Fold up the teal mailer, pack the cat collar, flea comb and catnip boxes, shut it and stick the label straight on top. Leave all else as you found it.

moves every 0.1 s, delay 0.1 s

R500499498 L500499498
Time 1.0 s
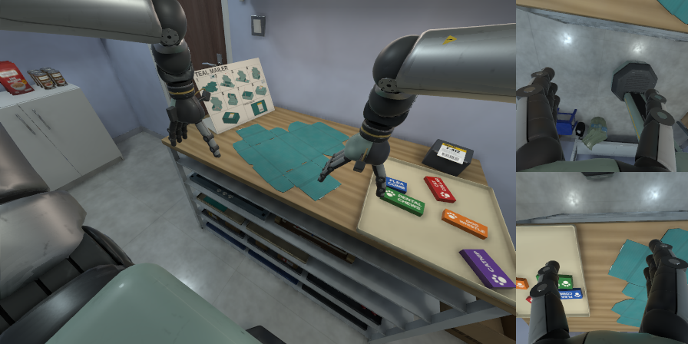C543 R565597340500600499414501551126t500425645i523574647m500574647r477574647e586509268 L455585366500600500586500450126t500576645i523426647m500426647r477426647e407499309 E530543

R500497498 L500497498
R500491499e499494502 L500491499e502492502
R500484499e499486502 L501483499e502484502
R501478498e498480501 L501477498e502479502
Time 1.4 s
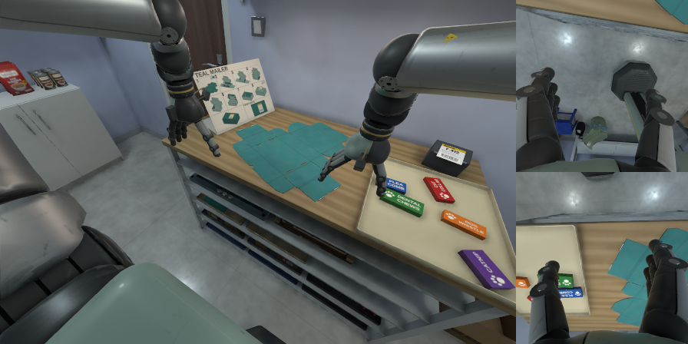C543 R565596340500600499414501551126t500425645i523574647m500574647r477574647e586509268 L455584366500600499586499450126t500576645i523426647m500426647r477426647e407499309 E530543

R501474498e497478500 L500474498e503478500
R500475498e498479501 L500474499e503477500
R500478498e498480502 L500477498e503478502
R501479499e499481502 L501479498e502480503
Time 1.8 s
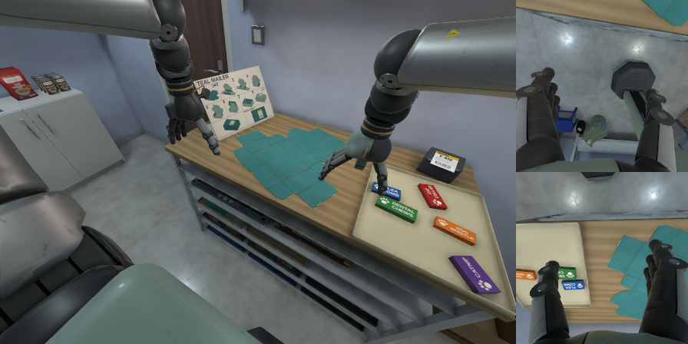C543 R565595340500600499414501551126t500425645i523574647m500574647r477574647e586508268 L455583367500600500586500450126t500576645i523426647m500426647r477426647e408498308 E530543

R501478499e498480502 L501478499e502479502
R500479498e499481502 L500478499e502479502
R500479498e499481502 L500479498e502480502
R500479498e499481502 L500479498e502480502
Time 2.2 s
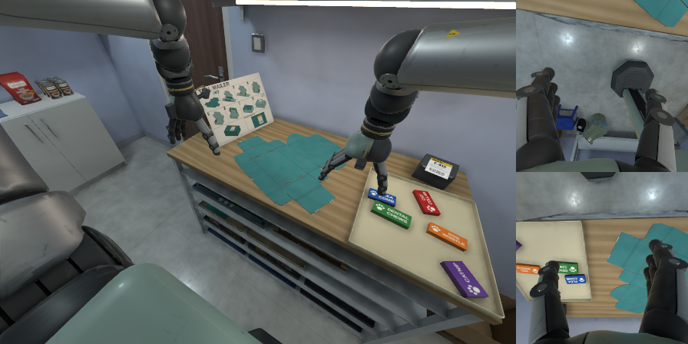C543 R565595340500600499414501551126t500425645i523574647m500574647r477574647e586508268 L455583366500600499586500450126t500576645i523426647m500426647r477426647e408498308 E530543

R500481498e499482502 L500481498e501481503
R501486499e500484503 L501485498e500483504
R501493499e500491503 Le501490504
hold
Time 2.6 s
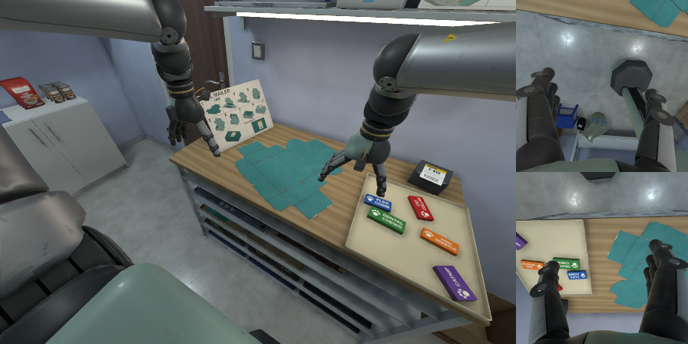C543 R565597340501600499414501551126t500425645i523574647m500574647r477574647e586509268 L455585366500600500586500450126t500576645i523426647m500426647r477426647e407499309 E530543

L500499499
hold
hold
hold
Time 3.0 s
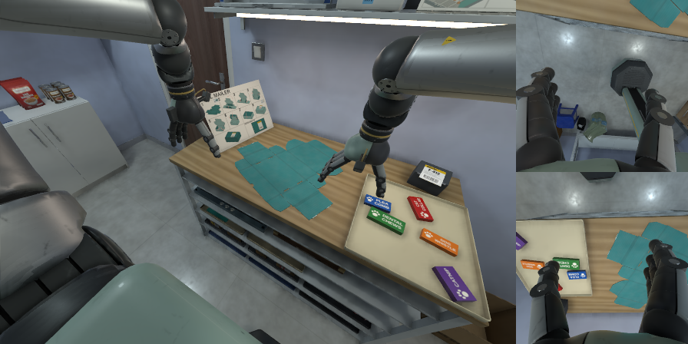C543 R565597340500600499414501551126t500425645i523574647m500574647r477574647e586509268 L455585366500600499586500450126t500576645i523426647m500426647r477426647e407499309 E530543

hold
L498499499500498500500
L495499499501496499500
L491499499501493499500
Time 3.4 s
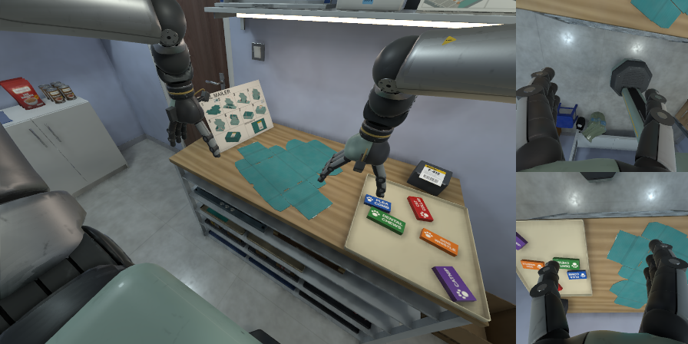C543 R565597340500600499414501551126t500425645i523574647m500574647r477574647e586509268 L454585367501600500588499452126t500576645i523426647m500426647r477426647e406500308 E530543

L488500498500491498500
L485501499500489497500e489505495
L483502499501486497500
L481503498501484497500
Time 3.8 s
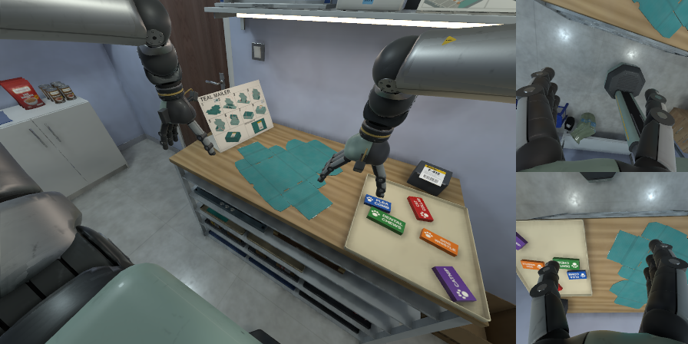C543 R565597340500600499414501551126t500425645i523574647m500574647r477574647e586509268 L447586367505600501595496468126t500576645i523426647m500426647r477426647e400503306 E530543

L480505498500483497500e484512494
L479508497499481496500e483513493
L480511496498480495500e481517493
L481513495497479494500e480520494
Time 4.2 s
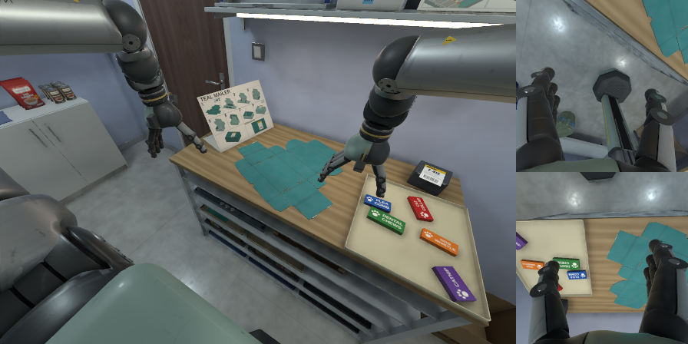C543 R565597340500600499414501551126t500425645i523574647m500574647r477574647e586509268 L439590366511599501599489496126t500576645i523426647m500426647r477426647e391509302 E530543

L483516494496478494500
L487519493496477494500
L491522492495477494500
L496524492493476493500
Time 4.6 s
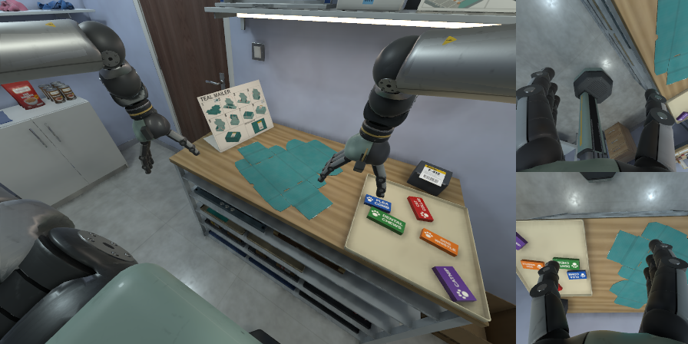C543 R565597340500600499414501551126t500425645i523574647m500574647r477574647e587509268 L433598364521598500593480531126t500576645i523426647m500426647r477426647e382521299 E530543

L501526493491475492500e486534503
L507527494490475492500e488537506
L514528494489474492500e491538508
L521526495487474492500e495537511
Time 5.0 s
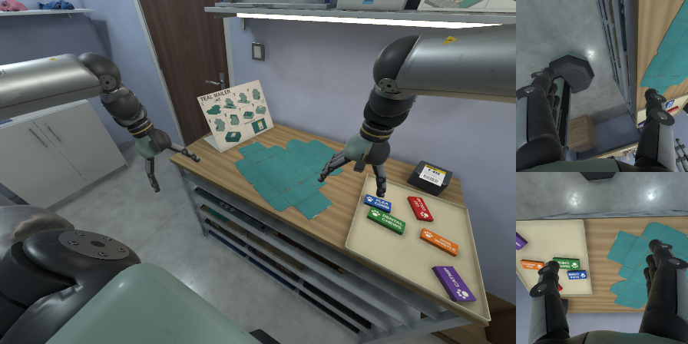C543 R565597340500600499414501551126t500425645i523574647m500574647r477574647e587509268 L436611362534594496571478567126t500576645i523426647m500426647r477426647e376536300 E530543

L528524497485474492500e500537516
L534522498484473493500e504538519
L538519498483474495500e507535521
L541516498482476496500e511532525
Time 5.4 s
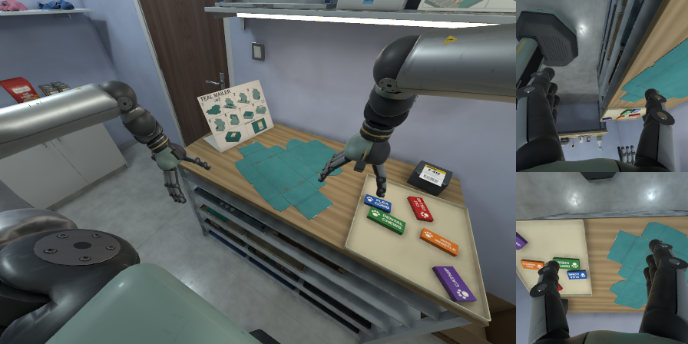C543 R565597340500600499414501551126t500425645i523574647m500574647r477574647e587509268 L450620362546588489538492592126t500576645i523426647m500426647r477426647e377551307 E530543

L545514498481477497500
L546510499482479499500
L546508497482480501500e520519527
L546505497483481502500e522509527
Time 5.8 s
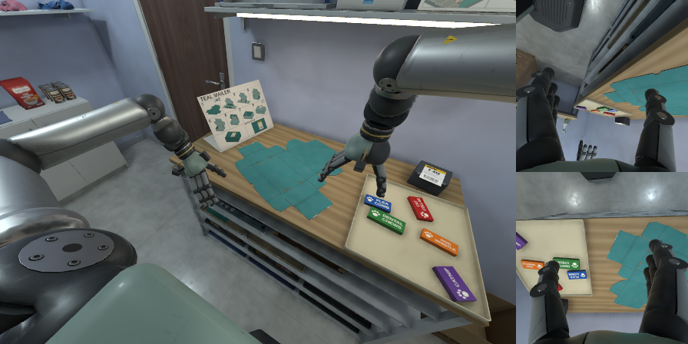C543 R565597340501600499414501551126t500425645i523574647m500574647r477574647e586509268 L470626361552583480507519598126t500576645i523426647m500426647r477426647e384562318 E530543

L547501497483481504500e526505529
L544499496484482506500e528504529
L539498496486483508500e528499526
L536497497488483509500e528493525
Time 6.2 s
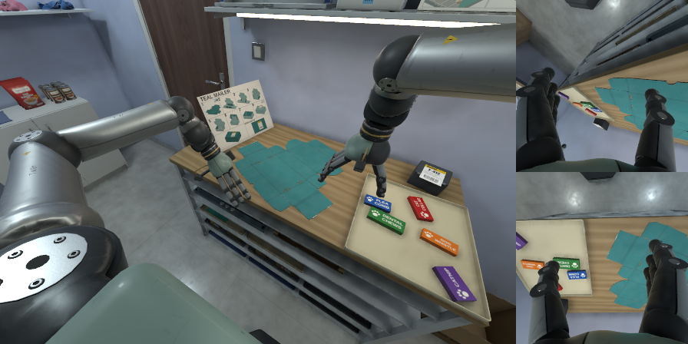C543 R565597340501600499414501551126t500425645i523574647m500574647r477574647e586509268 L489626360551582475478541588126t500576645i523426647m500426647r477426647e395563329 E530543

L533495498490484510500e529488523
L529494498491484510500e528486519
L525493499493484511500e527484518
L521493500495485511500e527481515
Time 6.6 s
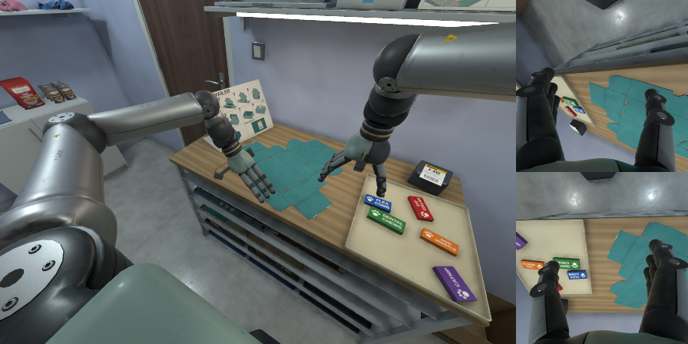C543 R565597340500600499414501551126t500425645i523574647m500574647r477574647e586508268 L501624359543586474451546574126t500576645i523426647m500426647r477426647e407557338 E530543

L518492502496485511500e524480514
L514492503498485510500e523481510
L511492503499486509500e521479507
L509492504500486509500e520481506
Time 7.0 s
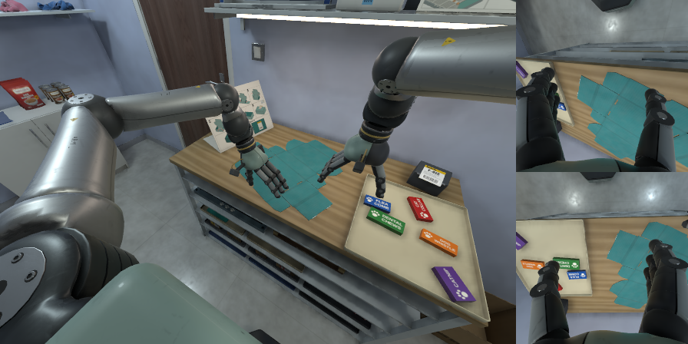C543 R565597340500600499414501551126t500425645i523574647m500574647r477574647e586509268 L507622361535592479429540558126t500576645i523426647m500426647r477426647e416548342 E530543

L507491505500487508500e517480504
L505492505501489507500e516482503
L504493505501490506500e513484502
L503493504501491505500e512488502
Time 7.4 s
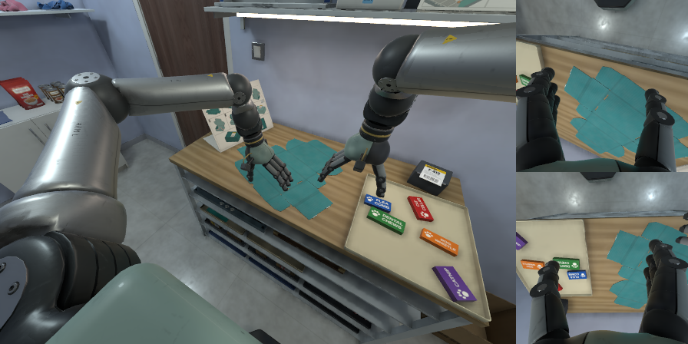C543 R565597340500600499414501551126t500425645i523574647m500574647r477574647e586509268 L509619364528595486416531544126t500576645i523426647m500426647r477426647e422540343 E530543

L502494503502492504500e510489501
L501495502502494503500e508491500
L501496501501496502500e506494500
Le505497501
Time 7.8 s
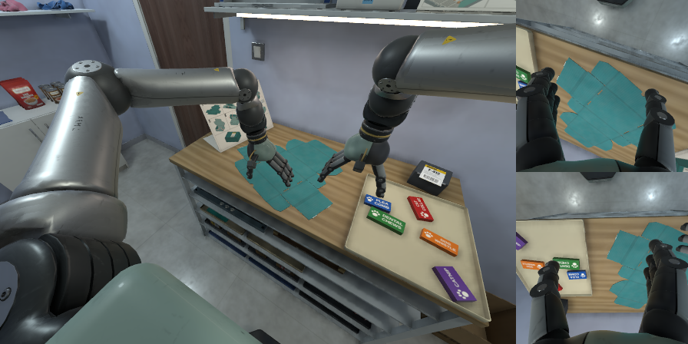C543 R564597340500600499414501551126t500425645i523574647m500574647r477574647e586509268 L510617366524597490411526536126t500576645i523426647m500426647r477426647e425536343 E530543

hold
L500499499500500500500
hold
hold
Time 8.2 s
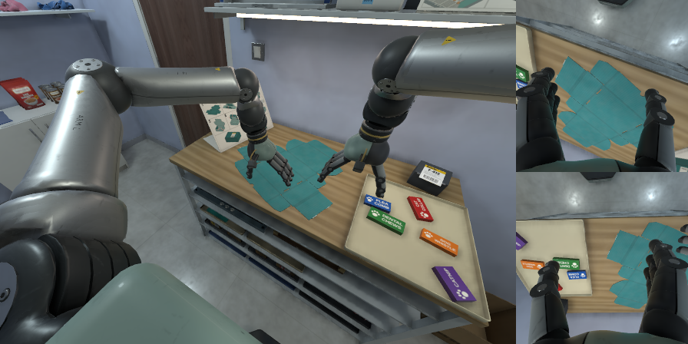C543 R564597340500600499414501551126t500425645i523574647m500574647r477574647e586509268 L510617366524597490410526536126t500576645i523426647m500426647r477426647e425536343 E530543

hold
hold
L501498497
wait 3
B500501499
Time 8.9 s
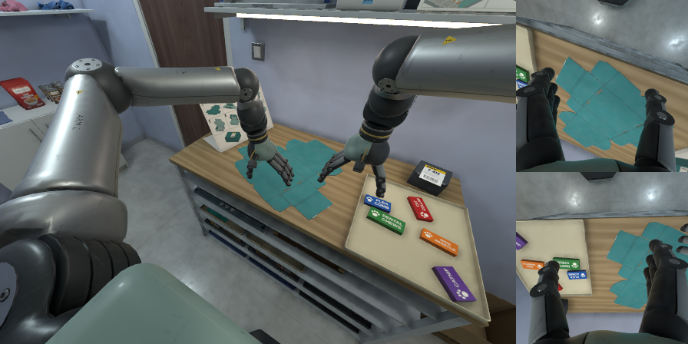C543 R565597340500600499414501551126t500425645i523574647m500574647r477574647e586509268 L510617366524597490410526536126t500576645i523426647m500426647r477426647e425536343 E530543

B501506497
L500498498 B503513494
B504520491
B506526488
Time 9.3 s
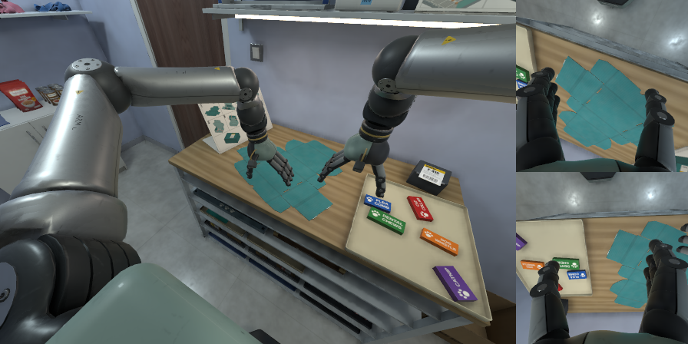C543 R564597340500600500414500551126t500425645i523574647m500574647r477574647e585509269 L510616366524597490410526536126t500576645i523426647m500426647r477426647e424536344 E530543

B507532485
B509539482
B510545480
B511549477
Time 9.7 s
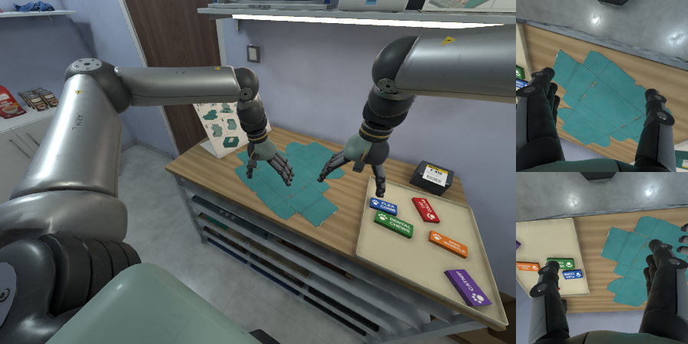C543 R564597340500600499414501551126t500425645i523574647m500574647r477574647e586509268 L510617366524597490410526536126t500576645i523426647m500426647r477426647e425536343 E530543

B513554475
B514557474
B514560472
B514563470
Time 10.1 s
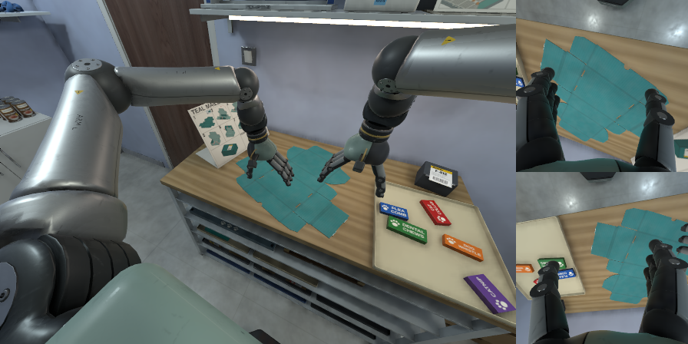C543 R564597340500600499414501551126t500425645i523574647m500574647r477574647e586509268 L510617366524597490410526536126t500576645i523426647m500426647r477426647e425536343 E530543

B515563470
B516565470
B515565469
B515565469
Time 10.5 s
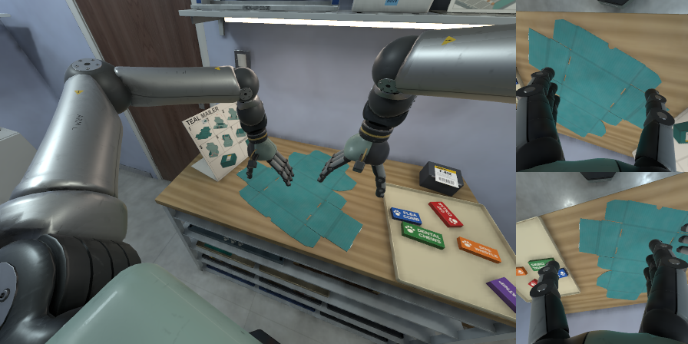C543 R565597340501600499414501551126t500425645i523574647m500574647r477574647e586509268 L510617366524597490410526536126t500576645i523426647m500426647r477426647e425536343 E530543

B515564470
B514560472
B514558473
B513555474
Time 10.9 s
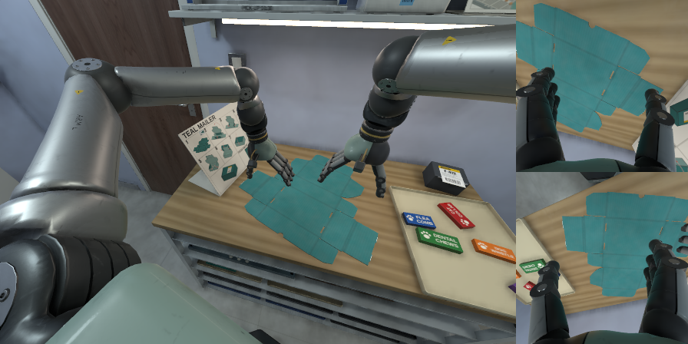C543 R565597340501600499414501551126t500425645i523574647m500574647r477574647e587509267 L510617366524597490410526536126t500576645i523426647m500426647r477426647e426536343 E530543

B512551476
B510545479
B509540482
B508534484
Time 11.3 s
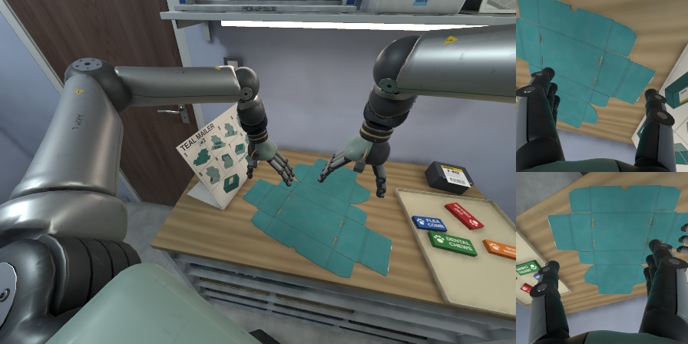C543 R565597339501600499414501551126t500425645i523574647m500574647r477574647e587509267 L510617365524597490410526536126t500576645i523426647m500426647r477426647e426536342 E530543

B506528487
B504522490
L501499498 B503515493
B502508496
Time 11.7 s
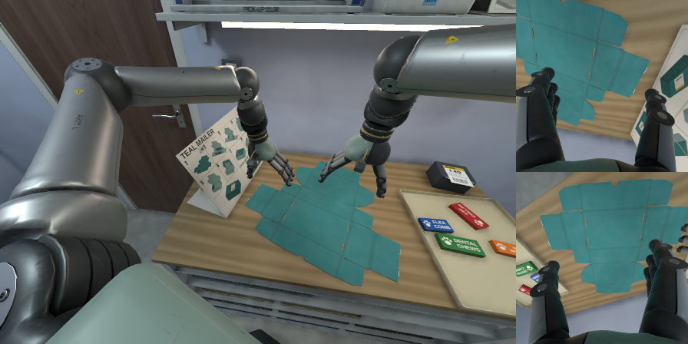C543 R565597339501600499414501551126t500425645i523574647m500574647r477574647e587509267 L510617365524597490410526536126t500576645i523426647m500426647r477426647e426536343 E530543

hold
hold
hold
hold
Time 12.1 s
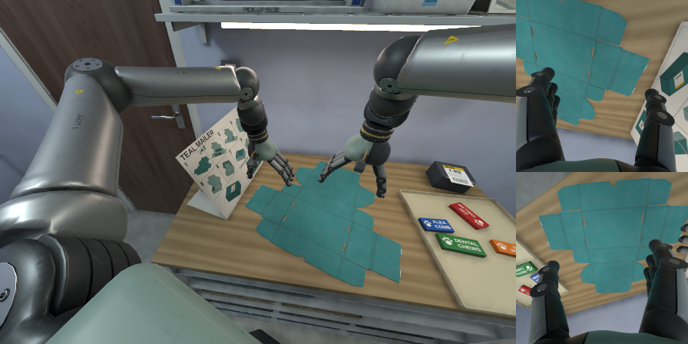C543 R565597340500600499414501551126t500425645i523574647m500574647r477574647e586509268 L510617366524597490410526536126t500576645i523426647m500426647r477426647e425536343 E530543

hold
E498501
E481505
E453513
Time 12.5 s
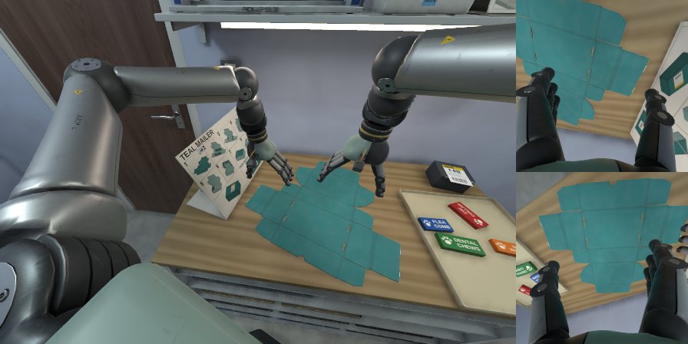C543 R562597341501600499413501549126t500425645i523574647m500574647r477574647e585509269 L507617366524597490410526534126t500576645i523426647m500426647r477426647e423536341 E529543

E424520
E410524
E418522
E447515
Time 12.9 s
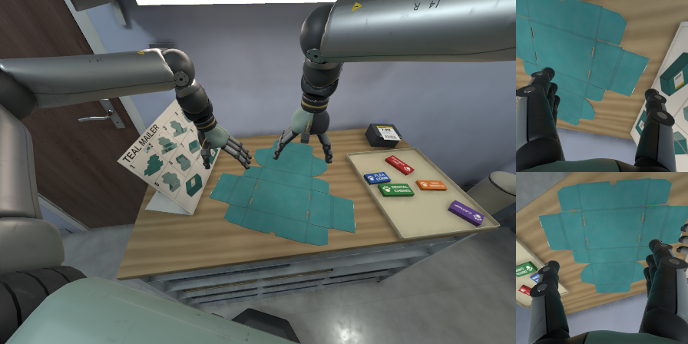C548 R522595356501600500401501517126t500425645i523574647m500574647r477574647e568507296 L462615361526597499403526502126t500576645i523426647m500426647r477426647e390534310 E509548

hold
hold
hold
hold
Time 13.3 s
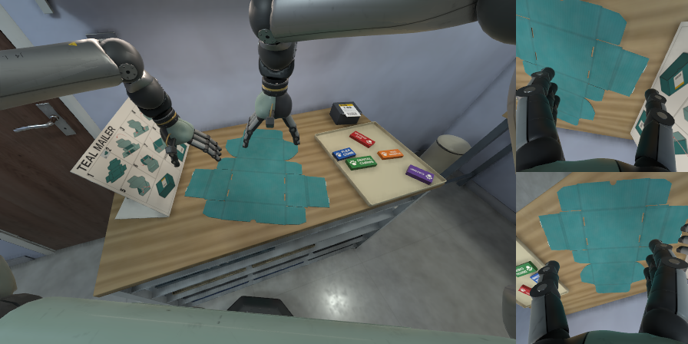C550 R511595358501600500400501508126t500425645i523574647m500574647r477574647e561506302 L450614358526597502404526494126t500576645i523426647m500426647r477426647e384534300 E504550

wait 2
Lt500499500
Lt500482507i500508504m500508504r500508504
Lt500449511i500530510m500530510r500530510
Lt500418502i500552510m500552510r500552510
Lt500400478i500550506m500550506r500550506
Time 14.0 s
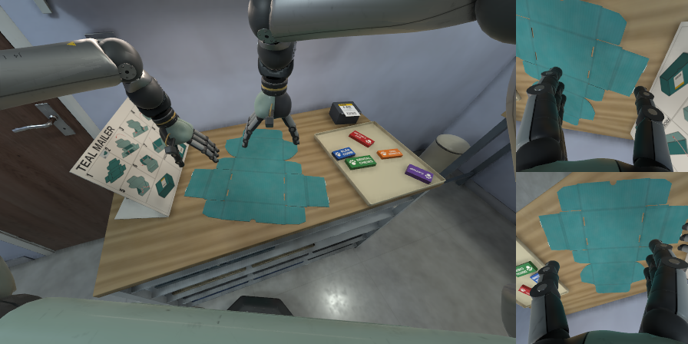C550 R511595358501600500400501508126t500425645i523574647m500574647r477574647e561506302 L450614358526597502404526494068t500537656i523451656m500451656r477451656e384534300 E504550

Lt500425474
Lt500455477
Lt500482489i500512498m500512499r500512498
Lt500490493i500511496m500523495r500511496
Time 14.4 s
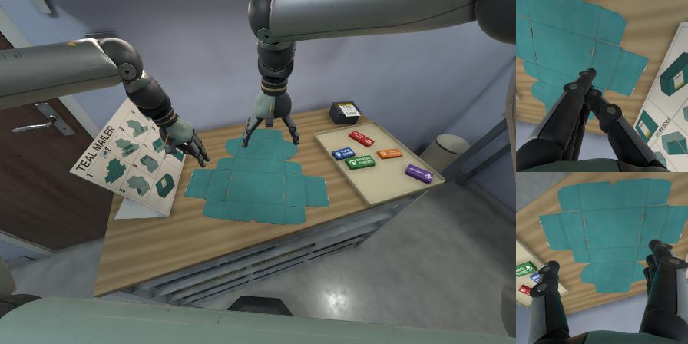C550 R511595358501600500400501508126t500425645i523574647m500574647r477574647e561506302 L450614358526597502404526494000t500480643i523485657m500468658r477485657e384534300 E504550

Lt500501498i500511485m500528484r500511484
Lt500514500i500504467m500526465r500504467
Lt500517500i500494459m500515455r500494459
Lt500519501i500490469m500513463r500490469
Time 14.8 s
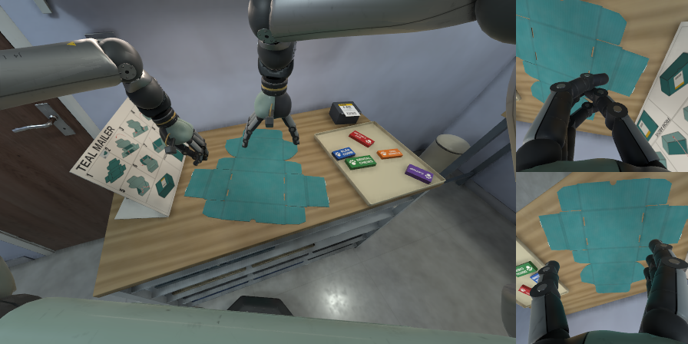C550 R511595358501600500400501508126t500425645i523574647m500574647r477574647e561506302 L450614358526597502404526494000t500485640i523498624m500474640r477498624e384534300 E504550

Lm500512473
Lt500508501i500496495r500496495
Lt500504500i500498498m500500496
R502502499 L501501501t500501500m500501496r500499499
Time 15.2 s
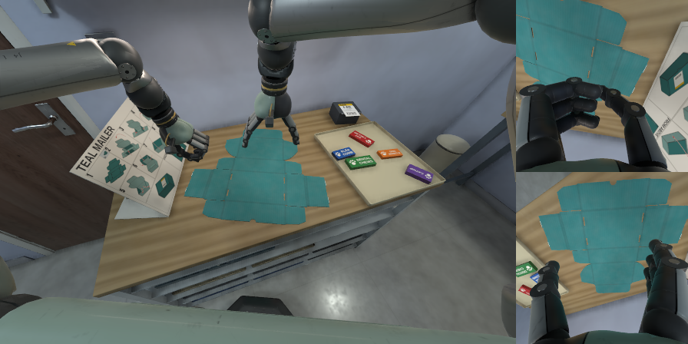C550 R511595358501600500400501508126t500425645i523574647m500574647r477574647e561506302 L450614358526597502404526494000t500500643i523490609m500486613r477490609e384534300 E504550

R503518504 L501514516500500501500t500499500m500501496
R504536510 L501529531500500502500t500500501m500501498
R504545514 L501537538500500503500m500501499
R504546514 L501537540500501503500t500500501
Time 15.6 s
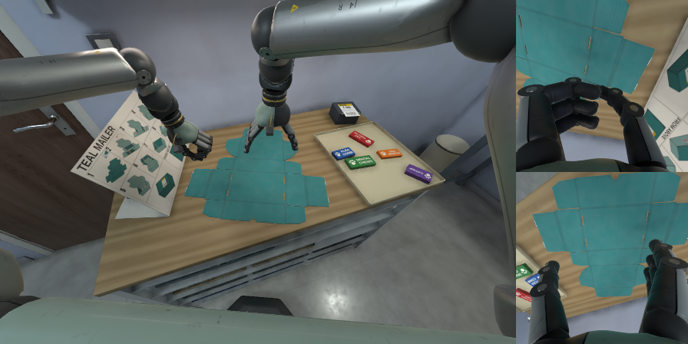C550 R512608362501600499400501508126t500425645i523574647m500574647r477574647e561514308 L450625369524597501403524494000t500501645i523489608m500487609r477489608e392538308 E504550

R504545511 L501535539
R504544510501500501500e494527512 L501534537501500502500t500499500m500501499
R504543510501501501500 L500534537501500503500
R504544511 L500532535502500503500
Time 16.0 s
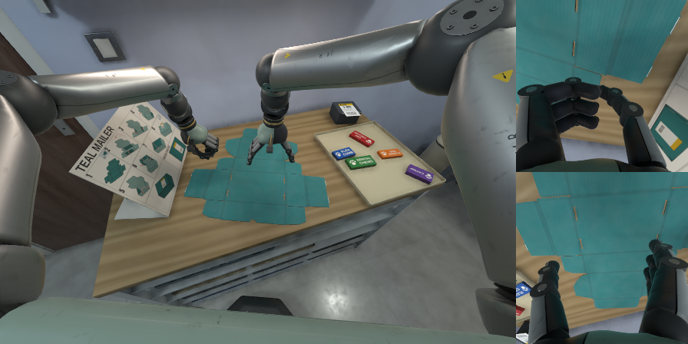C550 R513628367500600499400500508126t500425645i523574647m500574647r477574647e559526313 L450641386521598500402521494000t500501645i523489608m500488608r477489608e409546319 E504550

R504545512 L501520522502500502500
R504541512e492537509 L501506507
R503525505e496528506
hold
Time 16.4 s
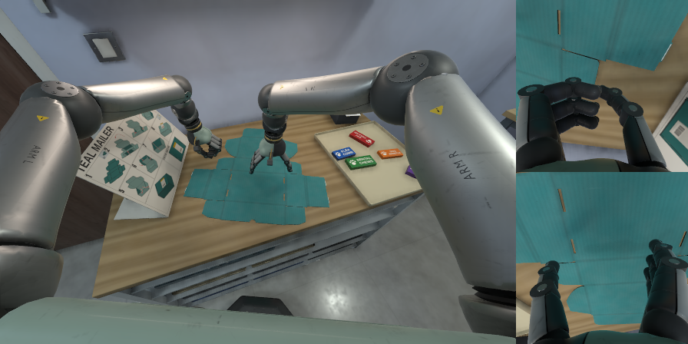C550 R514645371500600499400500508126t500425645i523574647m500574647r477574647e556540316 L450646392519598501402519495000t500500645i523489608m500488608r477489608e416550322 E504550

hold
hold
hold
hold
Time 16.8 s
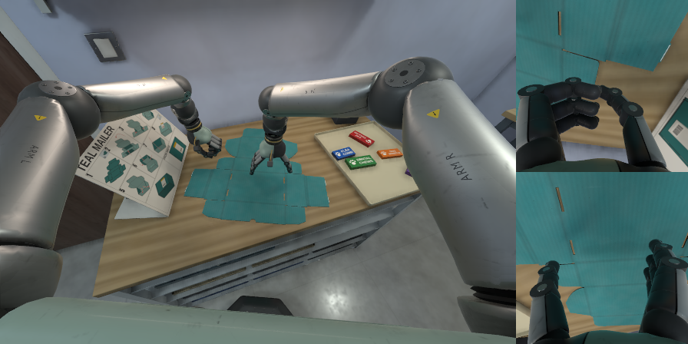C550 R514644372500600500400500509126t500425645i523574647m500574647r477574647e556540316 L450646393519598502402519495000t500500645i523489608m500488608r477489608e416550322 E504550

L500500499
R502499498 L500500498
hold
hold
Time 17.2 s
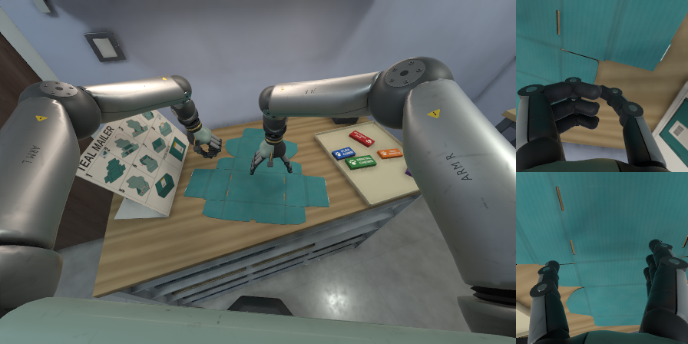C550 R515644372500600500400500509126t500425645i523574647m500574647r477574647e557540316 L450646393519598501402519495000t500500645i523489608m500488608r477489608e416550322 E504550

hold
R503515498 L501503496500500494500
R506529497 L501508493500500487500e481511495
R505530497e501528504 L499510492501500485500e476513491
R502521499e500524503 L500509492501500485500
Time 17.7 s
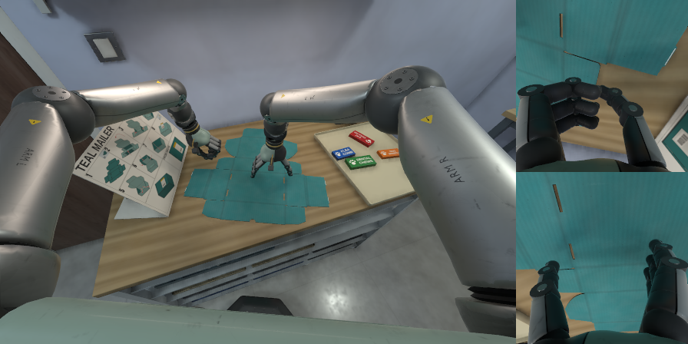C550 R516653371500600500400500508126t500425645i523574647m500574647r477574647e557547317 L450649391531595501405531495000t500500645i523489608m500488608r477489608e408554319 E504550

R502512498 L501509492501500485500
L501510493501500487500
L501513496501500492500
L502515498
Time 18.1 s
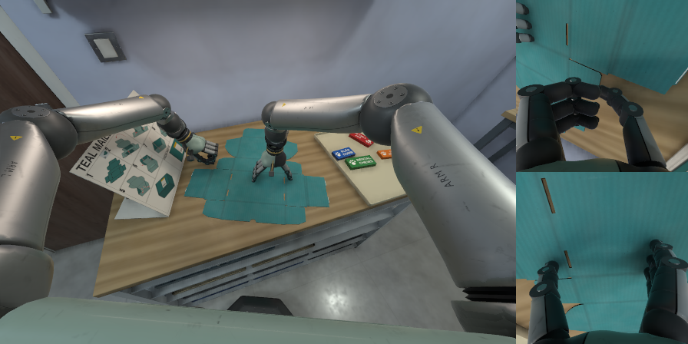C550 R516656372500600500400500509126t500424645i523574647m500574647r477574647e558549318 L451654389549587503413549495000t500500645i523489608m500489608r477489608e401561316 E504550

R507502499 L508509499
R514502498 L515503498
R520502499 L521502498
R523502499 L526502498t500503502
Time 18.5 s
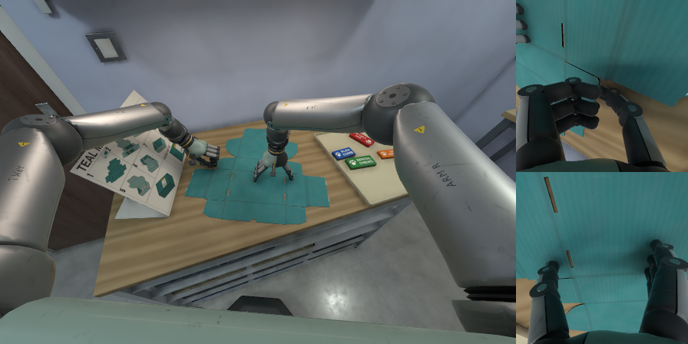C550 R520656372500600500400500508126t500424645i523575646m500575646r477575646e562549318 L455657389550587503414550495000t500498644i523489608m500489608r477489608e403563317 E504550

R524502500 L528502498
R523502499 L528502498
R520502499i500498501 L525502497t500503502
R516502499t500502501m500498501r500499501 L521503497499500501500
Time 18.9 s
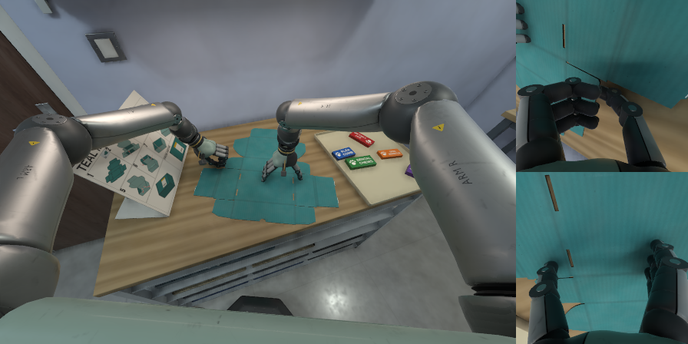C550 R529657372500600500400500509126t500423644i523575646m500575646r477575646e568548318 L464656389550587503413550495000t500499644i523489608m500489608r477489608e407563319 E504550

R509505499 L515503499499500506500t500503502
R504508499 L509503500499501511500
Rt500503502 L507503502499501514500
R503508499t500504502r500498501 L506503503499500515500t500503502
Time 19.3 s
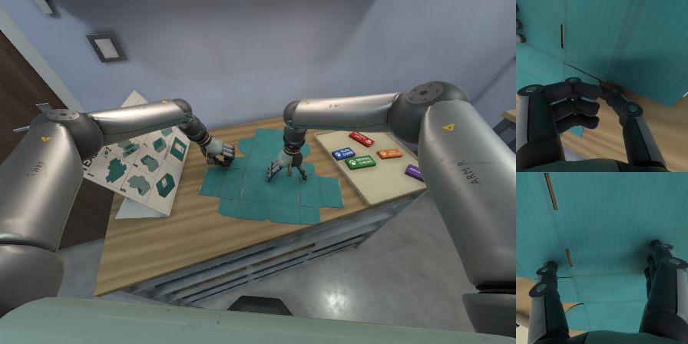C550 R531657373500600500400500509126t500422644i523575646m500575646r477575647e570549318 L468656390540592502409540495000t500500644i523489608m500489608r477489608e415561323 E504550

Ri500498501r500498500 L505503504499500515500t500503503
Rt500504502 L505503504499500515500
Rt500504502i500497501 L509503503t500504503
Rt500505502 L513504501500500504500
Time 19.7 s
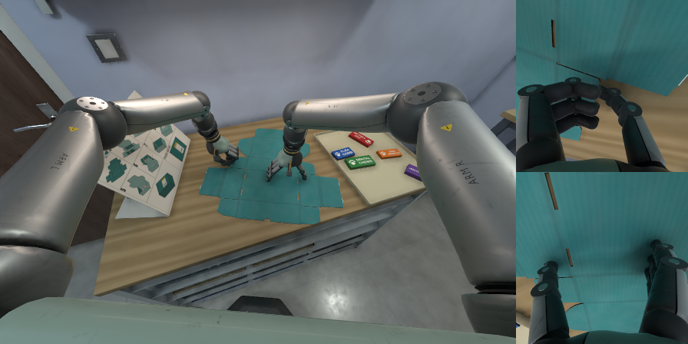C550 R531657373500600500400500509126t500423645i523575646m500575646r477575646e569549318 L468656392521598501402521495000t500499645i523489608m500489608r477489608e426558326 E504550

Rm500497501r500497501 L511505500e513500502
Ri500497501
Rt500506502
Rt500507502i500497501 Lt500499501
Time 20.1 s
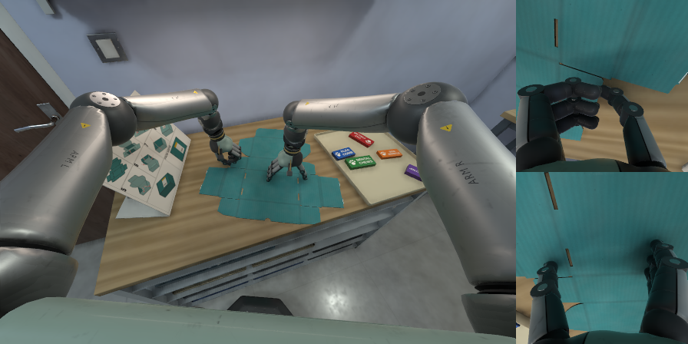C550 R532657373500600500400500509126t500422644i523575646m500574646r477574646e570549319 L470655392519598501402519494000t500503646i523489608m500489608r477489608e429557327 E504550

L506507500500500499500
R501510498 L505506501500501495500t500498500
R501512498t500508503i500496502 L504505502501502491500t500497500
R501512498r500497502 L503503503501502490500
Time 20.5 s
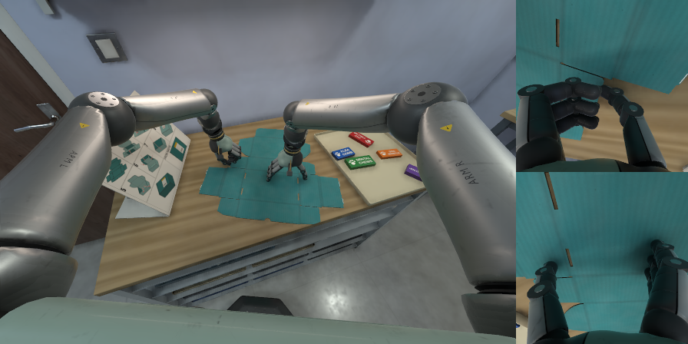C550 R531657373500600501400500509126t500422643i523575646m500575646r477575646e569549319 L470655392523597501403523495000t500503647i523489608m500489608r477489608e425557326 E504550

L503502504500502490500t500496499
Rt500509504i500495502 L503499504501501489500
Rm500496501 L503497502501501489500t500495498
Rt500510505 L502495500501501489500
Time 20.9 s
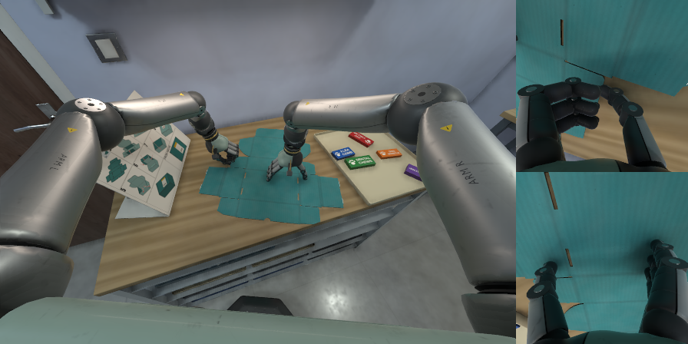C550 R531657373500600500400500509126t500422644i523575646m500575646r477575647e570549318 L469655393537593501407537497000t500504648i523489608m500489608r477489608e419560324 E504550

Rm500496502r500496502 L503494500501500489500
Rt500511505i500495502r500496501 L504494500500500489500t500493497
L504494500500500489500
Rt500512505 L506494499501500489500t500492496
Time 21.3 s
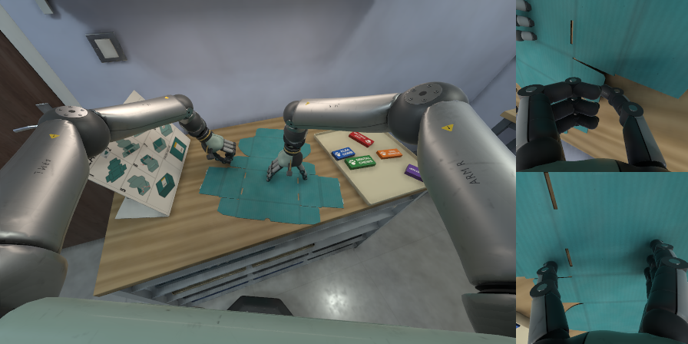C550 R532657373500600501400500509126t500422644i523574646m500574647r477574647e570549318 L469653393551586501414551497000t500505648i523489608m500489608r477489608e412562322 E504550

Rt500512504i500495502 L508493499501500489500t500491496
L510493499500501489500t500490495
Rt500513504 L513493499500501489500t500490495
L518491498t500489494
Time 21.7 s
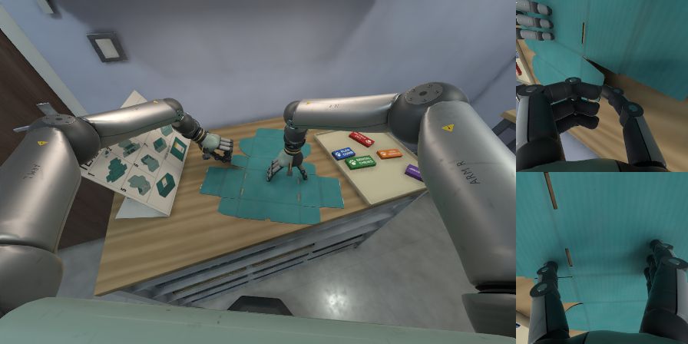C550 R532657373500600500400500509126t500423644i523574646m500574647r477574646e571549318 L470650393563578502422563497000t500503647i523489608m500489608r477489608e407565320 E504550

L523490497500501497500t500490494
Rt500513505i500495502 L532488496500501500500t500494497
L537489496500500503500t500498499
Rt500514505 L539492496500500504500t500502502
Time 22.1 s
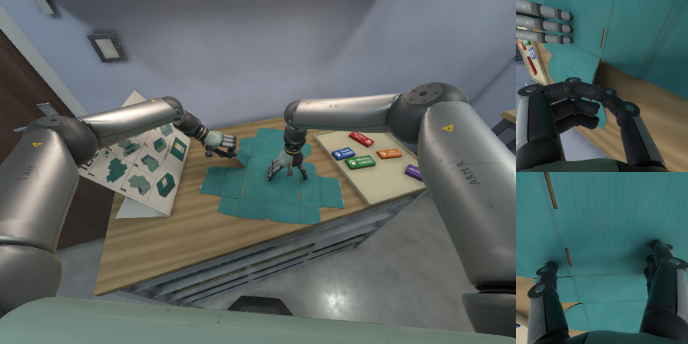C550 R532657373500600501400500509126t500423644i523574646m500574647r477574646e570549318 L478644392566575502425566498000t500488637i523489608m500489608r477489608e408564321 E504550

Ri500494502 L538498496t500504504
L536506497500500502500t500506505
L534514496t500508505e521506506
Rt500514505m500495501 L528520497t500509505
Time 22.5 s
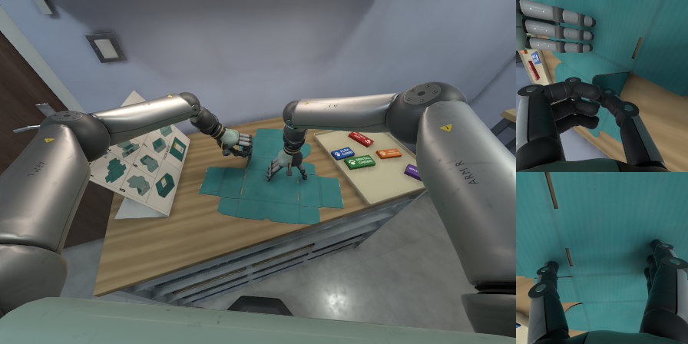C550 R531657373500600500400500509126t500424644i523575646m500575647r477574646e569549318 L494644390563577502423563498000t500491640i523489608m500489608r477489608e416565323 E504550

L521521498t500507504
Rr500496502 L512514498t500508505
Lt500509505
Rm500495502r500496502
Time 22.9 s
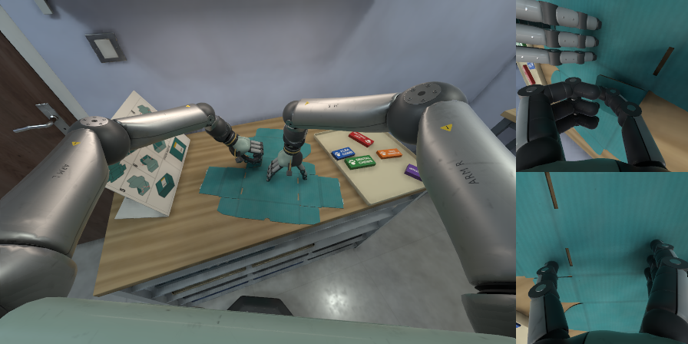C550 R531657373500600500400500509126t500424644i523575646m500574646r477574646e569549318 L501651389563578502422563498000t500499645i523489608m500489608r477489608e420568324 E504550

Rt500514506i500493503 L498499500
Rt500515506 L490490501
L481481503
Rm500495503 L472481504t500501500
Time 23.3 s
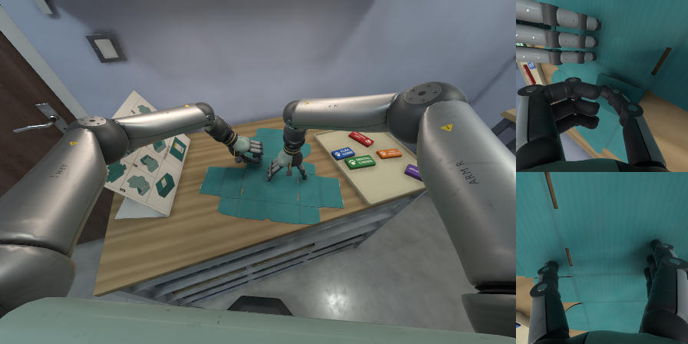C550 R531657373500600500400500509126t500424645i523575646m500574646r477574647e569549318 L498648389563578502422563498000t500504647i523489608m500489608r477489608e416565323 E504550

L468486503499500500500t500499499
L464491504t500497498
Ri500492503m500495502 L466494504t500496498
L478497502
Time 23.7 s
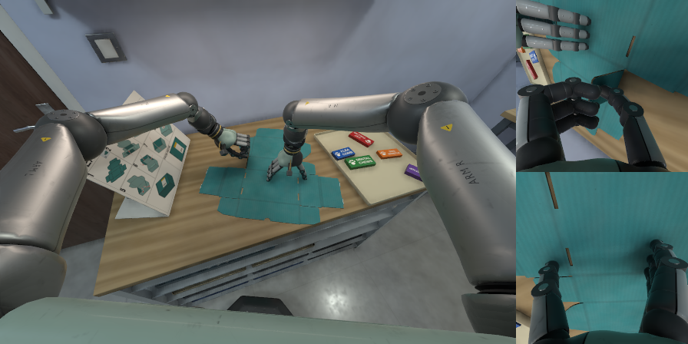C550 R532657373500600501400500509126t500424645i523574647m500574647r477574647e569549318 L483642391563578502422563498000t500503646i523489608m500489608r477489608e409562321 E504550

hold
Rt500515505
hold
hold
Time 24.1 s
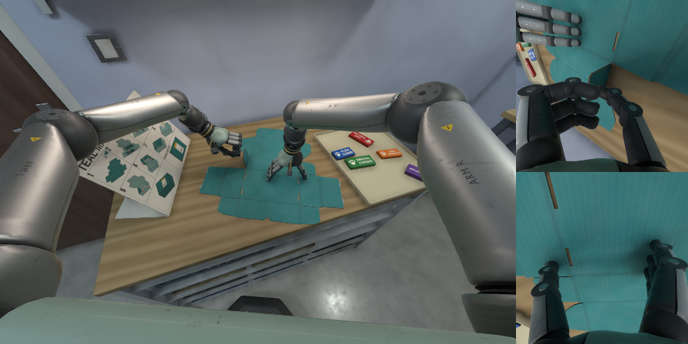C550 R531657373500600501400500509126t500424645i523574647m500574647r477574647e569549318 L480642392563578502422563498000t500500645i523489608m500489608r477489608e408562321 E504550

hold
Rt500515504i500492502 L501500501
L501500502
Rm500495501
hold
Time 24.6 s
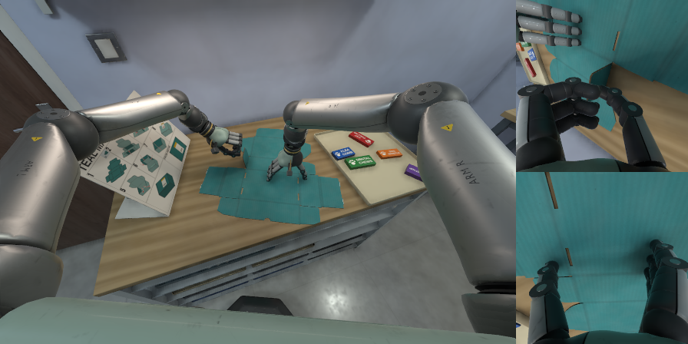C550 R532657373500600501400500509126t500424644i523574646m500574647r477574647e569549318 L480642392563578502422563498000t500500645i523489608m500489608r477489608e409562321 E504550

hold
L498502479499494502500
Rt500516506i500493503r500496501 L496502458499487504500
Rm500495502 L494500448499484505500
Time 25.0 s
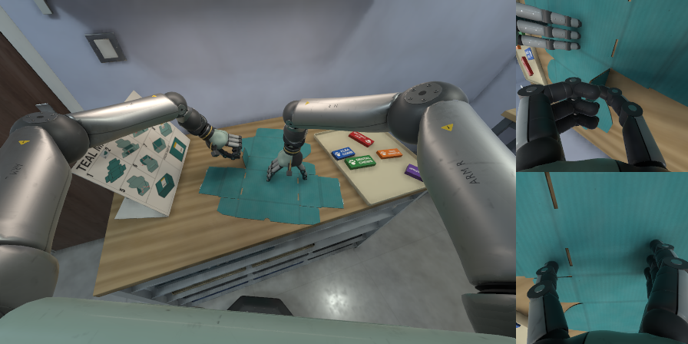C550 R531657373500600501400500509126t500424644i523574646m500574646r477574647e569548318 L478642383560580507421560490000t500500645i523489608m500489608r477489608e397563315 E504550

L495499447499484505500
L499502447498484506500e469499475
L504503448497484506500
Rr500496502 L514505450496485507500
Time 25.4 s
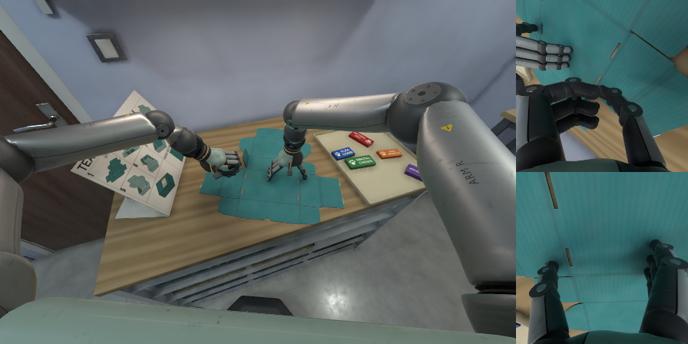C550 R532657373500600500400500509126t500424645i523574646m500574646r477574646e569549318 L477643360549585519421553468000t500500645i523489608m500489608r477489608e383563304 E504550

L523508453495485508500
Ri500492504m500495503 L530509456494485509500
L533509458493485509500e540498531
L534510458493485509500
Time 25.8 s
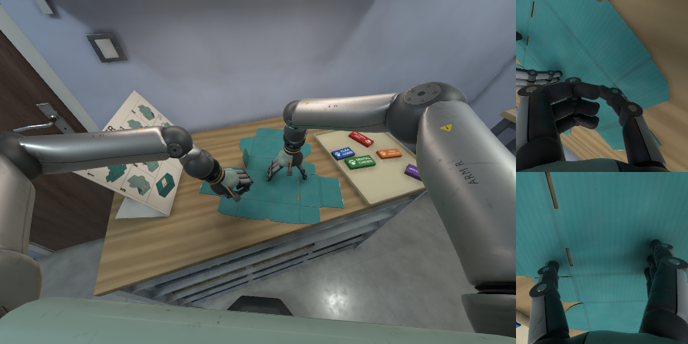C550 R532657373500600500400500509126t500424645i523574647m500574647r477574647e569549318 L488646341534592522425540447000t500500645i523489608m500489608r477489608e393564312 E504550

Ri500492503 L533510459493485509500
L532511460493486509500e565497530
L530513465494487508500e566492524
Ri500492502m500494501 L520515478496491505500e547491514
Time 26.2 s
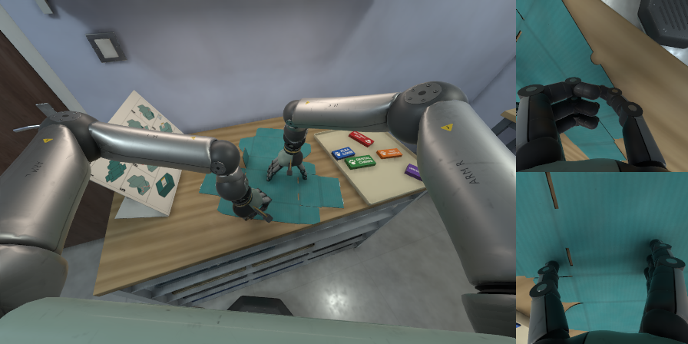C550 R531657373500600500400500509126t500424645i523574647m500574647r477574647e569549318 L501652324517597518434525429000t500500645i523489608m500489608r477489608e420563325 E504550

L508517492498496502500e521497505
L501513502
L500505508
L500502510
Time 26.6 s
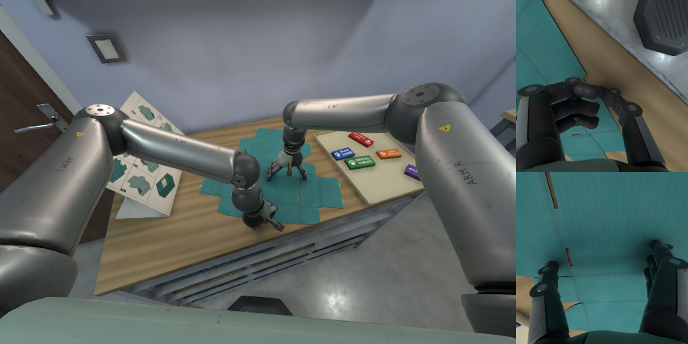C550 R532657373500600501400500509126t500424645i523574646m500574646r477574647e569549319 L503657323515597517436523427000t500498644i523489608m500489608r477489608e425563326 E504550

Rr500495501 L501502512
Rm500495502 L500502512t500501501
hold
R500513497r500496502
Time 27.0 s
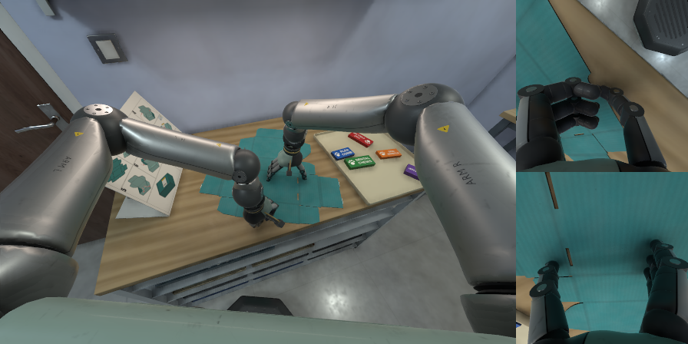C550 R531657374500600501400500509126t500424645i523574646m500574646r477573646e568549319 L503656324515597516436522427000t500503646i523489608m500489608r477489608e425562327 E504550

Lt500497500
Lt500496499
L498504506504499499500
L498503505507499497500t500495499
L498502504509500495500t500494499
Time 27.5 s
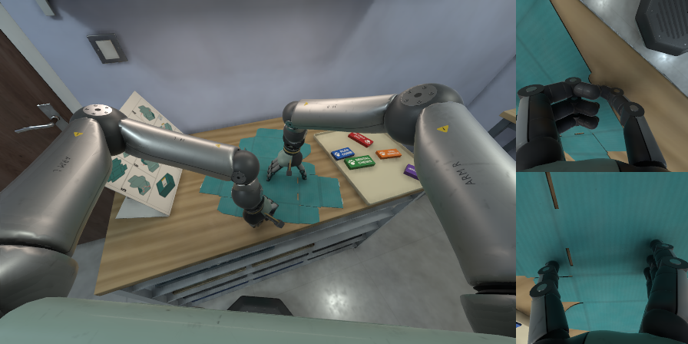C550 R531657374500600501400500509126t500425645i523574646m500574646r477574647e568549319 L503656324517596520436527428000t500503646i523489608m500489608r477489608e424563326 E504550

Ri500491503m500495502 L498500503510500494500
Rm500495502 L498498503510499495500t500493498
Rm500495503 L499495503510499496500t500493497
L499493503511500496500t500493497
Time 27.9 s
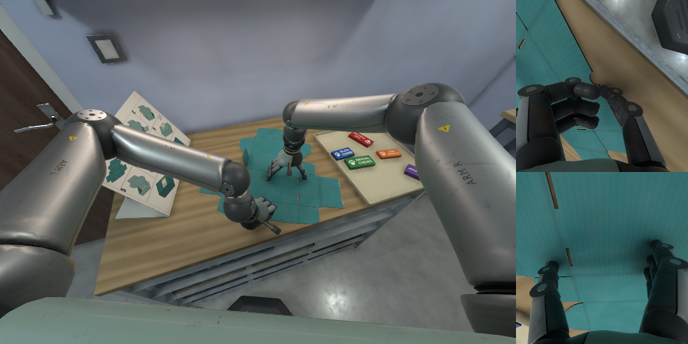C550 R531657374500600501400500510126t500424645i523574646m500574647r477574647e569549319 L503655323524591533439541432000t500503647i523489608m500489608r477489608e420565325 E504550

L499492503511500496500
L500491505510500496500t500492496
Rr500497501 L500491506509501496500
L501490508508500496500t500491495
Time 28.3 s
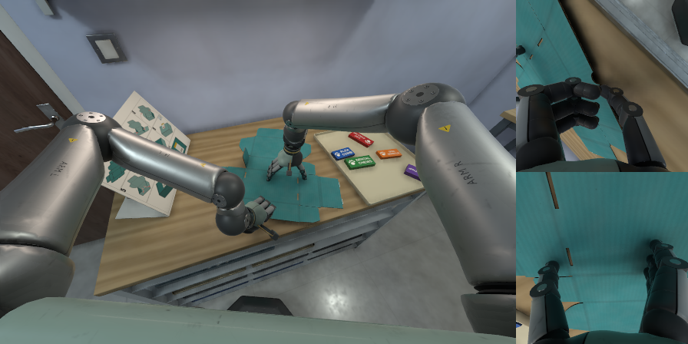C550 R532657374500600501401500510126t500425645i523574646m500574647r477574647e569549319 L503652324530585544441553439000t500504648i523489608m500489608r477489608e418566324 E504550

L501490511506500496500t500490495e490496497
Rt500515505 L502489514505500497500e489495498
Ri500492503m500495501 L503488516505500497500t500488494e489497496
L504486524t500487493e487494497
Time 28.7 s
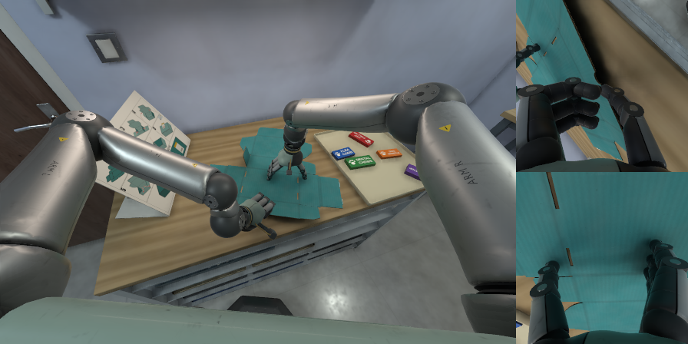C550 R532657374500600501401500511126t500425645i523573647m500574647r477573647e569549319 L503647327534580550444560443000t500500646i523489608m500489608r477489608e415564323 E504550

L504487526t500495497e489491497
Ri500492504 L504486529t500503501e490491497
Rt500514505r500498501 L503489532t500505502e490492497
L501496533t500505502e489498497
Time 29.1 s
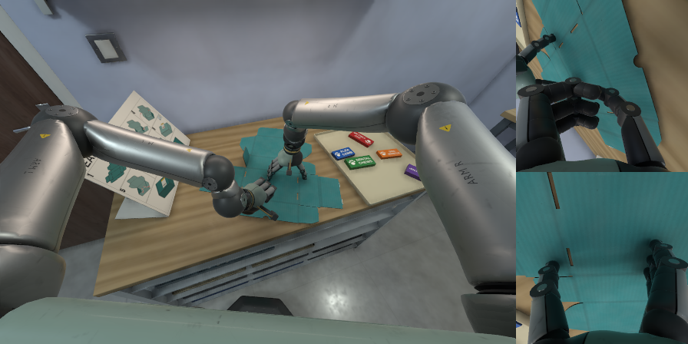C550 R532657374500600501401500510126t500425645i523574647m500574647r477573647e569549318 L504642340534579551444560443000t500497643i523489608m500489608r477489608e411560322 E504550

Ri500492503 L498502534e489503495
L491509531e486505493
L485514528
Ri500492502 L486518523
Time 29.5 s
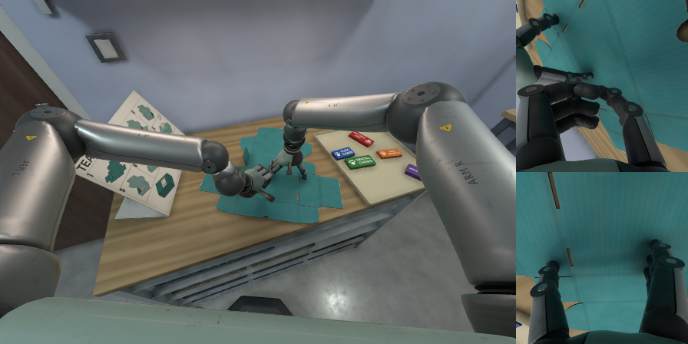C550 R532657374500600501401500510126t500425645i523574647m500574647r477574647e569549318 L501645353534579551444560443000t500500644i523489608m500489608r477489608e405561319 E504550

L490521519
Rm500496502r500498501 L495515512
Rt500513505
hold
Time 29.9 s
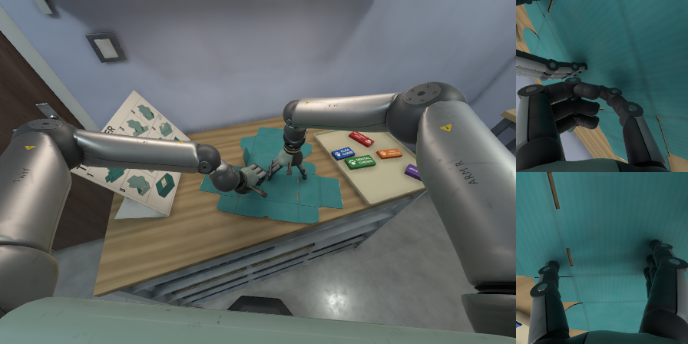C550 R532657374500600501401500510126t500425645i523574647m500574647r477574647e569549318 L499651359534579551444560443000t500500645i523489608m500489608r477489608e403565318 E504550

hold
Rt500513504i500493502
Rr500499500
Rm500497501
Ri500493503
hold
Rt500512504
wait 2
Rr500499501 L501483500
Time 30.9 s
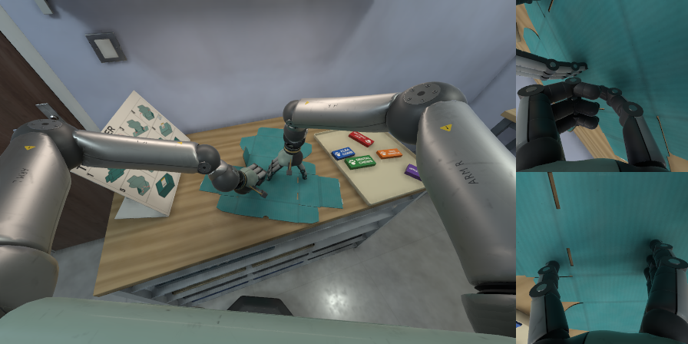C550 R532657374500600501401500510126t500425645i523574647m500574647r477574646e569549318 L499651359534579551444561443000t500500645i523489608m500489608r477489608e403565318 E504550

L501467498499500500500e500479501
L503468487496500502500e506474506
L504479474492501505500e514477509
L505491463488501507500e522481511
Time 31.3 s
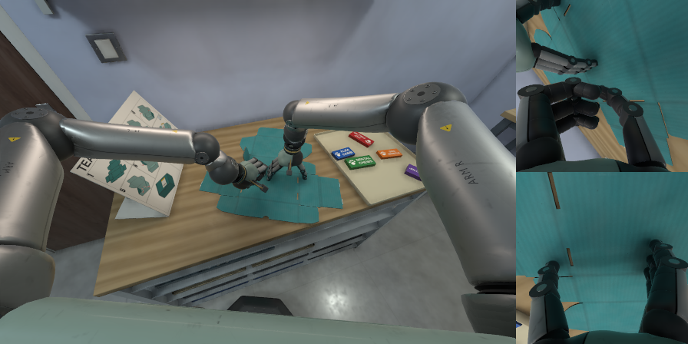C550 R532657374500600501401500510126t500425645i523574647m500574647r477574647e569549318 L499640355533582547443557441000t500500645i523489608m500489608r477489608e405556319 E504550

L505498457485500508500
Rt500511504i500494502 L505502454485500509500
Rm500497501r500499500 L505505455485500509500
L505512458486500509500
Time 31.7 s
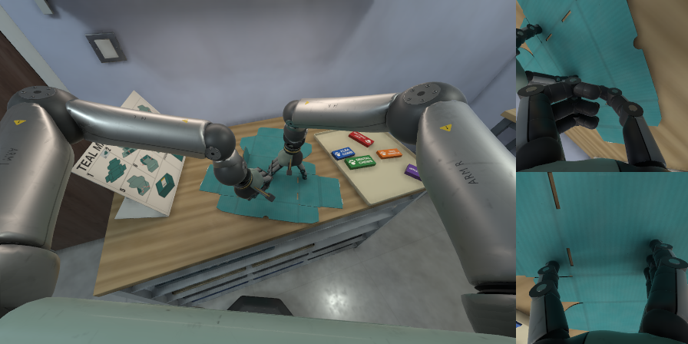C550 R532657374500600501401500510126t500425645i523574647m500574647r477574647e569549318 L500639336523593530437537432000t500500645i523489608m500489608r477489608e416551323 E504550

L504521465489501507500
L502530479493501504500e516515505
L500534491
L499529499
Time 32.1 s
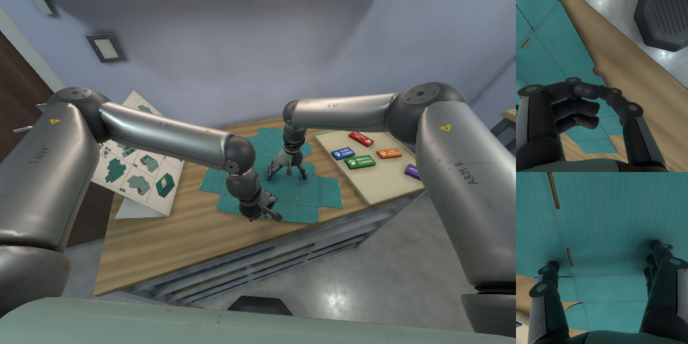C550 R531657374500600501401500510126t500425645i523574646m500574647r477574647e569549318 L501649324515597517434522429000t500500645i523489608m500489608r477489608e423557326 E504550

L499521501
Ri500494503 L501510505
L502503508
L502501510t500502502
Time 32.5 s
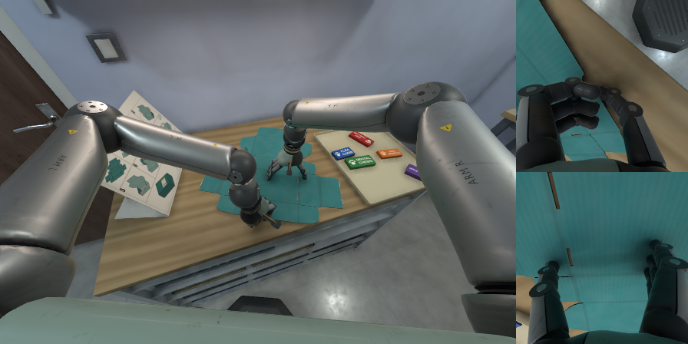C550 R532657374500600501401500510126t500425645i523574647m500574647r477574647e569549318 L501656324515597516434522429000t500499644i523489608m500489608r477489608e423561326 E504550

Rt500510504 L501502512
L500503511
Rm500498501 L500503509
Lt500498501
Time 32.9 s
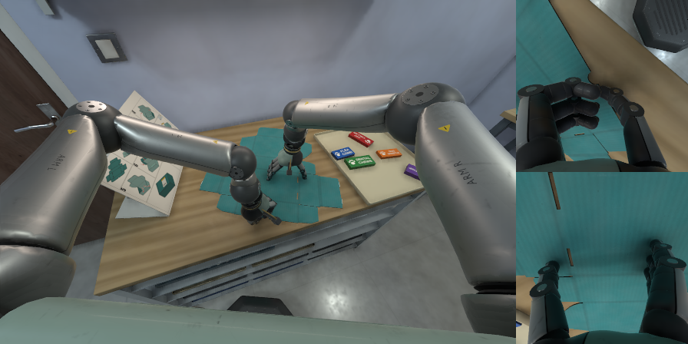C550 R532657374500600501400500510126t500425645i523574647m500574647r477574647e568549319 L502656326516598515433522429000t500502645i523489608m500489608r477489608e423561326 E504550

Ri500493502 Lt500497500
L499504508502499500500t500496500
L499504511505499498500
L500503514508499496500t500495500
L500502515510499495500t500494499
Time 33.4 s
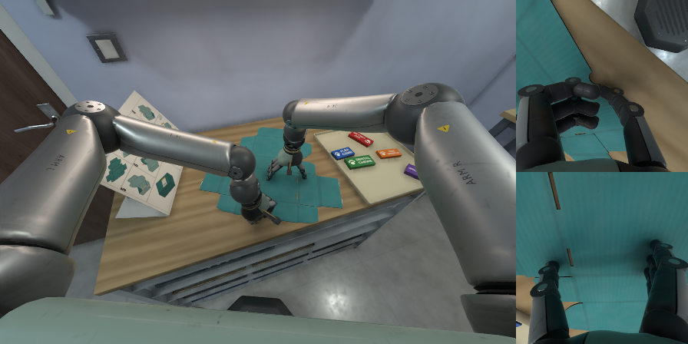C550 R532657375500600501400500510126t500425645i523574647m500574647r477574647e568549319 L502655327518597519434526430000t500504647i523489608m500489608r477489608e421561326 E504550

L500502515511499494500t500492498
Rt500509503 L501500512511499495500
L501499511512499495500t500490497e492503497
L502497508512500495500t500488496
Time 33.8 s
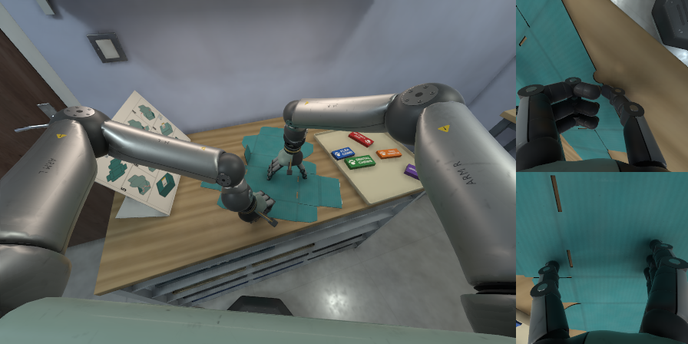C550 R532657375500600501400500510126t500424645i523574647m500574647r477574647e569549319 L502654329525592531437540434001t500507649i523489608m500489608r477489608e416562324 E504550

Ri500494502r500500501 L502495508511500495500t500487495
L502493508511500495500t500485494
L502490508511500495500t500483492
L502488510509499496500t500481491
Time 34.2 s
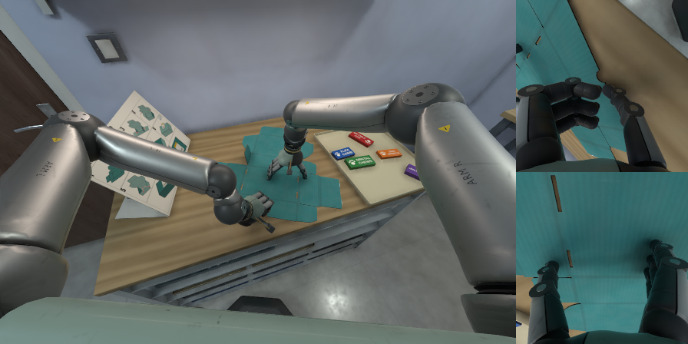C550 R532657375500600501401500510126t500424645i523574646m500574647r477574647e569549319 L502653329531585542439552440003t500509650i523489608m500489608r477489608e412564322 E504550

L503487512507499496500t500480491
Rr500500499 L505485518506500496500t500480490
Rt500510504m500499501 L506483525t500479489
L508483534t500480489e496488499
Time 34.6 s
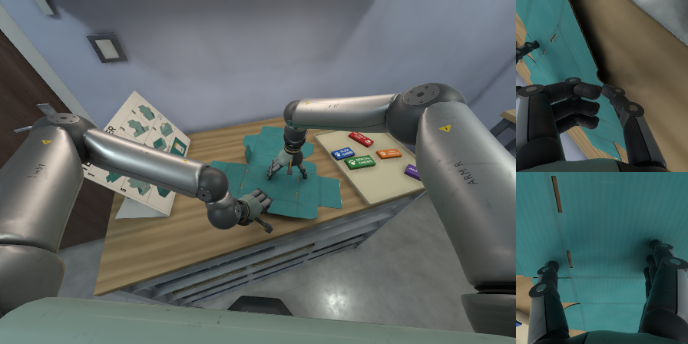C550 R532657375500600502400500510126t500424645i523573647m500573647r477574647e569549319 L502647331535581548441559444000t500504648i523489608m500489608r477489608e408563321 E504550

L509485539t500482489e498488500
Ri500495502 L508494543e498495499
Rm500499500 L503501539t500495496e496500498
L493507534
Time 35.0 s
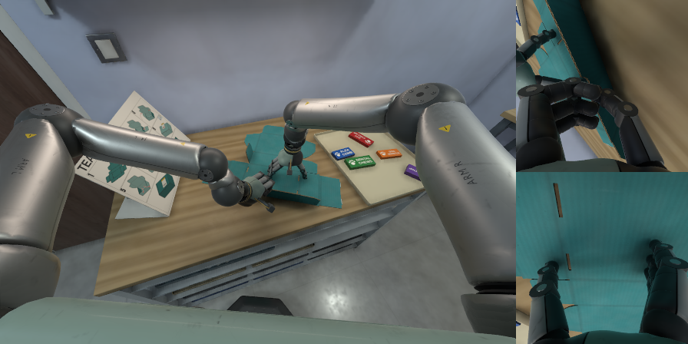C550 R532657374500600501400500509126t500424645i523574646m500574647r477574646e569549318 L504643346536580549442560445000t500485636i523489608m500489608r477489608e407559320 E504550

L484513532t500502500
L481519529t500506504
Ri500494503 L488520522t500509507
Rt500508503 L495513512t500510507
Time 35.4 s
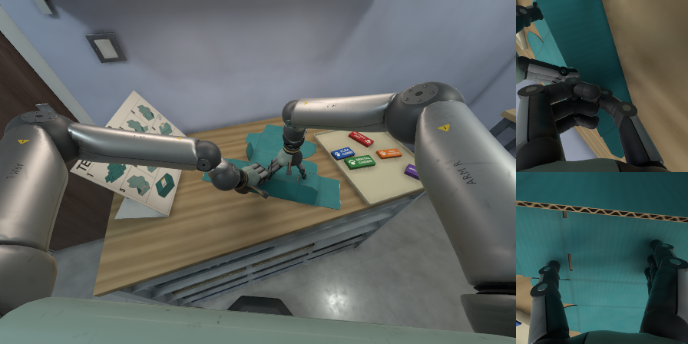C550 R532657374501600501400501509126t500425645i523574646m500575646r477575646e569549318 L499649358536579549442560445000t500485635i523489608m500489608r477489608e402563318 E504550

Rm500497501r500499501 L499506504t500511507
Rr500498501 Lt500512508
Lt500514509
Lt500515509
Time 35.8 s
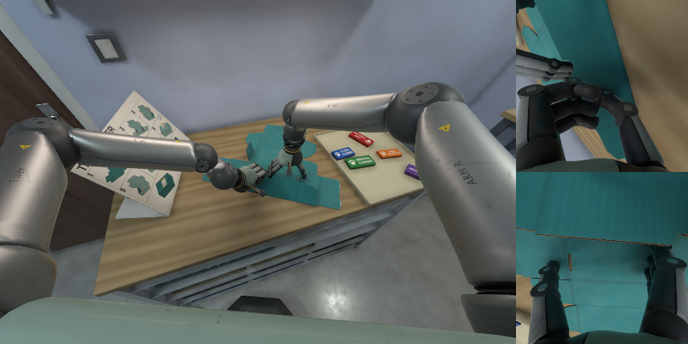C550 R531657374500600501400500509126t500425645i523574647m500574646r477574646e568549318 L498650360536579550442561446000t500487637i523489608m500489608r477489608e401564317 E504550

Rt500507503 Lt500517510
Lt500518511
Ri500495502m500497501 Lt500516510
Lt500517510
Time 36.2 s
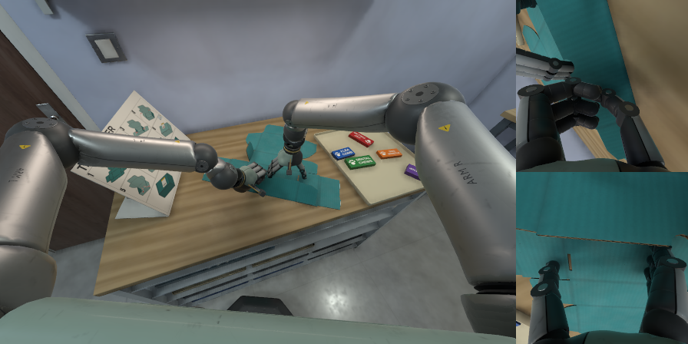C550 R531657374500600501400500509126t500425645i523574647m500574646r477574647e569549319 L498650360537578550443561446000t500490639i523489608m500489608r477489608e401564317 E504550

Lt500522511
Lt500523512
Rt500507502i500495501 Lt500522511
Lt500521511
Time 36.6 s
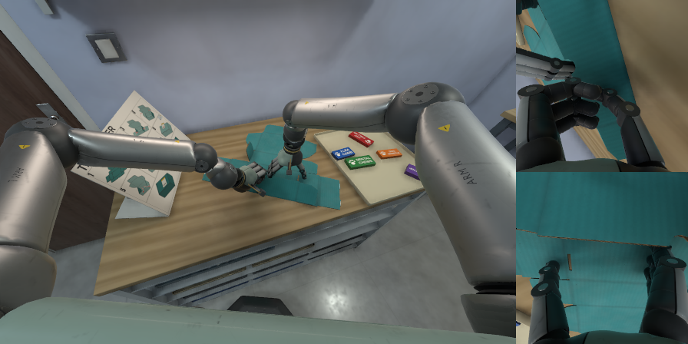C550 R532657374500600501400500509126t500425645i523574647m500574646r477574647e568549319 L499650360537578550443562446000t500493641i523489608m500489608r477489608e401564318 E504550

Lt500523511
Rt500507503 L500504501499500501500t500524511
L505493501499505501500t500525511e503491502
Rt500507503 L510481499499509501500t500526511e503483502
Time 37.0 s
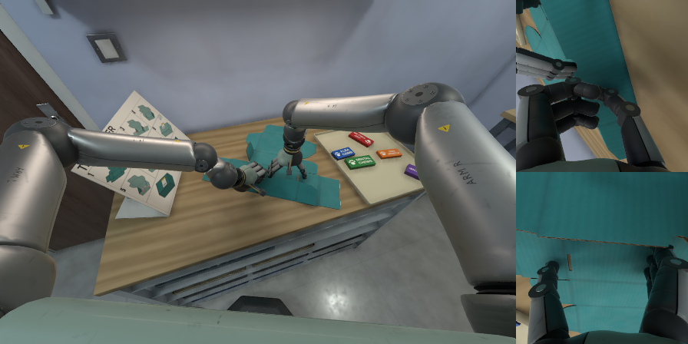C550 R531657374500600501400500509126t500424645i523574646m500574646r477574647e569549319 L499648360537578550442562447000t500496643i523489608m500489608r477489608e401562318 E504550

L512480487498507501500t500523508
Ri500496502 L511486474499503500500t500516505
L504494467500501500500t500510502
R501511494 L496501466
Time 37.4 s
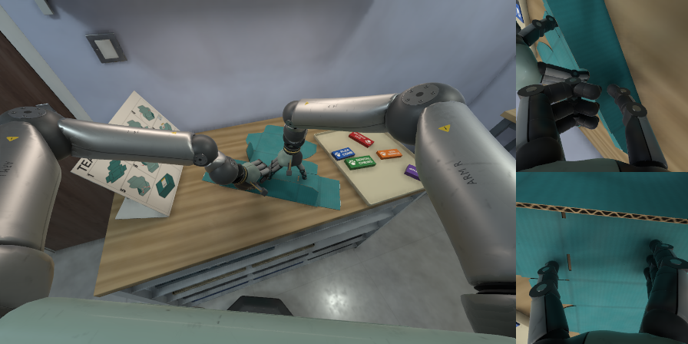C550 R531657374500600501400500509126t500424645i523574646m500574646r477574647e569549318 L502642353541579546438561451015t500521653i523489608m500489608r477489608e401559317 E504550

R501503497499502500500 L493508468t500486496e494505496
R501494501499505500500 L494511472t500481494e495506497
R502495508500510500500r500499501 L497507482t500481494
R502501513500513500500t500503501i500500501m500500501r500500501
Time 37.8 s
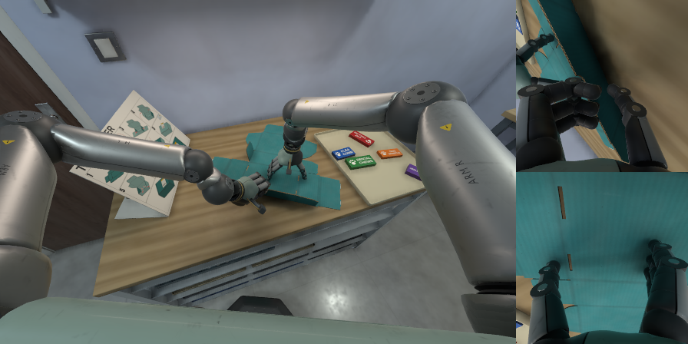C550 R532655374500600500401500515126t500429647i523571648m500572647r477573647e568549317 L499645340541579546437561451004t500511650i523489608m500489608r477489608e399561315 E504550

R502511508500509500500t500496499i500503499m500502500r500501500 Lt500492496
R501516502t500495498 L501499500
R502517500t500495498i500503498m500501499r500500499 L504495511
L507490525
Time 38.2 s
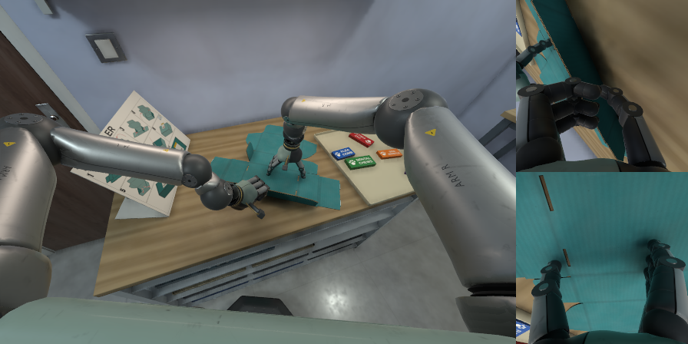C550 R532657379500600500403500525126t500427646i523572648m500573647r477574647e565552319 L500645340541579546437561451000t500501646i523489608m500489608r477489608e399561317 E504550

Rt500496498 L509491532
R503516499t500496498i500504499m500502499 L508496532
L504501532e504498504
R504516499500500500500m500503499r500501500 L499506531e502501501
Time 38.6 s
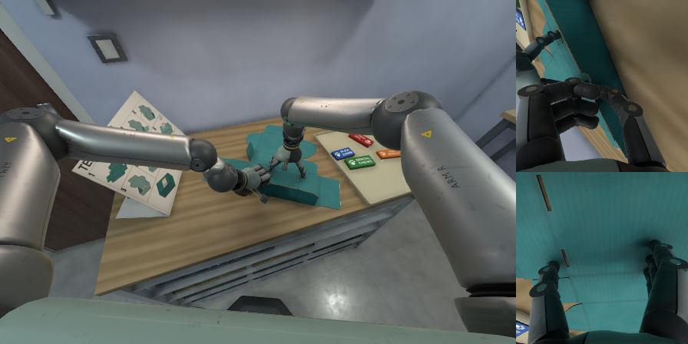C550 R531657379500600500403500525126t500425645i523574647m500573647r477573647e564553319 L503642353541579546437561451000t500501646i523489608m500489608r477489608e402559318 E504550

Rt500497499r500501500 L493511529t500498499e497505499
Rt500497499i500502499 L489516527e496509497
Ri500502499r500501500 L491519523e498508499
R503515498 L494520520e502511500
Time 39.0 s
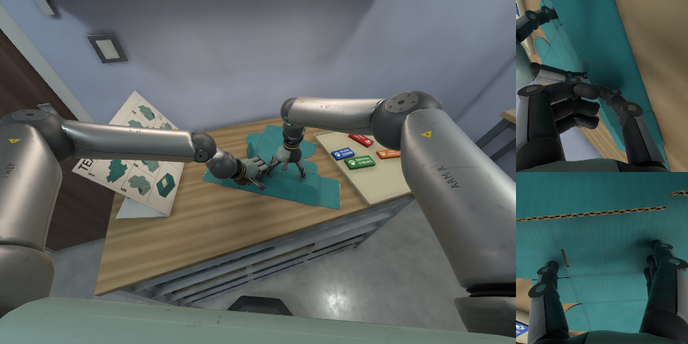C550 R532657380500600501403500526126t500424645i523575646m500574646r477574646e564553320 L500646365541579546437561451000t500496643i523489608m500489608r477489608e401561318 E504550

L497516515e502508501
Rt500499500i500499501 Lt500506504
Ri500498501m500499501 Lt500508506
Rm500498501 Lt500510507
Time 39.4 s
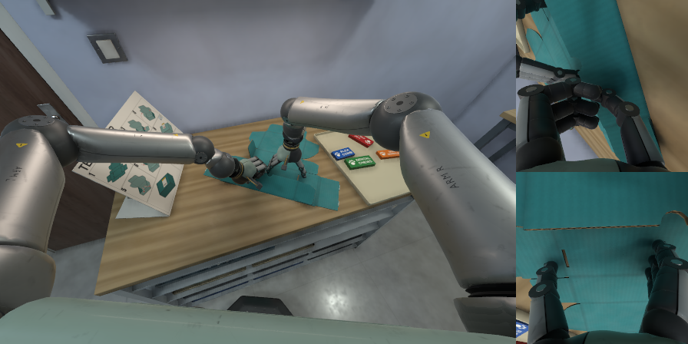C550 R532657380501600501404500527126t500423644i523577645m500576646r477575646e564553320 L499650368542578546437561452000t500489637i523489608m500489608r477489608e401563318 E504550

Rt500499500i500497501r500498500 Lt500511508
Rt500500501i500497502r500498501 L499505506499499501500t500513509
Ri500497502m500498501 Lt500514510
Rt500501500i500496502m500498501 Lt500516510
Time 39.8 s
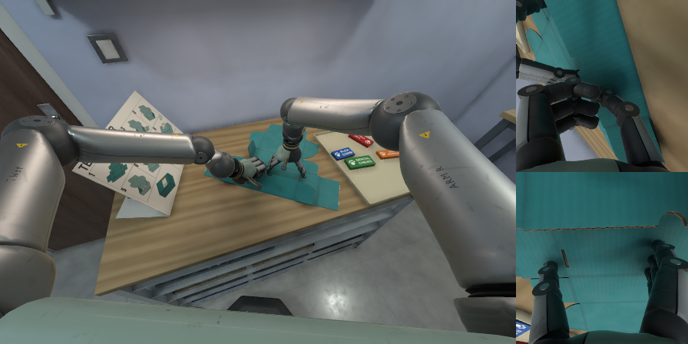C550 R532657380501600501404500527126t500423645i523576646m500575646r477575646e564553320 L499650368542578546437561452000t500490638i523489608m500489608r477489608e402563318 E504550

Rt500501500 Lt500517511
Rm500497502r500498501 Lt500518511
Rt500502500i500495502 Lt500519511
Rm500496502 Lt500521512
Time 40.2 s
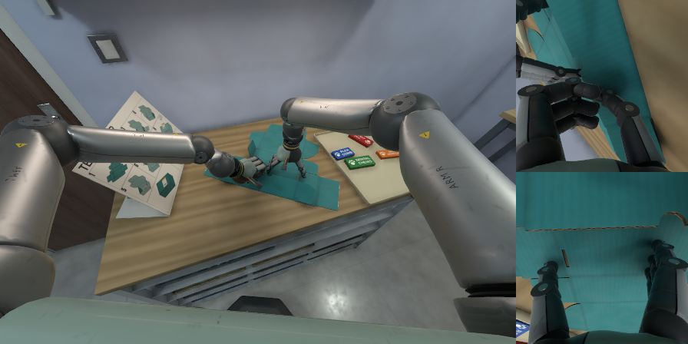C550 R532657380500600501404500527126t500423644i523576646m500576646r477575646e564553320 L499649368542578546437562452000t500491639i523489608m500489608r477489608e401563318 E504550

Ri500494502 Lt500522512
Rt500503501m500495501r500497501 Lt500523512
Ri500493502 L498508506t500524512
Rt500504502 L497508511499502502500t500526512
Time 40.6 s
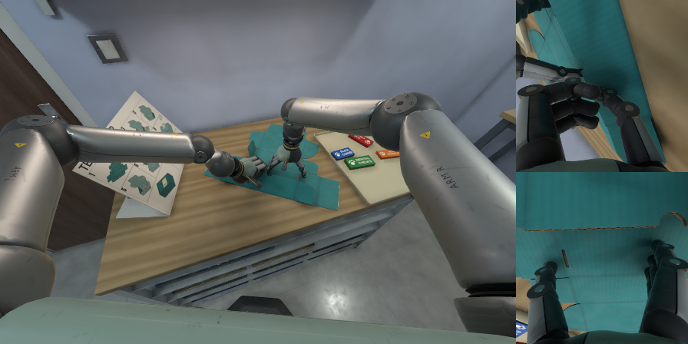C550 R532657380500600502404500527126t500422643i523576646m500575646r477575646e564553320 L499649368542578546437562453000t500492641i523489608m500489608r477489608e401563318 E504550

Ri500493502m500495502r500497501 L496508517499505502500t500527512
Rt500505503 L497513517t500527512
Ri500493503 L498517515t500528512
Rt500505502i500493503 L498518511t500529512
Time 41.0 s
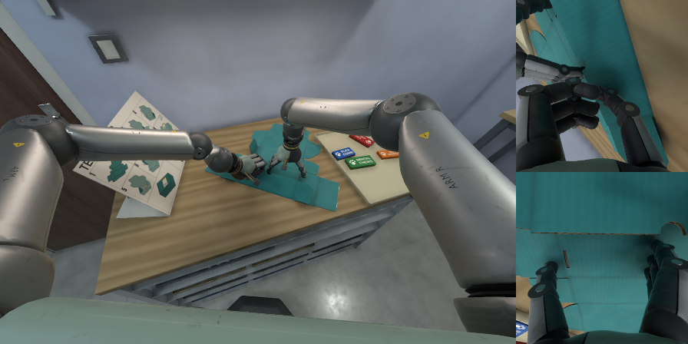C550 R532657381500600502404500527126t500423644i523575646m500574646r477574646e564553321 L499649372545578544435562457000t500493641i523489608m500489608r477489608e401563319 E504550

Rt500505502 L499517511498499502500t500533513
Rm500495502 Lt500535513
L499515510498498502500t500532513
Ri500492503 Lt500533513
Rt500505502 Lt500534513
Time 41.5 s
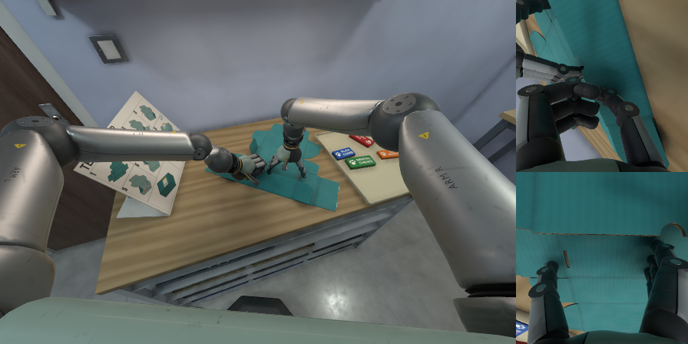C550 R532657381501600502404500527126t500424644i523575646m500574646r477574646e564553321 L499649372546577544435563457000t500493641i523489608m500489608r477489608e401563319 E504550

Lt500535513
Lt500536513
Rt500506503 L499516510t500537513
Ri500491504 Lt500538513
L499514508t500538513
L500501501498501502500t500538513
L500489492497503502500t500538512
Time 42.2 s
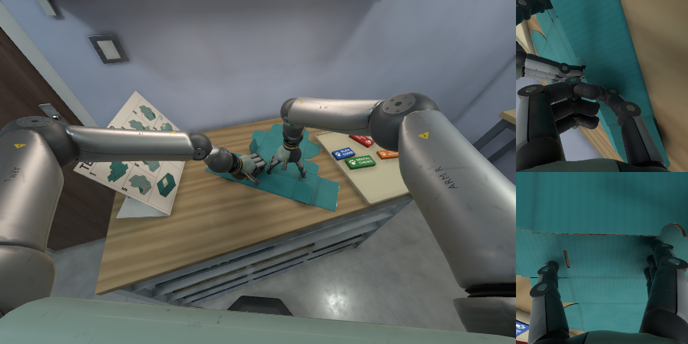C550 R532657381500600502404500527126t500424645i523575647m500574646r477574646e564553321 L499648372546577544435563457000t500497642i523489608m500489608r477489608e400562318 E504550

L499488480496503503500t500533509e495485499
Rm500495502 L496491472495501503500t500523504e494486498
Rt500507503i500491503 L480496472492500503500t500509501e484489491
L462501478490500504500t500493499e475492485
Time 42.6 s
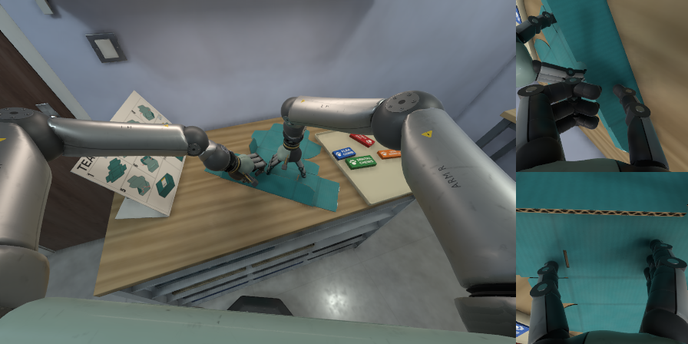C550 R531657379500600501404500526126t500423645i523574647m500574647r477574647e564553319 L497643362544581538432558456024t500531654i523489608m500489608r477489608e395557314 E504550

L452505489491500504500t500476495e472494480
L452508500494500502500t500473493e473497479
Rt500508503 L452512507t500481494
Rm500495502 L456513512498501501500t500487495
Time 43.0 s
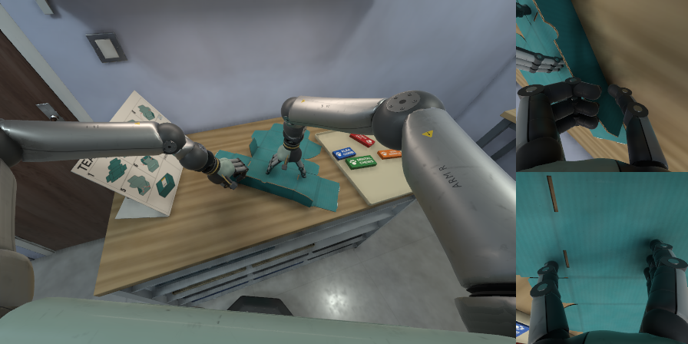C550 R532657379500600501404500526126t500423645i523574647m500574647r477574647e565552319 L476645359541586530430551450004t500511649i523489608m500489608r477489608e383556305 E504550

Rr500498502 L472511518499502501500t500492497
L492507523500503500500
L505501523501509499500
Rt500508503i500491503 L509497521501515499500t500498499
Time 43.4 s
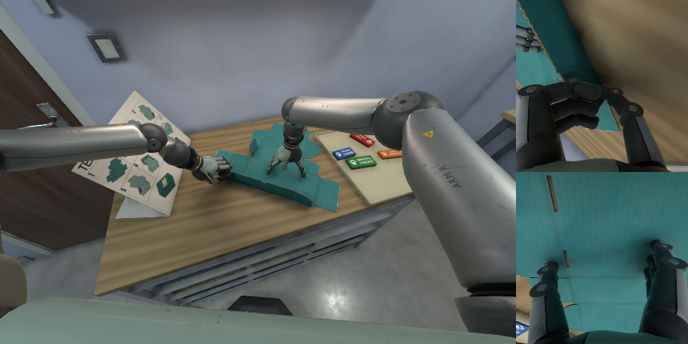C550 R532657379500600501404500526126t500424645i523574647m500574647r477574647e565553319 L467649367543586527428551454000t500501646i523489608m500488608r477489608e383557304 E504550

Rr500497500 L512494519501517498500m500501500
Rt500508503 L516492517501517498500
L519492513501517498500e521495516
L522493510501518497500e522494517
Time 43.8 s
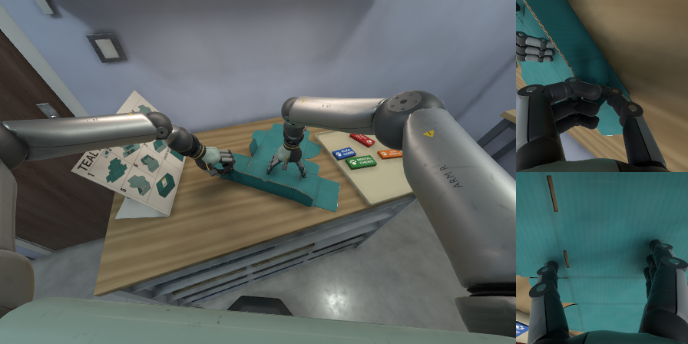C550 R532657379500600501404500526126t500423644i523574647m500574647r477574647e565552319 L472646374551584516420554474000t500501646i523489608m500489608r477489608e391556311 E504550

Rt500509504r500498501 L524495506501518497500t500498498
L524497501500518498500t500497498
L523499497500517498500
Rt500510504 L522501493500517498500t500497499
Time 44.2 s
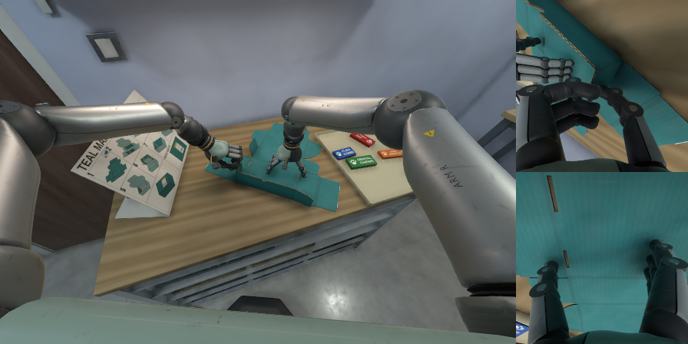C550 R532656379500600501404500526126t500424645i523574647m500574647r477574647e565552319 L482644375557582502418557497000t500501645i523489608m500489608r477489608e400554317 E504550

L520503490500517498500t500497499
L518503487500517497500
L515505484499517497500
L511506483499517498500
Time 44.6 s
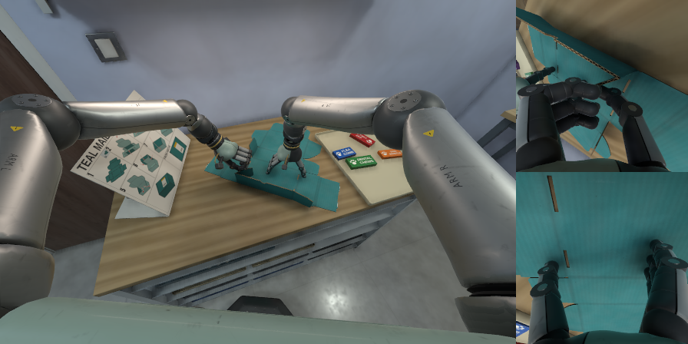C550 R532656379500600501404500526126t500424645i523574647m500574647r477574646e565552319 L489645370559580487422560518000t500499644i523489608m500489608r477489608e408554321 E504550

L507505489500510499500
L503502497500503500500
Lt500501500
Rt500510503 L499499503t500501501
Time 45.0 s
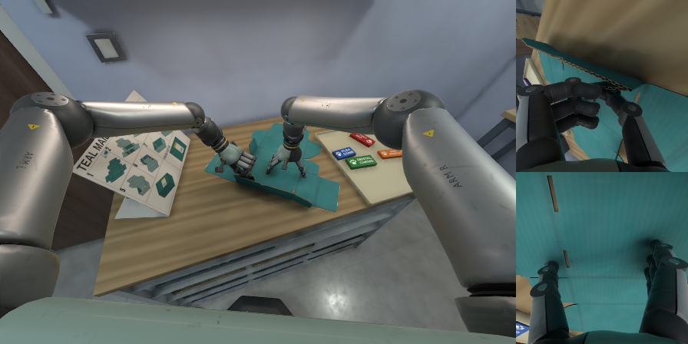C550 R532656379500600501404500526126t500424645i523574647m500574647r477574646e565552319 L491646366558579479426562527000t500498644i523489608m500489608r477489608e411554322 E504550

L489496515
L477493529t500502501
Ri500490503 L468495531500499501500
Rt500511504 L463499529501499503500
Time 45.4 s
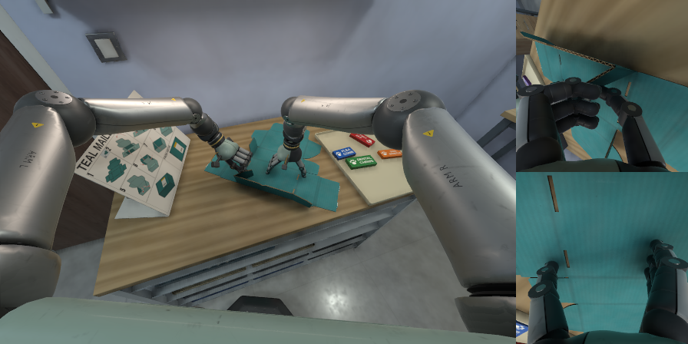C550 R532656379500600501404500526126t500424644i523574646m500574647r477574646e565552319 L484644374558579479426561527000t500499645i523489608m500489608r477489608e413553323 E504550

L463503533502497505500
Rr500497501 L469503539504496506500
L483505542509495504500
L497506542515495500500
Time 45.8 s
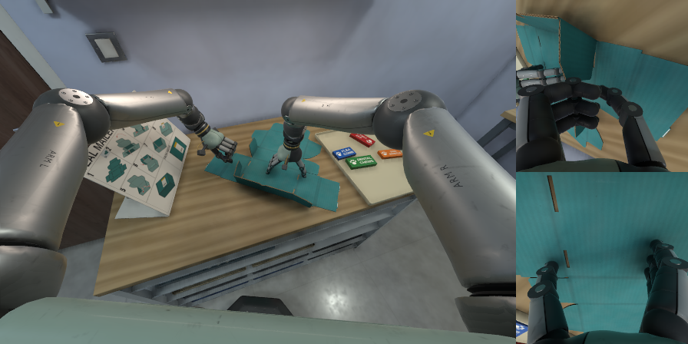C550 R532656379500600501404500526126t500424644i523574646m500574647r477574646e565552319 L469645390554583486421555526000t500500645i523489608m500489608r477489608e421555325 E504550

L505507539517495497500
Rt500511505 L510506535518496495500
Ri500489504 L513507533518496495500
Rt500512505r500497502 L512506531517496495500
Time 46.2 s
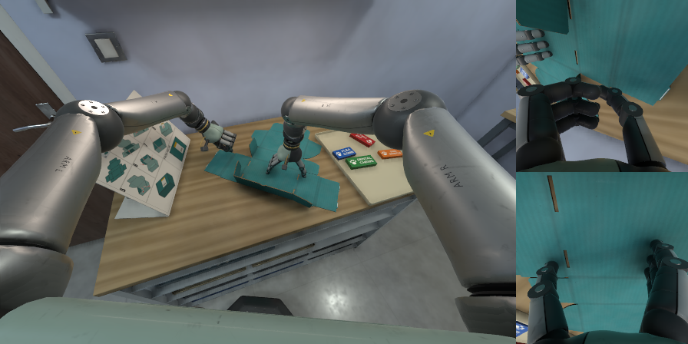C550 R532656379500600501404500526126t500424645i523574646m500574647r477574646e565552319 L472648407558581509422552535000t500500645i523489608m500489608r477489608e421562324 E504550

L508504520511497496500
hold
hold
Rm500494502r500496501 L502500500501500500500
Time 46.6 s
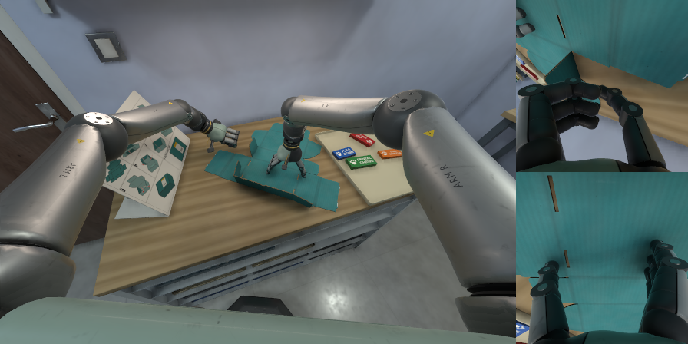C550 R532656379500600501404500526126t500424645i523574646m500574647r477574647e565552319 L474649414561576521423551539000t500500645i523489608m500489608r477489608e420566324 E504550

R503514496 L502501500
R502508497 L502507499
R501503499 L502514499
R501502499 L502517498
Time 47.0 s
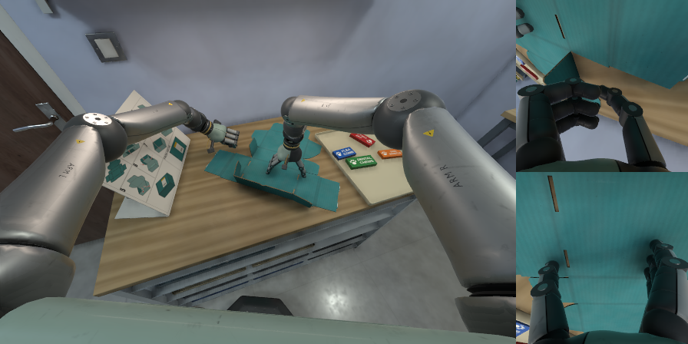C550 R532656379501600500404500526126t500425645i523573647m500574647r477574647e564552318 L474651414561576521423551539000t500500645i523489608m500489608r477489608e421568324 E504550

R501502498m500495502 L501515497
R501502496500497500500t500509503 L499508493498498501500
R501503495500496500500i500494502m500498501 L498503488495497501500
R501503494500495500500t500506502i500496501r500499500 L497501483494496501500e491492500
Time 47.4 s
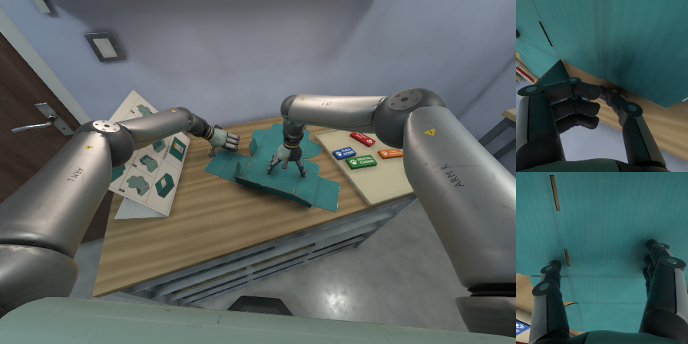C550 R532656378500600500403500524124t500428647i523569648m500570648r477572647e565551318 L474656412561577521422551537000t500498644i523489608m500489608r477489608e420569323 E504550

R500503493500494500500t500504501i500497501m500500501r500500499 L497501481493495502500
R500503492500493500500t500503501i500498501m500501500r500501500 L496501478491494502500
R500504491500492501500t500501500i500500501r500502499 L496501476490494502500t500503502
R501503491500492501500t500500499i500501500m500501499r500502500 L495501475490493502500
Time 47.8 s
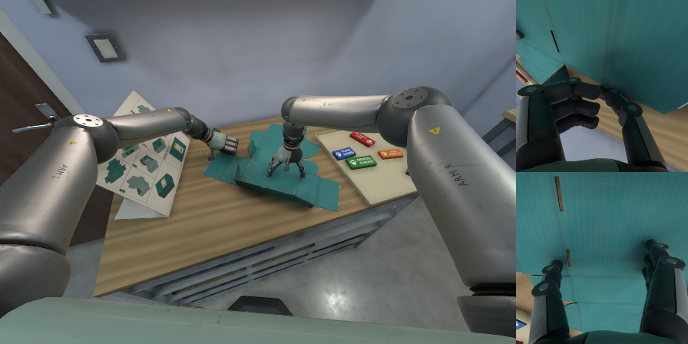C550 R531656376500600500401500516124t500430647i523569649m500571648r477572647e567550318 L472656404557580517419553525000t500498644i523489608m500489608r477489608e413564321 E504550

R501503491500493500500t500499499m500502499 L495501476490493502500
R501503492500493500500t500498500i500502499m500502499r500501500 L495501476489493502500
R501503492500493500500t500497500i500503499m500502499 L495501476489494502500t500504502
R501503492500494500500t500497499i500503498 L496502478491494502500
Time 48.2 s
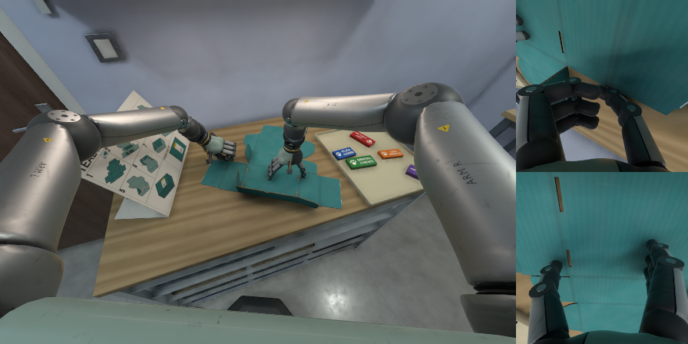C550 R532656374500600500400500505126t500428646i523570648m500573647r477574647e569548317 L470656395553584510415553508000t500498644i523489608m500489608r477489608e408562319 E504550

R501503493500494500500t500497499i500503498 L496502480492494502500t500505502
R501502494500495500500i500503499 L497502482492496502500t500506502
R501503495500496501500t500498499i500503499 L496500486494497502500
R502509496 L493489494496498501500
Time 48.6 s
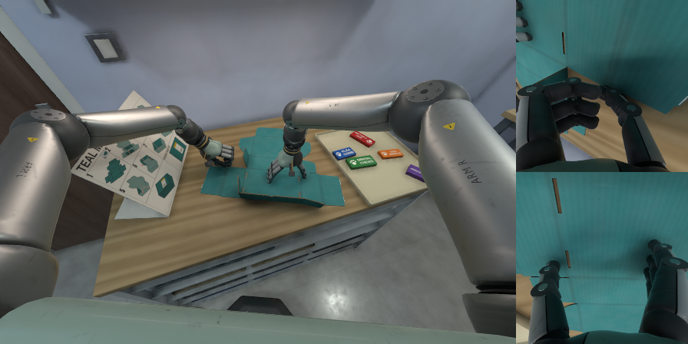C550 R531656372500600500400500497126t500425645i523574647m500574647r477574647e570548317 L468656388551586505414551497000t500498644i523489608m500489608r477489608e405560318 E504550

R502515497t500499499i500502499 L488480498498500501500t500506503
R502515497 L480483489500503503500t500502501e489483494
R502515497i500501500 L472493477500505505500t500498499e480483489
L468499472499506506500t500497499
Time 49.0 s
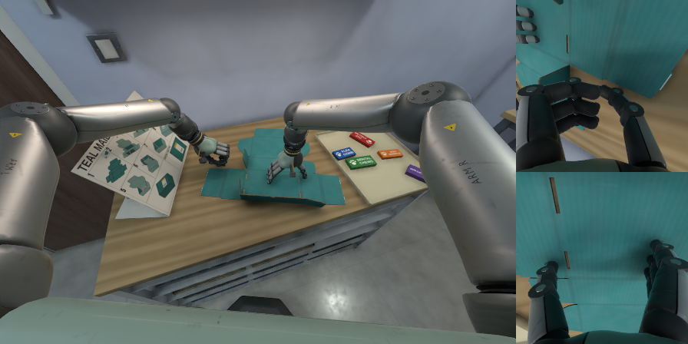C550 R532657372500600501400500496126t500423644i523574646m500574646r477574647e570548318 L460650384547588503412547497000t500503646i523489608m500489608r477489608e398554316 E504550

Rt500501501 L469499471499506506500t500497499
R502515497 L469500469500506506500
L471499471500506506500
Rt500502501i500501500 L482500482
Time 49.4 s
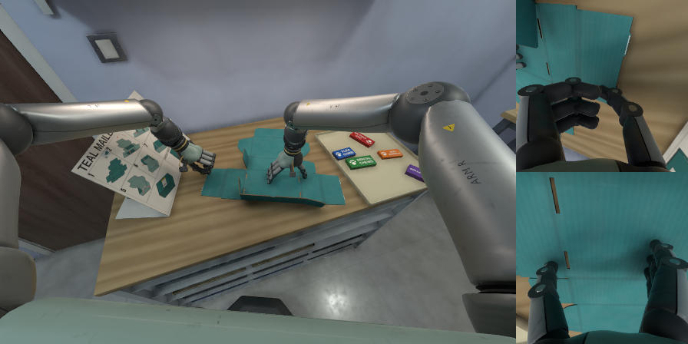C550 R532657373500600501400500496126t500423644i523574646m500574646r477574647e570549318 L446650371540592499408540505000t500500645i523489608m500489608r477489608e388549308 E504550

L495500495
Rt500502501
hold
L502501500499500501500
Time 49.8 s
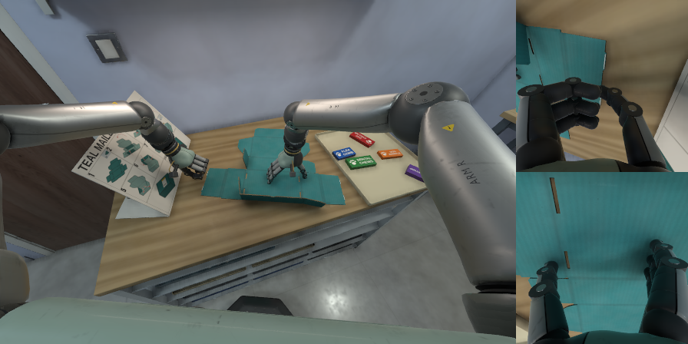C550 R532657373500600500400500496126t500423644i523574647m500574646r477574647e570549318 L443650368538593498408538507000t500500645i523489608m500489608r477489608e387549308 E504550

L501506502500500506500
Rt500503502 L501512503501500511500
L503514504501501513500e518505514
L503513504501501512500
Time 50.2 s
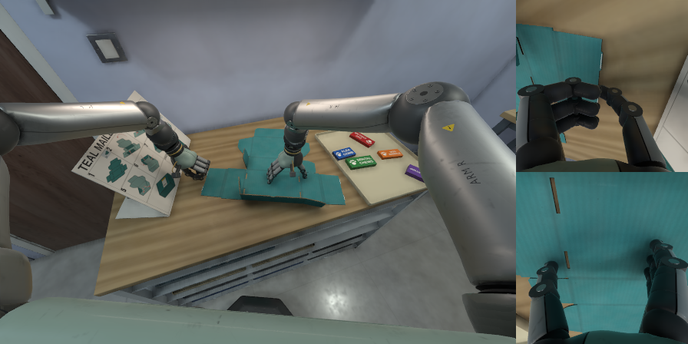C550 R532657373500600501400500496126t500423645i523574647m500574646r477574647e570549318 L442654369528596498404528507000t500500645i523489608m500489608r477489608e392550312 E504550

L505508502500500507500
Ri500500499 L509503500
Rt500503501i500500499 L511502499
Ri500499500 L511502499t500502501
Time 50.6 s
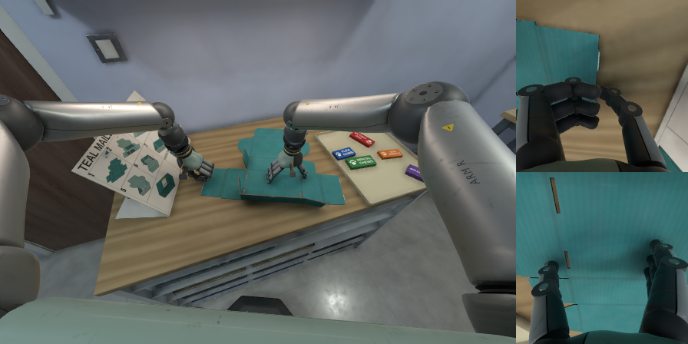C550 R532657373500600501400500496126t500424645i523574646m500574646r477574647e570549319 L444656370519598499402519507000t500498644i523489608m500489608r477489608e396550314 E504550

hold
Ri500500501
Rt500504502 L506504500
hold
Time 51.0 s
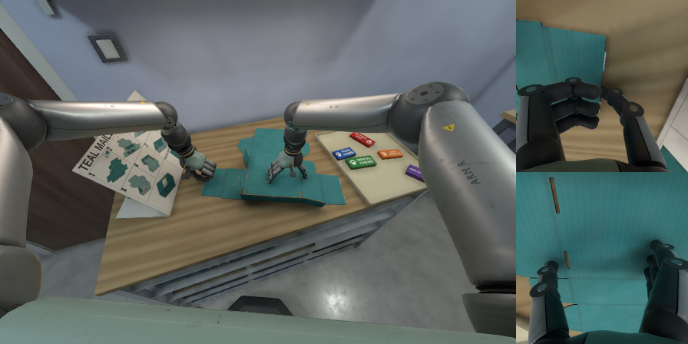C550 R532657373500600501400500496126t500423645i523574646m500574646r477574647e570549319 L446656370519598499402519507000t500502645i523489608m500489608r477489608e397550315 E504550

Ri500499501
Rt500505502 L505503500500500496500t500498500
L504502500499500492500t500497500
L502502500499501489500
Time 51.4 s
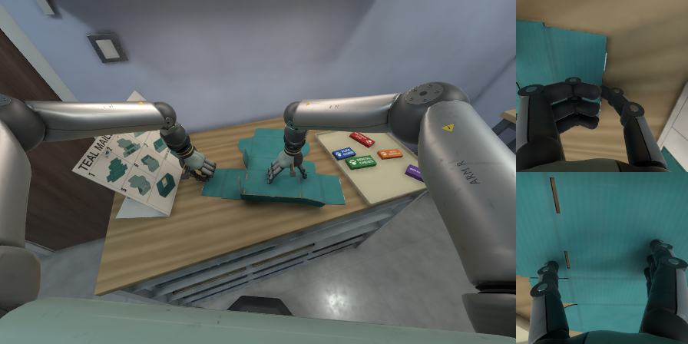C550 R532657373500600501400500496126t500424645i523575647m500574646r477574647e570549319 L446656370524597498403524507000t500503646i523489608m500489608r477489608e395551314 E504550

Rm500499501 L502501500499501489500t500496500
Rr500499500 L503498500499500489500t500495499
L503496500499500489500
Rt500505502 L503495500500500489500t500494498
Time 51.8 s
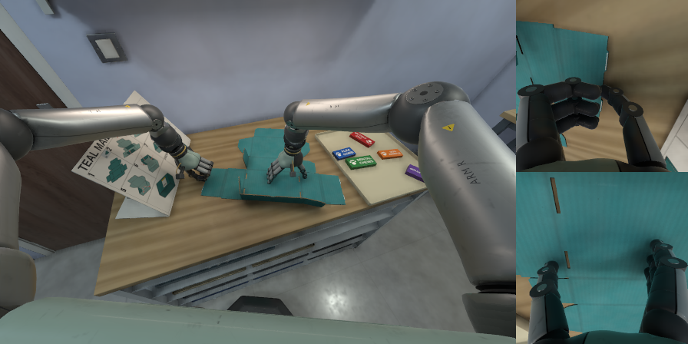C550 R532657373500600500400500496126t500424645i523575647m500574647r477574646e570549318 L445655369538592497408538507000t500504647i523489608m500489608r477489608e390554310 E504550

Ri500498500 L503494500500500489500
L503494500499500489500
L504494500499501490500
Rt500506502i500498501 L505494500500501490500t500491495
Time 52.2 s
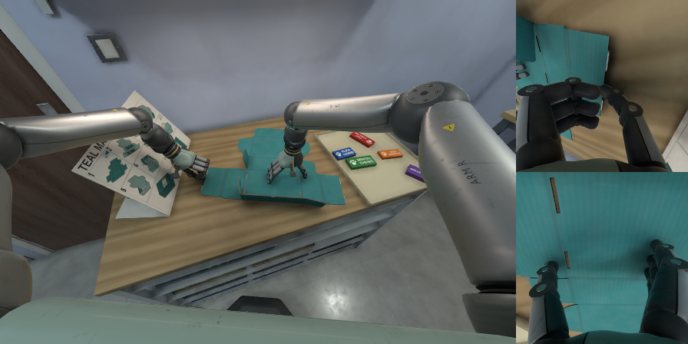C550 R532657373500600501400500496126t500424644i523574646m500574647r477574646e571549318 L445652369551586496414551506000t500504648i523489608m500489608r477489608e386556307 E504550

L507493500500500489500t500490495
L509492499499500489500
Rm500498500 L512491499499501490500t500490495
Rt500507503 L516491499500501492500t500490494
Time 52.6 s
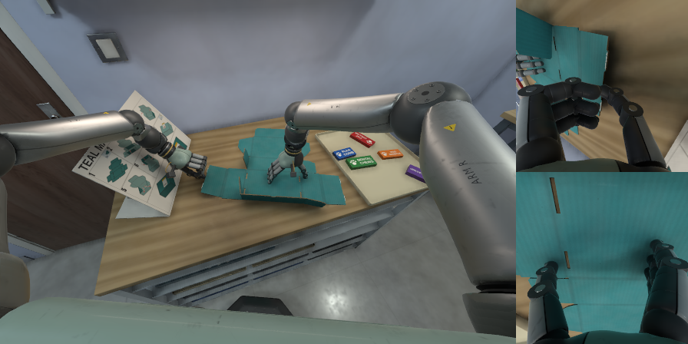C550 R533657373500600501400500496126t500423644i523574646m500574647r477574646e572549318 L446649369562579496422562505000t500503647i523489608m500489608r477489608e384558304 E504550

Ri500498501 L521490499t500489494
L529488498500501499500
Rt500508504 L536488498500500502500t500494498e506492507
Rm500499501 L538490498500500505500t500498500
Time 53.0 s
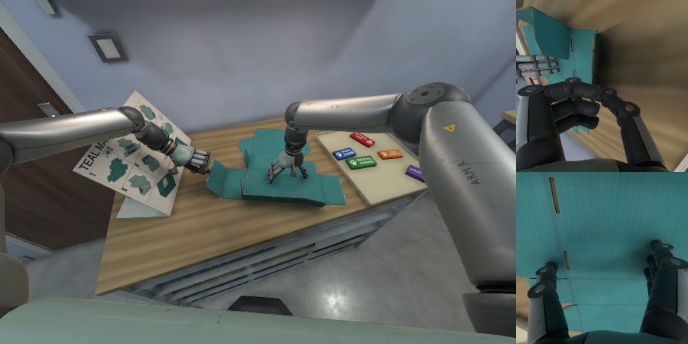C550 R532657373500600501400500496126t500423644i523574646m500574646r477574646e571549319 L454643369563577496423563506000t500487637i523489608m500489608r477489608e384556305 E504550

Rt500508504r500499501 L537493498500500508500t500503503
Rr500499501 L533497498500500509500t500506504
Ri500496502 L529500498501500507500t500508506
L518502499500500504500t500509506
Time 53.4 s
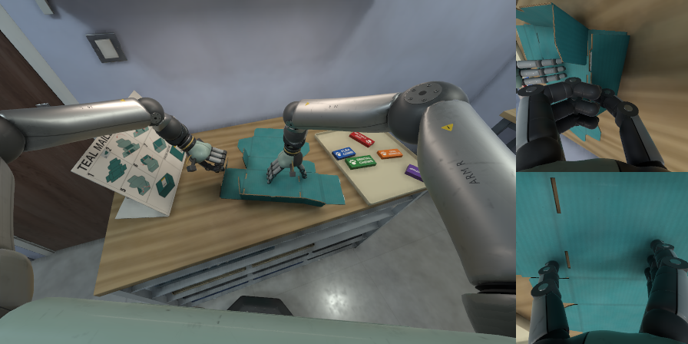C550 R532657373500600501400500496126t500424645i523575646m500575646r477575646e570548318 L467641368554584496416554507000t500489639i523489608m500489608r477489608e390553310 E504550

Rt500507503m500497501r500498501 L506502500500500502500t500510506
L501501500t500511506
Lt500510506
Ri500496502 Lt500510505
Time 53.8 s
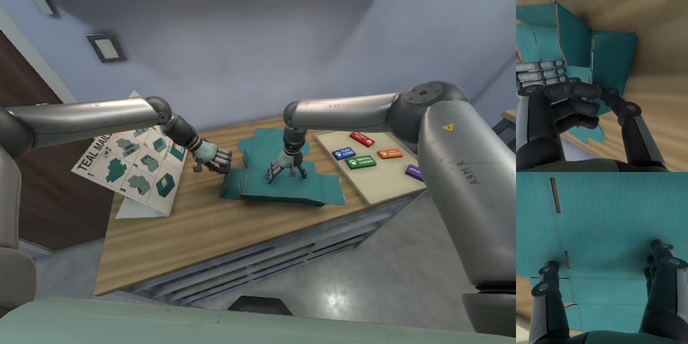C550 R532657373500600501400500496126t500424645i523575646m500574646r477574647e570548318 L469641367553585496415553507000t500499645i523489608m500489608r477489608e391552311 E504550

Ri500496502m500497502
hold
Rt500508503r500498501
Rt500508502i500495501m500497501 Lt500501500
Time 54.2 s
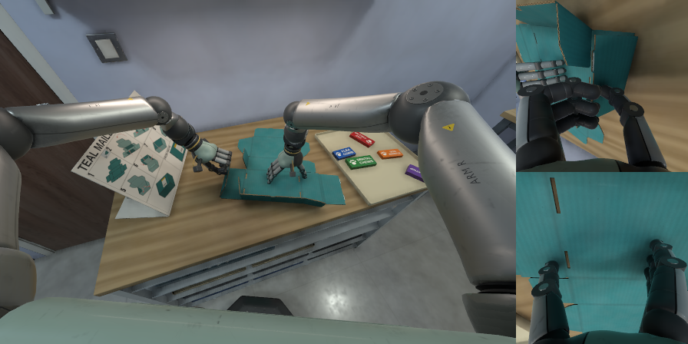C550 R532657373500600501400500496126t500424645i523574647m500574647r477574647e570548318 L469641367553585496415553507000t500505647i523489608m500489608r477489608e391552311 E504550

L502501501t500499500
hold
Lt500497499
Ri500495502 Lt500497499
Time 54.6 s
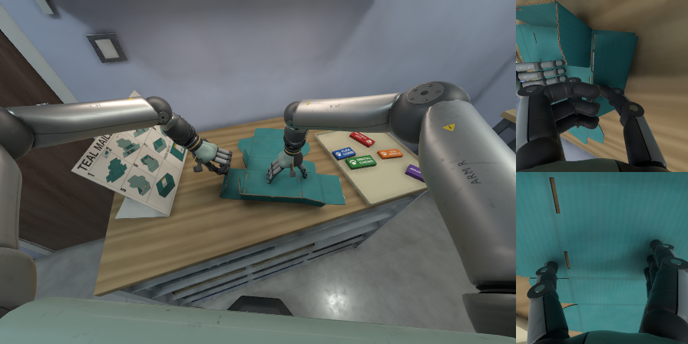C550 R532657373500600501400500496126t500423644i523574646m500574647r477574647e570548318 L469642367553585496415553507000t500504647i523489608m500489608r477489608e391552311 E504550

Lt500496498
Rt500509504 Lt500496498
Rt500510504 L496501501500500503500t500496498
L486501502500500510500
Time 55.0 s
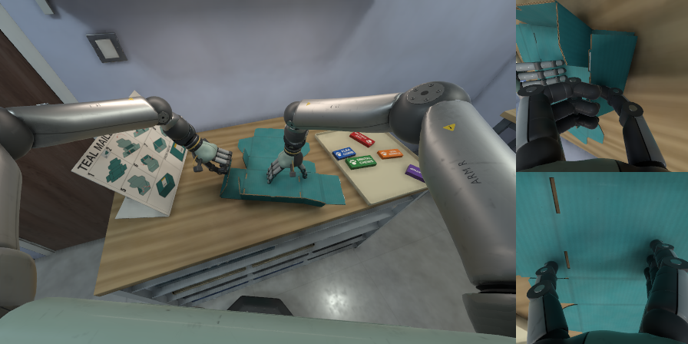C550 R532657373500600501400500496126t500423644i523574646m500574647r477574647e570548318 L468642368551586496415552507000t500501646i523489608m500489608r477489608e391552311 E504550

Rt500510504 L479502502501500515500t500497499
Ri500495503 L478505502501500517500t500498499
L480510502501500516500
Rr500498500 L485515502501500515500
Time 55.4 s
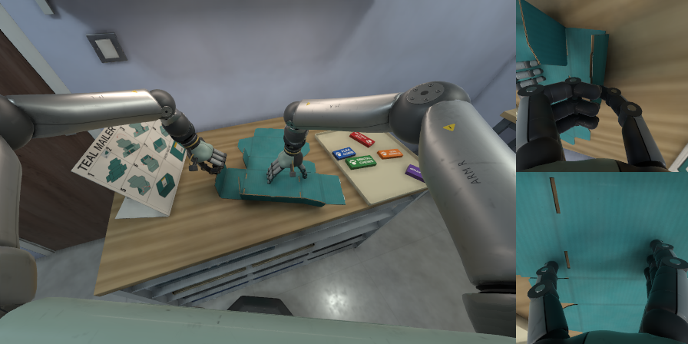C550 R532657373500600501400500496126t500424644i523575647m500574647r477574647e570548318 L458644368531595498405531507000t500499645i523489608m500489608r477489608e395547313 E504550

Rt500510504 L496521501501500513500t500501500e522499513
L511526500
Rt500511505m500496501 L520523499500500503500
Ri500494502r500498501 L520516499t500501500
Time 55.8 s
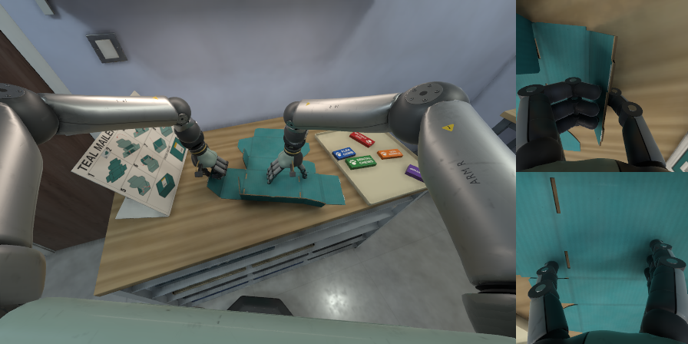C550 R532657373500600500400500496126t500424645i523574647m500574647r477574646e570549318 L460655368519598498402519507000t500500645i523489608m500489608r477489608e403550318 E504550

L517502500501500502500
L512489499501500504500t500499500
L514477499501500508500
Rr500498501 L521467499501500513500
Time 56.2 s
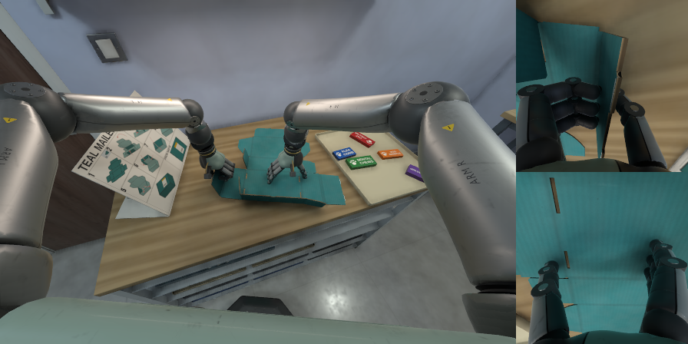C550 R532657372500600500400500496126t500424645i523574647m500574646r477574646e571549318 L465651368512599500401512507000t500506647i523489608m500489608r477489608e409547321 E504550

L529463498501501517500t500493497e550471512
L536467498501501517500t500492497e561473511
L541475498500500516500t500491496
Rt500512504r500498501 L543484497500500515500t500490496e574487504
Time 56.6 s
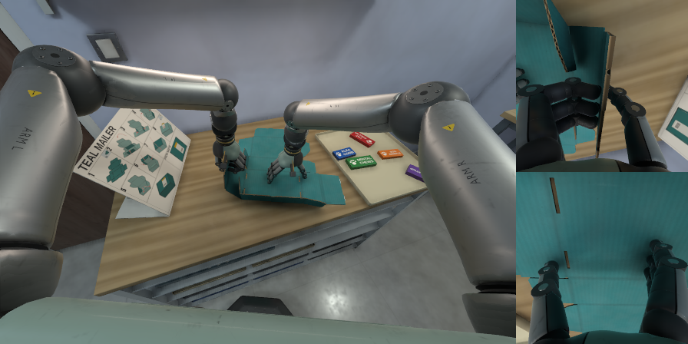C550 R532657373500600501400500496126t500424645i523574647m500574646r477574646e570549319 L477637367487599501401487507001t500508648i523489608m500489608r477489608e433537325 E504550

Ri500494502m500497502 L529483498t500489495e545483497
L505472500500500497500t500488495e495478493
R503504495500504501500m500497502 L484461502499499488500t500488494
R506483492500511504500i500493502m500496502 L478457503499500484500t500488494
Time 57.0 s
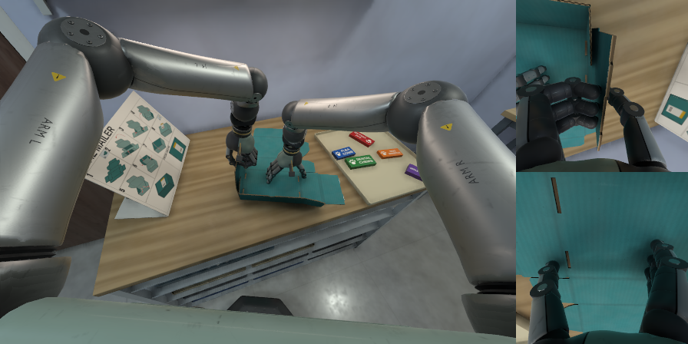C550 R531656372500600501400500498126t500427646i523575646m500575646r477575646e570548318 L480625366488599501401488507000t500502646i523489608m500489608r477488609e434528322 E504550

R509463489500517506500 L476459505499500484500
R511448489501519506500t500499500i500501500m500500499r500501500 L473462506499500486500t500499500
R512451485502519506500t500492498i500505499m500502499 L477474504499500491500t500505503
R513460481502518506500t500491497 L488488502499500496500
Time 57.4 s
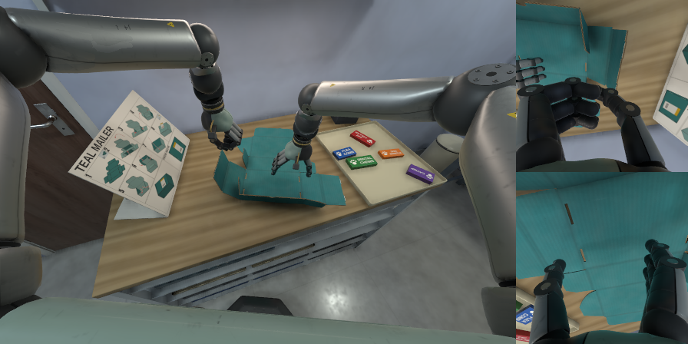C550 R536638366492600503404492525124t500431648i523572648m500572647r477574647e588539311 L470610369508600500401508508000t500495643i523489608m500489608r477489608e414523315 E504550

R516474477502517507500t500494497 Lt500505502
R518486472503517507500t500497498 L501502500500500500500
R520493467504517507500e547502472
R521496464505517507500e547505468
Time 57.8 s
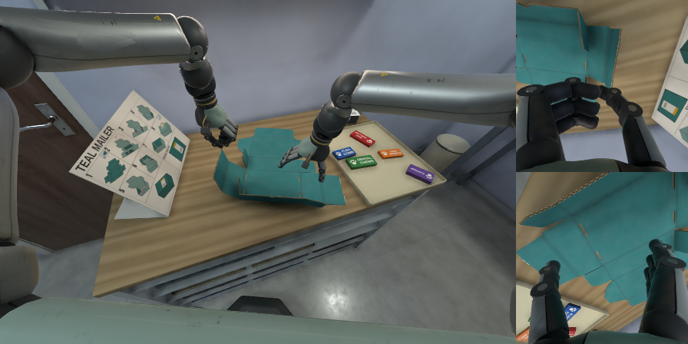C550 R542630354484598512415481549126t500425645i523574647m500574647r477574647e608537300 L469610369509600499401509508000t500500645i523489608m500489608r477489608e413523314 E504550

R520497462505517507500e544508466 L500499498
R519497462505517507500
R520497463504517507500
R521498464504517507500
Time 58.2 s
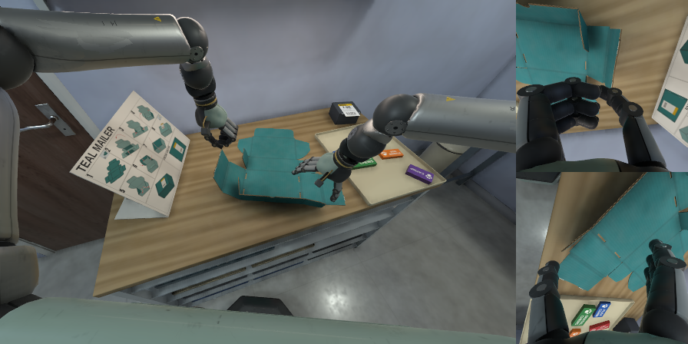C550 R551629339479595524433468567126t500425645i523574647m500574647r477574647e627541284 L469610369509600499401509508000t500500645i523489608m500489608r477489608e413523315 E504550

R516499471504513506500
R507499485502506503500
hold
hold
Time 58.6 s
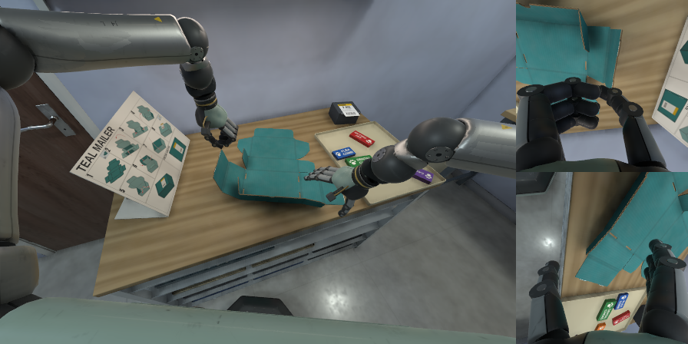C550 R555629332477592530444462573126t500425645i523574647m500574647r477574647e634544274 L469610370509600500401509508000t500500645i523489608m500489608r477489608e413523316 E504550

hold
hold
hold
R499499498 L499498497
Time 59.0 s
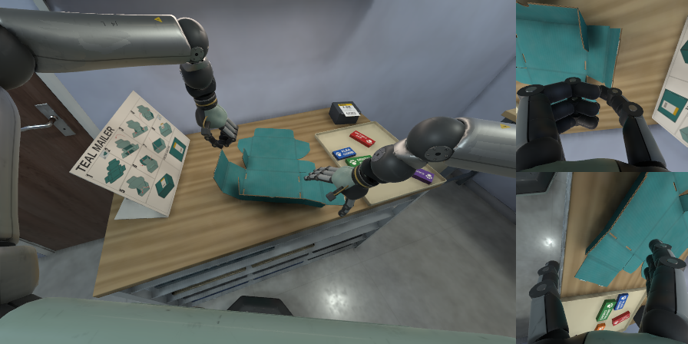C550 R555629332477593530443462573126t500425645i523574647m500574647r477574647e634544274 L469610369509600499401509508000t500500645i523489608m500489608r477489608e413523315 E504550

R498499498 L498498496
hold
hold
hold
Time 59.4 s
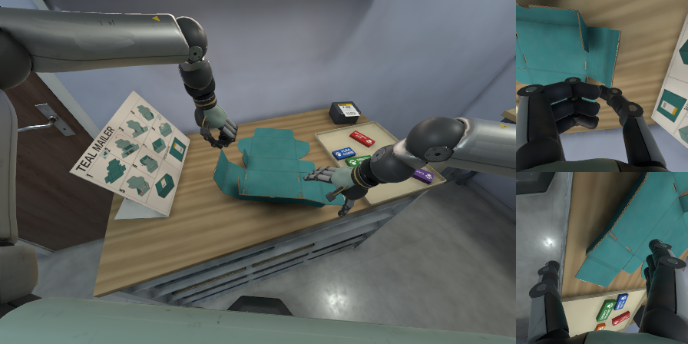C550 R555629331477593530443462573126t500425645i523574647m500574647r477574647e634544274 L469610369509600500401509508000t500500645i523489608m500489608r477489608e413523315 E504550

hold
Lt500509504i500497510m500497510r500497510
Lt500532508i500482529m500482529r500482529
Lt500554506i500456538m500456538r500456538
Lt500565497i500448527m500448527r500447527
L499499499t500548493i500456509m500456509r500456509
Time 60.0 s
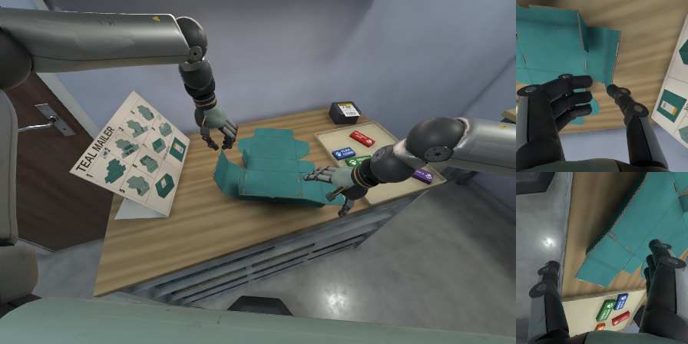C550 R555629332477593530443462573126t500425645i523574647m500574647r477574647e634544274 L469610369509600500401509508057t500535653i523460645m500460644r477460644e413523315 E504550

Lt500531492
Li500490498m500490498r500490498
hold
hold
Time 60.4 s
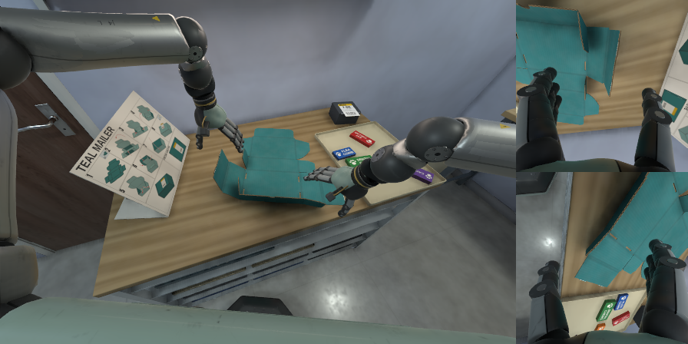C550 R555629331477593530443462573126t500425645i523574647m500574647r477574647e634544274 L469610369509600499401509508126t500574646i523427647m500427647r477427647e413523315 E504550

Rt500514506i500492503m500492503r500492503
Rt500548511i500479507m500476508r500472509
Rt500580503i500457510m500454510r500451510
Rt500599482i500448506m500446506r500451506
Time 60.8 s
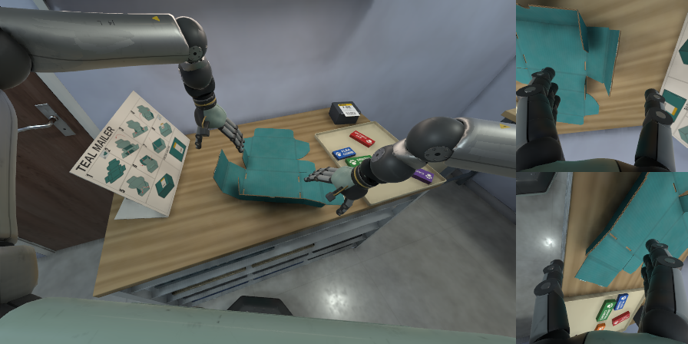C550 R555629332477593530443462573094t500448653i523561652m500560652r477559653e634544274 L469610369509600500401509508126t500576645i523426647m500427647r477426647e413523315 E504550

Ri500461503m500461502r500459500
Rt500545479
Ri500492499m500489499
Rt500511492i500494497m500482496r500494497
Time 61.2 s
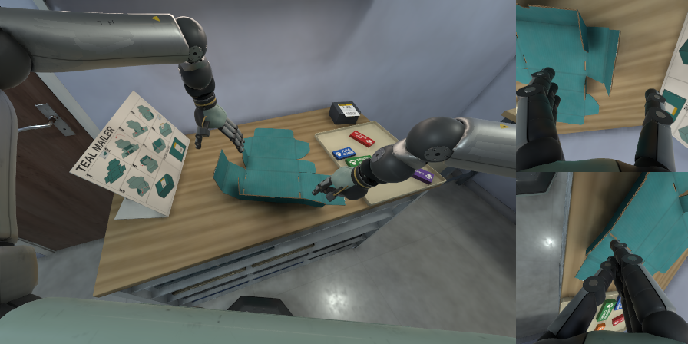C550 R555629331477593530443462573000t500520644i523518657m500531658r477512656e634544274 L469610369509600500401509508126t500576645i523426647m500427647r477426647e413523315 E504550

Rt500500497i500491487m500476486r500492488
Rt500487500i500490468m500477468r500497468
Rt500482501i500500460m500485457r500502460
Rt500481501i500506467r500509467
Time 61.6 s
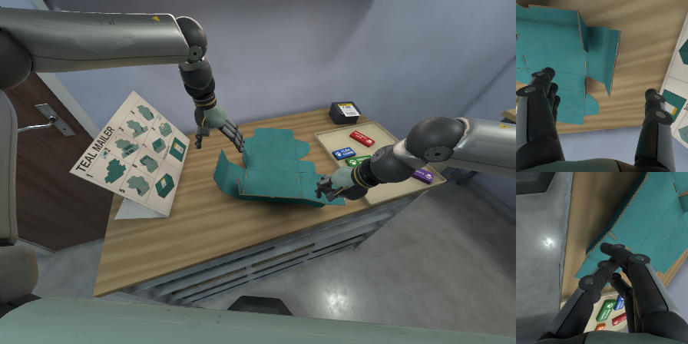C550 R555629331477593530443462573000t500517641i523502634m500527646r477500633e634544274 L469610369509600499401509508126t500576645i523426647m500427647r477426647e413523315 E504550

Rt500483503i500509483m500488473r500508486
Ri500504494
Rt500497499i500503497m500501496r500504498
R500501498t500499500m500499496 L502500499t500498500i500501500m500502500r500502500
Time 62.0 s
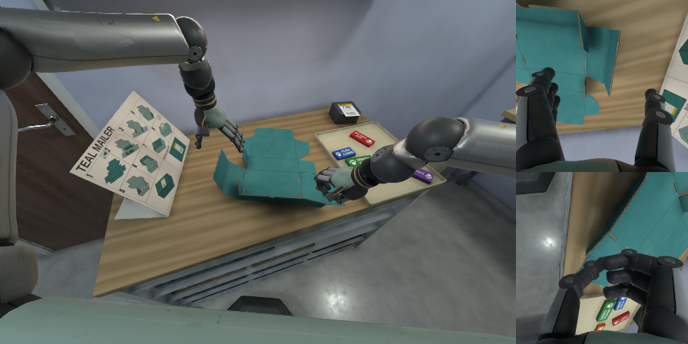C550 R555629331477593530443462573000t500500644i523510610m500514613r477509611e634544274 L469610369509600499401509508126t500576645i523426647m500427647r477426647e413523315 E504550

R501510494502503501500t500500501i500501499m500498496r500502498 L519502499502500501500t500495500i500505500m500505500r500505500
R502520489504505502500t500500501 L540505499505500503500t500492500i500508500m500508500r500508500e531499509
R503525485505506503500 L551506499506500504500t500490500i500510500m500509500r500509500
R504526485505506504500t500501501e509516485 L552506500506499503500t500490500i500510500m500510500r500510500
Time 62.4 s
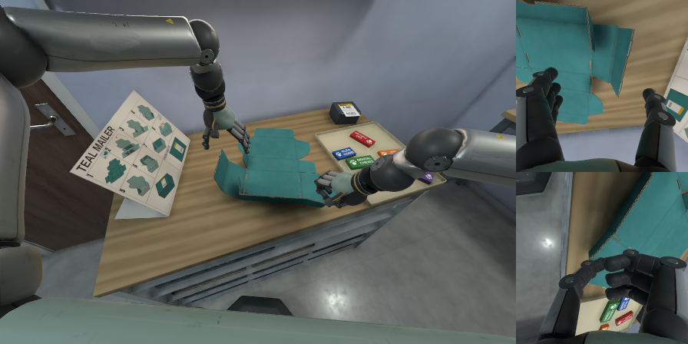C550 R556635329477591534448459575000t500499644i523511608m500512609r477511608e637549271 L480612369506600504400506508118t500570646i523433647m500434647r477433647e424522318 E504550

R503527487505506504500 L549513500506500503500t500492500i500509500m500504500r500505500
R501525492505505503500m500499499 L543521501506500502500t500493500i500503500m500504500r500504500
R501522501503503502500 L533532502505500501500t500496500i500499500m500500499r500500499
R501518511502502501500 L522542502503500501500t500498501i500503500m500505500r500505500
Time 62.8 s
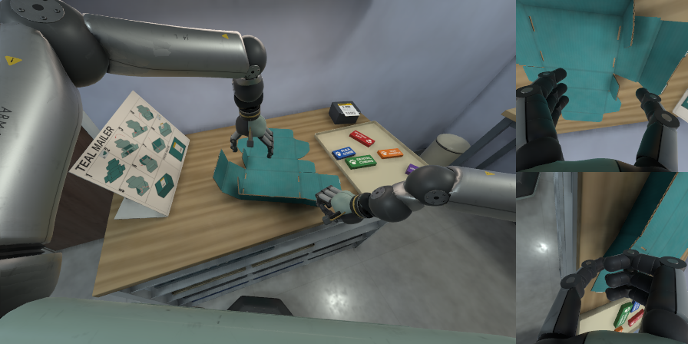C550 R556646325476587542456451575000t500499645i523511608m500512609r477511608e638556266 L500619370502599512400501508101t500560646i523442647m500441647r477441647e440528322 E504550

R500510510 L511547503t500504499i500500499m500501500r500501500e520527508
R499503503 L505549503t500501499i500503499m500502500r500502500e515529507
L503548502t500498499i500501500m500502500r500502500e512531506
L503547501t500484501i500508501m500509501r500509501e512533505
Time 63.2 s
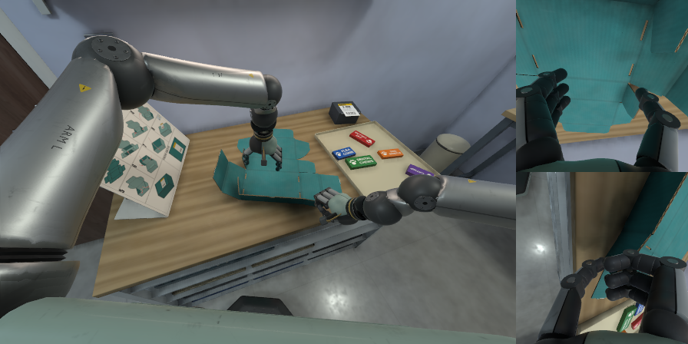C550 R557651328476587543457450575000t500500645i523511608m500511608r477511608e638558267 L506640371501599513400500508100t500561645i523444646m500443647r477443647e448541325 E504550

L502536501t500498499i500501500m500501500r500501500e508526503
L500525499t500501499i500499500e507516501
L498518499e503514501
L499516499m500498500r500498500e503513501
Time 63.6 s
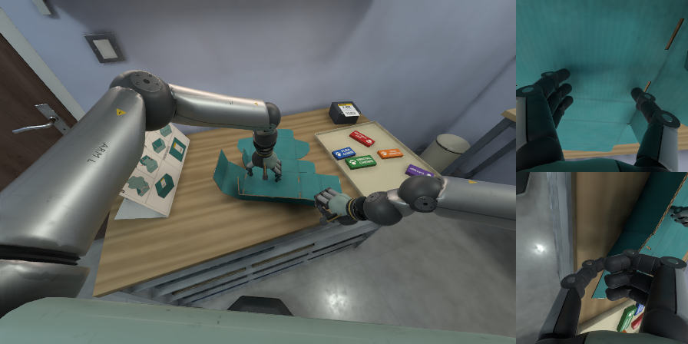C550 R557650328476587544457450575000t500500645i523511608m500511608r477511608e638558267 L507654372501599513400500508093t500556645i523446646m500446647r477446647e450548326 E504550

L498516499
L498515498i500497501
L498515498i500497502
Li500496502
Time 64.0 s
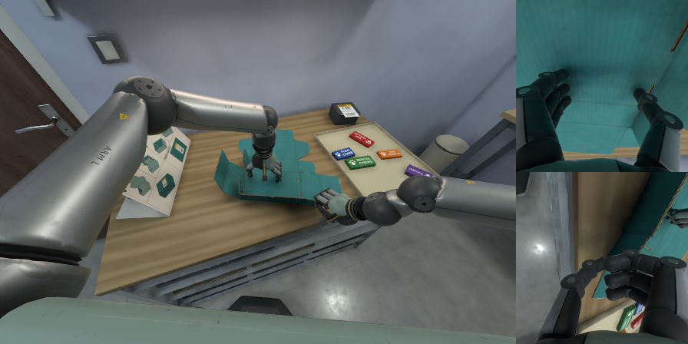C550 R557651329476587544457450575000t500500645i523511608m500511608r477511608e638558269 L507656373504599513400502508096t500558644i523446645m500444647r477444647e450550328 E504550

Lt500500501
Li500495503
R498499502
R498499503 Li500494502
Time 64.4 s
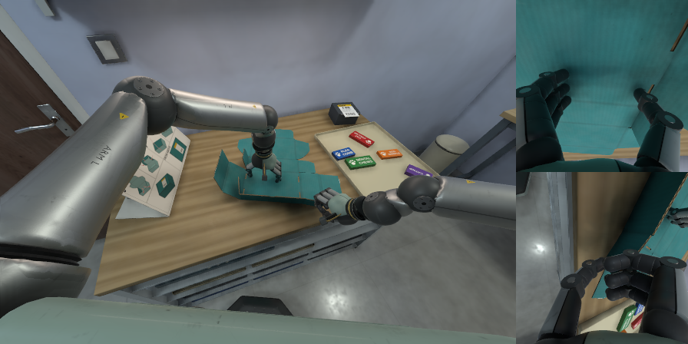C550 R557651329476587544457450575000t500500645i523511608m500511608r477511608e638558269 L507655374504599513400503508095t500557645i523446646m500444647r477444647e450550328 E504550

hold
Li500493502
hold
hold
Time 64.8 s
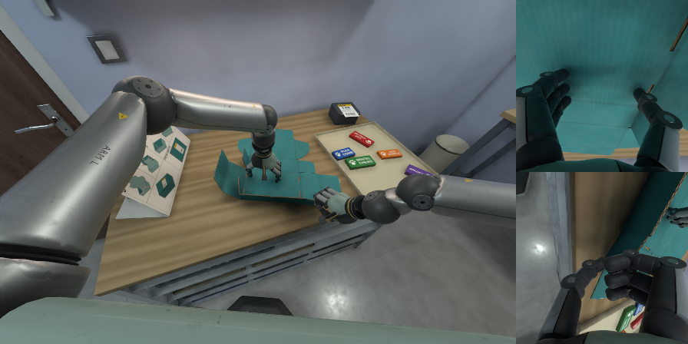C550 R557651330476587544457450575000t500500645i523511608m500511608r477511608e638558269 L507655374504599512400503508095t500557645i523446647m500444647r477444647e449550328 E504550

R501503514 Li500492501
R502504527500498500500
R502500530501491501500 Lt500502500i500492500
R501496526501485501500 Li500491500
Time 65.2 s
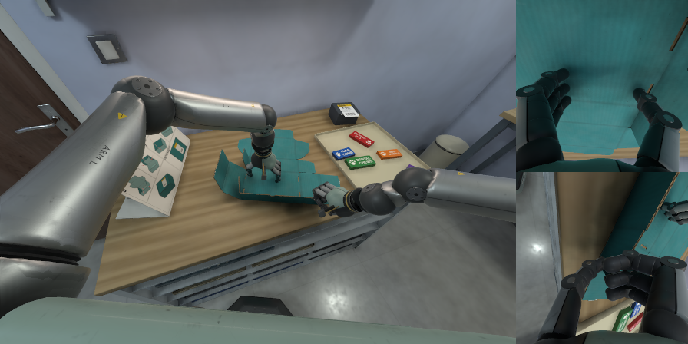C550 R558651338472586543453449572000t500500645i523511607m500511608r477511608e637558272 L507655374504599512400503508094t500557645i523446647m500444647r477444647e449550328 E504550

R498495523501482501500
R493492523502481501500i500500501
R488492521502482502500t500501499 Li500490500
R484492518502482502500t500502499e491494516 Lt500503500i500490499
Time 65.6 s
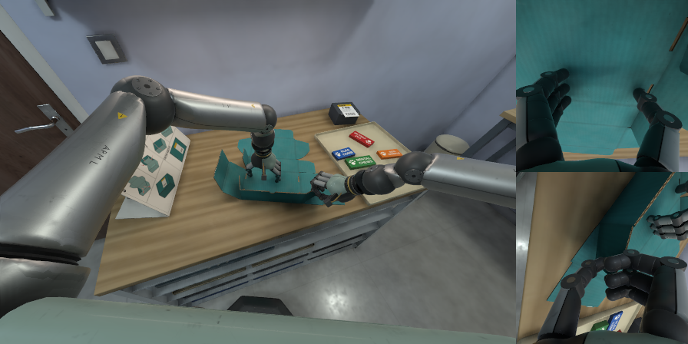C550 R555648347459584536437446556000t500499646i523511609m500511608r477511608e635557275 L507655374504599512400503508095t500557645i523446647m500444647r477444647e449550328 E504550

R481495514502481502500e488494519
R479496511502482502500t500503499 Li500489499
R478499507501482502500
R477501503501482502500 Lt500503500
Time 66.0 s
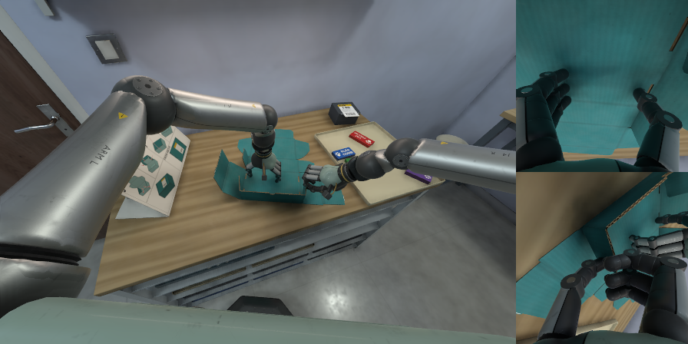C550 R546647352448582525426443535000t500500645i523511609m500511608r477511608e630556283 L507655373504599512400503508095t500557645i523446646m500444647r477444647e450550327 E504550

R477502498501481503500 Lt500504500i500488500
R478504494500482503500t500502499
R480506490500483502500
R483507489500484502500 Li500487500
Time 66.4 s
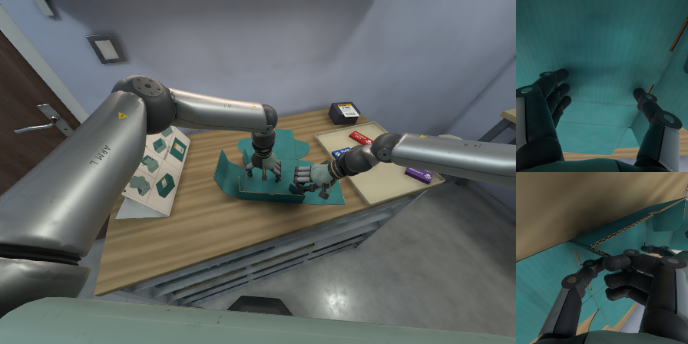C550 R537648349440580510421440513000t500501645i523511609m500511608r477511608e624557290 L507655373504599512400503508095t500557645i523446646m500444647r477444647e450550327 E504550

R490504493500490502500
R496502497 Lt500504500i500487499
Rt500499500 Li500487499
Li500486499
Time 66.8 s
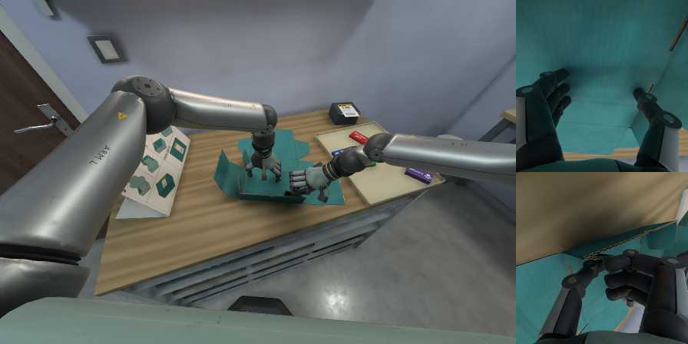C550 R534649347438579504422438506000t500501644i523511608m500511608r477511608e623557292 L507655373504599512400503508095t500557645i523445647m500444647r477444647e450550327 E504550

hold
R503501502t500499501
R516497510e502494498 Lt500505500
R530493518t500499501e503491496 Li500485499
R536494519500501499500 Lt500505499
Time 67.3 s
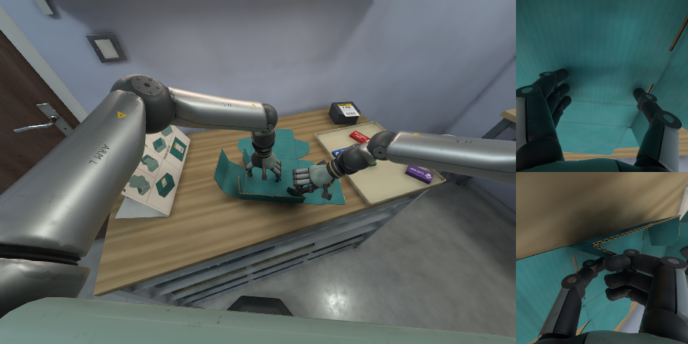C550 R541647351439579505421438506000t500500645i523511609m500511608r477511608e624554291 L507654373504599512400503508096t500558645i523445647m500444647r477444647e450549327 E504550

R536499517500502497500
R533504524499504494500 L500516498502499503500
R527505536499506490500
R522508540498505487500 L500515498
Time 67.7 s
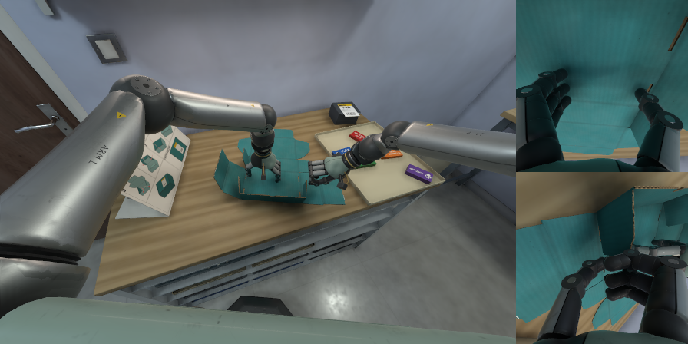C550 R556648362446584507417445511000t500500645i523511609m500511608r477511608e622553293 L507655374504599513400503508098t500560645i523444647m500444647r477444647e449550328 E504550

R520509538497504485500e465490531 Lt500501500
R520509538497504483500 Li500486498
R520509537497503482500 Lt500501500
R519511534497503483500 Lt500501500
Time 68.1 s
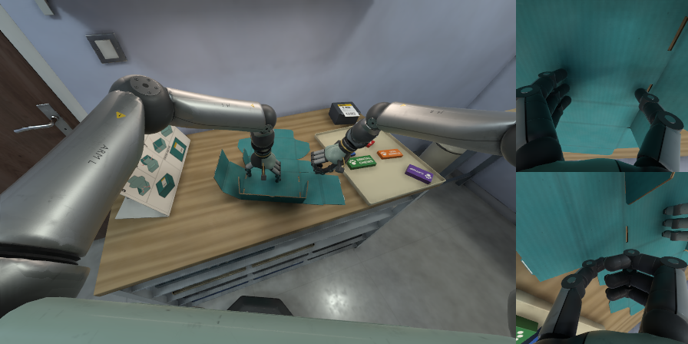C550 R566652378467594505407467518000t500500645i523511609m500511608r477511608e605550306 L507655373504599513400503508097t500559644i523442646m500444647r477444647e449550327 E504550

R516513531498503485500e451513526 Li500488499
R508516519499502490500e465518517 Lt500499501
R500517506e483515508 Li500491500
R496512501 Li500492500
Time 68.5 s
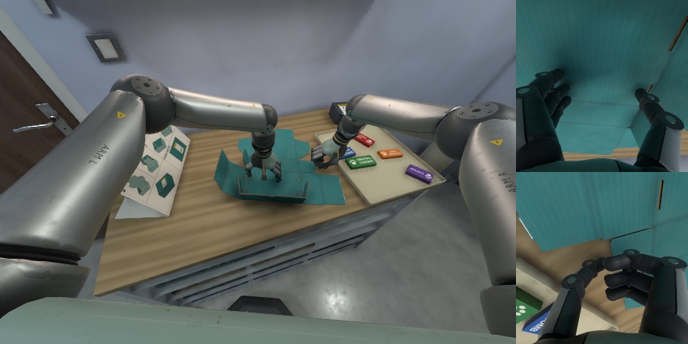C550 R570657386481598504404481521000t500502644i523511609m500511608r477511608e591555313 L507655373503599513400502508097t500559645i523440646m500444647r477444647e450549327 E504550

R492506500 Lt500499501i500493500
R489505500 Li500494501
R489505500t500497502 Lt500496501i500500501m500501500r500501500
R492505499t500496502 Lt500493501i500504501m500503500r500503500
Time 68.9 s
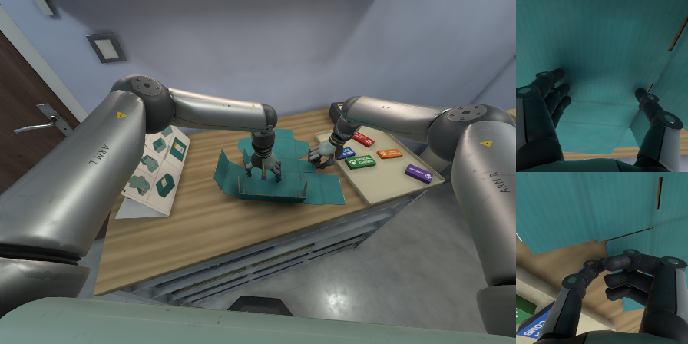C550 R567657387482598505404481521000t500502644i523511609m500511608r477511608e589556314 L507655373504599513400502508098t500560645i523441646m500444647r477444647e450549327 E504550

Lt500489501i500507501m500505500r500505500
Rt500496503
Lt500490501m500501500r500501500
Rt500496503 Lt500493501i500506502m500498500r500498500
R496504498500500504500 Lt500494501i500505502
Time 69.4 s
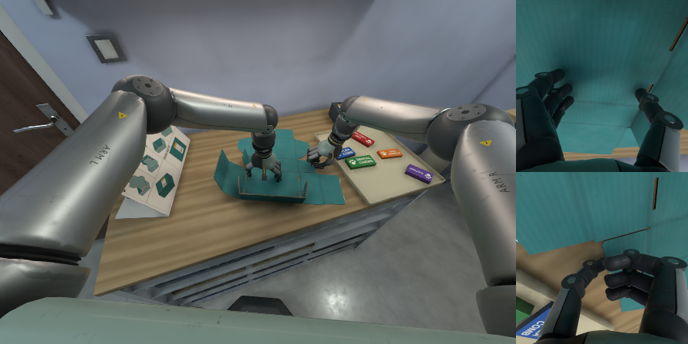C550 R567657387482598505404481521000t500501644i523511609m500511608r477511608e589555314 L507655373503599513400502508093t500560645i523441645m500448647r477448647e450550327 E504550

R496502497501500508500t500495503 Lt500495501m500498500r500498500
R496501496502499510500 Li500504502m500498500r500498500
R497499496502499511500 Lt500496501
R497497497502500511500t500499501
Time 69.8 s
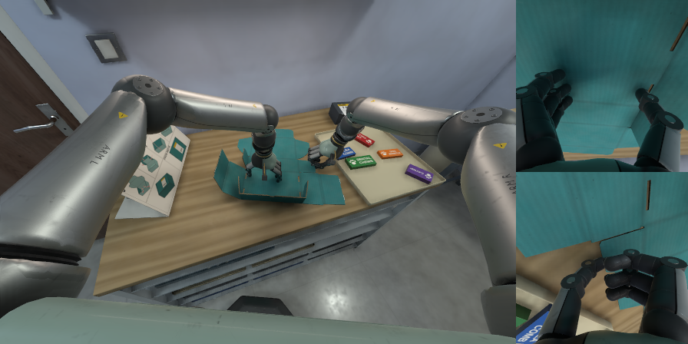C550 R566656387471595507407470520000t500497647i523511609m500511608r477511608e597556311 L507655373503599513400502508097t500560645i523442645m500446647r477446647e450549327 E504550

R498496498502500511500t500501500 Li500503502
R499495499502500510500
R500495500502500510500 Lm500499500r500499500
R499495500502500511500t500505498
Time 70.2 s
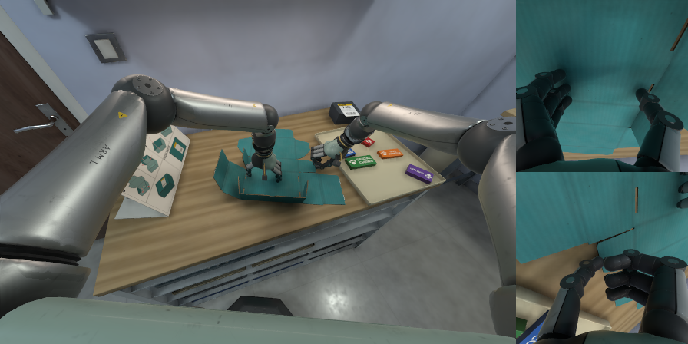C550 R566655386457590510412456519000t500494648i523511609m500511608r477511608e604559307 L507655373503599513400502508098t500561645i523442645m500445647r477445647e450549327 E504550

R498495500502499511500
R497495500502499510500t500507497
R495495501502500510500 Lt500496500
R493494501502500511500t500508496
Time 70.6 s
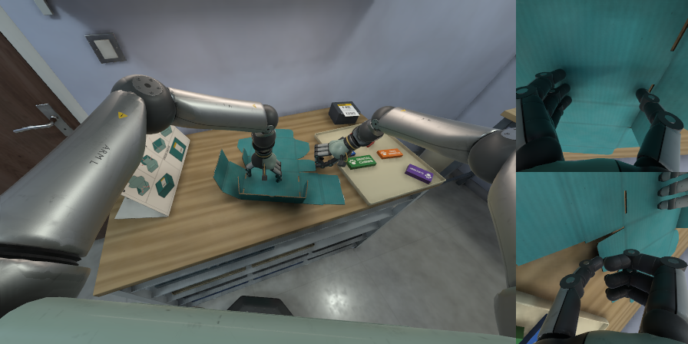C550 R566652386444582512420443517000t500494648i523511609m500511608r477511608e608562304 L507655373503599513400502508098t500561645i523442645m500445647r477445647e449549327 E504550

R490493501502500510500t500509496
R485491501502500507500t500510495
R479489502t500511495 Lt500495501
R470488502500499500500t500509496
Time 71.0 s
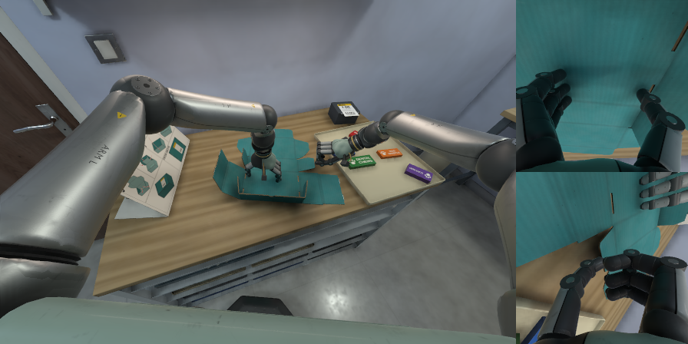C550 R563648386435575515427433516000t500501644i523511609m500511608r477511608e610563302 L506655373503599513400502508099t500562644i523443645m500445647r477445647e448550327 E504550

R463488503499499497500
R461492503499500496500t500501500
R463498503499501496500t500496502
R465507503t500494503e483501511
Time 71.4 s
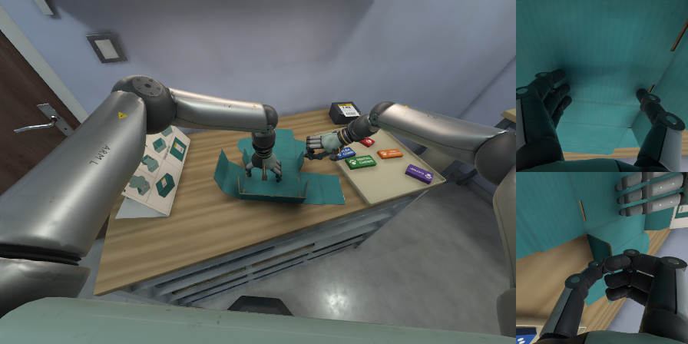C550 R550643387438577514425436516000t500510639i523511609m500511608r477511608e607560305 L507655373503599513400502508098t500561644i523442645m500445647r477445647e450550327 E504550

R467514502t500493504
R473520502t500495503
R479522502t500494504
R488514501t500493504
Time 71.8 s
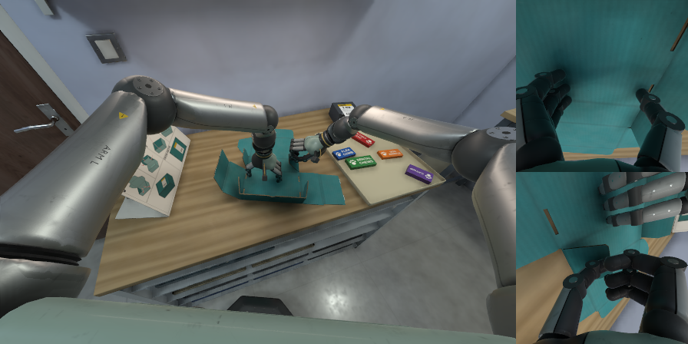C550 R537650388439578514424437517000t500505642i523511609m500511608r477511608e600565309 L507655373503599513400502508098t500561644i523442645m500445647r477445647e450550327 E504550

R496505500t500493504
Rt500494503
hold
hold
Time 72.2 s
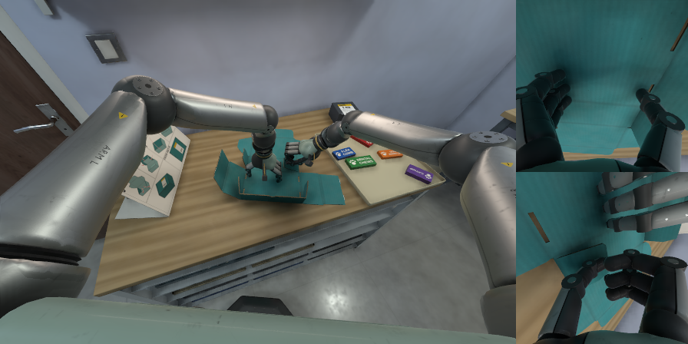C550 R535652388439578514424437517000t500499646i523511609m500511608r477511608e599566309 L507655373503599513400502508098t500561644i523442645m500445647r477445647e450550327 E504550

R502499500
R510490500
R520481499t500499500
R528481498t500500499
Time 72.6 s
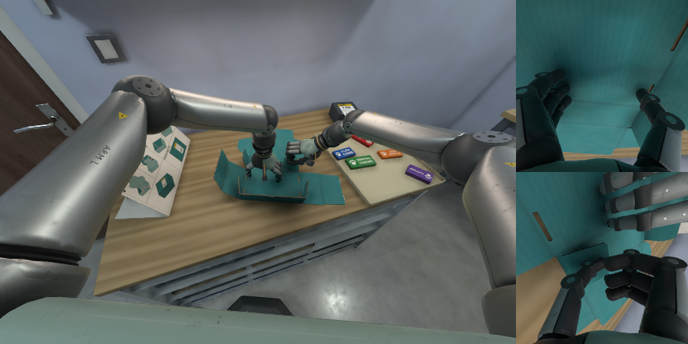C550 R538649388439578514424437517000t500497647i523511609m500511608r477511608e603563307 L507655373503599513400502508098t500561644i523442645m500445647r477445647e450550327 E504550

R532487497t500501499
R536491498t500502499
R535494498t500502499
R521496499
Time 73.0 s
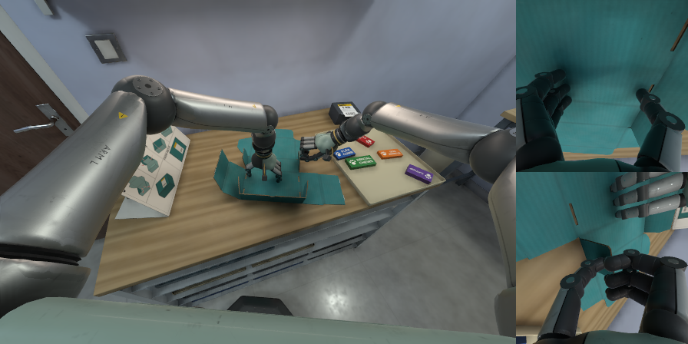C550 R552644387439578514424437517000t500498646i523511609m500511608r477511608e609560303 L507655373503599513400502508098t500561644i523442644m500445647r477445647e450550327 E504550

R507499500
hold
hold
hold
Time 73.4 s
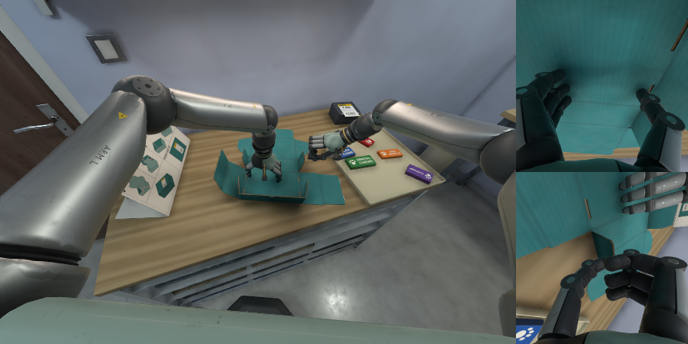C550 R556643386439578514424437517000t500499645i523511609m500511608r477511608e609559303 L507655373503599513400502508098t500561644i523442644m500445647r477445647e450550327 E504550

hold
R500501500
hold
R500501500
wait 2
R504503518498504495500
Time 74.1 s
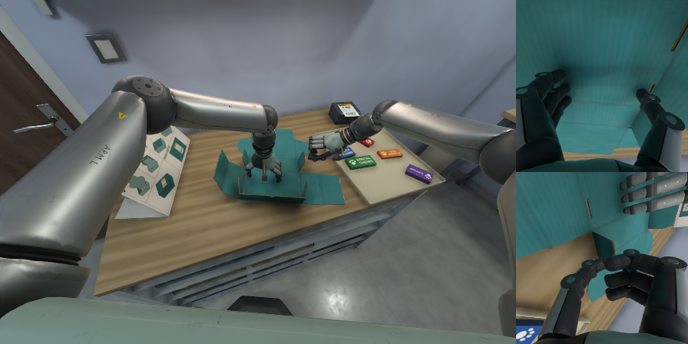C550 R556643386439578514424437517000t500499645i523511609m500511608r477511608e609559303 L507655373503599513400502508099t500561644i523442644m500445647r477445647e450550327 E504550

R507505536497508490500
R497507542500508491500
R488510538504507493500
R482512522503504496500
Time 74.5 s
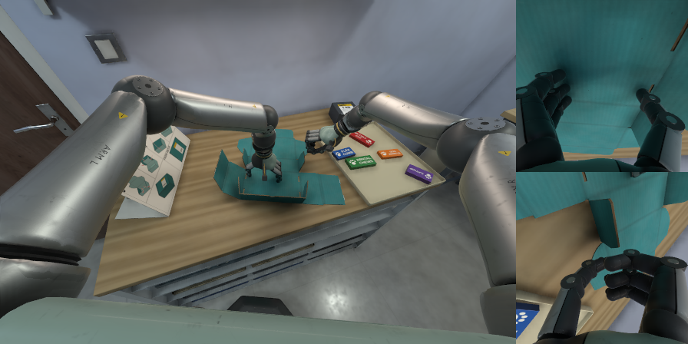C550 R557646402450584520419447525000t500499645i523511609m500511608r477511608e592561313 L507655373503599513400502508098t500561644i523442644m500445647r477445647e450550327 E504550

R479510505500501498500
R484507493497500500500
R489501489496500500500e500496500
R495495489497499501500
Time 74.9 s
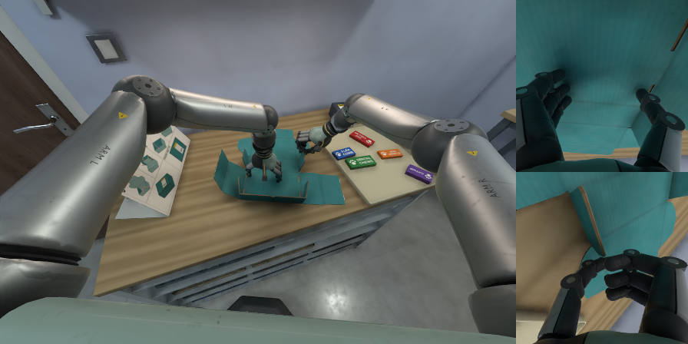C550 R550649402452586518419448527000t500499645i523511608m500511608r477511608e588562314 L507655373503599513400502508098t500561644i523442644m500445647r477445647e450550327 E504550

R498492488499498502500
R499490489501497502500
R499489488501496502500i500499499
R498487485501495503500t500501500
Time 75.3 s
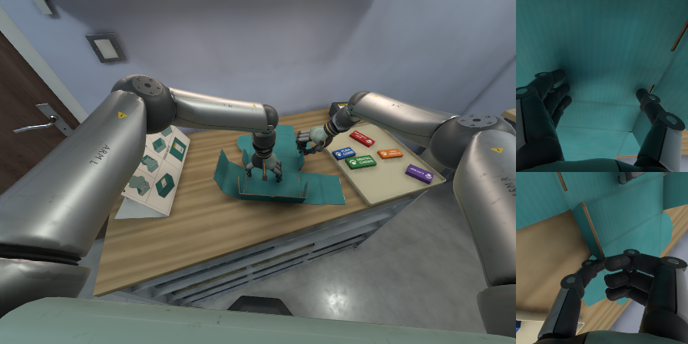C550 R549645397449584516419446524000t500499645i523511609m500511608r477511608e594558311 L507655373503599513400502508098t500561644i523442644m500445647r477445647e450549327 E504550

R498486481501495504500
R499486477500494504500
R499488474500493503500
R498492472500494502500
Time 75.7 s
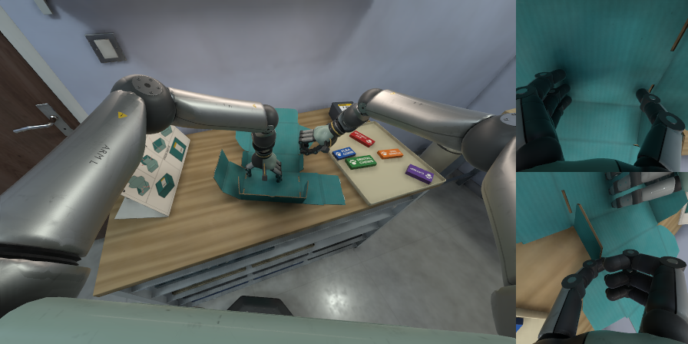C550 R548639388443581513420442516000t500502644i523511608m500511608r477511608e604555306 L507655373503599513400502508098t500561644i523442644m500445647r477445647e450549327 E504550

R498496472499494501500t500498501
R498500472499495500500
R498504473t500497502
R498507476t500496502
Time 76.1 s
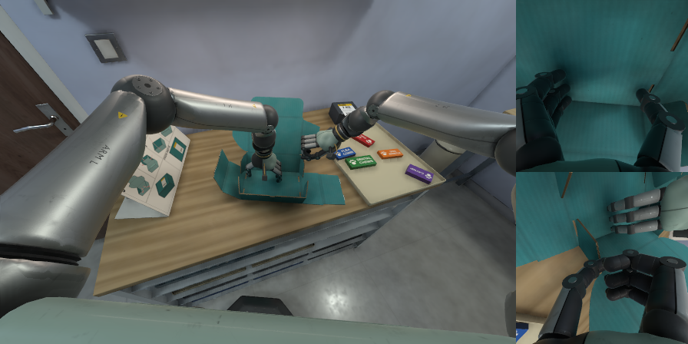C550 R547637377442581510420441511000t500503644i523511608m500511608r477511608e613554300 L507655373503599513400502508098t500561644i523442645m500445647r477445647e450549327 E504550

R499507484t500495503e508499494
R500502503t500494503e495496505
R501497522e481499515
R501499531499502500500t500493503e476503519
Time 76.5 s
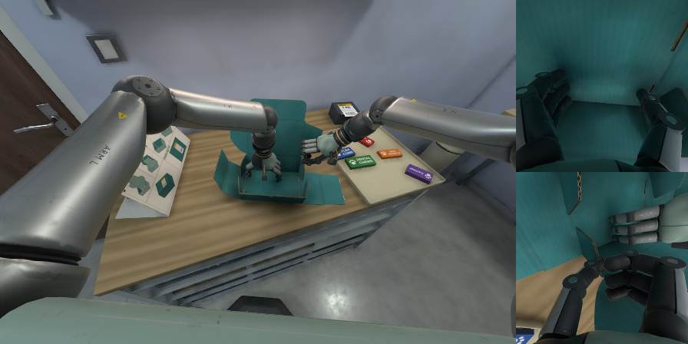C550 R547637378442581509420441512000t500502644i523511608m500511608r477511608e612553302 L507655373503599513400502508098t500561644i523442645m500445647r477445647e450550327 E504550

R501502532499505500500t500493503e475503517
R505499526500505500500t500493503e481501511
R508492517t500493503e489498507
R513488503500496500500t500498501
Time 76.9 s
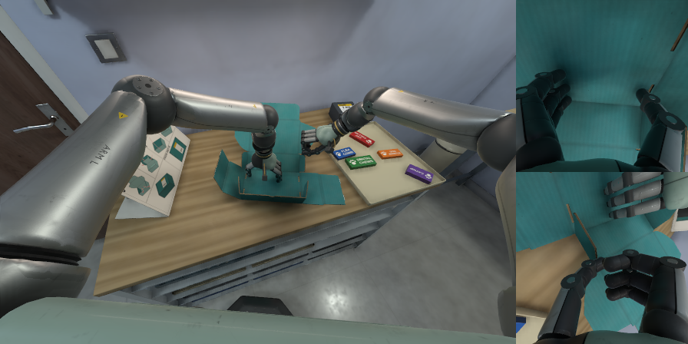C550 R550636388442581512421441516000t500497647i523511608m500511608r477511608e605553306 L507656373503599513400502508098t500561644i523442644m500445647r477445647e450550327 E504550

R516488490500489501500t500502499
R518492483500485502500t500504498
R518495481500484502500
R518496481500483502500
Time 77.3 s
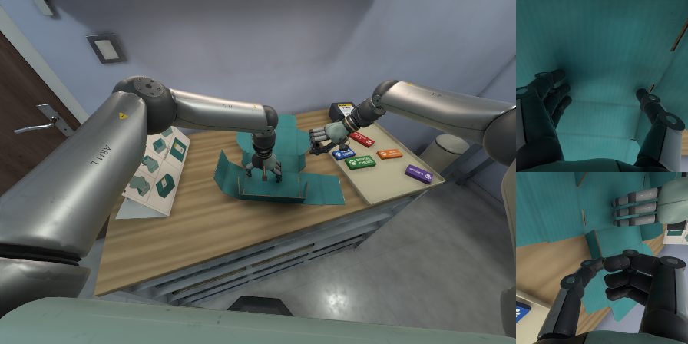C550 R557632382439579500421439500000t500499645i523511608m500511608r477511608e605549306 L507656373503599513400502508098t500561644i523442644m500445647r477445647e450550327 E504550

R517497480499483502500
R517497480499484503500
R515497481500485502500
R509498489500490501500
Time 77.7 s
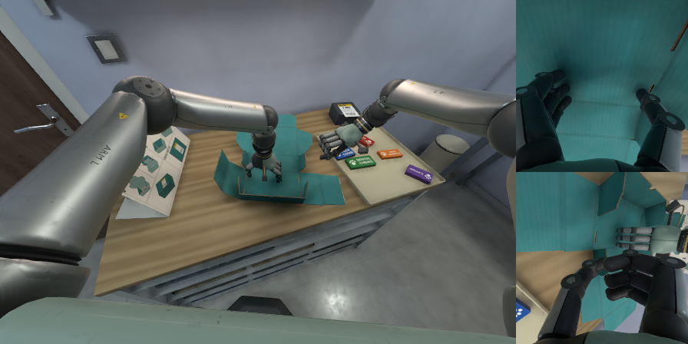C550 R565630373438577485425436481000t500500645i523511608m500511608r477511608e603545306 L507656373503599513400502508098t500561644i523442644m500445647r477445647e450550327 E504550

R502499497
R500500500
hold
Rt500499500i500501501m500500501
Rt500485505i500507513m500506513r500506513
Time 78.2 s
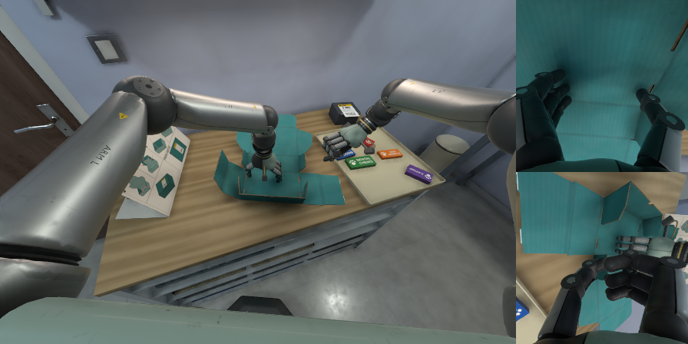C550 R566630372438577483426436479000t500500645i523511608m500511608r477511608e602545307 L507656373503599513400502508098t500561644i523442644m500445647r477445647e450550327 E504550

Rt500449506i500534532m500533532r500533532
Rt500420494i500570528m500570528r500570528
Rt500418479i500579507m500579507r500579507
Rt500442477
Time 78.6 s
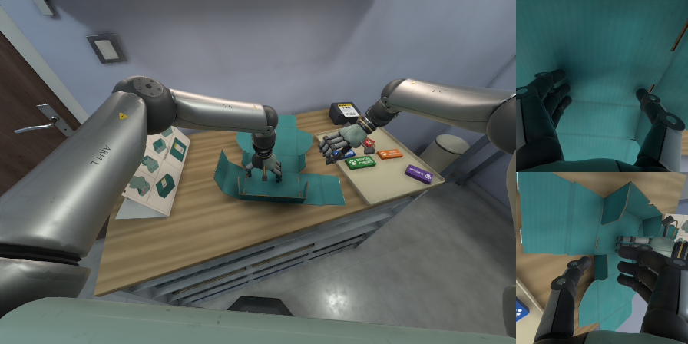C550 R566630372438577483426436479095t500446651i523559643m500559644r477559643e602545307 L507656373503599513400502508098t500561644i523442644m500445647r477445647e450550327 E504550

Rt500464478r500525489
Ri500511493m500511492r500511492
hold
Rm500504497r500504497
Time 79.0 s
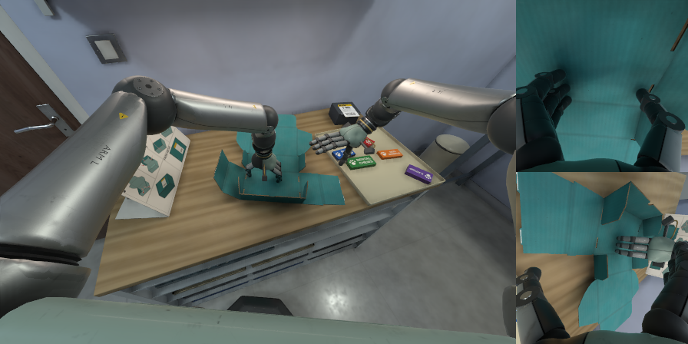C550 R566630372438577483426436479126t500400628i523600630m500600630r477600630e602545307 L507656373503599513400502508098t500561644i523442644m500445647r477445647e450550327 E504550

R498502500502500502500t500498498
R489510504513498509500
R481517508525497517500
R479519510531498520500
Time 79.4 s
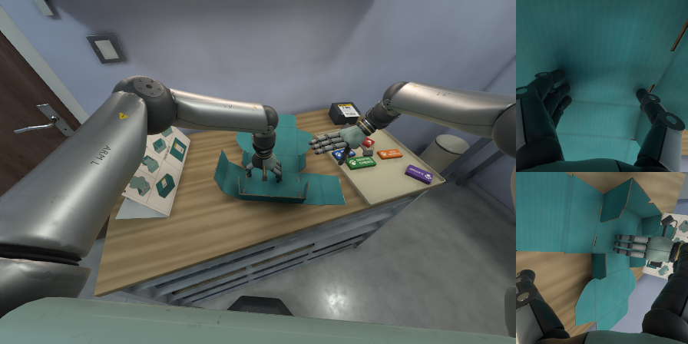C550 R563633373432573491433433469126t500398625i523602629m500602629r477602628e612552301 L507656373503599513400502508098t500561644i523442644m500445647r477445647e450550327 E504550

R478520511533498522500
R476520512533498522500
R474520512531498520500
R473514508521499514500
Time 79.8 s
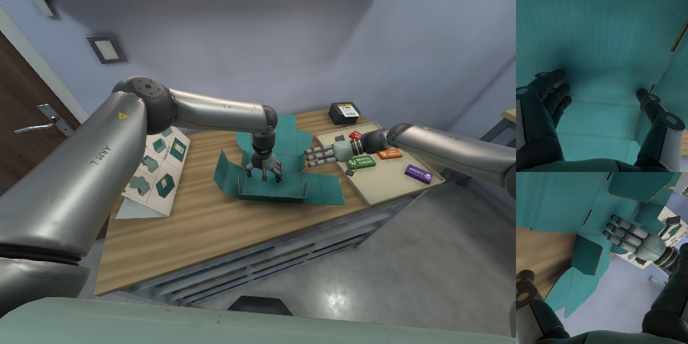C550 R551641378413546516456438435126t500398625i523602629m500602629r477602628e619573293 L507656373503599513400502508098t500561644i523442644m500445647r477445647e449550327 E504550

R471508504511500508500
R470503503
R471501502
R475495498
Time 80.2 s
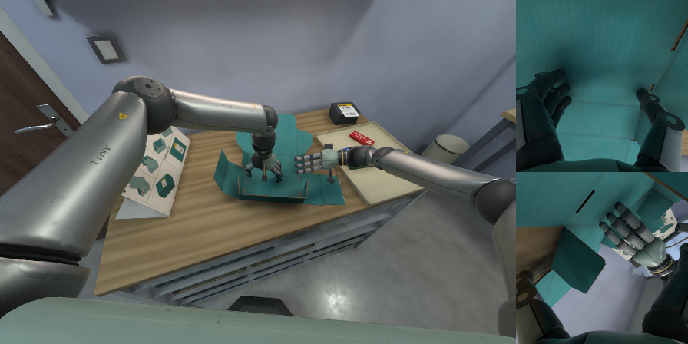C550 R539644380408534521463445425126t500398625i523602629m500602629r477602628e616580294 L507656373503599513400502508098t500561644i523442644m500445647r477445647e450550327 E504550

R482489492501500499500e505492499
R490489482506496497500e511485495
R496493472511491494500
R499497467514489493500
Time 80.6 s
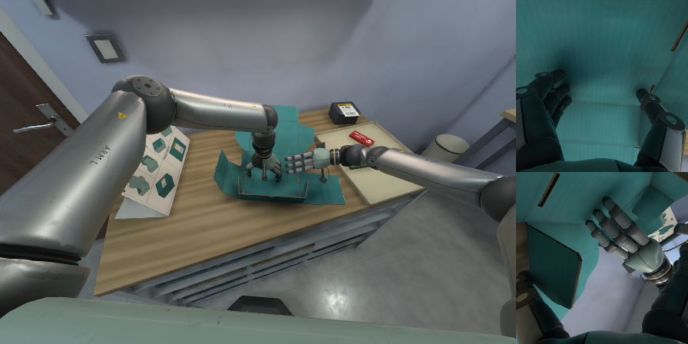C550 R533640375409536520463451421126t500397624i523602629m500602629r477602628e620574291 L507655373503599513400502508099t500561644i523442644m500445647r477445647e449550327 E504550

R500500467514488493500
R501502468512489494500
R501504472510490495500t500502501
R502507479510490495500
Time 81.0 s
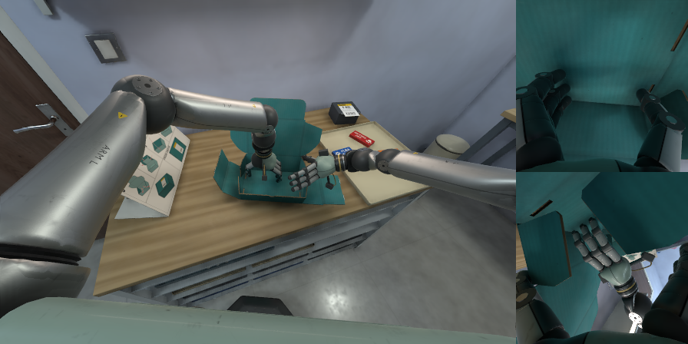C550 R535640362410542515471471409126t500397624i523602629m500602629r477602628e626568286 L507655373503599513400502508099t500561644i523442644m500445647r477445647e449550327 E504550

R504511485512488494500
R505513490514487494500t500501501
R505514493514487494500
R506515495515487495500
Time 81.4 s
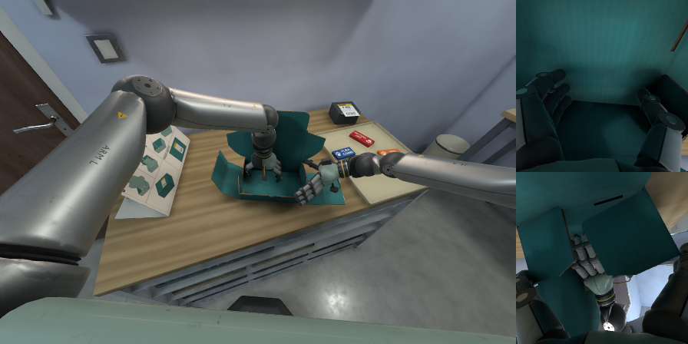C550 R538644357412547510484492402126t500397624i523602629m500602629r477602628e626565287 L507655373503599513400502508099t500561644i523442644m500445647r477445647e449550327 E504550

R506515496515488496500t500501501i500498502m500498502r500498502
R504510499509492497500i500494504m500494504r500494504
R501504501i500490506m500490506r500490506
R500501502i500493504m500494504r500493504
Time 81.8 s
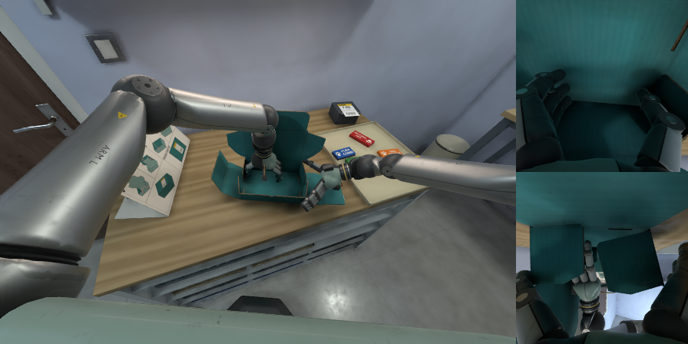C550 R541649357413549507497509400126t500397624i523598632m500598632r477598631e624565289 L507655373503599513400502508099t500561644i523442644m500445647r477445647e449550327 E504550

R500500503t500504503i500504497m500503498r500503498
R500500504t500509507i500504498m500503499r500503499
R500499505t500514510i500500501m500498502r500499502
R500499504
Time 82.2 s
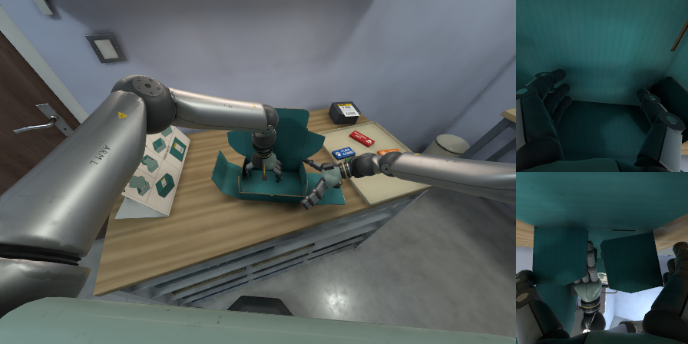C550 R542648359413550507498509400126t500400626i523598632m500597632r477598632e623565290 L507655373503599513400502508099t500561644i523442644m500445647r477445647e450550327 E504550

R500500504t500512509i500495503m500495503r500495504
R500500504t500511508m500496502r500495503
R500500503i500497502
R499500502t500509506i500496502m500496502r500494502
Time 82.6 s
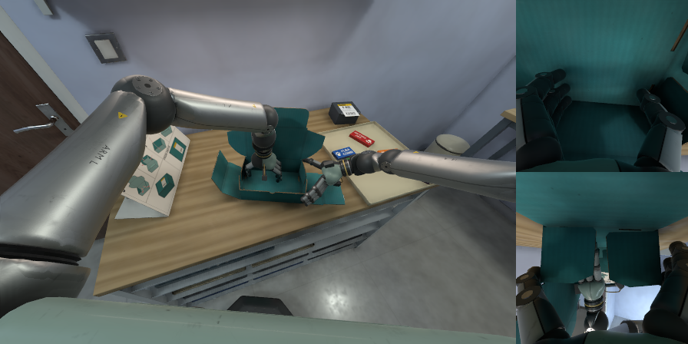C550 R542648361413550507497509400126t500409633i523593635m500591636r477593636e623565291 L507655373503599513400502508099t500561644i523442644m500445647r477445647e450550327 E504550

Rt500510506i500494503m500494502r500493503
R498501500500499500500t500510506i500494503m500494502r500493503
Rt500510506i500493503m500494503r500493503
R498501499i500496502r500496502
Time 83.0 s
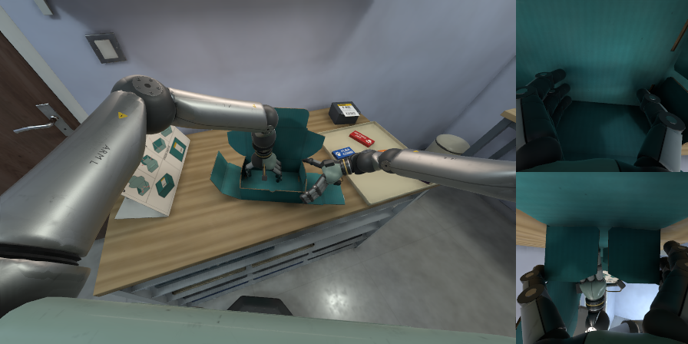C550 R542648361413549507497510400126t500412636i523587638m500587638r477588637e623565291 L507655373503599513400502508099t500561644i523442644m500445647r477445647e449550327 E504550

Rt500507505
Rt500506504r500499501
Rt500504503 Lt500494501m500502500r500502500
Rt500503502i500501500r500499501 L498500494500499503500t500485502i500507503m500507500r500507500
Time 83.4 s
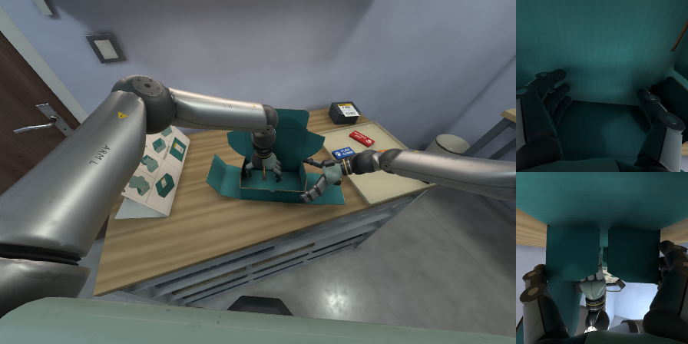C550 R543648361413549507497510401126t500412637i523584640m500586638r477587638e623565291 L507655373503599513400502508098t500561644i523442644m500445647r477445647e449550327 E504550

Rt500501500i500502498r500500501 L497478488499499503500t500473501i500514503m500513500r500513500
Rt500499500i500503498m500497502r500501500 L497457485498500501500t500464497i500520502m500518500r500518500
Ri500503498m500498501 L494445485497500498500t500468494i500518499m500516499r500516499e483467496
Ri500503499m500499501 L490445484495500495500t500475493i500515498m500514498r500514498e476467494
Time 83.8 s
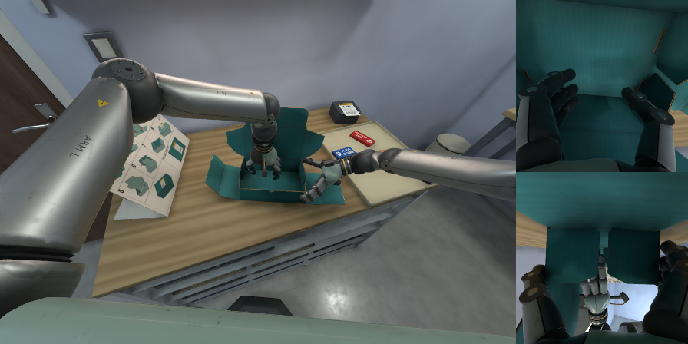C550 R542648360413549506498509400126t500409635i523586638m500587638r477588638e622565289 L505640367503600509400502507048t500528643i523460647m500462647r477462647e444539325 E504550

Rt500501500m500501499r500499500 L488446486494500493500t500523502i500497500m500498500r500498500
L480453487493500490500t500527504i500496501m500498501r500498501
Rt500501500 L468459489494500487500t500521503i500499501m500501501r500501501
L456471491495501486500t500504500i500505500
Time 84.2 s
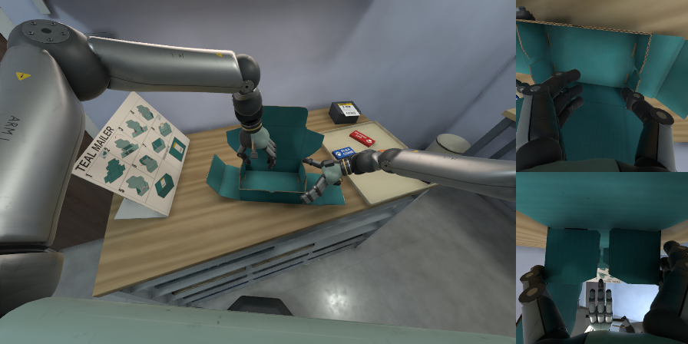C550 R542648360413549506498509400126t500409635i523588638m500589637r477589637e622565290 L497620361517599501402517507061t500543645i523461647m500464647r477464647e423530321 E504550

Rt500502502m500498502r500497502 L447482493497501484500t500495500e427506477
Rt500504503i500498501m500496503r500495503 L444491494498500483500t500491500i500505500e428512471
Rt500505503 L444494495498500483500t500491499i500505499m500506499r500506499
Rt500504502 L444495496498500483500t500479495i500513497m500512497r500512497
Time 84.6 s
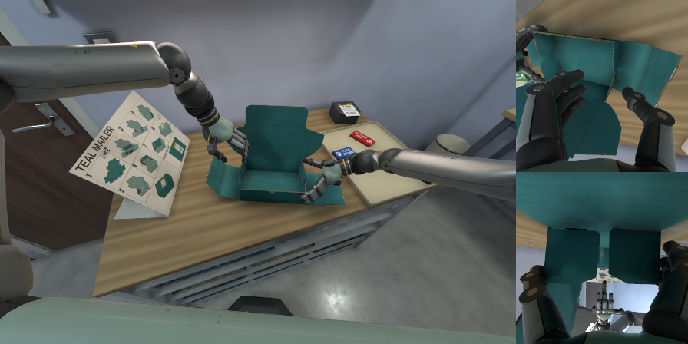C550 R542648360413550506498509400126t500410635i523587638m500588638r477588638e623565290 L475614359541591498409541507050t500537645i523467647m500469647r477469647e393534308 E504550

Rt500502501m500498501 L443496496499500483500t500499500i500501500m500499500r500499500
Rr500498502 L450507497499500485500t500498500i500499501m500497501r500497501
Ri500501500r500498501 L462523499499500488500t500506501i500495501m500493501r500493501
Rt500500501i500501499m500499500r500499500 L472530500499500491500i500497500
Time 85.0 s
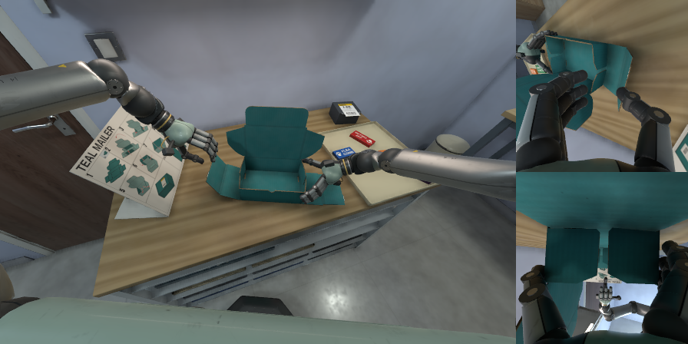C550 R543648360413550506498509400126t500410635i523587638m500587638r477588638e623565290 L455618359560580496420560506043t500531644i523470647m500470646r477470646e375544295 E504550

L486517500t500503501m500498500r500498500
Rm500499500 L497504499500500499500
Rt500502501m500500501r500499501
Ri500501500
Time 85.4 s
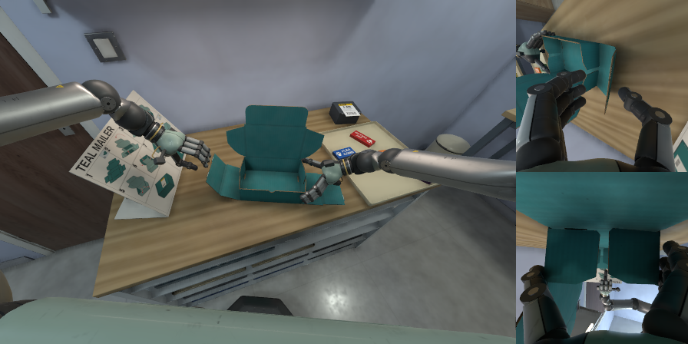C550 R542648360413550506498509400126t500408635i523587638m500588638r477588637e623565290 L451622359564577496423564505048t500534645i523468646m500468646r477468646e373547293 E504550

Rm500499501r500499501
Rm500499500
hold
R500499499 L502497499500500501500
L502498500
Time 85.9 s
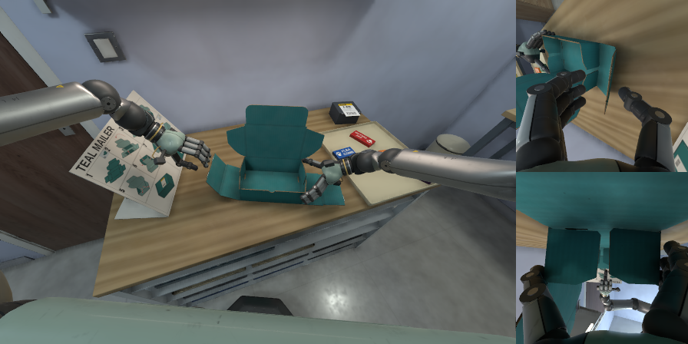C550 R542648360413550506498509400126t500409635i523588638m500589637r477589637e623565290 L451622359563578496423563505048t500534645i523468646m500468646r477468646e374547293 E504550

L491512501500500497500
L479528500499500493500
L478534500500500493500
L487533500500500496500
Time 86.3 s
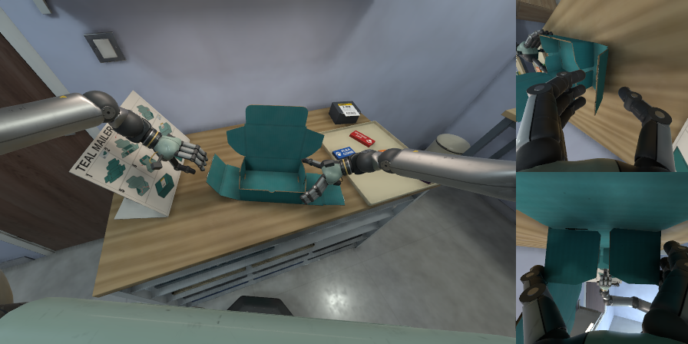C550 R542648360413550506498509400126t500409635i523588638m500589637r477589637e623565290 L445631360568573495427569505048t500534645i523468646m500468646r477468646e372552292 E504550

L498531498500500499500
L508526498
L519521498500500497500
L529516497500499491500
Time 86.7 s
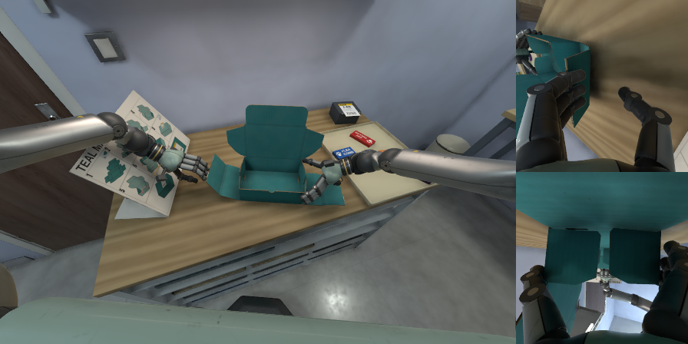C550 R542648360413550506498509400126t500409635i523588638m500589637r477589637e623565290 L448643360571571494430571505048t500534645i523468646m500468646r477468646e374558295 E504550

L534514496500499487500
L535512496500500487500e509520508
L536506497500500490500
L538499496500500493500
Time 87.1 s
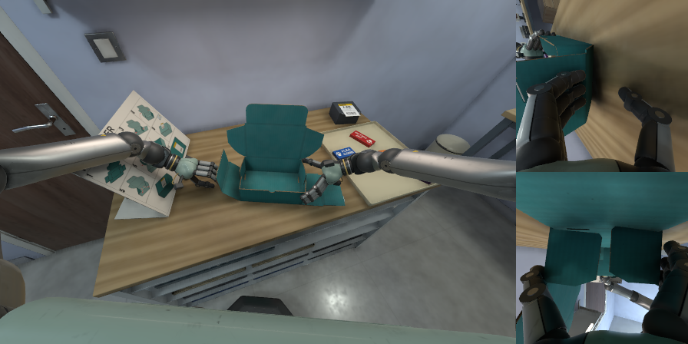C550 R543648360413550506498509400126t500409635i523588638m500589637r477589637e623565290 L464648359582557494443582504048t500534645i523468646m500468646r477468646e378567298 E504550

L531490497
L524483497500499500500
L522482498500499503500
L523485498501500506500
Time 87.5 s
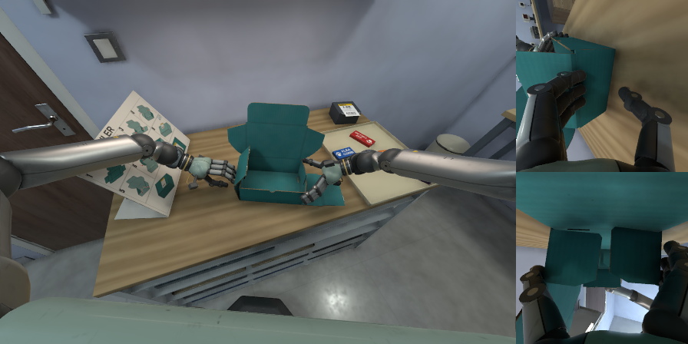C550 R543648360413550506498509400126t500408635i523588638m500589637r477589637e623565290 L475643358582557494444582503048t500534645i523469646m500468646r477468646e379567299 E504550

L526487498501500510500i500499501
L528489497501500513500i500498501m500498501
L528493497501501515500i500495501e524482525
Ri500499500m500499501r500496503 L525497498501501517500m500493502r500493502
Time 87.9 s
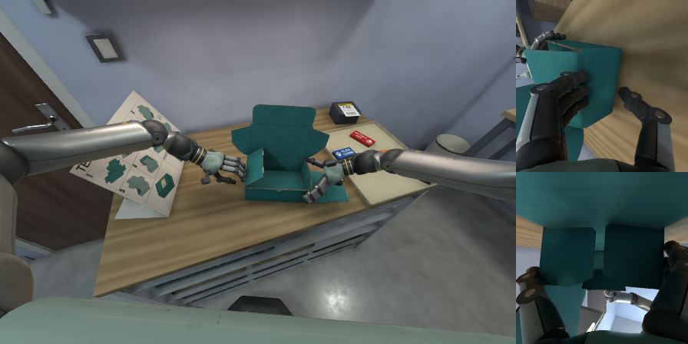C550 R545648361414550508495509400126t500403631i523588638m500589637r477590637e624565289 L484639357571570495430571505041t500534645i523473646m500475645r477476644e385560305 E504550

Rt500511508i500498501m500497502r500496502 L521499499502500518500i500492501m500490502r500489503
Ri500498501 L519500500502500518500i500491502m500488503r500485504
Rr500498501 L516505498501501518500i500490502m500485503r500482504
L517508498500501519500i500489503m500482504r500479505
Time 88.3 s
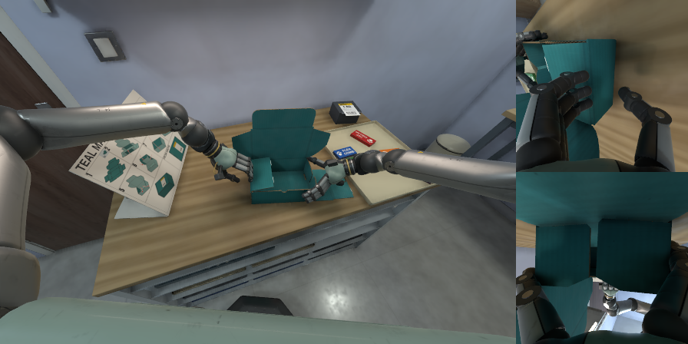C550 R546647361414549509494508400126t500402630i523587638m500590636r477586638e625565289 L489638357551586498414551506038t500534645i523469647m500478644r477480643e395552314 E504550

L516512498500501520500i500494501m500480505r500476506
L514515498500501519500t500499500i500503499m500477506r500473507
L513519498499501518500i500505499m500474507r500469507
R500501501500500500500 L500501501499500497500t500498500i500505499m500472507r500466507
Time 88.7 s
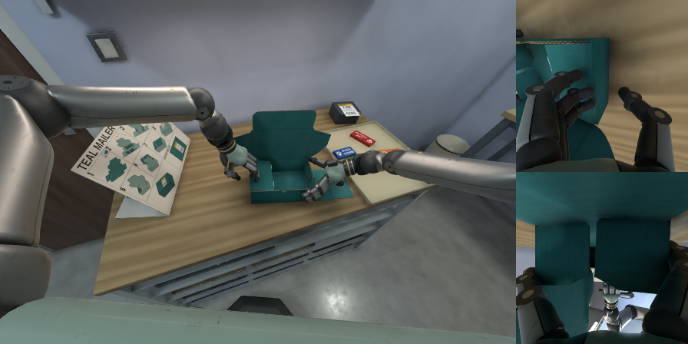C550 R546648362414549509494508401126t500403630i523587638m500589637r477586639e624566290 L491637358528596501404528506033t500534645i523466647m500482641r477485641e410545321 E504550

L500501501500500499500i500504500m500467508r500462508
Rt500508506i500499501m500495503r500499501 Lm500484503r500486502
Rt500505503r500496502 Li500502500m500507499r500510499
Li500502500m500515498r500517498
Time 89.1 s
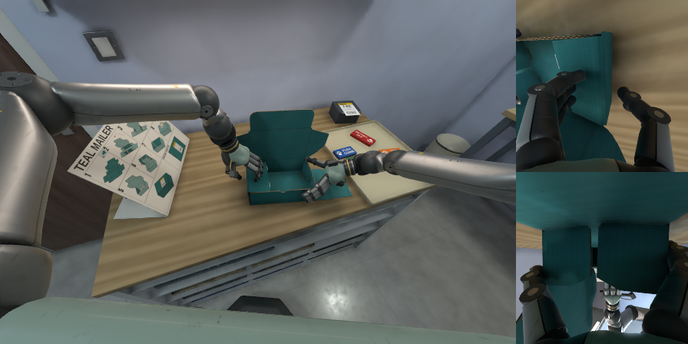C550 R545648361413549510493507401126t500408635i523586639m500588637r477587638e624565287 L490637357530596501405529506059t500532645i523468647m500456649r477456649e408545319 E504550

Rt500504502r500497501 L498500498m500513498r500513498
Rr500498501
Rr500497502 L499500499t500501500i500501500m500502499r500502499
L502501495499498499500
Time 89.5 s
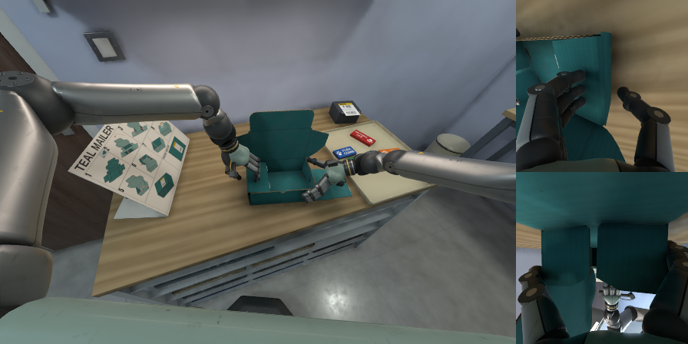C550 R545648361414549509494507400126t500408634i523586639m500588638r477586639e624565288 L490637357529596501404529506046t500532645i523468647m500468647r477468647e408545319 E504550

Rt500503502m500497502 L506502491499496497500
Rt500501501m500499501r500499501 L508502489499495496500
Rt500499500m500501500r500500499 L508502489499495496500
R500498499501497500500t500500499i500501499m500501499r500501499 L508502489499495496500
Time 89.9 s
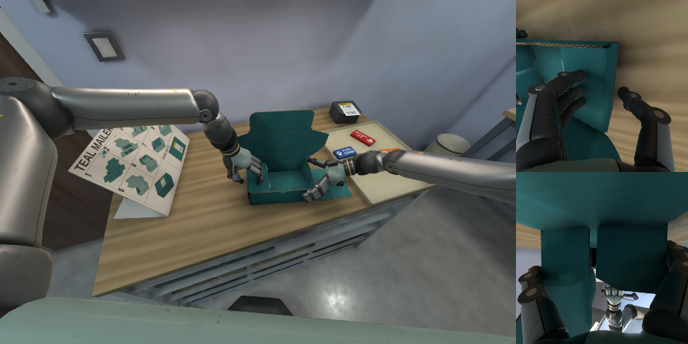C550 R545648361413549509494508400126t500406633i523586639m500589637r477586639e624565288 L494638353534594501406534498047t500533645i523469647m500468646r477469646e406548319 E504550

R501498499501495500500t500500499i500502499m500501499 L508501489499495496500
R501498499501494499500t500499499i500503498m500501499r500502499
R501498499501493499500m500501499 L501500497i500499500
R501498499501493500500r500501499
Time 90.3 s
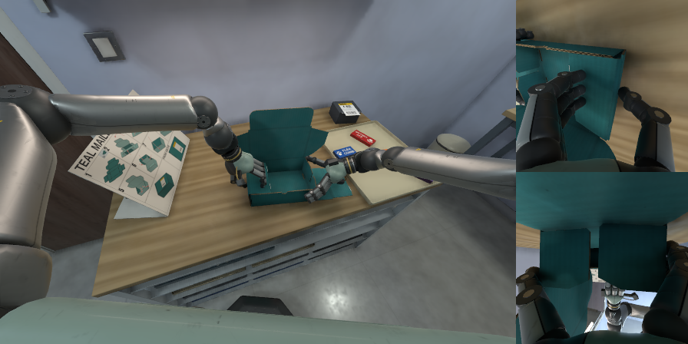C550 R546647361413550502502509400126t500404631i523588638m500590636r477588637e622564291 L496638351537593502407537494047t500533645i523469647m500468646r477468646e405550318 E504550

R501498499501494500500 Lr500499501
R501498498501493499500t500502501
R500498498501493499500 Lt500500499
R499498499t500503502 Lr500501500
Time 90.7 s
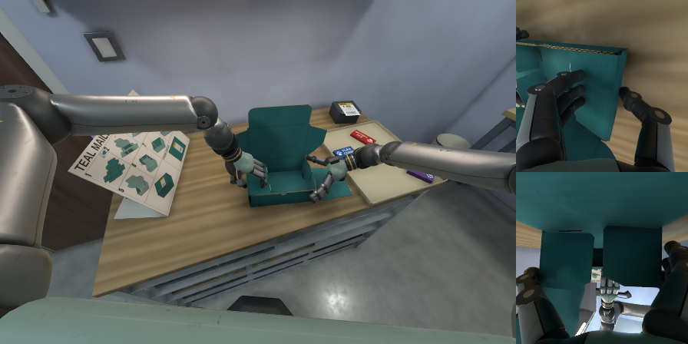C550 R547647361414550495512509401126t500404631i523589637m500591636r477589636e619563294 L496639350537593502407537494048t500535645i523468647m500468646r477467647e404550318 E504550

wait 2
Lt500498500
Rr500498501
R498499498t500503502 L499500500t500497500r500502499
R497499497
Rr500498501 L499500500
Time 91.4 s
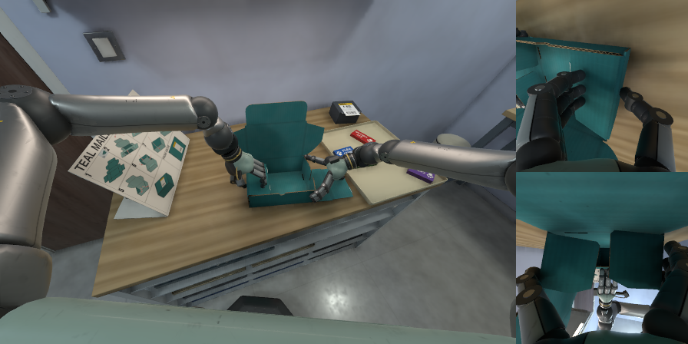C550 R547647361414550494512509401126t500405631i523589637m500591636r477589636e619563294 L496639351537593502407537494049t500535645i523468647m500468646r477468647e404550318 E504550

Lt500497500
Lt500496500
Rt500503502r500498501
Rt500503503 L500501499500500501500r500501500
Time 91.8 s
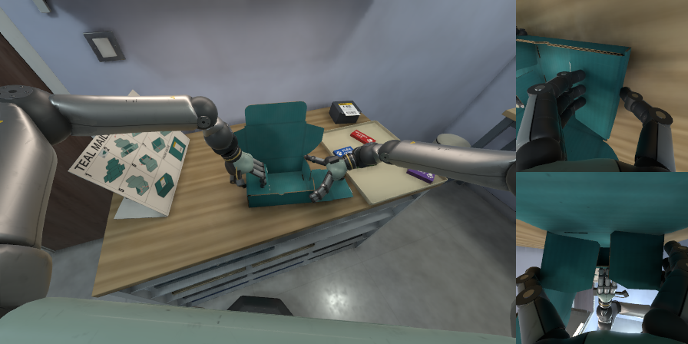C550 R547647360414550494512509401126t500405631i523589637m500591636r477588636e619563294 L496639351537593502407537494049t500535645i523468647m500468646r477468646e404550318 E504550

R499502499 L501504498500499506500t500496500
R499504499 L502508498500499510500t500498500
R499503498 L503509499499500511500t500497500e530491511
Rr500498502 L503508499499500512500t500498500i500501500e534493511
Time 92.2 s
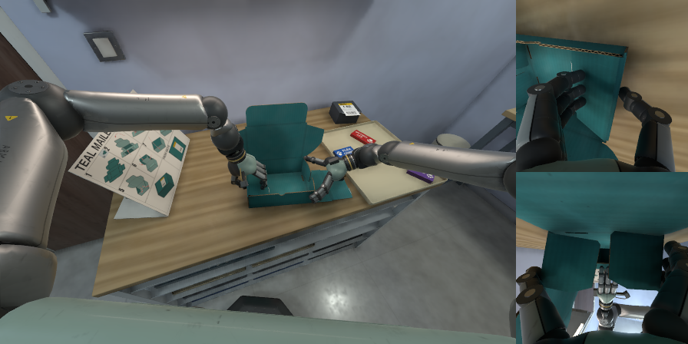C550 R547648360414550494512509401126t500405632i523589637m500591636r477588636e618564294 L496642351526597501404526493048t500534645i523468647m500468646r477469646e413548321 E504550

L502507498499500512500t500495499i500502500m500502500r500501500e535496510
L502507498499500512500t500493499i500503500m500503500r500502500e533496508
Rt500502501 L501507498500500512500t500492499r500503500
L500506498500500510500t500492499i500503500m500503500r500503500
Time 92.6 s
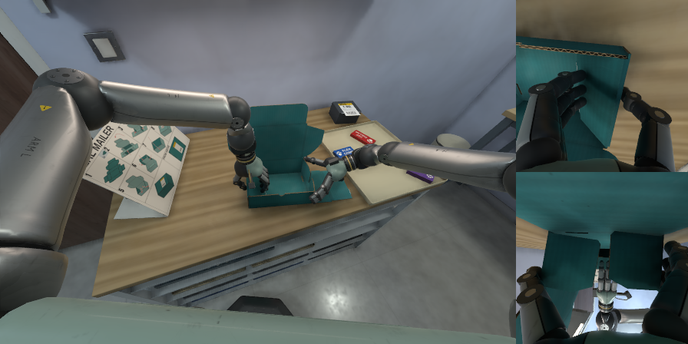C550 R547648360414550494512509401126t500406632i523589637m500591636r477589637e618564294 L496644351508600500401508493044t500532645i523470647m500470646r477470646e426545325 E504550

Lt500491498i500504499m500504499r500504499
L500502498500500502500t500490498i500505499m500504499r500504499
Lt500490498m500504499r500504499
Rr500497502 Lm500503500r500503500
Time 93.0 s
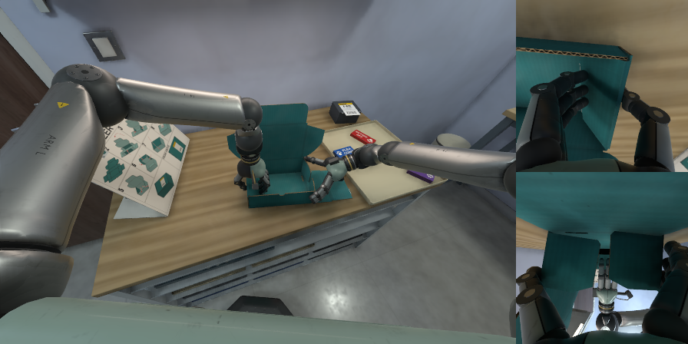C550 R547648360414550494512509401126t500405632i523589637m500591636r477589637e618564294 L496645350502600500400502492038t500529644i523473646m500473646r477473646e431545325 E504550

Lt500494499i500501500m500501500r500501500
Lt500496500i500499500m500499501r500499501
R497499499t500501500i500499501m500498502r500501500 L500501498t500495499i500501500
Rt500504502i500497501m500498501r500499501 L499503497500500501500t500490498i500503500m500502500r500502500
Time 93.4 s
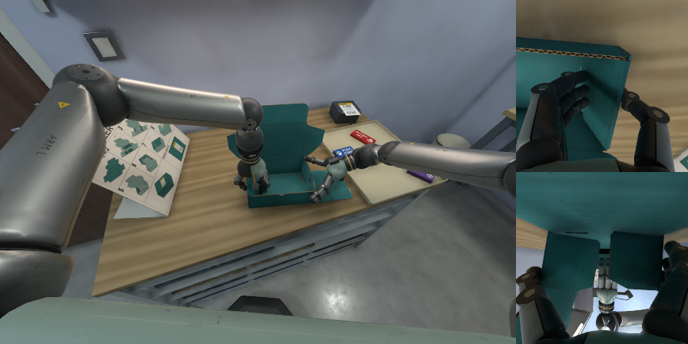C550 R547648360414550494512509401126t500405632i523589637m500590636r477590636e618564294 L496645350502600500400502493039t500530645i523473646m500473646r477473646e430545325 E504550

R496499499t500509506i500494503m500495503r500495503 L498505496499500502500t500485496i500505499m500506499r500506499
R496499499t500514509i500492504m500492504r500490505 L498504495499500502500i500505499m500506498
R495499499t500514508i500492504r500490505 L498503496t500485496i500508498m500508498r500508498
Rt500512507m500493504 L499503497500501500500t500485496i500508498m500507498r500508498
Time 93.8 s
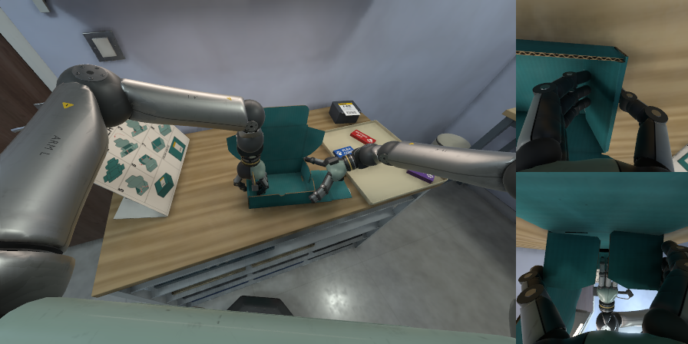C550 R547648360414550494513510401126t500412636i523585639m500587638r477586638e618564294 L494646350499600500400499492028t500524643i523477645m500478645r477478645e431545325 E504550

Ri500492504m500493504r500493504 L498502497t500485496m500506499
R495499499t500507504r500493504 L498502497t500485495i500506499m500506499r500505499
Rt500507504i500492504m500493503r500493504 L499501498t500485495i500506499m500506499r500505499
L499500498501500499500t500485495i500507499m500506499r500506499
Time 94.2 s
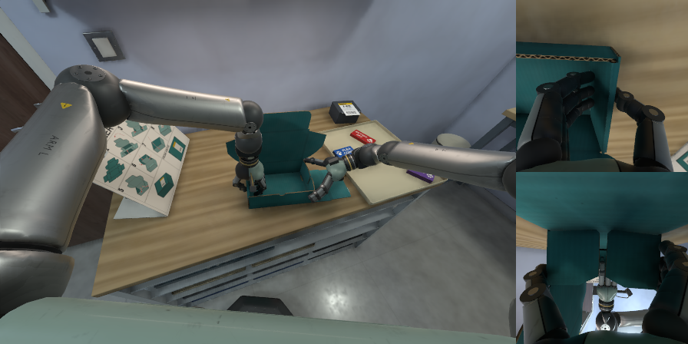C550 R547648360414550494513510401126t500414637i523583640m500585639r477584639e618564295 L493647349499600500400499493017t500518642i523482645m500483644r477483644e431545325 E504550

Rm500494503 L499500498502500498500t500485495i500507498m500506499r500506499
Rt500506503 L499500497503500498500t500485495i500507498m500506499r500505499
Rm500495503 L499499497504500498500t500485495i500507499m500506499r500505499
Rt500505503i500494503r500495503 L499499497504500498500t500485494i500507498m500506498r500506498
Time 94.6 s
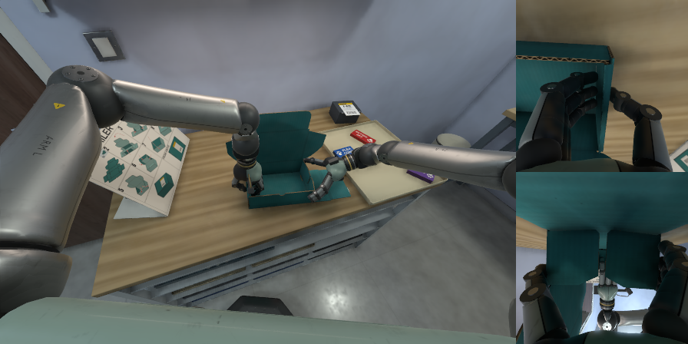C550 R547648360414550493514510401126t500414637i523583640m500585639r477584640e618564295 L492647349500600504400500492008t500513641i523487644m500488644r477488644e427545325 E504550

L499499497503501498500t500484494i500507498m500507498r500506499
L500499497502501498500t500484493i500508497m500508497r500507498
Rt500504502m500496502 Lt500484493i500509497r500507498
Rt500503502i500495503r500496503 Lt500483492i500510497m500509497r500508497
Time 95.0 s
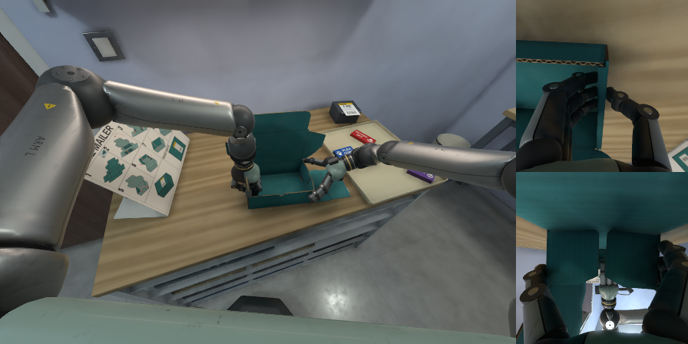C550 R547648360414550493514510401126t500413637i523583641m500585639r477584640e618564295 L491647349502600507400502493004t500511641i523489644m500489644r477490644e425545324 E504550

Rt500501501m500497502r500496502 Lt500482492r500508497
Ri500496502 Lt500481491i500510496m500510496
Rt500501500i500497501m500498501r500497501 Lt500480491i500511496m500510496r500509497
R499496499498502500500t500501500i500498501m500499500r500499501 Lt500479489i500512495m500511495r500510496
R508490495492503499500i500499500m500499500r500500501
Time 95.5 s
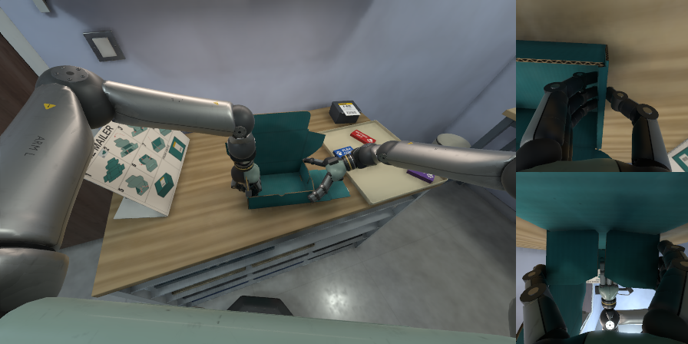C550 R547648360414550493514509401126t500412636i523583641m500585640r477584640e618563295 L491647349502600507400502493003t500511642i523489645m500490645r477490645e425545324 E504550

R515484492485506497500t500499499i500501499m500501499r500501499 Lt500478489i500513495m500512495r500511495
R513481494478512495500t500498499i500503499m500503499r500502499 L500500499
R507479498473517494500i500503498m500503498r500503498 Lt500478488i500514494m500513494r500513494
R503480499472519493500t500493496i500509494m500507496r500508495
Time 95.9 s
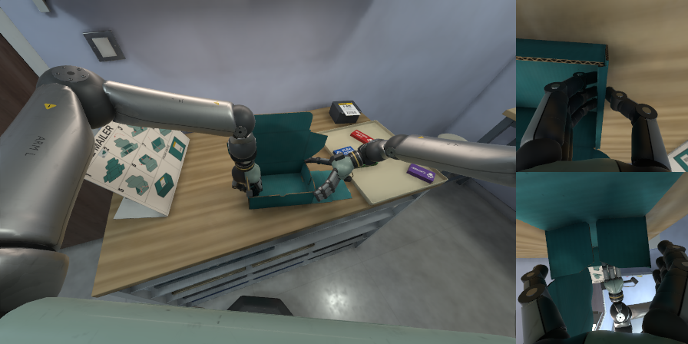C550 R552641358415552491500483401126t500411635i523584640m500586639r477586639e621558292 L492647349502600507400503493003t500510642i523489645m500489645r477490645e425545324 E504550

R501480500473519492500t500492493i500512492m500509494r500510493
R497480501473519491500t500494495i500510494m500508495
R492480502474519491500m500505497
R485481502474520490500i500502499
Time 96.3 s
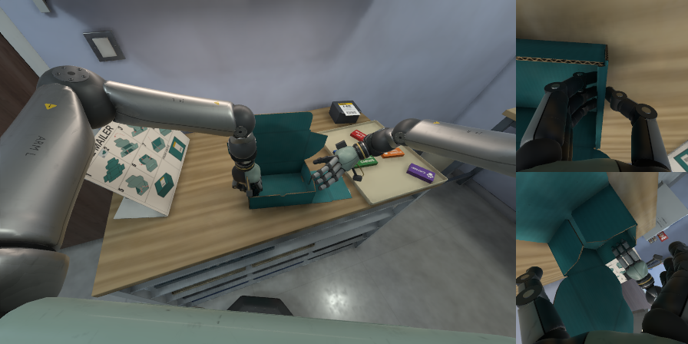C550 R552633359420559492469447421126t500404630i523595633m500595633r477595633e623554290 L492647349502600507400503493003t500510642i523489645m500489645r477490645e425545324 E504550

R479481503476521489500t500499499e491488508
R473481504477522489500r500502499
R471482505477522488500
R470483505477522488500
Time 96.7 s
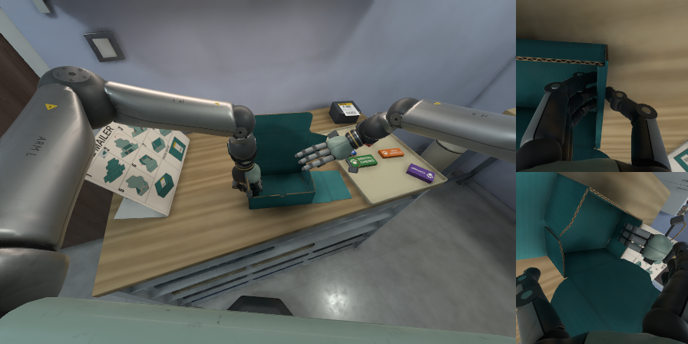C550 R542626361428569494439432460126t500403630i523596632m500596633r477596633e619550294 L492647349502600507400503493003t500510642i523489645m500489645r477490645e425546325 E504550

R473484504480519489500
R485491501489511494500
R495496500 Lt500479489m500514494
R500499498500500500500
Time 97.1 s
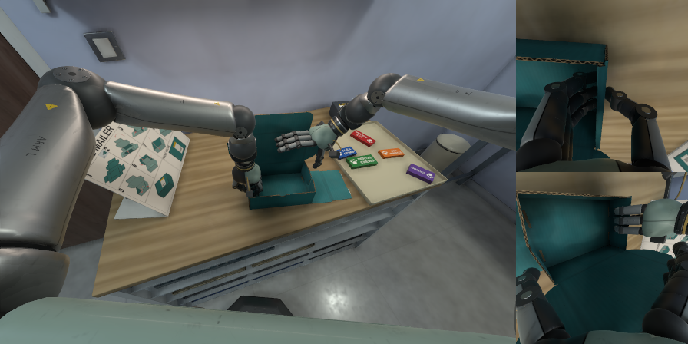C550 R534621362436576493424435491126t500403629i523596632m500596633r477597632e614548298 L492647349503600507400503493003t500510642i523489645m500489645r477490645e426546324 E504550

hold
Rt500502502i500499501m500499501r500498501
R499499499500500500500t500525517i500489508m500490508r500490507
Rt500558526i500455522m500455522r500455522
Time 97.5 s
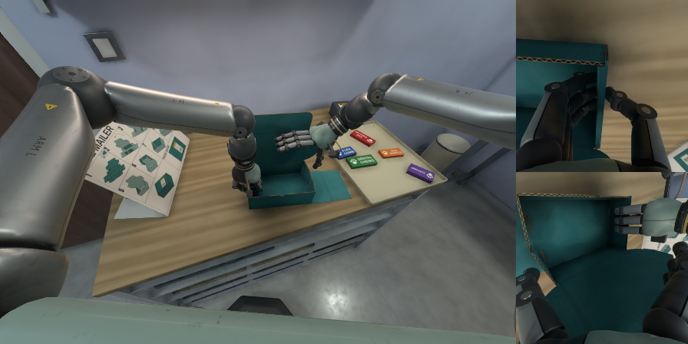C550 R534621362436576493425435491126t500404630i523596633m500596633r477595633e613547298 L492647349502600507400503493003t500510642i523489645m500489645r477490645e425546324 E504550

Rt500589520i500429522m500430523r500428523
Rt500607495i500432514m500432515r500430515
Rt500593477i500448503m500449503r500448503
Rt500560475i500473499r500473498
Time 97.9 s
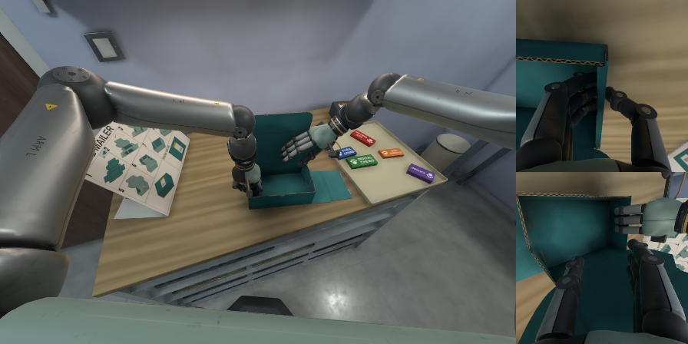C550 R534621362435576493425435491017t500494653i523528657m500529658r477528657e613548298 L492647349502600507400503493003t500510642i523489645m500489645r477490645e425546324 E504550

Rt500525486i500491499m500494499r500492499
Rt500513492i500492494m500481493r500494495
Rt500498499i500495482m500477481r500495482
Rt500487500i500499463m500479462r500495464
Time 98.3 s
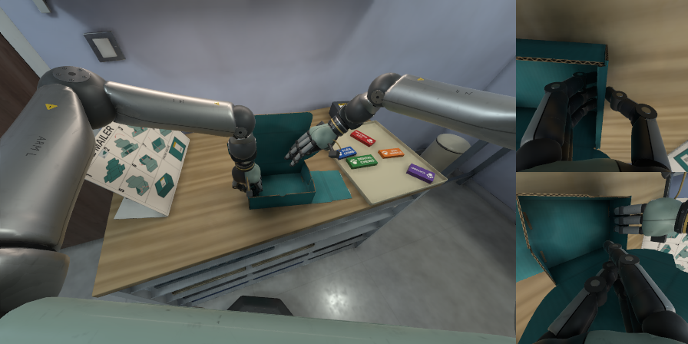C550 R534621362435576493425435491000t500519644i523507653m500528656r477508653e613547298 L492647349502600507400503493003t500510642i523489645m500489645r477490645e425546324 E504550

Rt500482500i500506460m500486458r500504463
Rt500481501i500509473m500486465r500509472
Rt500489501i500503487m500491476
Rt500493500i500504496
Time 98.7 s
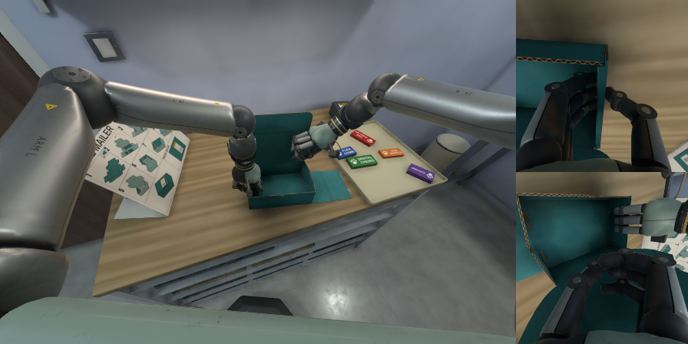C550 R534621362435576493425435491000t500503644i523508611m500513615r477508611e613547298 L492647349502600507400503493003t500510642i523489645m500489645r477490645e425546324 E504550

Rt500497501m500500496r500502498 Lt500480490i500515493m500515493r500514493
R493501499m500499498
R475504499i500501500
R458507499500501500500m500499499r500501500
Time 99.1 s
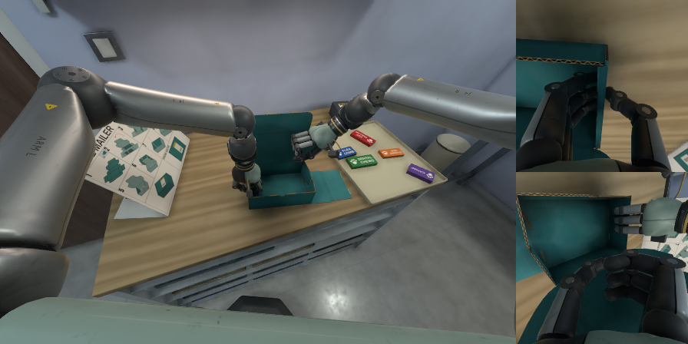C550 R532622363435576493425435491000t500499645i523511608m500512609r477510608e611549300 L492647349502600507400503493003t500510642i523489645m500489645r477490645e425546324 E504550

R451509499t500501500
R451509499500501500500m500499499e475507518
R451509499500501500500
R452508499
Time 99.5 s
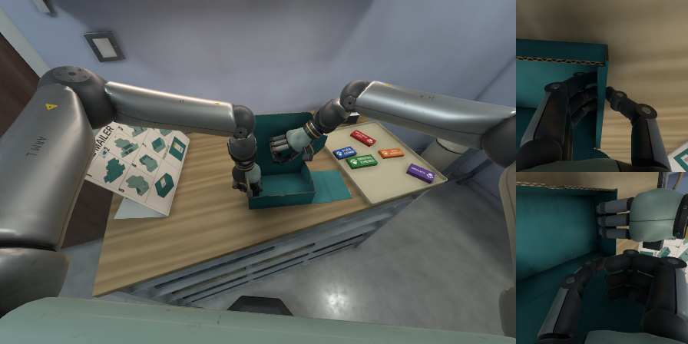C550 R511626363436576493424435492000t500499645i523511608m500512608r477511608e601552307 L492647349502600507400503493003t500510642i523489645m500489645r477490645e425545324 E504550

R452510499500501500500
R457511499
R473514498501501500500
R486516496
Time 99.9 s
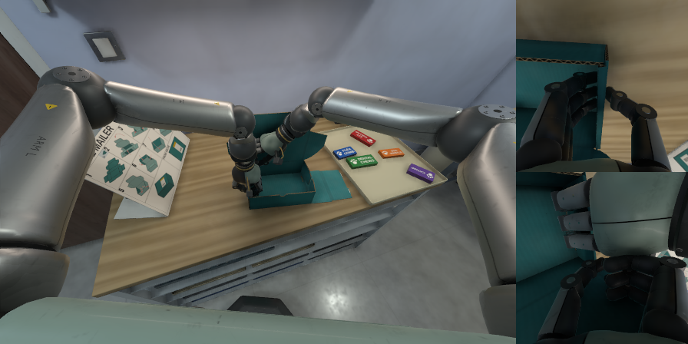C550 R493630364435576494424435493000t500500645i523510606m500511608r477511608e590557312 L491647348503600507400504493003t500510642i523489645m500489645r477490645e424546324 E504550

R495511496i500501503
Ri500501502
hold
R500501497501500500500i500500501
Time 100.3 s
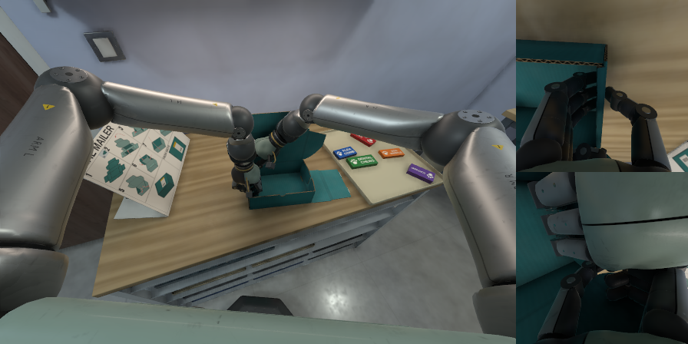C550 R491633363435576494424435493000t500500645i523511608m500511608r477511608e589558313 L492647348503600508400504493003t500510642i523489645m500489645r477490645e425546324 E504550

R501502497
R502504497
R504507497
R505508497i500499500
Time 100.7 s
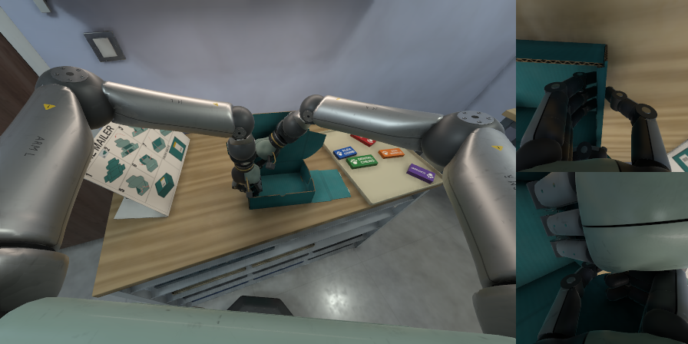C550 R491634363435576494425435493000t500500645i523512609m500511608r477511608e589559313 L492647348503600508400503493003t500510642i523489645m500490645r477490645e425546324 E504550

R506509498
R506511498i500497499
R506511497
R506511497t500500501i500496498
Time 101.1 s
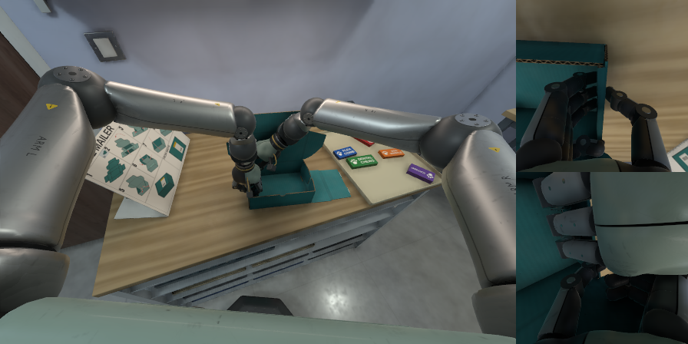C550 R492637364435576494425435494000t500501644i523514610m500511608r477511608e589560313 L492647349502600508400502493003t500510642i523489645m500490645r477490644e426545325 E504550

R506512497
R505510497t500496503i500495498
Ri500496498 Lt500487494i500510496m500510496r500509496
Lt500497499i500502499m500502499r500502499
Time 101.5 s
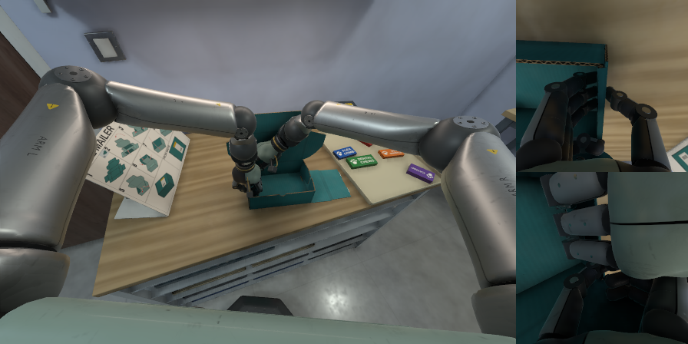C550 R493638364435576494425435494000t500507641i523511609m500511608r477511608e589561313 L492647349501600508400502493003t500510643i523489645m500490645r477490644e426545325 E504550

Rt500491505i500497498 Lt500501500i500499500m500499500r500499500
hold
Rt500489506i500498499 Li500499500m500499500r500499500
Rt500488507 Lt500500499m500499500r500499500
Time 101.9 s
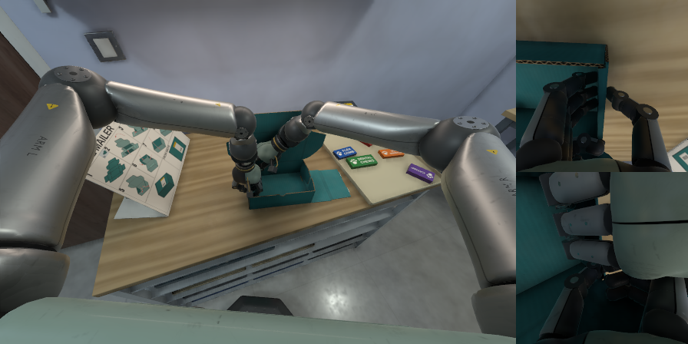C550 R493638364435576494425435494000t500508641i523509607m500511608r477511608e589561313 L492647349502600508400502493007t500513643i523487645m500488645r477489645e426546325 E504550

Rt500487507i500499500
Rt500486507i500499500
Rt500485507i500501500
Rt500484508 Lt500498500
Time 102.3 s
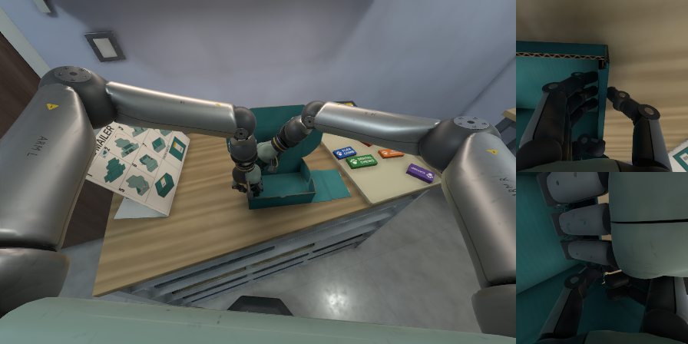C550 R493638364435575494425434493000t500507642i523509608m500511608r477511608e589561313 L492647349502600508400503493009t500514643i523486645m500487645r477488645e426546325 E504550

Rt500483508i500501500
Rt500482508
Rt500481509
Rt500480509i500501501 Lt500498499i500501499m500501499
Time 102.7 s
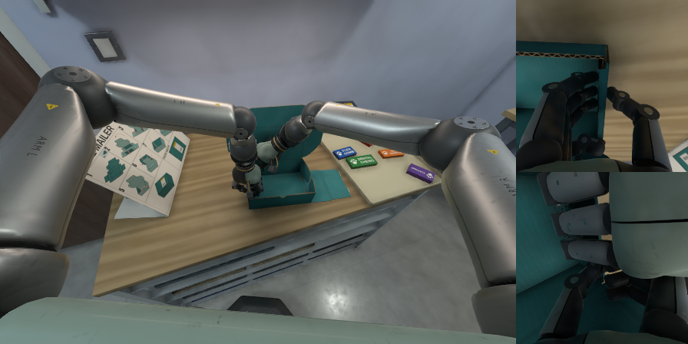C550 R493638364435575494425434493000t500507642i523510608m500511608r477511608e589561313 L492647349502600508400503493009t500514643i523486645m500487645r477488645e426546325 E504550

Rt500479509
Rt500479509 Lt500497499
Rt500478509
Rt500477509
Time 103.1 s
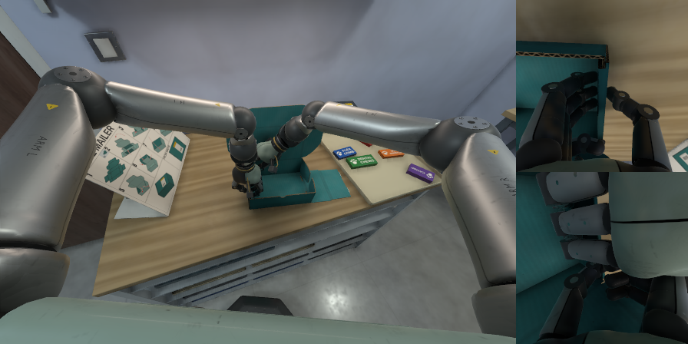C550 R493638364435575494425434493000t500506642i523511608m500511608r477511608e590561313 L492647349502600508400503493008t500513643i523486645m500487645r477488645e426546325 E504550

Rt500476509
Rt500475509 Li500502500
Rt500474509
Rt500473510i500501500
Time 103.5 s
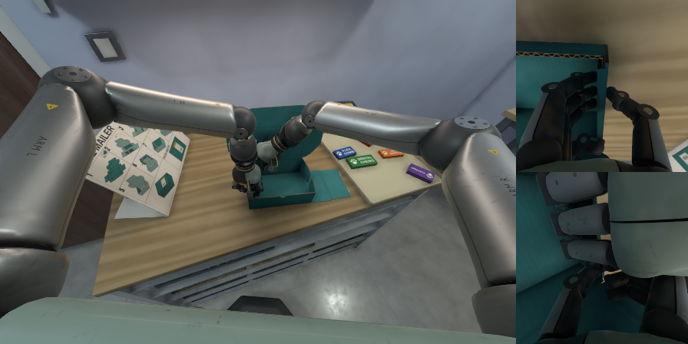C550 R493638364434575495425434493000t500504643i523511608m500511608r477511608e590561313 L492647349502600509400503493008t500513643i523486645m500487645r477488645e426546325 E504550

R504508497t500472510 Lt500503502i500498501m500496502r500498502
R505501496500499499500t500472510 Lt500504502i500497501r500501502
R506492496500498498500t500471509e501490500 Lr500502501
R506485496500497499500t500473508e501486499 Lr500505501
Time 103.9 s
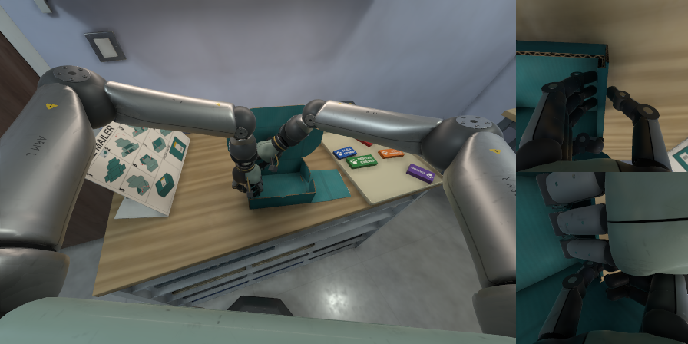C550 R494636364435576494424435492000t500495647i523510608m500511608r477511608e590559313 L492647349502600509400503494014t500516645i523484646m500484646r477487647e426545325 E504550

R506481495500496499500t500478506i500502501 Lt500497499i500502500m500502500r500503499
R521481494501497498500t500507498 Lt500483493i500508497m500508497r500508496
R541486492502498495500t500520494i500503501 L497501499t500473486i500514495m500514495r500513494
R553490493502499494500t500518494 L493500499t500471484i500515494m500515494r500516493
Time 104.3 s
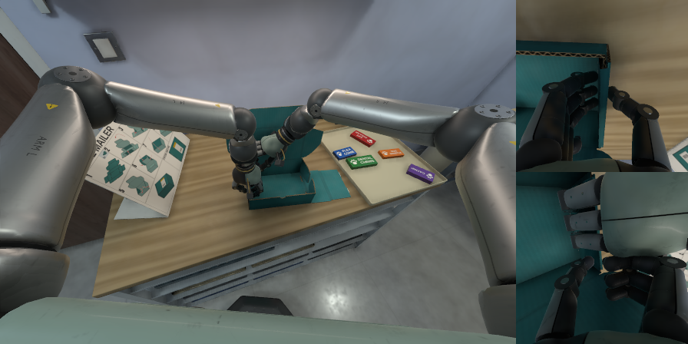C550 R503630362439579492422438490007t500486651i523512609m500511608r477511608e596553310 L492648348502600509400503494004t500510643i523487645m500488645r477490646e426546324 E504550

R554492495501500494500t500513495 L487499498t500476486i500515495m500513495r500516493
R552494497501500494500t500508497i500499499e522484486 L483500496r500517493
R552495499501499494500t500505498i500498499e519484487 L481500496i500515494
R551497500500499495500e515489489 L482499497
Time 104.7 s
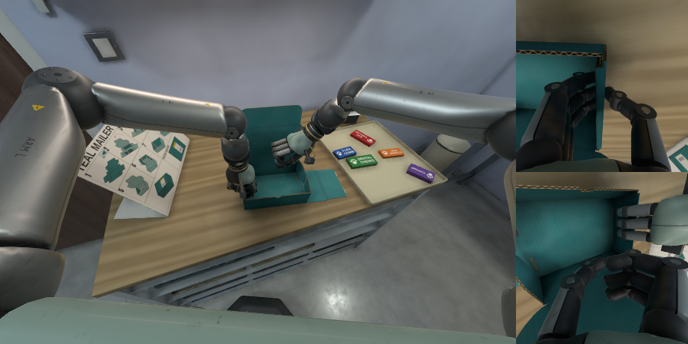C550 R526627361446584493417445488000t500499646i523512608m500511608r477511608e606546303 L485647348503600507400503493003t500510643i523488646m500489645r477490646e419545323 E504550

R551499501500500497500e516492488 L483499497t500478487i500514494r500515493
R551502502500500497500 L489500497t500480489i500512495m500511496r500514494
R552502503500500497500 Lt500484492i500509496m500508497r500511496
R552501504 Lt500494498i500504499m500503499r500504499
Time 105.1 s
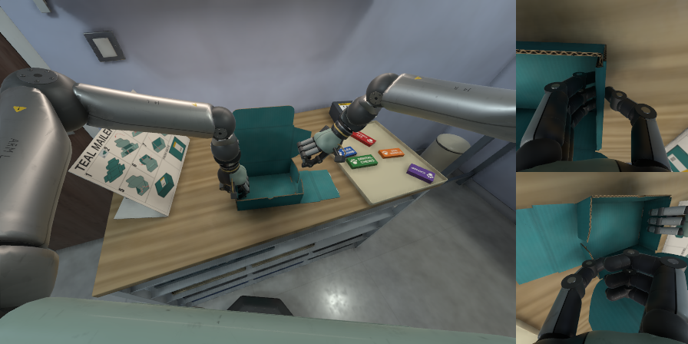C550 R549627362449586493415449488000t500500645i523511608m500511608r477511608e614543297 L481647347503600507400503493003t500510643i523488646m500489645r477490646e415545322 E504550

R551503503500500498500 Lt500500499i500501500m500500499r500500501
R550505503500500496500 Lt500500499i500499500m500499500r500499500
R548508503501500494500 Lt500498499i500501499m500501499r500501499
R539520503502500490500e495498504 Lt500498499i500500499m500501500r500501499
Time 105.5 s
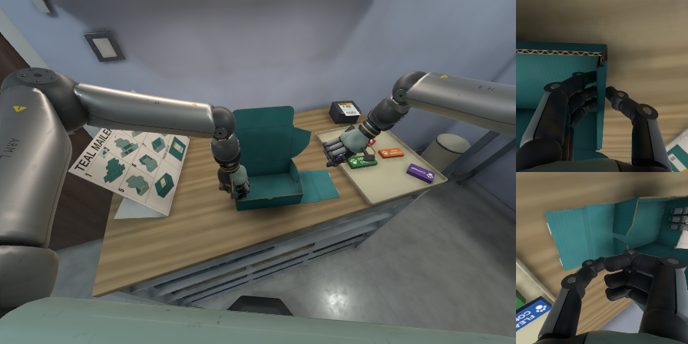C550 R571630364454588494412453488000t500500645i523511608m500511608r477511608e617542295 L481647347502600507400503493007t500513643i523487646m500488645r477489646e415545322 E504550

R529533502502500485500 Lt500499500i500499500m500499500r500499500
R519540501502500482500 Lt500503500i500495500m500495500r500495500
R512541501502500481500 L499498500t500509501i500491501m500490501r500489500
R505527500502500487500 L499483500t500511501i500491501m500489501r500488500
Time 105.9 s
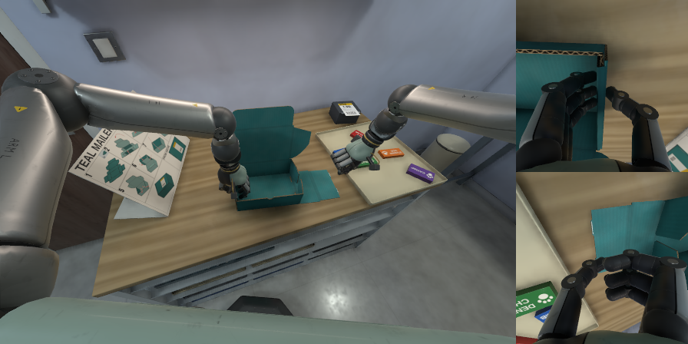C550 R582646365476597496404476487000t500500645i523511608m500511608r477511608e612545299 L481647347502600507400503493015t500516644i523482646m500483646r477484646e415545322 E504550

R501509499 L499466499t500507501i500496500m500495501r500494500
L503462498501503502500t500506500i500496499m500498500r500497500e505476497
L507470497501508504500t500508500i500495499m500497500r500497500e517472499
L510482500500520504500t500511499i500491499m500493500r500494500e522472499
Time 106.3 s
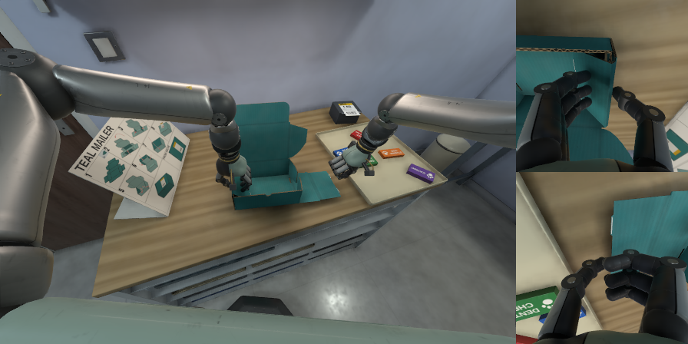C550 R583649365480598497403480487000t500500645i523511608m500511608r477511608e612545299 L482633347500600508400500499031t500525645i523474646m500477646r477477646e417535320 E504550

L510493505500533504500t500511500i500492500m500490500r500491500e520482500
L510498506500540504500t500509500i500491500m500489500r500489500e518491502
L510500506499544503500t500509500i500489501m500489500r500489500e516498503
L510500506499545503500i500490501m500491500r500492500e515499503
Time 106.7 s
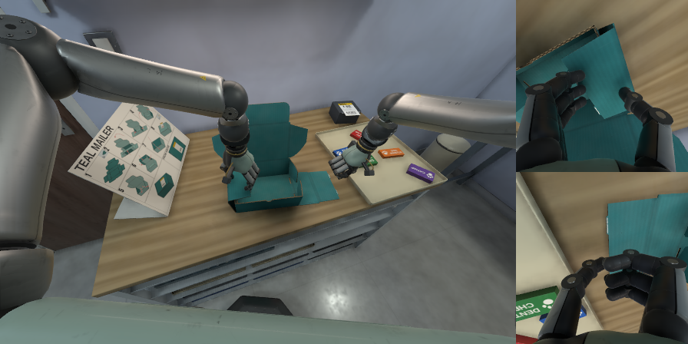C550 R583649365480598497403480487000t500500645i523511608m500511608r477511608e612545299 L487632349499600507415495553053t500537645i523464646m500466646r477466646e424529320 E504550

L510501506499545503500i500496500m500492500e516497502
L511502506499545503500i500498500
R499499499 L511505505499544503500m500496500
L507513504500534502500i500501500
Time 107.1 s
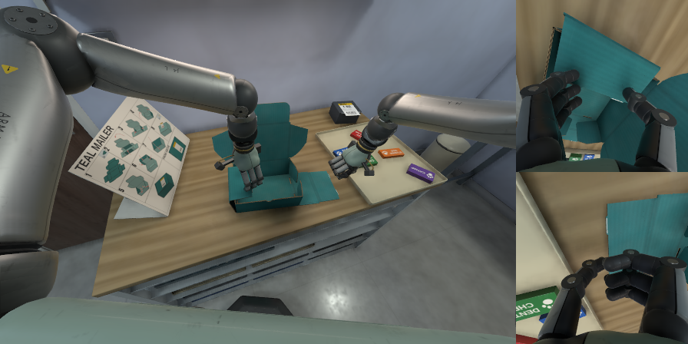C550 R583649365480598497403480487000t500500645i523511608m500511608r477511608e612545299 L492632353499600506467494594063t500540644i523459646m500460646r477462646e431527321 E504550

L503524502500522501500m500497501
L497541501500511501500i500504501
L492560500i500506503e509533510
L490560501i500505505m500501500
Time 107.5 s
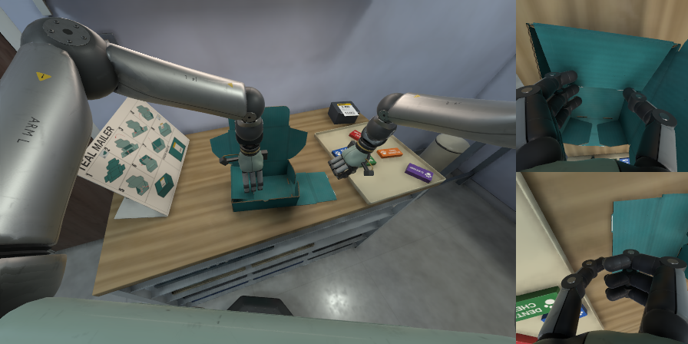C550 R582649366480598497403480487000t500500645i523511608m500511608r477511608e610546301 L494638354499600501487499599065t500541644i523462642m500457646r477461646e435531324 E504550

L498502503501500499500i500501506m500503500r500499500
Li500504507
Li500502505
hold
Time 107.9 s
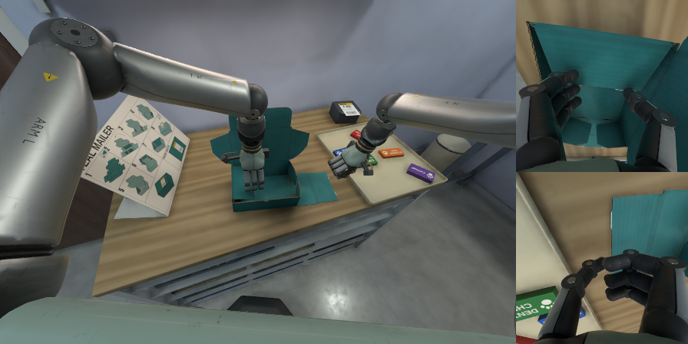C550 R582649365480598497403480487000t500500645i523511608m500511608r477511608e611545299 L496637354499600499486501599063t500541644i523459647m500460647r477461646e437530323 E504550

hold
L497506499
L497505500
hold
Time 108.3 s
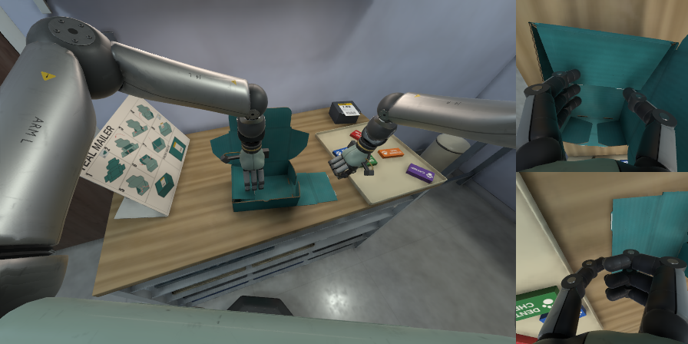C550 R582649365480598497403480487000t500500645i523511608m500511608r477511608e611545300 L495636354499600500487500599063t500541644i523460648m500460647r477461646e437530323 E504550

L498504499i500503501
L498503499i500503500
L498502499i500503500
hold
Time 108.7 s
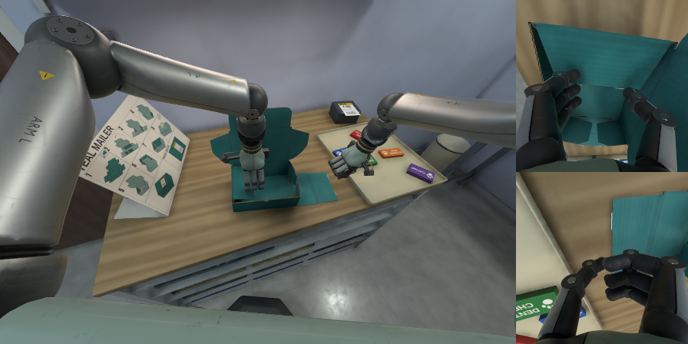C550 R582649365480598497403480487000t500500645i523511608m500511608r477511608e612545300 L495636354499600500487500599063t500541644i523460648m500460647r477461646e437530323 E504550

L498501499i500503499
L498500499
L498500499
hold
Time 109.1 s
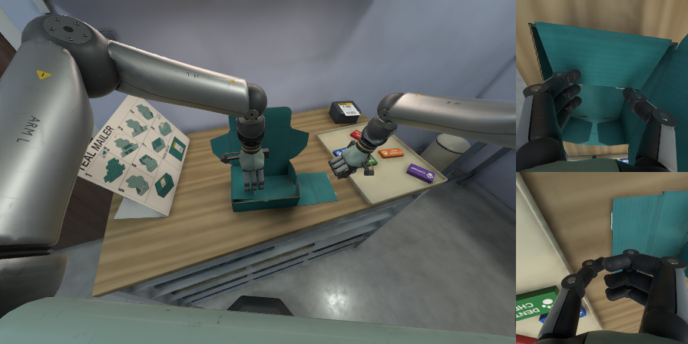C550 R582649365480598497403480487000t500500645i523511608m500511608r477511608e612545299 L495636353499600501487499599063t500541644i523462647m500460647r477461646e436530322 E504550

L499500499
L498500499502498499500m500501500
L496499499505493500500
L494499499509488501500
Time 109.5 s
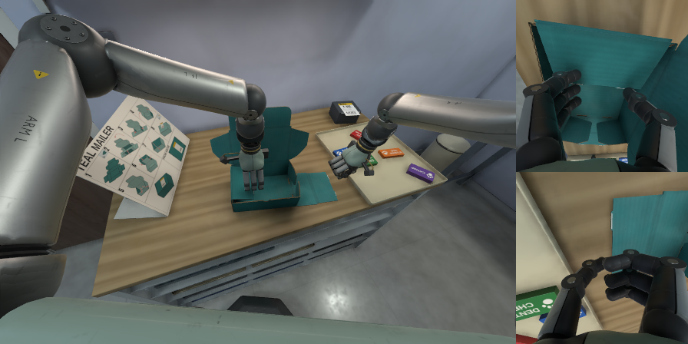C550 R582649365480598497403480487000t500500645i523511608m500511608r477511608e612545299 L495636353499600504483496598062t500541644i523462647m500461647r477461646e435529322 E504550

L494499499510485502500i500500499
L493499499510484502500
L493500499508483502500
L492500499506482502500i500499501
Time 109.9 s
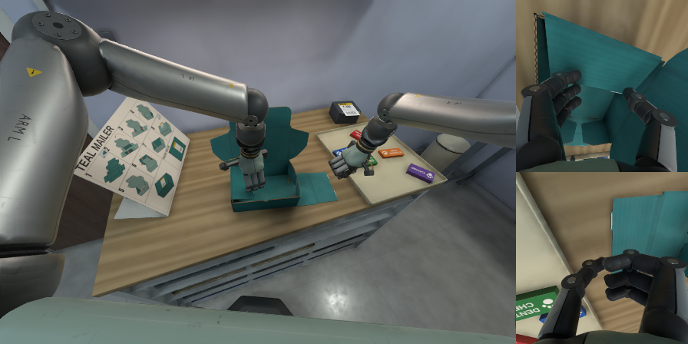C550 R582649365480598497403480487000t500500645i523511608m500511608r477511608e612545299 L492635354494599516462483591062t500541644i523463645m500461647r477461646e435529322 E504550

L492501498504481501500e506501501
L492501498503481501500i500498501
L491501498503481502500
L492501498503481501500i500496501
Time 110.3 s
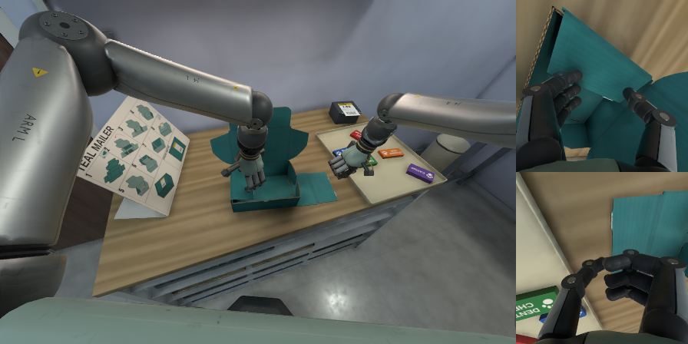C550 R582649365480598497403480487000t500500645i523511608m500511608r477511608e612545299 L490635353487598517439478576062t500541644i523464646m500461647r477461646e437529322 E504550

L492501497502481500500i500495502
L491502496501481500500i500494502
L491502495500481499500e505499500
L492503495499481499500i500493501e504496499
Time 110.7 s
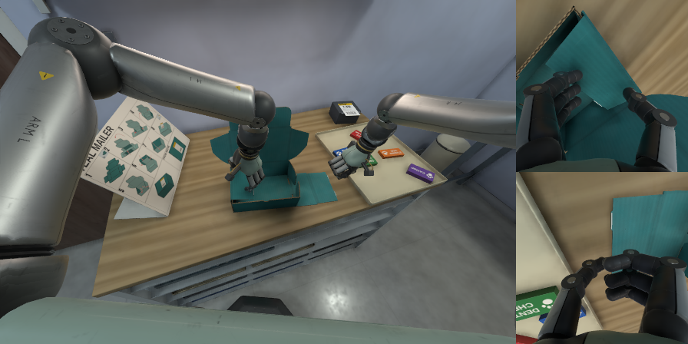C550 R582649365480598497403480487000t500500645i523511608m500511608r477511608e612545299 L487635353483598514420478556062t500541644i523463646m500461647r477461646e438529322 E504550

L492503495499481499500i500493501e501501500
L491503495500481498500i500493501
R499499499 L491503495499482496500i500493501
L492504494499483494500i500493501
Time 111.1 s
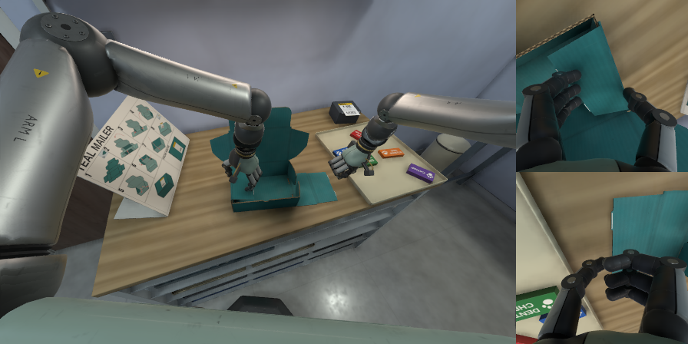C550 R582649365480598497403480487000t500500645i523511608m500511608r477511608e612545299 L484635351484598507407482533062t500541644i523462647m500461647r477461646e434530322 E504550

L492504493499483493500
L493505493499483492500i500497500
L494505494499484491500t500499500i500499500m500501500r500501500
L494505494499485490500t500498500i500501500m500502500r500502500
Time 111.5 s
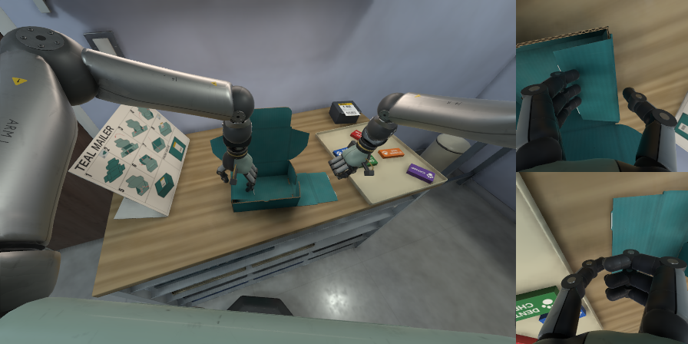C550 R583649365480598497403480487000t500500645i523511608m500511608r477511608e612545299 L482636349495600502401495510062t500541644i523460647m500461647r477461646e423534322 E504550

L495505494500486488500m500501500r500501500
L496506494500488486500t500491500i500504500m500504500r500504500e463511491
L497506495501490486500t500482497i500510499m500509499r500509499e465513490
L498505496501493488500t500479496i500512499m500512499r500512499
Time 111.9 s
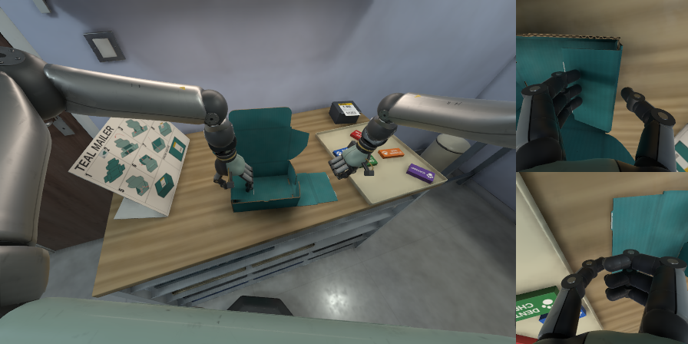C550 R583649365480598497403480487000t500500645i523511608m500511608r477511608e612545299 L482638347514599502401515492051t500533644i523464646m500464646r477465646e408539318 E504550

L499505497501496489500t500475492i500516497m500517497r500516497
R499496499500500501500 L501506498501499491500t500485496i500510498m500511498r500510498
R493480496499501507500 L502510499501500500500t500491498i500507499m500508499r500508499
R486463494499502513500 L503513499500500510500t500496500i500504500m500505500r500504500
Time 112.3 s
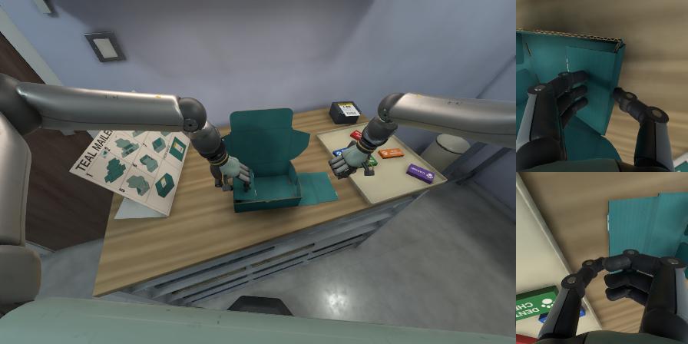C550 R582645365476597497404476487000t500500645i523511608m500511608r477511608e614545298 L483639347525597505404526490034t500524642i523471645m500471645r477472645e402543316 E504550

R482457494498502515500 L504518498500499515500t500499501i500503501m500503501r500502501
R476461495498501514500 L503523498501499516500t500502502i500497503m500498502r500498502
R465473498498501511500 L500527498501499516500t500496500i500498503m500499502r500499502
R457484501498500508500 L496531497501499515500t500492498m500498502r500499501
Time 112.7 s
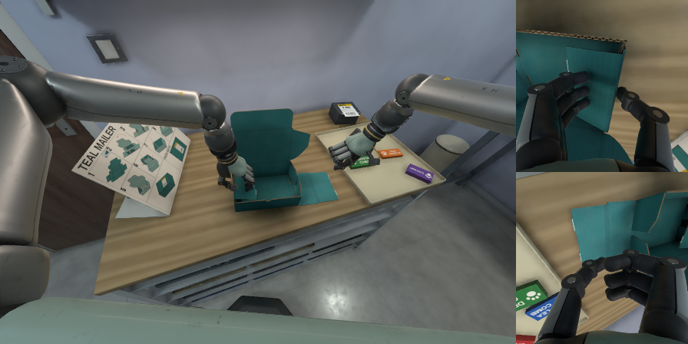C550 R570629364457590496410457490000t500500645i523511608m500511608r477511608e617542296 L484639349510599507401510490037t500531645i523475642m500475643r477474645e413540322 E504550

R451492502499500506500e491503508 L494533497502499512500t500490498i500497505m500498503
R518507503500500497500 L498502503499500498500t500488497i500497505r500500501
L498501503t500487497m500497504
Lt500488497i500500502m500501501r500501500
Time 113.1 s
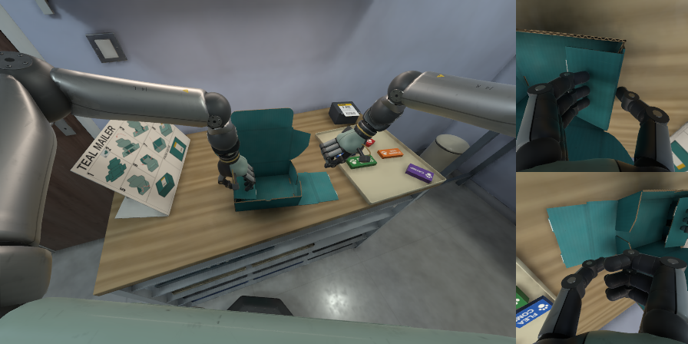C550 R569630363457590495410457491000t500500645i523511608m500511608r477511608e618542294 L484638349512599506401512490035t500526644i523472645m500473645r477474645e412539320 E504550

R500496496501500500500 Lt500490498i500503501m500503500r500503500
Lt500489497i500504501m500504500r500504500
L500502496t500488497i500505500m500505500
L498502498t500487496i500506499m500506499r500505499
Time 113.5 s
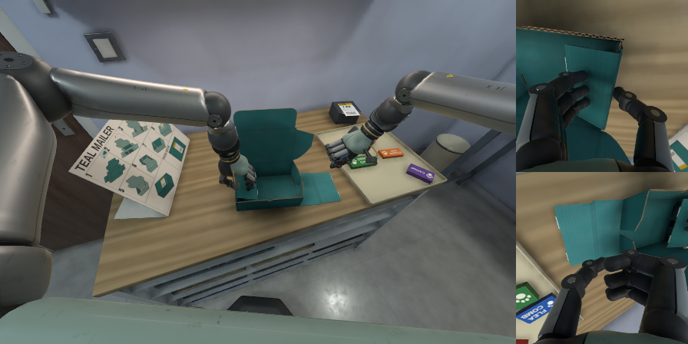C550 R569629362457590496410457490000t500500645i523511608m500511608r477511608e618542294 L484638349510599507401511490033t500524644i523472646m500474646r477476646e412539320 E504550

R499500500 L498501499t500487496i500507499m500506499
L498500499t500486496i500508499m500507499r500506499
Lt500485495i500509499
Rt500499500i500501501m500500501r500500501 Lt500485495m500508499r500506499
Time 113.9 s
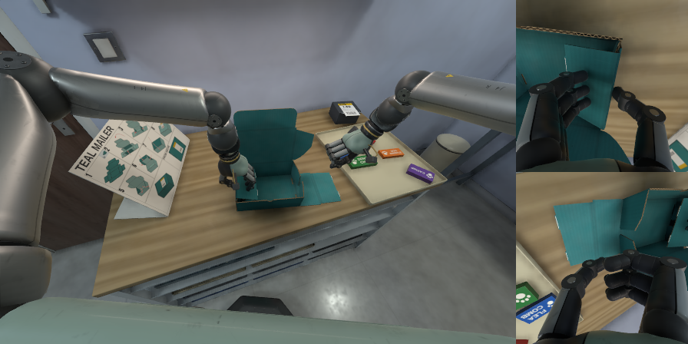C550 R569629362457590496410457490000t500500645i523511608m500511608r477511608e618542293 L484638348510599507401510490031t500523644i523472646m500475646r477477646e412539320 E504550

Rt500482505i500508515m500508515r500508515 Lt500483494i500510498m500508498r500507498
Rt500445504i500537532m500537532r500537532 Li500511498m500509498
Rt500418492i500573526m500570528r500570528 Lt500482493r500507498
Rt500417478i500579505m500579505r500579505
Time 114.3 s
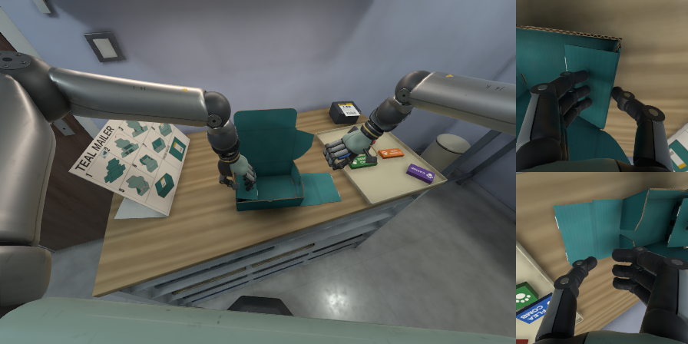C550 R569629362457590496410457490070t500458652i523546641m500545641r477545641e618542293 L484638348510599507401510490029t500522644i523473646m500476646r477479645e412539320 E504550

Rt500442475i500556488m500556488r500556488 Lt500480492i500512497m500510498r500507498
Rt500467479
Rm500509493r500509493
Rm500504497
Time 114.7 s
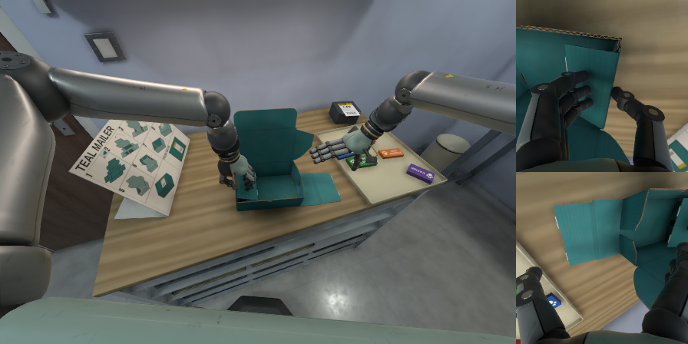C550 R569629362457590496410457491126t500401628i523601630m500600630r477601630e618542294 L484638348510599507401511490028t500522644i523474646m500476646r477480644e412539320 E504550

R499500499502498501500 Lt500481493i500510498r500506499
R498503498509490505500i500501499 Lt500488495i500507499m500506499r500503500
R496506497516482509500 Lt500498499i500503500m500501500r500497501
R496507496518479510500 Lt500505501i500500501m500498501r500494502
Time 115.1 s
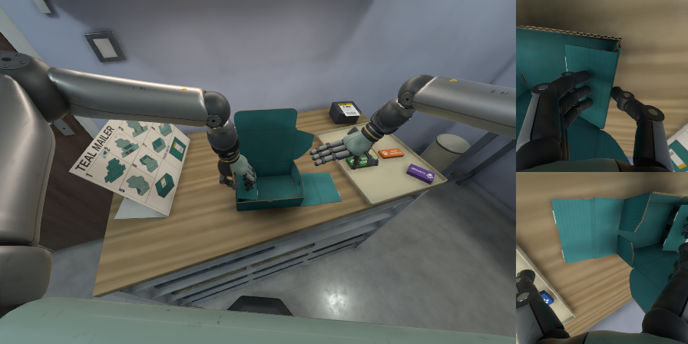C550 R568631362451587500416453472126t500398625i523601629m500602629r477602629e622544290 L484638348510599507401511490028t500522644i523474646m500476646r477480645e412539320 E504550

R496507497519479511500 Lt500506501r500493502
R495507497519479511500 Lt500505500m500497501
R494508497519479511500 Lt500504500i500499501r500498500
R493508497520479511500 Lt500501500m500499500
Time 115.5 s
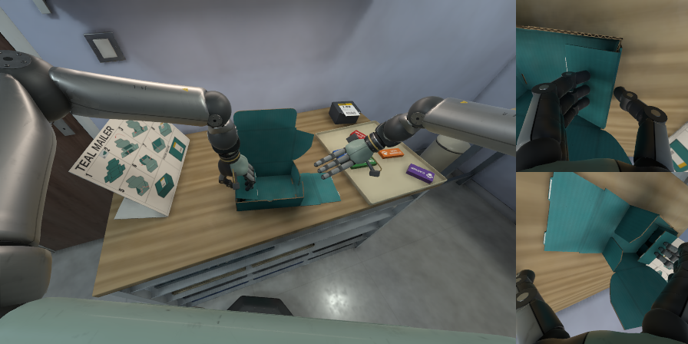C550 R565634361436577505439455435126t500398625i523601629m500602629r477602629e627549285 L484638348509599507401510490036t500528645i523475646m500474647r477474647e412539320 E504550

R491509497519479511500 Li500498502
R486510496519479511500
R481512496520479511500 L498502499500500500500t500501500i500497502m500499500r500499500
R476514496520479510500 L497503498500500495500i500496502
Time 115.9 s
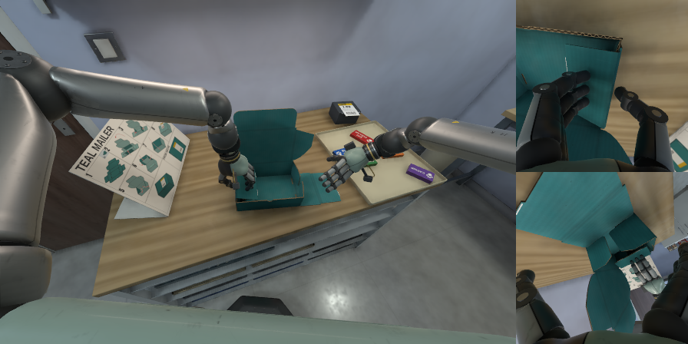C550 R560639360423564503472471409126t500398625i523601629m500602629r477602629e627556285 L484637349510599507401510490037t500528645i523475646m500474647r477473646e412539320 E504550

R471515495519479510500 L497504498500500490500t500502500i500494501m500498500r500498500
R468515494519479511500 L496503498499500487500i500495501
R468514494518481510500 L496502498499500487500t500502500m500498500r500498500
R472511495514487506500 L497502498499501487500t500502500i500498500m500498500r500498500e474512488
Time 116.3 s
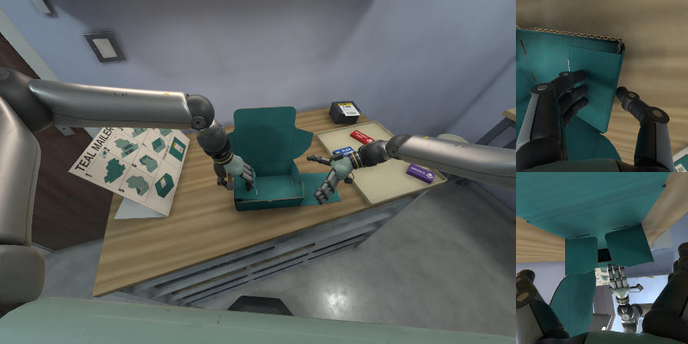C550 R547645358415552494505497400126t500398625i523601629m500602629r477602629e621563292 L484639348527596505404527491041t500530645i523469648m500471647r477472646e400544315 E504550

R476507496509493503500 L498502498500501488500i500500499
R477505496507495501500 L498501498500500493500i500501499m500499500
R479504497505497501500t500502502i500497502m500498502r500498502
R488501499503499500500t500505505i500493504m500493504r500493504 L500500499
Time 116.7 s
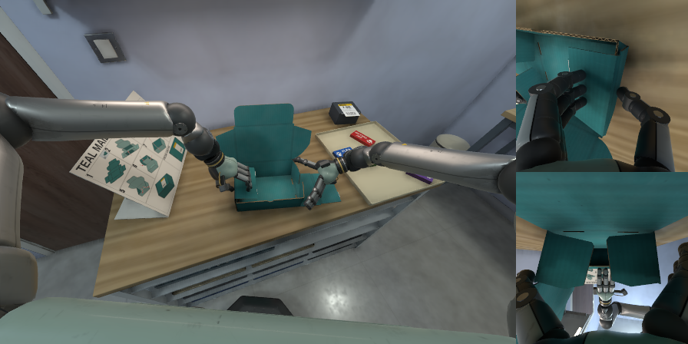C550 R537649357414550492514508401126t500398625i523600630m500602629r477602629e618566295 L484640348537593504408537491045t500532645i523469647m500469647r477470646e394547312 E504550

Rt500501500m500490506r500490506
R500498498i500494503m500490506r500495502 Li500501500
R500498498i500495503m500495502r500496502
R501498499t500501501i500500501m500501499r500500501 Lt500498500
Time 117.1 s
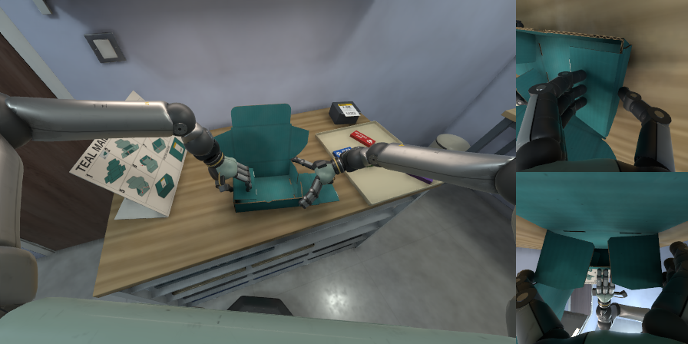C550 R536649357414550492514509401126t500398625i523592634m500591635r477593634e617566295 L483640347537593504408537491046t500533645i523469647m500469647r477470646e394547312 E504550

R501498500t500504504i500499501m500501500r500499501
R501498500
R501498499m500499501r500498501 Li500501499
R501498499i500499500m500498501r500497501 Lt500497500
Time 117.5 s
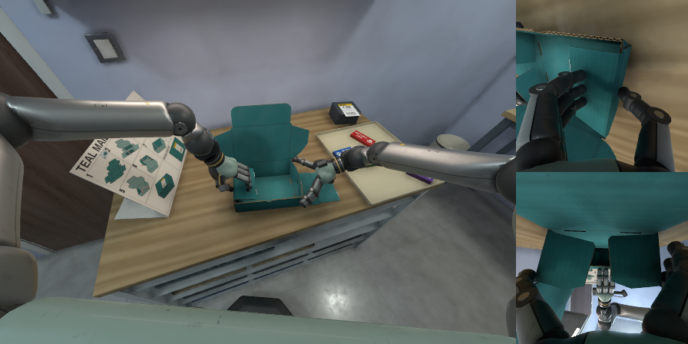C550 R537648357414550492514509401126t500400627i523591636m500592635r477593634e618566295 L484640348537593504408537491045t500533645i523470647m500469647r477470646e394547312 E504550

R501498499i500499501m500498501
Rt500504503i500498501m500498501r500497502 Li500501500
Rm500498501
Ri500498501
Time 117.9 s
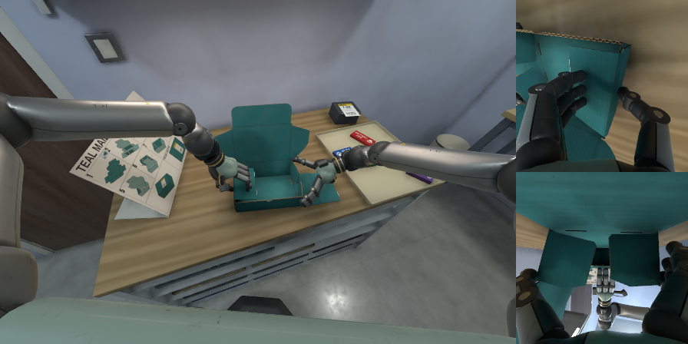C550 R537648357414550492514509401126t500401628i523589636m500590636r477591635e618565295 L484640348537593504408537491045t500532645i523470646m500469647r477470646e394547312 E504550

Lt500498499
Rr500498501
Rt500502502
R498500499t500501500r500499500 L497500498i500500501
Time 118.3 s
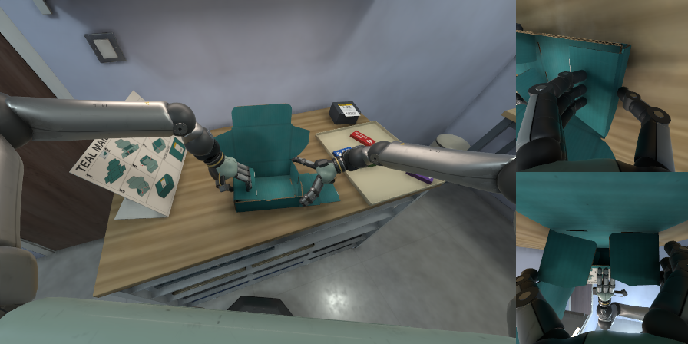C550 R537648357414550492514509401126t500401628i523589637m500589636r477590636e618565295 L484640347537593504408537491045t500532645i523470646m500469647r477470646e394547312 E504550

R496501499500499500500t500500499i500501500m500501500r500501500 L496500497t500497499
R495501500t500499499i500501499m500501499r500502499 L497500497
R496501500t500498499i500502499m500502499r500502499 Lt500498500
R495501498t500498499i500502499m500502499r500502499
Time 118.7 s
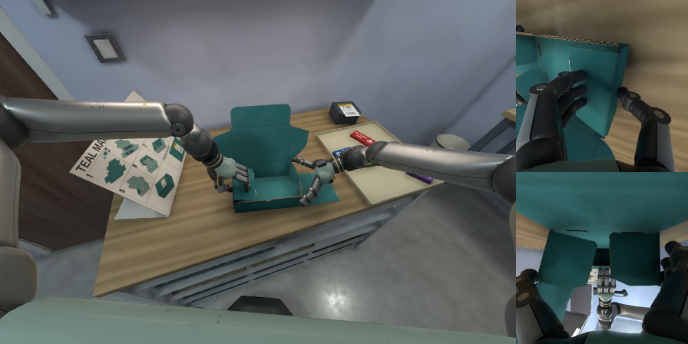C550 R536649357414550492515509401126t500400627i523590636m500590636r477592635e617566296 L483640347537593504408537491044t500531644i523469647m500469647r477470646e393548311 E504550

R493500498t500499499i500505497m500504497r500504497
R492499498m500504498 Li500502499
R492499498i500497502m500497502r500498501
Rt500503503i500499501m500498502
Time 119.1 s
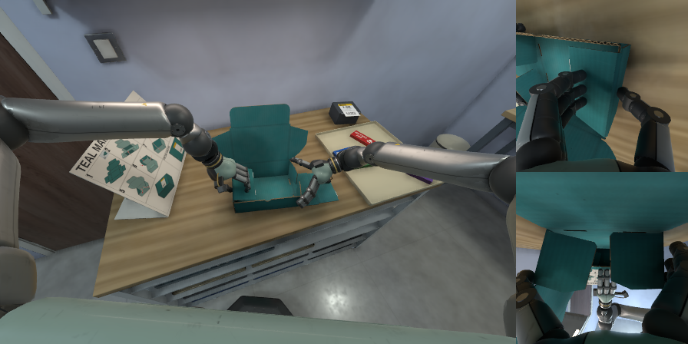C550 R533649357414550492514509401126t500398625i523593634m500594634r477595633e616567296 L482640347537593504408537491044t500532645i523470647m500469647r477470646e393548311 E504550

R498498498t500510508i500495503m500493504r500494504 Lt500498500
R500497498t500517512i500492504m500491505r500491506 L501499500500500499500
R501497498t500518512i500491505m500490505r500490506
Rt500518512i500490505m500488506r500488506 Li500499500
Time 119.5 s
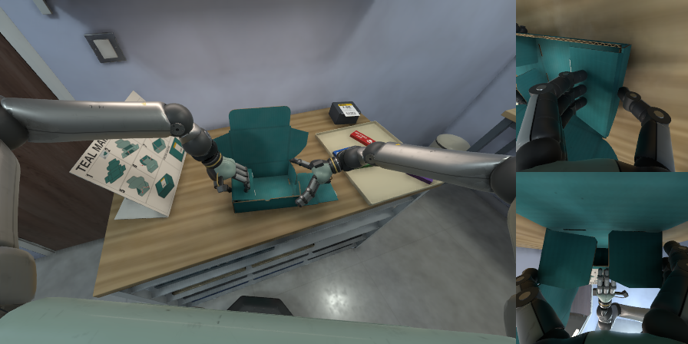C550 R534648357414550492514509401126t500407632i523585639m500587638r477588637e617566296 L482640347537593504408537491045t500532645i523471646m500469647r477470646e393548311 E504550

R500498498500499500500t500515509i500491504m500489505r500491504 L501500499
R501498498t500513507i500491504m500488505r500493503
R501498499t500510506i500491504m500489505r500495503
Rt500507504i500493503m500491504r500498501 Lt500497500
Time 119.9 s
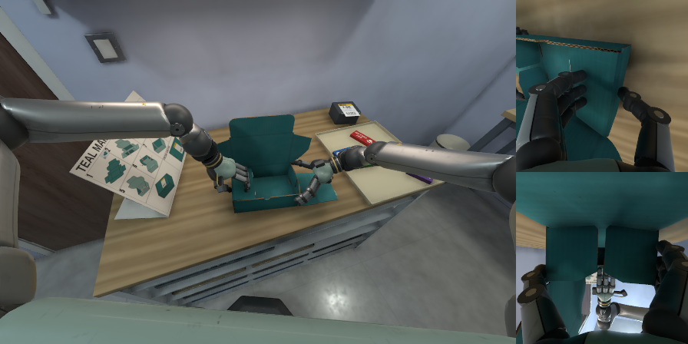C550 R534648357414550492515509402126t500413636i523580642m500582641r477581641e617566295 L482640347537593504408537491045t500532645i523470646m500469647r477470646e393548311 E504550

Rt500506503i500494503r500499501
Rt500504502m500493503r500501500
Rt500501501i500496503m500494503r500502500
Rt500499500i500496502m500495503r500502499
Ri500497502m500497502r500499501
Rt500499500i500499501m500499501r500499501
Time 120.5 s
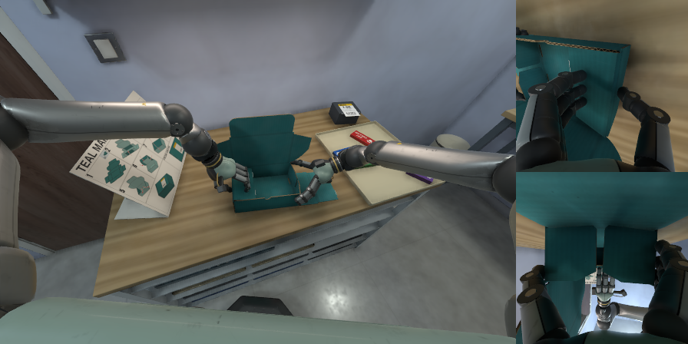C550 R535648357414550491516509402126t500410635i523579643m500581642r477583641e617566296 L482640347537593504408538491044t500532645i523470646m500469647r477470646e393548311 E504550

hold
Rt500501500i500499500m500499500r500500499 L499499496500499500500
Rt500501500i500499500m500499500r500501499 L498499493500498500500t500497499
Ri500500499m500500499 L498500492500498500500
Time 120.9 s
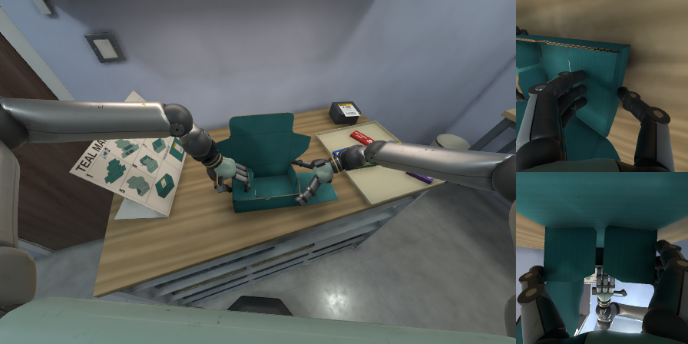C550 R534648357414550491516509402126t500408634i523580642m500582641r477583641e616566296 L482640346537593504408537490044t500531645i523470646m500469647r477470646e392548310 E504550

Rt500500499i500501500r500502499 L499500492500498501500t500499499
Rt500500499i500500499m500500499 L501502495500499505500
Rm500499500r500501499 L503505498499500510500
Ri500499500m500499501 L504507499498500512500t500501500
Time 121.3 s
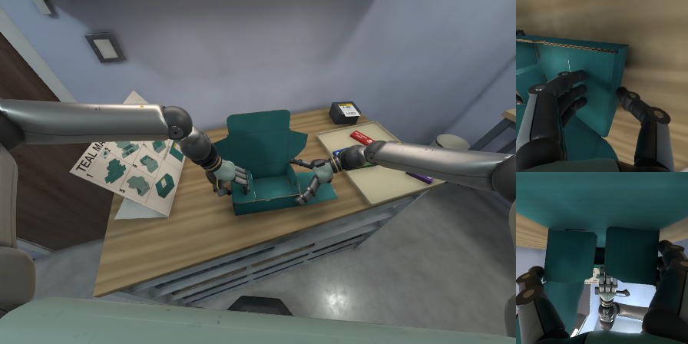C550 R534648357414550491516509402126t500407632i523582641m500584639r477585639e617566296 L482641344532595505406533488043t500530644i523470646m500469647r477470646e396547313 E504550

Rt500496498i500504498m500504498r500502499 L504507500498500512500
Rt500500501i500501500m500501500r500500501 L504507499499500512500e535492516
Rt500506504i500498501m500498501r500496502e498499502 L503507499499500512500i500501500m500502500r500501500
Rt500510507i500495503m500495503r500494504 L501507499499500512500t500495500i500502500m500503500r500502500
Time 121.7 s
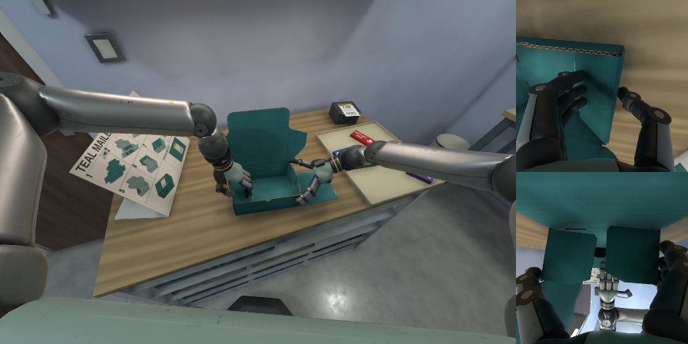C550 R534648357414550491515509402126t500404631i523584640m500587638r477587638e617565296 L483644344515599502402515487044t500532644i523470646m500470647r477470646e410543320 E504550

Rt500508505i500497502m500497502r500495502 L500506499499500511500t500490498i500505499m500505499r500505499
Rt500505503 L500503499499500507500t500486497i500507499m500506499r500507499
Rt500502502r500498501 Lt500490497i500504499m500504499r500504499
Rt500500501i500500501m500500501r500500501 Lt500492499i500503500m500503500r500503500
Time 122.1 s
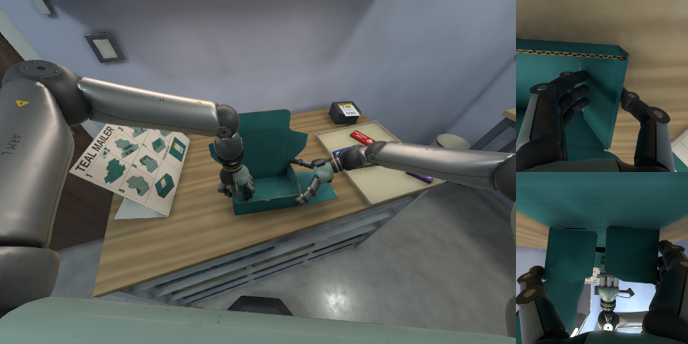C550 R534647357414550492515509402126t500408633i523582641m500585640r477584640e616565296 L482646344501600501401501487035t500527644i523474646m500474646r477475646e418543322 E504550

Rt500499500m500501500 Lt500496500i500501500m500501500r500500501
Ri500501500r500500501 Lt500499501i500499501m500499501r500499501
Rt500500499 Lr500498500
Rm500500499r500499500 Lt500499500r500498500
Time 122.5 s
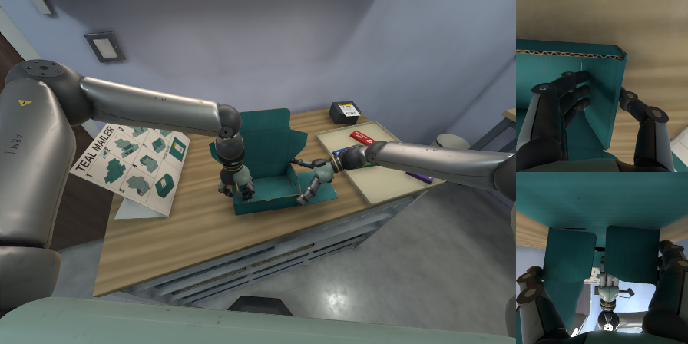C550 R535647357414550491515509402126t500406632i523584641m500586640r477586639e616565296 L483646344501600501401501487036t500528645i523474646m500474646r477475646e418542322 E504550

Rr500499500 L500500499t500499500i500499500m500499500
Lt500499500
R498499499500499500500 L499502499501499500500t500499500
R498499500500497500500t500499500i500497502m500501500 L498503498502498502500t500501500i500501500m500501500
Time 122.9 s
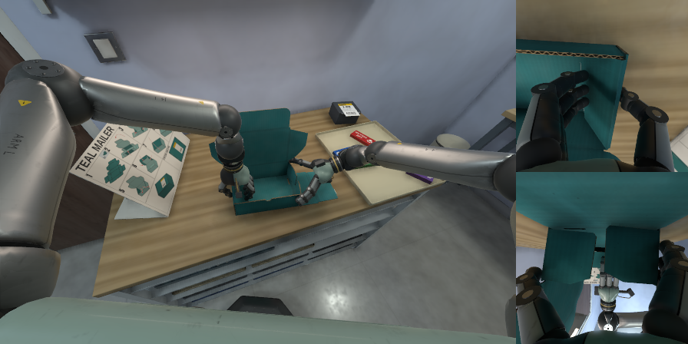C550 R534648357414550491516509402126t500405631i523584641m500586639r477586639e616565296 L483646344501600501401501486038t500529645i523473646m500473647r477473646e418543322 E504550

R497499500500496500500t500502502i500495502m500499501r500497501 L498503498503498503500t500498500i500501500
R497499500500496500500t500504503r500497502 L497503498503498502500t500489497i500505499m500506499r500505499
Rt500506504m500498502r500497502 L497502498503499501500t500480494i500509498m500510498r500510498
Ri500499501m500498501 L497502498503499501500t500476491i500511497m500512496r500511497
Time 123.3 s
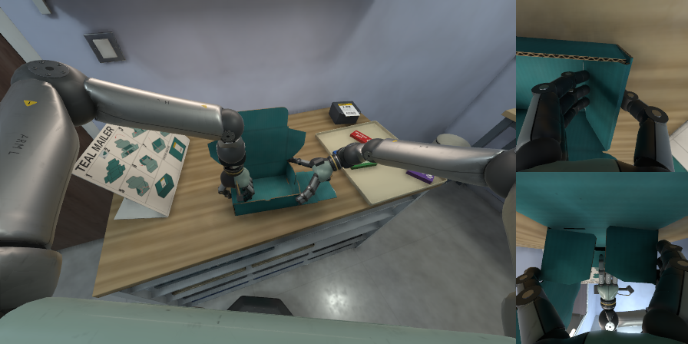C550 R534647357414550487520509402126t500404631i523581642m500585640r477584640e614565298 L481648344498600505401498484029t500524644i523476646m500477646r477477645e419543323 E504550

R498499498501499500500i500499501 L498501498503500500500t500481493m500509497
Ri500498501 L499500499503500500500t500481493i500510498m500510497r500509498
Rt500505504r500497502 L499500499503500500500t500483494i500510498m500510498
Rt500506504i500497501m500498501 L498501499503500500500i500510498r500509498
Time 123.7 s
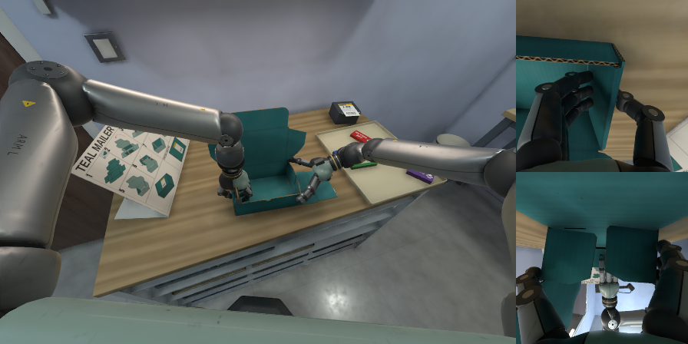C550 R534647358414550487520509403126t500405631i523581643m500585640r477584640e614565298 L480648343497600509401498483020t500519642i523480645m500481645r477482645e419543323 E504550

Rt500507505r500497502 L497501499503500499500t500483494
Rt500508505i500496502m500497502r500496502 L495501499503501498500i500510497m500510497
Rt500509506m500496502 L494502499t500484494
Rt500509506m500495502r500495502 L494502499502500499500t500484494i500512497m500512496r500510497
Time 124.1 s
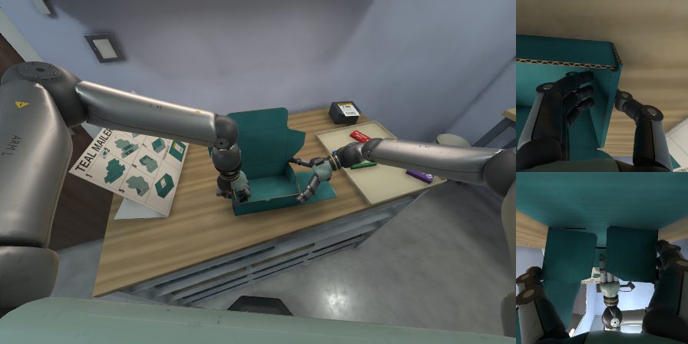C550 R534647358414550487520509403126t500406632i523579643m500584640r477584641e613565298 L479648343499599513401501484019t500517642i523480645m500481646r477482645e416543322 E504550

Rt500508505i500499501 L496502499502500499500
Rt500506504m500496502r500496502 L497502499
Rt500505504i500501500m500497502r500498502
Rt500504503i500501499r500498501
Rt500503502i500502499m500498501r500498501
Rt500502501i500499500m500499500r500499500
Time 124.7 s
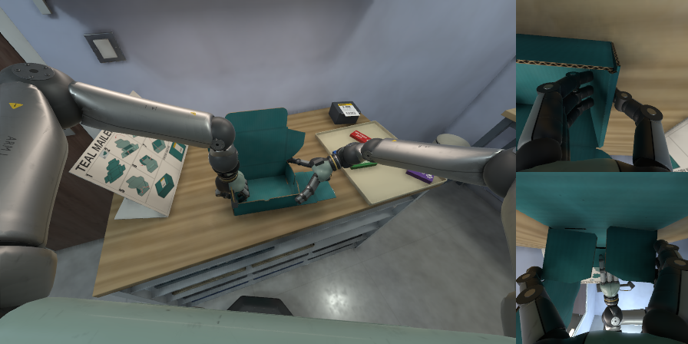C550 R534647357414550487521509403126t500405632i523580643m500584640r477584641e613565298 L478648343500599514401502484018t500517642i523480646m500481646r477482645e414543321 E504550

Lt500483494i500513496m500513496r500512496
Rt500501501i500499500m500499500 Lt500478490i500517494m500517494r500515494
Rt500500501i500501499m500500501r500500501 Lt500477489r500516494
Rt500499500m500501500r500501500 Lt500477489i500518494m500518494r500516494
Rt500500499i500502499r500501499
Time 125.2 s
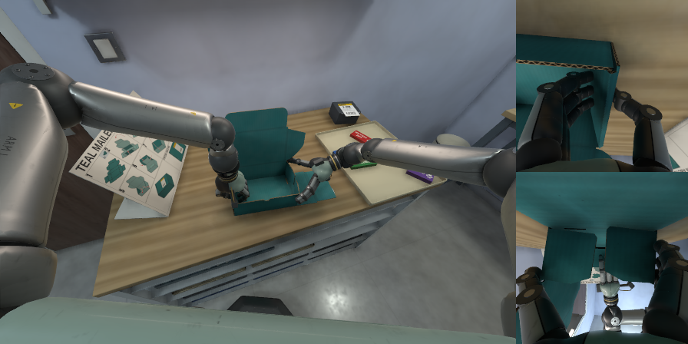C550 R534647357414550486521509403126t500404631i523579643m500585640r477585641e613565299 L478648343500599514401502484017t500516642i523481646m500482646r477483645e414543321 E504550

Rt500499499i500502499m500501499r500501499
Rt500498498i500504499m500503498r500503498
Rt500496496i500505498m500504497r500504497
Rm500504497
Rt500498498i500501498
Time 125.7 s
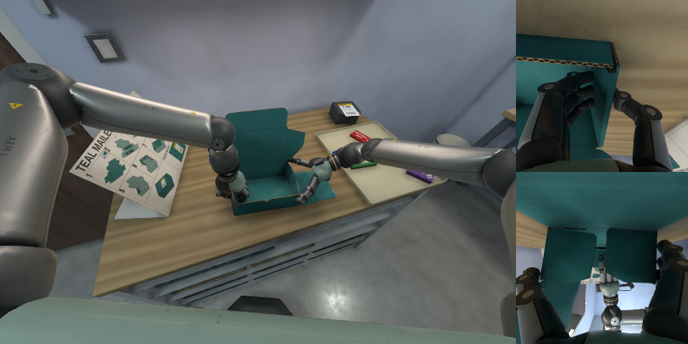C550 R534647357414550486521509403126t500402629i523584641m500587638r477588638e613565299 L478648343500599514401502484016t500516642i523481646m500482646r477483645e414543321 E504550

Rt500501501i500503498m500503498r500503498
Rt500502502i500506495m500504497r500505496
R500498499499500499500i500509494m500504497 Lm500517493r500516493
R506493498490505497500t500500499i500510493m500506496r500506496
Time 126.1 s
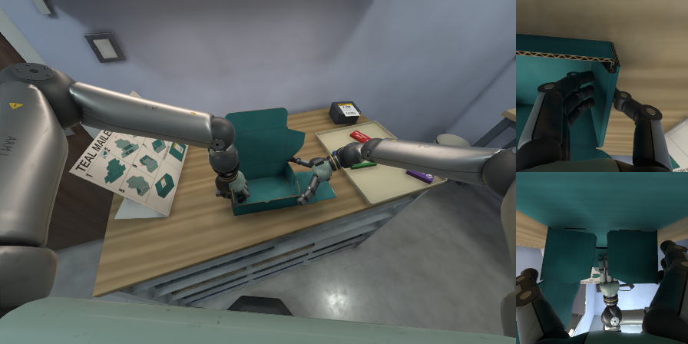C550 R534647357414550486521509403126t500402629i523588638m500591635r477591635e613565299 L478648343500599514401502484016t500516642i523481646m500482646r477483645e414543321 E504550

R514487497480511495500t500500499
R514481497473516492500t500500501
R507478499470519490500t500500501
R500478500470521489500
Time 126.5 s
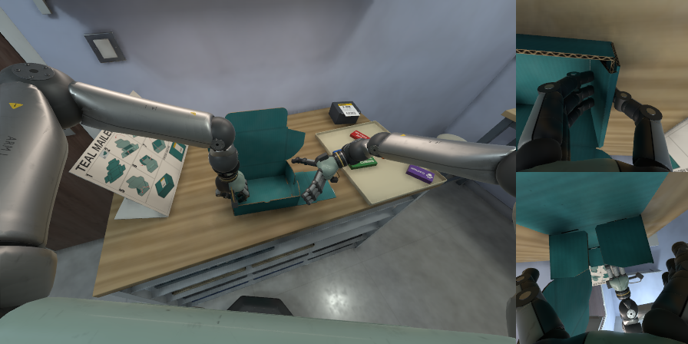C550 R539641357416553486502477403126t500402629i523596633m500595633r477596633e617560296 L478648343500599514401502484016t500516642i523481646m500482646r477483645e414543321 E504550

R497478501471521489500
R491478501471522488500
R484479502472523487500
R476479502474524486500e490487509 Lt500478490
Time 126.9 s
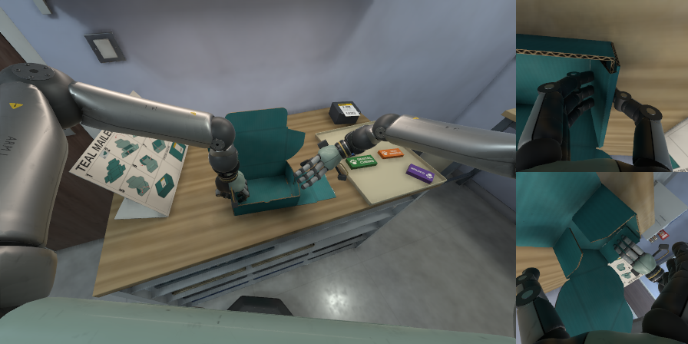C550 R536632358422561488465441427126t500402630i523596633m500596633r477596633e617557296 L478648343500599514401502484016t500516642i523481646m500482646r477483645e414543321 E504550

R470480502475524485500
R467480503475524485500
R466480504476524485500
R477486502484517489500
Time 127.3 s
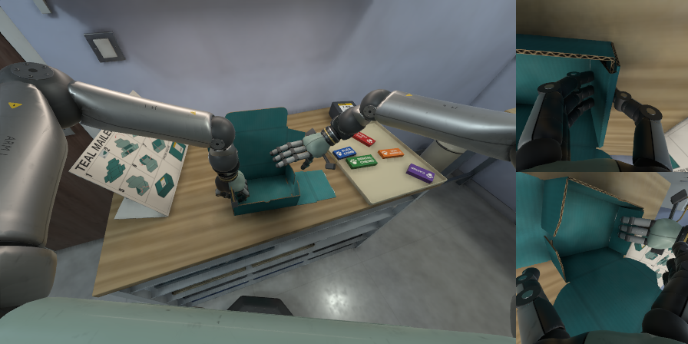C550 R524624359433573489431433472126t500402630i523596633m500596633r477596633e609550302 L478648343500599514401502484016t500516642i523481646m500482646r477483645e414543321 E504550

R491495500
R499499499499501500500
hold
hold
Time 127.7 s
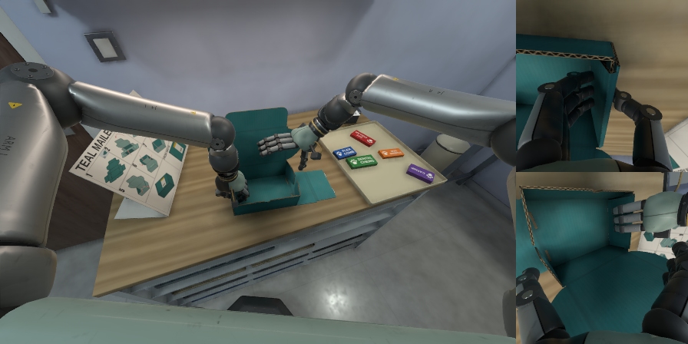C550 R520622360437577489425436487126t500402630i523596633m500596633r477596633e607550304 L478648343500599514401502484016t500516642i523481646m500482646r477483645e414543321 E504550

Rt500511509i500493505m500494505r500493505 Lt500478491m500517493r500517493
Rt500543523i500469518m500470518r500469518
Rt500577524i500437524m500435524r500437524
Rt500602508i500427517m500427517r500427517
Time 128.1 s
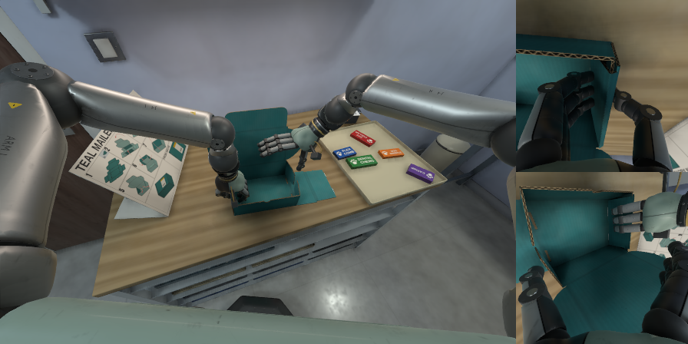C550 R520622360437576489425436486126t500422644i523580644m500580644r477580644e607550304 L478648343500599514401502484016t500516643i523481646m500482646r477484645e414543321 E504550

Rt500604482i500439506m500440506r500439506
Rt500575474i500465499r500465499
Rt500538482i500493500m500493500r500493500
Rt500514492i500497498m500488497r500497498
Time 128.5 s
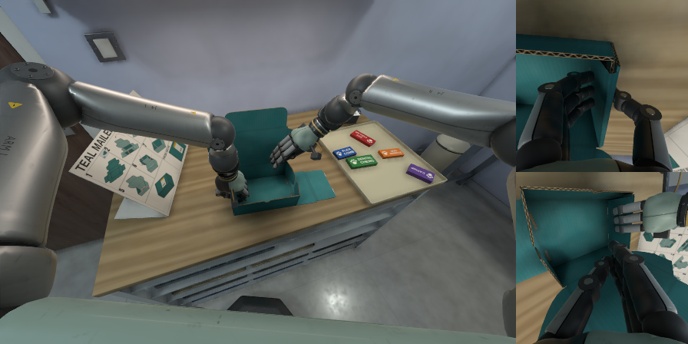C550 R520622360437576489425436486000t500516646i523512656m500526658r477513656e607550304 L478648343500599514401502484016t500516643i523481646m500482646r477484645e414543321 E504550

Rt500505495i500494489m500480488r500494489
Rt500493499i500492471m500477470r500492471
Rt500485499i500500461m500485459r500500461
Rt500482500i500507468m500486459r500507468
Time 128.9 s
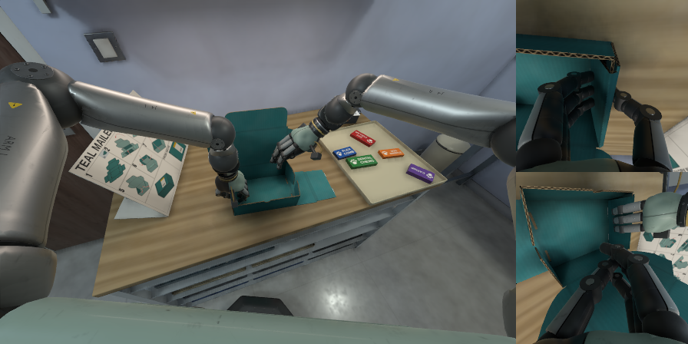C550 R520622360437576489425436486000t500517643i523502636m500527647r477502636e607550304 L478648343500599514401502484016t500516643i523481646m500482646r477484645e414543321 E504550

Ri500508481m500487468r500508481
Rt500491500i500504492r500504492
Rt500496499i500503497m500501496r500503497
Rt500499499i500502498m500500498r500502498 Lt500482493i500515495m500515494r500515494
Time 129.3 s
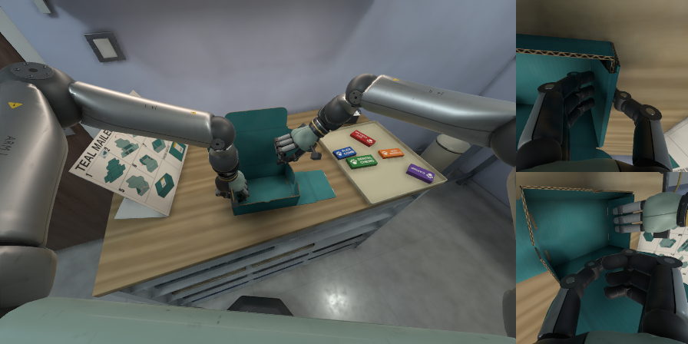C550 R520622360437576489425436486000t500500644i523510610m500513610r477510610e607550304 L478648343500599514401502484016t500516643i523481646m500482646r477484645e414543321 E504550

Rt500499501m500499499 Lt500492498i500506498m500506498r500506498
Rm500499499 Lt500501500i500499500m500499500r500499500
hold
Rt500501501
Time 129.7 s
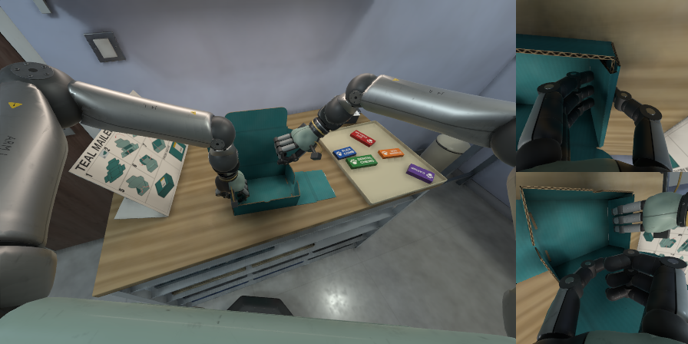C550 R520622360437576489425436486000t500499644i523511608m500512609r477511608e607550304 L478648343500599514401502484020t500518643i523479646m500480646r477482646e414543321 E504550

Rm500499499 Lt500500499i500500499m500500499r500500499
Lt500502500i500499500m500498500r500498500
Rm500499500 Lt500502500i500498500m500498500r500498500
Lt500502500m500498500r500498500
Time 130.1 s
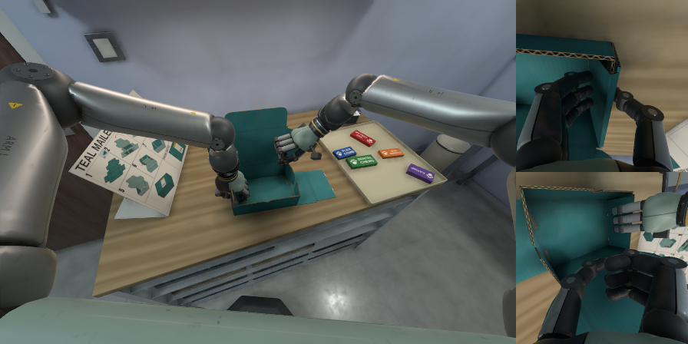C550 R520622360437576488425436486000t500500645i523511608m500511608r477511608e607550303 L478648343500599515401502484024t500520643i523477646m500478646r477480645e414543321 E504550

Li500499500
Lr500499500
L500503498498499500500
L501508498496499500500r500501500
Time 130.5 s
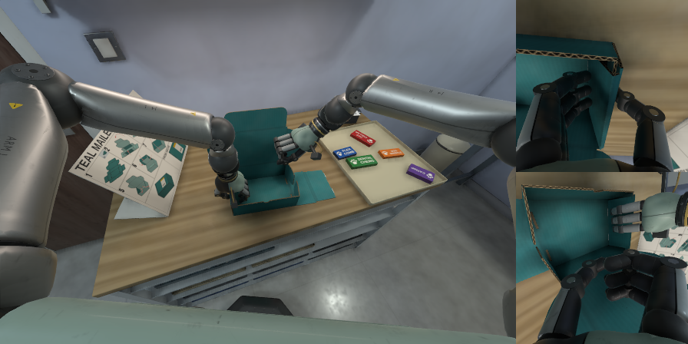C550 R520622360437576489425436486000t500500645i523511608m500511608r477511608e607550303 L478649343500599513401502483026t500521643i523476646m500477646r477478645e415544321 E504550

L501510499495499500500
L501510498494499500500t500501501i500499500r500498501
L499507498496499500500t500489497i500506499m500506499r500505500
L496503498t500477491i500512497m500512497r500512497
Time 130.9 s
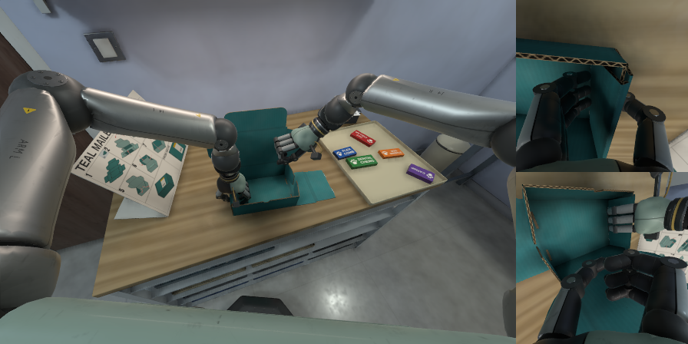C550 R520622360437576489425436486000t500500645i523511608m500511608r477511608e607550303 L479653343499600506402501482026t500521644i523477646m500477646r477477646e416547322 E504550

Lt500472486i500515495m500515495r500516495
L498500499t500477488i500513496m500514495r500515495e501497500
L499499499t500478489i500515496m500516495r500517494
Lt500480491i500514496
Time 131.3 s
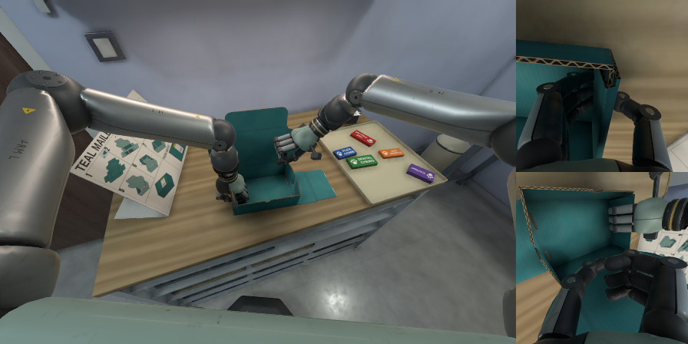C550 R520622360437577488425436486000t500500645i523511608m500511608r477511608e607550303 L478653342499600506402500482011t500512640i523483645m500483645r477483645e416546322 E504550

Lm500515496r500516495
Lt500480490i500514495m500515495r500516494
hold
hold
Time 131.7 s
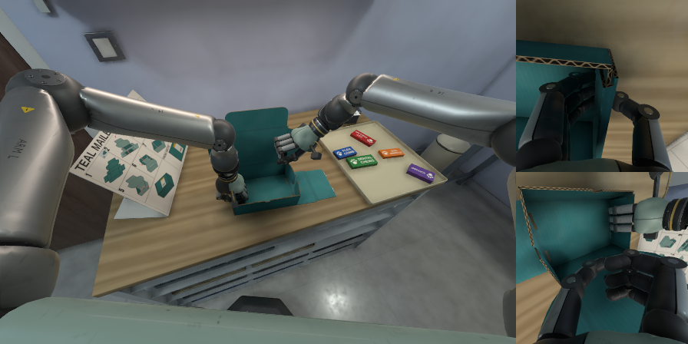C550 R520621360437576489425436486000t500500645i523511608m500511608r477511608e607550303 L478653342499600506402500482009t500511641i523484645m500484645r477484645e416546322 E504550

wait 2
R492509491501500493500
R484520483503500485500
R480525480504500483500
R481527481503500484500
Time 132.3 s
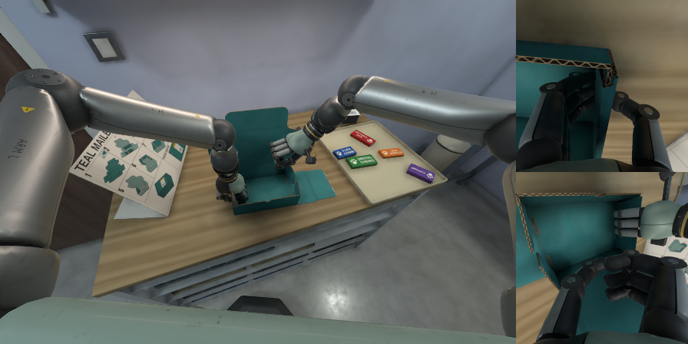C550 R516627356448585490417447485000t500500645i523511608m500511608r477511608e602548306 L478653342499600506402500482009t500511641i523484645m500484645r477484645e415546322 E504550

R486533486502500488500e475503513
R491537491501500492500 Lt500480490m500515494r500516493
R495539495501500496500
R496537496501500498500
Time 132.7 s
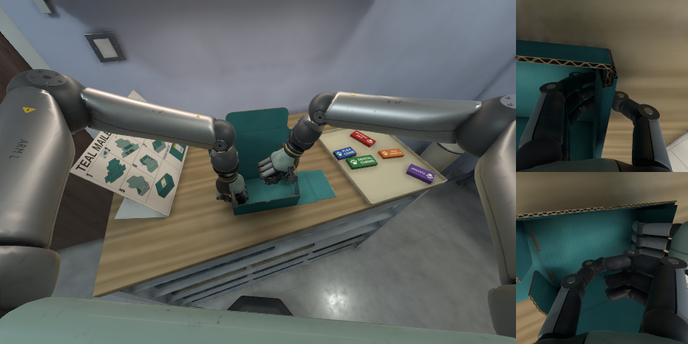C550 R512643351462592492409461483000t500500645i523511608m500511608r477511608e594553311 L478654342499600506402501482009t500511641i523484645m500484645r477484645e416546322 E504550

R498529497
R499521498
R500518499
R500516499
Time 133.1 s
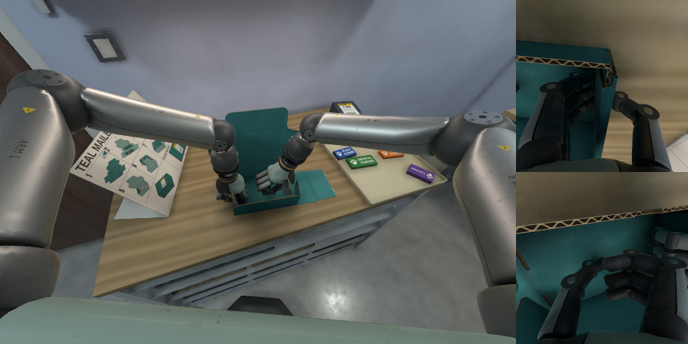C550 R511655350463593493409462483000t500500645i523511608m500511608r477511608e591560312 L478654342499600506402501482009t500511641i523484645m500484645r477484645e416546322 E504550

R500510499 L498499499
L498497499t500480490i500513495m500514494r500516493
L497496499
Rt500493504 L497496499
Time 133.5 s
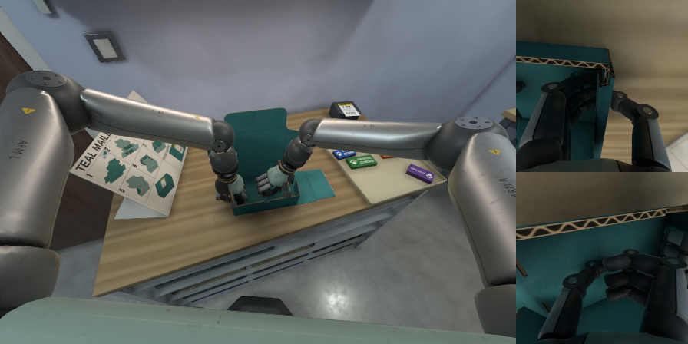C550 R511658351463593493409462483000t500506641i523511608m500511608r477511608e591561312 L477654342499600506402500482005t500509641i523487645m500487645r477487645e415546322 E504550

Rt500492505 Lt500482491i500513495m500514494r500516493
Rt500491505 L499497499
Rt500490506
Rt500489506 Lt500482491i500514494m500515494r500517493
Rt500488507
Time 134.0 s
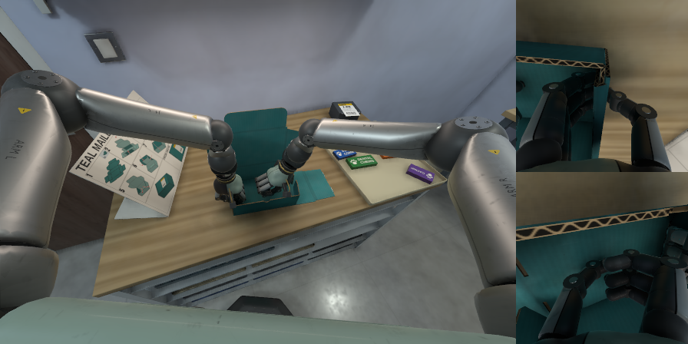C550 R510658351463592493409462483000t500506641i523511608m500511608r477511608e591561312 L476654342499600506402500482003t500508641i523487645m500487646r477487645e414546322 E504550

Rt500487507
Rt500485508
Rt500484508
R500502498t500483508
R498487501499500501500t500482509 L499499499
R496470504499500503500t500482509e501484500 L498500499
R491459508499499505500t500491504
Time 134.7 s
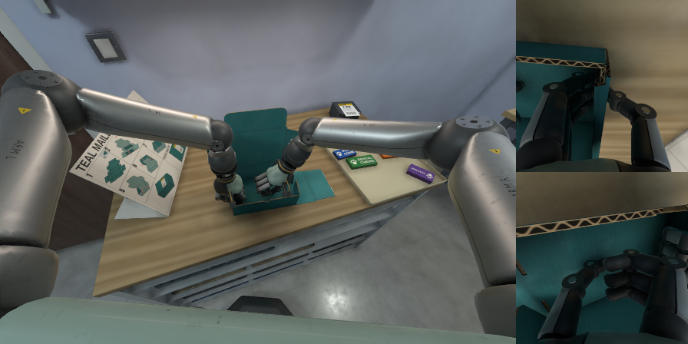C550 R510654351461592492410460483000t500494648i523511608m500511608r477511608e592557312 L476654342499600506402500482003t500508641i523487645m500487646r477487645e414546321 E504550

R486457509499499507500t500505497
R477461514498500509500t500510495
R469467519497500511500 L500500499
R462475516497499511500t500506498
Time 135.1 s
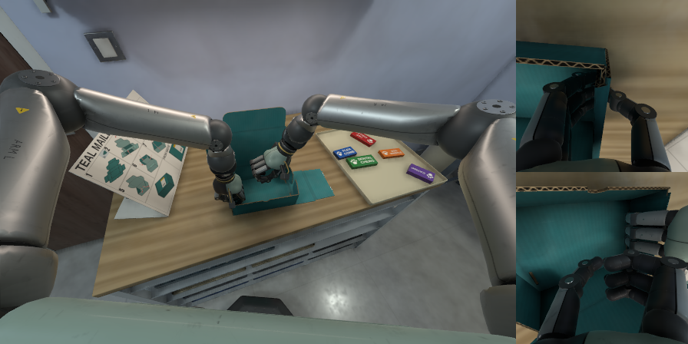C550 R501636357451587490415450484000t500496647i523511608m500511608r477511608e588553313 L476653342499600506402500482003t500508641i523487645m500487646r477488645e414546322 E504550

R459483511498500510500t500503499 Lt500482491m500515493r500517491
R458492502499500508500
R459500495499500506500
R467508494500500504500
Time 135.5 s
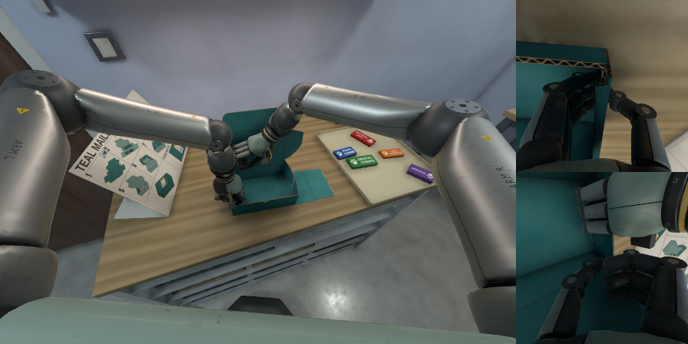C550 R483631361440579487423438485000t500500645i523511608m500511608r477511608e578557316 L476654342499600506402501482003t500509642i523487645m500488645r477488645e414546321 E504550

R479513496500501503500
R491512497e493508501
R500510499
R503509499
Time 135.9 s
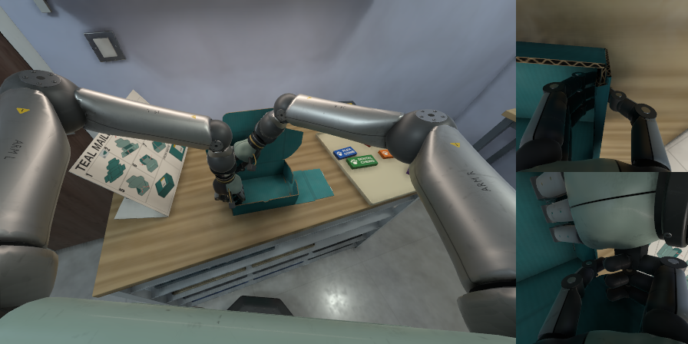C550 R475636360437577487425436486000t500500645i523511608m500511608r477511608e574561316 L476654342499600506402501482003t500509642i523487645m500488645r477488645e414546321 E504550

R504509499
R504509499
R503511499t500495503
R503512499t500493504
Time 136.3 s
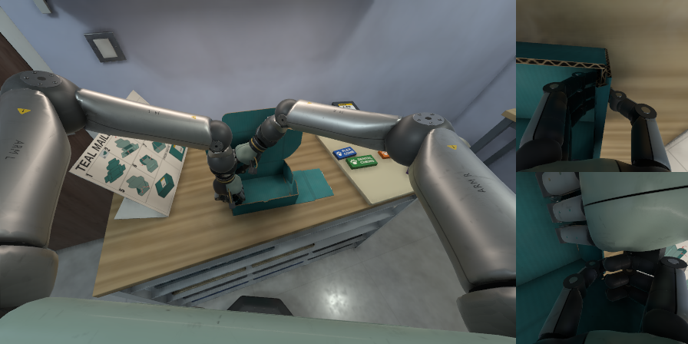C550 R476639360437576487425435486000t500507641i523511608m500511608r477511608e575562317 L476654342499600506402501482003t500509642i523487645m500488645r477488645e414546322 E504550

R504513499t500492505
R503511499500500499500t500490506
Rt500486509
Rt500485509
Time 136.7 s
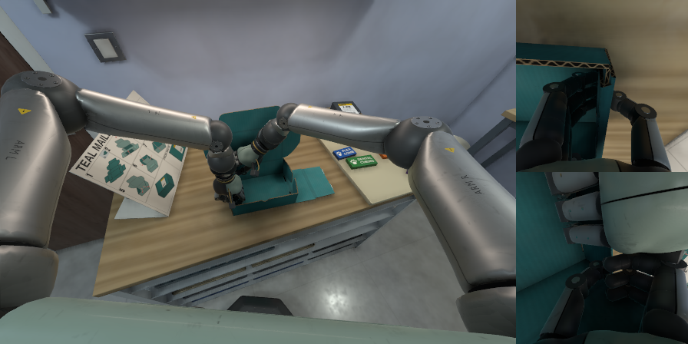C550 R477641360436576487425435485000t500512638i523511608m500511608r477511608e575564317 L475654342499600506402500482003t500509642i523487645m500488645r477488645e414546322 E504550

Rt500483510
Rt500481510
Rt500479511
R501504498t500478511
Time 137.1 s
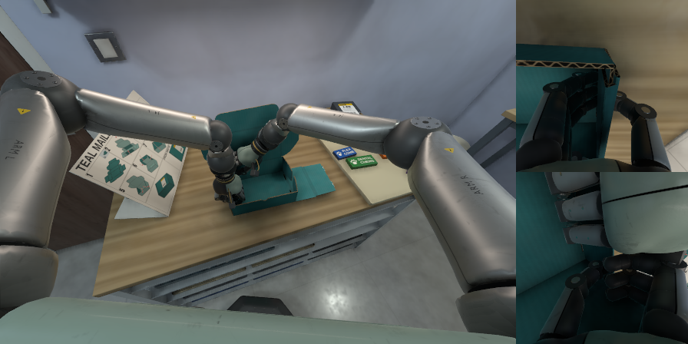C550 R477641361436576487426435485000t500510639i523511608m500511608r477511608e575564317 L476654342499600506402501482004t500509642i523487645m500488645r477488645e414546322 E504550

R499498498500500496500t500476512
R498492498499500493500
R496488499498500491500t500475511
R495487499498500491500t500476509
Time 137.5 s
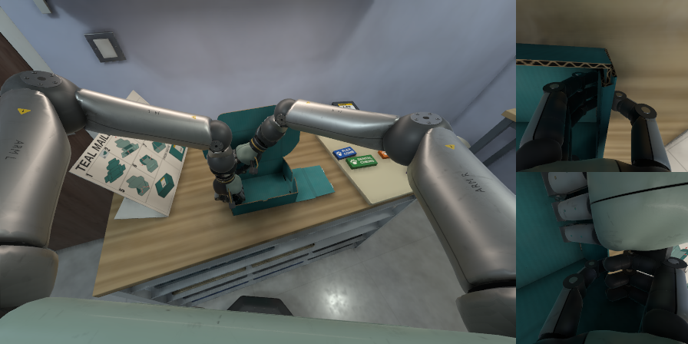C550 R476638360440579486422439486000t500501645i523511608m500511608r477511608e571559317 L476654342499600506402500482003t500509642i523487645m500488645r477488645e414546322 E504550

R492489497499500493500
R490494496t500487504
R492500497500500498500t500501500
R496507498t500506498
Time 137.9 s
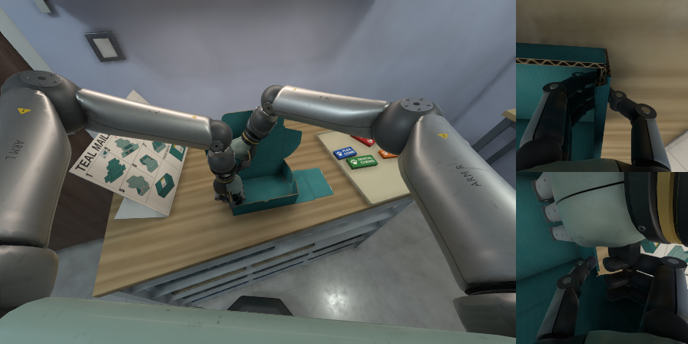C550 R473634360447583485417445487012t500482652i523511608m500511608r477511608e565555318 L476654342499600506402500482003t500509642i523487645m500488645r477489645e414546321 E504550

R500510498t500508497
R502510499t500509497
R503508499t500510496 Lt500479489m500512495r500511495
R503508499
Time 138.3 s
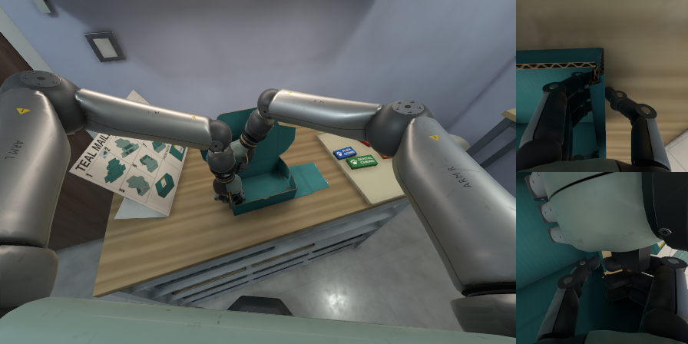C550 R473638360448584485417446487004t500490649i523511608m500511608r477511608e564557318 L476654342500600506402501481003t500511643i523487645m500490644r477492642e414546321 E504550

R503508499t500509496
R503507499t500510495
Rt500510495
R501501498t500508496 Lt500477488i500514494r500509497
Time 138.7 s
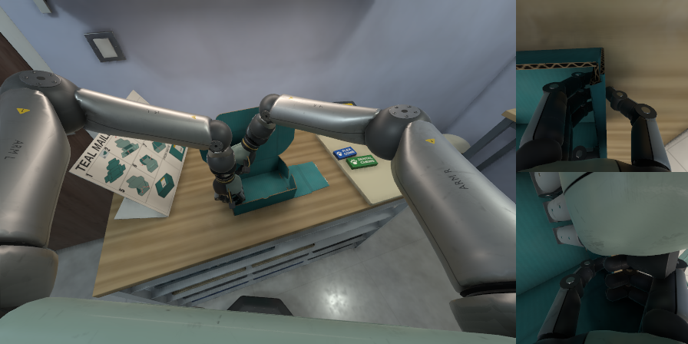C550 R474642360448584485417446487000t500499645i523511608m500511608r477511608e564559318 L476654342499600506402501481003t500511644i523487645m500490644r477493642e414546321 E504550

hold
hold
hold
R507492500
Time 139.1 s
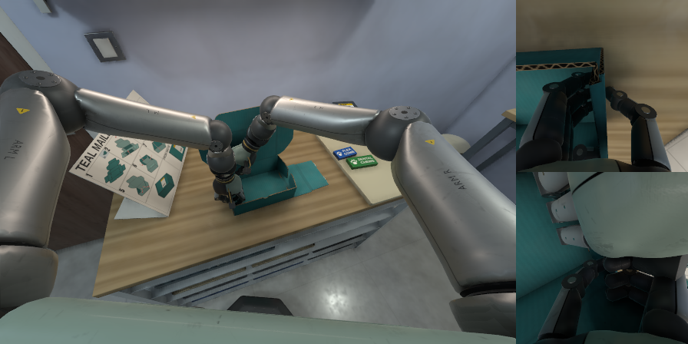C550 R475642360448584485417446487000t500502644i523511608m500511608r477511608e564559318 L476654342499600506402501481003t500511644i523487645m500490644r477493643e414546321 E504550

R514484500t500503498
R520473499t500499500
R523467495t500496502e523478498 Lt500477486m500511495r500508496
R534471496502500500500t500496503
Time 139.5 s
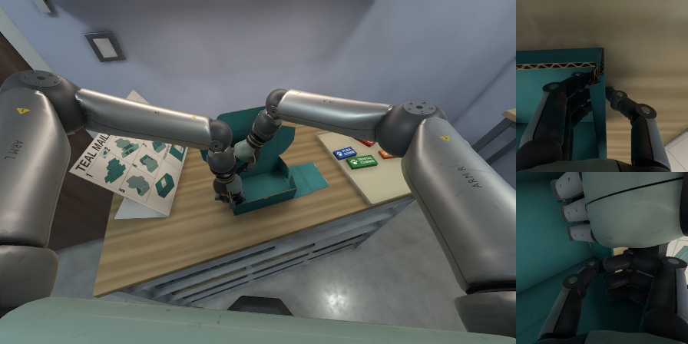C550 R481634360447584485417446487000t500504642i523511608m500511608r477511608e573553317 L476654342499600506402501481003t500511644i523487645m500490644r477493643e414546321 E504550

R546482497t500497502
R553490497502500500500 L501500503500503501500
R555493497503500499500 L501499508500505500500
R555496498503501498500 L501499510500506500500
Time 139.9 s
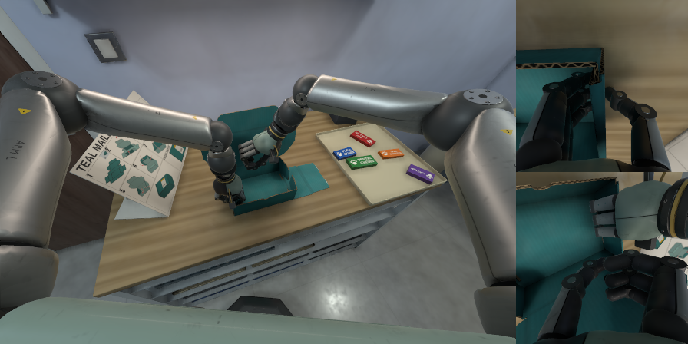C550 R500627359448584489417446485000t500501645i523511608m500511608r477511608e592549311 L476654343499600506401500484003t500511643i523487645m500490644r477492643e415546322 E504550

R553498498501502498500 L500499510500506500500
R554501498500503497500e531492483 L500499510500506500500
R554503498501504497500 L500499510500506500500
R553503498500505496500 L501499509500506500500
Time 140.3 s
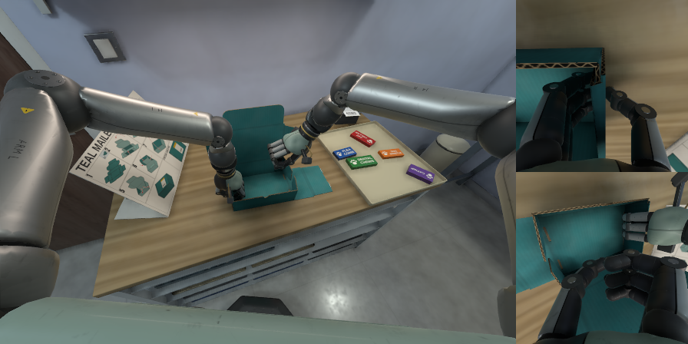C550 R524626359450586493415450487000t500501645i523511608m500511608r477511608e607546303 L476654348500600506400501493003t500511643i523487645m500490644r477492643e415545322 E504550

R553503499500505496500 L501499508500506500500
R553503499500505496500 L500500505500504500500
R553504498500505496500
R553503498500505496500e517495484 L500499499i500515493r500508497
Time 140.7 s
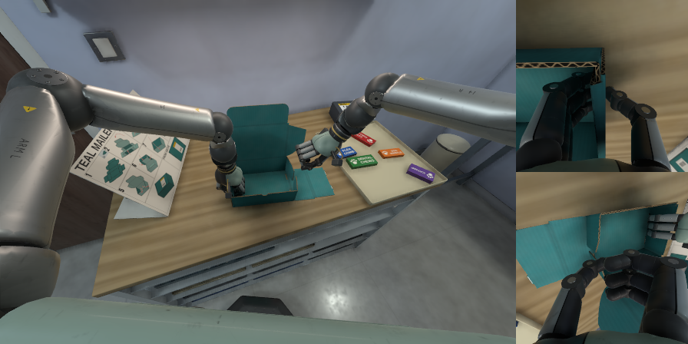C550 R548628358454589496411454494000t500501645i523511608m500511608r477511608e618545294 L476654351500600506400501500003t500511643i523487645m500490644r477492643e416545322 E504550

R548503499501505496500
R529501499
R510501498500501499500
hold
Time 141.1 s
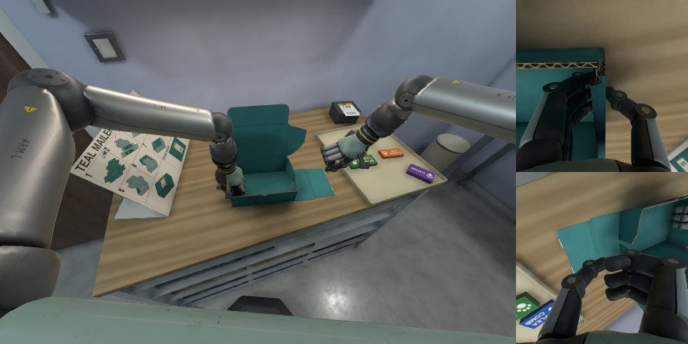C550 R564630358457591500409457499000t500501645i523511608m500511608r477511608e622545290 L476654351500600506400500500003t500511643i523487645m500490644r477492643e416545322 E504550

R498499499 Lt500477486m500510496
hold
hold
hold
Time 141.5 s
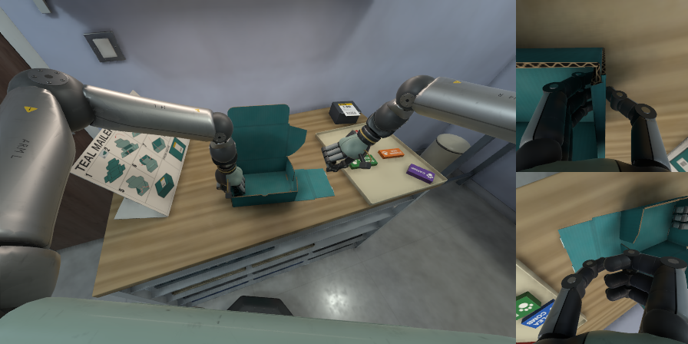C550 R565630358458591500409458499000t500501645i523511608m500511608r477511608e622545290 L476654351501600506400501500003t500511643i523487645m500489645r477492643e416545322 E504550

R499498500
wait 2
Lt500476486r500507498
hold
Rt500494502i500502504m500502504r500502504
Rt500468507i500517523m500517523r500517523
Rt500430500i500553533m500553533r500553533
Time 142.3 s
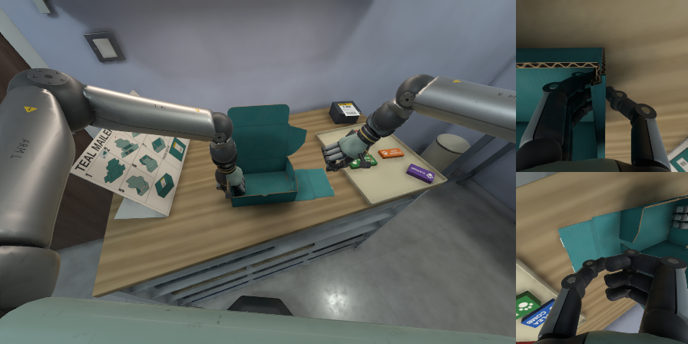C550 R564629358458591500409458499000t500498646i523512611m500512611r477512611e622544290 L476654351501600506400501500003t500511643i523487645m500489645r477491644e416545322 E504550

Rt500416486i500580517m500577519r500580517
Rt500426476i500572496m500573496r500572496
Rt500453477
Rt500474483i500516491r500516491
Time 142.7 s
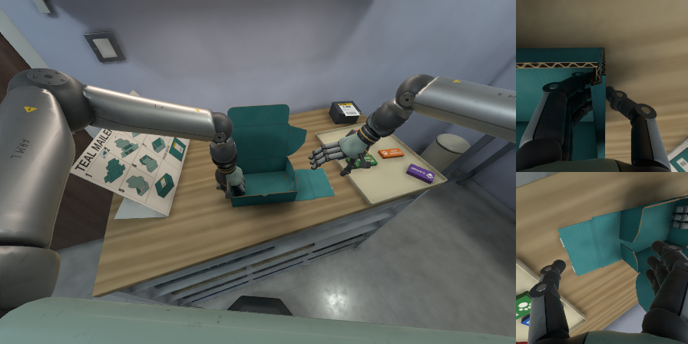C550 R564629358458591500409458499126t500416638i523593635m500592635r477593635e622544290 L476654351501600506400501499003t500511643i523487645m500489645r477491644e416545322 E504550

Ri500506496r500506496
hold
R499501500504495502500t500497497m500501499
R497504503511486506500
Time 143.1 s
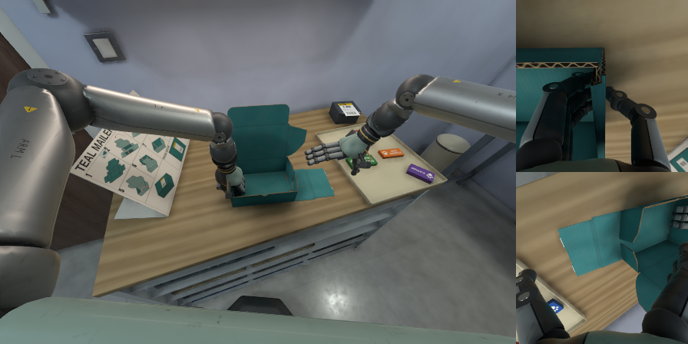C550 R564629358457591500410457498126t500399626i523601629m500602629r477601629e623545289 L476654351501600506400501499003t500511643i523487645m500489645r477491644e416545322 E504550

R496506506516481509500
R495507507518479509500
R495507507519479509500
R495507506519479510500
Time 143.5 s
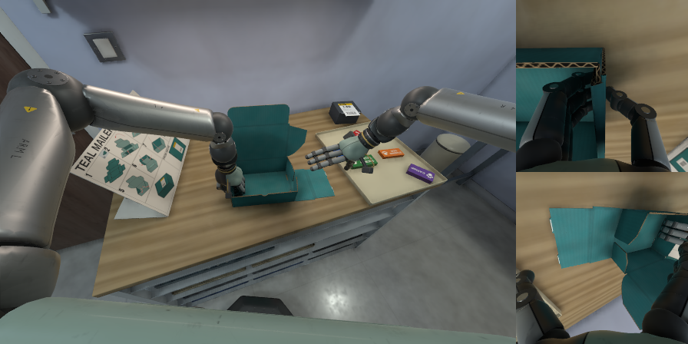C550 R562632362446584506421452462126t500398625i523601629m500602628r477601629e626549286 L476654351501600506400501500003t500511643i523487645m500489645r477491644e416545322 E504550

R495507506518479510500 Lt500476485r500507498
R494507506518479509500
R491509505518479509500
R488509504519479510500
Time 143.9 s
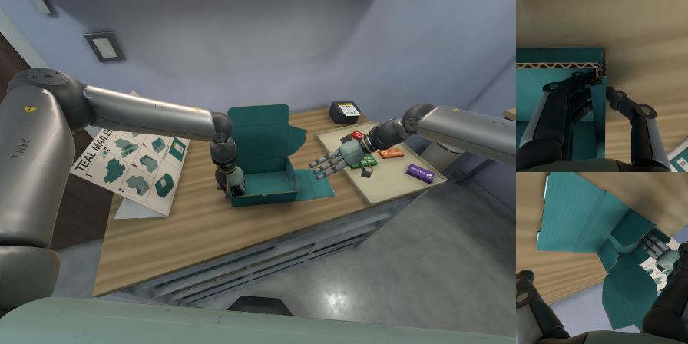C550 R560636365432573508447457427126t500398625i523601629m500602628r477601629e625555287 L476654351501600506400501500003t500510643i523487645m500489645r477491644e416545322 E504550

R484510502518479510500
R479513498518479509500
R475514496518479509500
R473513495519479510500
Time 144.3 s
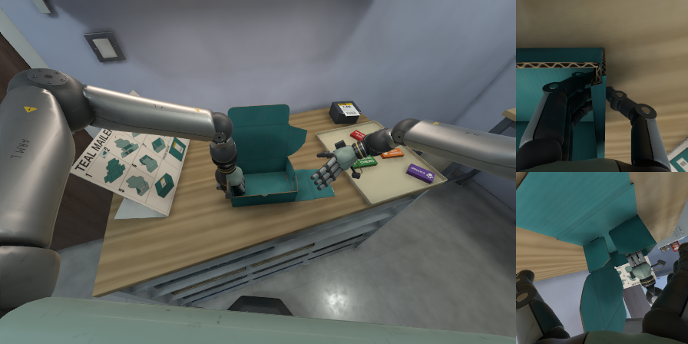C550 R552641365420560501480475405126t500397625i523601629m500602628r477601629e621561292 L476654351501600506400501499003t500510643i523487645m500489645r477491644e416545322 E504550

R472512495517480509500
R472513494515483507500
R472510495513487505500
R475506496509493503500
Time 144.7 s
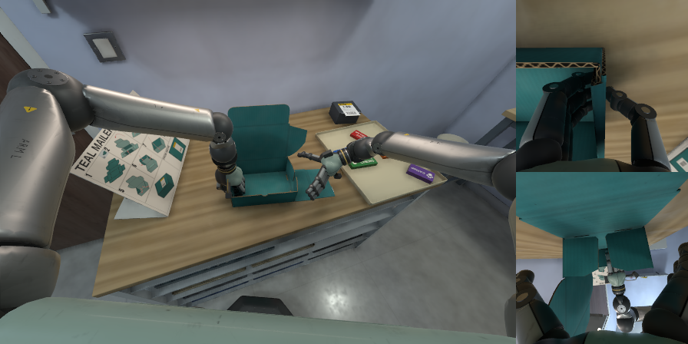C550 R540647363414551491510499400126t500397625i523601629m500602628r477601629e613566298 L476654351501600506400501499003t500510643i523487645m500489645r477491644e416545322 E504550

R477503497506497501500
R478503496505498501500e491501507
R483502497504498501500t500503504i500496503m500496503r500496503e491500507
R492500498t500507507i500492505m500492505r500492505e495502503
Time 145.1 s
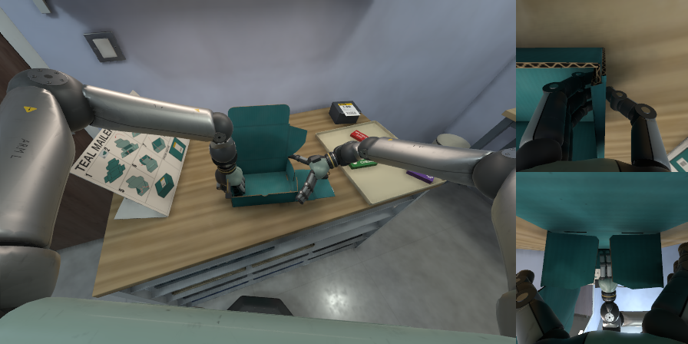C550 R530649362414550490516509402126t500397625i523601629m500602629r477601629e610567300 L476654351501600506400501500003t500510643i523487645m500489645r477491644e416546322 E504550

R499498500i500489507m500489507r500499500e498503501
Rt500505503i500500501m500500501r500499501 Lt500475484m500509497r500507498
R501498499i500503498 Lt500487493i500508497m500505498r500503499
R501498499t500504503i500501499m500500499r500496503 Lt500501500i500501500m500501500r500501500
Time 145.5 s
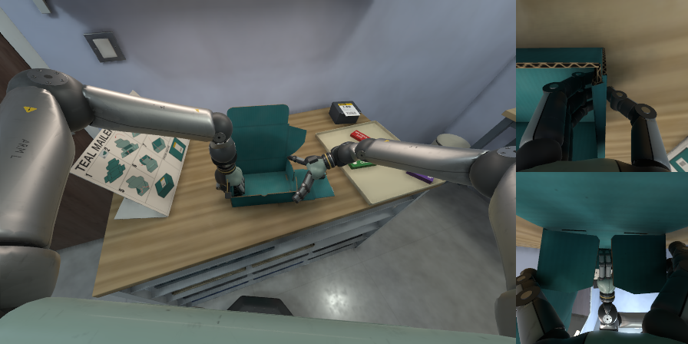C550 R530649362414550490516510402126t500401628i523595634m500596633r477599630e611567300 L476654351500600506400500499003t500510643i523487645m500489645r477491644e416545322 E504550

R501497499m500497501r500494504 Li500499500m500499500r500499500
R501497499
R502498499 L500497498500499500500
Ri500499500 L500493497501497500500
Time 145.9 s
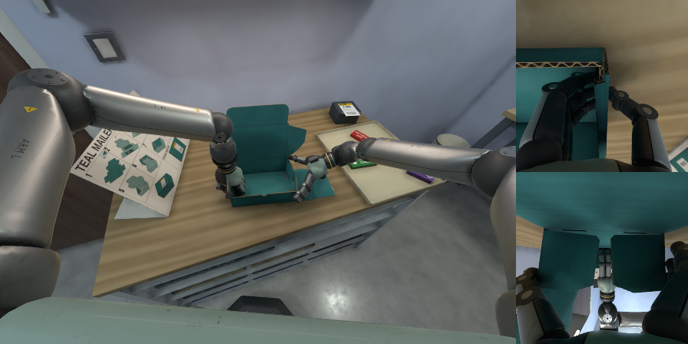C550 R530648362414550490516510402126t500403630i523594634m500595634r477597632e611567300 L476654351500600506400500499007t500513644i523486645m500488645r477490644e416545322 E504550

R501498500t500502502 L499489495501496500500
R500498499i500499501m500499501r500496503 L499488494501495499500
Ri500499501r500495503 L500488495501495499500
Rt500502501i500498501m500498501r500494503 L500489495501495499500t500497499
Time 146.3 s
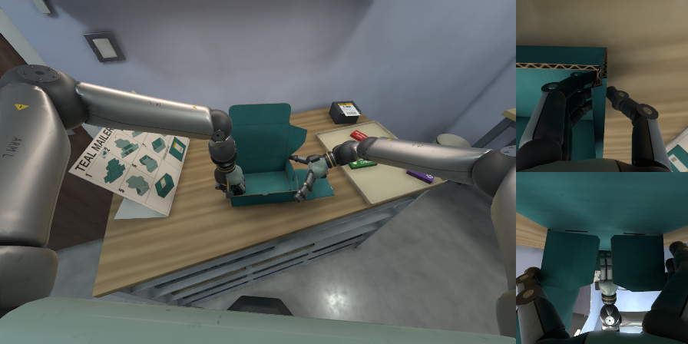C550 R531648362414550490517509402126t500404631i523593634m500594634r477596633e611567300 L476650350501600507400501493008t500514644i523486645m500488645r477489644e414543321 E504550

Rt500502501r500495503 L500491496500496499500t500502501i500500502m500500502r500496502
Rm500498501 Li500501502m500501502r500496502
Rt500504503i500499500 Li500502501m500498501
Rt500504503 L499499499i500505500
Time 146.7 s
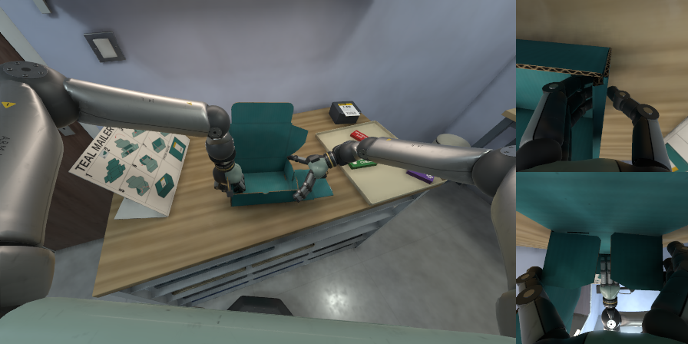C550 R531648362414550490517509402126t500406632i523591635m500592635r477593634e611567300 L476647349501600507401502489013t500517645i523486647m500486647r477485646e413542321 E504550

Lt500498499i500501499m500502499
Ri500499501m500499501 Lt500486494i500506497m500508497r500506498
Rt500504502m500498501r500497502 Lt500475488i500512495m500514495r500512496
Rt500504503i500498501m500498501r500496502 Lt500469482i500516493m500517493r500516493
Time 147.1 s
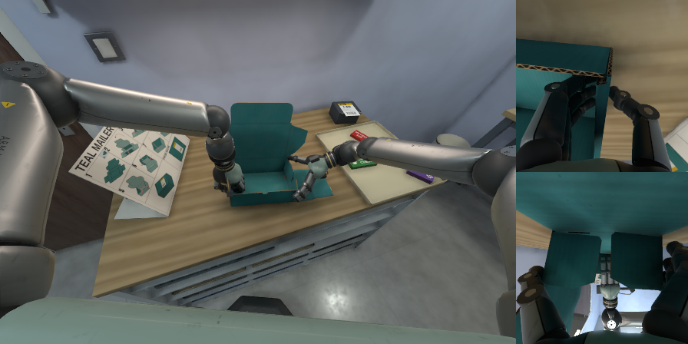C550 R531648362414550490516509402126t500408634i523590636m500592636r477592635e611567300 L476647348501600507401502489007t500514644i523489646m500489646r477488646e413542321 E504550

Rt500505503i500497501m500497501r500495503 Lt500473484r500512495
Rt500505504i500497502m500497502r500494504 Li500514494m500515494
Rt500506504m500496502r500495503
Rt500507504i500498501r500495503
Rt500509505i500497502m500494503r500494504
Rr500493504 L501501499
R498501498t500509505m500493503 L501505499
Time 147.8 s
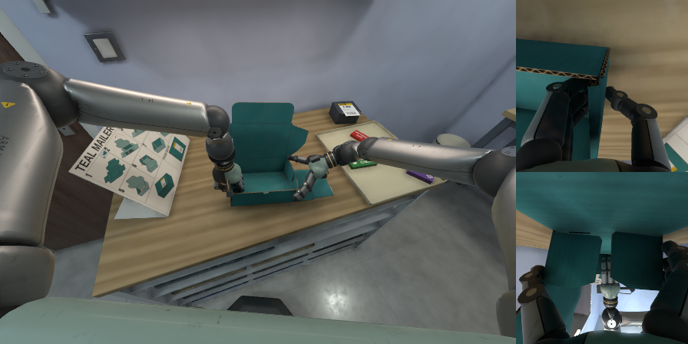C550 R531648362414550491516509402126t500410635i523585639m500590636r477591635e611567300 L476647348501600507401502488003t500512643i523491645m500491645r477491645e413543321 E504550

R498502498t500509506i500498501m500493504r500492505 L501508499
R498502499t500510506i500498501m500492504 L501509500
R498502499t500511506r500492504 L501509499
Rt500512506i500496502m500491505r500493504 L501509499
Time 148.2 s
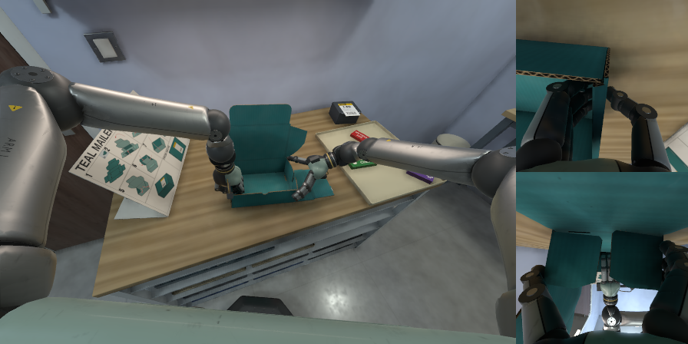C550 R531648363414550491516510402126t500411636i523584639m500589636r477589637e611567300 L476651349501600507401502488003t500512643i523491645m500491645r477491645e413545321 E504550

R498502499t500508505i500497502 L501506499
Rt500506504r500495503
Rt500504502m500493504 L501500499
Rt500503502i500499501m500494504r500497502
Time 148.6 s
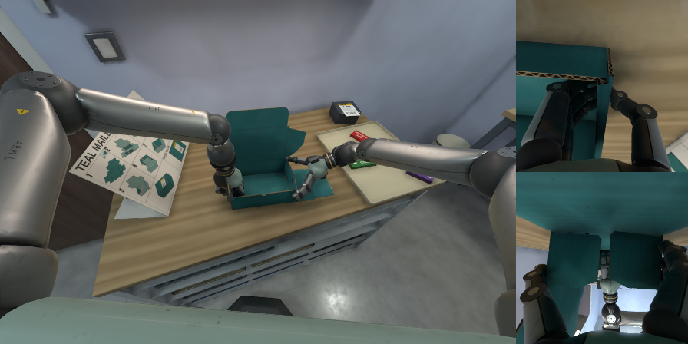C550 R531649363414550490517510402126t500412637i523583640m500588637r477588637e611567300 L476653349501600507401502488003t500512643i523491645m500491645r477491645e413546322 E504550

Rt500509505i500495502m500490505r500493504
Rt500514507i500492504m500487506r500490505 Lt500474485i500513495r500512495
Rt500516507i500491504m500486506
Rt500516507i500491504m500486506r500490505
Rt500514507i500491504m500487507r500491505 L501500499
Rt500514506i500490504m500486506
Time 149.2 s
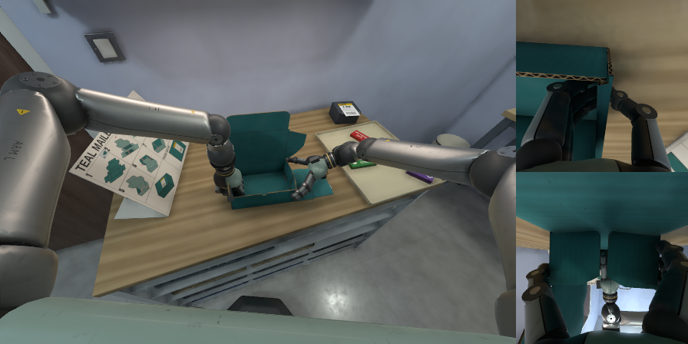C550 R531649363414550490517510402126t500417639i523580642m500585639r477585639e611567300 L476653349501600507401502488003t500512644i523491646m500491645r477491644e413546322 E504550

Rm500486507
Rt500512505i500491504
Rt500509504i500493503m500488506r500493503
Rt500507504i500494503r500494503
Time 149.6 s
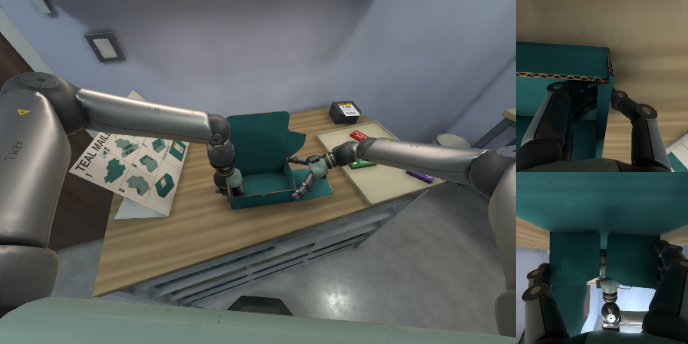C550 R531649362414550490517509402126t500416639i523579642m500585639r477585640e610567300 L476653349501600507401502488003t500512644i523491646m500491645r477491644e413547322 E504550

Rt500505503i500495502m500489505r500495502
R498501499t500503501i500497501m500495502r500498501 L501500499
R498501498t500501500i500500499m500501500r500501500 L501503499
Rt500501500i500501499m500501499 L501505499e506501502
Rt500501500m500501499r500501499 L500507499
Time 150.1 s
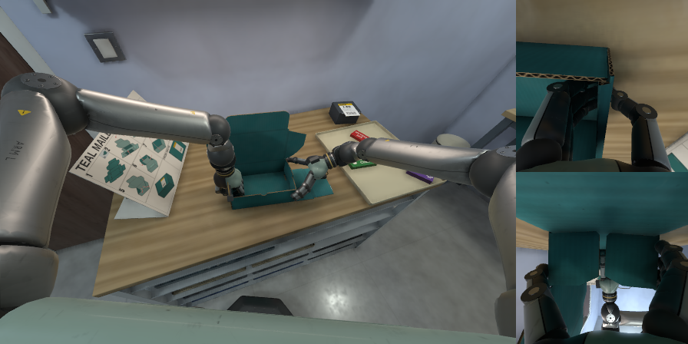C550 R531649362414550490517509402126t500414638i523580641m500586639r477586639e611567301 L476654349501600508401502488003t500512644i523491645m500491645r477491644e414546322 E504550

Rt500501500i500501500 L500509498
L500512498t500473484i500513494r500511495
Rt500501501 L499513498
Rt500496498i500505498m500501500r500501500
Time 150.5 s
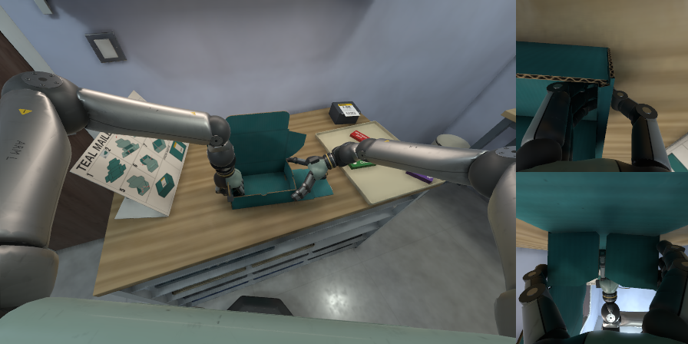C550 R531649363414550490517509402126t500413637i523582641m500586638r477586638e610568301 L476654350502600508401503488002t500512643i523491645m500491645r477492644e414547322 E504550

Rt500500501i500502499m500499501r500499501
Rt500505503i500499500m500496502r500496502
Rt500498499i500504497m500501499r500502499
Rm500503498
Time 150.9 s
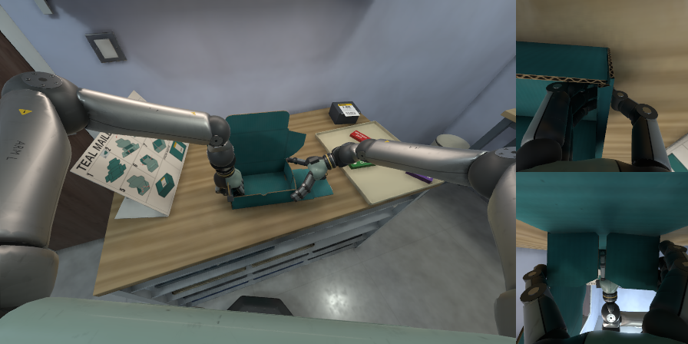C550 R531649363414550490516510402126t500412637i523584640m500586639r477586639e611568301 L476654350502600508401503488002t500512643i523491645m500491645r477492644e414547322 E504550

Ri500505498r500504498
Rr500502499
Rr500500499
R500500501
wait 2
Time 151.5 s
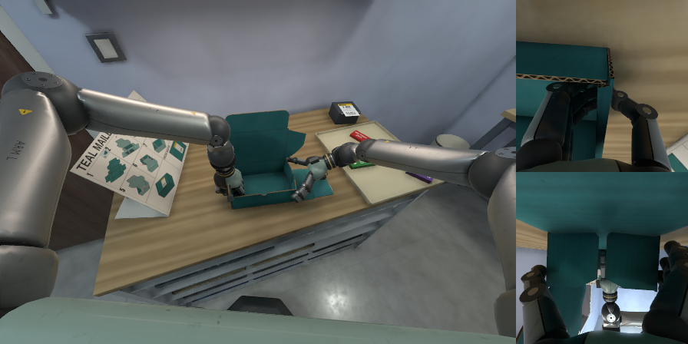C550 R531649363414550490516509402126t500410635i523589637m500589637r477588637e610568301 L476654350502600508401503488002t500512643i523491645m500491645r477492644e414547323 E504550

R510492499492502498500t500498498i500502498m500502498r500503498 L500510498
R518485498484505496500 L500508498
R516481500478511494500t500495496i500506496m500506497r500506497
R508481500475515493500t500494495i500507496m500507496r500507496 L500508498
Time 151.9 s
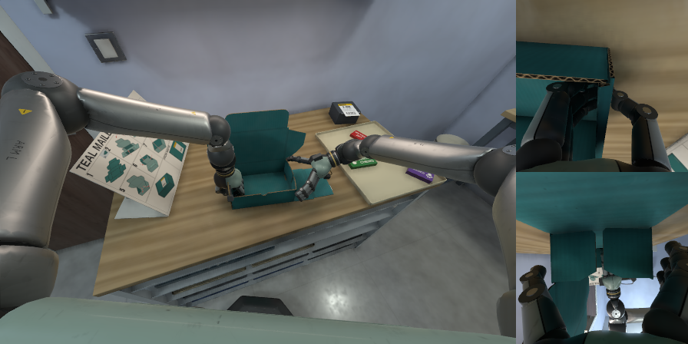C550 R536646362415551488510493401126t500408634i523590636m500590636r477590635e613564300 L476654349502600508401502488002t500512643i523491645m500491645r477492644e414546322 E504550

R503480500473518492500i500505497m500505497r500505497
R501480500473518491500
R497480501473519490500
R493482502475519490500
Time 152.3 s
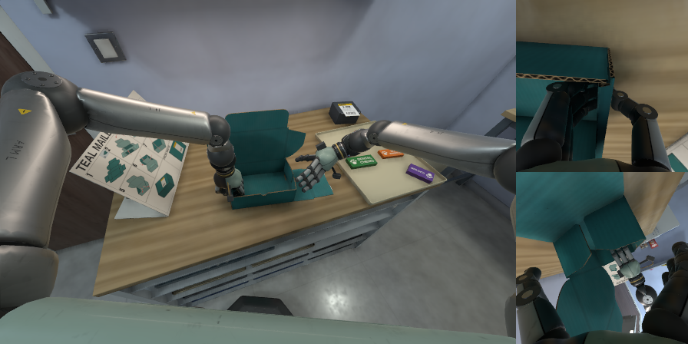C550 R538637363419557489481455413126t500403630i523596633m500596633r477595633e615560298 L476654349502600508401502488002t500512643i523491645m500491645r477492644e414546322 E504550

R486481502475520489500
R480482502476521488500
R475482503477522488500
R472483504478522488500
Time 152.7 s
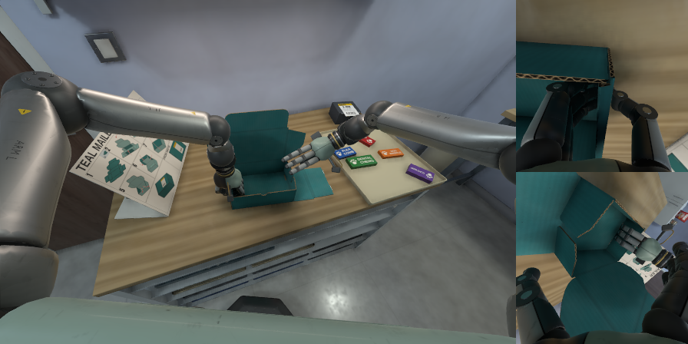C550 R531630364426567491448434445126t500403629i523596633m500596633r477595633e612556301 L476654349502600508401502488002t500512643i523491645m500491645r477492644e414546322 E504550

R470483504478522487500
R472484504479520487500
R483490502487512492500
R494496500
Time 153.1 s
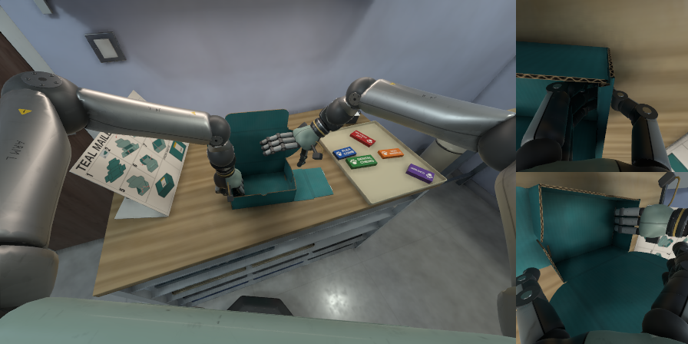C550 R520623366436576490425435486126t500403629i523596633m500596633r477595633e603552307 L476654349502600508401503488002t500512643i523491645m500491645r477491644e414546322 E504550

R501500500500501500500
R501500500
R500500499
Rt500500501r500501500
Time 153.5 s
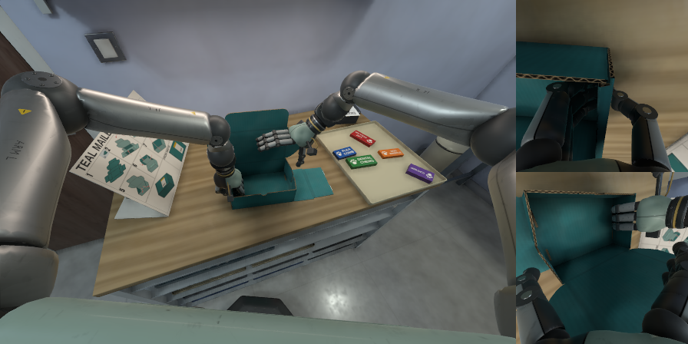C550 R519623366437577490424436488126t500403629i523596633m500596633r477595633e603552307 L476654349502600508401502488003t500512643i523491645m500491645r477491644e414546322 E504550

Rt500518513i500489508m500490508r500490507
Rt500552525i500462521m500462521r500462521
Rt500584522i500437523m500437523r500437523
Rt500605501i500430515m500431515r500429515
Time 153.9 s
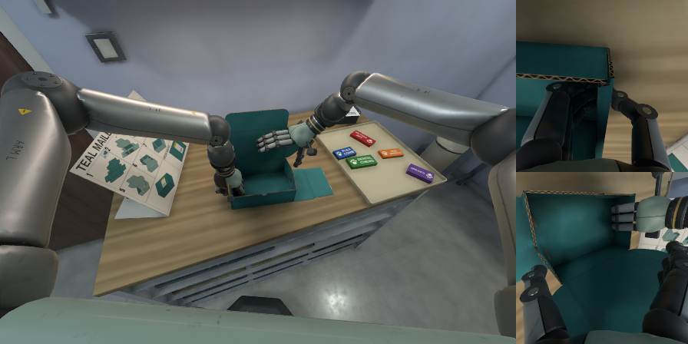C550 R519623366437577490424436488126t500428646i523576646m500576646r477576646e603552307 L476654349502600508401503488003t500512643i523491645m500491645r477491644e414546322 E504550

Rt500596480i500444504m500444504r500444504
Rt500567475r500468499
Rt500535480i500492500m500493500r500492500
Rt500520487i500496497m500485496r500496497
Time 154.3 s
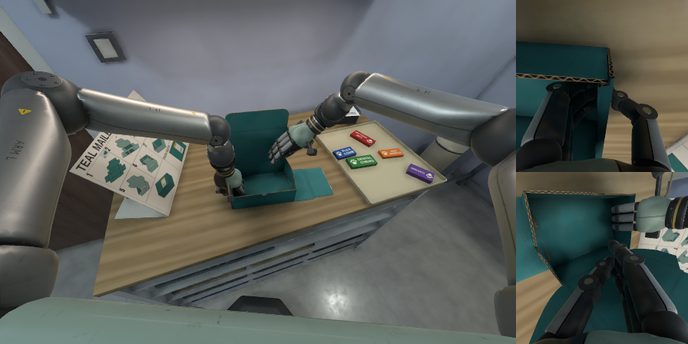C550 R519623366437577490424436488000t500517645i523513656m500527658r477513656e603552307 L476654349502600508401503488003t500512643i523491645m500491645r477491644e414546322 E504550

Rt500502497i500494486m500478484r500493485
Rt500488500i500493467m500479465r500495466
Rt500479502i500503459m500482456r500500458
Rt500482501i500508468m500485464r500507469
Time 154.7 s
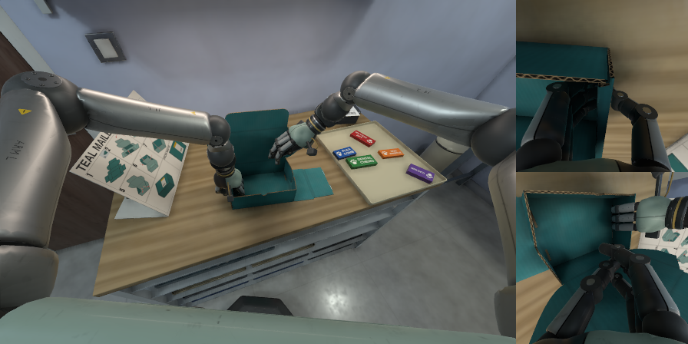C550 R519623366437577490424436488000t500518641i523502633m500529645r477502632e603552307 L476654349502600508401503488003t500512643i523491645m500491645r477491644e414546322 E504550

Ri500508484m500488472r500508485
Rt500493500i500505497
Ri500502498m500501495r500503498
R496500500m500500498
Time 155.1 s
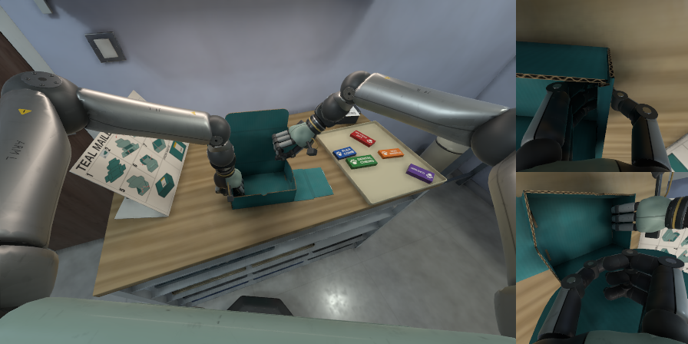C550 R519623366437577490424436488000t500501644i523511610m500513610r477510609e603552307 L476654349502600508401503488003t500512643i523491645m500491645r477491644e414546322 E504550

R478504501t500499501m500499499
R458509502e472505514
R449511502
R448510502
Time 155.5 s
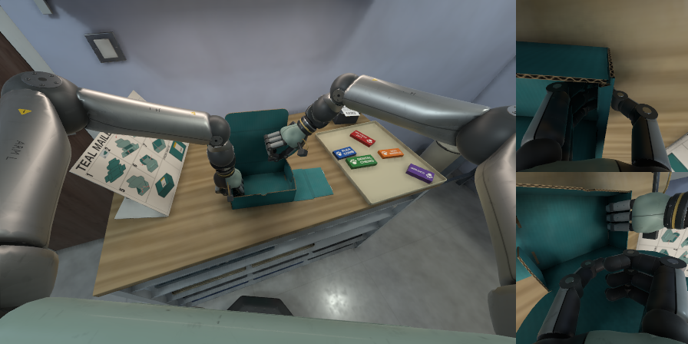C550 R507625367437577490424436488000t500499645i523511608m500512609r477511608e593554312 L476654349502600508401502488003t500512643i523491645m500491645r477491644e414546322 E504550

R448510502t500501500m500499499
R450510502
R457510500
R463510498
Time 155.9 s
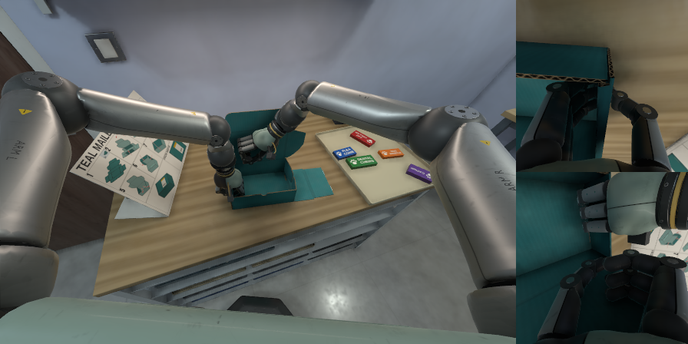C550 R485630368437577490424436488000t500500645i523511608m500512608r477511608e577559317 L476654349502600508401503488003t500512643i523491645m500491645r477491644e414546322 E504550

R470509497
R476509496
R487506497
R496502499
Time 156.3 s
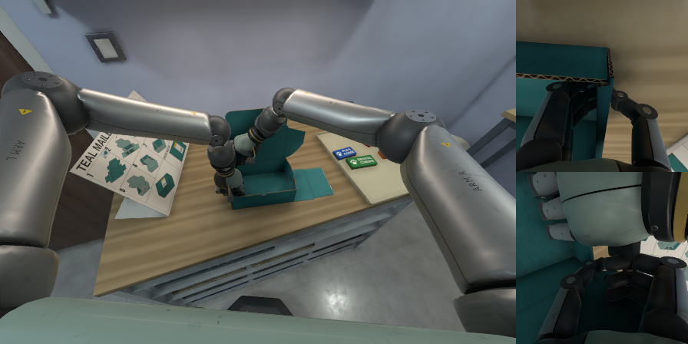C550 R473634366437577490424436488000t500500645i523511608m500512608r477511608e569562318 L476654349502600508401503488003t500512643i523491645m500491645r477491644e414546322 E504550

hold
hold
R501499499499500500500
hold
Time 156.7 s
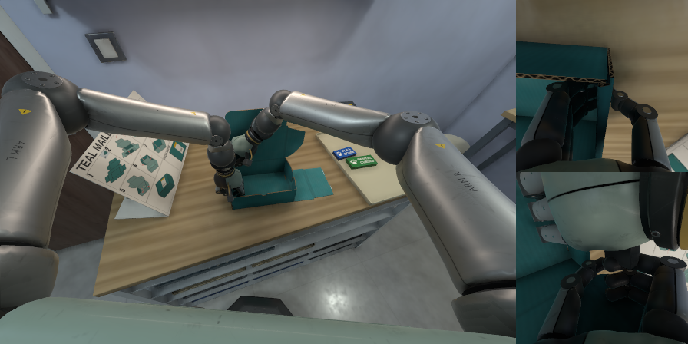C550 R473634366437577490424436488000t500500645i523511608m500511608r477511608e569562318 L476654349502600508401503488003t500512643i523491645m500491645r477491644e414546322 E504550

R500503500
R500509500
R501512499
R502511500
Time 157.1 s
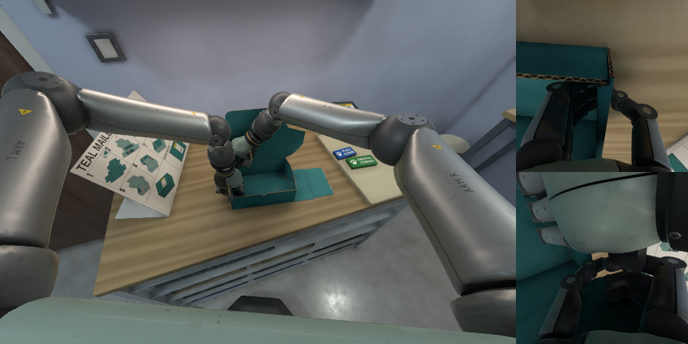C550 R472637366437577490424436488000t500501644i523511608m500511608r477511608e568563318 L476654349502600508401503488003t500512643i523491645m500491645r477491644e414546322 E504550

R501511500t500499501
R500513499
R499513499
Rt500491506
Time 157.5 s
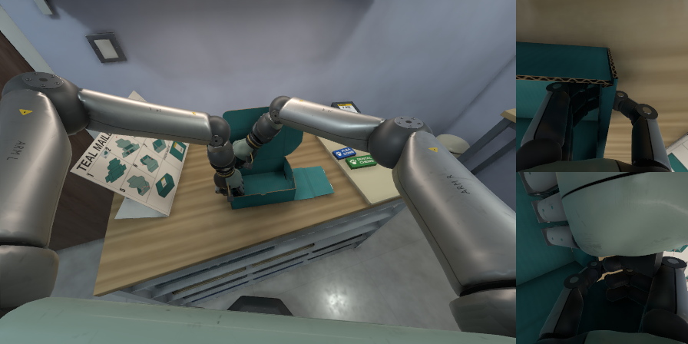C550 R473639367436577490424436488000t500510639i523511608m500511608r477511608e568565318 L476654350502600508401503488003t500512643i523491645m500491645r477492644e414547323 E504550

R499510499
Rt500488508
Rt500486508
R499508499t500483509
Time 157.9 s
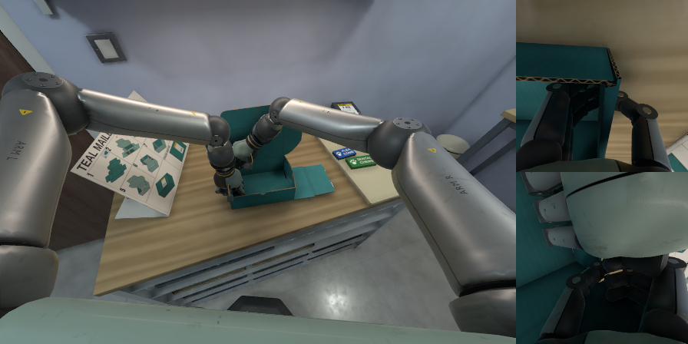C550 R473640367436577490424436488000t500512639i523511608m500511608r477511608e567565319 L476654350502600508401503488003t500512643i523491645m500491645r477492644e414547323 E504550

Rt500482510
R500508499t500480510
R502509500t500479510
R503510500t500477510
R504510500t500476510
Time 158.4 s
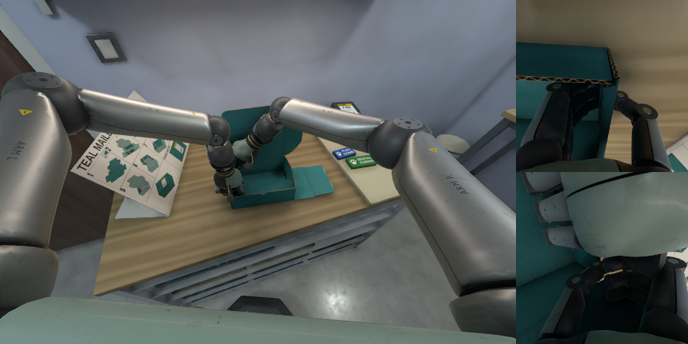C550 R473639367436576490425435488000t500511640i523511608m500511608r477511608e568565319 L476654350502600508401503488003t500512643i523491645m500491645r477491644e414547323 E504550

R503510500t500475511e500501499 L500506498t500486493i500507497m500507497r500505498
R503511500t500474511e499501499 L499503498t500501500i500501500m500501500r500501500
Rt500472511 L499502498i500499500m500500499r500500499
Rt500471511 Lm500501500r500500499
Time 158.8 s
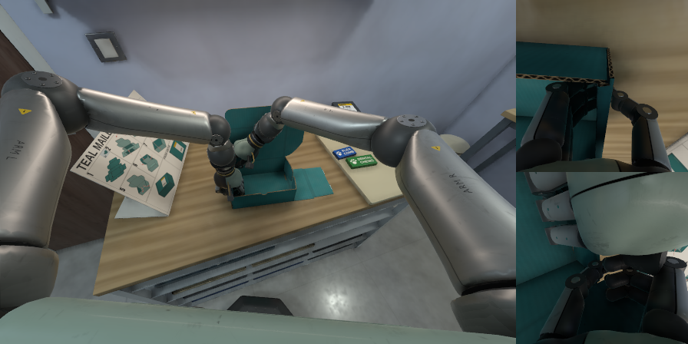C550 R474639367436576490425435487000t500510641i523511608m500511608r477511608e569564318 L476654350502600508401503488005t500513643i523489645m500490646r477490645e414546323 E504550

Rt500470511 Lm500501500r500501500
Rt500468511 Lr500501500
Rt500467511 Li500502499m500502499r500502500
Rt500466511 Lr500502499
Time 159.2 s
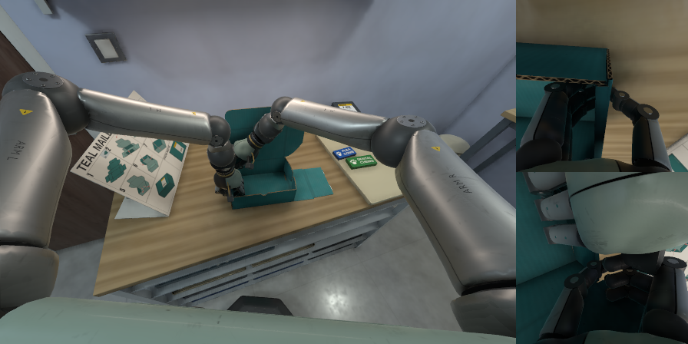C550 R474639367436576490425435487000t500507642i523511608m500511608r477511608e569564318 L476654350502600508401502489007t500514643i523488646m500489646r477489645e414547323 E504550

Rt500465511 Li500503499
Rt500464510 Lt500499500m500503499r500503499
Rt500464510 Li500503499
Rt500464510 Lt500498500
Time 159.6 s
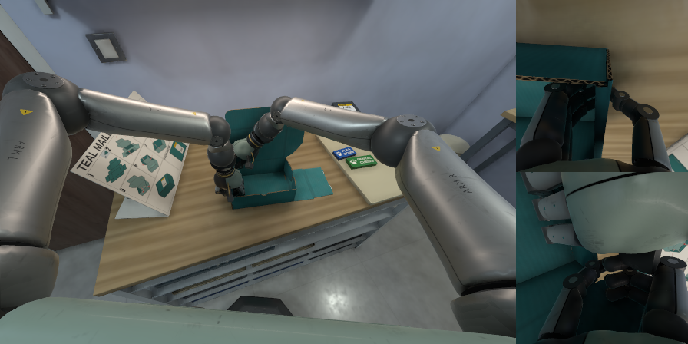C550 R473638367436576490425435487000t500504643i523511608m500511608r477511608e569563318 L476654350502600508401503489007t500514643i523489645m500489646r477489645e414547323 E504550

Li500504499m500504499r500503499
Rt500465510
Rt500464510 Lt500501499i500502499m500502498r500501499
Li500501499m500501498
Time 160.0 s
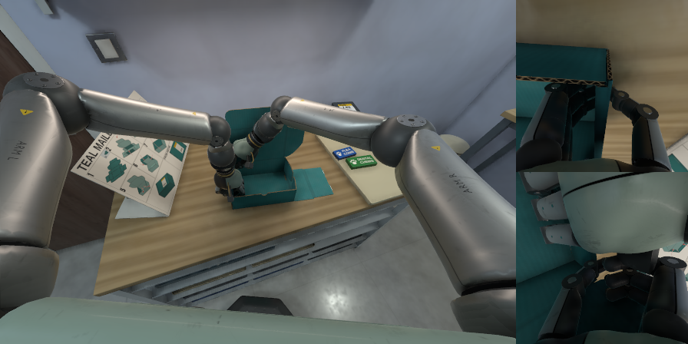C550 R473638367436576490425435487000t500503643i523511608m500511608r477511608e569563318 L476654350502600508401503489006t500513644i523489646m500489646r477490645e414547323 E504550

hold
Lr500501499
Lt500503500i500499499m500499499r500499499
Li500498499r500498499
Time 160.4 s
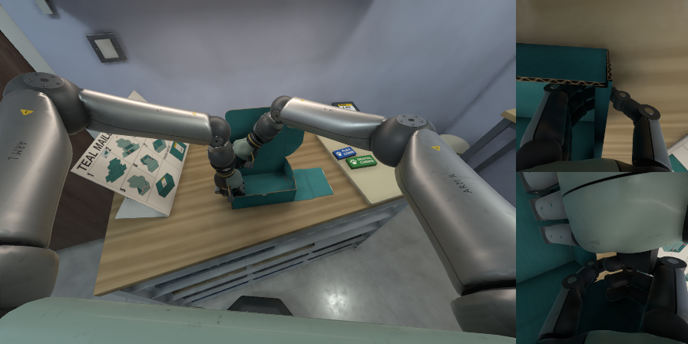C550 R473638367436576490425435487000t500503643i523511608m500511608r477511608e569563318 L476654350502600508401503489008t500514643i523488645m500489645r477489644e414547323 E504550

Rt500464510 Lt500502500m500499500r500498499
Lm500499500
Rt500464510 Lt500503501i500495501m500494501r500495502
Rt500464510 Lt500505502i500494502m500492502r500494503
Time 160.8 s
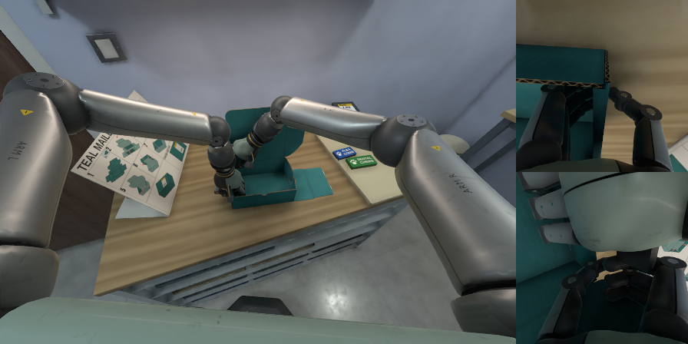C550 R473638367436576490425435487000t500503644i523511608m500511608r477511608e569563319 L476655349501600507401502489012t500517643i523486644m500486645r477487643e414547323 E504550

Lr500494503
Lt500504501i500496501
R505513500 Lr500498501
R504508500
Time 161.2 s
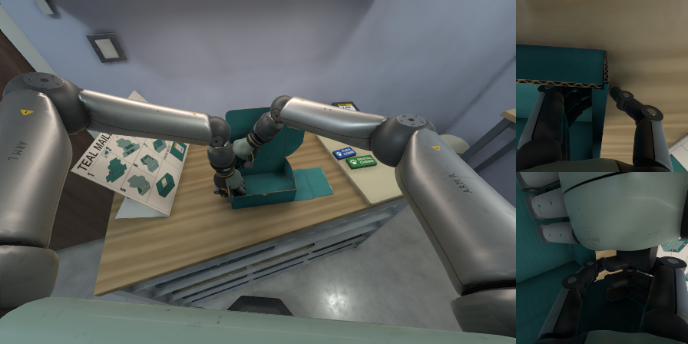C550 R473638367436576490425435487000t500501644i523511608m500511608r477511608e569563319 L476655349501600507401502489024t500521645i523480646m500479646r477481646e414547323 E504550

R504504500 Lr500499500
R504500500 Li500498501r500499500
R508496500t500470506
R515491500t500473505 Li500498501
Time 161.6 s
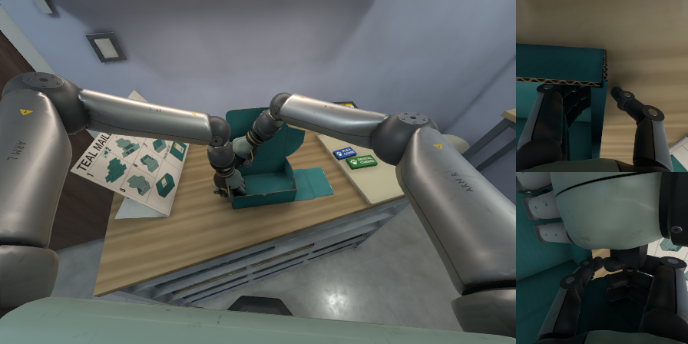C550 R473635367436576490425436488003t500491649i523511608m500511608r477511608e569561318 L476654349502600507401502489025t500522645i523480646m500479646r477479647e414547322 E504550

R517491500t500476504
R510495499t500484502
Rt500515497 Li500497501
Rt500525494
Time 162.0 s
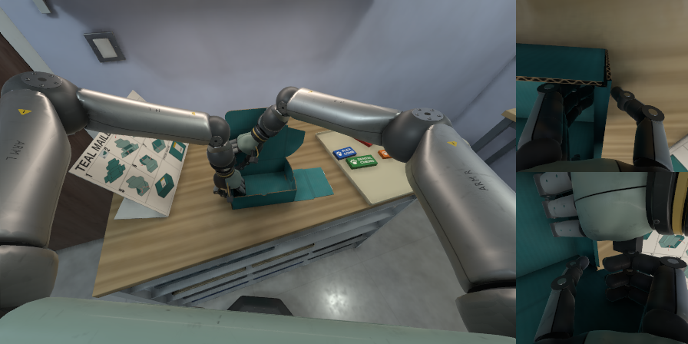C550 R477632367437577490424436488025t500468653i523511608m500511608r477511608e572560317 L476654348501600507401502489025t500522645i523480646m500479646r477479647e414546321 E504550

Rt500524494
Rt500516495 Li500497501
Rt500512496
R502500498
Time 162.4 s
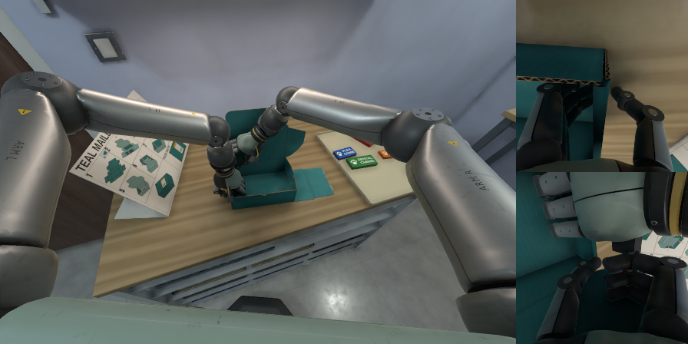C550 R477632367437577490424436488000t500493647i523511608m500511608r477511608e573560317 L476654348502600507401502489025t500522645i523479646m500479646r477479647e414546321 E504550

hold
hold
hold
R523496500501500499500 Li500497502
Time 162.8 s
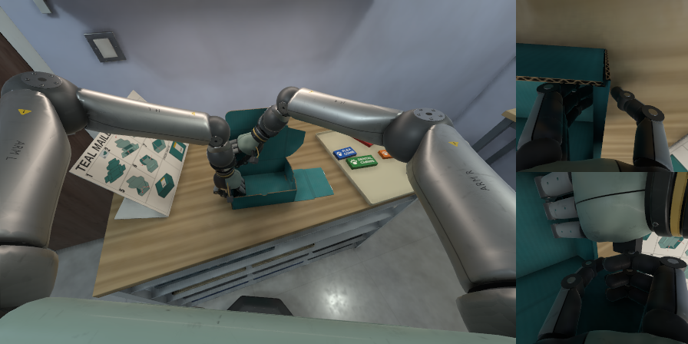C550 R478633366437577490424436488000t500499645i523511608m500511608r477511608e573560317 L476654348502600507401502489025t500522645i523479646m500479646r477479647e414546321 E504550

R545493501501500497500 L500497499
R554491501501500496500 L501482499
R553492501501500496500 L502465499501500501500t500502500i500498500m500498500r500498500
R553493501501500496500e526485490 L502454499501499502500t500505500i500497499m500495500r500495500
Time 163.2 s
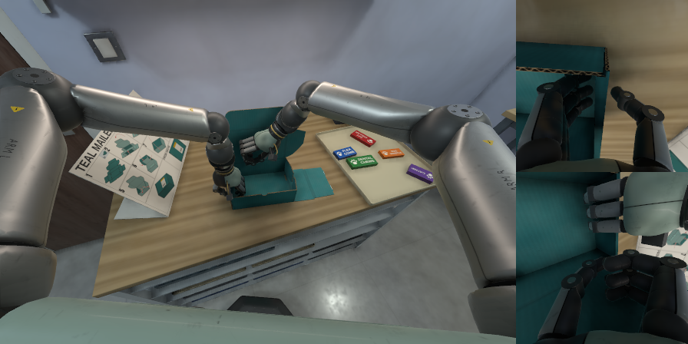C550 R498630367441580491421440488000t500500645i523511608m500511608r477511608e587556313 L476647348501600508401502489026t500523645i523476648m500479646r477479647e412542320 E504550

R553494501500500496500 L504455498501500503500t500509500i500494499m500491500r500491500e506471496
R553496501500500496500 L506467500500509503500t500511500i500491499m500489500r500489500
R552498501500500496500 L507482502500520503500t500512500i500489499m500489500r500488500
R551500501500500496500 L509493504500530503500t500511500i500490500m500490500r500490500
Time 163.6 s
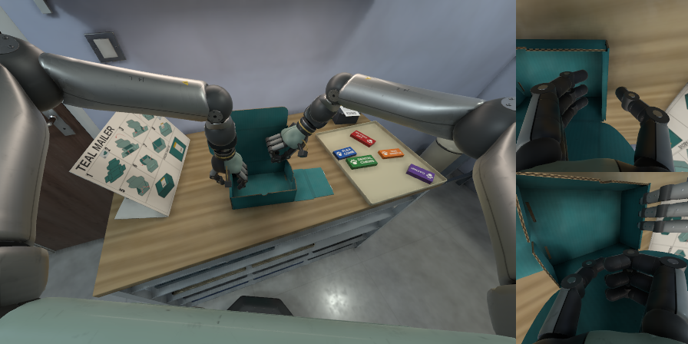C550 R521628368445583492418445487000t500500645i523511608m500511608r477511608e598550309 L478633349498600509400498503047t500533645i523468647m500468647r477468647e415533319 E504550

R552502501500500496500 L510496506499539504500i500493500
R551502500501499497500 L510498506499542504500e516491502
R552502500501499497500 L511499506499543503500e515490501
R552502499500500497500 L510499505499543502500
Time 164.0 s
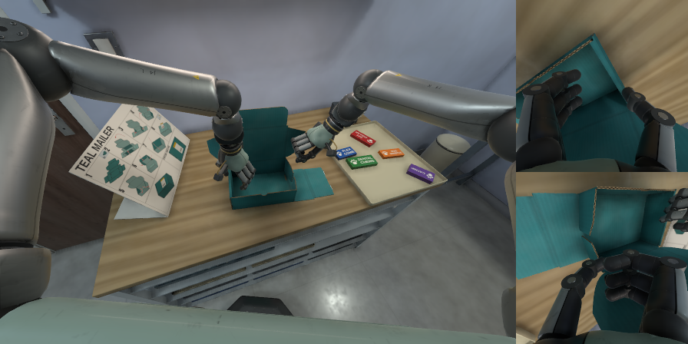C550 R545629369449586492415448486000t500500645i523511608m500511608r477511608e606547303 L482632352498600508420494560060t500540645i523461647m500462647r477462647e421529319 E504550

R551502500500500497500 L510500506499543502500
R550505501500500496500 L509503506499541503500
R548510501501500494500 L508507506500538503500
R539522501502500489500e497497502 L506516504500527501500
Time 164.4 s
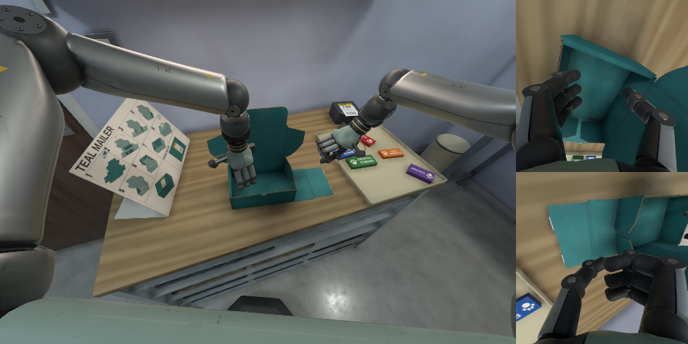C550 R567632369454589493413454486000t500500645i523511608m500511608r477511608e610546301 L487634355499600507470493595061t500540645i523461647m500462646r477462647e427527320 E504550

R529533501502500484500e491503507 L503527501500516501500e511512506
R518540501503500481500e487510510 L500538500500507500500e511520508
R511541500503500481500e487512511 L499543499500502500500
R505525500502500488500 L498535499
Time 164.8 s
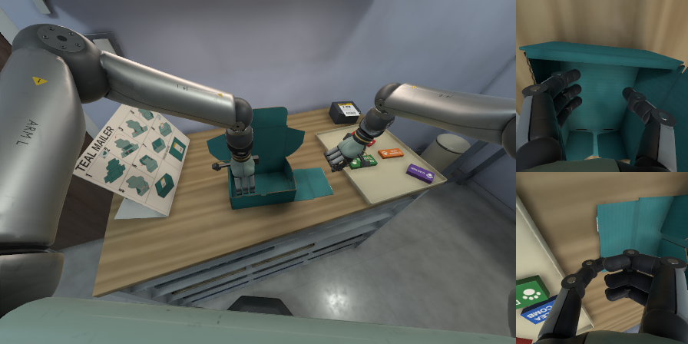C550 R578648370478597496404477485000t500500645i523511608m500511608r477511608e607548303 L488649355499600506485494599061t500540645i523461647m500462646r477462647e432535323 E504550

R500508499 L499524499
L499519498
L499519498r500499500
L499520498
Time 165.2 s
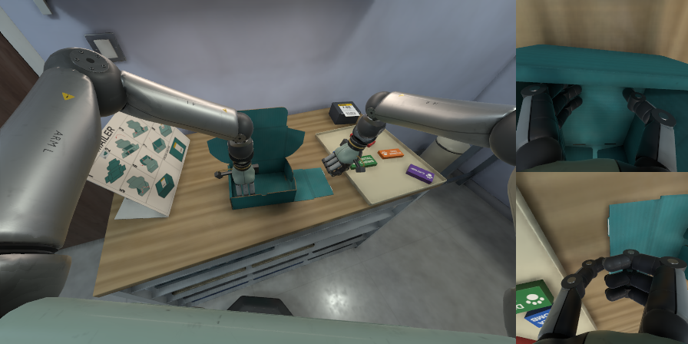C550 R578651371481598497403481485000t500500645i523511608m500511608r477511608e606549305 L488655356500600505485495599059t500540645i523463645m500463645r477464645e433540326 E504550

Li500497502m500497502
Li500496502m500496502r500495502
L498518500i500495503m500495503r500494502
Li500495503m500495503
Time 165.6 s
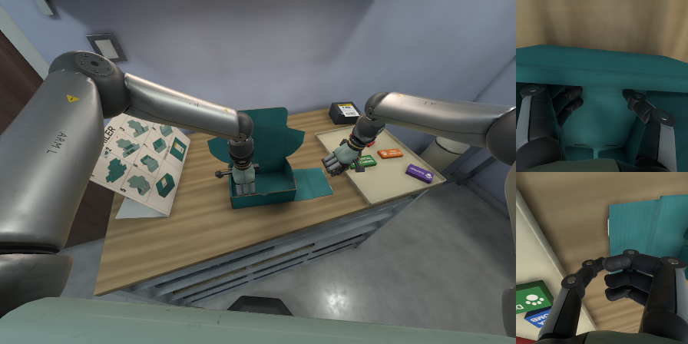C550 R578651371481598497403481485000t500500645i523511608m500511608r477511608e605550306 L488655357500600503485497599059t500540645i523463645m500463645r477463645e434540326 E504550

Li500495503m500495503r500494503
R499499502 Li500495503m500495503
R498499502 Lm500495503r500494503
Li500495503
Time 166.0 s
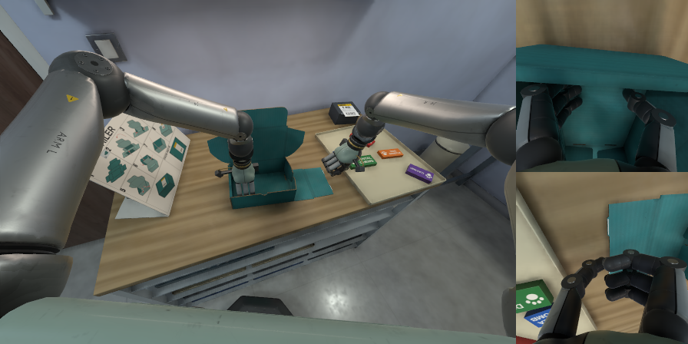C550 R578651372481598497403481485000t500500645i523511608m500511608r477511608e605550306 L488655357500600503485497599060t500540645i523462646m500462646r477462646e434540326 E504550

Lm500495503r500494502
Lr500494502
Lm500495502
R500503501 Li500495502r500493501
R499511500500501500500
R499517499 Lm500494502
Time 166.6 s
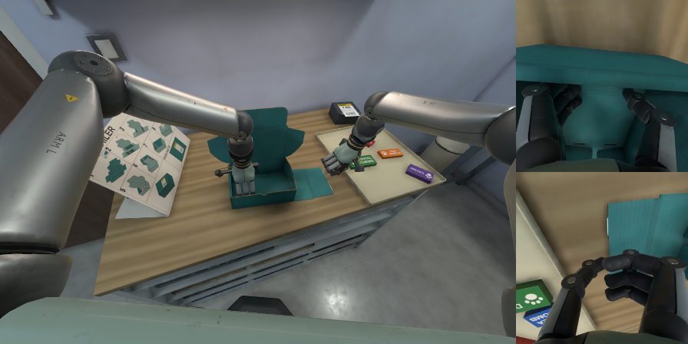C550 R578652372481598497403481485000t500500645i523511608m500511608r477511608e605551306 L488655357500600503485498599061t500540645i523461647m500461647r477462647e434540326 E504550

R499518499 Li500495502
R497513499
R493506499
R490504498 Lr500493501
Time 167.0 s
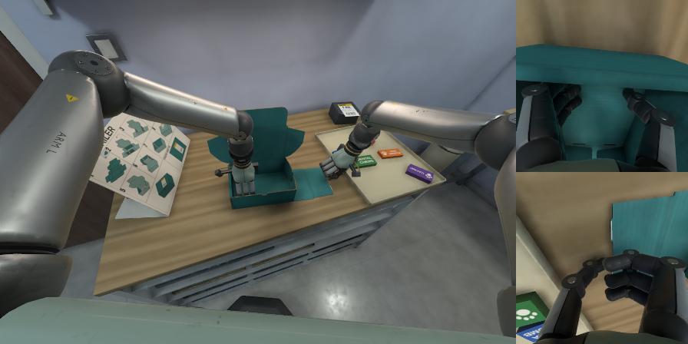C550 R577658371481598497403481486000t500502644i523511608m500511608r477511608e604554307 L488655357500600503485497599061t500540645i523461647m500461647r477461647e434540326 E504550

R489503498t500497502
R491503499
Rt500496502
Rt500497502
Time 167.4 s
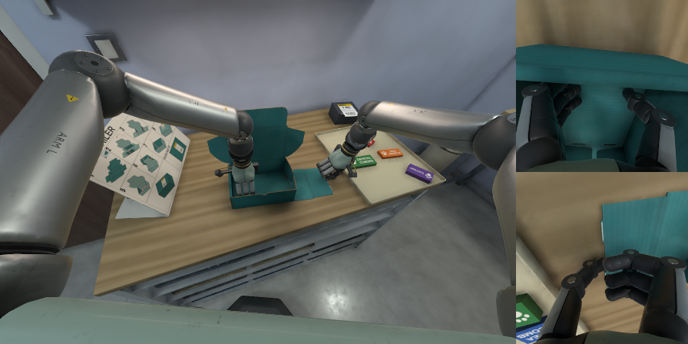C550 R575657371481598497403481486000t500501644i523511608m500511608r477511608e604554307 L488655357500600503485497599061t500540645i523461647m500461647r477461647e434540326 E504550

hold
Rt500498502 Lm500494501
R496504499499500502500 Lr500492501
R497503499499500506500
R497503499498500509500t500499502 Li500495502
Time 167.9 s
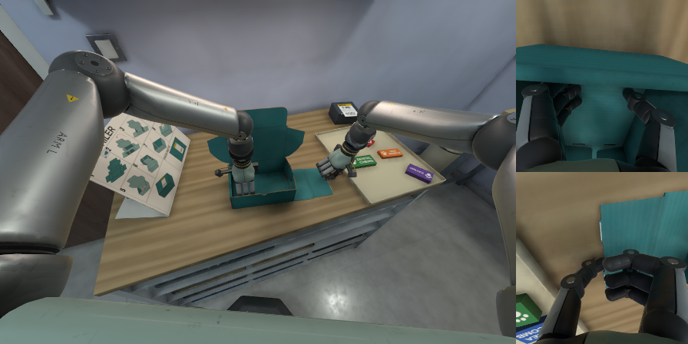C550 R574657371479598497403479486000t500499645i523511608m500511608r477511608e605554306 L488655357500600503485497599061t500540645i523461647m500461647r477461647e434540326 E504550

R497502500498500510500
R497500500498499511500
R497499500499499511500
R498497500499500510500t500502500
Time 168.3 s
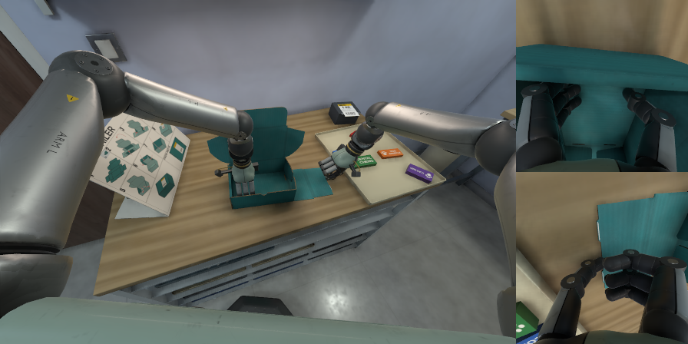C550 R574656371465594495407465486000t500497647i523511608m500511608r477511608e607557305 L488655357500600503485497599062t500540645i523461646m500461646r477461647e434540326 E504550

R498495500498500510500t500503499
R498495500498500511500 Lr500493501
R498495500499500511500t500506497
R497496499499499510500
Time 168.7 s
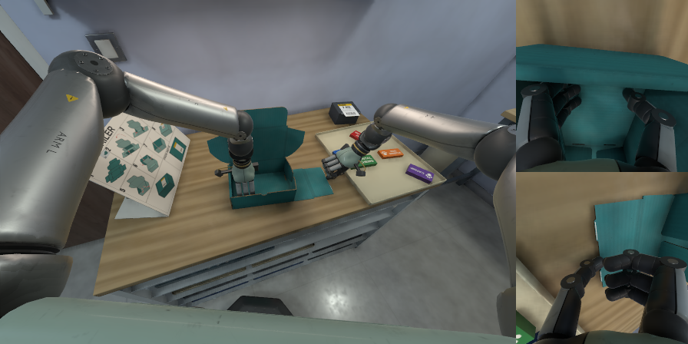C550 R574655371452587493414451488000t500495648i523511608m500511608r477511608e607559304 L488655357500600503485497599062t500540645i523460646m500460646r477461647e434540326 E504550

R497496499498499510500t500508496
R495497499498500511500t500507497 Li500496502m500495502
R494497499498500511500t500508496
R493497499498499511500t500509496
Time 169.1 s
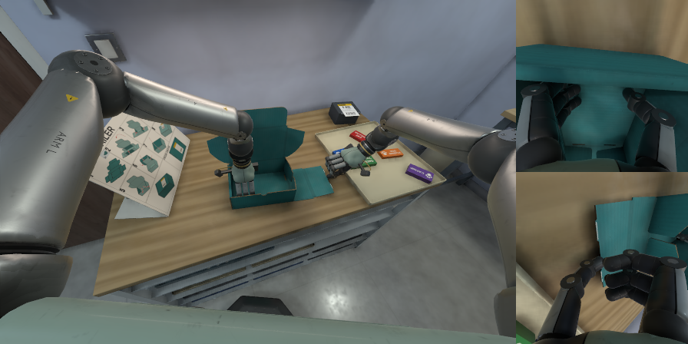C550 R575653370440579492422439489000t500495648i523511608m500511608r477511608e606562305 L487655357500600503485497599062t500540645i523460646m500461646r477461646e433540326 E504550

R492497499498499511500t500510495
R490497498498499511500t500510495
R489498498498499511500t500510495
R486497497499499508500
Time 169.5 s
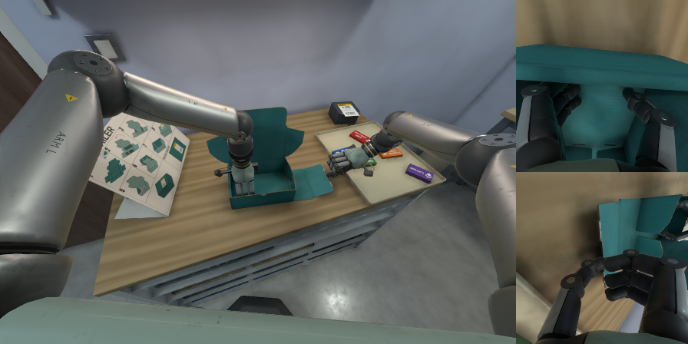C550 R574651371429569490432428490000t500501644i523511608m500511608r477511608e603566306 L487655357499600503485497599062t500540645i523461647m500461646r477461646e433540326 E504550

R483494497500500502500 Li500496502m500495502
R478490496500500495500t500501500
R473486496501499489500
R469486495502499485500t500496504
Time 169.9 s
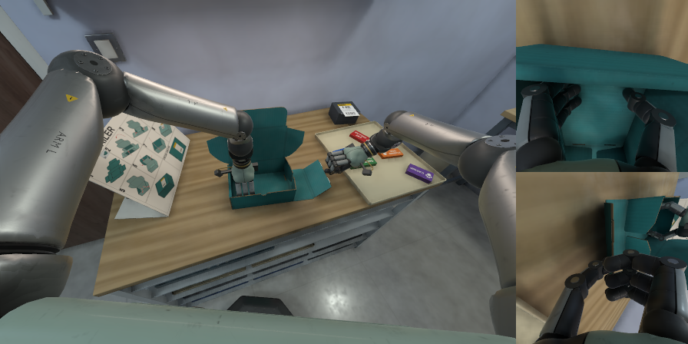C550 R568647370429570490431428490000t500513637i523511608m500511608r477511608e607562304 L487655357500600503485497599062t500540645i523461647m500461646r477461647e433540326 E504550

R467488495502500485500t500494506e509483494 Li500496502
R467493495502500487500t500492507
R469500495502500490500t500491507
R477503496501500493500t500491506
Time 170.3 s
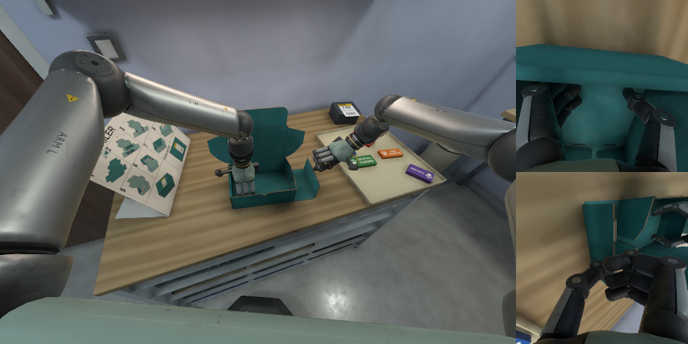C550 R556642368444582492419443488000t500512639i523511608m500511608r477511608e610556303 L488655357500600503485497599061t500540645i523461646m500461646r477461647e434540326 E504550

R489503498t500489507
Rt500488507
Rt500486508
R499501500t500487505 Lr500492501
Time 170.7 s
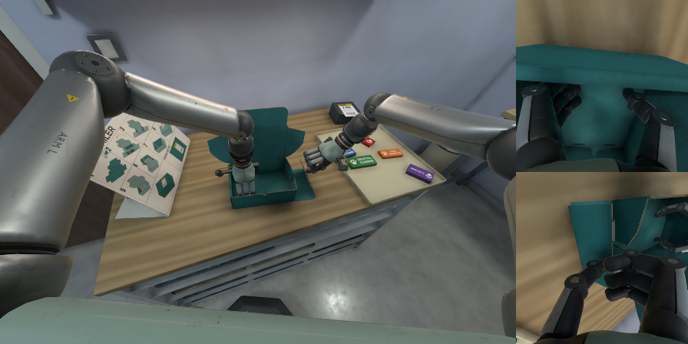C550 R552643367447585493416447488000t500503645i523511608m500511608r477511608e610556303 L488655357500600503484497599062t500540645i523461646m500461646r477461647e434540326 E504550

Rt500488504
Rt500490503
Rt500494502
Rt500498500
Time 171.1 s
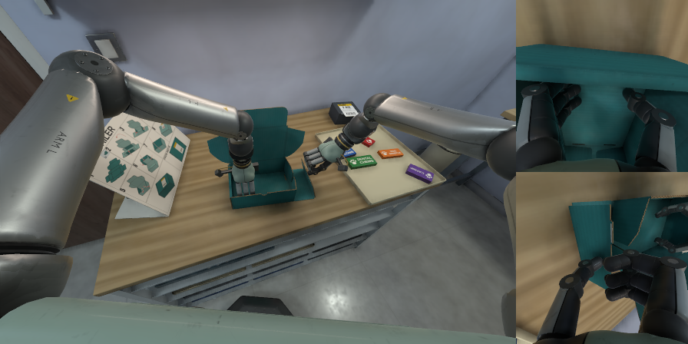C550 R552643367447585493416447488003t500490649i523511608m500511608r477511608e610556303 L488655357500600503485497599062t500540645i523461646m500461646r477461647e434540326 E504550

R499502500t500500499
Rt500501498
Rt500502498
Rt500503499
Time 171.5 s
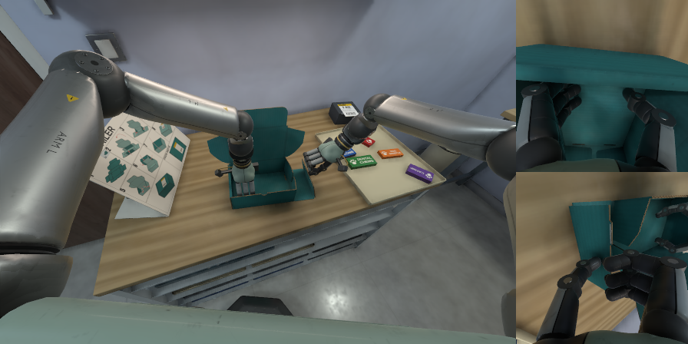C550 R552643367447585493416447488004t500490648i523511608m500511608r477511608e610557303 L488655357500600503485497599062t500540645i523461646m500461646r477461647e434540326 E504550

Rt500505498
Rt500506498
Rt500506498
Rt500506498
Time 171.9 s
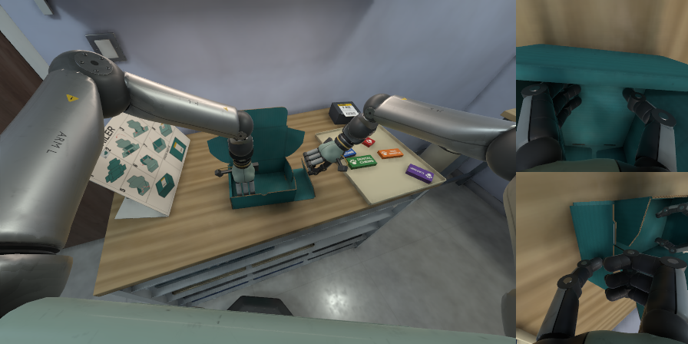C550 R552643367447585493416447488000t500493647i523511608m500511608r477511608e610557303 L488655357500600503485497599062t500540645i523461646m500461646r477461647e434540326 E504550

Rt500507498
Rt500507498
Rt500508497
hold
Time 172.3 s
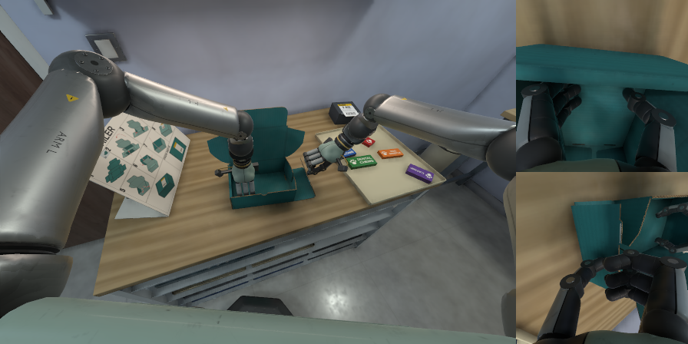C550 R552643367447585493416447488000t500499645i523511608m500511608r477511608e610557303 L488655357500600503485497599062t500540645i523461646m500461646r477461647e434540326 E504550

hold
hold
R500501501500500499500 Lm500496502
R509501502501500493500t500501499
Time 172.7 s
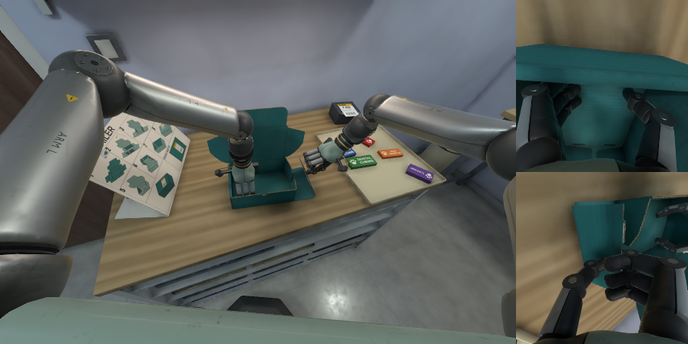C550 R552644367448585493416447488000t500503644i523511608m500511608r477511608e610556303 L488655357500600503485497599062t500540645i523461646m500461646r477461647e434540326 E504550

R519502502502501486500
R523504502502501484500t500499500
R521508503502500484500t500499501
R515514503502500484500t500498501
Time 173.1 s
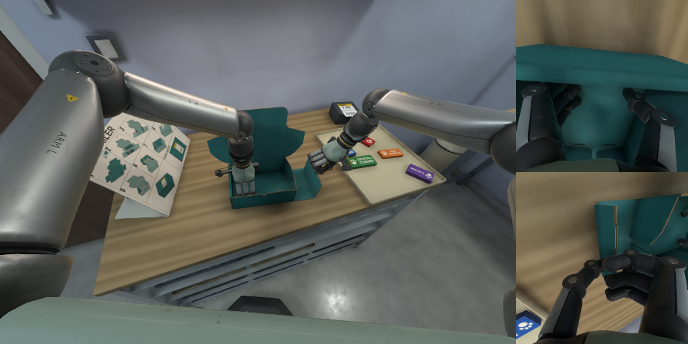C550 R561646368467594496407467487000t500503644i523511608m500511608r477511608e608552304 L488655357500600503485497599062t500540645i523461646m500461646r477461647e434540326 E504550

R508520502502500486500t500498501
R494525499501500491500t500498501 Li500497502
R484526498
R480519497
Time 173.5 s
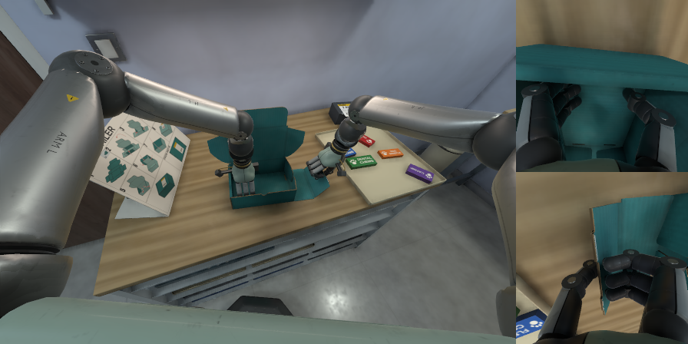C550 R561655368481598497403480486000t500501645i523511608m500511608r477511608e603555307 L488655357500600503485497599062t500540645i523461646m500461646r477461647e434540326 E504550

R481509497500500499500
R486495498501500496500e490492505
R489485498501500493500
R484474498501500489500 Lr500491501
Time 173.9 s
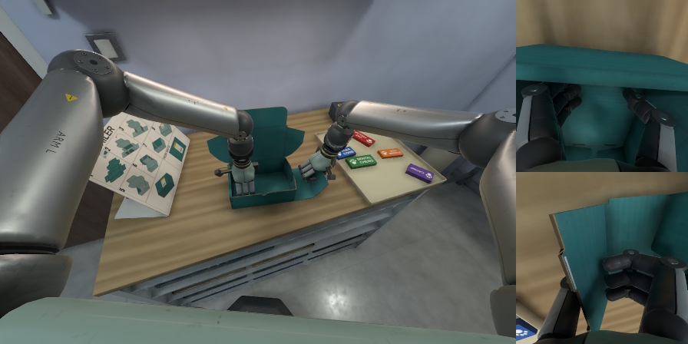C550 R555654367487599498402487487000t500496647i523511608m500511608r477511608e599552309 L487654357500600502485497599061t500540645i523461647m500461646r477461647e433540326 E504550

R477466497502500486500
R468466495502499484500t500506497e459474514
R463472494502499484500e447469514
R459481494502500484500e436470512
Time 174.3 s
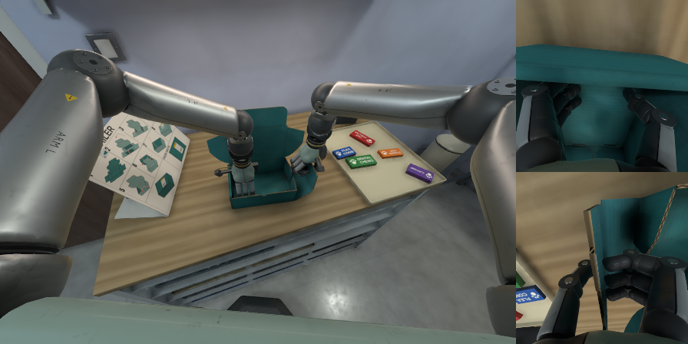C550 R545641366509600502401509486001t500493648i523511608m500511608r477511608e584541314 L487655357500600503485497599061t500540645i523461647m500461646r477461647e433540326 E504550

R463486494501500487500t500509496e439475507
R485476498499500498500t500509496e478474497
R509461501498500509500t500510496e524472487
R523456502498500515500t500510496e546476482
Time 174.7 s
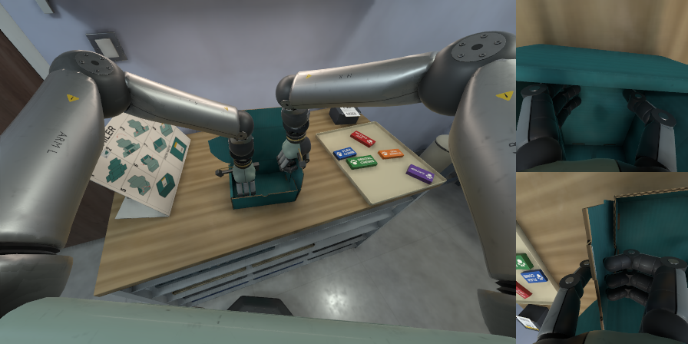C550 R540629365514599502402514486000t500497646i523511608m500512608r477512608e576529313 L489655357500600502484498599062t500540645i523460646m500460647r477460647e435540326 E504550

R526460501498500517500t500510496
R528470499497500518500t500505498 Lr500492501
R530482497497500518500t500498501
R532488495497500517500t500495502 Lm500496501
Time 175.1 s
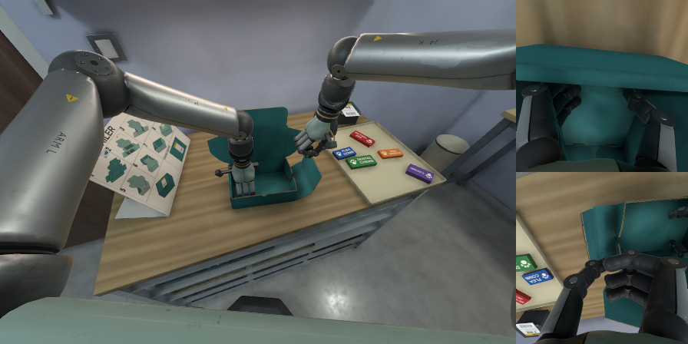C550 R550616364488599499402488486000t500505643i523511608m500511608r477511608e598525304 L488655357500600503484497599061t500540645i523461646m500461647r477461647e434540326 E504550

R531490495497500516500
R520494497498500510500
hold
hold
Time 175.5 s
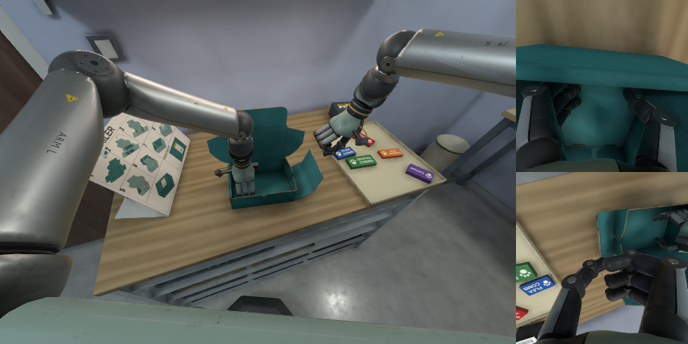C550 R558613363472596496405472487000t500501645i523511608m500511608r477511608e608528298 L487655357500600503485497599061t500540645i523461646m500461646r477461646e433540326 E504550

Lr500492501
Ri500500501m500500501r500500501
Rt500489504i500503511m500503511r500504511 Li500497502r500493501
Rt500464508i500520531m500520531r500520531 Lm500496502
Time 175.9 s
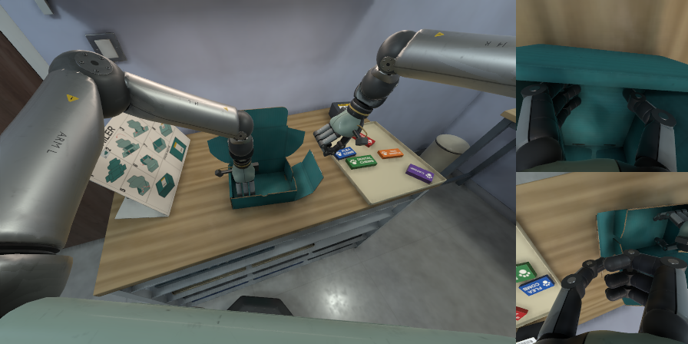C550 R558613363473596496405473487000t500499646i523512611m500512611r477512611e608528298 L488655357500600503485497599062t500540645i523461646m500461646r477460646e434540326 E504550

Rt500442505i500546537m500546537r500546537
Rt500441499i500555525m500555525r500555525
Rt500452492i500539508m500539508r500539508
hold
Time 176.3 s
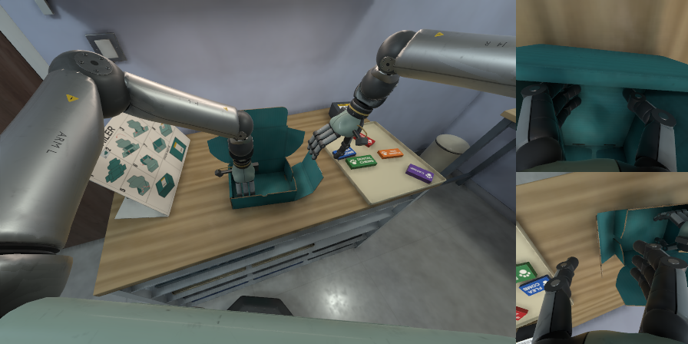C550 R558613363473596496405473487109t500439650i523566648m500566648r477565648e608528298 L488655357500600503485497599061t500540645i523461646m500461646r477461646e434540326 E504550

Ri500508498m500508498r500509498
Rm500505499
R500501500500500501500t500499499i500500499m500500499r500499499
R503504500500500503500t500504500i500494500m500494500r500493500
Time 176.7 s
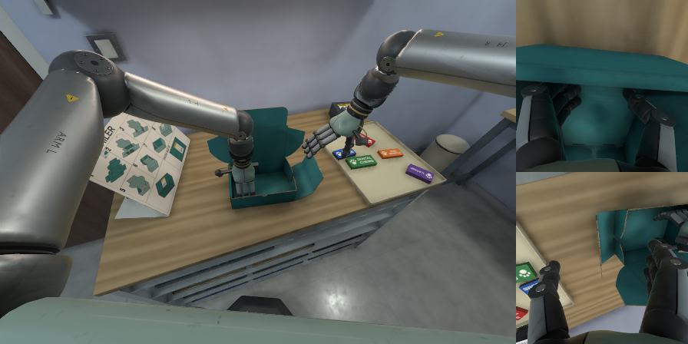C550 R559613363472596496405472487126t500426645i523572647m500573647r477572647e609528298 L488655357500600503485497599061t500540645i523461646m500461646r477461646e434540326 E504550

R507507500499500506500t500507500i500491500m500490500r500490500
R508508501499500507500t500510500i500490500m500490500r500490500
R508508501499500507500t500510500i500490500m500490500r500490500 Lr500494501
R508508500499500507500t500509500i500489500m500490500r500489500
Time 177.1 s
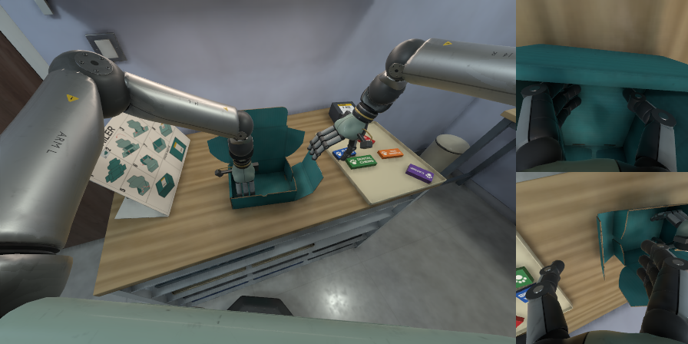C550 R561616362463593495408463487107t500436646i523560647m500560647r477560647e613532296 L488655357500600503485497599061t500540645i523461646m500461646r477461646e434540326 E504550

R508508501499500507500t500507499i500489500m500489500r500489500
R507508500499500508500t500507499i500489500m500489500r500489500
R507509500499500507500t500507499i500489500m500489500r500489500 Lm500495502
R508508501499500507500t500508500i500488500m500489500r500488500
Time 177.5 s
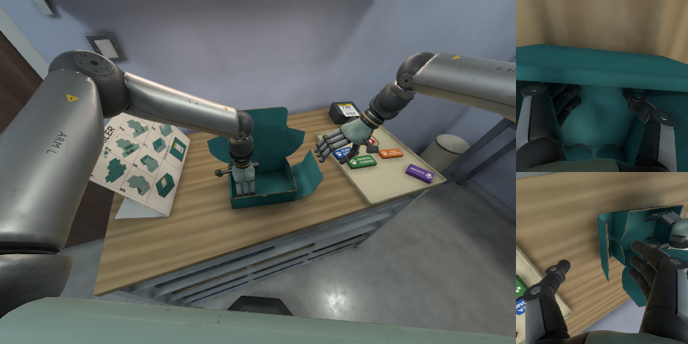C550 R565620362453588494413453488085t500444645i523547647m500547647r477546647e617537294 L488655357500600503485497599061t500540645i523461646m500461646r477461646e434540326 E504550

R507508501498500507500t500509500i500488500m500488500r500488500 Lr500494502
R507508501499500507500t500510500i500489500m500488500r500489500
R507509500499500507500t500510500i500495500m500495500r500495500
R508509500499500507500t500510500i500496500m500496500r500496500
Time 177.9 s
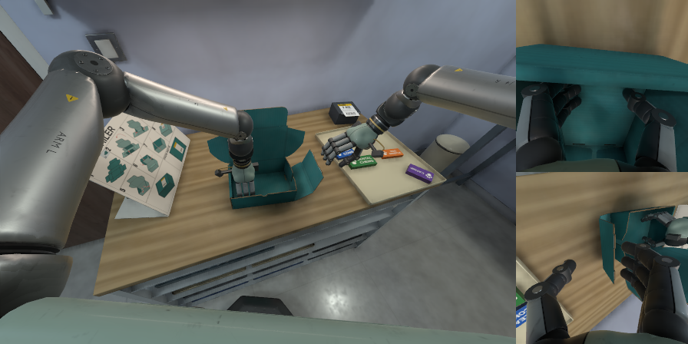C550 R568623362444583492418444488063t500454645i523534647m500534647r477534647e619541294 L488655357500600503485497599061t500540645i523461646m500461647r477461647e434540326 E504550

R508509500499500508500t500510500r500498500 Li500496502
R508508500499500508500t500506500i500499500m500499500r500499500
R507508500499500507500t500507499i500495499m500494499r500495499
R507509500499500507500t500501500i500499500m500499500r500499500
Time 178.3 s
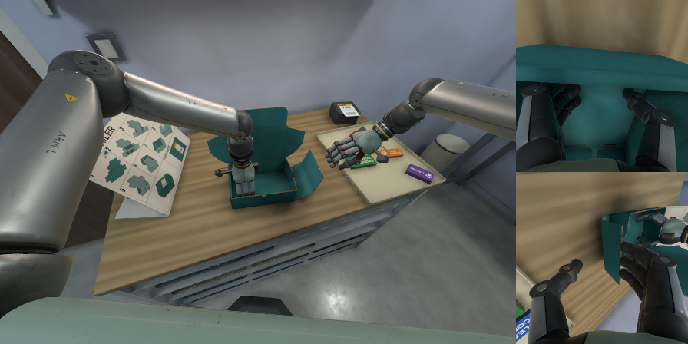C550 R571626362435575491425434489052t500463645i523532647m500532647r477532647e620546293 L488655357500600503485497599061t500540645i523461646m500461647r477461647e433540326 E504550

R506510500498500507500t500503500 Lr500494501
R505510501499500507500t500503500r500502500
R504512500499500507500
R501515499499500506500
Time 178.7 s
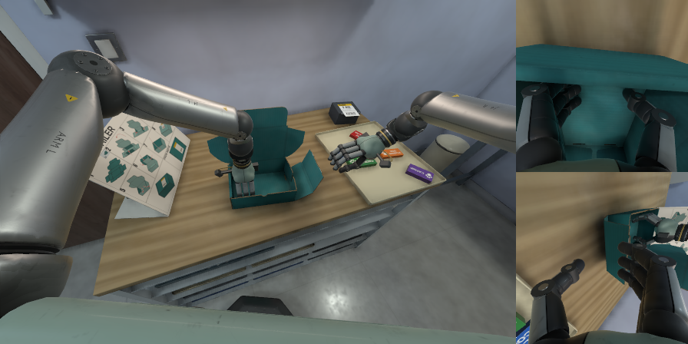C550 R574631362427568490433427491049t500465645i523531647m500532647r477532646e620551294 L488655357500600503485497599061t500540645i523461646m500461647r477461647e434540326 E504550

R497519500499500506500t500501500 Lm500494502
R495522500499501506500
R493525500499501505500
R493526499499500505500
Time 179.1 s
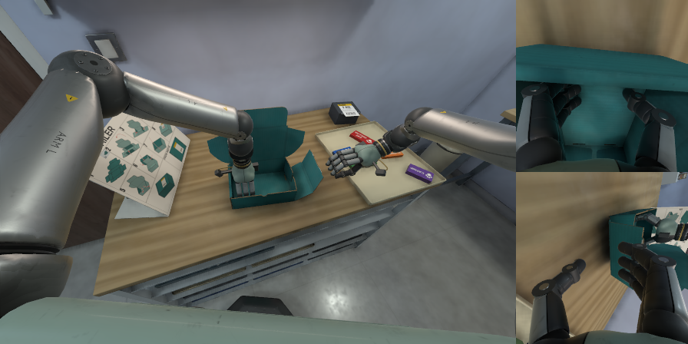C550 R572640361422561489439421492048t500466645i523531647m500532647r477532646e618559296 L488655357500600503485497599061t500540645i523461646m500461647r477461647e434540326 E504550

R492524499500500505500
R488515499500500504500
R484506499
R483502498500500501500
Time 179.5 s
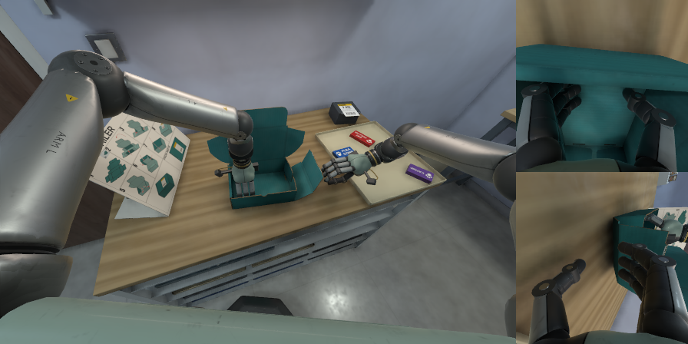C550 R567647361418557488444418492048t500466645i523531647m500532647r477532646e616565297 L488655357500600503485497599061t500540645i523461646m500461647r477461647e433540326 E504550

R483502498500500502500
R481502498
R478501497 Li500495502
R473500496
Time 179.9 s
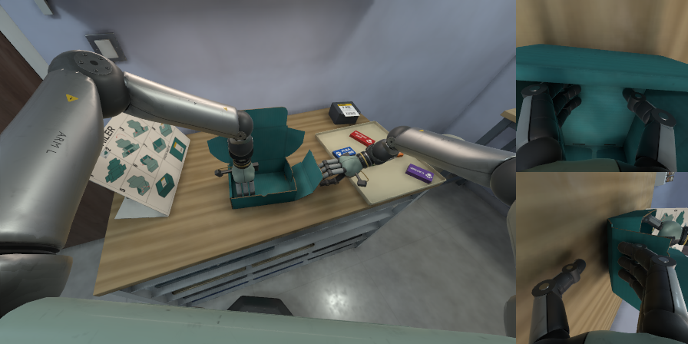C550 R559648360417555488446417492048t500466645i523531647m500532647r477532646e617568296 L488655357500600503485497599061t500540645i523461646m500461647r477461647e434540326 E504550

R468499495
R469493496
R473490497500501498500
R475490497500501496500
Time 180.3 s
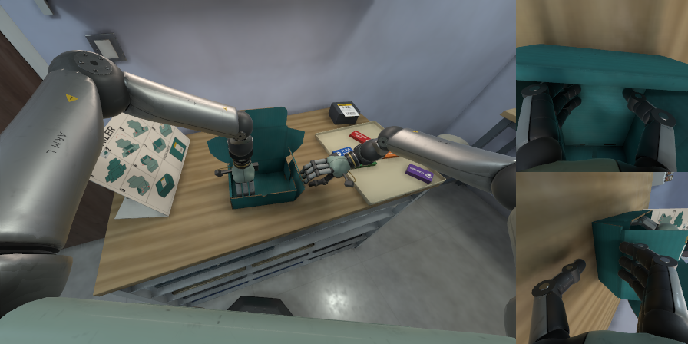C550 R547645358418556489445417492049t500466645i523533647m500533647r477532646e618569295 L488655357500600503485497599061t500540645i523461646m500461647r477461647e434540326 E504550

R475489497501500493500
R474489497502500490500 Lm500494502
R474491497502500486500
R477496497502500484500e489481511
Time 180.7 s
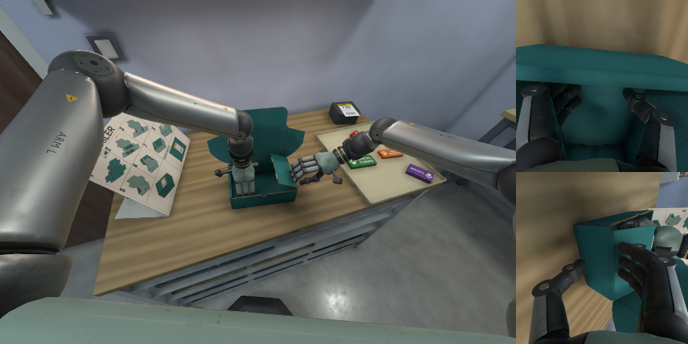C550 R536641357427567490433426491048t500466645i523531646m500532647r477532646e617565296 L488655357500600503485497599061t500540645i523461646m500461647r477461647e433540326 E504550

R482500498502500483500e486482513 Lr500495501
R486503498502500483500e484485514
R489504498502500483500
R492504499503500483500
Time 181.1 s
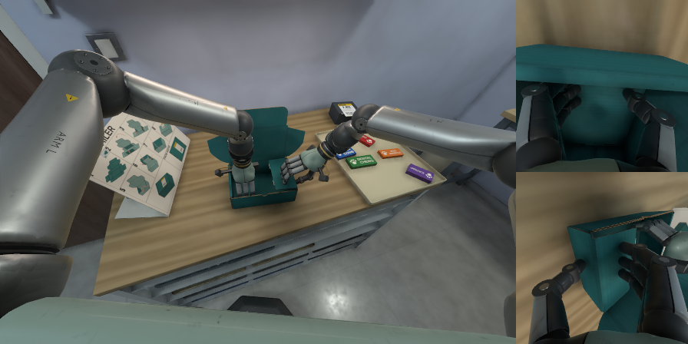C550 R531641356445583492417445489048t500466645i523532647m500532647r477532646e611558302 L488655357500600503485497599062t500540645i523461646m500461647r477461647e434540326 E504550

R493505500503500483500
R493506500502500483500
R494506499502500484500
R496504500501500489500
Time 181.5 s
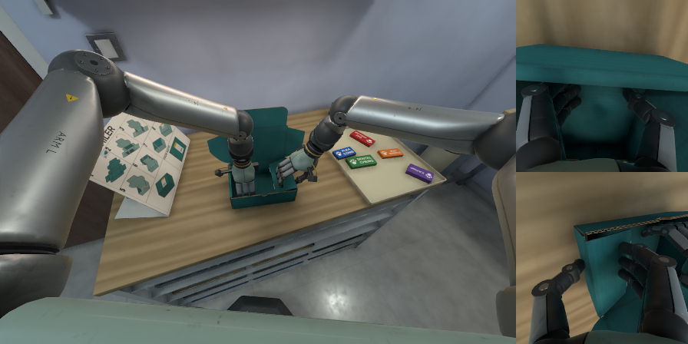C550 R529643355468595496406467487049t500466645i523532647m500532647r477532646e602552308 L488655357500600503485497599061t500540645i523461646m500461647r477461647e434540326 E504550

R497503500
Ri500501500m500500499
hold
R499502500500500500500r500499500
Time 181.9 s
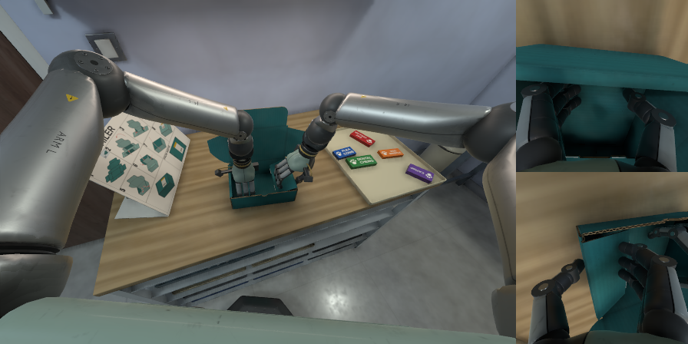C550 R529644355472596496405471487049t500465645i523532647m500532646r477532646e600552309 L488655357500600503485497599061t500540645i523461646m500461647r477461647e434540326 E504550

R498504500501500495500t500504499i500497499m500498500r500498500 Lr500496501
R497506500502500489500t500506499i500496499m500497500
R497508500502500486500r500498500
R497509500501500487500m500498500r500498500
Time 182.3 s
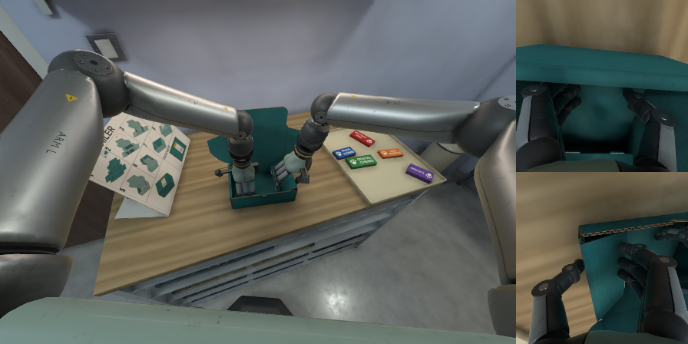C550 R529645356485599498402485486045t500467644i523530646m500530646r477531646e593550312 L488655357500600503485497599061t500540645i523461646m500461647r477461647e434540326 E504550

R498509500501500489500t500506499i500498500m500497500r500498500
R500508500501500491500t500507499r500497500
R501507500501500494500t500508499i500497501m500497500r500497500
R502506500500500497500t500508499i500496500m500497500r500496499
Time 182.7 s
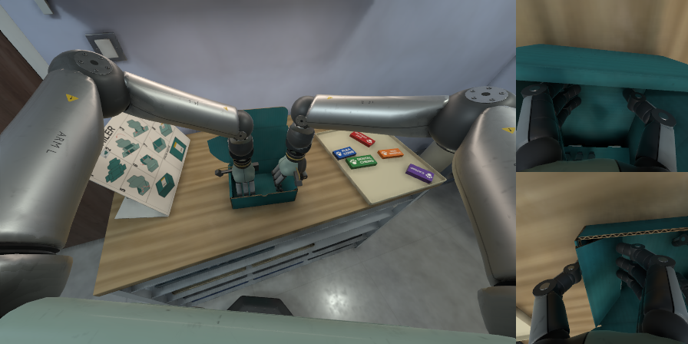C550 R529648356499600500401499486039t500470644i523528646m500528646r477528646e585549315 L488655357500600503485497599061t500540645i523461646m500461647r477461647e434540326 E504550

R502505500t500508499i500495500m500496500r500496499 Lm500493501
R503504500t500509498i500495499m500495499r500495499
R503502501t500509498i500494499m500494499r500495499
R503501501500500500500t500509498i500494499m500494499r500495500
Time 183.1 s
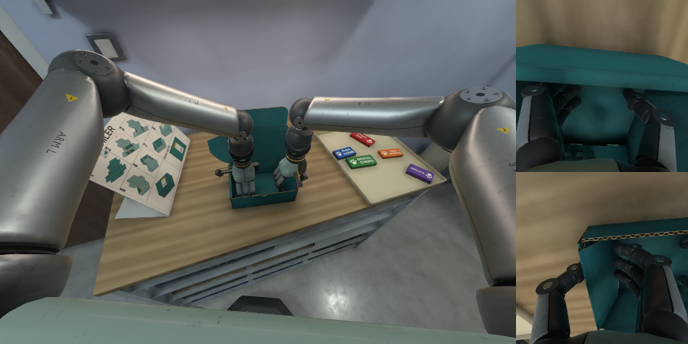C550 R531649356500600500401500486030t500476643i523524646m500524646r477524645e585549315 L488655357500600503485497599062t500540645i523461646m500461646r477460646e434540326 E504550

R503500500t500508498i500493499m500494499r500495499
R503500500501500501500t500509498i500493499m500493499r500494499 Lr500497501
R504500501502500502500t500509498i500492499m500493499r500493499 Lm500494502
R505500501503500502500t500510497i500492498m500492498
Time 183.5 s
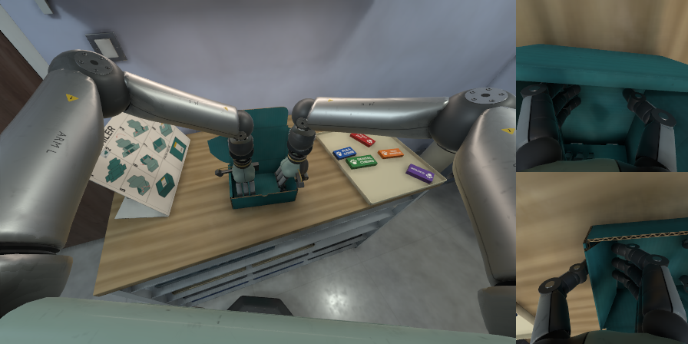C550 R532649356499600502401499486023t500480643i523522646m500521646r477521645e588549314 L488655357500600503485497599062t500540645i523460646m500461646r477460646e434540326 E504550

R505500501504500502500t500510497i500490497m500491498r500492498
R506500501504500502500t500510497i500488497m500489497r500491497 Li500496503
Rt500510497m500489497r500490497
R504500501t500510497i500486496m500488497r500489497
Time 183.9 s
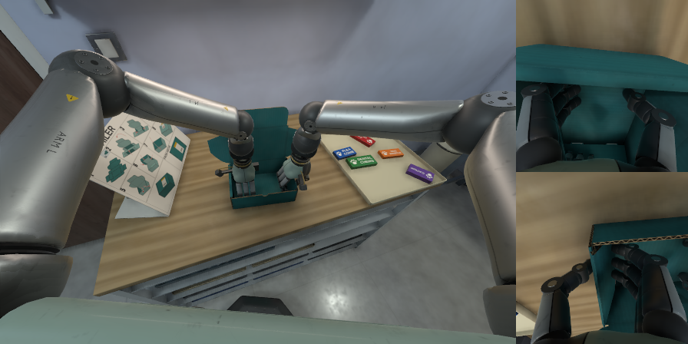C550 R533649356496600506401497485019t500483642i523521647m500520646r477520646e592550313 L488655357500600503484497599061t500540645i523461646m500461647r477461647e434540326 E504550

R504500501500501500500t500511496i500486495m500487496r500489497 Lr500497502
Rt500512496i500485495m500487496r500489497
Rt500513495m500487496r500488496
Rt500513495m500487496
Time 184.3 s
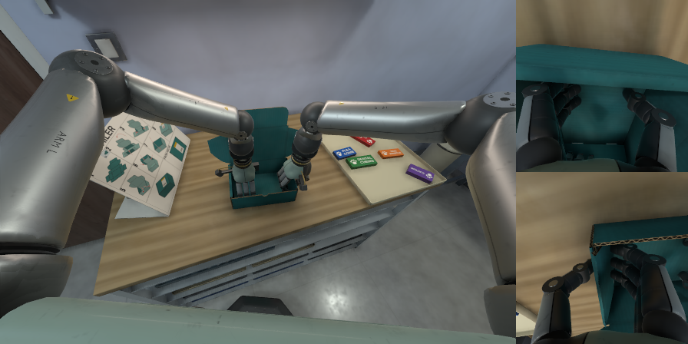C550 R533649356495600507401496486017t500484643i523519646m500519646r477518646e592550312 L488654357500600502484498599061t500540645i523461647m500461647r477461647e434540326 E504550

Rt500514495i500486495r500488496 Lr500498501
Rt500515494i500485495m500486495r500487496 Li500495502
hold
Rt500516493i500484494m500484494r500485494
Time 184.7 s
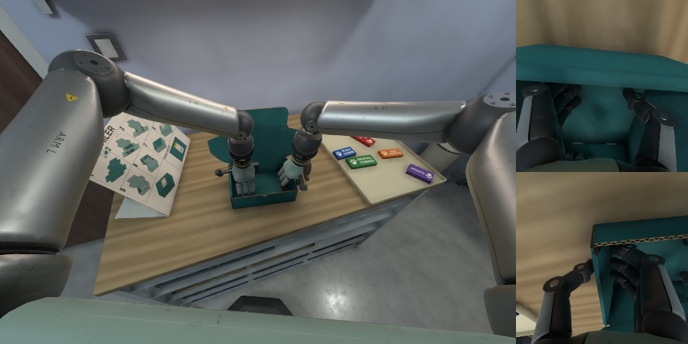C550 R533649356496600507401496486015t500485643i523518646m500518646r477517646e592550312 L488654357500600502485498599061t500540645i523461647m500461647r477461647e434540326 E504550

Lm500493501
Rt500518493i500483494m500484494r500484494
Lr500498500
Rt500519492i500483494m500484494r500484494
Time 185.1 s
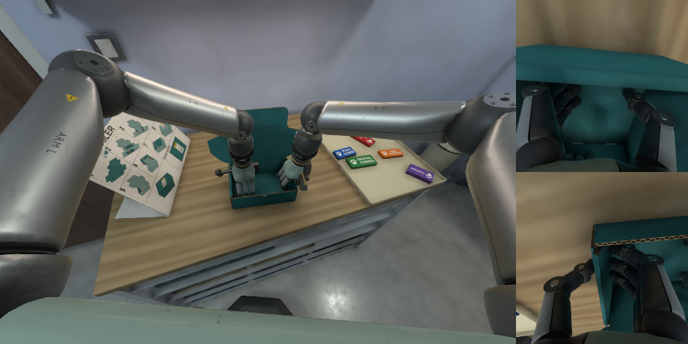C550 R533649356496600507401497486013t500486643i523517646m500517646r477516646e592550312 L488654357500600502485498599061t500540645i523461647m500461647r477461647e434540326 E504550

Li500495501
Rt500520490i500482492m500483493r500483493
hold
hold
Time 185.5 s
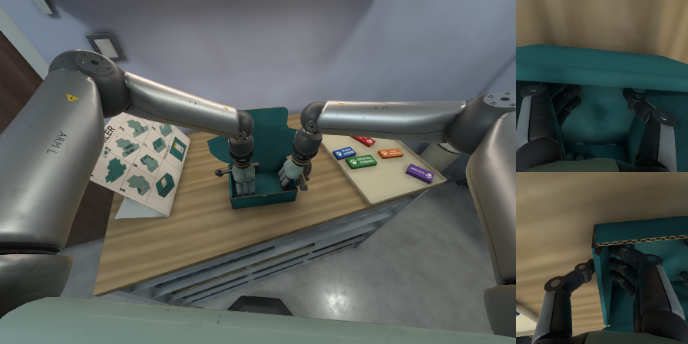C550 R533649356496600506401497486012t500487643i523516646m500516646r477516646e592550312 L488655357500600503485497599062t500540645i523461646m500461646r477460646e434540326 E504550

R499501500t500511496i500490497m500491497r500491497
R496503500t500499500i500501500m500501500r500501500e495498502 Li500496502
R494507500
R494511500
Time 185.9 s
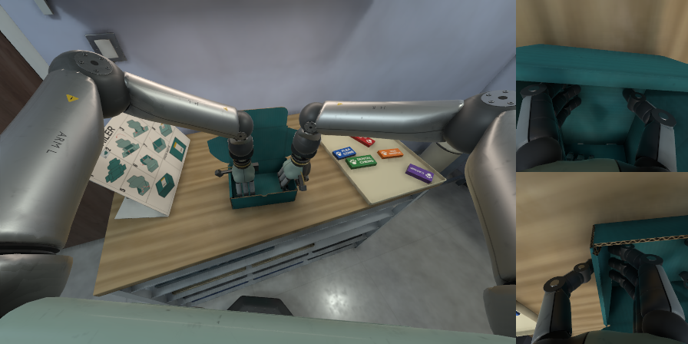C550 R532650356496600507401497486016t500483643i523517647m500517646r477517646e591549313 L488655357500600503485497599061t500540645i523461646m500461646r477461646e434540326 E504550

R495514500 Li500495503r500498502
R496513500t500502500i500497500m500498500r500499500
R498510500t500515494i500491497m500492497r500492497
R500506500t500527487i500485495m500486495r500486495
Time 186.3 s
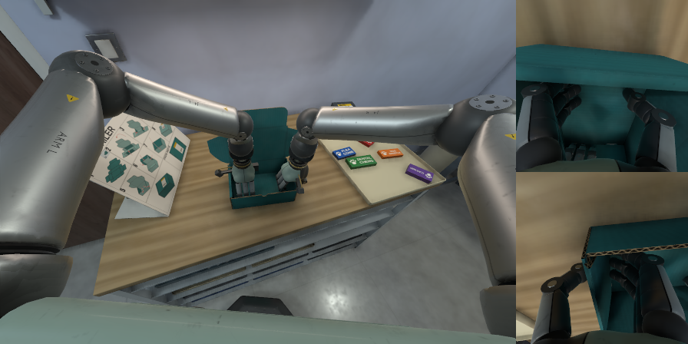C550 R532654356496600507401497486018t500481644i523516646m500516646r477516646e590552314 L488655357500600503485497599061t500540645i523461646m500461646r477461646e434540326 E504550

R501504500t500530484i500485494m500485495r500486495
R500502500m500487495r500487495
R498501499t500525487i500487495m500487495r500487495
R498500499t500523488
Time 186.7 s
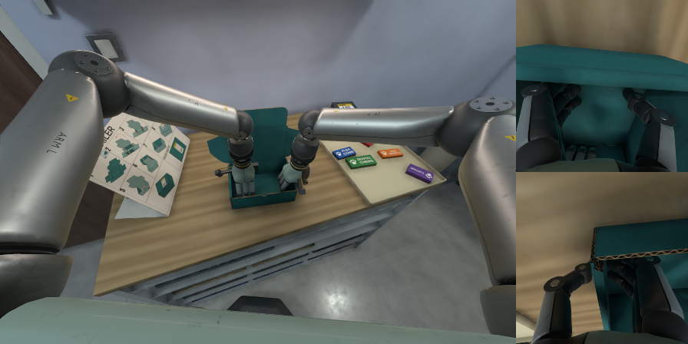C550 R533655356496600507401497487006t500488641i523512645m500512645r477512645e590552313 L488655357500600502485498599061t500540645i523461646m500461646r477461646e434540326 E504550

R499500500t500522489
R499500500t500521489
R500500500
R500500500
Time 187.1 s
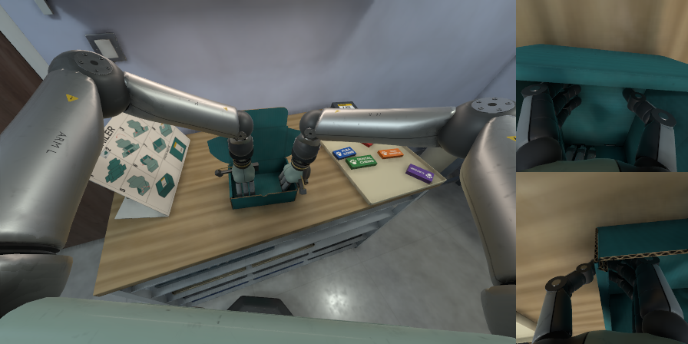C550 R534655356496600507401497486003t500490641i523511645m500511645r477512645e591552313 L488655357500600502485498599061t500540645i523461646m500461646r477461647e434540326 E504550

R501500500t500520489i500487494m500487494r500486494
R502500500
Lm500492502
Li500494502
hold
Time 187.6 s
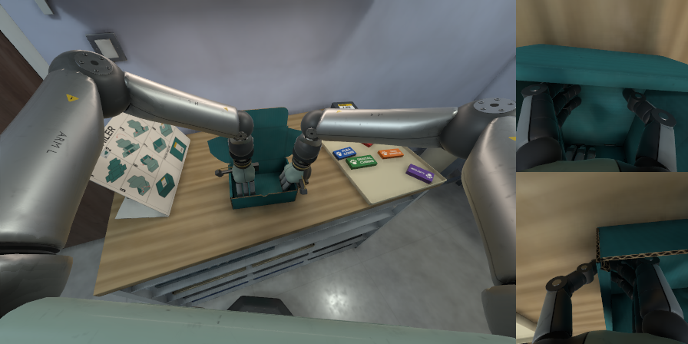C550 R534655356496600507401497486003t500491641i523511645m500512645r477512645e592552313 L488655357500600503485498599062t500540645i523461647m500461647r477461647e434540326 E504550

hold
R501499500 L498497496r500499501
R500499500 L497474496
L498453499i500499500m500499500r500501500
R499499498 L498447499502496499500i500504499m500505499r500501499e489466489
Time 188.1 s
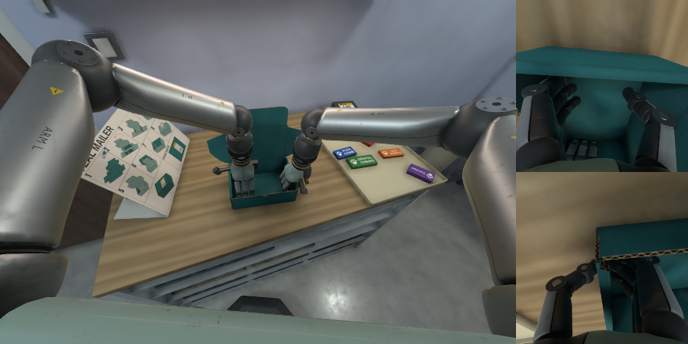C550 R534655355496600506401497486003t500491641i523511645m500512645r477512645e592552311 L487644355499600506485494599068t500540645i523456648m500454648r477460648e430533322 E504550

L500460500497483494500i500505498m500506498
L504475503493470490500m500505499r500501499
R500501500t500519490i500486494m500486494 L504487506491463487500
L504492506490461486500
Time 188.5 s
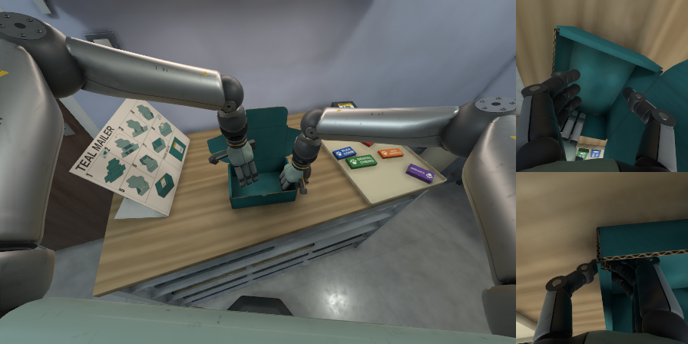C550 R534655355496600506401497486003t500491641i523511645m500512645r477512645e592552312 L489632357512599499448507585062t500540645i523461646m500460647r477461647e421531320 E504550

L504494504490460486500
L505494503490460486500
L506494503490461486500e473519494
L506494504490460486500
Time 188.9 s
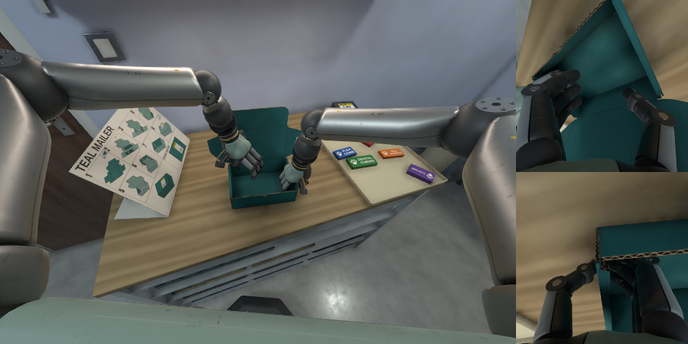C550 R534655355496600506401497486003t500490641i523511645m500511645r477511645e592552311 L492629359533594498413532538061t500540645i523461646m500461647r477461646e408540318 E504550

L506494503490460486500
L505495503490463487500
L503496501494478492500
L501498499498492497500
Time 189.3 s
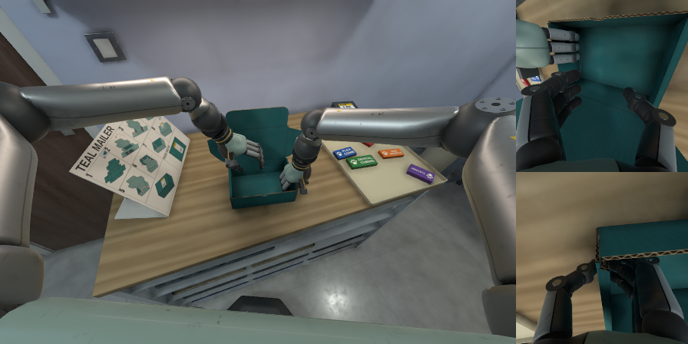C550 R534655355496600506401497486003t500490641i523511645m500511645r477511645e592552311 L494627361548587506413548489061t500540645i523461646m500461647r477461646e399548314 E504550

hold
hold
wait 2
R501499498 L501500499
hold
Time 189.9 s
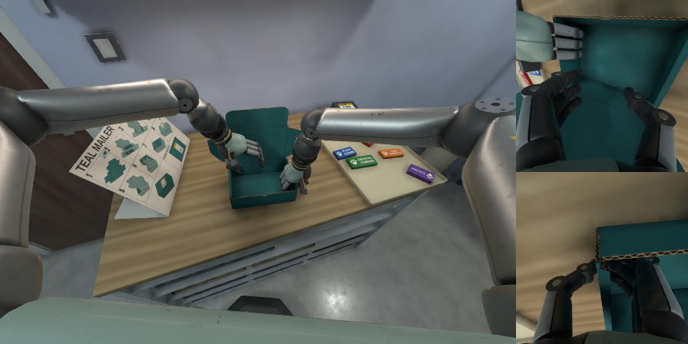C550 R534655355496600506401497486003t500490641i523511645m500511645r477511645e592552311 L494626361548587507414549487061t500540645i523461646m500461647r477461646e398548314 E504550

R501499498t500519491i500485493m500486494r500486494 L501500498
hold
hold
hold
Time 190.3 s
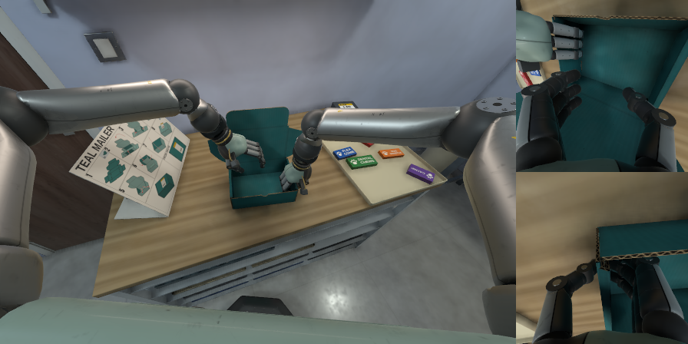C550 R534655355496600506401497486003t500490642i523511645m500511645r477511645e592552311 L494627361548587507414549487061t500540645i523461646m500461647r477461646e398548314 E504550

Lt500497501i500501501m500501500r500501501
Lt500483504i500505504m500502504r500505504
Lt500460503i500517508m500516507r500517508
Lt500441495i500523508m500524508r500524508
Lt500435482i500523505m500525505r500524504
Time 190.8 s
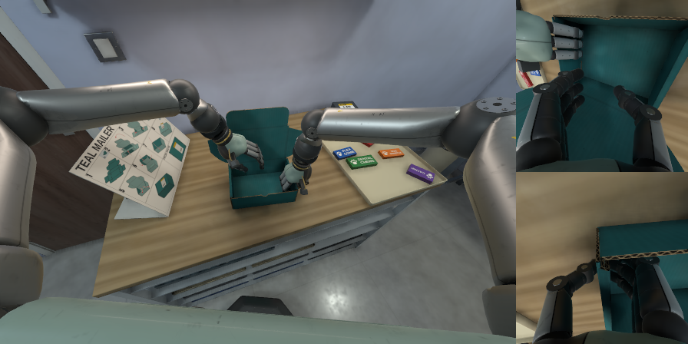C550 R534655355496600506401497486003t500490642i523511645m500511645r477511645e592552311 L494627361548587507414549487021t500510650i523472655m500471654r477472655e398548314 E504550

Lt500450479r500517501
Lt500473485i500508500
Li500508498m500513499r500502500
Lt500492493i500509492m500524492r500506493
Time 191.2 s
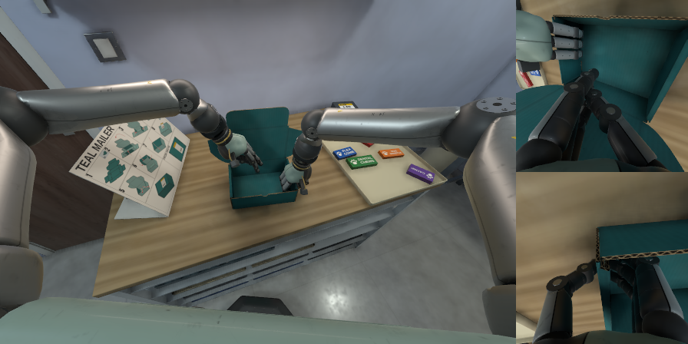C550 R534655355496600506401497486003t500490642i523511645m500511645r477511645e592552311 L494627361548587507414549487000t500480644i523488656m500469658r477488656e398548314 E504550

Lt500505498i500508477m500525477r500506478
Lt500517501i500499462m500521459r500502461
Lt500519501i500494463m500516457r500493462
Lt500519503i500491479m500516465
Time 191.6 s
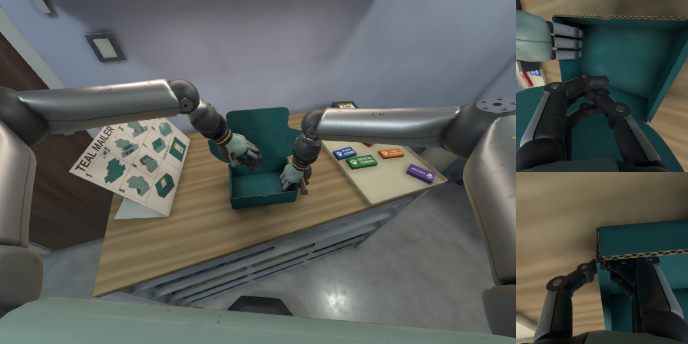C550 R534655355496600506401497486003t500490642i523511645m500511645r477511645e592552311 L494627361548587507414549487000t500491642i523496619m500479631r477496619e398548314 E504550

Lt500509500m500506482
Lt500506500i500495497m500498497r500497497
Lt500503501i500497497m500499496
L508500502501500499500i500498497r500499499
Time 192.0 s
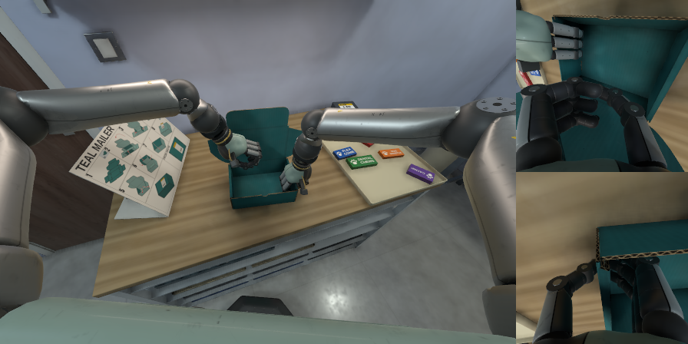C550 R534655355496600506401497486003t500490642i523511645m500511645r477511645e592552311 L494627361548587507414549487000t500501643i523490610m500487612r477490609e398548314 E504550

L525502508501500496500t500500501
L538503513501500494500m500501499
L542503514501501493500e529511514
L542503514502501492500e528511512
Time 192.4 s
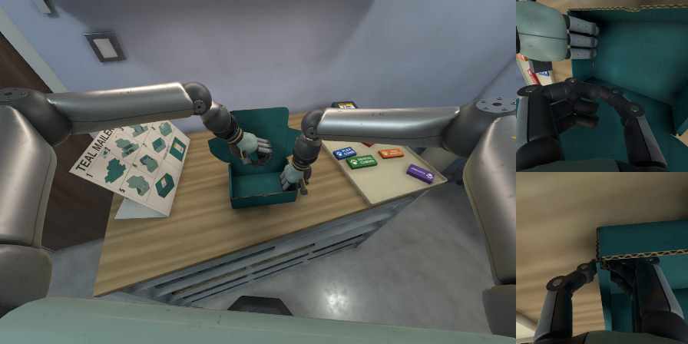C550 R534655355496600506401497486003t500490642i523511645m500511645r477511645e592552311 L508628366555583507418556489000t500501644i523489608m500488609r477489608e407552319 E504550

L541503514502500493500t500499501m500501499e529511512
L537504511501499494500
L531505507501500496500
L526507504501500498500
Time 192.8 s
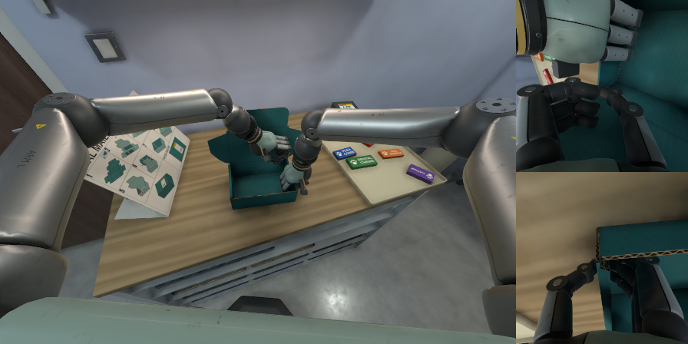C550 R534655355496600507401497486003t500490642i523511645m500511645r477511645e592552311 L525630371562578508423562489000t500500645i523489608m500489608r477489608e418557323 E504550

Rt500518491m500485493r500485493 L523506503
L517506501
L508502500
hold
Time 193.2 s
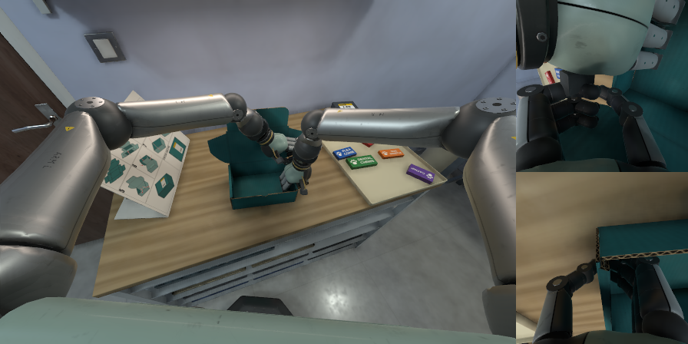C550 R534655355496600507401497486003t500490642i523511645m500511645r477511645e592552311 L532633372562578509423563489000t500500645i523489608m500489608r477489608e425559325 E504550

hold
hold
R500499499
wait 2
L499498499
hold
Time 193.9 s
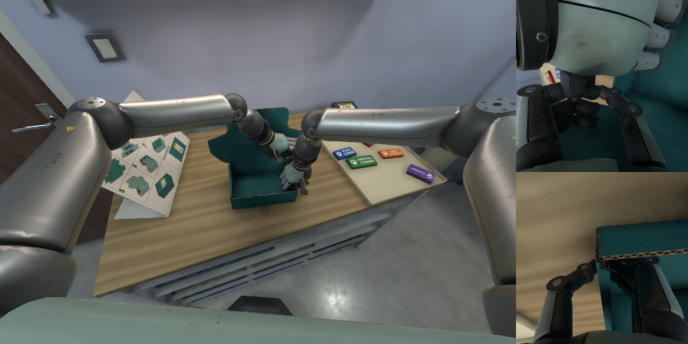C550 R534655355496600506401497486003t500490642i523511645m500511645r477511645e592552311 L532633372562578509423563490000t500500645i523489608m500489608r477489608e425559325 E504550

hold
hold
L502504499
L504508500
L502509499
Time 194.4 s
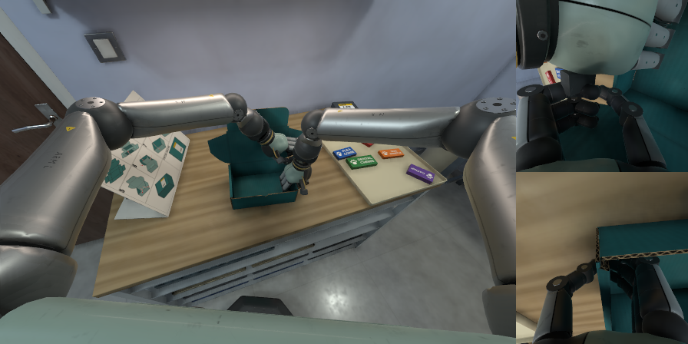C550 R534655355496600507401497486003t500490642i523511645m500511645r477511645e592552311 L532634372562578509423563490000t500500645i523489608m500489608r477489608e426560325 E504550

L498508499
L496509498
L496511498
L496513498t500505503
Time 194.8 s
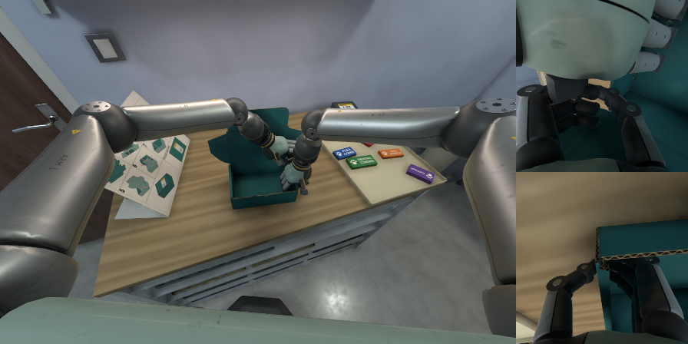C550 R535655355496600507401497486003t500490642i523511645m500511645r477511645e592552312 L532636373563577509423564490000t500494642i523489608m500489608r477489608e425562325 E504550

L496514498t500507504
L497513498t500508504
Rt500514494i500489495m500489495r500488495 Lt500511506
Rt500505498i500496498m500496498r500496498 Lt500514508
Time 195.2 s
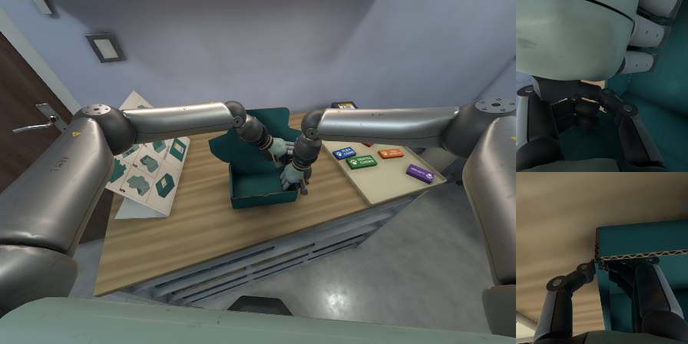C550 R535655355496600507401497486003t500490642i523511645m500511645r477511645e592552312 L531638373563577509424564490000t500487638i523489608m500489608r477489608e425563325 E504550

Rt500501500i500499500m500499500r500499500 Lt500517509
Rt500501500i500499500m500499500r500499500 Lt500518510
Lt500520510
Lt500522511
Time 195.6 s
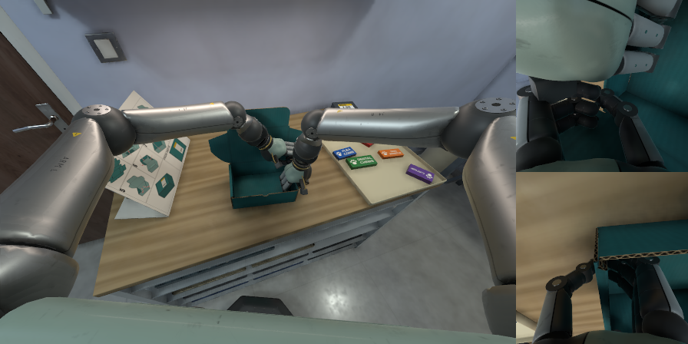C550 R535655355496600507401497486006t500488643i523512646m500512646r477512646e592552312 L531638373563577509424564490000t500488638i523489608m500489608r477489608e425563325 E504550

Lt500524511
Rt500503499i500498499r500498499 Lt500525511
Rt500503498 Lt500526511
Rt500504498m500497499 Lt500525510
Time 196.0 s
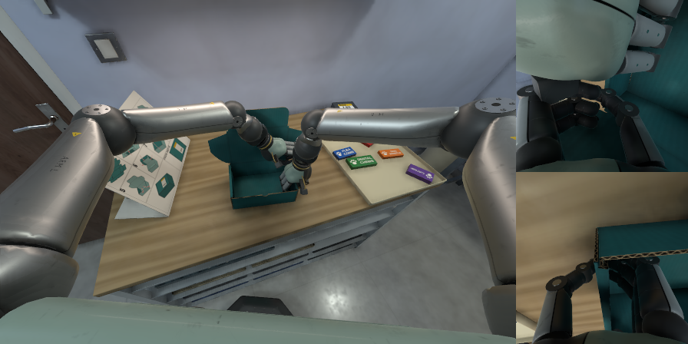C550 R534655355496600507401497486006t500488643i523512646m500512646r477512646e592552312 L532637373563577509424564490000t500492641i523489608m500489608r477489608e425562325 E504550

Ri500497499r500497499 Lt500527510
Rt500504498 Lt500528510
Rt500505498m500497498r500497498 Lt500529510
Rt500503498i500499498m500499498r500499498 Lt500530510
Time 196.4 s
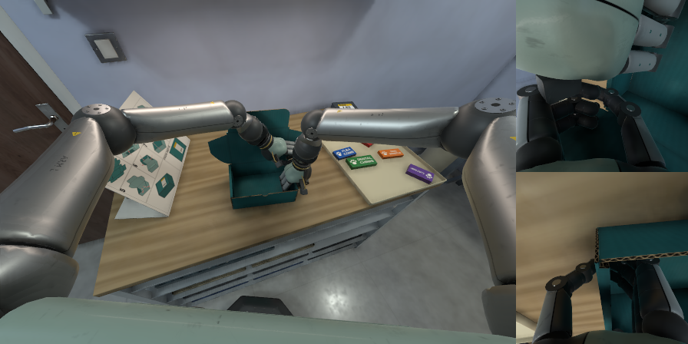C550 R534655356496600507401497486006t500489642i523512646m500512646r477512646e592552312 L532637373563577509424564490000t500495642i523489608m500489608r477489608e425562326 E504550

Rt500502498 L495515498t500530510
Rm500499499r500499499 L494517498t500531510
Ri500499499m500499499 L493517498t500531510
Lt500532510
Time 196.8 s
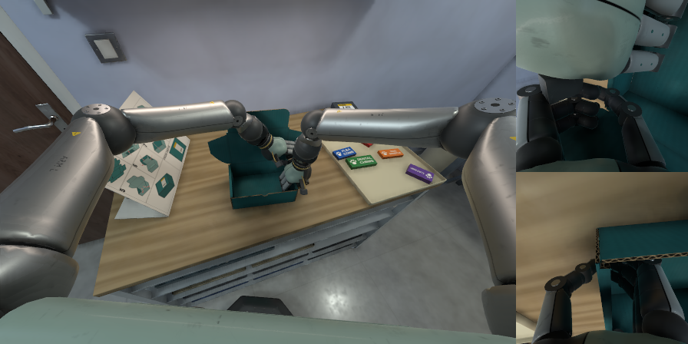C550 R534655356496600507401497486007t500488641i523513645m500513645r477513645e592552312 L532637373564577509424564491000t500496643i523489608m500489608r477489608e425562326 E504550

Ri500499500 Lt500533510
Rm500499500 L494515498
Rr500499500 L495510498t500534510e502499500
Rt500501500 L496504498t500534510e503497502
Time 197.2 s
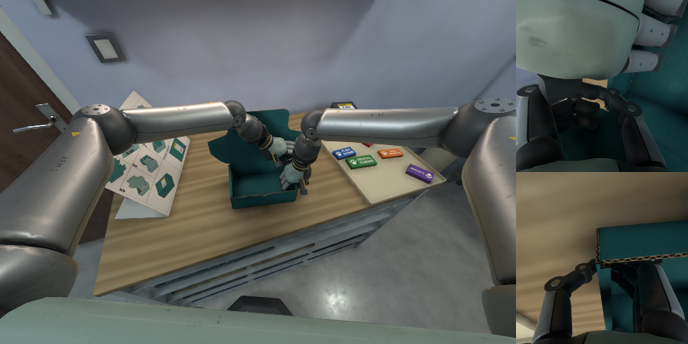C550 R534655356496600506401497486007t500489641i523513645m500513645r477513645e592552312 L532637373564577509424564491000t500497643i523489608m500489608r477489608e425561326 E504550

L496499498t500534509
L495494497
L486490495t500528506
L478487493t500519505
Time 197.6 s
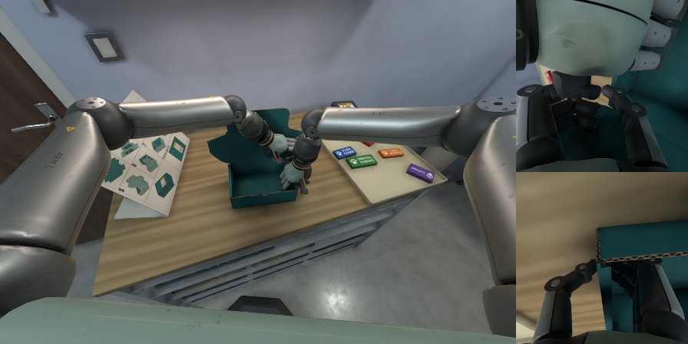C550 R534654355496600506401497486007t500488642i523513645m500513645r477513645e592552312 L531632372563577509423564490008t500515650i523489608m500489608r477489608e422558325 E504550

Ri500499500 L484490495t500506502
Lt500482496
L500499498t500473493
Rm500499500 Lt500477493
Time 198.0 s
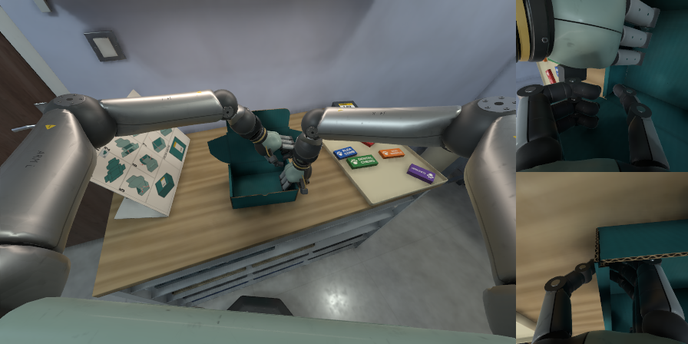C550 R535654355496600506401497486007t500488642i523513645m500513645r477513645e593551311 L526629371563578509423563490013t500520652i523489608m500489608r477489608e419557323 E504550

Lt500486495
Lt500493497
Lt500496498
L488497496
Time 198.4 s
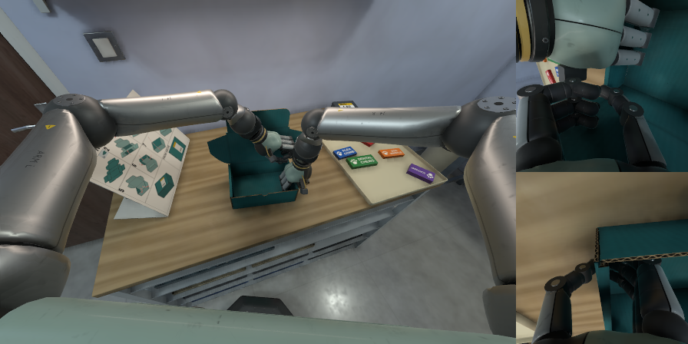C550 R534654355496600506401497486007t500488642i523513645m500513645r477513645e592552311 L526629370562578509423563490000t500502646i523489608m500489608r477489608e419557323 E504550

Rm500499500 L470493490500500501500
L457492485499500505500e469486490
Rt500502499 L453495482498500511500
L454499481498500516500
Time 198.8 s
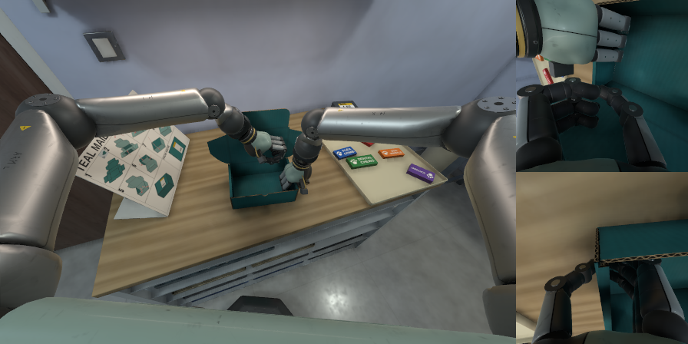C550 R535655355496600506401497486007t500488642i523513645m500513645r477513645e593552311 L512628366558581508420559489000t500500645i523489608m500489608r477489608e407552319 E504550

L456501481497500518500
L456501481497500519500
L455501481497501519500e500479497
Rt500502499 L455501481497501519500e501479497
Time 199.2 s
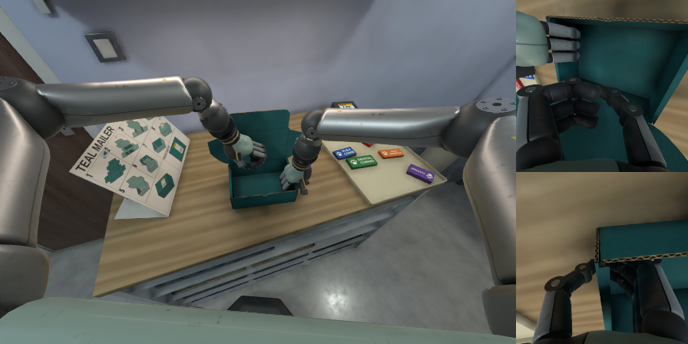C550 R534655355496600506401497486007t500488642i523513645m500513645r477513645e592552311 L492629358535593506408536487000t500500645i523489608m500489608r477489608e403543317 E504550

L454502481497500519500e504482498
L465502485497500515500
L484500493
L497499498500500503500
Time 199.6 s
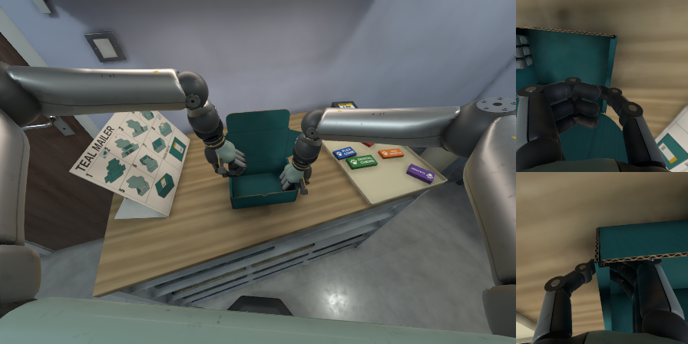C550 R534655355496600506401497486007t500488642i523513645m500513645r477513645e592552311 L475629352514599502402514487000t500500645i523489608m500489608r477489608e403538315 E504550

Rt500503499
hold
L500500498
L500505498
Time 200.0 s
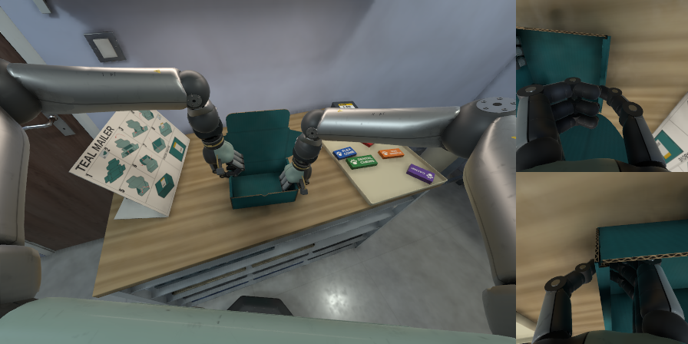C550 R534655355496600506401497486007t500489642i523513645m500513645r477513645e592552311 L474629352512599502402512487000t500500645i523489608m500489608r477489608e404537315 E504550

L501513499
Rt500503498 L502516500
L502514500
L501512499
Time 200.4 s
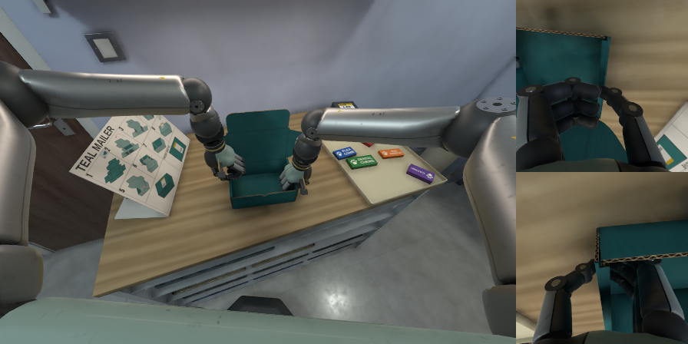C550 R534655355496600506401497486007t500489641i523513645m500513645r477513645e592552311 L475635352512599502402512487000t500500645i523489608m500489608r477489608e405541317 E504550

L500510498
L501511498
L502510499
Rr500500499
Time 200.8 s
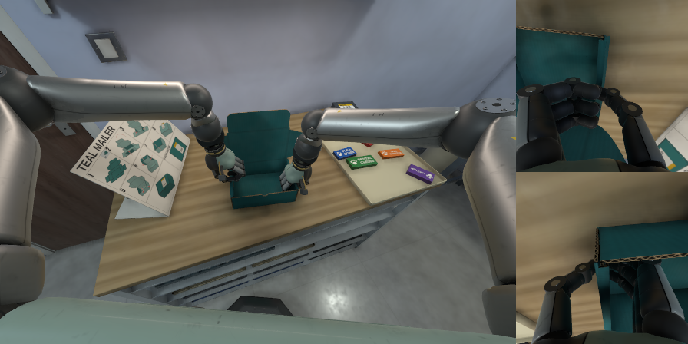C550 R535655355496600507401497486007t500488641i523513645m500513645r477513645e593552312 L475637353512599503402513487000t500495641i523489608m500489608r477489608e405542318 E504550

Ri500501500m500500499r500501500 Lt500506505
Ri500501500 Lt500507506
Rt500494503i500502501m500502501r500504502 L502499498t500508506
Rt500499502i500499500m500499501r500500501 L501483496t500509507
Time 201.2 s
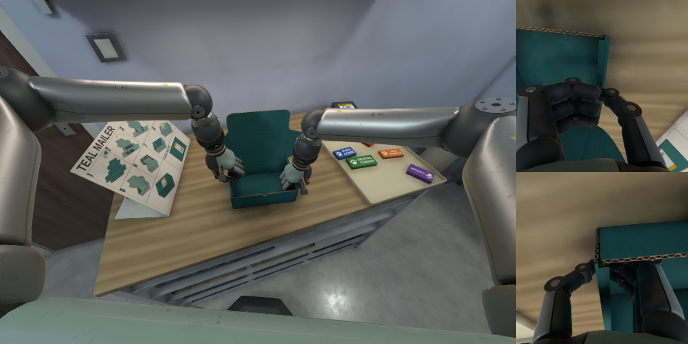C550 R535655355496600506401497486007t500488641i523514645m500513645r477514645e592552312 L475637353513599503402513487000t500495641i523489608m500489608r477489608e404542317 E504550

Rt500509497i500493498m500494499r500495499 L497469493500501501500t500511506
Rt500521489i500487495m500487495r500488495 L493461491502502500500t500504502e491478490
Rt500521488i500487495m500487495r500488495 L487463484503505501500t500499499e486476486
Rt500518491r500490497 L479468477505509503500t500497498e481472480
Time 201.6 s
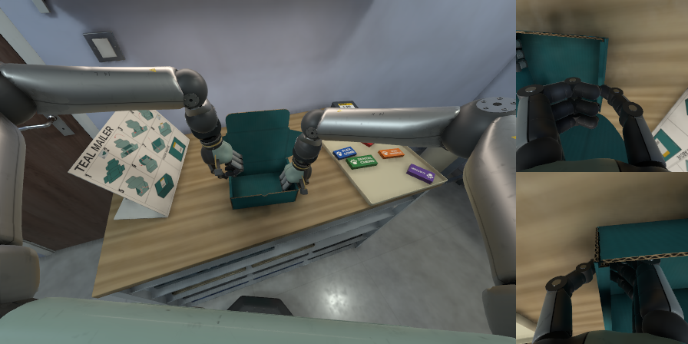C550 R534655355496600506401497486004t500490642i523512645m500512645r477512645e592552311 L472624350512599504401512489000t500504647i523489608m500489608r477489608e399533312 E504550

R503500501500499500500t500515493i500490497m500490497r500492498 L474471474507512503500t500497498e475475474
R508500506500498500500t500514494 L472473473508513503500e472481471
R514499512500497500500t500513494i500491497m500491497r500493497 L478480479506509503500e480486477
R519499516500497500500t500511495i500493497m500493497r500494497 L490490489e492492489
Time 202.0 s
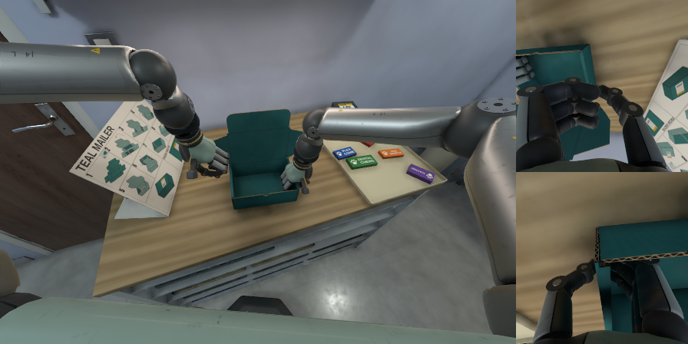C550 R537655357495600506401496484004t500489642i523511645m500511646r477512645e593552311 L461612339509599513401508508000t500501645i523489608m500489608r477489608e388524300 E504550

R523500519500496500500t500509496i500495498m500494498r500496498 L499498497500501501500
R525500522500495500500t500507497i500496499m500495498
R526500522500495500500t500506498i500497499m500496498r500497499
R526499521501495500500t500505498
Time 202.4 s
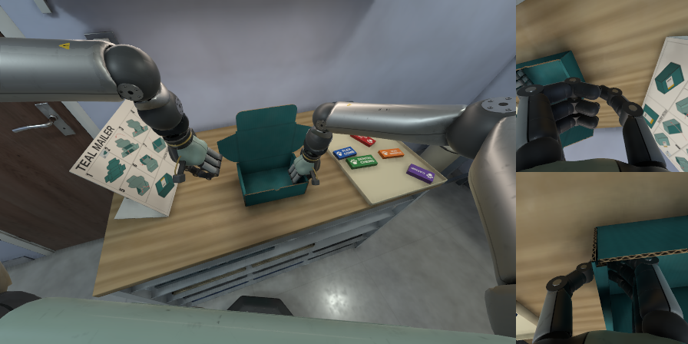C550 R546655366495600505403496478005t500489643i523511646m500511646r477512645e594551311 L460611338508599514401507510000t500501645i523489608m500489608r477489608e388523299 E504550

R524498520501496500500t500504498i500497499r500497499
R522499519501496500500t500505498m500495499r500496499
R519500517500496500500m500496499
R516500513500497499500
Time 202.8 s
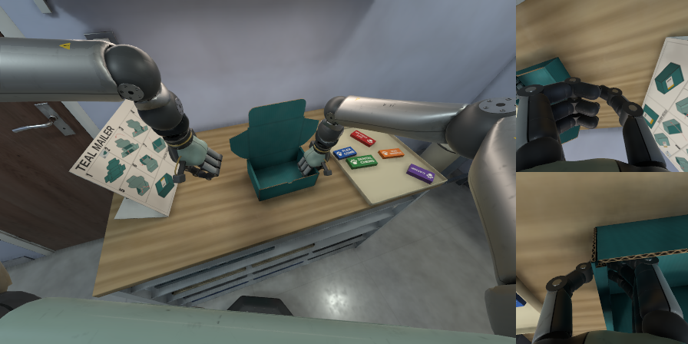C550 R557655375494600506404496471005t500488643i523511646m500512646r477513646e593552311 L460611338508599514401507509000t500501645i523489608m500489608r477489608e388523300 E504550

R510499508t500502499i500499499m500498499r500498499
R505499503t500500499i500499500m500500499r500500499
Rt500499500i500501500m500501500r500501500
hold
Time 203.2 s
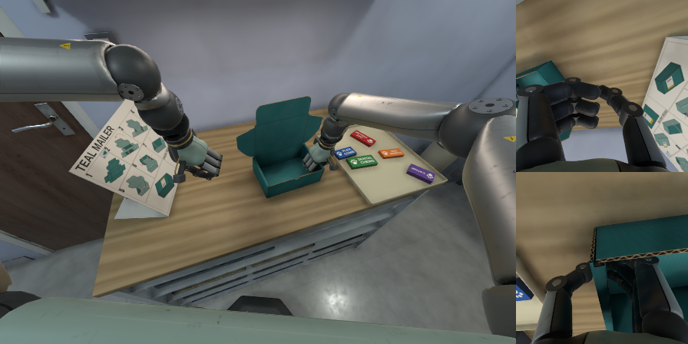C550 R560655379495600505405497469008t500487643i523511646m500512646r477513646e592552312 L460611338508599514401507509000t500501645i523489608m500489608r477489608e388523300 E504550

Rt500499500i500501500m500501500r500501500
Rt500499500i500502500m500501500r500502500
Rt500498500i500502500m500502500r500502500
hold
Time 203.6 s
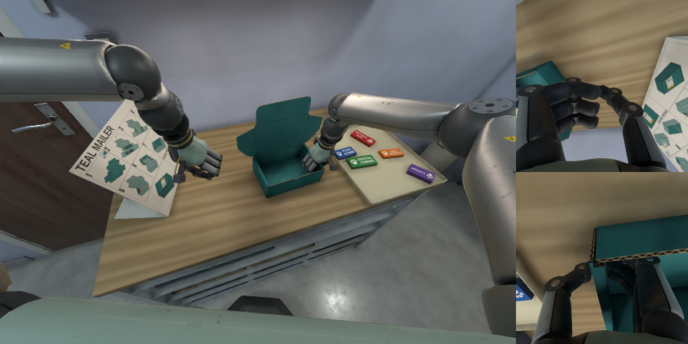C550 R560655379495600505405497469011t500485643i523514646m500514646r477516646e592552312 L460611338508599514401507509000t500501645i523489608m500489608r477489608e388523300 E504550

Rt500497500i500503500m500503500r500503500
Rt500496501i500505500m500504500
Rt500495501m500504500r500503500
Rt500495502i500504501r500502501
Rt500494502i500504501m500504501r500504501
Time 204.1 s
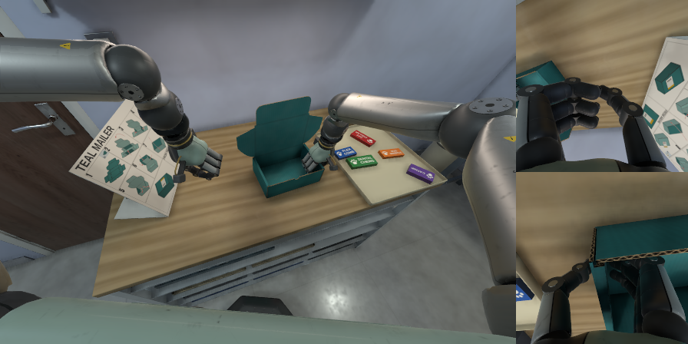C550 R560655379495600505405497469020t500481644i523518646m500518646r477519646e592552312 L460611338508599514401507509000t500501645i523489608m500489608r477489608e388523300 E504550

Rt500495501
Ri500503500m500503500
hold
R500490498i500501500
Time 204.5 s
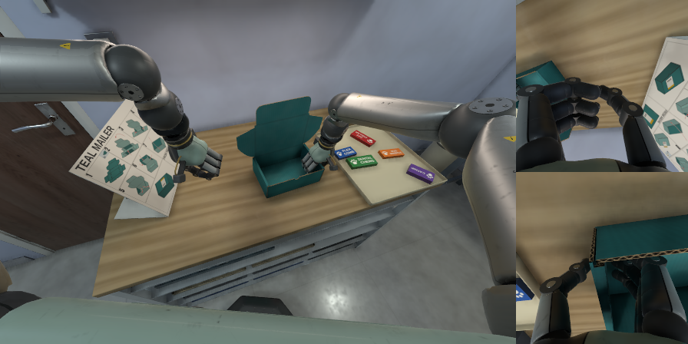C550 R560655379495600505405497469027t500477645i523522647m500522646r477522647e592552312 L460611338508599514401507509000t500501645i523489608m500489608r477489608e388523300 E504550

R500473498e499482499
R501459499501500501500t500497500i500503500m500503500r500503500
R501454498502500502500t500493500i500507500m500507500r500507500
R505457492502502502500t500490500i500510500m500510500r500510500
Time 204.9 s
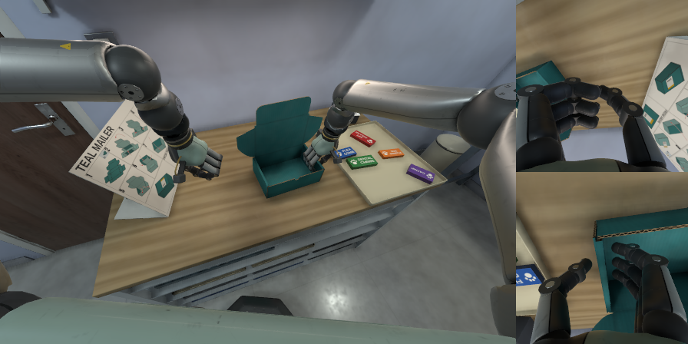C550 R561640378494600507405496469033t500474645i523525647m500525646r477524647e596543309 L460611338508599514401507509000t500501645i523489608m500489608r477489608e388523300 E504550

R512463482502506501500t500489500i500511500m500511500r500511500
R520470471501510500500t500488500i500511500m500511500r500512500
R526478463498512499500t500488500i500511500m500511500r500512500
R529485460495513498500t500487500i500512500m500512500r500512500e525489479
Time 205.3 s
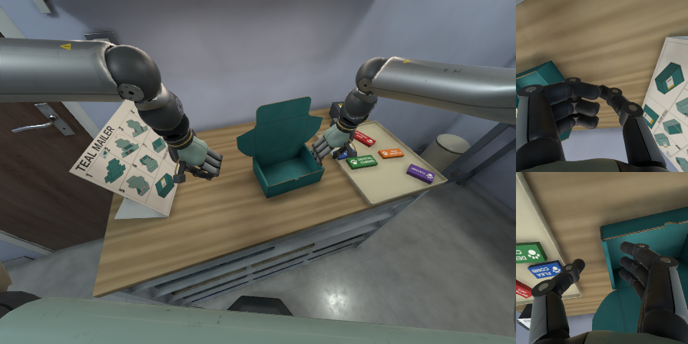C550 R568627367495599509402496482058t500461645i523538647m500538646r477538647e609536299 L460611338508599514401507509000t500501645i523489608m500489608r477489608e388523300 E504550

R528487461494514498500t500490500i500509500m500509500r500509500e520484479
R527487461495514498500m500506500e518484478
R528487460495514497500e517483476
R522489468495511498500e512488482
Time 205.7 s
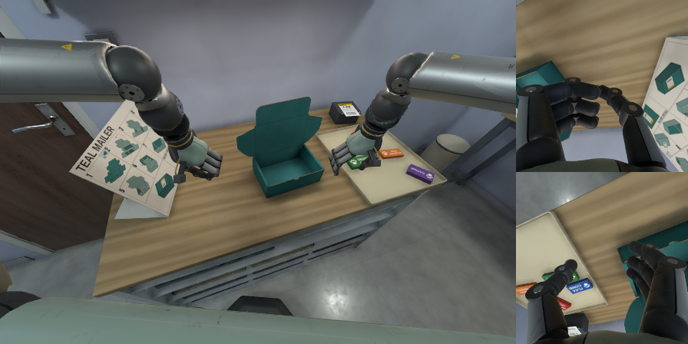C550 R581621350499600502400499504076t500452645i523546647m500546647r477546647e619529288 L460611338508599514401507509000t500501645i523489608m500489608r477489608e388524300 E504550

R510494484i500501500e504496494
Re498499502
hold
hold
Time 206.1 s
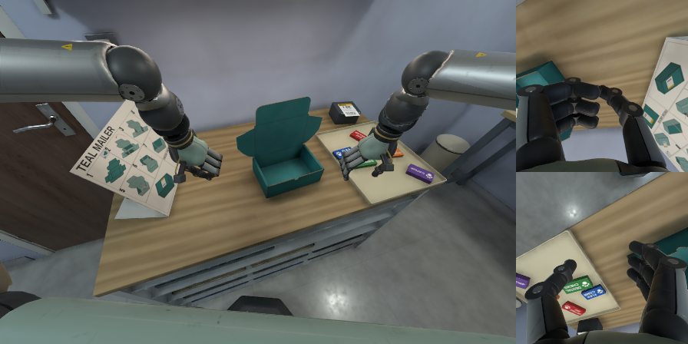C550 R583620346500600500400500508077t500452645i523547647m500547647r477547647e621528286 L460611338508599514401507509000t500501645i523489608m500489608r477489608e388524300 E504550

hold
hold
R499498498 L500498497
R499498499500501500500
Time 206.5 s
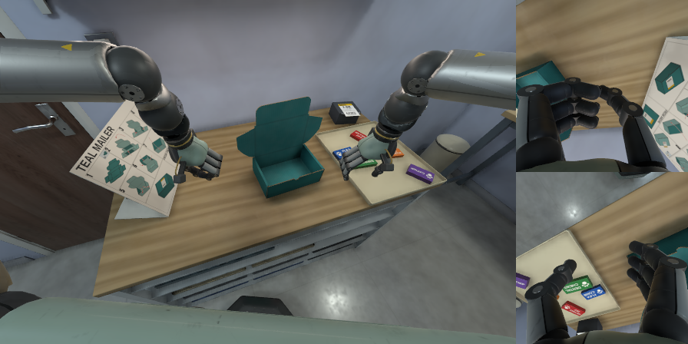C550 R583620346500600500400500508077t500452645i523547647m500547647r477547647e621528286 L460611338508599514401507509000t500501645i523489608m500489608r477489608e388524300 E504550

hold
hold
hold
R500500498 Li500500501m500500501
Lt500510504i500497511m500497511r500497511
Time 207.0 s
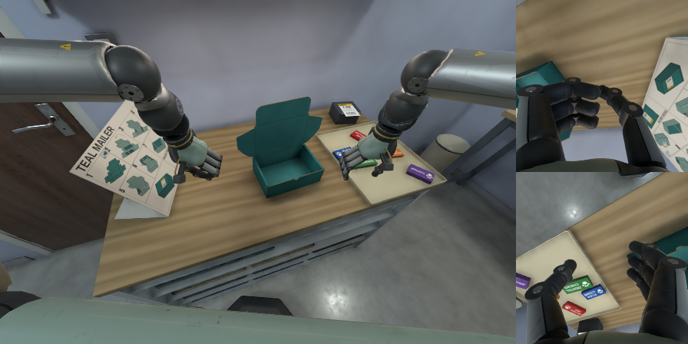C550 R583620346500600500400500509077t500452645i523547647m500547647r477547647e621528286 L460611338508599514401507509000t500501645i523489608m500489608r477489608e388523300 E504550

Lt500535508i500480531m500480531r500480531
Lt500557504i500454537m500454537r500454537
Lt500559499i500445525m500445525r500445525
Lt500548492i500461508m500461508r500461508
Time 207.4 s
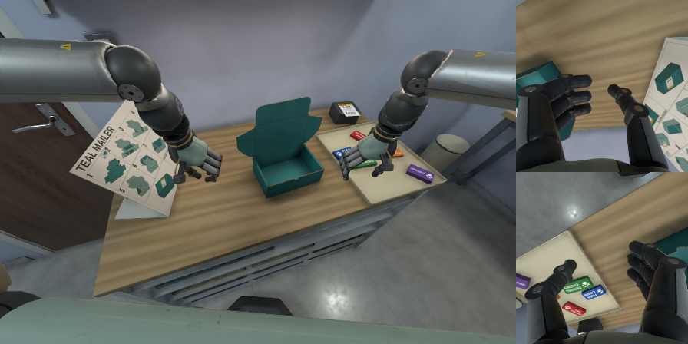C550 R583620346500600500400500509077t500452645i523547647m500547647r477547647e621528286 L460611338508599514401507509062t500537653i523458645m500458645r477458645e388523300 E504550

hold
Li500491498m500491498r500491498
hold
B500499501
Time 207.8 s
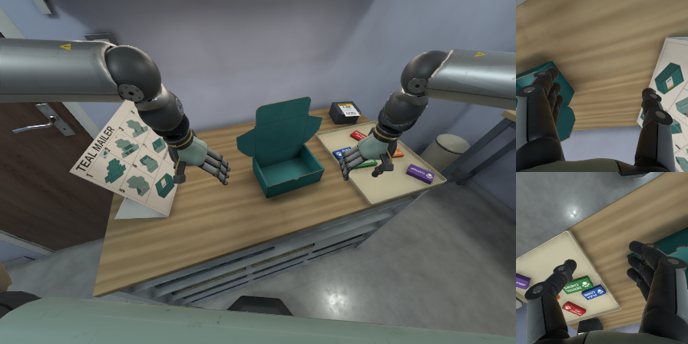C550 R583620346500600500400500509077t500452645i523547647m500547647r477547647e621528286 L460611338508599514401507509126t500574646i523428647m500428647r477428647e388523300 E504550

Li500499500m500499500r500499500 B501494504
R500499499 B502485511
B503473519
B505462527
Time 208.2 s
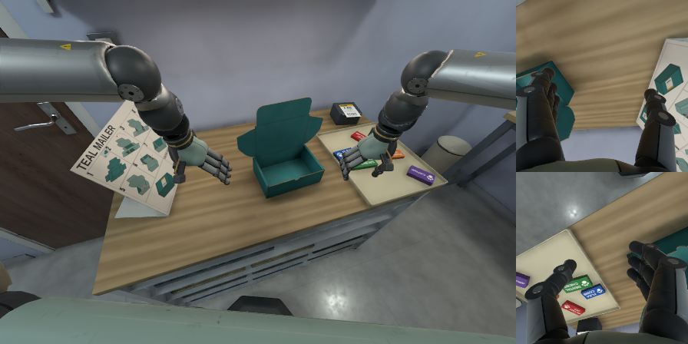C550 R584620346500600500400500509077t500452645i523547647m500547647r477547647e623528287 L460611338509599514401507509126t500575645i523426647m500426647r477426647e391524299 E504550

B507453533
B508446538
B508441542
B509438545
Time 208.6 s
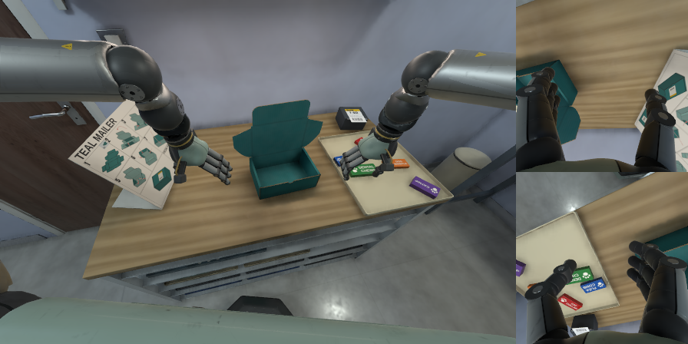C550 R583620346500600500400500509077t500452645i523547647m500547647r477547647e623528288 L460611338508599514401507510126t500576645i523426647m500426647r477426647e390524298 E504550

B510436546
B510436546
B510438544
B509444540
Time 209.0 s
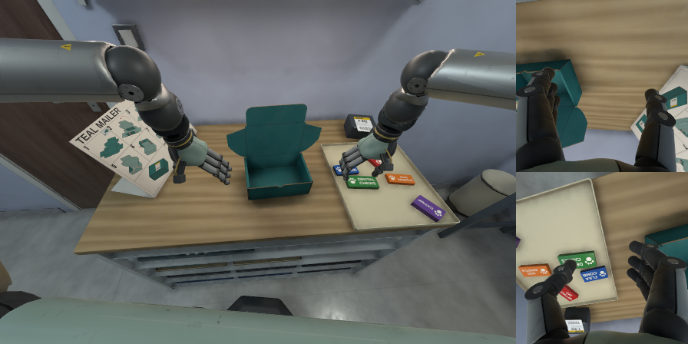C550 R583620346500600500400500509077t500452645i523547647m500547647r477547647e622528288 L460611338508599514401507509126t500576645i523426647m500426647r477426647e389524299 E504550

B507449536
B506457531
B505466524
B503478516
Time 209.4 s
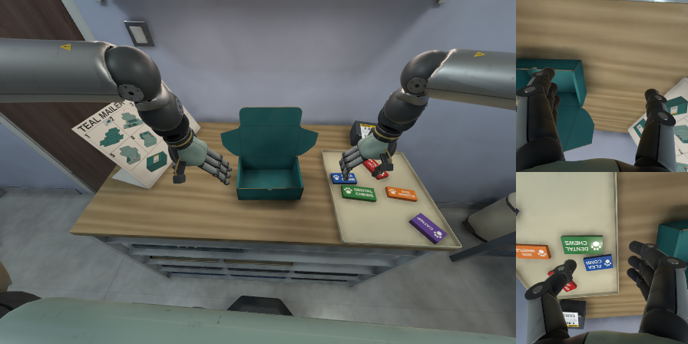C550 R583620346500600500400500509077t500452645i523547647m500547647r477547647e620528287 L459611338508599514401507509126t500576645i523426647m500426647r477426647e387524299 E504550

B501489508
hold
hold
hold
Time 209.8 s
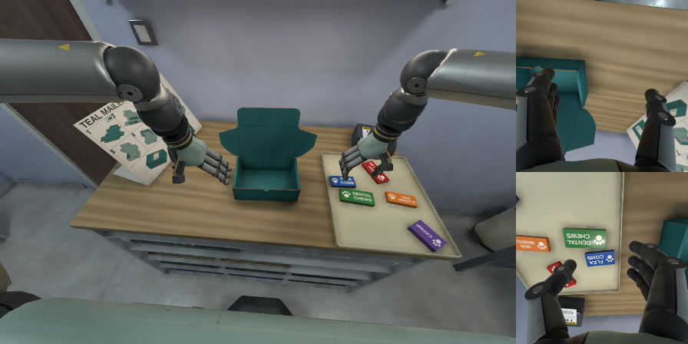C550 R583620346500600499400500509077t500452645i523547647m500547647r477547647e620528286 L459611338508599514401507509126t500576645i523426647m500426647r477426647e387524299 E504550

hold
hold
hold
hold
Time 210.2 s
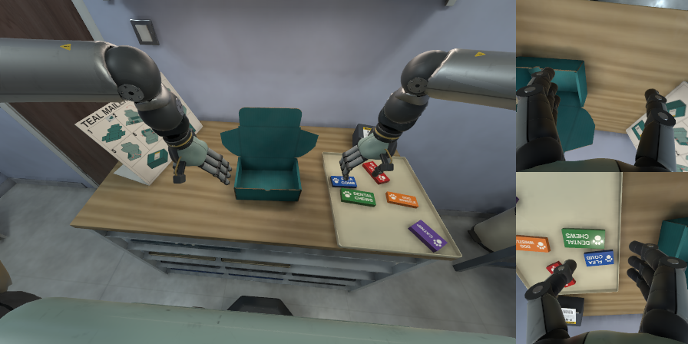C550 R583620346500600500400500509077t500452645i523547647m500547647r477547647e620528286 L460611338508599514401507509126t500576645i523426647m500426647r477426647e388523300 E504550

hold
R516507511501496499500t500502500i500498500m500498500r500498500
R533516524502492499500t500503500i500499500r500499500
R541520530502490499500t500510499i500495500m500495500r500495500
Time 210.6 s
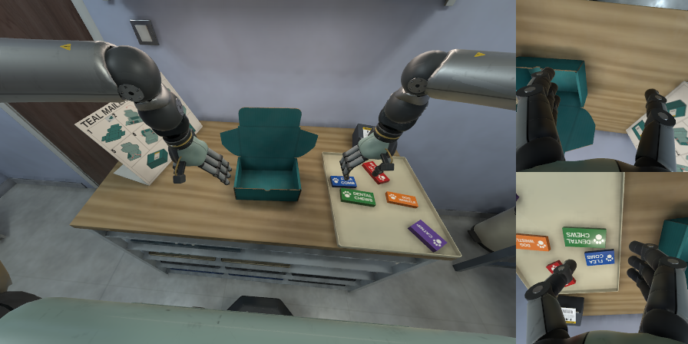C550 R588622350501600500400501505076t500452645i523546647m500546647r477546647e621530287 L460611338508599514401507509126t500576645i523426647m500426647r477426647e388524300 E504550

R540519530502490499500t500502500i500498500m500498500r500498500
R539519529503490499500t500507500i500495500m500495500r500495500
R538519529503490498500t500497500i500501500m500501500r500501500
R538518528503491498500i500501500m500501500r500501500e489520517
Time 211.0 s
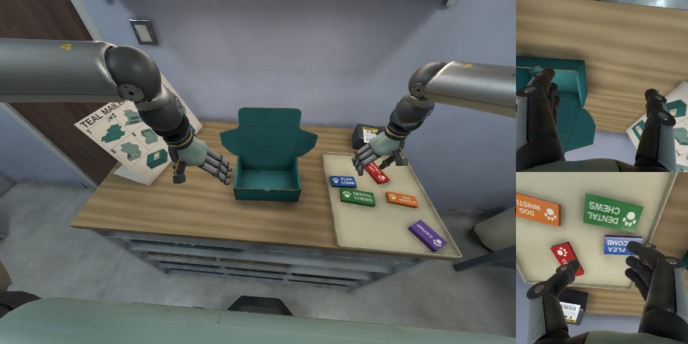C550 R606631363501600503401501490066t500458645i523542647m500542647r477542647e617535292 L460611338508599514401507509126t500576645i523426647m500426647r477426647e387523300 E504550

R538518529503491499500e487527519
R539519529503490499500e482531522
R537519527503491498500e476530524
R522511515502495498500e480521517
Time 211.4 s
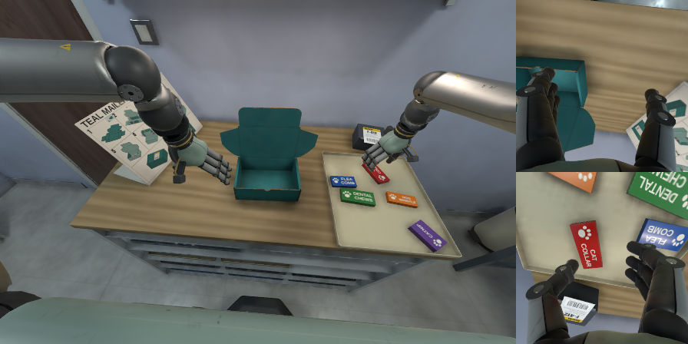C550 R623640376502600506403503476071t500455645i523544647m500543647r477544647e610547301 L460611338508599514401507509126t500576645i523426647m500426647r477426647e387523300 E504550

R506502504501498499500
R499498499
hold
R499500498t500502500i500498500m500498500r500498500
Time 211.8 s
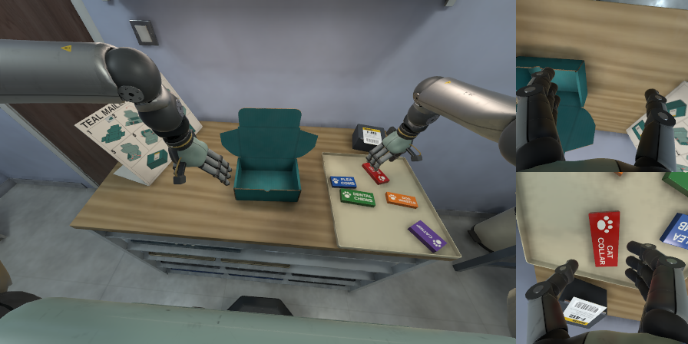C550 R627642379503600508404505473071t500455645i523544647m500543647r477544647e609549302 L460611338508599514401507509126t500576645i523426647m500426647r477426647e388524300 E504550

R499510498500501500500t500504500i500495500m500496500r500495500
R499520497i500498500m500498500r500498500
R499523497500502500500t500501500
R499522497t500501500i500499500m500499500r500499500
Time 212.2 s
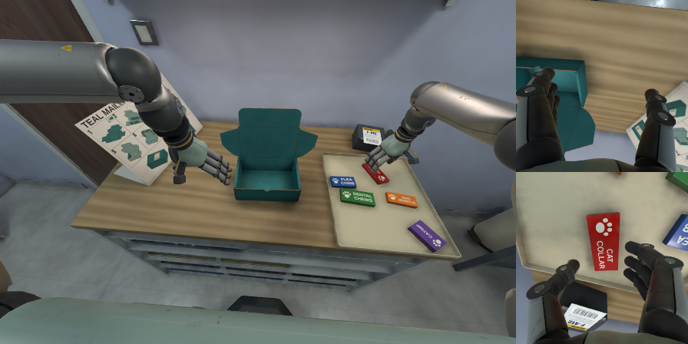C550 R627648378503600507404505474066t500458645i523541647m500541647r477541647e608554303 L460611338508599514401507509126t500576645i523426647m500426647r477426647e388524300 E504550

R499519498500501500500t500507500i500496500m500496500r500496500
R499517498t500501500i500499500m500499500r500499500
R499510498t500504500i500498500m500498500r500498500
R499505498500500500500t500501500i500498501m500498500r500498500
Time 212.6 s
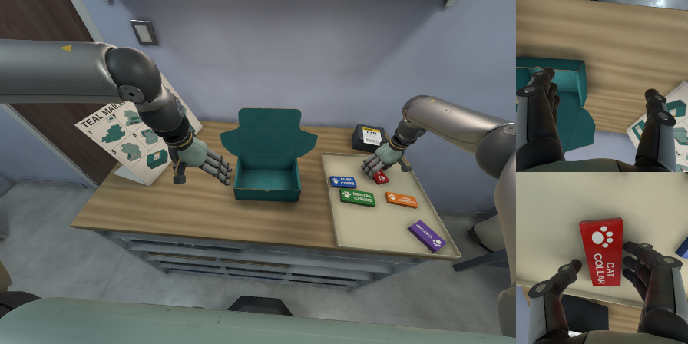C550 R627655378502600507403504475061t500460645i523539646m500539647r477539647e607558304 L460611338508599514401507509126t500576645i523426647m500426647r477426647e388524300 E504550

Rt500505500i500496501m500495500r500495500
Rt500505500i500495501m500492500r500492500
Rt500505500m500495500r500495500
Rt500505500m500495500r500495500
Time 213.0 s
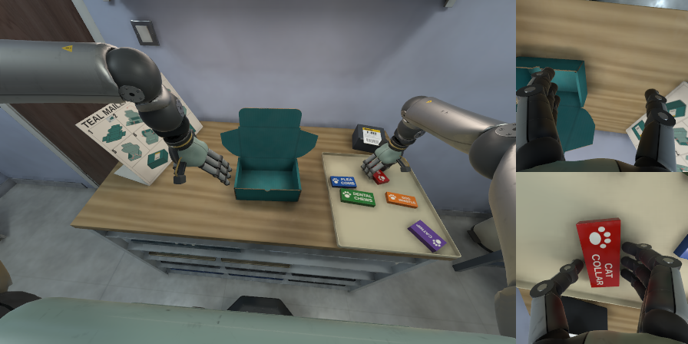C550 R626655378501600506403503475052t500464645i523536646m500534647r477533647e606559305 L460612338508599514401507509126t500576645i523426647m500426647r477426647e388524300 E504550

Rt500505500i500495501m500495500r500495500
Rt500501500
Rm500500499r500500499
Rm500501500
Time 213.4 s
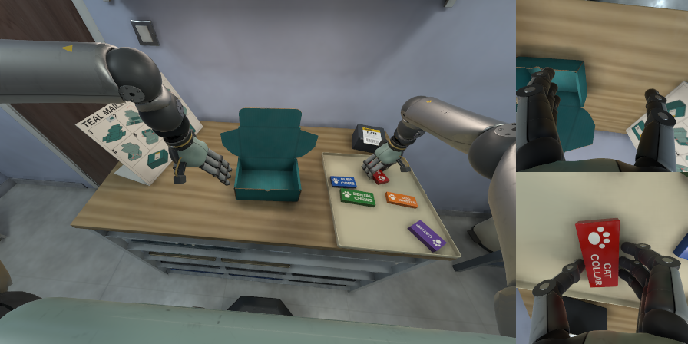C550 R626655378501600506403503475047t500466645i523535646m500531647r477531647e606559305 L460612338508599514401507509126t500576645i523426647m500426647r477426647e388524300 E504550

hold
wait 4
Rt500504499i500499500m500498499r500499500
Rt500510498i500495500m500495499r500496500
Rt500515496i500492499m500492498r500492499
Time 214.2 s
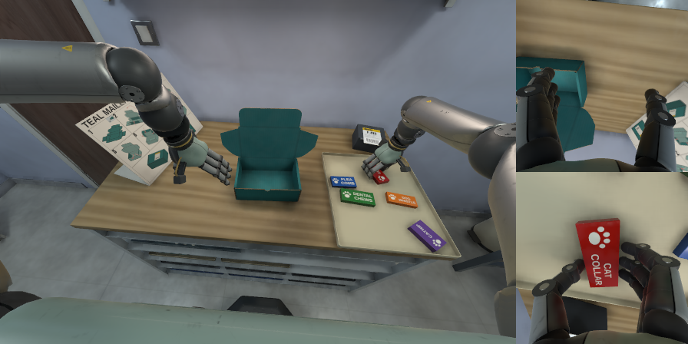C550 R626655378501600506403503475048t500467645i523536646m500532647r477532646e606559305 L460612338508599514401507509126t500576645i523426647m500426647r477426647e388524300 E504550

R502504499t500515496i500491499m500491498
R502502499i500490499m500490498r500491498
R503491499r500490498
R502478499i500493500m500489498
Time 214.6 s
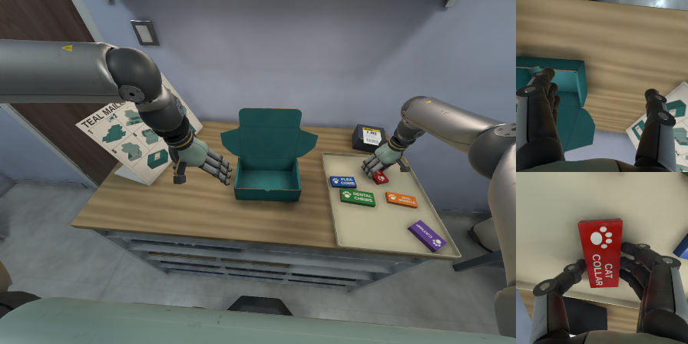C550 R626655378502600506403503475045t500469644i523532645m500532646r477531646e607558304 L460612338508599514401507509126t500576645i523426647m500426647r477426647e388524300 E504550

R500469499t500514497i500495500
R499469497
R498480498
R499493498
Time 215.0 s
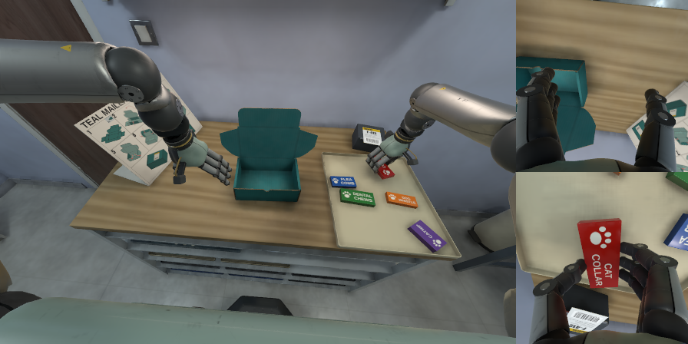C550 R627644378502600507403504475044t500469644i523532646m500531646r477531646e609551302 L460611338508599514401507509126t500576645i523426647m500426647r477426647e387524300 E504550

hold
hold
R482491488500502500500e515497489
R463482477501503500500
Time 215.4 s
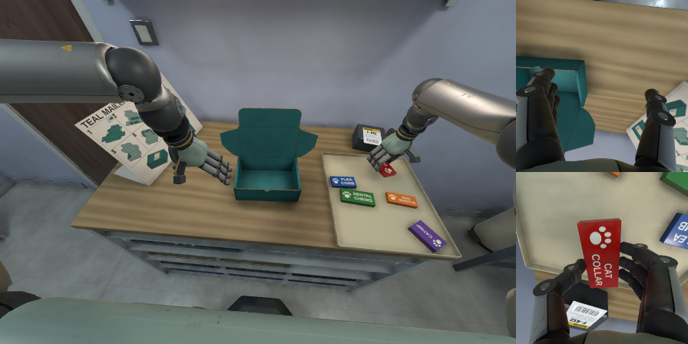C550 R626643377503600506403504476044t500469644i523532646m500531646r477531646e612550300 L460611338508599514401507509126t500576645i523426647m500426647r477426647e387524299 E504550

R457477473501504500500
R457478473501504500500e514484485
R455481475500504500500e506479490
R454483477500504500500e501482495
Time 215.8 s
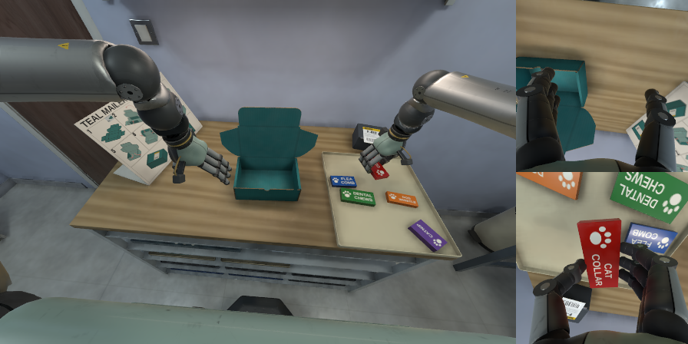C550 R607635367503600508402505482044t500469644i523532646m500531646r477531646e620542291 L460611338508599514401507509126t500576645i523426647m500426647r477426647e387523300 E504550

R452486481500505501500e494483501
R451488486500505501500e488487508
R449491492500504501500e481490515
R447495497500504501500e473487520
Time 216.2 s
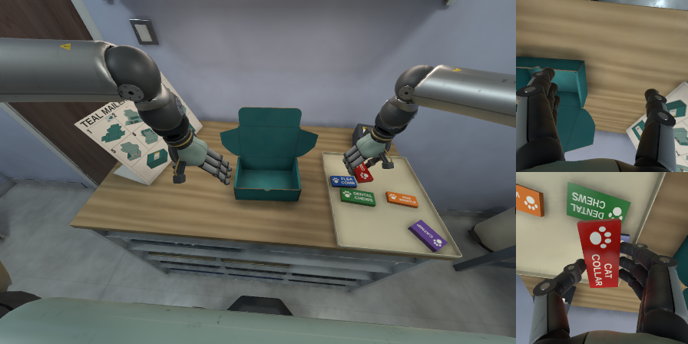C550 R586629360504600509401505489044t500469644i523532646m500531646r477531646e617536293 L460611338508599514401507509126t500576645i523426647m500426647r477426647e388523300 E504550

R446498501500504500500e468490523
R447498504500504500500e467497524
R447499503500504501500e466500523
R447498504500504501500
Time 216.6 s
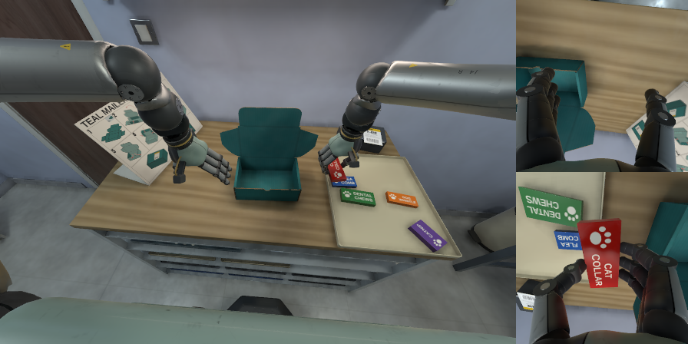C550 R563628361504600509400505495044t500469644i523532646m500531646r477531646e603533302 L460611338508599514401507509126t500576645i523426647m500426647r477426647e388523300 E504550

R449498503500504501500
R448498503501504501500e459497518
R448499504501504500500e454493516
R449499503501504500500e454497514
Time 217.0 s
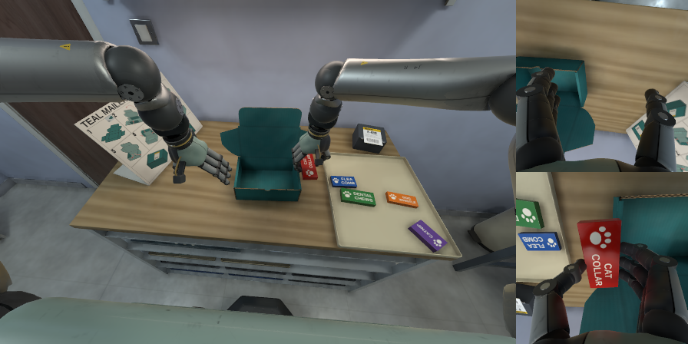C550 R540628364504600509400504501044t500469644i523532646m500531646r477531646e586531310 L460611338508599514401507509126t500576645i523426647m500426647r477426647e388523300 E504550

R450500502
R452503501
R457511500
R465521499
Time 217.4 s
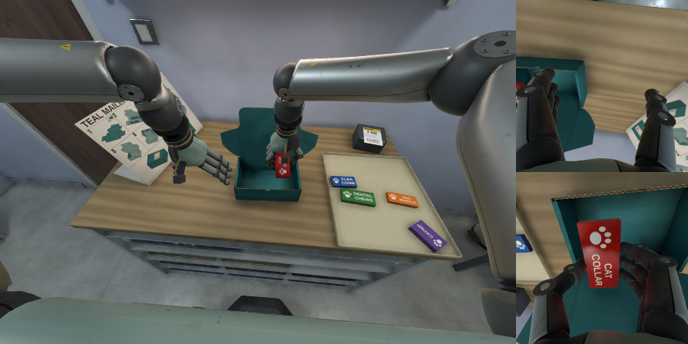C550 R519629365505599509400504504044t500469644i523532646m500531646r477531646e568534315 L460611338508599514401507509126t500576645i523426647m500426647r477426647e388523300 E504550

R479531499
R493538499
R500539499
R502536499
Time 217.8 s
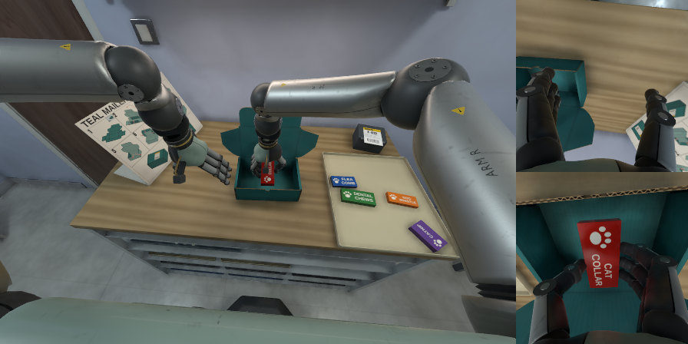C550 R511644365505599509400505504044t500469644i523532646m500531646r477531646e562544317 L460611338508599514401507509126t500576645i523426647m500426647r477426647e388523300 E504550

R501530499
R500522499t500511498i500496500m500493499r500493499
R501511499t500504500i500499500m500498500r500498500
Rt500499500i500501500m500501500r500501500
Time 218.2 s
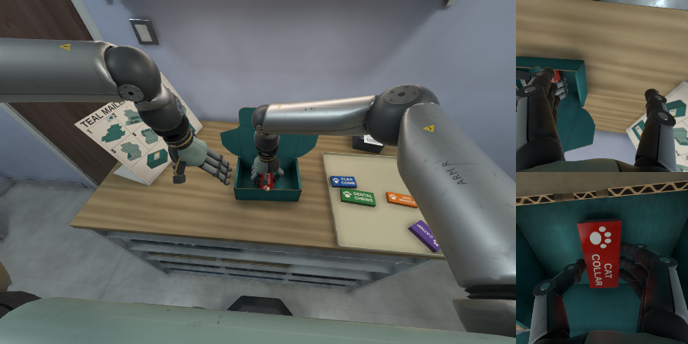C550 R510655365504599509400504504045t500468645i523531645m500531646r477531646e560551318 L460611338508599514401507509126t500576645i523426647m500426647r477426647e388523300 E504550

hold
Ri500502501m500501500r500501500
Rt500500499i500502501m500501500r500501500
Rt500498500i500505501m500503500r500503500
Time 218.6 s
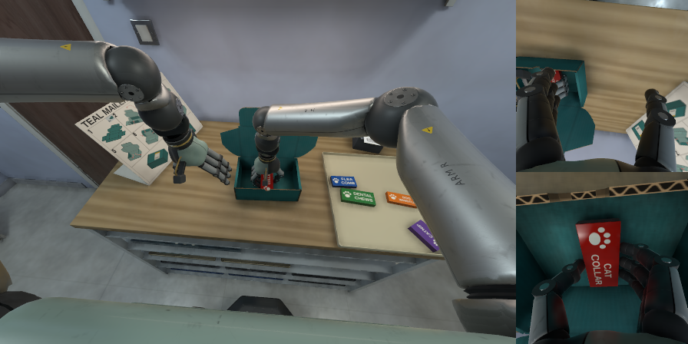C550 R511656366504600509400503504048t500466645i523532645m500532647r477532647e561551318 L460611338508599514401507509126t500576645i523426647m500426647r477426647e388524300 E504550

R501502498t500494500i500508502m500505500r500505500
Rt500493500i500510502
Rt500496500i500511502
Ri500512502
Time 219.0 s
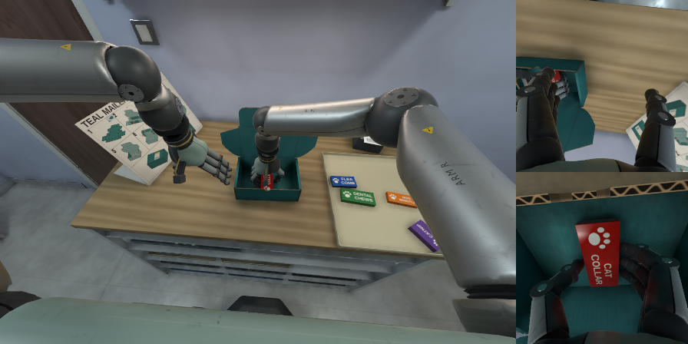C550 R511655366504599509400503504058t500461645i523533645m500537646r477537647e561551318 L460611338508599514401507509126t500576645i523426647m500426647r477426647e388524300 E504550

Ri500513502
Ri500514502
Ri500515502
Ri500516502
Ri500517502
Ri500517502
R499501499i500517501
R499489499i500517501
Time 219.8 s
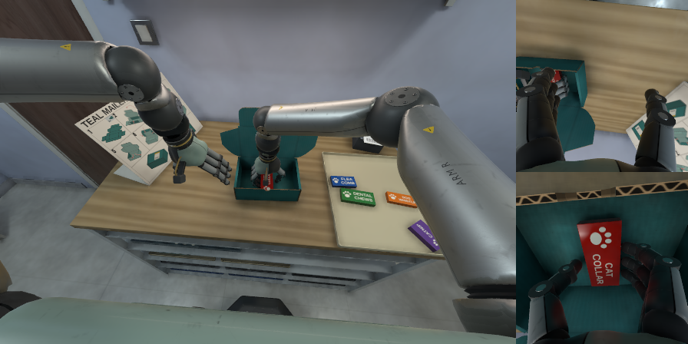C550 R511655366504600509400503504059t500461645i523537646m500537646r477537647e561551318 L460611338508599514401507509126t500576645i523426647m500426647r477426647e388524300 E504550

R500475498t500499500i500515500m500501500r500501500
R501462499i500497500
R501456498t500496500i500492499m500504500r500505500
R502452498t500494500i500493499m500506500r500506500
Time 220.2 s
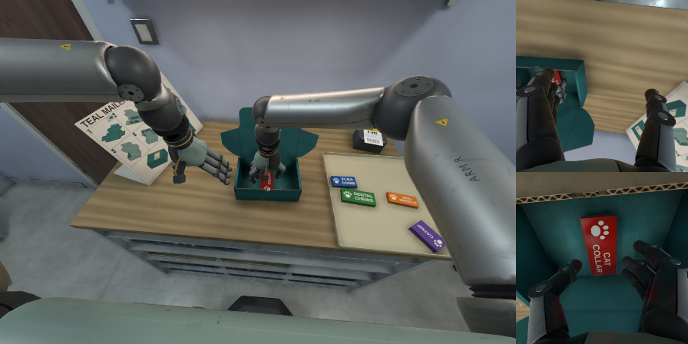C550 R511644365504599510400504504060t500460645i523550647m500538646r477538647e563542317 L460611338508599514401507509126t500576645i523426647m500426647r477426647e388523299 E504550

R505456498e501468493
R523471498i500499500r500503500e513470492
R543488498e531482492
R552497498m500501500
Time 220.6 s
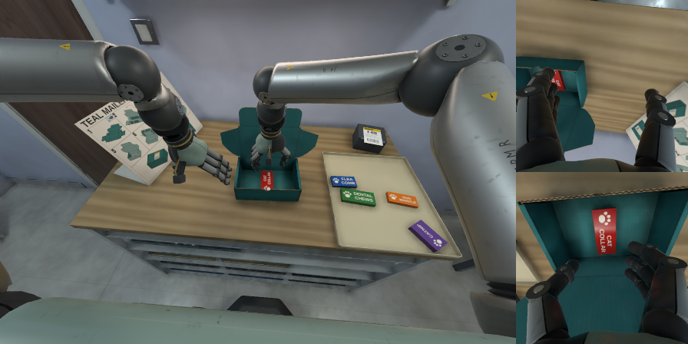C550 R518628365505599510400504504070t500455645i523545646m500543646r477543647e571531314 L460611338508599514401507509126t500576645i523426647m500426647r477426647e389523300 E504550

R554498497500498500500
R552498496499489500500
R548499494498479499500
R548499493498471499500
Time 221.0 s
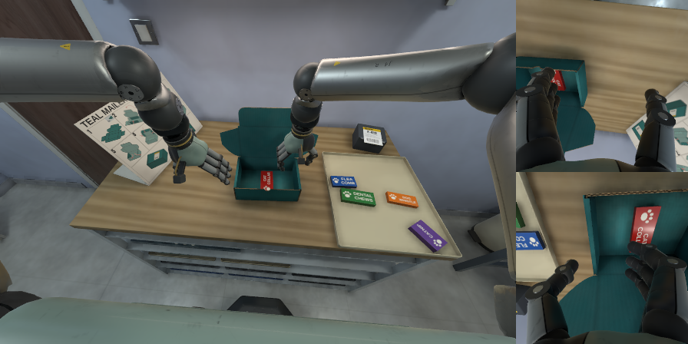C550 R539628364503600509400504493071t500455645i523544646m500544646r477543647e589529308 L460611338508599514401507509126t500576645i523426647m500426647r477426647e388523299 E504550

R548500492498466499500
R546501493498464499500
R547503495498463498500e525501486
R545506498498464498500e523509489
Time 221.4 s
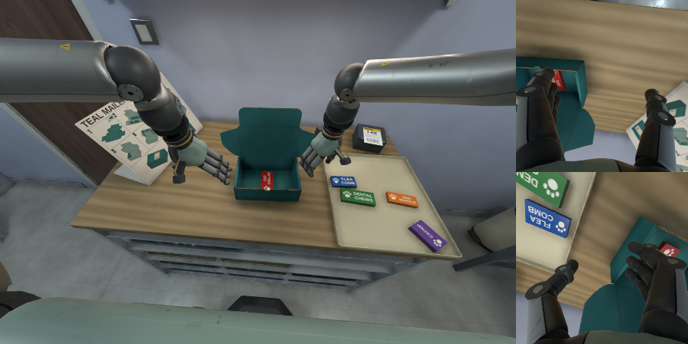C550 R560628361500600507417504445071t500455645i523544646m500544646r477543647e603527301 L460611338508599514401507509126t500576645i523426647m500426647r477426647e388524300 E504550

R543509500498464499500e520513492
R541515505498463499500e513518498
R538519509498463498500e505518503
R537523512498463498500e500522507
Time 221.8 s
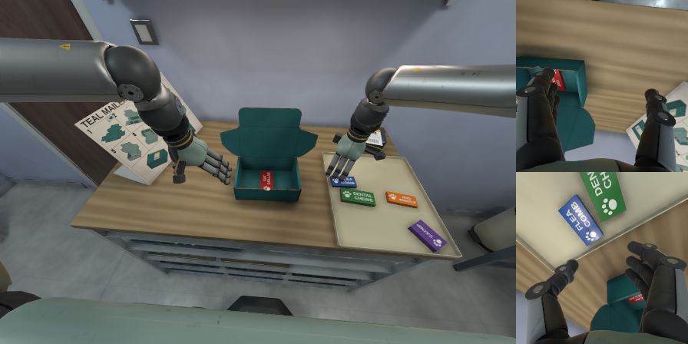C550 R578634362499600503458502409071t500455645i523544646m500544646r477543647e610534298 L460611338508599514401507509126t500576645i523426647m500426647r477426647e388523300 E504550

R533522513498466499500e497524509
R520514507499479499500e497518507
hold
hold
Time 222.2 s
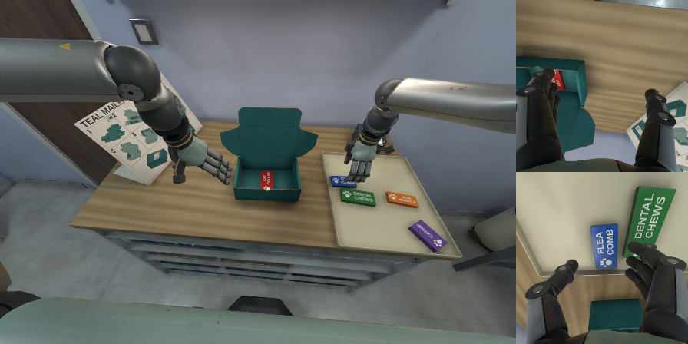C550 R590642366499600500497500400071t500455645i523544646m500544646r477543647e610540300 L460611338508599514401507509126t500576645i523426647m500426647r477426647e387523299 E504550

hold
hold
hold
R500500500
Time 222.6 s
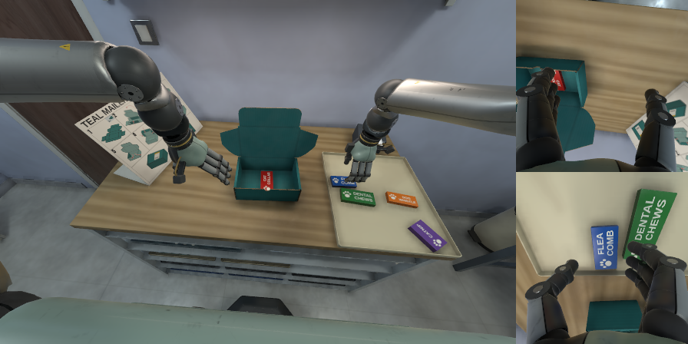C550 R590642367500600500497500400071t500455645i523544646m500544646r477543647e610540300 L460611338508599514401507509126t500576645i523426647m500426647r477426647e388524300 E504550

R500500500
hold
hold
R498513503500501500500t500502500i500498500m500498500r500498500
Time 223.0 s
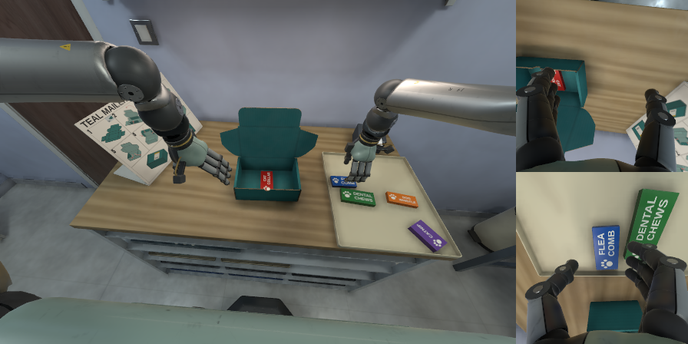C550 R590642367500600500497500400071t500455645i523544646m500544646r477543647e610541300 L460611338508599514401507509126t500576645i523426647m500426647r477426647e388523300 E504550

R497525506500503500500i500499500m500499500r500499500
R498526504t500508500i500496500m500496500r500496500
R499519503t500502500i500498500m500498500r500498500
R500511503t500505500i500497500m500497500r500497500
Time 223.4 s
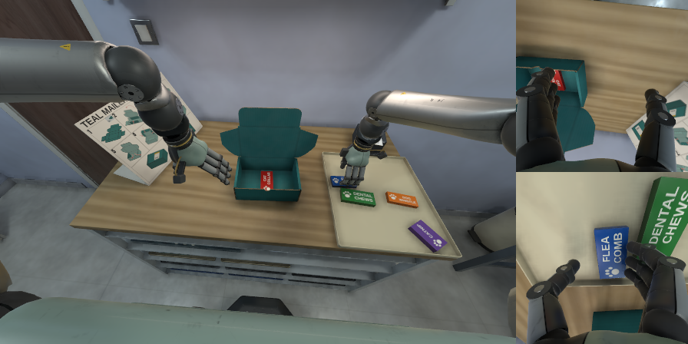C550 R589652369500600500494500400064t500459645i523542646m500541646r477541647e606547303 L460611338508599514401507509126t500576645i523426647m500426647r477426647e388523299 E504550

R500505505t500498500i500499500m500500501r500501500
R500505508m500499500r500500501
R501505510r500500501
R501505507r500499500
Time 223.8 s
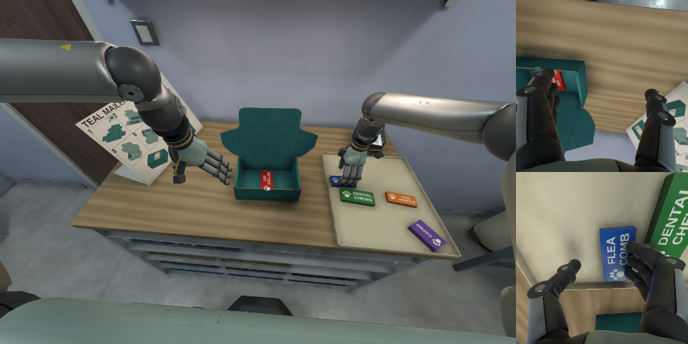C550 R589652373500600499494499400067t500458645i523542646m500543646r477546647e603549307 L460611338508599514401507509126t500576645i523426647m500426647r477426647e388524301 E504550

Ri500498501m500497500r500495500
Ri500497501r500492500
Ri500496501m500497501r500492500
R501504499i500495501r500493500
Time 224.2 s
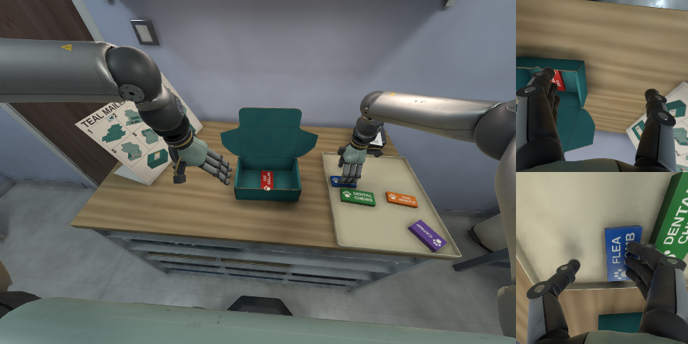C550 R589652374500600499494499400066t500458645i523543646m500542646r477543647e602549307 L460611338508599514401507509126t500576645i523426647m500426647r477426647e388524300 E504550

R502499497r500494500
R504495493i500494500m500497500
R509495486m500499500r500501500
R512496482i500500499m500501500r500503500
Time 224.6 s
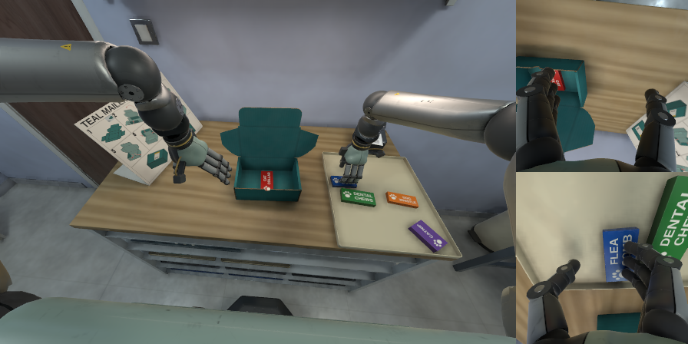C550 R591651370500600499494499400064t500457645i523538647m500539647r477538647e606547303 L460611338508599514401507509126t500576645i523426647m500426647r477426647e388523299 E504550

R509499487i500502500
R503503494i500503500
R500506499
R499506500
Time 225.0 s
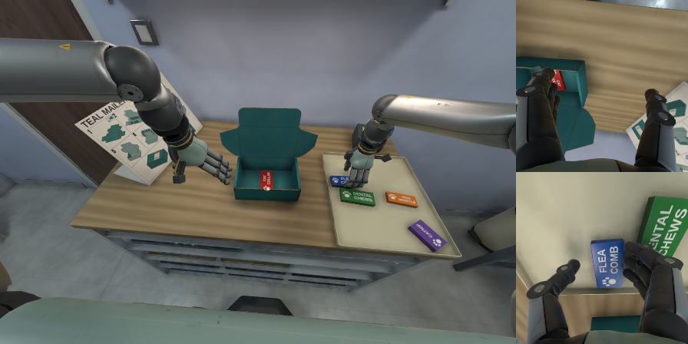C550 R593653367500600500494500400065t500457645i523540647m500540647r477540647e609547302 L460611338508599514401507509126t500576645i523426647m500426647r477426647e388523300 E504550

hold
R500500500
R500499502e497507503
R500499504
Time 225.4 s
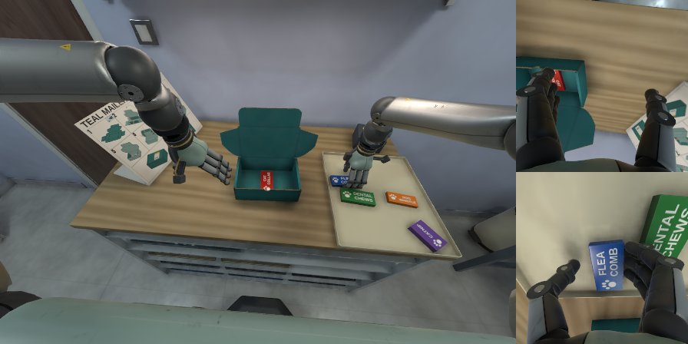C550 R593654368500600500494500400066t500457645i523541647m500541647r477541647e609549302 L460611338508599514401507509126t500576645i523426647m500426647r477426647e388523300 E504550

R501500505
R500500506
R500499506
R500499505
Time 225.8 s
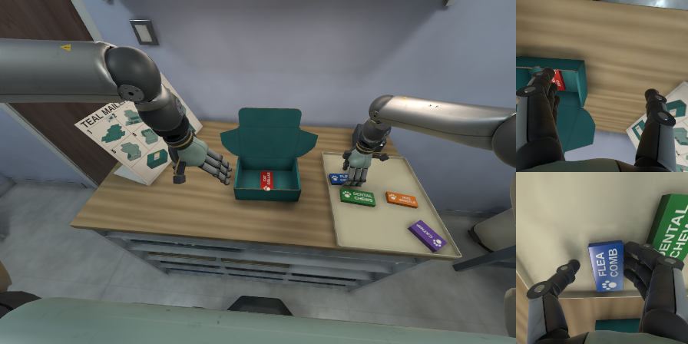C550 R593654371500600500494500400066t500457645i523541647m500541647r477541647e607550304 L460611338508599514401507509126t500576645i523426647m500426647r477426647e388524300 E504550

R500499502
hold
R499499499
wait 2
R494501497
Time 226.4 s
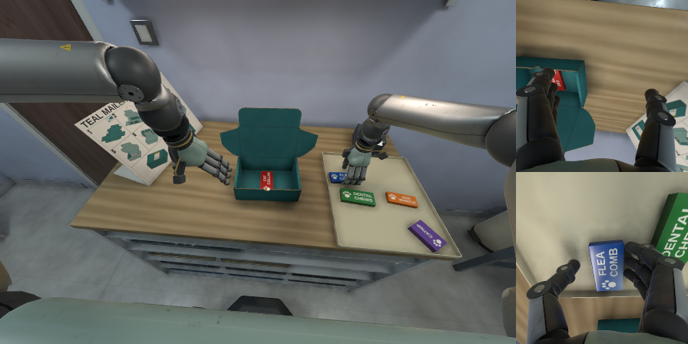C550 R593654372500600500494500400066t500457645i523541647m500541647r477541647e606550304 L460611338508599514401507509126t500576645i523426647m500426647r477426647e388524300 E504550

R489503495
R488504496
R490504497
R493503498
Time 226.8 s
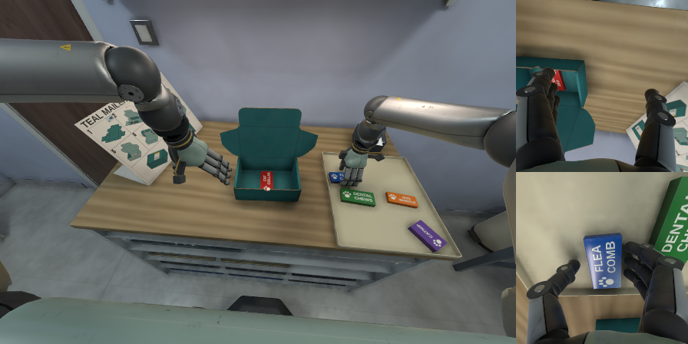C550 R589656371500600500494500400066t500457645i523541647m500541647r477541647e605551305 L460611338508599514401507509126t500576645i523426647m500426647r477426647e388524300 E504550

hold
hold
Rt500502500i500498500m500498500r500498500
Rt500505500i500495500m500495500r500495500
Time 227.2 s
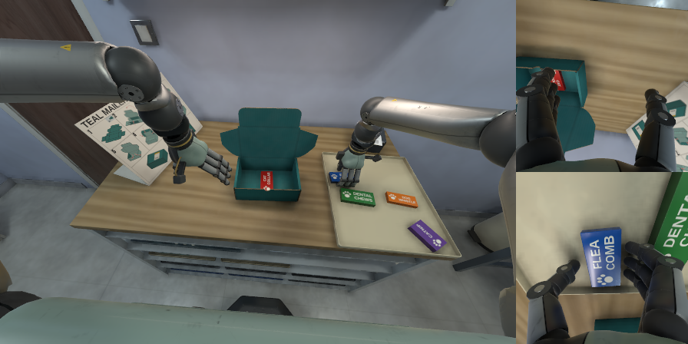C550 R588656371500600500494500400065t500458645i523541646m500540647r477541647e605551305 L460611338508599514401507509126t500576645i523426647m500426647r477426647e388524300 E504550

Rt500509500i500491500m500491500r500491500
Rt500511500i500488500m500488500r500489500
Rt500502500i500499500m500498500r500499500
Rt500507499i500497500m500495500r500497500
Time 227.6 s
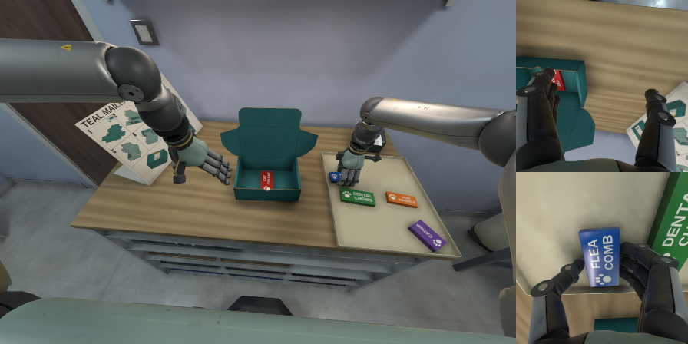C550 R588656371500600499494499400051t500466645i523533647m500535647r477532647e605551305 L460611338508599514401507509126t500576645i523426647m500426647r477426647e388524300 E504550

Rt500512497i500494499m500492499r500494499
Rt500516496i500491498m500489498r500491498
R501499500t500513497
R501488500t500513497i500490499r500490498
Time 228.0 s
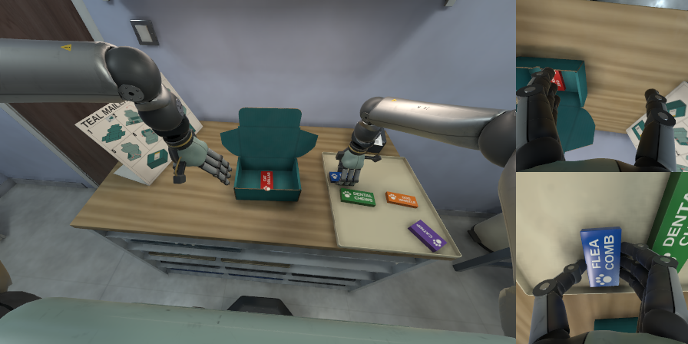C550 R588656371500600500494500400045t500469644i523532646m500532646r477531646e605551305 L460611338508599514401507509126t500576645i523426647m500426647r477426647e388524300 E504550

R501476499t500514497
R500469498m500493499
R499470498
R500481499
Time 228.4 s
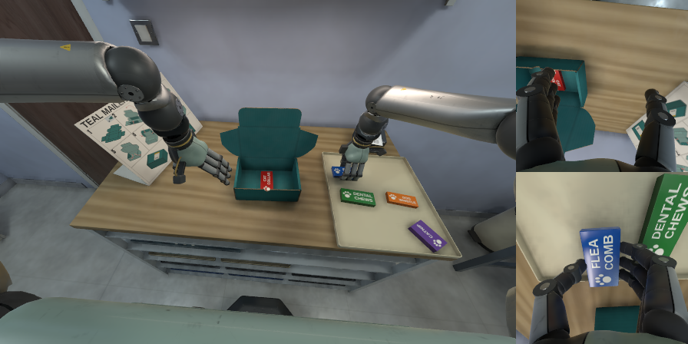C550 R588645371500600500494500400045t500469644i523532647m500531646r477531646e607545303 L460611338508599514401507509126t500576645i523426647m500426647r477426647e388524300 E504550

R500494499
hold
hold
hold
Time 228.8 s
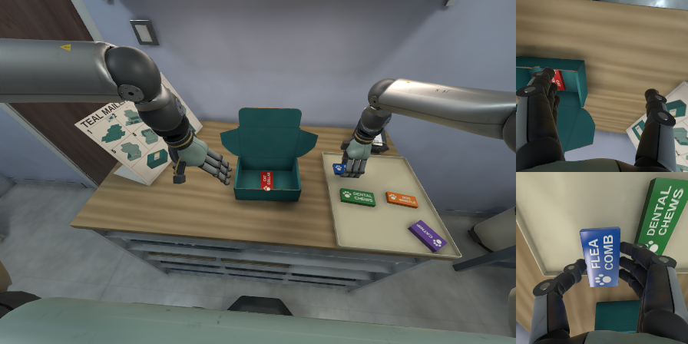C550 R588644371500600500494500400045t500469644i523532647m500531646r477531646e606545303 L460611338508599514401507509126t500576645i523426647m500426647r477426647e388524299 E504550

hold
R500498498
R500498498
hold
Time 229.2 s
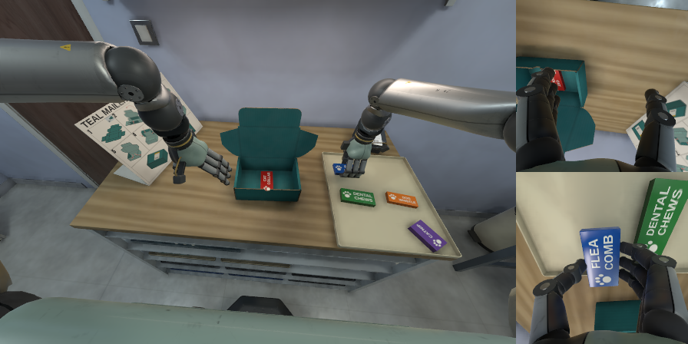C550 R588643371500600500494500400045t500469644i523532647m500531646r477531646e607544303 L460611338508599514401507509126t500576645i523426647m500426647r477426647e388524300 E504550

R500499498
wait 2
R493492494500508500500
R485485488500515500500
R482483486501518500500
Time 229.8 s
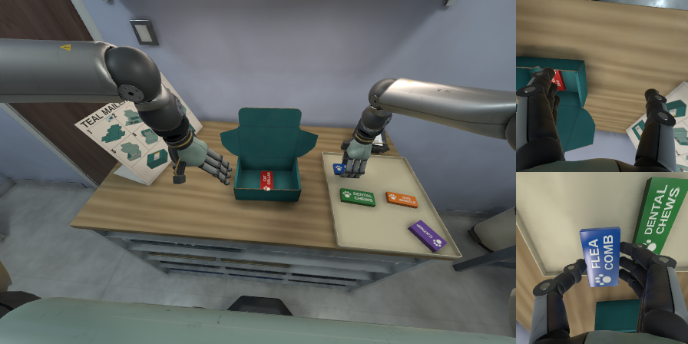C550 R586641369500600500486500401045t500469644i523532647m500531646r477531646e608543301 L460611338508599514401507509126t500576645i523426647m500426647r477426647e388524299 E504550

R483484486500518500500
R482484488500518501500e499492499
R481485489500518501500e497487499
R481487490500518501500e495489501
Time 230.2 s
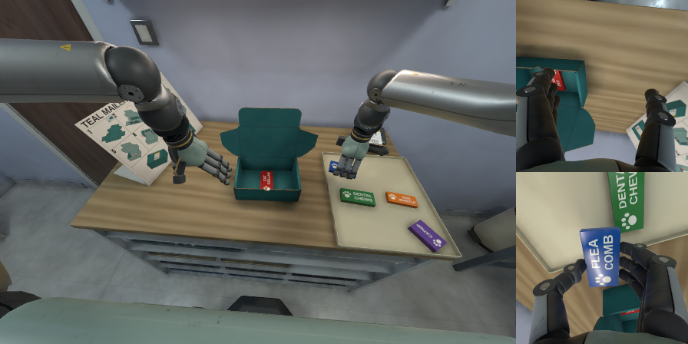C550 R578634364500600501460501409045t500469644i523532647m500531646r477531646e610539300 L460611338508599514401507509126t500576645i523426647m500426647r477426647e388524300 E504550

R479488492500518501500e493492503
R478491493500518500500e490492505
R477492495500518500500e488492506
R477494497500518501500e487494507
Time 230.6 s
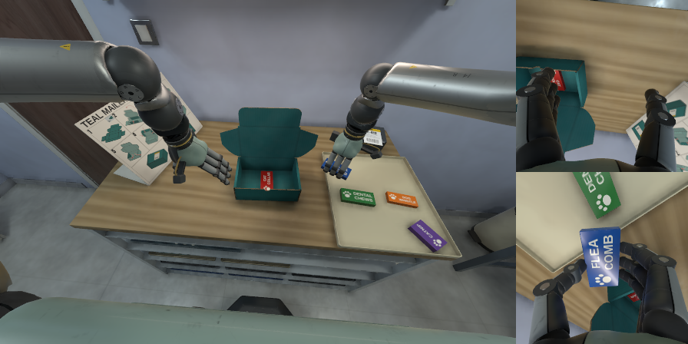C550 R569630361500600502436501423045t500469644i523532647m500531646r477531646e607535301 L460611338508599514401507509126t500576645i523426647m500426647r477426647e388524300 E504550

R476495499500518501500e485495508
R476496500500518501500e484497509
R475497501500517501500
R474498502500518501500
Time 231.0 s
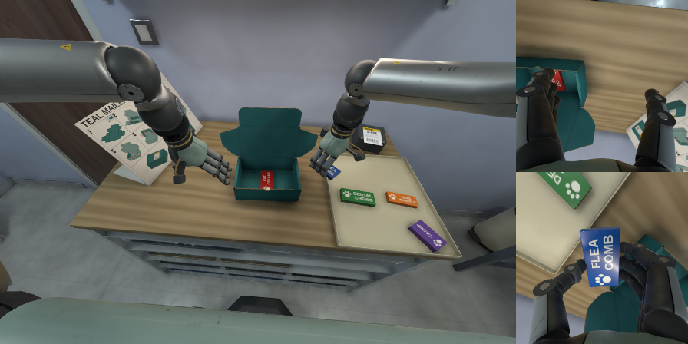C550 R559628361499600502418500443045t500469644i523532647m500531646r477531646e601534304 L460611338508599514401507509126t500576645i523426647m500426647r477426647e388523300 E504550

R474498503500518500500e480499510
R474499503500518500500e477496510
R474499503501518500500e478498509
R474499502501518501500
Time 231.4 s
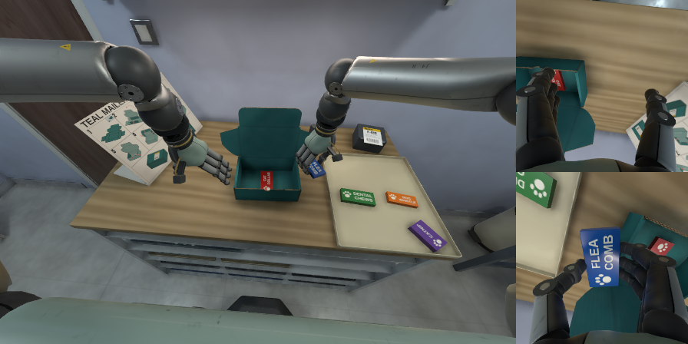C550 R547628363500600502405500468045t500469644i523532647m500531646r477531646e592533308 L460611338508599514401507509126t500576645i523426647m500426647r477426647e388524300 E504550

R475498502501518501500
R475499503500518500500e476501509
R473499503500516500500e473497508
R467499502500512501500e470498508
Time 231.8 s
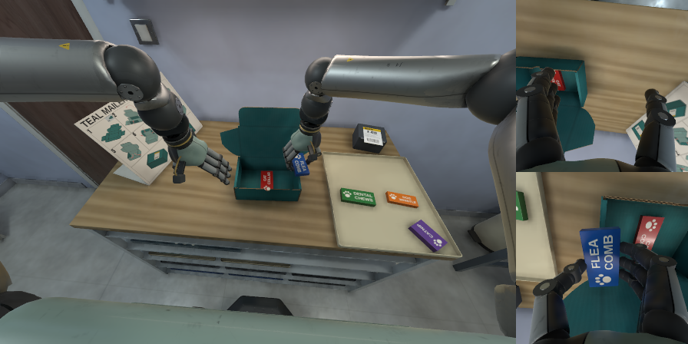C550 R536628365500600503400500495045t500469644i523532647m500531646r477531646e583533312 L460611338508599514401507509126t500576645i523426647m500426647r477426647e388523300 E504550

R460501501500507501500
R456505500
R456510500
R469522500
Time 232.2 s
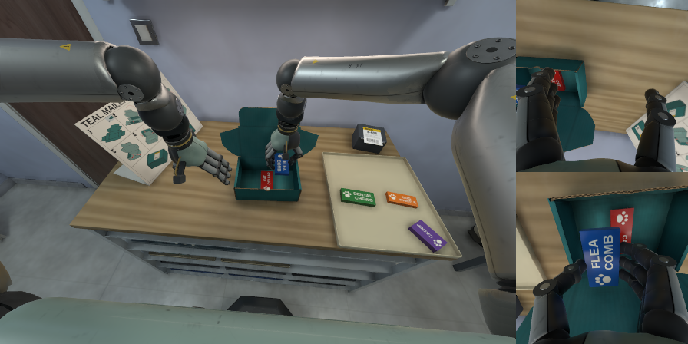C550 R518630366500600503400500504045t500469644i523532647m500531646r477531646e568536315 L460611338508599514401507509126t500576645i523426647m500426647r477426647e388523300 E504550

R483533499
R495538499
R500536499
R501530498
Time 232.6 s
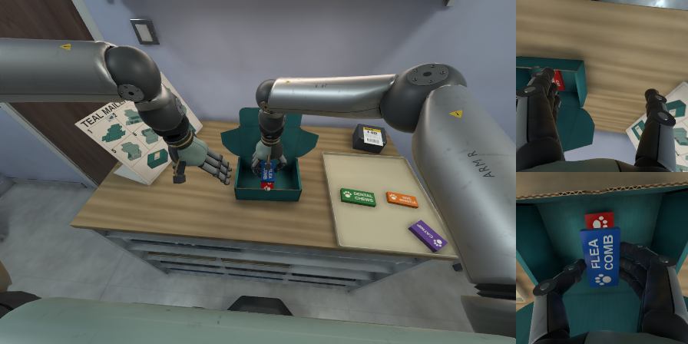C550 R511644366500600503400500504045t500469644i523532647m500531646r477531646e562546317 L460611338508599514401507509126t500576645i523426647m500426647r477426647e388523300 E504550

R501522499t500511498i500493499m500495500r500494500
R500511499t500504500i500498500m500498500r500498500
Rt500499500i500501500m500501500r500501500
hold
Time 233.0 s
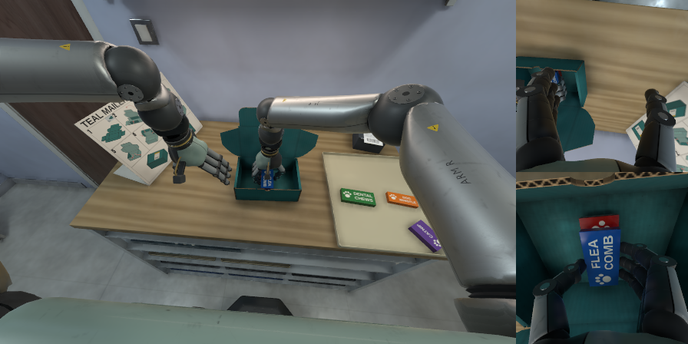C550 R511652366500600503400500503046t500468645i523532647m500532647r477531647e562550318 L460611338508599514401507509126t500576645i523426647m500426647r477426647e388523300 E504550

Ri500501500m500501500
Rt500500499i500501500m500501500r500501500
R501499499500501500500t500498500i500503500m500503500r500503500
Rt500494500i500505500m500505500r500505500
Rt500493500i500504500
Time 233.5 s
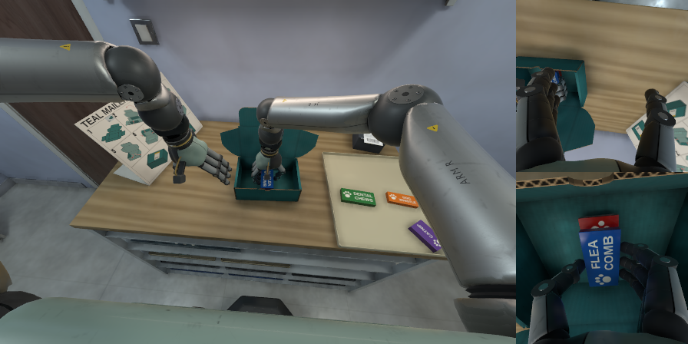C550 R511652366500600503400500504051t500466644i523534647m500534646r477534647e561550318 L460611338508599514401507509126t500576645i523426647m500426647r477426647e388523300 E504550

Rt500496500m500502500
Rm500501500
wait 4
R502499499
hold
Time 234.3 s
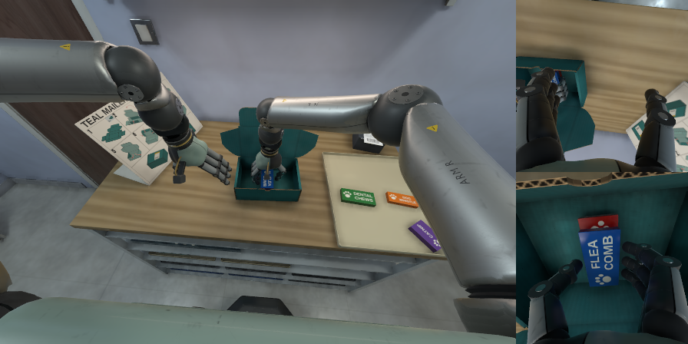C550 R511652366500600503400500504058t500461644i523537647m500537646r477537646e562550318 L460611338508599514401507509126t500576645i523426647m500426647r477426647e388523300 E504550

hold
hold
R501487499
R501474499t500499500i500501500m500501500r500501500
R501467499
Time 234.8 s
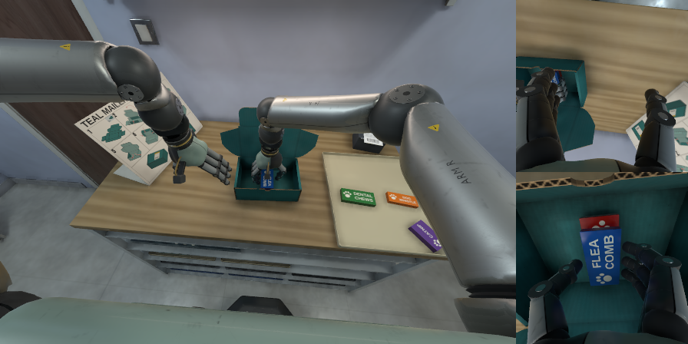C550 R511648367500600504400500504058t500461644i523537647m500537646r477537646e563547317 L460611338508599514401507509126t500576645i523426647m500426647r477426647e388523299 E504550

R501464498t500498500i500502500m500502500r500502500
R501461498t500495500i500505500m500505500r500505500e499476496
R505462498t500492500i500508500m500508500r500508500e500470494
R525475498t500492500i500507500m500507500r500507500e517476493
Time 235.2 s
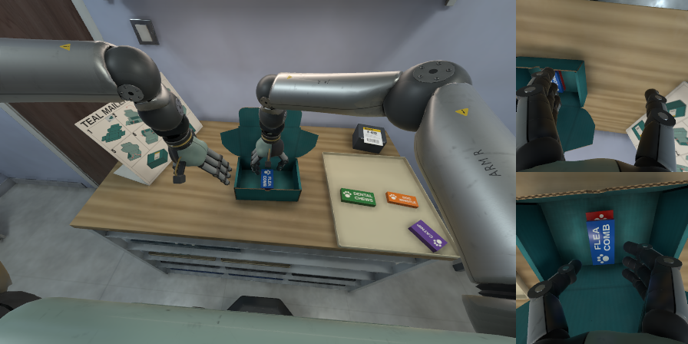C550 R511633366500600504400500504064t500459644i523541647m500540646r477540647e564536315 L460611338508599514401507509126t500576645i523426647m500426647r477426647e388523300 E504550

R546490498500499500500
R557497497
R559498496
R556499491500498500500r500501500
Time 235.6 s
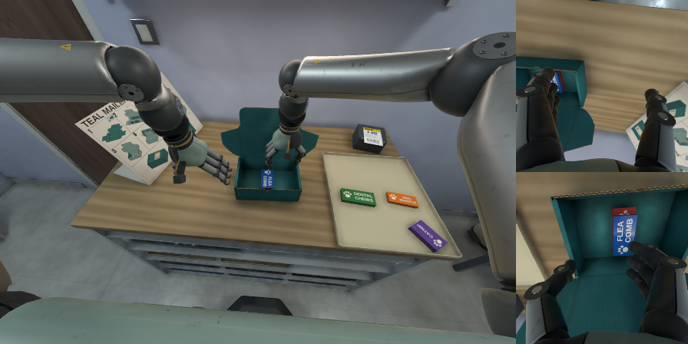C550 R531628366500600504400500504076t500452644i523546647m500546646r477546646e582532311 L460611338508599514401507509126t500576645i523426647m500426647r477426647e388523300 E504550

R553499485500495499500
R552500480500494499500e540495481
R552502478499493499500e540496478
R551503477499493500500e540503477
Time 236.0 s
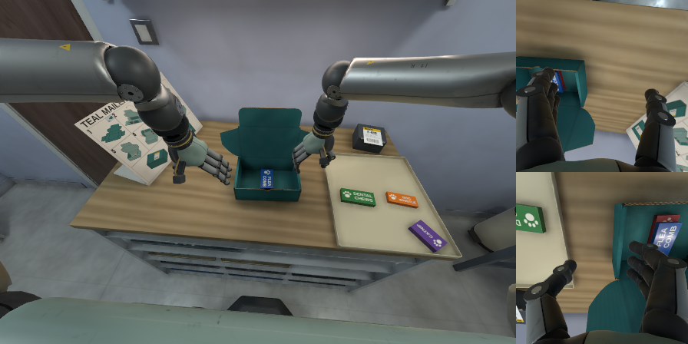C550 R554628359500600504400500496076t500452644i523546647m500546646r477546647e602530302 L460611338508599514401507509126t500576645i523426647m500426647r477426647e388523300 E504550

R551505476499493500500
R550506475500493500500
R549506473500493499500
R548506472499493499500
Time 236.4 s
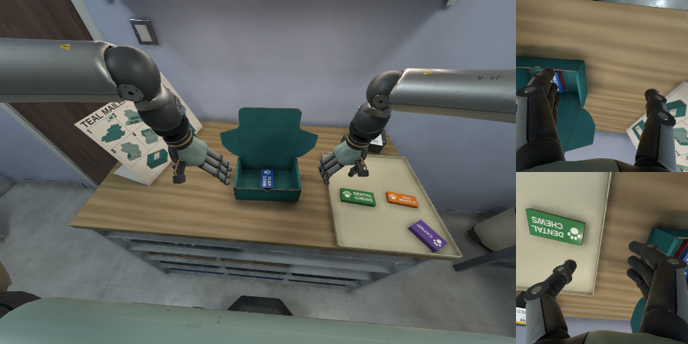C550 R576631348499600503401500485076t500452644i523546647m500546646r477546647e619532289 L460611338508599514401507509126t500576645i523426647m500426647r477426647e388523300 E504550

R548506472499494499500
R548507473500494499500e527505466
R548507473500493500500
R547507473499493500500
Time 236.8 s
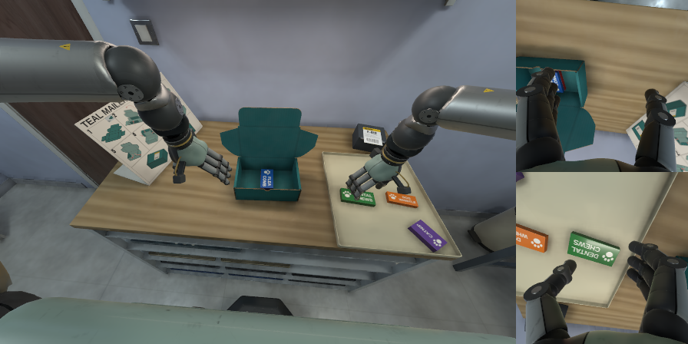C550 R597634336500600502403500475076t500452644i523546647m500546646r477546647e633536273 L460611338508599514401507509126t500576645i523426647m500426647r477426647e388523300 E504550

R548507473499493499500
R548506473499493499500
R547506473500494499500
R547506473500494499500
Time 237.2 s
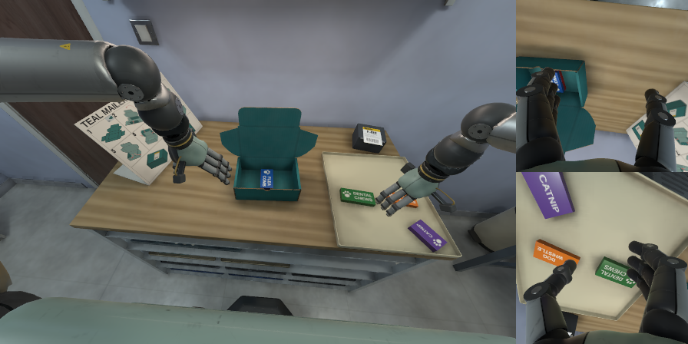C550 R618637325499600501406500465076t500452644i523546647m500546646r477546647e641543256 L460611338508599514401507509126t500576645i523426647m500426647r477426647e387523300 E504550

R548507472499493499500
R548507472499493499500
R544506475499494499500
R526503484500496499500
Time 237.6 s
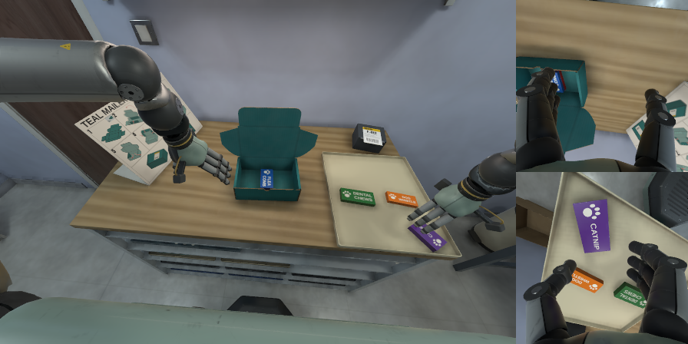C550 R639641313499600500410499456076t500452644i523546647m500546646r477546647e645551241 L460611338508599514401507509126t500576645i523426647m500426647r477426647e387524300 E504550

R509500494
hold
hold
hold
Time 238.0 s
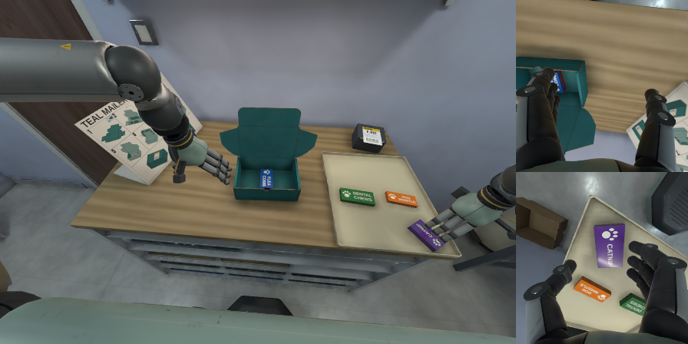C550 R643642311500600500412500453076t500452644i523546647m500546646r477546647e645553240 L460611338508599514401507509126t500576645i523426647m500426647r477426647e387524300 E504550

hold
R498499499
R497499499
hold
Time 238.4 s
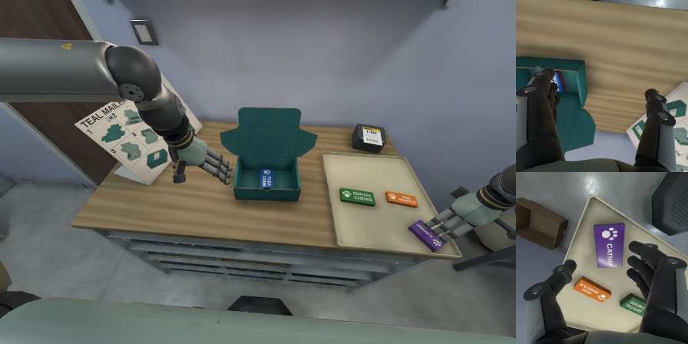C550 R643642311500600500411500453076t500452644i523546647m500546646r477546647e645552240 L460611338508599514401507509126t500576645i523426647m500426647r477426647e387523300 E504550

R498498499
hold
hold
R496510499t500504500i500497500m500496500r500496500
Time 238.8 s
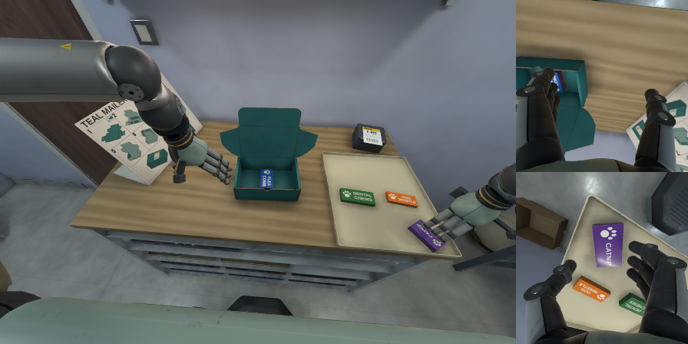C550 R643642311500600500411500453076t500452644i523546647m500546646r477546647e645553240 L460611338508599514401507509126t500576645i523426647m500426647r477426647e387523300 E504550

R492520499500501500500t500503500i500499500m500499500r500499500
R492523499t500508500i500496500m500496500r500496500e500505508
R494521499500501500500t500502500i500498500
R497520498t500504500i500498500
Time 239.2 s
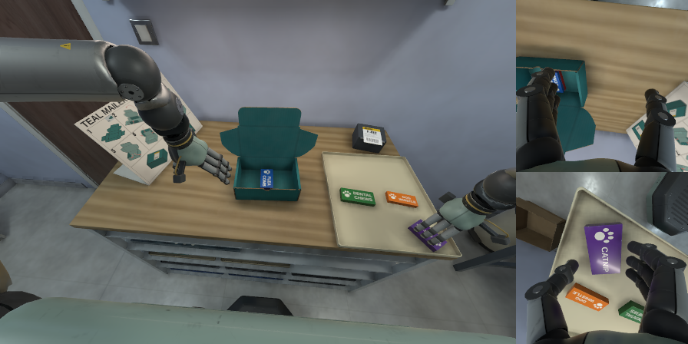C550 R640651310500600499411500455068t500457644i523543647m500543646r477543646e645554242 L460611338508599514401507509126t500576645i523426647m500426647r477426647e387523300 E504550

R499516500t500500501i500498500
R499509499
Rt500499500
hold
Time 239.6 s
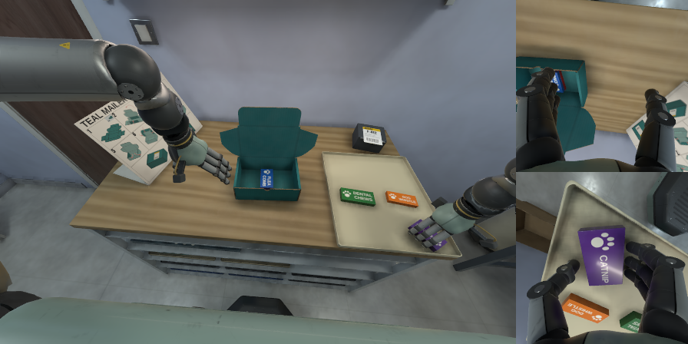C550 R640655311500600500411500455067t500457645i523542646m500541646r477542646e645554244 L460611338508599514401507509126t500576645i523426647m500426647r477426647e388523300 E504550

Rt500502500i500498500m500498500r500498500
Rt500505500i500495500m500495500r500495500
Rt500509500i500492500m500491500r500491500
Rt500503500i500498500m500499500r500498500
Rt500505499i500496500m500498500r500498500
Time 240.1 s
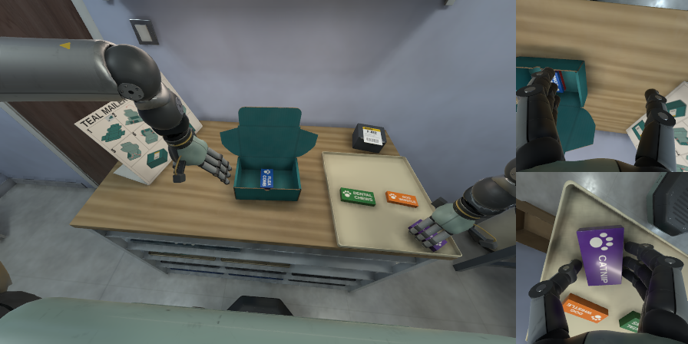C550 R640655311500600500411499455057t500462645i523539646m500537646r477537647e645554244 L460611338508599514401507509126t500576645i523426647m500426647r477426647e388523300 E504550

Rt500510499i500493500m500495500r500495500
Rt500515497i500489499m500491499r500492499
Rt500514497i500489499m500491499r500491499
R500498499t500514497i500490499m500489499r500490499
R501488499
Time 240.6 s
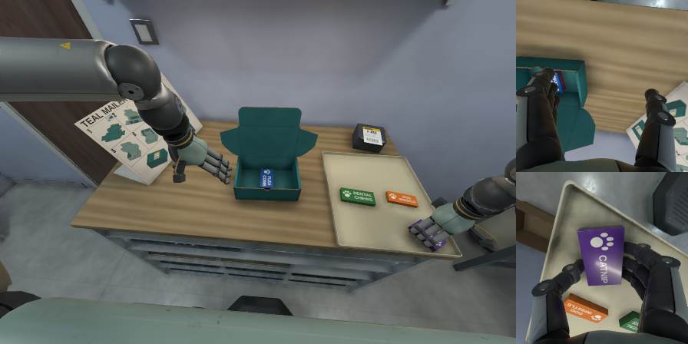C550 R640655311499600500411499455050t500467644i523536646m500535646r477535647e645554244 L460611338508599514401507509126t500576645i523426647m500426647r477426647e388523300 E504550

R500475499
R499469499i500492499
R499470498
R499481499
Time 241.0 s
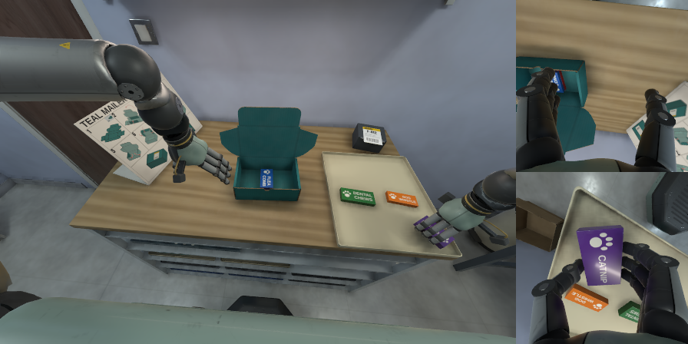C550 R640646310500600500411500455049t500467645i523534646m500534647r477534647e645554240 L460610338508599514401507509126t500576645i523426647m500426647r477426647e387523300 E504550

hold
hold
R499499499
R496498500
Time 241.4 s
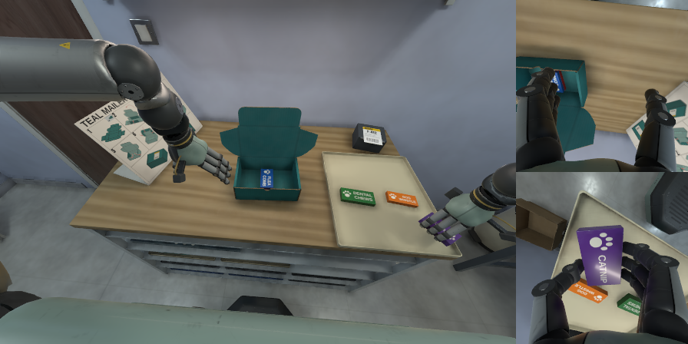C550 R640643310500600500411500455049t500467645i523534646m500534647r477534647e645553240 L460611338508599514401507509126t500576645i523426647m500426647r477426647e387523300 E504550

R479495510501503500500
R462492521501505500500
R454490525500506500500
R452490525500506500500
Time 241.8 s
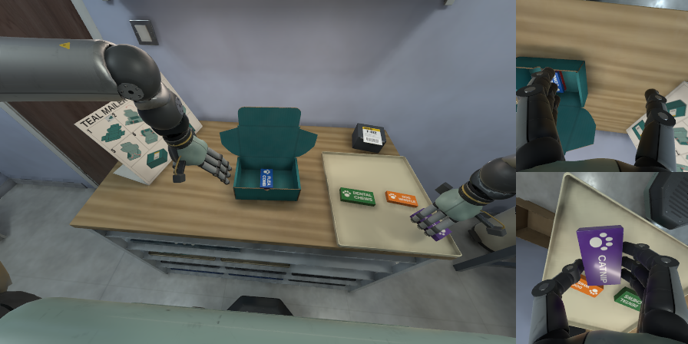C550 R629641317500600501409500459049t500467645i523534646m500534647r477534647e643550250 L460610338508599514401507509126t500576645i523426647m500426647r477426647e387523300 E504550

R453491525501506500500
R454491525501506501500
R454490524500506501500
R453490524500506501500e479484541
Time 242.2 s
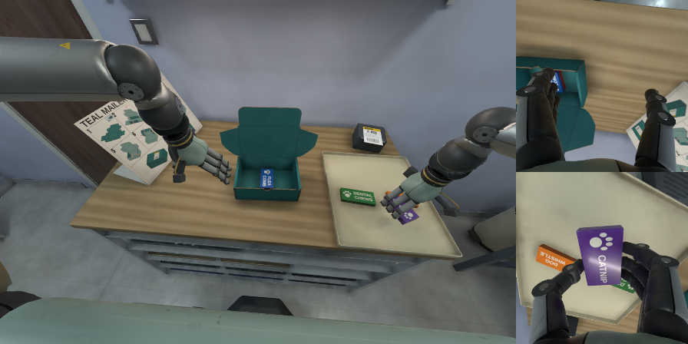C550 R609637328500600501405500468049t500467645i523534646m500534647r477534647e638544266 L460611338508599514401507509126t500576645i523426647m500426647r477426647e388523300 E504550

R454491525501506501500e477484539
R454491525501507500500e475488538
R453491524501507500500e472491538
R454490524500506501500e468485536
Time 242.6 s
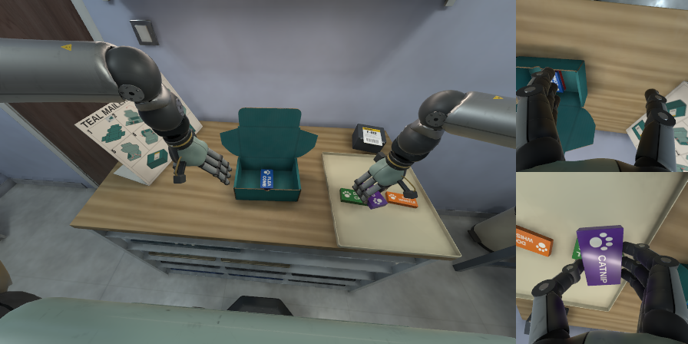C550 R589634340500600502402501478049t500467645i523534646m500534647r477534647e627539283 L460611338508599514401507509126t500576645i523426647m500426647r477426647e388523300 E504550

R455490525500506501500e465484534
R454490525501506501500e463489533
R453492523501506500500
R453493522501506500500
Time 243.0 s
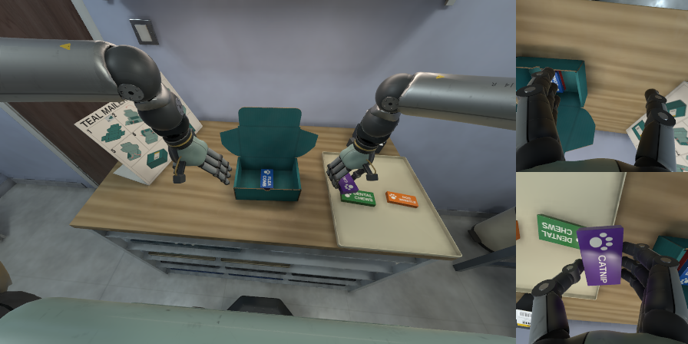C550 R570630351500600502401500487049t500467645i523534646m500534647r477534647e612534297 L460611338508599514401507509126t500576645i523426647m500426647r477426647e388523300 E504550

R451494520501506501500
R451495518501506501500e458500525
R451497517500506500500e453493522
R450497516501506500500e450494520
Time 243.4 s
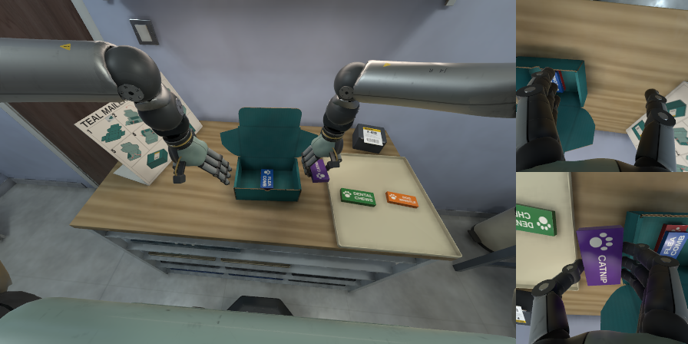C550 R548628360500600503400500497049t500467645i523534646m500534647r477534647e593532308 L460611338508599514401507509126t500576645i523426647m500426647r477426647e388523300 E504550

R451498513501505500500e453501517
R451499509500504501500e456506514
R451500505e456507512
R454504502e458508509
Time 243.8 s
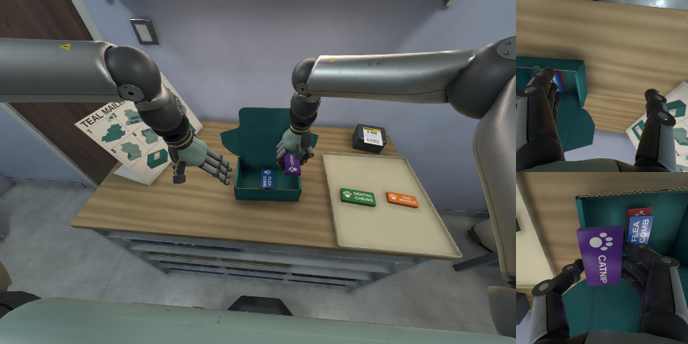C550 R527628366500600503400500504049t500467645i523534646m500534647r477534647e574533314 L460611338508599514401507509126t500576645i523426647m500426647r477426647e388523300 E504550

R461515500501500500500
R471526499
R485533499
R496534499
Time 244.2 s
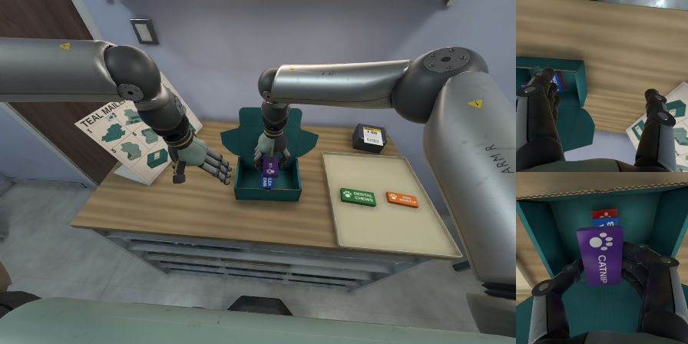C550 R511636367501600503400501504049t500467645i523534646m500534647r477534647e562540317 L460611338508599514401507509126t500576645i523426647m500426647r477426647e388523300 E504550

R502530499
R502522499t500511498i500494500m500493499r500494499
R501511498t500504500i500498500m500498500r500498500
Rt500499500i500501500m500501500r500501500
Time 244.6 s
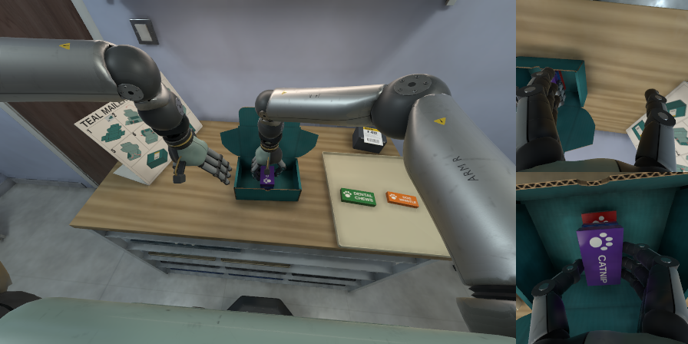C550 R511648367501600503400500504050t500466645i523534647m500534647r477534647e561547317 L460611338508599514401507509126t500576645i523426647m500426647r477426647e388523299 E504550

R500500499
Ri500501500m500501500r500501500
R501500499t500500499i500501500m500501500r500501500
Rt500498500i500503500m500503500r500503500
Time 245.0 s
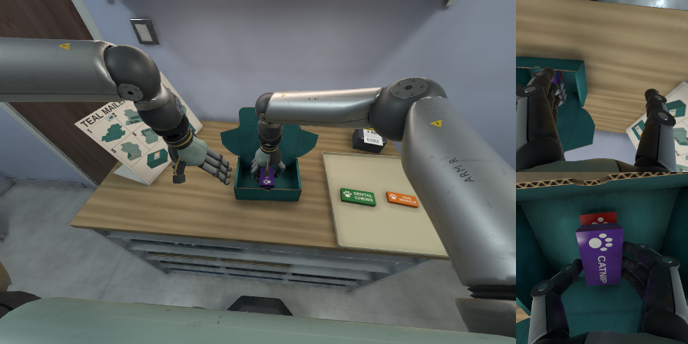C550 R511648367501600504400500504053t500464645i523536647m500536647r477535647e561547318 L460611338508599514401507509126t500576645i523426647m500426647r477426647e388523300 E504550

Rt500493500i500505500m500505500r500505500
Rt500493500
Rt500495500m500502500
Rt500498500i500501500
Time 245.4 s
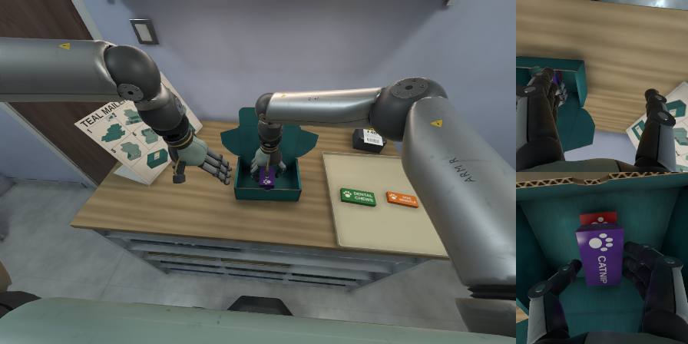C550 R511649367500600504400500504064t500458645i523540647m500540647r477540647e561547318 L460611338508599514401507509126t500576645i523426647m500426647r477426647e388523300 E504550

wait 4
R503499499
hold
hold
hold
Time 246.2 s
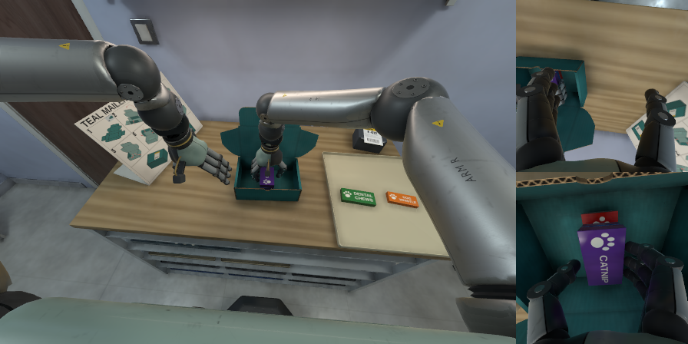C550 R511648367500600504400500504064t500458645i523540647m500540647r477540647e561547318 L460611338508599514401507509126t500576645i523426647m500426647r477426647e388523300 E504550

R500483498
R501466498t500498500i500501500m500502500r500502500
R501454498i500502500
R505452498501499501500t500502500i500498500m500498500r500498500
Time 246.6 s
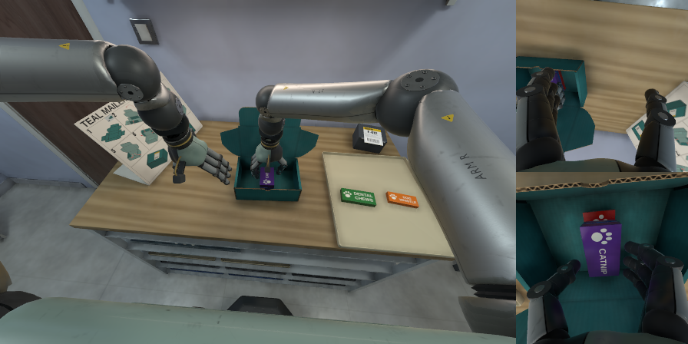C550 R511639367500600504400500504065t500458645i523541647m500540647r477541647e563540316 L460611338508599514401507509126t500576645i523426647m500426647r477426647e388523299 E504550

R521458496505492506500t500506500i500494500m500494500r500494500e540470489
R538468493510484510500t500510500i500491500m500490500r500490500
R548473490513480513500t500512500i500489500m500489500r500489500
R548473490514479514500t500511500i500489500m500489500r500489500
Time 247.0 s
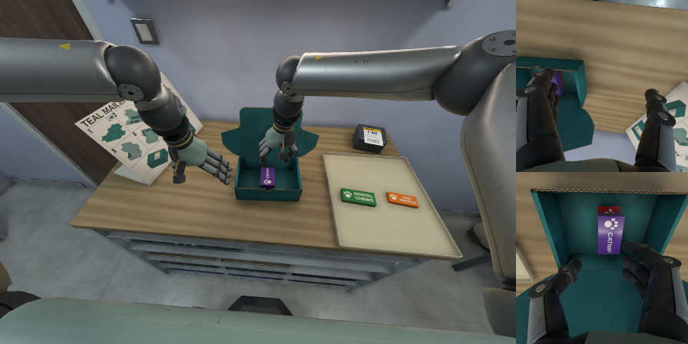C550 R522623365489598513401491487053t500463645i523535647m500534647r477534647e591530308 L460611338508599514401507509126t500576645i523426647m500426647r477426647e389523300 E504550

R547473491515479514500t500504499i500498499m500498499r500498499
R544473494515478514500t500501500i500499500m500499500r500499500
R538475499514478514500t500502500i500497500m500498500r500497500e555512455
R530477505514478514500i500498500m500498500r500498500
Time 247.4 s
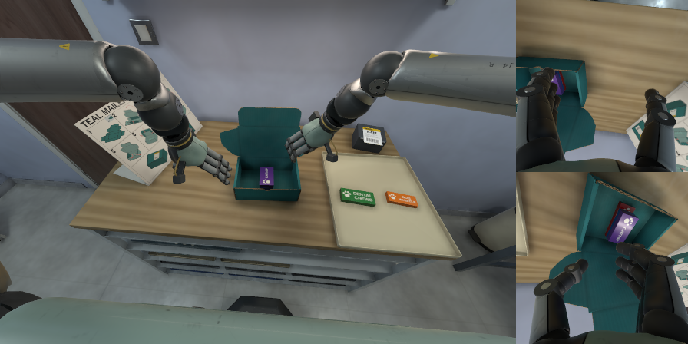C550 R540611363462589526415477453041t500470644i523529646m500528647r477529647e621533288 L460611338508599514401507509126t500576645i523426647m500426647r477426647e387523300 E504550

R523479512515477514500t500509498i500496499m500495499r500495499
R519481516514478514500t500501500i500498500m500498500r500498500
R515481518514478514500t500502500r500498500
R513481518515478515500t500506499i500496500m500496500r500496500
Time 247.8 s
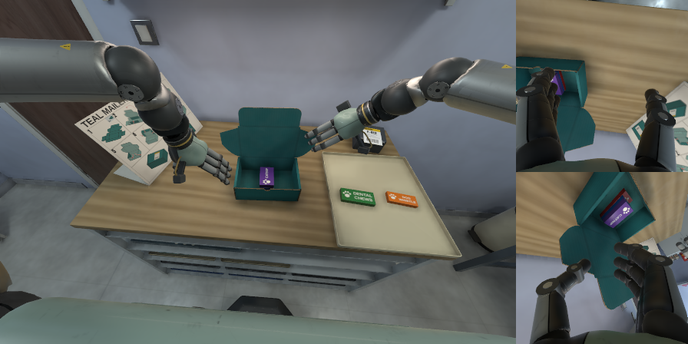C550 R549602369435572526441475423033t500474644i523525646m500525646r477525646e629540280 L460611338508599514401507509126t500576645i523426647m500426647r477426647e387524300 E504550

R511481519515478515500t500499501i500500501m500501500r500501500
R509483520515477515500m500501500r500501500
R498487524516476516500i500501500
R488492527516477516500
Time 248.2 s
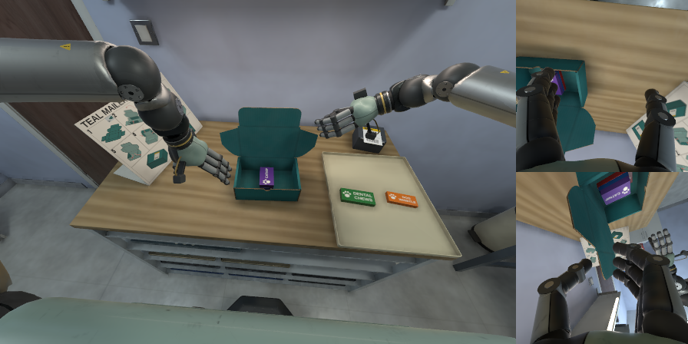C550 R554594378414549514477486404032t500475645i523525647m500525647r477524646e624545288 L460611338508599514401507509126t500576645i523426647m500426647r477426647e387523300 E504550

R487497518511485510500
R493499505504494504500
R498498497501499501500
hold
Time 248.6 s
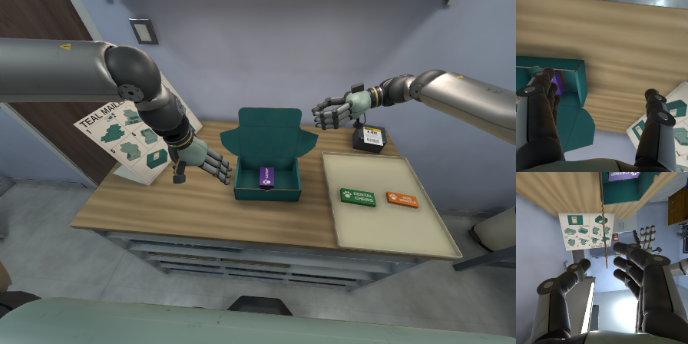C550 R550592383407537502497497400034t500474645i523525646m500525647r477525646e618548295 L460611337508599514401507509126t500576645i523426647m500426647r477426647e388523299 E504550

R499499498t500502500i500499500m500499500r500499500
R490500500
R481500501t500508498i500496499m500496499r500496499
R476499500t500502500i500498500m500498500r500498500
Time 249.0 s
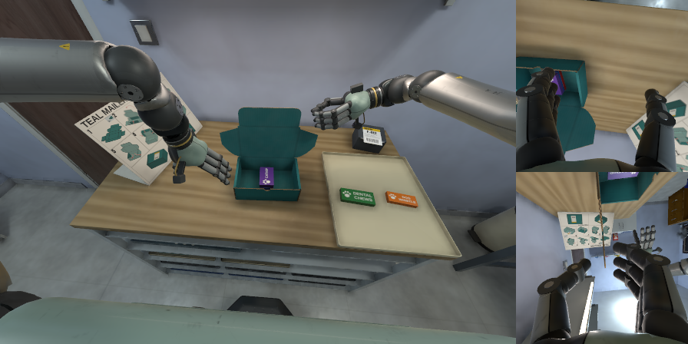C550 R547592384407537502496497400031t500475645i523524646m500524646r477524646e616549296 L460611338508599514401507509126t500576645i523426647m500426647r477426647e387523300 E504550

R476498499t500502500
R477499499t500511497i500495499m500494499r500495499
R477499499t500502500i500498500m500498500r500498500
R477499500t500503501i500496501m500496501r500496501
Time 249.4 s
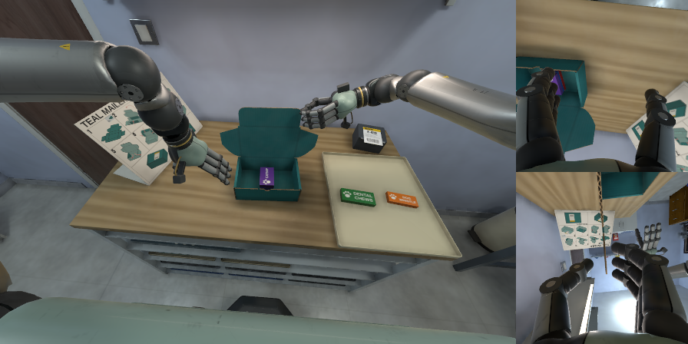C550 R537592384407537502497497400021t500482644i523520646m500520646r477520646e614550298 L460611338508599514401507509126t500576645i523426647m500426647r477426647e388523300 E504550

R478499500t500501502i500497501m500497501r500497501
R486499499t500503501i500496500m500496500r500496500
Rt500502499i500498499m500498499r500498499
Rt500509496i500494498m500494498r500494498
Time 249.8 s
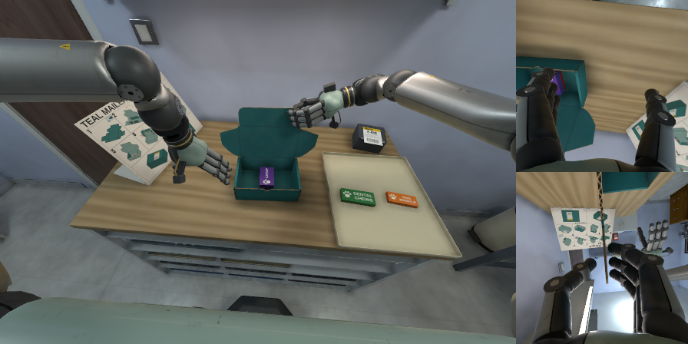C550 R530592384407537502497497400016t500483645i523517647m500517647r477517647e613550299 L460611338508599514401507509126t500576645i523426647m500426647r477426647e388523299 E504550

Rt500501500i500499500m500499500r500499500
R500499499i500501501m500501501r500501501
Rt500505499i500498500m500498500r500498500
Rt500499501i500500501m500500501r500500501
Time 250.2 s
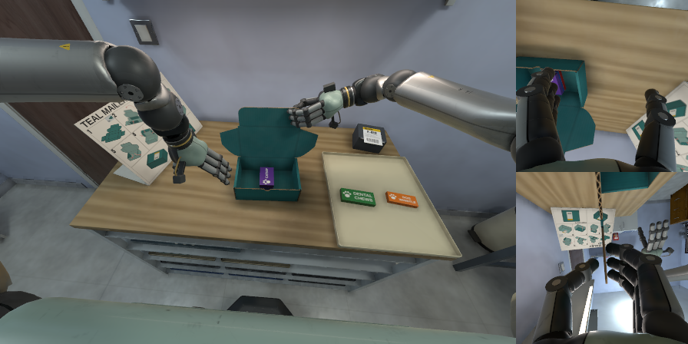C550 R530592384407537502496497400009t500488644i523514646m500514646r477514646e612550300 L460611338508599514401507509126t500576645i523426647m500426647r477426647e388523300 E504550

Rt500501500i500499500m500499500r500499500
Rt500508497i500495498m500495498r500495498
Rt500500501i500497500m500497500r500497500
Rt500502499i500498499m500498499r500498499
Rt500509496i500495498m500495498r500495498
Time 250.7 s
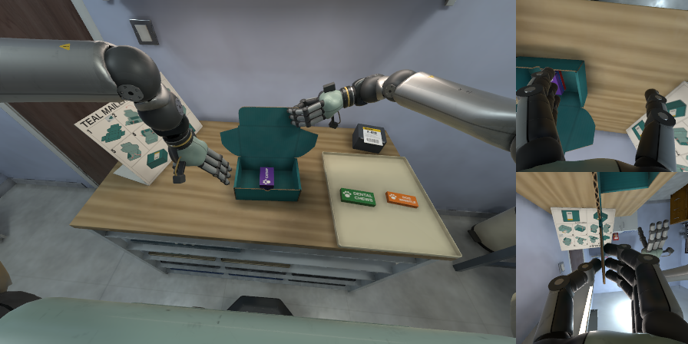C550 R530592384407537502496497400004t500490644i523512646m500511646r477511646e612550300 L460611338508599514401507509126t500576645i523426647m500426647r477426647e388523300 E504550

Rt500516492i500491497m500491497r500491497
Rt500516492i500490497m500490497r500491497
Rt500523485i500486494m500486494r500487494
Rr500487494
Rt500523485i500486494m500486494r500486494
R500499497501500500500
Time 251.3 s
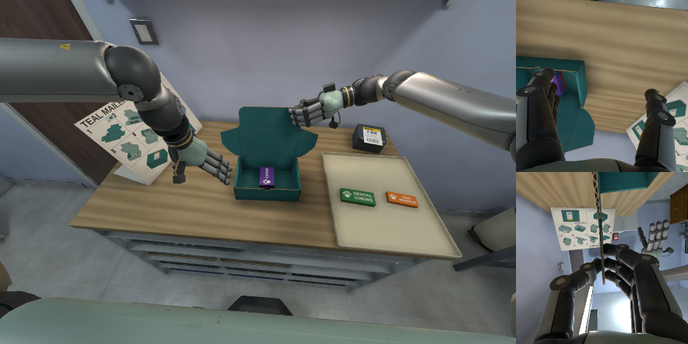C550 R530592384407537502496497400000t500494642i523509645m500509645r477509645e612550300 L460611338508599514401507509126t500576645i523426647m500426647r477426647e388523300 E504550

R500500489511500500500
R499500480524500499500e525497478
R500502475530501499500
R500504475531501499500
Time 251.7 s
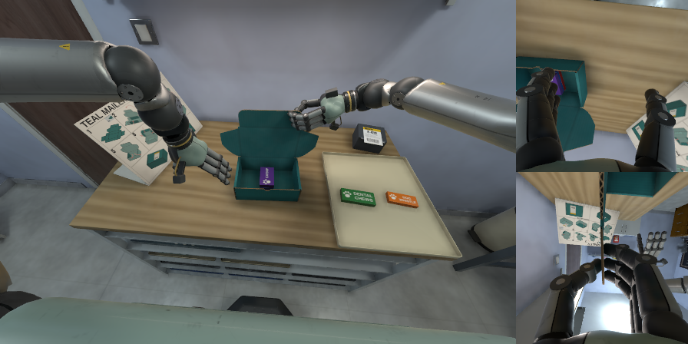C550 R530593378408536513497526403000t500494642i523510646m500508645r477507645e622549291 L460611338508599514401507509126t500576645i523426647m500426647r477426647e388523300 E504550

R500506478531500499500i500484493r500489495
R499508481531500499500
R500510485531500499500
R500511488531500499500
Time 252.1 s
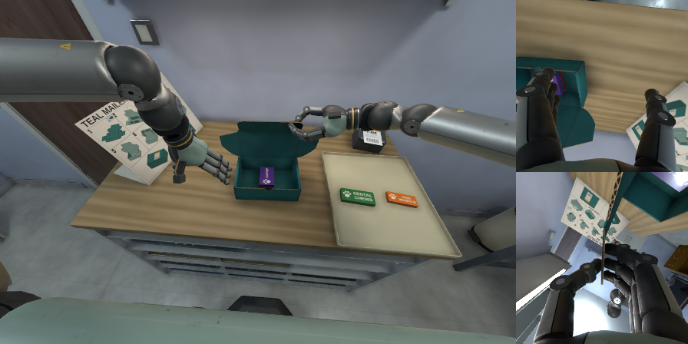C550 R529595371408528528498566425000t500494642i523511646m500508645r477506644e630552281 L460611338508599514401507509126t500576645i523426647m500426647r477426647e388523300 E504550

R500512491531500499500e507514491
R500513493531500500500e505515495
R500514494531500500500e501515499
R501514495531501499500
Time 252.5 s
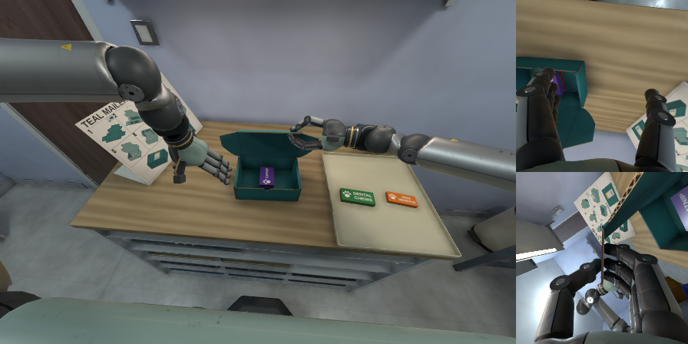C550 R529599367408514538499593462000t500493642i523510646m500508645r477507645e633558278 L460611338508599514401507509126t500576645i523426647m500426647r477426647e388524300 E504550

R501514497531501499500
R501514498532500499500
R500514500531500499500
R500514501531500500500
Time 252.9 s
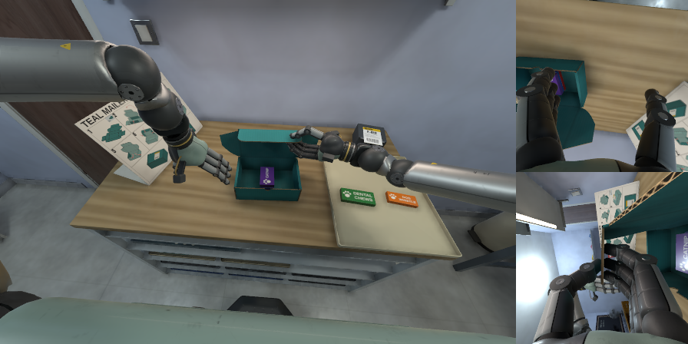C550 R529604367409498541501600507000t500493642i523510646m500508645r477506645e631566280 L460611338508599514401507509126t500576645i523426647m500426647r477426647e388523300 E504550

R500514501532500500500
R500513503531500499500
R500511504530500499500
R500509505528501500500t500523486i500483492r500491496
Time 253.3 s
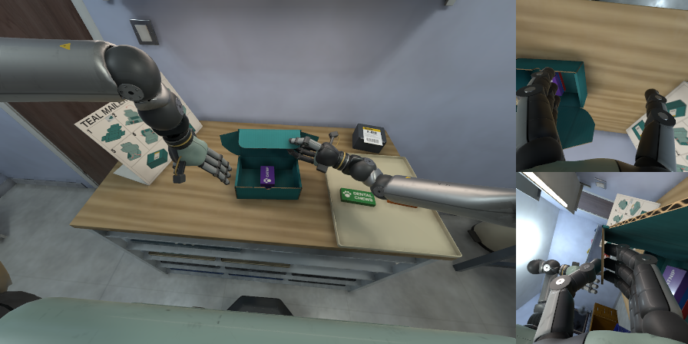C550 R529609368408482535502586550000t500493642i523510646m500508645r477506645e624577285 L460611338508599514401507509126t500576645i523426647m500426647r477426647e388523300 E504550

R500508505525501500500
R500506504522500499500
R500504502514500500500
hold
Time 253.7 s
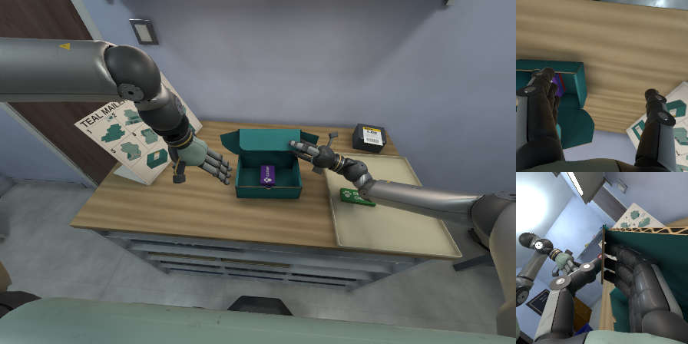C550 R530612370408473528503568574000t500493642i523510646m500508645r477506645e617586289 L460611338508599514401507509126t500576645i523426647m500426647r477426647e388523300 E504550

R499499499502500500500
hold
R500498499499500500500t500519489i500485493m500489495r500493497e497497504 Lt500498500i500501500m500501500r500501500
R500495497490500501500t500508497i500494498m500496499r500497499e506489499 Lt500494500i500505500m500505500r500505500
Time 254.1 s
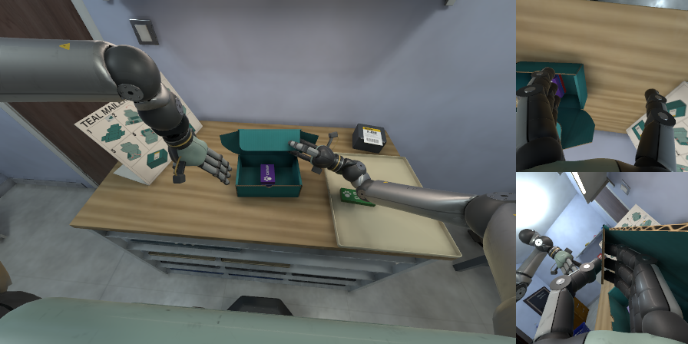C550 R530612370408473528503568574000t500493642i523510646m500508645r477506645e616586290 L460611338508599514401507509126t500575645i523426647m500426647r477426647e388523300 E504550

R499491495480500501500t500499500i500501500m500501500r500501500 Lt500492500i500508500m500508500r500508500
R499489493474500501500 Lt500490500i500510500m500510500r500510500
R499489492473500501500t500500499i500500499 Lt500490500i500510500m500510500r500510500
R499490494473500500500t500500499m500501499r500502500 Lt500491500i500510500m500510500r500510500
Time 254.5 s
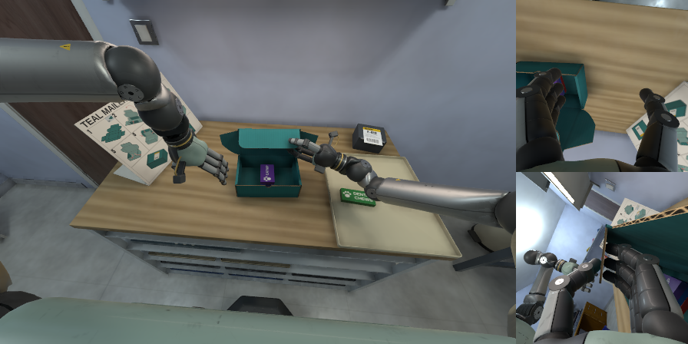C550 R529609368409482537501589545001t500491643i523513647m500510646r477507645e625576285 L460611338508599514401507509108t500564645i523438647m500438647r477438647e388523300 E504550

R499490497474499500500t500499499i500501500m500503500r500503500 Lt500493500i500510500m500510500r500510500
R500490500476499500500t500493500i500506500m500507501r500508501 Lt500494500i500511500m500511500r500511500
R500490502477500500500t500487501i500509500m500509501r500511501 L499500501501501500500t500494500i500511500m500511500r500511500
R500489502477500500500t500486501i500507500m500508501r500510501e505481497 L497499510504510496500t500493500i500511500m500511500r500511500
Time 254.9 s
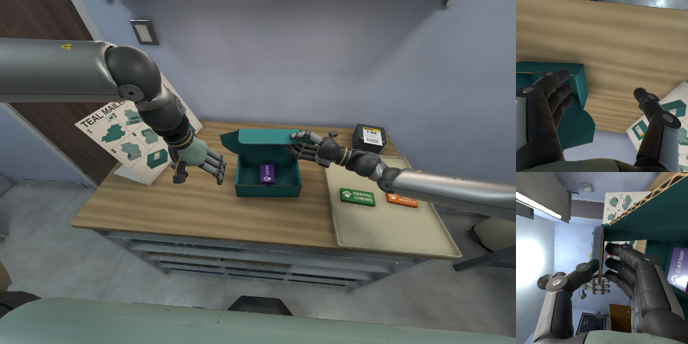C550 R529605369409497541500600509013t500484643i523517646m500515646r477514645e630568281 L460611338508599514401507510088t500557646i523451647m500451647r477451647e388524300 E504550

R499489502477499501500t500487501r500506501e504482499 L494498521509521492500t500492500i500511500m500511500r500511500
R498488503477499501500t500494501r500503501e502485500 L490499527511526491500t500491500i500511500m500511500r500511500
R498489503477500500500t500500501r500502501e502485500 L490499528512527491500t500491500i500511500m500511500r500511500
R500489503477500500500m500501500 L491498528512527490500t500490500i500512500m500512500r500511500
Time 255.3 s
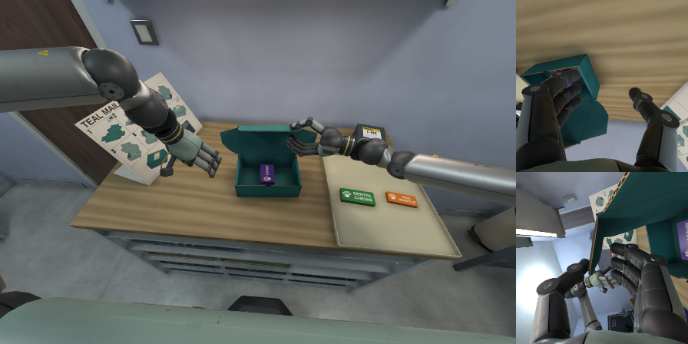C550 R529601370409509540499596474028t500474645i523521646m500520646r477520646e631560280 L458611349527594522412515546066t500548646i523464647m500464647r477464647e377531293 E504550

R502490503478500500500t500503500 L492499528512527490500t500490500i500512500m500512500r500512500
R509492502484500500500t500502500 L493500529512527491500t500491499i500512499m500512499r500512499
R517495500492500500500 L494500528512526491500t500490499i500506499m500506499r500506499
R530498499496500500500 L496500528512527490500t500489500i500505500m500505500r500505500e500509504
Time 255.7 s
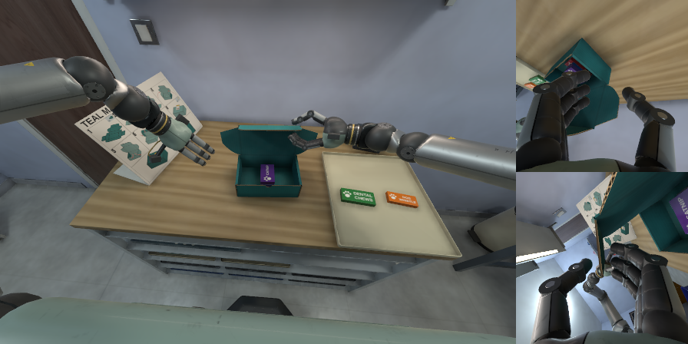C550 R533598371409518536498587451026t500477645i523521646m500521646r477521647e633556278 L455610362549585521440515579043t500538645i523477646m500477646r477476646e372538289 E504550

R540500499497500500500 L498501528512527490500t500488500e508504512
R543503502490501497500 L502502528512527491500t500488500r500502500
R541505505479503494500 L504503529512527491500t500493498i500504499m500504499r500505499
R536507508471505492500 L505504529512526490500t500499500i500501500m500500499r500501500
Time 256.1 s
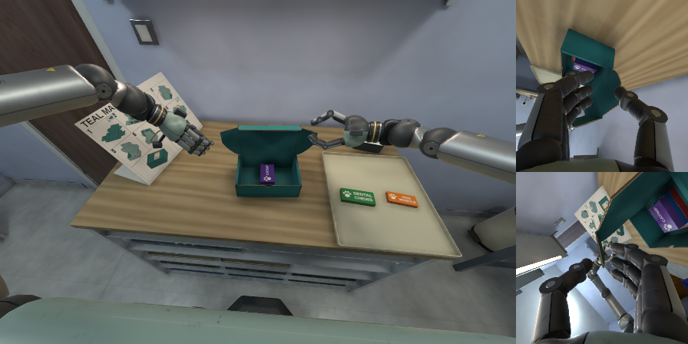C550 R551600373410528535500577437026t500477645i523521646m500521646r477521647e635553273 L456611375568573510479506598028t500525645i523479647m500480647r477479647e377540297 E504550

R531510510467506491500 L505505527512525490500t500498500i500499500m500499500
R524513511465506491500e481477527 L503503516508516494500t500494499i500502500m500502500r500502500
R518517512465506490500 L501500505t500486496i500506498m500507499r500506498
R511522512465505490500 Lt500499500i500499500m500499500r500499500
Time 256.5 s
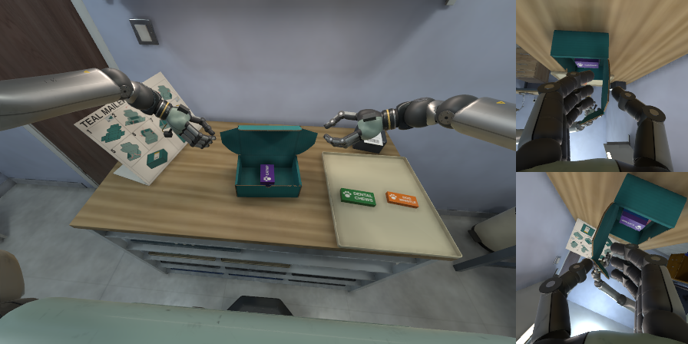C550 R563606377419554521500536407026t500477645i523521646m500521646r477521647e629545281 L457613383575566500504496600020t500520644i523482646m500482646r477482646e385542304 E504550

R505526511466505491500 L499499497500500500500
R500518507478504493500
R499507503
R500501499499500499500
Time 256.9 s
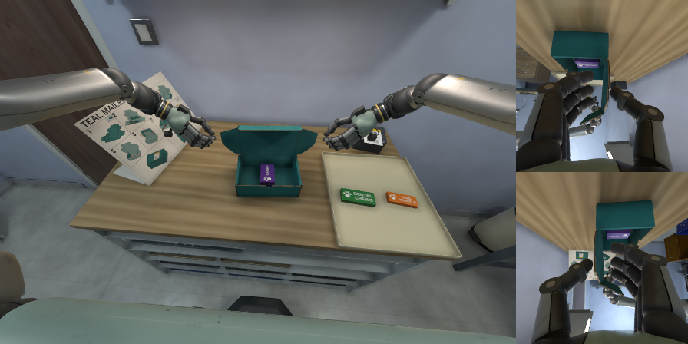C550 R565614380425566505496504400026t500477645i523521646m500521646r477521647e617542294 L458613382576566500504496600025t500522644i523479646m500479646r477480646e386542304 E504550

Lr500499500
R500499498 L501498498
hold
L500500500
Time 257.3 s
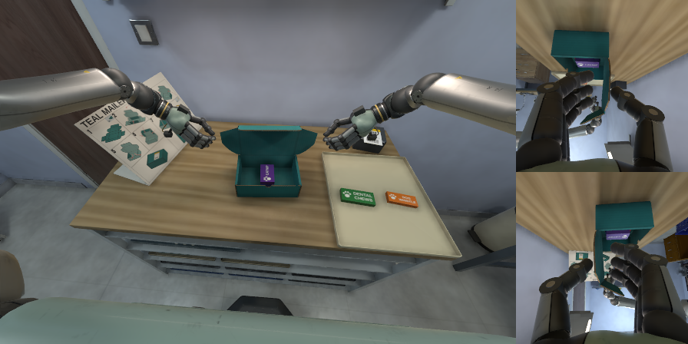C550 R565614381425566505496504400026t500477645i523521646m500521646r477521647e616543295 L458612383575566500504496600025t500522644i523479646m500479646r477479647e385542305 E504550

R498500499 L500500501
L501500500
hold
hold
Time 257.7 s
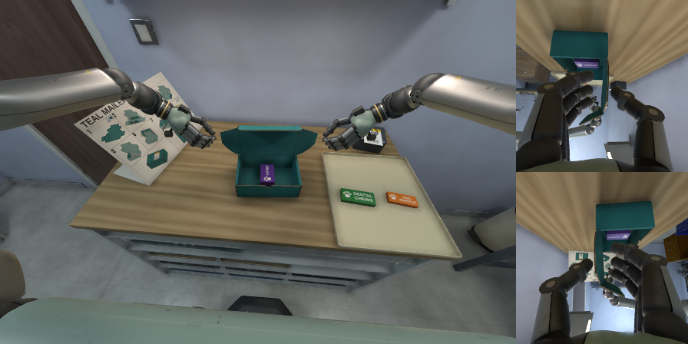C550 R565614380425566505496504400026t500477645i523521646m500521646r477521647e616543295 L458613383575566500504496600025t500522644i523479646m500479646r477479647e386542305 E504550

hold
R492499505503500499500r500499500 L508499503502499501500
R483500511504500498500t500501500i500499500m500499500 L517500507504499502500t500497499i500502499m500502499r500502499
R477501508503500498500t500502500 L523501505t500500501i500501500m500501500r500501500
R475502503t500507498i500497499m500496499r500496499 L524502501502500501500t500498500i500501500r500501500
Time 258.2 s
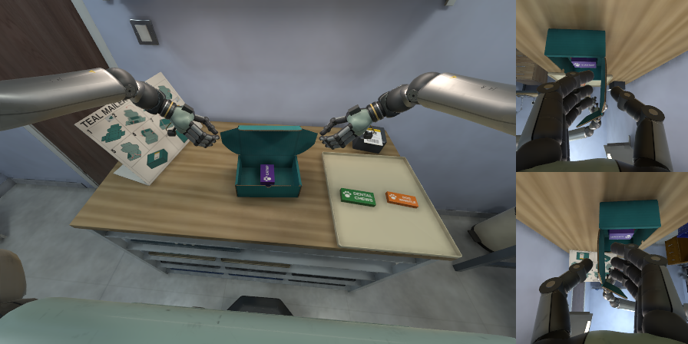C550 R560614384426567507497507400025t500477645i523521646m500520646r477520647e614543297 L463613385574567502503493600024t500521644i523480646m500480646r477480646e388543307 E504550

R474502499t500502500i500498500m500498500r500498500 L524502499t500490497i500505499m500505499r500505499
R477501498t500504499m500498500r500498500 L522501498t500498500i500502500m500502500r500502500
R486500499t500512495i500494498m500494498r500493498 L515500498t500497501i500504501m500504501r500504501
Rt500501501i500499500m500498500r500498500 Lt500499502i500503501m500503501r500503501
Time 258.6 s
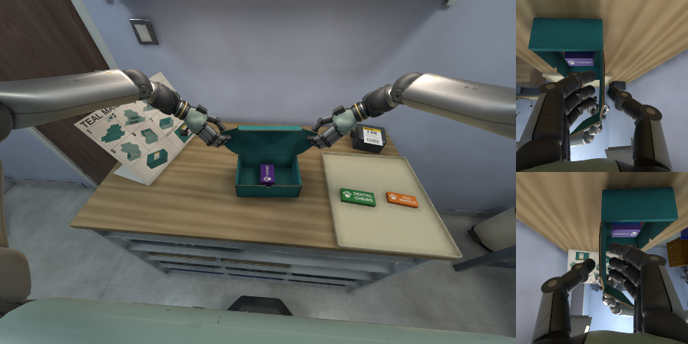C550 R550616384426567508497508400018t500482644i523519646m500518646r477518646e612544299 L473614385574567503504492600017t500517644i523483646m500482646r477483646e391544309 E504550

Rt500501502i500497501m500497501r500496501 Lt500497501i500504500m500504500r500504500
R500499498t500499503r500498501 Lt500496500i500506500m500505500r500506500
Rt500502501i500497500m500497500r500496500 Lt500495500i500505500m500505500r500505500
Rt500504500i500495500m500495500r500495500 Lt500495500i500505500m500505500r500505500
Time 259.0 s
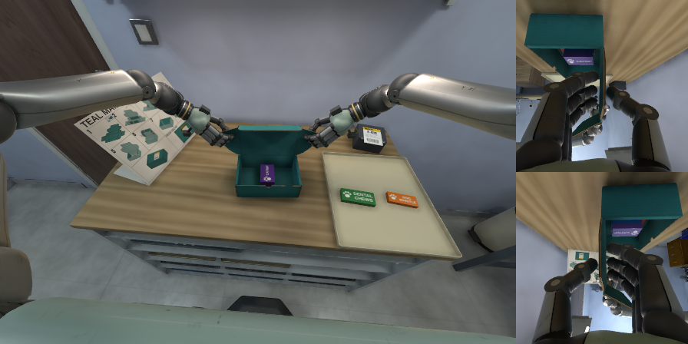C550 R549616384426567508496508400012t500485645i523515647m500515647r477513647e612544299 L473614385574567503503492600010t500514645i523488647m500487647r477487647e391544309 E504550

Rt500505500i500495500m500495500r500495500 Lt500495500i500506500m500505500r500506500
Rt500505500i500496500m500495500r500495500 Lt500495500i500505500m500505500r500505500
Rt500505500i500495500m500495500r500495500 Lt500499500i500502500m500505500r500505500
Rt500502500i500495500m500495500r500496500 Lt500492496i500505498m500504498r500504498
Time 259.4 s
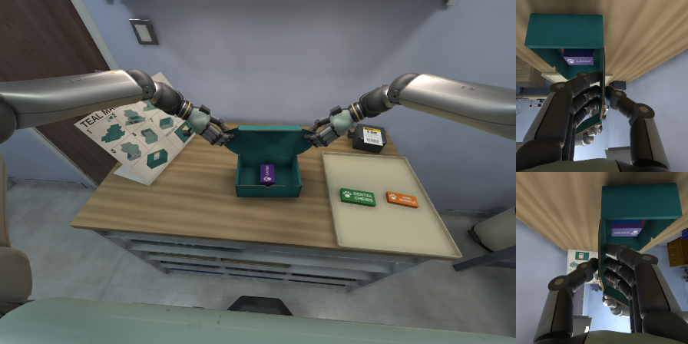C550 R549616384426567508496508400002t500489645i523510646m500509647r477508647e612544299 L473614385574567503503492600001t500510645i523492647m500492647r477493647e391544309 E504550

Rt500499500i500495500m500495500r500500499 Lt500481489i500511495m500509495r500509495
Rt500506498i500498499m500497499r500496499 Lt500471481i500516491m500514492r500514492
Rt500519491i500493496m500492496r500491496 Lt500471481i500517491r500515492
Rt500529483i500488494m500487493r500485493 Lm500514493
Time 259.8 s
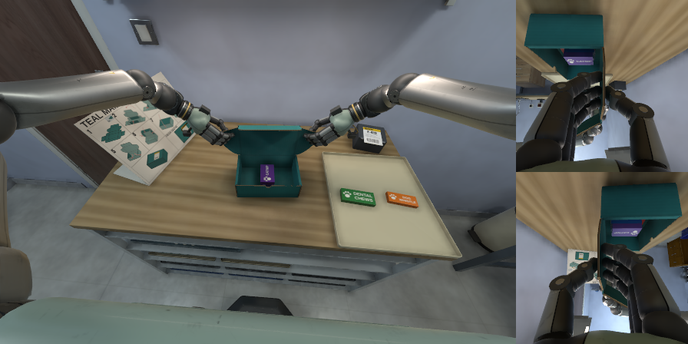C550 R549616384426567508496508400000t500489645i523507647m500507647r477506647e612544299 L473614385574567503503492600000t500509644i523493646m500494646r477495646e391544309 E504550

Rt500531480i500485492m500484491r500483491
Ri500484492m500483491r500482491
hold
hold
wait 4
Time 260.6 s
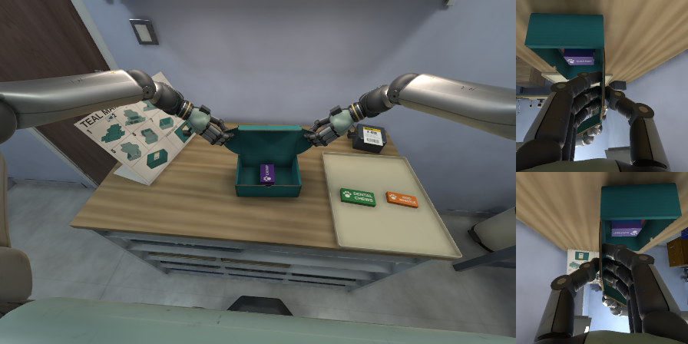C550 R549616384426567508497508400000t500492645i523507646m500506646r477505646e612544299 L473614385574567503503492600000t500508644i523493646m500494646r477495646e391544309 E504550

hold
R500499495500507500500 L500499495500492500500
R500499492500514499500 L500500491500485500500
R499499489500518499500 L501499489500483501500
R499499490499518499500 L501499490500482501500
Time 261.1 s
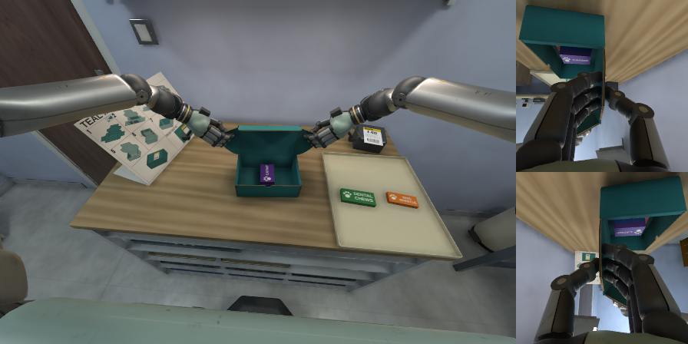C550 R549616382429568520480508402000t500492645i523507646m500506646r477506646e620545292 L473615383572568516486492599000t500508644i523493646m500494646r477494646e385545304 E504550

R499499492499518499500 L502500491499482501500e488501489
R497499493499518499500 L502500492499482501500
R497499492499518499500 L503500492499482501500
R497500491499518499500e507499491 L503500491499482501500
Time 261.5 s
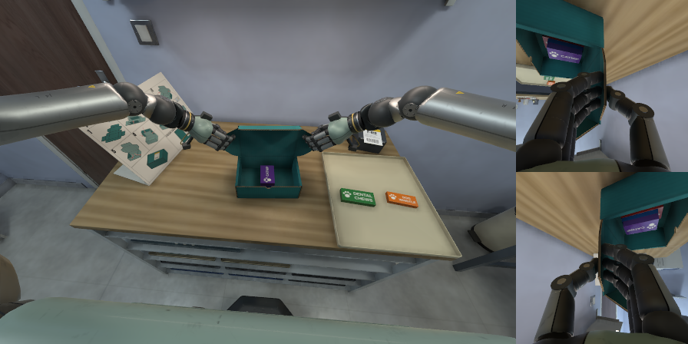C550 R548616380438569537455507411000t500492645i523507646m500506646r477506646e626547285 L474615380564569533460493591000t500509644i523494646m500494646r477494646e379546299 E504550

R496500492499518499500 L504500491499483501500
R495500492499518499500 L504500492499483501500
R495500493498517499500 L505501493498483501500
R495500493498517499500 L506501493498482501500
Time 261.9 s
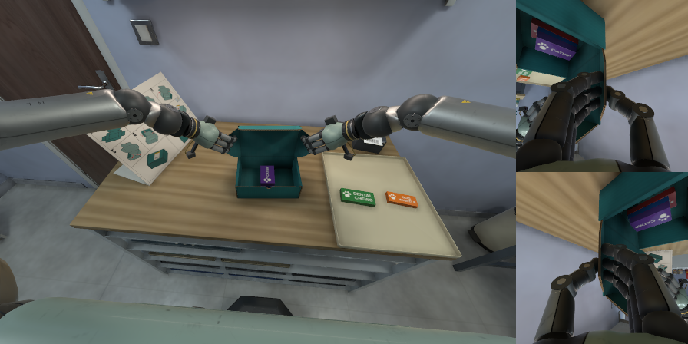C550 R546616377450570551433506426000t500492645i523507646m500506646r477505646e628547283 L476615378553570547438494578000t500508644i523494646m500494646r477494646e378546299 E504550

R494500493498518499500 L506501493498482501500
R494500493497518499500 L507501493497482501500e516491514
R493500494497517500500 L508501493497483501500e521487517
R492501494497517500500t500523487i500488495m500488494r500487494 L508501493497483501500t500478488i500513494m500510495r500511495e522491518
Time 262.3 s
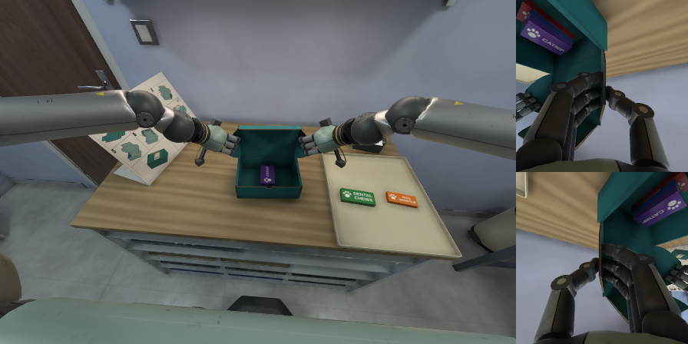C550 R544616375465572560416504446000t500492645i523507646m500506646r477505646e626545286 L478615376539572558419496559000t500509644i523493646m500494646r477495645e384543303 E504550

R490501494497514499500t500508496i500496498m500496498r500495498 L510501493497486502500t500492497i500505498m500504499r500504499e523492518
R488501493497510499500t500499500i500501500m500501500r500500501 L512501492497490502500t500501500i500500499m500499500r500499500e525492518
R489501494498507500500r500501501 L512501493498493501500i500500499e521493514
R489500496499505500500r500501500 L511501496499495500500t500499499i500502499m500500499r500499500
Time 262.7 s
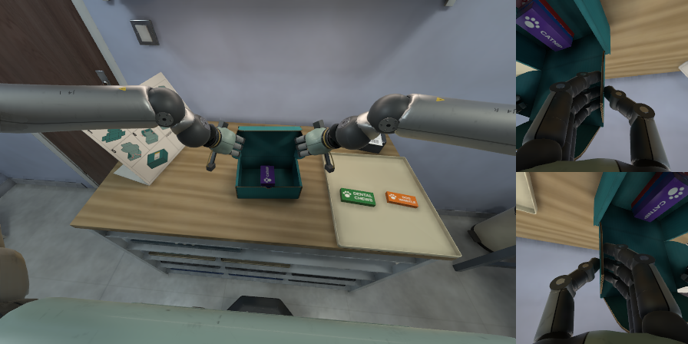C550 R540616373476574563408503461001t500489645i523509647m500507646r477505646e621543291 L481615373528574562411496545001t500512645i523491647m500493646r477495645e392540309 E504550

R489499497499504500500r500501499 L511500497499496500500t500498499i500502499r500499500
R488499497499504500500t500501499i500500499m500502500r500502500 L511500496499496500500t500499499i500500499m500498500r500497500
R488500497500504500500t500498499i500503499m500506500r500506500 L511500496499496500500t500502499i500496499m500493501r500493501
R488499498500504501500t500501499i500500499m500503500r500504501 L511500497500496500500t500500499i500498499m500496501r500496501
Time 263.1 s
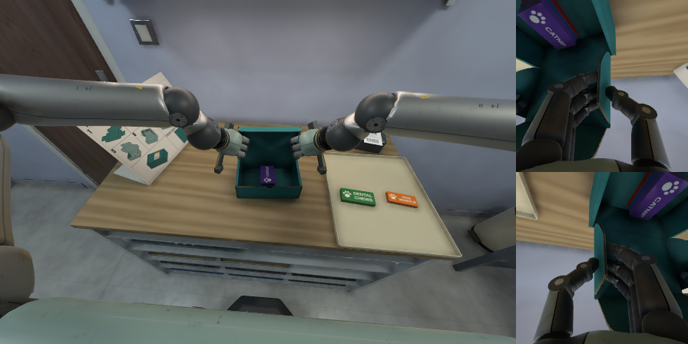C550 R536616372481574565405503468005t500486645i523512647m500509646r477507646e616542296 L485615372523574563408497538006t500515645i523488647m500491645r477491645e398538313 E504550

R489499498500504501500t500498499i500503499m500505500r500506500 L511500498500496499500t500502499i500495499m500494501r500494501
R489499499500503500500t500500499m500502500e485495511 L511499498500496499500
R488499499499503500500t500497498i500506499m500506500r500506500 L511499498499496500500t500505499i500493499m500494500r500493500
R489499499499503501500t500494498i500509499m500508500r500508500 L510500498499497500500t500508499i500493500m500492500r500491500
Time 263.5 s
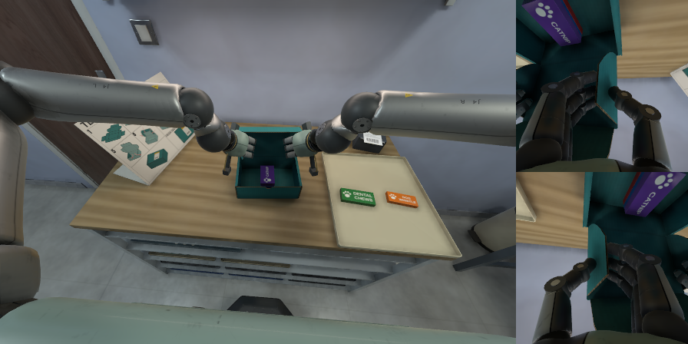C550 R533617372485574565403503474014t500481645i523516646m500513646r477513646e611540299 L489615372520574565405498532017t500520645i523483646m500485646r477485646e405537316 E504550

R492499499t500492498i500509499m500508500r500509500 L508500498t500507499m500493500
R498499499500499500500t500497499i500502501m500503501r500504501 L502499498500501500500i500498501m500496500r500496500
R509499499500492499500t500496499i500502501m500504500r500504500 L490499499500508501500t500503500i500498501m500497501r500497501
R519499499501485498500t500498500r500503500 L479500501500515501500m500498500r500498500
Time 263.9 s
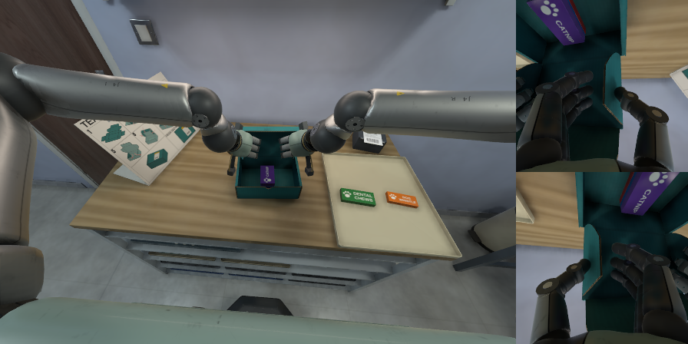C550 R532617372483574565404503471029t500474644i523522646m500520647r477521647e612540298 L489615371521574564406497535031t500528644i523478646m500479646r477478646e403538315 E504550

R523499502502482499500 L476499504501518501500m500498500
R521498507502481500500 L478498508503519500500t500499500e461511475
R521498510503481500500t500502500 L480499510503519499500t500498500
R520499509503483500500t500503501 L481499510503517499500t500497500
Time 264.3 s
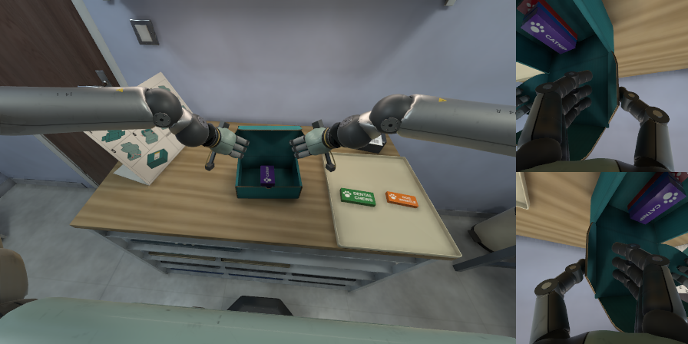C550 R542616374466573560416505446032t500472644i523523646m500523646r477523646e625545287 L480615375538573557419495559033t500528644i523477647m500477647r477477646e385542305 E504550

R512500504502489500500 L488499506502511500500t500497501
R504499500
Re499497501 L500499498
Lt500499500
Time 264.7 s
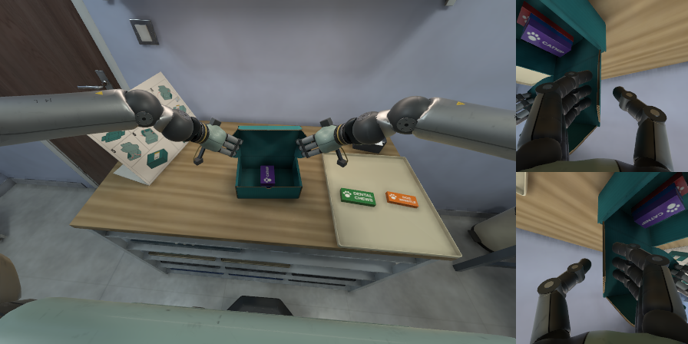C550 R545616376460572557422506438030t500475645i523523646m500523646r477523646e627546284 L477615376543572555425494566030t500525645i523477647m500477647r477477646e381544301 E504550

hold
hold
hold
R508497491499498501500 L492497491499502499500
R517496483499496501500t500498500i500502500m500503500r500502500 L483495482499504499500t500501500i500498500m500498500r500498500
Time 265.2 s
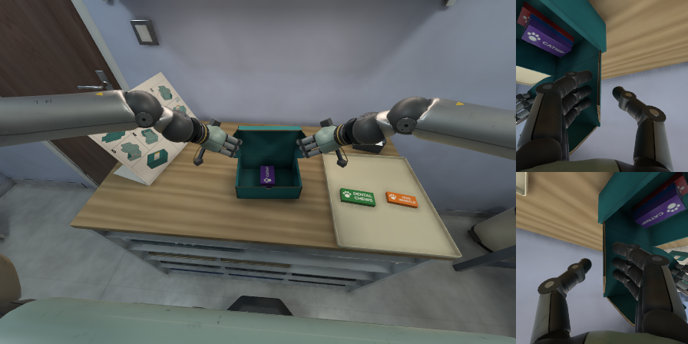C550 R545616375460572557422505438030t500475645i523523646m500523646r477523646e629546282 L477615376544572554426495567030t500525645i523477647m500477647r477477646e379544299 E504550

R520494479499495501500t500494500i500506500m500506500r500506500 L479494478500504499500t500505500i500494500m500495500r500495500
R519493480498496502500t500491500i500509500m500509500r500509500 L480494480498503497500t500508500i500491500m500492500r500492500
R513491492493501510500t500489500i500511500m500511500r500511500 L486492493492498490500t500511500i500489500m500489500r500490500
R507490504488507519500t500488500i500511500m500511500r500511500 L493489506487493482500t500512500i500489500m500488500r500489500
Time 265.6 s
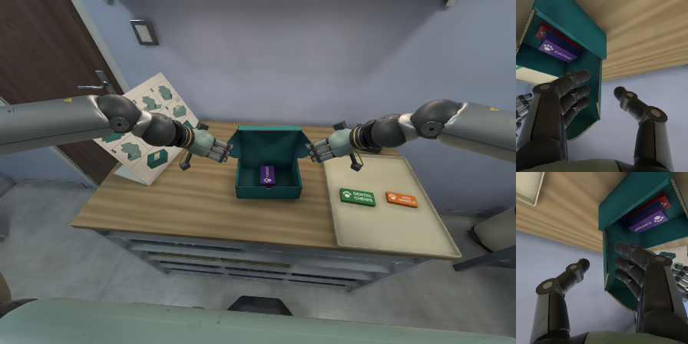C550 R553614368454572552425500434042t500469645i523530647m500529646r477530646e635547273 L468613368549571550428500570041t500530645i523471647m500471647r477471646e371547290 E504550

R505489510485509523500t500490500i500509500m500510500r500509500 L496489511485490478500t500511500i500490500m500490500r500490500
R505488511484510524500i500506500m500506500r500506500 L495489510484490477500r500493500
R505487509485510523500 L495487508484490477500
R504487507485510523500e501507500 L495487508484490477500e496506495
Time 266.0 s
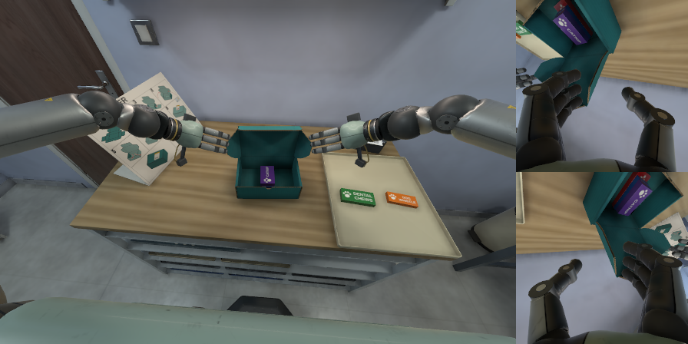C550 R555609371438564545423460450063t500459645i523540647m500540646r477540646e636551271 L467608372565564542426539554063t500541645i523460647m500460647r477461646e368551286 E504550

R504488507485510523500e499507501 L496488508484490478500
R503489508485510523500 L498489509485490478500
R498491509486510523500 L503493509485489478500
R492495509486511523500 L508495509484489477500
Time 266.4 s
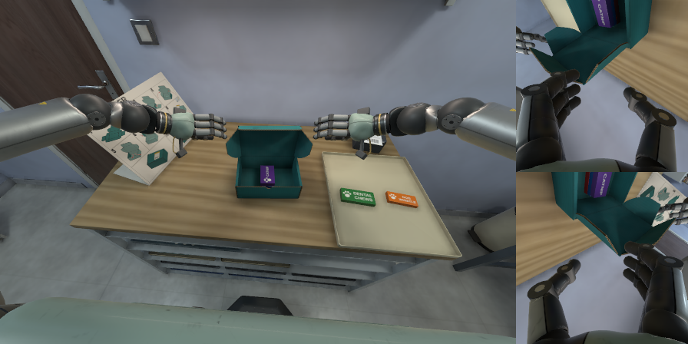C550 R556603376425550543437427474064t500458645i523540646m500540646r477540646e636555272 L466602376577549539438573529064t500542645i523460647m500460647r477460646e367554284 E504550

R484499509485510523500 L516499508485490477500
R480502509486509522500 L521502507486491479500
R486502506492506514500 L514502505491494487500
hold
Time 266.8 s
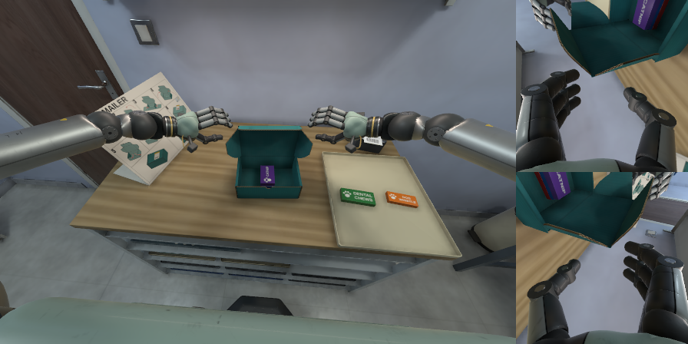C550 R549604380417534545462407500064t500458645i523540646m500540646r477540646e635562274 L473602380585533541462593502064t500542645i523460647m500460647r477460646e369560287 E504550

hold
hold
hold
hold
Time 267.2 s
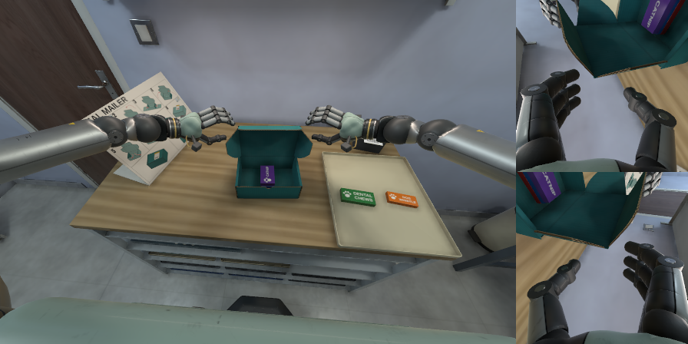C550 R549603380417532546464407500064t500458645i523540646m500540646r477540646e635563274 L473602380585532542464593502064t500542645i523460647m500460647r477460646e369560287 E504550

hold
hold
hold
R494500492496503500500t500501500i500498500m500499500r500499500 L506499492496497500500t500498500i500502500m500501500r500501500
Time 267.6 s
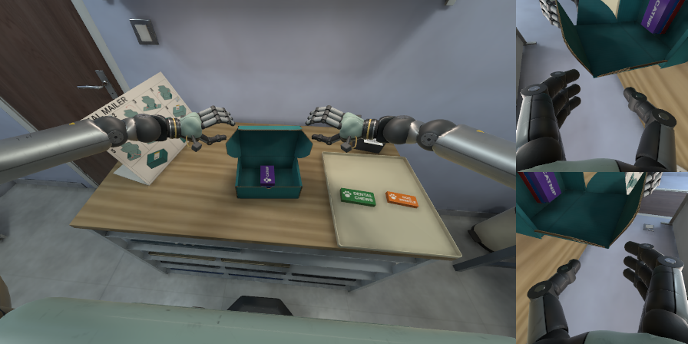C550 R548603380417532546464407500064t500458645i523540646m500540646r477540646e635563274 L473602380585532542464593502064t500542645i523460647m500460647r477460646e369560287 E504550

R487501487491506500500t500504500m500498500r500498500 L513500486492494501500t500497500m500502500r500502500
R485500488486509500500t500501500i500499500m500499500r500499500 L515500487486491501500t500499500i500501500m500501500r500501500e503494505
R485500491482510500500m500499500r500499500 L515500490482489500500r500501500e506491510
R483502492483509501500 L517502491483491499500e508493513
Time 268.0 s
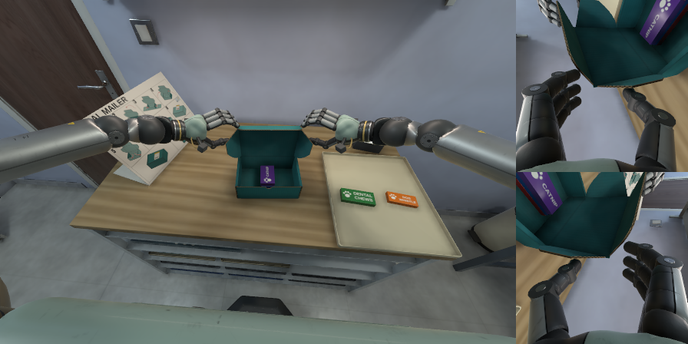C550 R544604376422540549465408519062t500460645i523539647m500539646r477539646e635561274 L478603376580540545464592483062t500541645i523461647m500461647r477461646e369558289 E504550

R482504490488506502500t500502500i500498500m500498500r500498500 L518504490488494498500t500498500i500502500m500502500r500502500
R484505488496502503500t500503500i500499500m500499500r500499500 L515505488496497498500t500497500r500501500
R488506486504499503500t500509499i500496500m500496500r500496500 L512506485504500497500t500491499i500505500m500505500r500504500
R493508484509497502500t500517497i500491499m500492499r500492499 L507508483509503498500t500483497i500509499m500509499r500509499
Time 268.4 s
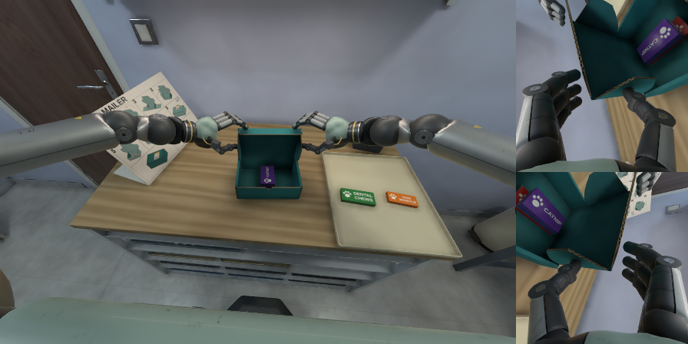C550 R537606372424543548470411533059t500461645i523538647m500538647r477538646e635562273 L485605372578544546468589469059t500539645i523462647m500462647r477462646e371559290 E504550

R496509483512495501500t500518497i500490499m500490499r500490499e505506490 L503509482511505499500t500475494i500513498m500513498r500513498
R499509483513494500500t500498500i500499500m500499500r500499500 L500510483513506499500t500483496i500510498m500508499r500509499
R500509484512494500500t500491502 L500511484512506499500t500489498i500510499m500509499r500508500
R500507490508497500500t500488502i500504501m500504501r500504501 L499509489507504500500t500497501
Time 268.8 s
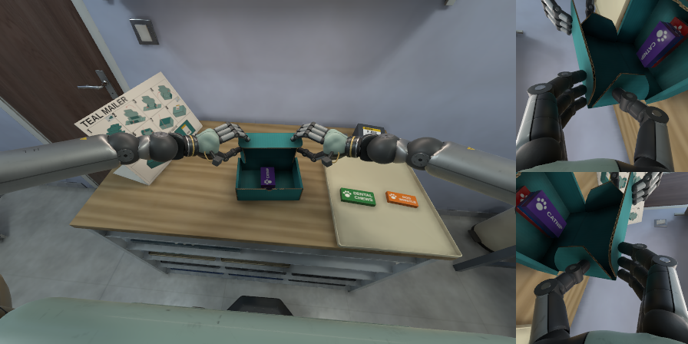C550 R535610365420535549468406514043t500471644i523532646m500532646r477532646e637565269 L486608365582534546468594487032t500520641i523471646m500471646r477470646e368563286 E504550

R499502497503499501500t500491501 L500505496503502500500t500504502i500503500m500504500r500505500
Rt500494501i500501500 Lt500505502r500504500
L500503500t500506502i500499501m500501500r500503500
Lm500501500r500502500
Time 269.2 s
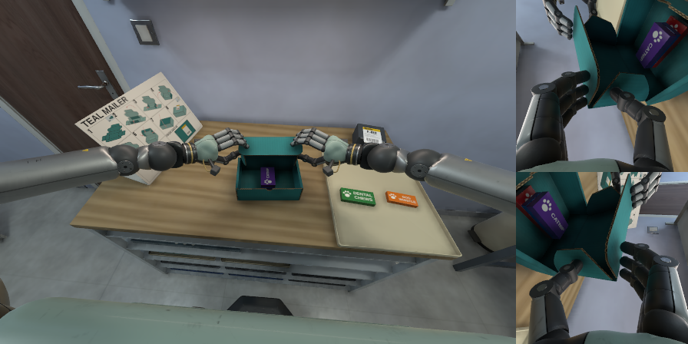C550 R535611364419532549469406510056t500461645i523534647m500534647r477534647e637566269 L486609364583531546469595493032t500522643i523474646m500472646r477471646e368564286 E504550

Rt500499500 Lt500504501i500499500m500501500
R500499499t500501500 Lt500504501m500501500
Rt500502500 Li500499500m500501500r500502500
hold
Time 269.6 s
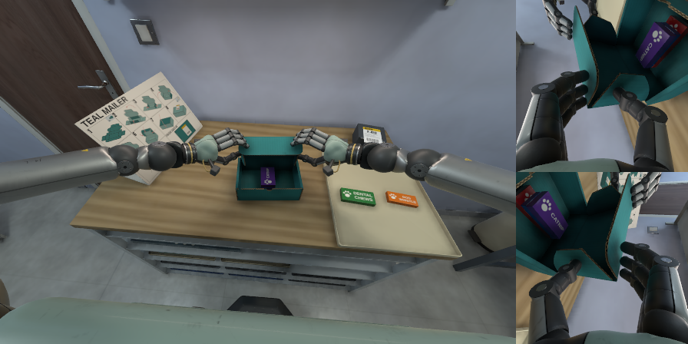C550 R535611364419532549469406510057t500460645i523535647m500534647r477534647e638566268 L486609364583531546469595493037t500526644i523473646m500472647r477470646e368564285 E504550

Rt500503500 Lt500502500m500501500
Rt500504499
R500500497501499500500 L501503497500501500500
R499504490505497501500t500504499 L501507490504503499500
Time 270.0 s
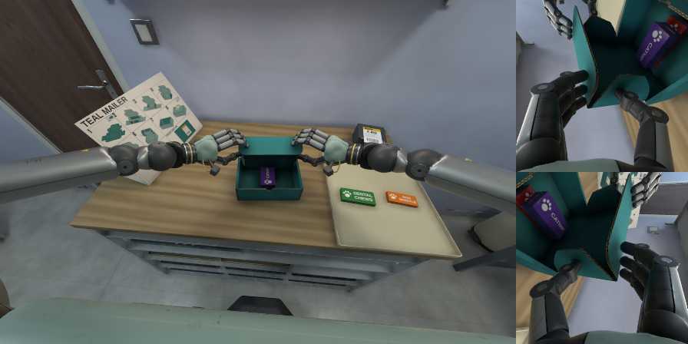C550 R535611364419532549469406509055t500461645i523535647m500534647r477534647e638566268 L486609363583531546469595493039t500528644i523472646m500471647r477470647e368564285 E504550

R499508484509495502500 L501512483508505499500
R500513482512493501500t500503500 L501516481511507500500t500501501
R500515483514492500500t500503500 L501517483513509500500
R500516486514491499500 L500519485513510501500
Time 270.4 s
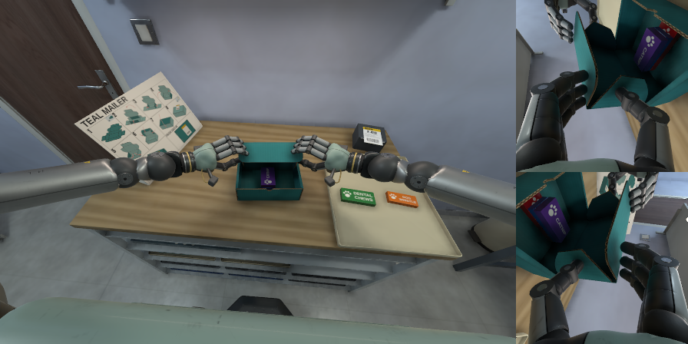C550 R535616358415524546469405493053t500464645i523535647m500534647r477534647e639570265 L486613357587523543470595509041t500529645i523472646m500471647r477469647e367568283 E504550

R500517488513491497500 L500520487513510503500e503504504
R500517489513491496500 L500520489513509504500
R501515491512492497500 L500518491512508504500
R500509494506495498500 L500512494506505503500
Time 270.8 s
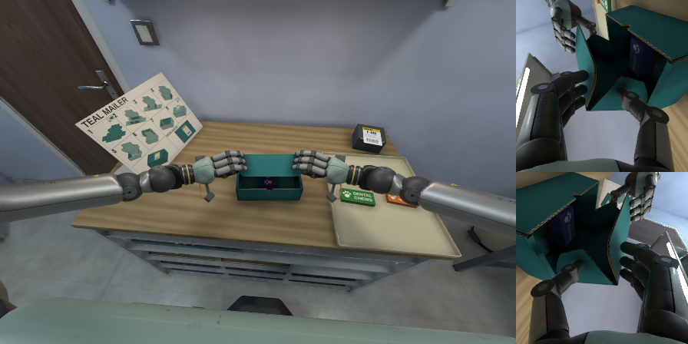C550 R535623352410519539468410470052t500465645i523535647m500534647r477535647e638573266 L486621352592519535470590532042t500530645i523472646m500470647r477468647e367571283 E504550

R500502498t500501500
Rr500499500
hold
Rr500498500
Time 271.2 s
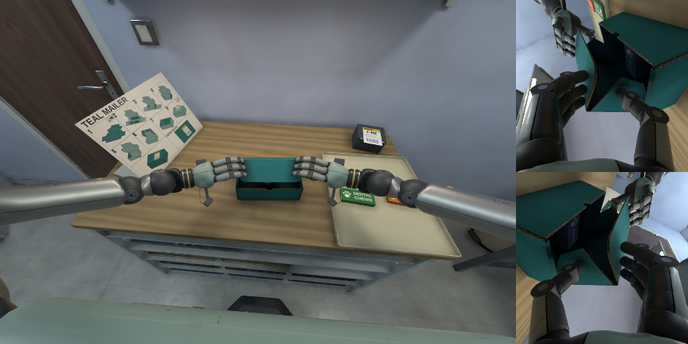C550 R535625351409519537468412466052t500465645i523535647m500534647r477536647e638573266 L485623351593519533469588536042t500530645i523472646m500470647r477468647e367571283 E504550

R502497499501498498500t500498500i500502500m500502500r500500499
R513491500504492491500t500495500i500504500m500505500r500503500
R521486501507486484500t500497500i500502500m500502500r500501500
R516484502509482480500t500495500i500504500m500504500r500504500
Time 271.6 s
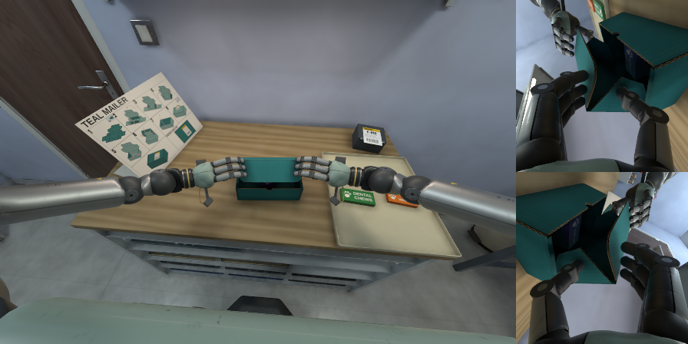C550 R539623352408526530463416460057t500462645i523537647m500537647r477536647e638567266 L486623351593519533469588536042t500530645i523472646m500470647r477468647e367571283 E504550

R507484503510480478500
R500485504510480477500t500497500r500503500
R496486504509480476500t500499500e480461535
R494488503509480476500e474456536
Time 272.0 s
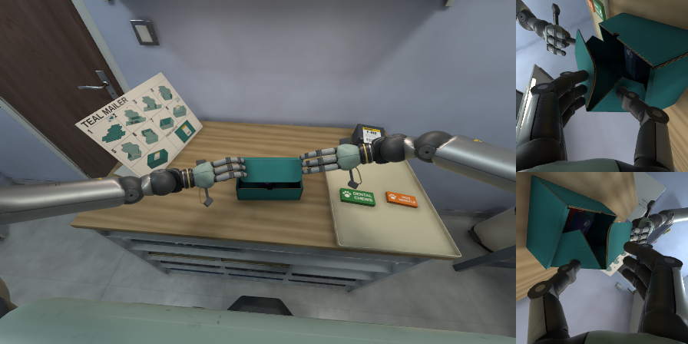C550 R542617353415552510455438436063t500459645i523539646m500540647r477539646e633553277 L486623351593519533469588536042t500530645i523472646m500470647r477468647e367571283 E504550

R492488503510479476500e471458535
R489491502510480477500e465458533
R486493501510479477500e460458532
R483497500510480476500
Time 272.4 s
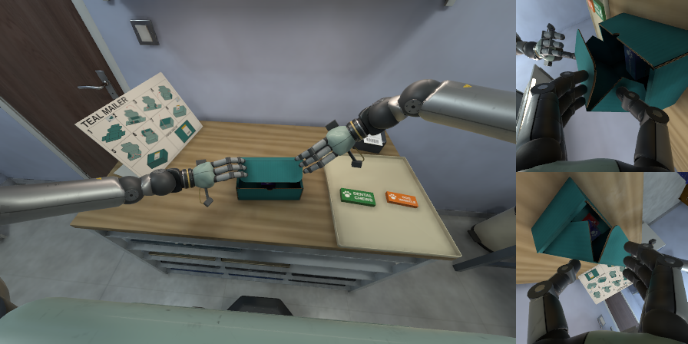C550 R539613354436577497460464416063t500459645i523540646m500540647r477540647e619535291 L486623351593519533469588536042t500530645i523472646m500470647r477468647e367571283 E504550

R478500499510480476500
R474503498510480477500
R473505497510481478500
R472507497509482479500
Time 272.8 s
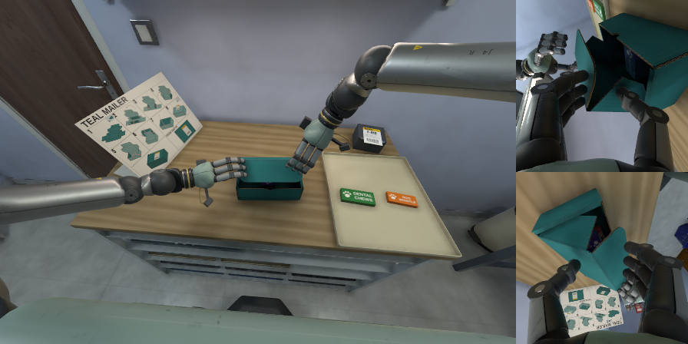C550 R530614354468595495480488403063t500459645i523540646m500540647r477540647e597521302 L486623350593519533469588536042t500530645i523472646m500470647r477467647e368571283 E504550

R472508497508485483500
R475509497505491490500
R479509498503497496500
R481509499
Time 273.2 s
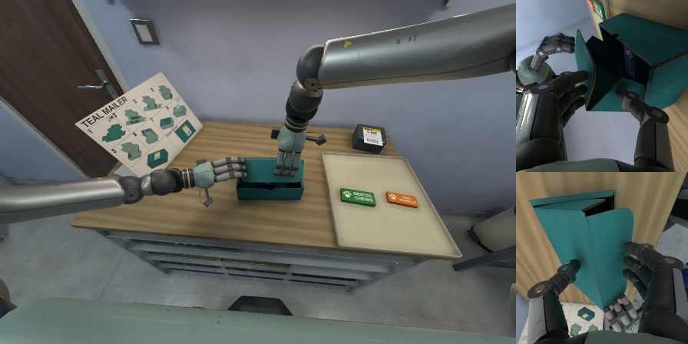C550 R519618354489599500498500400063t500459645i523540646m500540647r477540647e580518307 L486623350593519533469588536042t500530645i523472646m500470647r477467647e368571283 E504550

R482508499
R489506498
hold
Rt500502500
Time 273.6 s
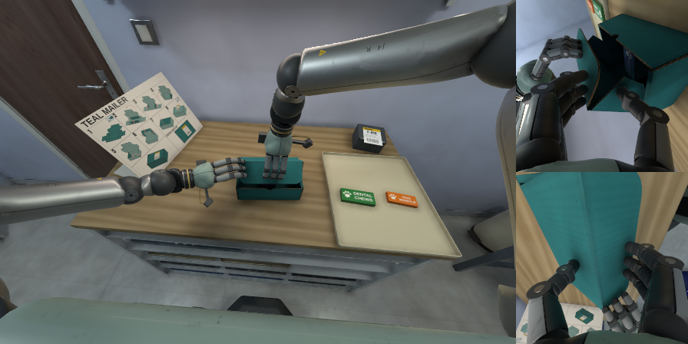C550 R513621354490599501497501400065t500457645i523541646m500540647r477540647e576520309 L486623350593519533469588536041t500530645i523472646m500472647r477469647e368571283 E504550

Ri500499500
L497498500
Rt500503500 L481495501
R501501498501500500500t500501500m500498500r500498500 L465492501
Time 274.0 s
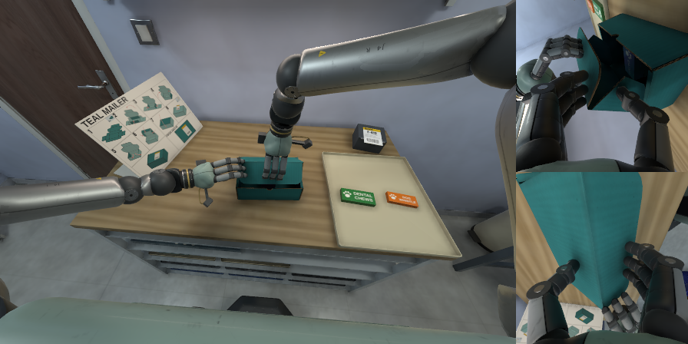C550 R513621354490599502497501400065t500457645i523541646m500540647r477540647e575520309 L484623350593519533469588536040t500530645i523472646m500472647r477470647e366569281 E504550

R502501500507500500500t500506500i500496500m500497500r500497500e504497498 L459490500t500505499i500494500m500494500r500495500
R504502501512500500500 L462491499t500503500i500496500m500496500r500497500
R504503501514500500500i500495500m500496500r500497500 L478495499t500506500i500494500m500494500r500495500
R503504501514500500500t500505500i500494500m500495500r500497500 L495498499
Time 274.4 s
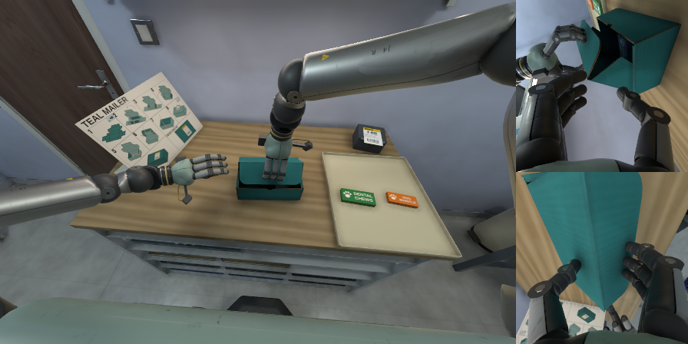C550 R514622355490599514497513401059t500461645i523540647m500538647r477537647e579518307 L468620351592519533469588535047t500533645i523469646m500468647r477468647e362566271 E504550

R502504501514500501500i500494500r500497500 Lt500503500
R502504501513500500500t500505500m500496500r500496500 Lm500499500
R502505501513500500500t500505499i500495499m500496499
R500505500514500500500t500505499m500496499r500496499
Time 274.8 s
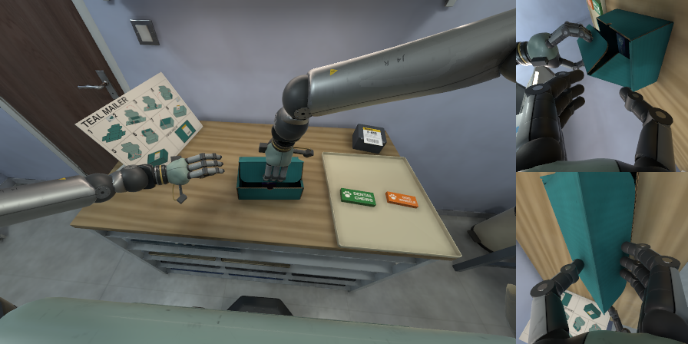C550 R514623356491594533497533406051t500465645i523535646m500534647r477534647e580518307 L467620351593519533469588535052t500536645i523466646m500466647r477466647e361566271 E504550

R500504500514500500500i500495500m500496500r500496500e495500501
R501503500513500500500t500504500m500496500r500497500e493500501
R501503501512500500500t500504500r500497500
R501503501511500500500t500504500i500497500m500497500
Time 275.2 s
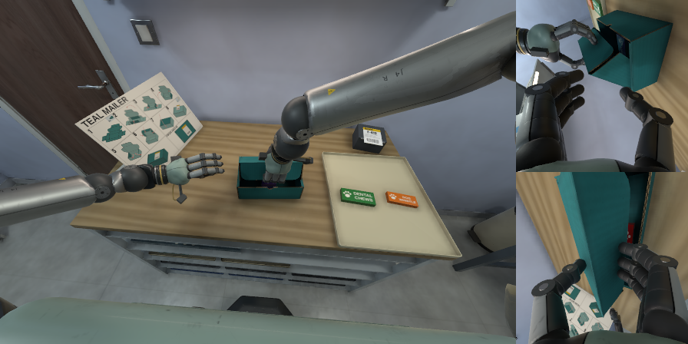C550 R514624357491586551497551414044t500468644i523531646m500530646r477530646e578518307 L467619351593519533469588535052t500536645i523466646m500466647r477466647e361566271 E504550

R501502500507500500500t500505499r500497500
R501502498504500500500i500497500m500497500
R501506496505500500500t500505499
R501510494507500500500r500498500
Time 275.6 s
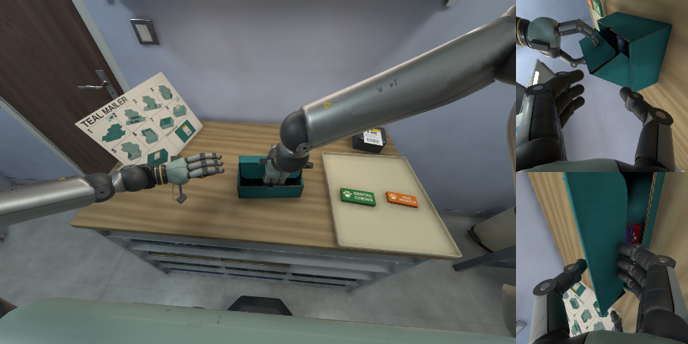C550 R514625357491580559498559419041t500469644i523529646m500528646r477528646e577519308 L467619351593519533469588535052t500536645i523466646m500466647r477466647e361566271 E504550

R500507495506500500500i500498500m500498500
hold
hold
R501500499
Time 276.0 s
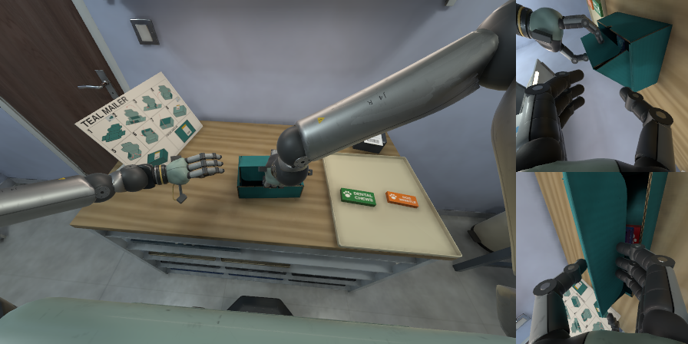C550 R514628356491576564498564423041t500469644i523529646m500528646r477527647e575520309 L467619351593519533469588535052t500536645i523466646m500466647r477466647e361566271 E504550

hold
hold
L501499499
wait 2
R500504497504500500500r500498499
R501509496508500500500
R501512495509500500500t500505499i500498500 L501499499
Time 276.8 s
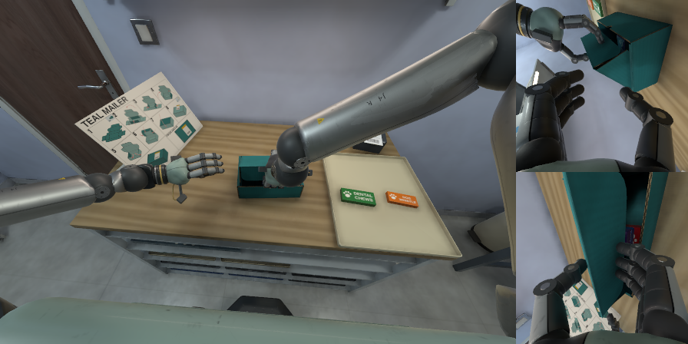C550 R514629355491574567498567426041t500469644i523529646m500528646r477527646e572522310 L467619351593519533469588535052t500536645i523466646m500466647r477466647e361566271 E504550

R501511495508500500500t500504500r500499500
R501507496501499500500t500501500i500499500m500499500
R501501498493498500500t500499500i500501500m500501500r500501500e510495497
R501498499488498500500
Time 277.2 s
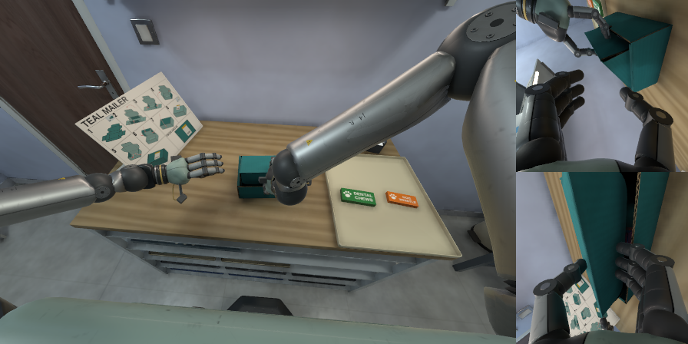C550 R514632354491571570499570429042t500468645i523529646m500528646r477527646e572524311 L467619351593519533469588535052t500536645i523466646m500466647r477466647e362566271 E504550

R500499499487497500500
R500500497486498500500
R500501495486499500500t500499500i500501500m500502500r500502500
R500502494486499500500t500496500i500505500m500507500r500508500
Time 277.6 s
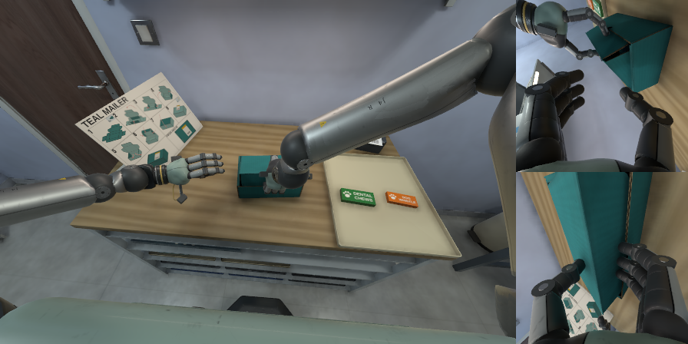C550 R514633353489583555501555417046t500466645i523531646m500529646r477528646e578522309 L467619351593519533469588535052t500536645i523466646m500466647r477466647e361566271 E504550

R500504492487500500500t500499500i500502500m500503500r500505500
R501507492489500500500t500497500i500504500m500505500r500506500
R501511493491500500500t500495500i500505500m500505500r500506500
R501513494493500500500t500495500m500505500
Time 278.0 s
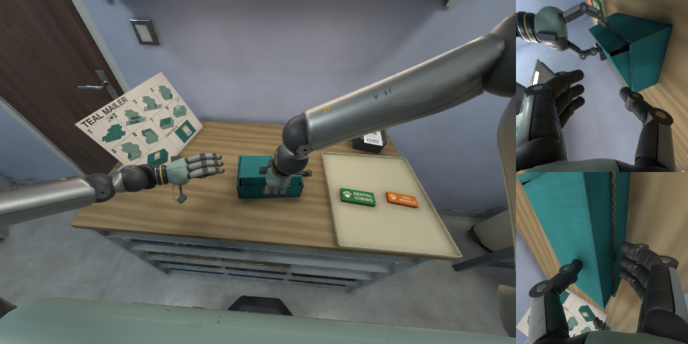C550 R514635350489591539501540408056t500460645i523535646m500534646r477534646e579524310 L467620351593519533469588535052t500536645i523466646m500466647r477466647e361566271 E504550

R501514496495500500500e496508504
R501513498
R501510498
R501506499
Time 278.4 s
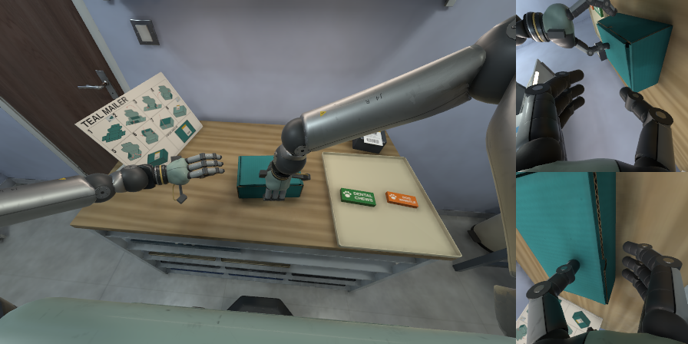C550 R514641348489593534501534406064t500457645i523538646m500538646r477538646e578526311 L467619351593519533469588535052t500536645i523466646m500466647r477466647e361566271 E504550

Rt500500501
Rt500501500
R501500499
hold
Rt500502500
R501497499 L501499499502501501500t500498500i500502500m500501500r500501500
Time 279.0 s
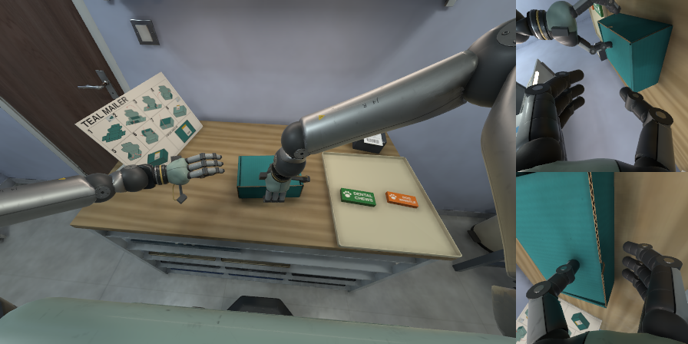C550 R514642348489593534501534406064t500457645i523538646m500538646r477538646e578527311 L467619351593519533469588535052t500536645i523466646m500466647r477466647e361566271 E504550

R502481499 L501499501509506505500t500497499i500501500m500502500r500502500
R505466501501500500500t500502500i500498500m500498500r500498500 L501498503516512509500t500498500m500501500r500501500
R518465506503501499500t500501500i500499500m500500501r500500501 L501498503519514511500t500498500m500501500
R532474512505503498500t500507500i500497500m500497500r500497501e522482485 L501498503520514511500t500492499i500504500m500504500r500504500
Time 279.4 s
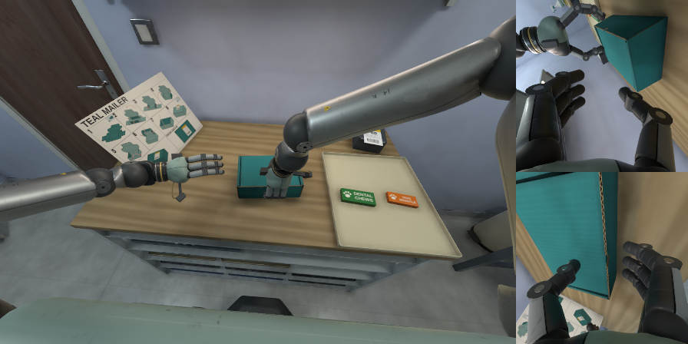C550 R515633349489593535501535406062t500458645i523538646m500538646r477538646e583520307 L467619352594522525467578553049t500534645i523467646m500467647r477467647e363565274 E504550

R543484516507504498500t500501500i500499500m500499500r500499500e531496487 L501499503520514511500t500499500i500501500m500501500r500501500
R547491519509505498500t500504500i500496500m500495500r500495500e537509489 L502499503520514511500t500497500i500504500m500504500r500504500
R550495519509505498500t500506500i500493500m500493500r500493500e537512488 L502498504520514511500t500495500i500506500m500507500r500507500e507488516
R551495520509505498500t500509500i500490500m500490500r500490500e538517487 L501498504520514512500t500491500i500510500m500510500r500510500
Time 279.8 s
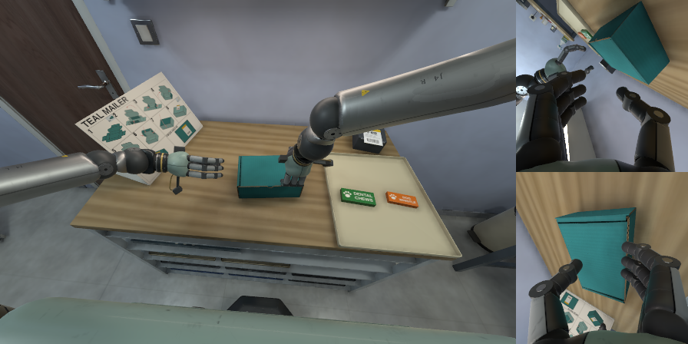C550 R534626356494589546496546411055t500462645i523535647m500535647r477535647e598521301 L467619354594532513471552580043t500531645i523469646m500470647r477470647e365561280 E504550

R549495519509505497500t500511500i500488500m500489500r500489500e539518485 L501498503520514512500t500489500i500511500m500511500r500511500
R550495519509505497500t500512500i500494500m500495500r500495500e539523483 L501498502520514511500t500489500i500512500m500511500r500511500
R550495519509505497500t500505500i500495500m500495500r500495500 L501497503520514511500t500491500
R550496519509505498500t500505500i500496500m500496500r500496500e532520480 L502498503520514511500t500488496i500507498m500507498r500507498
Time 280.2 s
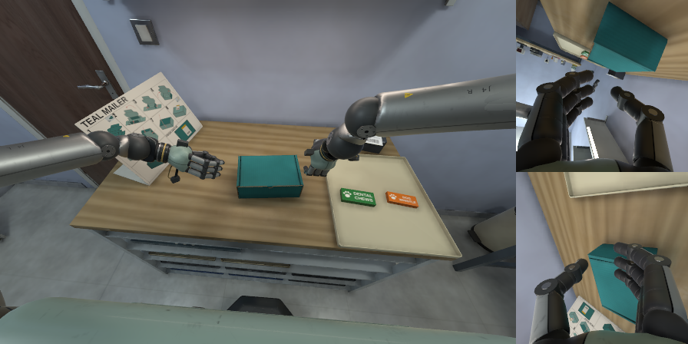C550 R555625365501582557492557418034t500473645i523524647m500525647r477525647e614529293 L467619355590544506484521597019t500519645i523482647m500482647r477482647e368555285 E504550

R549498520509504498500t500509498i500495499m500494499r500494499e531524479 L501498503520514511500t500500501i500501500m500501500r500501500
R549501519509504498500t500519493i500490497m500490497r500490497e526521480 L501498502520513512500t500499501i500503500m500503500r500503500
R548504519509505498500t500501500i500499500m500499500r500499500e523523481 L502498503520513512500t500496498i500502499m500503499r500503499
R546507518509505498500i500502501m500502501r500502501e521526481 L501498502520514511500t500482492i500510497m500510497r500510497
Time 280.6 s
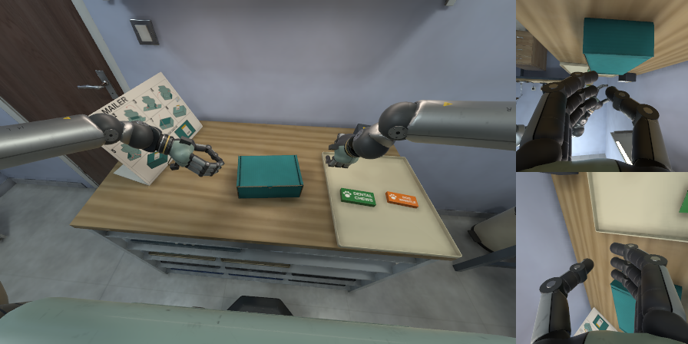C550 R577625374508574566489567427015t500485642i523517645m500517645r477517645e626539284 L467619357582557504503489599011t500515645i523486646m500486646r477486646e370549289 E504550

R546511517509505498500 L501498502520514511500t500500501i500501501m500501501r500501501
R544512517509504498500e514522485 L501498502520514511500t500498500i500501500m500501500r500501500
R544512517509504498500e512523487 L501498502520514511500t500508504i500497502m500497502r500496502
R544512517508504498500e509522490 L501498502520514511500t500505502m500498501
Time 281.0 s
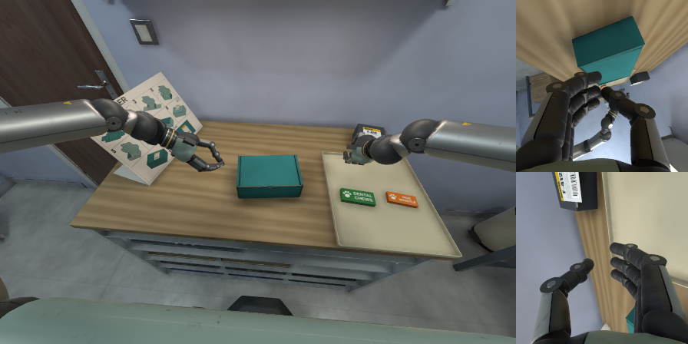C550 R596630383515565574487576436024t500478645i523520646m500520647r477520647e633549276 L467619358573568506528462588001t500509643i523490646m500490646r477490646e373543292 E504550

R544513518508504498500e505518494 L501499502520514512500e506495506
R543513518509504498500e503520495 L501499502520513511500
R543513517509504498500 L500499502520513511500
R540512516508504498500 L500499501520514511500
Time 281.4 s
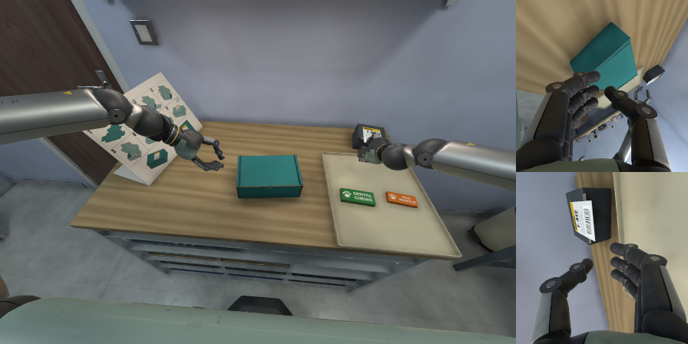C550 R617636391522555580486583447025t500478645i523520646m500520647r477521647e635557273 L467619360563576515552445565007t500513644i523488647m500488647r477488647e374540293 E504550

R523506510505502499500 L500498501520514511500
R506502502 L500499501518512510500e502500502
R498499499501500500500 L500499500511508506500
L499499499504503502500
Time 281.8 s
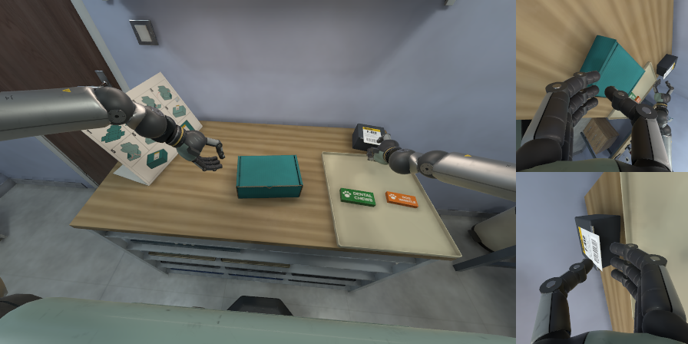C550 R625638394525550583485586452025t500478645i523520646m500521647r477521647e635559274 L467619361555580525571440537007t500513644i523488647m500488647r477488647e374539293 E504550

hold
R499499500
hold
hold
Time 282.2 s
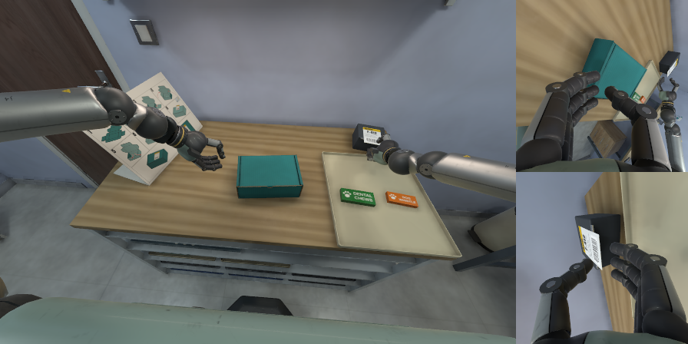C550 R625638395525550583485587452025t500478645i523520646m500521647r477521647e635559274 L467619361554580526572440535007t500513644i523488647m500488647r477488647e374539293 E504550

R499498498 L499500499
L498500499
R499498499
hold
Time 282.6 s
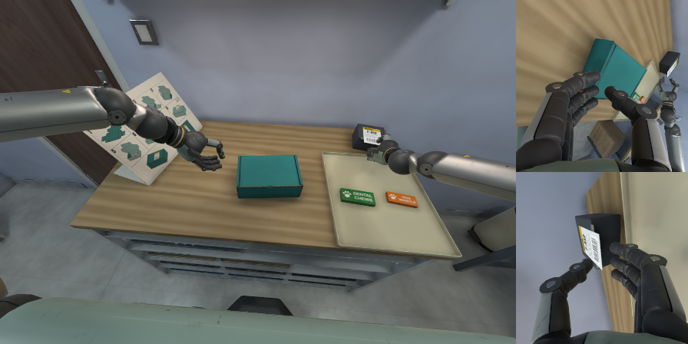C550 R625638395525550583485587452025t500478645i523520646m500521647r477521647e635559274 L467619361554580526572440535007t500513644i523488647m500488647r477488647e374539292 E504550

hold
hold
R500503508
R501508517t500501500i500499500m500498500r500498500
R502509519500501500500t500502500m500499500r500499500
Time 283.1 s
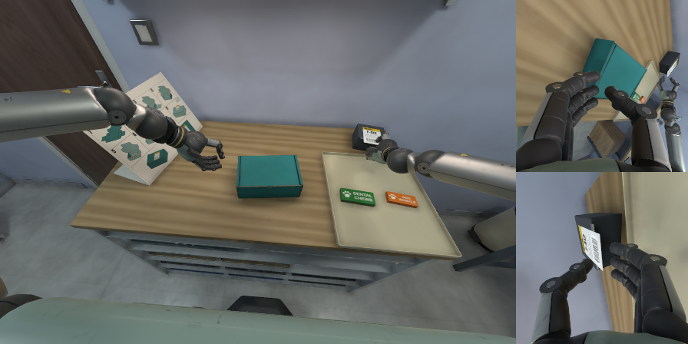C550 R625640399525550583486587452025t500478645i523520646m500520647r477520647e632560278 L467619361554580526572440535007t500513644i523488647m500488647r477488647e374539293 E504550

R503506517t500503500m500498500r500498500
R503502514t500502500i500498500m500497500r500497500
R503499511t500504500i500495500m500495500r500495500
R502498506t500504500m500495500r500495500
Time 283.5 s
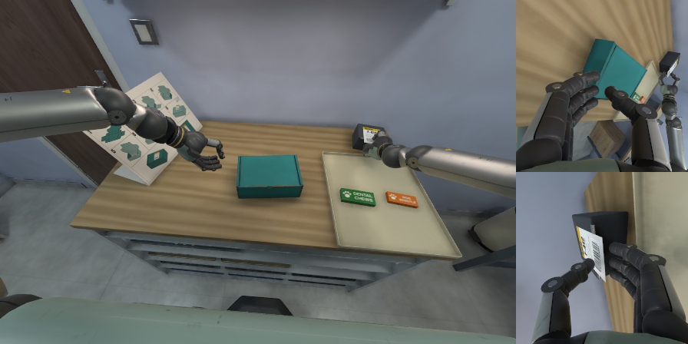C550 R627642405526550583485587452019t500481645i523518646m500517647r477517647e629562283 L467619361554580526572440535007t500513644i523488647m500488647r477488647e374539292 E504550

Rt500504500i500495500
Rt500502500i500499500r500499500
Rt500503499i500499499m500498499r500498499
Rt500499500i500501500m500499500r500499500
Rt500502500i500499500m500499500r500499500
Rt500500501i500500501
Rt500503500i500496500m500498500r500497500
Rt500501500i500499500m500499500r500499500
Rt500503499i500499499m500498499r500498499
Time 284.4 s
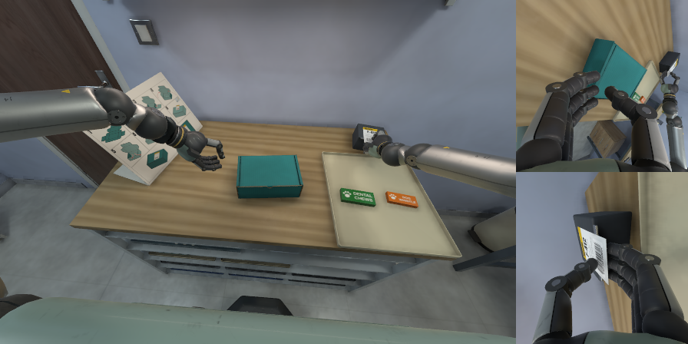C550 R627642406526550583485587452007t500486644i523512646m500511646r477511646e628562284 L467619361554580526572440535007t500513644i523488647m500488647r477488647e374539292 E504550

Rt500502500i500498500m500499500r500499500
Rt500502499i500499500m500499500r500499500
Ri500499500
Rt500501500i500499500m500498500r500498500
Rt500503501i500496500m500496500r500496500
hold
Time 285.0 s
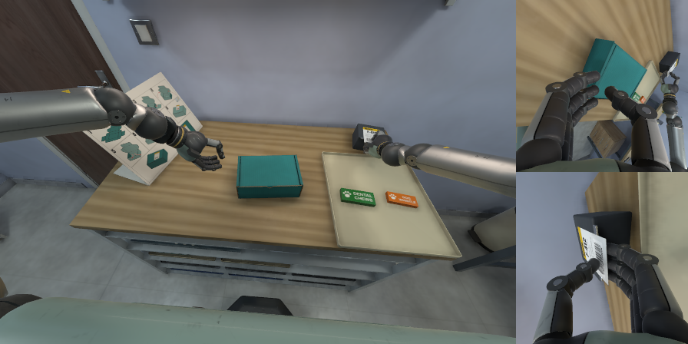C550 R627642406526550583485587452003t500488644i523511646m500509646r477509646e628562283 L467619361554580526572440535007t500513644i523488647m500488647r477488647e374539292 E504550

Rt500503500i500496500m500496500r500496500
Rt500504500i500496500m500496500r500496500
Rt500501500i500501500m500499500r500501500
Rt500503499i500500499m500499499r500501500
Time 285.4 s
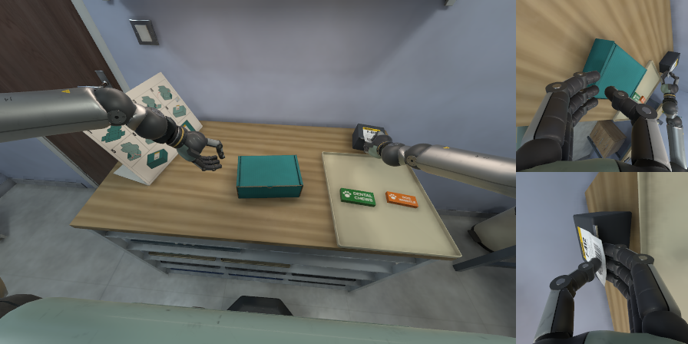C550 R627641406526550583485587452000t500490645i523507646m500508647r477506646e628562284 L467619361554580526572440535007t500513644i523488647m500488647r477488647e374539292 E504550

hold
Rt500504499i500498500m500497499r500498500
hold
Rt500503499
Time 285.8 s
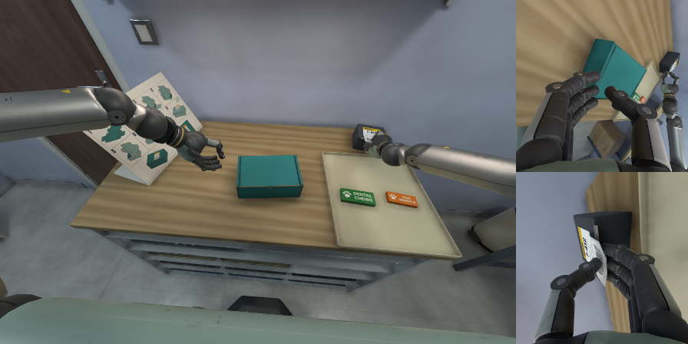C550 R627641406526550583485587452000t500491645i523506646m500508647r477506646e628562284 L467619361554580526572440535007t500513644i523488647m500488647r477488647e374539292 E504550

R500495500m500496499
R500490501
R501486501
R500485500t500503499
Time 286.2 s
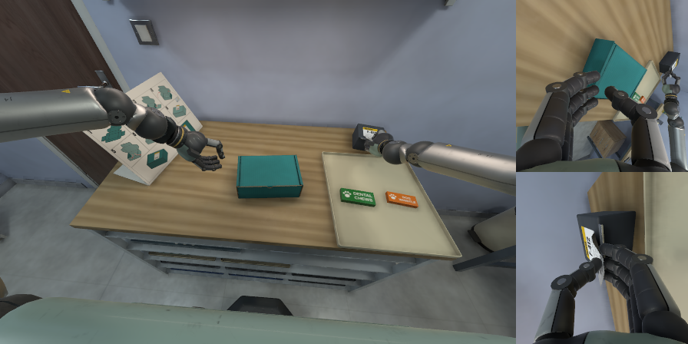C550 R627638407526550583485587452000t500492645i523506646m500507647r477505646e629561283 L467619361554580526572440535007t500513644i523488647m500488647r477488647e374539292 E504550

R499482498
R499481496
R498481493m500496499
R498481493e504489495 Le502499502
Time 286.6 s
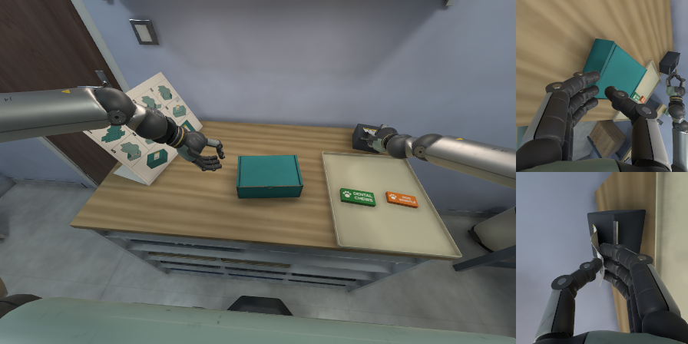C550 R627631405526550583485587452000t500492645i523506646m500507647r477505646e631558280 L467619361554580526572440535007t500513644i523488647m500488647r477488647e374539292 E504550

R497482492
R497482491i500499500r500499500
R497482490
R497481488
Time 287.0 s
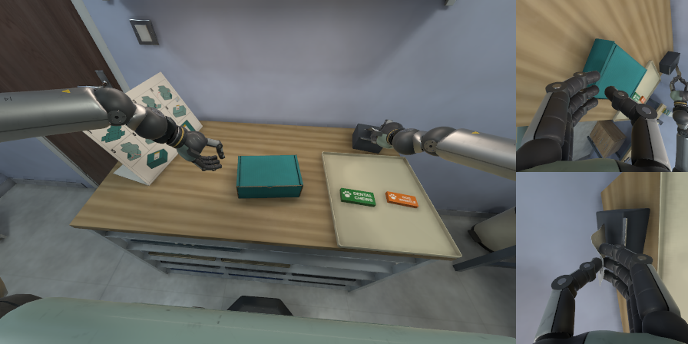C550 R626624402526550583485587452000t500492645i523505646m500507647r477504646e634554276 L467619361554580526572440535007t500513644i523488647m500488647r477488647e374539292 E504550

R494475483
R488470478500499500500
R474474477500497500500
R460485478499495500500
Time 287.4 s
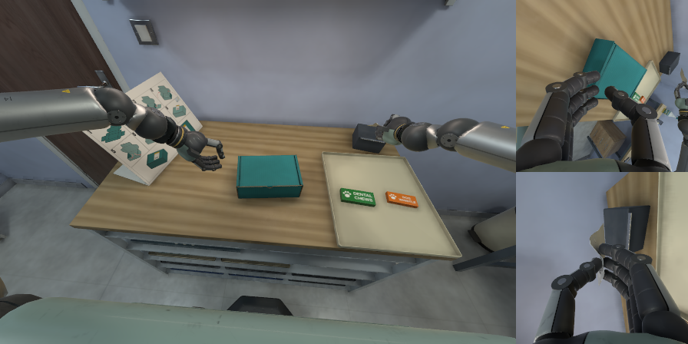C550 R619613394524550583486587452000t500492645i523505646m500507647r477504646e637551268 L467619361554580526572440535007t500513644i523488647m500488647r477488647e374539292 E504550

R451494482499493500500e498494503
R450499484498493500500e495493508
R448500484498493500500e493494511
R449499483499493500500
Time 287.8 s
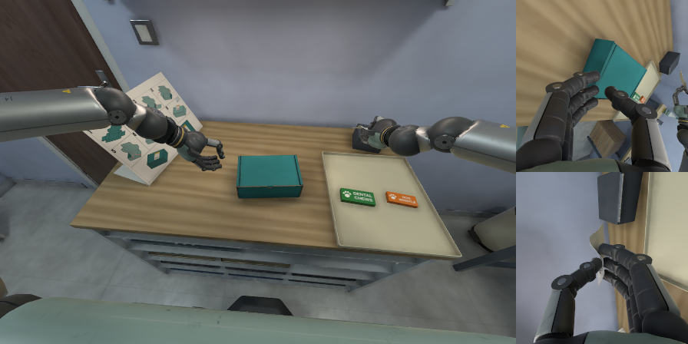C550 R598612386515552584491585449000t500492645i523505646m500507647r477504646e636548270 L467619361554580526572440535007t500513644i523488647m500488647r477488647e374539292 E504550

R449499482499493500500
R448499483499493500500
R449500484498493500500
R449500483498493500500e484493523
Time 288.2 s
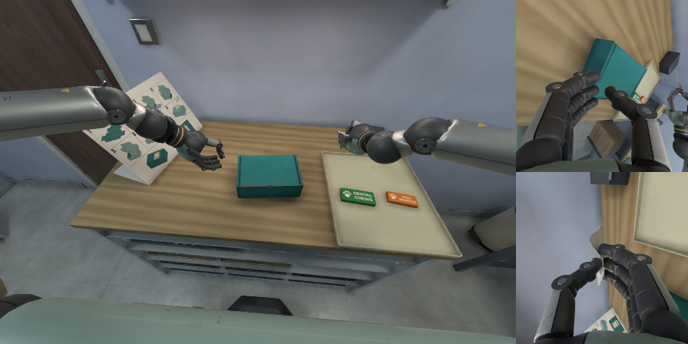C550 R575612380507554584496584446000t500492645i523505646m500507647r477504646e632547277 L467618361554580526572440535007t500513644i523488647m500488647r477488647e374539293 E504550

R449499483499493500500e482493524
R449499483499493500500e479494526
R450500483498493500500e476495527
R452499485499493501500m500495498e475494527
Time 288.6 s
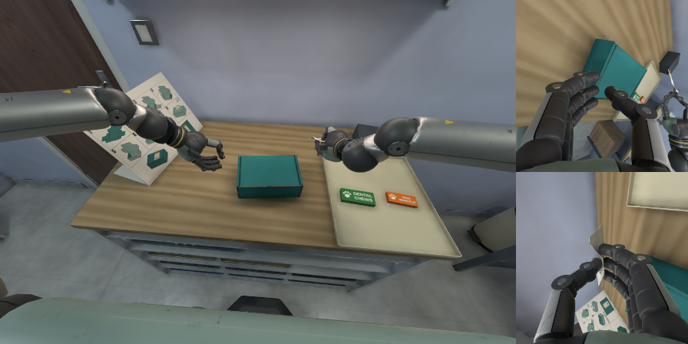C550 R553612372497555583502583445000t500492645i523505646m500507647r477504646e624544288 L467619361554580526572440535007t500513644i523488647m500488647r477488647e375539292 E504550

R471499490499496500500e483495516
R491499496
hold
hold
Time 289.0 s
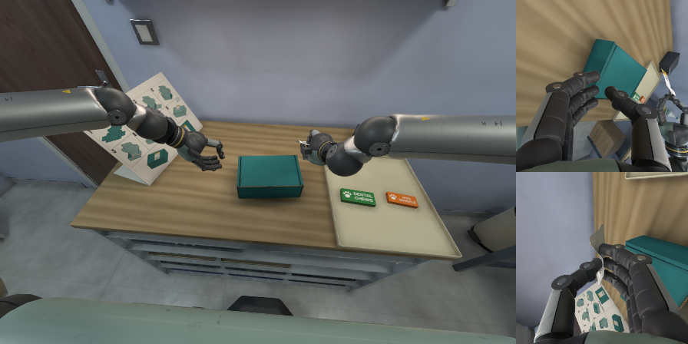C550 R545612370495556583504583444000t500492645i523505646m500507647r477504646e619543293 L467619361554580526572440535007t500513644i523488647m500488647r477488647e375539292 E504550

hold
hold
B498503499
B493512498
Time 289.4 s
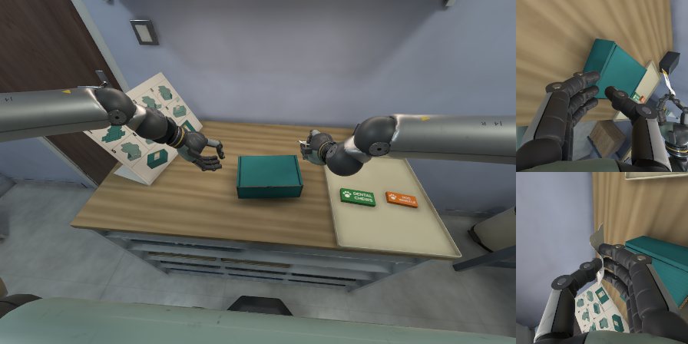C550 R545613370495556583504583444000t500492645i523505646m500507647r477504646e619543293 L467619361554580526572440535007t500513644i523488647m500488647r477488647e374539292 E504550

B487525495
B481537493
B476546491
B473551490
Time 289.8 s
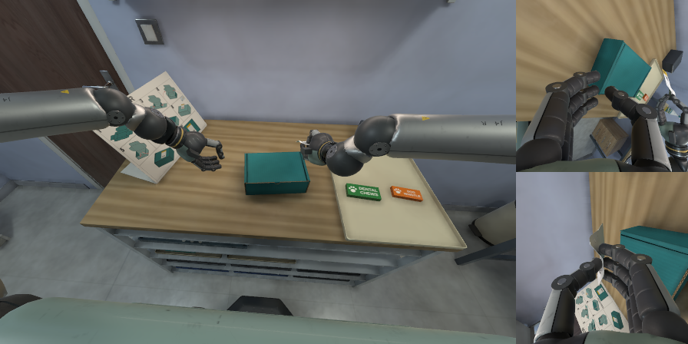C550 R544612370494556583504583444000t500492645i523505646m500507647r477504646e618543293 L466619361554580526572440535007t500513645i523488647m500488647r477488647e373539291 E504550

B473552490
B476548491
B479541492
B484530494
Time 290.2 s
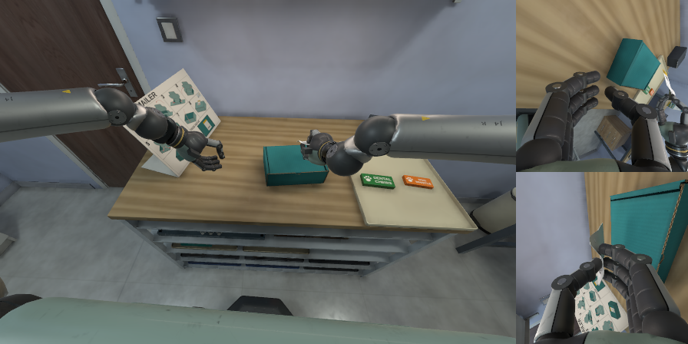C550 R546612371495556583504583444000t500492645i523505646m500507647r477504646e621543293 L468619362555580526571439535007t500513645i523488647m500488647r477488647e376539293 E504550

B490519496
R504500499
hold
hold
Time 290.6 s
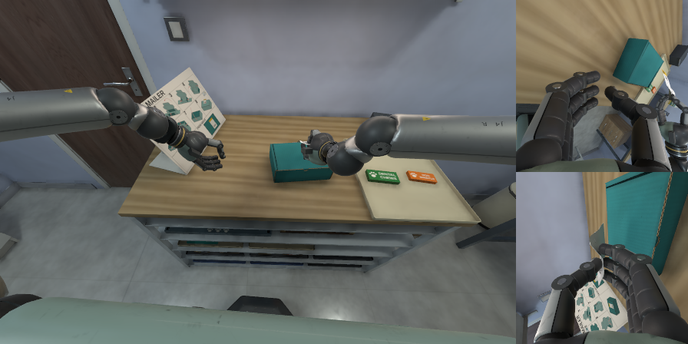C550 R546612371495556583504583444000t500492645i523505646m500507647r477504646e620543293 L468619362555580526572440535007t500513645i523488647m500488647r477488647e376539293 E504550

hold
hold
hold
hold
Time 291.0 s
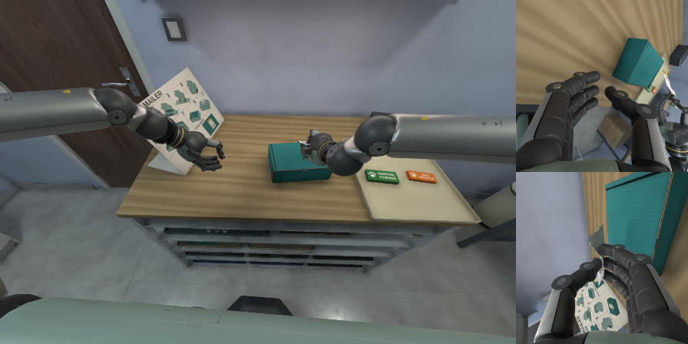C550 R545612370495556583504583444000t500492645i523505646m500507647r477504646e620543293 L467619361554580526572440535007t500513645i523488647m500488647r477488647e375539292 E504550

hold
hold
L501499499
R500502501 L506499502
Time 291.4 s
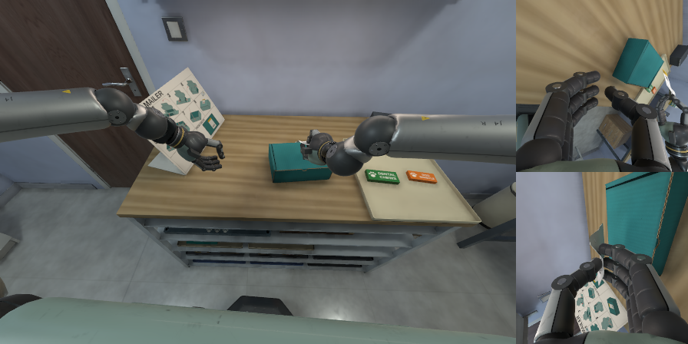C550 R545612370495556583504583444000t500492645i523505646m500507647r477504646e619543293 L467619361554580526572440535007t500513645i523488647m500488647r477488647e374539292 E504550

R500513509 L522499514500498500500
R501523516500499500500 L537499526500497500500
R502527515 L545500530500497500500
R502524509 L545499530501496500500
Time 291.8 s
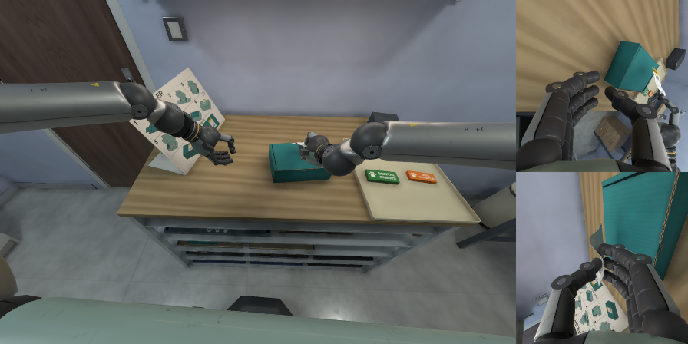C550 R545621376494556582505583444000t500492645i523505646m500507647r477504646e619548294 L481619371554580527570440538007t500513645i523488647m500488647r477488647e386538304 E504550

R500520501 L543498529501496500500e544497531
R500517496 L542498527501496500500
R500515495 L542497528501496500500
R500514495e498505502 L543499528500496500500
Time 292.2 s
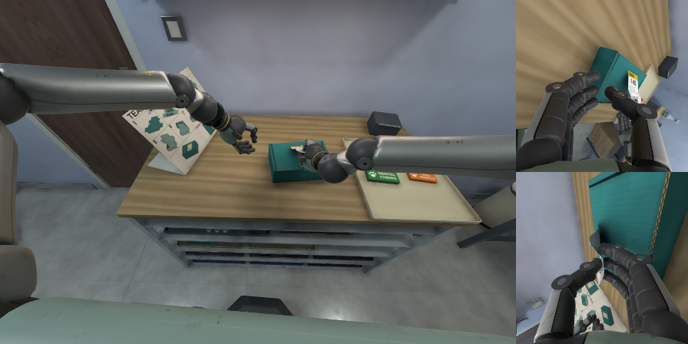C550 R545629376494556583505583444000t500492645i523505646m500507647r477504646e619553295 L499619384552580531568440541007t500513645i523488647m500488647r477488647e405537316 E504550

R500513495e498503503 L545500527500497500500
R500511496 L545501522501497500500
R500506496 L545501516
L543504510
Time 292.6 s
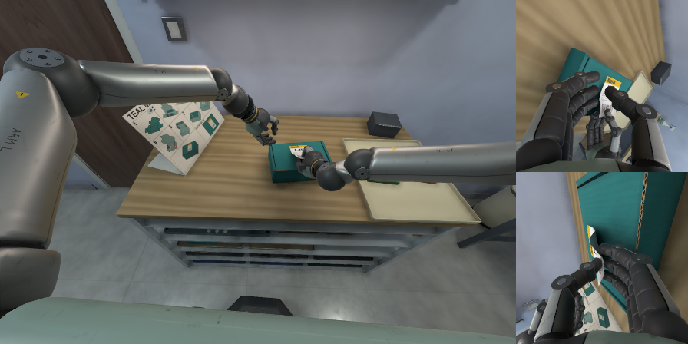C550 R545635374494556583505583444000t500492645i523505646m500507647r477504646e618555295 L519620394550580532567440544007t500513645i523488647m500488647r477488647e426540323 E504550

L541505506501499500500
L541506502
L540508502
L535513501
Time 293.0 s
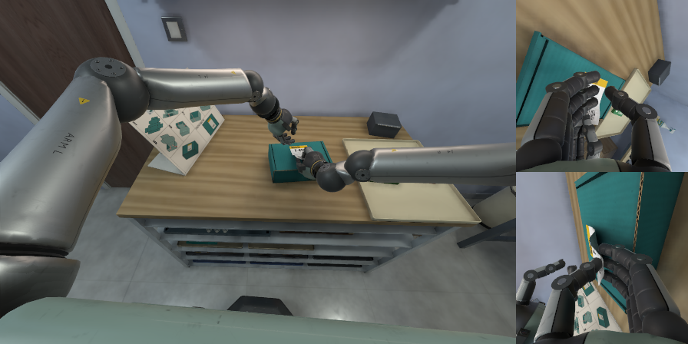C550 R545634374494556583505583444000t500492645i523505646m500507647r477504646e618554295 L538623396550580533567440544007t500513645i523488647m500488647r477488647e445544326 E504550

L524518500
L512521500
R498499499 L503517500
L499512499
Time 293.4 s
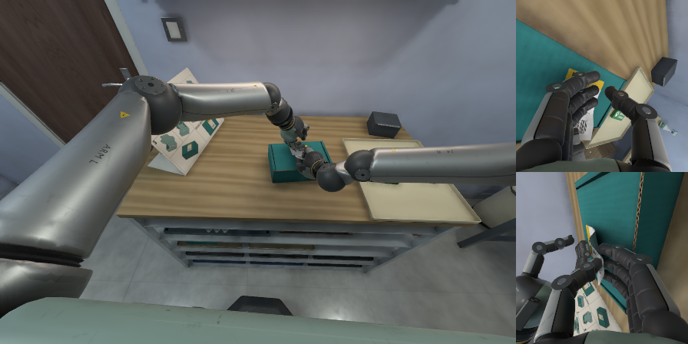C550 R545634374494556583505583444000t500492645i523505646m500507647r477504646e618554295 L545632397550580533567440544007t500513645i523488647m500488647r477488647e453551325 E504550

L498510498
R499499499 L498509498
L499505499
Lr500499500
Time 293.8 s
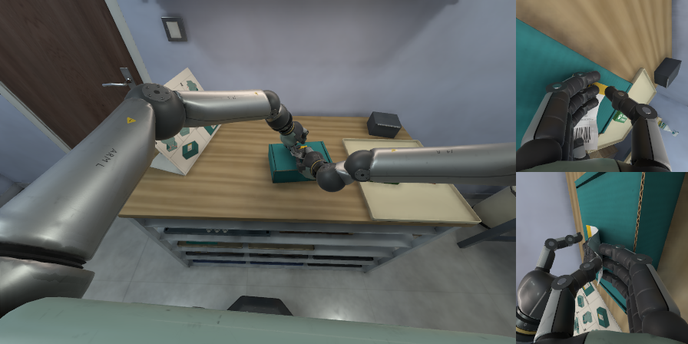C550 R545634374494556583505583444000t500492645i523505646m500507647r477504646e618555295 L545635397550580533566440544007t500513645i523489646m500489647r477489646e453553326 E504550

Li500499500m500499500
hold
Rt500502500m500497499
R499498499t500501500m500499500 Li500498501r500497501
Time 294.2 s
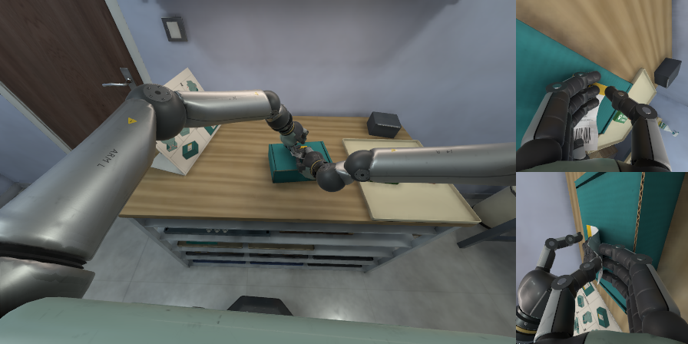C550 R545634374494556583505583444000t500492645i523505646m500507647r477504646e618555295 L545635397550580533566440544006t500513645i523489646m500489646r477490646e454553326 E504550

R499497499t500499500m500501500
R499496499i500501500r500501500 Lm500498501
R499496499t500498500i500502500m500501500r500502500 Lr500496501
Ri500502500m500501499 Li500497501m500498501
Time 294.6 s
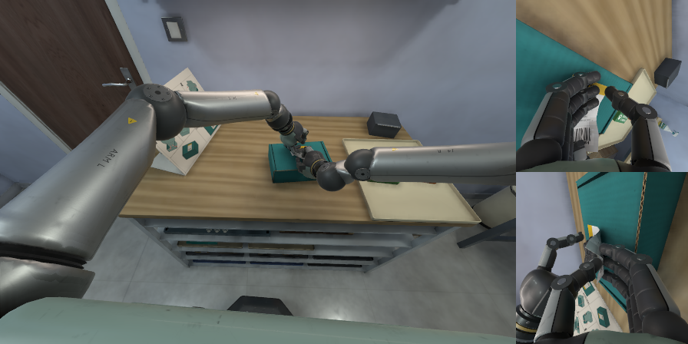C550 R545633374494556583505583444001t500491645i523506646m500509648r477505646e618554295 L545635397550580533566440544007t500513645i523489646m500489646r477489646e454553326 E504550

R499497499t500496500i500504500m500503499r500505500 L498502498
R499497499t500493500i500508500m500507498r500509500 Lm500498501r500496501
R499496498t500490499i500510500m500510497r500512500
Rt500488499i500512500m500512497r500513500 Li500497501
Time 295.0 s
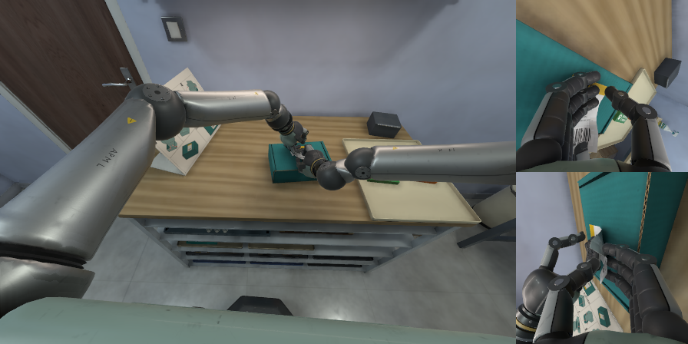C550 R545633374494556583505583444014t500485645i523513646m500516647r477513646e618554295 L545635397550580533566440544006t500513645i523489646m500489646r477488646e453553326 E504550

R499497498t500490500i500510501m500512498r500510501 Lm500497500
R499497499m500509498 Lr500497501
R499497496i500503500m500506499r500503500 Li500496501m500497501
R500498486m500503500 Lm500497501
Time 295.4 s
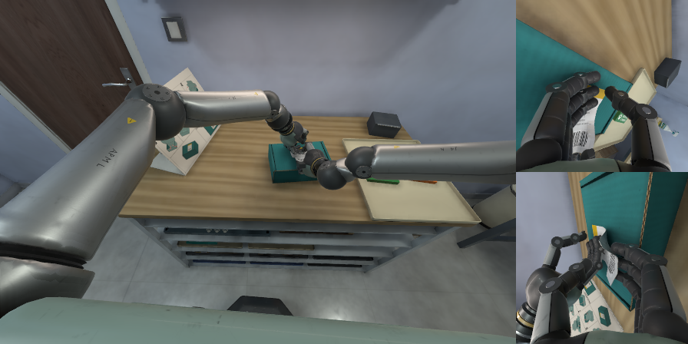C550 R545632374494556583504583444034t500476645i523523647m500528645r477522647e618554294 L545635397550580533566440544007t500513645i523489646m500488646r477488646e453553326 E504550

R502500477t500502499i500498499m500504501r500498499
R505503474498496500500t500506498i500496499m500500501r500496499
R509507477496491499500t500510497i500493498m500496500r500494499 Li500496502
R512511483495486498500t500516495i500491498m500491499r500492498 Lm500498501r500498501
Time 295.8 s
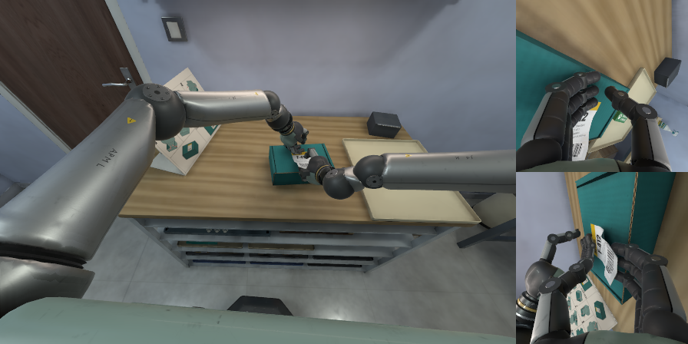C550 R547633365489558580508581442031t500480643i523519646m500529646r477519646e625553288 L545635397550580533566440544008t500513645i523489646m500488646r477487647e453553326 E504550

R514513487495483498500i500493498r500493498e526507469 Lr500499501
R515513489494482498500e523509467 Li500495502m500498502
R515514489494482498500t500490504i500505502m500500502r500505502e519508472
R514515491494482498500i500507503m500497502
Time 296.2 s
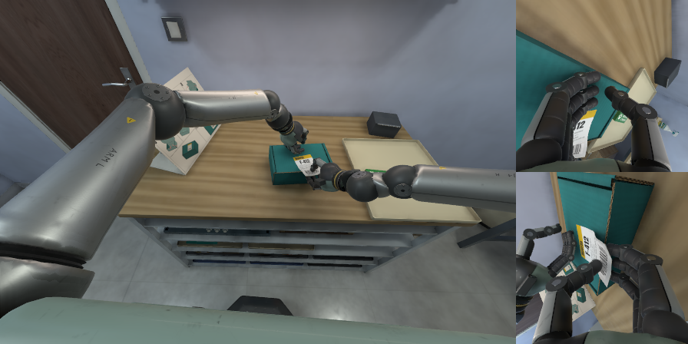C550 R553639360471565570526576440014t500490641i523513645m500523645r477514644e634556275 L545635397550580533566440544007t500513645i523489646m500488647r477488647e453553326 E504550

R513518493495485498500i500508502 Lm500497501r500499500
R508517500497491499500i500505501 Lr500499500
R502519507i500501500m500498500
R500524511 Li500495502
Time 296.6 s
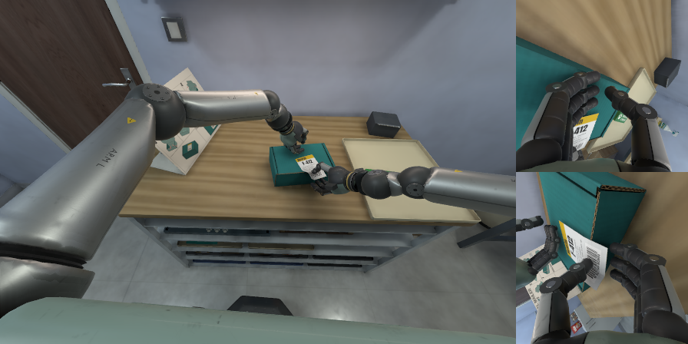C550 R556644360461567563536574443027t500475645i523520647m500520647r477519646e636557273 L545635398550580534566439544007t500513645i523488647m500488647r477488647e453553327 E504550

R500527511 L499503499r500501500
R500523506t500511499 L500504493m500498500r500501500
Rt500519498 L501503486
R501515498t500525497 L500503482
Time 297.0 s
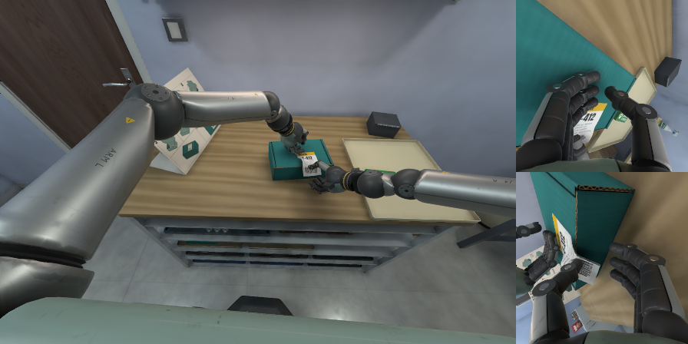C550 R556647363460565564535576445040t500462647i523520647m500519647r477519646e635559275 L545635396550579535566439544007t500513645i523489647m500488647r477491646e452552327 E504550

Rt500528496 L502503478r500496501e493494500
Rt500531494 L503503478
Rt500534493 L501503483
Rt500536491 L501503482i500494501
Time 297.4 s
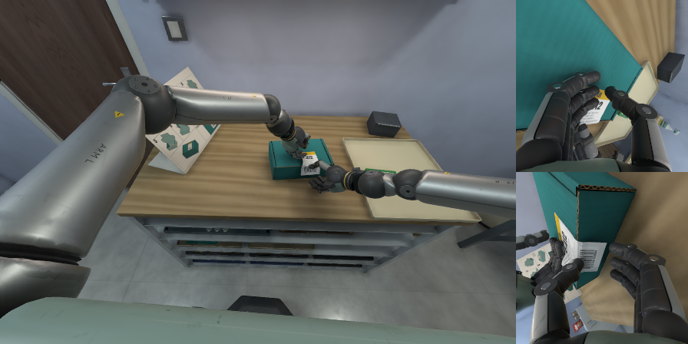C550 R556646364459564565534576445037t500465647i523520647m500519647r477519646e635559275 L546634388550579534566439544007t500513645i523489647m500489646r477489646e449549328 E504550

Rt500537490 L501503482
Rt500538488 L502504480
Rt500536488 L503504477r500496501
Rt500520494i500498500m500498500r500499500 L504504474m500496502r500494502
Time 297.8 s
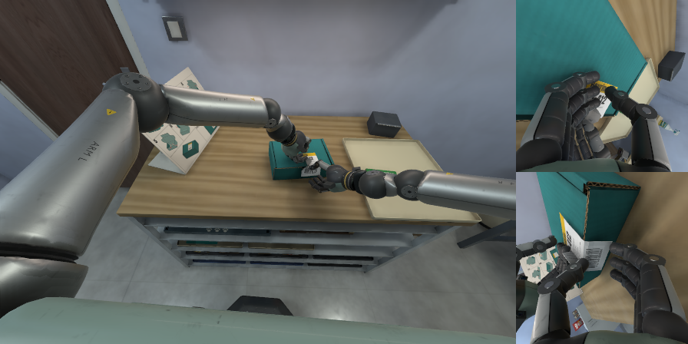C550 R556644363459563565534577447028t500473646i523520647m500519647r477519646e636559274 L545634384549579537565438544005t500513645i523489646m500490646r477492646e447549328 E504550

Rt500511496i500497499m500497499r500497499 L505504473m500495502r500493501
Rt500508497 Li500492503m500494502r500492501
R504522507491503496500t500508498 Li500490504m500492503r500490501
Rt500509499 L506506482i500489504
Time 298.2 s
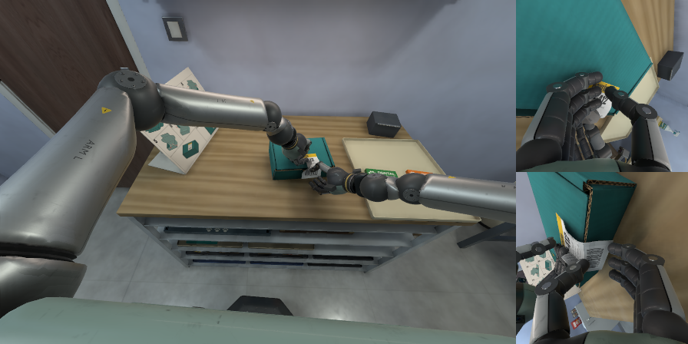C550 R556645361458564565536577447028t500471644i523517646m500517646r477517646e636559273 L545634382549578539565438544004t500513645i523491645m500492645r477495644e445548328 E504550

Lm500490504r500486504
R503518508 L505507483i500488504m500490504r500485504
R502514506 L505507486m500489504r500484504
R502510505 L504507490i500488504r500483504
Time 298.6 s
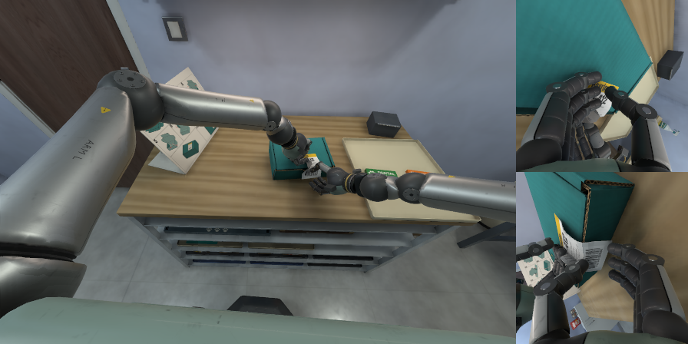C550 R556645361459565564536576446028t500471644i523517646m500517646r477516646e636559273 L545633381549578538565438544005t500513645i523490645m500491646r477493645e445548328 E504550

R501506503 L502506493i500488504m500489503r500482504
R500502500r500501500 L501506495i500488504m500489503r500482504
R500499497t500507499i500503500m500503500r500503500 L500506497i500489504m500490503r500482504
R500498494t500503500i500507501m500507501r500507501 L499505499r500484504
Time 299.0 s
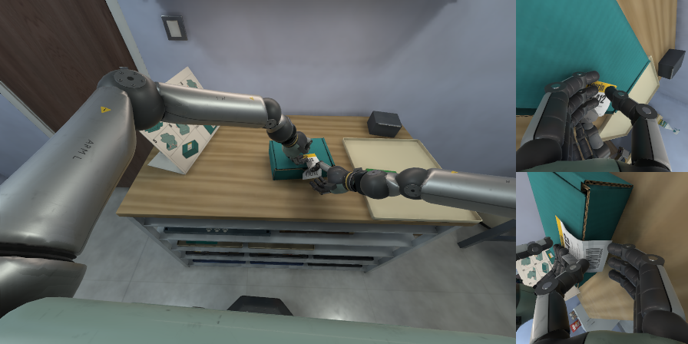C550 R556644359461567563536574443026t500473645i523517646m500517646r477517646e636557272 L545633381550579535566439544010t500513645i523486647m500485647r477486646e445548326 E504550

R501497492t500497500i500512501m500512501r500512501 L498504498
R501497492t500495500i500511501m500511501r500511501 Li500494502m500495502r500490503
R500496495t500495500i500507500 Li500496501m500497501r500493502
Rt500497500 Lm500499501r500495502
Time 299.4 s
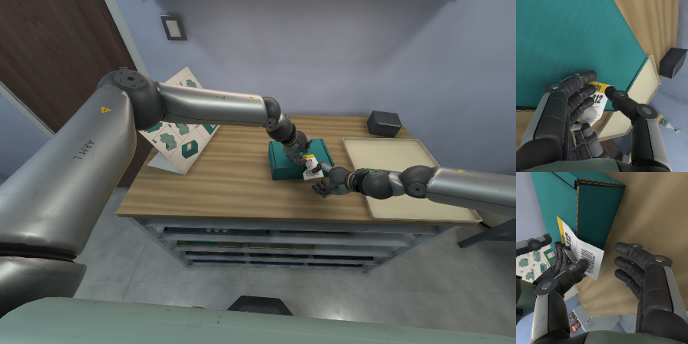C550 R556643357462569561536572441041t500469645i523529647m500529647r477529647e637556270 L545633382550579534566439544012t500513645i523483649m500483648r477481648e445548326 E504550

Li500498500r500496501
Li500498500m500500501r500497501
R499500500 Li500499500m500501500r500498501
Ri500499500m500499500r500499500 Li500499500r500498501
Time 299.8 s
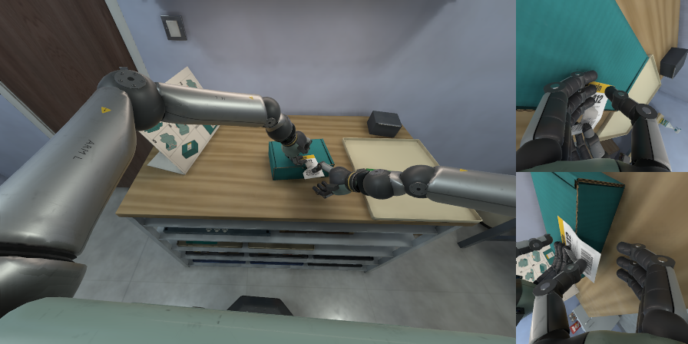C550 R557643357462570561536572441044t500468645i523530647m500530647r477530647e637556270 L545634381550580534566440544010t500513645i523485648m500485648r477483648e445548326 E504550

R498498500502505501500t500501500 Li500499501r500499501
R495496501505512502500t500503500i500498500m500497500r500498500 Li500500501m500500499r500499501
R494495501507516502500t500502500r500498500 Li500500501m500501499r500500501
R493495502508517503500t500505500i500496500m500496500r500496500 Li500499500
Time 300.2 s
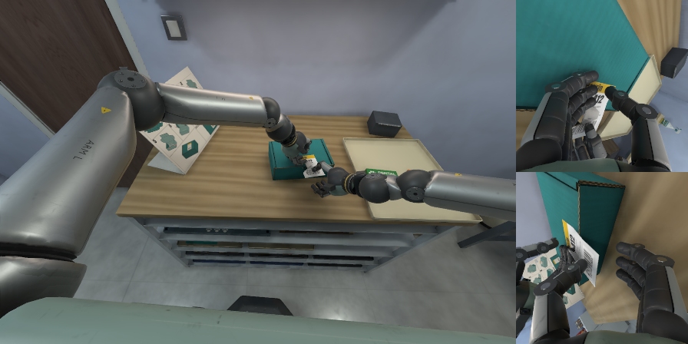C550 R555641358470565570526576441040t500470645i523528647m500528647r477528647e636559271 L545634381550580534567440544009t500513645i523487648m500486647r477485648e445548326 E504550

R493495502508517503500t500505500i500495500m500495500r500495500 Li500499499r500500501
R493495502507516503500e488510518 Li500499500m500501500r500500499
R495496501505512502500i500499500r500498500
Rt500500501
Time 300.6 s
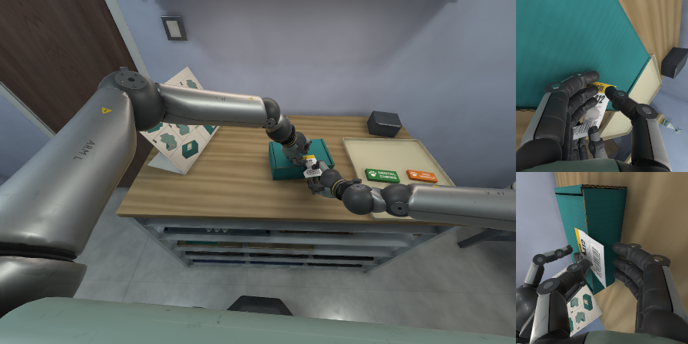C550 R553640359485557581510583444031t500474645i523524646m500523647r477524647e633563277 L545634381550580533567440544008t500513645i523487647m500488647r477486647e445548326 E504550

Rt500501500i500499500m500501500 Li500499500r500501500
Ri500499500m500499500r500499500 Li500499500
Rt500504500i500496500m500498500r500497500
R499500499t500504499i500499500m500497499r500498500
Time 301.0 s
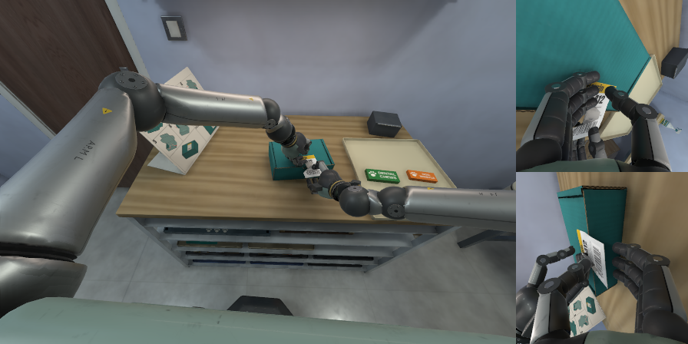C550 R553640359486556582509583445029t500475645i523523646m500522647r477523647e633563277 L545635381550580534567440544007t500513645i523488646m500488647r477487647e445548326 E504550

Rt500501500m500499500r500499500
Rt500501500i500499500m500499500
Rt500503500i500498500m500498500r500498500 Li500499501
Rt500501500 Lm500499500r500501500
Ri500500501m500499500r500499500
Rt500503500i500498500m500498500r500498500
Rt500501500
Rt500502500 Li500498501
Rt500499500
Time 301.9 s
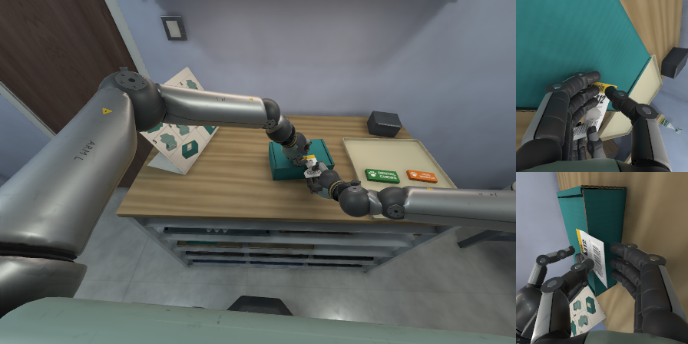C550 R553640359486556582509583445020t500480645i523518647m500518647r477518647e633563277 L545635381550580534567440544007t500513645i523489646m500489646r477488647e445548326 E504550

Rt500503500i500496500m500498500r500497500
Ri500499500m500499500r500499500 Lm500498500
Rt500499500
Rt500499500i500499500 Li500497501
Rt500503499i500498499m500498499r500498499
Rt500502500i500498500m500499500r500498500 Lm500499501
Ri500499500m500499500r500499500
Rt500502500i500499500m500499500r500499500
Rt500499500i500501500m500501500r500501500 Lr500500499
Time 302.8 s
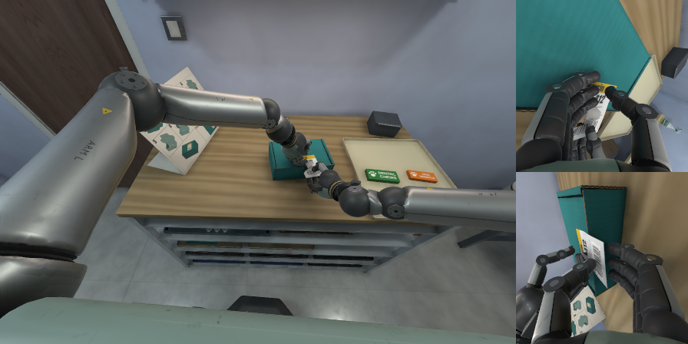C550 R553640359486556582509583445015t500483644i523516646m500516646r477516646e633563277 L545635381550580534567440544007t500513645i523488647m500488646r477488647e445548326 E504550

Rt500502500i500499500m500499500r500499500 Li500497501
Rt500501500
R499500499t500501500i500499500m500500501r500500501 Lm500498501
Rt500502500i500499500m500499500r500499500
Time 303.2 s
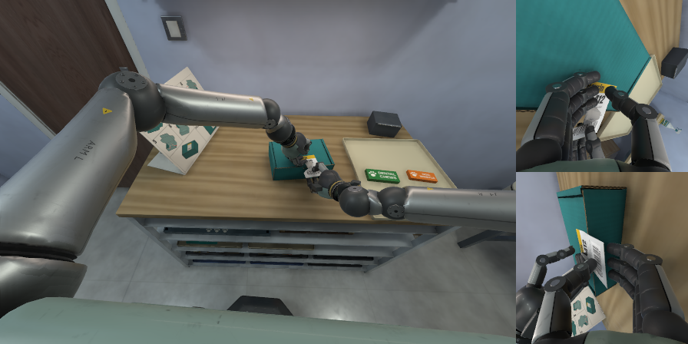C550 R553640359486556582509583445014t500484644i523515646m500515647r477516647e633563277 L545635381550580534567440544007t500513645i523488647m500488646r477488646e445548326 E504550

Rt500501500i500499500r500498500 Lr500501500
Li500496501
Rt500499500i500501500r500499500
Rt500499500i500501500
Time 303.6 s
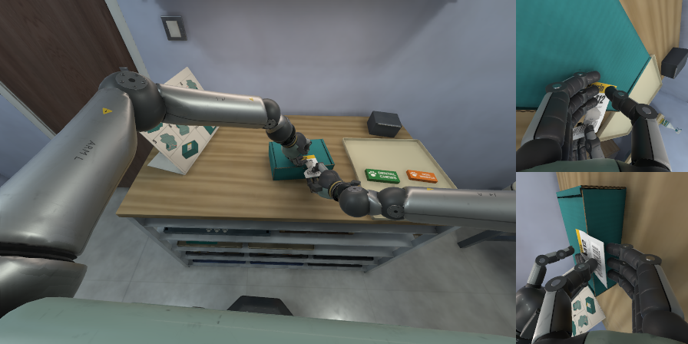C550 R553640359486556582509583445012t500485644i523515646m500515646r477514647e633563277 L545635381550580534567440544007t500513645i523488646m500488646r477488647e445548326 E504550

Rt500502500i500499500m500499500r500499500
Rt500501500m500498500r500498500
Rt500503500i500496500m500496500r500496500
Rt500501500i500499500m500499500r500499500 Lm500498501
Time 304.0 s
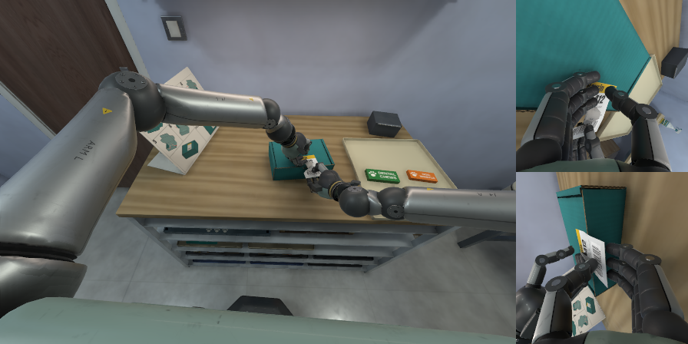C550 R553640359486556582509583445010t500486644i523514646m500513646r477512647e633563277 L545635381550580534567440544007t500513645i523488646m500488647r477487647e445548326 E504550

Rt500499500
Rt500501500i500498500m500498500r500499500
Rt500502500i500499500m500498500 Lr500502499
hold
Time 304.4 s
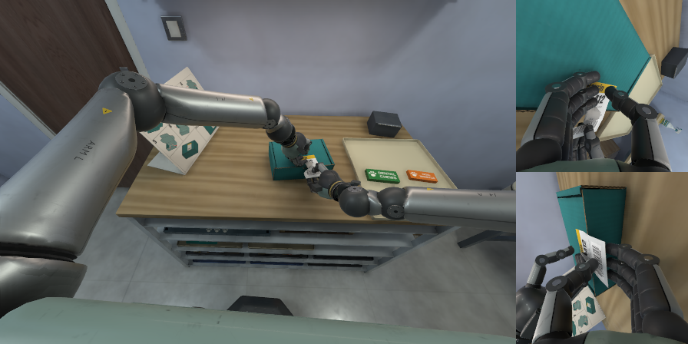C550 R553640359486556582509583445007t500487644i523512646m500511646r477511647e633563277 L545635381550580534567440544007t500513645i523488646m500488647r477487647e445548326 E504550

Rt500500501i500499500
Rt500501500m500499500r500499500
Rt500499500i500500501m500500501
Rt500503500i500497500m500497500r500496500
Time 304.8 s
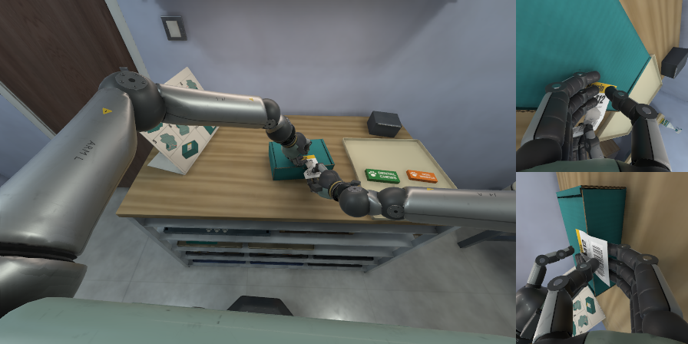C550 R553640359486556582509583445005t500487645i523511647m500510647r477510647e633563277 L545635381550580534567440544007t500513645i523488646m500488647r477488647e445548326 E504550

Rt500504500i500495500m500495500r500495500 Li500496502r500502500
Ri500494500m500494500r500495500 Lm500497501
Rt500499500i500495500r500496500
Rt500503498i500500499m500498498r500499499
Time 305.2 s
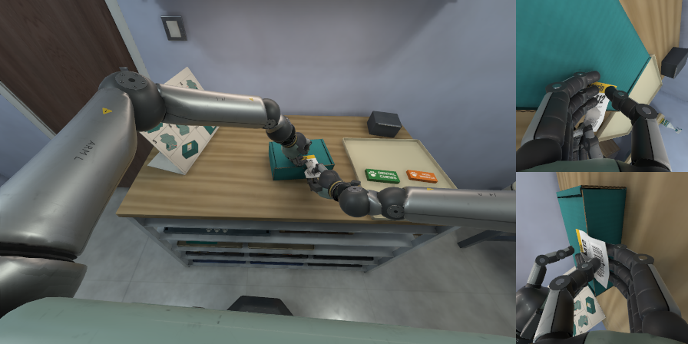C550 R553640359486556582509583445000t500489645i523506647m500507648r477505647e633563277 L545635381550580534567440544007t500513645i523488647m500488647r477488647e445548326 E504550

Ri500501499m500499498
Rt500505499i500500499m500498499r500499500
Rr500499500
Lr500503499
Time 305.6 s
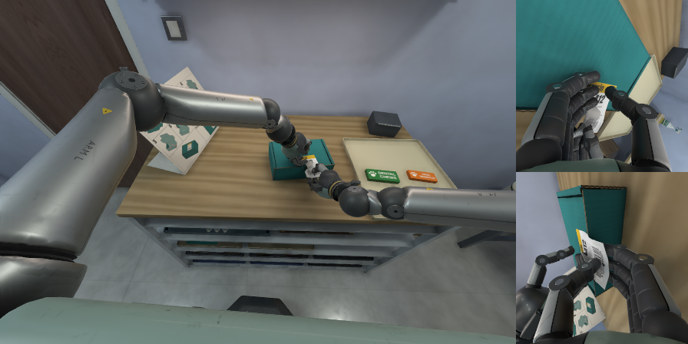C550 R553640359486556582509583445000t500490645i523506646m500508647r477504646e633563277 L545635381550580534567440544007t500513645i523488647m500488647r477488647e445548326 E504550

hold
Rm500496498
hold
Lr500503498
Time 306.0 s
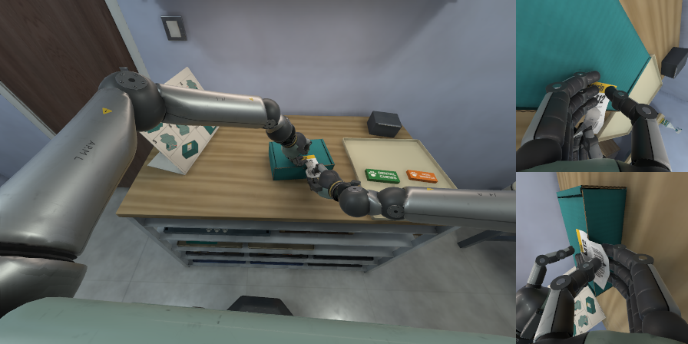C550 R553640359486556582509583445000t500490645i523506646m500508647r477504646e633563277 L545635381550580534567440544007t500513645i523488647m500488647r477488647e445548326 E504550

hold
Li500496501
hold
L498499500r500501500
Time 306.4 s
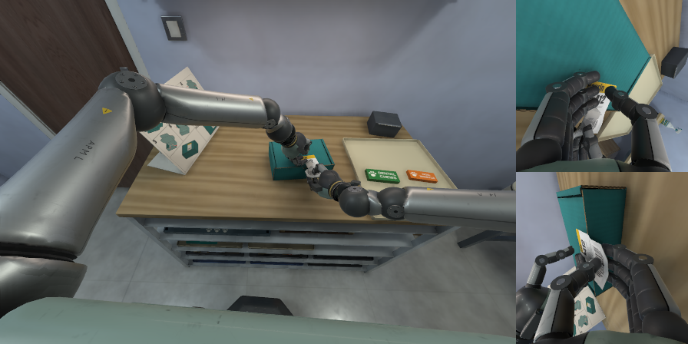C550 R553640359486556582509583445000t500491645i523506646m500507647r477504646e633563277 L545634381550580533567440544007t500513645i523488647m500488646r477489646e445548326 E504550

L497494501
L494489503r500499500
L492485506i500500499r500498501
L490483508i500503499m500501499
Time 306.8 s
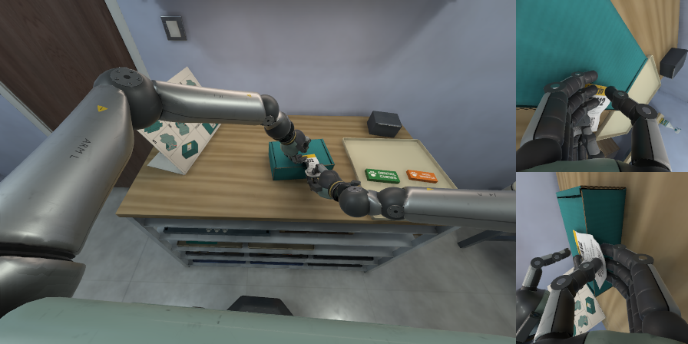C550 R553640359486556582509583445000t500491645i523506646m500507647r477504646e632563277 L543631383550580533567440544010t500513645i523485647m500486647r477489646e443546326 E504550

L487481511m500502499
L484481514
L483480516
L485482514
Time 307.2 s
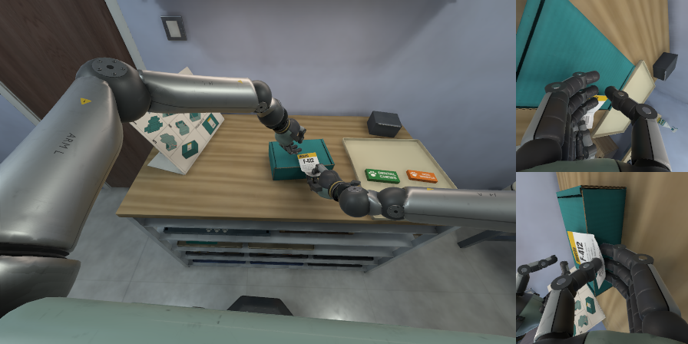C550 R553640359486556582509583445000t500491645i523506646m500507646r477504646e633563277 L537623389550580533566440544008t500513645i523488647m500487647r477488647e440542325 E504550

L491490507
hold
hold
R500492498 L491500502
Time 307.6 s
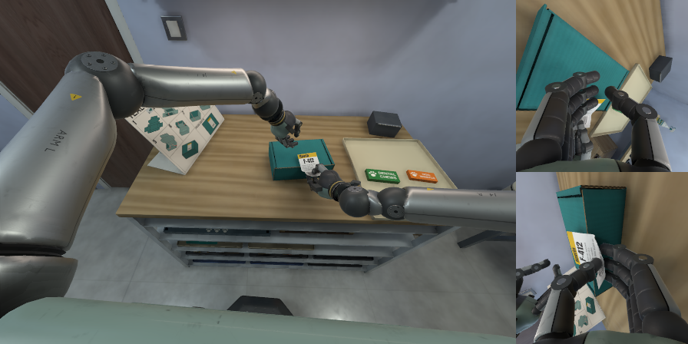C550 R553640359486556582509583445000t500491645i523506646m500507646r477504646e633563277 L535621391550580533567440544008t500513645i523488647m500487647r477488647e439541325 E504550

R499484497 L482501505
R498480498 L478501506
R497480500 L478501505
R496479507500502499500 L479501505
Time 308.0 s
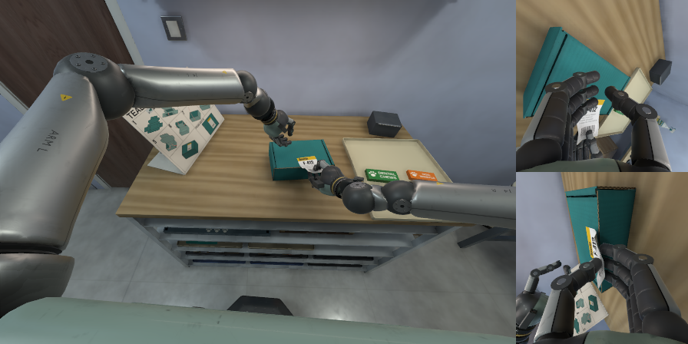C550 R553633358486556582509583445000t500491645i523506646m500507646r477504646e634560275 L527621394550580534566440544008t500513645i523488647m500487647r477488647e433541325 E504550

R494477513500503500500 L481501505
R492477518500503500500 L488500503
R491479520500503500500e483484523
R489483522500504500500m500497499e479487527
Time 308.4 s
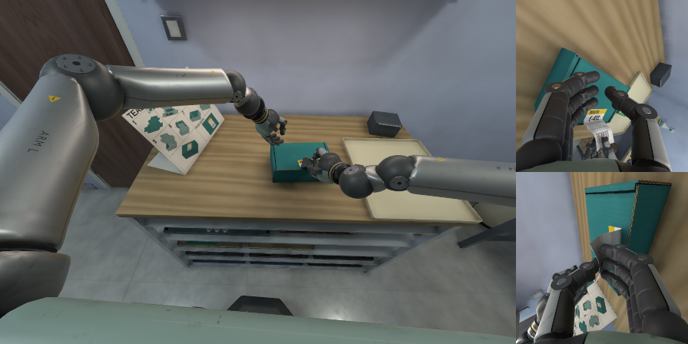C550 R551623366489556582507583444000t500491645i523506646m500507647r477504646e629554282 L522622395550580533566440544008t500513645i523488647m500487647r477488647e430541324 E504550

R489488524500504500500
R488492525500504500500 L499499499
R489495524500503500500
R492497515
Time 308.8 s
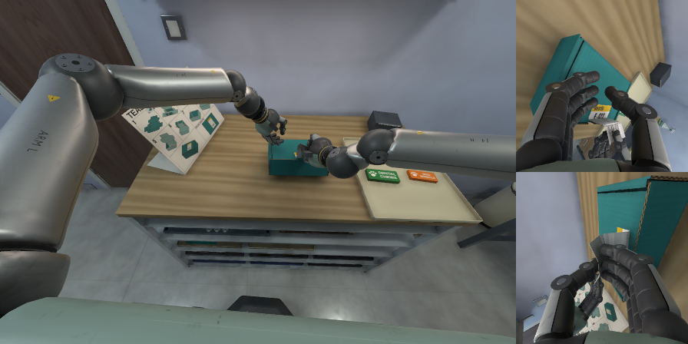C550 R546620377494556583504583444000t500491645i523506646m500508647r477504646e621552292 L522622395550580533566440544008t500513645i523488647m500487647r477488647e430541324 E504550

hold
hold
hold
hold
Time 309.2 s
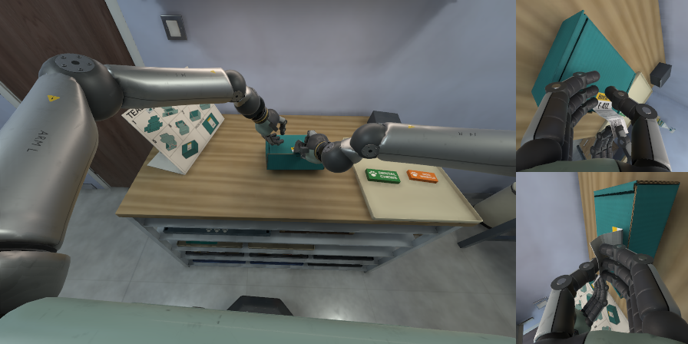C550 R546620379494556583503583444000t500491645i523506646m500508647r477504646e620552293 L522622395550580533567440544008t500513645i523488647m500487647r477488647e429541324 E504550

hold
hold
L498499499
hold
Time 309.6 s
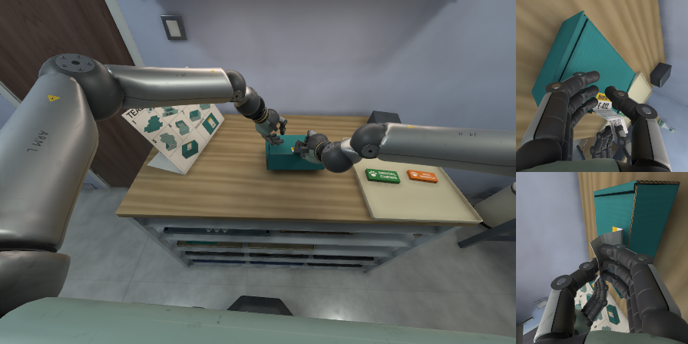C550 R546620378494556583503583444000t500491645i523506646m500508647r477504646e620552293 L522622395550580533567440544008t500513645i523488647m500487647r477488647e429541324 E504550

L499499499
hold
hold
R499501499500501500500t500505497i500498499m500495498r500498499 L503500491500502500500
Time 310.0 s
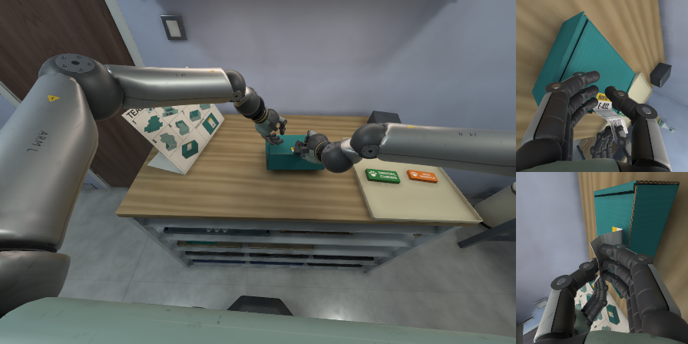C550 R546620378494556583503583444000t500491645i523506646m500508647r477504646e620552293 L522622396550580533566440544008t500513645i523488647m500487647r477488647e429541324 E504550

R499504498t500509496i500496499m500493498r500496499 L506501484500505500500
R498505497m500492497r500496498 L507501482500506500500
R498505497i500497499 L506502484500505500500
R498505497501501499500m500491496r500498499 L504501490500503500500
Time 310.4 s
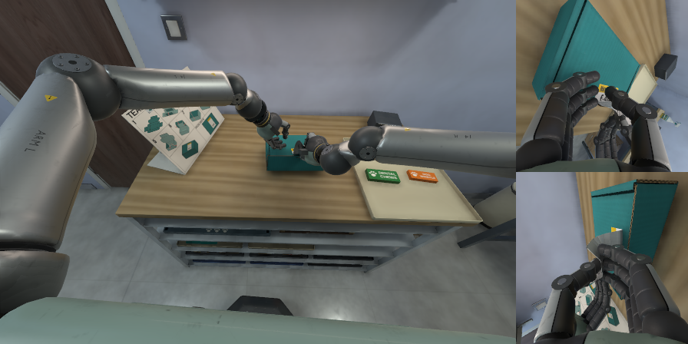C550 R545623378495556582503583444000t500494644i523502645m500508647r477501644e619553294 L525623389552580529570440539008t500513645i523488647m500487647r477488647e429541324 E504550

R499505498
R498505498i500499500
R499505498
R499505497
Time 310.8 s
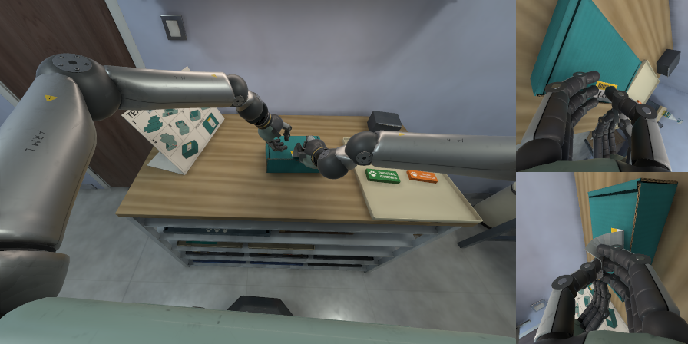C550 R545625377496556583503583444000t500494644i523502645m500508647r477500644e618555294 L526623388553580529570440538008t500513645i523488647m500487647r477488647e429541324 E504550

R499505497500501500500 L499500498
L501507497
L503516496
L504519496e509511503
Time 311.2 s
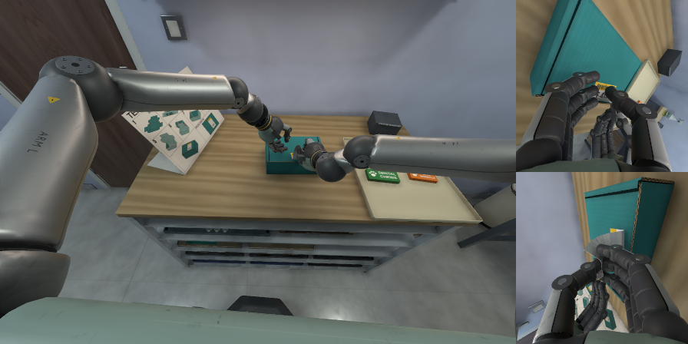C550 R545627377497556583503583444000t500494644i523501645m500508647r477500644e618556295 L526626388553580529570440538008t500513645i523488647m500487647r477488647e429543325 E504550

L503518496e507509502
R499499499 L502513497
L500510498
L499509499
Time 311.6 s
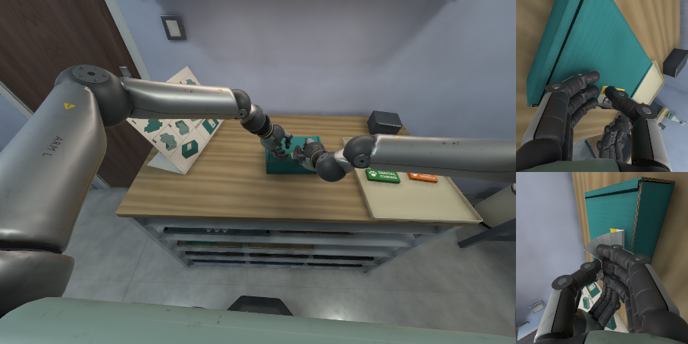C550 R545627377496556583503583444000t500494644i523501645m500508647r477500644e618556295 L528633387553580529570440539008t500513645i523488647m500487647r477488647e431546325 E504550

L498508499
L499505499
hold
Li500497501
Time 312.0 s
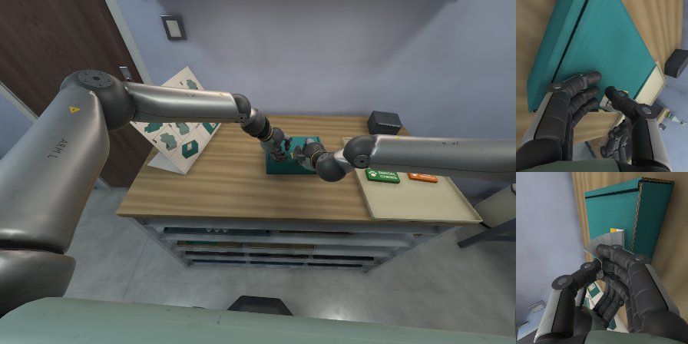C550 R545627377496556583503583444000t500494644i523501645m500507647r477500644e618556295 L528635387553580529570440538006t500513645i523490646m500490646r477489646e432547326 E504550

Rm500490497 Lm500498501
Li500496502r500498501
Rm500490496 Li500495502m500497502
Ri500499500
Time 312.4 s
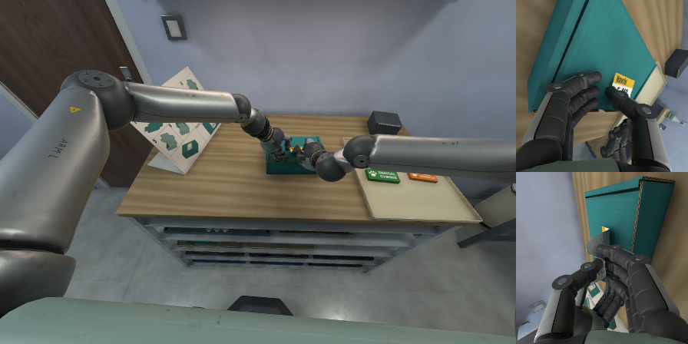C550 R545627377496556583503583444000t500494644i523501645m500507647r477500644e618556295 L528635387553580529570440538006t500513645i523490646m500490646r477489646e432547326 E504550

Li500494502m500496502r500497501
hold
Li500494502
L499503499i500493503m500495502
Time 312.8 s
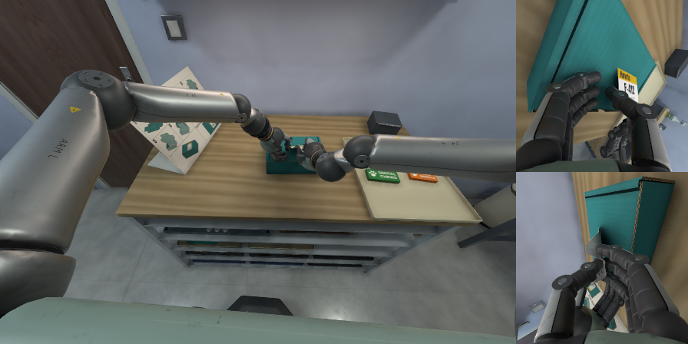C550 R545627377496556583503583444000t500494644i523501645m500507647r477500644e618556295 L528635387553580529570440538006t500513645i523490646m500489646r477489646e432547326 E504550

Lr500497501
R500498500t500505498i500501500m500492496 Li500493503
R500495500t500503499m500493497r500501501 Li500493503m500495502
R499492499t500502499i500502500r500502501
R499491499t500501500i500502501e498493501 Li500492502
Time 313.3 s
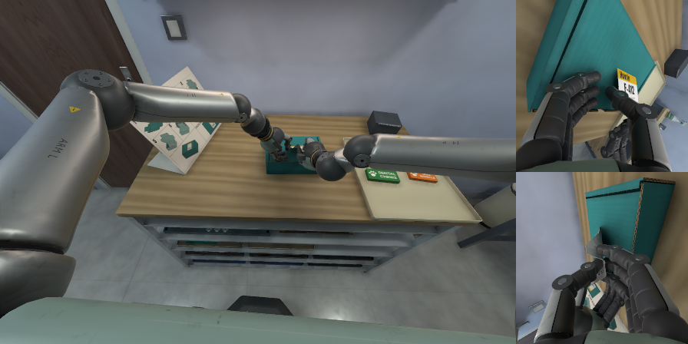C550 R545626378497556583503583444000t500494644i523501645m500507647r477500645e618555295 L528634387553580529570440538007t500513645i523489646m500489647r477488647e432547326 E504550

R499493500 L497499499
Rm500494498r500501501 L493490499i500492502m500495501
R497499503500501500500 L490481505i500493502r500500501
R491498509500503500500t500501499i500501500 L489475515i500499500m500500499r500501499
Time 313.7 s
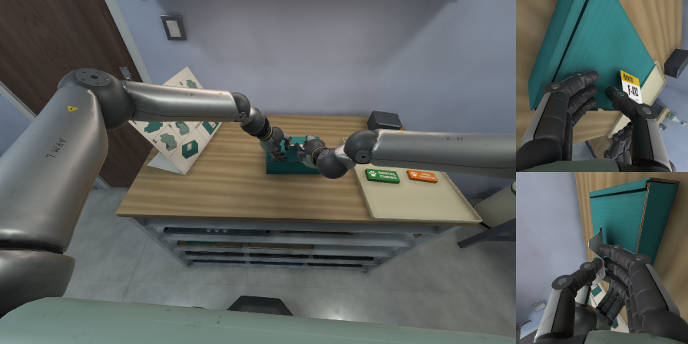C550 R545624378497556583502583444000t500493645i523503646m500507647r477502646e617554295 L526632387552580529570440539011t500513645i523483648m500485648r477486647e429545325 E504550

R487499513500504500500 L489476522i500505499m500503499r500502499
R487501515500504500500 L490478527
R490505512500503500500m500495498 L499484525
R495510506500502500500 L511491521i500502499
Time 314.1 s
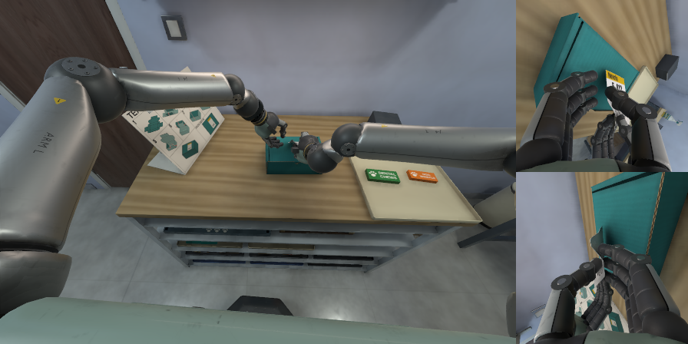C550 R541624384501556583500583444000t500492645i523504646m500506647r477502646e610555302 L522623398553580529570440539009t500513645i523486647m500487647r477488647e433542325 E504550

R499513500 L519497514m500501500
R500513497 L523502509
R500512496r500501500 L522504504
R499512495 L519505501
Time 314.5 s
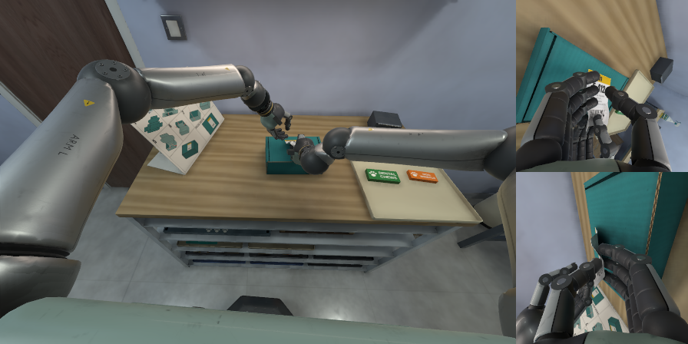C550 R540630384502556583499583444000t500492645i523504646m500506647r477502646e608558303 L531622404553580528570440539008t500513645i523488647m500488647r477488647e445545326 E504550

R499509496 L517506499
L517506497
R499500498 L513504497
L505501498
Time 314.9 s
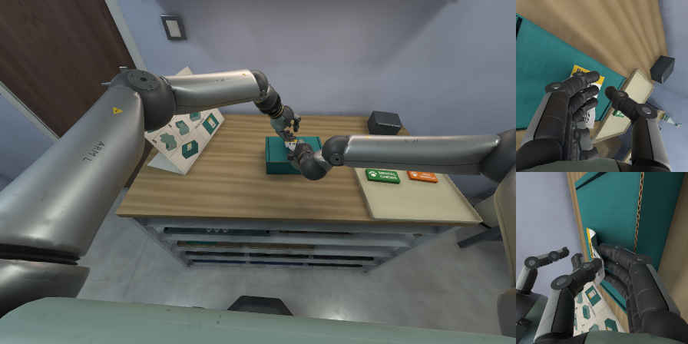C550 R540633383502556583499583444000t500492644i523504646m500506647r477503646e608559302 L539625404553580528570440539008t500513645i523488647m500488647r477488647e452548325 E504550

hold
hold
hold
hold
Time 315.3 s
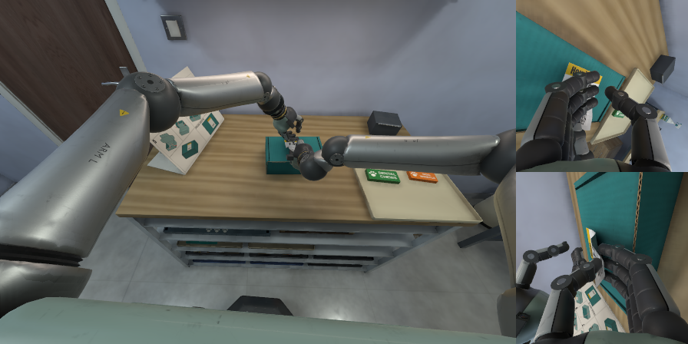C550 R540634383502556583499583444000t500492644i523504646m500506647r477503646e608559302 L539625404553580529570440539008t500513645i523488647m500488647r477488647e453548325 E504550

R499498499
hold
hold
hold
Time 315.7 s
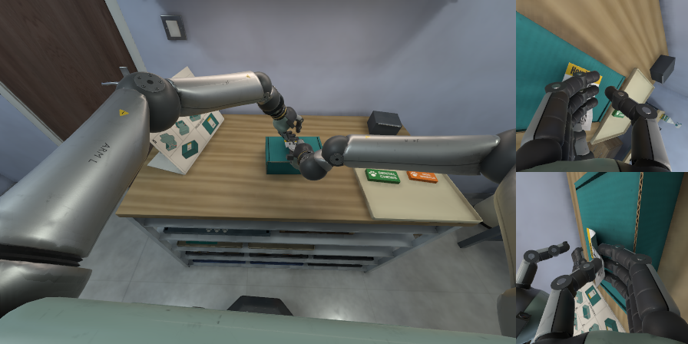C550 R539633383502556583499583444000t500492644i523504646m500506647r477503646e608559302 L539625404553580529570440539008t500513645i523488647m500488647r477488647e452548325 E504550

L502509496
L504518494
L503518495
L500512498
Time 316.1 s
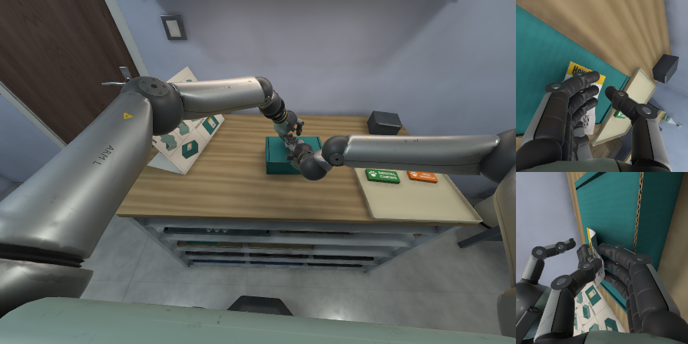C550 R539633383502556583499583444000t500492645i523504646m500506647r477503646e608559303 L541631402553580529570440539008t500513645i523488647m500488647r477488647e454552325 E504550

L499510497
L499509498
L499507498r500498501
R499498499m500496498
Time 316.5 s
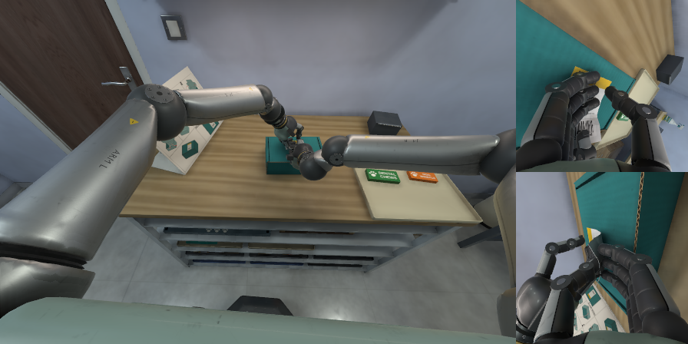C550 R540634383502556583499583444000t500491645i523504646m500507648r477504646e608559303 L541634403553580529570440539007t500513645i523489646m500489647r477492645e454553326 E504550

R499497499t500501500m500498499 Lr500495502
R499496499t500499500m500500499r500501500 Li500498501m500498500r500494502
R499496499i500501500m500500499 Lr500493502
Rr500499500 Li500497502r500492503
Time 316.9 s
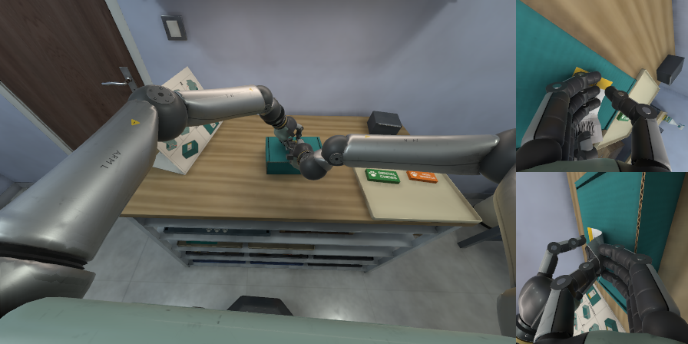C550 R539633384502556583499583444001t500491645i523504646m500509648r477506647e608559303 L541634403553580529570440539006t500513645i523490646m500489646r477492645e454554326 E504550

R499496499m500498499r500499499 Lm500497501r500492503
Rt500498500i500502500m500498499r500500499 Li500496502r500491503
R499496498t500495500i500505500m500502499r500504499
R500497498t500498500i500502500m500501499r500501498 Li500495501r500491502
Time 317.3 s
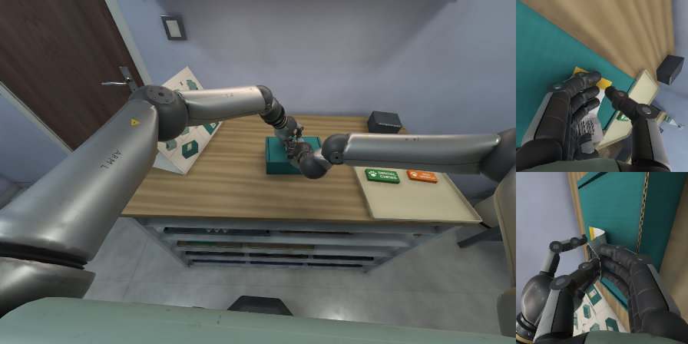C550 R539632384502556583499583444003t500490645i523506646m500510648r477509648e608559303 L541634403553580529570440539007t500513645i523490646m500489646r477491646e454554326 E504550

R500497499t500496500i500505500m500504499r500503498 Lm500497501r500491502
R499497499t500494500i500507501m500506500r500505498 Li500495501r500490502
R499497499t500490500i500511501m500509500r500508498 Li500495502
Ri500510501m500508500r500508498
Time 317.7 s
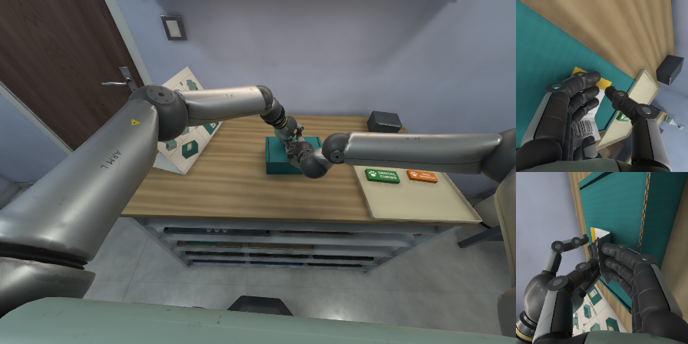C550 R539631384502556583499583444013t500484645i523512646m500515647r477518647e608559303 L541634403553580529570440539007t500513645i523489646m500488646r477489646e454554326 E504550

Rr500506498 Li500495503m500497502r500491503
hold
Lr500491503
Ri500501500r500499501 Li500494502r500491502
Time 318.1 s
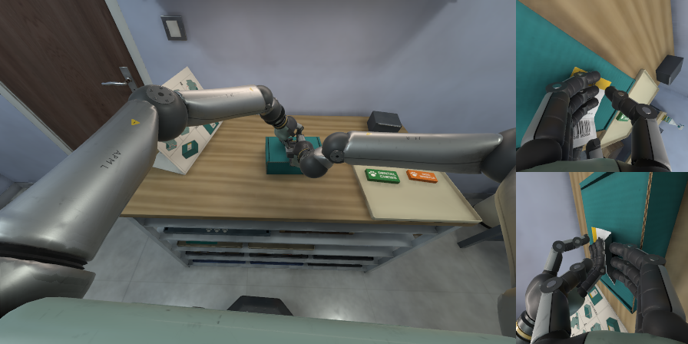C550 R539631384502556583499583444026t500478645i523520647m500521647r477524645e608559303 L541634403553580529570440539007t500513645i523489647m500488647r477488647e454554326 E504550

Rr500497502
Rt500499500i500501500r500497501
R500499495
R499499488i500501500 Li500493502m500496501
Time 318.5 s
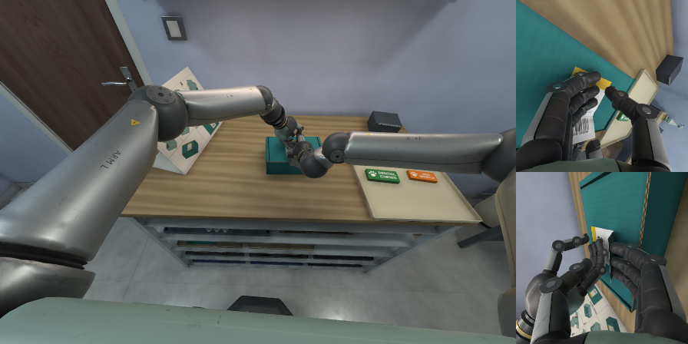C550 R539631383502556583499583444027t500477645i523521647m500521647r477522647e609559303 L541634403553580529570440538007t500513645i523489647m500489647r477487646e454554326 E504550

R499498483t500499500i500501500m500501500r500501500 Lr500492502
R499498483r500500501e502499499
R501496482500499500500t500499500i500502500m500502500r500501500 Li500493502r500493502
R505495480500496500500i500501500m500501500 Lr500493503
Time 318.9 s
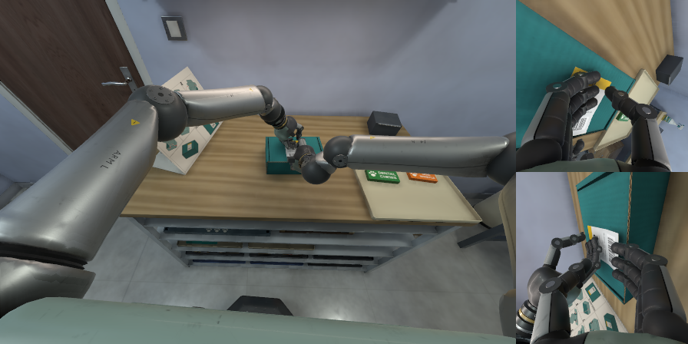C550 R539630377501556583499583444028t500476645i523522647m500522647r477523647e611558301 L541634403553580529570440538007t500513645i523489646m500488647r477487646e454554326 E504550

R514493479500492500500t500498500i500502500m500502500r500502500
R521490478500488500500t500499500i500500499m500500499r500501500 Li500492502
R524487477500486500500t500498500i500502500m500502500r500502500
R524486477500486500500 Lm500496501r500494502
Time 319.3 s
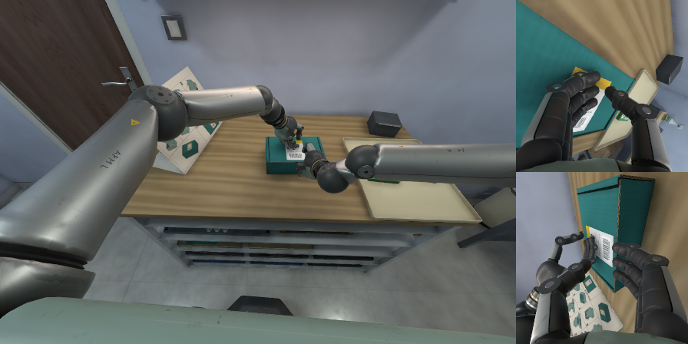C550 R546627367490556582506583444031t500475645i523523646m500523647r477524647e627553286 L541634403553580529570440538007t500513645i523489646m500488647r477487647e454554326 E504550

R516489484501489500500
Rm500501500
R499499500
hold
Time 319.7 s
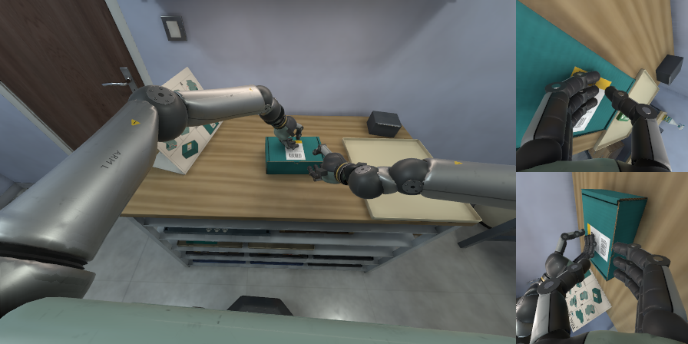C550 R551624362480556581513583446033t500474645i523525647m500525647r477525647e633553276 L541634403553580529570440538008t500513645i523488646m500488647r477487647e454554326 E504550

Li500492503
Lr500495502
hold
R500500500
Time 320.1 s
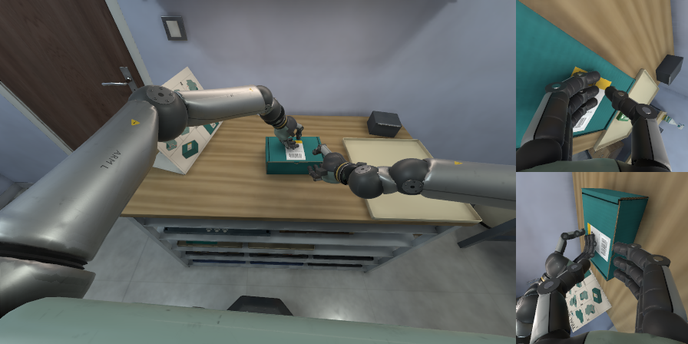C550 R551624362480556581513583446034t500474645i523525647m500525647r477525647e634553276 L541634403553580529570440538008t500513645i523488646m500488646r477487647e454554326 E504550

hold
hold
L499496497502500500500
L499489495504500500500r500496502
L498490483m500500501
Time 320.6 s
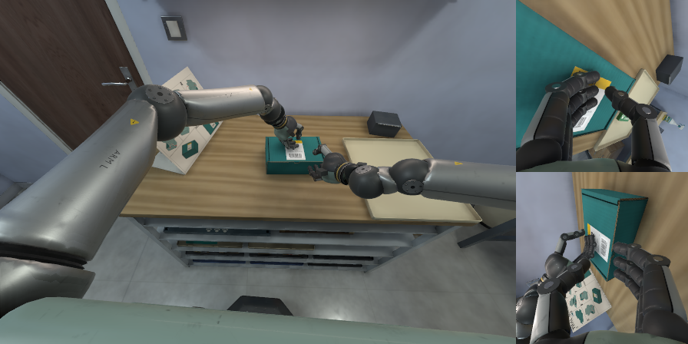C550 R552624362480556581513583446034t500474645i523525647m500525647r477525647e634553275 L541633402552579531570439537010t500513645i523484648m500486647r477484648e451552326 E504550

L498496470i500502499m500502499r500503499
L498500464i500506498m500503499r500504498
L499501466i500506498r500504498
L499506479e494499500
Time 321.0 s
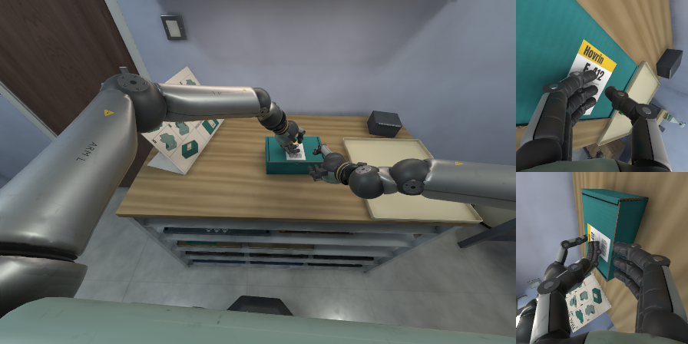C550 R552624362480556581513583446034t500474645i523525647m500525647r477525647e634553275 L540631390553579532570438536008t500513645i523485648m500487647r477486647e442548326 E504550

L499510492
L499510498
L499507500i500501500
L498506499
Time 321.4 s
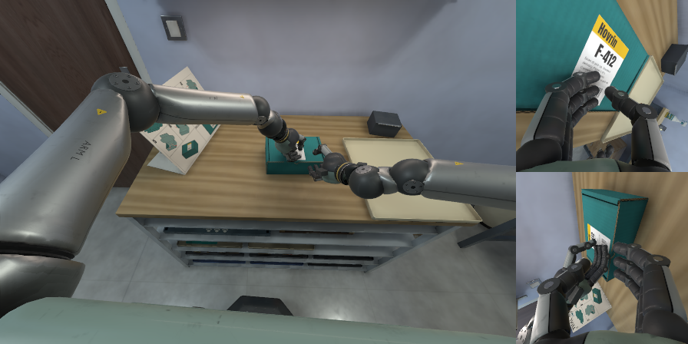C550 R552624362480556581513583446034t500474645i523525647m500525647r477525647e634553275 L540635387553579532570438536006t500513645i523489646m500489646r477490646e442549327 E504550

Lr500498501
Li500497501m500497501
L499503500m500496502r500496502
L500495500i500496501r500495502
L501488500i500495501m500495501r500495502
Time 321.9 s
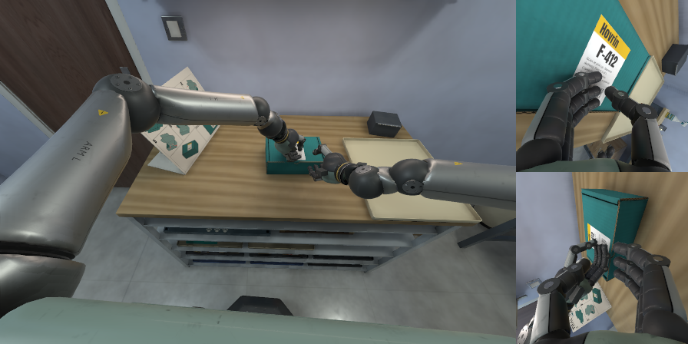C550 R552624362480556581513583446034t500474645i523525647m500525647r477525647e634553275 L540635387552579532570439536005t500513645i523490646m500490646r477490646e442549327 E504550

L509489499i500498501m500497501
L514496498m500500499r500501500
L511504497i500501500m500501500
L503508499
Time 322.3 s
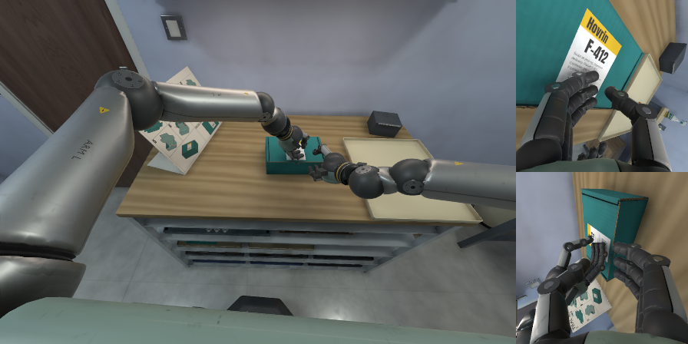C550 R552624362480556581513583446034t500474645i523525647m500525647r477525647e634553275 L545632387553579532570439536008t500513645i523487647m500487647r477487647e446548326 E504550

L499509499m500501500
L498507499
L498506499r500499500
L499504500r500497501
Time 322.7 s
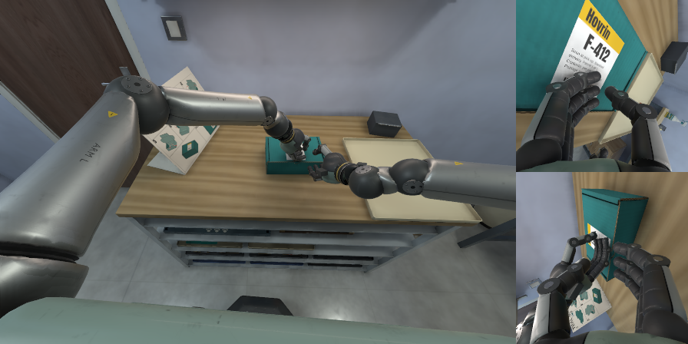C550 R552624362480556581513583446034t500474645i523525647m500525647r477525647e634553275 L545635387553579532570438536005t500513645i523490646m500491646r477491646e447550327 E504550

L499495500i500497501m500496501r500496501
L499488502i500496501r500495501
R499499499 L500488513i500498501m500498501r500497501
L499493524r500499500
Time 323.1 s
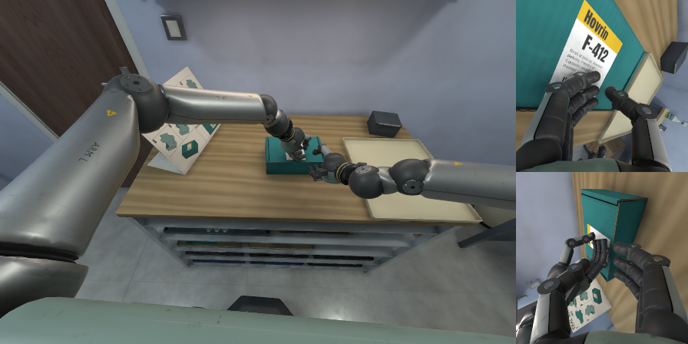C550 R552624362480556581513583446034t500474645i523525647m500525647r477525647e634553275 L545632388553579532570439536008t500513645i523488647m500488647r477487647e447549326 E504550

L499497529i500501500r500501500
L499499529m500501500
L499504517
L499508505501500500500
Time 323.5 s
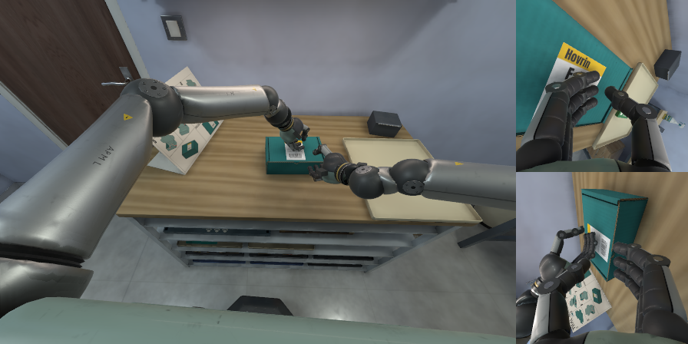C550 R552624362480556581513583446034t500474645i523525647m500525647r477525647e634553275 L545632400553579532570439536008t500513645i523488647m500488647r477488647e455552325 E504550

L499508499
L498506498
L498506498m500499500
L499503499i500498500
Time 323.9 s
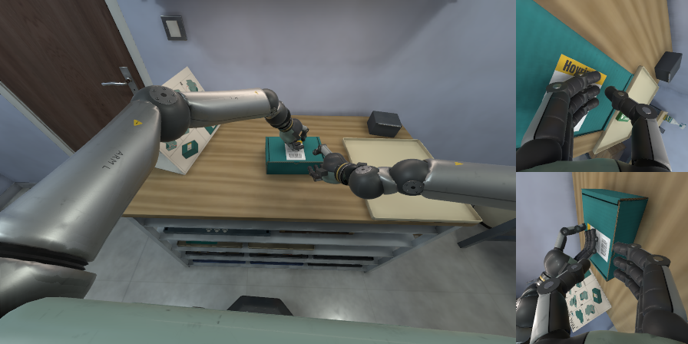C550 R552624362480555581513583446034t500474645i523525647m500525647r477525647e634553275 L546634401553579532570438535005t500513645i523490646m500490646r477490646e455554326 E504550

L499495499i500497501m500496501r500496501
L496487499
L481488499
L467495499m500500499r500499500
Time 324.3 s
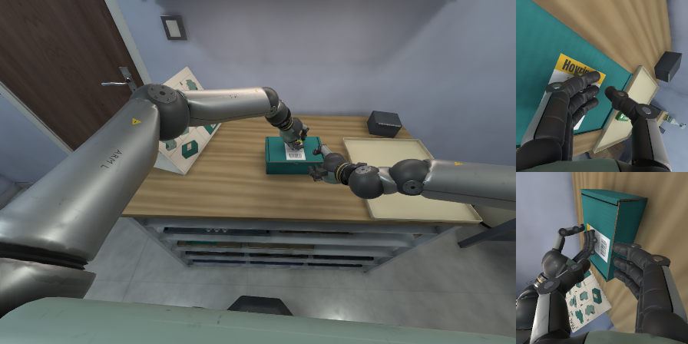C550 R551624362480556581513583446034t500474645i523525647m500525647r477525647e634553275 L544632401553579532570439536008t500513645i523488647m500487647r477488647e451551326 E504550

L474504499m500501500r500501500
L490509499r500501500
L500510498i500501500
L501507499
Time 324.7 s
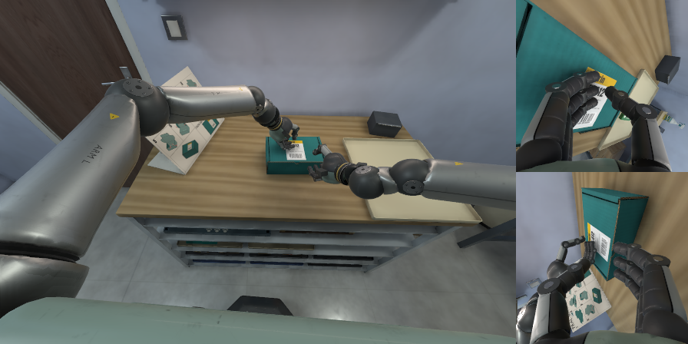C550 R552624362480556581513583446034t500474645i523525647m500525647r477525647e635553275 L536634401553579532570438536007t500513645i523488647m500488647r477488646e446552326 E504550

L500506498i500499500m500499500
L499503498
L500495498m500497501r500497501
L500487496i500497501m500496501r500496501
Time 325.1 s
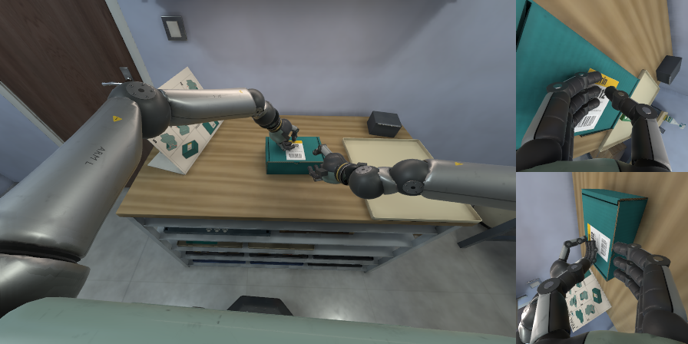C550 R552624362480556581513583446034t500474645i523525647m500525647r477525647e634553275 L536634401553579532570438536005t500513645i523490646m500490646r477491646e446552327 E504550

L499488485m500498501
L498496473r500499500e486492500
L498500467i500501500e484491499
L498501470i500501500m500501500r500501500
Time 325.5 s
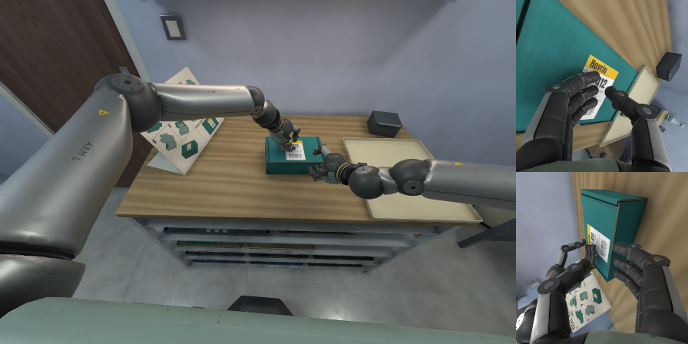C550 R552624362480556581513583446034t500474645i523525647m500525647r477525647e634553275 L536632393552579532570438536008t500513645i523488647m500487647r477487647e440547326 E504550

L499506481
L499509493
L499510499
L499507499
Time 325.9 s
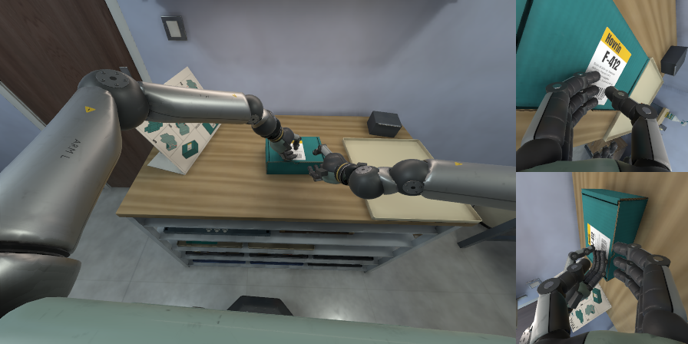C550 R552624362480556581513583446034t500474645i523525647m500525647r477525647e634553275 L536634387553579532570438536007t500513645i523488647m500489647r477489646e438548326 E504550

L498506498i500499500
L499504499r500497501
L499495499i500497501m500496501
L499484500i500496501m500495501r500495501
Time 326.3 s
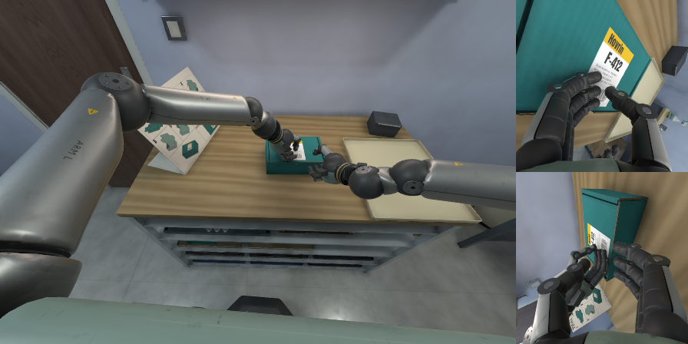C550 R552624362480556581513583446034t500474645i523525647m500525647r477525647e634553275 L536635387553579532570438536005t500513645i523490646m500491646r477491646e438548327 E504550

L495476505i500498501m500497501r500497501
L490473510m500499500r500499500
L487474512i500501500m500501500r500501500
L488476512
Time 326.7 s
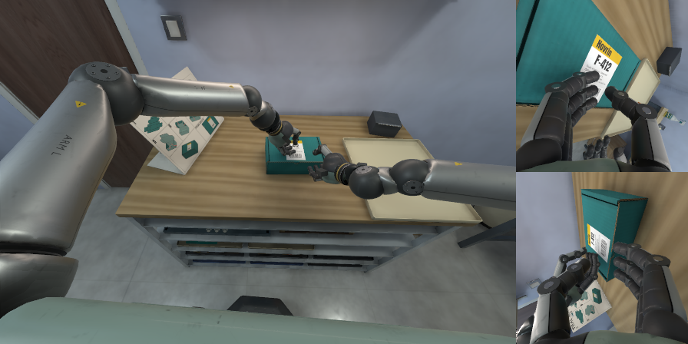C550 R552624362480556581513583446034t500474645i523525647m500525647r477525647e634553275 L533626390553579532570438536009t500513645i523487647m500487647r477487647e435542325 E504550

L493486507
L497494502
hold
hold
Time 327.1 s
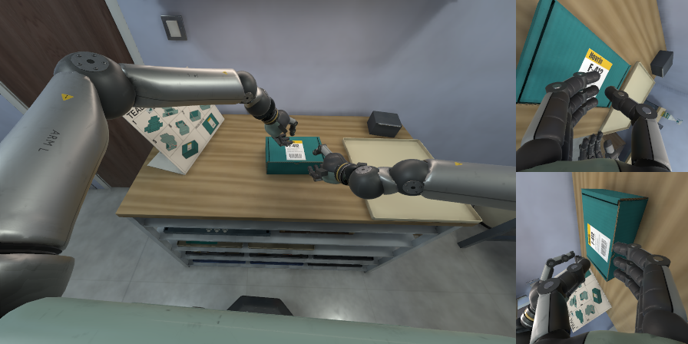C550 R552624362480556581513583446034t500474645i523525647m500525647r477525647e634553275 L531621393553579532570439536008t500513645i523488647m500488647r477488647e435541325 E504550

R516493501t500499500i500501500m500501500r500501500 L483495489t500502500i500498500m500498500r500498500
R533486503t500495500i500505500m500505500r500505500 L468491479t500506500i500495500m500495500r500495500
R539483503t500492500i500508500m500508500r500508500 L462488474t500509500i500491500m500492500r500492500
R539484503 L463488474t500511500i500489500m500490500r500489500
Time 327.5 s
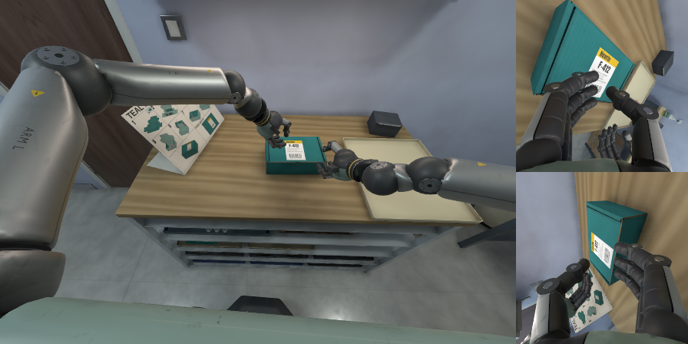C550 R563620363480556581513583446041t500470645i523529647m500529647r477529647e639553264 L520618386552579533570438536016t500518645i523484647m500484647r477484647e422537322 E504550

R539484504500500499500e510497471 L464489475t500512500i500488500m500488500r500488500
R540485505e508497473 L464489476t500512500i500488500m500488500r500488500
R539485505 L463490476t500511500i500490500m500490500r500490500e465491482
R536485503 L463490476t500507500e465492480
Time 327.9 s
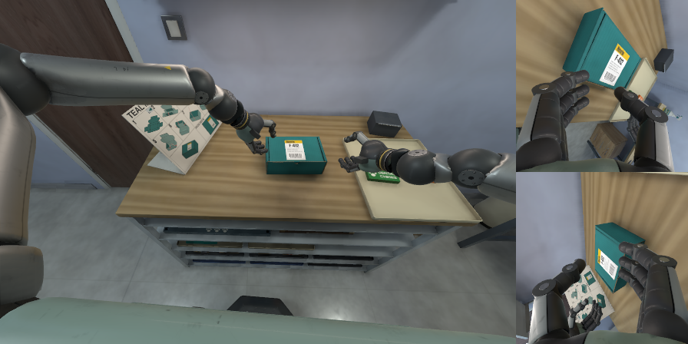C550 R581613365480556581513583446049t500466645i523533647m500533647r477533647e644552250 L505613376553579533570438535043t500531645i523470647m500470647r477470647e404533315 E504550

R523489501 L463489475e464495478
L466490477e468497478
L479494486
L492498495
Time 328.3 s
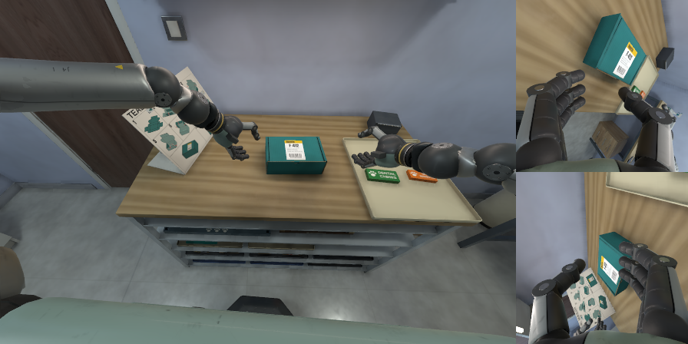C550 R587611366480556581513583446049t500466645i523533647m500533647r477533647e645553247 L492609367553578533570438535049t500534645i523467647m500467647r477467647e391531307 E504550

R500500500
hold
hold
hold
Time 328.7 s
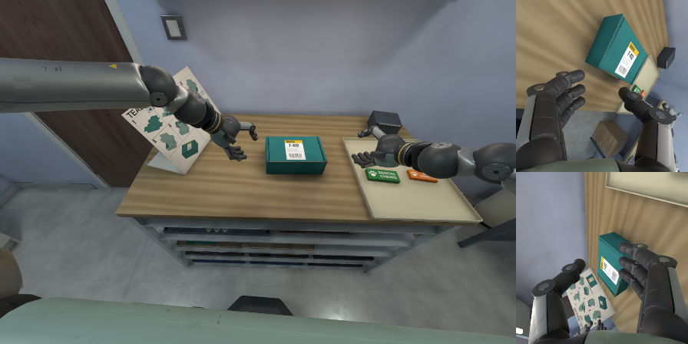C550 R587611366480556581513583446049t500466645i523533647m500533647r477533647e644553247 L491609367552579532570439536049t500534645i523467647m500467647r477467647e391531306 E504550

R498498498
R498498498 L499499498
R498498499 L499499498
hold
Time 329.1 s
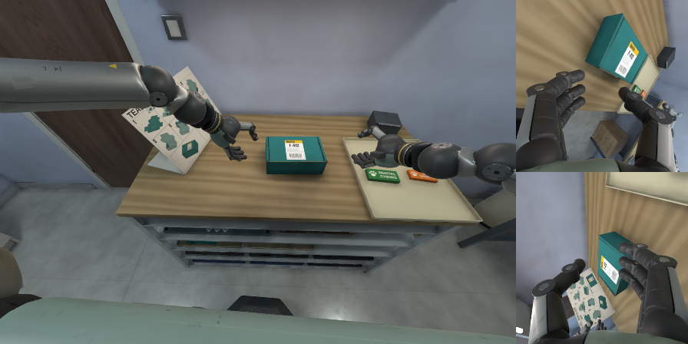C550 R587611366480556581513583446049t500466645i523533647m500533647r477533647e645553247 L492609367553579532570439535049t500534645i523467647m500467647r477467647e391531306 E504550

R499499499
hold
hold
hold
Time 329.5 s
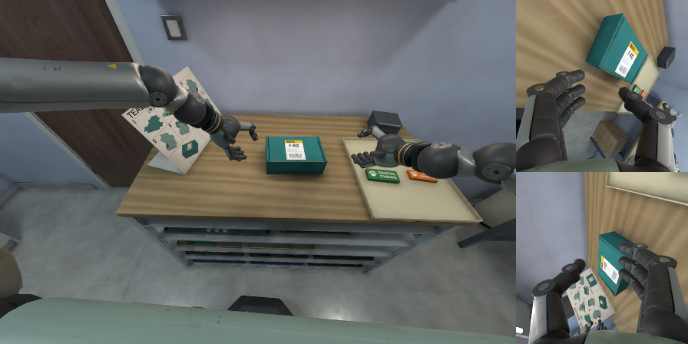C550 R586611366480556581513583446049t500466645i523533647m500533647r477533647e645553247 L492609367553579532570438536049t500534645i523467647m500467647r477467647e391531306 E504550

hold
hold
hold
hold
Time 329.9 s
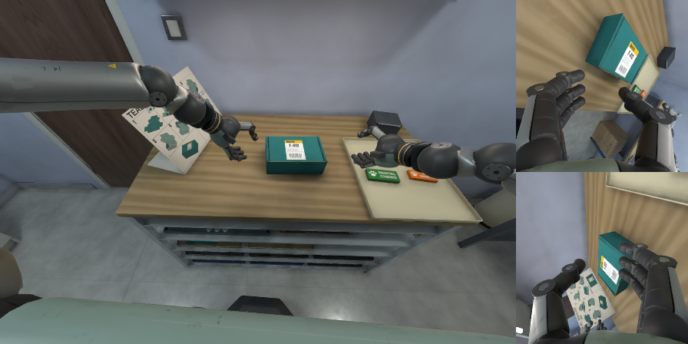C550 R586611366480556581513583446049t500466645i523533647m500533647r477533647e645553247 L492609367553579532570438536049t500534645i523467647m500467647r477467647e391531306 E504550

done
